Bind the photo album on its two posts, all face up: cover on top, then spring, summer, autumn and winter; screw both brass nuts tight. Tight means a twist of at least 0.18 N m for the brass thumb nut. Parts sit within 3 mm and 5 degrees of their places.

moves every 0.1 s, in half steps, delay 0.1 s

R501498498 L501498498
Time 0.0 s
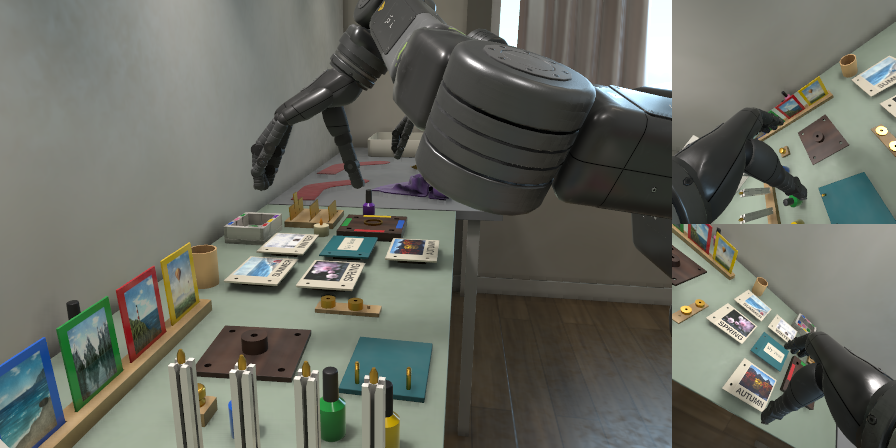C515 R543538525500600500401500516096t515488623i521606624m504606625r487607622l472604602e630528550 L489530420500600500599500484096t515512623i521394624m504394625r487393622l472396602e525506341

B498495500
B494484500
B489470500
B485460500
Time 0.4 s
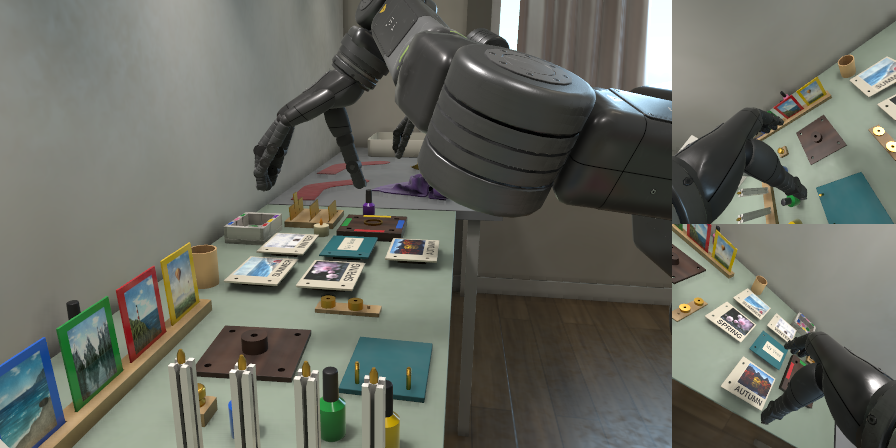C515 R545538528500600500401500516096t515488623i521606624m504606625r487607622l472604602e631528552 L491530422501600500599499484096t515512623i521394624m504394625r487393622l472396602e527506343

B484458500
B487466500
B493482500
hold
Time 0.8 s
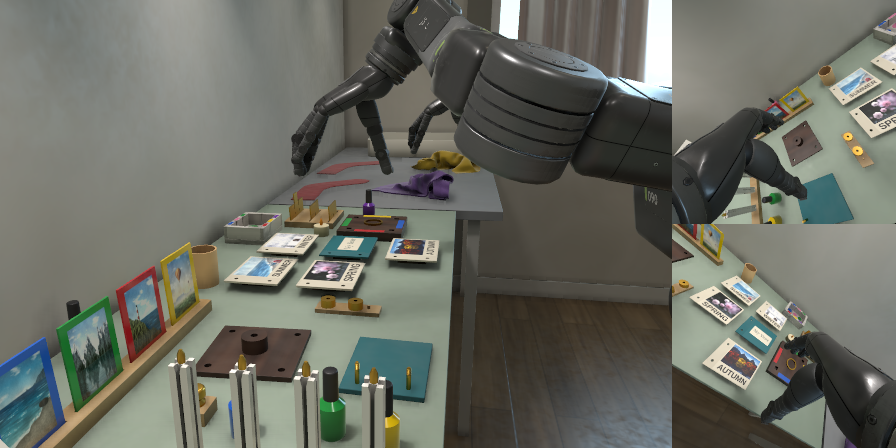C515 R555539545499600499401500516096t515488623i521606624m504606625r487607622l472604602e640529567 L501529441500600499599500484096t515512623i521394624m504394625r487393622l472396602e535506359

hold
hold
hold
hold
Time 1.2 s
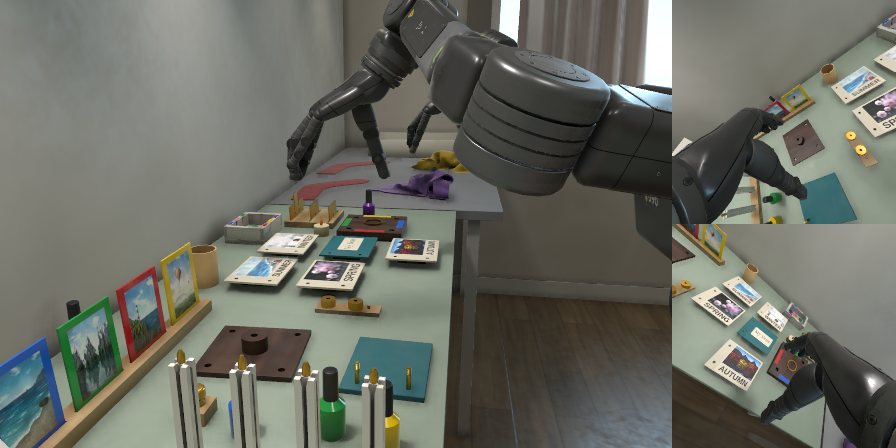C515 R553538542500600501401500515096t515488623i521606624m504606625r487607622l472604602e640527568 L499530437501600500599500484096t515512623i521394624m504394625r487393622l472396602e536506358

R505498503
hold
hold
hold
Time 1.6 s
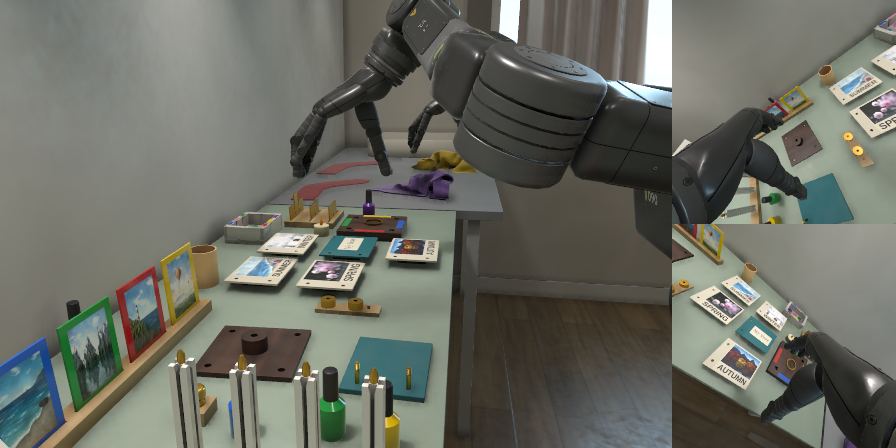C515 R554538544500600500401500516096t515488623i521606624m504606625r487607622l472604602e640528568 L500530439500600500599500484096t515512623i521394624m504394625r487393622l472396602e536506360

hold
hold
Rt500496499i500505498m500502499r500501500
Rt500488494i500513493m500509495r500506497l500502498
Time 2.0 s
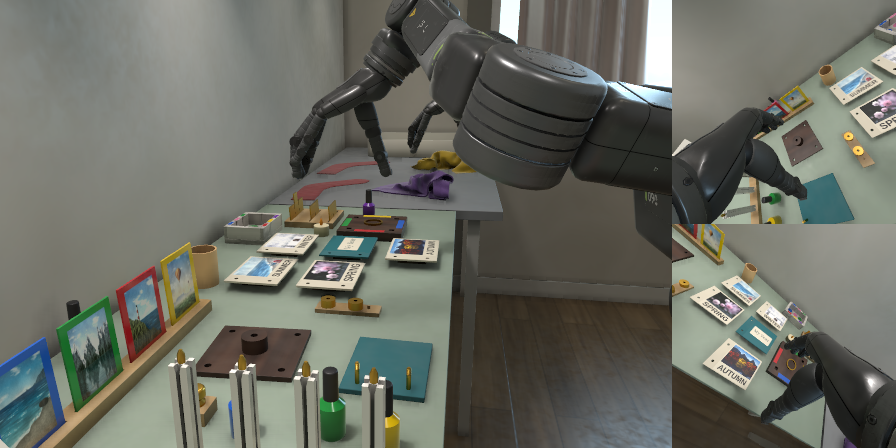C515 R554538544500600500401500516096t515488623i521606624m504606625r487607622l472604602e640528568 L500530439500600500599500484096t515512623i521394624m504394625r487393622l472396602e536506359

Rt499482489i500518489m500513491r500514492l499509494
Rt500481486i500517487m500520485r500516489l499513490
Rt501487489i500515487r500516487l497519483
Rt502493493i500504494m500510492
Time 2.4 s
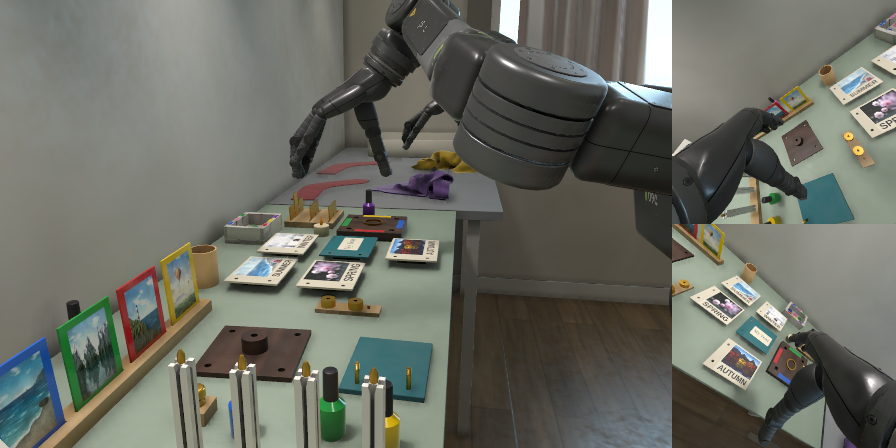C515 R554538543500600500401500516096t515468611i521624614m504624613r487622613l471614595e640528568 L500530439500600500599500484096t515512623i521394624m504394625r487393622l472396602e536506359

Rt500498497i500504495m500504497r500507494l499507492
Rl500503496
hold
hold
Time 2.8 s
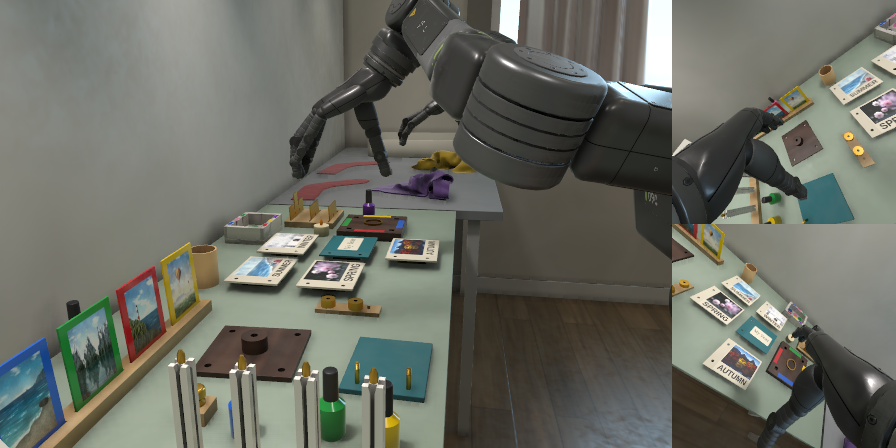C515 R554538543500600500401500516096t515464606i521629607m504630608r487630605l470623586e640528568 L500530439500600500599500484096t515512623i521394624m504394625r487393622l472396602e536506359

Re492514500
Re485522499
Re481526498
Rr500499501l500500501e483524498
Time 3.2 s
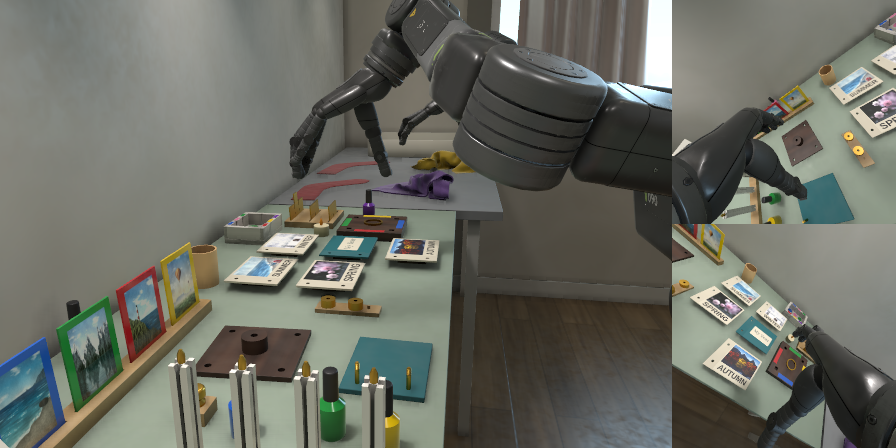C515 R554538543500600500401500516096t515464606i521630607m504630608r487631605l470624585e639530568 L500530439500600500599500484096t515512623i521394624m504394625r487393622l472396602e536506359

R495500497t500505506i500494505m500494505r500494505l502494507e481518498 L502494491
R485506495t500511510i500488510m500488510r500488510l502489511e488500501 L500486482
R468512495t500511508i500489509m500488509r500488510e488486503 L496474466
R454520496t500509506i500489508m500489508r500490508e467500500 L495462452
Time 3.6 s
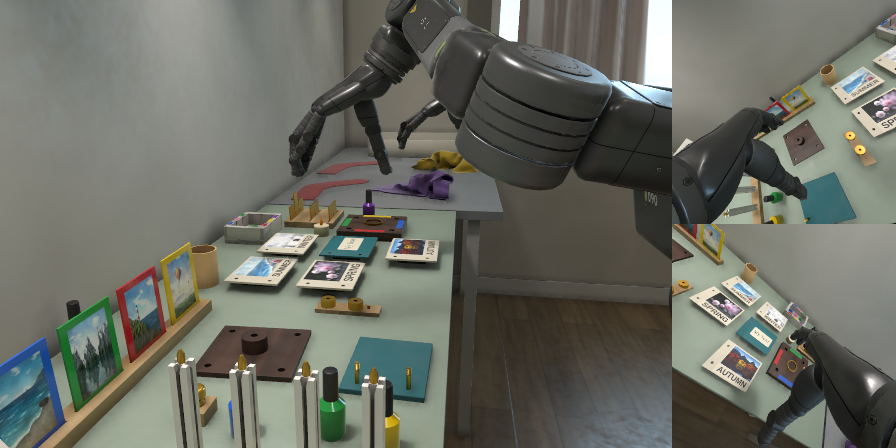C515 R551539543500600500401500516096t515471613i521622614m504622615r487622612l472615594e636533568 L499528436500600500599500484096t515512623i521394624m504394625r487393622l472396602e536506358

R439526496500502502500t500506504i500495504m500495504r500494504l500498501e439532494 L494456442
R418538493i500496503m500497503 L491450434
R403544490500502502500t500500501i500499501m500499500 L491450434
R395548490t500501499i500493502m500496501 L494460448
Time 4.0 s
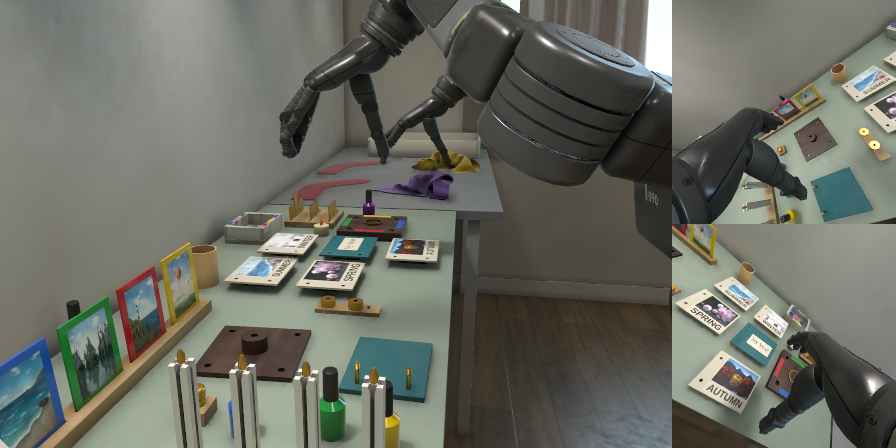C515 R537546543500600500401500516096t515479619i521614620m504615621r487615617l473609599e624538567 L498519425500600500599500484096t515512623i521394624m504394625r487393622l472396602e539503351

R395548492502502501500t500497497i500499500m500499500 L498474466
R398548493t500504501i500499500 L500488484
R398548493501502504500t500514504i500497501m500498500
R396548494501504504500t500523507i500491503m500495501
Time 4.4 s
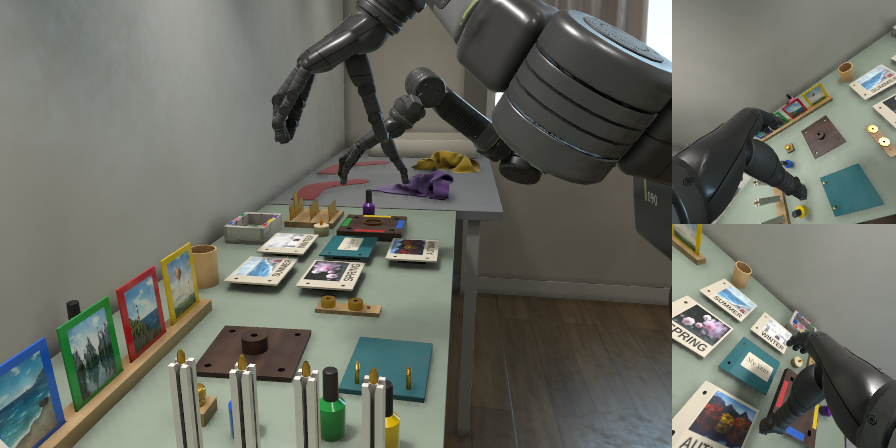C515 R515557541500600500402500517096t515480618i521612620m504613621r487615618l473608599e605548560 L497515419500600500599500484096t515512623i521394624m504394625r487393622l472396602e541502346

R396550494t500496498i500502499m500501500
R396550494t500489497i500506498l499504497
R398550493501502504500
R398552493501504504500
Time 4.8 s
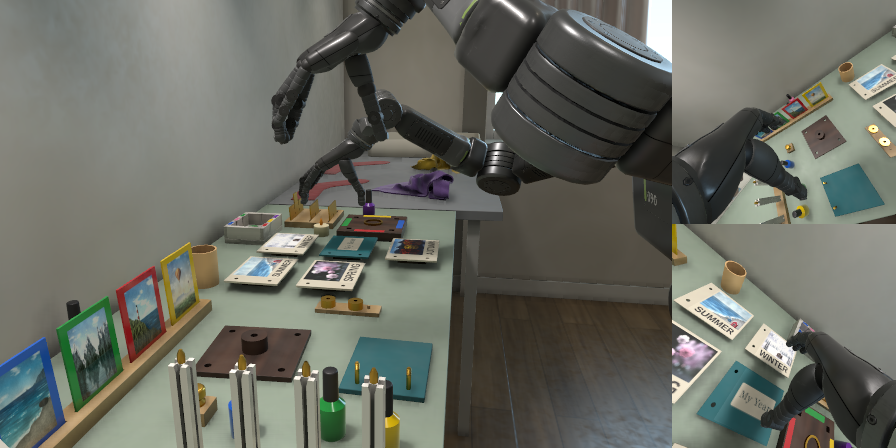C515 R493567540499600500402499519096t515483620i521612620m504613621r487615618l473609599e589552550 L496515419500600500599500484096t515512623i521394624m504394625r487393622l472396602e541501346

R402554494
R415554495
R434550497
R457538500 L504496499
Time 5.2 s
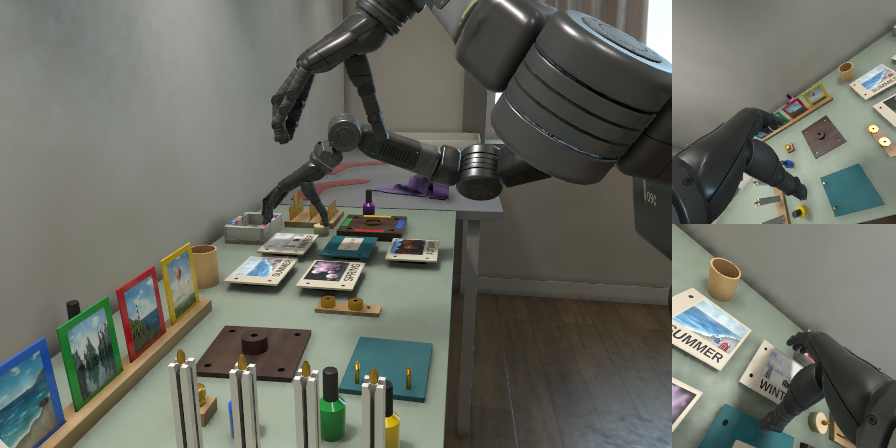C515 R473578539498600501402498520096t515480619i521613620m504614621r487615618l472611598e575551538 L496515419500600500599500484096t515512623i521394624m504394625r487393622l472396602e541501346

R477524499
R492512500
hold
hold
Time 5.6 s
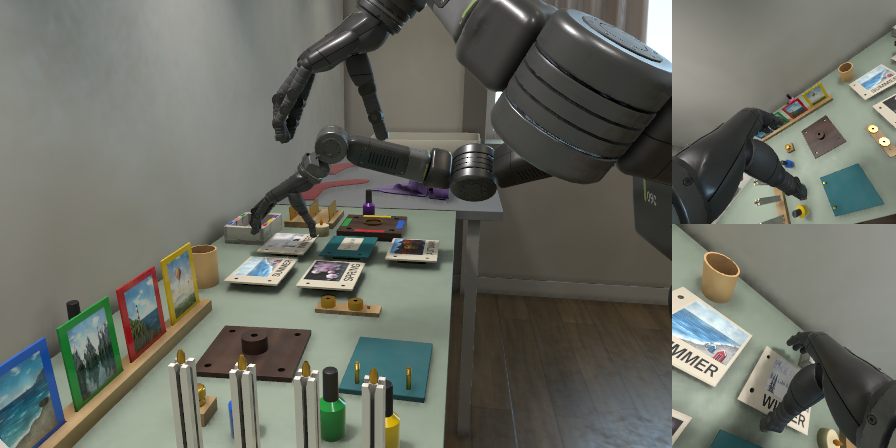C515 R468583539498600501402497520096t515480619i521613620m504614621r487615618l472611598e570550533 L497515419500600500599500484096t515512623i521394624m504394625r487393622l472396602e541501346

R502498501
hold
hold
hold
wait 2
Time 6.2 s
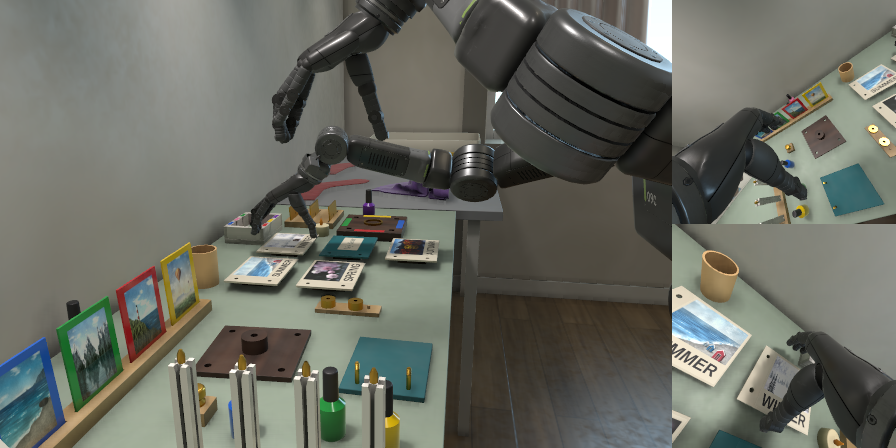C515 R468583539497600501402497520096t515480619i521613620m504614621r487615618l472611598e570550533 L497515419500600500599500484096t515512623i521394624m504394625r487393622l472396602e541501346

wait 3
R504496499 L503496497
hold
hold
R501496498
hold
R502498500
R502508501
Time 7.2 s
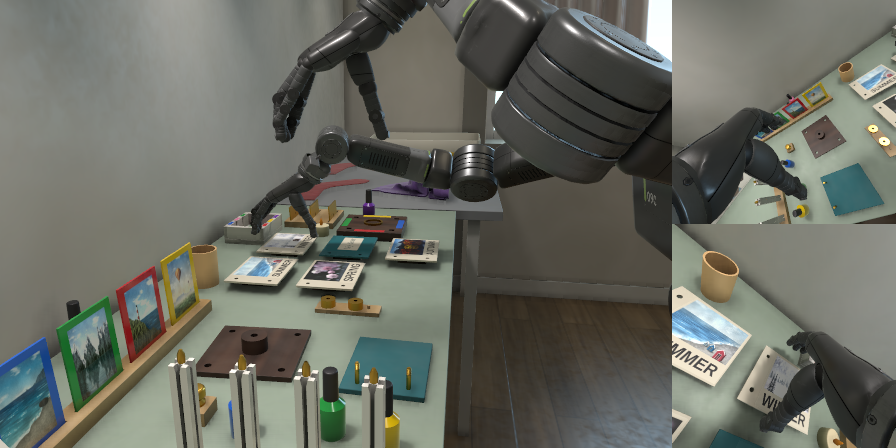C515 R468583539497600501402497520096t515480619i521613620m504614621r487615618l472611598e570550533 L497514418500600500599500484096t515512623i521394624m504394625r487393622l472396602e541501346

R502520501500502500500
R502532501
R502534501
R502528500
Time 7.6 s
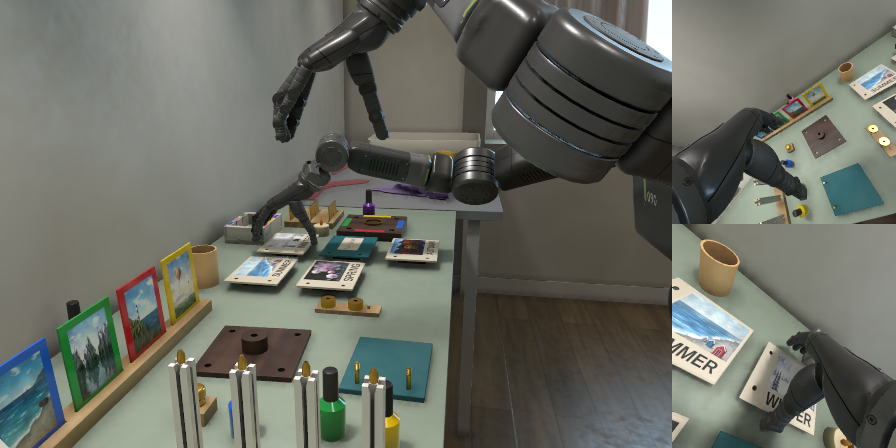C515 R468588540498600501402498521096t515480619i521613620m504614621r487615618l472611598e571552532 L497515418500600500599500484096t515512623i521394624m504394625r487393622l472396602e541501346

R502518500
R502508500
hold
R503498497
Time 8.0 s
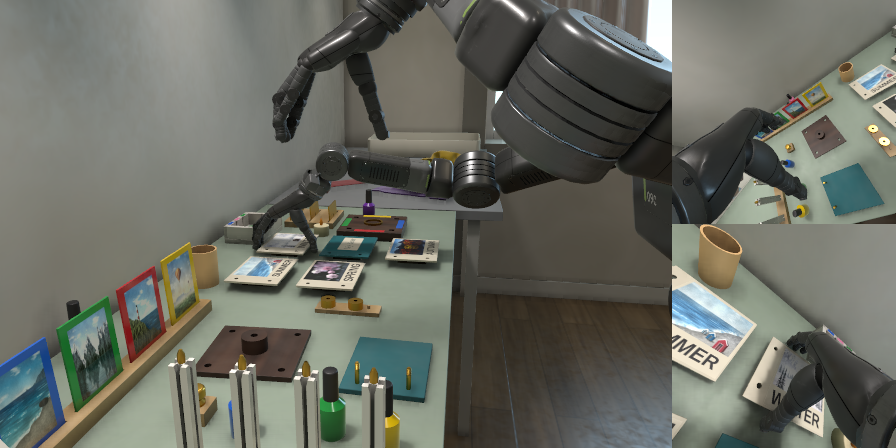C515 R468592540497600501402497521096t515480619i521613620m504614621r487615618l472611598e571554532 L497514418500600500599500484096t515512623i521394624m504394625r487393622l472396602e541501346

Rt500504502i500497502m500497502r500496502l500492505
Rt500505503i500495503m500495503r500494503l500491506
Rt500505503i500495503m500495503
Rt500505502i500494503m500495502r500495502l500496502
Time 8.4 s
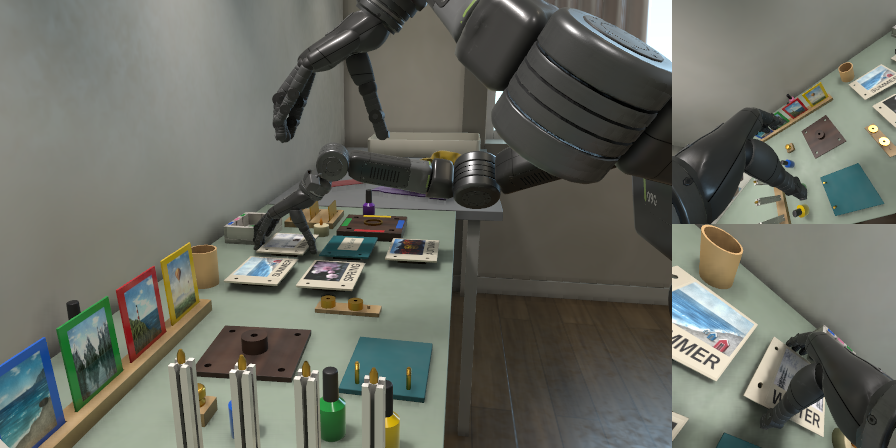C515 R468592540497600501402497521096t515484621i521610622m504610623r487610620l473602604e571554532 L497514418500600500599500484096t515512623i521394624m504394625r487393622l472396602e541501346

Rt500506502i500494502m500495501r500496501l500496502
Rt500501501i500499501m500495501r500496501
Rr500495501
Rm500494500r500494500l500499501
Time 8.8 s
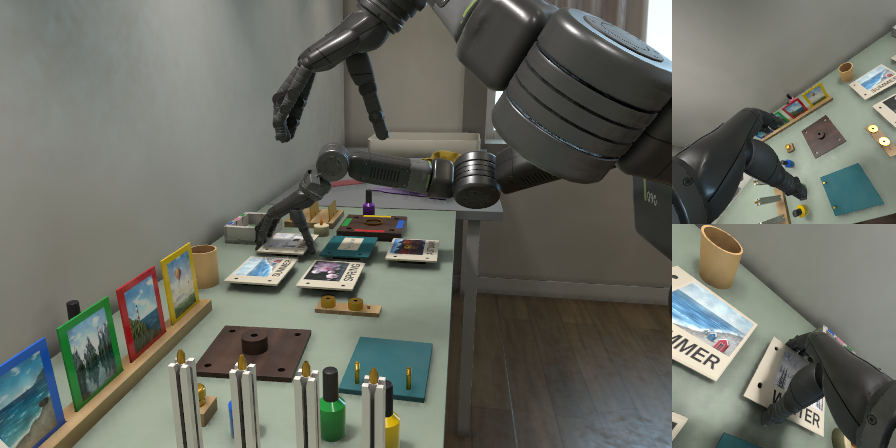C515 R468592540497600501402497521096t515485622i521608623m504604625r488605621l472598606e571554532 L497514418500600500599500484096t515512623i521394624m504394625r487393622l472396602e541501346

Rt500505502i500499501m500499500r500499500l500502499
Rt500510503i500496501r500499500
Rt500511503r500498501
Rm500499500r500498501
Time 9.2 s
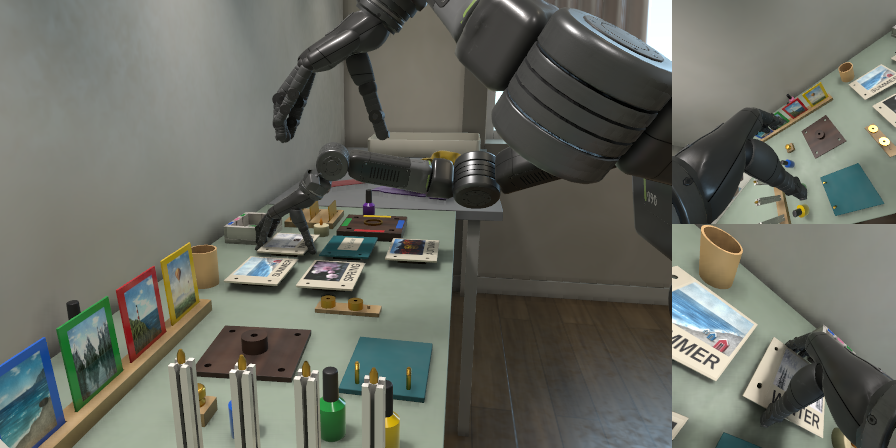C515 R468592540498600501402497521096t515485622i521607623m504603625r487604621l473598606e571554532 L497514418500600500599500484096t515512623i521394624m504394625r487393622l472396602e541501346

R502496500m500498501
R502494500
Rr500499500
R501492498
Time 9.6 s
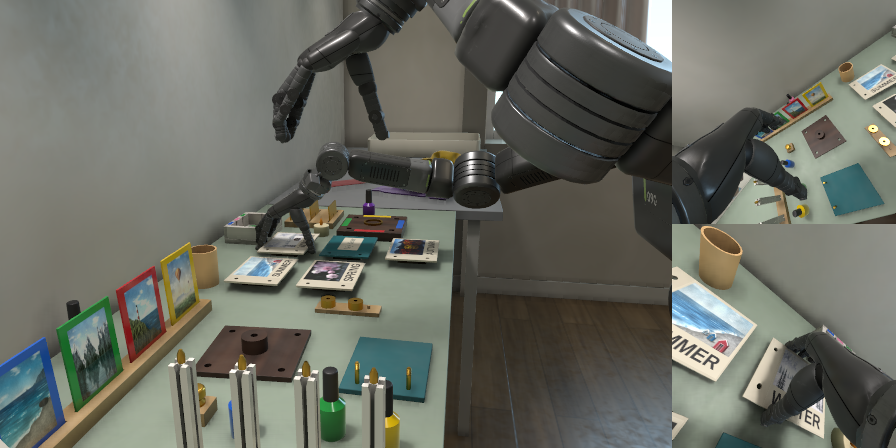C515 R468591540497600501402497521096t515486622i521607624m504603626r487604622l473598606e571554532 L497515418500600500599500484096t515512623i521394624m504394625r487393622l472396602e541501346

R501490498
R502490500
hold
hold
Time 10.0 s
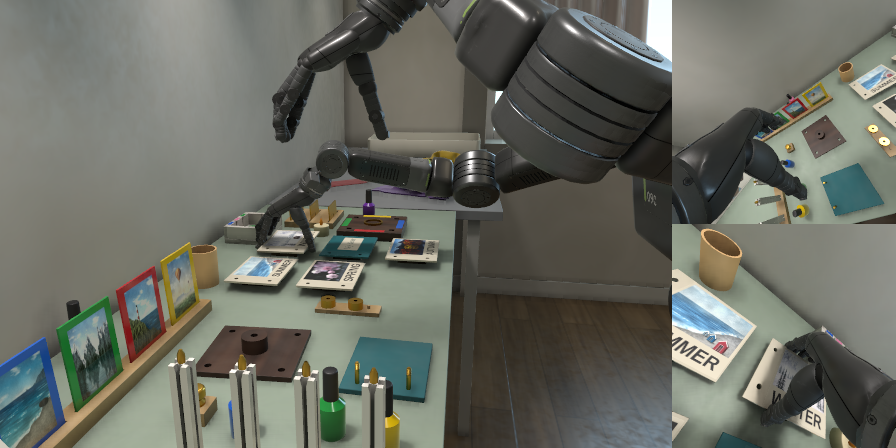C515 R468590540498600501402497521096t515485622i521606624m504603626r487604621l473598606e571553532 L497514418500600500599500484096t515512623i521394624m504394625r487393622l472396602e541501346

R501494498
R501486498
R503472497
R505448488
R511430475
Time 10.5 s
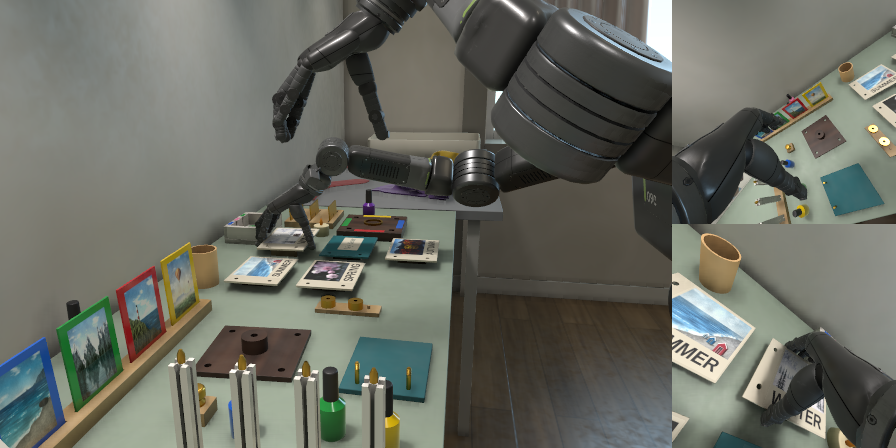C515 R468588540498600501402497521096t515485622i521606624m504603626r487604621l473598606e571553532 L497515418500600500599500484096t515512623i521394624m504394625r487393622l472396602e541501346

R522434445t499509503r501499500e505492511
R534450416e510506508
R539474396498500500500
R542488391
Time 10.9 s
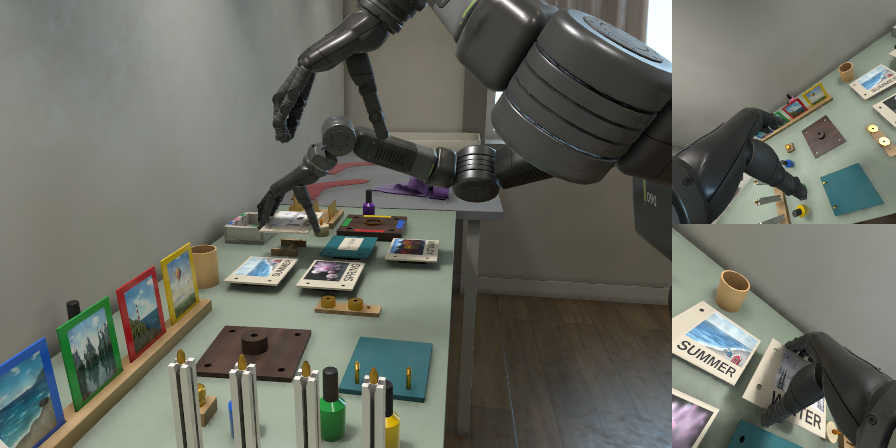C515 R472576529497600501402497521096t514484622i521606624m504603626r488604621l473598606e572552535 L497515418500600500599500484096t515512623i521394624m504394625r487393622l472396602e541501346

R544498389
R541498388
R542498389
R542498389498498500500t501511503i500499500m500500499
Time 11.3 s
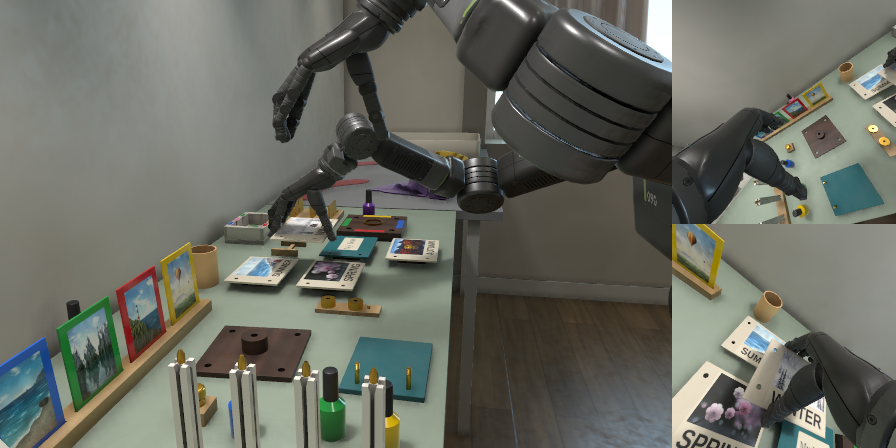C515 R480575507496600500402496522096t514484622i521606624m504603626r488604621l473598606e573557531 L497514418500600500599500484096t515512623i521394624m504394625r487393622l472396602e541501346

R542498389
R542498389e484514459
R542496391e481510453
R542496391498500500500e479510447
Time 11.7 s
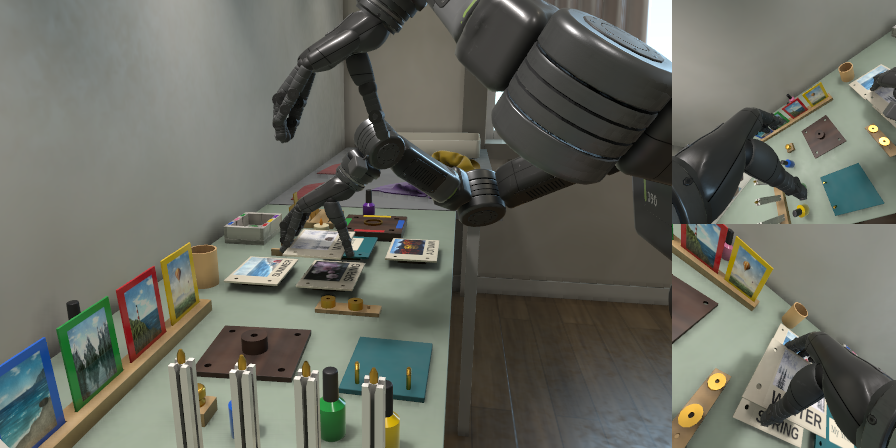C515 R489575484496600499402496521096t515486622i521607624m504603625r488604621l473598606e570562524 L497514418500600500599500484096t515512623i521394624m504394625r487393622l472396602e541501346

R542500391
R544498389e476500444
R544498389e469476456
R542496389e463456464
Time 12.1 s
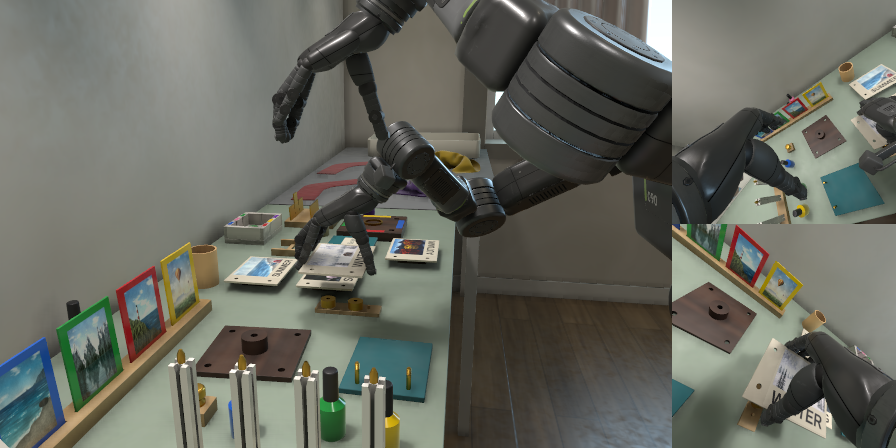C515 R497575461496600498402496521096t515486622i521607624m504603625r488604621l473598606e566564513 L497515418500600500599500484096t515512623i521394624m504394625r487393622l472396602e541501346

R542498391498500500500e460448460
R542496391e462444451
R543498393e464442443
R541502396498500500500t500509503m501498501r499498501e472454433
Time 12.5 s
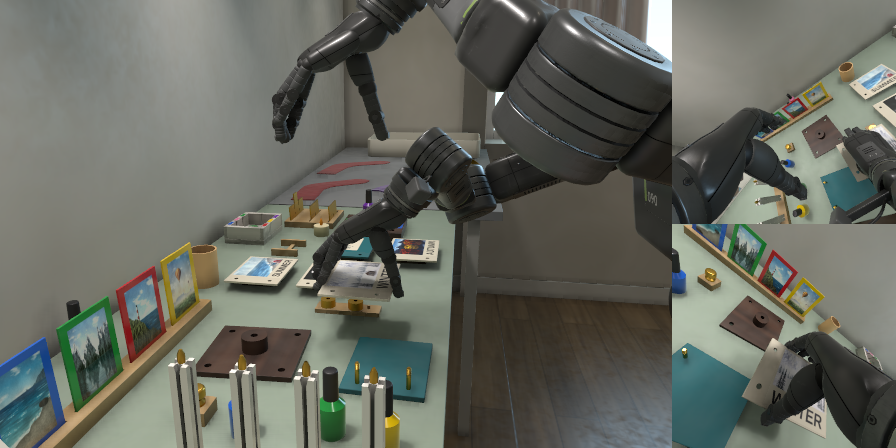C515 R505575438495600498402496521096t515486622i521607624m504603625r488604621l473598606e558554504 L497515418500600500599500484096t515512623i521394624m504394625r487393622l472396602e541501346

R536516409e482476434
R530524427e489484445
R522526452m500499500r500499500e494486465
R512516474e496486482
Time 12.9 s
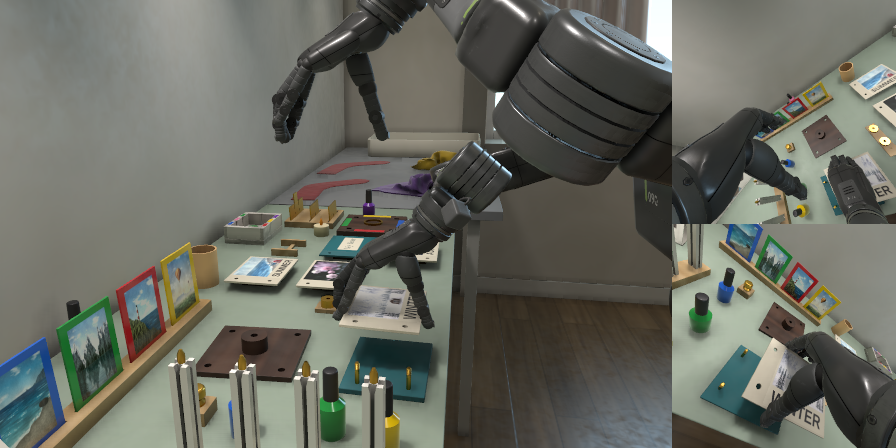C515 R513578418495600498402496521096t515485622i521607624m505603626r487604622l473598606e554547491 L497515418500600500599500484096t515512623i521394624m504394625r487393622l472396602e541501346

R506508490e496488493
R503502497e496488499
Re498492500
hold
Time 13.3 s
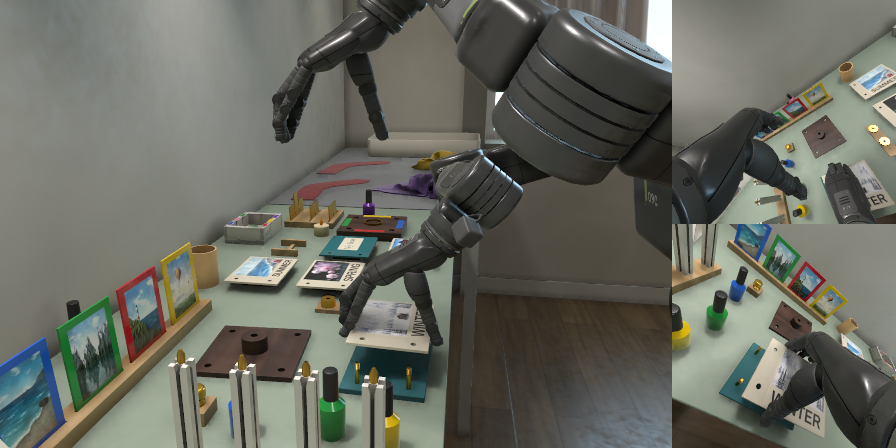C515 R514581414495600497402496521096t515485622i521607624m504603626r487604621l473598606e553544488 L497515418500600500599500484096t515512623i521394624m504394625r487393622l472396602e541501346

R502498501
hold
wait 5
R503498503
hold
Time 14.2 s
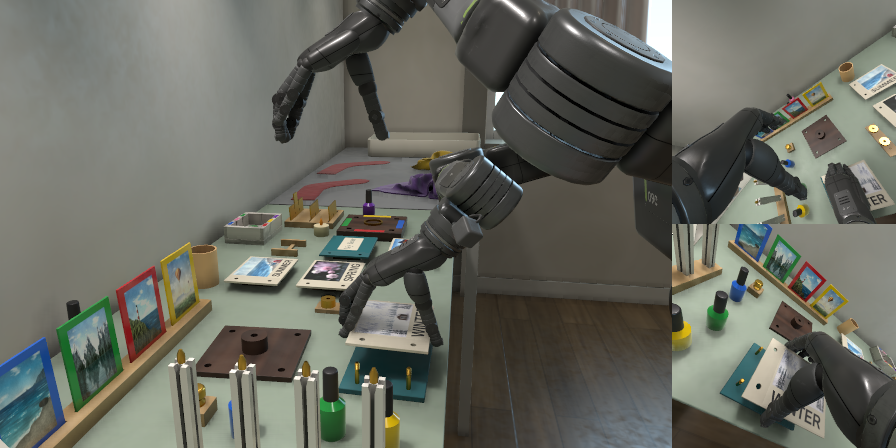C515 R514581414495600497402496521096t515485622i521607624m504603626r487604621l473598606e553544488 L497515418500600500599500484096t515512623i521394624m504394625r487393622l472396602e541501346

Rt499510503r501499500
hold
hold
R498502490e496486491
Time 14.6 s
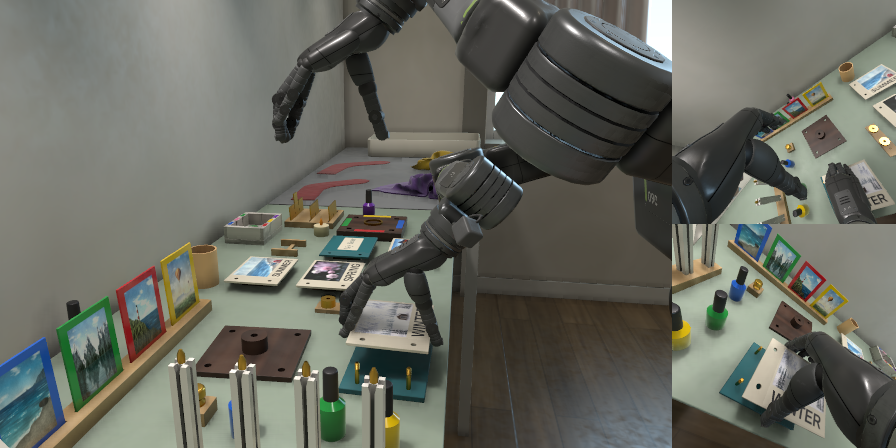C515 R514581415495600497402496521096t514485622i521607624m504603626r488604621l473598606e553544489 L497515418500600500599500484096t515512623i521394624m504394625r487393622l472396602e541501346

R493506481500500498500e494476483
R491512480500502498500e497484478
R492516483e500500482
R498516490e502508489
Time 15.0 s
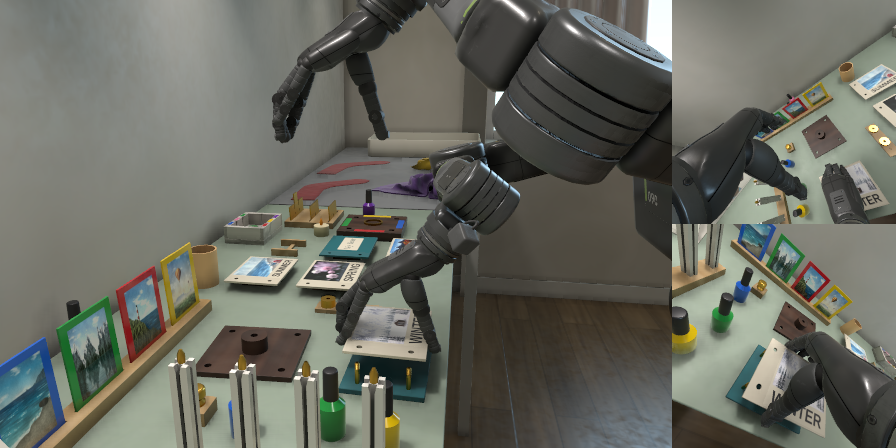C515 R512583412496600497402497522096t514485622i521607624m504603626r488604621l473598606e552541486 L497514418500600500599500484096t515512623i521394624m504394625r487393622l472396602e541501346

R500512498
R502510501498500500500
R502512501
R502514501t501510503i499499500m499499500r500498501
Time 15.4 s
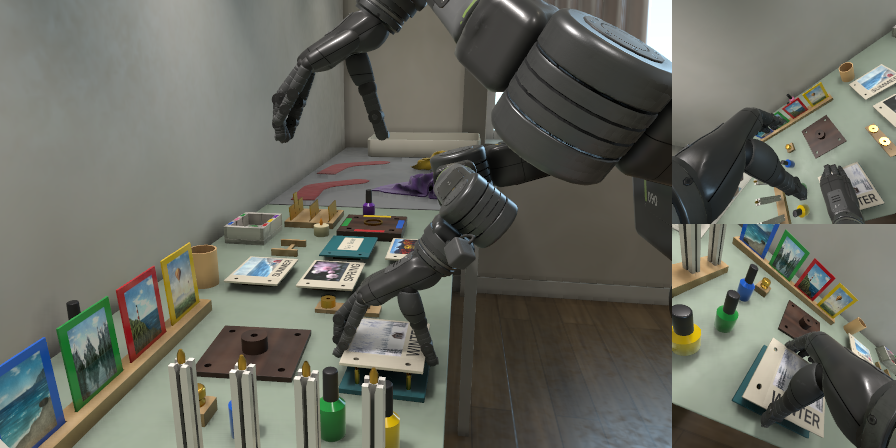C515 R512586410496600497403497522096t514485622i521607624m504603626r488604621l473598606e553542484 L497514418500600500599500484096t515512623i521394624m504394625r487393622l472396602e541501346

R502518501
R502518501
R500514502
R501508504r500499500
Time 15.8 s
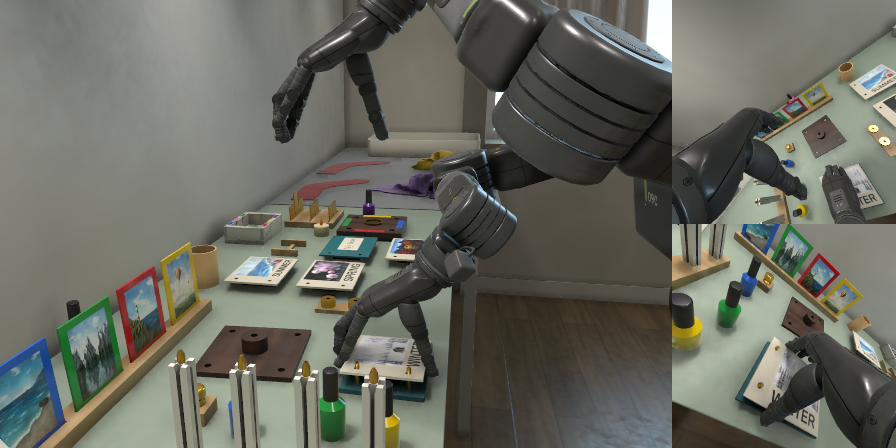C515 R512590410496600496402497522096t515486622i520607624m504604625r488604622l473598606e553545485 L497515418500600500599500484096t515512623i521394624m504394625r487393622l472396602e541501346

hold
R502500501
Rt499510503i501499501
hold
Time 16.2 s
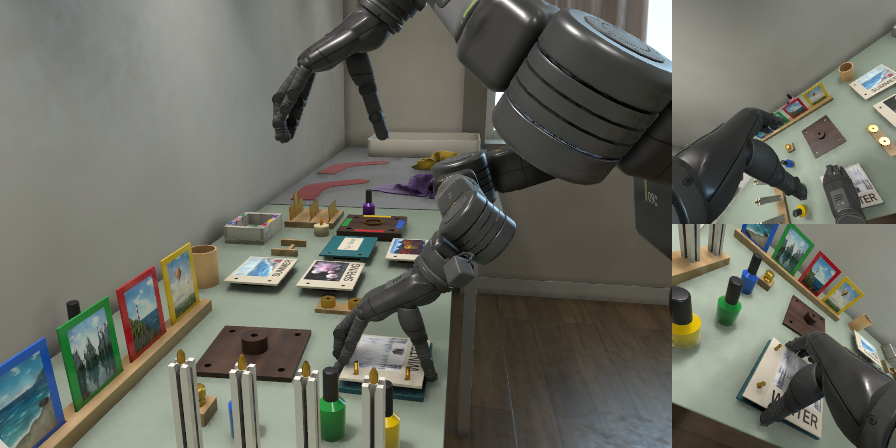C515 R512592410496600496403497522096t515486622i520607624m503604625r488604621l473598606e553545485 L497515418500600500599500484096t515512623i521394624m504394625r487393622l472396602e541501346

hold
R502498501t499504501i500499500m500498500
R502496501t500499500m500499500r500499500l500501500
Rt500498499i499500500m500500501r500501500
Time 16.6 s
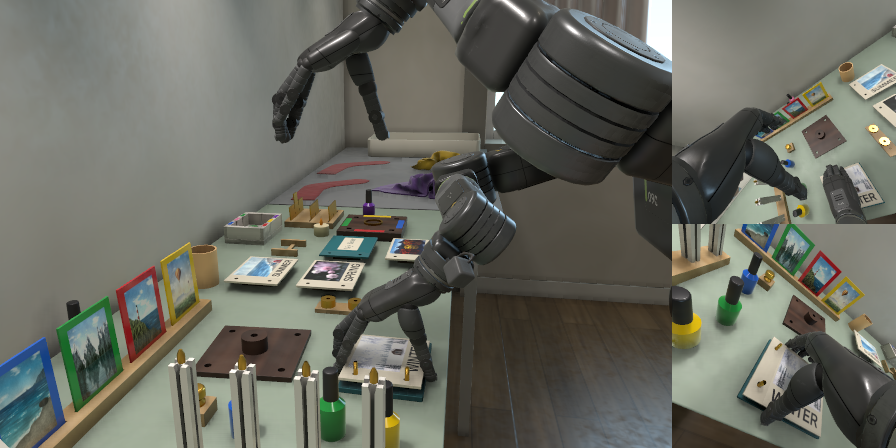C515 R512592410496600496403497522096t515486622i521608623m503605625r488605621l473598606e553545485 L497515418500600500599500484096t515512623i521394624m504394625r487393622l472396602e541501346

Rt500498499i500502499m500501500l500501499
Rt500498499i500503499m500502500r500502500l500502499
Rt500497498i500504498m500503499r500503500
Rt500495497i500505497m500508496r500508496l500508495
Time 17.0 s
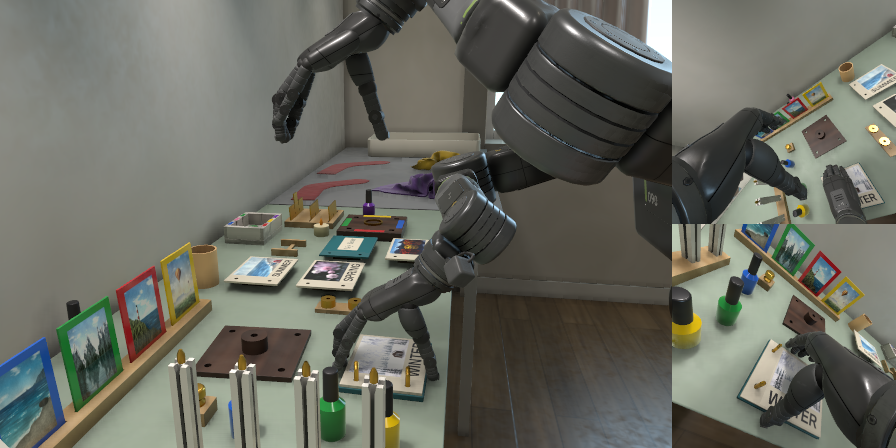C515 R512591410496600496403497522096t515484621i521610622m503607625r488607621l472600604e553545485 L497515418500600500599500484096t515512623i521394624m504394625r487393622l472396602e541501346

hold
Rt502498498i500502498l500507496
Rt501500500m501501499l499506496
hold
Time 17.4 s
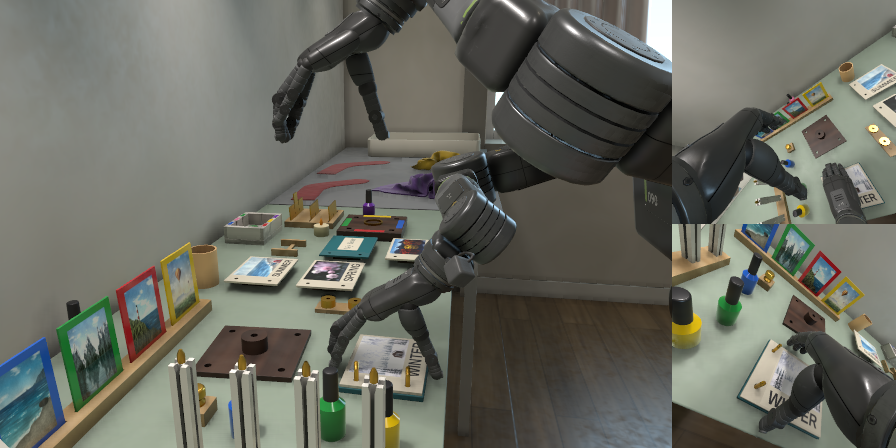C515 R512591410496600496403497522096t516480618i521613620m503614621r488614617l472608599e553545485 L497515418500600500599500484096t515512623i521394624m504394625r487393622l472396602e541501346

hold
hold
R502486501t499500500
R503472503
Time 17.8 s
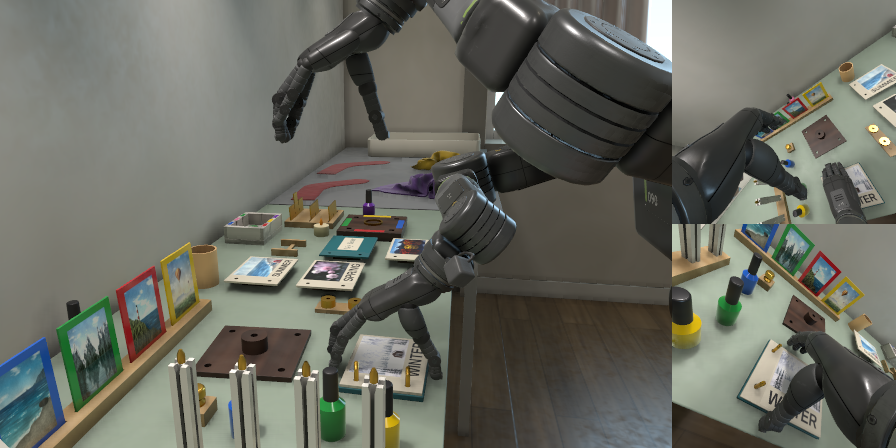C515 R512591410496600496403497522096t516480619i521614619m504614621r488614617l472611597e553545485 L497515418500600500599500484096t515512623i521394624m504394625r487393622l472396602e541501346

R502448510e490462509
R506432523e487438522
R513430555e490442552
R520444586502500500500e498464581
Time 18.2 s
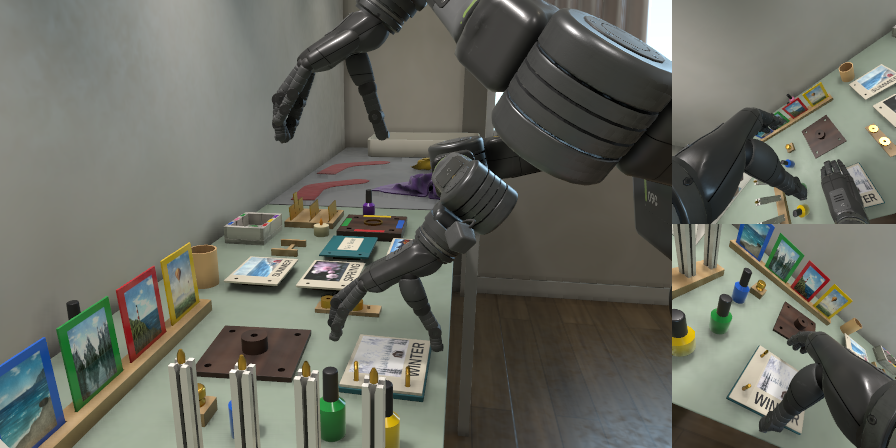C515 R512581413496600496403497522096t515480619i521614619m504614621r488614617l472611597e552538487 L497514418500600500599500484096t515512623i521394624m504394625r487393622l472396602e541501346

R523468606e509488599
R523486614e519498606
R525496615501500498500e528502610
R525498615e536500611
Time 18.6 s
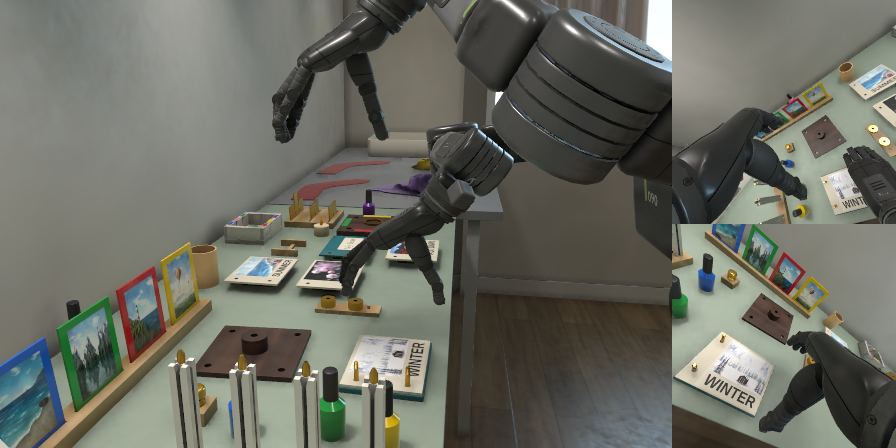C515 R517575435496600497403497522096t515480619i521614619m504614621r488614617l472611597e553534506 L497515418500600500599500484096t515512623i521394624m504394625r487393622l472396602e541501346

R525498615502498500500e546498608
R525500613e556498606
R526500617e566496606
R525498613501500498500e573494600
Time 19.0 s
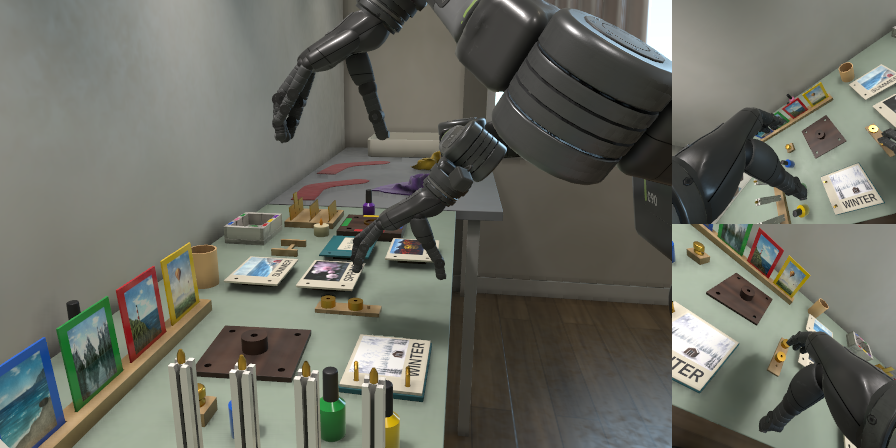C515 R522575459496600498402497521096t515480619i521614619m504614621r488614617l472611597e563533529 L497514418500600500599500484096t515512623i521394624m504394625r487393622l472396602e541501346

R525498613
R525498613502500500500
R525498613
R525498613502500500500
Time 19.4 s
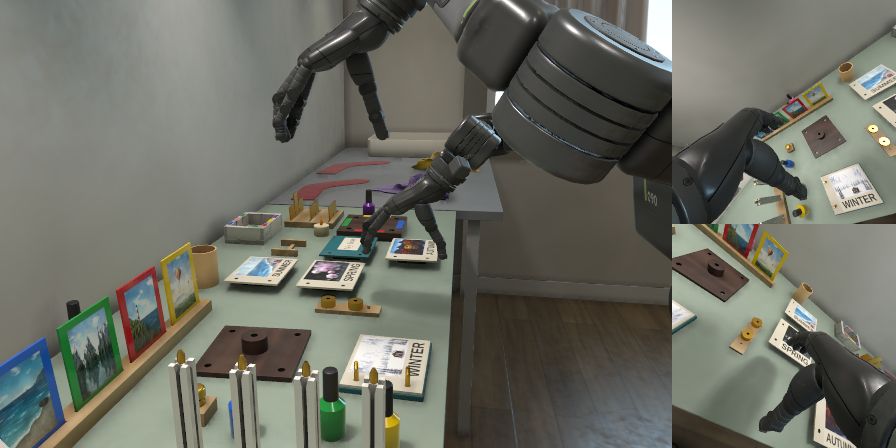C515 R527575482497600499402497521096t515480619i521614619m504614621r488614617l472611597e580533549 L497514418500600500599500484096t515512623i521394624m504394625r487393622l472396602e541501346

R525498615
R525500613502500500500
R522504612
R523512608502498500500
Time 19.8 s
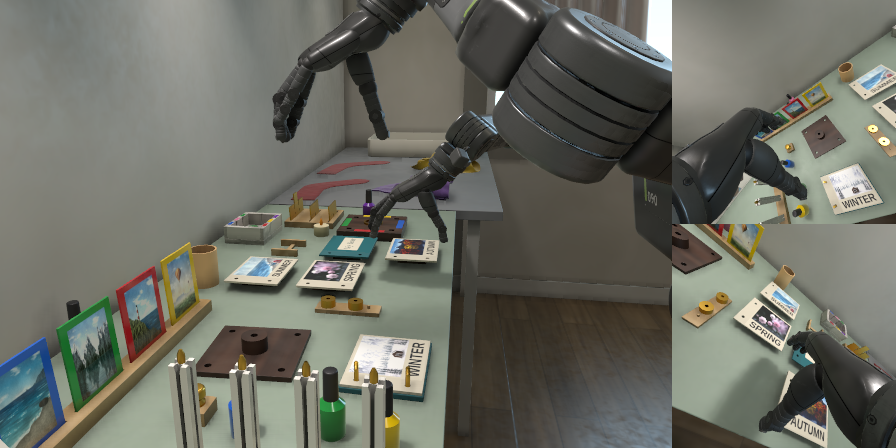C515 R532575506497600500402497521096t515480619i521614619m504614621r488614617l472611597e603530563 L497514419500600500599500484096t515512623i521394624m504394625r487393622l472396602e541501346

R520524594
R517534574502500500500
R511532549
R506520527
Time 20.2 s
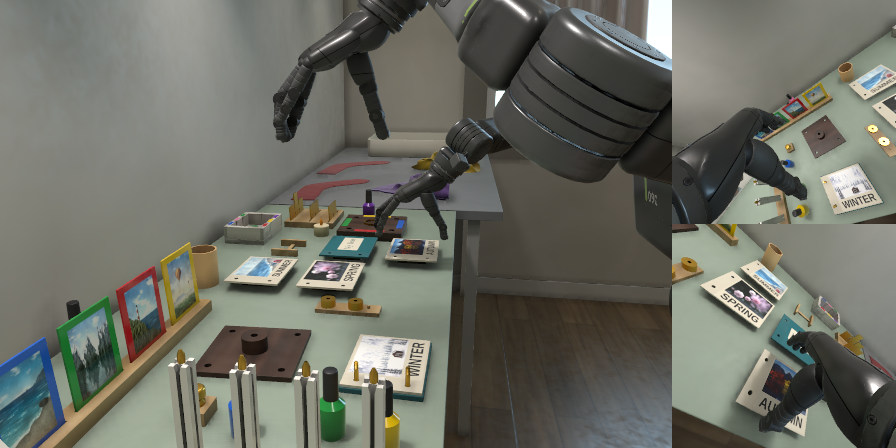C515 R536581525497600500402497520096t515480619i521614619m504614621r488614617l472611597e623528568 L497514419500600500599500484096t515512623i521394624m504394625r487393622l472396602e541501346

R503510512
hold
hold
hold
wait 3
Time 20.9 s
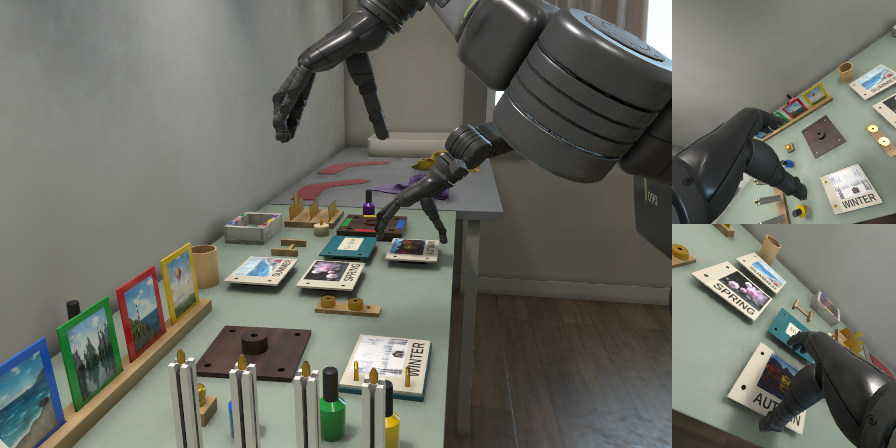C515 R536583527497600501402497520096t515480619i521614619m504614621r488614617l472611597e626528568 L497514419500600500599500484096t515512623i521394624m504394625r487393622l472396602e541501346

hold
hold
hold
R501498498
R501498496
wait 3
R503506497
R505518497
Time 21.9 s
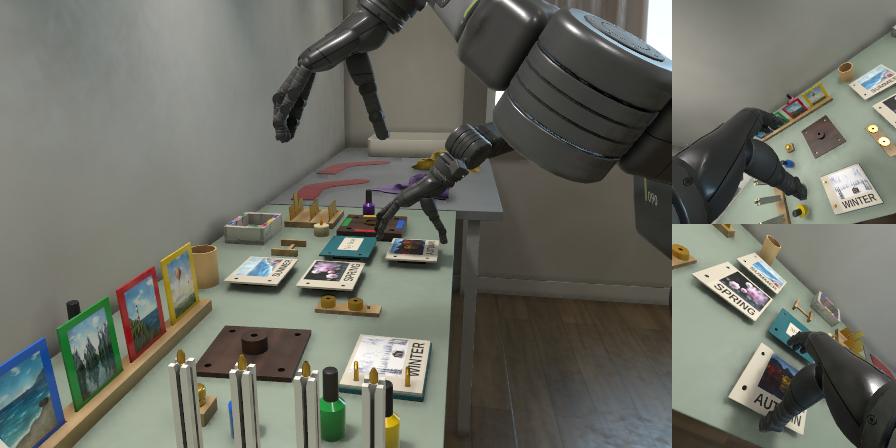C515 R536584527497600501402497520096t515480619i521614619m504614621r488614617l472611597e625528568 L497514419500600500599500484096t515512623i521394624m504394625r487393622l472396602e541501346

R505530497500502500500
R503534497
R501528498
R502518500
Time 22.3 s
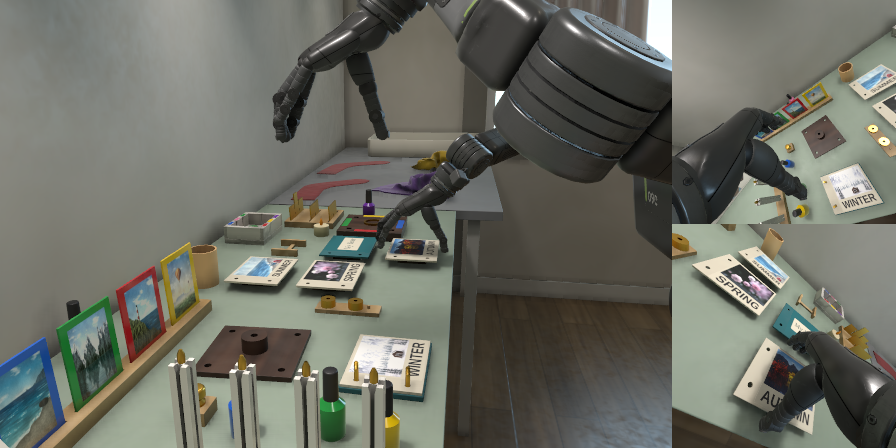C515 R537589527497600500402497521096t515480619i521614619m504614621r488614617l472611597e625529568 L497514419500600500599500484096t515512623i521394624m504394625r487393622l472396602e541501346

R502508500
hold
hold
Rt500504502i500498501m500498502r500498502l500497502
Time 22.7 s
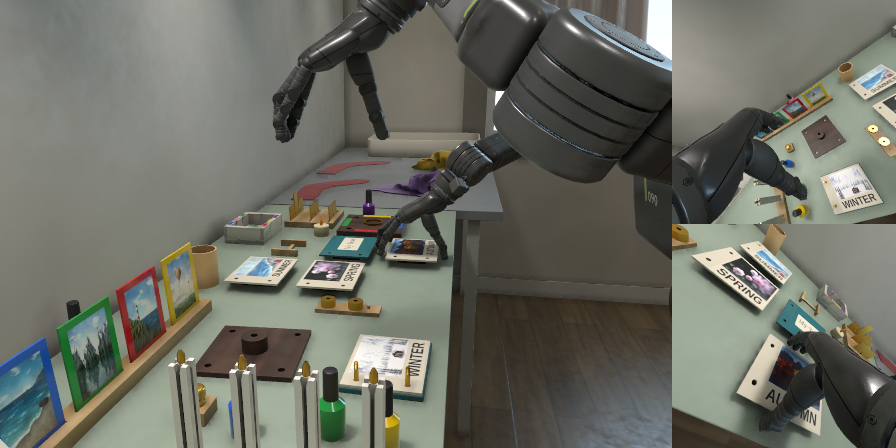C515 R537592527498600500402497521096t515480619i521614619m504614621r488614617l472611597e625530568 L497514419500600500599500484096t515512623i521394624m504394625r487393622l472396602e541501346

Rt500506504i500496503m500495503r500496503l500495503
Rt500506503r500495503l500495504
Rt500506503i500495503m500494503r500494503l500495504
Rt500507502i500493503m500495501r500494502
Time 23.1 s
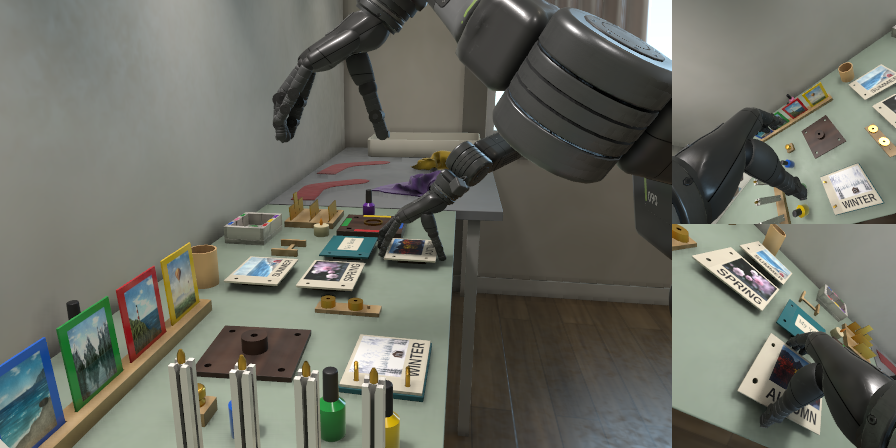C515 R537592527498600500402497521096t515485622i521610622m504609624r488610620l471607601e625530568 L497514419500600500599500484096t515512623i521394624m504394625r487393622l472396602e541501346

Rt500501501i500498501m500495501r500494501l501496502
Rm500495500r500495500l501497502
Rm500494500r500501500l500499501
Rt500504501i500498501m499500500r500499500l500499501
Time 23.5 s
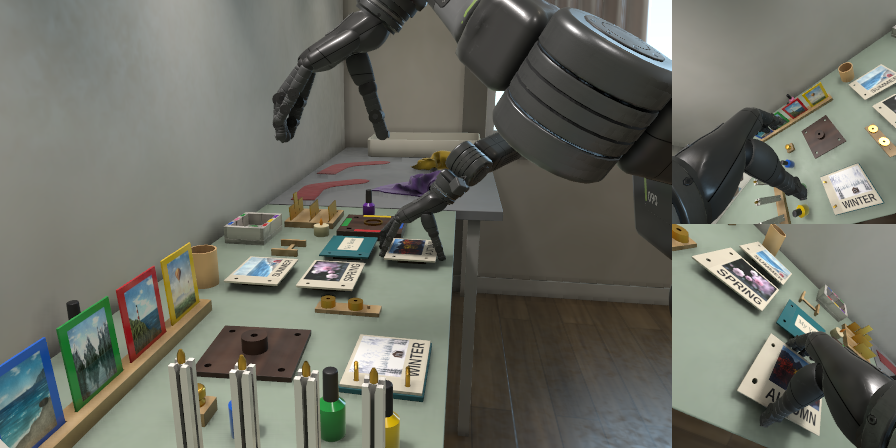C515 R537592527497600500402497521096t516485622i521609623m504603625r488604621l472602604e625530568 L497515419500600500599500484096t515512623i521394624m504394625r487393622l472396602e541501346

Rt499509503i500496502m500500501l500498501
Rt499510503i500495502
Rm500498501
R500496498t500508502r500498501
Rm500498500
R500494498
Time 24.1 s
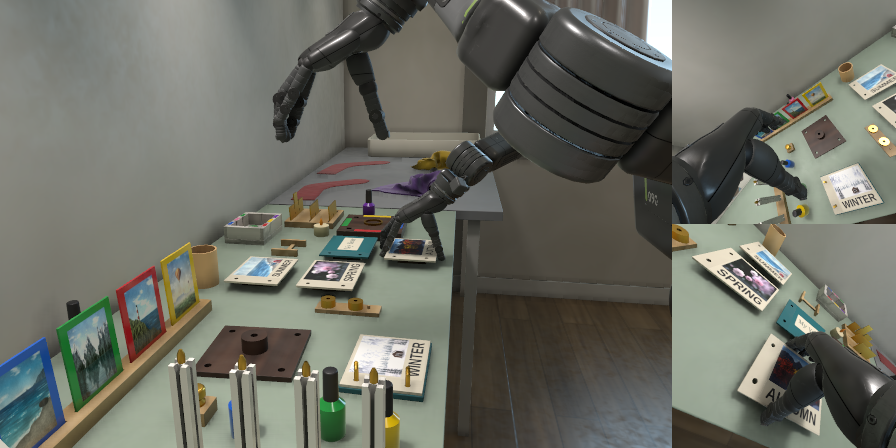C515 R537592527498600500402497521096t515486622i521609623m504604626r488605621l472600605e625530568 L497514419500600500599500484096t515512623i521394624m504394625r487393622l472396602e541501346

R501492498
R501490498
R502492500
hold
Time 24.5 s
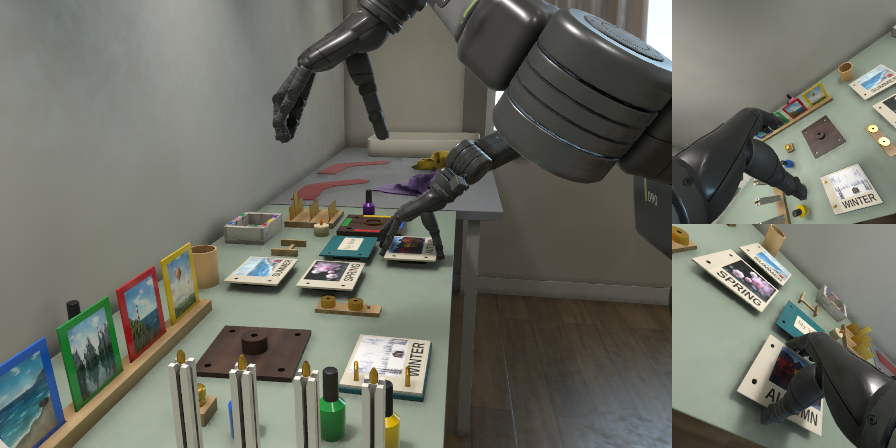C515 R537591527497600500402497521096t515487622i521608623m504603626r488604622l472600605e625530568 L497515419500600500599500484096t515512623i521394624m504394625r487393622l472396602e541501346

hold
hold
R501486498
R501470496
R499444486
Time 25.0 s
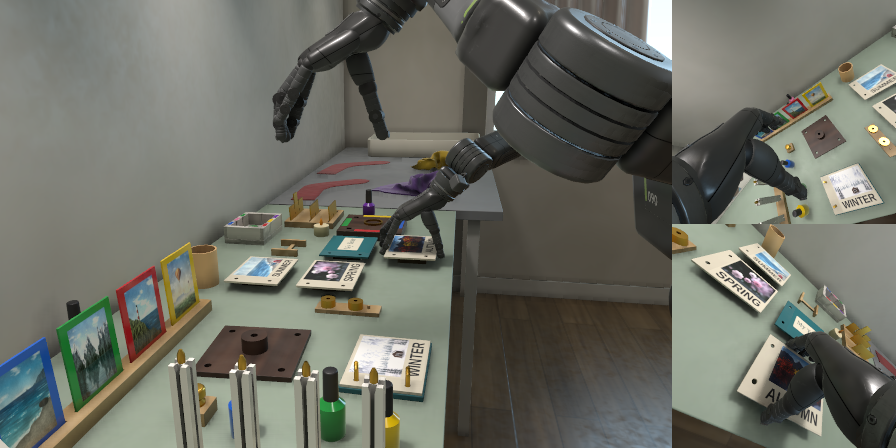C515 R537590527497600500402497521096t515487622i521608623m504603626r488604622l472600605e625530568 L497515419500600500599500484096t515512623i521394624m504394625r487393622l472396602e541501346

R497428470e479482499
R489434437e447494494
R483452410e417504487
R480476388498500500500
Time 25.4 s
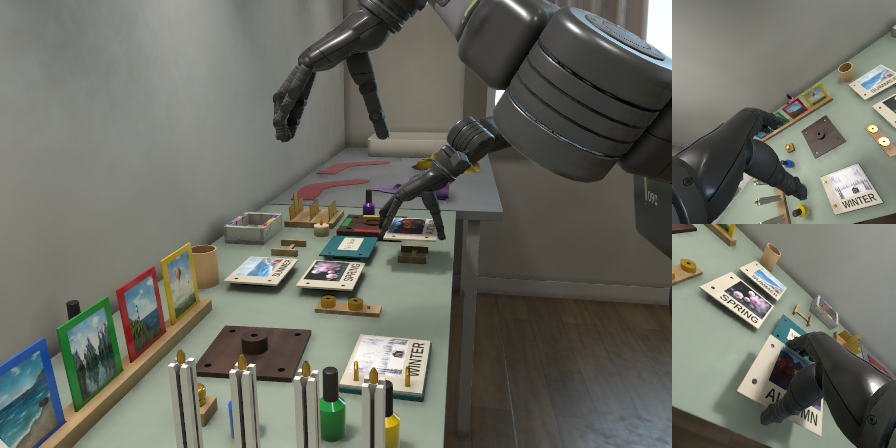C515 R536578521497600501402497521096t515487622i521608623m504603626r488604622l472600605e621527568 L497514419500600500599500484096t515512623i521394624m504394625r487393622l472396602e541501346

R476488382
R478496382
R478496382
R478498382498498500500e389516430
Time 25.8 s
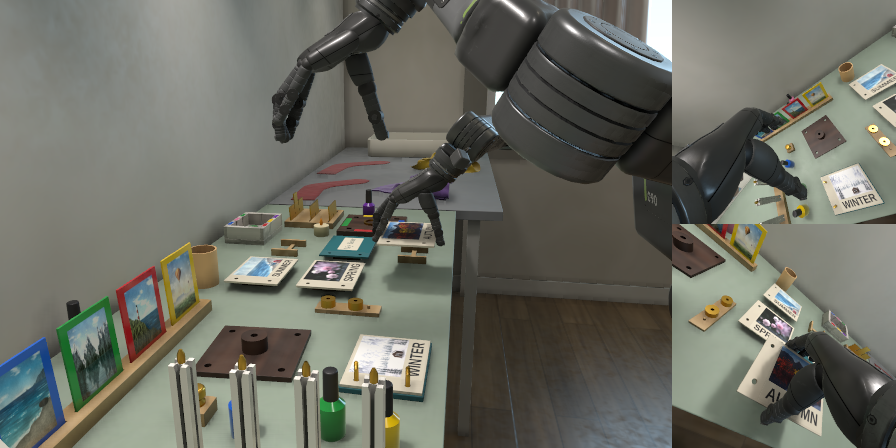C515 R531575497497600500402497521096t515487622i521608623m504603626r488604622l472600605e597531561 L497515419500600500599500484096t515512623i521394624m504394625r487393622l472396602e541501346

R478498382e395510420
R478498382499500502500e401510410
R478498382e409510402
R479498384e420508398
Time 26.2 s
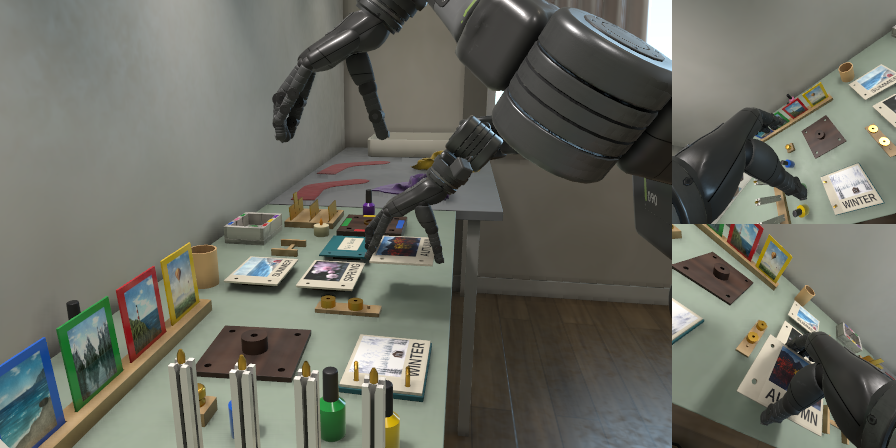C515 R526575473497600499402497521096t515487622i521608623m504603626r488604622l472600605e575534544 L497514418500600500599500484096t515512623i521394624m504394625r487393622l472396602e541501346

R479496384e430506395
R478498382498500500500e439506391
R479498384e450504391
R479498384e460502390
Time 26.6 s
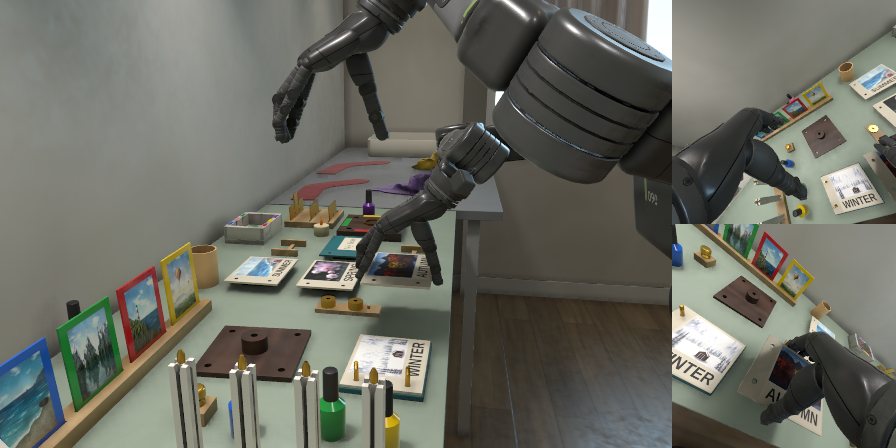C515 R520575449496600498402497521096t515487622i521608623m504603626r488604622l472600605e559536522 L497515418500600500599500484096t515512623i521394624m504394625r487393622l472396602e541501346

R480502388499498502500e468502392
R483514401e480506406
R487526419e490512422
R492526448
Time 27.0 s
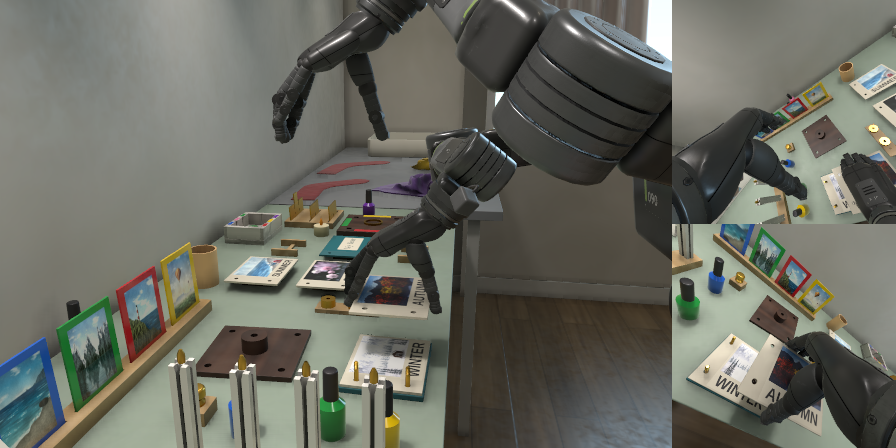C515 R516577425496600498402497521096t515487622i521608623m504603626r488604622l472600605e552536500 L497515418500600500599500484096t515512623i521394624m504394625r487393622l472396602e541501346

R496518472
R498508490e499500488
R501502496e497490497
R502498500498500500500e498490499
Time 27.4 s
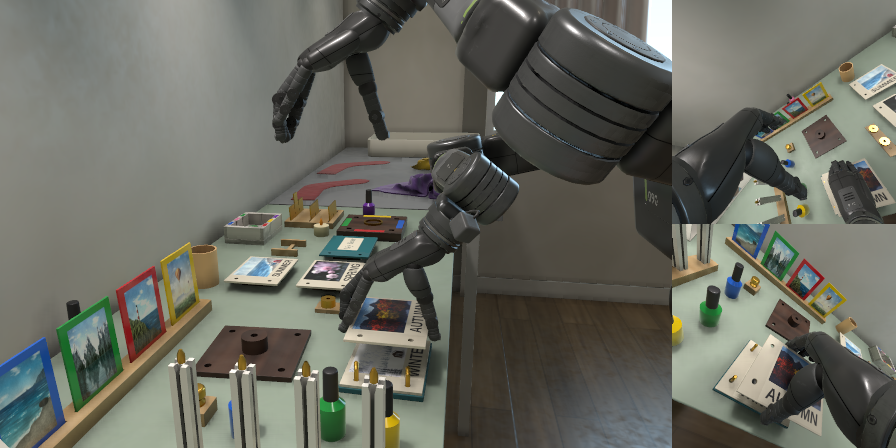C515 R514581417496600498402496521096t515487622i521608623m504603626r488604622l472600605e552538492 L497515418500600500599500484096t515512623i521394624m504394625r487393622l472396602e541501346

hold
hold
hold
hold
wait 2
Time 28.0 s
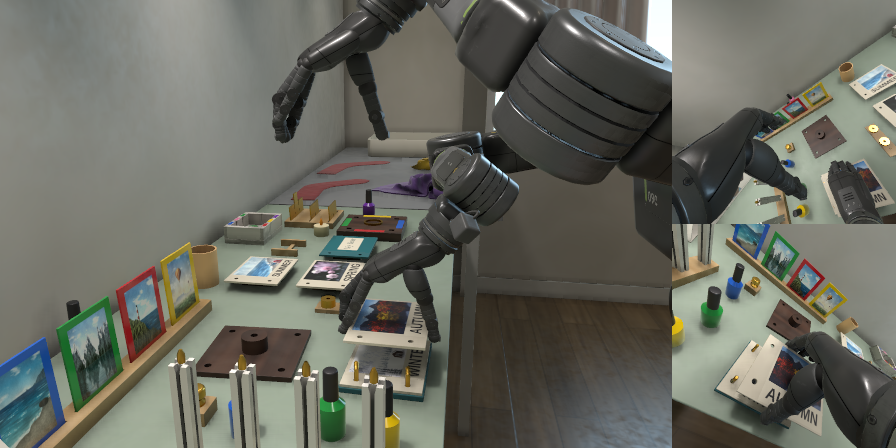C515 R514581417496600497402497521096t515487622i521608623m504603626r488604622l472600605e551537492 L497515418500600500599500484096t515512623i521394624m504394625r487393622l472396602e541501346

R502498501
hold
R503498505
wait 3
R498504490
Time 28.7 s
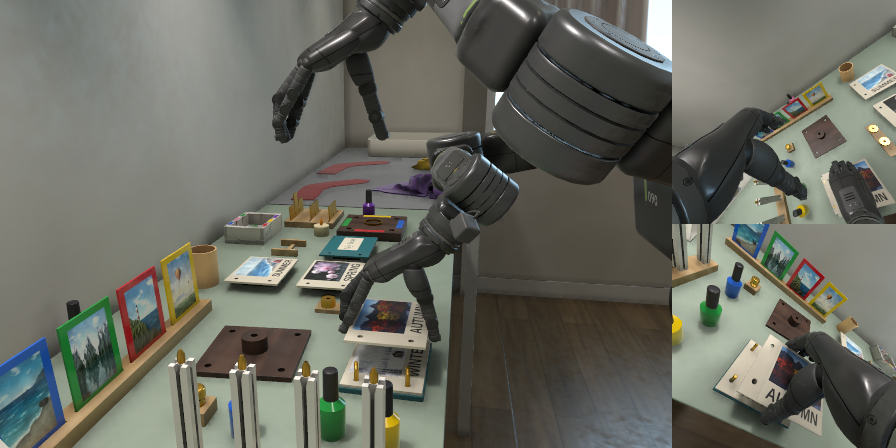C515 R514581418496600497402496521096t515487622i521608623m504603626r488604622l472600605e552537493 L497515418500600500599500484096t515512623i521394624m504394625r487393622l472396602e541501346

R495508481
R496514476
R497516480
R497518488
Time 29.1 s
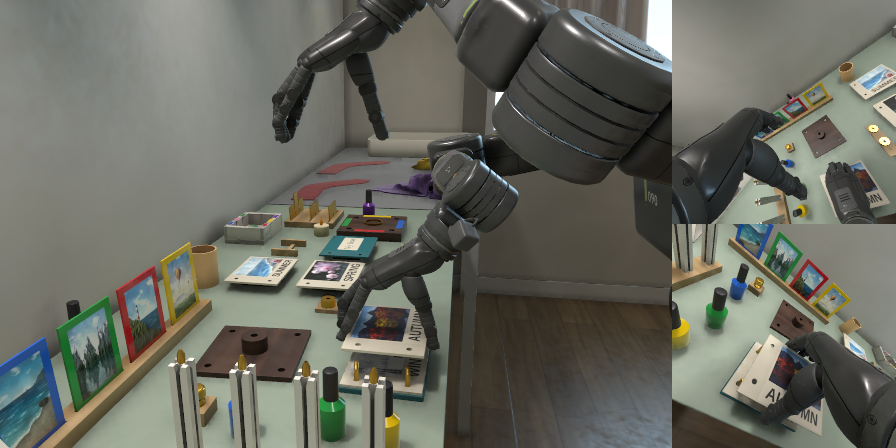C515 R513583414496600497402497521096t515487622i521608623m504603626r488604622l472600605e552538489 L497515418500600500599500484096t515512623i521394624m504394625r487393622l472396602e541501346

R500514498
R502512501
R502510501
R502514501
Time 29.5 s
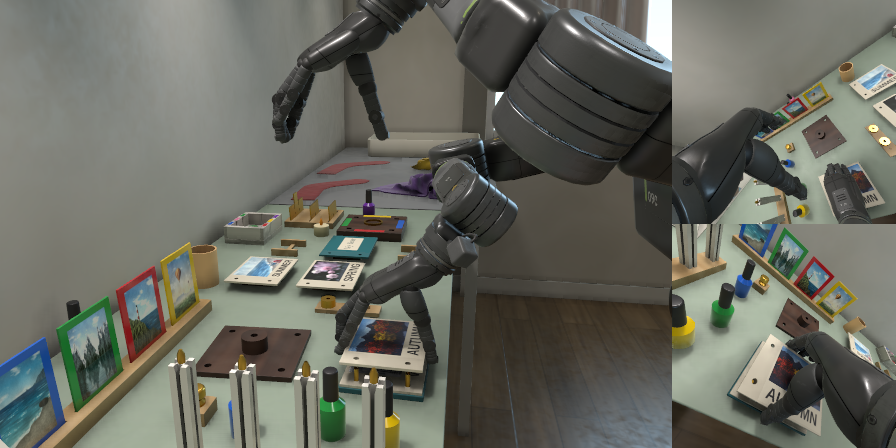C515 R513587413496600497402496521096t515487622i521608623m504603626r488604622l472600605e552540488 L497515418500600500599500484096t515512623i521394624m504394625r487393622l472396602e541501346

R502518501
R502518501
R503518503
R500508502
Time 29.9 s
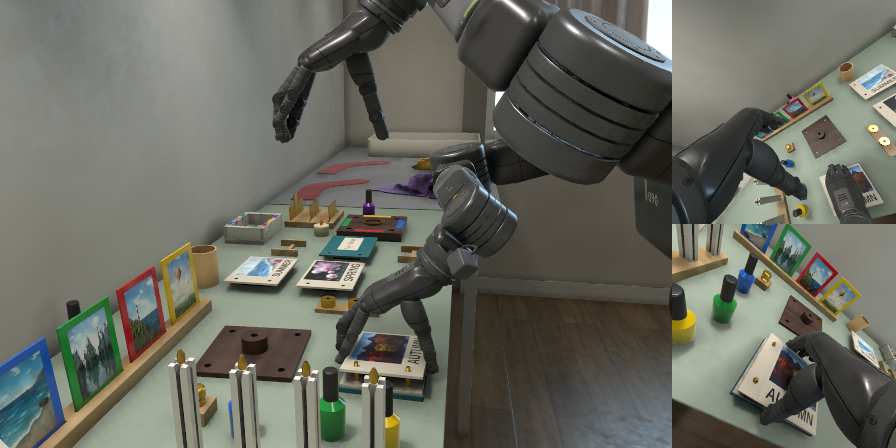C515 R513591413496600497402497521096t516486622i521608623m504604626r488604622l472600605e552542488 L497515418500600500599500484096t515512623i521394624m504394625r487393622l472396602e541501346

R502504501
hold
hold
Ri499497501m501497500
hold
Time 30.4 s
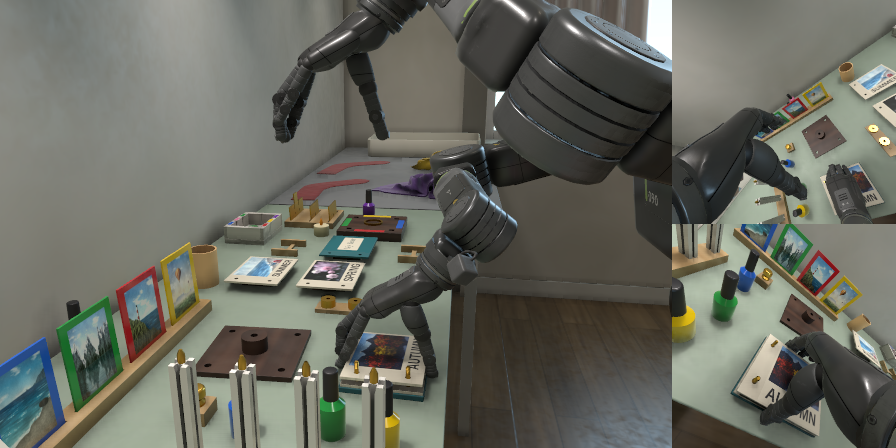C515 R513592413495600497402496521096t516486622i521608623m504604625r488604622l472600605e553543488 L497515418500600500599500484096t515512623i521394624m504394625r487393622l472396602e541501346

hold
Rt499504501i500499500m500499500r500499500
R502498501t500501500i501500500m499500500r500501500
Rt500499500i500501499m500501500l500501499
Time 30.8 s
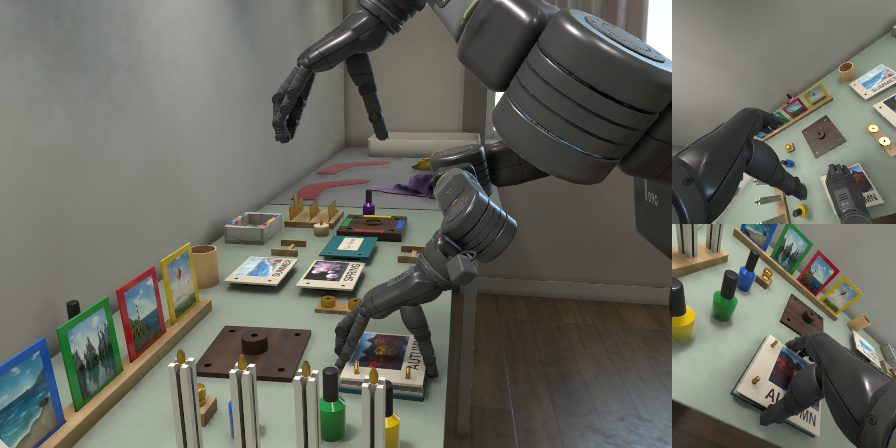C515 R513592413496600497402496521096t516485622i520607623m504604625r488604622l472600605e553543488 L497515418500600500599500484096t515512623i521394624m504394625r487393622l472396602e541501346

Rt500499500i500503499m500502501r500502500l500502499
Rt500499500i500504498m500503500r500503499l500503498
Rt500499499i500505497m500503499r500503499l500503498
Rt500494496i500509494m500507496r500508496l500510493
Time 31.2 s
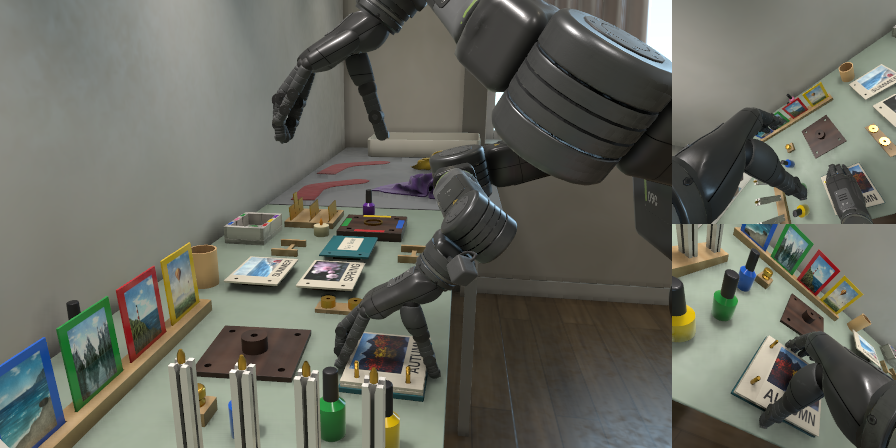C515 R513592413496600497402496521096t516484622i521609623m504607625r488607621l472602603e553543488 L497515418500600500599500484096t515512623i521394624m504394625r487393622l472396602e541501346

Rt499493496i500508495r500507496l500510493
Rt499496498i501505497r500505497l500507495
Rt499499500i501501499l500502499
Rt500501500i501501499l500499501
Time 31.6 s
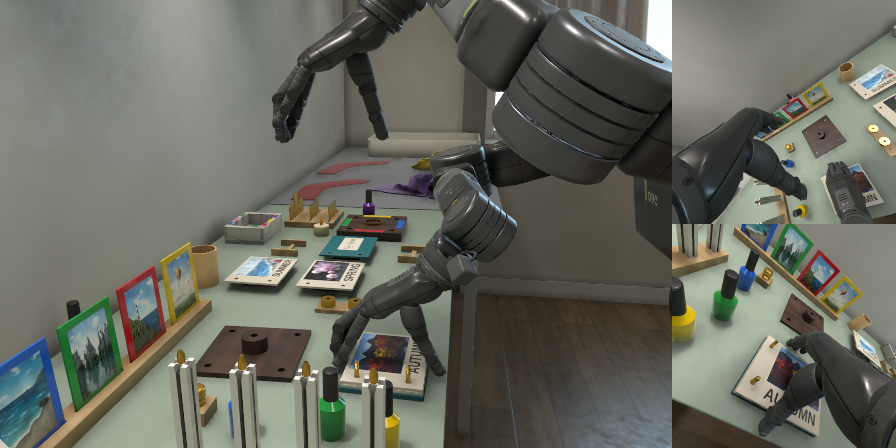C515 R513592413496600497402497521096t515478619i521612622m504614621r487614617l472612596e553543488 L497515418500600500599500484096t515512623i521394624m504394625r487393622l472396602e541501346

Rt500502500i500502498l500499501
Rt500502500i500503497
Ri500504497
R502492501e498490499
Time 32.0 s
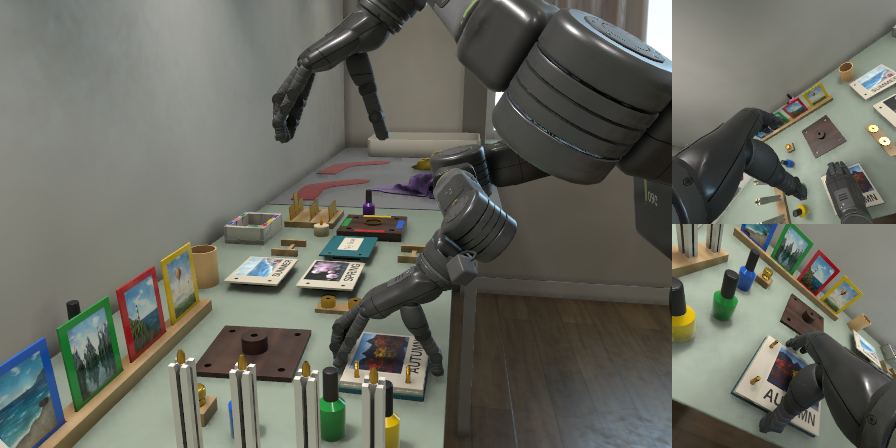C515 R513592413496600497402497521096t515480619i521611622m504614621r487614617l472611597e553543488 L497515418500600500599500484096t515512623i521394624m504394625r487393622l472396602e541501346

R502482501
R499462504
R495442512
R485430530
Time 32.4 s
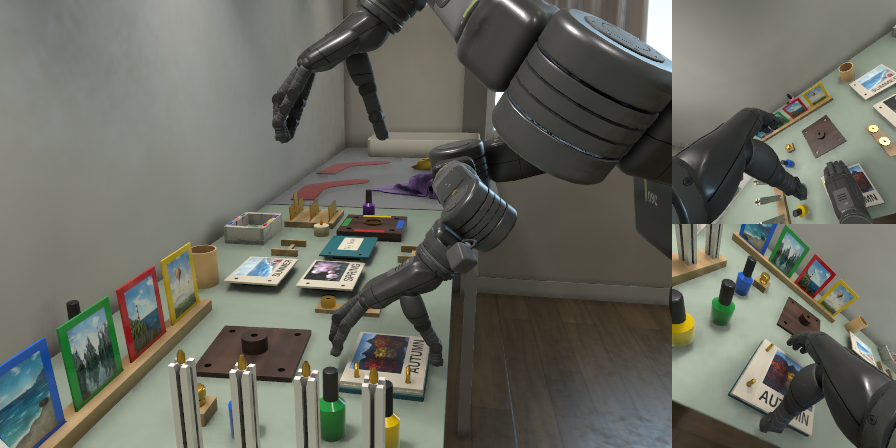C515 R512587413496600497402496521096t515480619i521613620m504614621r487614617l472611597e552540488 L497515418500600500599500484096t515512623i521394624m504394625r487393622l472396602e541501346

R468434557
R455452578e500468562
R447474590502500500500e506478570
R444490593e510490570
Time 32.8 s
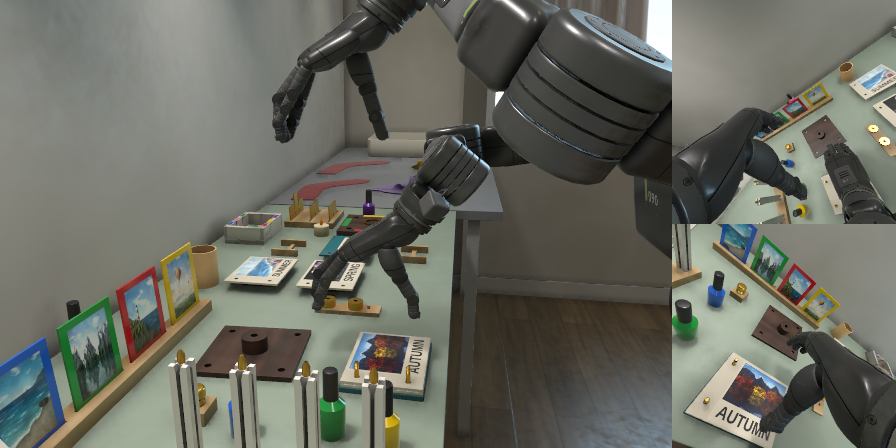C515 R505575425496600497402496521096t515480619i521613620m504614621r487614617l472611597e551533497 L497515418500600500599500484096t515512623i521394624m504394625r487393622l472396602e541501346

R442498596e514496567
R441498598502500500500e515496564
R443498598e518496557
R443498598e518498551
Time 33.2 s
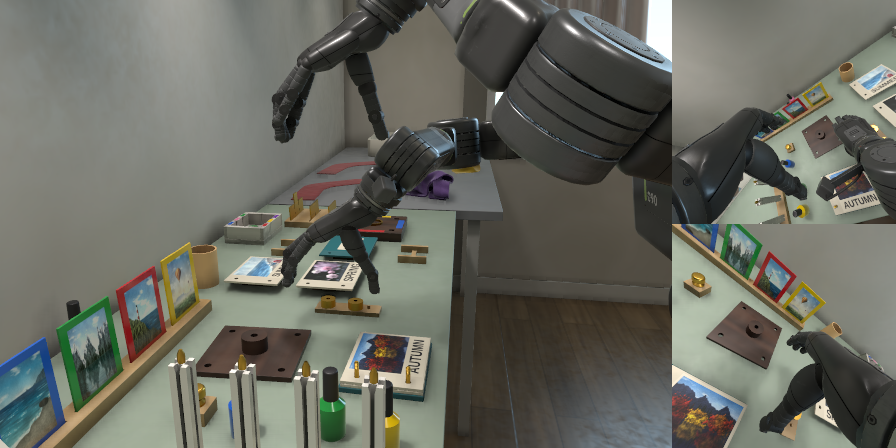C515 R492575445496600498402497520096t515480619i521613620m504614621r487614617l472611597e554532511 L497515418500600500599500484096t515512623i521394624m504394625r487393622l472396602e541501346

R444498595e516496543
R443498598502500500500
R442498596 L502498501
R440496596
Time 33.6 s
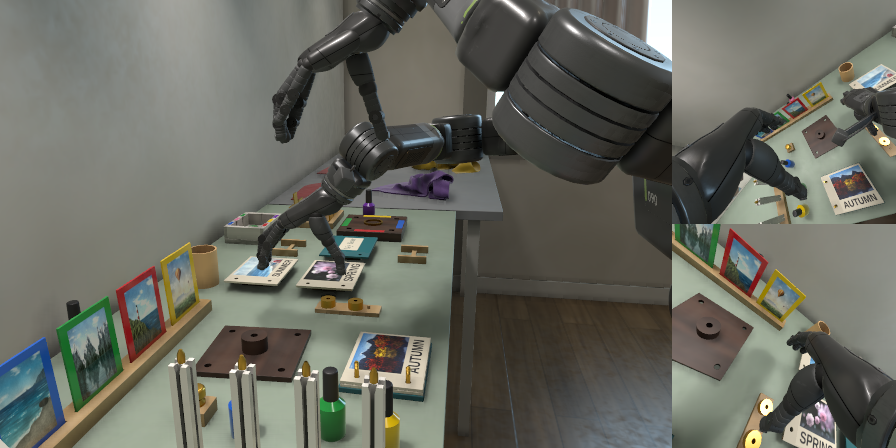C515 R480575465497600499402497520096t515480619i521613620m504614621r487614617l472611597e558531521 L497515418500600500599500484096t515512623i521394624m504394625r487393622l472396602e541501346

R442498596
R444502595502500501500
R446506593
R450516586502500500500e497500495
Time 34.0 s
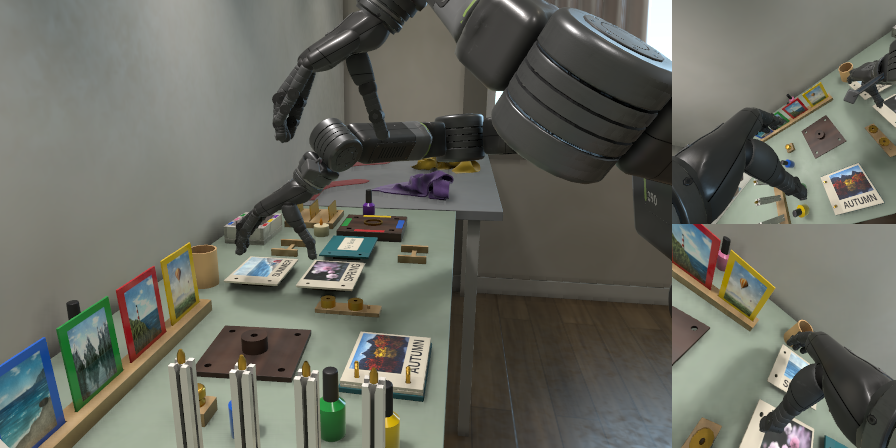C515 R468576485497600500402497520096t515480619i521613620m504614621r487614617l472611597e560531525 L497514418500600500599500484096t515512623i521394624m504394625r487393622l472396602e541501346

R457528572
R469530551
R483524531
R493512516
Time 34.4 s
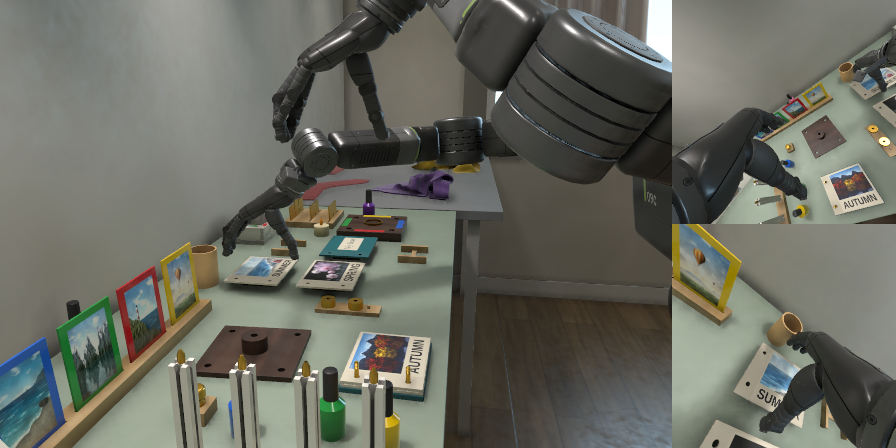C515 R460582499498600500402498520096t515480619i521614620m504614621r487614617l472611597e559532523 L497515418500600500599500484096t515512623i521394624m504394625r487393622l472396602e541501346

R499504504
hold
R502498500
hold
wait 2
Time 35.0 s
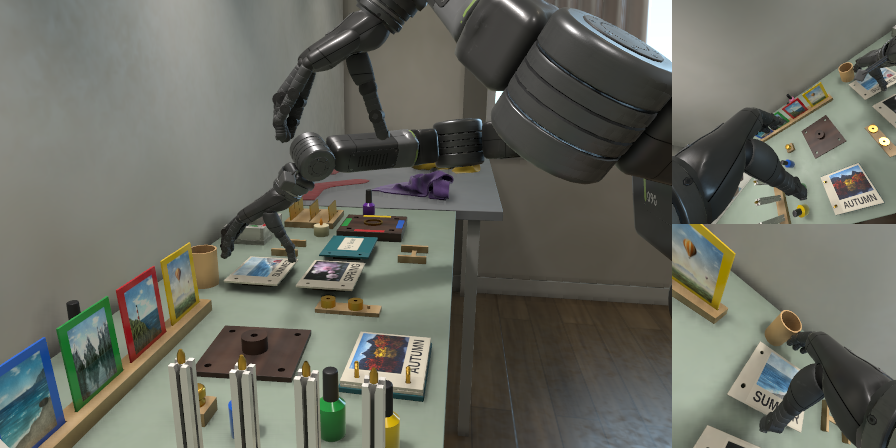C515 R459583500497600501402497520096t515480619i521614620m504614621r487614617l472611597e559533523 L497514418500600500599500484096t515512623i521394624m504394625r487393622l472396602e541501346

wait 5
R502496500
hold
R501496498
hold
hold
hold
R504508501
R504520501
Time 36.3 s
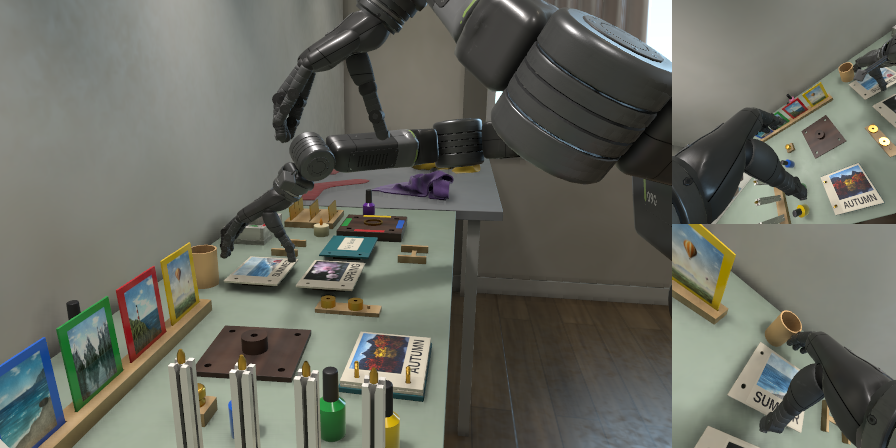C515 R459583500497600501402497520096t515480619i521614620m504614621r487614617l472611597e559533522 L497514418500600500599500484096t515512623i521394624m504394625r487393622l472396602e541501346

R502532501500502500500
R500536500
R502530500
R504520499
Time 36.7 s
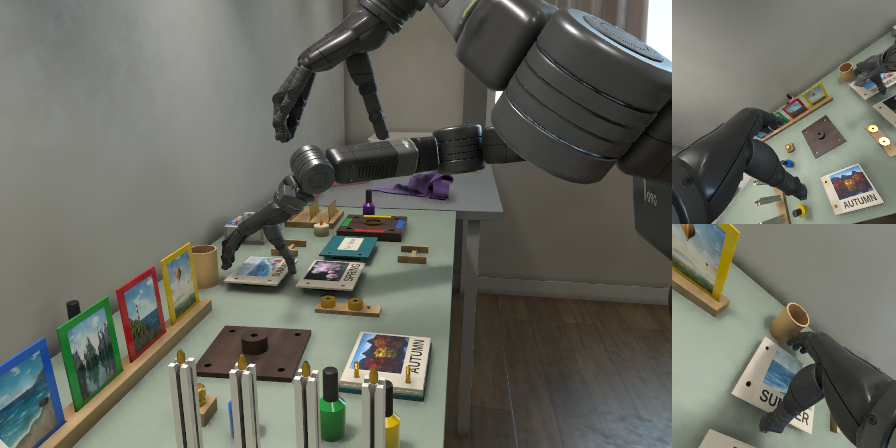C515 R459590500498600501402498521096t515480619i521614620m504614621r487614617l472611597e559536522 L497515418500600500599500484096t515512623i521394624m504394625r487393622l472396602e541501346

R502508500
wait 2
R502498501
Rt500505503i500495503m500495503r500495503l500496503
hold
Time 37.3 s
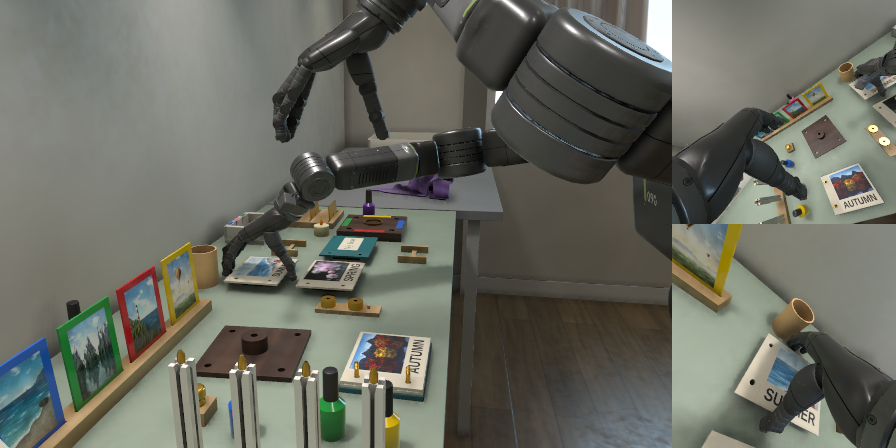C515 R459592500497600501402497521096t515480619i521614620m504614621r487614617l472611597e559538521 L497514418500600500599500484096t515512623i521394624m504394625r487393622l472396602e541501346

Rt500505503i500495503m500495503r500495503l500496503
Rt500505502i500495503m500495502r500495502l500494504
Rt500505502i500495502m500495501r500495501
Rt500501500i500499500m500495500r500495501l500495503
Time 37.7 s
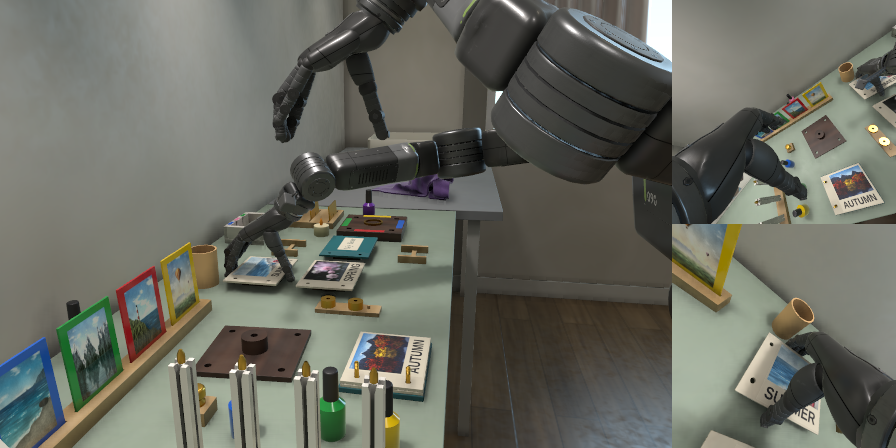C515 R459592500497600501402497521096t515485622i521609623m504608625r488608621l472606601e559538521 L497514418500600500599500484096t515512623i521394624m504394625r487393622l472396602e541501346

Rm500495500r500494500l500497502
R504500499m500494500r500494500l500496502
Rm500494501r500495500l500496502
Rt500503501i500498501m500499500r500499500l500498501
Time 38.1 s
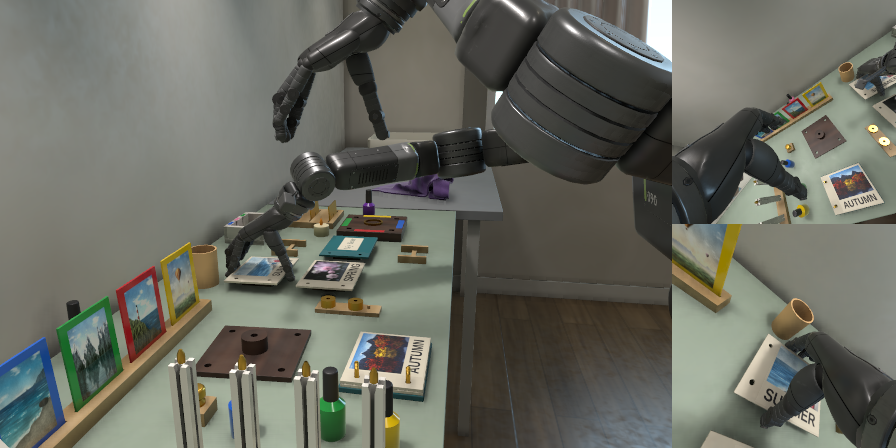C515 R459592500497600501402497521096t515484621i521607624m504601625r488602621l472600605e559538521 L497515418500600500599500484096t515512623i521394624m504394625r487393622l472396602e541501346

Rt499508502i500496501r500498501
Ri500495501m500499500
hold
R502496500i500495502m500496501
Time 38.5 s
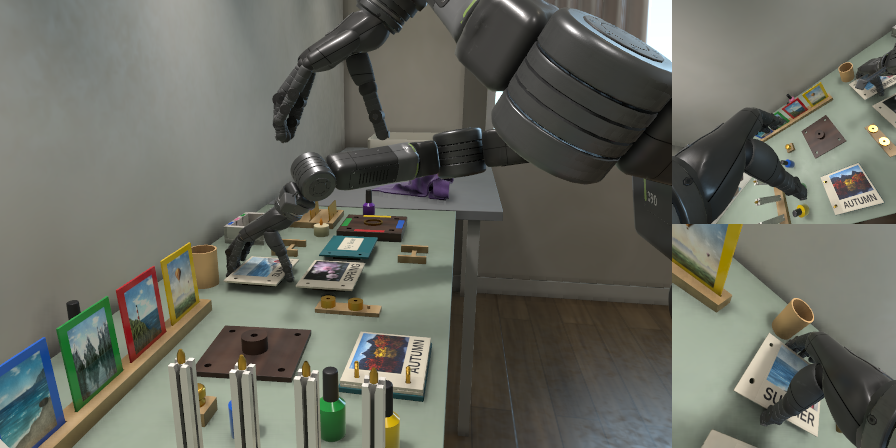C515 R459592500497600501402497521096t516487622i521606624m504602625r487603621l472598606e559538521 L497514418500600500599500484096t515512623i521394624m504394625r487393622l472396602e541501346

R502494500t498505501
hold
R502492500
R502490500
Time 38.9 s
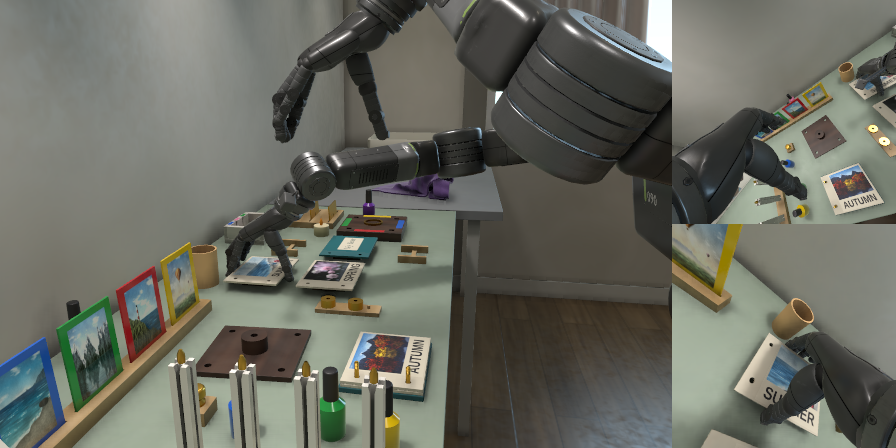C515 R459592500497600501402497521096t516487622i521607624m504602625r487603621l472598606e559538521 L497515418500600500599500484096t515512623i521394624m504394625r487393622l472396602e541501346

R502490500
Rt497505501
hold
hold
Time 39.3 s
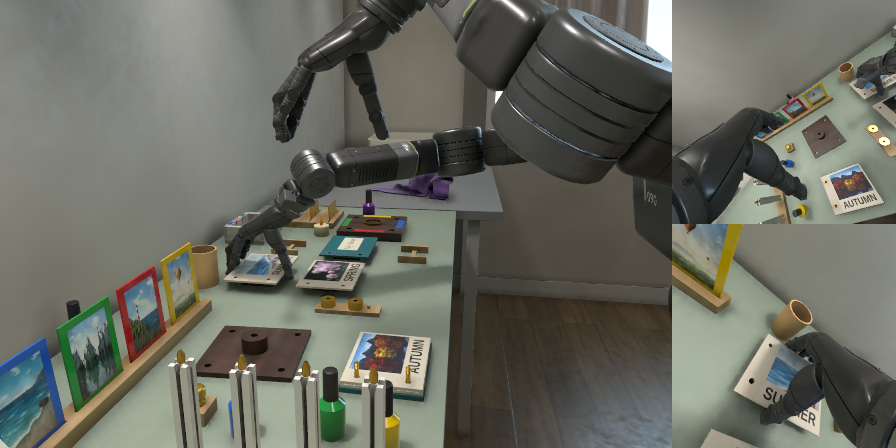C515 R459591500497600501402497521096t515486622i521607624m504602625r487603621l472598606e559537521 L497514418500600500599500484096t515512623i521394624m504394625r487393622l472396602e541501346

R502484500
R504470499
R508446492e500472508
R517432477e501466512
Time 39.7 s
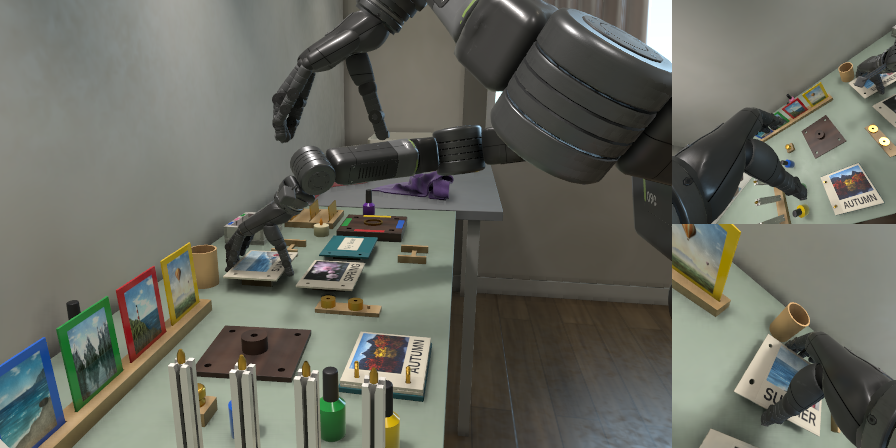C515 R459588500497600501402497521096t514486622i521606624m504602625r487603621l472598606e559536522 L497515418500600500599500484096t515512623i521394624m504394625r487393622l472396602e541501346

R536432451e504470516
R554452426498500500500e505482513
R565474409
R568490404
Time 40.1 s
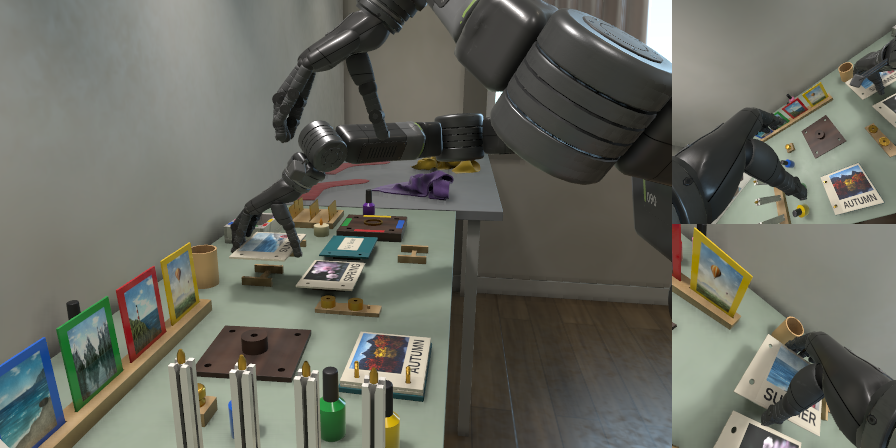C515 R465576491497600500402497521096t514486622i521606624m504602625r487603621l472598606e560530526 L497514418500600500599500484096t515512623i521394624m504394625r487393622l472396602e541501346

R569500401
R569498401498500500500t499505501m500497500
R568498404e488502476
R570498403e484500469
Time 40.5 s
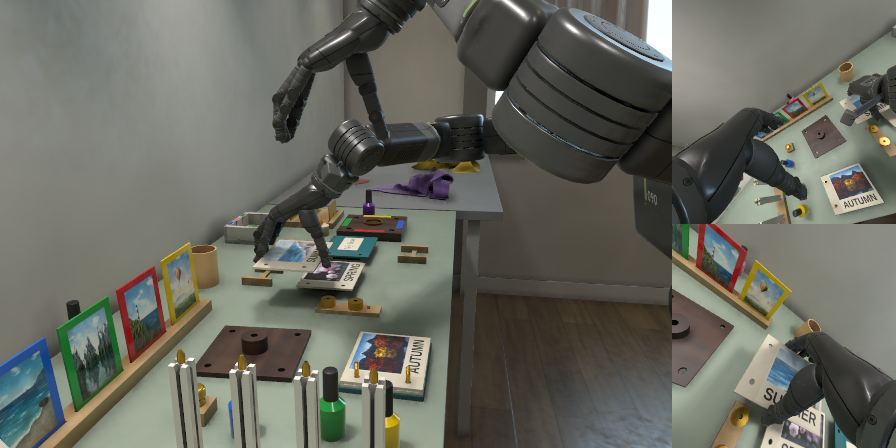C515 R479575471496600499402496521096t514486622i521606624m504602625r487603621l472598606e560531524 L497515418500600500599500484096t515512623i521394624m504394625r487393622l472396602e541501346

R570496403e482500459
R569498401498500499500e481504453
R568498404
R568500404498498500500
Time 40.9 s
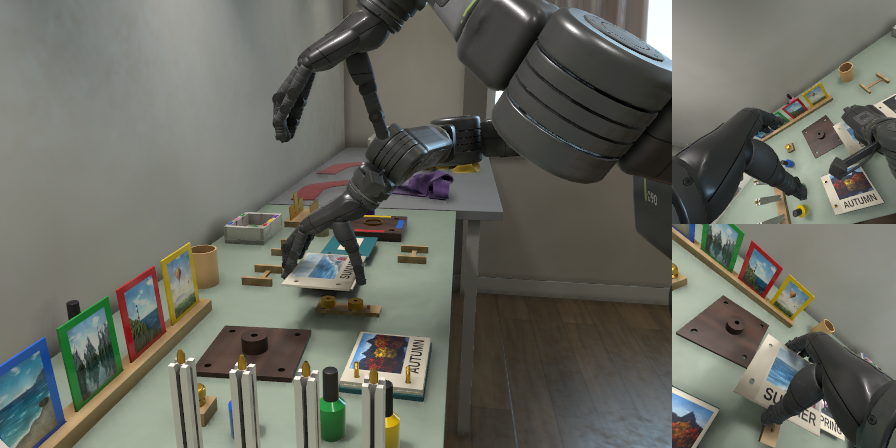C515 R493575450496600498402496521096t515486622i521606624m504602625r487603621l472598606e556531517 L497514418500600500599500484096t515512623i521394624m504394625r487393622l472396602e541501346

R568498404
R566502406498500500500
R560514416e488510433
R550526433
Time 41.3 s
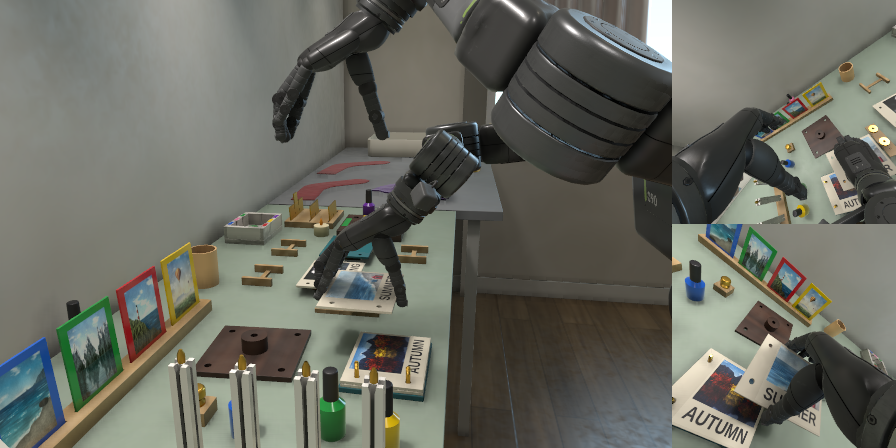C515 R507575430495600497402496521096t515486622i521606624m504602625r487603621l472598606e552533503 L497514418500600500599500484096t515512623i521394624m504394625r487393622l472396602e541501346

R533524457
R519518477
R508508492
R503504497
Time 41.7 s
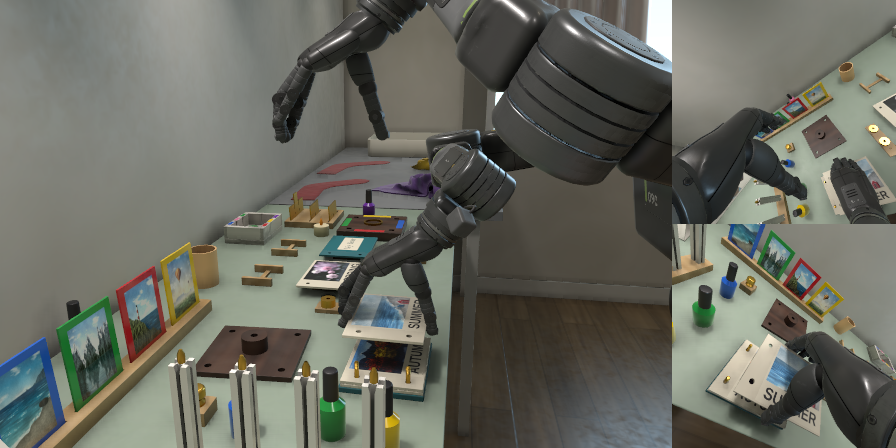C515 R514580419496600497402496521096t515486622i521606624m504602625r487603621l472598606e551536494 L497515418500600500599500484096t515512623i521394624m504394625r487393622l472396602e541501346

hold
hold
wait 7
R503496503
hold
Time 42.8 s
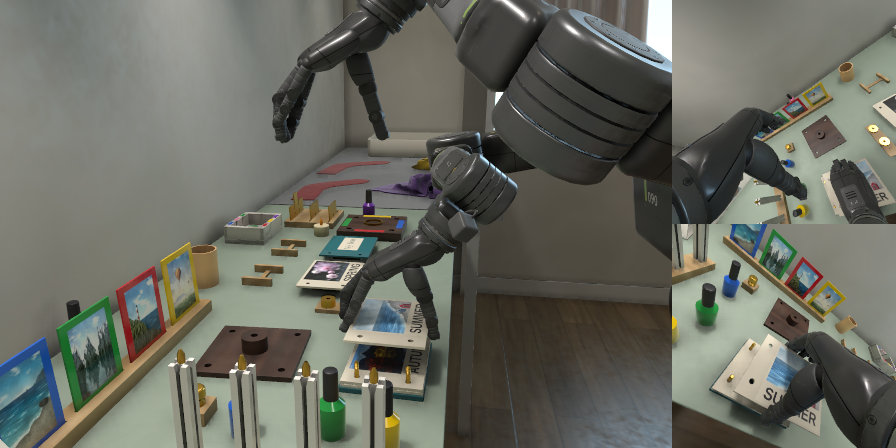C515 R514581419496600497402496521096t515486622i521606624m504602625r487603621l472598606e552537494 L497515418500600500599500484096t515512623i521394624m504394625r487393622l472396602e541501346

hold
R500498502
hold
hold
R500502490502500500500
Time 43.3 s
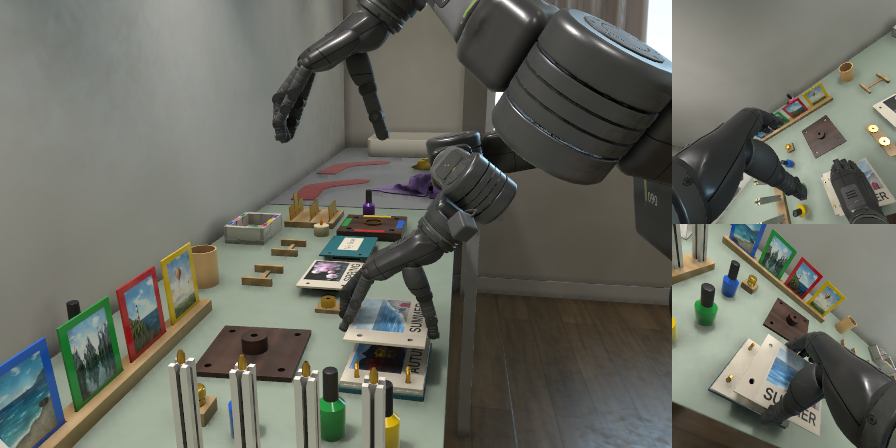C515 R514581419496600497402496521096t515486622i521606624m504602625r487603621l472598606e552537494 L497515418500600500599500484096t515512623i521394624m504394625r487393622l472396602e541501346

R497506478
R495510470504500499500
R496512472504500501500
R498514484
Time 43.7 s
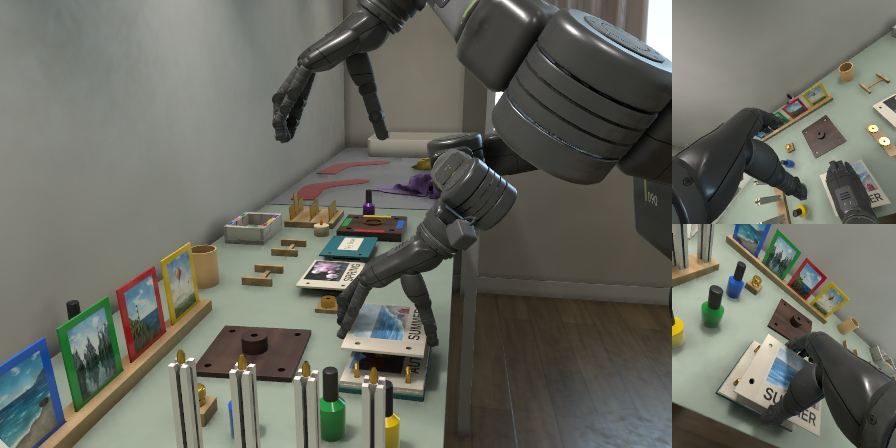C515 R513583415496600499402497521096t515486622i521606624m504602625r487603621l472598606e551537489 L497515418500600500599500484096t515512623i521394624m504394625r487393622l472396602e541501346

R501516496
R502512501
R502510501
R500512502
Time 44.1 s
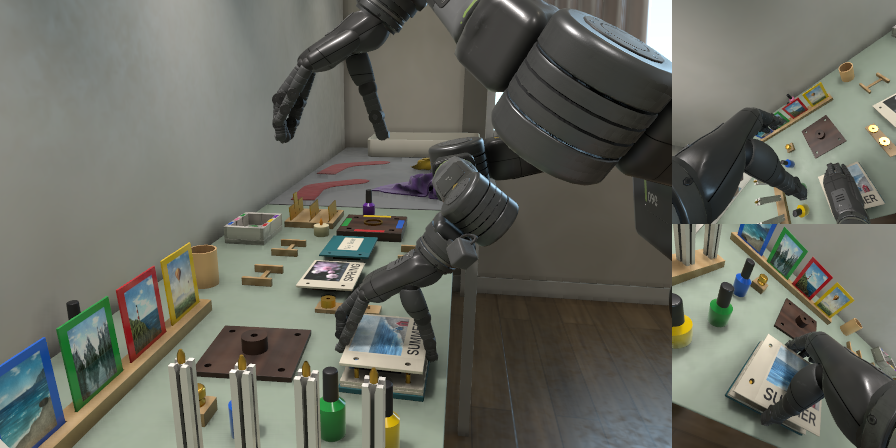C515 R512586413496600500402496521096t515486622i521606624m504602625r487603621l472598606e552539487 L497515418500600500599500484096t515512623i521394624m504394625r487393622l472396602e541501346

R502516501
R502516501e502502500
R502512501
R502506501
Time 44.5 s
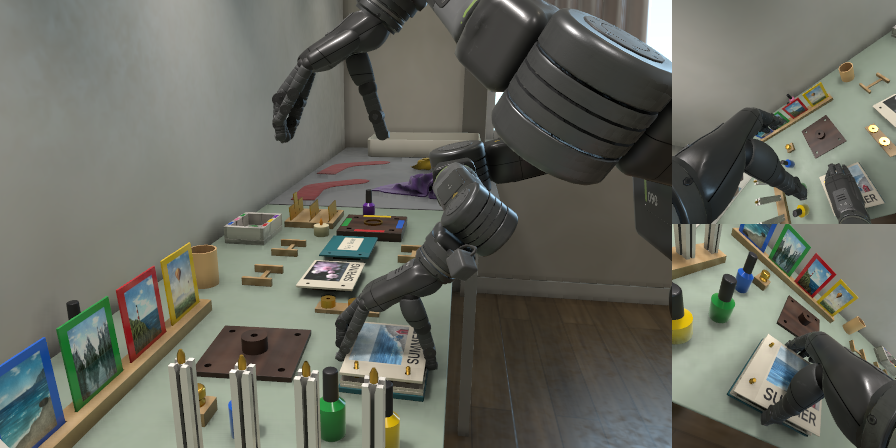C515 R512590413496600500402496521096t515486622i521606624m504602625r487603621l472598606e552540487 L497515418500600500599500484096t515512623i521394624m504394625r487393622l472396602e541501346

R502506501
hold
hold
hold
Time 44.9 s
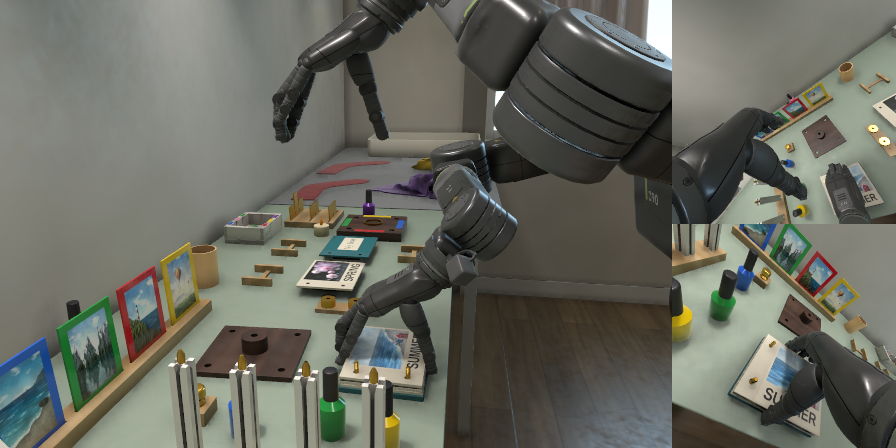C515 R512591413496600500402496521096t515486622i521606624m504602625r487603621l472598606e552540487 L497515418500600500599500484096t515512623i521394624m504394625r487393622l472396602e541501346

R502498501t499502501i500497501m500498500r501498501
Rt500499500i500501500m500499500r500500501
R502496501m500501500r500501500l500501500
R502496501t501501500i500503498m500503500r500502499l500502499
Rt500499500i500503498m500503500r500503499l500502499
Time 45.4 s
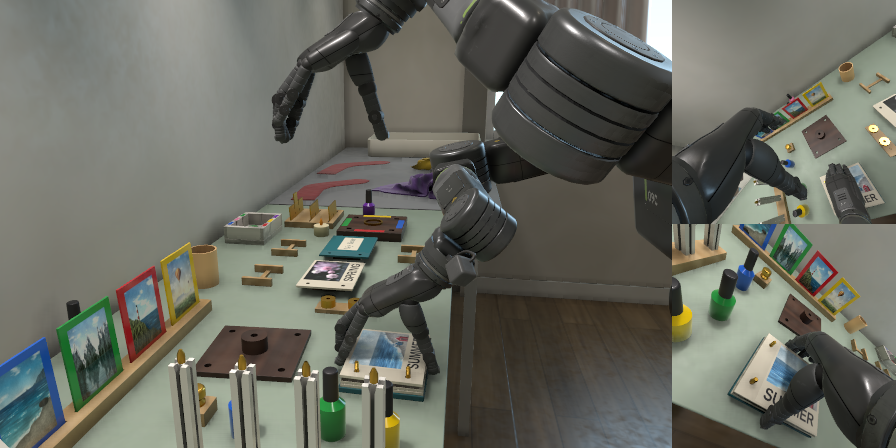C515 R512591413496600500402496521096t515483621i521607624m504603625r487604622l472599605e552540487 L497515418500600500599500484096t515512623i521394624m504394625r487393622l472396602e541501346

Rt500498499i500503498m500503500r500503500l500503498
Rt500494497i500508495m500507497r500508497l500509494
Rt500495497i500508496m500509496r500509496
Rt500498498i500504498m500507497l500508495
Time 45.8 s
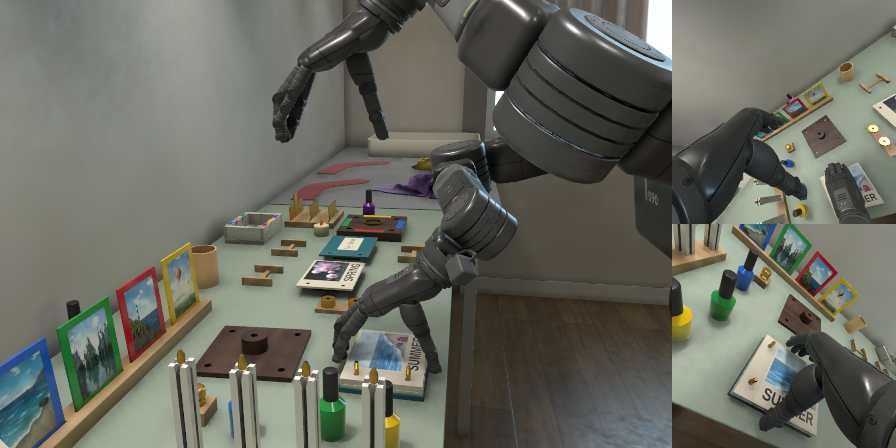C515 R512591413496600500402496521096t515480620i521613620m504609623r487610620l473602603e552540487 L497514418500600500599500484096t515512623i521394624m504394625r487393622l472396602e541501346

Rt502500499i500499500r500503499
Rt501502500i500497501l500504497
Rt500501500i500498501l500504497
hold
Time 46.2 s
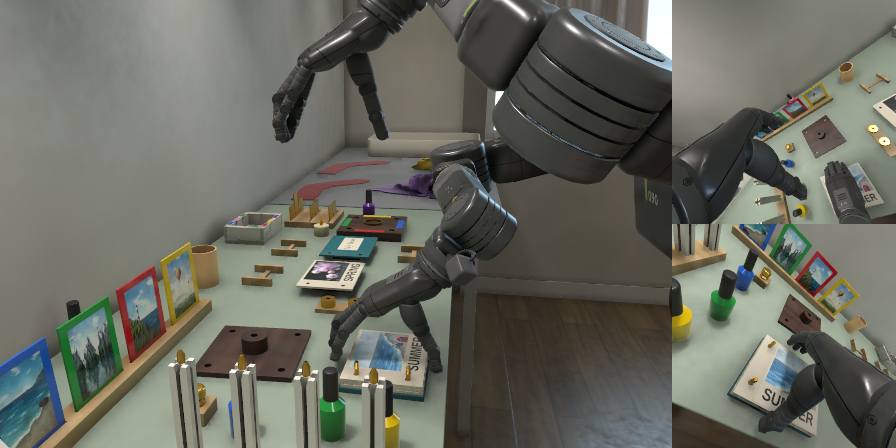C515 R512591413496600500402496521096t516480618i521614619m504614621r487615618l473606601e552540487 L497515418500600500599500484096t515512623i521394624m504394625r487393622l472396602e541501346

R502492501l499503498
R502480501
R501462506l499504498
R497442515
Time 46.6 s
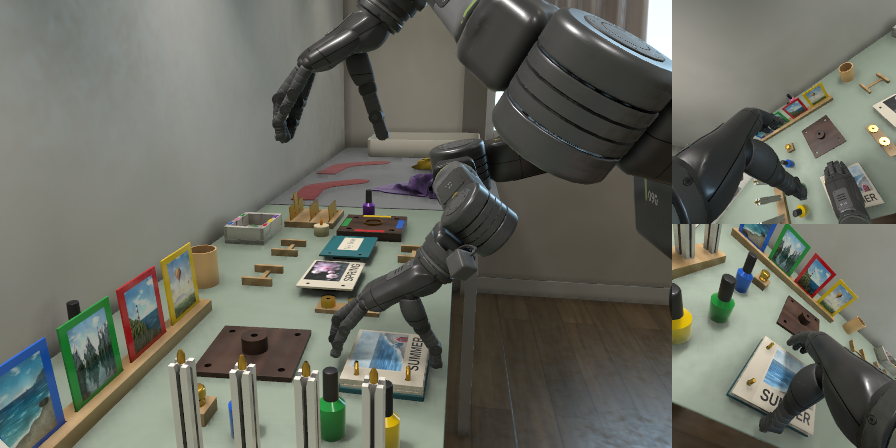C515 R512588413496600500402496521096t515480619i521613620m504614621r487615618l473608600e552540487 L497515418500600500599500484096t515512623i521394624m504394625r487393622l472396602e541501346

R493432539l499503498
R485438569e496466563
R477458596500500498500e504474585
R474480607e512486594
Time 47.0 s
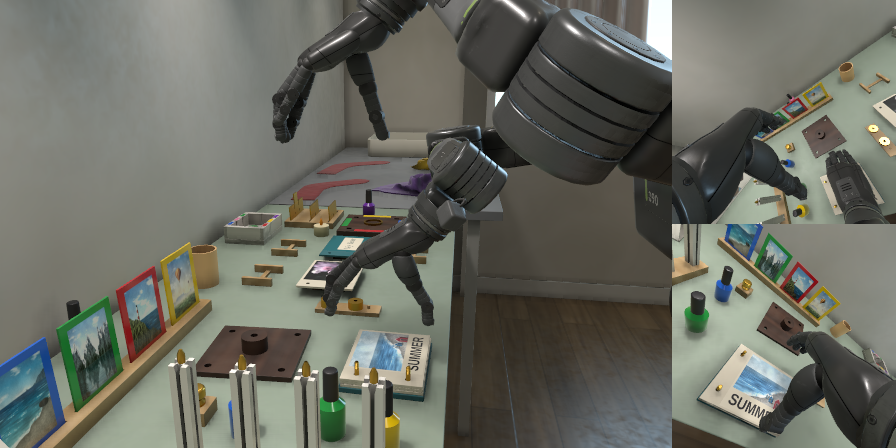C515 R510576423496600500402496521096t515480618i521613620m504614621r487615618l472611597e551534494 L497515418500600500599500484096t515512623i521394624m504394625r487393622l472396602e541501346

R473492611e521494596
R474498609e526498593
R473498611502500500500e531498587
R475500613e537498586
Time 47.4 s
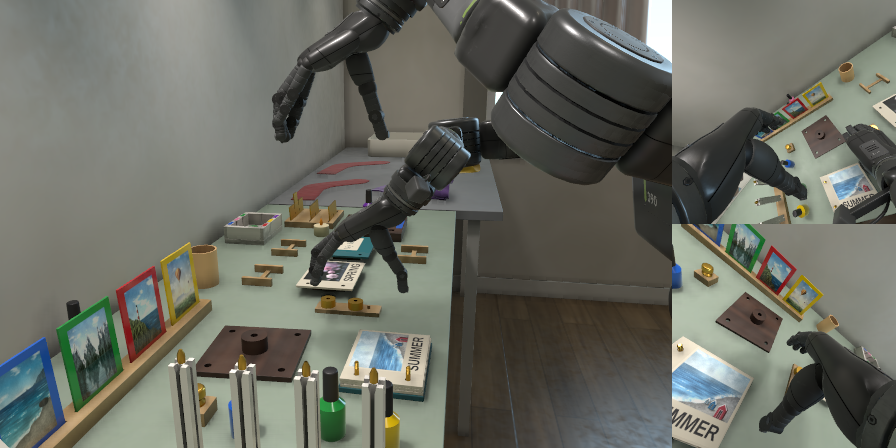C515 R504575446496600500402497521096t516480618i521613620m504614621r487615618l472611597e555532514 L497515418500600500599500484096t515512623i521394624m504394625r487393622l472396602e541501346

R475498611e542498581
R475498611e543498576
R473502611e543498568
R472508609500498500500e543500560
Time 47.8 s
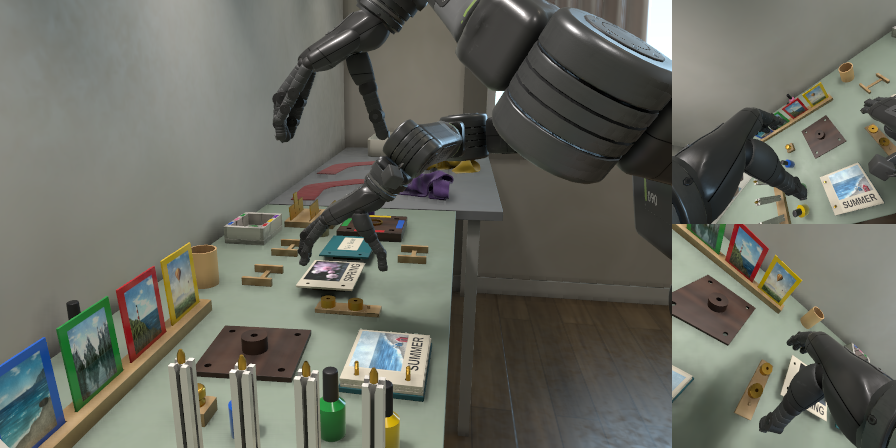C515 R499575469497600500402497521096t516480618i521613620m504614621r487615618l472611597e563531531 L497515418500600500599500484096t515512623i521394624m504394625r487393622l472396602e541501346

R476516600
R482528582500500500500
R488532560
R492526535
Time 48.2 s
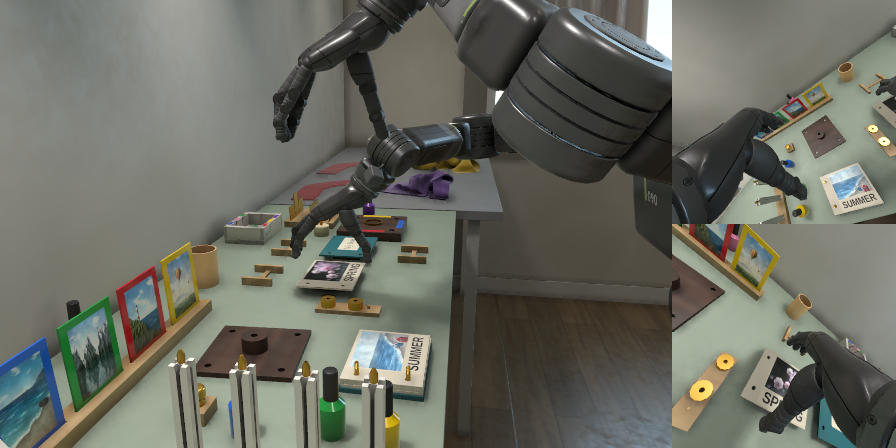C515 R494580488497600500402497520096t515480618i521613620m504614621r487615618l472611597e572532542 L497514419500600500599500484096t515512623i521394624m504394625r487393622l472396602e541501346

R496514517
hold
R502500501
hold
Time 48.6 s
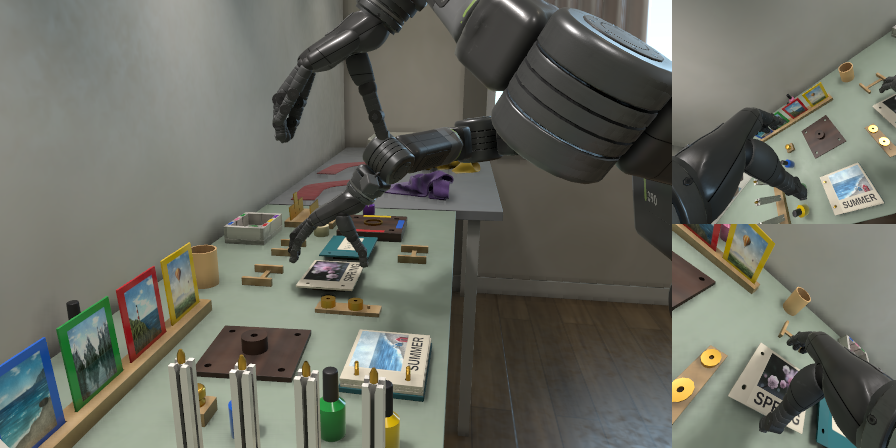C515 R493583492497600500402497520096t515480618i521613620m504614621r487615618l472611597e574534544 L497515418500600500599500484096t515512623i521394624m504394625r487393622l472396602e541501346

hold
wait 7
R501498498
hold
R501498498
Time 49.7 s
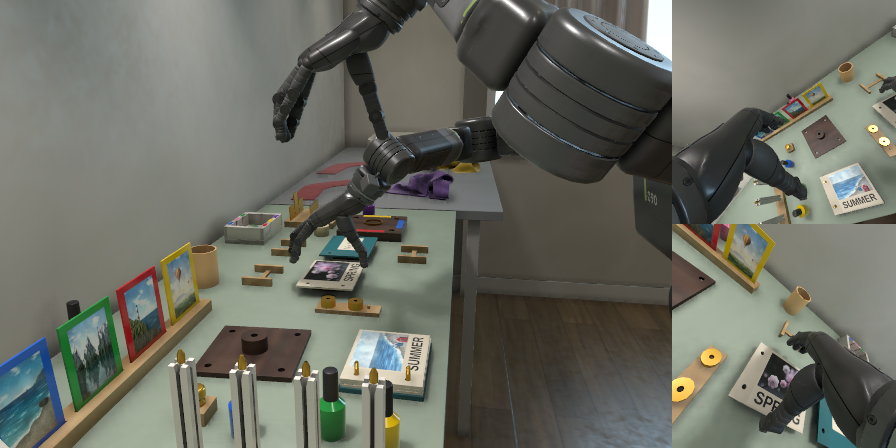C515 R493583492497600500402497520096t515480618i521613620m504614621r487615618l472611597e574534544 L497514418500600500599500484096t515512623i521394624m504394625r487393622l472396602e541501346

hold
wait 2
R502506500
R502518501
R502532501500502500500
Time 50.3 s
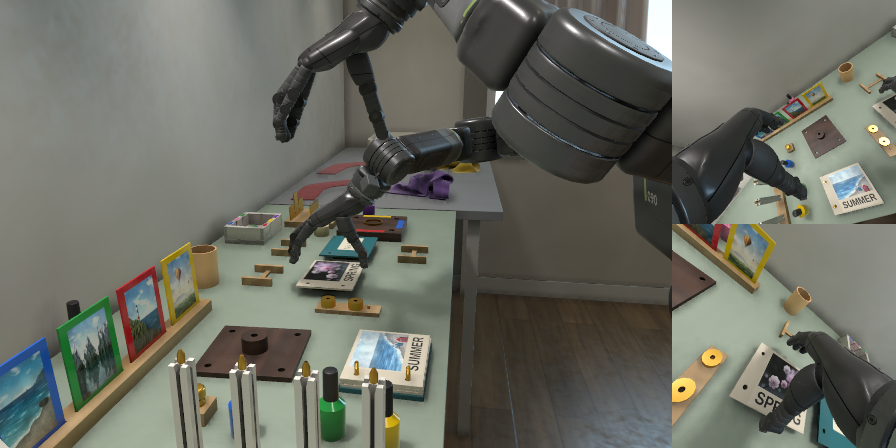C515 R493584492497600500402497520096t515480618i521613620m504614621r487615618l472611597e574535544 L497514418500600500599500484096t515512623i521394624m504394625r487393622l472396602e541501346

R502536501
R504530499
R502518500
R502508500
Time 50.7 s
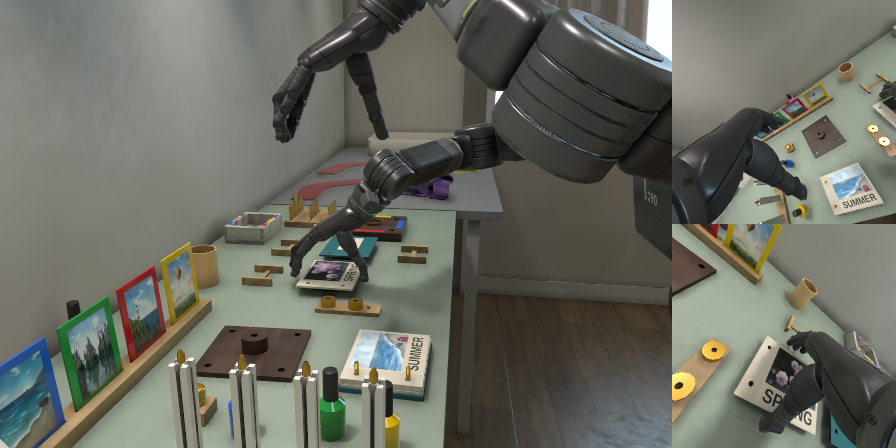C515 R493591492497600500402497521096t515480618i521613620m504614621r487615618l472611597e575538543 L497515418500600500599500484096t515512623i521394624m504394625r487393622l472396602e541501346

R502504500
hold
hold
Rt500502502i500498502m500496502r500495502l500492505
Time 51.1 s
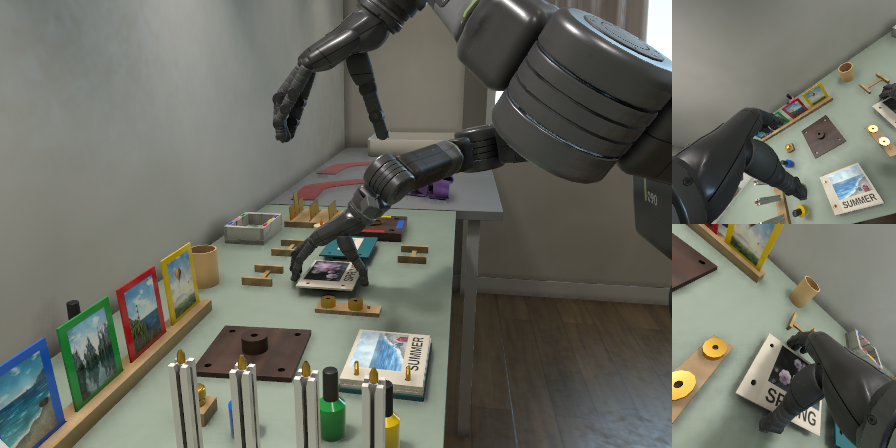C515 R493592492497600500402497521096t515480618i521613620m504614621r487615618l472611597e575539543 L497514418500600500599500484096t515512623i521394624m504394625r487393622l472396602e541501346

Rt500505503i500496503m500494503r500493503l500491506
Ri500494503m500494503r500494503
Rt500506503i500492504m500494502r500495502
Rm500495501r500496501
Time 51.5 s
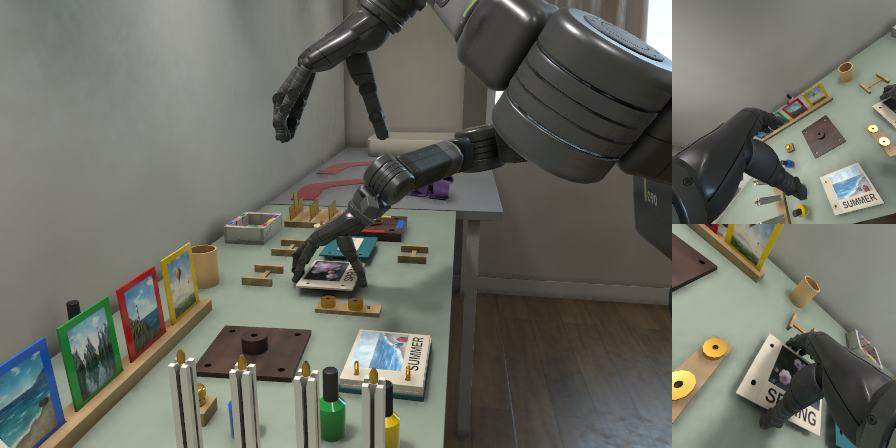C515 R493592492497600500402497521096t515484621i521610622m504609624r487609620l472603603e575539543 L497514418500600500599500484096t515512623i521394624m504394625r487393622l472396602e541501346

Rt500501501i500499501m500495501r500496501
Rt500500499i500501499m500494500r500494500
Rm500495500
Rt500504501i500498501m500501500r500501500l500499501
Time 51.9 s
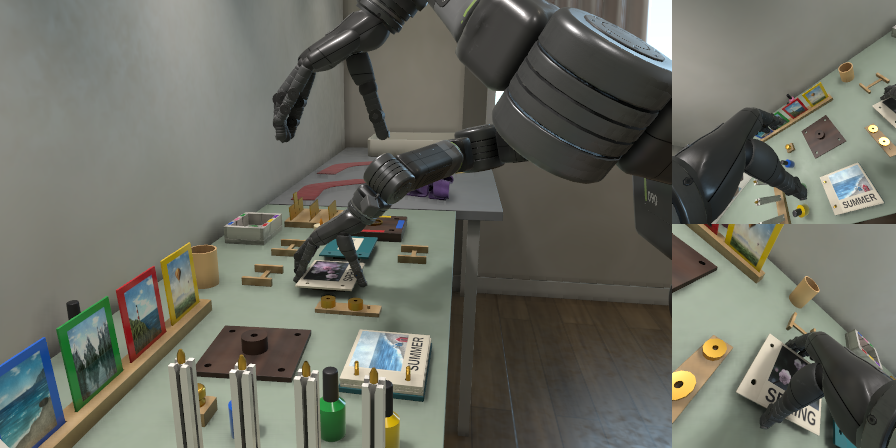C515 R493592492497600500402497521096t515483621i521608623m504603625r488604622l472602603e575539543 L497514418500600500599500484096t515512623i521394624m504394625r487393622l472396602e541501346

Rt500513505i500496501m500501500r500499500l501497502
Rt500515506
R502498500m500498500r500498500
Rt500511504r500497501
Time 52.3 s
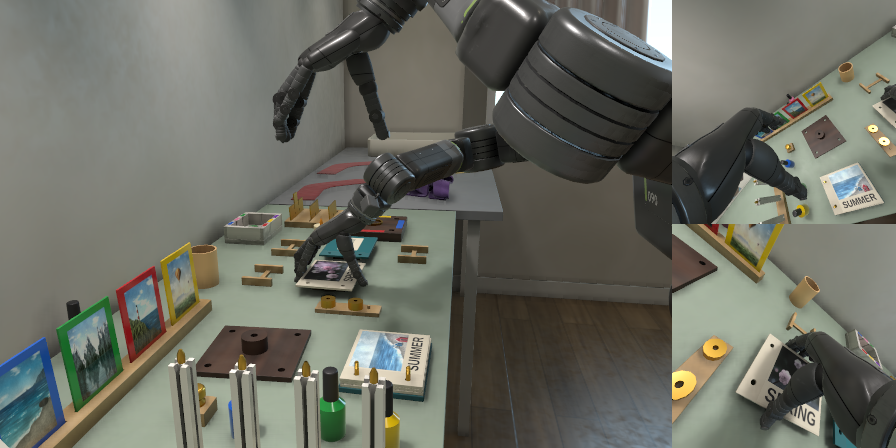C515 R493592492497600500402497521096t515484621i521607624m504603625r487603621l472600605e575539543 L497514418500600500599500484096t515512623i521394624m504394625r487393622l472396602e541501346

R500496500i500496502r500496501
R500494500t499509503e496492499
R502492500
R502492500
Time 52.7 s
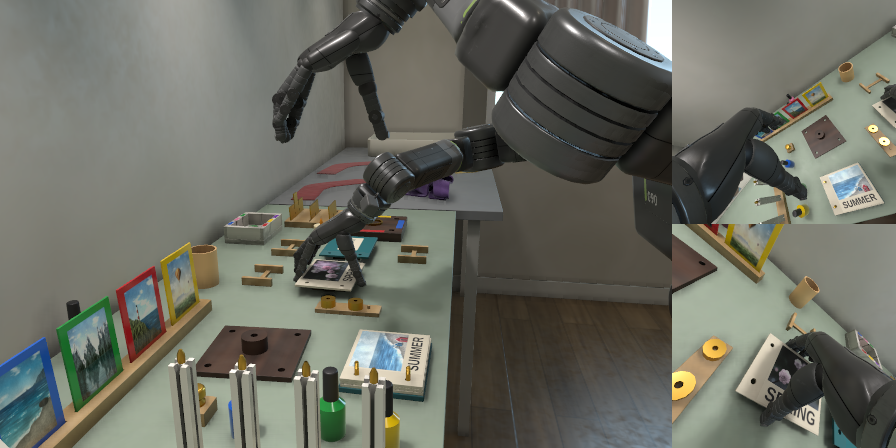C515 R493592492497600500402497521096t516485622i521608623m504603625r487604621l472599605e575538543 L497515418500600500599500484096t515512623i521394624m504394625r487393622l472396602e541501346

R502492500
hold
hold
hold
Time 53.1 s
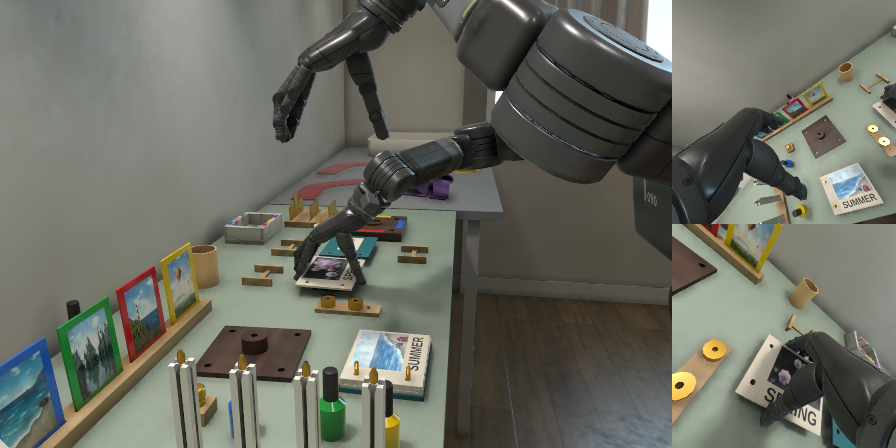C515 R493591492497600500402497521096t515485622i521607624m504603625r487603621l472599605e574537543 L497514418500600500599500484096t515512623i521394624m504394625r487393622l472396602e541501346

R502486500
R501474498
R504452493
R508438482
R514436456
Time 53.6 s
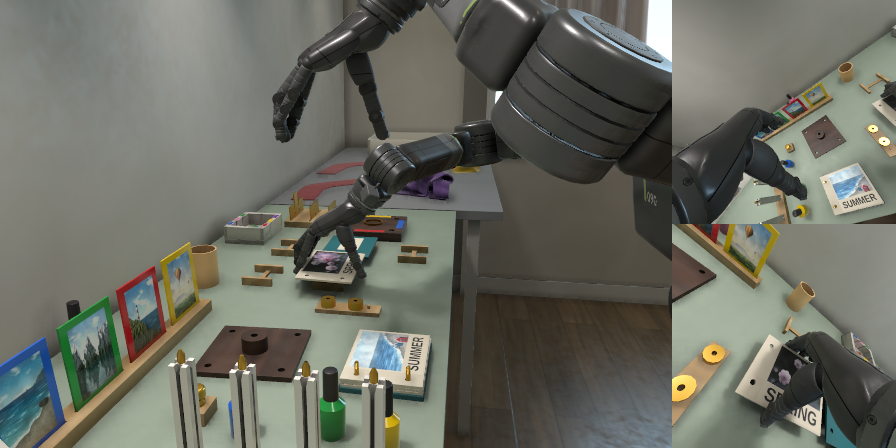C515 R493586491497600500402497521096t515485622i521607624m504603625r487603621l472599605e574536544 L497514419500600500599500484096t515512623i521394624m504394625r487393622l472396602e541501346

R522444427e468476469
R529466405498500499500e461484456
R531486396e459496446
R532496394498500499500e457504440
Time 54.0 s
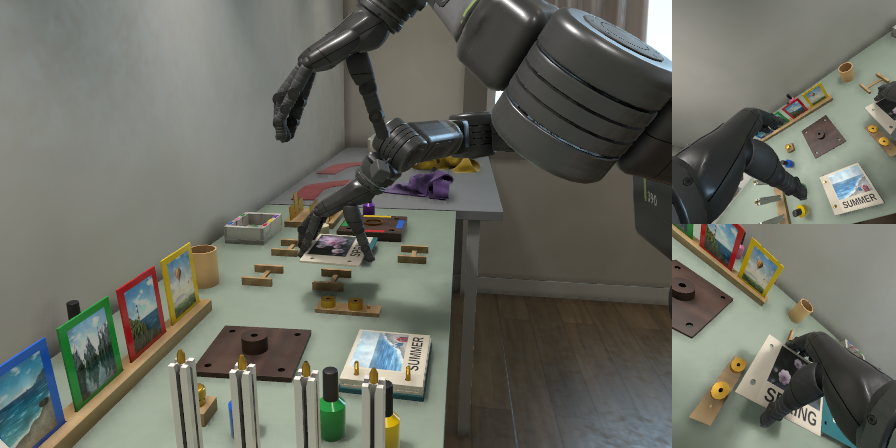C515 R497575478497600500402497521096t515485622i521607624m504603625r487603621l472599605e569531538 L497514418500600500599500484096t515512623i521394624m504394625r487393622l472396602e541501346

R531498396498500500500e458506436
R531498396498500500500t498509503e461506431
R532498394496500501500e464506424
R532498394e467506420
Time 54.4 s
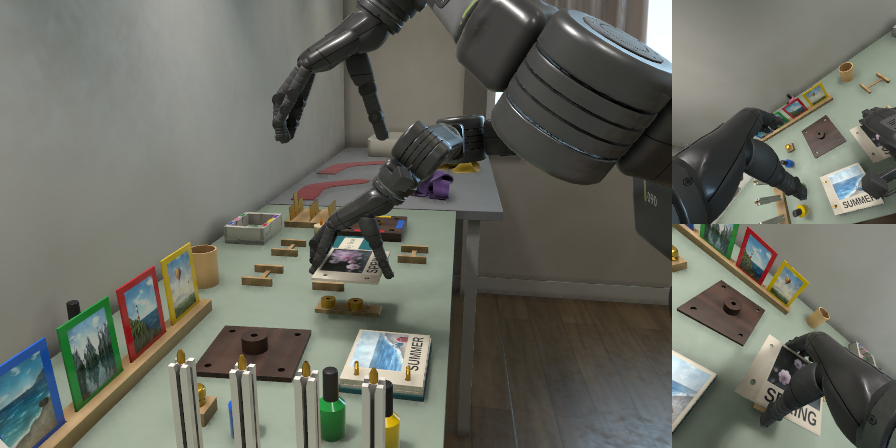C515 R503575456497600498402498521096t515485622i521607624m504603625r487603621l472599605e560532525 L497515418500600500599500484096t515512623i521394624m504394625r487393622l472396602e541501346

R531498398498500499500e469506419
R531500398498500499500e474506416
R530504400496500499500t500508503r501496501e480508414
R527514414e486512425
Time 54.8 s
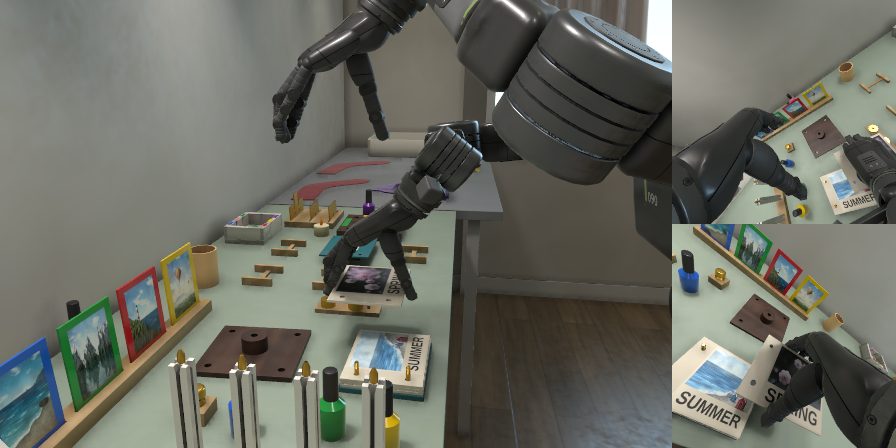C515 R509575434498600496402499522096t514485622i521607624m504602625r487603621l472599605e553533508 L497515418500600500599500484096t515512623i521394624m504394625r487393622l472396602e541501346

R523526433e492516438
R515524459
R509516477
R504508493
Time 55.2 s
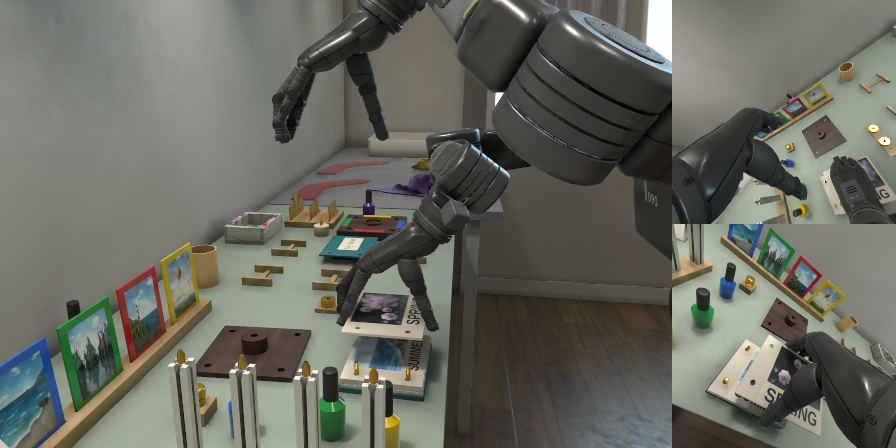C515 R513580419498600495402499522096t515485622i521607624m504602625r488603621l472599605e551536495 L497515418500600500599500484096t515512623i521394624m504394625r487393622l472396602e541501346

R503502497
R502498500
hold
hold
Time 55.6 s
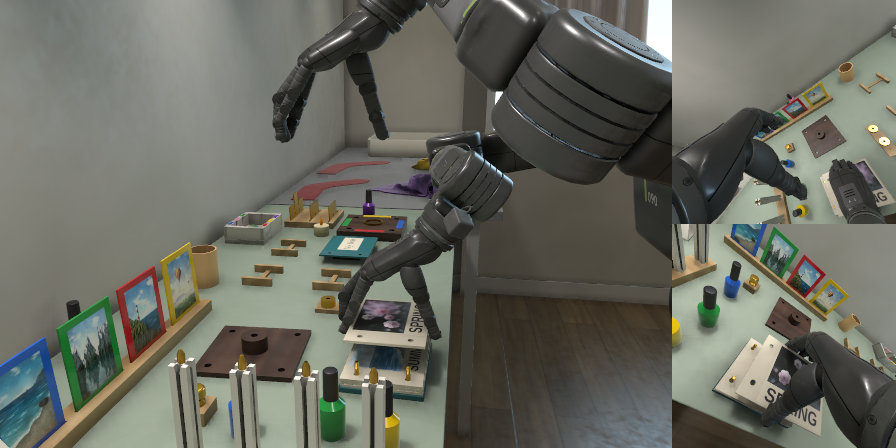C515 R514581418498600495402499522096t515485622i521607624m504602625r488603621l472599605e551536494 L497514418500600500599500484096t515512623i521394624m504394625r487393622l472396602e541501346

hold
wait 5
R503498503
hold
hold
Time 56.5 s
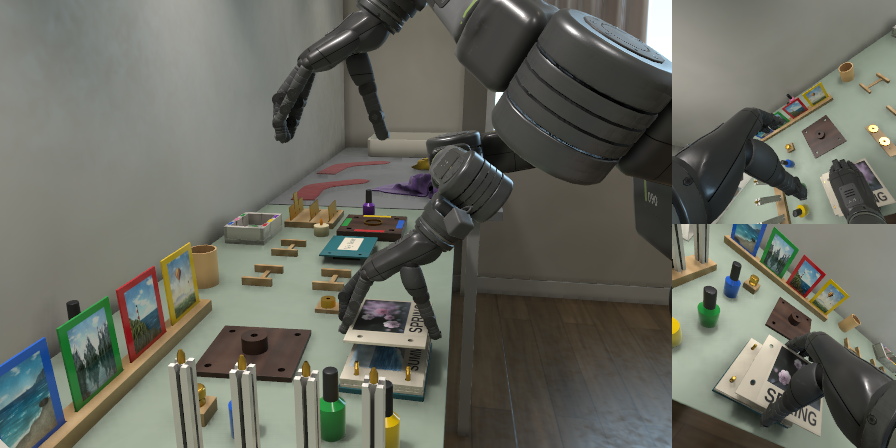C515 R514581418498600495402499522096t515485622i521607624m504602625r488603621l472599605e552536494 L497515418500600500599500484096t515512623i521394624m504394625r487393622l472396602e541501346

hold
R501498494504500501500
R498502484508500500500
R496504476512500499500
R496508474514500499500
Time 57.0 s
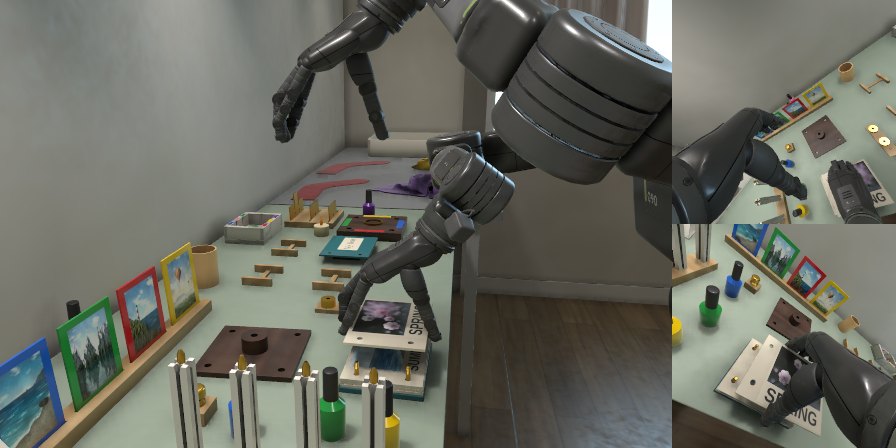C515 R513582417498600497402499522096t515485622i521607624m504602625r488603621l472599605e551536491 L497515418500600500599500484096t515512623i521394624m504394625r487393622l472396602e541501346

R498512482
R500514492
R500514500t501508503i501497501m500498501r499497501
R500510502
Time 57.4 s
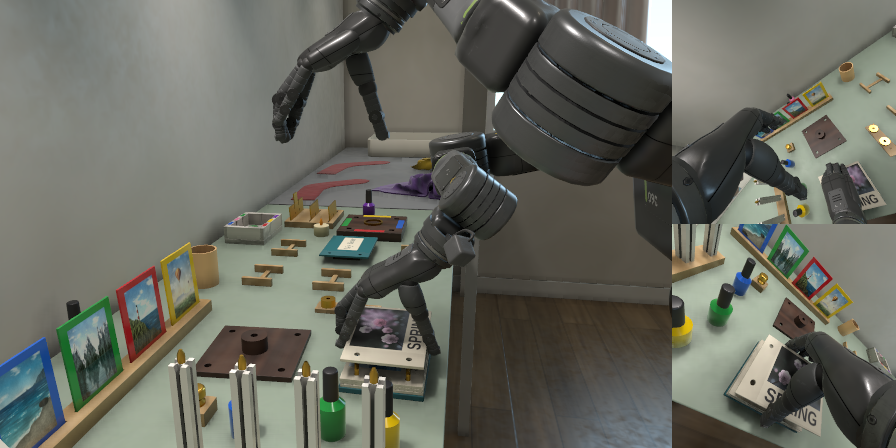C515 R513584413499600504402498521096t515485622i521607624m504602625r488603621l472599605e551536484 L497515418500600500599500484096t515512623i521394624m504394625r487393622l472396602e541501346

R502510501
R502512501
R502514501t498508503r500498501
R502512501
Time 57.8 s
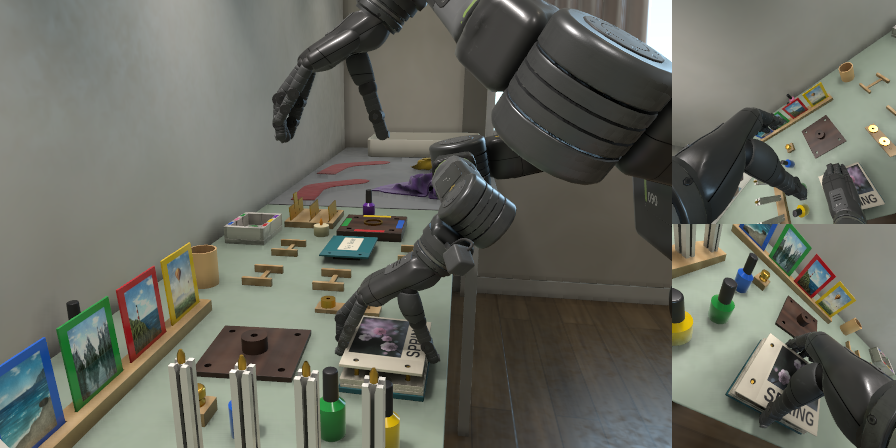C515 R512587413499600504402498521096t516484622i521607624m504602626r487603622l472599605e552538484 L497514418500600500599500484096t515512623i521394624m504394625r487393622l472396602e541501346

R502506501
R502504501
hold
hold
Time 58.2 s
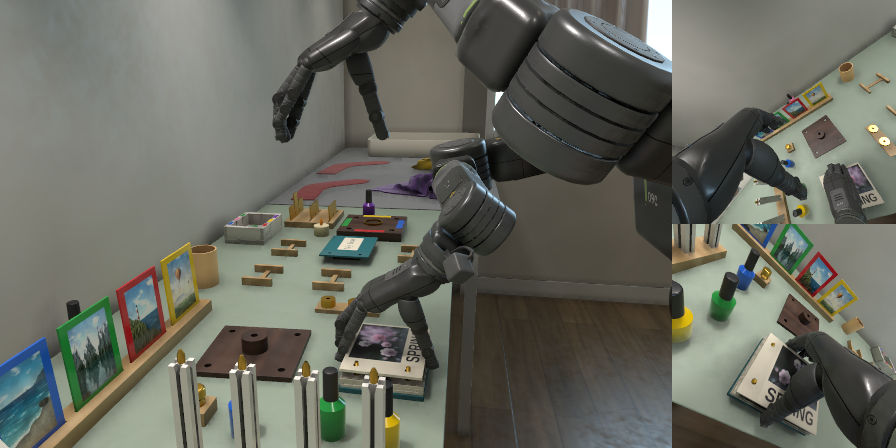C515 R512589413498600504402498521096t515485622i521607624m504603626r487604622l472599605e552539484 L497514418500600500599500484096t515512623i521394624m504394625r487393622l472396602e541501346

hold
R502498501t499506502i500497501r501499500
R502496501t500502500i500499500m500499500r500499500
Rt500499500i500501500m500501500r500501500
Rt500499500i500502499m500502500l500501499
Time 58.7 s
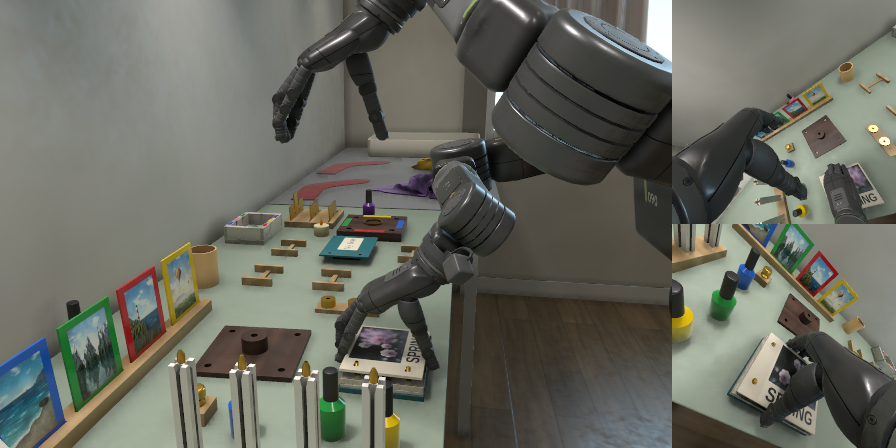C515 R512589413499600504402498521096t515484622i521607623m504603626r487604622l472599605e552539484 L497515418500600500599500484096t515512623i521394624m504394625r487393622l472396602e541501346

Rt500498499i500502499m500502500r500502500l500502499
Ri500502498m500503499r500503499l500503499
Rt500495496i500506496m500507496r500508496l500506496
Rt500497498i500504498m500508496r500508496l501506496
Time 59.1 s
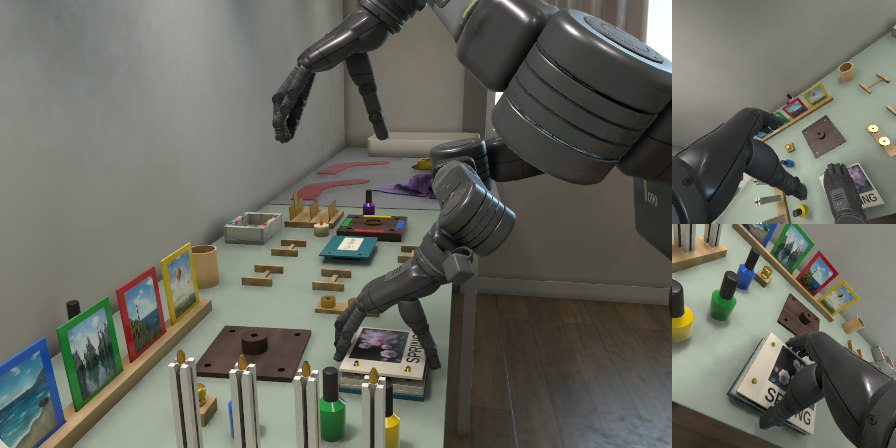C515 R513589413499600504402498521096t516482621i521609622m504605625r487606622l472602604e552539484 L497515418500600500599500484096t515512623i521394624m504394625r487393622l472396602e541501346

Rl500507496
Rt500501500
hold
Rl499504497
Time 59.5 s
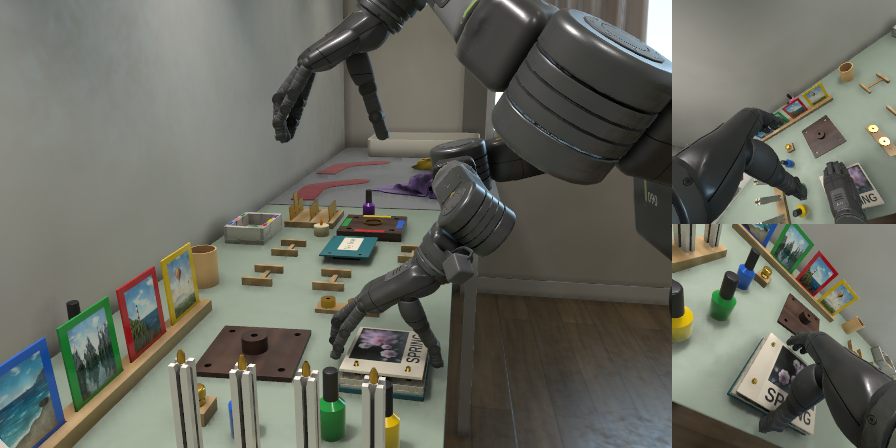C515 R512589413499600504402498521096t516480619i521614620m504613622r487614618l473608600e552539484 L497515418500600500599500484096t515512623i521394624m504394625r487393622l472396602e541501346

hold
R502492501
R502480501
R500460508e495476505
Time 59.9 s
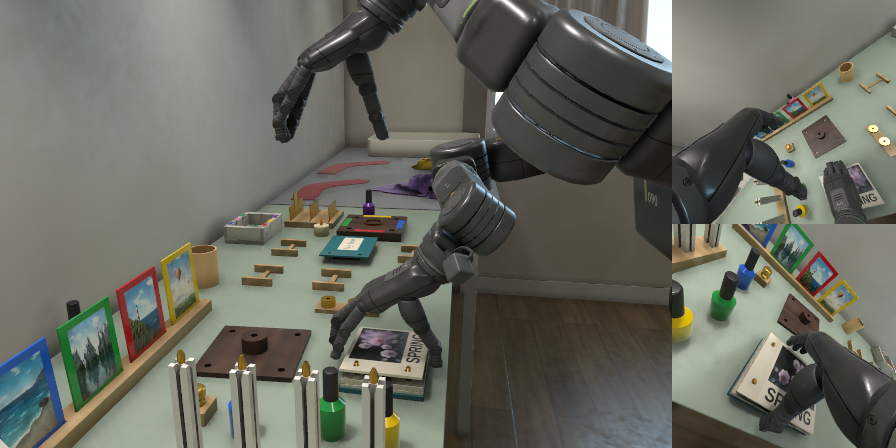C515 R513589413499600504402498521096t516481619i521613620m504613622r487614618l472611597e552539484 L497515418500600500599500484096t515512623i521394624m504394625r487393622l472396602e541501346

R499440521e494464518
R497436548e496464542
R495448581m500501500e499476576
R494470606e507488599
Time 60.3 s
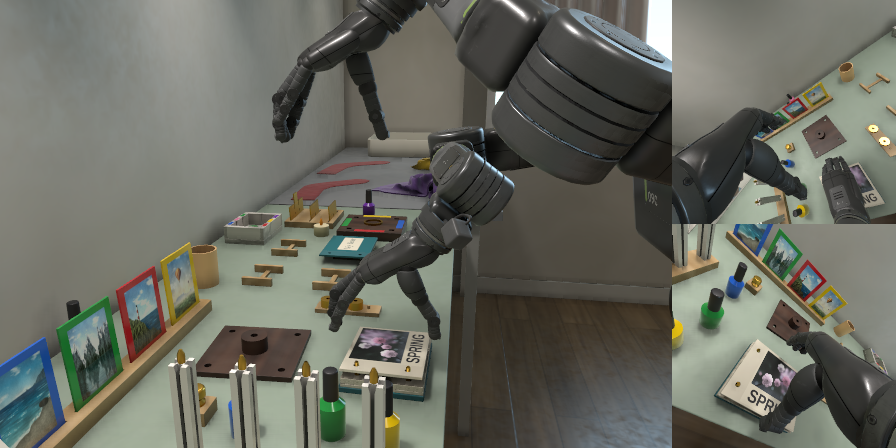C515 R512579417498600504402498521096t516481619i521613620m504613622r487614618l472612597e551533489 L497514418500600500599500484096t515512623i521394624m504394625r487393622l472396602e541501346

R491486617e517496609
R491494619e526498609
R493498617498500500500e533500607
R493500617e541500605
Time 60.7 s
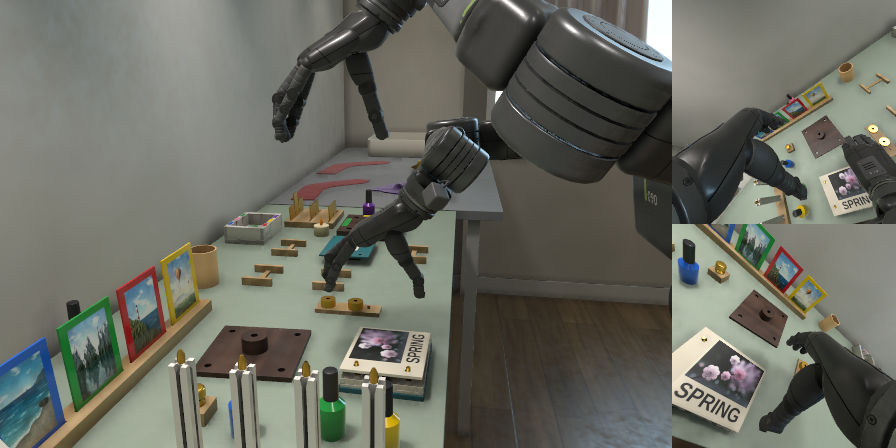C515 R510575440498600503402498521096t516481619i521613620m504614622r487614618l472612597e554531511 L497514418500600500599500484096t515512623i521394624m504394625r487393622l472396602e541501346

R491498617e548498600
R493498617e553498594
R493498617e558498589
R491498617498500500500e565498583
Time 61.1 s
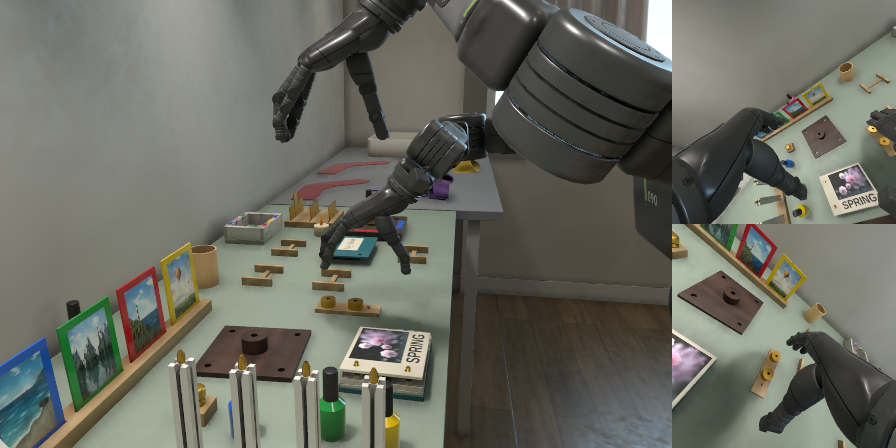C515 R508575464498600502402498521096t516481619i521613620m504614622r487614618l472612597e564531532 L497514418500600500599500484096t515512623i521394624m504394625r487393622l472396602e541501346

R490498615e567496575
R491498617e567494568
R493498617e568496562
R491498617e566496554
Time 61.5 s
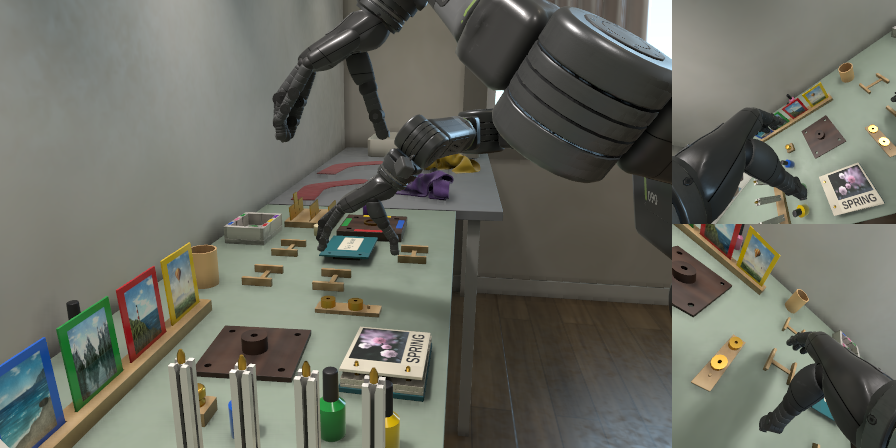C515 R506575489498600501402498521096t516481619i521613620m504614622r487614618l472612597e578530548 L497514418500600500599500484096t515512623i521394624m504394625r487393622l472396602e541501346

R490498615e564494546
R490500615498498500500e561494539
R492504615e559500533
R494518606e549504525
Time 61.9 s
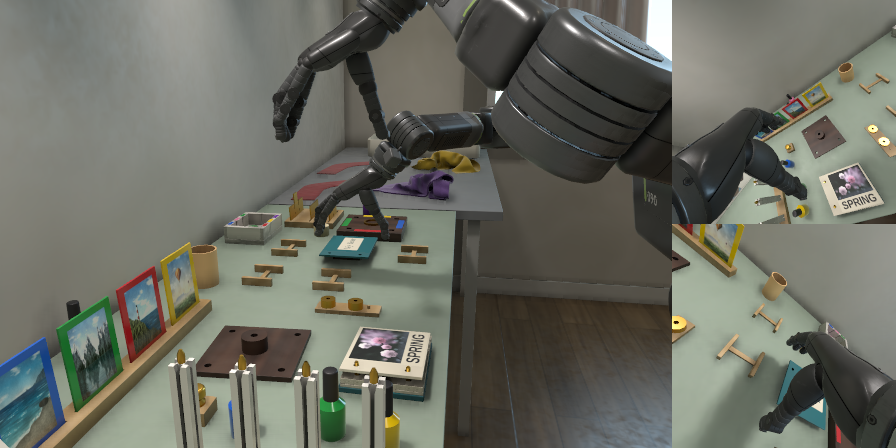C515 R504575513498600501402498521096t516481619i521613620m504614622r487614618l472612597e591529558 L497514419500600500599500484096t515512623i521394624m504394625r487393622l472396602e541501346

R494530588e535506516
R494534563
R497524538
R500514518
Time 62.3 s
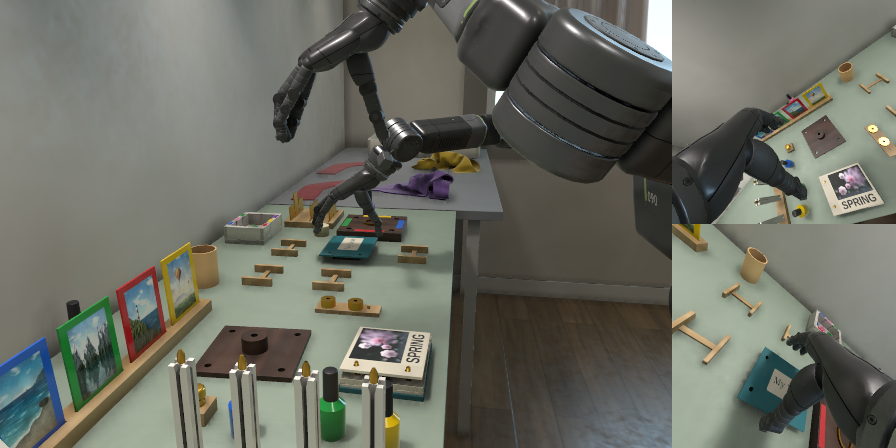C515 R503581532498600500402498520096t516481619i521613620m504614622r487614618l472612597e599530562 L497515419500600500599500484096t515512623i521394624m504394625r487393622l472396602e541501346

hold
R502500500
hold
hold
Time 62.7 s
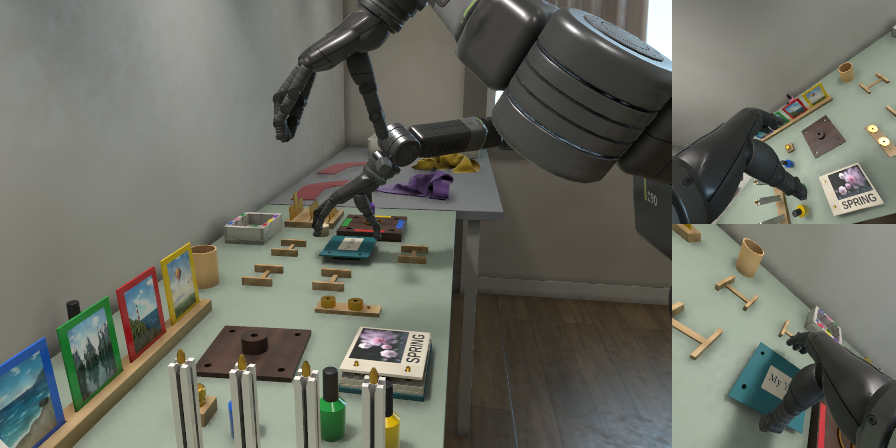C515 R502583535498600500402498520096t516481619i521613620m504614622r487614618l472612597e600531562 L497514419500600500599500484096t515512623i521394624m504394625r487393622l472396602e541501346

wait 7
R501496496
hold
hold
hold
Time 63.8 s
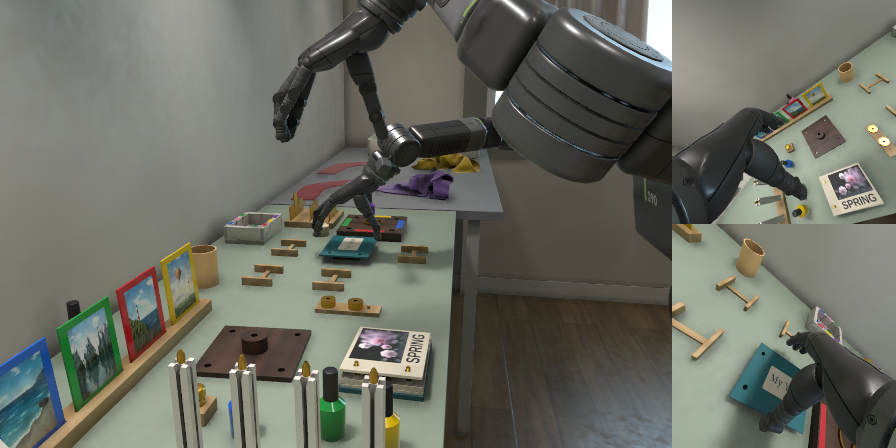C515 R502583534498600500402498520096t516481619i521613620m504614622r487614618l472612597e600531562 L497514419500600500599500484096t515512623i521394624m504394625r487393622l472396602e541501346

R502508500
R504518499500502502500
R504530499
R503534497
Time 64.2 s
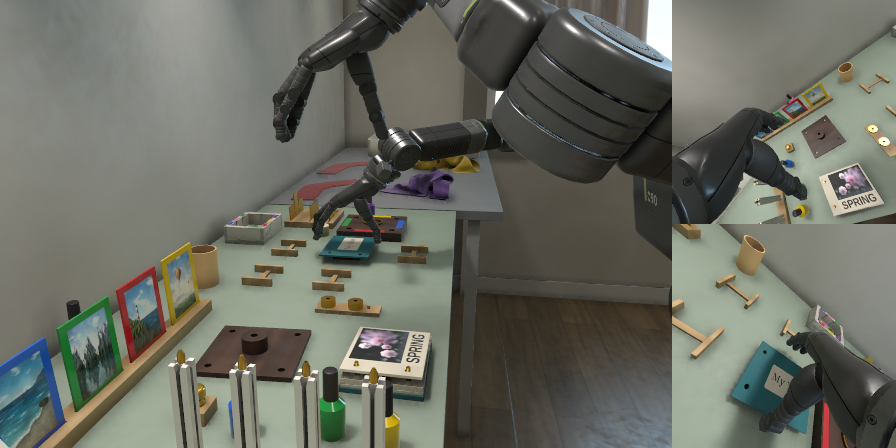C515 R503586534497600500402497521096t516481619i521613620m504614622r487614618l472612597e600531562 L497514419500600500599500484096t515512623i521394624m504394625r487393622l472396602e541501346

R501528498
R502518500
R502508500
hold
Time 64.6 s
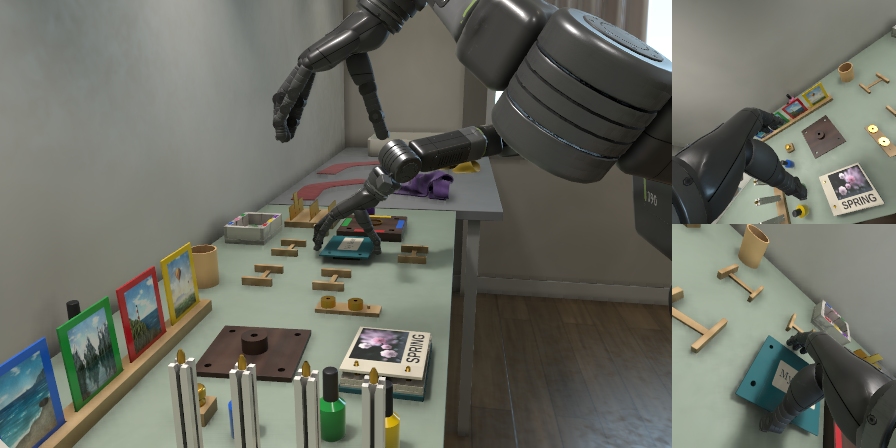C515 R503591534497600500402497521096t516481619i521613620m504614622r487614618l472612597e600534562 L497514419500600500599500484096t515512623i521394624m504394625r487393622l472396602e541501346

hold
hold
Rt499504503i500493504m500494503r500495503l500495503
hold
Rt500505503i500492504m500494503r500494503l500495504
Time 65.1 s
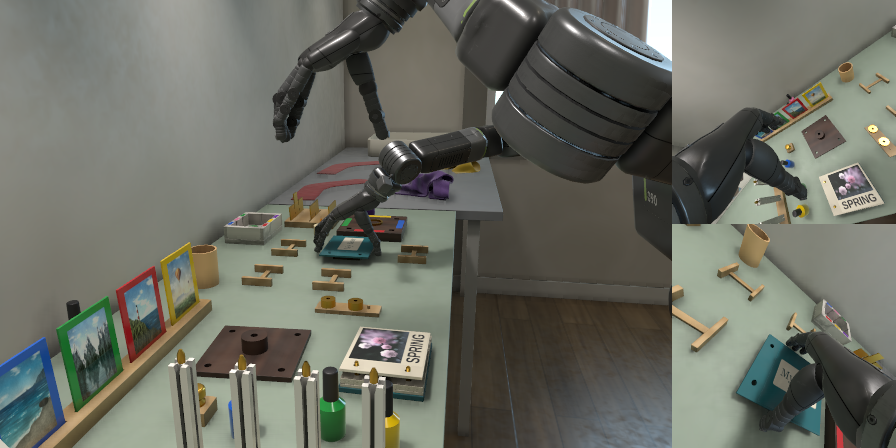C515 R503592534497600500402497521096t515482620i521611622m504611623r487612619l472609599e600534562 L497514419500600500599500484096t515512623i521394624m504394625r487393622l472396602e541501346

Rt500506502i500493502m500495501r500494502l500496503
Rt500502501i500498501m500495501r500495501
Ri500501500m500495501r500496500l500497502
Rm500494500r500495500
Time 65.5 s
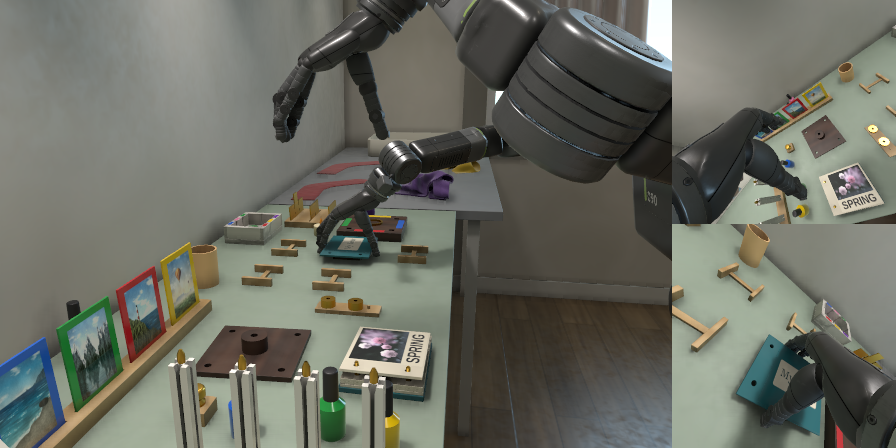C515 R503592534497600500402497521096t515484622i521607624m504604625r487605622l472604602e600534562 L497514419500600500599500484096t515512623i521394624m504394625r487393622l472396602e541501346

Rr500495500
Rt500506502i500498501m500501500r500499500l500497502
Rt500511503i500496501m500502500r500499500l500496502
Rt500512504m500501501
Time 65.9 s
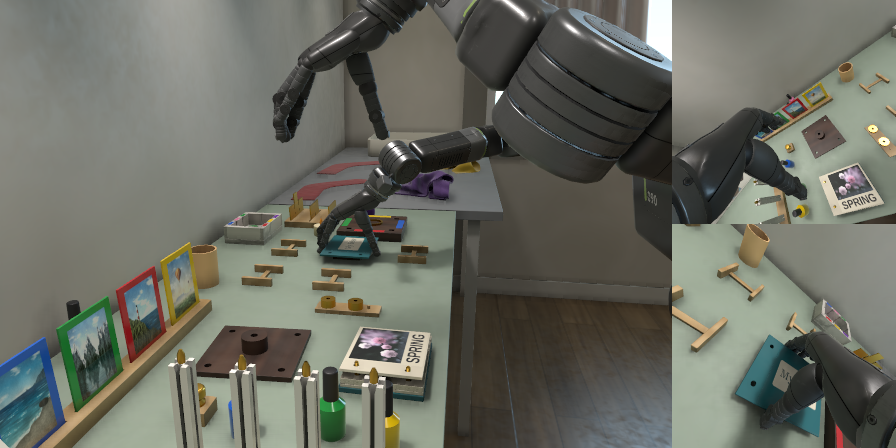C515 R503592534497600500402497521096t515483621i521607624m504602625r487603621l472601604e600534562 L497514419500600500599500484096t515512623i521394624m504394625r487393622l472396602e541501346

Rt500510503m500499500r501497501
Rt499508502m500498500
Ri500496502
R500496498
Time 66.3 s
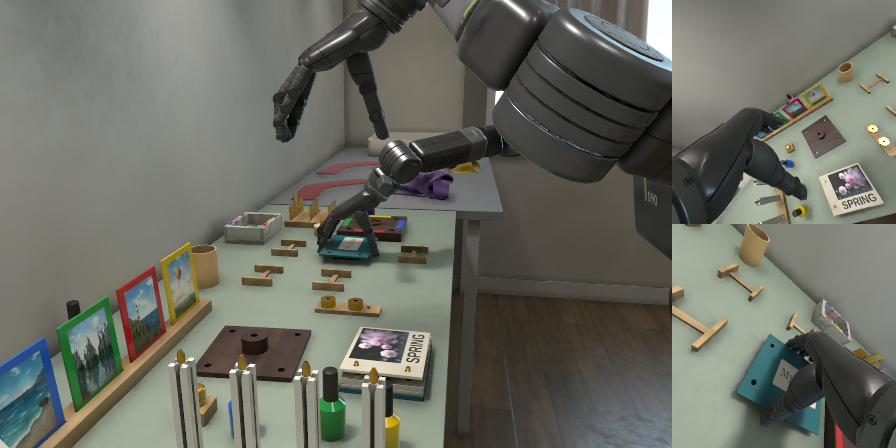C515 R503592534497600500402497521096t515486622i521606624m504603625r488604621l472599605e600534562 L497514419500600500599500484096t515512623i521394624m504394625r487393622l472396602e541501346

R500494498
R502492500500500500500
R502490500
R502490500
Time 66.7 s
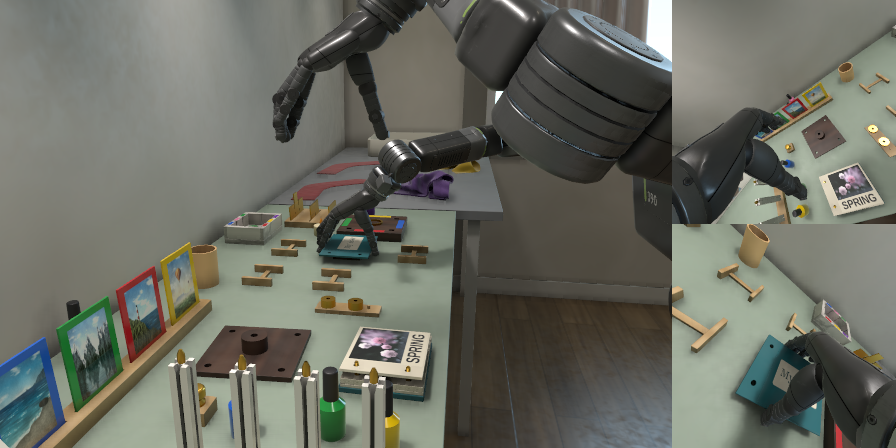C515 R503591534497600500402497521096t515486622i521607624m504602625r488603621l472599605e600534561 L497515419500600500599500484096t515512623i521394624m504394625r487393622l472396602e541501346

hold
hold
hold
R501486498
R501472496
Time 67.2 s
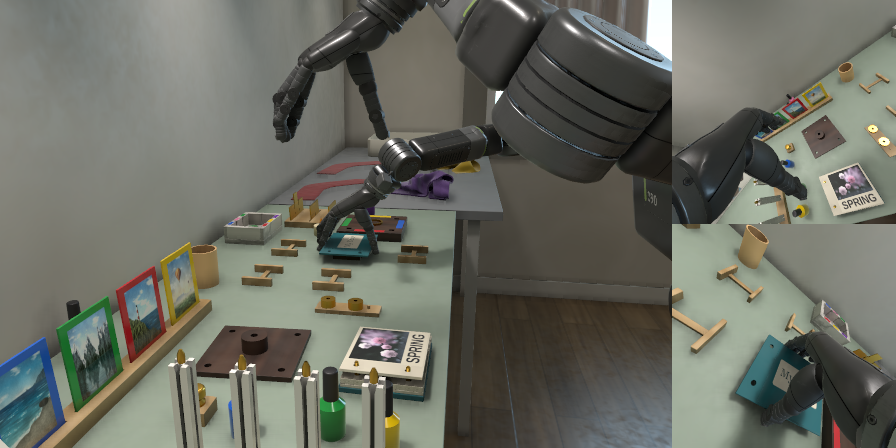C515 R503590535497600500402497521096t515486622i521607624m504602625r488603621l472599605e600534562 L497514419500600500599500484096t515512623i521394624m504394625r487393622l472396602e541501346

R502448489
R504432474e492474500
R508434445
R508448414
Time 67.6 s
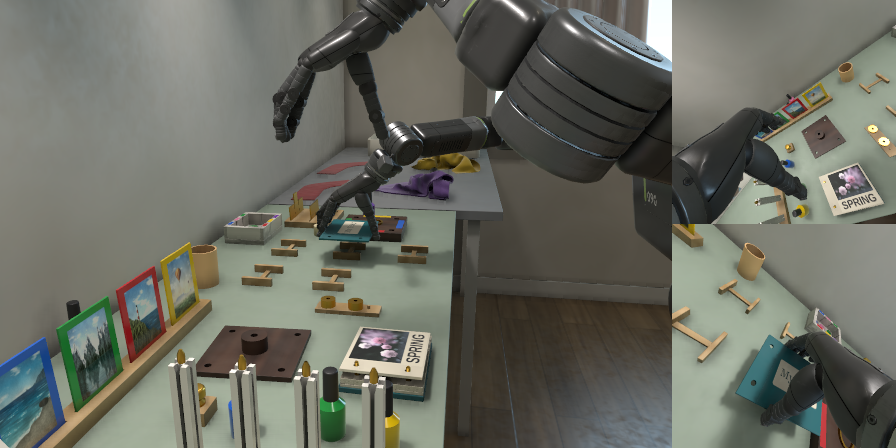C515 R503580531497600500402497521096t515486622i521607624m504602625r488603621l472599605e600531562 L497514419500600500599500484096t515512623i521394624m504394625r487393622l472396602e541501346

R510470395
R512486386
R514496384e443504466
R514498384498500500500e439502459
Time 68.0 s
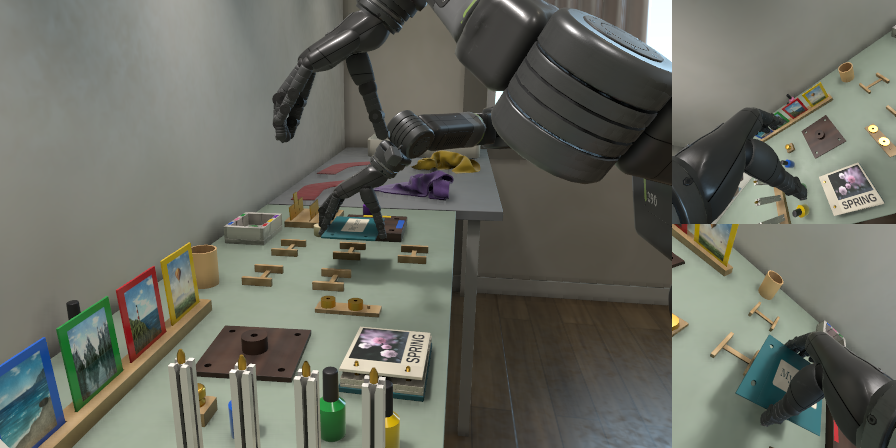C515 R505575510497600500402497521096t515486622i521607624m504602625r488603621l472599605e592530558 L497514419500600500599500484096t515512623i521394624m504394625r487393622l472396602e541501346

R512498386e438504453
R514498386498500499500e434506446
R514498386e432508440
R512498386e433506434
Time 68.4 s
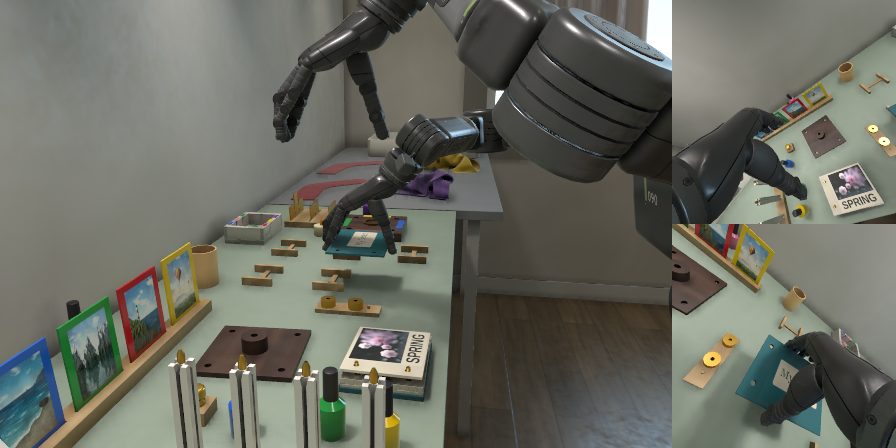C515 R507575486497600499402498522096t515486622i521607624m504602625r488603621l472599605e579530549 L497515418500600500599500484096t515512623i521394624m504394625r487393622l472396602e541501346

R512496386e435506425
R513496388498502500500e440506420
R514496386e443506415
R514498386e445504408
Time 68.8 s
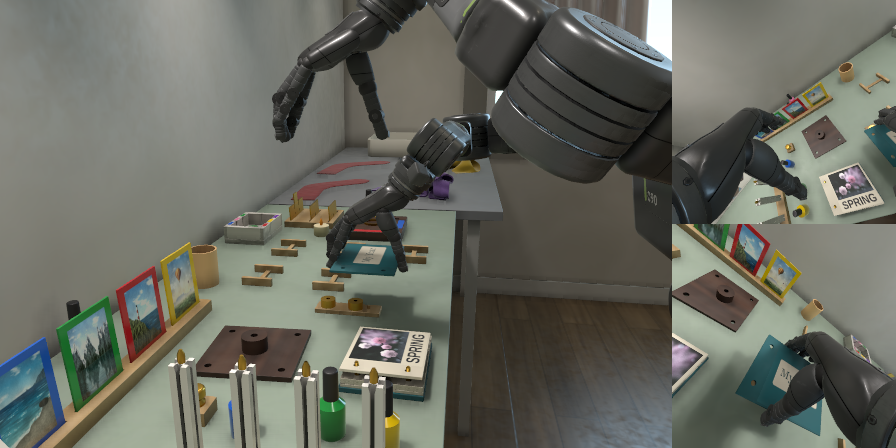C515 R509575463497600498403498522096t515486622i521607624m504602625r488603621l472599605e566532534 L497514418500600500599500484096t515512623i521394624m504394625r487393622l472396602e541501346

R513498388e453504404
R513498390e460504401
R515500390t499507502r499497501e466504399
R515504390498500500500e474506397
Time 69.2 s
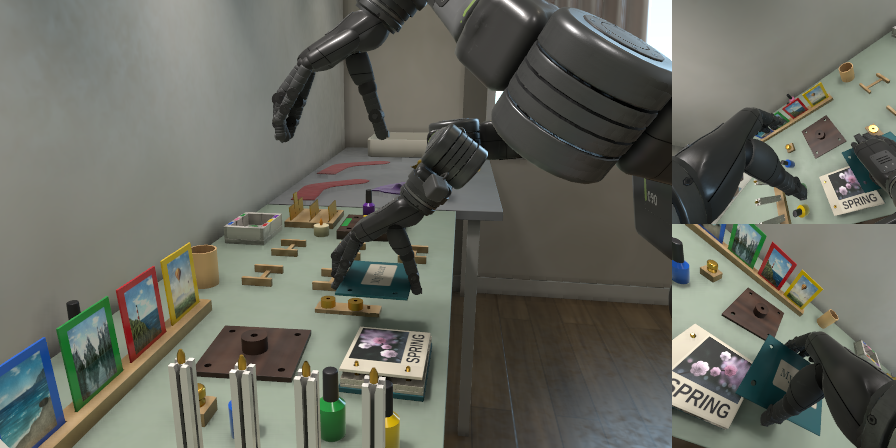C515 R512575439498600498403498523096t515486622i521607624m504602625r488603621l472599605e556532515 L497514418500600500599500484096t515512623i521394624m504394625r487393622l472396602e541501346

R510514405e483510411
R509524426e491514428
R507526453
R504518474
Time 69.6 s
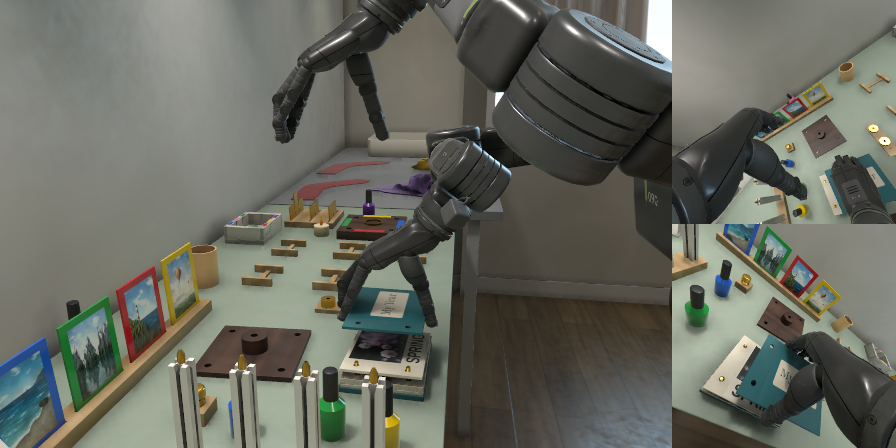C515 R514579420498600498403498523096t515485622i521606624m504602625r487603622l472599605e551534496 L497515418500600500599500484096t515512623i521394624m504394625r487393622l472396602e541501346

R504508491
R501502498
hold
hold
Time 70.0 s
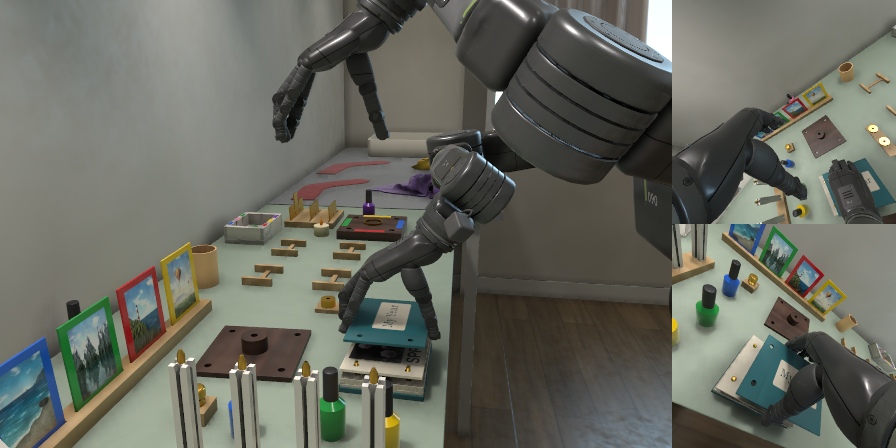C515 R514581418497600498403498523096t515485622i521606624m504602625r487603622l472599605e551536492 L497514418500600500599500484096t515512623i521394624m504394625r487393622l472396602e541501346

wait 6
Rr501498500
R503498505
hold
hold
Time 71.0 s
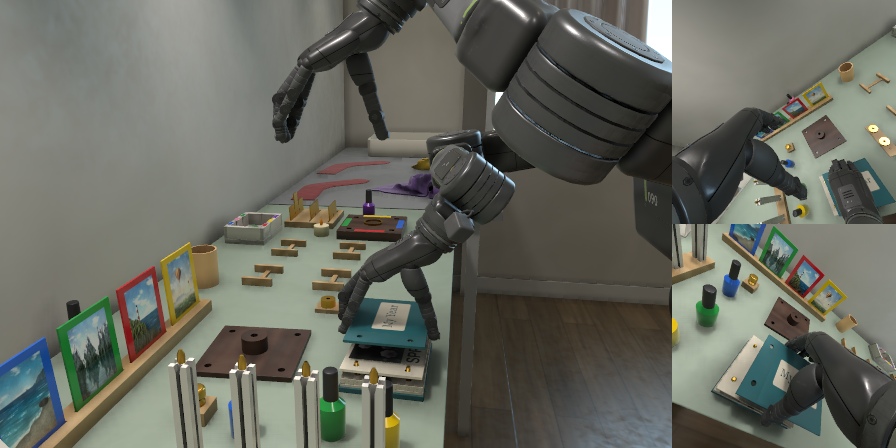C515 R514581418497600498403498522096t515485622i521606624m504602625r487603621l472599605e551536493 L497515418500600500599500484096t515512623i521394624m504394625r487393622l472396602e541501346

hold
R501498496504500499500
R499498488508500498500
R497500478516500496500
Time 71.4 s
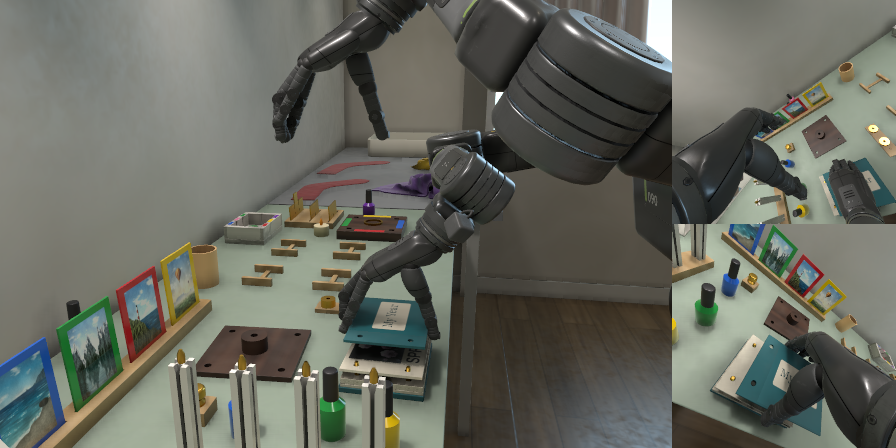C515 R514581418498600498403498523096t514485622i521606624m504602625r487603621l472599605e551536492 L497515418500600500599500484096t515512623i521394624m504394625r487393622l472396602e541501346

R496504472519500495500
R496508476516500496500
R499510488508500500500
R501510498
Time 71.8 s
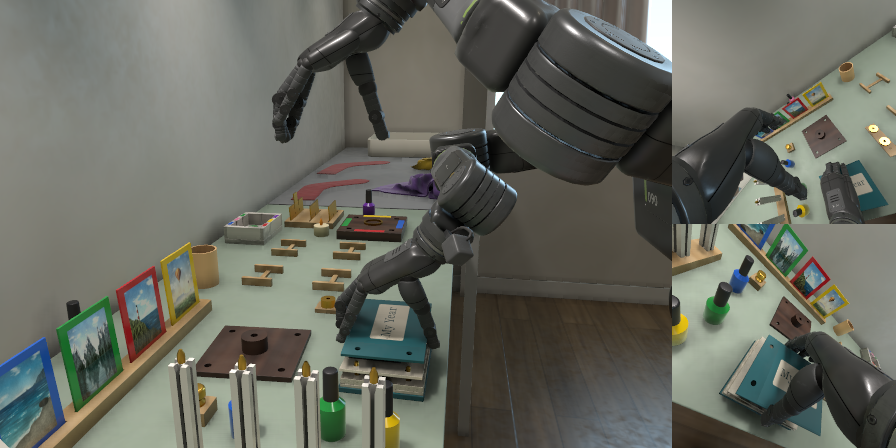C515 R513583413501600510403499522096t514485622i521606624m504602625r487603621l472599605e551534482 L497515418500600500599500484096t515512623i521394624m504394625r487393622l472396602e541501346

R502512501t500507502i500496501r500497501
R500512502500500500500
R500510502
R502508500
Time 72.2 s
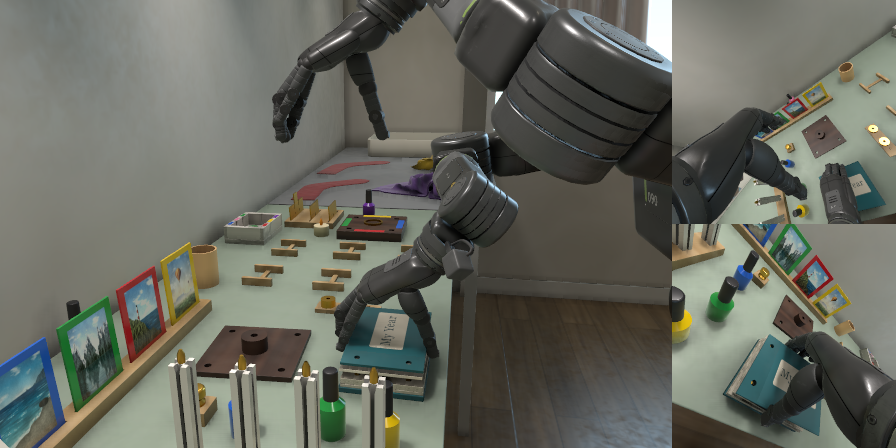C515 R512586413500599511403498522096t515485622i521606624m504602625r487603621l472599605e551536481 L497515418500600500599500484096t515512623i521394624m504394625r487393622l472396602e541501347

R502510501
R502508501
R502504501
hold
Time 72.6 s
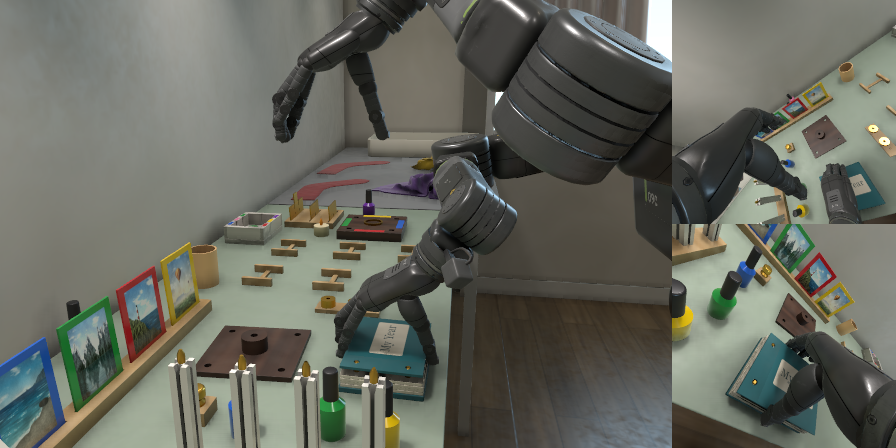C515 R512588413500599511403498522096t515485622i521606624m504602625r487603622l472599605e552537480 L497515418500600500599500484096t515512623i521394624m504394625r487393622l472396602e541501346

hold
hold
Rt500503501i500499500r500499500
R502496501t500499500i499500500m500499500r500499500
Ri500501499m500501500r500501500l500501499
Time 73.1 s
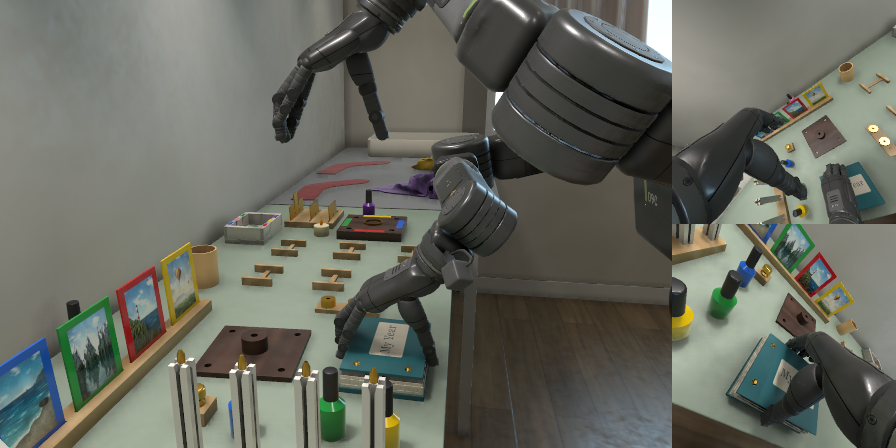C515 R512588413500599511403498522096t515485622i521606624m504603625r487603621l472599605e552537480 L497515418500600500599500484096t515512623i521394624m504394625r487393622l472396602e541501346

Rt500499500i500502499m500502500r500502500l500502499
Rt500499500i500503499m500503500r500502500l500503498
Rt500498499i500503498m500503500r500503500l500504498
Rt500494496i500508494m500509496r500508497l500509494
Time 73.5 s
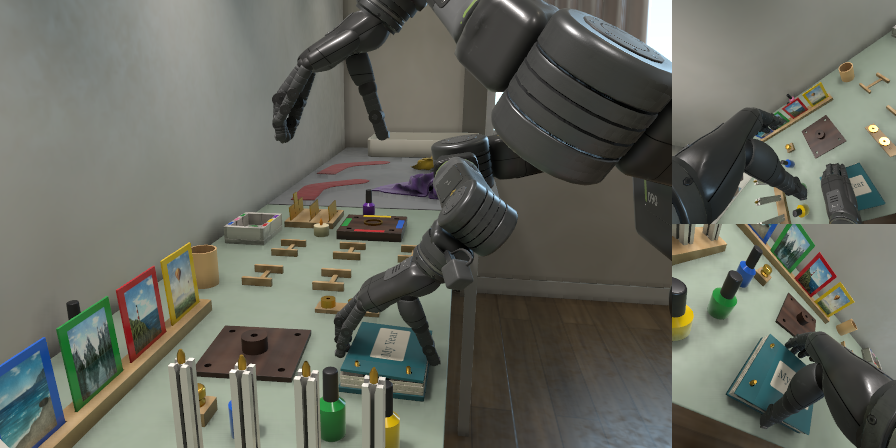C515 R513588413500599511403498522096t515483621i521608623m504604625r487605621l472601604e552537480 L497515418500600500599500484096t515512623i521394624m504394625r487393622l472396602e541501346

Rt500494496i500508495r500508496l500510493
Rt500497498i500506497m500506497
Ri500500501l500503498
Rt500501500i500497502
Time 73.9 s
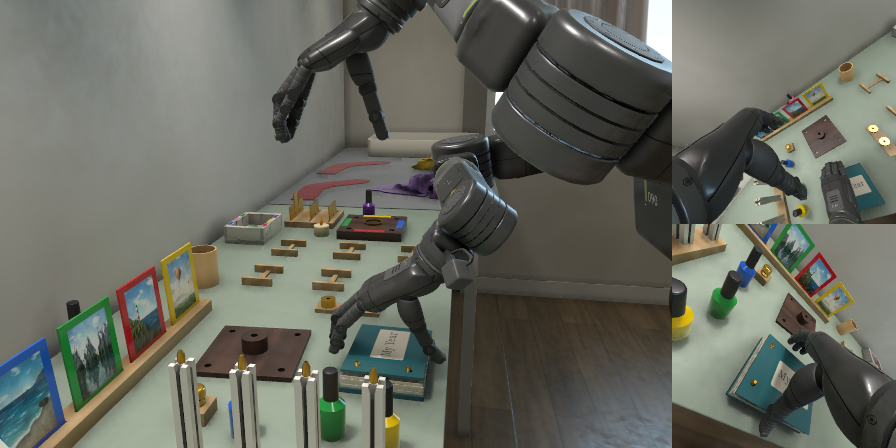C515 R513588413500599511403498522096t515477618i521617618m504613622r487613618l472611597e552537480 L497515418500600500599500484096t515512623i521394624m504394625r487393622l472396602e541501346

Rt500502500i500497502
hold
R502492501
R502484501
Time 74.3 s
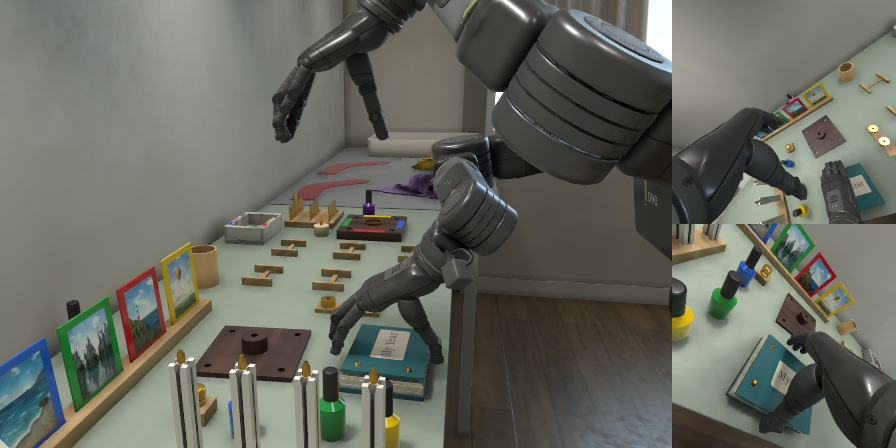C515 R512588413500599511403498522096t515480619i521614620m504613621r487614617l472612597e552537480 L497515418500600500599500484096t515512623i521394624m504394625r487393622l472396602e541501346

R500470502e498480499
R500454502e496472499
R502450501e496472499
R502462501
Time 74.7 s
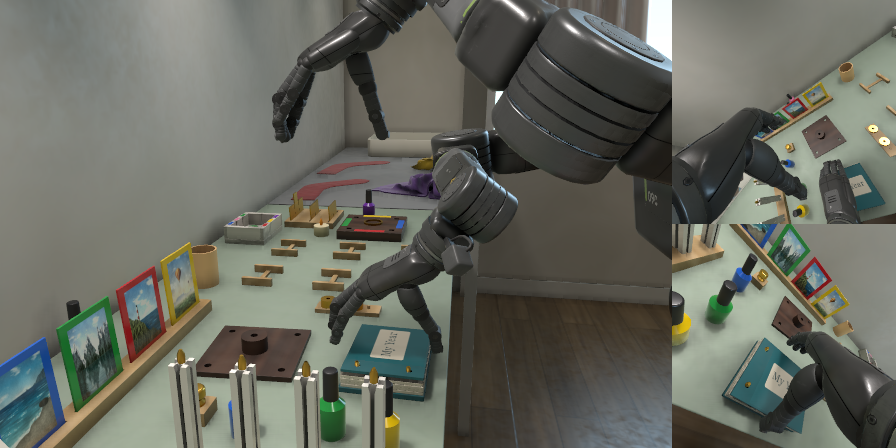C515 R512582413500599511403498522096t515480619i521613620m504613621r487614617l472612597e551533480 L497514418500600500599500484096t515512623i521394624m504394625r487393622l472396602e541501346

R502476501
R502490501
R502496501
hold
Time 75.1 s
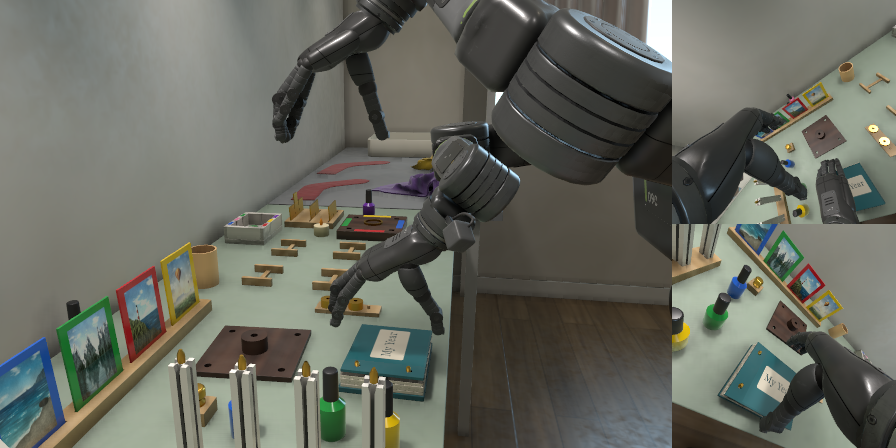C515 R512577413500599511403498522096t515480619i521613620m504613621r487614617l472612597e551531481 L497515418500600500599500484096t515512623i521394624m504394625r487393622l472396602e541501346

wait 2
Rt500502501i501498501m501499500r500492502l500498501
Rt500505503i502495503m501497502r500460500l501481509
Rt500507504i502493504m502494503r502432475l505446504
Rt500508504i502494504m502494504r503441454l507432476
Rt500504502m501496502r503470452l506451455
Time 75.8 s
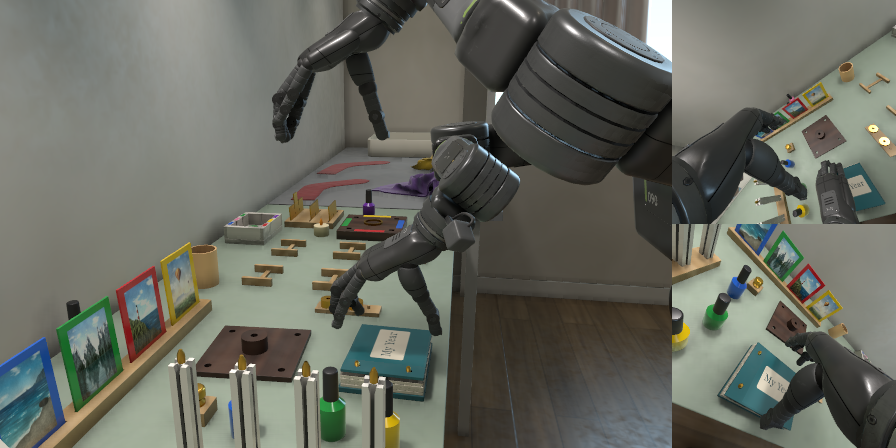C515 R512577413500599511403498522096t515484621i523609622m505611623r487571615l473587606e551531481 L497515418500600500599500484096t515512623i521394624m504394625r487393622l472396602e541501346

Rr501493472
Rl501499484
Rr500499497
R501492504i500502499l501500498
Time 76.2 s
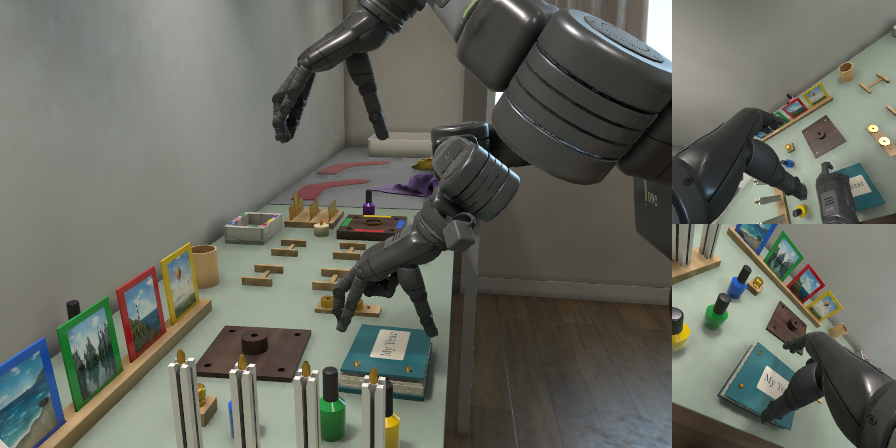C515 R512577413500599511403498522096t515488623i524604625m506607625r490540567l479538563e551531481 L497515418500600500599500484096t515512623i521394624m504394625r487393622l472396602e541501346

R498486509e497482507
R492484527498496500500t500506501i500495500m500494500l500501497e497478530
R484490553496486499500t500511501i500491500m500489500
R472494581493478497500t500511501i500492499m500488500
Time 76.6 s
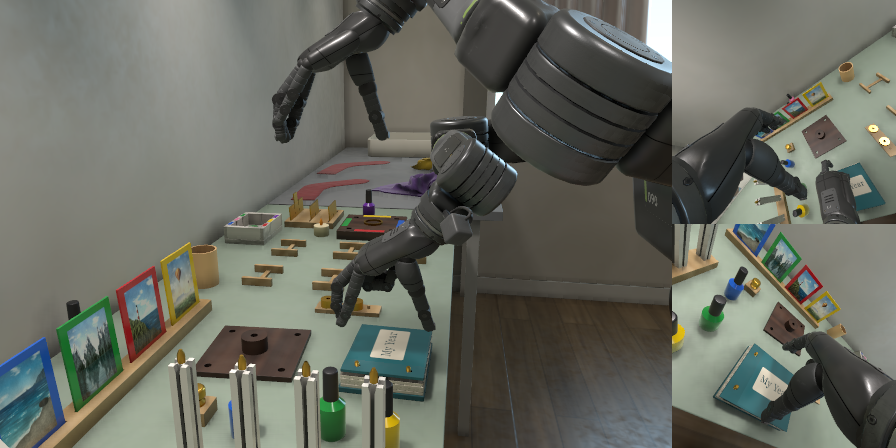C515 R512576415500599511402498521096t515489623i524600626m506605625r490540566l479539560e550528483 L497515418500600500599500484096t515512623i521394624m504394625r487393622l472396602e541501346

R465498603493474497500t500512500m500488500
R461498612492472500500t500512500i500493499m500488500e522502628
R459498614492470500500t500512500i500489500m500488500e532500628
R460498610491470498500t500513500i500487500m500488500
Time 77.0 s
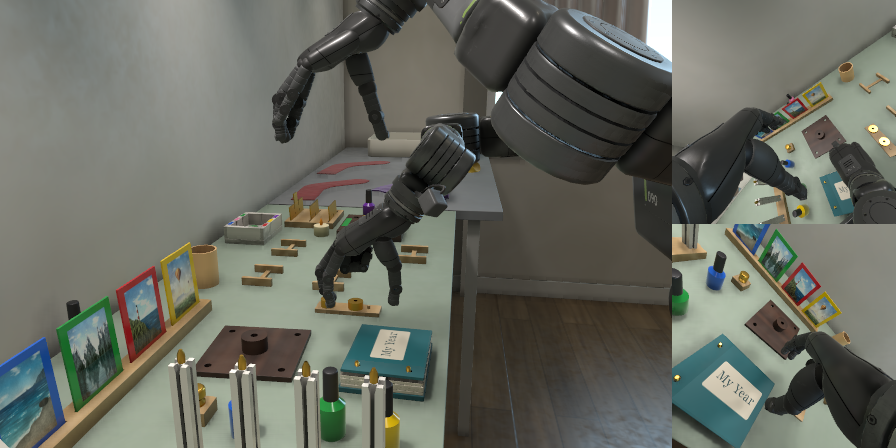C515 R504575434500600506400500504070t515505624i523591625m506589625r490540566l479539559e553528507 L497515418500600500599500484096t515512623i521394624m504394625r487393622l472396602e541501346

R463500603491468498500t500511500i500488500m500488500
R467510594494474499500t500501500i500499500m500499500
R472524583496486499500t500505500i500498500m500498500r500501498l500500498
R478530563t500502500i500496500m500497500r500501500l500499500
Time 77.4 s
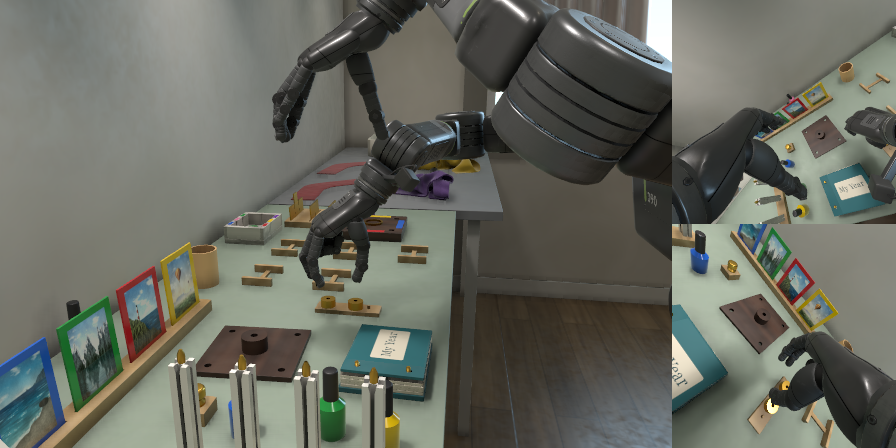C515 R496576455500600501402500483044t515517624i523577625m506576625r490540566l479539559e561530528 L497514418500600500599500484096t515512623i521394624m504394625r487393622l472396602e541501346

R487524540t500504500i500495500
R494514520t500501500i500499500m500499500r500500501
R499506506t500506499i500498499m500498499r500500498l501501499
Rt500501500i500499500m500499500r500499500l501501500
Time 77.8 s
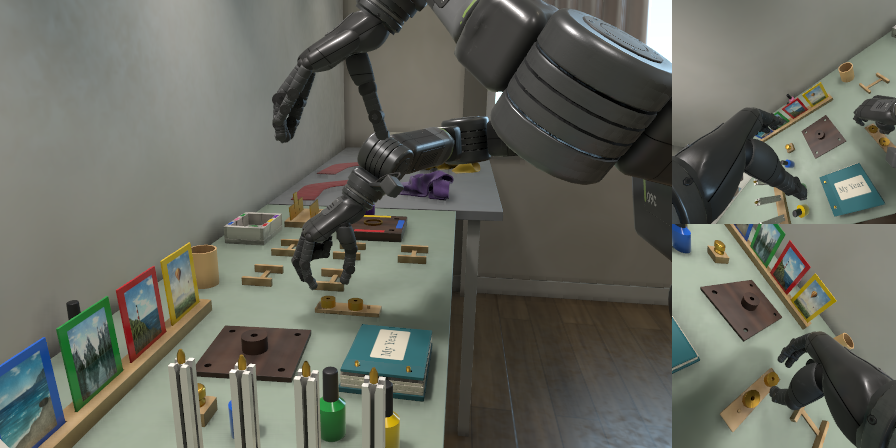C515 R493581465501600500402501481039t515520624i523574625m506574625r490541566l478539559e565533533 L497515418500600500599500484096t515512623i521394624m504394625r487393622l472396602e541501346

R502498500t500504500i500497500m500497500r500500499l500501499
Rt500498500i500500501m500500501r500500501l500500501
hold
Rt500498500i500501500
R502498500
hold
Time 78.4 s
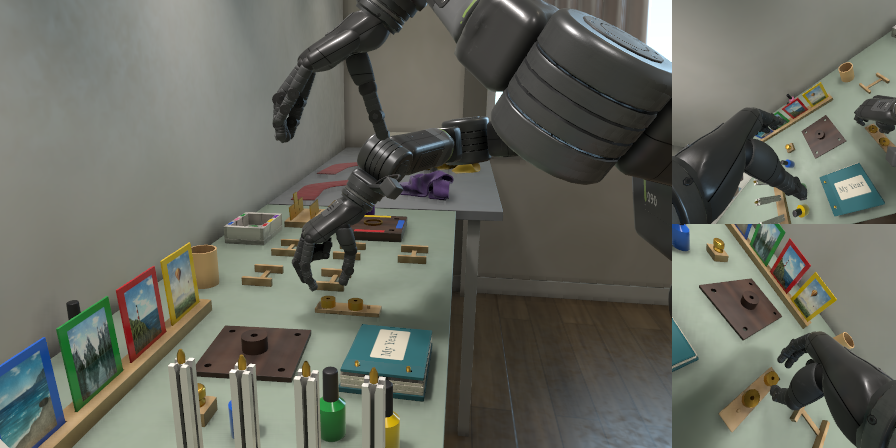C515 R493582465501600500402500481037t515521624i523573625m506573626r490540566l479539559e565533533 L497514418500600500599500484096t515512623i521394624m504394625r487393622l472396602e541501346

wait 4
R501498498
hold
R502498500
hold
hold
R502506501e500498500
R501516504e502502500
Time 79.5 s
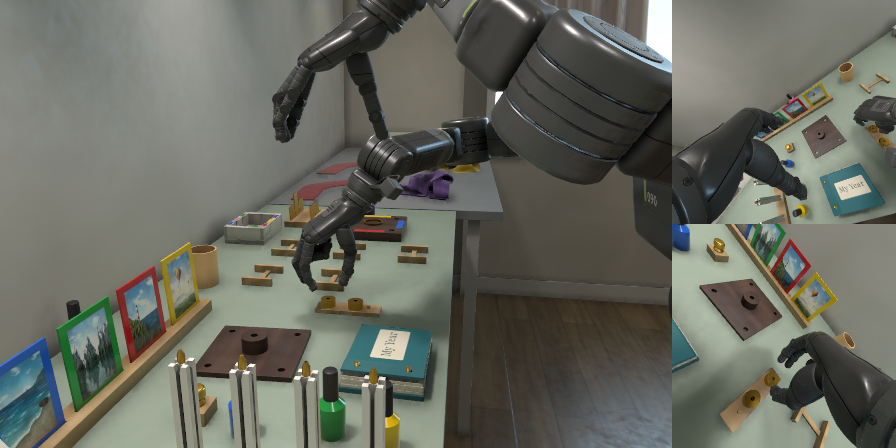C515 R493582465501600500402500481037t515521624i523573625m506573626r490540566l479539559e565533533 L497514418500600500599500484096t515512623i521394624m504394625r487393622l472396602e541501346

R501526504e502510500
R501532504
R503528503
R500516502
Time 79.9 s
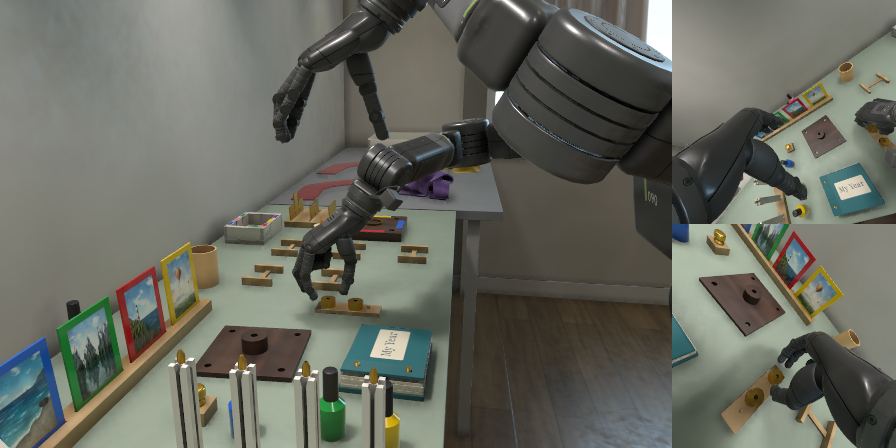C515 R493587466501600500402501481037t515521624i523573625m506573626r490540566l479539559e566535533 L497515418500600500599500484096t515512623i521394624m504394625r487393622l472396602e541501346

R502508500
R502502500
R502498500
Rt500503500i500497500m500496499
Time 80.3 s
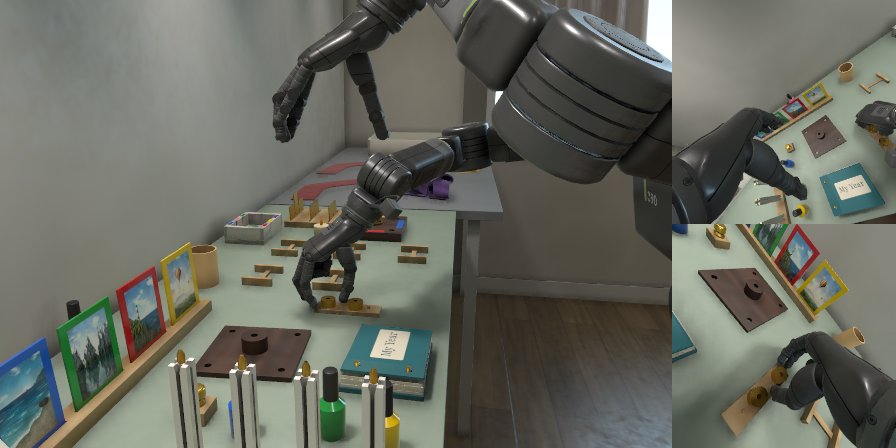C515 R493590466501600500402501481037t515521624i523573625m506573626r490540566l479539559e566536533 L497514418500600500599500484096t515512623i521394624m504394625r487393622l472396602e541501346

Rt500505500i500495500m500494499
Ri500495500
Rt500504500i500495500m500496500
Rt500504500i500495500m500496500
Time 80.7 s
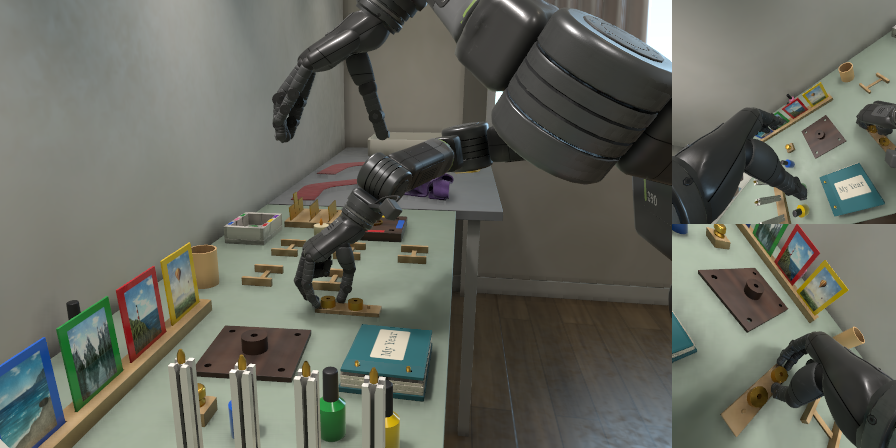C515 R493590466501600500402501481027t515525624i523568625m506567625r490540566l479539559e566537533 L497514418500600500599500484096t515512623i521394624m504394625r487393622l472396602e541501346

Ri500495500m500496500
Rt500504500i500495500m501496500
Rt500499500i500499500m501496500
Rt500504499i500498499m500499499
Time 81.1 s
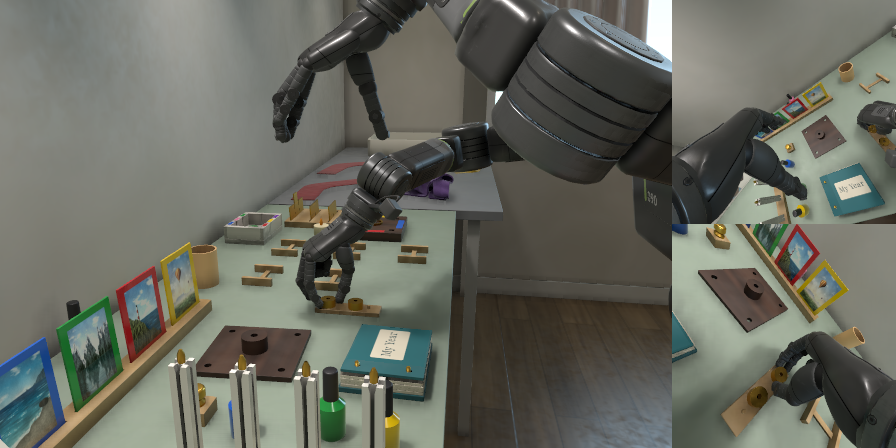C515 R493590466501600500402500481021t515527625i524563626m506563625r490540566l479539559e566537533 L497514418500600500599500484096t515512623i521394624m504394625r487393622l472396602e541501346

Rt501510497i499496498m499498498r500500498l500500498
Rt501514496i499495498m499497498r500500497
Rt501512497m500496499l501500497
Ri499494499m500495499r500500497
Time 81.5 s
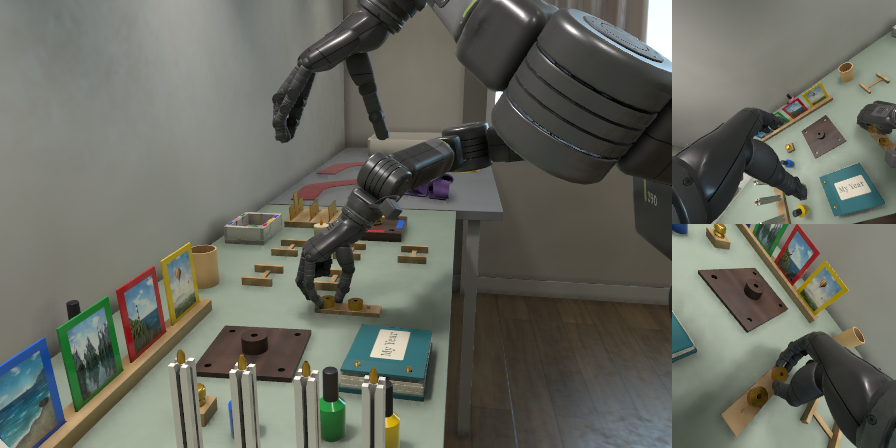C515 R493590466501600500402501481019t515529624i523563625m506563625r490540564l478539558e566537533 L497515418500600500599500484096t515512623i521394624m504394625r487393622l472396602e541501346

Rr500500497l501501498
Rm500494498l501500498
Rt502511497r500500497l500500498
hold
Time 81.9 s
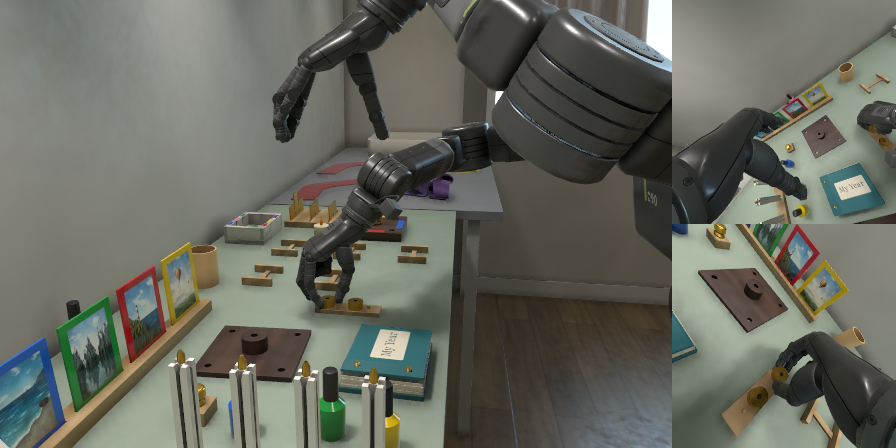C515 R493590466501600500402500481019t515529624i523563626m506563625r490540561l479540555e566536533 L497514418500600500599500484096t515512623i521394624m504394625r487393622l472396602e541501346

Rt502512497r500501497l500500498
R502492500i499493498l500501498
R502482500r500501498l500501498
R503462495t501513497r500501498
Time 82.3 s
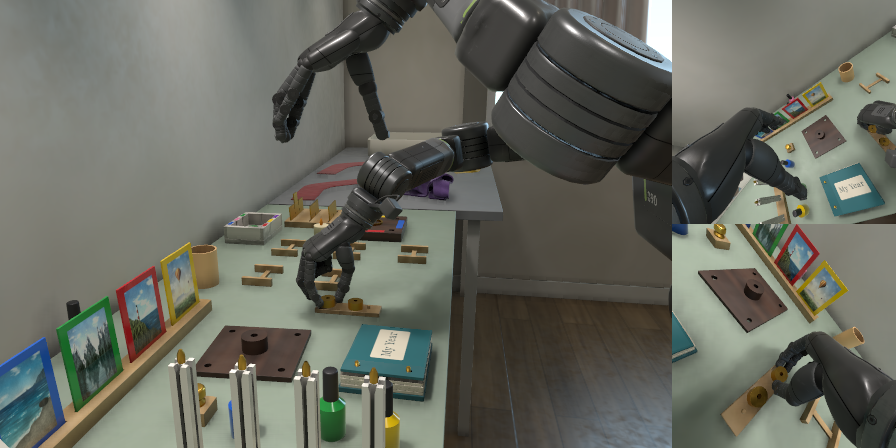C515 R493589466501600500402501481019t515529624i524563626m506563625r490541558l479540552e566536533 L497515418500600500599500484096t515512623i521394624m504394625r487393622l472396602e541501346

R505442486
R508436463r499501499l500501499
R513442431
R519460405e463478439
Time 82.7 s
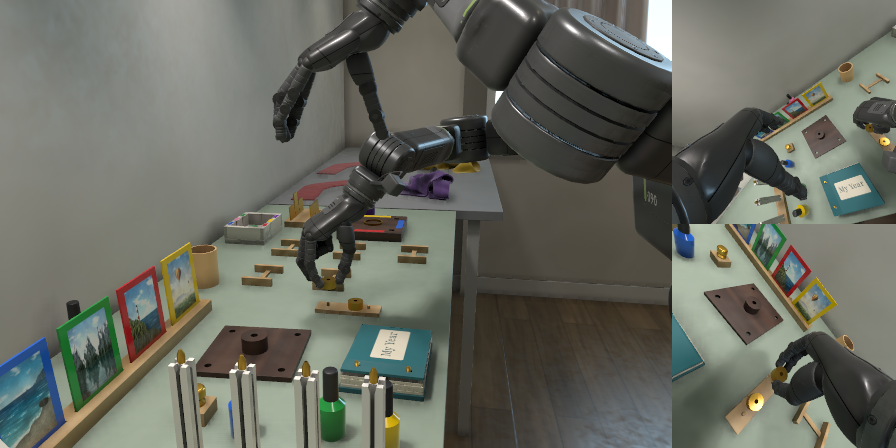C515 R494579461500600500402500481018t515530624i524563626m506563625r490542556l478541551e564532532 L497514419500600500599500484096t515512623i521394624m504394625r487393622l472396602e541501346

R520480393e460486427
R521494390e463494420
R522500392e468500415
R521496390e473500410
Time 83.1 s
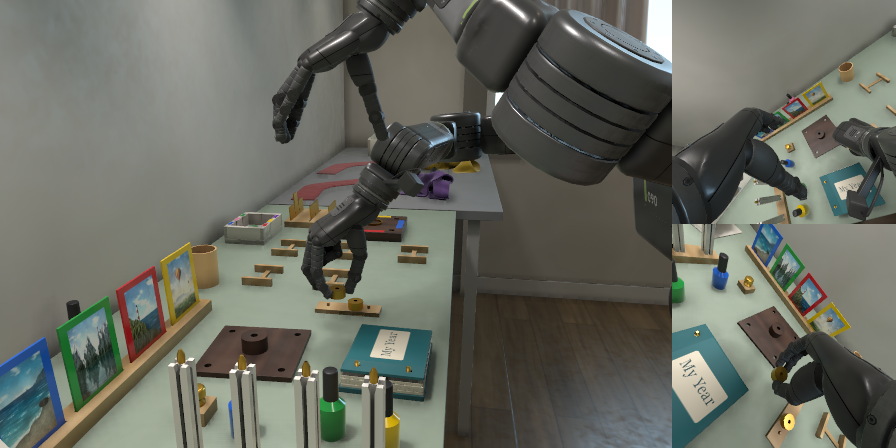C515 R497575439501600500402501481018t515530624i524563626m506563625r490542556l478542551e556529518 L497515418500600500599500484096t515512623i521394624m504394625r487393622l472396602e541501346

R521498390e476502407
R519506399e481504412
R515516416500500502500
R513520441
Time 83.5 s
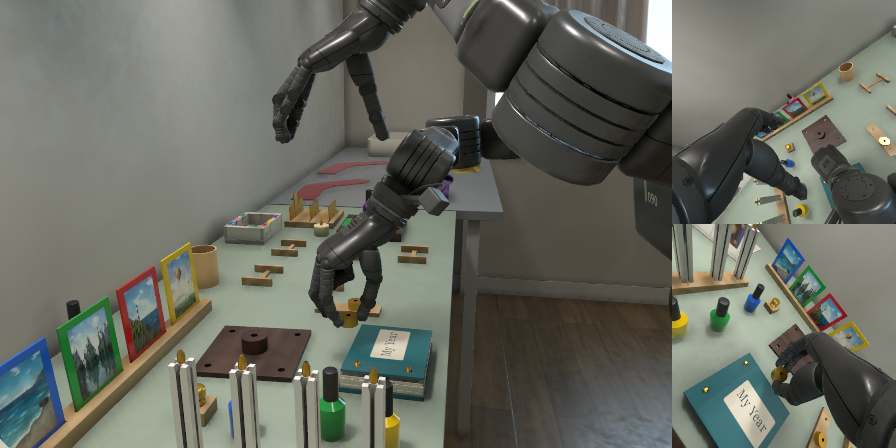C515 R501576417501600500402501481018t515530624i524563626m506563625r490542556l478542551e551529499 L497515418500600500599500484096t515512623i521394624m504394625r487393622l472396602e541501346

R510518465
R505510485
R503504495
R502500500
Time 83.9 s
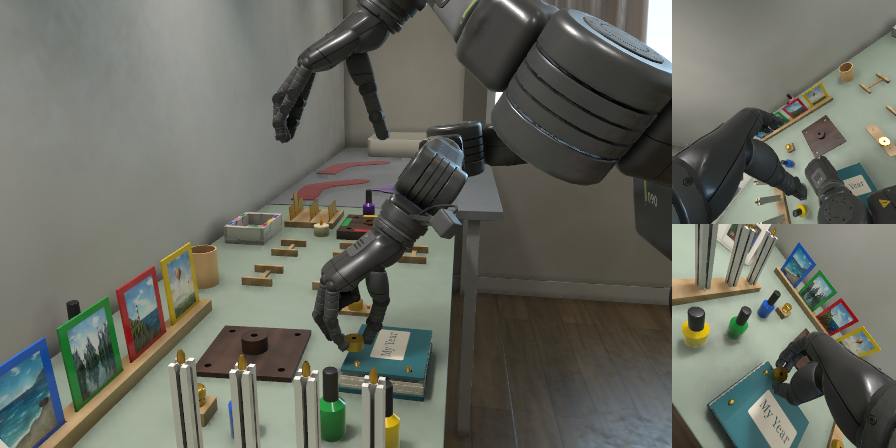C515 R502580410500600500402500481018t515530624i524563626m506563625r490542556l478542551e551532491 L497514418500600500599500484096t515512623i521394624m504394625r487393622l472396602e541501346

R502498501
hold
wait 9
R504498493
R505502485
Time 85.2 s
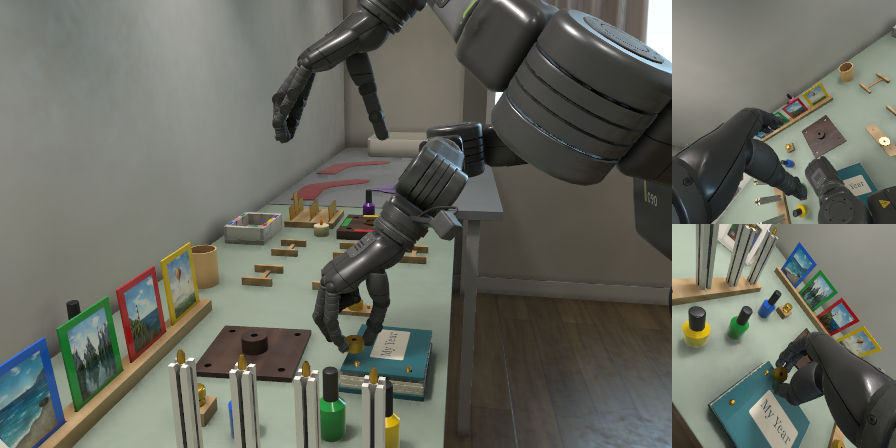C515 R502580409500600500402500481018t515530624i524563626m506563625r490542556l478542551e551532491 L497515418500600500599500484096t515512623i521394624m504394625r487393622l472396602e541501346

R506504480
R505506485
R504508493
R502510500t502512496m500494497r500501499
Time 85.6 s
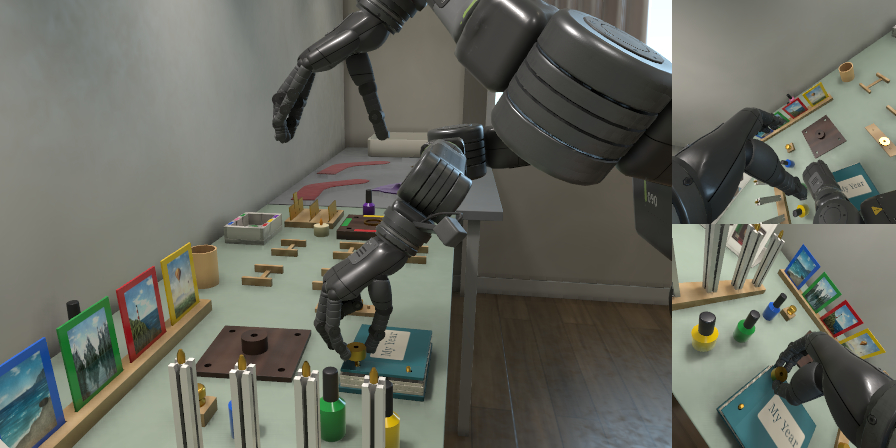C515 R503581406500600500402500481018t515530624i524563626m506563625r490542556l478542551e551533487 L497515418500600500599500484096t515512623i521394624m504394625r487393622l472396602e541501346

R502510501
R502508501
hold
R502500501
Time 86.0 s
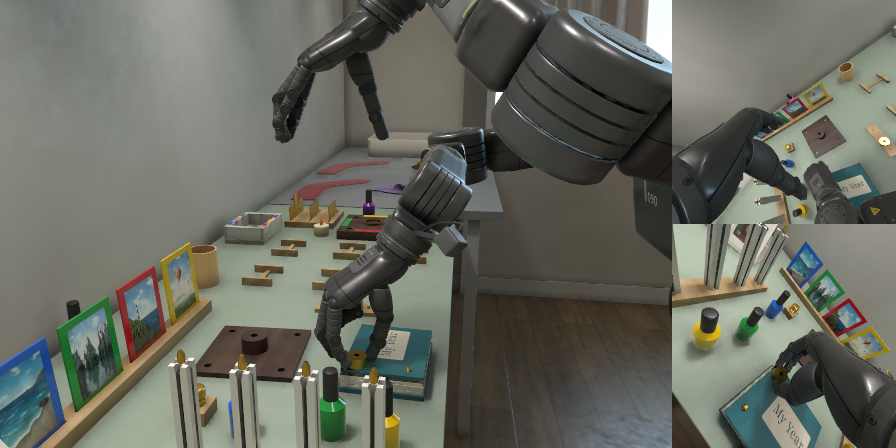C515 R503584406500600500402500481018t516529624i524563626m506563625r490543556l478542551e551534487 L497515418500600500599500484096t515512623i521394624m504394625r487393622l472396602e541501346

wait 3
Rt501506499i500496499m500497499
R502496501t500499500i500499500m500499500
Ri500501500m500501500
R502496501t500499500i499502500m500502500
Rt500499500i500503500m500502500
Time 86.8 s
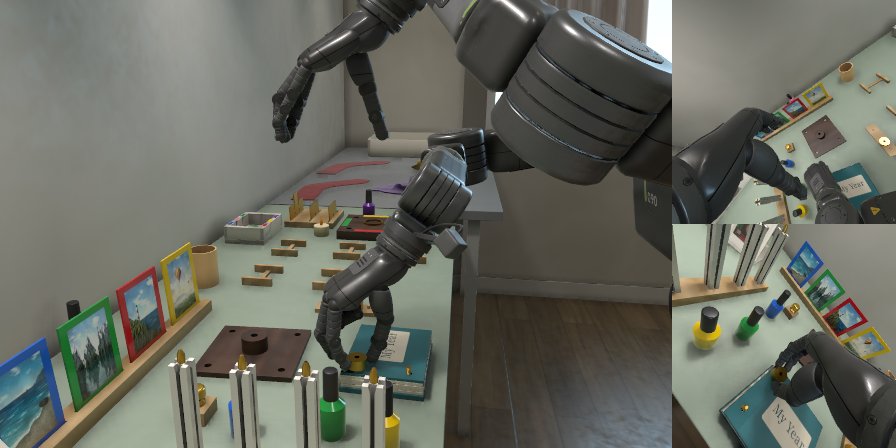C515 R503584406500600500402500481022t516527624i524565626m506564625r490543556l478542551e551534487 L497515418500600500599500484096t515512623i521394624m504394625r487393622l472396602e541501346

Rt500498500i500503500m500503500
Rt500493500i500508500m500507500r500499504l500499503
Rt500494500m500507500r500499503
Rr500498507l501498506
Rr500499504l500499503
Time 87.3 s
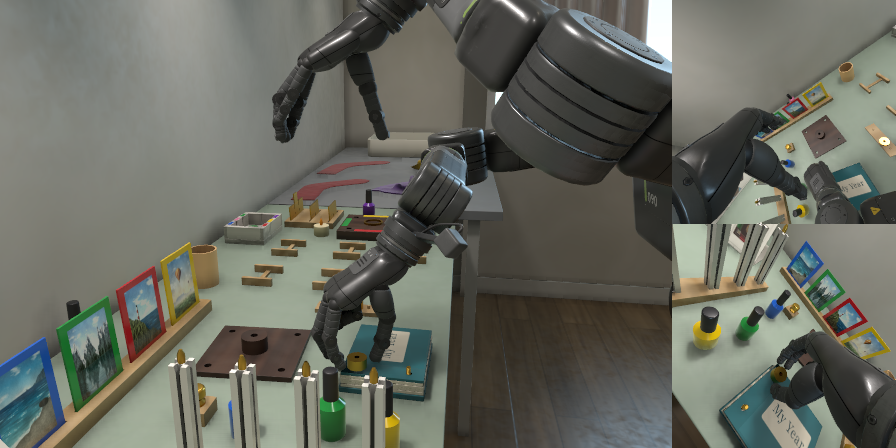C515 R503584406500600500402500481034t516522624i524572626m506571625r490542558l478541553e551534487 L497515418500600500599500484096t515512623i521394624m504394625r487393622l472396602e541501346

Rl500500503
Rr500500502l500500502
Rr500500502
R502492501r500500502
R502480501r500500502l501500501
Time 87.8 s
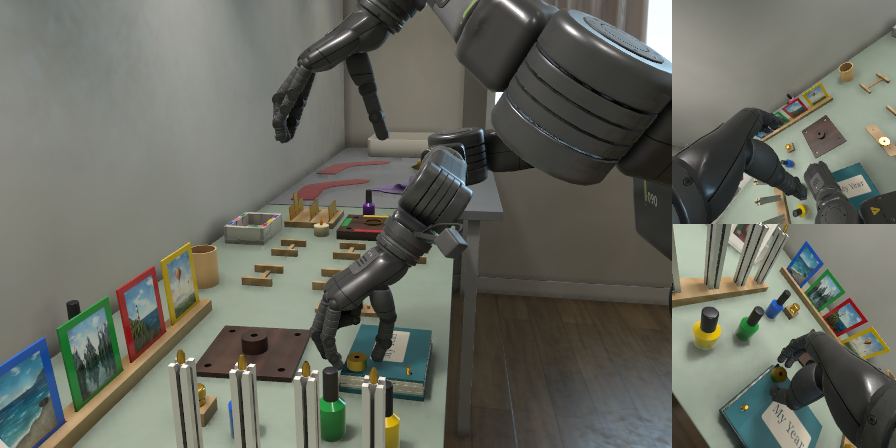C515 R503584406500600500402500481037t515521624i524573626m506573625r490541564l478540558e551534487 L497515418500600500599500484096t515512623i521394624m504394625r487393622l472396602e541501346

R503466512
R503454530500496500500e499474529
R503456555500488500500l500499501e500474562
R502472580500476500500e507486591
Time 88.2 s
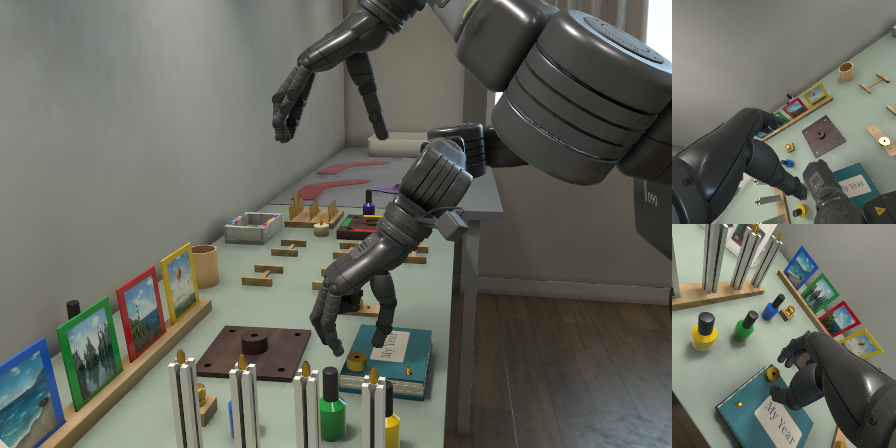C515 R503578408500600500402500480037t515521624i524573626m506573625r490541565l479540559e551531490 L497515418500600500599500484096t515512623i521394624m504394625r487393622l472396602e541501346

R503490598500468500500e518502611
R503496610500464500500e530504620
R506500614500464498500e538504616
R507498616500464498500e545504613
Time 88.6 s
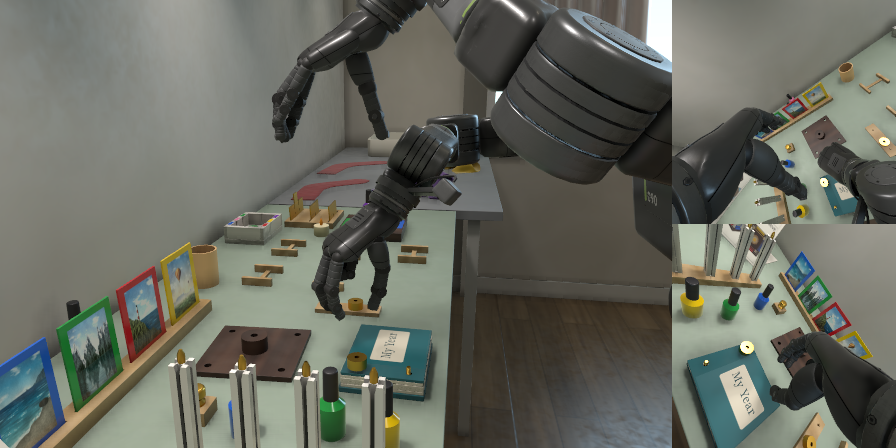C515 R503575427500600500408500460037t515521624i524573626m506573625r490541566l478539560e554530511 L497514418500600500599500484096t515512623i521394624m504394625r487393622l472396602e541501346

R505498608500466500500e548504598
R504502596500468500500e548504581
R504512585500474500500
R504524577
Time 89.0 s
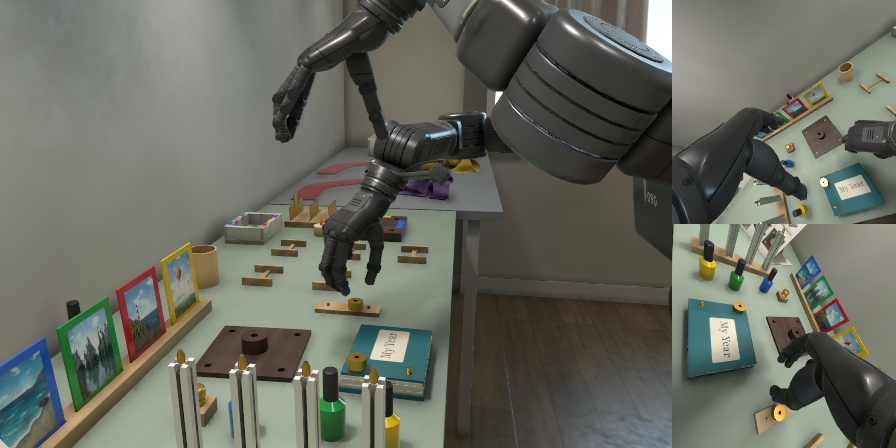C515 R504575449500600500420500439037t515521624i524573626m506573625r490541566l478539560e564530532 L497514418500600500599500484096t515512623i521394624m504394625r487393622l472396602e541501346

R502530561
R503524538
R502514518
R502506508
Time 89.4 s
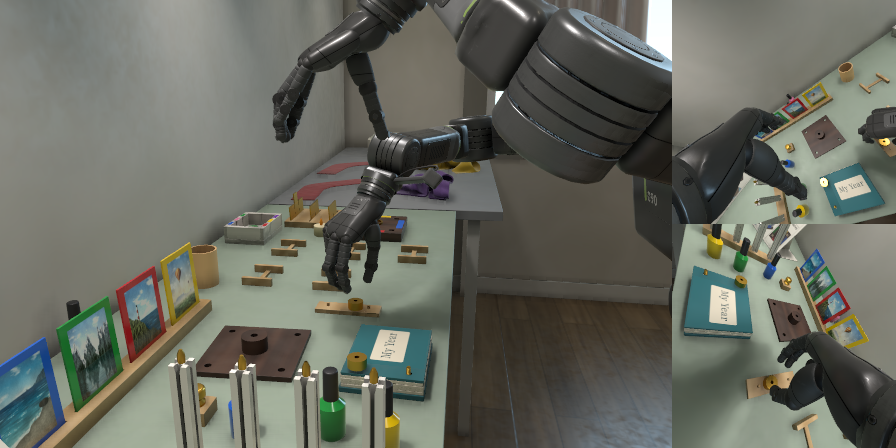C515 R504581462500600500424500435037t515521624i524573626m506573625r490541566l478539560e570533540 L497515419500600500599500484096t515512623i521394624m504394625r487393622l472396602e541501346

hold
hold
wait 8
R501498498
hold
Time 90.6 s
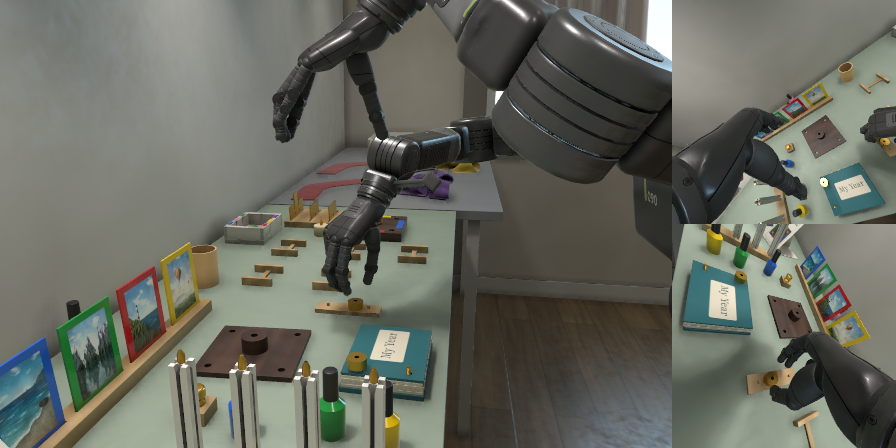C515 R504582463500600500424500435037t515521624i524573626m506573625r490541566l478539560e571534540 L497514418500600500599500484096t515512623i521394624m504394625r487393622l472396602e541501346

hold
hold
R502506501
R502516501
R500528502
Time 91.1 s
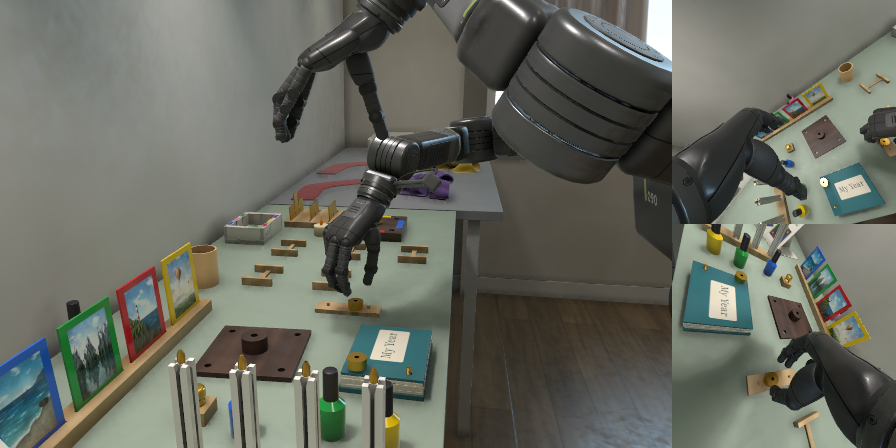C515 R504582462500600500424500435037t515521624i524573626m506573625r490541566l478539560e571534540 L497514418500600500599500484096t515512623i521394624m504394625r487393622l472396602e541501346

R500532502
R500526502500498500500
R502516500
R502508500500500500500
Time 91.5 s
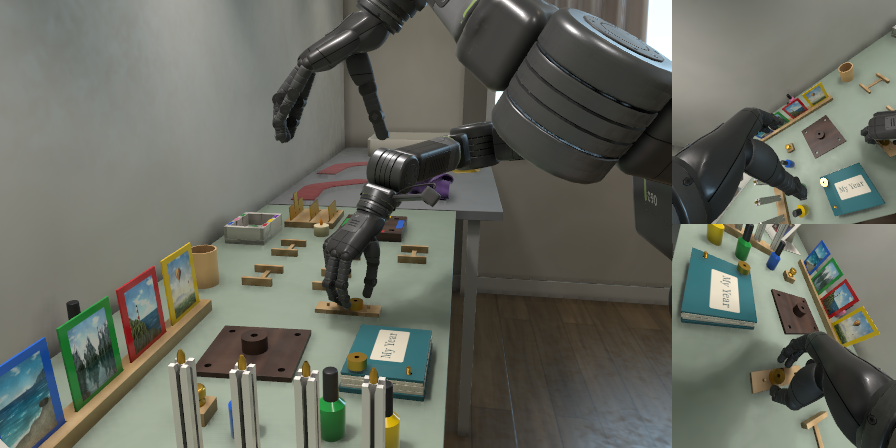C515 R504588463500600500424500435037t515521624i524573626m506573625r490541566l478539560e571537540 L497515418500600500599500484096t515512623i521394624m504394625r487393622l472396602e541501346

hold
hold
R502498500t500502500i500496499m500498500
Rt500504500i500494499m500495500
Ri500494500
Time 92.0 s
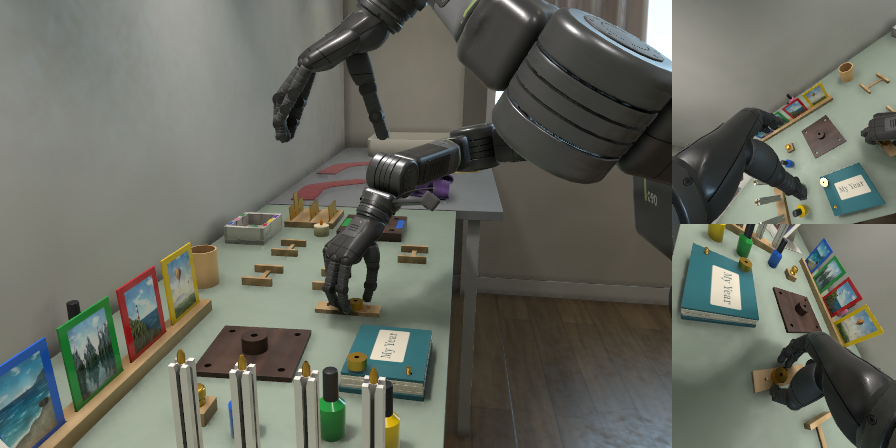C515 R504590463500600500424500435036t515521624i524573626m506572625r490541566l478539560e571538540 L497514418500600500599500484096t515512623i521394624m504394625r487393622l472396602e541501346

Rt499504500m500495500
Rt499503500i500496500m500495500
Rt500503500i500495500
Rt500503500i500495500m500495500
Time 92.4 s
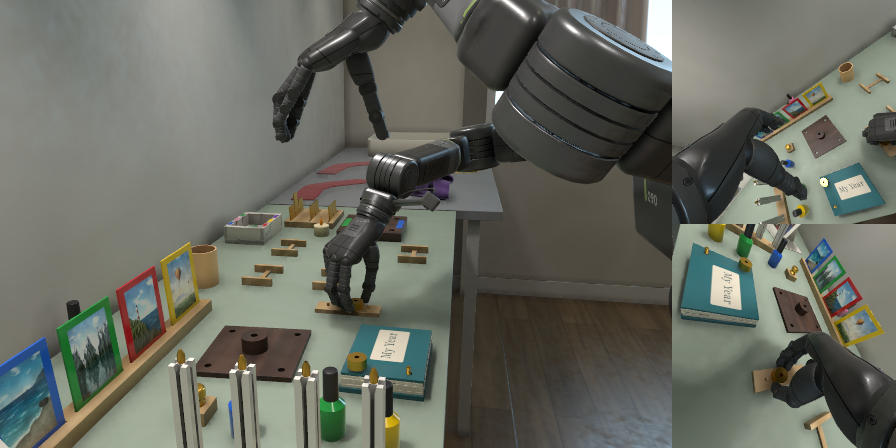C515 R504590463500600500424500435025t515526624i524566625m506566625r490541566l478539560e571538540 L497514418500600500599500484096t515512623i521394624m504394625r487393622l472396602e541501346

Rt500504500i500495500m500495500
Rt500499500i500495500m500501500
Rt500503499i500498499m500499499
Rt501510498i499497499m500496498r500500498l501501498
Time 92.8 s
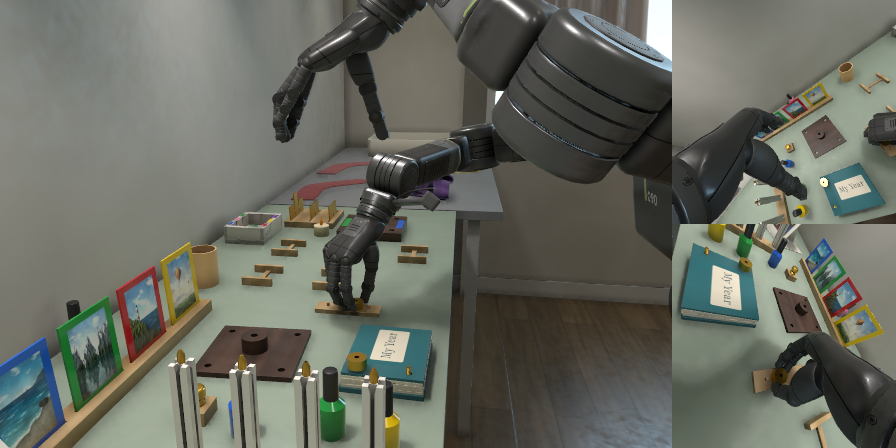C515 R504590463500600500424500435021t515526625i524561626m507563626r490541566l478539560e571538540 L497514418500600500599500484096t515512623i521394624m504394625r487393622l472396602e541501346

Rt501512497i499497498r500500497
Rt501509498i499497499l501501497
Rt501509498i499496499r500500497
Rr500500497l501500498
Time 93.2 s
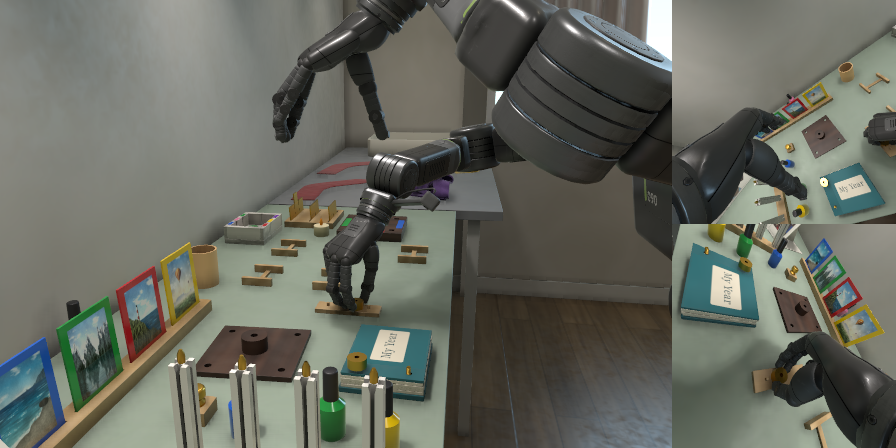C515 R504590463500600500424500435019t515528624i524562625m507563625r490541563l479540557e571538540 L497514418500600500599500484096t515512623i521394624m504394625r487393622l472396602e541501346

Rl500500498
Rr500500497l500500498
hold
R502492500r500501497l500501498
R502480500
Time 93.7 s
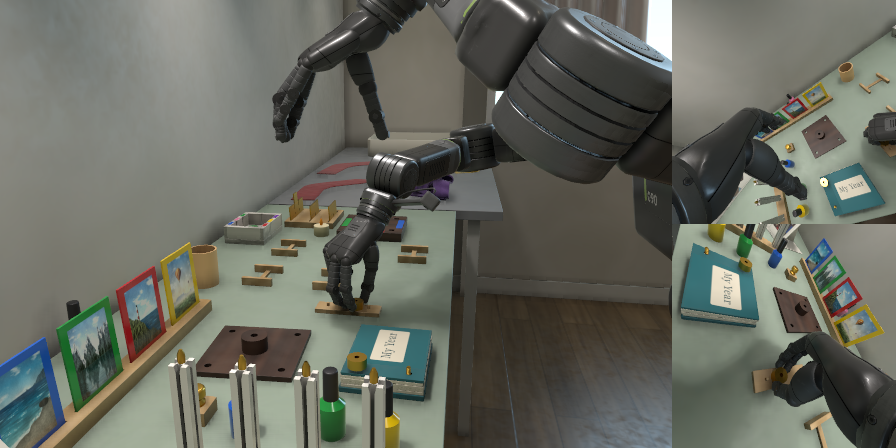C515 R504590463500600500424500435019t515528624i523562626m507563625r490541559l479540554e571538540 L497514418500600500599500484096t515512623i521394624m504394625r487393622l472396602e541501346

R503460493e494476499
R505440485m499495498r500501498l500501498
R511434460
R517444426
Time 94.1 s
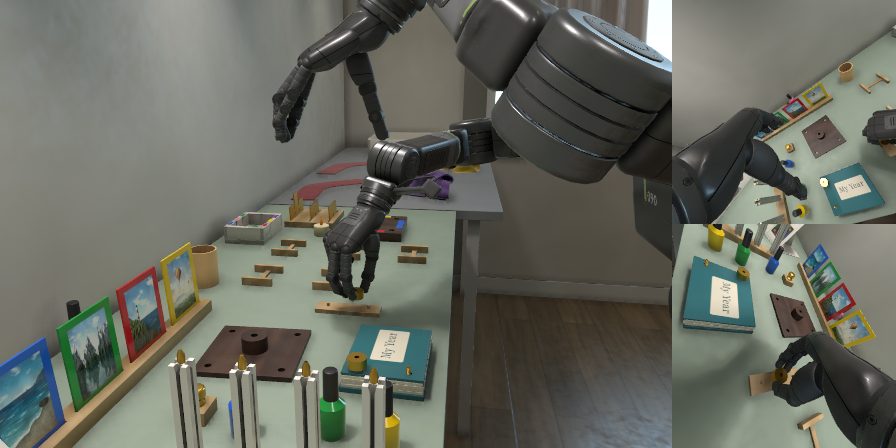C515 R505583461500600500424500435019t515528624i523562626m506563625r490542557l478541552e570534540 L497515418500600500599500484096t515512623i521394624m504394625r487393622l472396602e541501346

R524462400
R523482390
R525494387e455494424
R527500387e458494417
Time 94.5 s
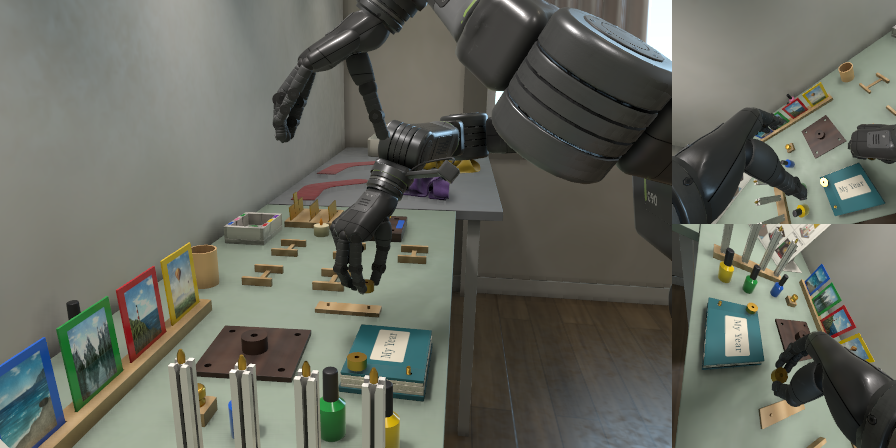C515 R508575443500600500424500434019t515528624i523562626m506562625r490542556l478542551e562531529 L497514418500600500599500484096t515512623i521394624m504394625r487393622l472396602e541501346

R527498389e461498415
R527498387e466502407
R523502396e473504412
R520512411e482508422
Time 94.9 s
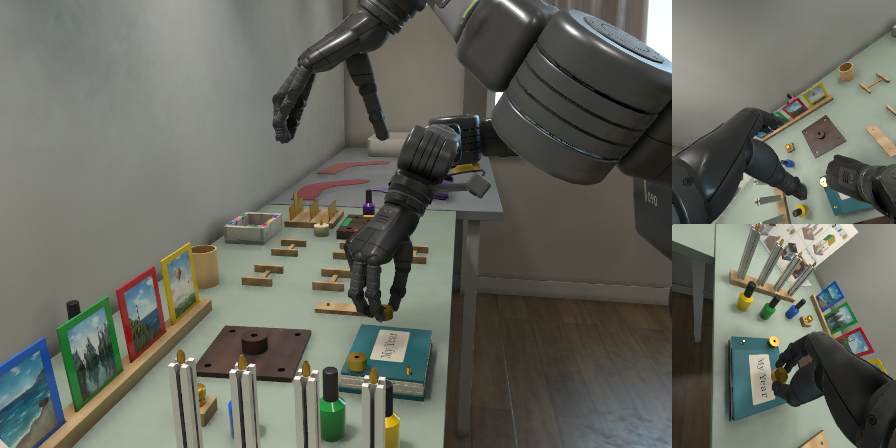C515 R513575420501600500424501435019t515528624i523562626m506562625r490542556l478542551e554530511 L497515418500600500599500484096t515512623i521394624m504394625r487393622l472396602e541501346

R516522437e491514443
R510520463
R507512484
R505506495
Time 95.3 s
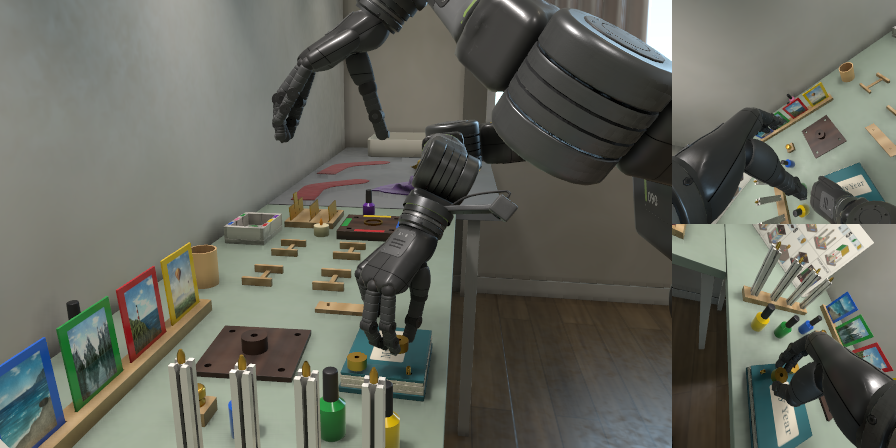C515 R516579405500600500424501435019t515528624i523562626m506562625r490542556l478542551e551532499 L497514418500600500599500484096t515512623i521394624m504394625r487393622l472396602e541501346

hold
hold
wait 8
R503496503
Rt500509498i500495498m500496499r499501500
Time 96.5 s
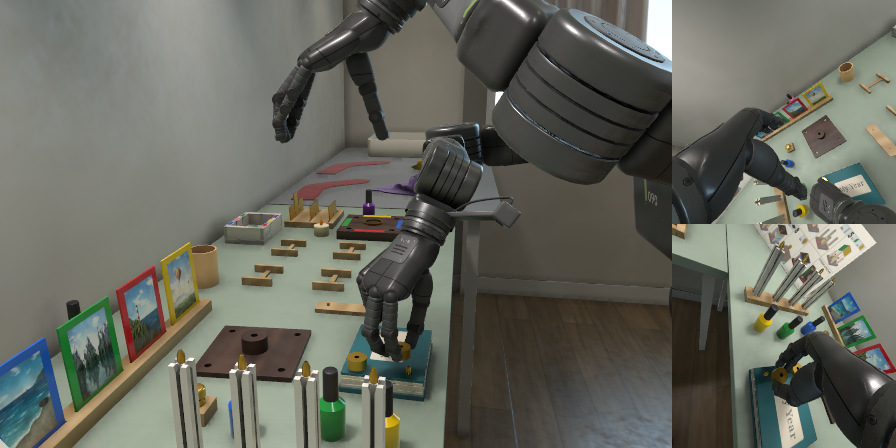C515 R516580404500600500424500435019t515528624i523562626m506562625r490542556l478542551e551533498 L497515418500600500599500484096t515512623i521394624m504394625r487393622l472396602e541501346

hold
hold
R507500494
R514502489
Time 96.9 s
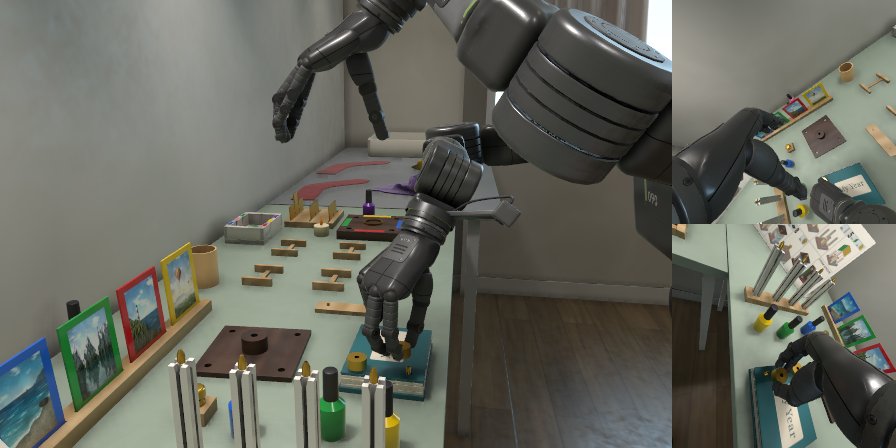C515 R516580404500600500424500435019t514528624i524561625m506562625r490543556l478542551e551533498 L497515418500600500599500484096t515512623i521394624m504394625r487393622l472396602e541501346

R515506486
R512508489
R507510494
R502510500
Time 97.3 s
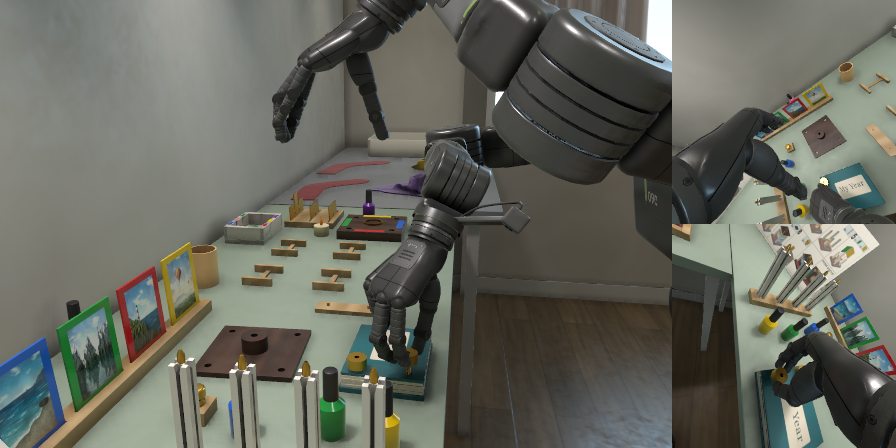C515 R519581402500600500424500434019t514528624i524561625m506562625r489543556l478542551e551534496 L497515418500600500599500484096t515512623i521394624m504394625r487393622l472396602e541501346

R500508502
R503506503
R503504503
R502502501
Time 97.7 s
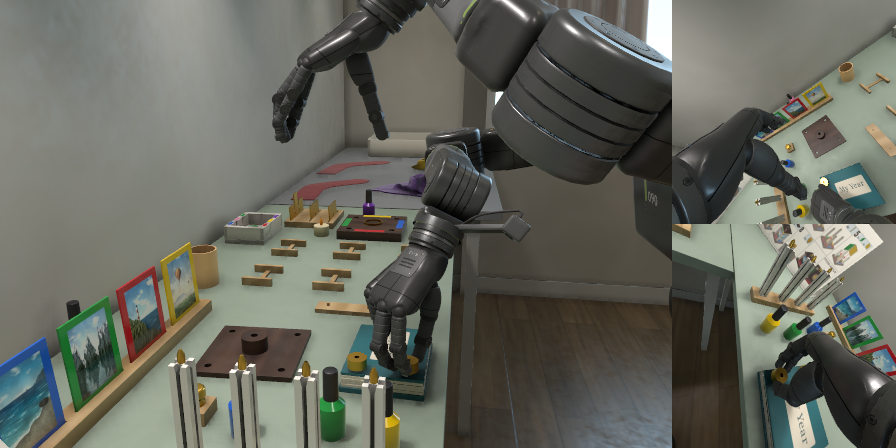C515 R519584401500600500424500434019t514528624i524561625m506562625r489543556l478542551e552535496 L497515418500600500599500484096t515512623i521394624m504394625r487393622l472396602e541501346

hold
hold
R500484502
R499470504
R495470512
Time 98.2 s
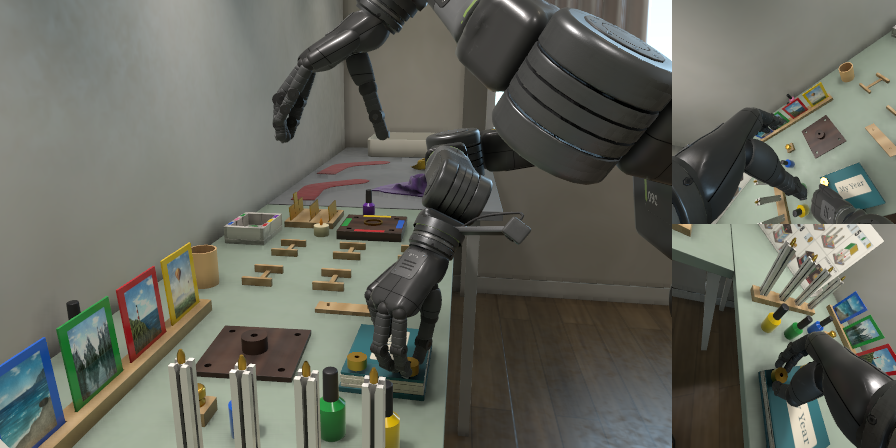C515 R519584402500600500424500435019t514528624i524561625m506562625r489543556l478542551e552535496 L497515418500600500599500484096t515512623i521394624m504394625r487393622l472396602e541501346

R490482519t502511497i498494498m500494497
R492492516t502512497m500493497
R496494509t502513497i498493498
R499494502
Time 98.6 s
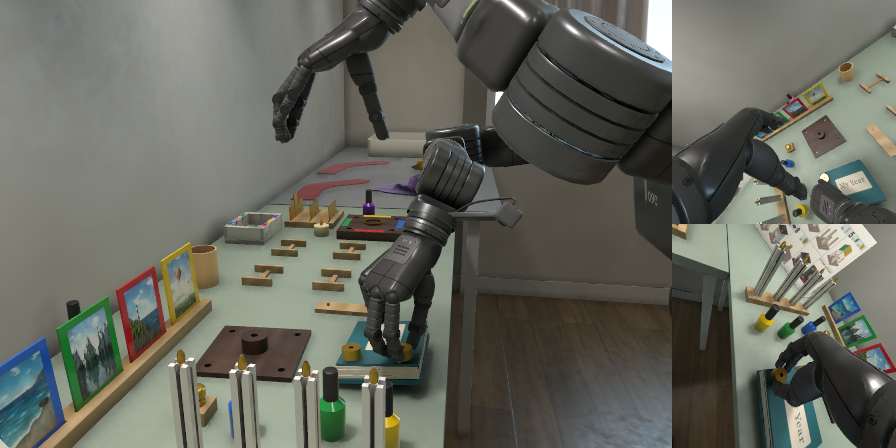C515 R517580404500600500424500435018t514528624i524561625m506562625r489543556l478542551e552534498 L497515418500600500599500484096t515512623i521394624m504394625r487393622l472396602e541501346

R500494502
hold
hold
hold
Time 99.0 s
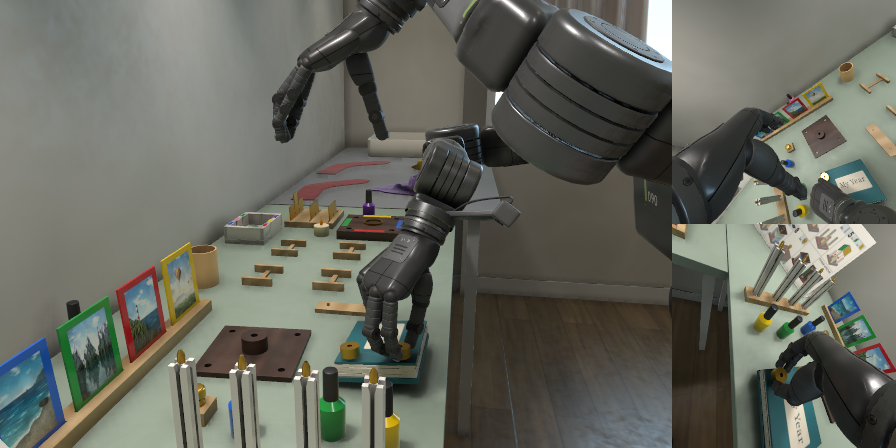C515 R516580404500600500424500434018t514529624i523561625m506562625r489543556l478542551e552533498 L497515418500600500599500484096t515512623i521394624m504394625r487393622l472396602e541501346

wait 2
R502498500
R504502499
R505506497
R507508496
R507508496
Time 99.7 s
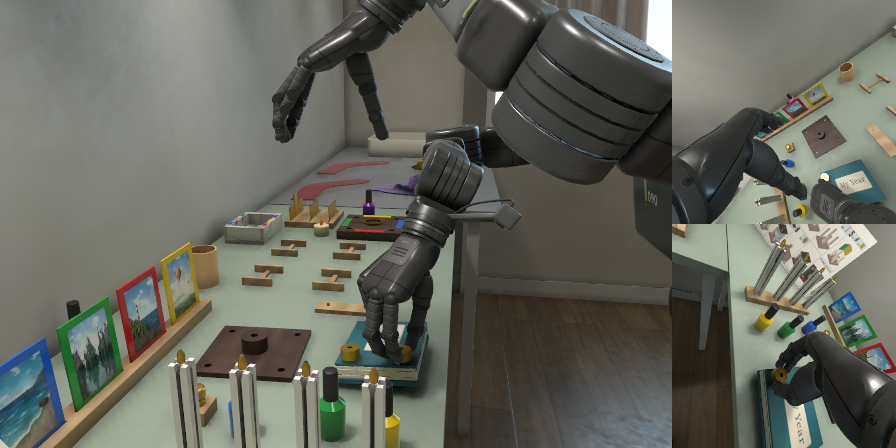C515 R517581404500600500424500435018t514529624i523561625m506562625r489543556l478542551e552534498 L497515418500600500599500484096t515512623i521394624m504394625r487393622l472396602e541501346

R507508496
R505506497
R504504499
R504500499
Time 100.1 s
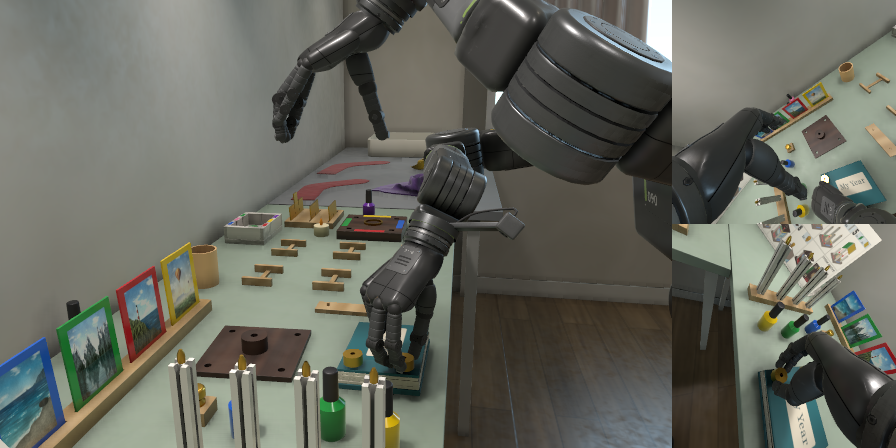C515 R517584403500600500424500434018t514529624i523561625m506562625r489543556l478542551e552536497 L497515418500600500599500484096t515512623i521394624m504394625r487393622l472396602e541501346

Re500494498
hold
R502498501
hold
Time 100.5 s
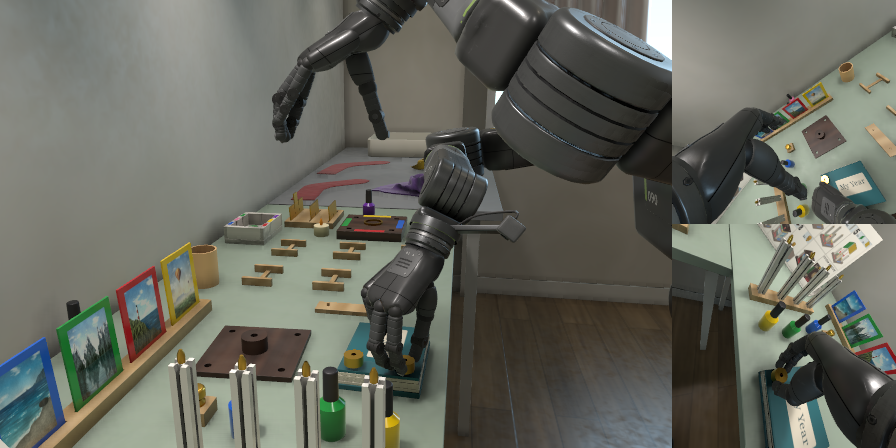C515 R518584403500600500424500435018t515528624i523561625m506562625r489543556l478542551e552535497 L497514418500600500599500484096t515512623i521394624m504394625r487393622l472396602e541501346

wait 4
R502498501t501507498i500497499m500497498
Rt500499500i500499500m500499500
Ri500501500m500501500
Rt500499500i500502500m500502500
Rt500498500i500502500m500502500
Rt500497500i500503500m500503500
Rt500493500i500509500m500509500r500498503l501498502
Rt501495500m500508500r501497504l501497503
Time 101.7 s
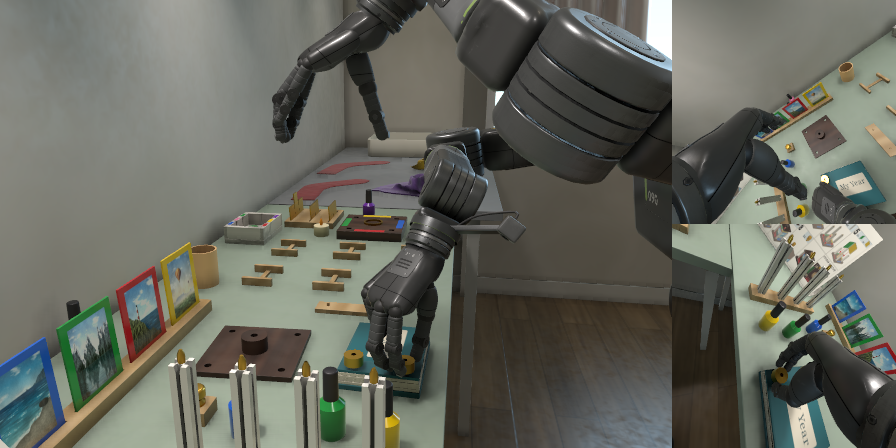C515 R518584403500600500424500435024t514525624i524564625m506565625r489543556l478542551e552535497 L497515418500600500599500484096t515512623i521394624m504394625r487393622l472396602e541501346

Rr500498506l500499504
Rl500499503
R502492501
R502480501r500500502l501500502
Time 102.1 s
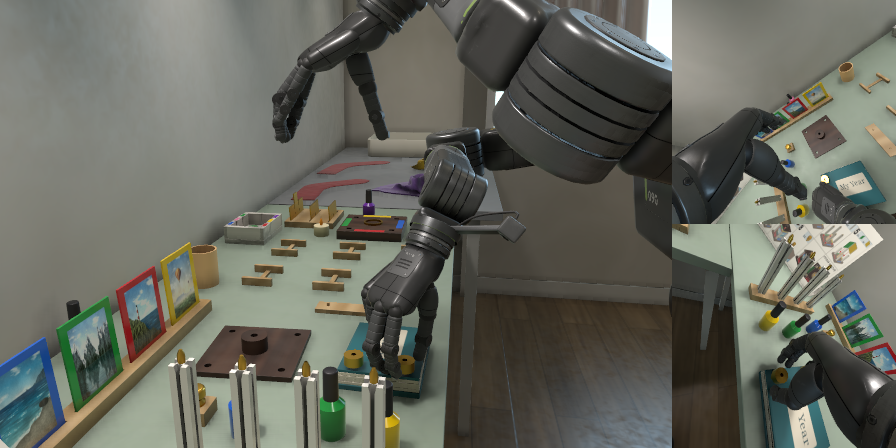C515 R518584403500600500424500435037t515520624i524572625m506573625r490540562l478539555e552535497 L497515418500600500599500484096t515512623i521394624m504394625r487393622l472396602e541501346

R502470501r500500502l501500502
R502468501
R502476501r500500502l500500502
Rt500501500r500500502
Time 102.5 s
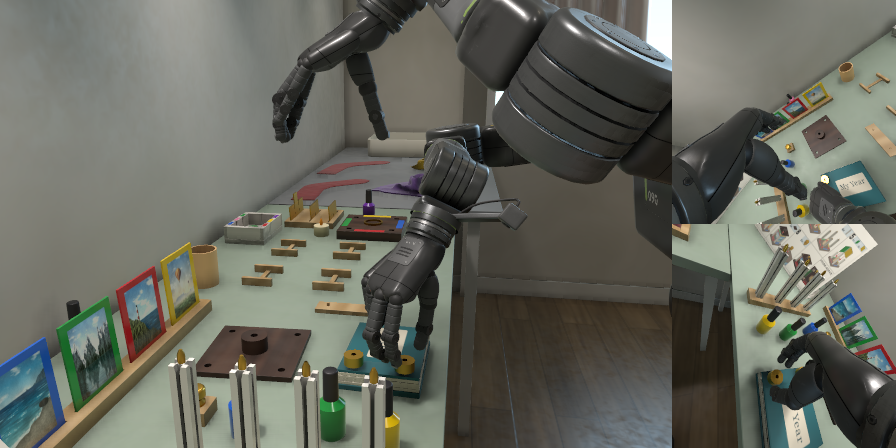C515 R518580403500600500424500435038t515520624i524572625m506573625r490540564l479539558e551533497 L497515418500600500599500484096t515512623i521394624m504394625r487393622l472396602e541501346

Rl500500502
hold
hold
Rt500499500i500502500
Rt500492501i500510502m500505501r500499505l501500501
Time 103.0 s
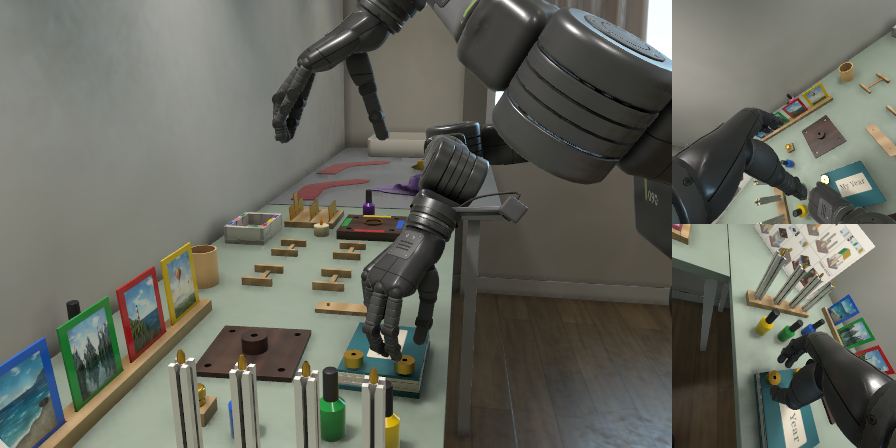C515 R518578403500600500424500435037t515521624i524572625m506573625r490540566l478539560e551532497 L497515418500600500599500484096t515512623i521394624m504394625r487393622l472396602e541501346

Rt500480502i499520502m500516502r500501525l502497513
Rt500472500i498528499m499526501r497526550l499509537
Rt500476497i497520497m498526499r497560548l493541546
Rt500486497i498513497m498518498r497559528l491562529
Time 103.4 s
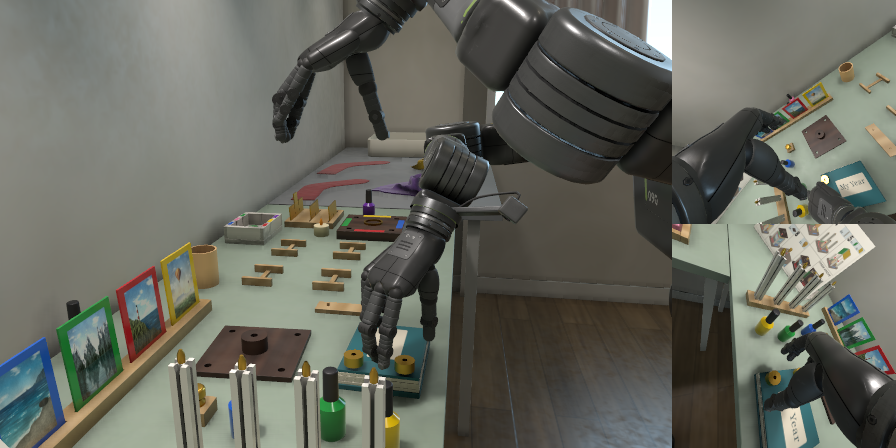C515 R518578403500600500424500435084t515497626i522598627m506593627r488551607l479540587e551532497 L497515418500600500599500484096t515512623i521394624m504394625r487393622l472396602e541501346

Rr501541505l494554505
Rr501516498l499527494
Rr501508499l501511495
hold
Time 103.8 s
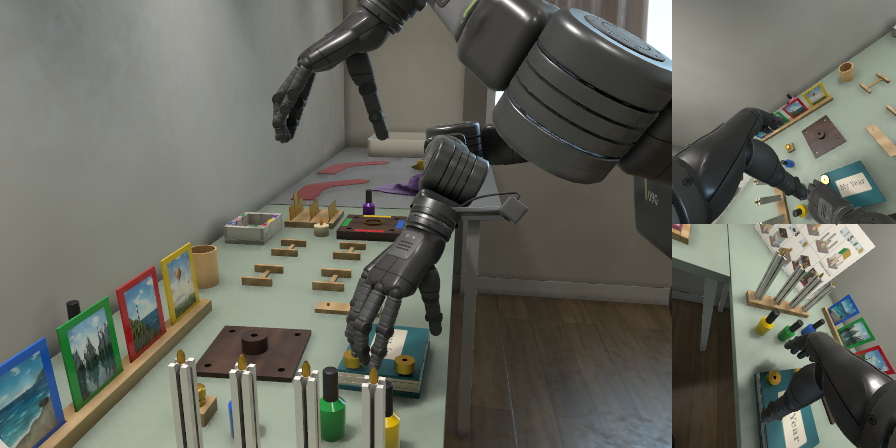C515 R518578403500600500424500434096t515488623i521606624m504606625r488604622l472601604e551532497 L497515418500600500599500484096t515512623i521394624m504394625r487393622l472396602e541501346

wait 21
Lr500504501
Li501500500m501500500r500524499l501512505
Li502500500m502500500r501558481l504543504
Li502500500r502559455l507563480
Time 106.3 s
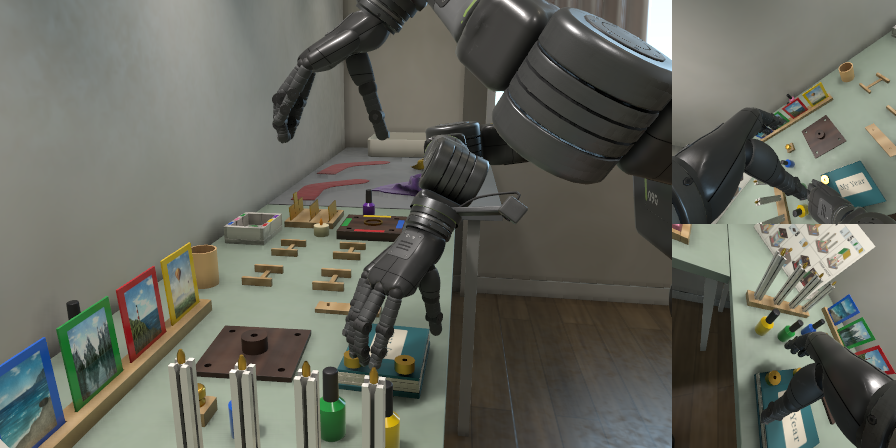C515 R518578403500600500424500435096t515488623i521606624m504606625r488607622l472605602e551532497 L497515418500600500599500484096t515512623i521394624m504394625r488401623l472398604e541501346

Lr503537450l506549456
Lr501511468l502522458
Lr501501489l500502477
Ll500500494
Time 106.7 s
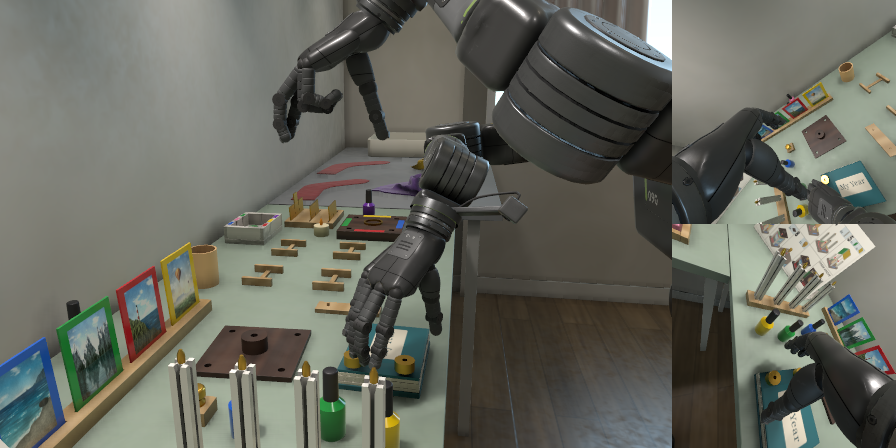C515 R518578403500600500424500435096t515488623i521606624m504606625r488607622l472605602e551532497 L497515418500600500599500484096t515512623i523394624m506394625r490460572l479462568e541501346

Lr500499496l501499496
hold
Rt500508501i500492501m500496500r500496500l500497502 Lt500496501i501507501m500504500
R501496506496502501500t500514501i500486501m500490500r500490500l500493504 Lt500491501i501513501m500509500
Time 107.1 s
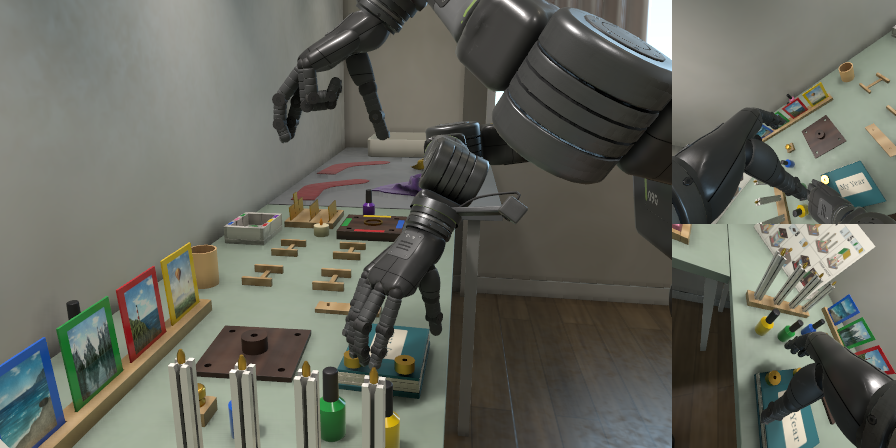C515 R518578403500600500424500435096t515488623i521606624m504606625r488607622l472605602e551532497 L497515418500600500599500484096t515512623i523394624m506394625r490460567l479461560e541501346

R501496514490502502500t500515501i500485501m500488500r500489500l500491505 Lt500489501i500514501m500512500r500500499
R500496525482504502500t500513500i500488500m500488500r500489500l500491504 Lt500487500i500512500m500512500
R500496533474508504500t500513500i500487500m500488500r500489500l500490504 L502500501t500488500i500511500m500512500
R499498539470510505500t500513500i500488500m500488500r500489500l500492502 L504508499500496500500t500487500i500511500m500512500
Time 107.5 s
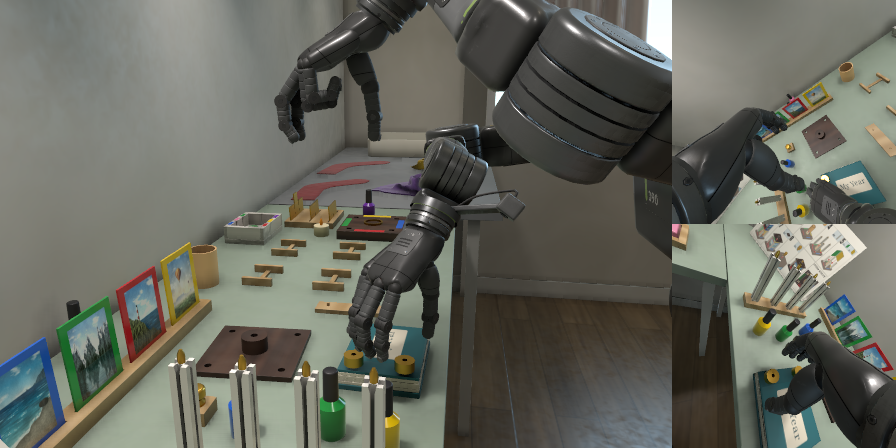C515 R517578405499600493423495436072t515504624i521589625m504594625r488595622l472595607e552534502 L497515418500600500599500484077t515500624i524410626m506406625r490460566l479461560e541501346

R498496544466510506500t500514500i500488500m500488500r500489500l500489501e530540575 L504520493500490500500t500486500i500511500m500512500
R498496544466508506500t500511500i500488500m500488500r500488500l500488500 L505538486500482500500t500488500i500510500m500512500
R500498543466508506500t500509500i500488500m500488500r500488500l500489500 L505554478500474500500t500491500i500505500m500505500
R500498543466510504500t500508500i500488500m500488500r500488500l500488500 L504570472498466500500t500498500i500503500m500505500
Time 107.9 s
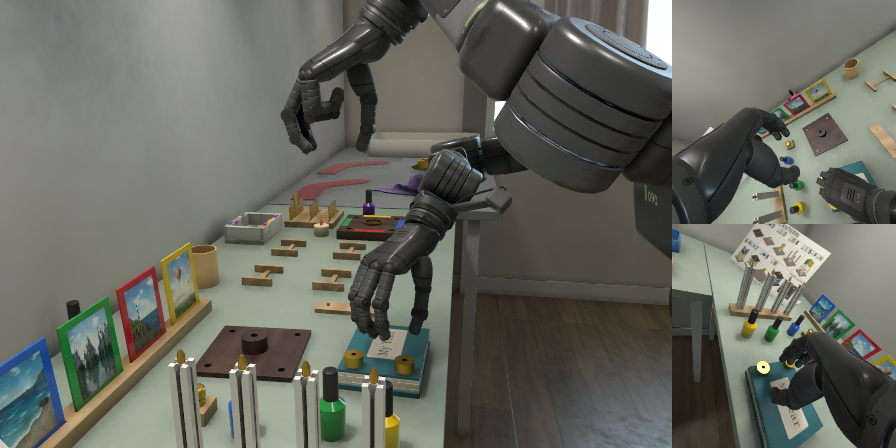C515 R517577412494596471420478444041t515520624i521574625m504578625r488581622l472581609e558543517 L497519417500600500600500491046t515484624i524424626m506421625r490460566l479461560e541503345

R499498541466510504500t500509500i500488500m500488500r500488500l500488500 L505578470498462500500t500498500m500503500e502528483
R499498539468508505500t500510500i500494500m500488500r500487500l500488500 L507582470500460500500t500497499i500504499m500503499r500500499e502530483
R502500533474506504500t500506500i500495500m500495500r500489500l500495500 L507580470500462500500t500501500i500501500m501501500r500500499e505518485
R501500520484506502500t500504500m500495500r500494500l501494500 L506580472500462500500t499500500i500499500r501500500e504512489
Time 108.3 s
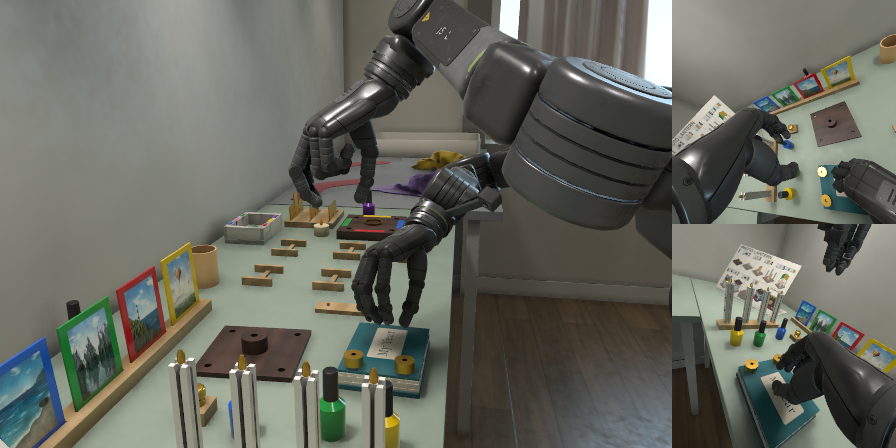C515 R516577420488586450418463457016t515531625i521560626m504563626r488565622l472566609e569553529 L498535410500600500599500517038t515480624i524428625m506426625r490460566l479461560e542509341

R500498510490504502500t500501499i500498499m500499499r500497500 L504576474500462500500i500498500r500500501e501502498
Rt500506498i500496499m500497499 L508572480500460500500t500499500m500501500e497504505
R501500504498500500500t499500500i501500500m500499500 L507572486500464500500e495500512
R500496502t500504499i500498500m500499500 L509586496500480500500e494512510
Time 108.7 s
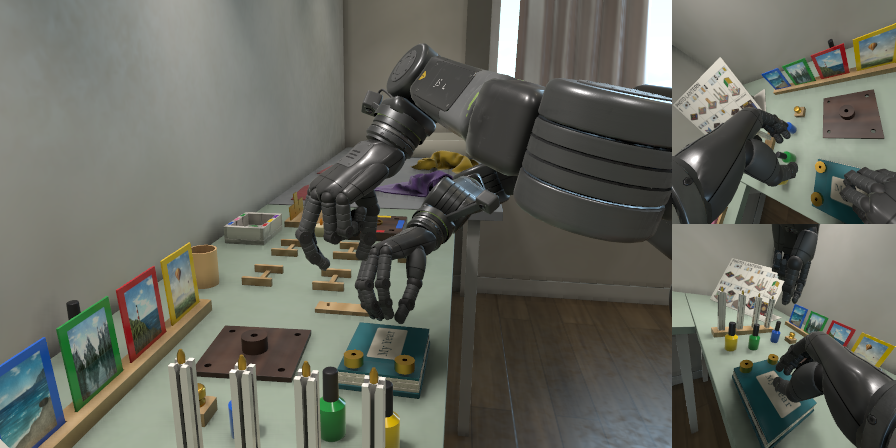C515 R516577423486581443417459462008t515535624i521557625m504559625r488559622l473560609e574558532 L499552405500600500590500544038t515480624i524427625m507427625r490460566l479461560e542511340

Rt501507498i500496499m500498500 L513600503e493532506
Rt501511497i499495498m500497499 L515596513e490544511
Rt500497501i500503500m500500501 L512576516e490538517
L510550514
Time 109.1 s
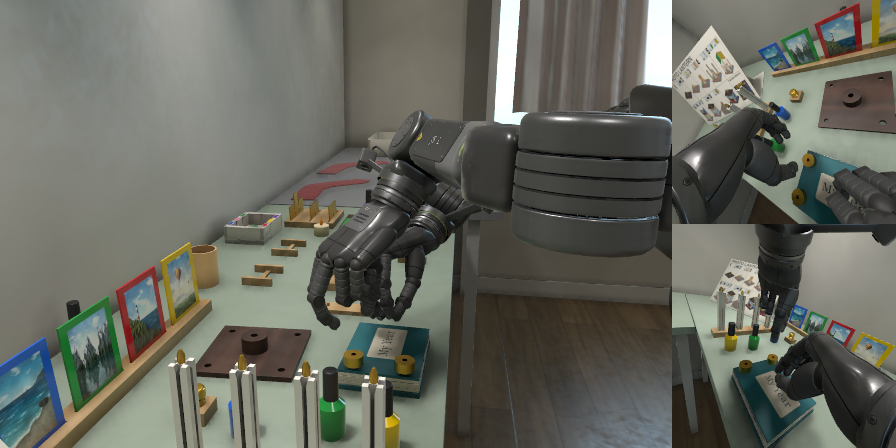C515 R516577423486581443417459462000t516542622i521553624m504557625r488558622l473560609e574558532 L501571405500600500586500551037t515479624i524427625m507427625r490460567l479461560e541516341

L506528509
L503512505
hold
Ri500500501
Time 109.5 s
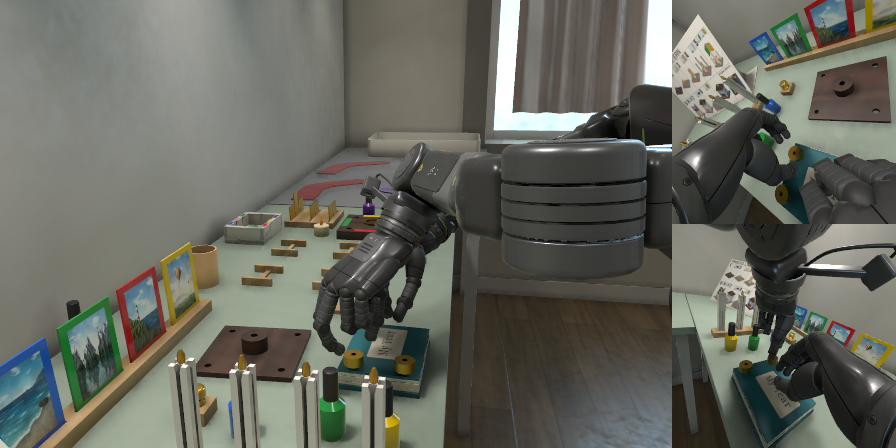C515 R516577423486581443417459462006t515536624i521558625m504558626r488558622l473560609e574558532 L502579407500600500586500551037t515479624i524427625m507427625r490460567l479461560e540520343

hold
hold
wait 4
R502514500
R502528500
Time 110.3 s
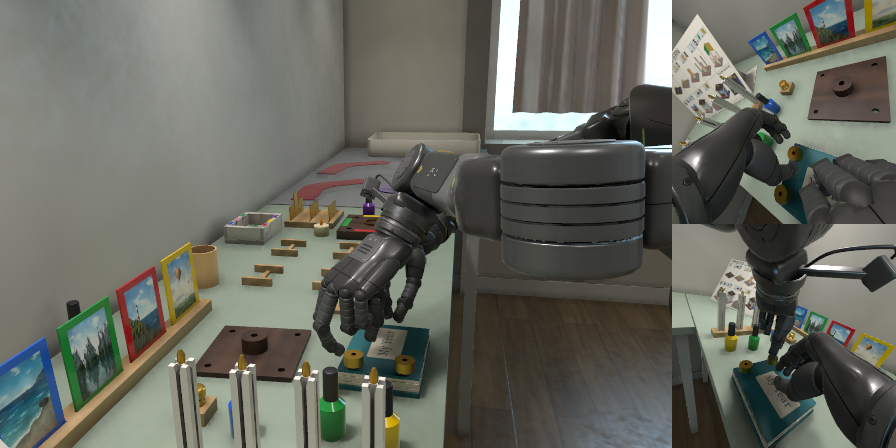C515 R516577423486581443417459462007t515536624i521558626m504558626r488558622l473560609e574558532 L502579407500600500586500551037t515479624i524427625m507427625r490460567l479461560e540520343

R502532501
R502524501
R502514501
hold
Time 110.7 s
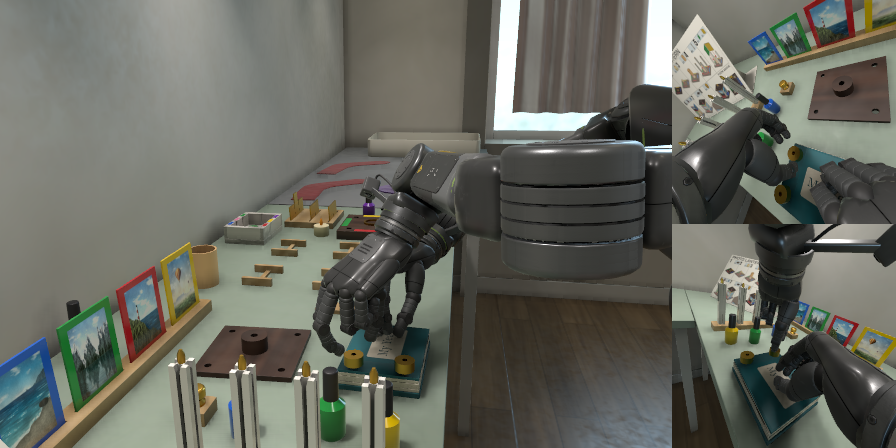C515 R516583423486581443417459462007t515536624i521558626m504558626r488558622l473560609e575561531 L502579407500600500586500551037t515479624i524427625m507427625r490460567l479461560e540520343

R502498500
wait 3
R502502500
R502506500
R502510501
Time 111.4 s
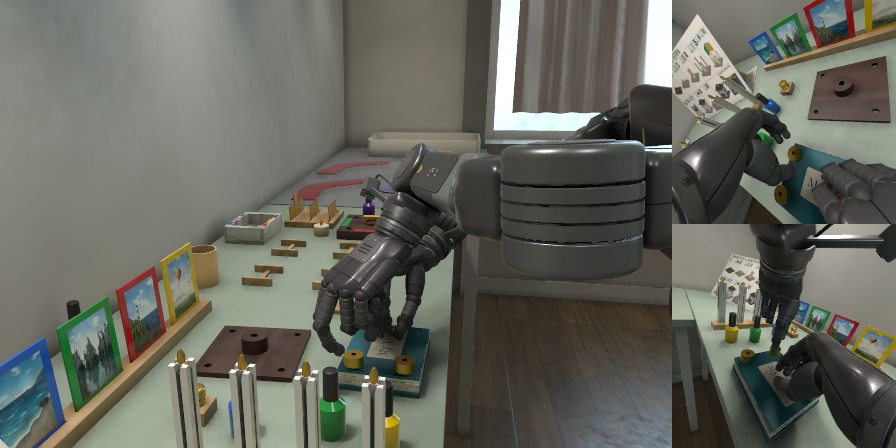C515 R516584423486581443417459462007t515536624i521558626m504558626r488558622l473560609e576562531 L502579407500600500586500551037t515479624i524427625m507427625r490460567l479461560e540520343

R502514501
R500520502t499498501m500500499
R500524500r499499499
R500526500
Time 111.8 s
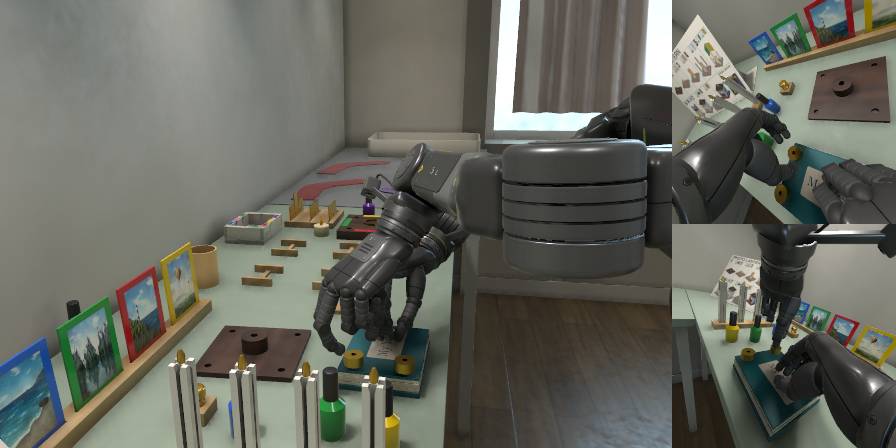C515 R516585423485581443418458462005t516538623i521558626m504558626r488559622l473560609e576563531 L502579407500600500586500551037t515479624i524427625m507427625r490460567l479461560e540520343

Rt498495502
hold
Rt497493502
Rt497492502r500497501
Rt497491502 L502500500
R500528502t497490502 L502510500
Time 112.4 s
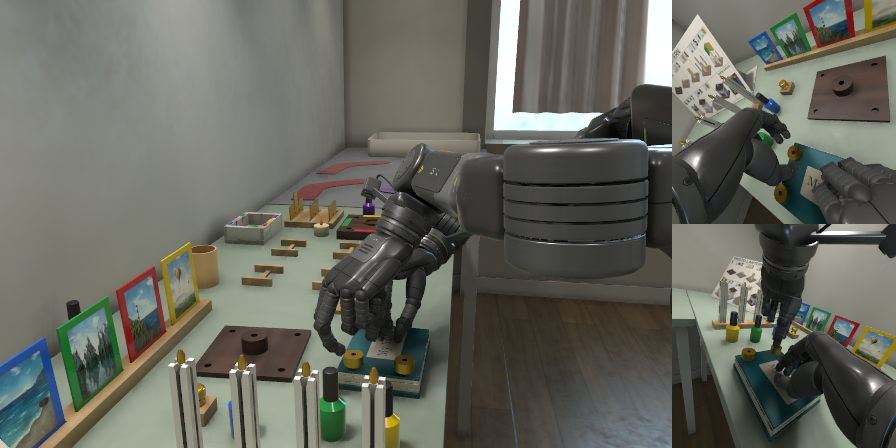C515 R516585423484580443418457462003t516540624i521558626m504558625r488560621l473560609e577563531 L502579407500600500586500551037t515479624i524427625m507427625r490460567l479461560e540520343

R500532502t496490502r499498501 L502522500
R500534502t496489502 L500526500
R500536502t495488502 L500522500
L500514500
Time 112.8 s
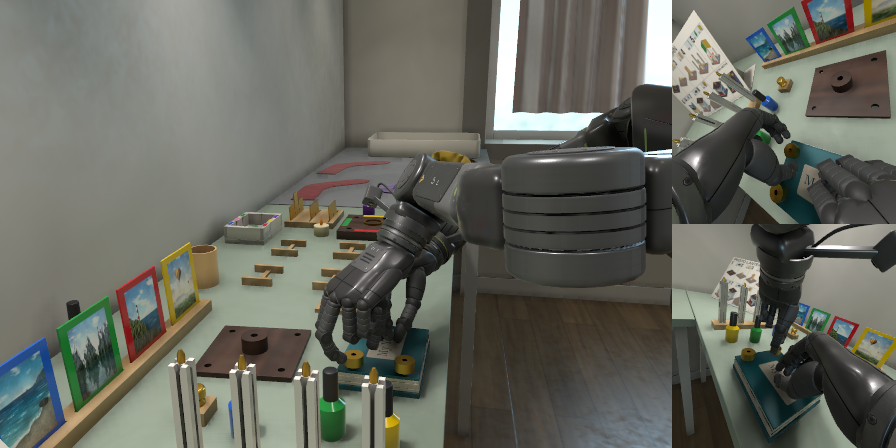C515 R516585423483580442419456462003t516539624i521558626m504558625r488559621l473560609e577564531 L502583407500600500586500551037t515479624i524427625m507427625r490460567l479461560e540522344

R500538502t495487503 L500506500
hold
Rt494486503
Rt494485503 Lt500495500i500504500m500505500
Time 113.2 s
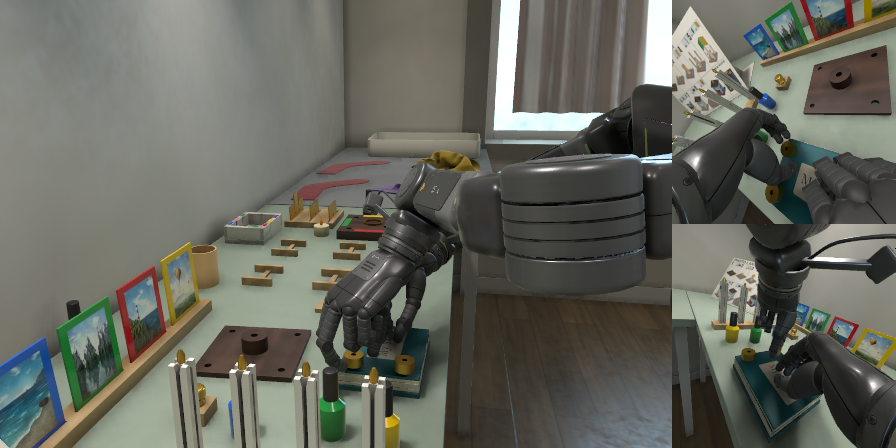C515 R516585423483580442419455462003t516539624i521558626m504558625r487559621l473560609e577564531 L502585407500600500586500551037t515479624i524427625m507427625r490460567l479461560e539524344

Rt494484503
Rt494483503 Li500504500m500505500
Rt493483503 Lt500496500i500504500m500505500
Rt493482502 Li500504500m500505500
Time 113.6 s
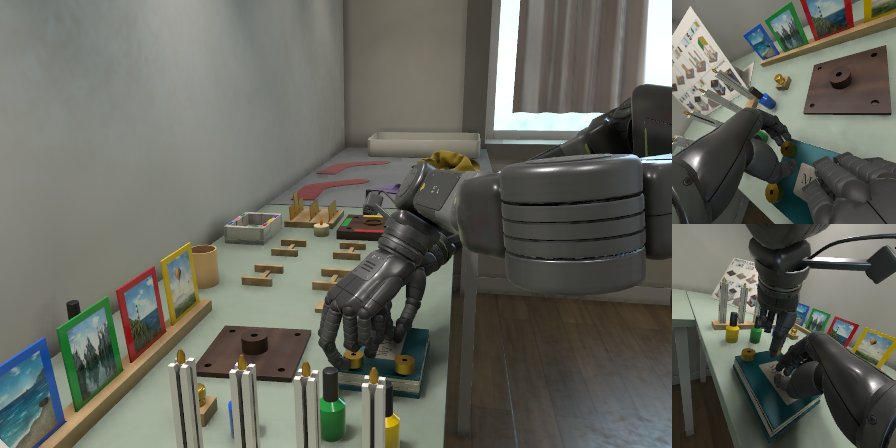C515 R516585423483580442419456462003t516539624i521558626m504558625r487559622l473560609e577564531 L502585407500600500586500551028t515475624i524431625m507433625r490460567l479461560e539524344

Rt493481502 Lt500496500i500504500m500505500
Rr500498501 L498500500t500496500i500499500m499500500
Rt492481503 Lt500496500i500499500m500499500
Rt492480503 Lt500499500i500501500m500502499r500500499
Lt501493498i499505499m500506498r500500498l500500499
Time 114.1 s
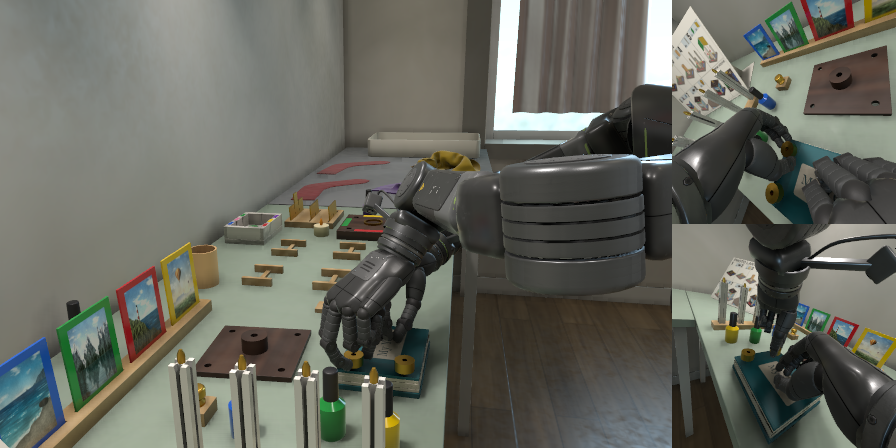C515 R516585423483580442419455462005t516538623i521558626m504558625r488557621l473560609e577564531 L502584407500600500586500551022t515470624i524433625m506435626r490460567l479461560e539524344

Lt501488496i499508498m500509497r500500497l500500497
Rt491479503r499500501 Lt501488496r500500497l501500497
Lt501490497i499505499m500506498r500500497
Rt491478503 Lr500500497l501499497
Rt491478502 Lt501491498r500500497
Rt491477502 Lr500500497l500500498
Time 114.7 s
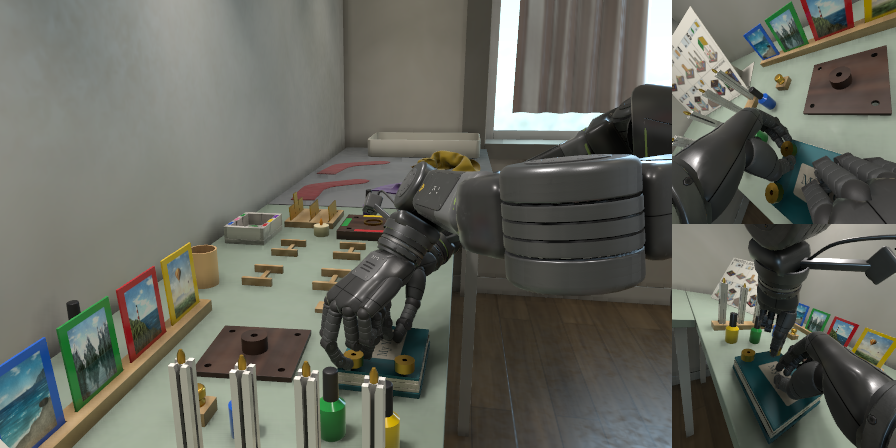C515 R516585423483580442419456462004t516538624i521558626m504558625r487558622l473560609e577564531 L502585407500600500586500551019t515469624i524435625m507437625r490460561l479460555e539524344

Rt490477502r500500501 Lr500500497l500500498
Rr500501501
hold
L498500500r500499498l500499498
Rt490477503 L497500503
Rt489476503r499501501
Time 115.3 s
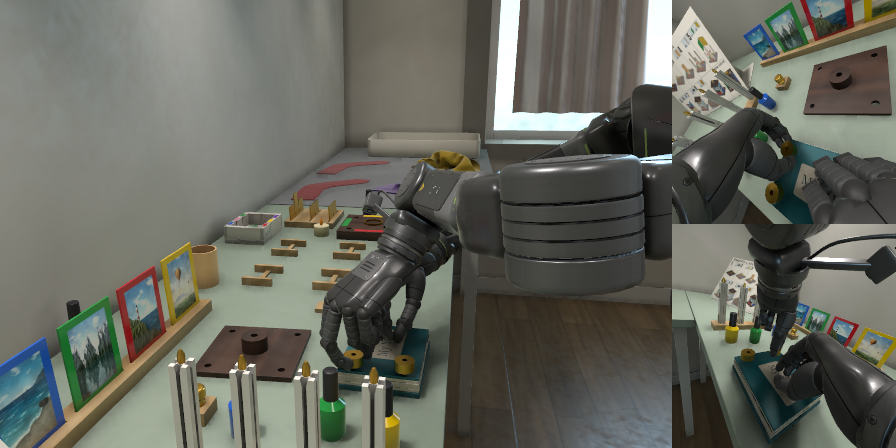C515 R516585423483580442419456462005t516538623i521558626m504558625r488558621l473560609e577564531 L502585407500600500586500551019t515470624i523435625m507437625r490460558l479460552e539524344

Lt501489497i500505499r499498499l500499499
Rt489475502 Lt501488497m499507498
Rr500501501 Lt501486496i499506498m499508497
L498502500500508500500r500499500
Rt489474502 L498502500500546500500i499506498
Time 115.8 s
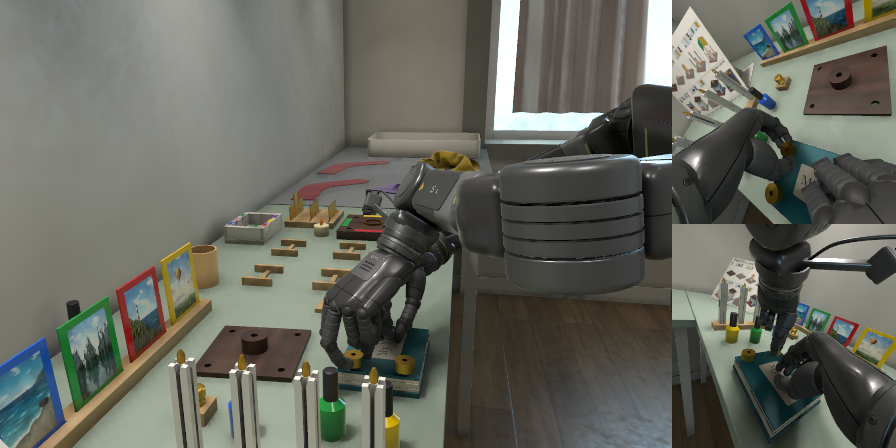C515 R516585423483580442419456462004t516538624i521558626m504558625r487558621l473560609e577564531 L502585407500600500586500551018t515469624i524436625m506437625r490458556l478458551e539524344

L498500500500588500500t502486495e537484430
L498500500500612500500
L498500500500614500500t502488496i500505499m500506498
Rt496491502i500498499r500501501 L499500502500606500500t501490497i500504499m501505498e546486436
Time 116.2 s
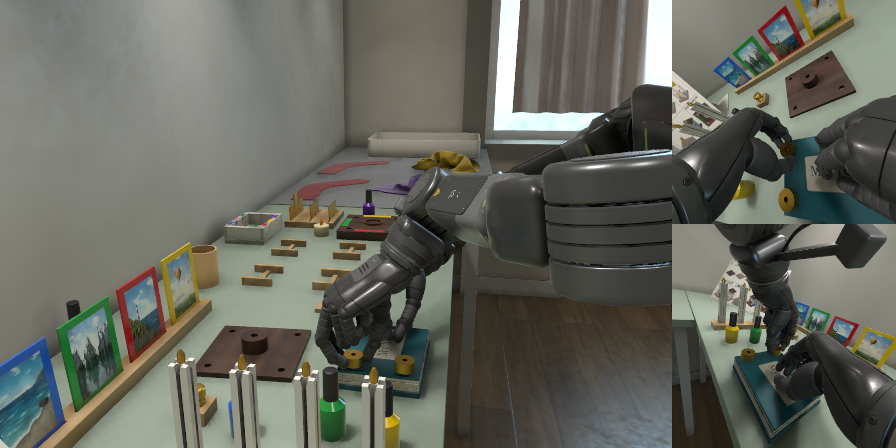C515 R516585423483580442419456462004t516538623i521558626m504558625r488558621l473560609e577564531 L502585407500600500600500503018t515470624i524436625m505437625r490457556l478458551e546522332

Rt499501500i500496499m500499500r500500501 L500502502502596500500t501489497m500506498e534476459
Rt499504498i500495498m500498499 L500502502502586500500t501486496i499506498m500507497
R500538502t499504499 L500500502502578500500m500508497
Rt499502500i500499500m500499500r499499501 L500500502500572500500
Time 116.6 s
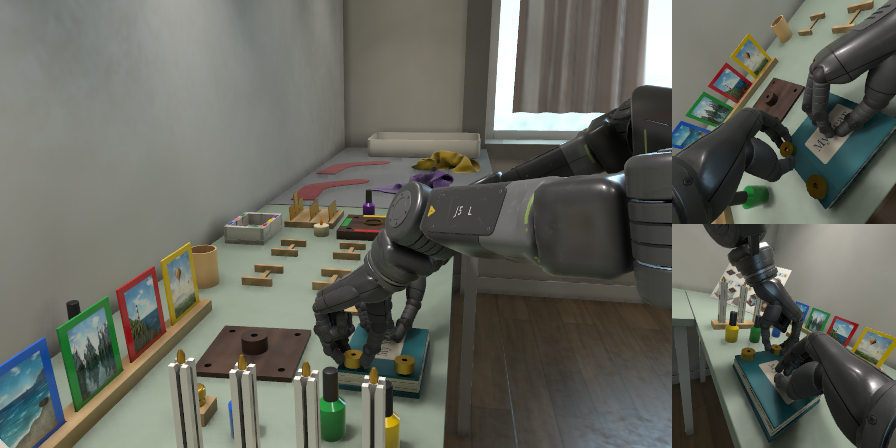C515 R516585423483580443419456462000t516540623i521554625m504557625r488560621l473560609e577564531 L502585407500600499578500438018t515469624i524436625m506437625r490457556l478458551e553518323

R500538502t499495502i500505501m500502501 L499500504500570500500i499506499
Rt499494502i500504501r499498501 L499500504500572500500e492532508
R500540502t499492503 L501500504500576500500e487556515
Rt499491502r499497501 L500500502501580498500t501488497i499504499m500506498e481566525
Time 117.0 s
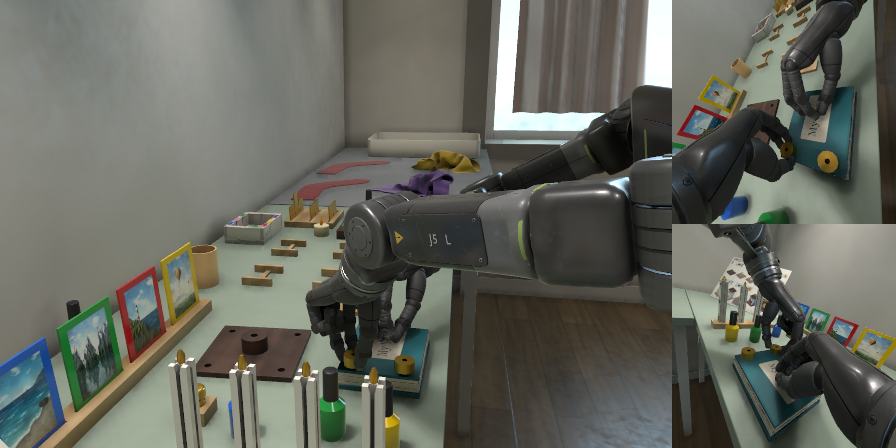C515 R516585423482580443419455462000t516542623i521557625m504557625r488560621l473560609e577564531 L502585407499600499539500408018t515470624i524436625m506438625r490457556l478458551e553520323

Rt499490503 L500502502500592498500t501495499i500502499m500502499
Rt499489503 L502502501500598498500t500501500i500499500m500499500
Rt499488503 L502500501500534500500t500501500i500499500
Rt499487503r498497502 L500500502500448500500t500501500i500498500m500498500
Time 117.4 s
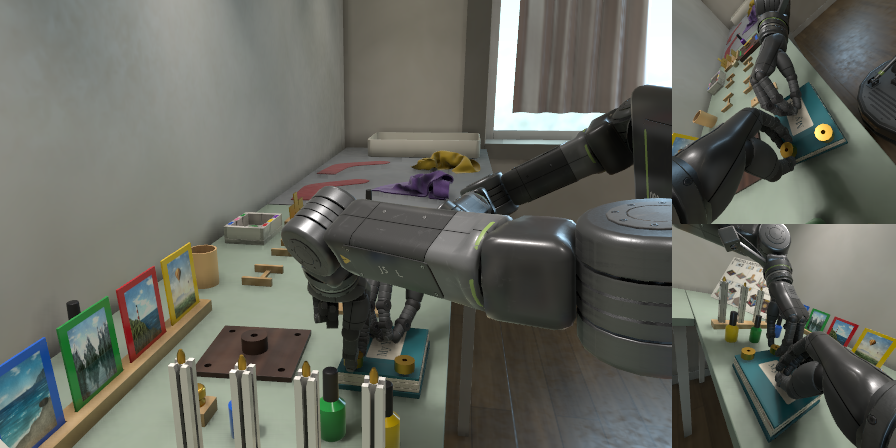C515 R516585423482580443419455462001t516542623i521557625m504558625r488559621l473560609e577564531 L502585407500600500477500403020t515471624i524436625m506437625r490457556l478458551e547530331

Rt499486503 L501500498500408500500t500501500i500497500m500497500e539470446
Rt499485503 L500500498500412500500t500504500i500494500m500494500r500500501l500500501
Rt499485503 L498500500500418500500t501507500i500494500m500492500r500501502l500501503
Rt499484503 L499502502500422500500t501505500i500495500r500502506l501503504
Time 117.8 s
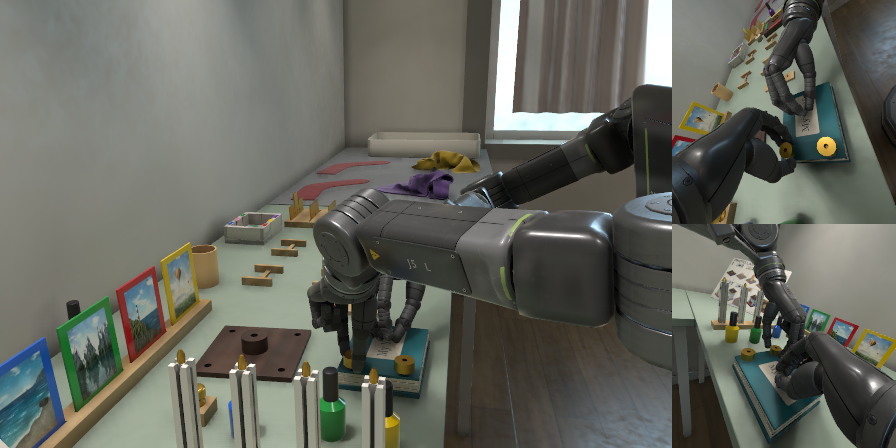C515 R516585423482580443419455462003t515540623i521557625m504558625r487558621l473560609e577564531 L502585407500600500523500403026t514474624i524432625m506433625r490457556l478458551e552526324

L500500502500424500500r500501504l500501504e510500489
Rt498483503 L500500502500424500500l500501502e505528497
Rt498483504 L498500500500416500500r500500502l500500502e498556509
Rt498483504 L494500501500404502500e488570526
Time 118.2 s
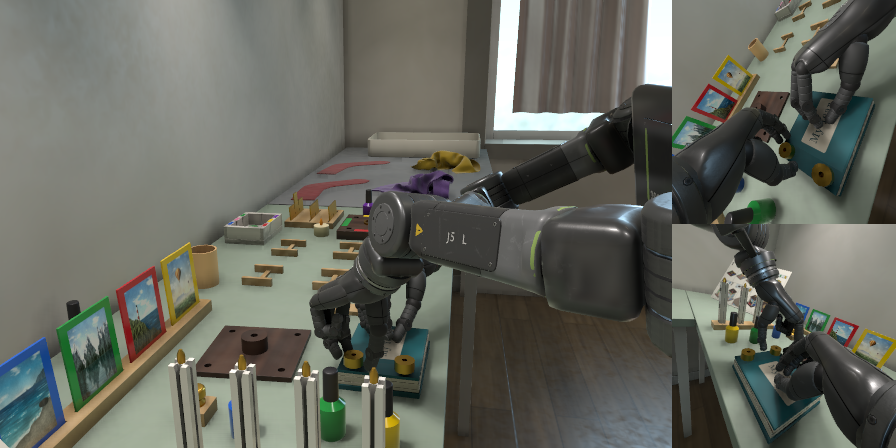C515 R516585423482580443419455462004t516539623i521557625m504558625r487558621l473560609e577564531 L503585408500600499570499428037t515479624i524428625m506427625r490459561l478460555e554527321

Rt498482504 L494500501500394502500r500500502l501500502
Rt498481503 L496500501500388500500m500501500r500501504l501500503
Rt497480503r499499501 L496500501500384500500t500495500i500504500m500505500r500501503
Rt497479503 L496500501498382500500l500500502
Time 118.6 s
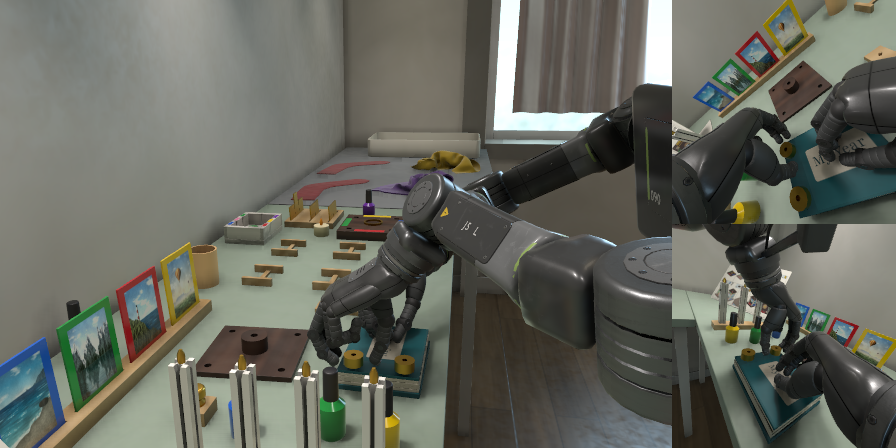C515 R516585423483580442419455462004t516539624i521557625m504558625r487558622l473560609e577564531 L502585408500600501600500493037t515479624i524428625m506427625r490459564l479461558e550537329

L499500502498410500500i500504500m500505500
Rt497478503 L500500502498456499500t500496500i500504500m500505500
Lt500496500i500504500m500505500
Rt497477503 Li500504500m500505500
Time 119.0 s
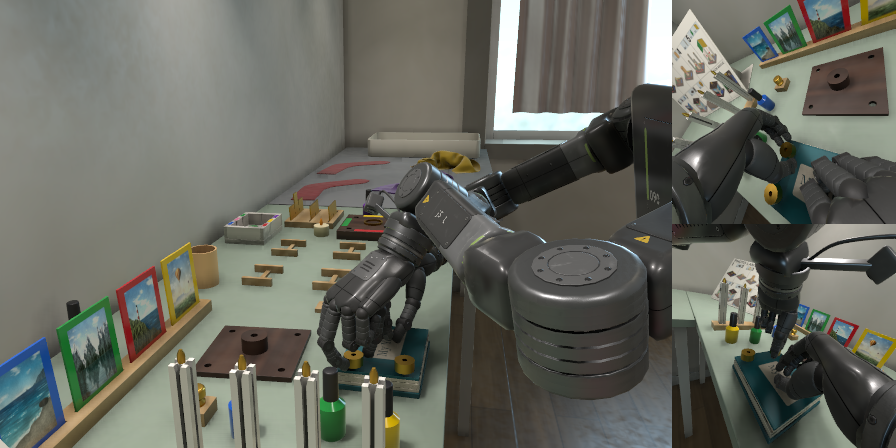C515 R516585423483580442419455462004t516539624i521557625m504558625r487558622l473560609e577564531 L502585408499600501586500551026t515474624i524432625m506433625r490460566l479461559e542542344

Rr500500501 Lt500496500i500504500m500501500
Rt496477503r500501501 Lt500499500i499500500m500502499
Rt496476503 Lt500493498i499502499m500504498r500500499l500500499
L498502500t501488496i499505498m500507497r500500497l501500497
Rt495475504 Lt501490497
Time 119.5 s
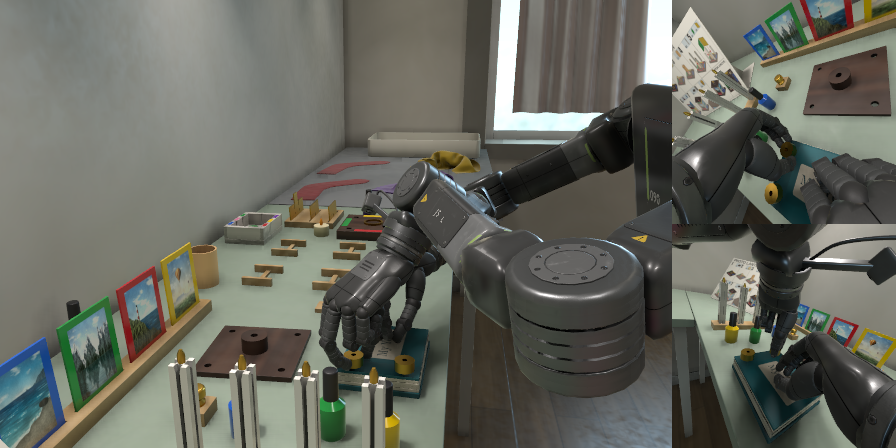C515 R515585423483580442419455462004t516538623i521557625m504558625r488558621l473560609e577564531 L502585408500600500586500551020t515470624i524435625m506435626r490460565l478461559e542542344

Lm500507498r500500497l501499497
Rt495474503r499501502 Lt501490498i499505499r500500497l501500498
Ll500500498
Rt494473503r498501501 Lt501489497r500500497l500500498
Rt494473503 L498502500500510500500m500507497l500500498
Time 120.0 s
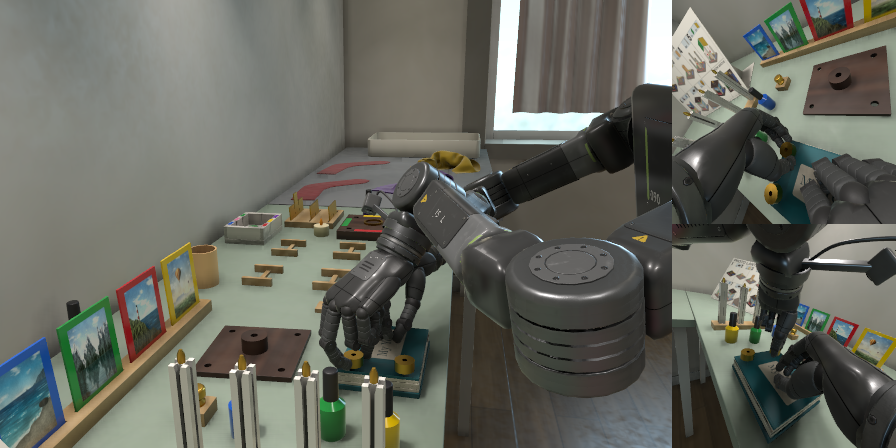C515 R516585423483580442419455462004t516538624i521557625m504558625r488558622l473560609e577564531 L502585408500600500586500551019t515470624i524436625m506436626r490460561l479460555e542542344

L498502500500550500500t501488497r500499497l500499498e516482455
L500502498500592500500i499505499l500499498
L500502498500612500500t501486496i499506498m500508497
Rt494472503 L500502498500614500500r500499498l500499499
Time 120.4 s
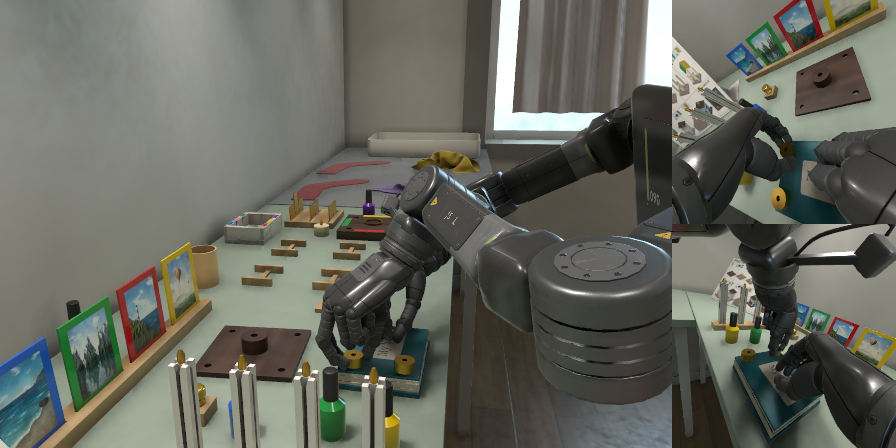C515 R516585423483580442419455462004t516538623i521557625m504558625r487558621l473560609e577564531 L502585408500600500598500521019t516470624i523436625m506437625r490459558l479460553e546540336

Rr499502502 L500502500501606498500l500499499e545474436
L500502500501598498500r499499499e531464456
L500504500501592498500
L500504500502586500500r499498499
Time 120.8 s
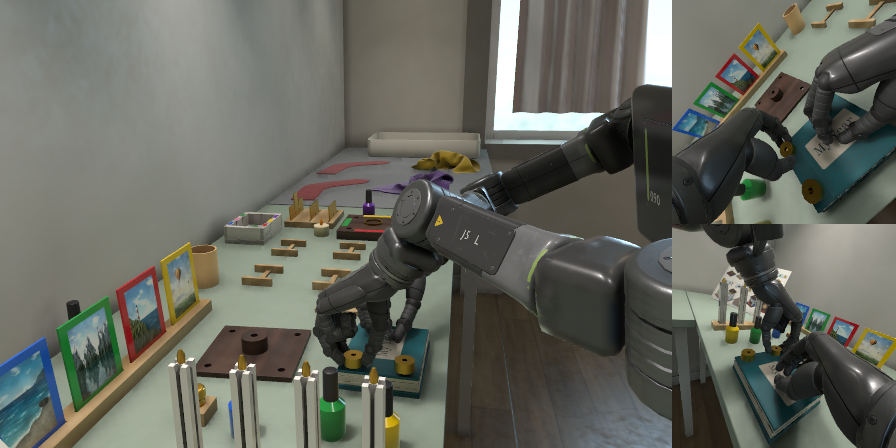C515 R516585423483580442419455462004t516538623i521557625m504558625r487558621l473560609e577564531 L502585407500600499585499447018t516469624i523436625m506436625r490459556l478458551e554534322

Rt494471503 L498502500502584500500
L498502500500584500500
L499502502500584500500
Rr500503502 L498502500500586498500t499490497i500505499m500506498
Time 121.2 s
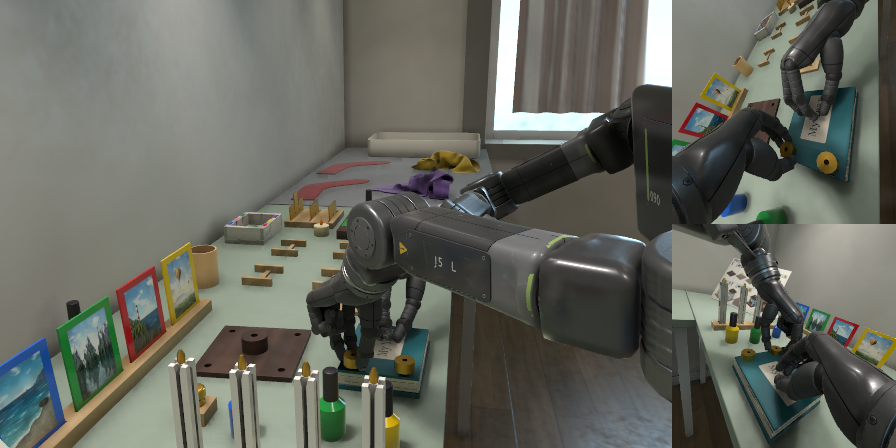C515 R516585423483580442419455462004t516538623i521557625m504558625r487558621l473560609e577564531 L502585407500600500540500408018t516469624i523436625m506436625r490457556l478458551e555533322

L498502500500598498500t500497499i500502499m500502499
Rt494470503 L500502502500596500500t500501500i500499500m500499500
L500502502502526500500t500501500i499498500m500499500
Rt493470503 L500502500500442500500t500501500i500497500m500498500
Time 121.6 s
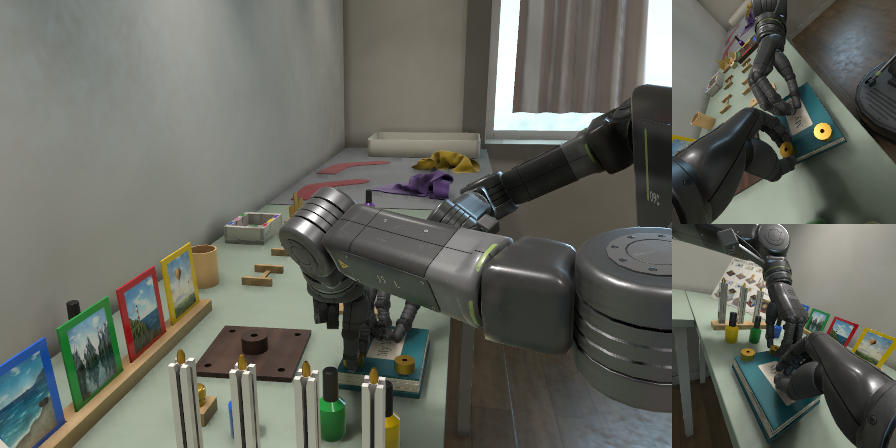C515 R515585423483580442419455462004t516538623i521557625m504558625r488558621l473560609e577564531 L502585407500600500476500403020t517471624i524435625m506436625r490457556l478458551e548536332

L500500498500406500500t500501500i500497500m500497500
R504542501t492470503r498504502 L500498500500406502500t500505500i500494500m500493500r500501501l500501501
L498498500500412502500t499507500m500492500r500501502l500500503
Rt492469503 L499500502500414500500m500495500r500502506l500501504
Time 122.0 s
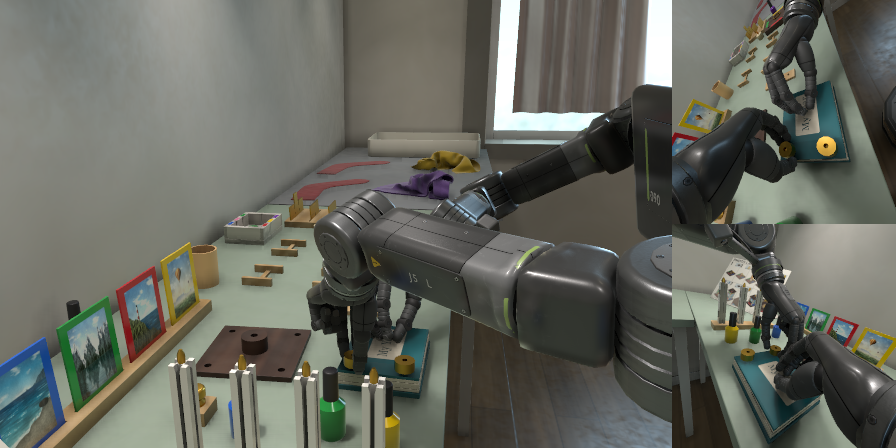C515 R516585423483580442419456462004t516538623i521557625m504558625r488558621l473560609e577564531 L502585407500600499525499403027t516473624i523431625m506432625r490457556l478458551e554535323

L500500502500416500500i500499501r500501504l501503504e511516493
L499500502500414500500i500499501r501503504l501502505e504544507
R500542502t492468502 L496500501502404500500r500501505
Rt492467502 L496500501500396502500
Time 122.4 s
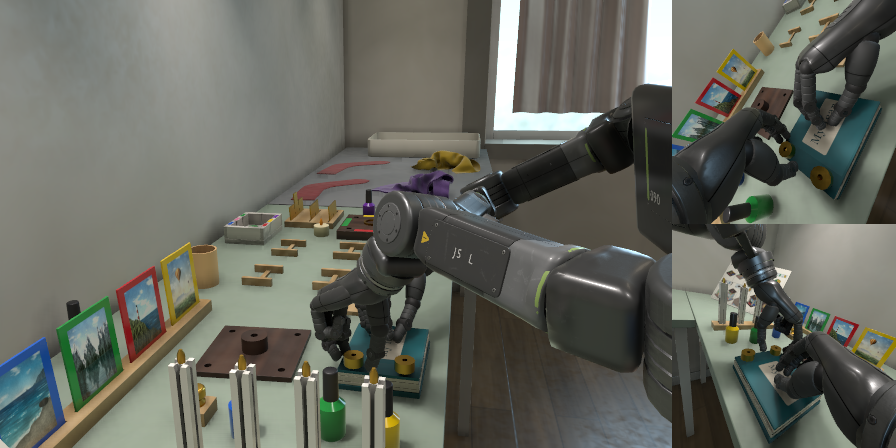C515 R516585423483580442419456462004t516539624i521557625m504558625r487558622l473560609e577564531 L502585407500600499576499435037t515479624i523427626m506427625r490460561l478461556e556538321

L496498501500390502500r500499503l501500502
L497500503500386500500t500496500i500505500m500504500
L496502501498384499500i500506500m500505500e446526595
L498502500498396499500t500496500i500506500m500505500e451512590
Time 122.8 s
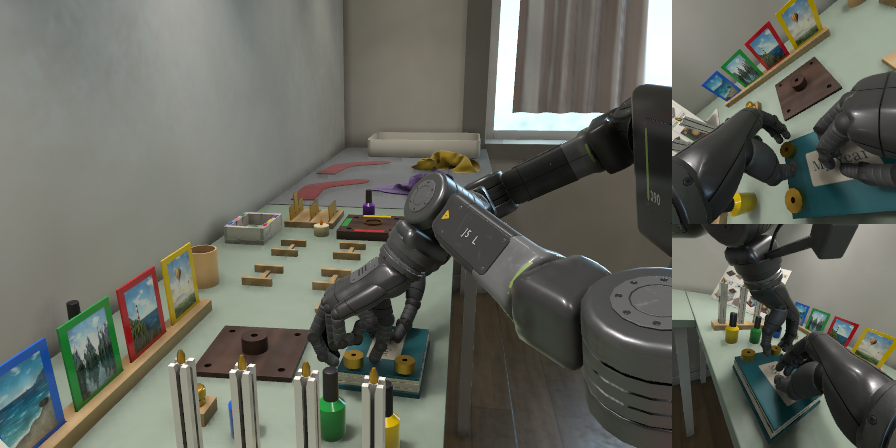C515 R516585423483580442419456462004t515538623i521557625m504558625r487558621l473560609e577564531 L502585407500600501600500505036t515478624i523428626m506428625r490460566l479461560e549545332

L500500500498438500500t499496500i500506500m500505500
L500500500498476499500i500506500m500505500
L500500498498496499500t500496500i500506500m500505500
Rr499504503 Lt500496500i500502499m500505500
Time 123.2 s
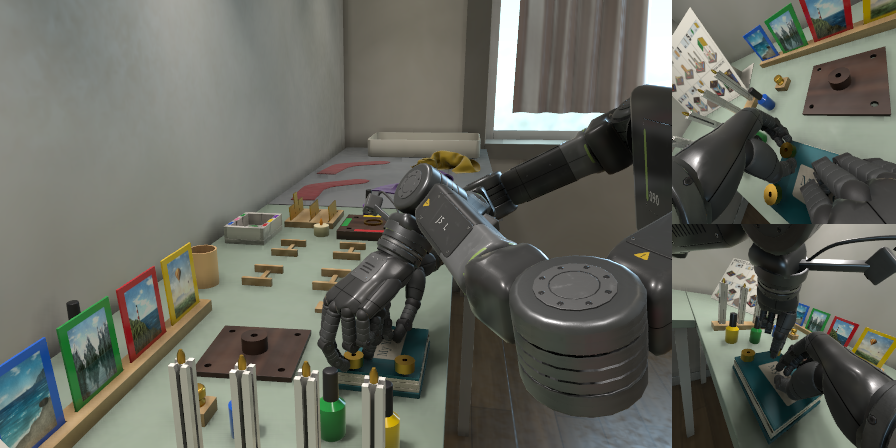C515 R516585423483580442419456462005t516538623i521557625m504558625r487558621l473560609e577564531 L502585407499600500586500551023t515473624i524436626m506434625r490460566l479461560e543546344

Lt501500500i500503499m500501500
L498502500500534498500t500494498i499506498m500503498r500500499l500500499
L498502500500578498500t501489497i499509498m500505497r500500497l500500497e529478432
Rr499506502 L500502500500608500500
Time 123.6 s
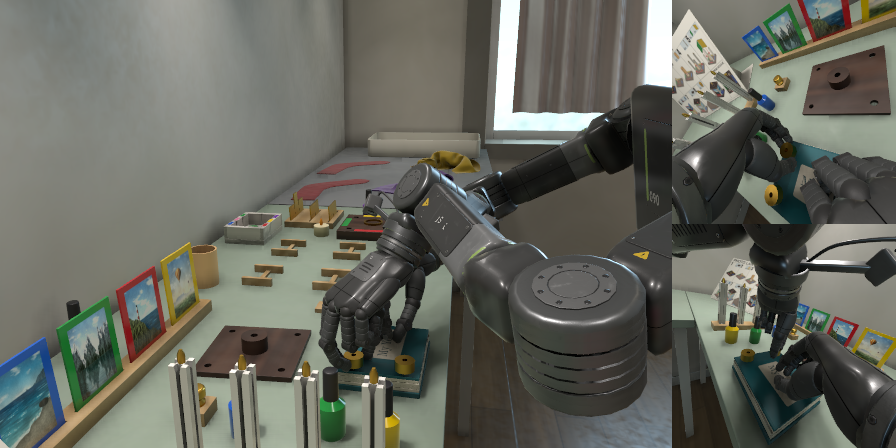C515 R515585423483580442419455462005t516538624i521557625m504558625r488557622l473560609e577564531 L502585408500600500590500545021t515472624i524437626m506436626r490460566l479461560e544546343

L501500498502616500500t500488497r500500497l501500497
Rt492469502 L502500500502612500500t500487496i498508497m499505498r500500497l501499497
L500502500500606500500t500486496i498509497m499506498e538464442
L500502500500598500500i498510497m500507498r500500497l500500498
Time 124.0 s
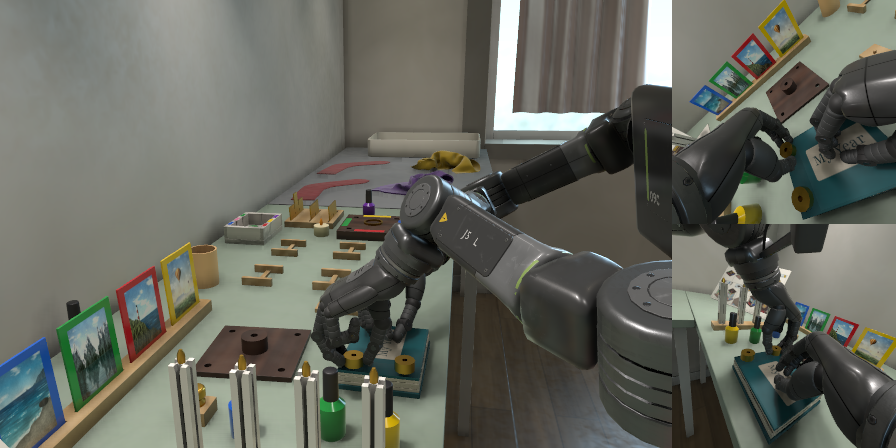C515 R516585423483580442419456462005t516538623i521557625m504558625r488558621l473560609e577564531 L502585408500600500595500469019t516470624i524438626m506437625r490460562l479461556e553541326

L500500498501592498500r500500497l500500498
Rr499506503 L500500498501590498500l500500498
L498500499502588500500
L498502499502588500500r499499498l500499499
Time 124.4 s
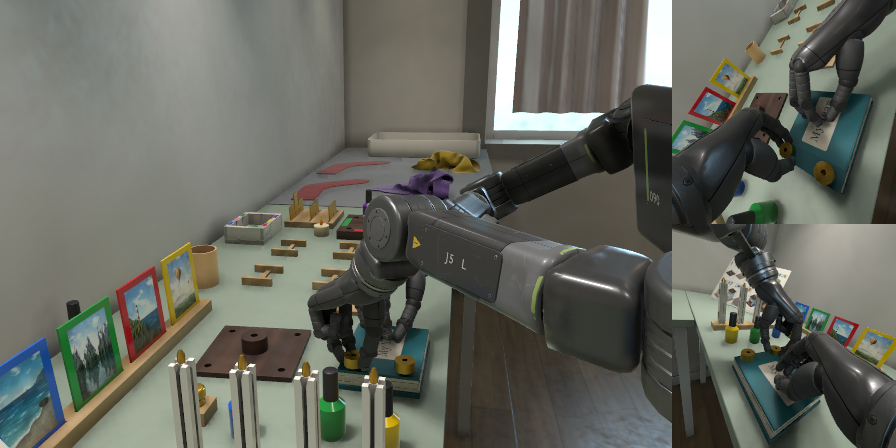C515 R516585423483580442419456462005t516538623i521557625m504558625r488558621l473560609e577564531 L502585407500600499555499417018t515470624i524437626m506437625r491460558l479460553e556536321

L498502499502592500500t500490498i499508498m500506498r500499499
L500502498500602498500t500497499i500503499m500502499l501500500
L500502500500596498500t500501500i500499500m500499500r500501501l500501501e455506562
Rt491468503 L500502500500524498500t500501500m500499500r500501501
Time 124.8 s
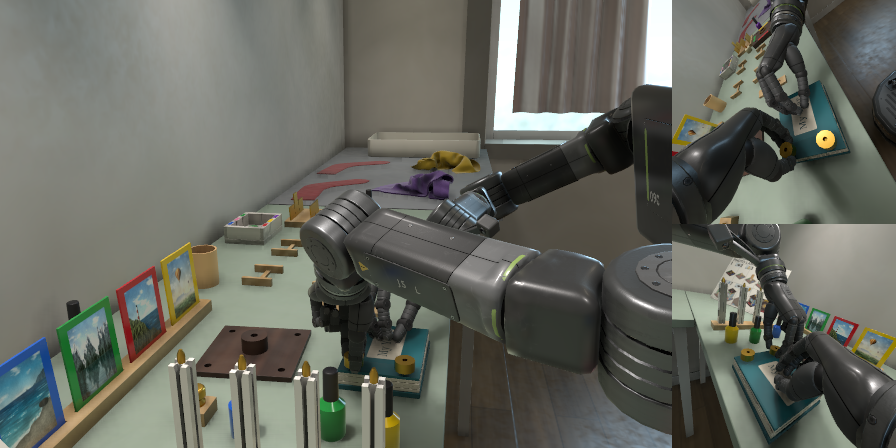C515 R516585423483580442419456463005t516538623i521557625m504558625r488558621l473560609e577564531 L502585407499600500493500400019t516471624i524437626m507436625r490459557l479459552e550538328

Rr498506504 L498500499500442500500t500501500i499498500m500498500
L500500498500404500500t500502500i500497500m500497500
L498500499500406500500t500505500i499492500m500494500r500500501l501500501
L498500500500410500500t500506500i499490499m500492499r500500503l500500503e527480465
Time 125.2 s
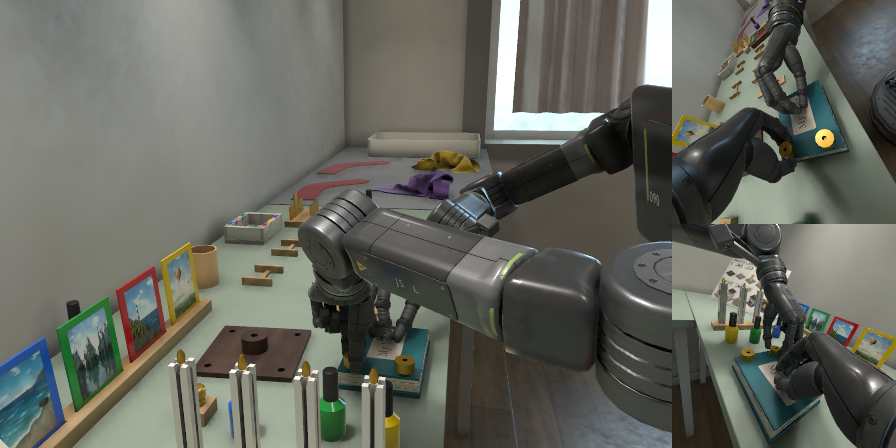C515 R516585423483580442419456463005t516538624i521557625m504558625r487558622l473560609e577564531 L502585407500600500510500401024t516473624i524434626m507433626r491460558l478460553e552538325

L499500502500412502500m500494500r500500504l500500503e518494479
L501500504500416500500i500494499m500498500r500500502e511524495
Rr499507502 L499502502500410500500i501500500r500500502l500500502e503556514
L496500501500398500500i501502500r500500502
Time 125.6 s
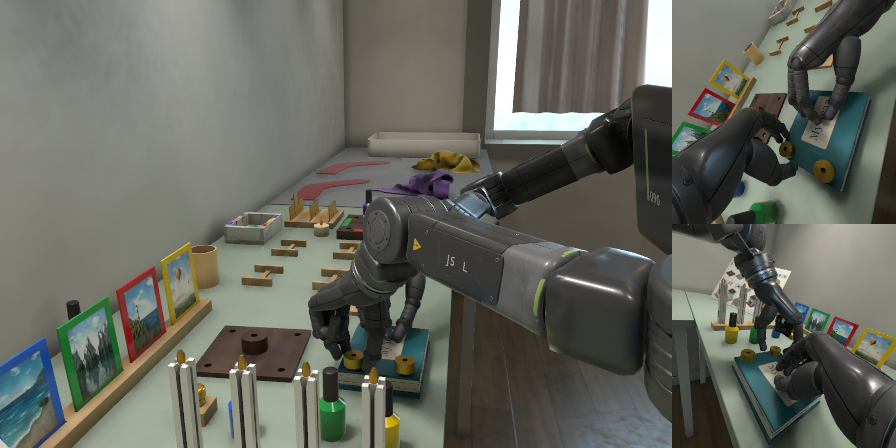C515 R516585423483580442419455463005t515538624i521557625m504558625r487558622l473560609e577564531 L502585407500600499566499425038t515478624i523425625m507426625r491460562l478460556e556537321

L496500501500388502500l500500502
L497498503500384502500t500501500r500500502
Rr500503501 L497500503500382500500t500496500i500504500m500505500r499499503l501500502e448526586
Rt491467502r500502501 L496500501500382500500
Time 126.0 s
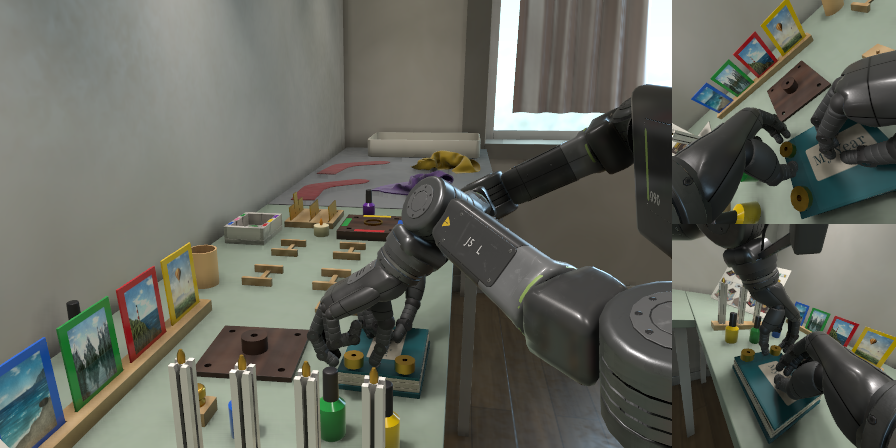C515 R516585423484580442418456463004t516539624i521557625m504558625r487562623l473560609e577564531 L502585407500600500600500491037t515479624i524426625m507427625r491460564l478461558e552547330

Rr500501501 L498500500498408500500i500504500m500505500e457506580
Rt490468502r499500500 L500502500498452499500t500497500i500504500m500505500
Rr499499500 Lt499497500i500504500m500505500
L498500499498498499500i500504500m500505500
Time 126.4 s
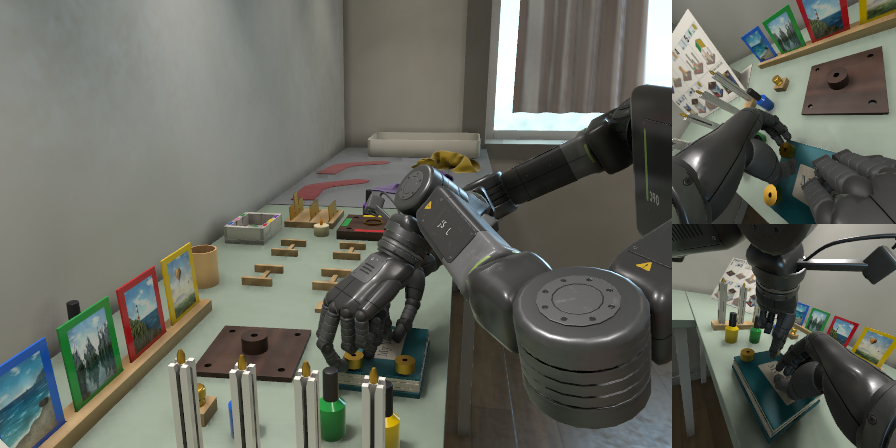C515 R515585423484580442418456463004t516538623i521557625m504558625r488562623l473560609e577564531 L502585408499600501586500550028t516475624i524431625m507433625r490460566l479460559e544549344

Rr500498500 Lt500497500i500504500m500505500
Lt500501500i500504500m500501500
Rr500497499 L500500500500508500500i500504500
Rt489469502r500496499 L500502500500546500500i500504500
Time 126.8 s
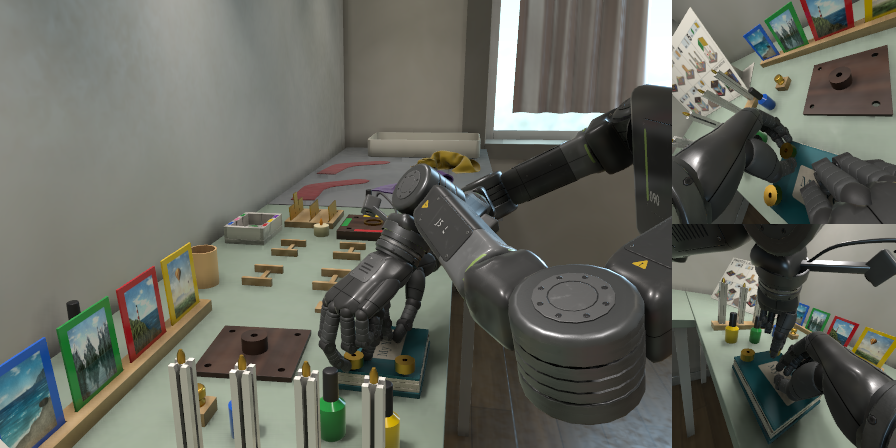C515 R516585423484580442419456462005t516538623i521557625m504558625r487562623l473560609e577564531 L502585407500600500586501551022t515473624i524436625m507437626r490459566l479460559e544549345

L500502500500588498500t500496500i499501500m500503499
Rr500495499 L501500498500610498500t501490498i499503499m499506498r500500498l500500498e548470407
Rr500495499 L502500500501616498500t501485496i498505498m499508497r500500497
Rr500494499 L500500500502612500500t501485496i499508497m499508497l501500497
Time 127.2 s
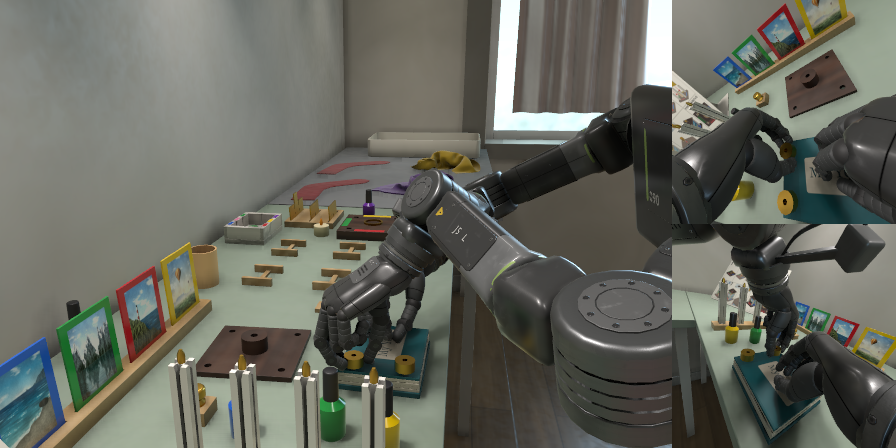C515 R515585423484580442419456462005t516537623i521557625m504558625r487561622l473560609e577564531 L502585407500600499600500503020t516472624i524437626m506438625r490460566l479460559e549545333

Rt489470503 L500500500502602500500t500486496i499510497m500509497r500500497e533468449
L500500500502596500500r500500497l501499498
Rr501494498 L500500500502590500500t499487496l500500498
Rt489471502r501493498 L500500500502588500500i498509497r500500497l500500498
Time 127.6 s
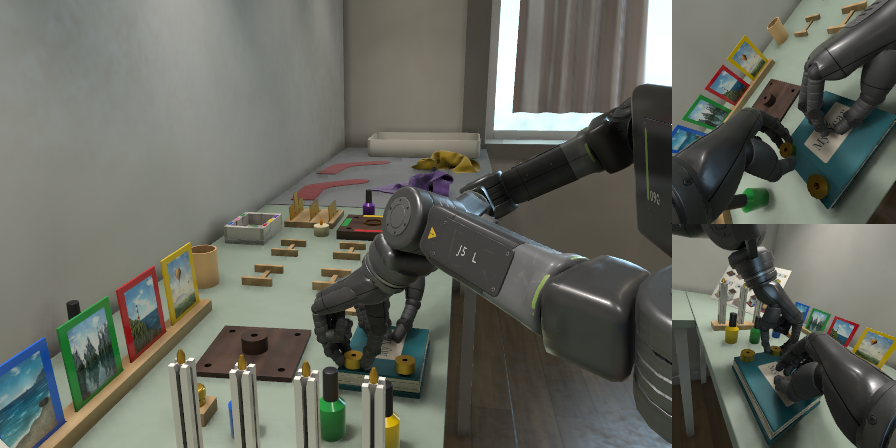C515 R515585422484580442419456462006t516537623i521557625m504558625r487560623l473560609e577564531 L502585407500600499575499434018t516471624i524438625m506438625r490460562l479460556e556539322

L500500500502590500500
Rt488471502r500493497 L500500500502590500500t500486496r500499497l500499498
Rr500492497 L500500498500594498500t500492498i499505499m500505498r500500499l500500499
Rt488472503 L500500498500604498500t500499500i500501500m500501500r500500501l500500501
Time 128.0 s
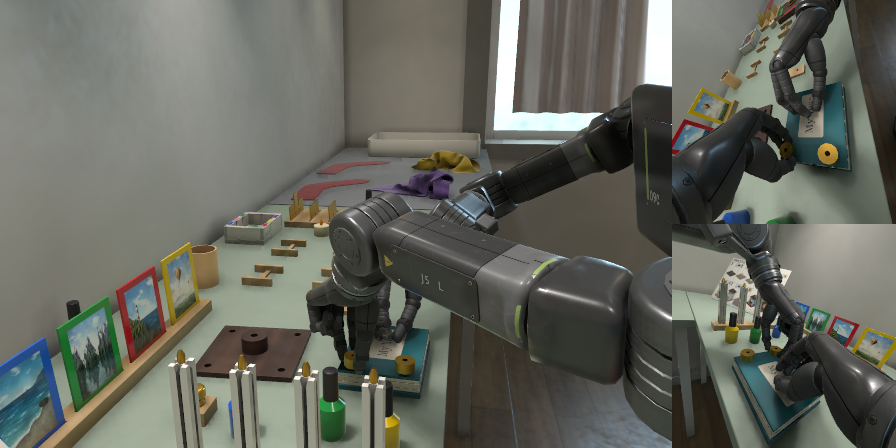C515 R515585423484580442419456462006t516537623i521557625m504558625r487560622l473560609e577563531 L502585407499600500523500403018t515471624i524438625m506438625r490460559l479460554e554539324

Rt488473503 L500498498501580498500t500501500i500499500m500499500e462500550
Rr501492497 L500500498500498500500t500502500i500499500m500499500
L500500498498426500500t500502500i500498500m500498500
L501500498500402500500t500502500i500498500m500497500
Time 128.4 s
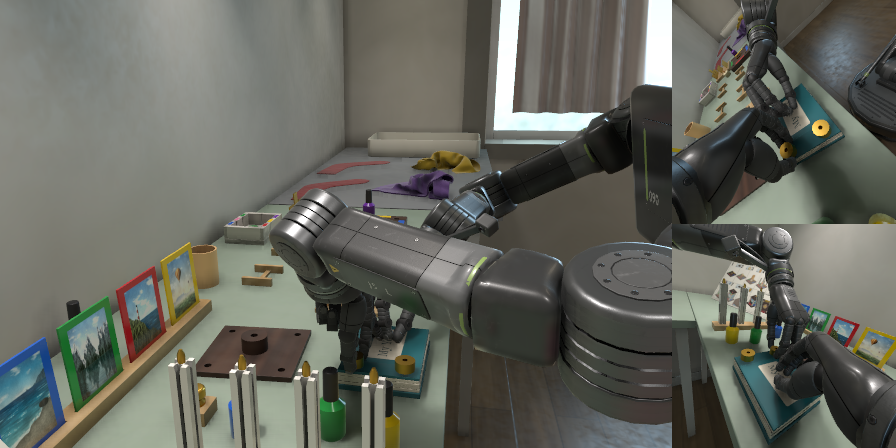C515 R516585423484580442419456462005t516538624i521557625m504558625r487559622l473560609e577564531 L502585408500600500481500402022t516473624i524436626m506437626r490460560l478460554e549540331

R502542501 L500500498502406501500t500507500i500492499m500491499r500500502l500500501
Rr501494498 L498500500502410501500t500505500i500491499m500491499l501501503
Rt488471501 L499500502500412500500i500494500r500500502l501501504e517512486
L499500502500412500500m500498500r500500502l501501503
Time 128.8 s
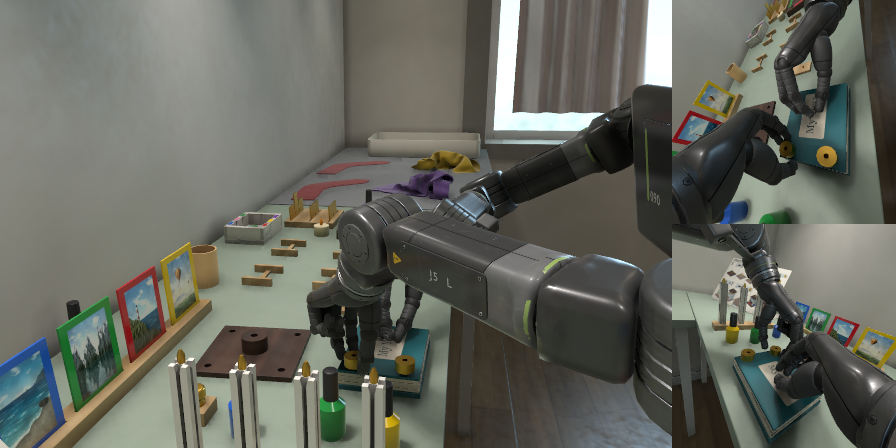C515 R516585423484580442419456462004t516538624i521557625m504558625r487558621l473560609e577563531 L502585407500600500545500411035t515478624i524429625m506428625r490460562l478460556e556538321

L497500503500410500500m500501500r500500502l500500502
Rr501495499 L497498503500404500500r500500502
Rt487473502 L497500503500398500500r500500502l500500501
Rr500496500 L499500502500390502500i500501500r500500502
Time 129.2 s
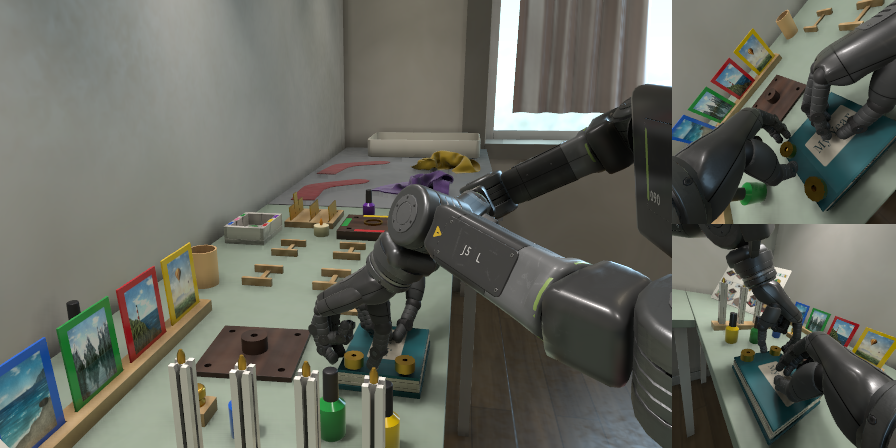C515 R515585422484580442419456462006t516537623i521557625m504558625r488556620l473560609e577564531 L502585407500600500590500456037t515479624i524427625m506427625r490460564l478461559e555542324

Rr500498500 L498500500500384500500t500496500i500505500m500505500
L498500500498382500500e447526599
Rr500499501 L499500502498410499500t500496500i500505500m500505500e459510579
Rr499500501 L499500502498456499500t500497500i500505500m500505500
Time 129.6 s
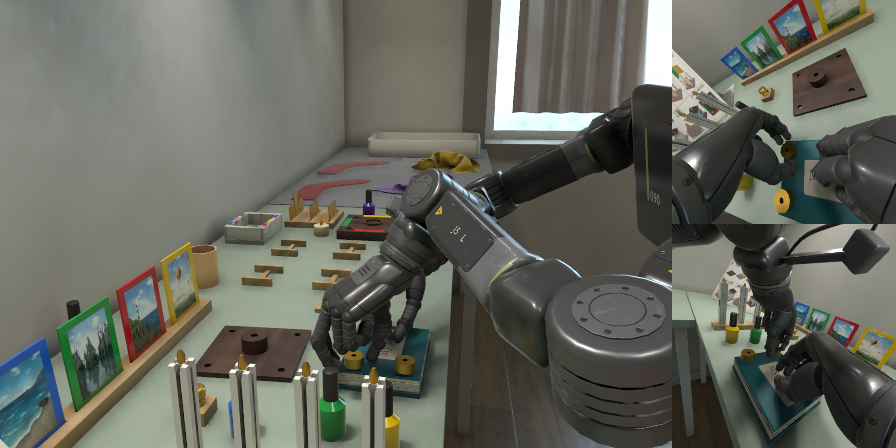C515 R516585422483580442419456462006t516537623i521557625m504558625r488555620l473560609e577564531 L502585407500600501594500534031t515476624i524431625m506430625r490460566l479461560e546548339

Rt487474503 Lt499497500i500505500m500505500
Rr499501502 Lt499497500i500505500m500505500
Rr499502502 L500500500t500501500i500505500m500505500
Rt488474502 L500500500498510500500t500502500i500501500m500505500
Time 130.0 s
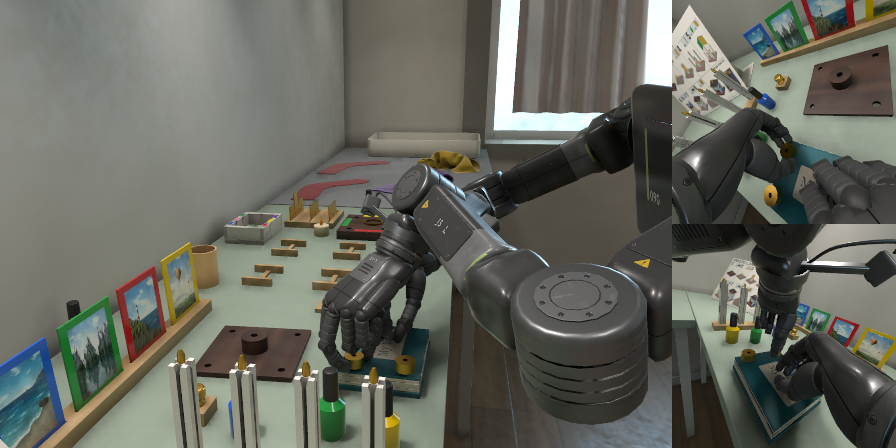C515 R516585422483580442419456462005t515538624i521557625m504558625r488556621l473560609e577564531 L502585407500600500586500552022t515473624i524436626m506436625r490460566l479461560e544548345

L498502500500550500500t500496499i499502499m500501499
Rr500502501 L499502502500592498500t501490498i499505498m500503498r500500498l500500498
Rr499503502 L500500500500614498500t501484496i499508497m500505497r500500497l501500497e546470407
Rt489473502 L500500500502616500500t501485496m500507497
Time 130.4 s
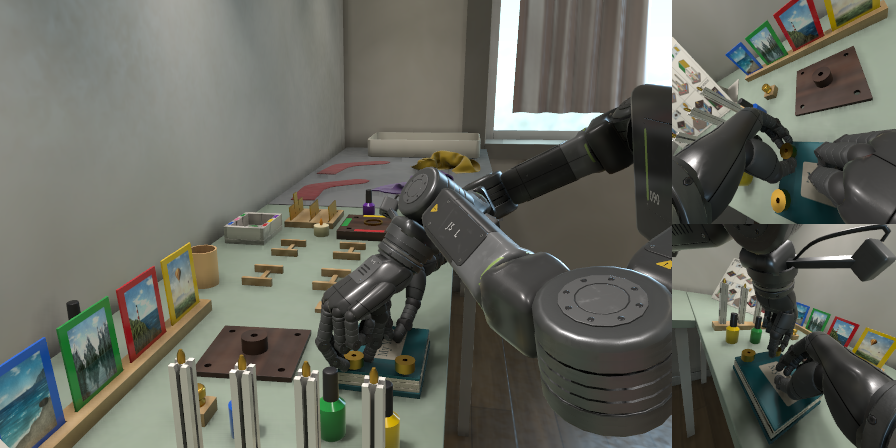C515 R516585422483580442419456462004t515538624i521557625m504558625r488556621l473560609e577564531 L502585407500600500598500521020t516472624i524438625m506438625r490460566l478461559e547546337

Rr499503502 L500500500502608500500i498508497r500500497l501499497
Rt489472502 L500500500502602500500i498509498r500500497e532466451
Rr499504502 L500500502502596500500t500487497l500500498
L500500502502590500500r500500497l500500498
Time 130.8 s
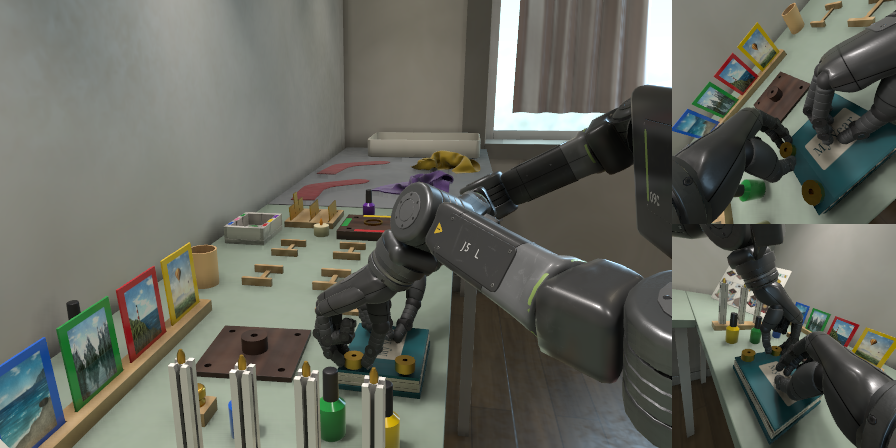C515 R516585422483580442419456462004t515538623i521557625m504558625r488556621l473560609e577564531 L502585407500600499584499446018t516471624i524437625m506438625r490460562l479460555e555540323

Rr499505503 L500500500502588500500
L500500500502588500500r500499497l500499498
Rt490471502r499506503 L500500500501590498500
L500500500500596498500t500493498i499505498m500504498r500500499
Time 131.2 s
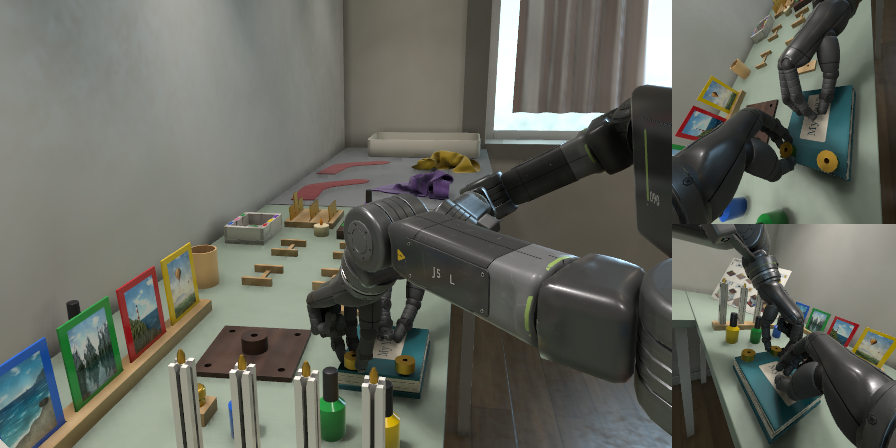C515 R516585422483580442419456462004t515538623i521557625m504558625r488557621l473560609e577564531 L502585407499600500536500407018t515470624i524438626m506438625r490460559l479460553e555538322

L500500500500606498500t500499500i500501500m500501500r500501501l500501501
Rr499507503 L500500500500570500500t500501500i500499500m500499500e467500545
L500500500500488500500t500502500i500499500m500499500
Rr499508504 L500500498500422500500t500502500i500497500m500498500
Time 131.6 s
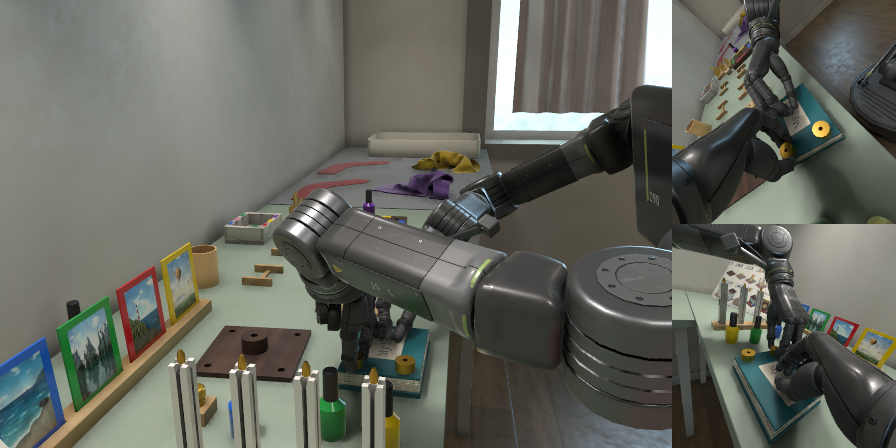C515 R516585422483580442419456462005t515538623i521557625m504558625r488556620l473560609e577564531 L502585408500600500474500403020t515472624i524437626m506437625r491460559l478460553e548540332

L501500498500402500500t500502500i500497500m500497500
Rt490472503r499509504 L498500500500406502500t500507500i500489500m500492500r500500502l501500502
R501540504t491472503 L499500502500410502500t500505500i499489499m500492499r500500503l500500503
L499500502502412500500t500504500i499492500r500500503l500500503e517514486
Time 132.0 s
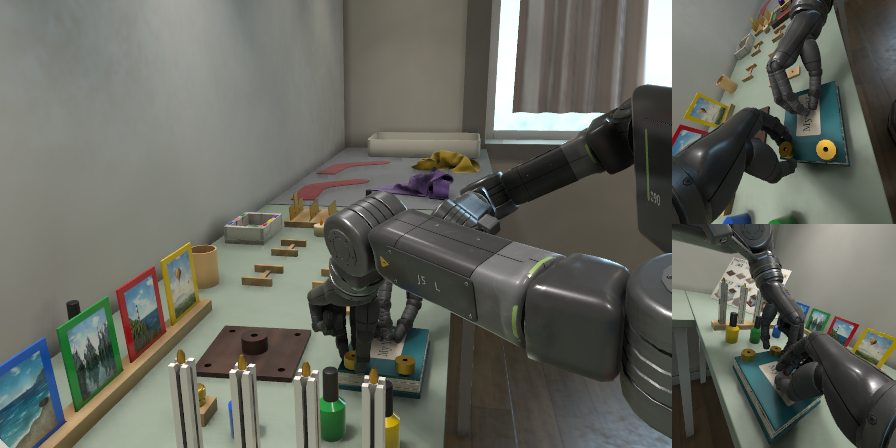C515 R516585422483580442419456462005t515538623i521557625m504558625r488558621l473560609e577564531 L502585407500600499532499405028t515475624i524433626m506432625r491460559l479461554e555538323

R501542504t491472503 L498500500502412500500m500498500l500500503
Rr498505503 L498502500500406500500i500502500m500501500r500500502
Rt492472503 L497500503500400500500r500500502
L497500503500394500500m500501500r500500502l500500502
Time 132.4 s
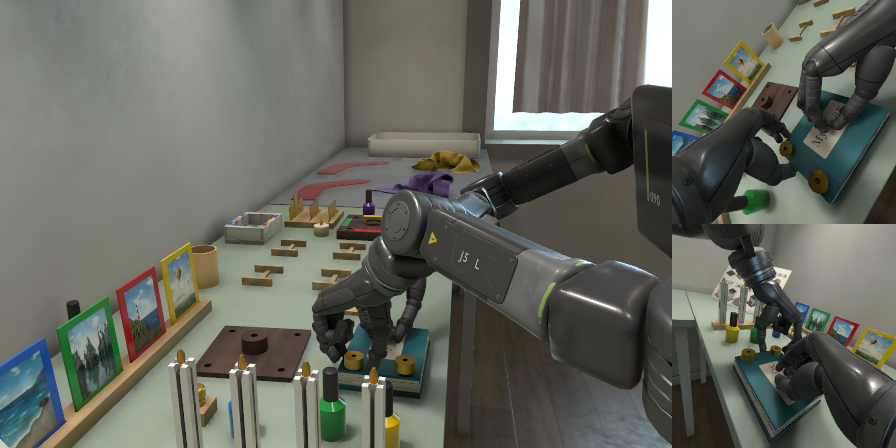C515 R516585422483580442419456462004t515539623i521557625m504558625r488560622l473560609e577564531 L502585407500600500582500443039t515479624i523425626m506426625r491460563l478461558e556541322

Rt492473503r498504502 L496500501500388500500t500498500i500501500r499499503
L496500501498384500500t500495500i500505500m500504500
Rt493473503 L496500501498384499500e447520599
L498500500498418499500t500496500i500505500m500504500l501500500
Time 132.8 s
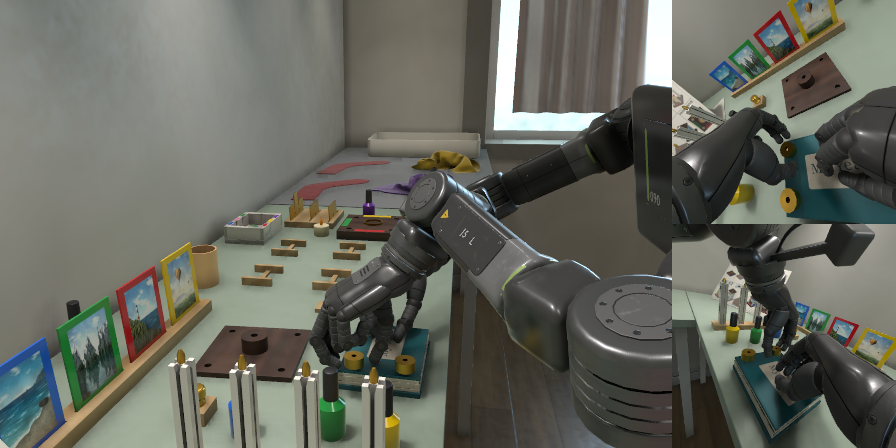C515 R516585422483580442419455462004t515539623i521557625m504558625r487560622l473560609e577564531 L502585407500600501598500517035t515477624i523428625m506428625r490460566l478461559e548547335

Rr499503502 Lt500496500i500505500m500504500
Rt494474503 L500502500498492499500t500496500i500505500m500504500
Lt500496500i500505500m500504500
Rr499502501 Lt500501500i500505500m500504500
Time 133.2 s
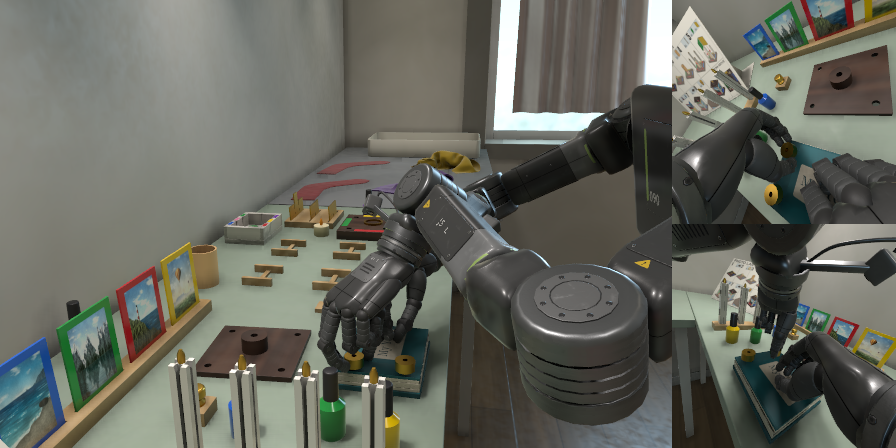C515 R516585422483580442419455462004t515539623i521557625m504558625r487560622l473560609e577564531 L502585407500600500586500551024t515473624i523435625m506433625r490460566l479461560e544548344

Rt494474504 L498502500500518500500i500500499m500504500
Rt494475504 L498502500500560498500i500499499m500505500e522480445
Rr499501501 L498502500500598498500t500494499i500504499m500501499r500500499
L500500498500614500500t501488497i499507499m500503498r500500497l500500497
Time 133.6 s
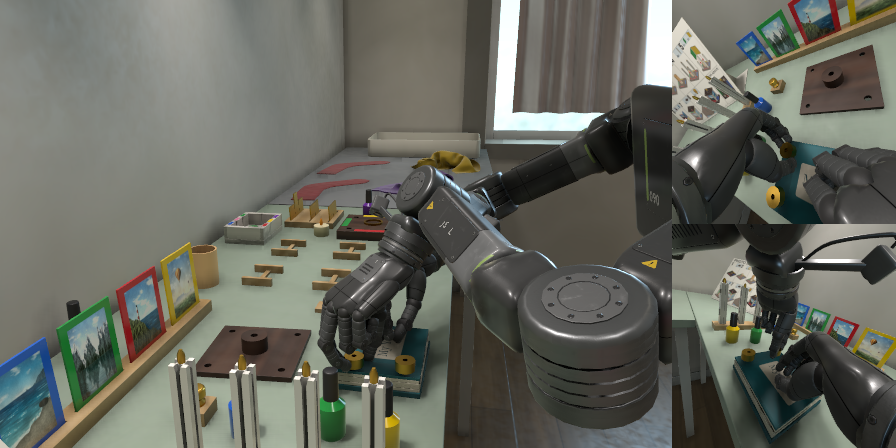C515 R516585423483580442419455462003t515539623i521557625m504558625r488560622l473560609e577564531 L502585407500600500593500536022t515473624i524435625m506437625r490460566l479461560e545547340

Rt495474503r499500501 L500500500502614500500t501486497i499508499m500504498e550470416
Rr499499501 L500500500502608500500t501486497i499508498m500506498r500500497l501500497
Rt495473503 L498500500502600500500t501486496i499510497m500507497r500500497l501499498e527466457
Rr499499500 L498500500502594500500l501499498
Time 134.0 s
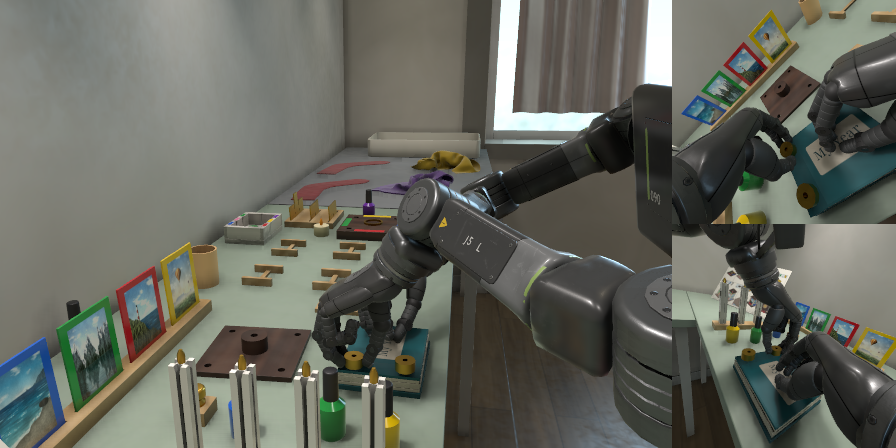C515 R516585423483580442419456462004t515539623i521557625m504558625r488560622l473560609e577564531 L502585407500600499591500458018t516470624i524436626m506437625r490460563l479460557e555541324

Rr499499500 L499500502502588500500r500500497l500500498
L499500502502586500500i498509497l500500498
Rr499498500 L500500502500588500500r500499497l500500498
Rt496475504 L500500502500590500500t501487496r500500498
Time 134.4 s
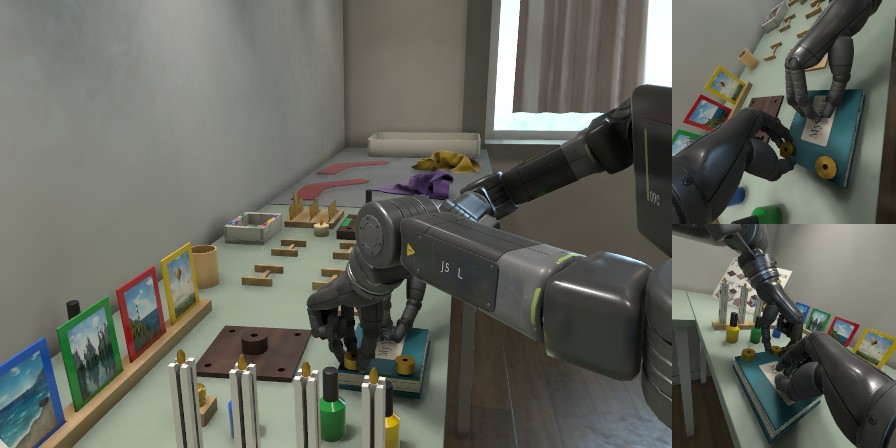C515 R516585422483580442419456462004t515538623i521557625m504558625r487560622l473560609e577564531 L502585407500600500548500412018t515470624i525437625m506437625r490460560l479460554e556537321

L500500502500598498500t501494498i499504499m500503499r500500499
Rt496476504r499497500 L500500500500608498500t501500500i501500500m500499500r500500501l500500501
L500498500500558500500t500501500i500499500
L500500500500470500500t500501500i500498500m500498500e515492476
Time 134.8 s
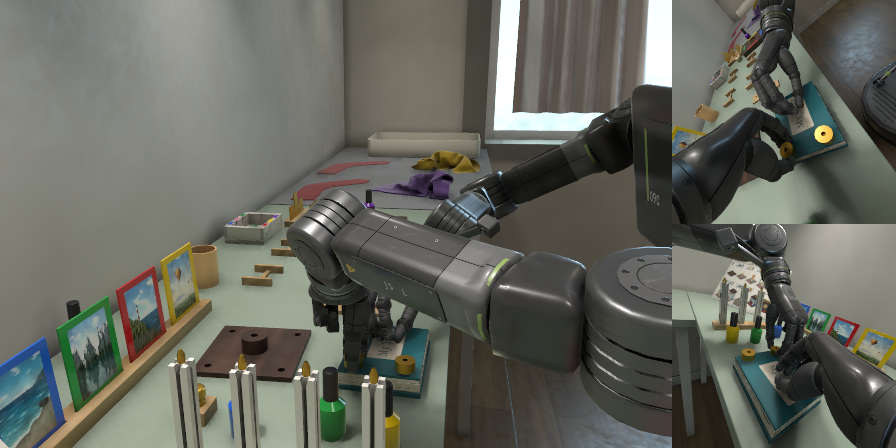C515 R516585422483580442419456462004t515539623i521557625m504558625r487560622l473560609e577564531 L502585407500600500481500402020t515471624i524437625m506437625r490460559l478460553e549540331

L500500498500412502500t500501500i500497500m500498500r500500501
Rt497476504r499496500 L500498498500404502500t500503500i500496500m500497500
L500500500500408500500t500507500i500491500m500492500r500500502l501501502
L499500502502412500500t500506500i499493500m500491500r500499503l501501504
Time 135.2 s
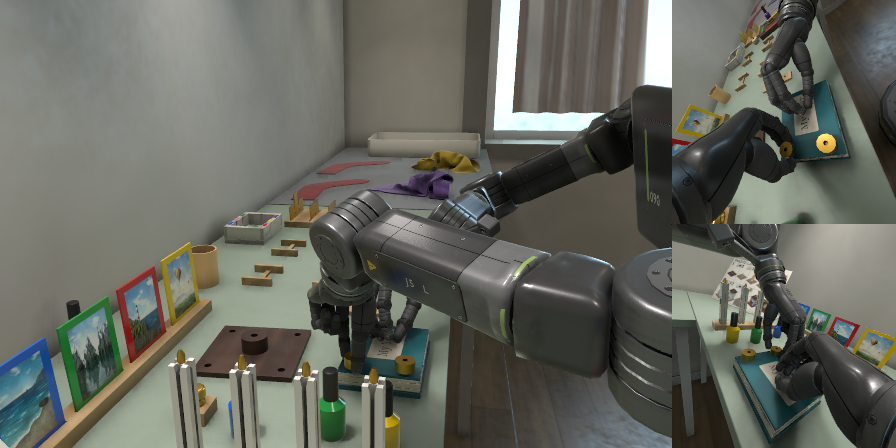C515 R516585422483580442419455462004t515539623i521557625m504558625r487560622l473560609e577564531 L502585407500600500520500402025t515473624i525434625m506433625r490460560l478460554e553538324

Rr500496499 L499500504502414500500i499496500m500495500r500500504e517526492
L499500502500410500500r500500503l500500503e508548508
L498502500500404500500m500501500r500500502
Rt498476504r500495498 L496500501500398500500r500500502l500500502
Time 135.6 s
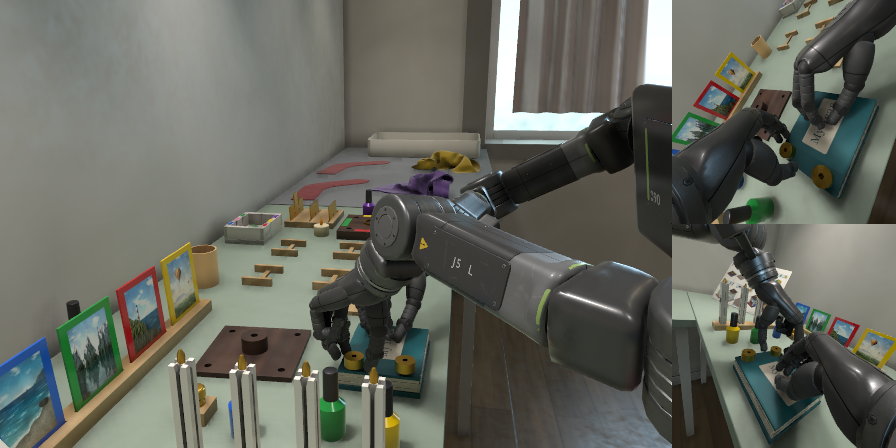C515 R516585422483580442419455462004t515538623i521557625m504558625r487559622l473560609e577564531 L502585407500600500574500432037t515479624i524427625m506426625r490459564l479461558e557542322

L496500501498392500500
L496500501498386500500t500497500i500503500m500502500
L498500500498384500500t500495500i500505500m500504500
Rt496475503 L498500500498390500500i500505500m500504500e452518593
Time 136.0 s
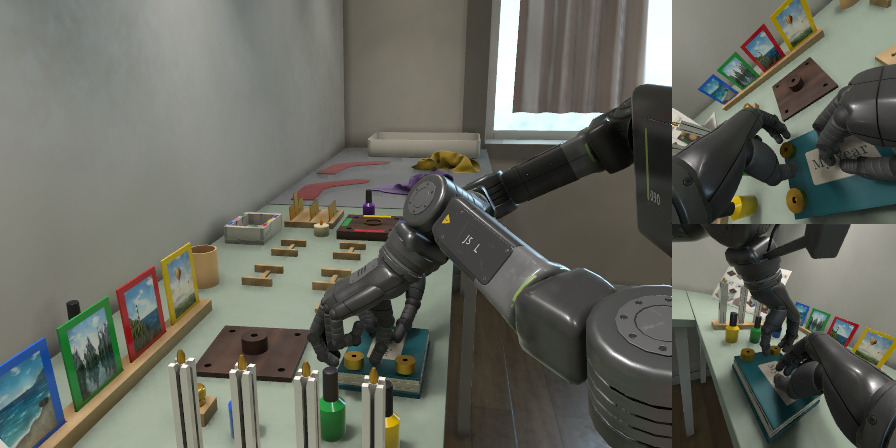C515 R516585423483580442419456462004t517539624i521557625m504558625r487558621l473560609e577564531 L502585407500600501600500501036t515479624i524428625m506427625r490459566l479461560e551548332

Rt495475503 L500500500498428499500t500496500i500505500m500504500
L500500498498470499500t500496500i500505500m500504500
Rt494474503r500497500 Lt500496500i500505500m500504500
Lt500496500i500505500m500504500
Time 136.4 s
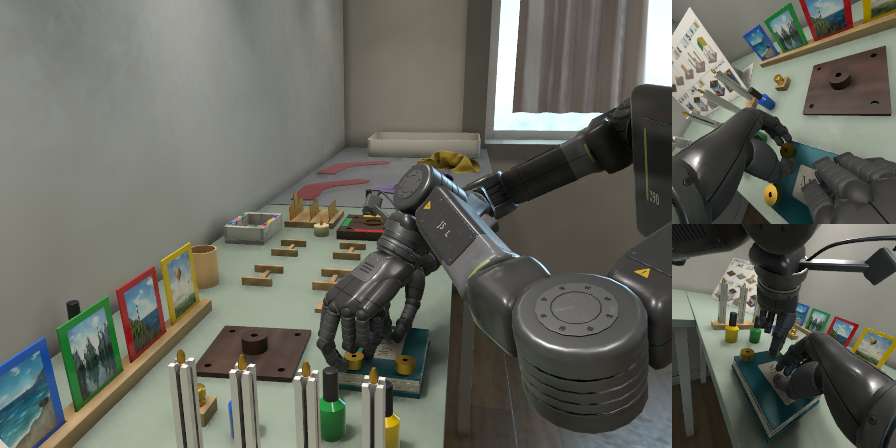C515 R515585423483580442419456462004t517538624i521557625m504558625r487558621l473560609e577564531 L502585407499600500586500551025t515473624i524434625m506432625r490459566l479461560e545551345

Rr500497501 Lt500501500i500501500m500504500
Rt493474503 Lm500504501
L498502500500526500500i500500499m500505500
Rr499499501 L498502500500570500500t500493499i499505499m500502499l500500499e522478437
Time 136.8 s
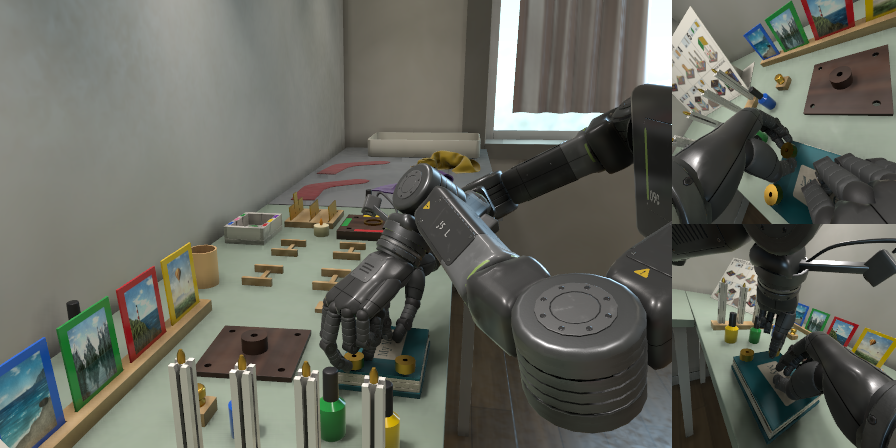C515 R515585423483580442419455462005t517538624i521557625m504558625r488557621l473560609e577564531 L502585407500600500586500550022t515473625i524436626m506437626r490459566l479461560e545551345

Rt492474502 L500502500500604498500t501488497i499507498m500503497r500500497l500500497
Rt491474502 L502500500500614498500t500491498i499505499m500501498l501500497
Rr499500501 L500500500502612500500t500492498i499505499m500503499r500500497
L500500500502608500500t500491498i499507499m500504499r500500497l501499498e541466437
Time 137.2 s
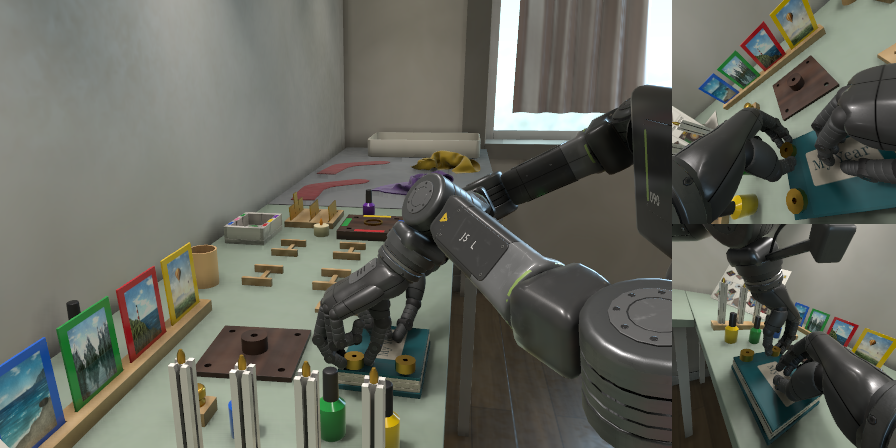C515 R515585423483580442419455462006t517537623i521557625m504558625r487556621l473560609e577564531 L502585407500600499598500482019t516471624i524437625m506437625r490460563l479461557e551546331

Rt491475503r500501502 L500500500502602500500t500489497i499508498m500505498l500500498
Rr500502502 L500500500502596500500t500487496i499509497m500506497r500500497l500500498e513470476
Rt490476503 L498500500502592500500t500486496i499510497m500507497r500500497l500500498
Rr500503502 L498500500502592500500l500499498
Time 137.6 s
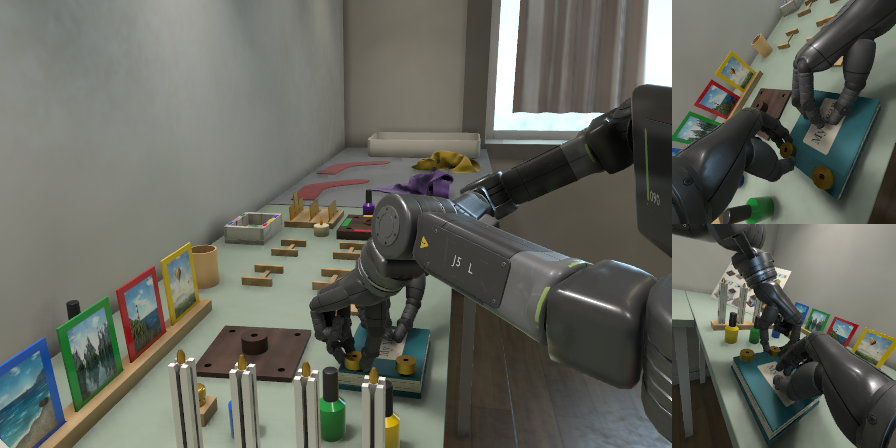C515 R516585423483580442419455462006t517537624i521557625m504558625r488556621l473560609e577564531 L502585407500600499562500422018t515470624i524438626m506437625r490460560l479460555e557540321

L498500500500592500500r500499497l500499498
L498500500500596500500t501490497i499506498m500504498r500500499
Rr499503502 L498500500500604498500t500497499i499502499m500501499r500500501l500501501
Rt489475502 L498500500500592498500t500501500i500499500m500499500l500501501
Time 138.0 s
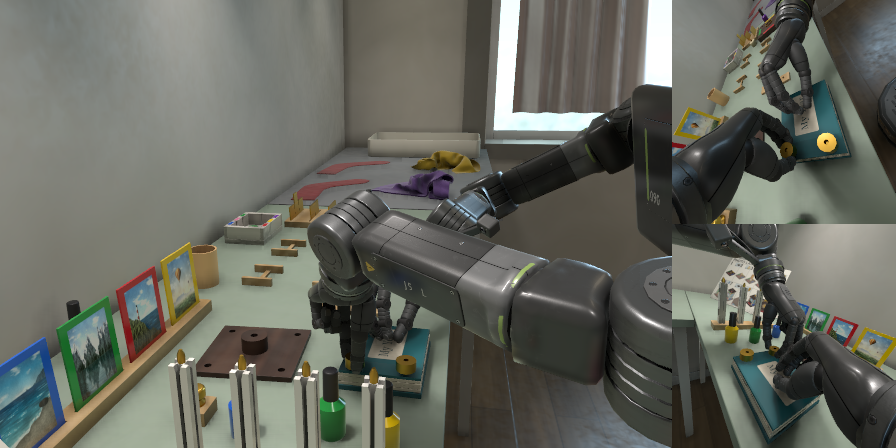C515 R516585423483580442419456463005t517538624i521557625m504558625r488557621l473560609e577564531 L502585407500600500501500400018t515471624i525438626m506437625r490459558l479459552e553540326

Rr499503502 L498500500500518500500t500501500i500499500m500499500
Rr499504502 L500500500500436502500t500501500i500498500m500498500e529490456
R502542501 L501500498500402502500t499501500i500497500m500497500
Rt488474502 L500500500500404500500t500506500i500491500m500494500r500500502l501500502
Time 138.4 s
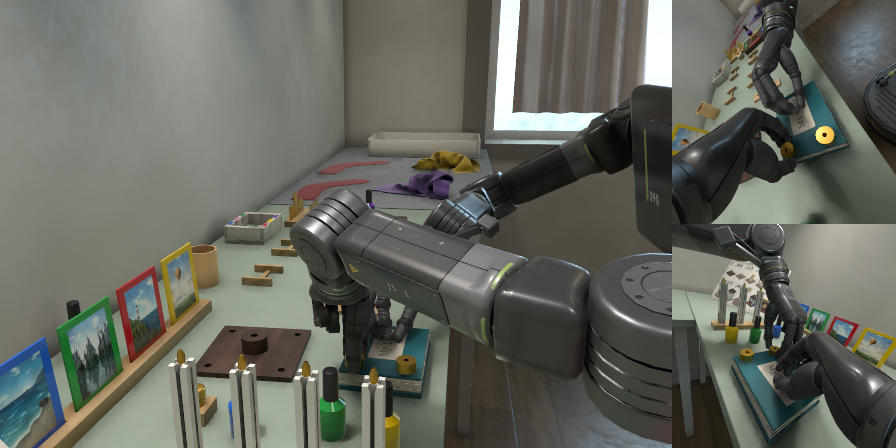C515 R516585423483580442419456462005t517538623i521557625m504558625r488557621l473560609e577564531 L502585407500600500504500400023t515473624i525435626m506435625r490459559l478460554e551541329

Rr499504503 L498500500500410500500t500507500i499491500m500492500r500501503l501501502
L499500502500410500500t500505500r500502503l501501503e521516483
L499500502502410500500r500501503
Rr499505503 L499500502502404500500i500500499l500500502
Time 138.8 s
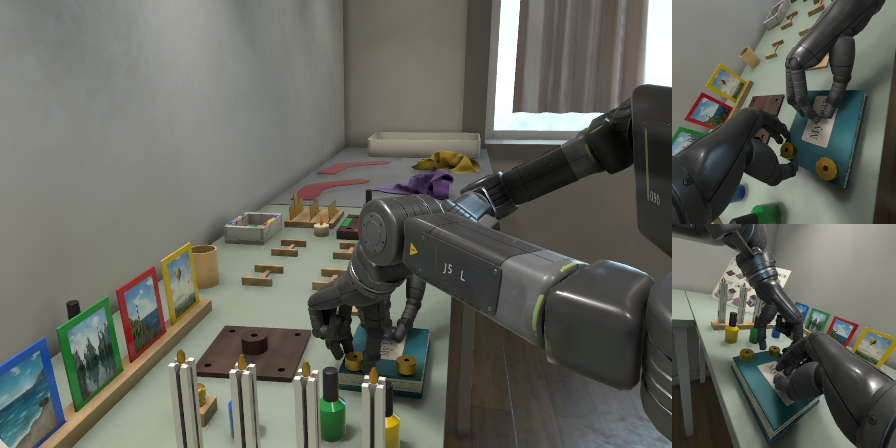C515 R516585423483580442419456463005t517538623i521557625m504558625r488557621l473560609e577564531 L502585407500600500563500422038t515479624i524426626m506427625r491461562l479461556e557540321

L496500501500402500500i500501500l500500502
Rt488475502 L496500501498394500500r500500502
L496502501498388500500t500499500i500499500r500499502l500500502
Rr499506503 L499500502500384500500t500495500i500505500m500504500
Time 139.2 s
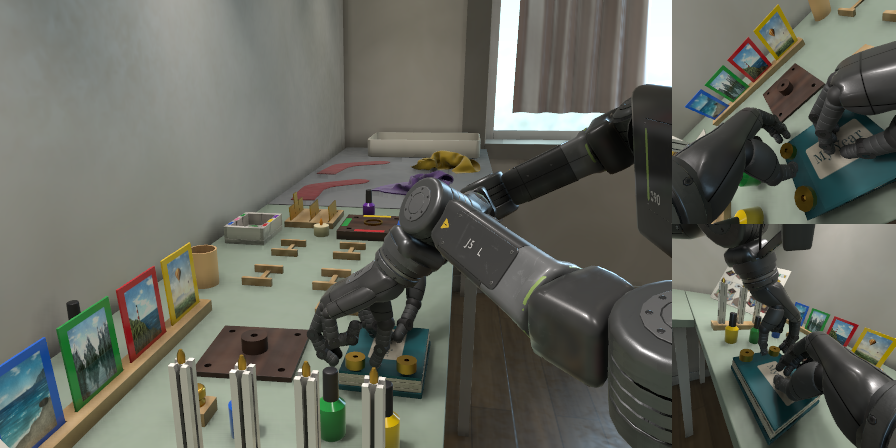C515 R516585423483580442419455463005t517538623i521557625m504558625r488557621l473560609e577564531 L502585407500600500598500483038t515480624i524427625m506427625r491461565l479461558e554545327

L498500500500382500500e450530600
L498500500498412500500t500495500m500504500e461512579
Rt488476503 L498502500496456499500t500496500i500505500m500504500
Lt500496500i500505500m500504500
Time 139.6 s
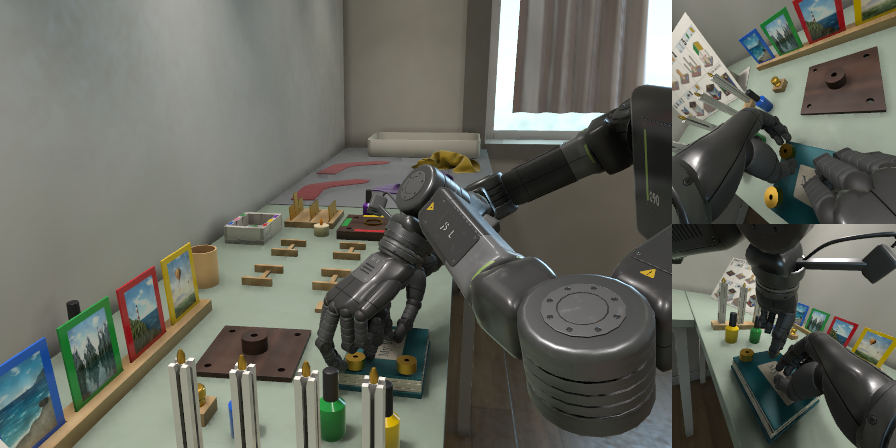C515 R516585423483580442419455463005t516538623i521557625m504558625r487559622l473560609e577564531 L502585408499600501587501550028t515474624i524432625m506431625r491460566l479461560e545550343

Lt500496500i500505500m500504500
Rr499504503 Lt500501500i500505500m500504500
L500502498500500500500i500505500m500504501
Lt500498499i500501499m500499500
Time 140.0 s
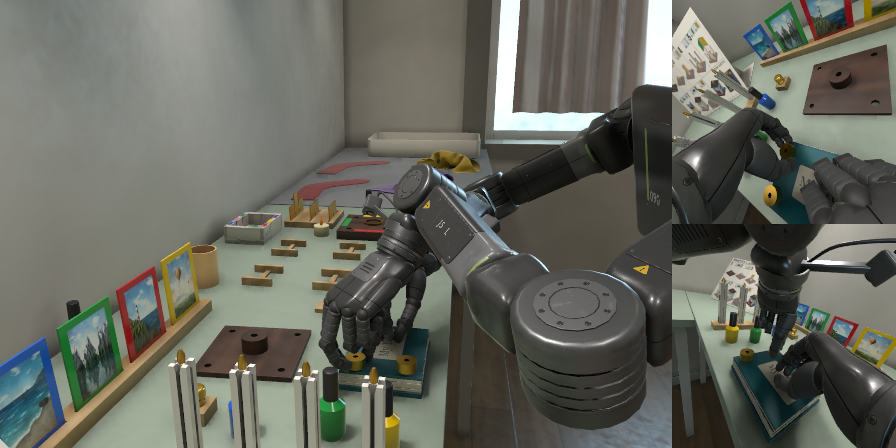C515 R516585423483580442419456463004t516539624i521557625m504558625r487559622l473560609e577564531 L502585407500600500586501551022t516473625i524437626m506435625r491460566l479461560e544550345

Rt489474502r499503502 L500502500500528498500t500491499i499503499m500502499r499500499l500499499
L498502500500574498500t500486497i499506498m500505498r500500497l501500497
L498500499502606500500t501485496i499509498m499508497r500500497l501500497e542470408
L500500498502616500500r500500497l501500497
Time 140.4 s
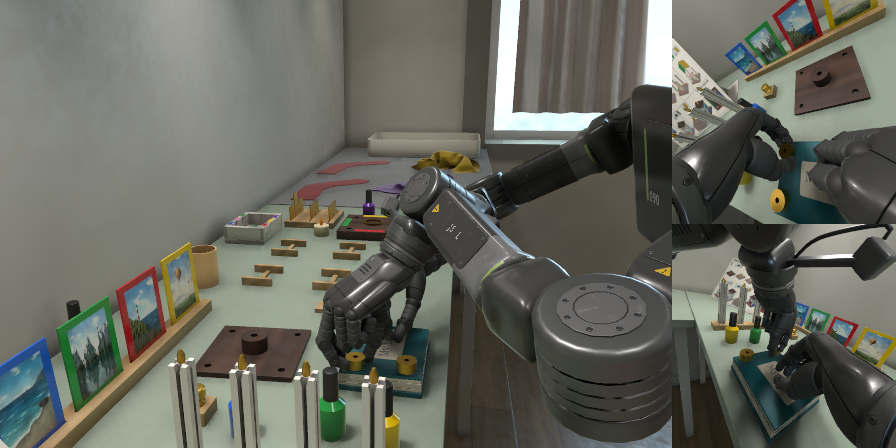C515 R516585423483580442419455463005t516538624i521557625m504558625r487559622l473560609e577564531 L502585408500600499598500521019t516471624i524439625m506436625r490460564l479461558e546549340

L500500498500612500500t500484495m500507497r500500497l501500497
Rt489474502 L498500499500608500500i498508497r500500497e540466441
L498500499502602500500r500500497l500500498
Rt489473502 L498500499502596500500r500500497l500500498
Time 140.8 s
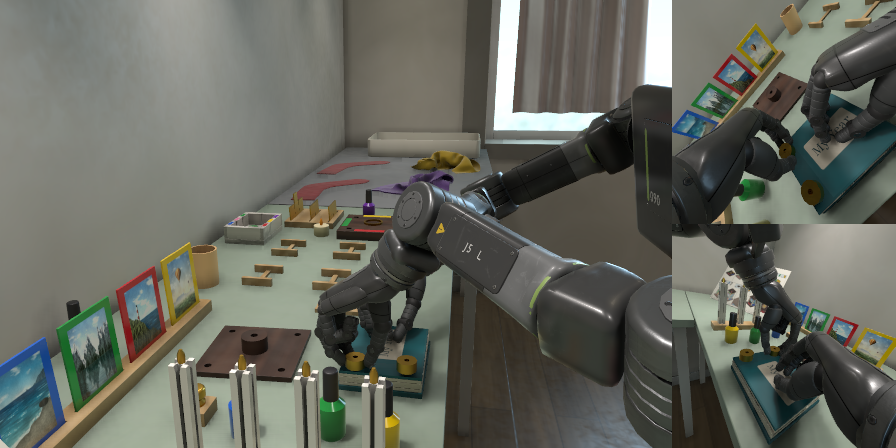C515 R516585423483580442419455463005t516538623i521557625m504558625r487559622l473560609e577564531 L503585408500600499584499445018t516470624i524439625m506436625r491460560l480461554e555542324

L498500499502590500500
L496500499502590500500r499499498l500499498
L496500499502590500500
L496500499502592500500t499489497i499505498m500505498r500499499e467504536
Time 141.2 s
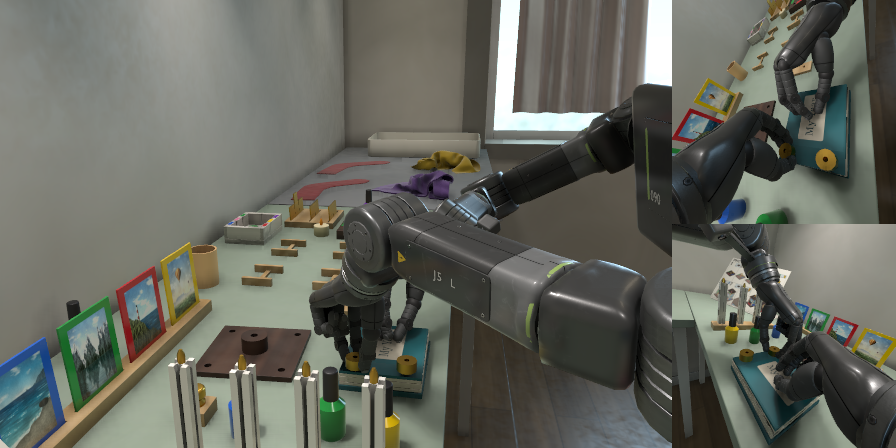C515 R516585423483580442419455463005t516538623i521557625m504558625r487559622l473560609e577564531 L503585407500600499533499406018t516470624i524439625m506436625r490460557l479460552e556540322

L496500501500602500500t500497500i500502500m500502500r501500501l500501501
Rt489474502r500503502 L496498501500592500500t500501500i500499500m500499500r501501501l500501501
Rt489475503 L496500501502516500500t500501500i500499500m500499500r500501501
L496500501500436498500t499501500i500498500m500497500
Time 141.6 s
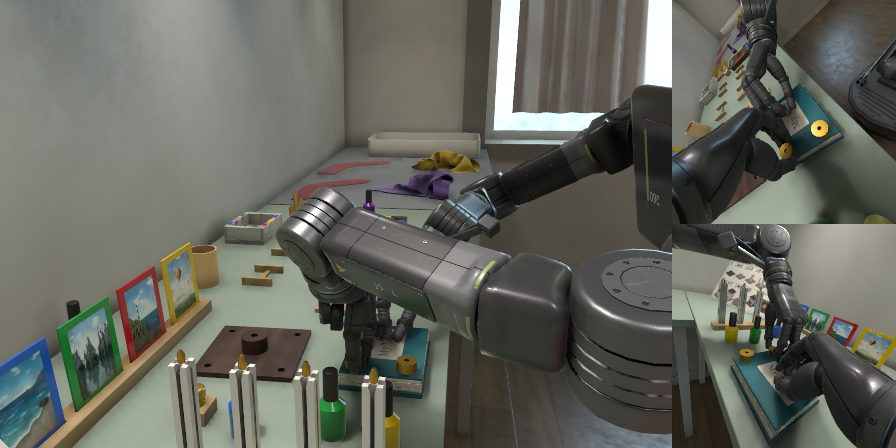C515 R516585423483580442419455463005t517537623i521557625m504558625r488559622l473560609e577564531 L502585407499600500473500404021t517473625i524438626m506436625r491460558l479461553e549541332

L500500498500404500500t499501500i500498500m500497500e542484443
L498500500502404500500t500505500i500492500m500494500r500500502l501500502
Rr499502501 L498500500502408500500t499506500i500489500m500494500
L499500502500410500500i499492500r499499505l500499504e519516483
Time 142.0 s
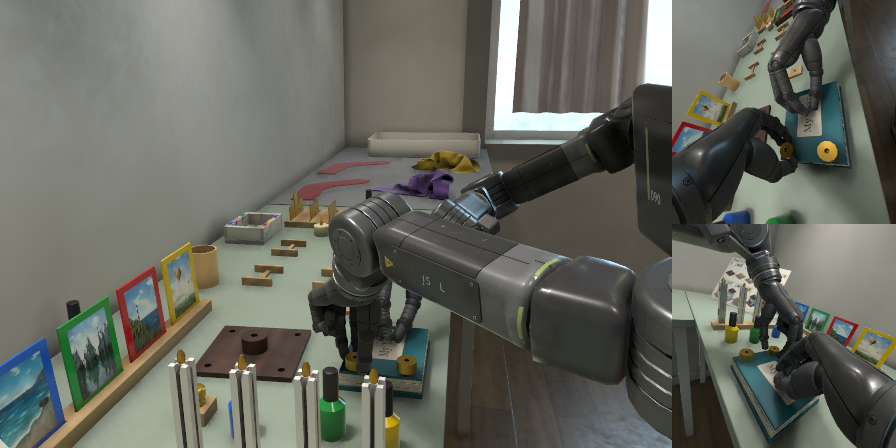C515 R516585423483580442419456463004t517539624i521557625m504558625r488559622l473560609e577564531 L502585407500600500536500407029t516476625i524432625m506431625r491461559l479461554e555539323

L498500500500410500500l500500504
Rt489473502r499501501 L496500501500404500500m500499500r500500502l500501503
L496500501500400500500i500501500r500500502l500500502
Rr499500501 L497500503500394500500r500500502l500500502
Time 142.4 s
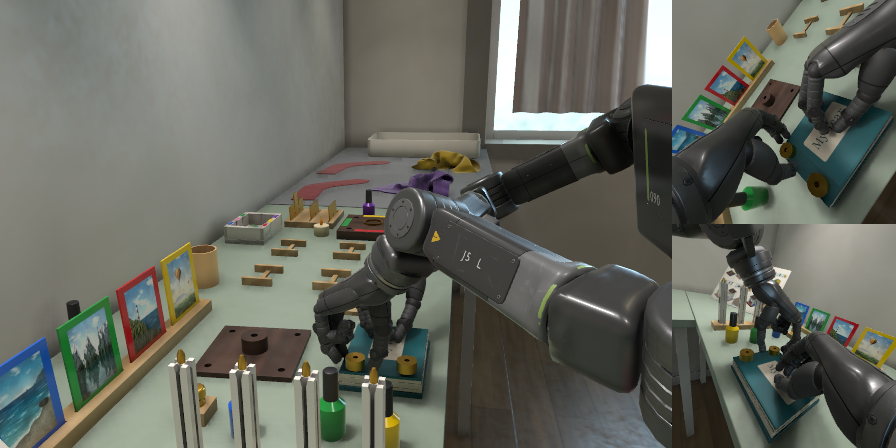C515 R516585423483580442419456462004t516539623i521557625m504558625r487560622l473560609e577564531 L503585407500600500585500447037t515479625i523426625m507427625r490460563l479461558e557542322

Rt489473502 L496500501500388500500t500498500r500500503
L496500501498384500500t500494500i500505500m500505500
Rt489473503 L496502501498382500500i500505500r500500501
Rr500500501 L498502500498412499500t500494500i500505500m500505500e461512579
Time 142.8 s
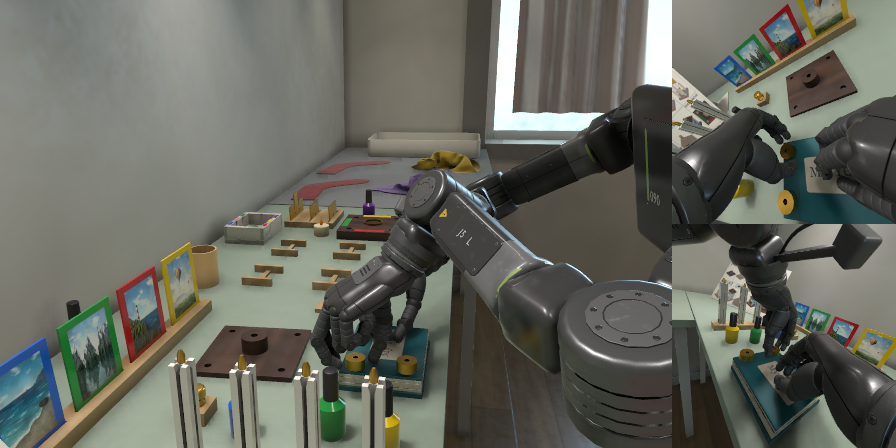C515 R516585422483580442419455462005t516538623i521557625m504558625r487559621l473560609e577564531 L502585407499600501597500524031t515476625i523430626m507430625r490460566l478461560e549548335

Rt490474503 L498500500498456499500t500495500i500505500m500505500
Lt500495500i500505500m500505500
L500502498t500500499i500506500m500505500
Li500506500m499500500
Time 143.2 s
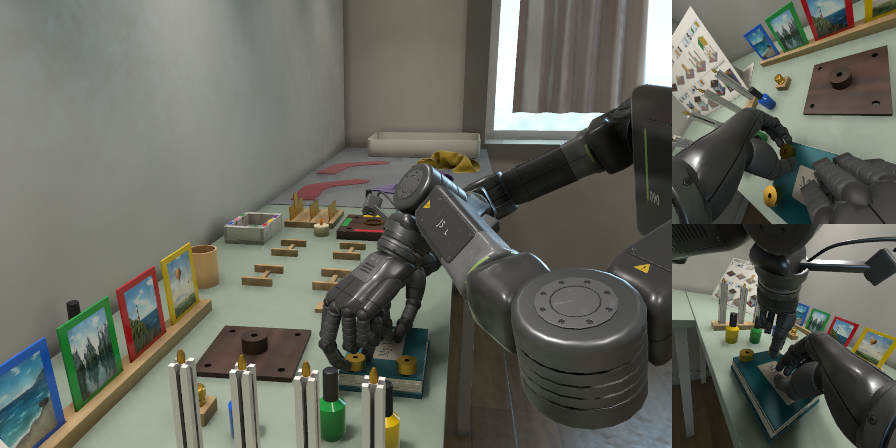C515 R516585423483580442419456462004t516538623i521557625m504558625r487559622l473560609e577564531 L502585407499600500586500551021t515472625i523436626m507435625r490460566l478461560e544550345

Rr499499501 Li500504500
Lt500491499i500502499m500503499r500500499
L500502500500528500500t501484497i499504498m500507498r500500497l501500497
Rr500499501 L500502500500574498500t500487497m500505498
L500500498500606498500t500487496i499506498m500507497r500500497e544470407
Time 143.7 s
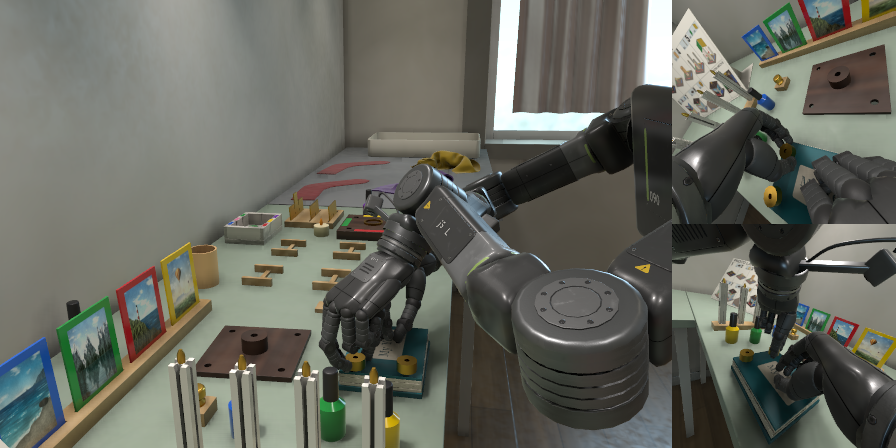C515 R516585423483580442419455462005t516538623i521557625m504558625r487559622l473560609e577564531 L502585407500600500589500545019t516471624i524438626m506436625r490460565l479461559e545549343

Rt490473502r500498501 L500500498500616500500t500485495i499507497m500507497r500500497l501499497
L500500498502612500500t500482495i499508497m500508497r500500497
L498500499502604500500t500480494i498509497m500509497r500500497l500500498e537470440
L498500499502598500500t500478493i498510497m500511496r500500497l500500498
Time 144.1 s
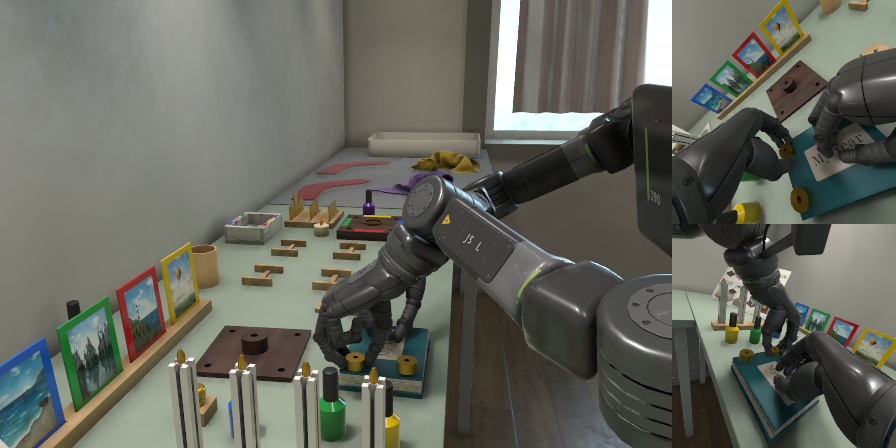C515 R515585422483580442419455462005t516537623i521557625m504558625r488558622l473560609e577564531 L503585407500600499596499471017t516470624i524439625m506436625r490460561l479460555e554544326

Rt490475503 L498500499502594500500t500478492l500500498e513474476
L498500499502592500500r500499498l500499498
Rt490476503r500499500 L496500501502590500500r500499498
Rt490477503 L496500501502590500500
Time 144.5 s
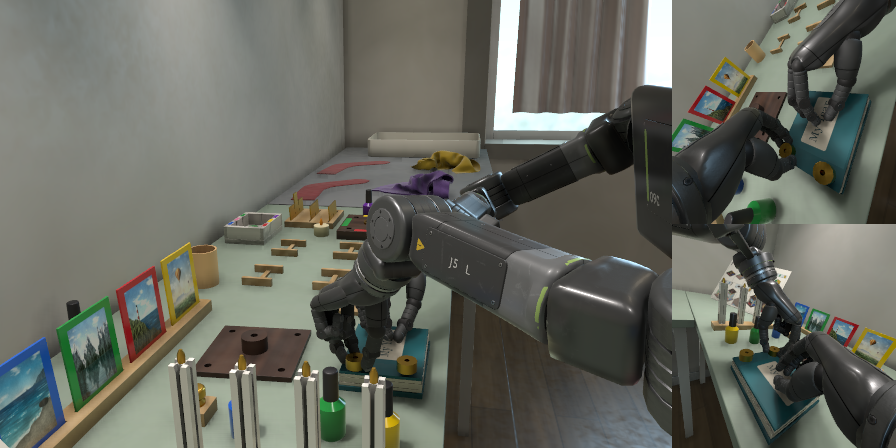C515 R516585423483580442419455462006t516537623i521557625m504558625r488558622l473560609e577564531 L503585407500600499556499417017t517469624i524439625m506436625r490460558l479460553e556539321

L496500501502592500500t499483495i499508498m499509497
L496500501502602500500t499494498i500503499m500503499r500500501
L498500500502598500500t499500500i500499500m500499500
L498500500502524500500t499501500m501498500e489498515
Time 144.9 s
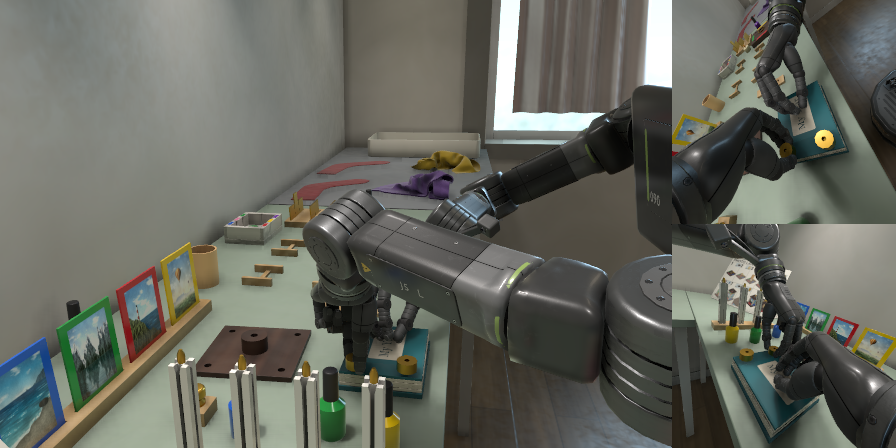C515 R516585423483580442419456462005t516538623i521557625m504558625r488559622l473560609e577564531 L503585407500600500493500400017t518470624i524438625m506437625r491459557l479459552e551541328

Rr499497499 L498500500500442500500t498501500i499498500m500497500
L498500500500404500500t498501500i500497500m500497500
L498500500502404500500t499505500i500493500m500495500r500500501l500501501
Rt490475502 L498500500502410500500t499507500i500491500m500493500r500500503l500500503
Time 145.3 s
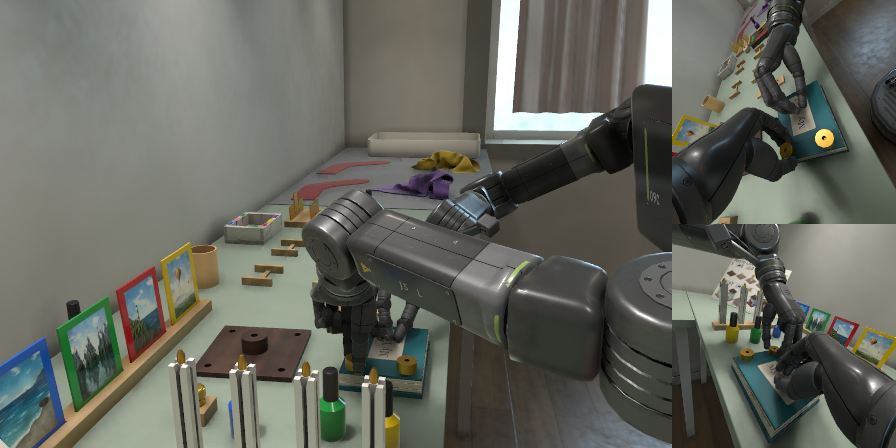C515 R516585423484580442419456462004t516538623i521557625m504558625r487560622l473560609e577564531 L503585407499600500511500401023t517472625i524435625m506434625r491459558l479459552e553540325

Rr500496499 L499500502500410500500i500493500m500495500r500500504l500501503e518508481
L499500502500410500500t499503500e510524498
L496500501500406500500l501502503
Rr501496499 L496500501500402500500r499500502
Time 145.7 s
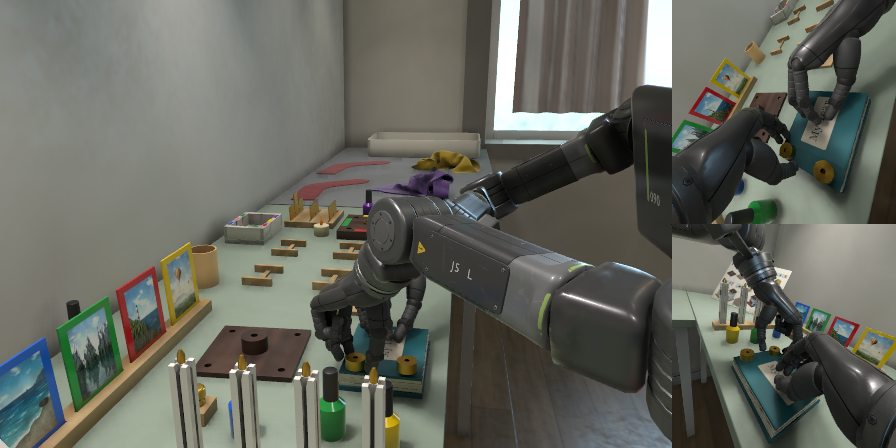C515 R516585422484580442419456462005t516538623i521557625m504558625r487559621l473560609e577564531 L503585407500600500568500426037t515479625i524427625m506427625r491460562l478461555e557541321

Rt491476503 L496500501500396500500l500500502
Rt491477503r501495499 L496502501500388500500r500500502l500500501
L496500501500382500500t500494500i500505500m500505500r500500503l500499502e448528586
Rt490478503 L496500499500382498500
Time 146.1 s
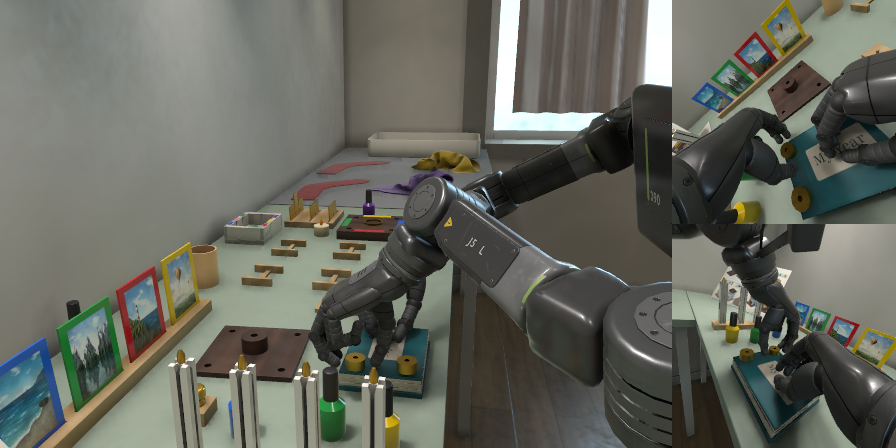C515 R516585423484580442419456462005t516538623i521557625m504558625r488559621l473560609e577564531 L502585407500600501600500491037t515479625i524427625m506427625r490460564l479462558e552546329

L498500499498408499500i500505500m500505500e457510580
Rt490479503 L500502500496452499500t500495500i500505500m500505500
Lt500495500i500505500m500505500
Rt490480503r500494499 Lt500498500i500505500m500505500
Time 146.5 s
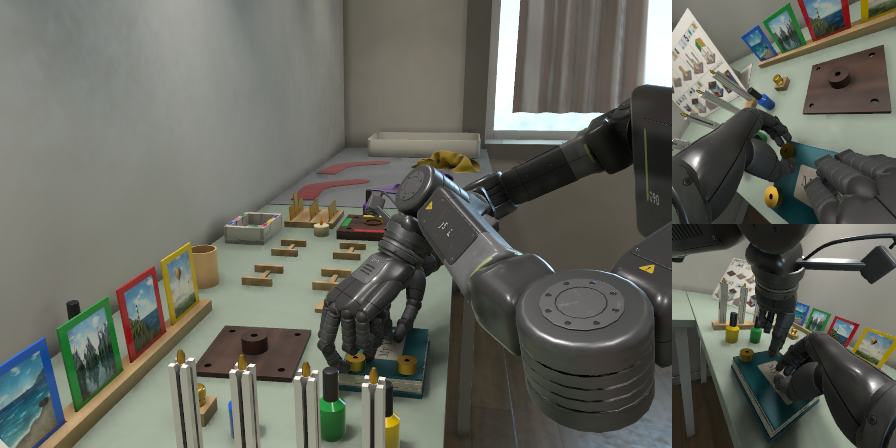C515 R516585423484580442419456462005t517538623i521557625m504558625r488559621l473560609e577564531 L502585407499600500586500550025t515473625i524433625m506433625r490460566l479461559e544549344

Lt500500499i500505500m500505500
Rt490481503 Li500506500m500500499
Lt500492498i499502499m500502498r500500499
Rt490482503 Lt501482496i498505498m500506497r500500497l500500498
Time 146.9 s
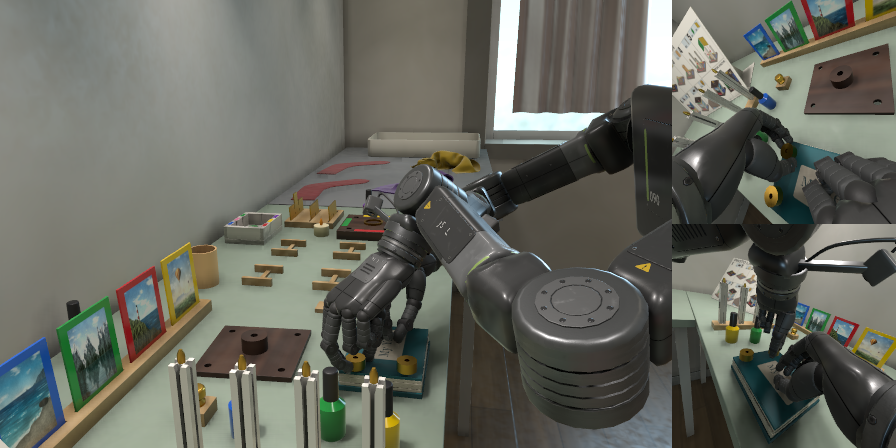C515 R516585423483580442419456462005t517538623i521557625m504558625r488559622l473560609e577564531 L502585407500600500586501551021t516474624i525438626m506437625r490460566l479461559e544549344

Rr500493499 L500500500t501476493i498508496m499509496l501500497
Rt490483503 Lt501482495i499508497m500508497r500500497
L498500499500498500500r500500497l501499497
L498500499500510500500t501475491i498512496m500512496r500500497
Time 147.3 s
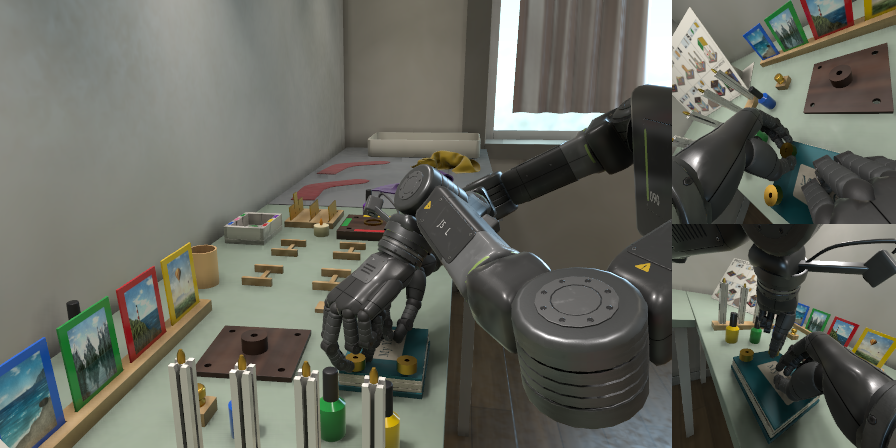C515 R516585423483580442419455462005t516538623i521557625m504558625r488559622l473560609e577564531 L502585407500600499586500551018t516470624i524438625m506437625r490460563l479461557e544549344

Rt490484503 L498500499502530500500t502469488i497515495m499514494r500500497l500500498
L498500499500546500500t502467486i497516494m499515493r500500497l500500498
Rr500493498 L498500500500552500500t503464483i497517493m499516492l500500498
L498500500500554500500t503464484m499516493r500499497l500499498
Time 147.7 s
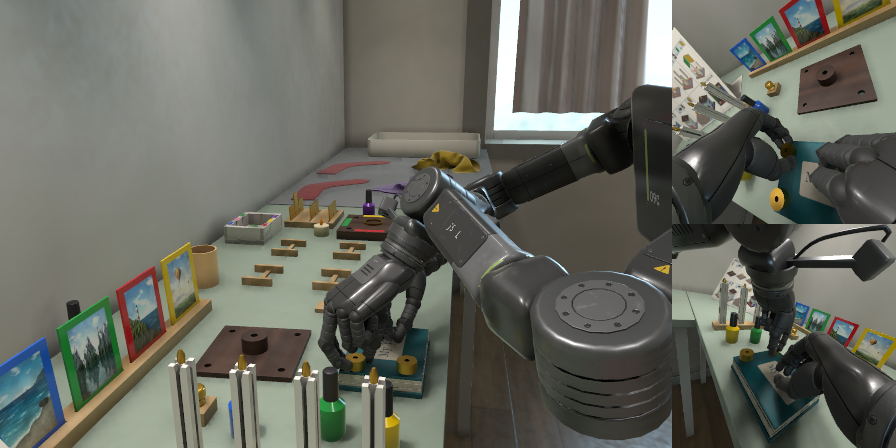C515 R516585423483580442419455462004t516539624i521557625m504558625r487559622l473560609e577564531 L502585407500600499595501531017t516470624i524438625m506438625r490460559l479460554e546548340

Rt490482502r500492498 L498500500502554500500l500499498e524480453
Rr500492497 L498500500500554500500t502465484
Rt491481502 L498500500500554500500
Rr501492497 L498500500500554500500t500465484r499499499l500499499
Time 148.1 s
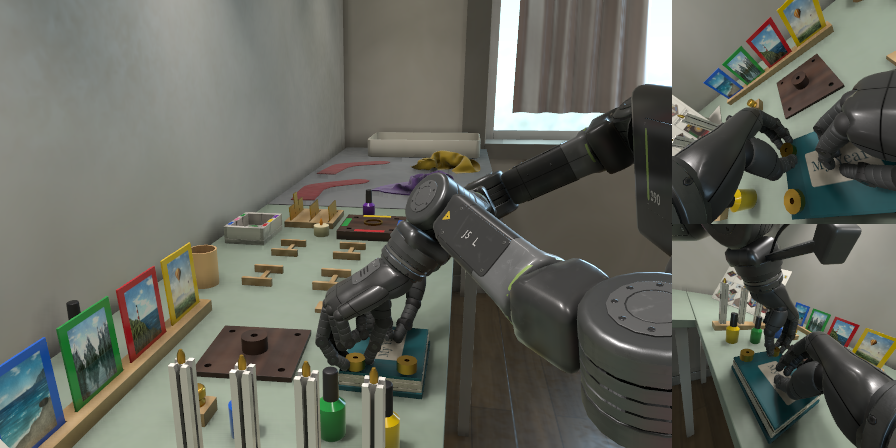C515 R516585422483580442419455462004t516538624i521557625m504558625r487559622l473560609e577564531 L502585407499600499600501493016t518469624i524438625m505439625r490459557l478459551e551545331

Rt491481503 L498500500502552500500
Rt491480503 L496500501502552500500
Rr501491497 L498500500500552500500t498465484r500498499
L498500500500554500500
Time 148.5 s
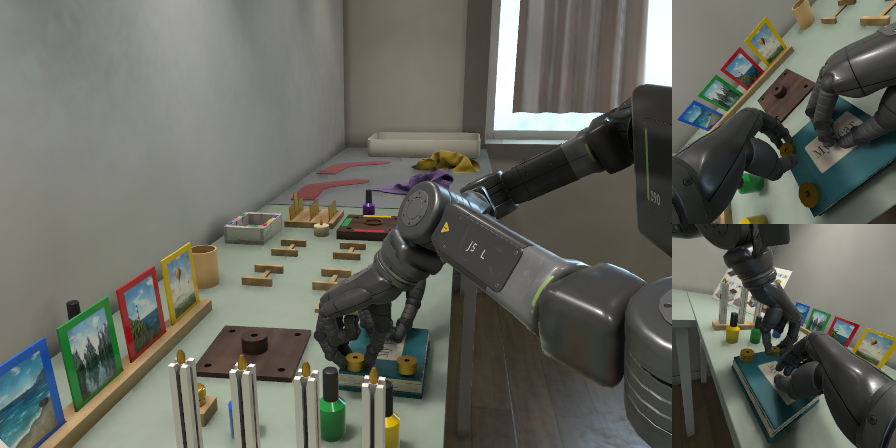C515 R516585423484580442419456462004t516539624i521557625m504558625r487559622l473560609e577564531 L502585407500600500590500457016t520469624i524439625m505439625r490458556l478458551e555543324

Rt491479502 L498500500500554500500
L498500500500554500500
Rt491478502 L498500500500552500500t496466484
Rt491478503 L498500500500552498500
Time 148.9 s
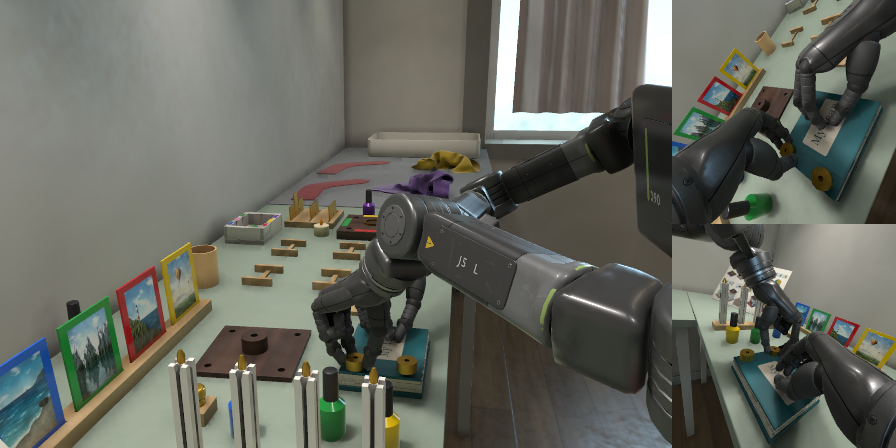C515 R516585422483580442419456462005t516538623i521557625m504558625r487559622l473560609e577564531 L502585407499600500568500427015t520469624i524439625m505439625r490457555l478458550e557541321

Rr501491497 L498500500500554500500t494466484e493492504
Rt491479503 L499500502500546500500
L499500502500532500500
Rr501490497 L499500502500524500500
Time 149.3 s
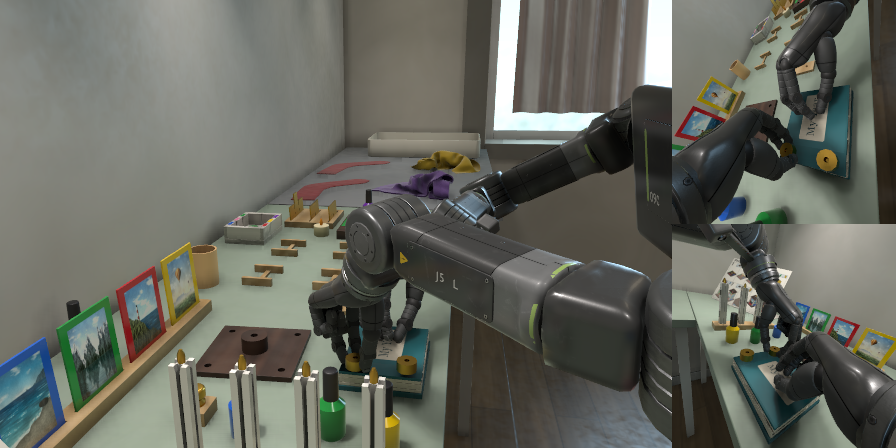C515 R516585422483580442419456462005t516538623i521557625m504558625r487559622l473560609e577564531 L502585407500600500540500409015t520469624i524439625m504439625r490457555l478458550e556539321

Rt491479503 L499500502500520500500t493466484
L499500502500518500500
L499500502500518500500
Rt491480503 L499500502500518500500
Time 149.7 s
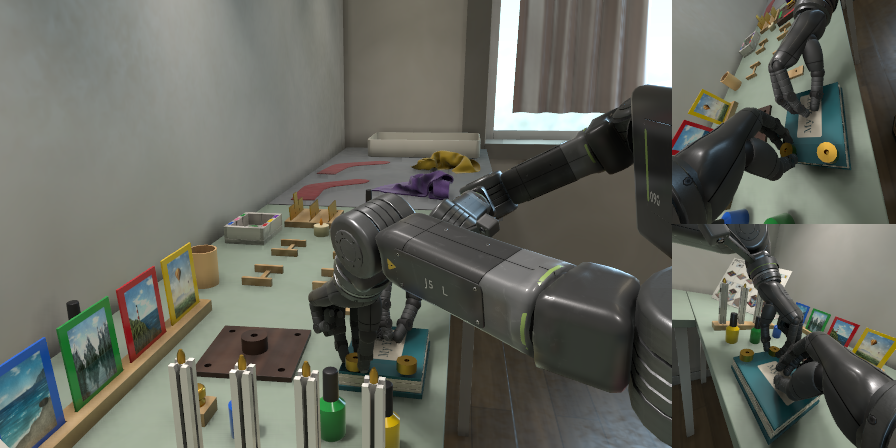C515 R516585422483580442419456462005t516538623i521557625m504558625r487559622l473560609e577564531 L503585407499600501528501404015t519469624i524439625m504439625r490457555l478458550e555540323

Rr501490496 L499500502498520499500t492466484
L499500502498520499500
L500500502500520500500
L500500502500518500500
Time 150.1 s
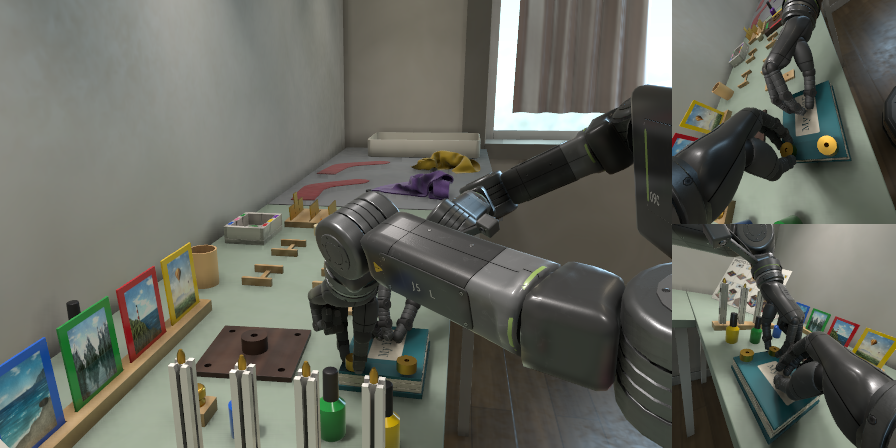C515 R516585423484580442419456462005t516538624i521557625m504558625r487559622l473560609e577564531 L502585407500600500516500401016t516469624i524438625m504439625r490457555l478458550e554541324

L499500502500498500500
hold
hold
Rt490479503
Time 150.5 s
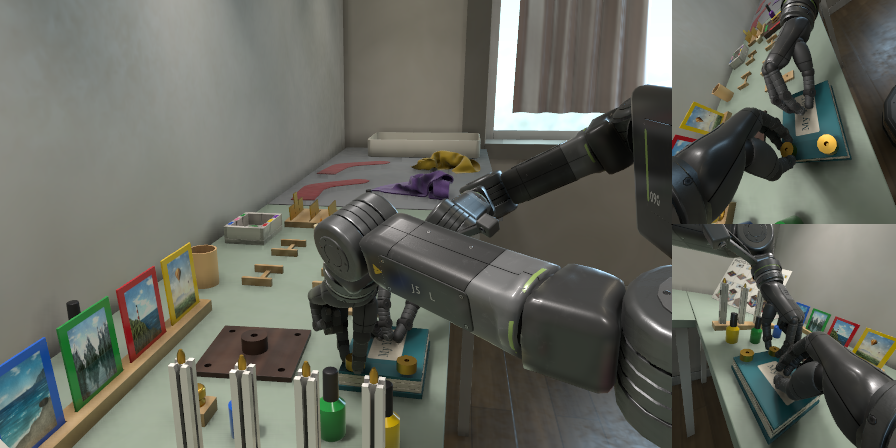C515 R516585423484580442419456462005t516538624i521557625m504558625r487558622l473560609e577564531 L502585407500600501515501401016t515469624i524438625m504439625r490457555l478458550e554541324

hold
L499500502498504499500
L499500502498516499500t495466484i497518493
Rt490478502 L500498502500528500500
Rt490477502 L500498502500524500500
Rr501491496
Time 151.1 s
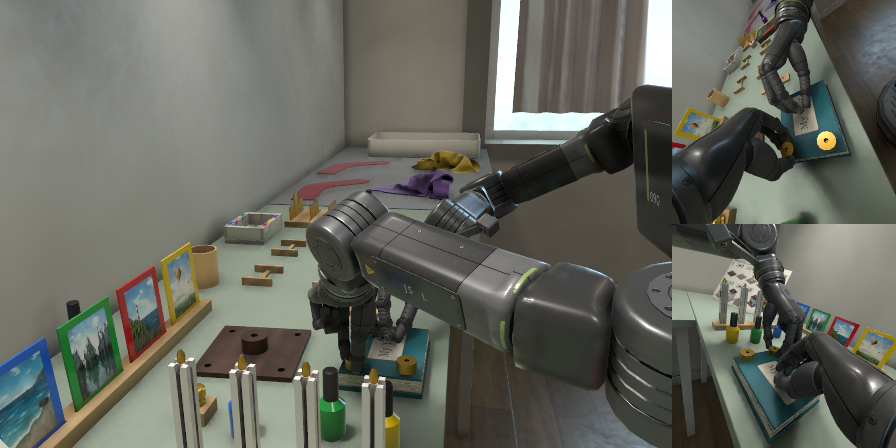C515 R516585423484580442419456462004t516538624i521557625m504558625r488558621l473560609e577564531 L502585407500600501506501400016t514469624i525438625m504439625r490457555l478458550e553541326

hold
hold
L499500502500516500500
Rt490477503 L499500502500530500500
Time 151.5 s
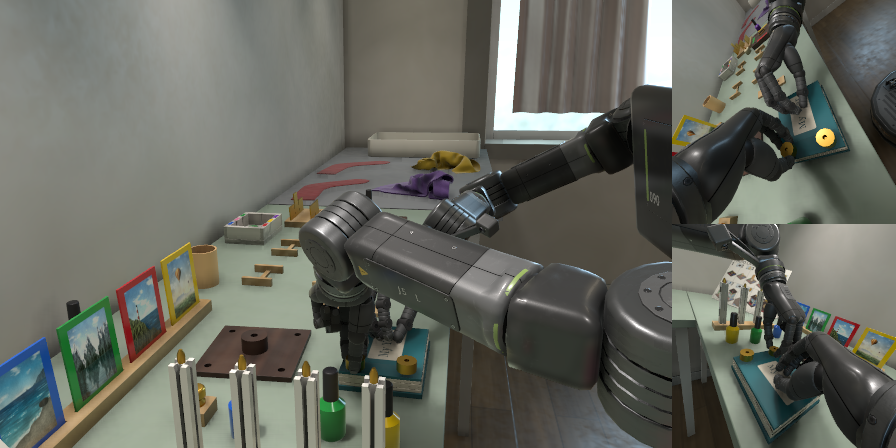C515 R516585423484580442419456462005t517538623i521557625m504558625r488557621l473560609e577564531 L502585407500600501502501400016t513469624i525438625m504439625r490457555l478458550e552542327

L499498502500524500500
Rt489476502r501493498
Lt498467485i496519493m501515492
L502500501t505470487i496520492
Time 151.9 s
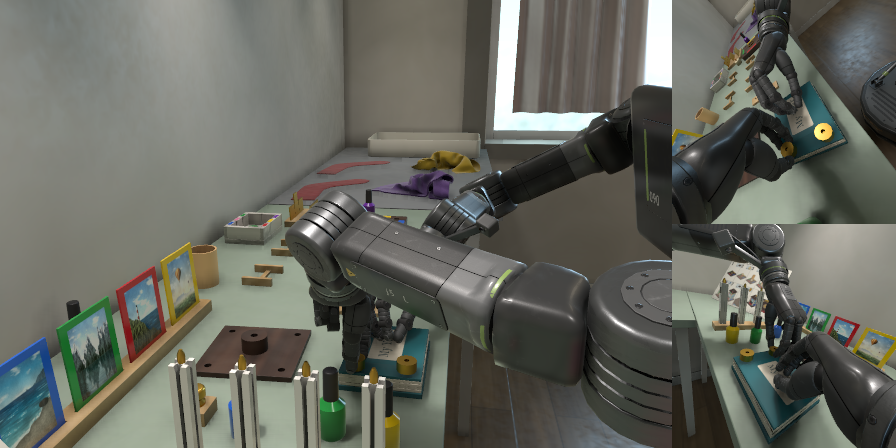C515 R516585423484580442419456462005t517538624i521557625m504558625r488557621l473560609e577564531 L502585407499600501488501401013t507467623i525437625m505440625r490457555l478458550e551542329

Rt489476503r500494499 L503500497498502499500t516478491i496518493m500514493
Rt488477503 Lt513487495
Rr499495499 Li497515494
L500494492t513486494i497517494m499515493
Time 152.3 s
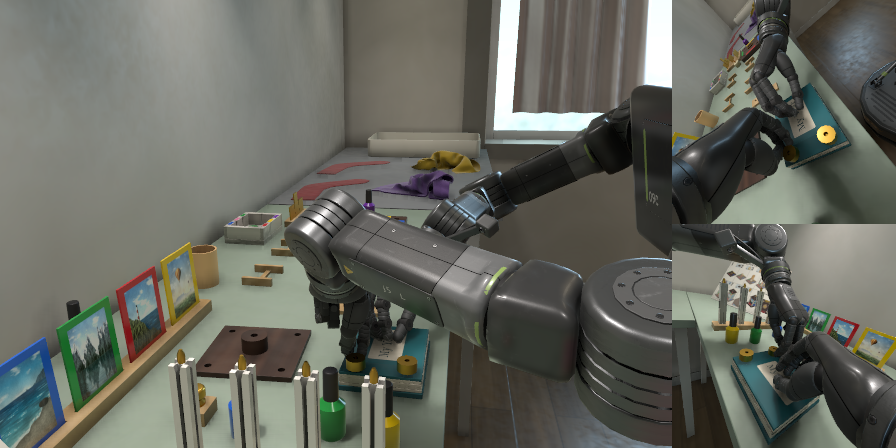C515 R516585423484580442419456462005t517537623i521557625m504558625r488556621l473560609e577564531 L502585408500600501487501401000t505447616i524442624m507443624r490457555l478458550e550542330

L500484492m498517492
Rr500496499 L500476492t511491496i496514494m498514493r500501501l500500501
L498472490t507507502i498501498m500504496r500502504l501502502
L499478494500496500500t505525507i501481503m504492499r500502507l501503505
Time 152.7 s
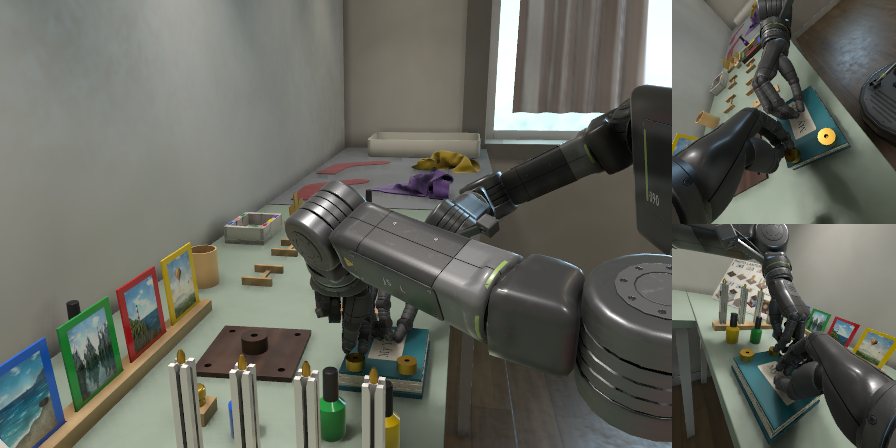C515 R516585422484580442419455462005t516538624i521557625m504558625r488557621l473560609e577564531 L502582408500600501487501401000t508446617i523451622m502441626r490457556l478458551e550541330

Rr500497500 L500488498500492500500t503532508i503474505m501486500r500502508l501502508
L502498500500486498500t503528506r500501503
L504500499500480498500t503514502i500492501r500500502e510490483
Rr500498500 L506500499500474500500r500500502
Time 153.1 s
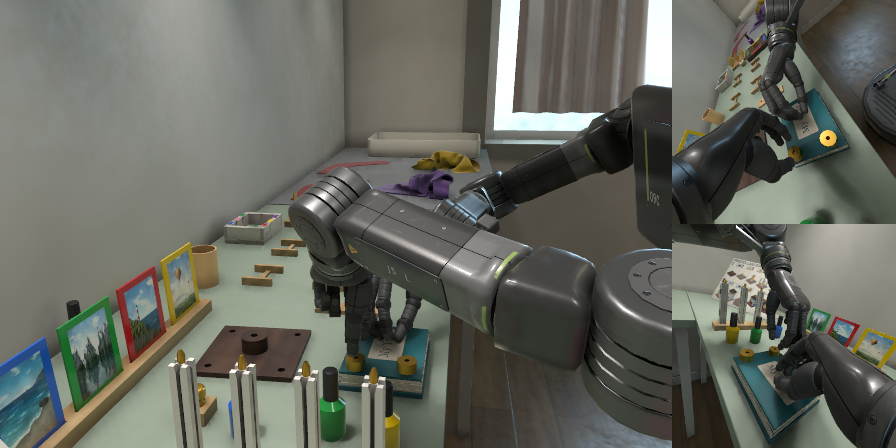C515 R516585422483580442419456462005t516538624i521557625m504558625r488557621l473560609e577564531 L503579407500600501492501400030t513475624i524430625m506430625r490460564l479461558e551540328

L506496499500468500500t501501500m500499500
L508498498500464500500r500500502
Rr499499500 L508498498500462500500
L508498498500462500500
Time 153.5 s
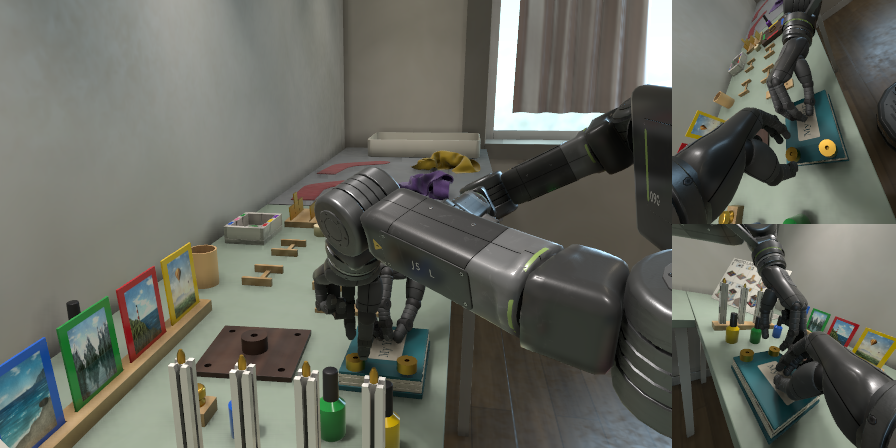C515 R516585422483580442419456462005t516538624i521557625m504558625r488557621l473560609e577564531 L504579406500600501514501401037t515479624i524427626m506427625r490460566l479461559e554538323

L508498498500462498500
Rr500499501 L508498498500462498500
Rt490475502 L508498498500462500500
L508498498500462500500
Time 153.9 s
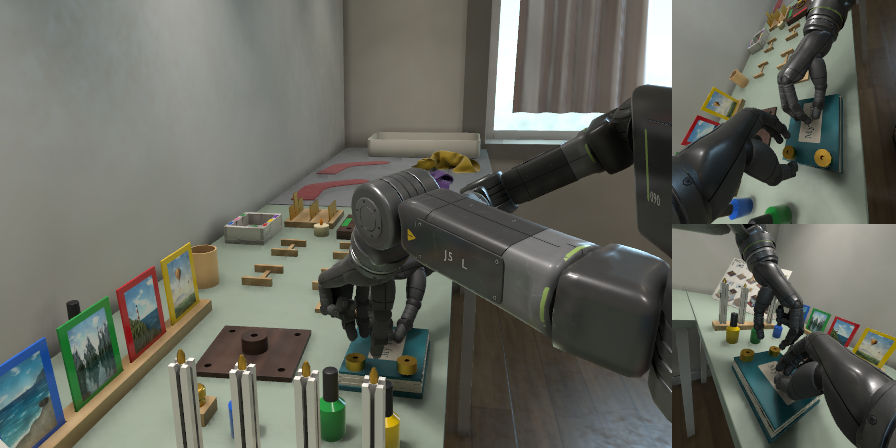C515 R516585422484580442419456462004t516538623i521557625m504558625r487557621l473560609e577564531 L506578406500600500540500409037t515479624i524427626m506427625r490460566l479461559e558537319

L508498498500462498500
Rt490476503r500500501 L506498499500462498500
L506498501500462500500
Rr500501502 L508498500500460500500e500494498
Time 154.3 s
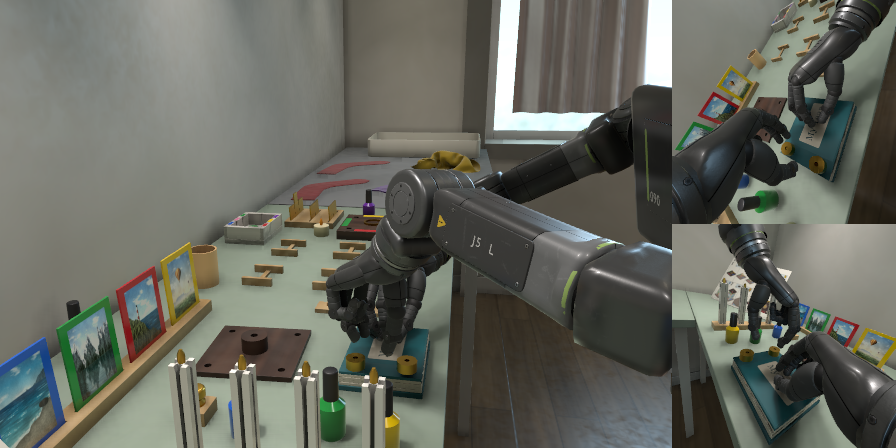C515 R516585422483580442419455462005t516537623i521557625m504558625r488557621l473560609e577564531 L508578405500600501564500423037t515479624i524427626m506427625r490460566l479461559e560536318

Rr499501502 L508498498500460500500
L508498498500462498500
L508498498500462498500
Rr499502502 L508498498500462500500
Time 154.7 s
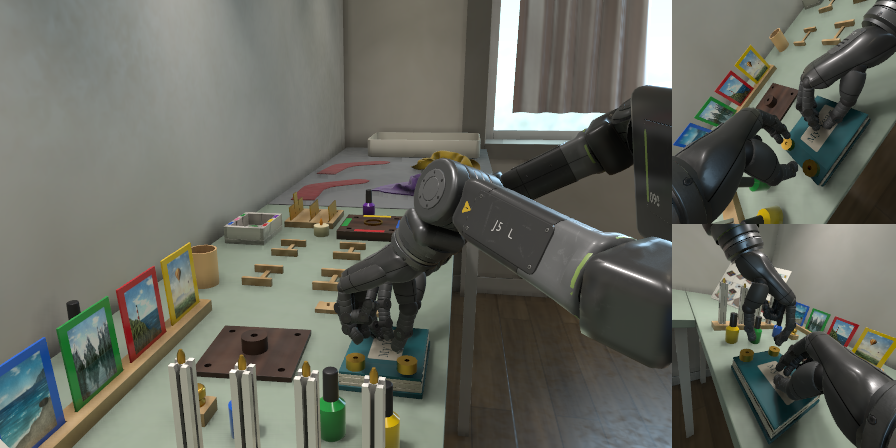C515 R516585422483580442419455462005t516538624i521557625m504558625r488557621l473560609e577564531 L510577405500600501582500443037t515479624i524427626m506427625r490460566l479461559e559536317

L506498499500462500500
L506498501500462498500
Rr499503502 L506498501500462498500
L506498501498462500500
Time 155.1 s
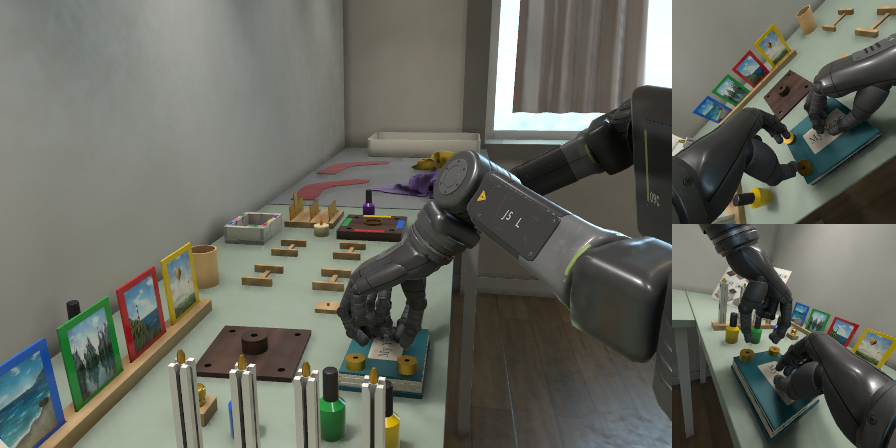C515 R516585422483580442419455462005t516538624i521557625m504558625r488557621l473560609e577564531 L512577404500600501595500468037t515479624i524427626m506427625r490460566l479461559e557537320

Rt490475502 L506500499498462500500
Rr499504502 L506500499500462498500
L504502499500464498500e479502525
L506502499500466498500
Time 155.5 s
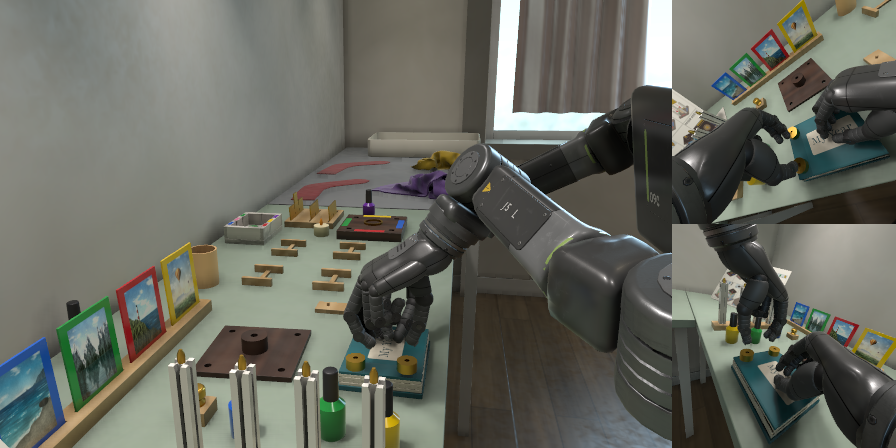C515 R516585422483580442419455462005t516538623i521557625m504558625r488557621l473560609e577564531 L514576404500600501600500495037t515479624i524427626m506427625r490460566l479461559e553539325

L514504499500468500500
Rr499504503 L518508496498476500500
Rr499505503 L518512496498488499500
L514512497500496498500
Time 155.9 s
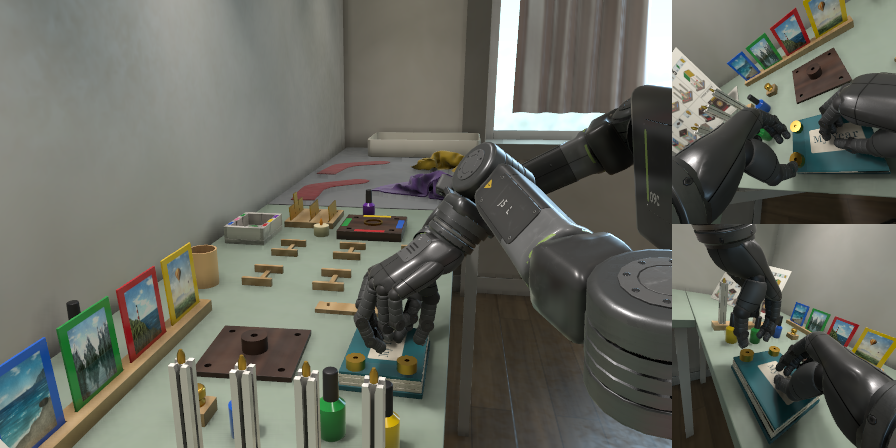C515 R516585422483580442419455462005t516538623i521557625m504558625r488557621l473560609e577564531 L516577403500600501599500517037t515479624i524427626m506427625r490460566l479461559e550540329

Rt490476503 L508508498
hold
hold
Rr499506503
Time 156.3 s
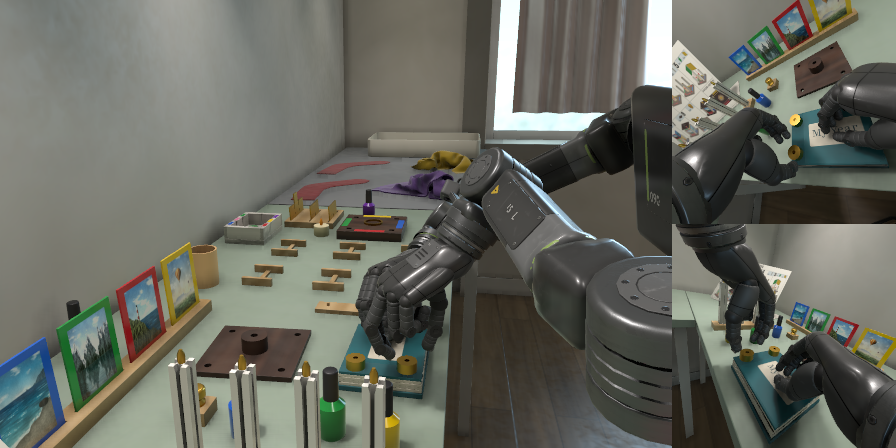C515 R516585422483580442419455462004t516538623i521557625m504558625r488558621l473560609e577564531 L519579403501600501598499519037t515479624i524427626m506427625r490460566l479461559e551541329

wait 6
Rr498506504
hold
Rr498507504
Rt491476503
hold
Rr499504502
hold
Rt491475502 L496508501
Rr499503501 L496520501
Rt491474502 L498528500
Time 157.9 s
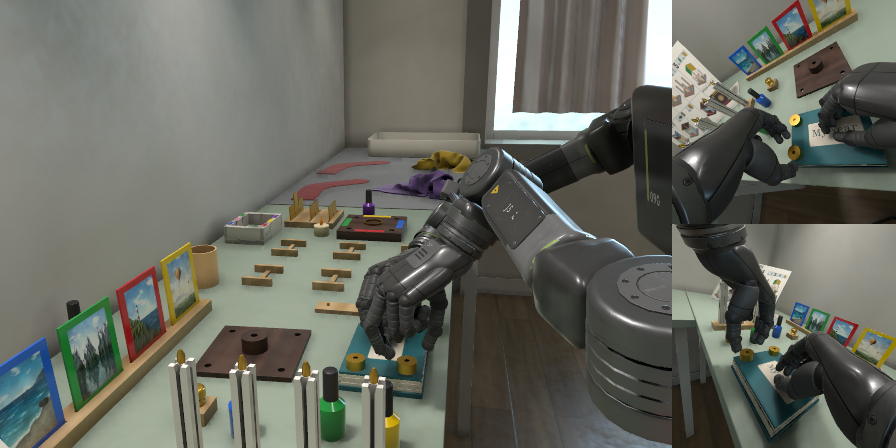C515 R516585423483580442419455462004t516538624i521557625m504558625r487560623l473560609e577564531 L518579403501600501598499519037t515479624i524427626m506427625r490460566l479461559e551541329

Rr499502501 L498526500
L498520500
Rt491475503 L498512500
Rr500501501
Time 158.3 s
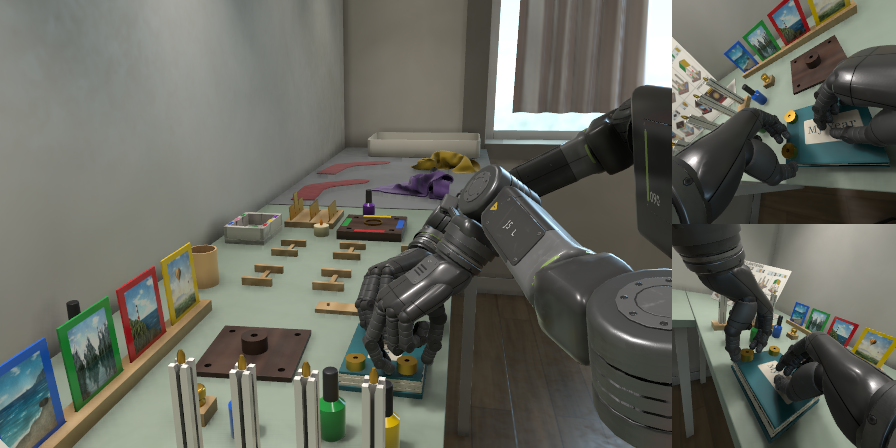C515 R516585423483580442419456462005t516538623i521557625m504558625r487560622l473560609e577564531 L518584403501600501598499519037t515479624i524427626m506427625r490460566l479461559e551544329

Rt491476503
Lt500497500i500504500m500503500
Rt491477503r499500501 Lt500495500i500506500m500505500
Li500506500m500505500
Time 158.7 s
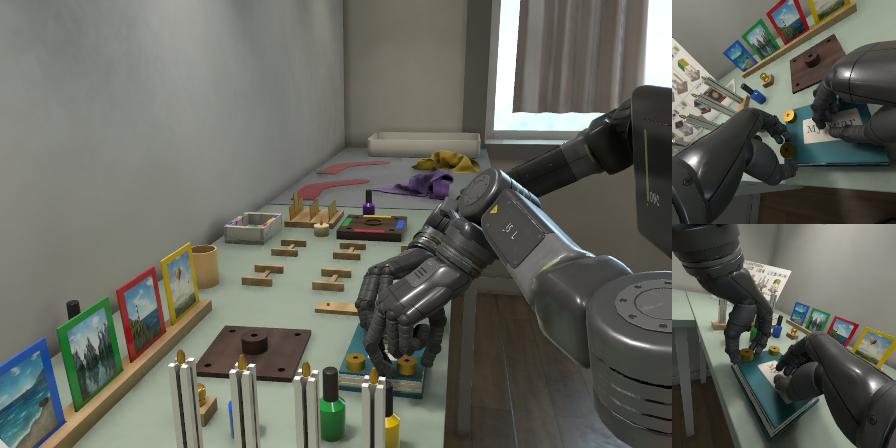C515 R516585423483580442419456462005t517538623i521557625m504558625r488560622l473560609e577564531 L519585403501600501598499519034t515478624i524429626m506429625r490460566l479461559e552544329

Rt491478503 Lt500496500i500507500m500505500
Rr499499501 Lt500496500i500507500m500505500
Rt491479503 Li500507500m500505500
Lt500496500i500502499m500505500
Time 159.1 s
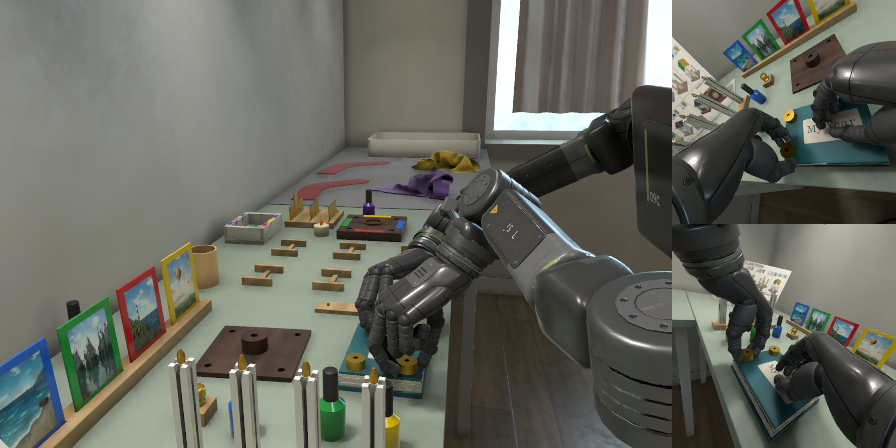C515 R516585423483580442419456462005t516538623i521557625m504558625r487560622l473560609e577564531 L518585403501600501598499519022t515473624i524436626m506435626r490460566l479461559e552544329

Rt491480503r500498501 Lt500501500m500506500
Lt500497499i499506498m500502499
Rt491481503 Lt500491498i499509498m500504498r500500498l500500498
Rr500498500 Lt501485496i499511498m499506497r500500497
Rt491482503 Lt501484495i498511497m499507496l501500497
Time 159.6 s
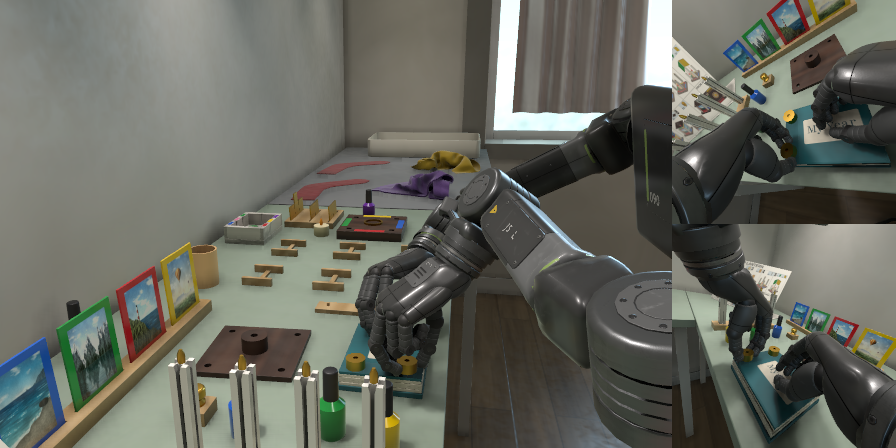C515 R516585423483580442419455462005t516538623i521557625m504558625r488560622l473560609e577564531 L518585403501600501598499519019t515472624i524438626m507438626r490460565l479461558e552544329

Rr500497500 Lt501487496i498509497m500506497r500500497
Rt491482503 Lt501490497i498508497m500504498r500500497l501499498
Rt491483503 Lt501489497i498509497l500500498
Lt501487497m500505498r500500497l500500498
Rr500496500 Lt501486496i498510497m500506497l500500498
Lt502485496i498511497m500507497r500499497l500499498
Rr500495499 L498500500500524500500l500499498
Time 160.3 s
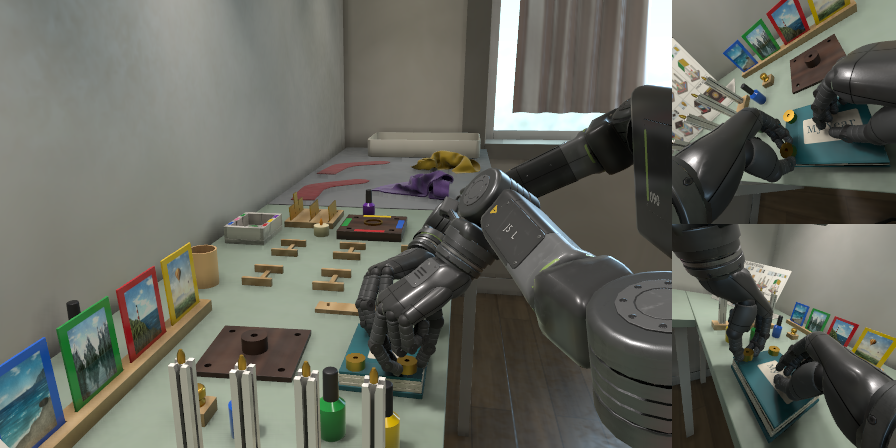C515 R516585423483580442419455462004t517538623i521557625m504558625r488560622l473560609e577564531 L518585403501600501598499519018t515471624i524438626m506438625r490460559l479460554e552544329

L498500500500568498500r500499498l500499498e540472443
L500502500500600498500t501487497i499509497m500505498
Rt491484503r499494499 L500502500500610500500t501489497r499499499l500499499
L500502500502608500500t501487496i498510497e547462448
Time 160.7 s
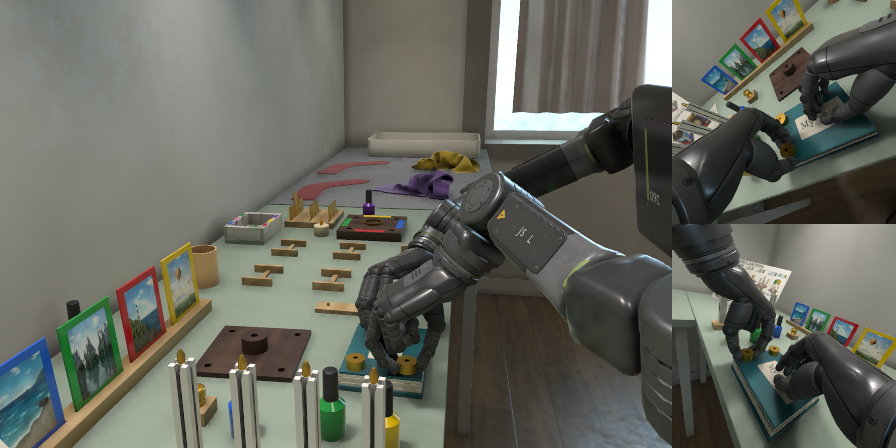C515 R516585423483580442419456462005t517538623i521557625m504558625r488560622l473560609e577564531 L518585403501600500598498479018t515471624i524438626m506438625r490459557l478459552e558540320

Rr500494498 L500502498502598500500t502485496i498511497m499507498r500499499
L500502498502590500500r500499499
Rt491483503r501493498 L498502499500586500500t502486496m500507497
L498502500500586498500i498512496
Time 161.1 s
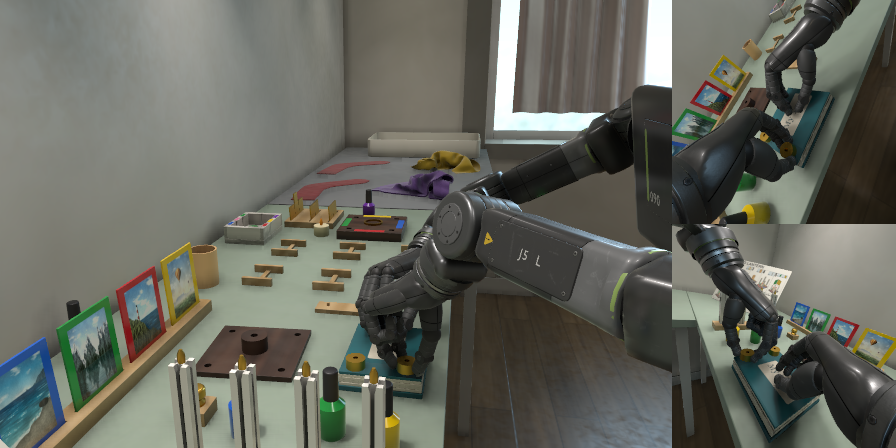C515 R516585423483580442419456462004t516539624i521557625m504558625r487560622l473560609e577564531 L518585403500600499561499420018t515470624i524438626m506437625r490458556l478458551e565534312

Rt491482503r501492498 L498502500500588498500
Rt491481502r501491497 L500502498500594498500
Rt491480502 L500502498500600498500t501488497i498509497m500505498
L500502498500608498500t500496499i499503499m500502499e444510558
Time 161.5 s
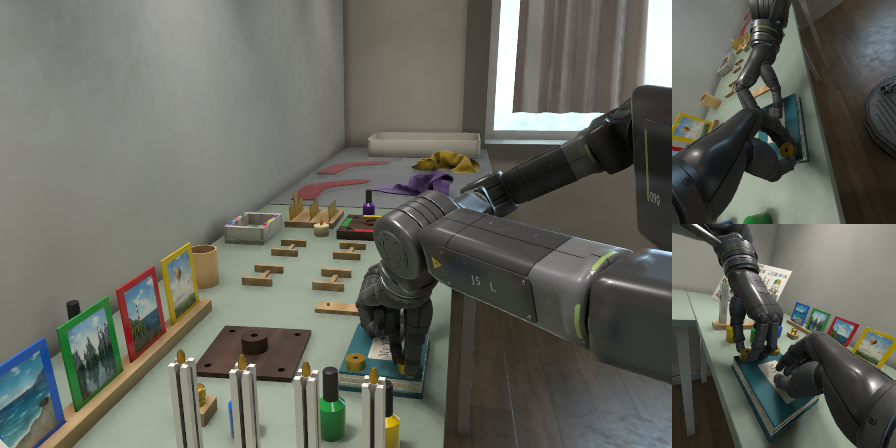C515 R516585423484580442419456462003t516539624i521557625m504558625r487561623l473560609e577564531 L518585403500600499502499400018t515470624i525438626m506438625r490457556l478458551e560535317

Rt491480503r500491497 L500502498500604498500t500501500i500499500m500499500
Rr500490497 L498502499500532500500t501501500i500499500
Rt490480503 L498502499500448500500t501502500i500498500m500499500
L499500496500400500500t500502500i500498500m500498500e555484438
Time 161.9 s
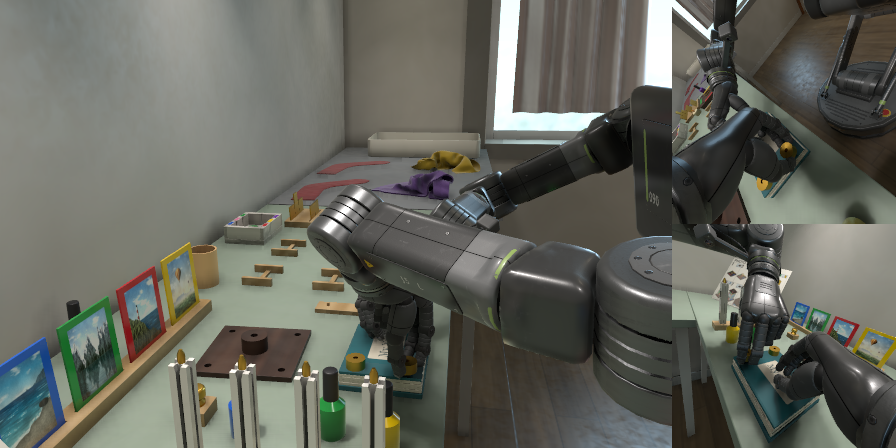C515 R516585423484580442419456462005t516538623i521557625m504558625r487560622l473560609e577564531 L518585403500600499447499415021t515472624i525437626m506436625r490457556l478458551e551537326

Rt491480503r501490496 L498498499500394502500t500505500i500494500m500495500r500500501l500500501
Rt491479503 L496498501500400502500t500507500i500489499m500492499r500500503l501502503
L497500503502408501500t500505500i499491499m500492499r500501503l501503504
L499500502502412500500i499496499m500496500r500502507l500501504
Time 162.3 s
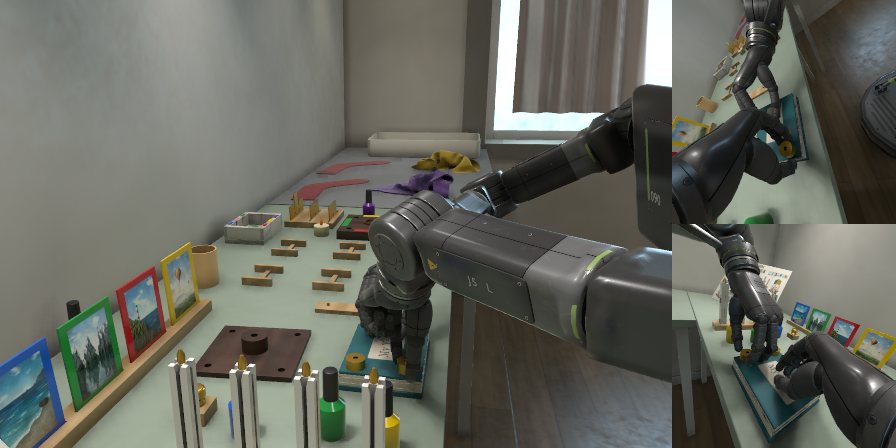C515 R516585423484580442419456462004t516538624i521557625m504558625r487559622l473560609e577564531 L518585402500600498515498401032t515477624i525430626m507430625r490458557l478459552e562534315

L499500502500414500500i499501500l500501503e513514493
Rt491478502 L499500502500414500500m500502500r500500504e503542505
L496500501500408500500i500501500m500501500r500500502l500500502e492556518
Rt491477502 L496500501500400500500r500500502l501500502
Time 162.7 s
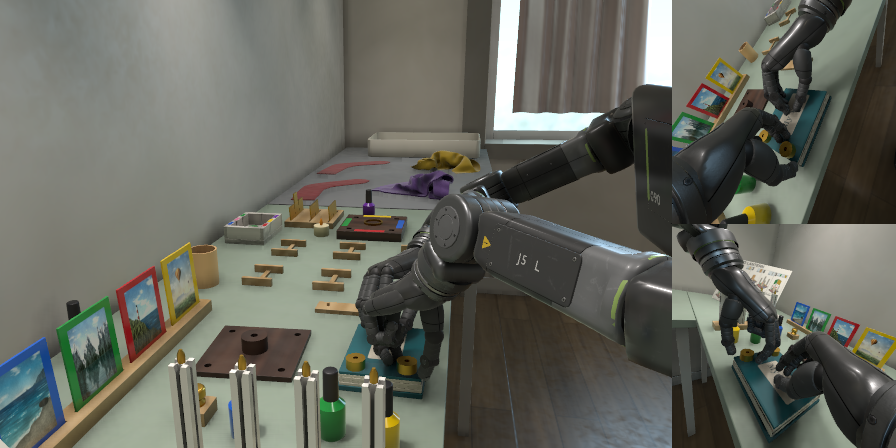C515 R516585423484580442419456462004t516538624i521557625m504558625r487558621l473560609e577564531 L519585403501600499569499428038t515479624i523427625m507426625r490460564l478461557e565537313

L496498501500392502500t500496500i500505500m500504500l501500503
L497500503500388502500
Rr501492497 L497500503498402500500t500496500i500505500m500505500
L496500501498444499500t500496500i500505500m500505500
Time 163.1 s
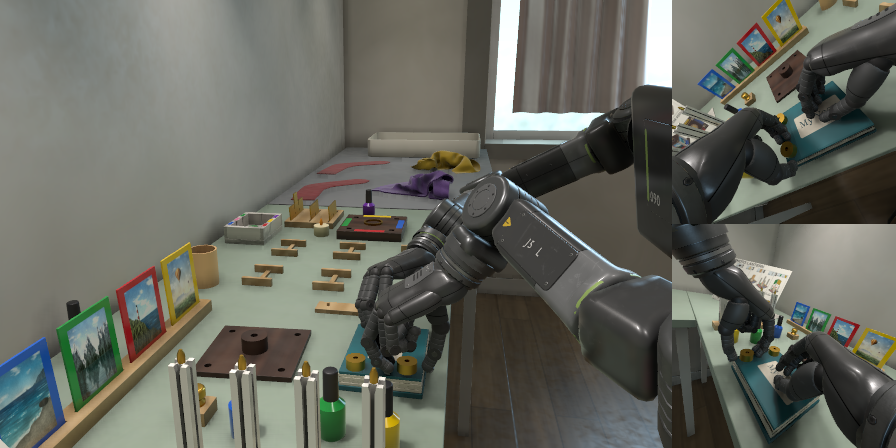C515 R516585422484580442419456462005t516537623i521557625m504558625r487558621l473560609e577564531 L519585403501600501600500494032t515477624i524431626m507430625r490460566l479461559e558547323

L498500500498480499500i500505500m500505500
Lt500496500i500505500m500505500
Rt490479503r501493498 Lt500496500i500506500m500505500
L498500499500504500500t500499500i500501500m500505500
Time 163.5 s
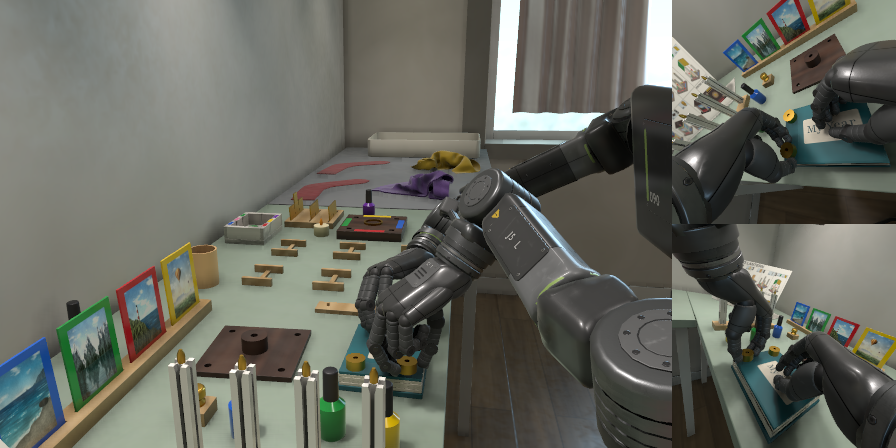C515 R516585423484580442419456462005t517537623i521557625m504558625r488558621l473560609e577564531 L518585403501600501598499519023t515473624i524436626m507435625r490460566l479461560e553550330

L498502500500538500500t500496499i499503499m500502499l500500499
Rt490479503 L500502500500580498500t501489497i499506498m499503498r500500497l500500498e544464434
L500502500500604498500t501484495i499508497m499505497l501500497
Rr500493498 L500500500500610500500i499508497r500500497
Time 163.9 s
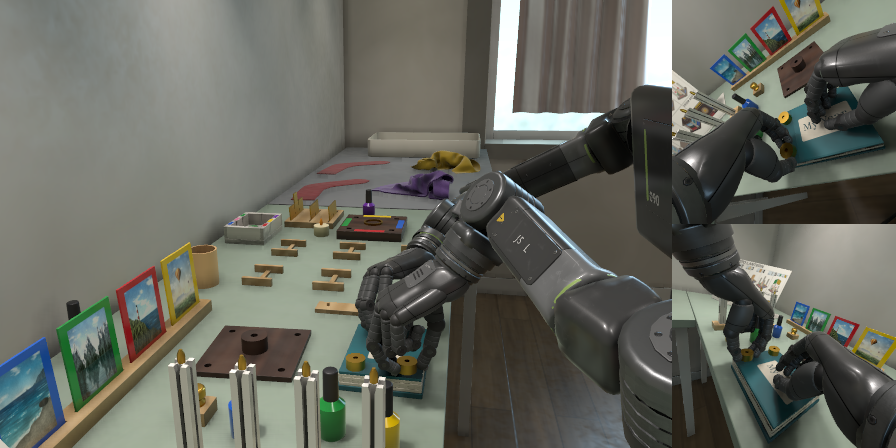C515 R516585423484580442419456462005t517538623i521557625m504558625r488558621l473560609e577564531 L518585403501600500600499492020t516472624i524437626m506437625r490460565l479461559e557546323

L500500500502604500500t500486496i499510497m500507497r500500497l501499497e540458452
L498500500502594500500r500500497
L498500500502590500500r500500497l500500498
Rr500494498 L500500500502588500500r500500497l500500498
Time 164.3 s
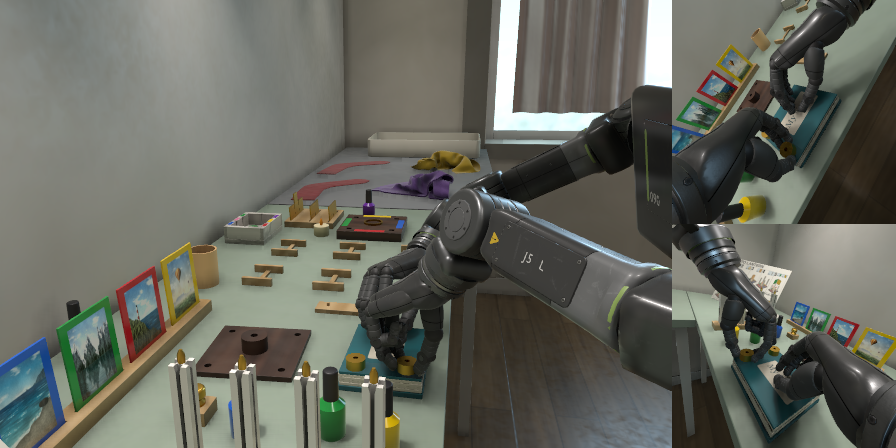C515 R516585423484580442419456462005t517538624i521557625m504558625r488558621l473560609e577564531 L518585403501600499569499428018t516470624i524437625m506437625r490460561l479460555e565538313

L500500498502588500500
Rt489479502 L500500500500594498500r500499497l500499498
Rr500494499 L500500500500602498500
L500500500500608498500t500493499i499505499m500504499r500500499
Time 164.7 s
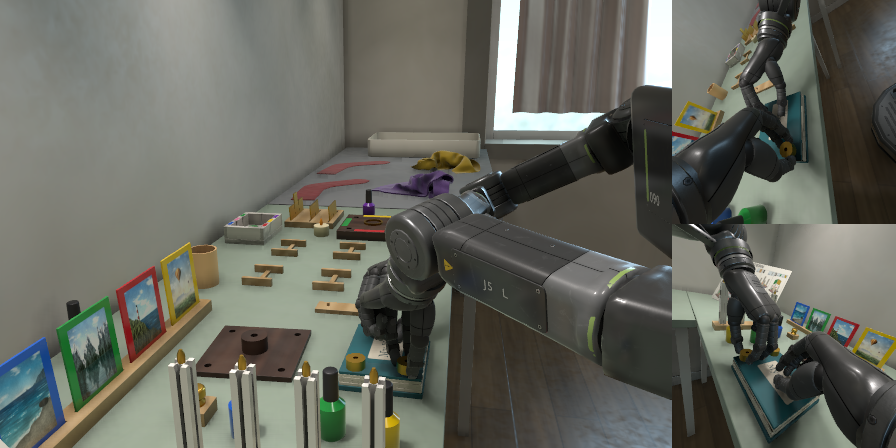C515 R516585423484580442419456462005t516538624i521557625m504558625r487558621l473560609e577564531 L518585403500600499513499401018t516470624i525437626m506437625r490460558l479460553e562538316

L500500498500612500500t500499500i500501500m500501500r500501501l500501501e440508568
L500500498500574500500t500501500i500499500m500499500
Rr501495499 L498500500500490500500t501501500i500498500m500499500r500500501
Rr501496499 L500502498498418500500t500502500i500498500m500498500
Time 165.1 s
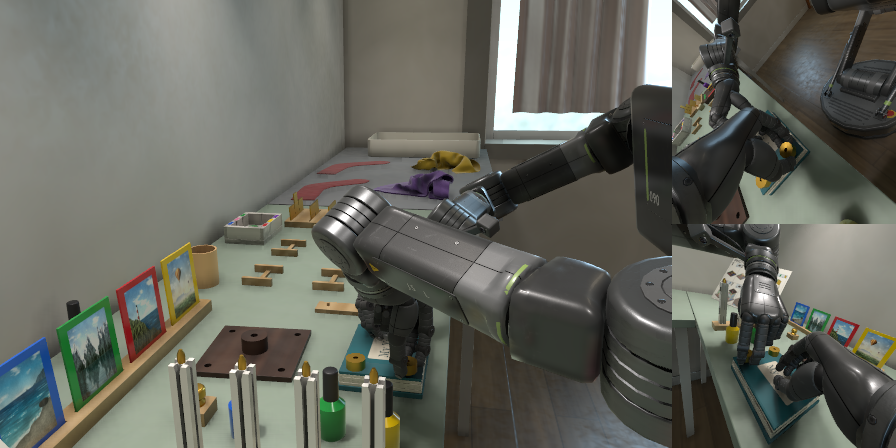C515 R516585422483580442419456462006t516537623i521557625m504558625r487557621l473560609e577564531 L518585403500600499446499416020t515472624i525437626m506436625r491460558l478460553e552540327

Rt489481503 L500500498500392500500t500502500i500497500m500497500
Rt489481503 L498500499502394500500t500507500i500491500m500493500r500500502l501500502e553480444
Rr500496499 L496500501502400501500t500506500i499491499m500492499r500500504l501501502
L499500502500408502500i499495500m500495500r500501504l501502503
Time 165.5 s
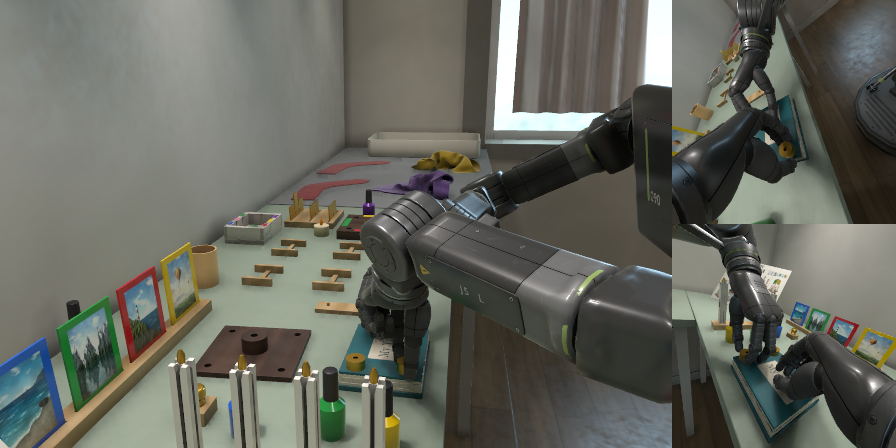C515 R516585423483580442419456462005t517538624i521557625m504558625r488558621l473560609e577564531 L519585402501600499508499400028t515475624i525432626m506432625r491460559l479460554e562538316

L499498502500410500500e520510487
L499500502500408500500r500500502l500500502e509542504
Rt489479502 L497500503500402500500r500500502e495562522
Rr500496499 L496500501500394500500
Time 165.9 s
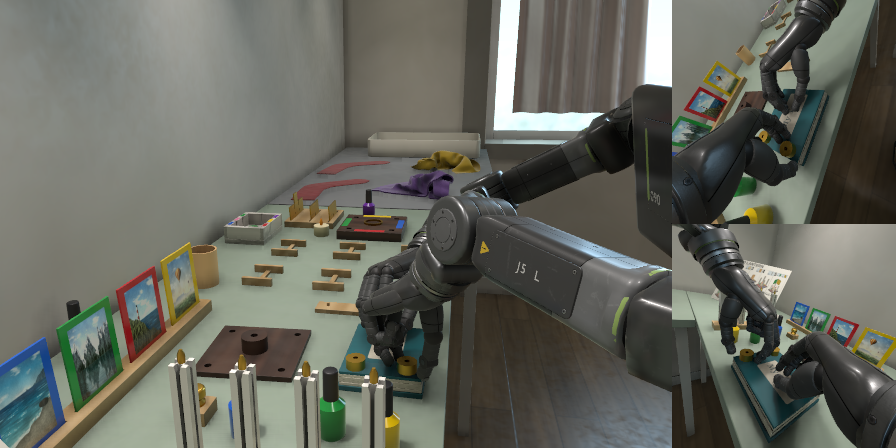C515 R516585423483580442419456462004t517538624i521557625m504558625r488558622l473560609e577564531 L519585402501600499567498425037t515479624i524427626m506427625r491461563l479462557e566540313

Rt489478502 L494500499500388502500t500496500i500506499m501504500r499499502l500499502
L496500501500384502500i500507499m501505500
L499500502500402500500t500496500i500506500m500505500
L499500502498444499500t500496500i500504500m500505500r500500501
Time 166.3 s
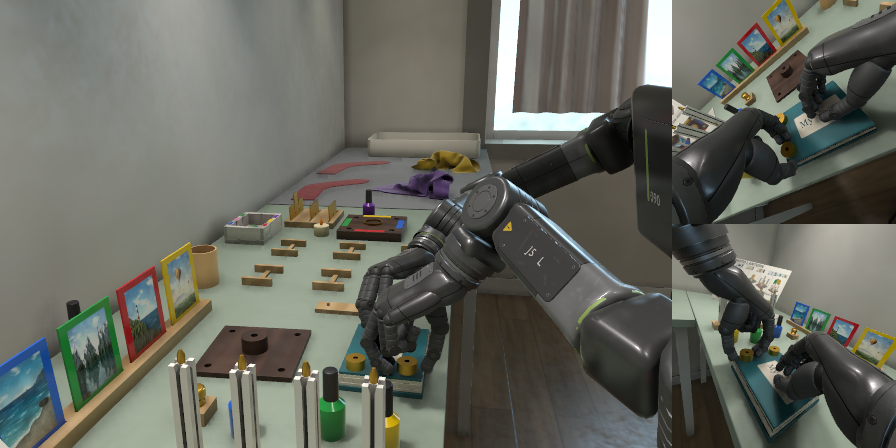C515 R516585423483580442419456462005t517538623i521557625m504558625r488558621l473560609e577564531 L518585402501600501600500494031t515476624i524432625m507430625r490460565l479461559e559552324

L498502500498480499500i500504500m500505500
Rr499496500 L498502499t500497500i500505500m500505500
Rt488478502 Lt500496500i499500500m500505500
Lt500501500i500499500m500505500
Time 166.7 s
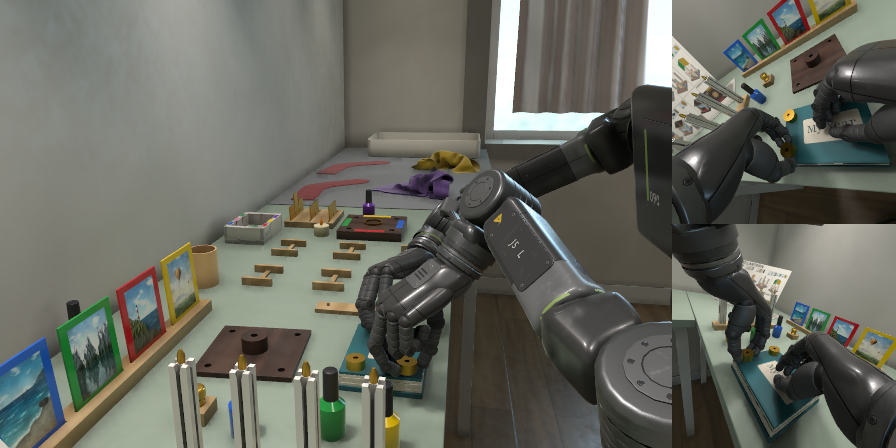C515 R516585423483580442419456462005t516538623i521557625m504558625r488558621l473560609e577564531 L518585403500600501598499519022t515473624i524436626m506436625r490460566l479461559e555555331

Rr500497500 L498502500498504500500t500498499i500503499m500501499
Rt489479503 L498502500500538498500t500493498i500507499m500503498r500500498l500500499
Rt489480503 L498502500500580498500t500492498i499506499r500500497l501500497
L500500500500606498500t500491498m500504499
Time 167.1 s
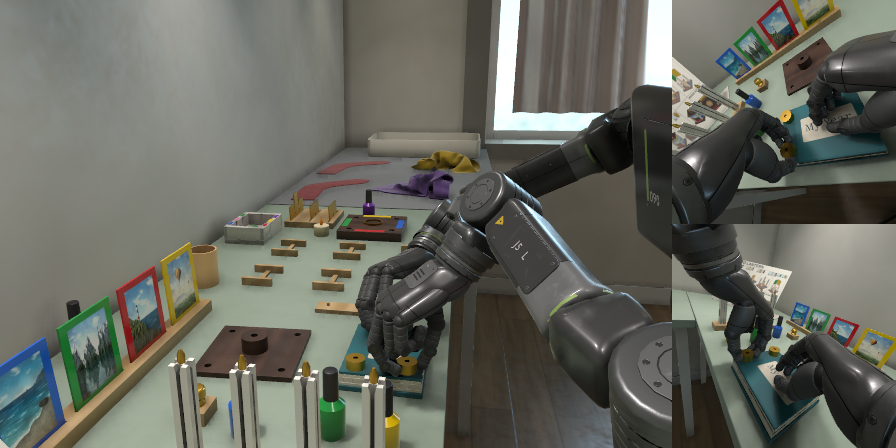C515 R516585422483580442419455462005t516538624i521557625m504558625r487558621l473560609e577564531 L518585403501600500600499501020t516472624i524437626m506438625r490460565l479461559e556554328

Rr500498500 L500500500500614500500t500490498i499506499r500500497l501499497e551450428
L500500500502608500500t500490498i499507498m499505498r500500497e537448446
Rr501498500 L498500499502600500500t500489497i499509497m499507497l500500498
Rt489478502 L498502500502596500500t500488497i498510497m500508497r500500497l500500498
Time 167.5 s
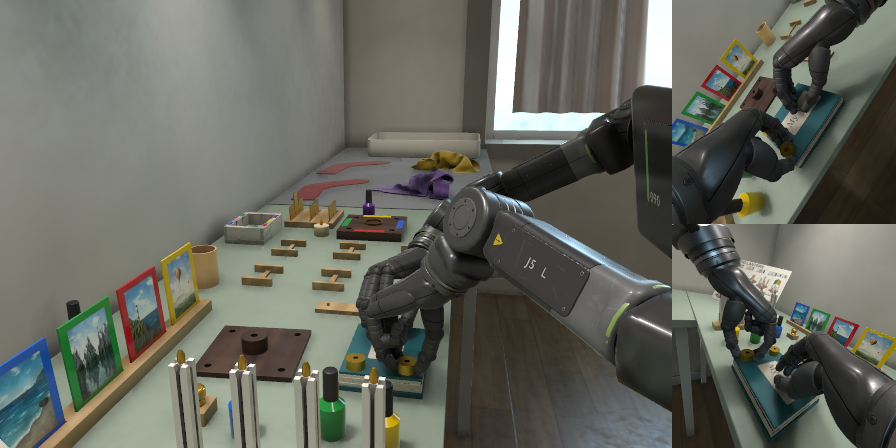C515 R516585423483580442419456462004t516538624i521557625m504558625r487558622l473560609e577564531 L518585403501600499573498431019t516470624i524436626m506437625r490460561l479460555e565544315

Rt489478502 L498500500502596500500t500487496l500500498
L498500499501598498500r500499497l500499498
Rt489477502 L498500499501604498500l500499498
L498500500500610498500t500490498i499507498m500506498
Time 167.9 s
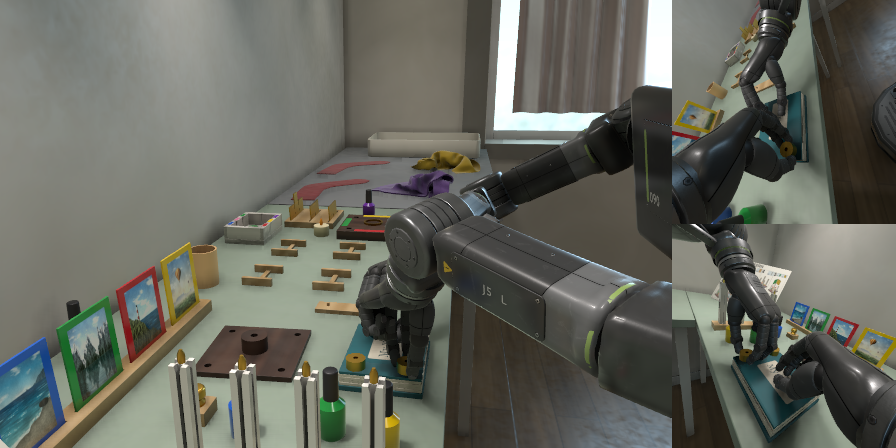C515 R516585423483580442419456462004t517538624i521557625m504558625r488558622l473560609e577564531 L518585403500600499513499401018t516470624i524436626m506437625r490459558l479460553e564542315

L500500500500614498500t500497499i500503499m500502499r500501501l500501500
Rt488477502 L500500500500600498500t500501500i500499500m500499500l500501501e445502564
Rr499498500 L500500498500526500500t500501500m500499500
L498500499500442500500t500502500i500498500m500498500
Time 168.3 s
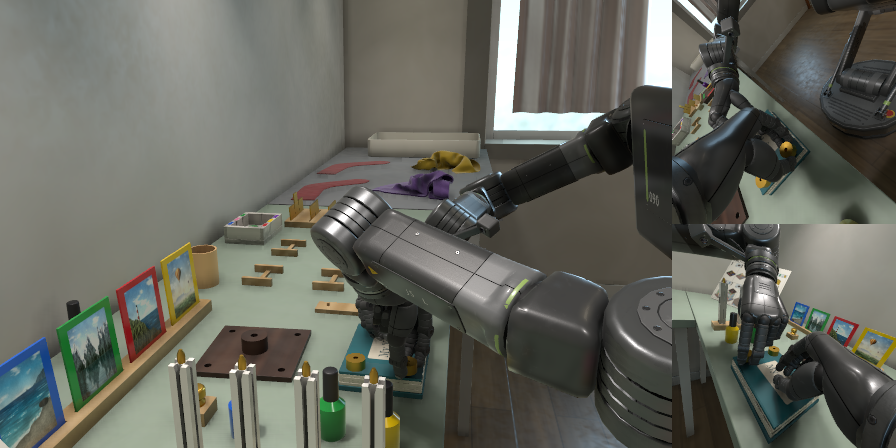C515 R516585423483580442419456462005t517538623i521557625m504558625r488558621l473560609e577564531 L518585403500600499445499416021t516472624i524435626m506436625r490460559l478460553e553545327

Rt488477502 L499502496500396500500t500502500i500497500m500498500
L498500499500386500500t500505500i499493500m500494500r500500501l501500501
Rr500499500 L498500500502392501500t500506500i499491499m500492499r500500503l500500502
L499500502502400501500t499505500i499492499r500500504
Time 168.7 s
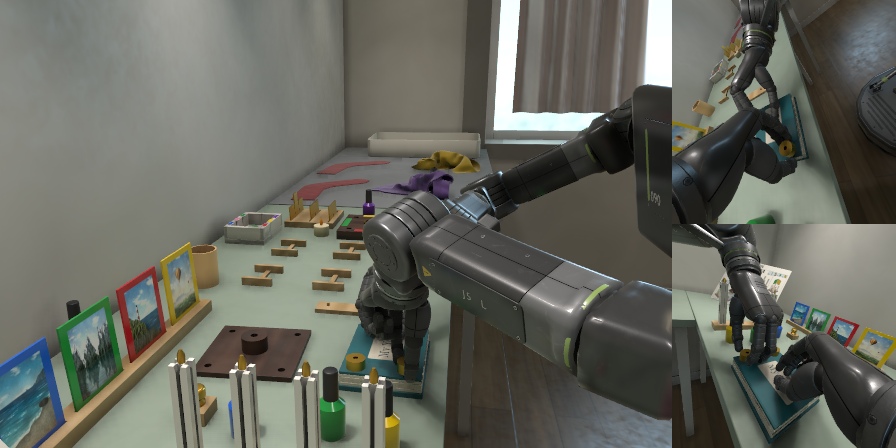C515 R516585422483580442419456462005t516537623i521557625m504558625r487558621l473560609e577564531 L518585402501600498512498401030t516475624i524430626m506431626r490460559l479460553e561543318

Rt489478503 L499500504502404500500i500496499m500497499l500500503e523514486
Rt489478503r500499501 L499498504500402500500i500501500m500501500r500500502l500500503e514548505
Rt489479503 L499500502500398500500r500500502e498562525
L496500501500390500500r500500502l500500502
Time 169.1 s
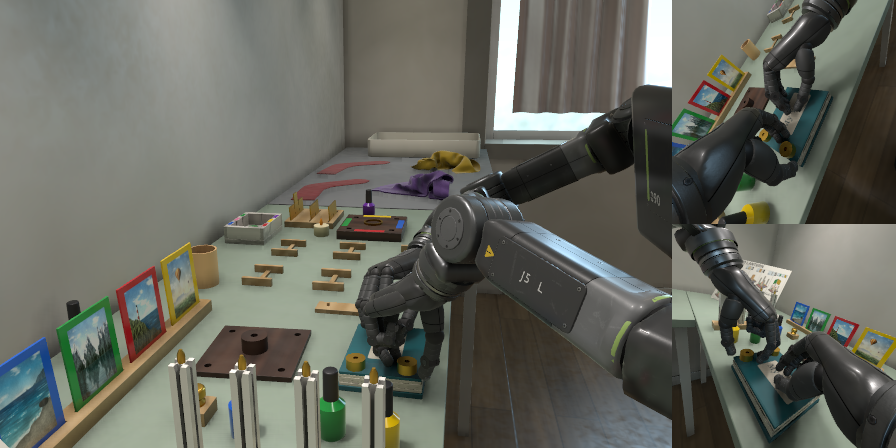C515 R516585423483580442419456462005t516538623i521557625m504558625r487558621l473560609e577564531 L519585403501600499572499431038t515479624i523426625m506427625r490460563l478460557e567546314

L494500501500386500500t500496500i500502500m500503500r500499502l501501502
L494498501500386502500i500504500m500504500l501501502
L496500501498402500500t500496500m500504500
L498500500498444500500t500497500i500504500m500504500
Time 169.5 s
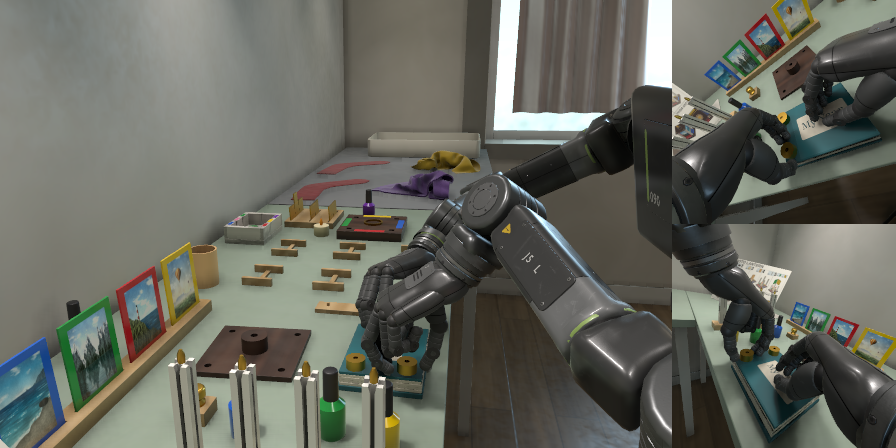C515 R516585423483580442419456462005t516538623i521557625m504558625r488558621l473560609e577564531 L518585403500600502600500503031t515476624i523429625m506430625r490460566l479461559e560557326

L498500500498480499500t500497500i500504500m500504500
Lt500497500i500504500m500504500
L498502500t500496500i500504500m500504500
Lt500501500i500504500m500504500
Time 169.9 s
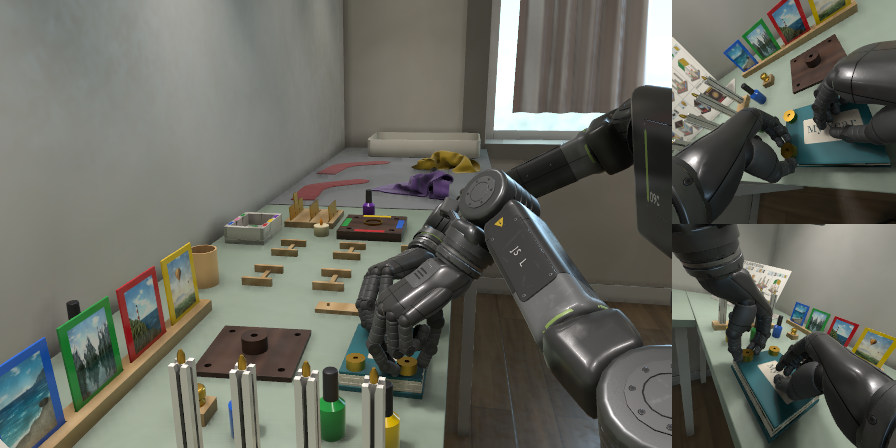C515 R516585423483580442419456462005t516538623i521557625m504558625r488558621l473560609e577564531 L518585403500600501598499519024t515473624i523434625m506435625r490460566l479461560e557561333

Li500504500m500504500
Rt489479503 Li500502500m500499500
Rr499499501 L498504500t500494499m500502499
Lt500488498i500503499m500504498r500500497l500500498
Lt501488497i499504498l501500497
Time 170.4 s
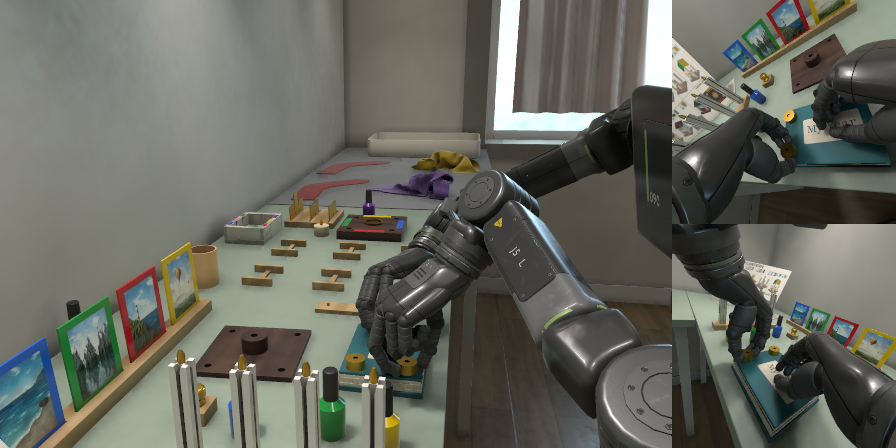C515 R516585423483580442419456462004t516539624i521557625m504558625r487559622l473560609e577564531 L518585403501600501598499519021t515473624i524437625m506437625r490460566l479461559e557561333

Rr500498501 Lt501489497i499505498m500505498
Rt489478502 Lr500500497l501499497
L496500499500502500500
Rt489477502 L496500499500536500500r500500497l500500498
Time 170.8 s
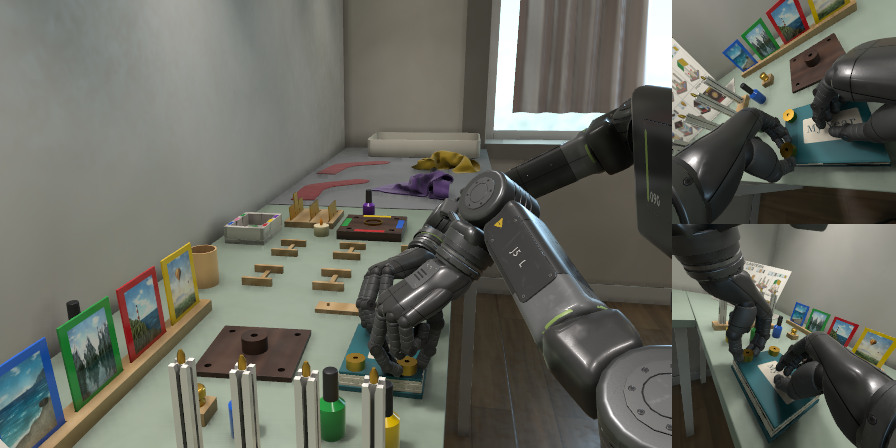C515 R516585423483580442419455462005t516538624i521557625m504558625r487558622l473560609e577564531 L518585403501600501598499519020t515471624i523437625m507437625r491460562l479461556e557561333

Rr500499501 L496502501500580500500r499500497l500500498
L498502500500608500500t500488498i500506499m499505499l500500498
L498502500500614500500t500486497m499506499r500499497l500499498
L499502502502612500500t500485496i499508498m500507498r500499498l500499498e534446445
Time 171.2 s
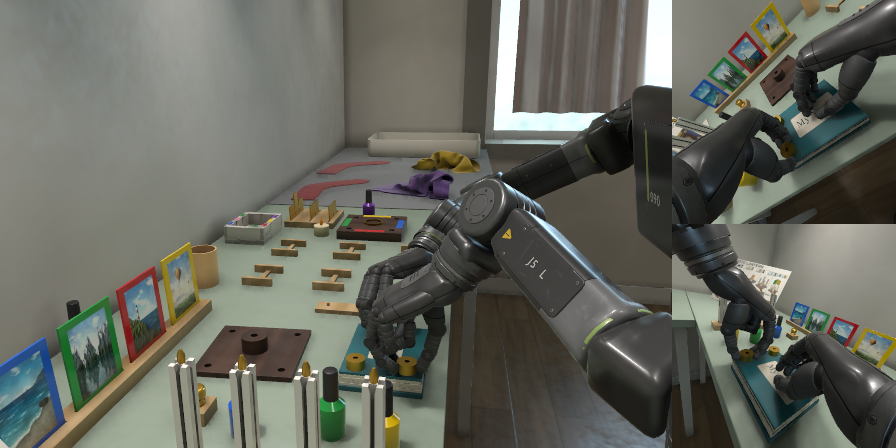C515 R516585423483580442419455462005t516538624i521557625m504558625r488558622l473560609e577564531 L518585403501600499593499463019t516471624i524436625m506438625r490460559l479460553e563555322

Rr500500501 L499502502502604500500m500507497
L498502500502600500500r500499499l500499499
L499502502501600498500
L499502502500602498500
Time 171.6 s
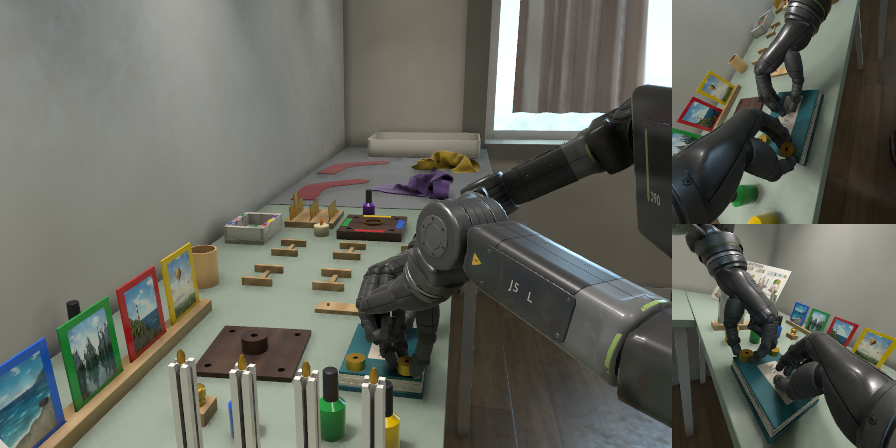C515 R516585423483580442419455462005t517538624i521557625m504558625r488558622l473560609e577564531 L518585403500600499544499410018t515471624i524437625m506438625r490459557l478459551e567547315

L500502502500606500500r499499499
Rt489477502 L500502502500612500500t501490497i499505498m500504498
Rr499501501 L500502500502616500500t500498500i500501500m500501500r501500500
L500500500502588500500t500501500i500499500m500499500r501501500
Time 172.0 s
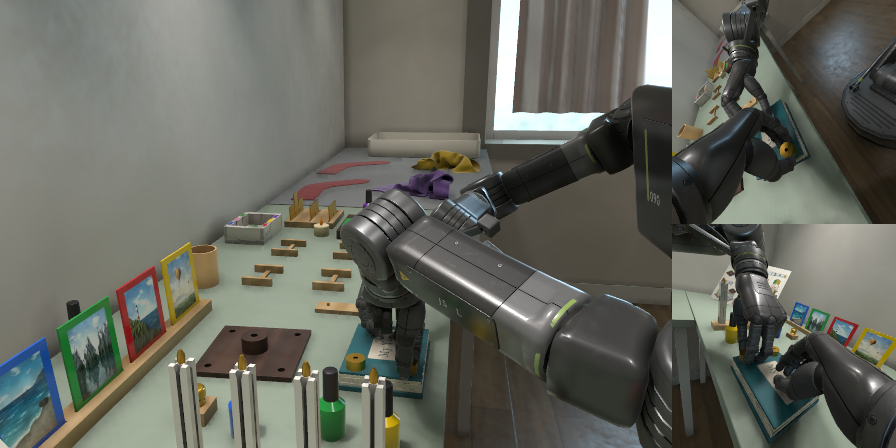C515 R516585423483580442419455462005t517538623i521557625m504558625r488558622l473560609e577564531 L518585403500600499469499405019t515471624i524437625m506438625r490458556l478459551e558549323

L500500500500506500500t500501500i500498500m500499500e496494501
L500502500498430500500t500501500i500498500m500498500
Rt489478503 L499502496498392500500t500501500i500497500m500497500
L498500499500386500500t500506500i500493500m500492500r500501502l500501501
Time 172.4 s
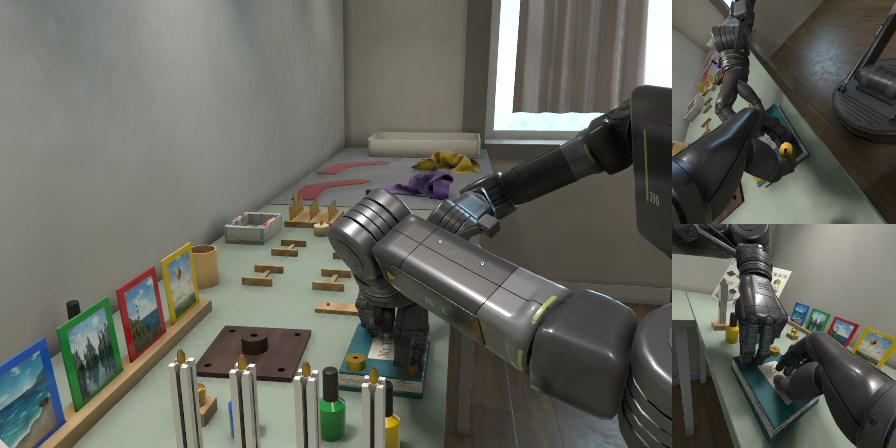C515 R516585423483580442419455462005t516538623i521557625m504558625r487558621l473560609e577564531 L519585403500600498475499403023t515473624i524435625m506435625r491459556l478459551e556548325

L496500501502390500500i500491500m500490500r499501505l501503503
L499500502502398501500m500491500l500502505
Rr500501501 L499500502500400502500i500497500m500497500e527532494
L498500500500398500500m500501500r500499504l500500502e512560518
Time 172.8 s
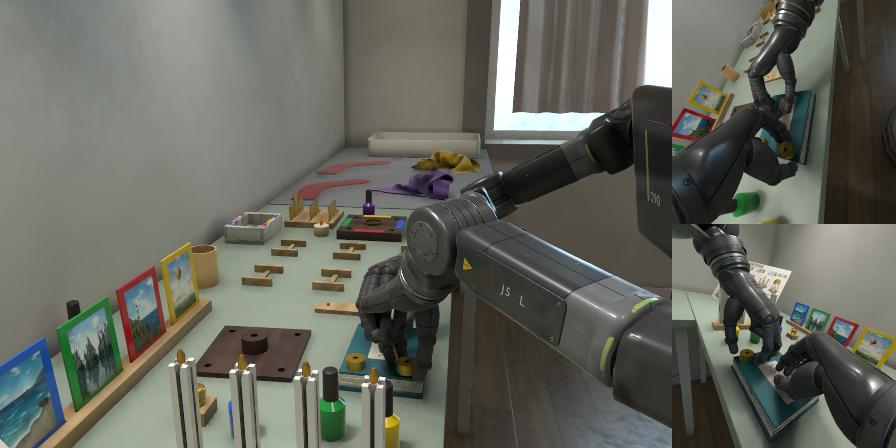C515 R516585423483580442419456462004t516538624i521557625m504558625r487559622l473560609e577564531 L519585403500600499549499413038t515479624i524426625m506425625r490460561l478461555e566546315

L496500501502390500500i500501500l501500502
Rt489476502 L496500499500388500500t500498500m500501500r500500504l501500504
L496500501500384500500t500495500i500504500m500505500
Rt489475502 L496500501498386500500i500504500l500500502
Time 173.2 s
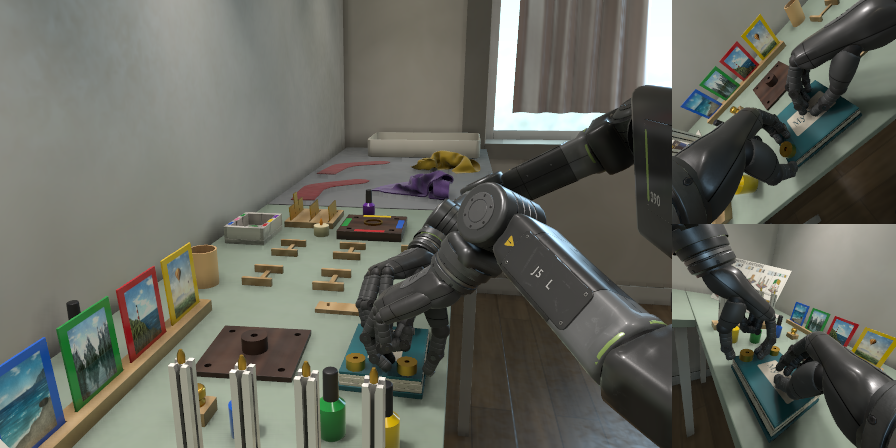C515 R516585423483580442419456462004t516539623i521557625m504558625r488559621l473560609e577564531 L519585403501600501596499471037t515478624i524427625m506427625r490459565l479461559e566557321

Rr499500501 L496500501498416500500t500495500i500504500m500505500
L498500500498460499500t500496500i500504500m500505500
L498502499498490499500t500496500i500504500m500505500
Lt500496500i500504500m500505500
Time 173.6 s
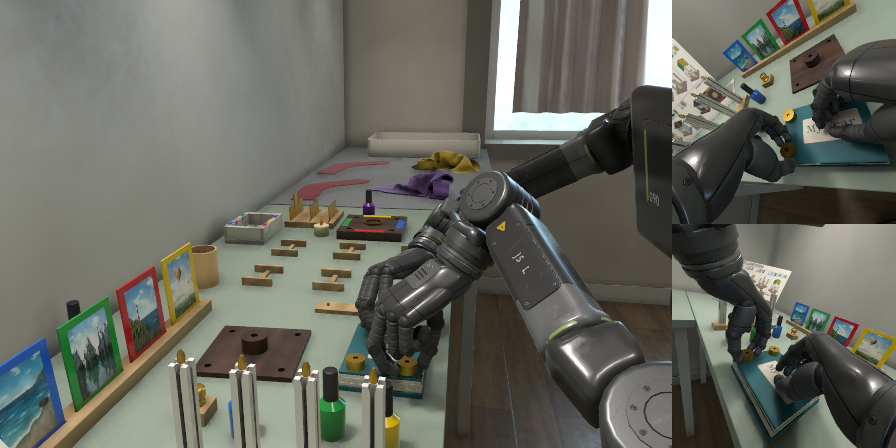C515 R516585423483580442419456462005t516538623i521557625m504558625r487558621l473560609e577564531 L519585403500600501598499519025t515472624i524432625m506434625r490460566l479461560e559565335

Lt500501500i500504500m500505500
Lt500501500i500504500m500505500
L498502500500514498500i500505500m501500500
Rt490477503 L498502500500554498500t500497499i499500500m500501499
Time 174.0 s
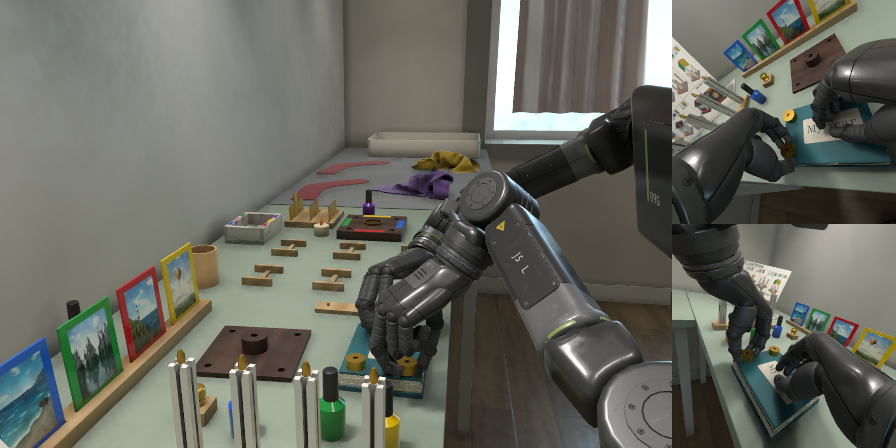C515 R516585423483580442419456462005t516538623i521557625m504558625r487558621l473560609e577564531 L518585403500600500598500518021t515473625i524436625m506438626r490460566l479461560e558565335

Rr500501502 L498502500500592498500t501490498i499502499m500504498r500500499l500500499
L500500500500610500500t501485496i499505498m500507497r500500497l501500497
L500500500502614500500t501483495i499507498m500508497
L498500500502610500500t500485496r500500497l501499497e527448448
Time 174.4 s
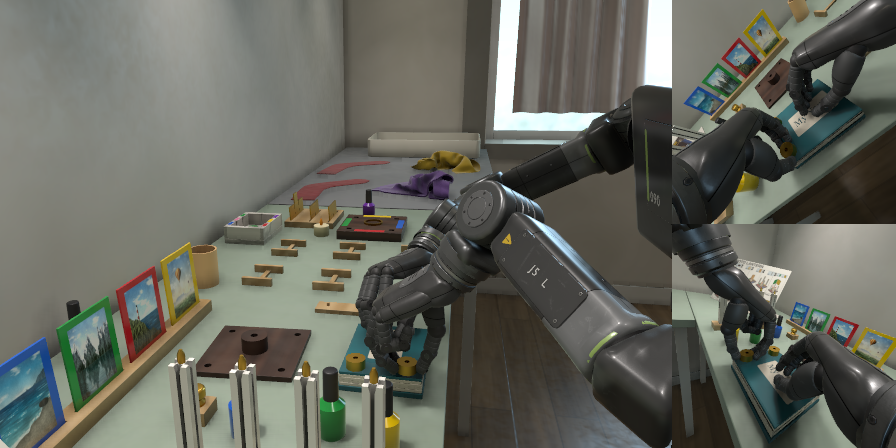C515 R516585423483580442419456462005t516538623i521557625m504558625r488558622l473560609e577564531 L518585403501600499590499456019t516470624i524436625m506438625r490460564l479461558e565558323

L498500500502602500500i499508498m499509497r500500497l501499497
L498500500502600500500
L498500500501600498500r500500497l500500498
L499500502501602498500
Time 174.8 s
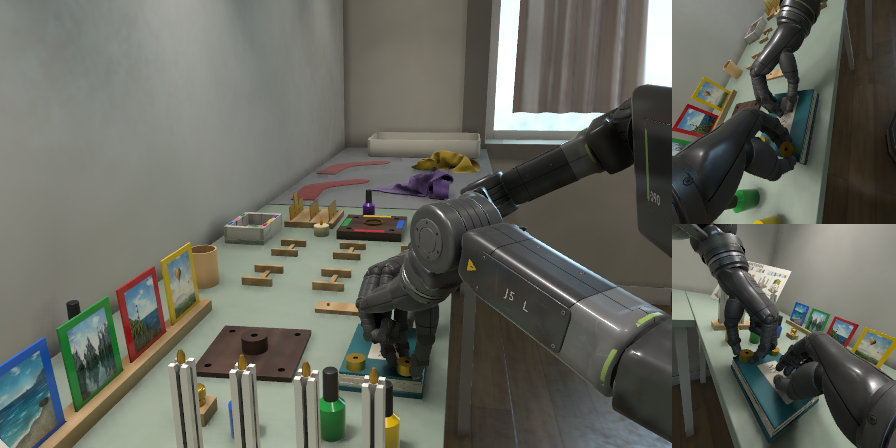C515 R516585423483580442419456462005t517538623i521557625m504558625r488558622l473560609e577564531 L518585403500600499537499407018t516470624i524436625m506438625r490460561l479460555e567551316

L499500502501610498500t499487496l500500498
L498500500502614500500t500494498i500504499m500504498l500500499
L500500500500614500500t501500500i500499500m500499500r500500501l500500501
L500500500500558500500t501500500i500498500
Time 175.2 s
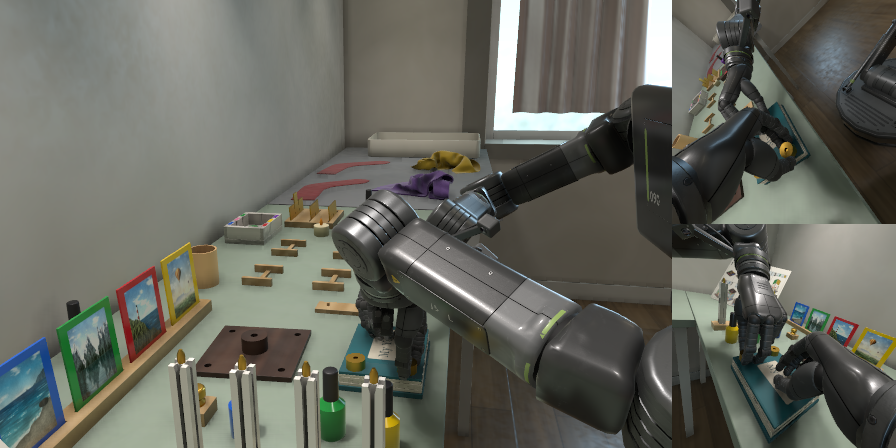C515 R516585423483580442419456462005t517538623i521557625m504558625r488558622l473560609e577564531 L518585403500600500461499408019t515471624i524436625m505438625r490460559l479460553e558552325

L498500500500470500500t501501500i500498500m500498500e515494478
L500500498500408500500t500501500i500497500m500497500
L500500498500388500500t500503500i500496500m500496500
Rr499502501 L498500500500386500500t500507500i500493500m500492500r500500502l501500502
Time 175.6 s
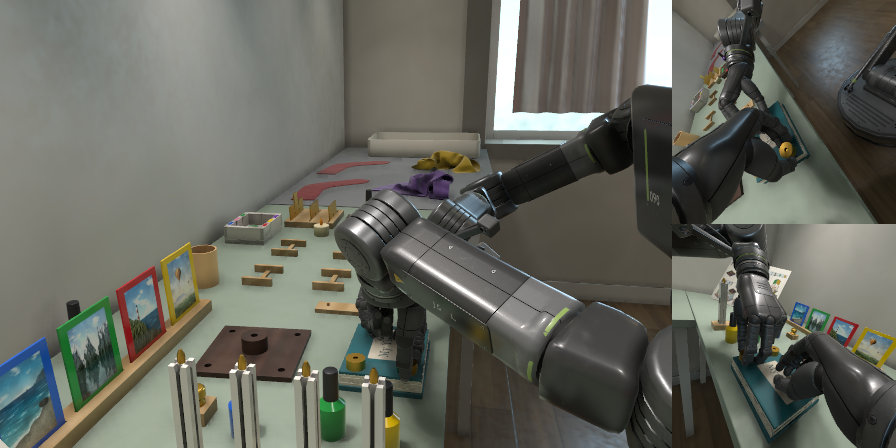C515 R516585423483580442419456462005t517538623i521557625m504558625r488558622l473560609e577564531 L518585403500600499484499401024t516473624i524433625m505434626r490460560l478460554e558551325

L498500500500392500500t499506500m501492500l500500503
L499500502500396502500r500500502e536528485
L499500502500394502500m501498500r500500502e522550507
L499502502502390500500r500500502l500500502
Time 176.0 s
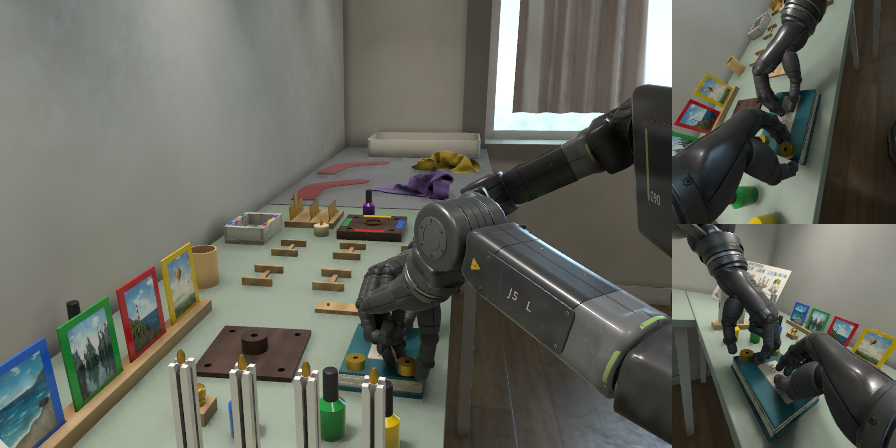C515 R516585423483580442419456462004t516538623i521557625m504558625r488559621l473560609e577564531 L519585403501600499557499418037t515479625i524427626m506426626r490460562l478460557e567552316

Rr499501502 L496500501500388500500m500501500r500500502
L496500501500386500500t500494500i500505500m500505500r500500503l501501502e461542563
L496500501500384500500m500505500
L496500501498402500500i500506500m500506500
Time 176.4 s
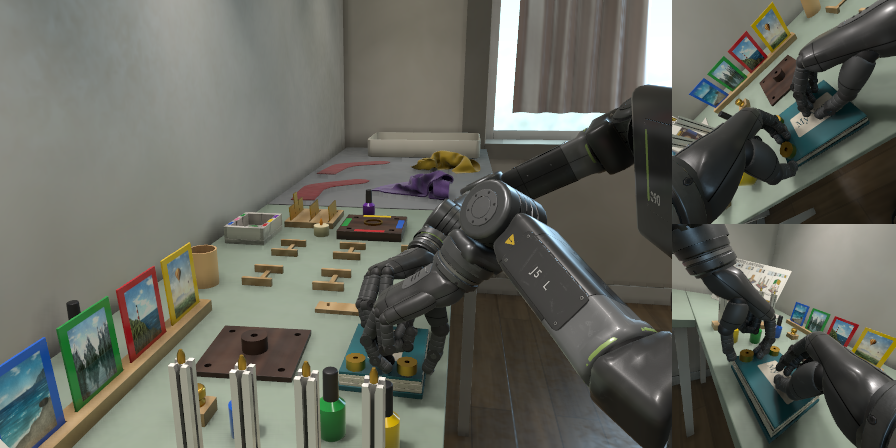C515 R516585423483580442419456462005t516538623i521557625m504558625r487558622l473560609e577564531 L519585403501600501599499483032t515476625i524430626m506429626r490460565l479461559e565561324

L499500502498444500500t500495500i500506500m500506500
L498502500498480499500t500496500i500506500m500506500
Lt500496500i500506500m500506500
Lt500501500m500506500
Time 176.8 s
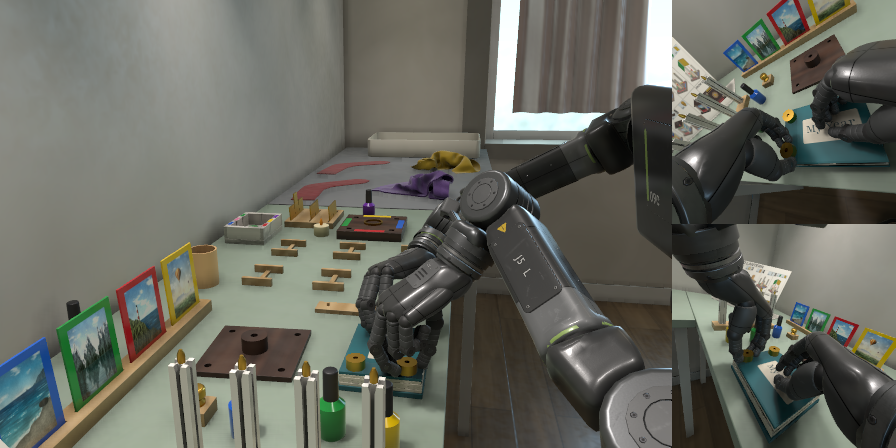C515 R516585423483580442419455462005t516538623i521557625m504558625r487558622l473560609e577564531 L518585403500600501598500519021t515472625i524436626m506436626r490460566l479461560e559567336

L498502500500504498500t500494499i499503499m500502499r500500499
Rt490476502 L498502500500538498500t501487496i499505498m499504497r500500497l500500498
L500502500500580498500t501482494i498507497m499506496l501500497e535460424
L500502498500608500500t501483495m500507497r500500497
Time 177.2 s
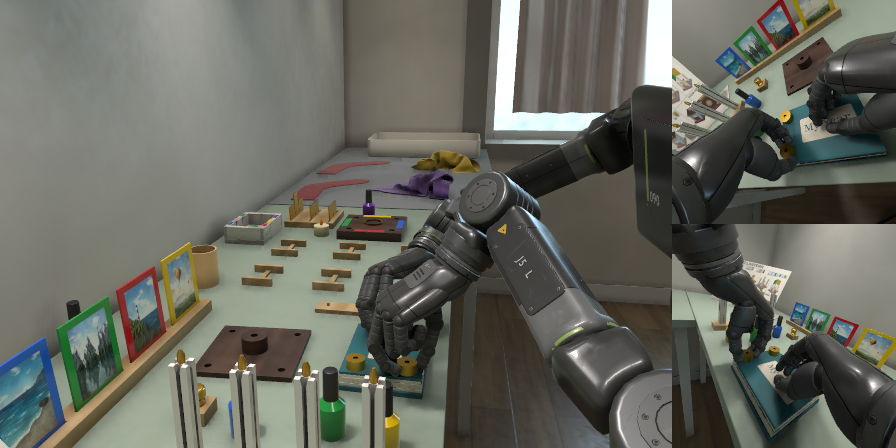C515 R516585423483580442419455462005t516538623i521557625m504558625r487558622l473560609e577564531 L518585403501600500600499502019t516471624i524438625m506437625r490460564l479461559e560566334

L500502500500614500500i499509497m500507497r500500497l501499497
Rt490477503 L498500500502612500500
L498500500502608500500m500508497r500500497l500500498e514454462
Rt490478503 L498500500502604500500r500500497l500500498
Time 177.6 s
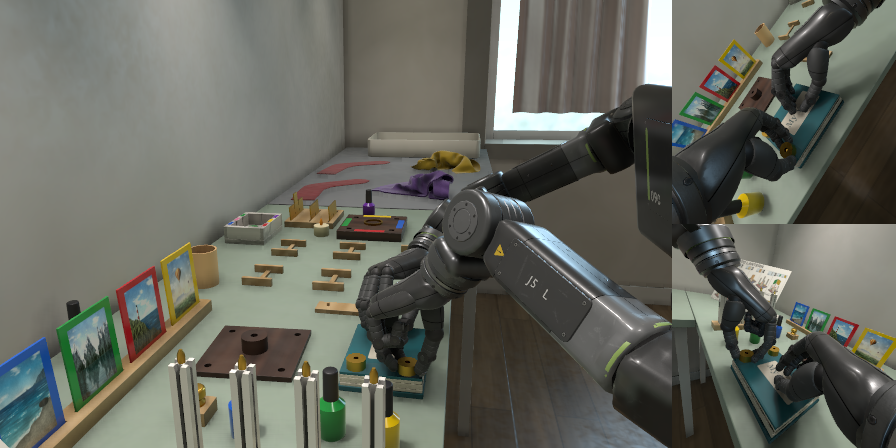C515 R516585423483580442419455462005t516538623i521557625m504558625r487558622l473560609e577564531 L519585403501600499572498430018t516470624i524438625m506437625r491460561l480460555e568556318

Rr500502501 L498500500502604500500
L498500500501606498500r499499497l500499498
L498500500501610498500
Rt490478503 L498500500500614500500t500491498i499505499m500504499r500500499
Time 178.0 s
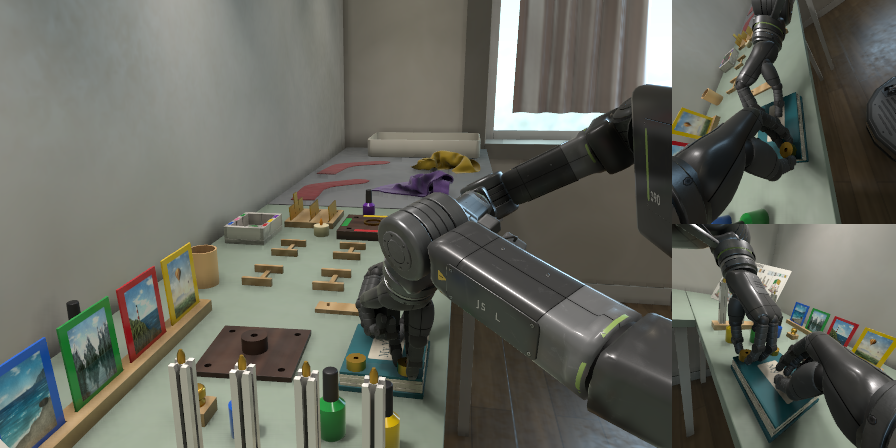C515 R516585423483580442419456462004t516538623i521557625m504558625r488559622l473560609e577564531 L519585403500600499505499400018t516470624i525438625m506437625r490460558l479460553e564552319

L498500500500614500500t500499500i500501500m500501500r501501501l500501501
L498500500500574500500t500501500i500499500m500499500
L498500500500488500500t500501500i500498500m500498500r500500501
Rt490477503 L498502499500418500500t500501500i500498500m500497500
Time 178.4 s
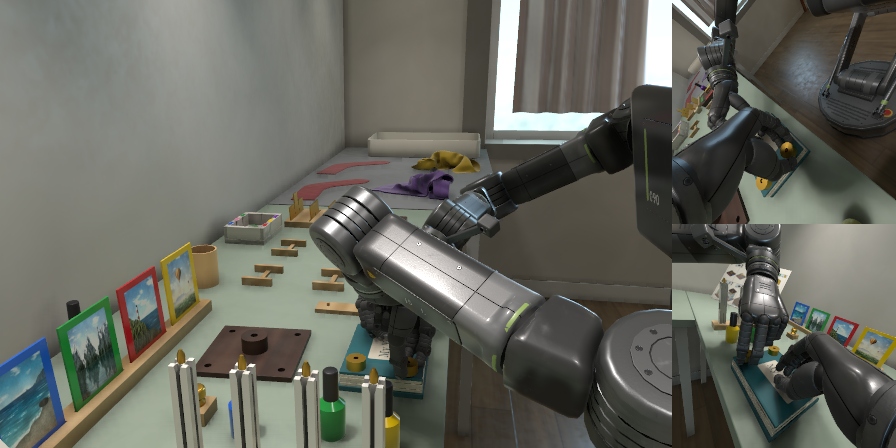C515 R516585423483580442419456462004t516539623i521557625m504558625r488559622l473560609e577564531 L518585403500600499447499415021t516472625i525436626m506436625r491460558l479461553e554553331

Rr499500502 L500502498500390500500t500502500i500497500m500497500
L498500499500386500500t500508500i500492500m500493500r500500502l501500502
L498500500500392502500t499506500i499490500m500493500r500500503l500500502
L499500502502396501500r500501503e536518479
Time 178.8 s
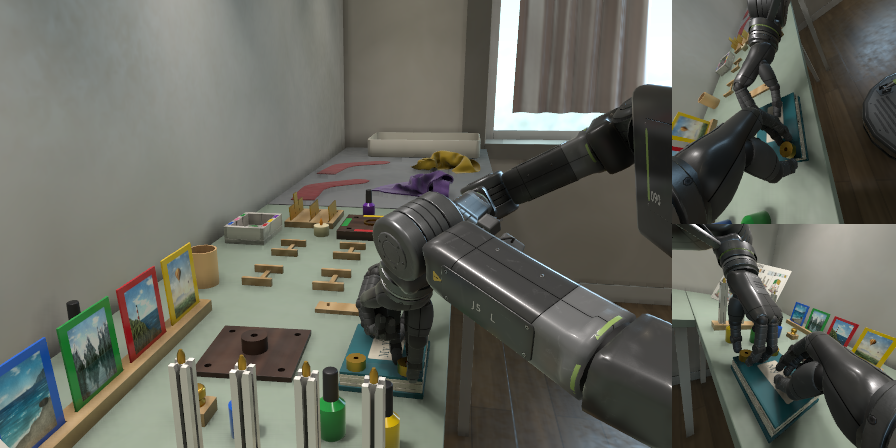C515 R516585423483580442419456462005t516538624i521557625m504558625r488559622l473560609e577564531 L518585402501600498520498402032t516477625i525431626m506431625r491460560l479461554e564552320

Rr499501501 L499500502502394500500i499498500l500500502e524544505
L496502501502390500500r499500502
Rt491477503 L496500501500386500500l500500502
L496500501500386500500t500495500i500504500m500504500r499499504l500500503e465540560
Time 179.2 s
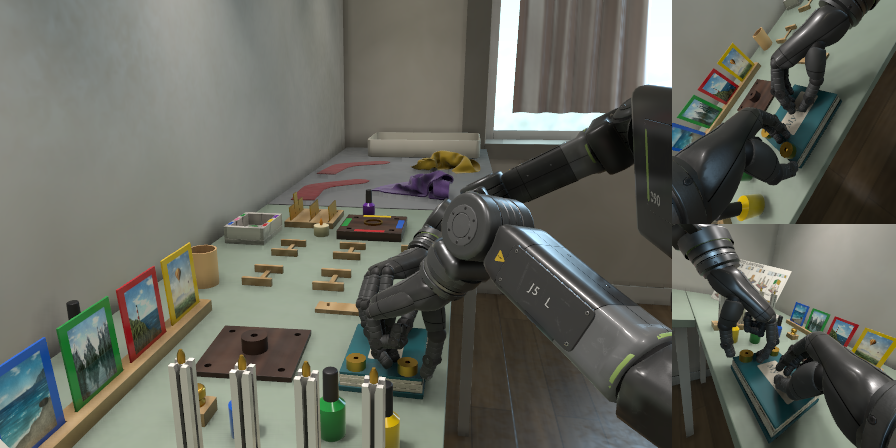C515 R516585423483580442419456462005t516538624i521557625m504558625r487559622l473560609e577564531 L519585403501600500582499443038t515479625i524426626m506427625r490461563l479461557e569558319

L496500501500386500500t500494500i500505500m500505500r500499503
L496500501498396500500t500494500i500506500m500505500
Rt491476502 L498502500498434499500t500495500i500506500m500505500
Rt491475502 L498502500t500495500i500506500m500505500
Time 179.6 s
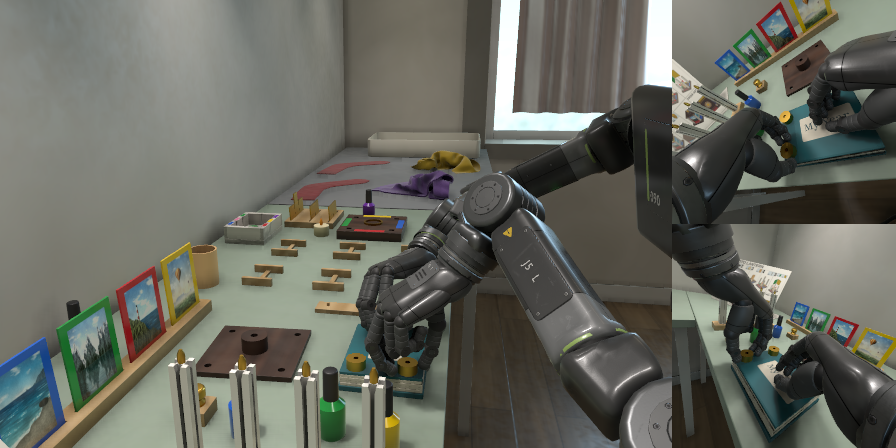C515 R516585423483580442419456462004t516539624i521557625m504558625r487559622l473560609e577564531 L519585403500600502599500514026t515473625i524432626m506432625r490460566l478461559e562567333

Rr499500500 L498500499498496499500t500498500i500506500m500505500
Rt491475503 Lt500500499i500506500m500506500
Lt500496499i500502499m500501499
Rt491476503 L498502500500528498500t500489497i499504498m500503498r500500499l501500499
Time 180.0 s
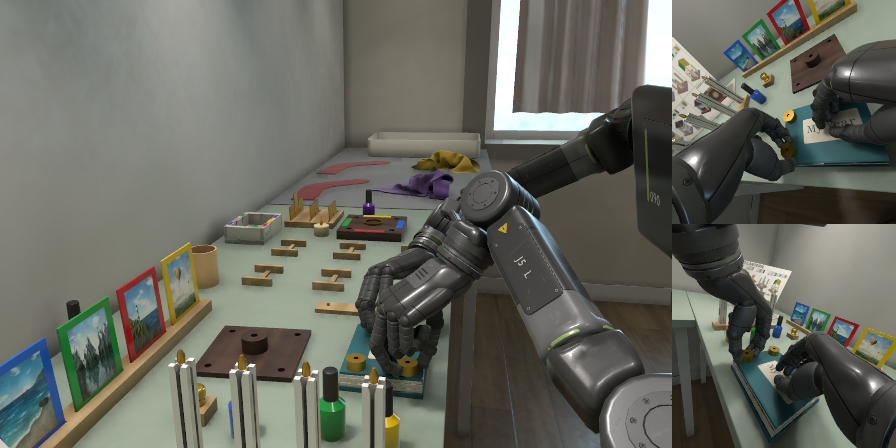C515 R516585423483580442419456462005t516538623i521557625m504558625r487559621l473560609e577564531 L518585403500600501598500519021t515473625i524437626m506437626r490460566l478461559e560568337

L498504500500572498500t501483496i499506498m500505497r500500497l501500497e529464430
Rr500499501 L498502499500604500500t501482495i499508498m500507497
Rt492476503 L498500499500614500500r500500497
L498500500502614500500r500500497l501500498
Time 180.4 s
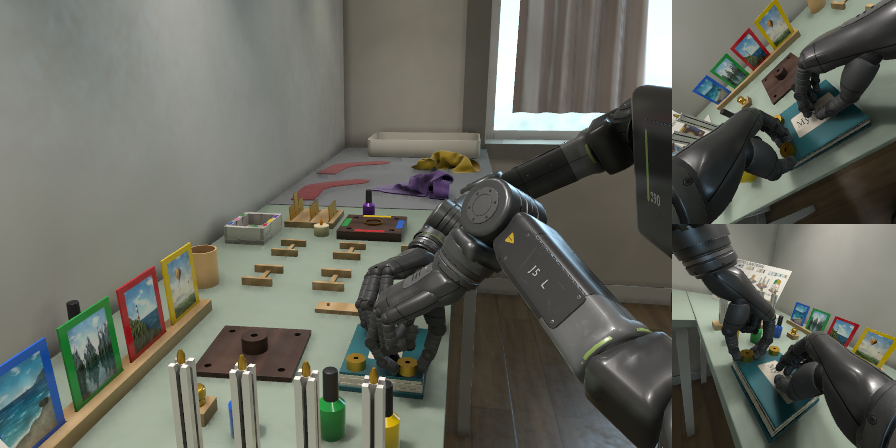C515 R516585423483580442419456462004t516538623i521557625m504558625r487559621l473560609e577564531 L519585403501600499594499467018t516470624i524437626m506437625r490460563l479461557e564562326

L498500500502608500500i498508497m499507497l501500498
L498500500502606500500r500500497l500500498e499462480
L498502500502604500500r500500497l500500498
L496500501501604498500
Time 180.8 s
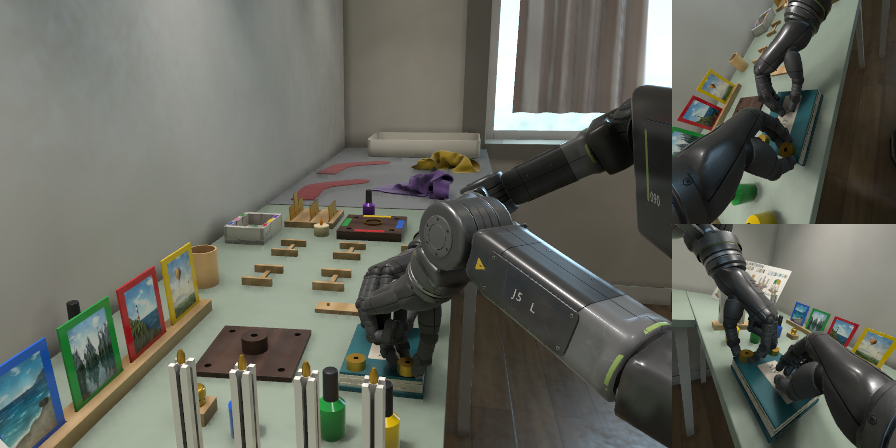C515 R516585423483580442419456462005t516538623i521557625m504558625r488559621l473560609e577564531 L519585403500600499545499411018t516470624i524437625m506437625r490460560l479461554e568554317

Rt491477503 L496500501500608498500r500499498l500499498
L498500500500614500500t500490497i499506498m500505498
Rr500499501 L498500500502614500500t500498500i500501500m500501500r500500501l500500501
L498500500502588500500t500501500i500499500m500499500
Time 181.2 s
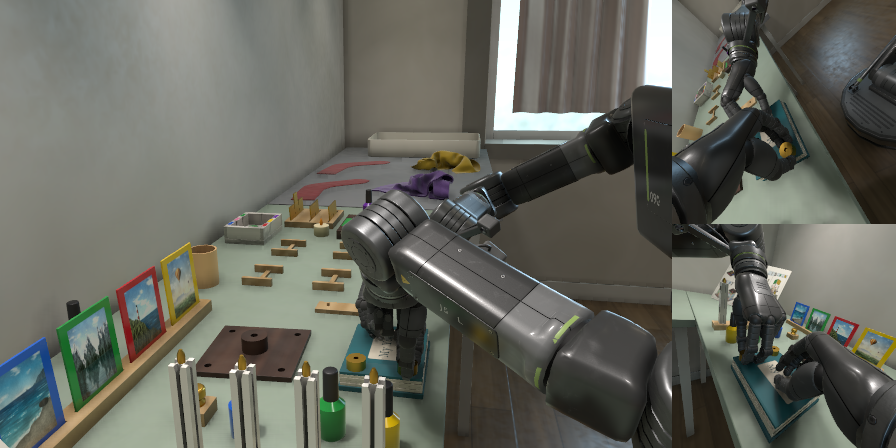C515 R516585423483580442419456462005t516538623i521557625m504558625r488559621l473560609e577564531 L519585403500600499469499405018t516470624i524437625m505437625r490459558l479460552e559553324

Rt491478503 L498500500500506500500t500501500i500498500m500498500
L498502500498430500500t499501500i500498500m500498500
Rr499499501 L500500498500392500500t499502500i500497500m500497500
L500500498500388502500t500507500i500493500m500493500r500500502l500500501
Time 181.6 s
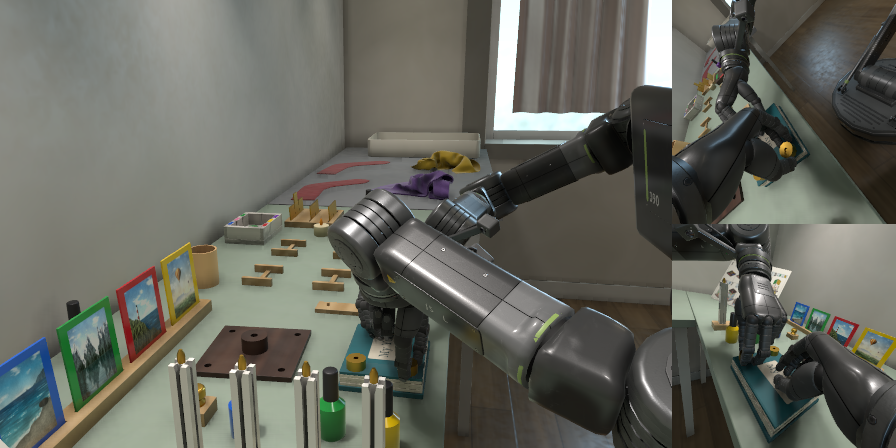C515 R516585423483580442419456462005t516538623i521557625m504558625r488558622l473560609e577564531 L519585403500600498476499403023t515472625i524434625m505434625r491460559l479460554e557554327

L498500500500390502500i500493500l500501503
L499500502502394500500m501495500l500501504e539512474
Rt491479503 L499500502502394500500r500500502l500500504e526532498
L499502502500392500500l501500502
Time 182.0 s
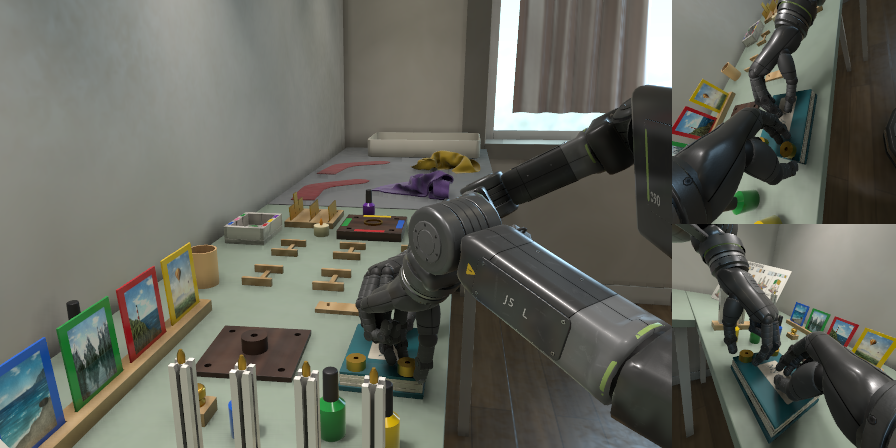C515 R516585423483580442419455462005t516538623i521557625m504558625r488558622l473560609e577564531 L519585403501600499551499414036t515479625i524427625m506428625r491460561l478461557e568554317

L496500501500390500500r500500502l501500502
L496500501500386500500t500496500i500502500m500502500r499500504
L496500501500386500500t500494500i500505500m500504500l500500501
L496500501498390500500t499494500m500504500
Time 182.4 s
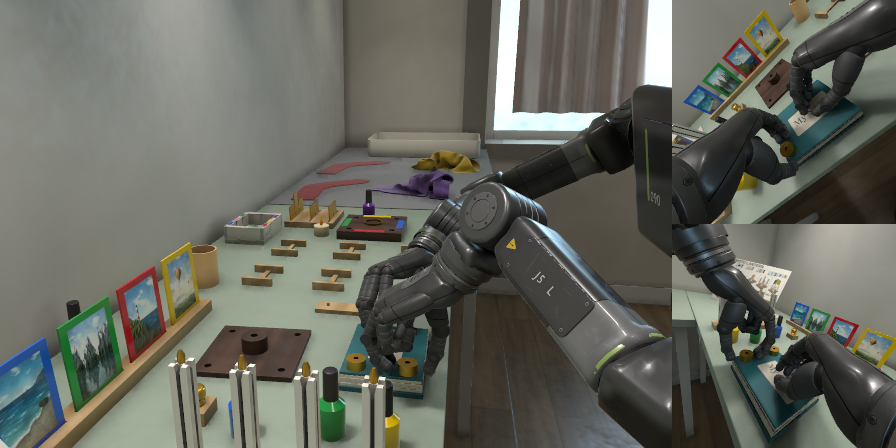C515 R516585423483580442419455462005t516538623i521557625m504558625r487558622l473560609e577564531 L519585403501600501597499475034t516477625i524428625m506428625r490460565l479461560e567562323

L496500501498424500500t499495500i500505500m500504500
Lt500495500i500505500m500504500
L498502500498494499500t500498500i500505500m500504500
Lt500500499i500505500m500504500
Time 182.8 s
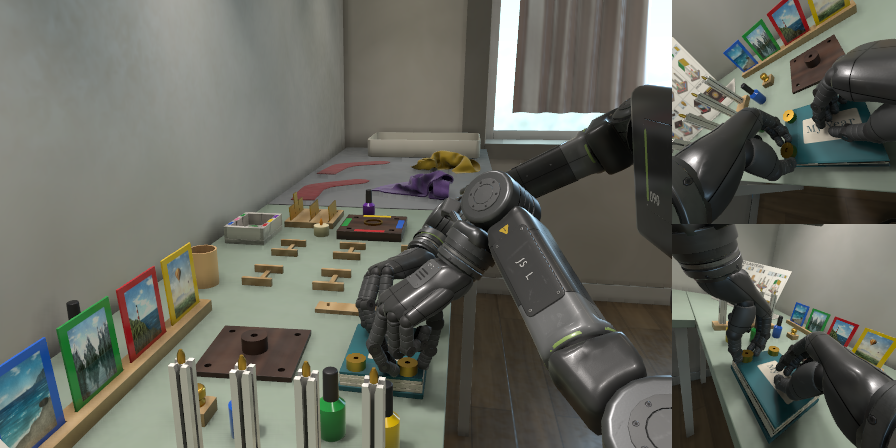C515 R516585423483580442419455462005t516538623i521557625m504558625r487558622l473560609e577564531 L519585403500600501598500519023t515472625i524435625m506434625r490460566l479461560e560569337

Li500501500m500504500
L498502499500522498500m500505500
L498502500500564498500t501495499i499503499m500500499r500499499
L500502500500598498500t501489498i499506499m500502499r500499498l500499498
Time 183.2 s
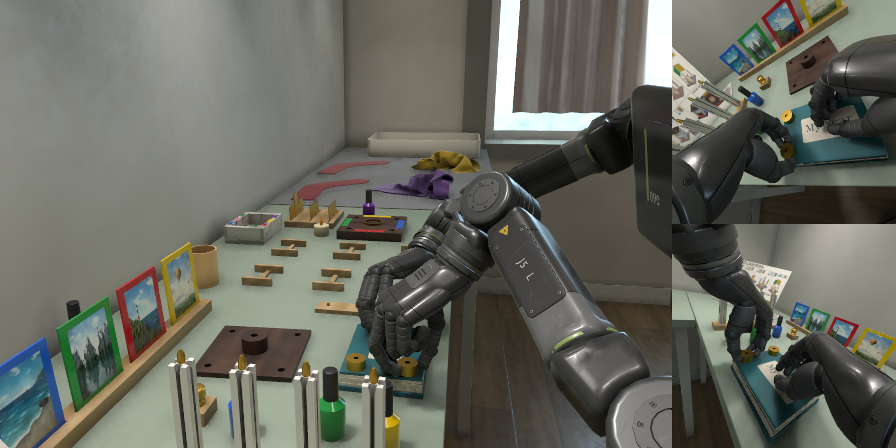C515 R516585423483580442419455462005t516538623i521557625m504558625r487558622l473560609e577564531 L518585403501600500600499508022t515473624i524436626m506437625r490460566l479461560e561568336

L500502500500612500500t501486497i499507498m500503498r500500497l501500497
L498500500502614500500t500487497i499508498m500505498r500500497l501500497
L498500500502612500500t500487496i498509497m500507497r500500497l501499497
Rr499499500 L498500500502610500500t501486496r500500497l501499497e500458475
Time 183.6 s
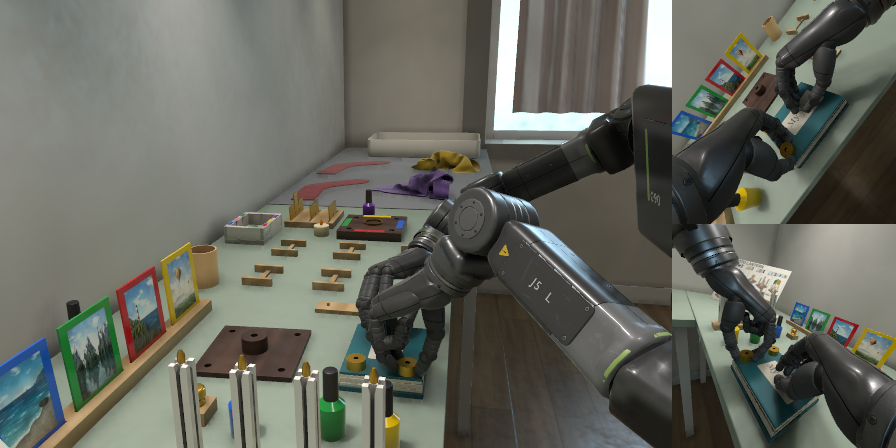C515 R516585423483580442419455462005t516538623i521557625m504558625r487558622l473560609e577564531 L519585403501600499577499436018t515470624i524437626m506436625r490460563l479461557e568559320

L498502500502608500500t501486496r500500497
Rt492479503 L498500500501606498500r500499497l500500498
L498500500500610498500
Rr500498500 L498500500500612500500t501490497i499506498m500505498r500500499l500500499
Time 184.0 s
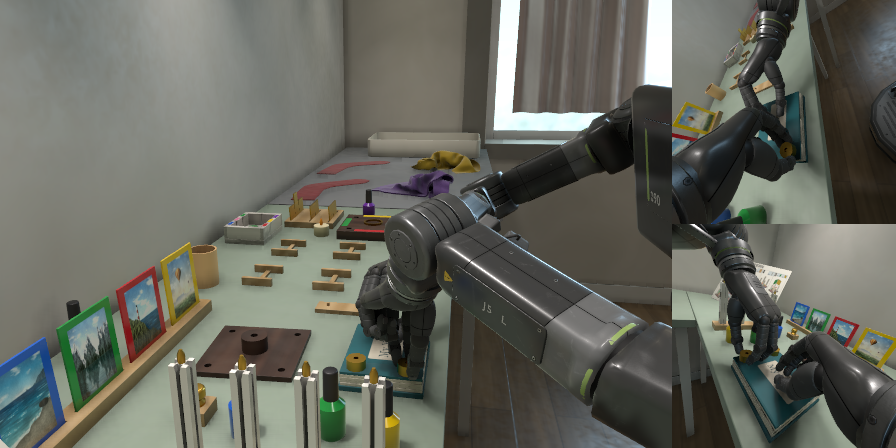C515 R516585423483580442419456462004t516538623i521557625m504558625r487559622l473560609e577564531 L519585403500600499511499401018t515470624i524437625m507436625r490459559l479460554e565554319

L500500500502614500500t500497500i500502500m500501500r500501501l501500500
L500500502502596500500t500501500i500499500m500499500l501500501
L498500500500516500500t500501500i500498500m500498500r500500501
Rt492478503 L498502500498434500500t500501500i500497500m500498500
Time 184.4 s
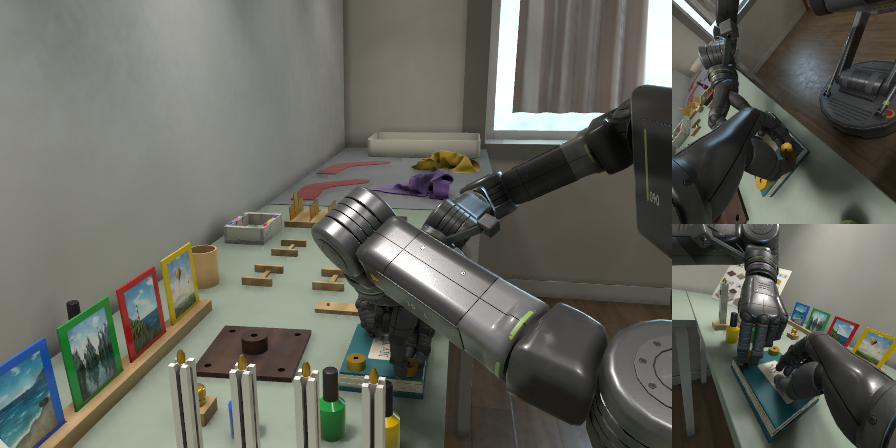C515 R516585423484580442419456462004t516538623i521557625m504558625r487559622l473560609e577564531 L519585403500600500445500417022t515473625i524437626m506436625r490460560l479460554e554555331

L500502498500392500500t500501499i500497500m500497500
L500500498500388500500t500506500i500492500m500494500r500500501l500500501
L498500500500392500500t500506500i500491500m500493500r500500502l500501502
L496500501500394500500i500492500l500501503
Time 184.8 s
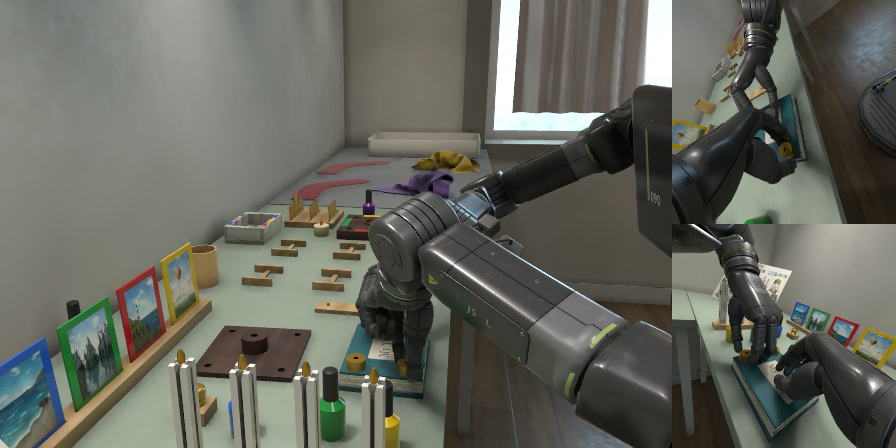C515 R516585423483580442419456462004t516538623i521557625m504558625r487559622l473560609e577564531 L519585402501600498514498401030t515476624i524431625m507431625r490460561l479460555e564555321

Rr500497500 L496500501502394501500r500500502
L496500501502396501500i500499500r500500502l500500502e510522506
L497500503500394500500i500502500r500500502l500500502
L497500503500390500500t500498500i500501500r500500503l500500502
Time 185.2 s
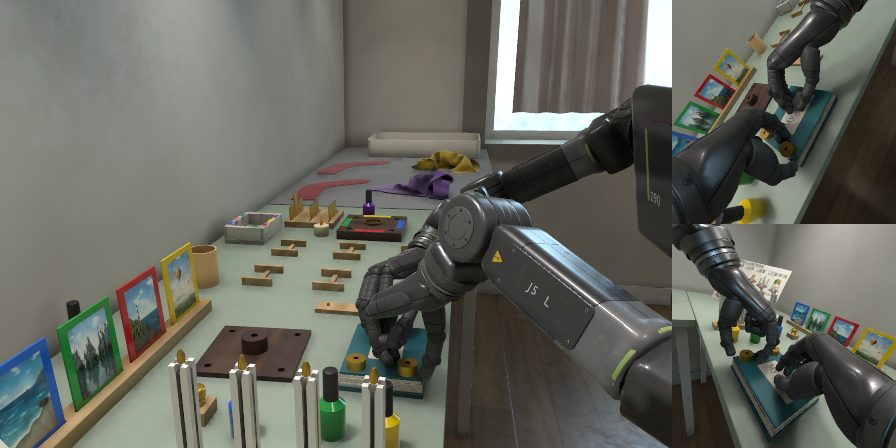C515 R516585423483580442419456462004t516538623i521557625m504558625r487559622l473560609e577564531 L519585403501600500577499437038t515479624i524425625m507427625r490460563l479461558e569555317

L496502501500386500500t500495500i500505500m500504500
L496502499500386500500i500505500
L496500501498416500500t500496500i500505500m500504500
L498500500498460499500t500496500i500505500m500504500
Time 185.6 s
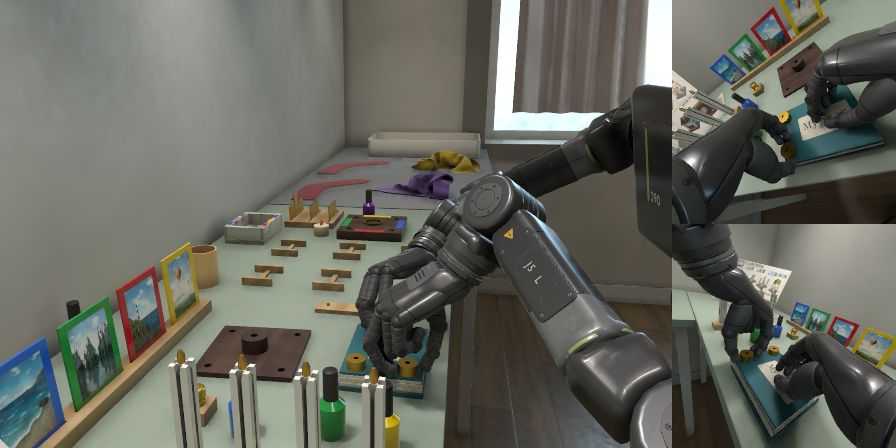C515 R516585423483580442419456462004t516538623i521557625m504558625r488559622l473560609e577564531 L519585403500600502600500510029t515474624i524430625m507430625r490460566l478461559e562566331

Lt500496500i500505500m500504500
Lt500496500i500505500m500504500
Lt500501500i500505500m500504500
L496502501500514500500i500501500m500504501
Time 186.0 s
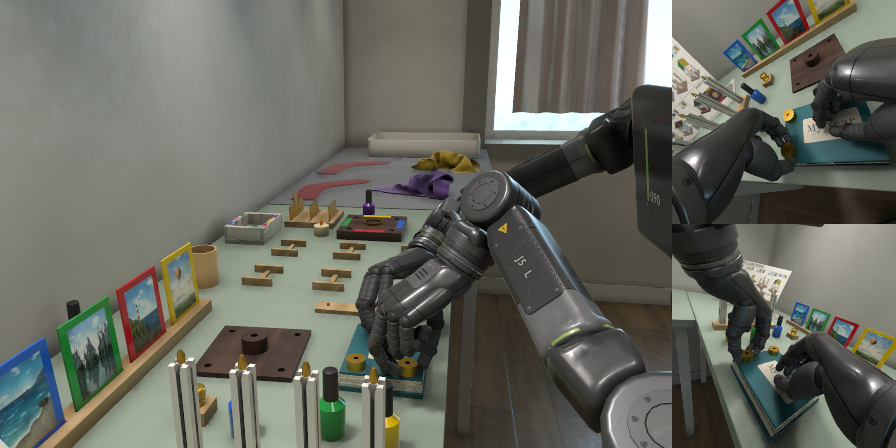C515 R516585423483580442419456462004t516538623i521557625m504558625r488559622l473560609e577564531 L519585403500600501598499519022t515472625i524435626m506435625r490460566l478461559e560568336

L496502501500554498500m500504500
Rt491477503 L498502500500592498500t501494499i499504499m500501499
L500502500500612500500t501485496i499508498m500504497r500499498l501500498
Rr500497500 L500500502502614500500t502478493i498512496m499508496r500500497
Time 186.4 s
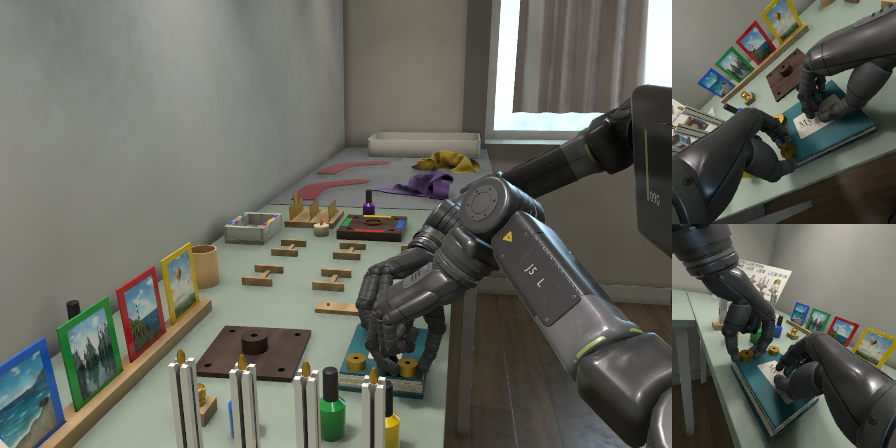C515 R516585423483580442419456462005t516538623i521557625m504558625r488559622l473560609e577564531 L518585403501600499597499475020t515472624i524437626m506437625r490460566l478461559e564564328

L500500502502610500500t502477493i498513496m499510496l501500497e521450450
L499500502502606500500r500500497e503454470
L499500502502604500500t502479493r500500497l501500497
L500500502501606498500r500500497
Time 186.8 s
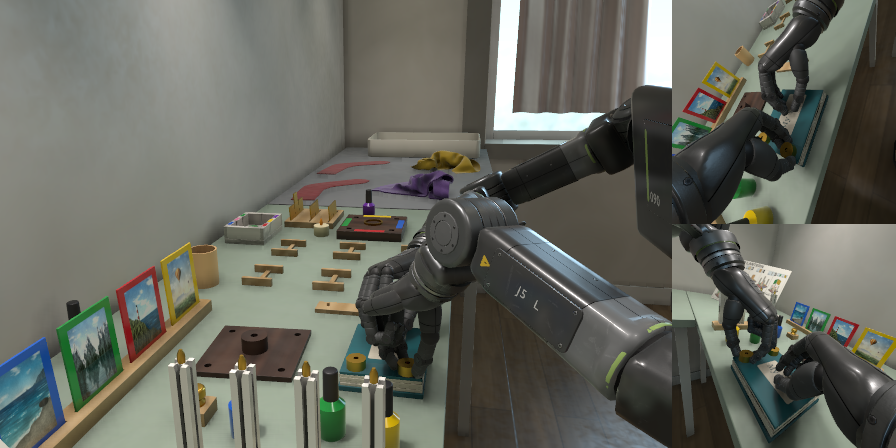C515 R516585423483580442419456462005t516538623i521557625m504558625r488558622l473560609e577564531 L519585403501600499552498414018t515470624i523437626m505438625r490460562l479461556e568554317

L500500502502608500500r500500497l500500498
L500500502500612500500t501482494i499511496m500508496l500500498
L500500502500614500500t501492498i500504499m500503499r500499500l500500499
Rr499497500 L500500502500610498500t501500500i500499500m500499500r500500502l500500501
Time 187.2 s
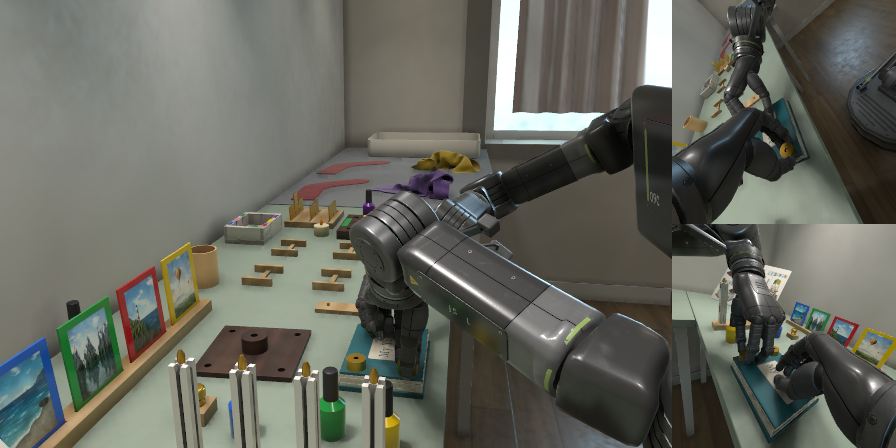C515 R516585423483580442419456462005t516538623i521557625m504558625r488558622l473560609e577564531 L519585403500600499477499403018t514470624i524438625m505438625r491460559l479461553e561553323

L500498500500542500500t501501500i499498500
L500500500500456500500t500501500i499497500m500498500
L500500498500400500500t500500499i500497500m500497500
L500500498500386500500t500503499i500495500m500495500
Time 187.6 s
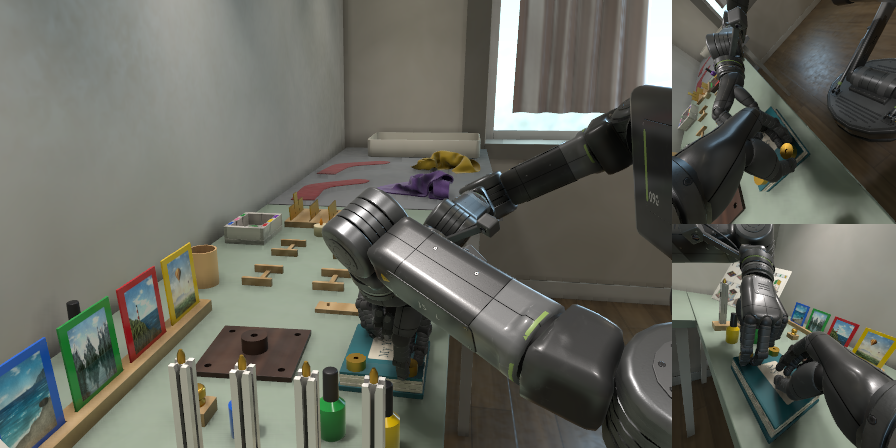C515 R516585423483580442419456462005t516538624i521557625m504558625r487558622l473560609e577564531 L519585403500600499468499405023t515473625i523435625m505436625r491460561l479461555e556554328

L498500499500386502500t500507500i500492500m500492500r500500502l500500502
L496500501500392502500t500506500m501493500r499500503l500500503
L497500503500396500500r499499503l500500503e530524489
Rt492477503r500497499 L497500503502394500500t500501500r500500502
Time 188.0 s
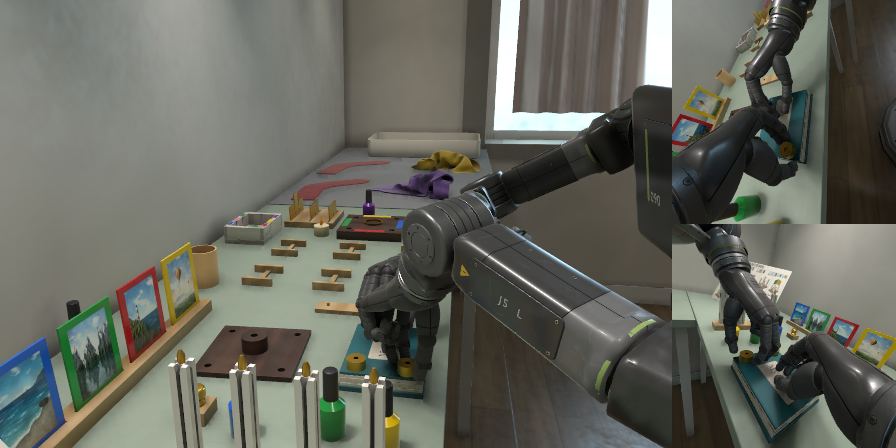C515 R516585422483580442419455462005t516538624i521557625m504558625r487558622l473560609e577564531 L519585403500600499544499410037t515479624i523428625m506428625r490460563l479461557e567553317

L496500501500390500500r500500502l500500502
L496500501500386500500i501500500
L496502501500386500500t500495500i501505500m500504500
Rt492476503r501497499 L496502501500384500500
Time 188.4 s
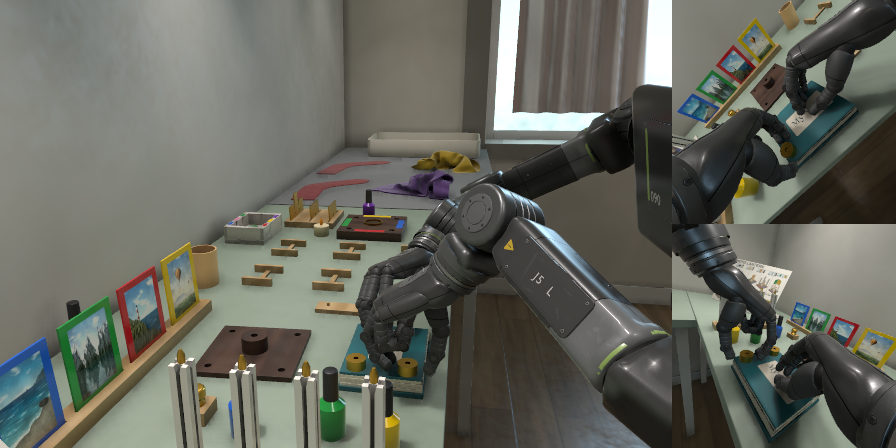C515 R516585423484580442419456462004t516538623i521557625m504558625r487559622l473560609e577564531 L519585403501600501595499468038t515480624i524427625m506427625r490460566l478461559e567560322

L496500501498410500500i500505500m500504500
L498500500498452500500t500496500i500506500m500504500
Rt491475503r500496500 Li500505500m500504500
Lt500497500i500506500m500504500
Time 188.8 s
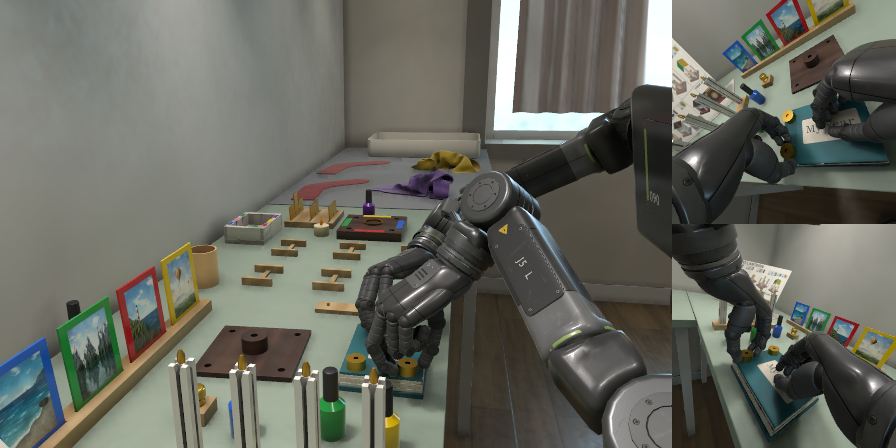C515 R516585423484580442419456462004t517539623i521557625m504558625r488559621l473560609e577564531 L519585403500600501598500519025t515474624i524435626m506433625r490460566l478461559e560568336

Lt500496500i500506500m500504500
Li499501499m500504500
Rt491475502 Lt500501500i499500499m500504500
Rt491474502r499496499 Lt500498500i499504499m500499500
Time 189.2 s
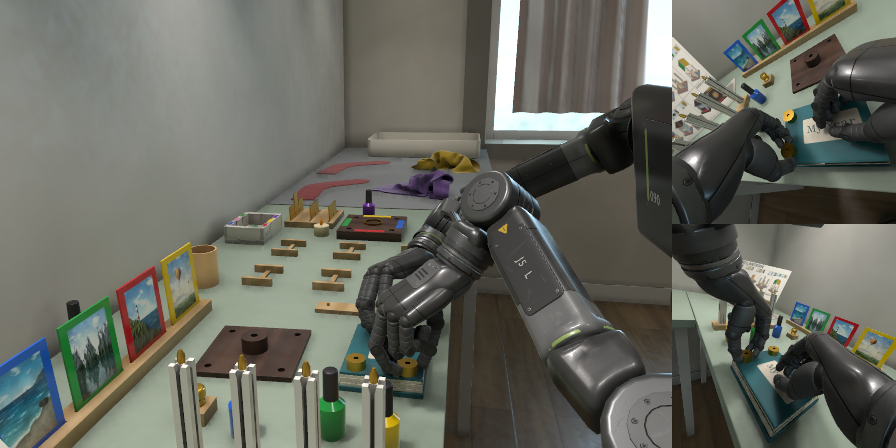C515 R516585423483580442419456462005t517538624i521557625m504558625r488558622l473560609e577564531 L519585403500600501598500519021t515472625i524437626m506437625r490460566l478461559e560568337

Lt501490497i499509498m500503498r500500499l501500499
Rt490475503 L498500500500504498500t502480494i498513497m499507497r500500497l501500497
Rt491476503 L498500500500522498500t503470488i497517494m499513494
Rr500497500 L498500500500540500500t503470488i497518493m499513494r500500497l501500497
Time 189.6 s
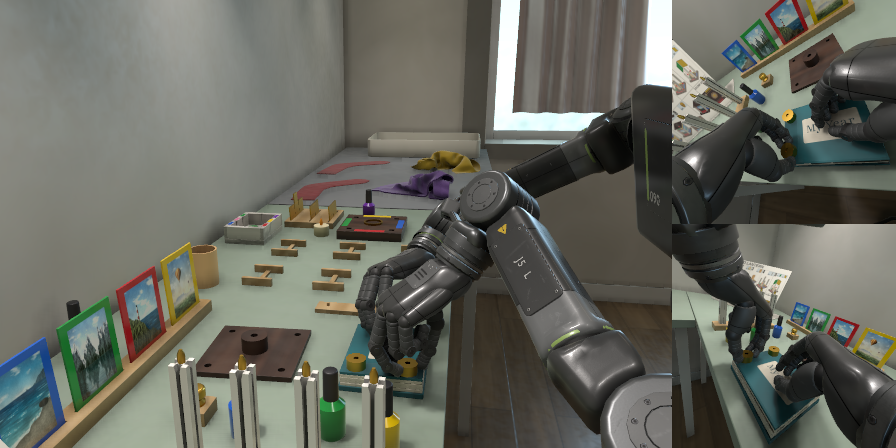C515 R516585422483580442419456462006t516537623i521557625m504558625r487558621l473560609e577564531 L519585403501600501599499516018t515471624i524438626m506438624r490460564l479461557e560568337

Rt491477503 L498500500500550500500t503469487i497518493m500513494r500500497l501499498
L498500500500552500500t503468486i497519492m500513494l501499498
Rt491478503 L498500500500554500500t504466485i496520492m500514493r500500497l500500498
Rr500498500 L498500500500552500500l500500498
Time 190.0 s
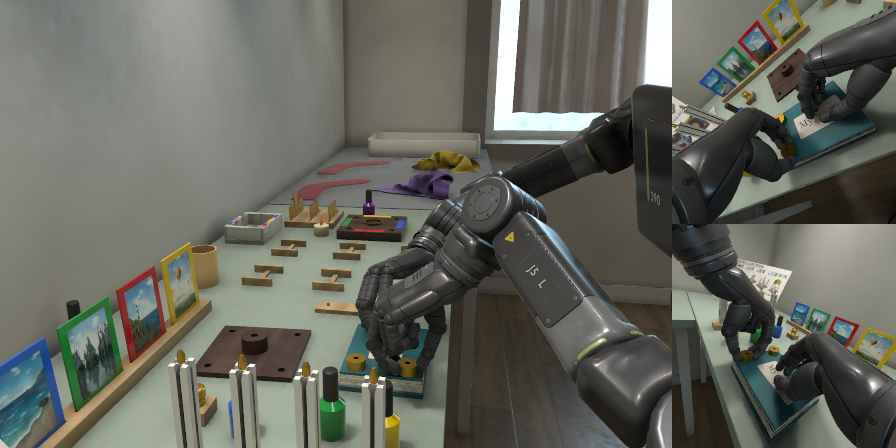C515 R516585422483580442419456462005t516537623i521557625m504558625r487558622l473560609e577564531 L519585403501600500598499481016t515470624i525439626m506438624r490460561l479460555e564565328

L498500500502552500500r500499497l500500498
L498500500502552500500
Rt491479503 L498500500500554500500
L499500502500554500500t503466485r500499498l500499499
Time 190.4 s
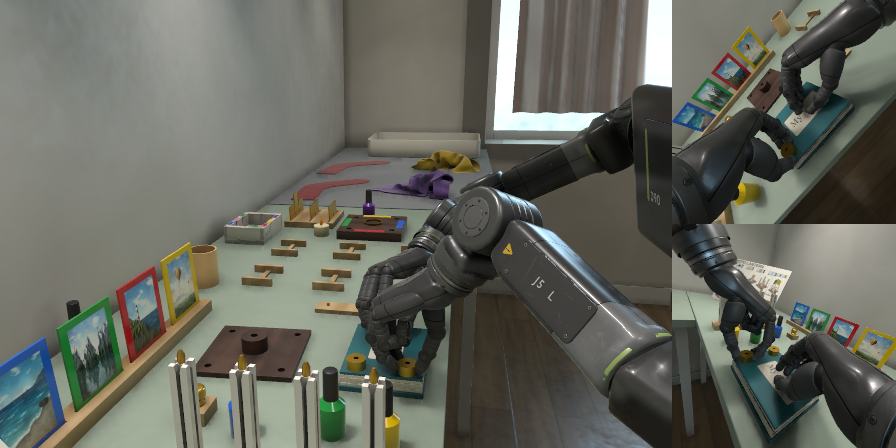C515 R516585423483580442419456462005t516538623i521557625m504558625r487558622l473560609e577564531 L519585403500600500584500446016t516470624i525439626m506439624r490459558l479460552e568560321

L499500502500552498500
L499500502500550498500
L499500502500540500500t502466485r499499499l500499499
L500500502500528500500
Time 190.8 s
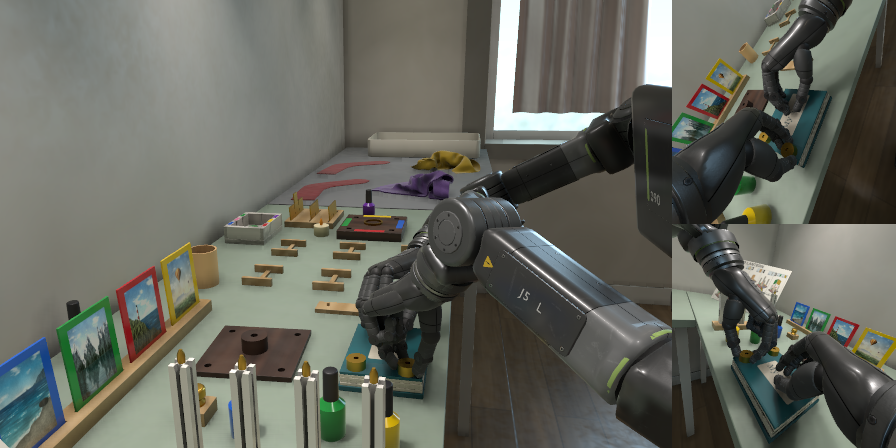C515 R516585423483580442419456462005t516538623i521557625m504558625r487558622l473560609e577564531 L518585403501600499560499420016t517470624i525439626m506439624r490458556l479459551e569556318

L500500502500520500500
L500500502500518498500
L500500502500518498500
Rt491479503 L500500502500518500500t500466485m500513494r500499500
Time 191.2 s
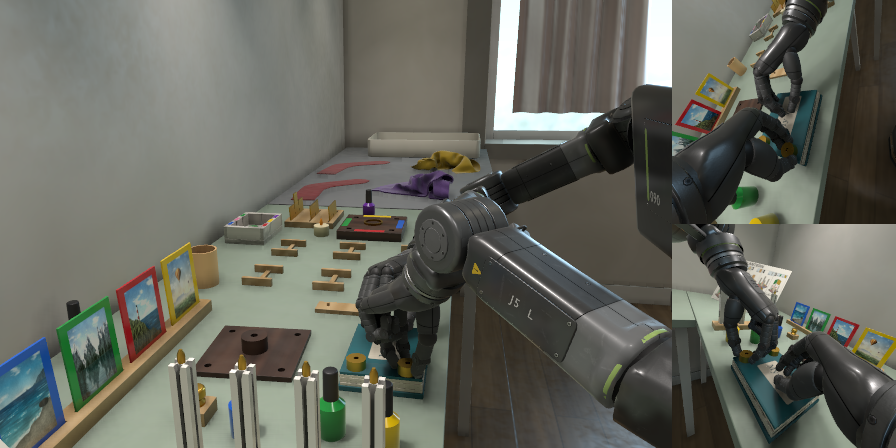C515 R516585423483580442419456462005t516538623i521557625m504558625r487558622l473560609e577564531 L518585403500600500548499412016t518470624i524438626m506439624r490458556l478458551e568555318

L500500502500518500500
L500500502500518498500
L498500500500498500500
Rr500498499 Lt499466485
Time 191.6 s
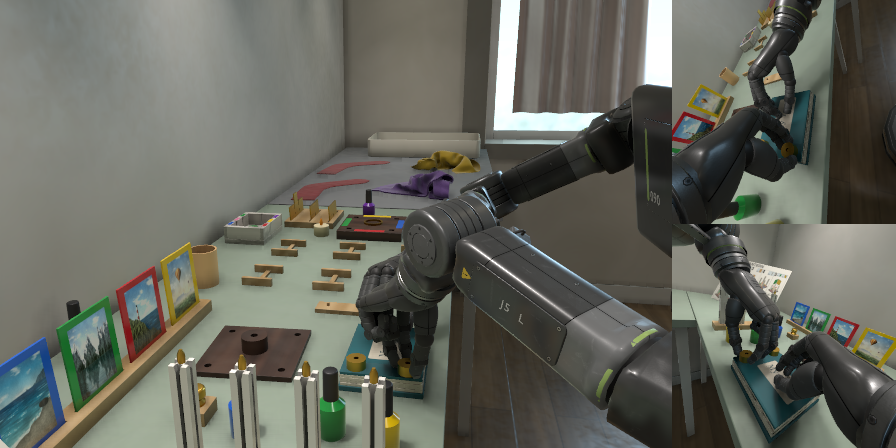C515 R516585423484580442419456462005t516538624i521557625m504558625r487558622l473560609e577564531 L518585403500600500538500407017t518470624i524438626m506439624r490457556l478458551e568555318

hold
Rt491478503
hold
Rt491477503 L498500500500502498500
Rt491476503 L499500502500514500500
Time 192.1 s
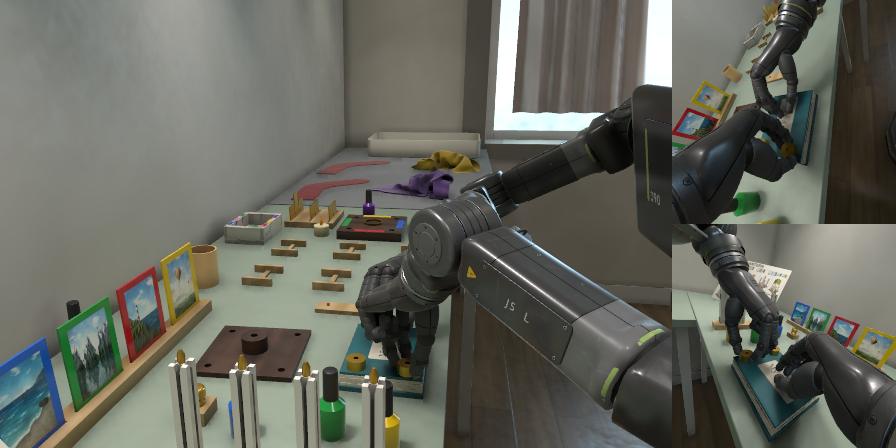C515 R516585423484580442419456462004t516539623i521557625m504558625r488559621l473560609e577564531 L518585403500600500542500409017t517470624i525438626m507439624r490457556l478458551e568555318

Rr500496500 L499500502500528500500t499466485
L499500502500524500500
Rt490475503 L499500502500512498500
hold
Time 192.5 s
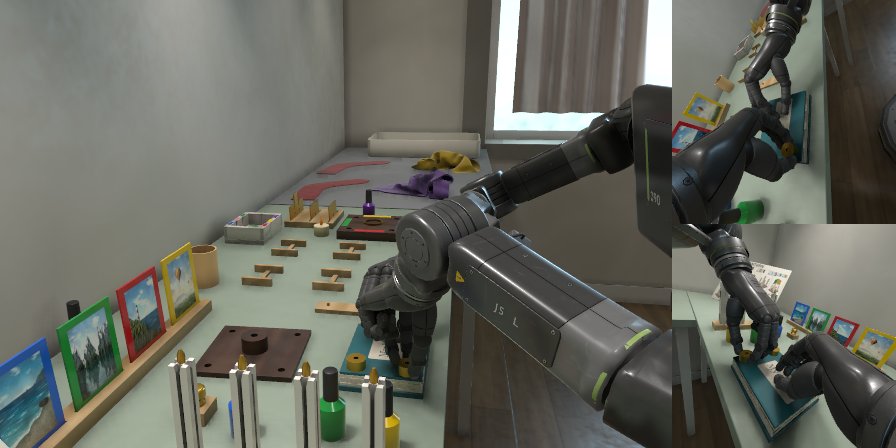C515 R516585423484580442419456462004t516538624i521557625m504558625r488559622l473560609e577564531 L518585403499600500530500405017t517470624i525438626m507439624r490457556l478458551e567555319

hold
Rt490475502 L498500500500516500500t498466485
L499500502500530500500
Rt490474502 L499500502500524500500
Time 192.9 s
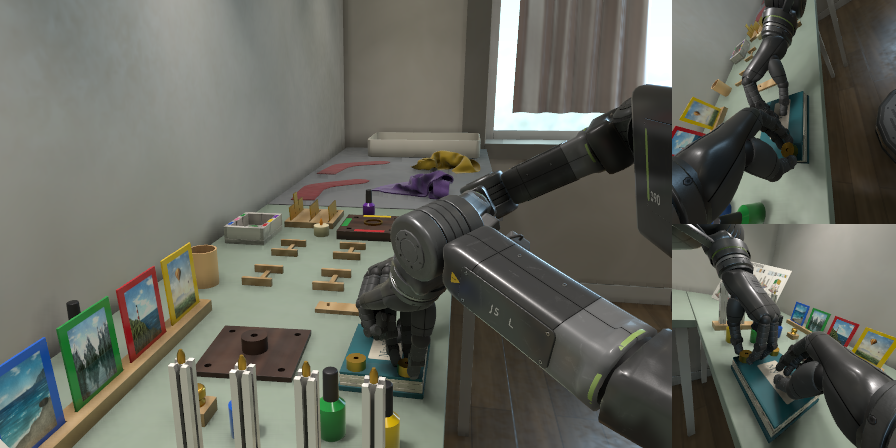C515 R516585423484580442419456462005t516538624i521557625m504558625r488558622l473560609e577564531 L518585403499600500523500403017t517470624i525438626m507439624r490457556l478458551e567555319

hold
hold
L498500500500516498500
L499500502500530498500
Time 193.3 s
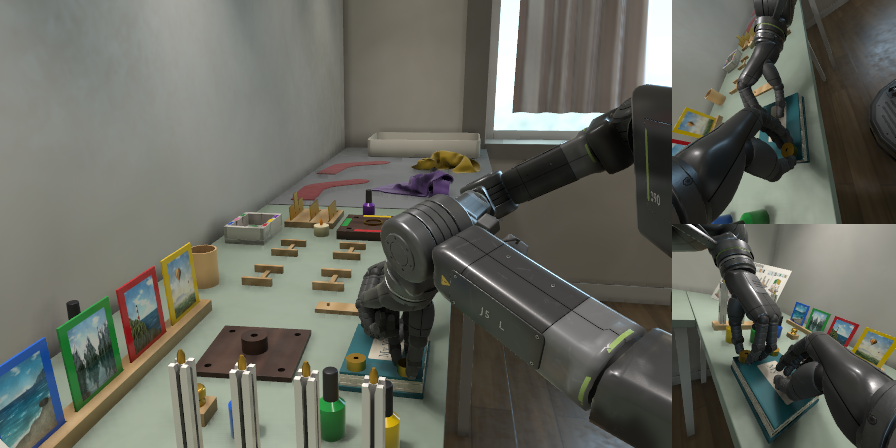C515 R516585423484580442419456462005t516538623i521557625m504558625r488558622l473560609e577564531 L518585403499600500515501401017t516470624i525439626m507439624r490457556l478458551e566556320

L499500502500524498500
Lt498466484
hold
L499500502500502500500
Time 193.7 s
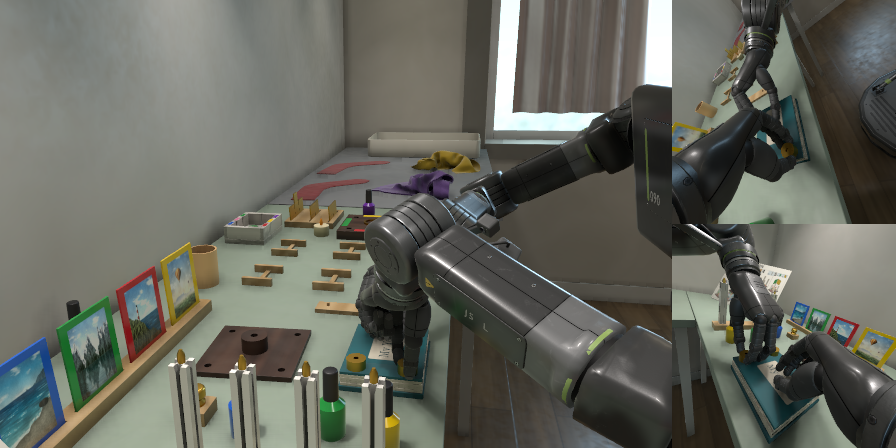C515 R516585423484580442419456462005t516537623i521557625m504558625r488558622l473560609e577564531 L518585403500600500502500400017t516470624i525439626m507439624r490457556l478458551e564556322

hold
hold
Rr499498500 L498500500498516500500
L499500502498528500500
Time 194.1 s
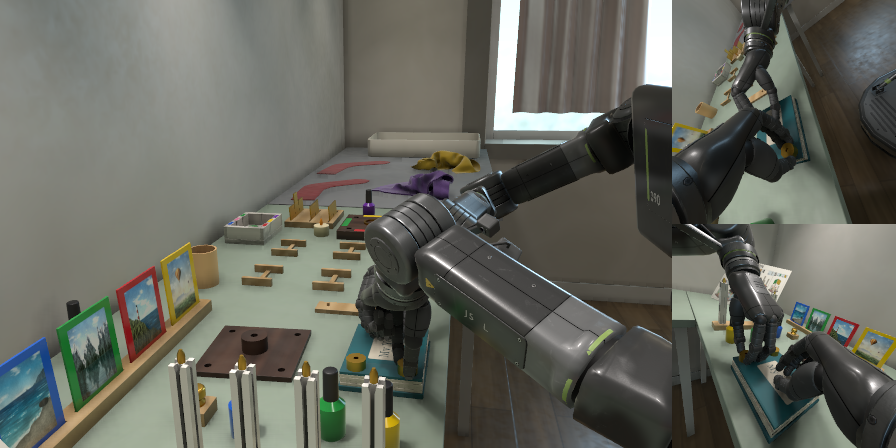C515 R516585423484580442419456462005t516537623i521557625m504558625r488558622l473560609e577564531 L518585403500600501501501400017t515470624i525439626m507439624r490457556l478458551e564556322

Rt490476502 L499500502500524498500
hold
Rt490476503
R501542504r500499500
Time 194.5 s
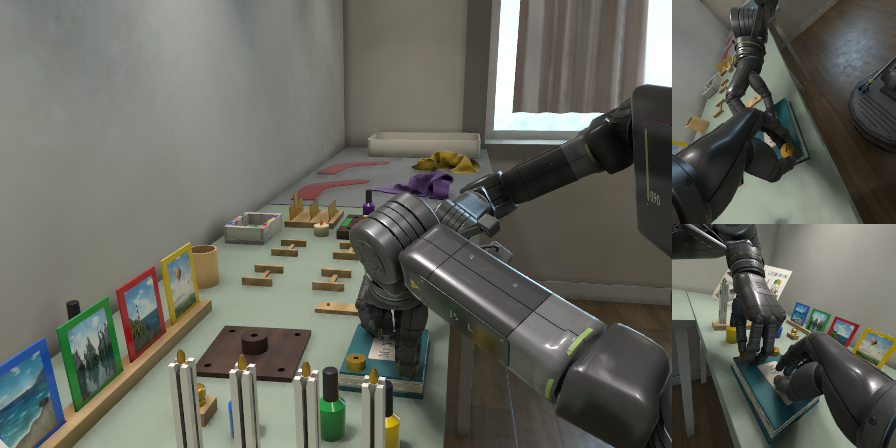C515 R516585422483580442419456462006t516537623i521557625m504558625r487558621l473560609e577564531 L518585403500600501488501401017t515470624i525439626m507439624r490457556l478458551e562556324

Rt491478503
L498500500500510500500
L499500502500524500500
L499500502498528500500
Rt491476503
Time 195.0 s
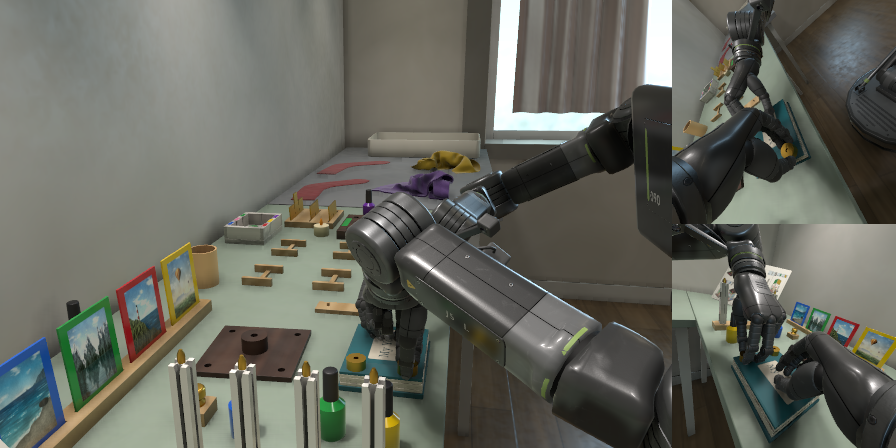C515 R516585423484580442419456462005t516538623i521557625m504558625r487559621l473560609e577564531 L518585403500600501481501402017t515470624i525439626m507439624r490457556l478458551e561556325

hold
hold
L498500500500492498500t498482494i498510497m499507497
L498500500500482498500t501500500i500501500m500501500
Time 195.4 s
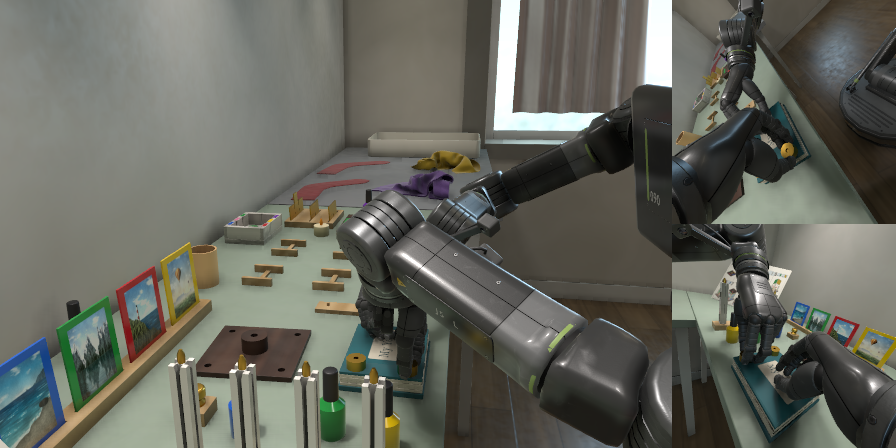C515 R516585423484580442419456462004t516538624i521557625m504558625r487559621l473560609e577564531 L518585403499600500474500403017t515470624i524439626m507439624r490457556l478458551e559556327

L498500500500476500500t500501500i500499500m500499500
Rt491475502 L498500500500478500500t500501500i500498500m501498500
Rr500498500 L498500500500486500500t500501500i500498500m500498500
L498500500500488500500t500501500i500497500m500497500
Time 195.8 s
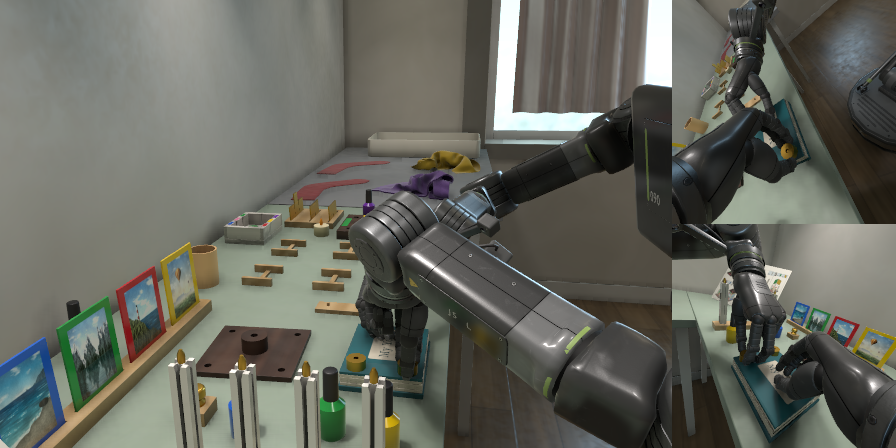C515 R516585423484580442419456462004t516538624i521557625m504558625r487559621l473560609e577564531 L518585403500600500488500401021t515473624i525437626m507437625r490457556l478458551e562556324

Rt491475503 L498500500500458500500t501507499i499491499m500492500r500501504l500501503
L498502500498424500500t500497500i499504499m500502500r500503510l501503509
Rt491476503 L500502500500404500500t500495500
L500500500500406500500t500495500i500505500m500504500
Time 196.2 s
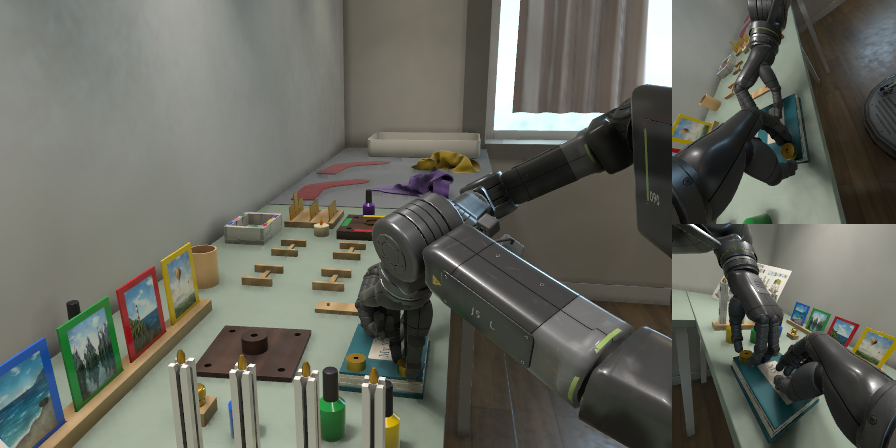C515 R516585422484580442419456462005t516537623i521557625m504558625r488558621l473560609e577564531 L518585403500600499518499402030t515477624i524432625m507432625r490459560l478460554e565556320

Rt491477503 L498498500502440500500t500495500m500504500
Rr500498501 L498500500502476500500t501497499i499502499m500502499
L496500501t501491498i499506498m499505498r500499498l500499498
Rt491478503 Lt502485496i498508498m499507497r500500497l501500497
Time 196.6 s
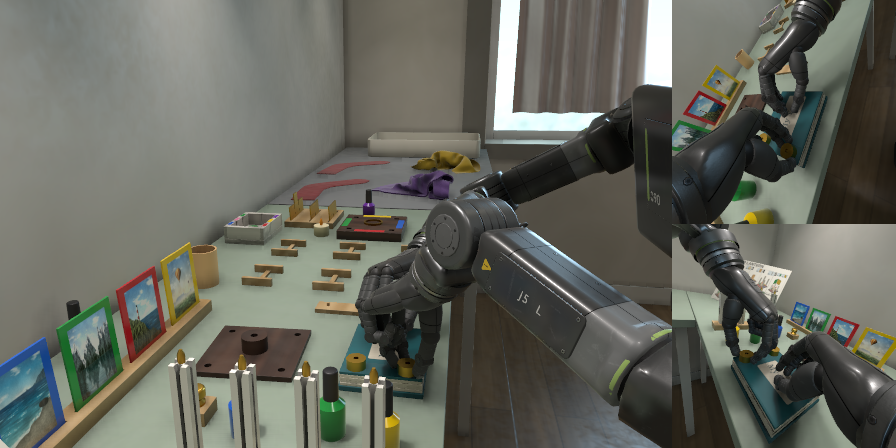C515 R516585422483580442419456462005t516538623i521557625m504558625r488558621l473560609e577564531 L519585403500600500558500419021t515472624i524437625m507436626r490460566l479461560e569556317

Lt502485496i499508498m499508497r500500497l501500497
Rt491479503 Lt502484496r500500497l501500497
Li499508498r500500497
Lr500500497l500500498
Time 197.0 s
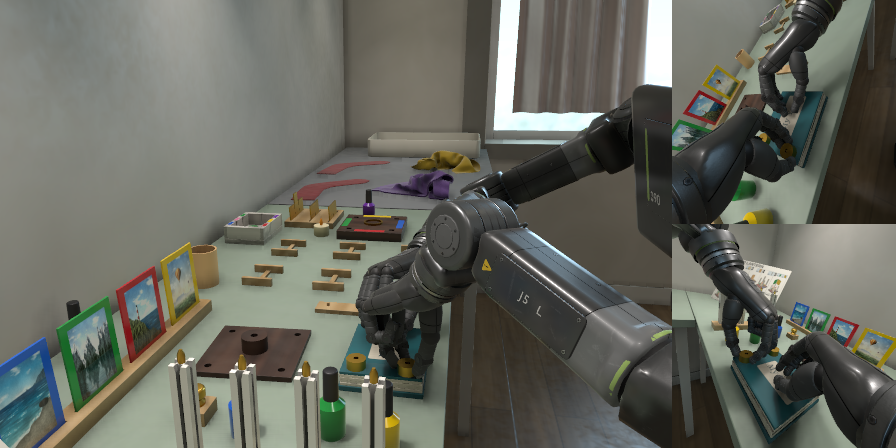C515 R516585423483580442419456462005t516537623i521557625m504558625r488558622l473560609e577564531 L519585403500600500558500419019t515471624i524438625m506437625r490460562l479461556e569556317

Rt491480503r500499500 Lr500499497l500500498
L498500500498508500500t502476491i498512495m500511495l500499498
L498500500498526500500t504466485i497517493m500516492r500499498
L498500500500538500500t504465485r500499498l500499498
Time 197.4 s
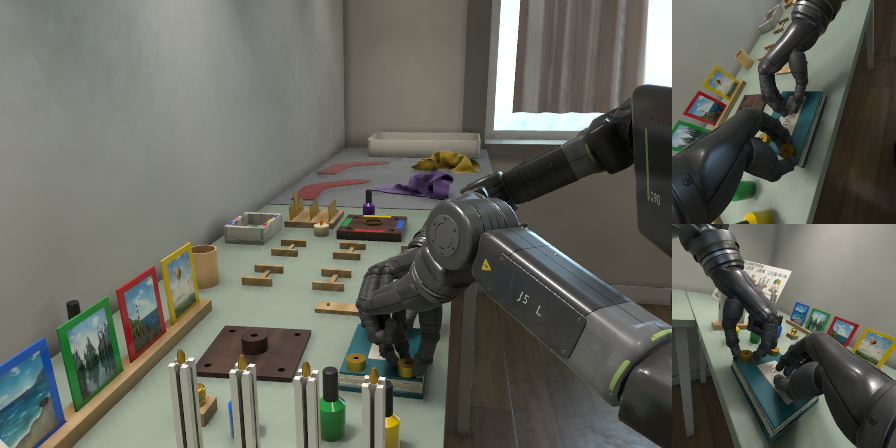C515 R516585423483580442419456462005t516538623i521557625m504558625r488559622l473560609e577564531 L519585403500600500557500418018t515471624i524439625m506437625r490459559l479461553e569556317

L498500500502544500500i496518493m499517492
L499500502500544500500t501466485r500499498l500499499
L499500502500544498500t499466485l500499499
Rt490478503 L499500502500536498500
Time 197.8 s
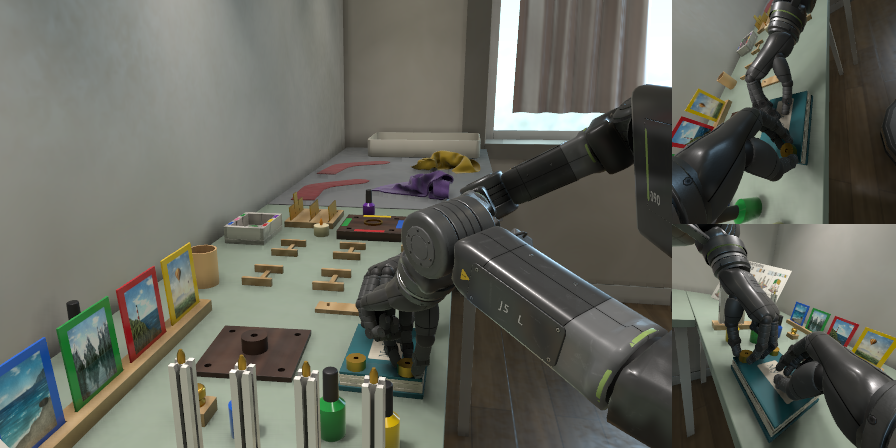C515 R516585423483580442419456462004t516538623i521557625m504558625r488559622l473560609e577564531 L519585403499600500531500405016t520470624i524439625m505439624r490458557l478459552e567555318

L500500502t495466484m500515493r499499499
L500500502500506500500
Rr499498500
Lt494466484m501514493
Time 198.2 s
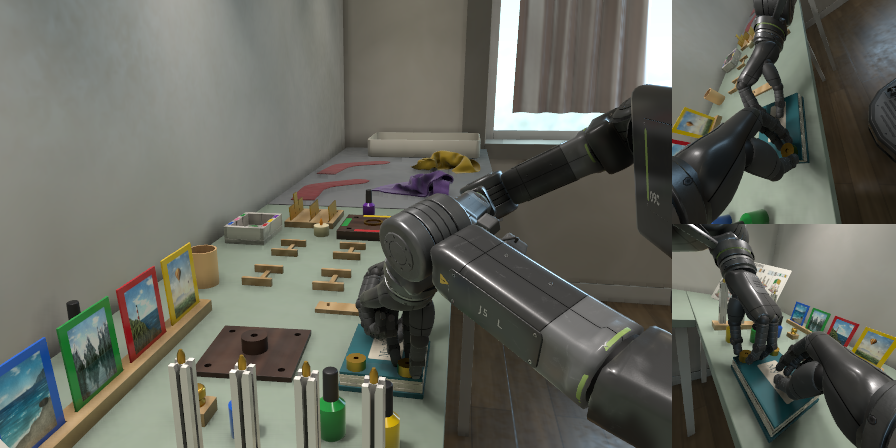C515 R516585423484580442419456462004t516538624i521557625m504558625r488559622l473560609e577564531 L518585403500600500516500401016t521470624i523439625m505440624r490457556l478459551e565555320

Rt490477502 L500500502500504500500
L500500502500516500500
L502500501500528498500t492466484m500514493
Rt491477503 L502500501500522498500
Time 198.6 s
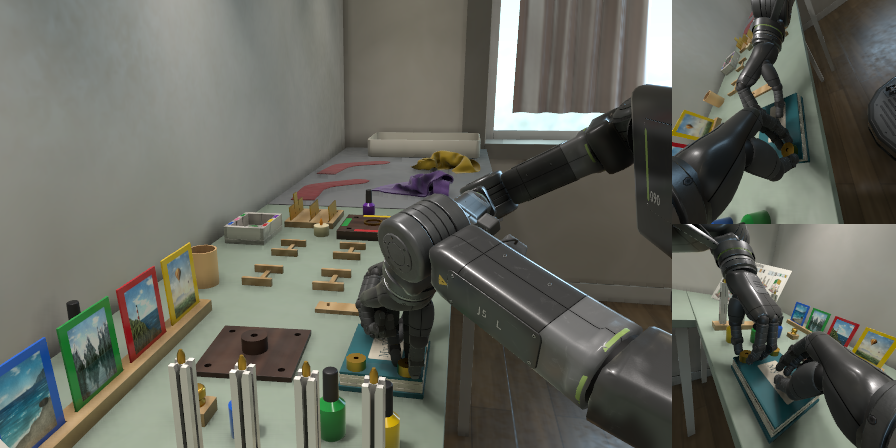C515 R516585422484580442419456462005t516538623i521557625m504558625r487558621l473560609e577564531 L518585403499600500511500401016t521470624i524438626m506440625r489457556l478459551e565555320

Rr500498501
Lt492466485i497520492
Rt491478503
hold
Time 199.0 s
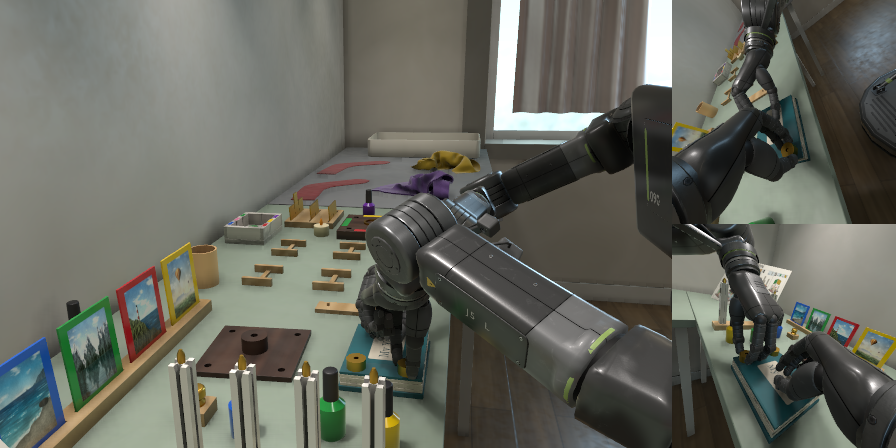C515 R516585423483580442419456462005t516537624i521557625m504558625r487558622l473560609e577564531 L518585403499600500502500400016t519470624i524438626m505440625r489457556l478459551e564555322

L502500501500510498500
Rr500499500 L500500502500526498500t493466484
L500500502500528500500
L500500502498516500500
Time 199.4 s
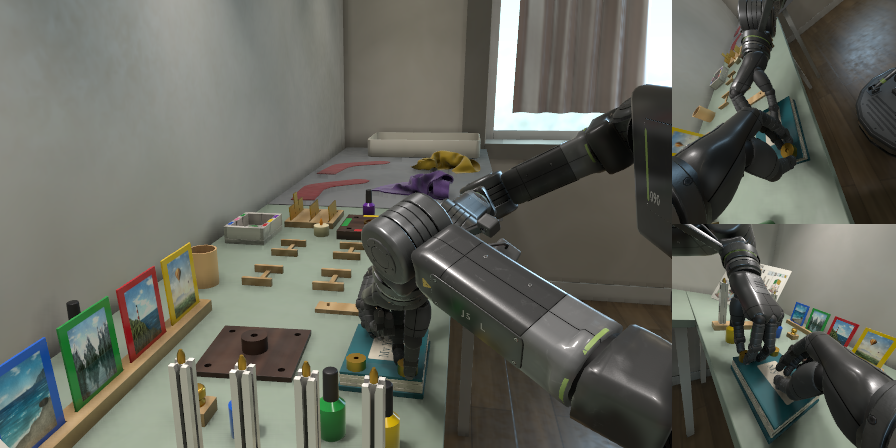C515 R516585423483580442419456462005t516538624i521557625m504558625r488558622l473560609e577564531 L519585403500600501495501400016t515470624i524439625m505439625r489457556l478459551e563556323

hold
hold
L500500502500492498500t498474490i497514495m500511495
Rr499499500 L500500502500482498500t498491498i499505499m500504499
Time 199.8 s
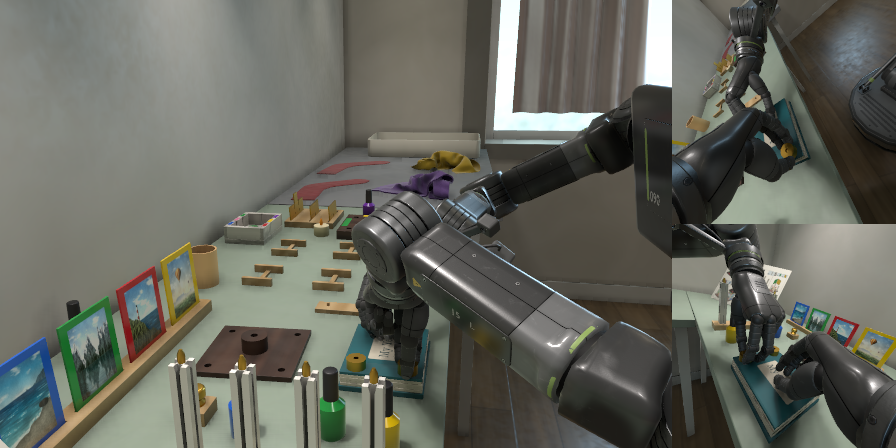C515 R516585423484580442419456462005t516538624i521557625m504558625r488558622l473560609e577564531 L519585403499600500488500401016t514470624i524439625m505439625r489457556l478459551e562556324

Rt490477503 L500500502500476500500t501500500i500499500m500499500
L500500500500472500500t501501500i500498500m500499500
L498502500500450500500t501501500i500497500m500498500
L498502500500424500500t501501500i500497500m500498500
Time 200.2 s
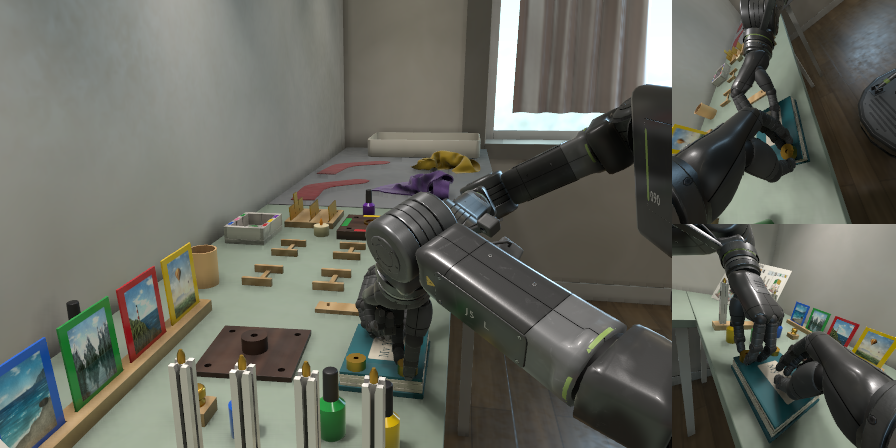C515 R516585423484580442419456462004t516539624i521557625m504558625r487559622l473560609e577564531 L519585403500600500504500400020t513473625i524438626m505438625r489457556l478459551e564556321

Rt491475502 L498502499500410500500t501504500i500494500m500495500r500501501l500501501
Rr500498500 L498498499500414500500t501507500i500491500m501489500r500501502l501502503
L496490501500444500500t501506500m501491500r500502506l501502505
L491478504500476500500t501503500m501495500r500501504e490492502
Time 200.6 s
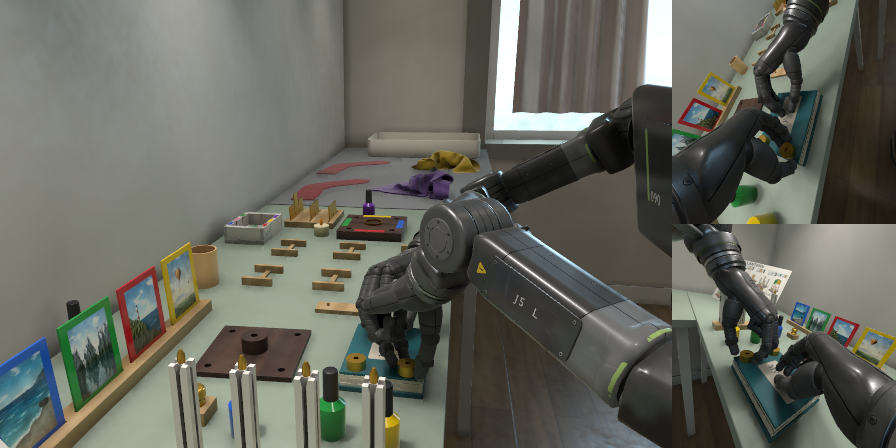C515 R516585422484580442419456462005t516538623i521557625m504558625r487559621l473560609e577564531 L519585403500600500557500418031t514477625i524431626m505432625r490458557l478460552e569555317

Rt491475503 L471468509
L451464511500500498500t500499500m500501500r501502503l500500502
L436476515
L432492516r500501503l500500502
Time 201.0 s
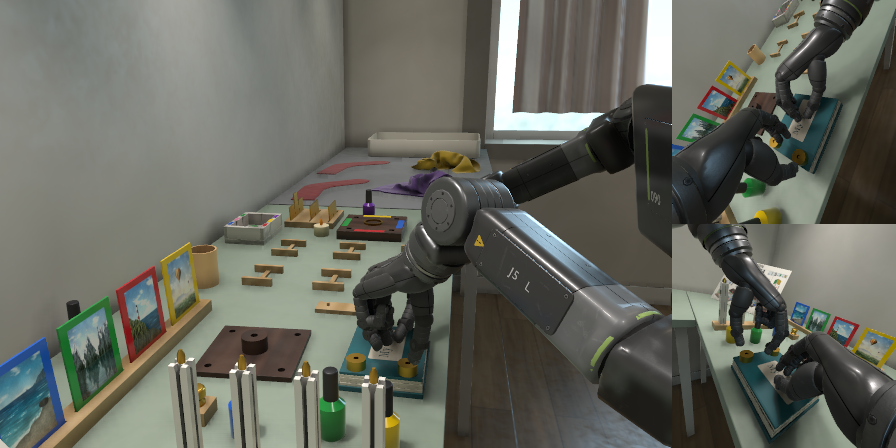C515 R516585422483580442419456462005t516538623i521557625m504558625r487559621l473560609e577564531 L514579404500600500565500424038t515480625i524427626m506427625r490460562l478461556e564554320

Rr500498501 L448506514
L469512507l501500502
L484510504r500499501
Lr500499501
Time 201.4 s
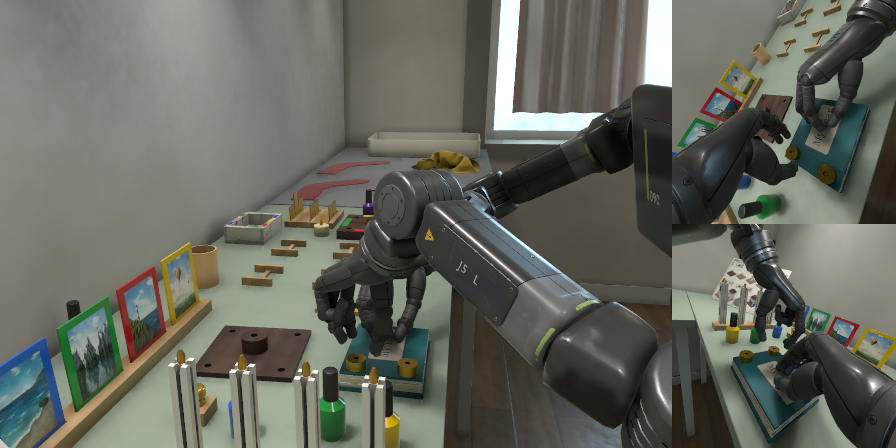C515 R516585423483580442419456462005t516537624i521557625m504558625r488558622l473560609e577564531 L504579407501600500565499424037t515479625i524427626m506427625r490461564l478461558e559555326

Lr500499501l500500501
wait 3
Rr500500501
hold
L498502500
Rr500501500
hold
hold
Rr499500500
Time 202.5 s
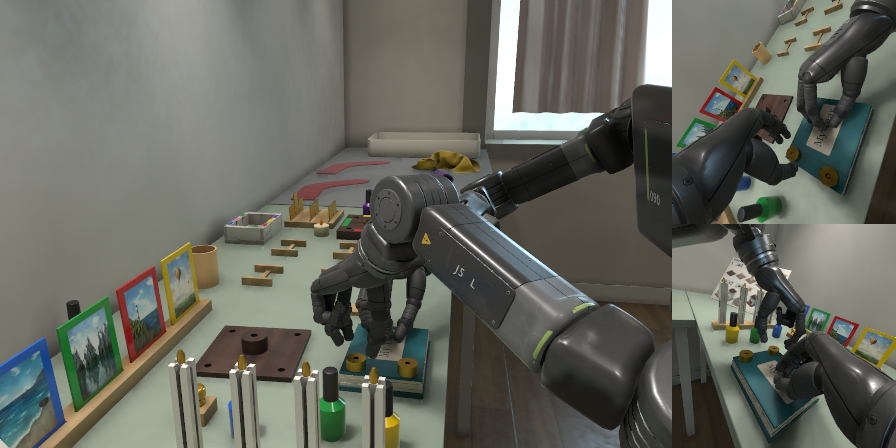C515 R516585423484580442418456462004t517538623i521557625m504558625r488559621l473560609e577564531 L503580407500600500565500424037t515479625i524427626m506427625r490460566l479461560e559555327

hold
L498498500
Rr499499501
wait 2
L496514499
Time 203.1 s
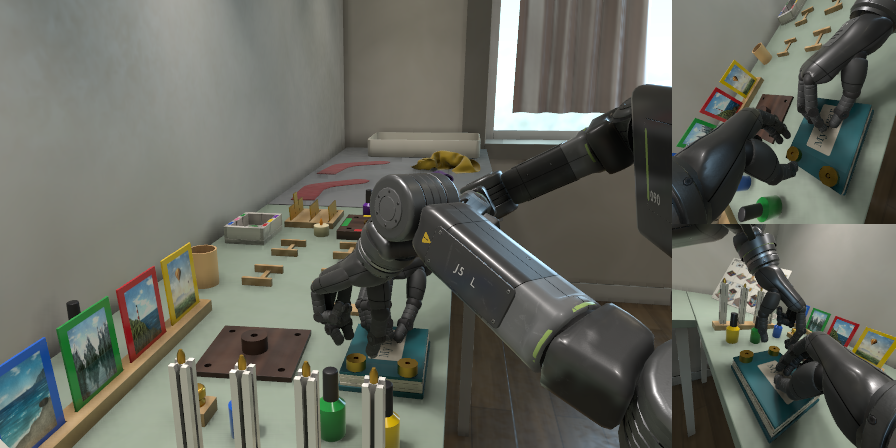C515 R516585423484580442419456462005t516538623i521557625m504558625r487559621l473560609e577564531 L503579407500600500565500424037t515479625i524427626m506427625r490460566l479461560e559555327

L493526497
L493530497
Rt491474502r500499501 L496524499
L498514500
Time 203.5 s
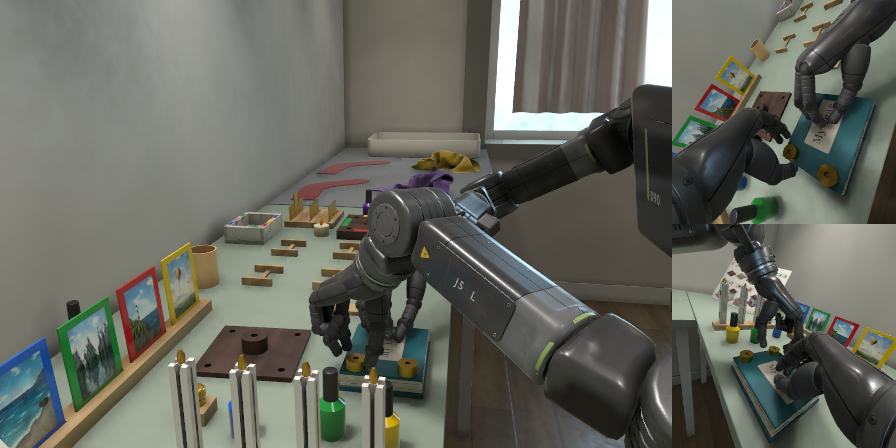C515 R516585423484580442419456462005t516538623i521557625m504558625r487559622l473560609e577564531 L502584407500600500565500424037t515479625i524427626m506427625r490460566l479461560e560557327

L500508500
Rt491475503
Rt491476503
L498500500t500497500i500504500m500503500
Rt491477503 Lt500494500i500506500m500505500
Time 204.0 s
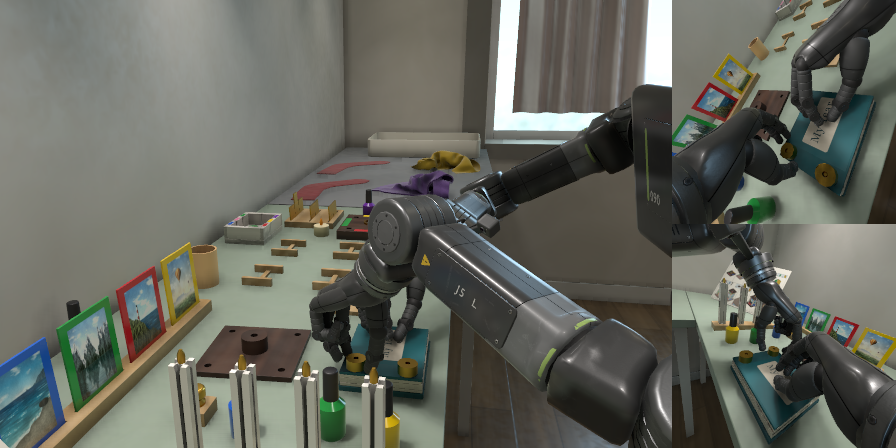C515 R516585422483580442419456462006t516537623i521557625m504558625r488558621l473560609e577564531 L502585407500600500565500424037t515479625i524427626m506427625r490460566l479461560e560557326

Li500506500m500505500
Rt491478503 Lt500495500i500506500m500505500
Rr499501501 Lt500495500i500506500m500505500
Rt491479503 Lt500500499i500506500m500505500
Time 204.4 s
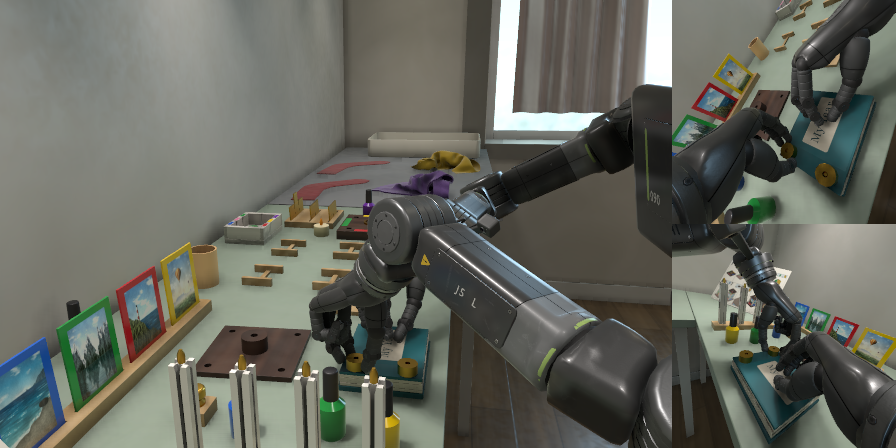C515 R516585423483580442419456462005t516537623i521557625m504558625r488558622l473560609e577564531 L502585407500600500565500424024t515473625i524435626m506434626r490460566l479461560e560557326

Lt500501500i499507500m500505500
Li499501500m500506500
Lt500495499i499504499m500501499
Lt501488497i499506498m500503498r500500498l500500498
Lt502482496i499509497m500505497r500500497l501500497
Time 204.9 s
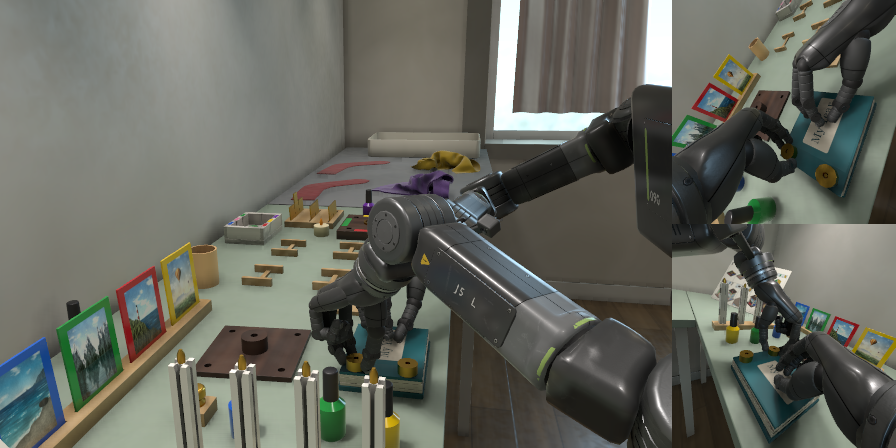C515 R516585423483580442419456462005t516538623i521557625m504558625r487559622l473560609e577564531 L502585407500600500565500424021t515474624i524438626m506438626r490460566l479461560e560557327

Lt501488497i499507497m500505498
Lr500500497l501499497
Lr500500497
Lt502489497l500500498
Lr500500497l500500498
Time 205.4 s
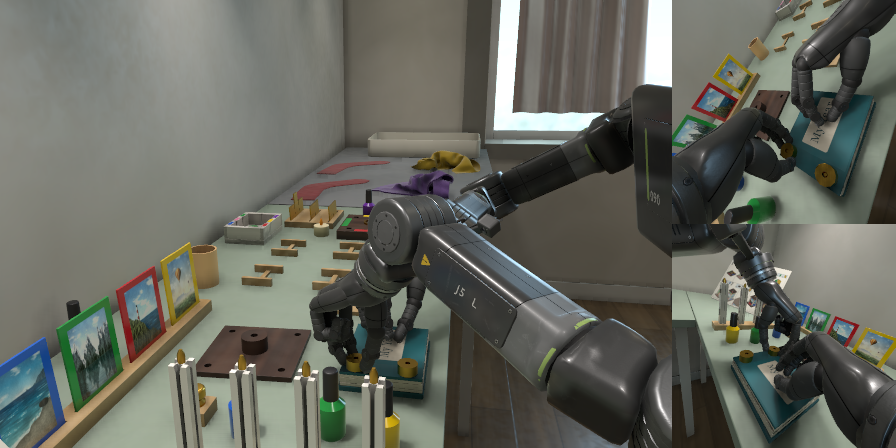C515 R516585423483580442419456462005t516538623i521557625m504558625r487559622l473560609e577564531 L502585407500600500565500424019t515472624i524438625m506438625r490460561l479460555e560557326

Rt491479503
Lr500499497l500499498
L498500500500510500500t502483495i498510497m499508496l500499498
L498500500500526500500t503475492i497514496m499511495
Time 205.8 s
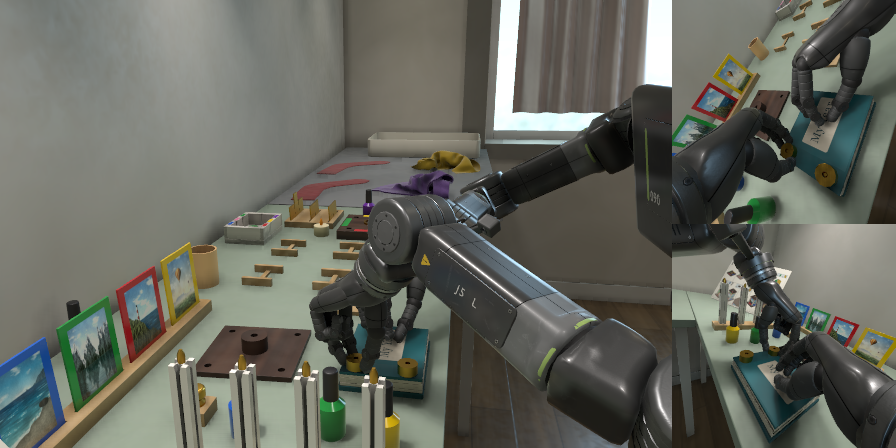C515 R516585423483580442419456462004t516538623i521557625m504558625r487559622l473560609e577564531 L502585407500600500565500424019t515472624i524438625m506438625r490459558l479460553e560557326

L498500500500538500500t503475491i497514495m499511495r499499499l500499499
Rt491478503 L498500500500542500500t503474491i497515495m500512495l500499499
L498500500500544498500t501475491m500511495r500499499
Rr500499501 L499500502500544498500t500473490i498517494m500511495r500499499
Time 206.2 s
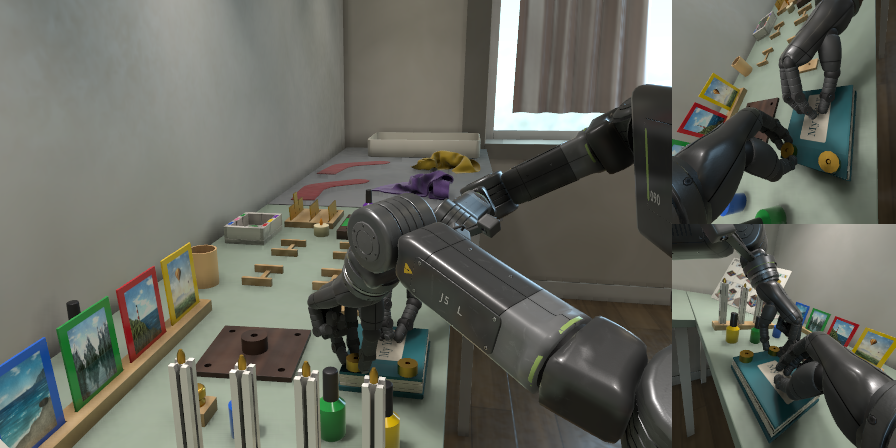C515 R516585423483580442419456462004t516538624i521557625m504558625r487559622l473560609e577564531 L502585407500600500543500410017t518471624i523438626m506440625r490458557l478458552e559556327

L500500502500536500500t498470488i498519493m500512494r500498499
Lt497467486i497521492m500513494
Rt491477503 Lt496465484
L502500501500502498500t495466484
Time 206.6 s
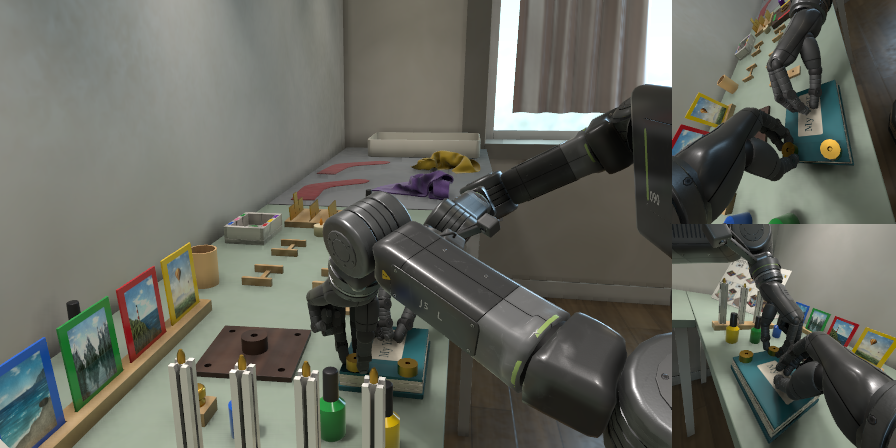C515 R516585423484580442419456462005t516538624i521557625m504558625r488558622l473560609e577564531 L502585407499600500525500403016t521470624i525438626m505441624r490457556l478458551e557556329

Lt494466484i496521491m500513493
hold
L498500500500500500500
Rt491476502r499500500 Lt493466485
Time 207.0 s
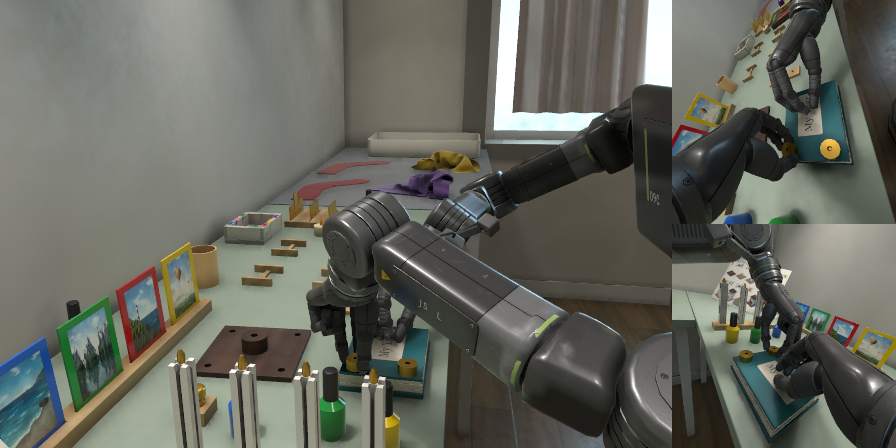C515 R516585423484580442419456462005t516538624i521557625m504558625r488558622l473560609e577564531 L502585407500600500524500403015t521470624i526438626m505441625r490457556l478458551e557556329

hold
Lt494466484i494519492
Lt496470488i495516494m500512494
Rt491475503 L498500500500494498500t498487496i498507498m500505498
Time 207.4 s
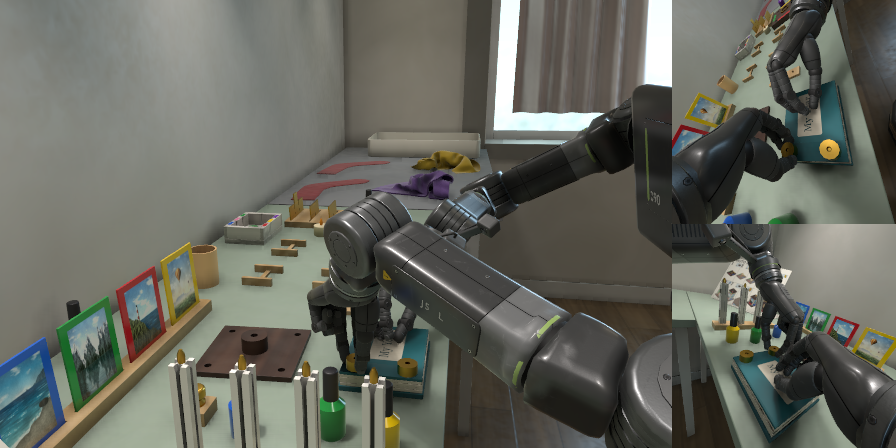C515 R516585423484580442419456462005t516538623i521557625m504558625r487559621l473560609e577564531 L502585407499600500525500403016t517470624i525439626m506440625r490457556l478458551e557556329

L500500502500484498500t501500500i501500500m500501500
L500500502500478498500t501501500i501499500m500499500
L500500500500476500500t501501500i501498500m500498500
L500500500500468500500t501501499i500498499m500498499
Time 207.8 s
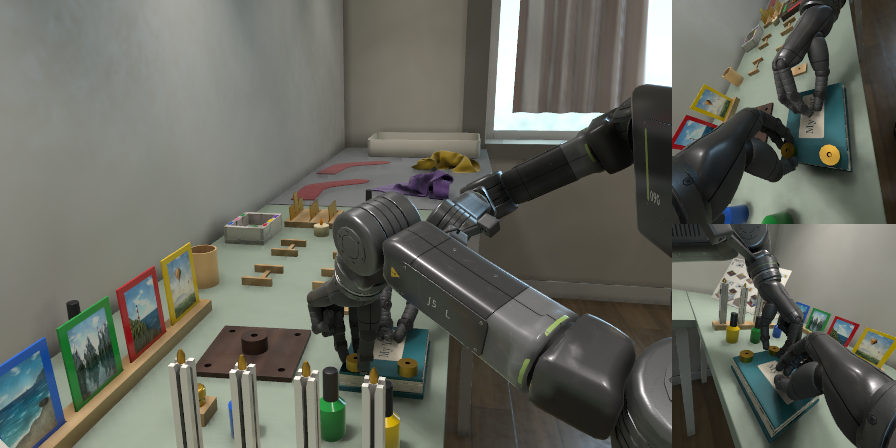C515 R516585423484580442419456462005t516538623i521557625m504558625r487559621l473560609e577564531 L502585407500600500536500407020t518473625i526437626m506438625r490457556l478458551e558556328

Rt491474503r500499501 L500500502500460500500t500503499i500495499m500496499
R499530504 L500494502500468500500t499509500i499490500m500490500r500500503l500500503
R499514504 L498482500t498507500i498491500r500502506l501502505
R501478504 L498458499t498503500i498495500r500504505l500501503
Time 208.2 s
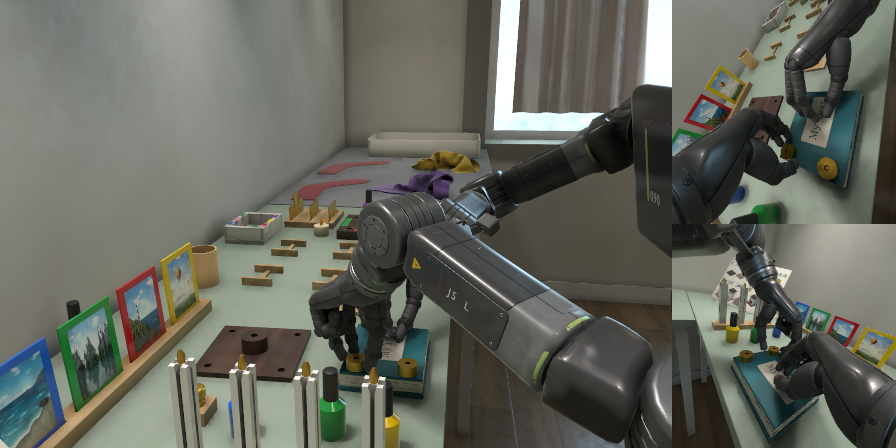C515 R516585423484580442418457462005t516537624i521557625m504558625r488558622l473560609e577564531 L503584407500600500556500417033t518478624i526430625m506430625r490457558l478458553e560557327

R503438505t491472501i500503500m500503500r500503500l500503500 L500436500t498500500r500502505l501502504
R508410519t494473499i500509500m500508500r500508499l500507500 L502422501i499500500r500499503l500501504
R512402532t503498499i500511500m500511500l500511500e492434535 L505422503r500499503l501501503
R512422534t507511499r500509500e498442535 L505438503r500500502l500500502
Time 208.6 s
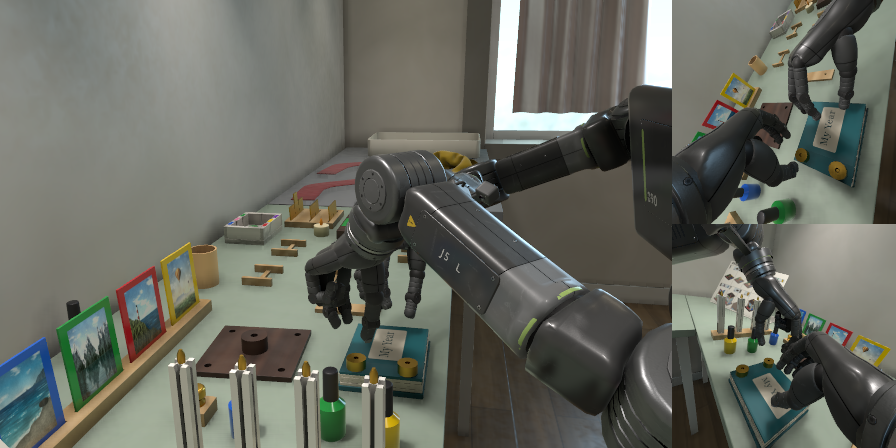C515 R516572425485581443417459462040t508508625i521563625m504563625r487562621l473565609e574557533 L502571407500600500556500417038t515480624i524427625m506427625r490459564l478461558e557552327

R510450524t506516499e502462524 L502460501
R505478513t504511499e503484514 L500482502r500501501
R501490506e501494506
Re500498502
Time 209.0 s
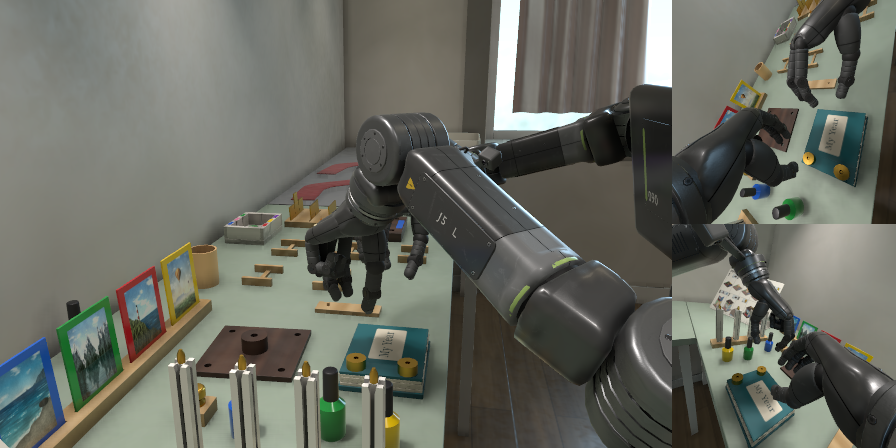C515 R518562429485581443417459462031t514523625i521569625m504569625r487569622l473571609e574549538 L502564407500600500556500417038t515480624i524427625m506427625r490460566l478461559e554548328

L502500500
hold
hold
hold
R502502500 L504500501
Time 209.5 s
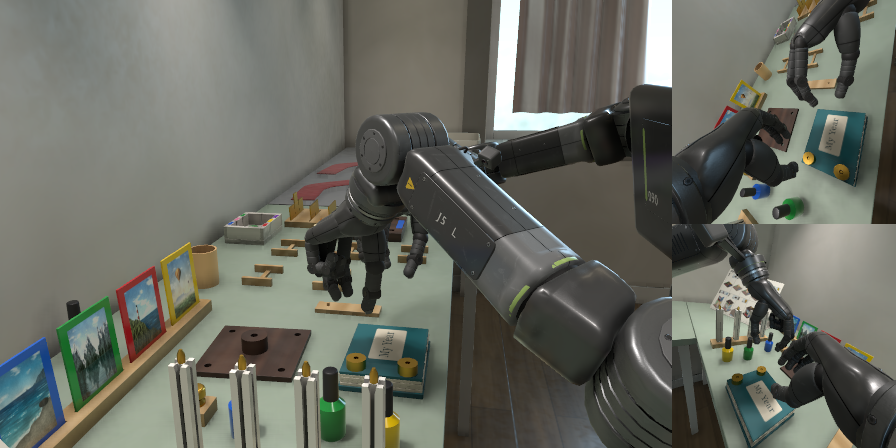C515 R518562429486581443417459462030t515524624i521569625m504569625r487569622l473571609e574548538 L502564407500600500555500417038t515480624i524427625m506427625r490460566l478461559e554548328

hold
L504498501
hold
hold
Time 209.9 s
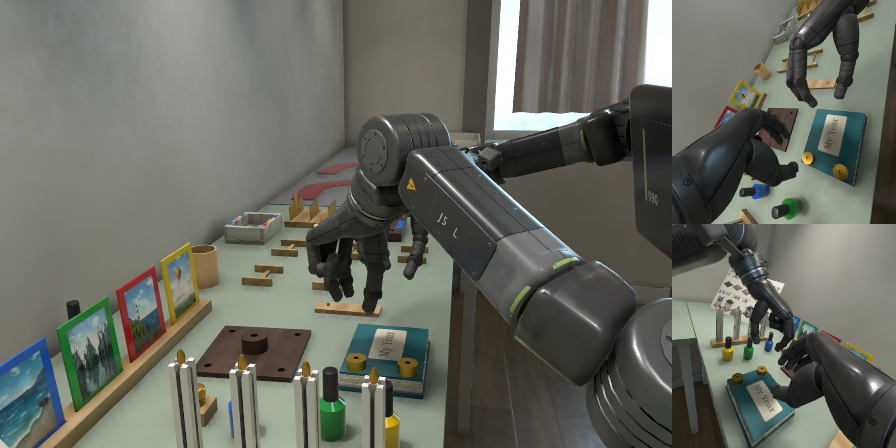C515 R518563429486581443417459462030t515524624i521569625m504569625r487569622l473571609e574548538 L502564407500600500556500417038t515480624i524427625m506427625r490460566l478461559e554549328

hold
hold
hold
hold
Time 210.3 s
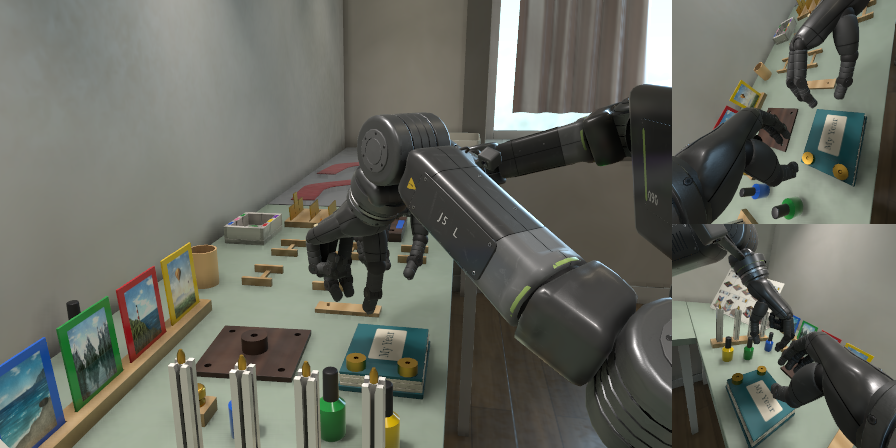C515 R518563429486581443417459462030t515524624i521569625m504569625r487569622l473571609e574548538 L502564407500600500556500417038t515480624i524427625m506427625r490460566l478461559e554548328

hold
hold
hold
hold
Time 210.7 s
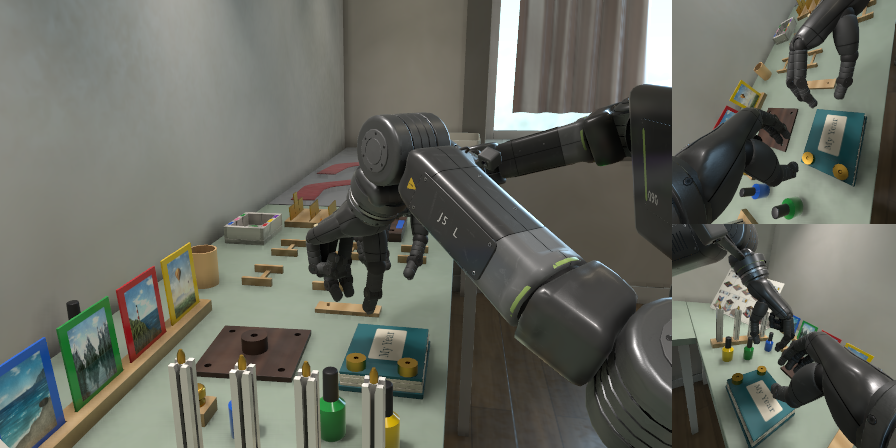C515 R518563429486581443417459462030t515524624i521569625m504569625r487569622l473571609e574548538 L502564407500600500556500417038t515480624i524427625m506427625r490460566l478461559e554548328

done
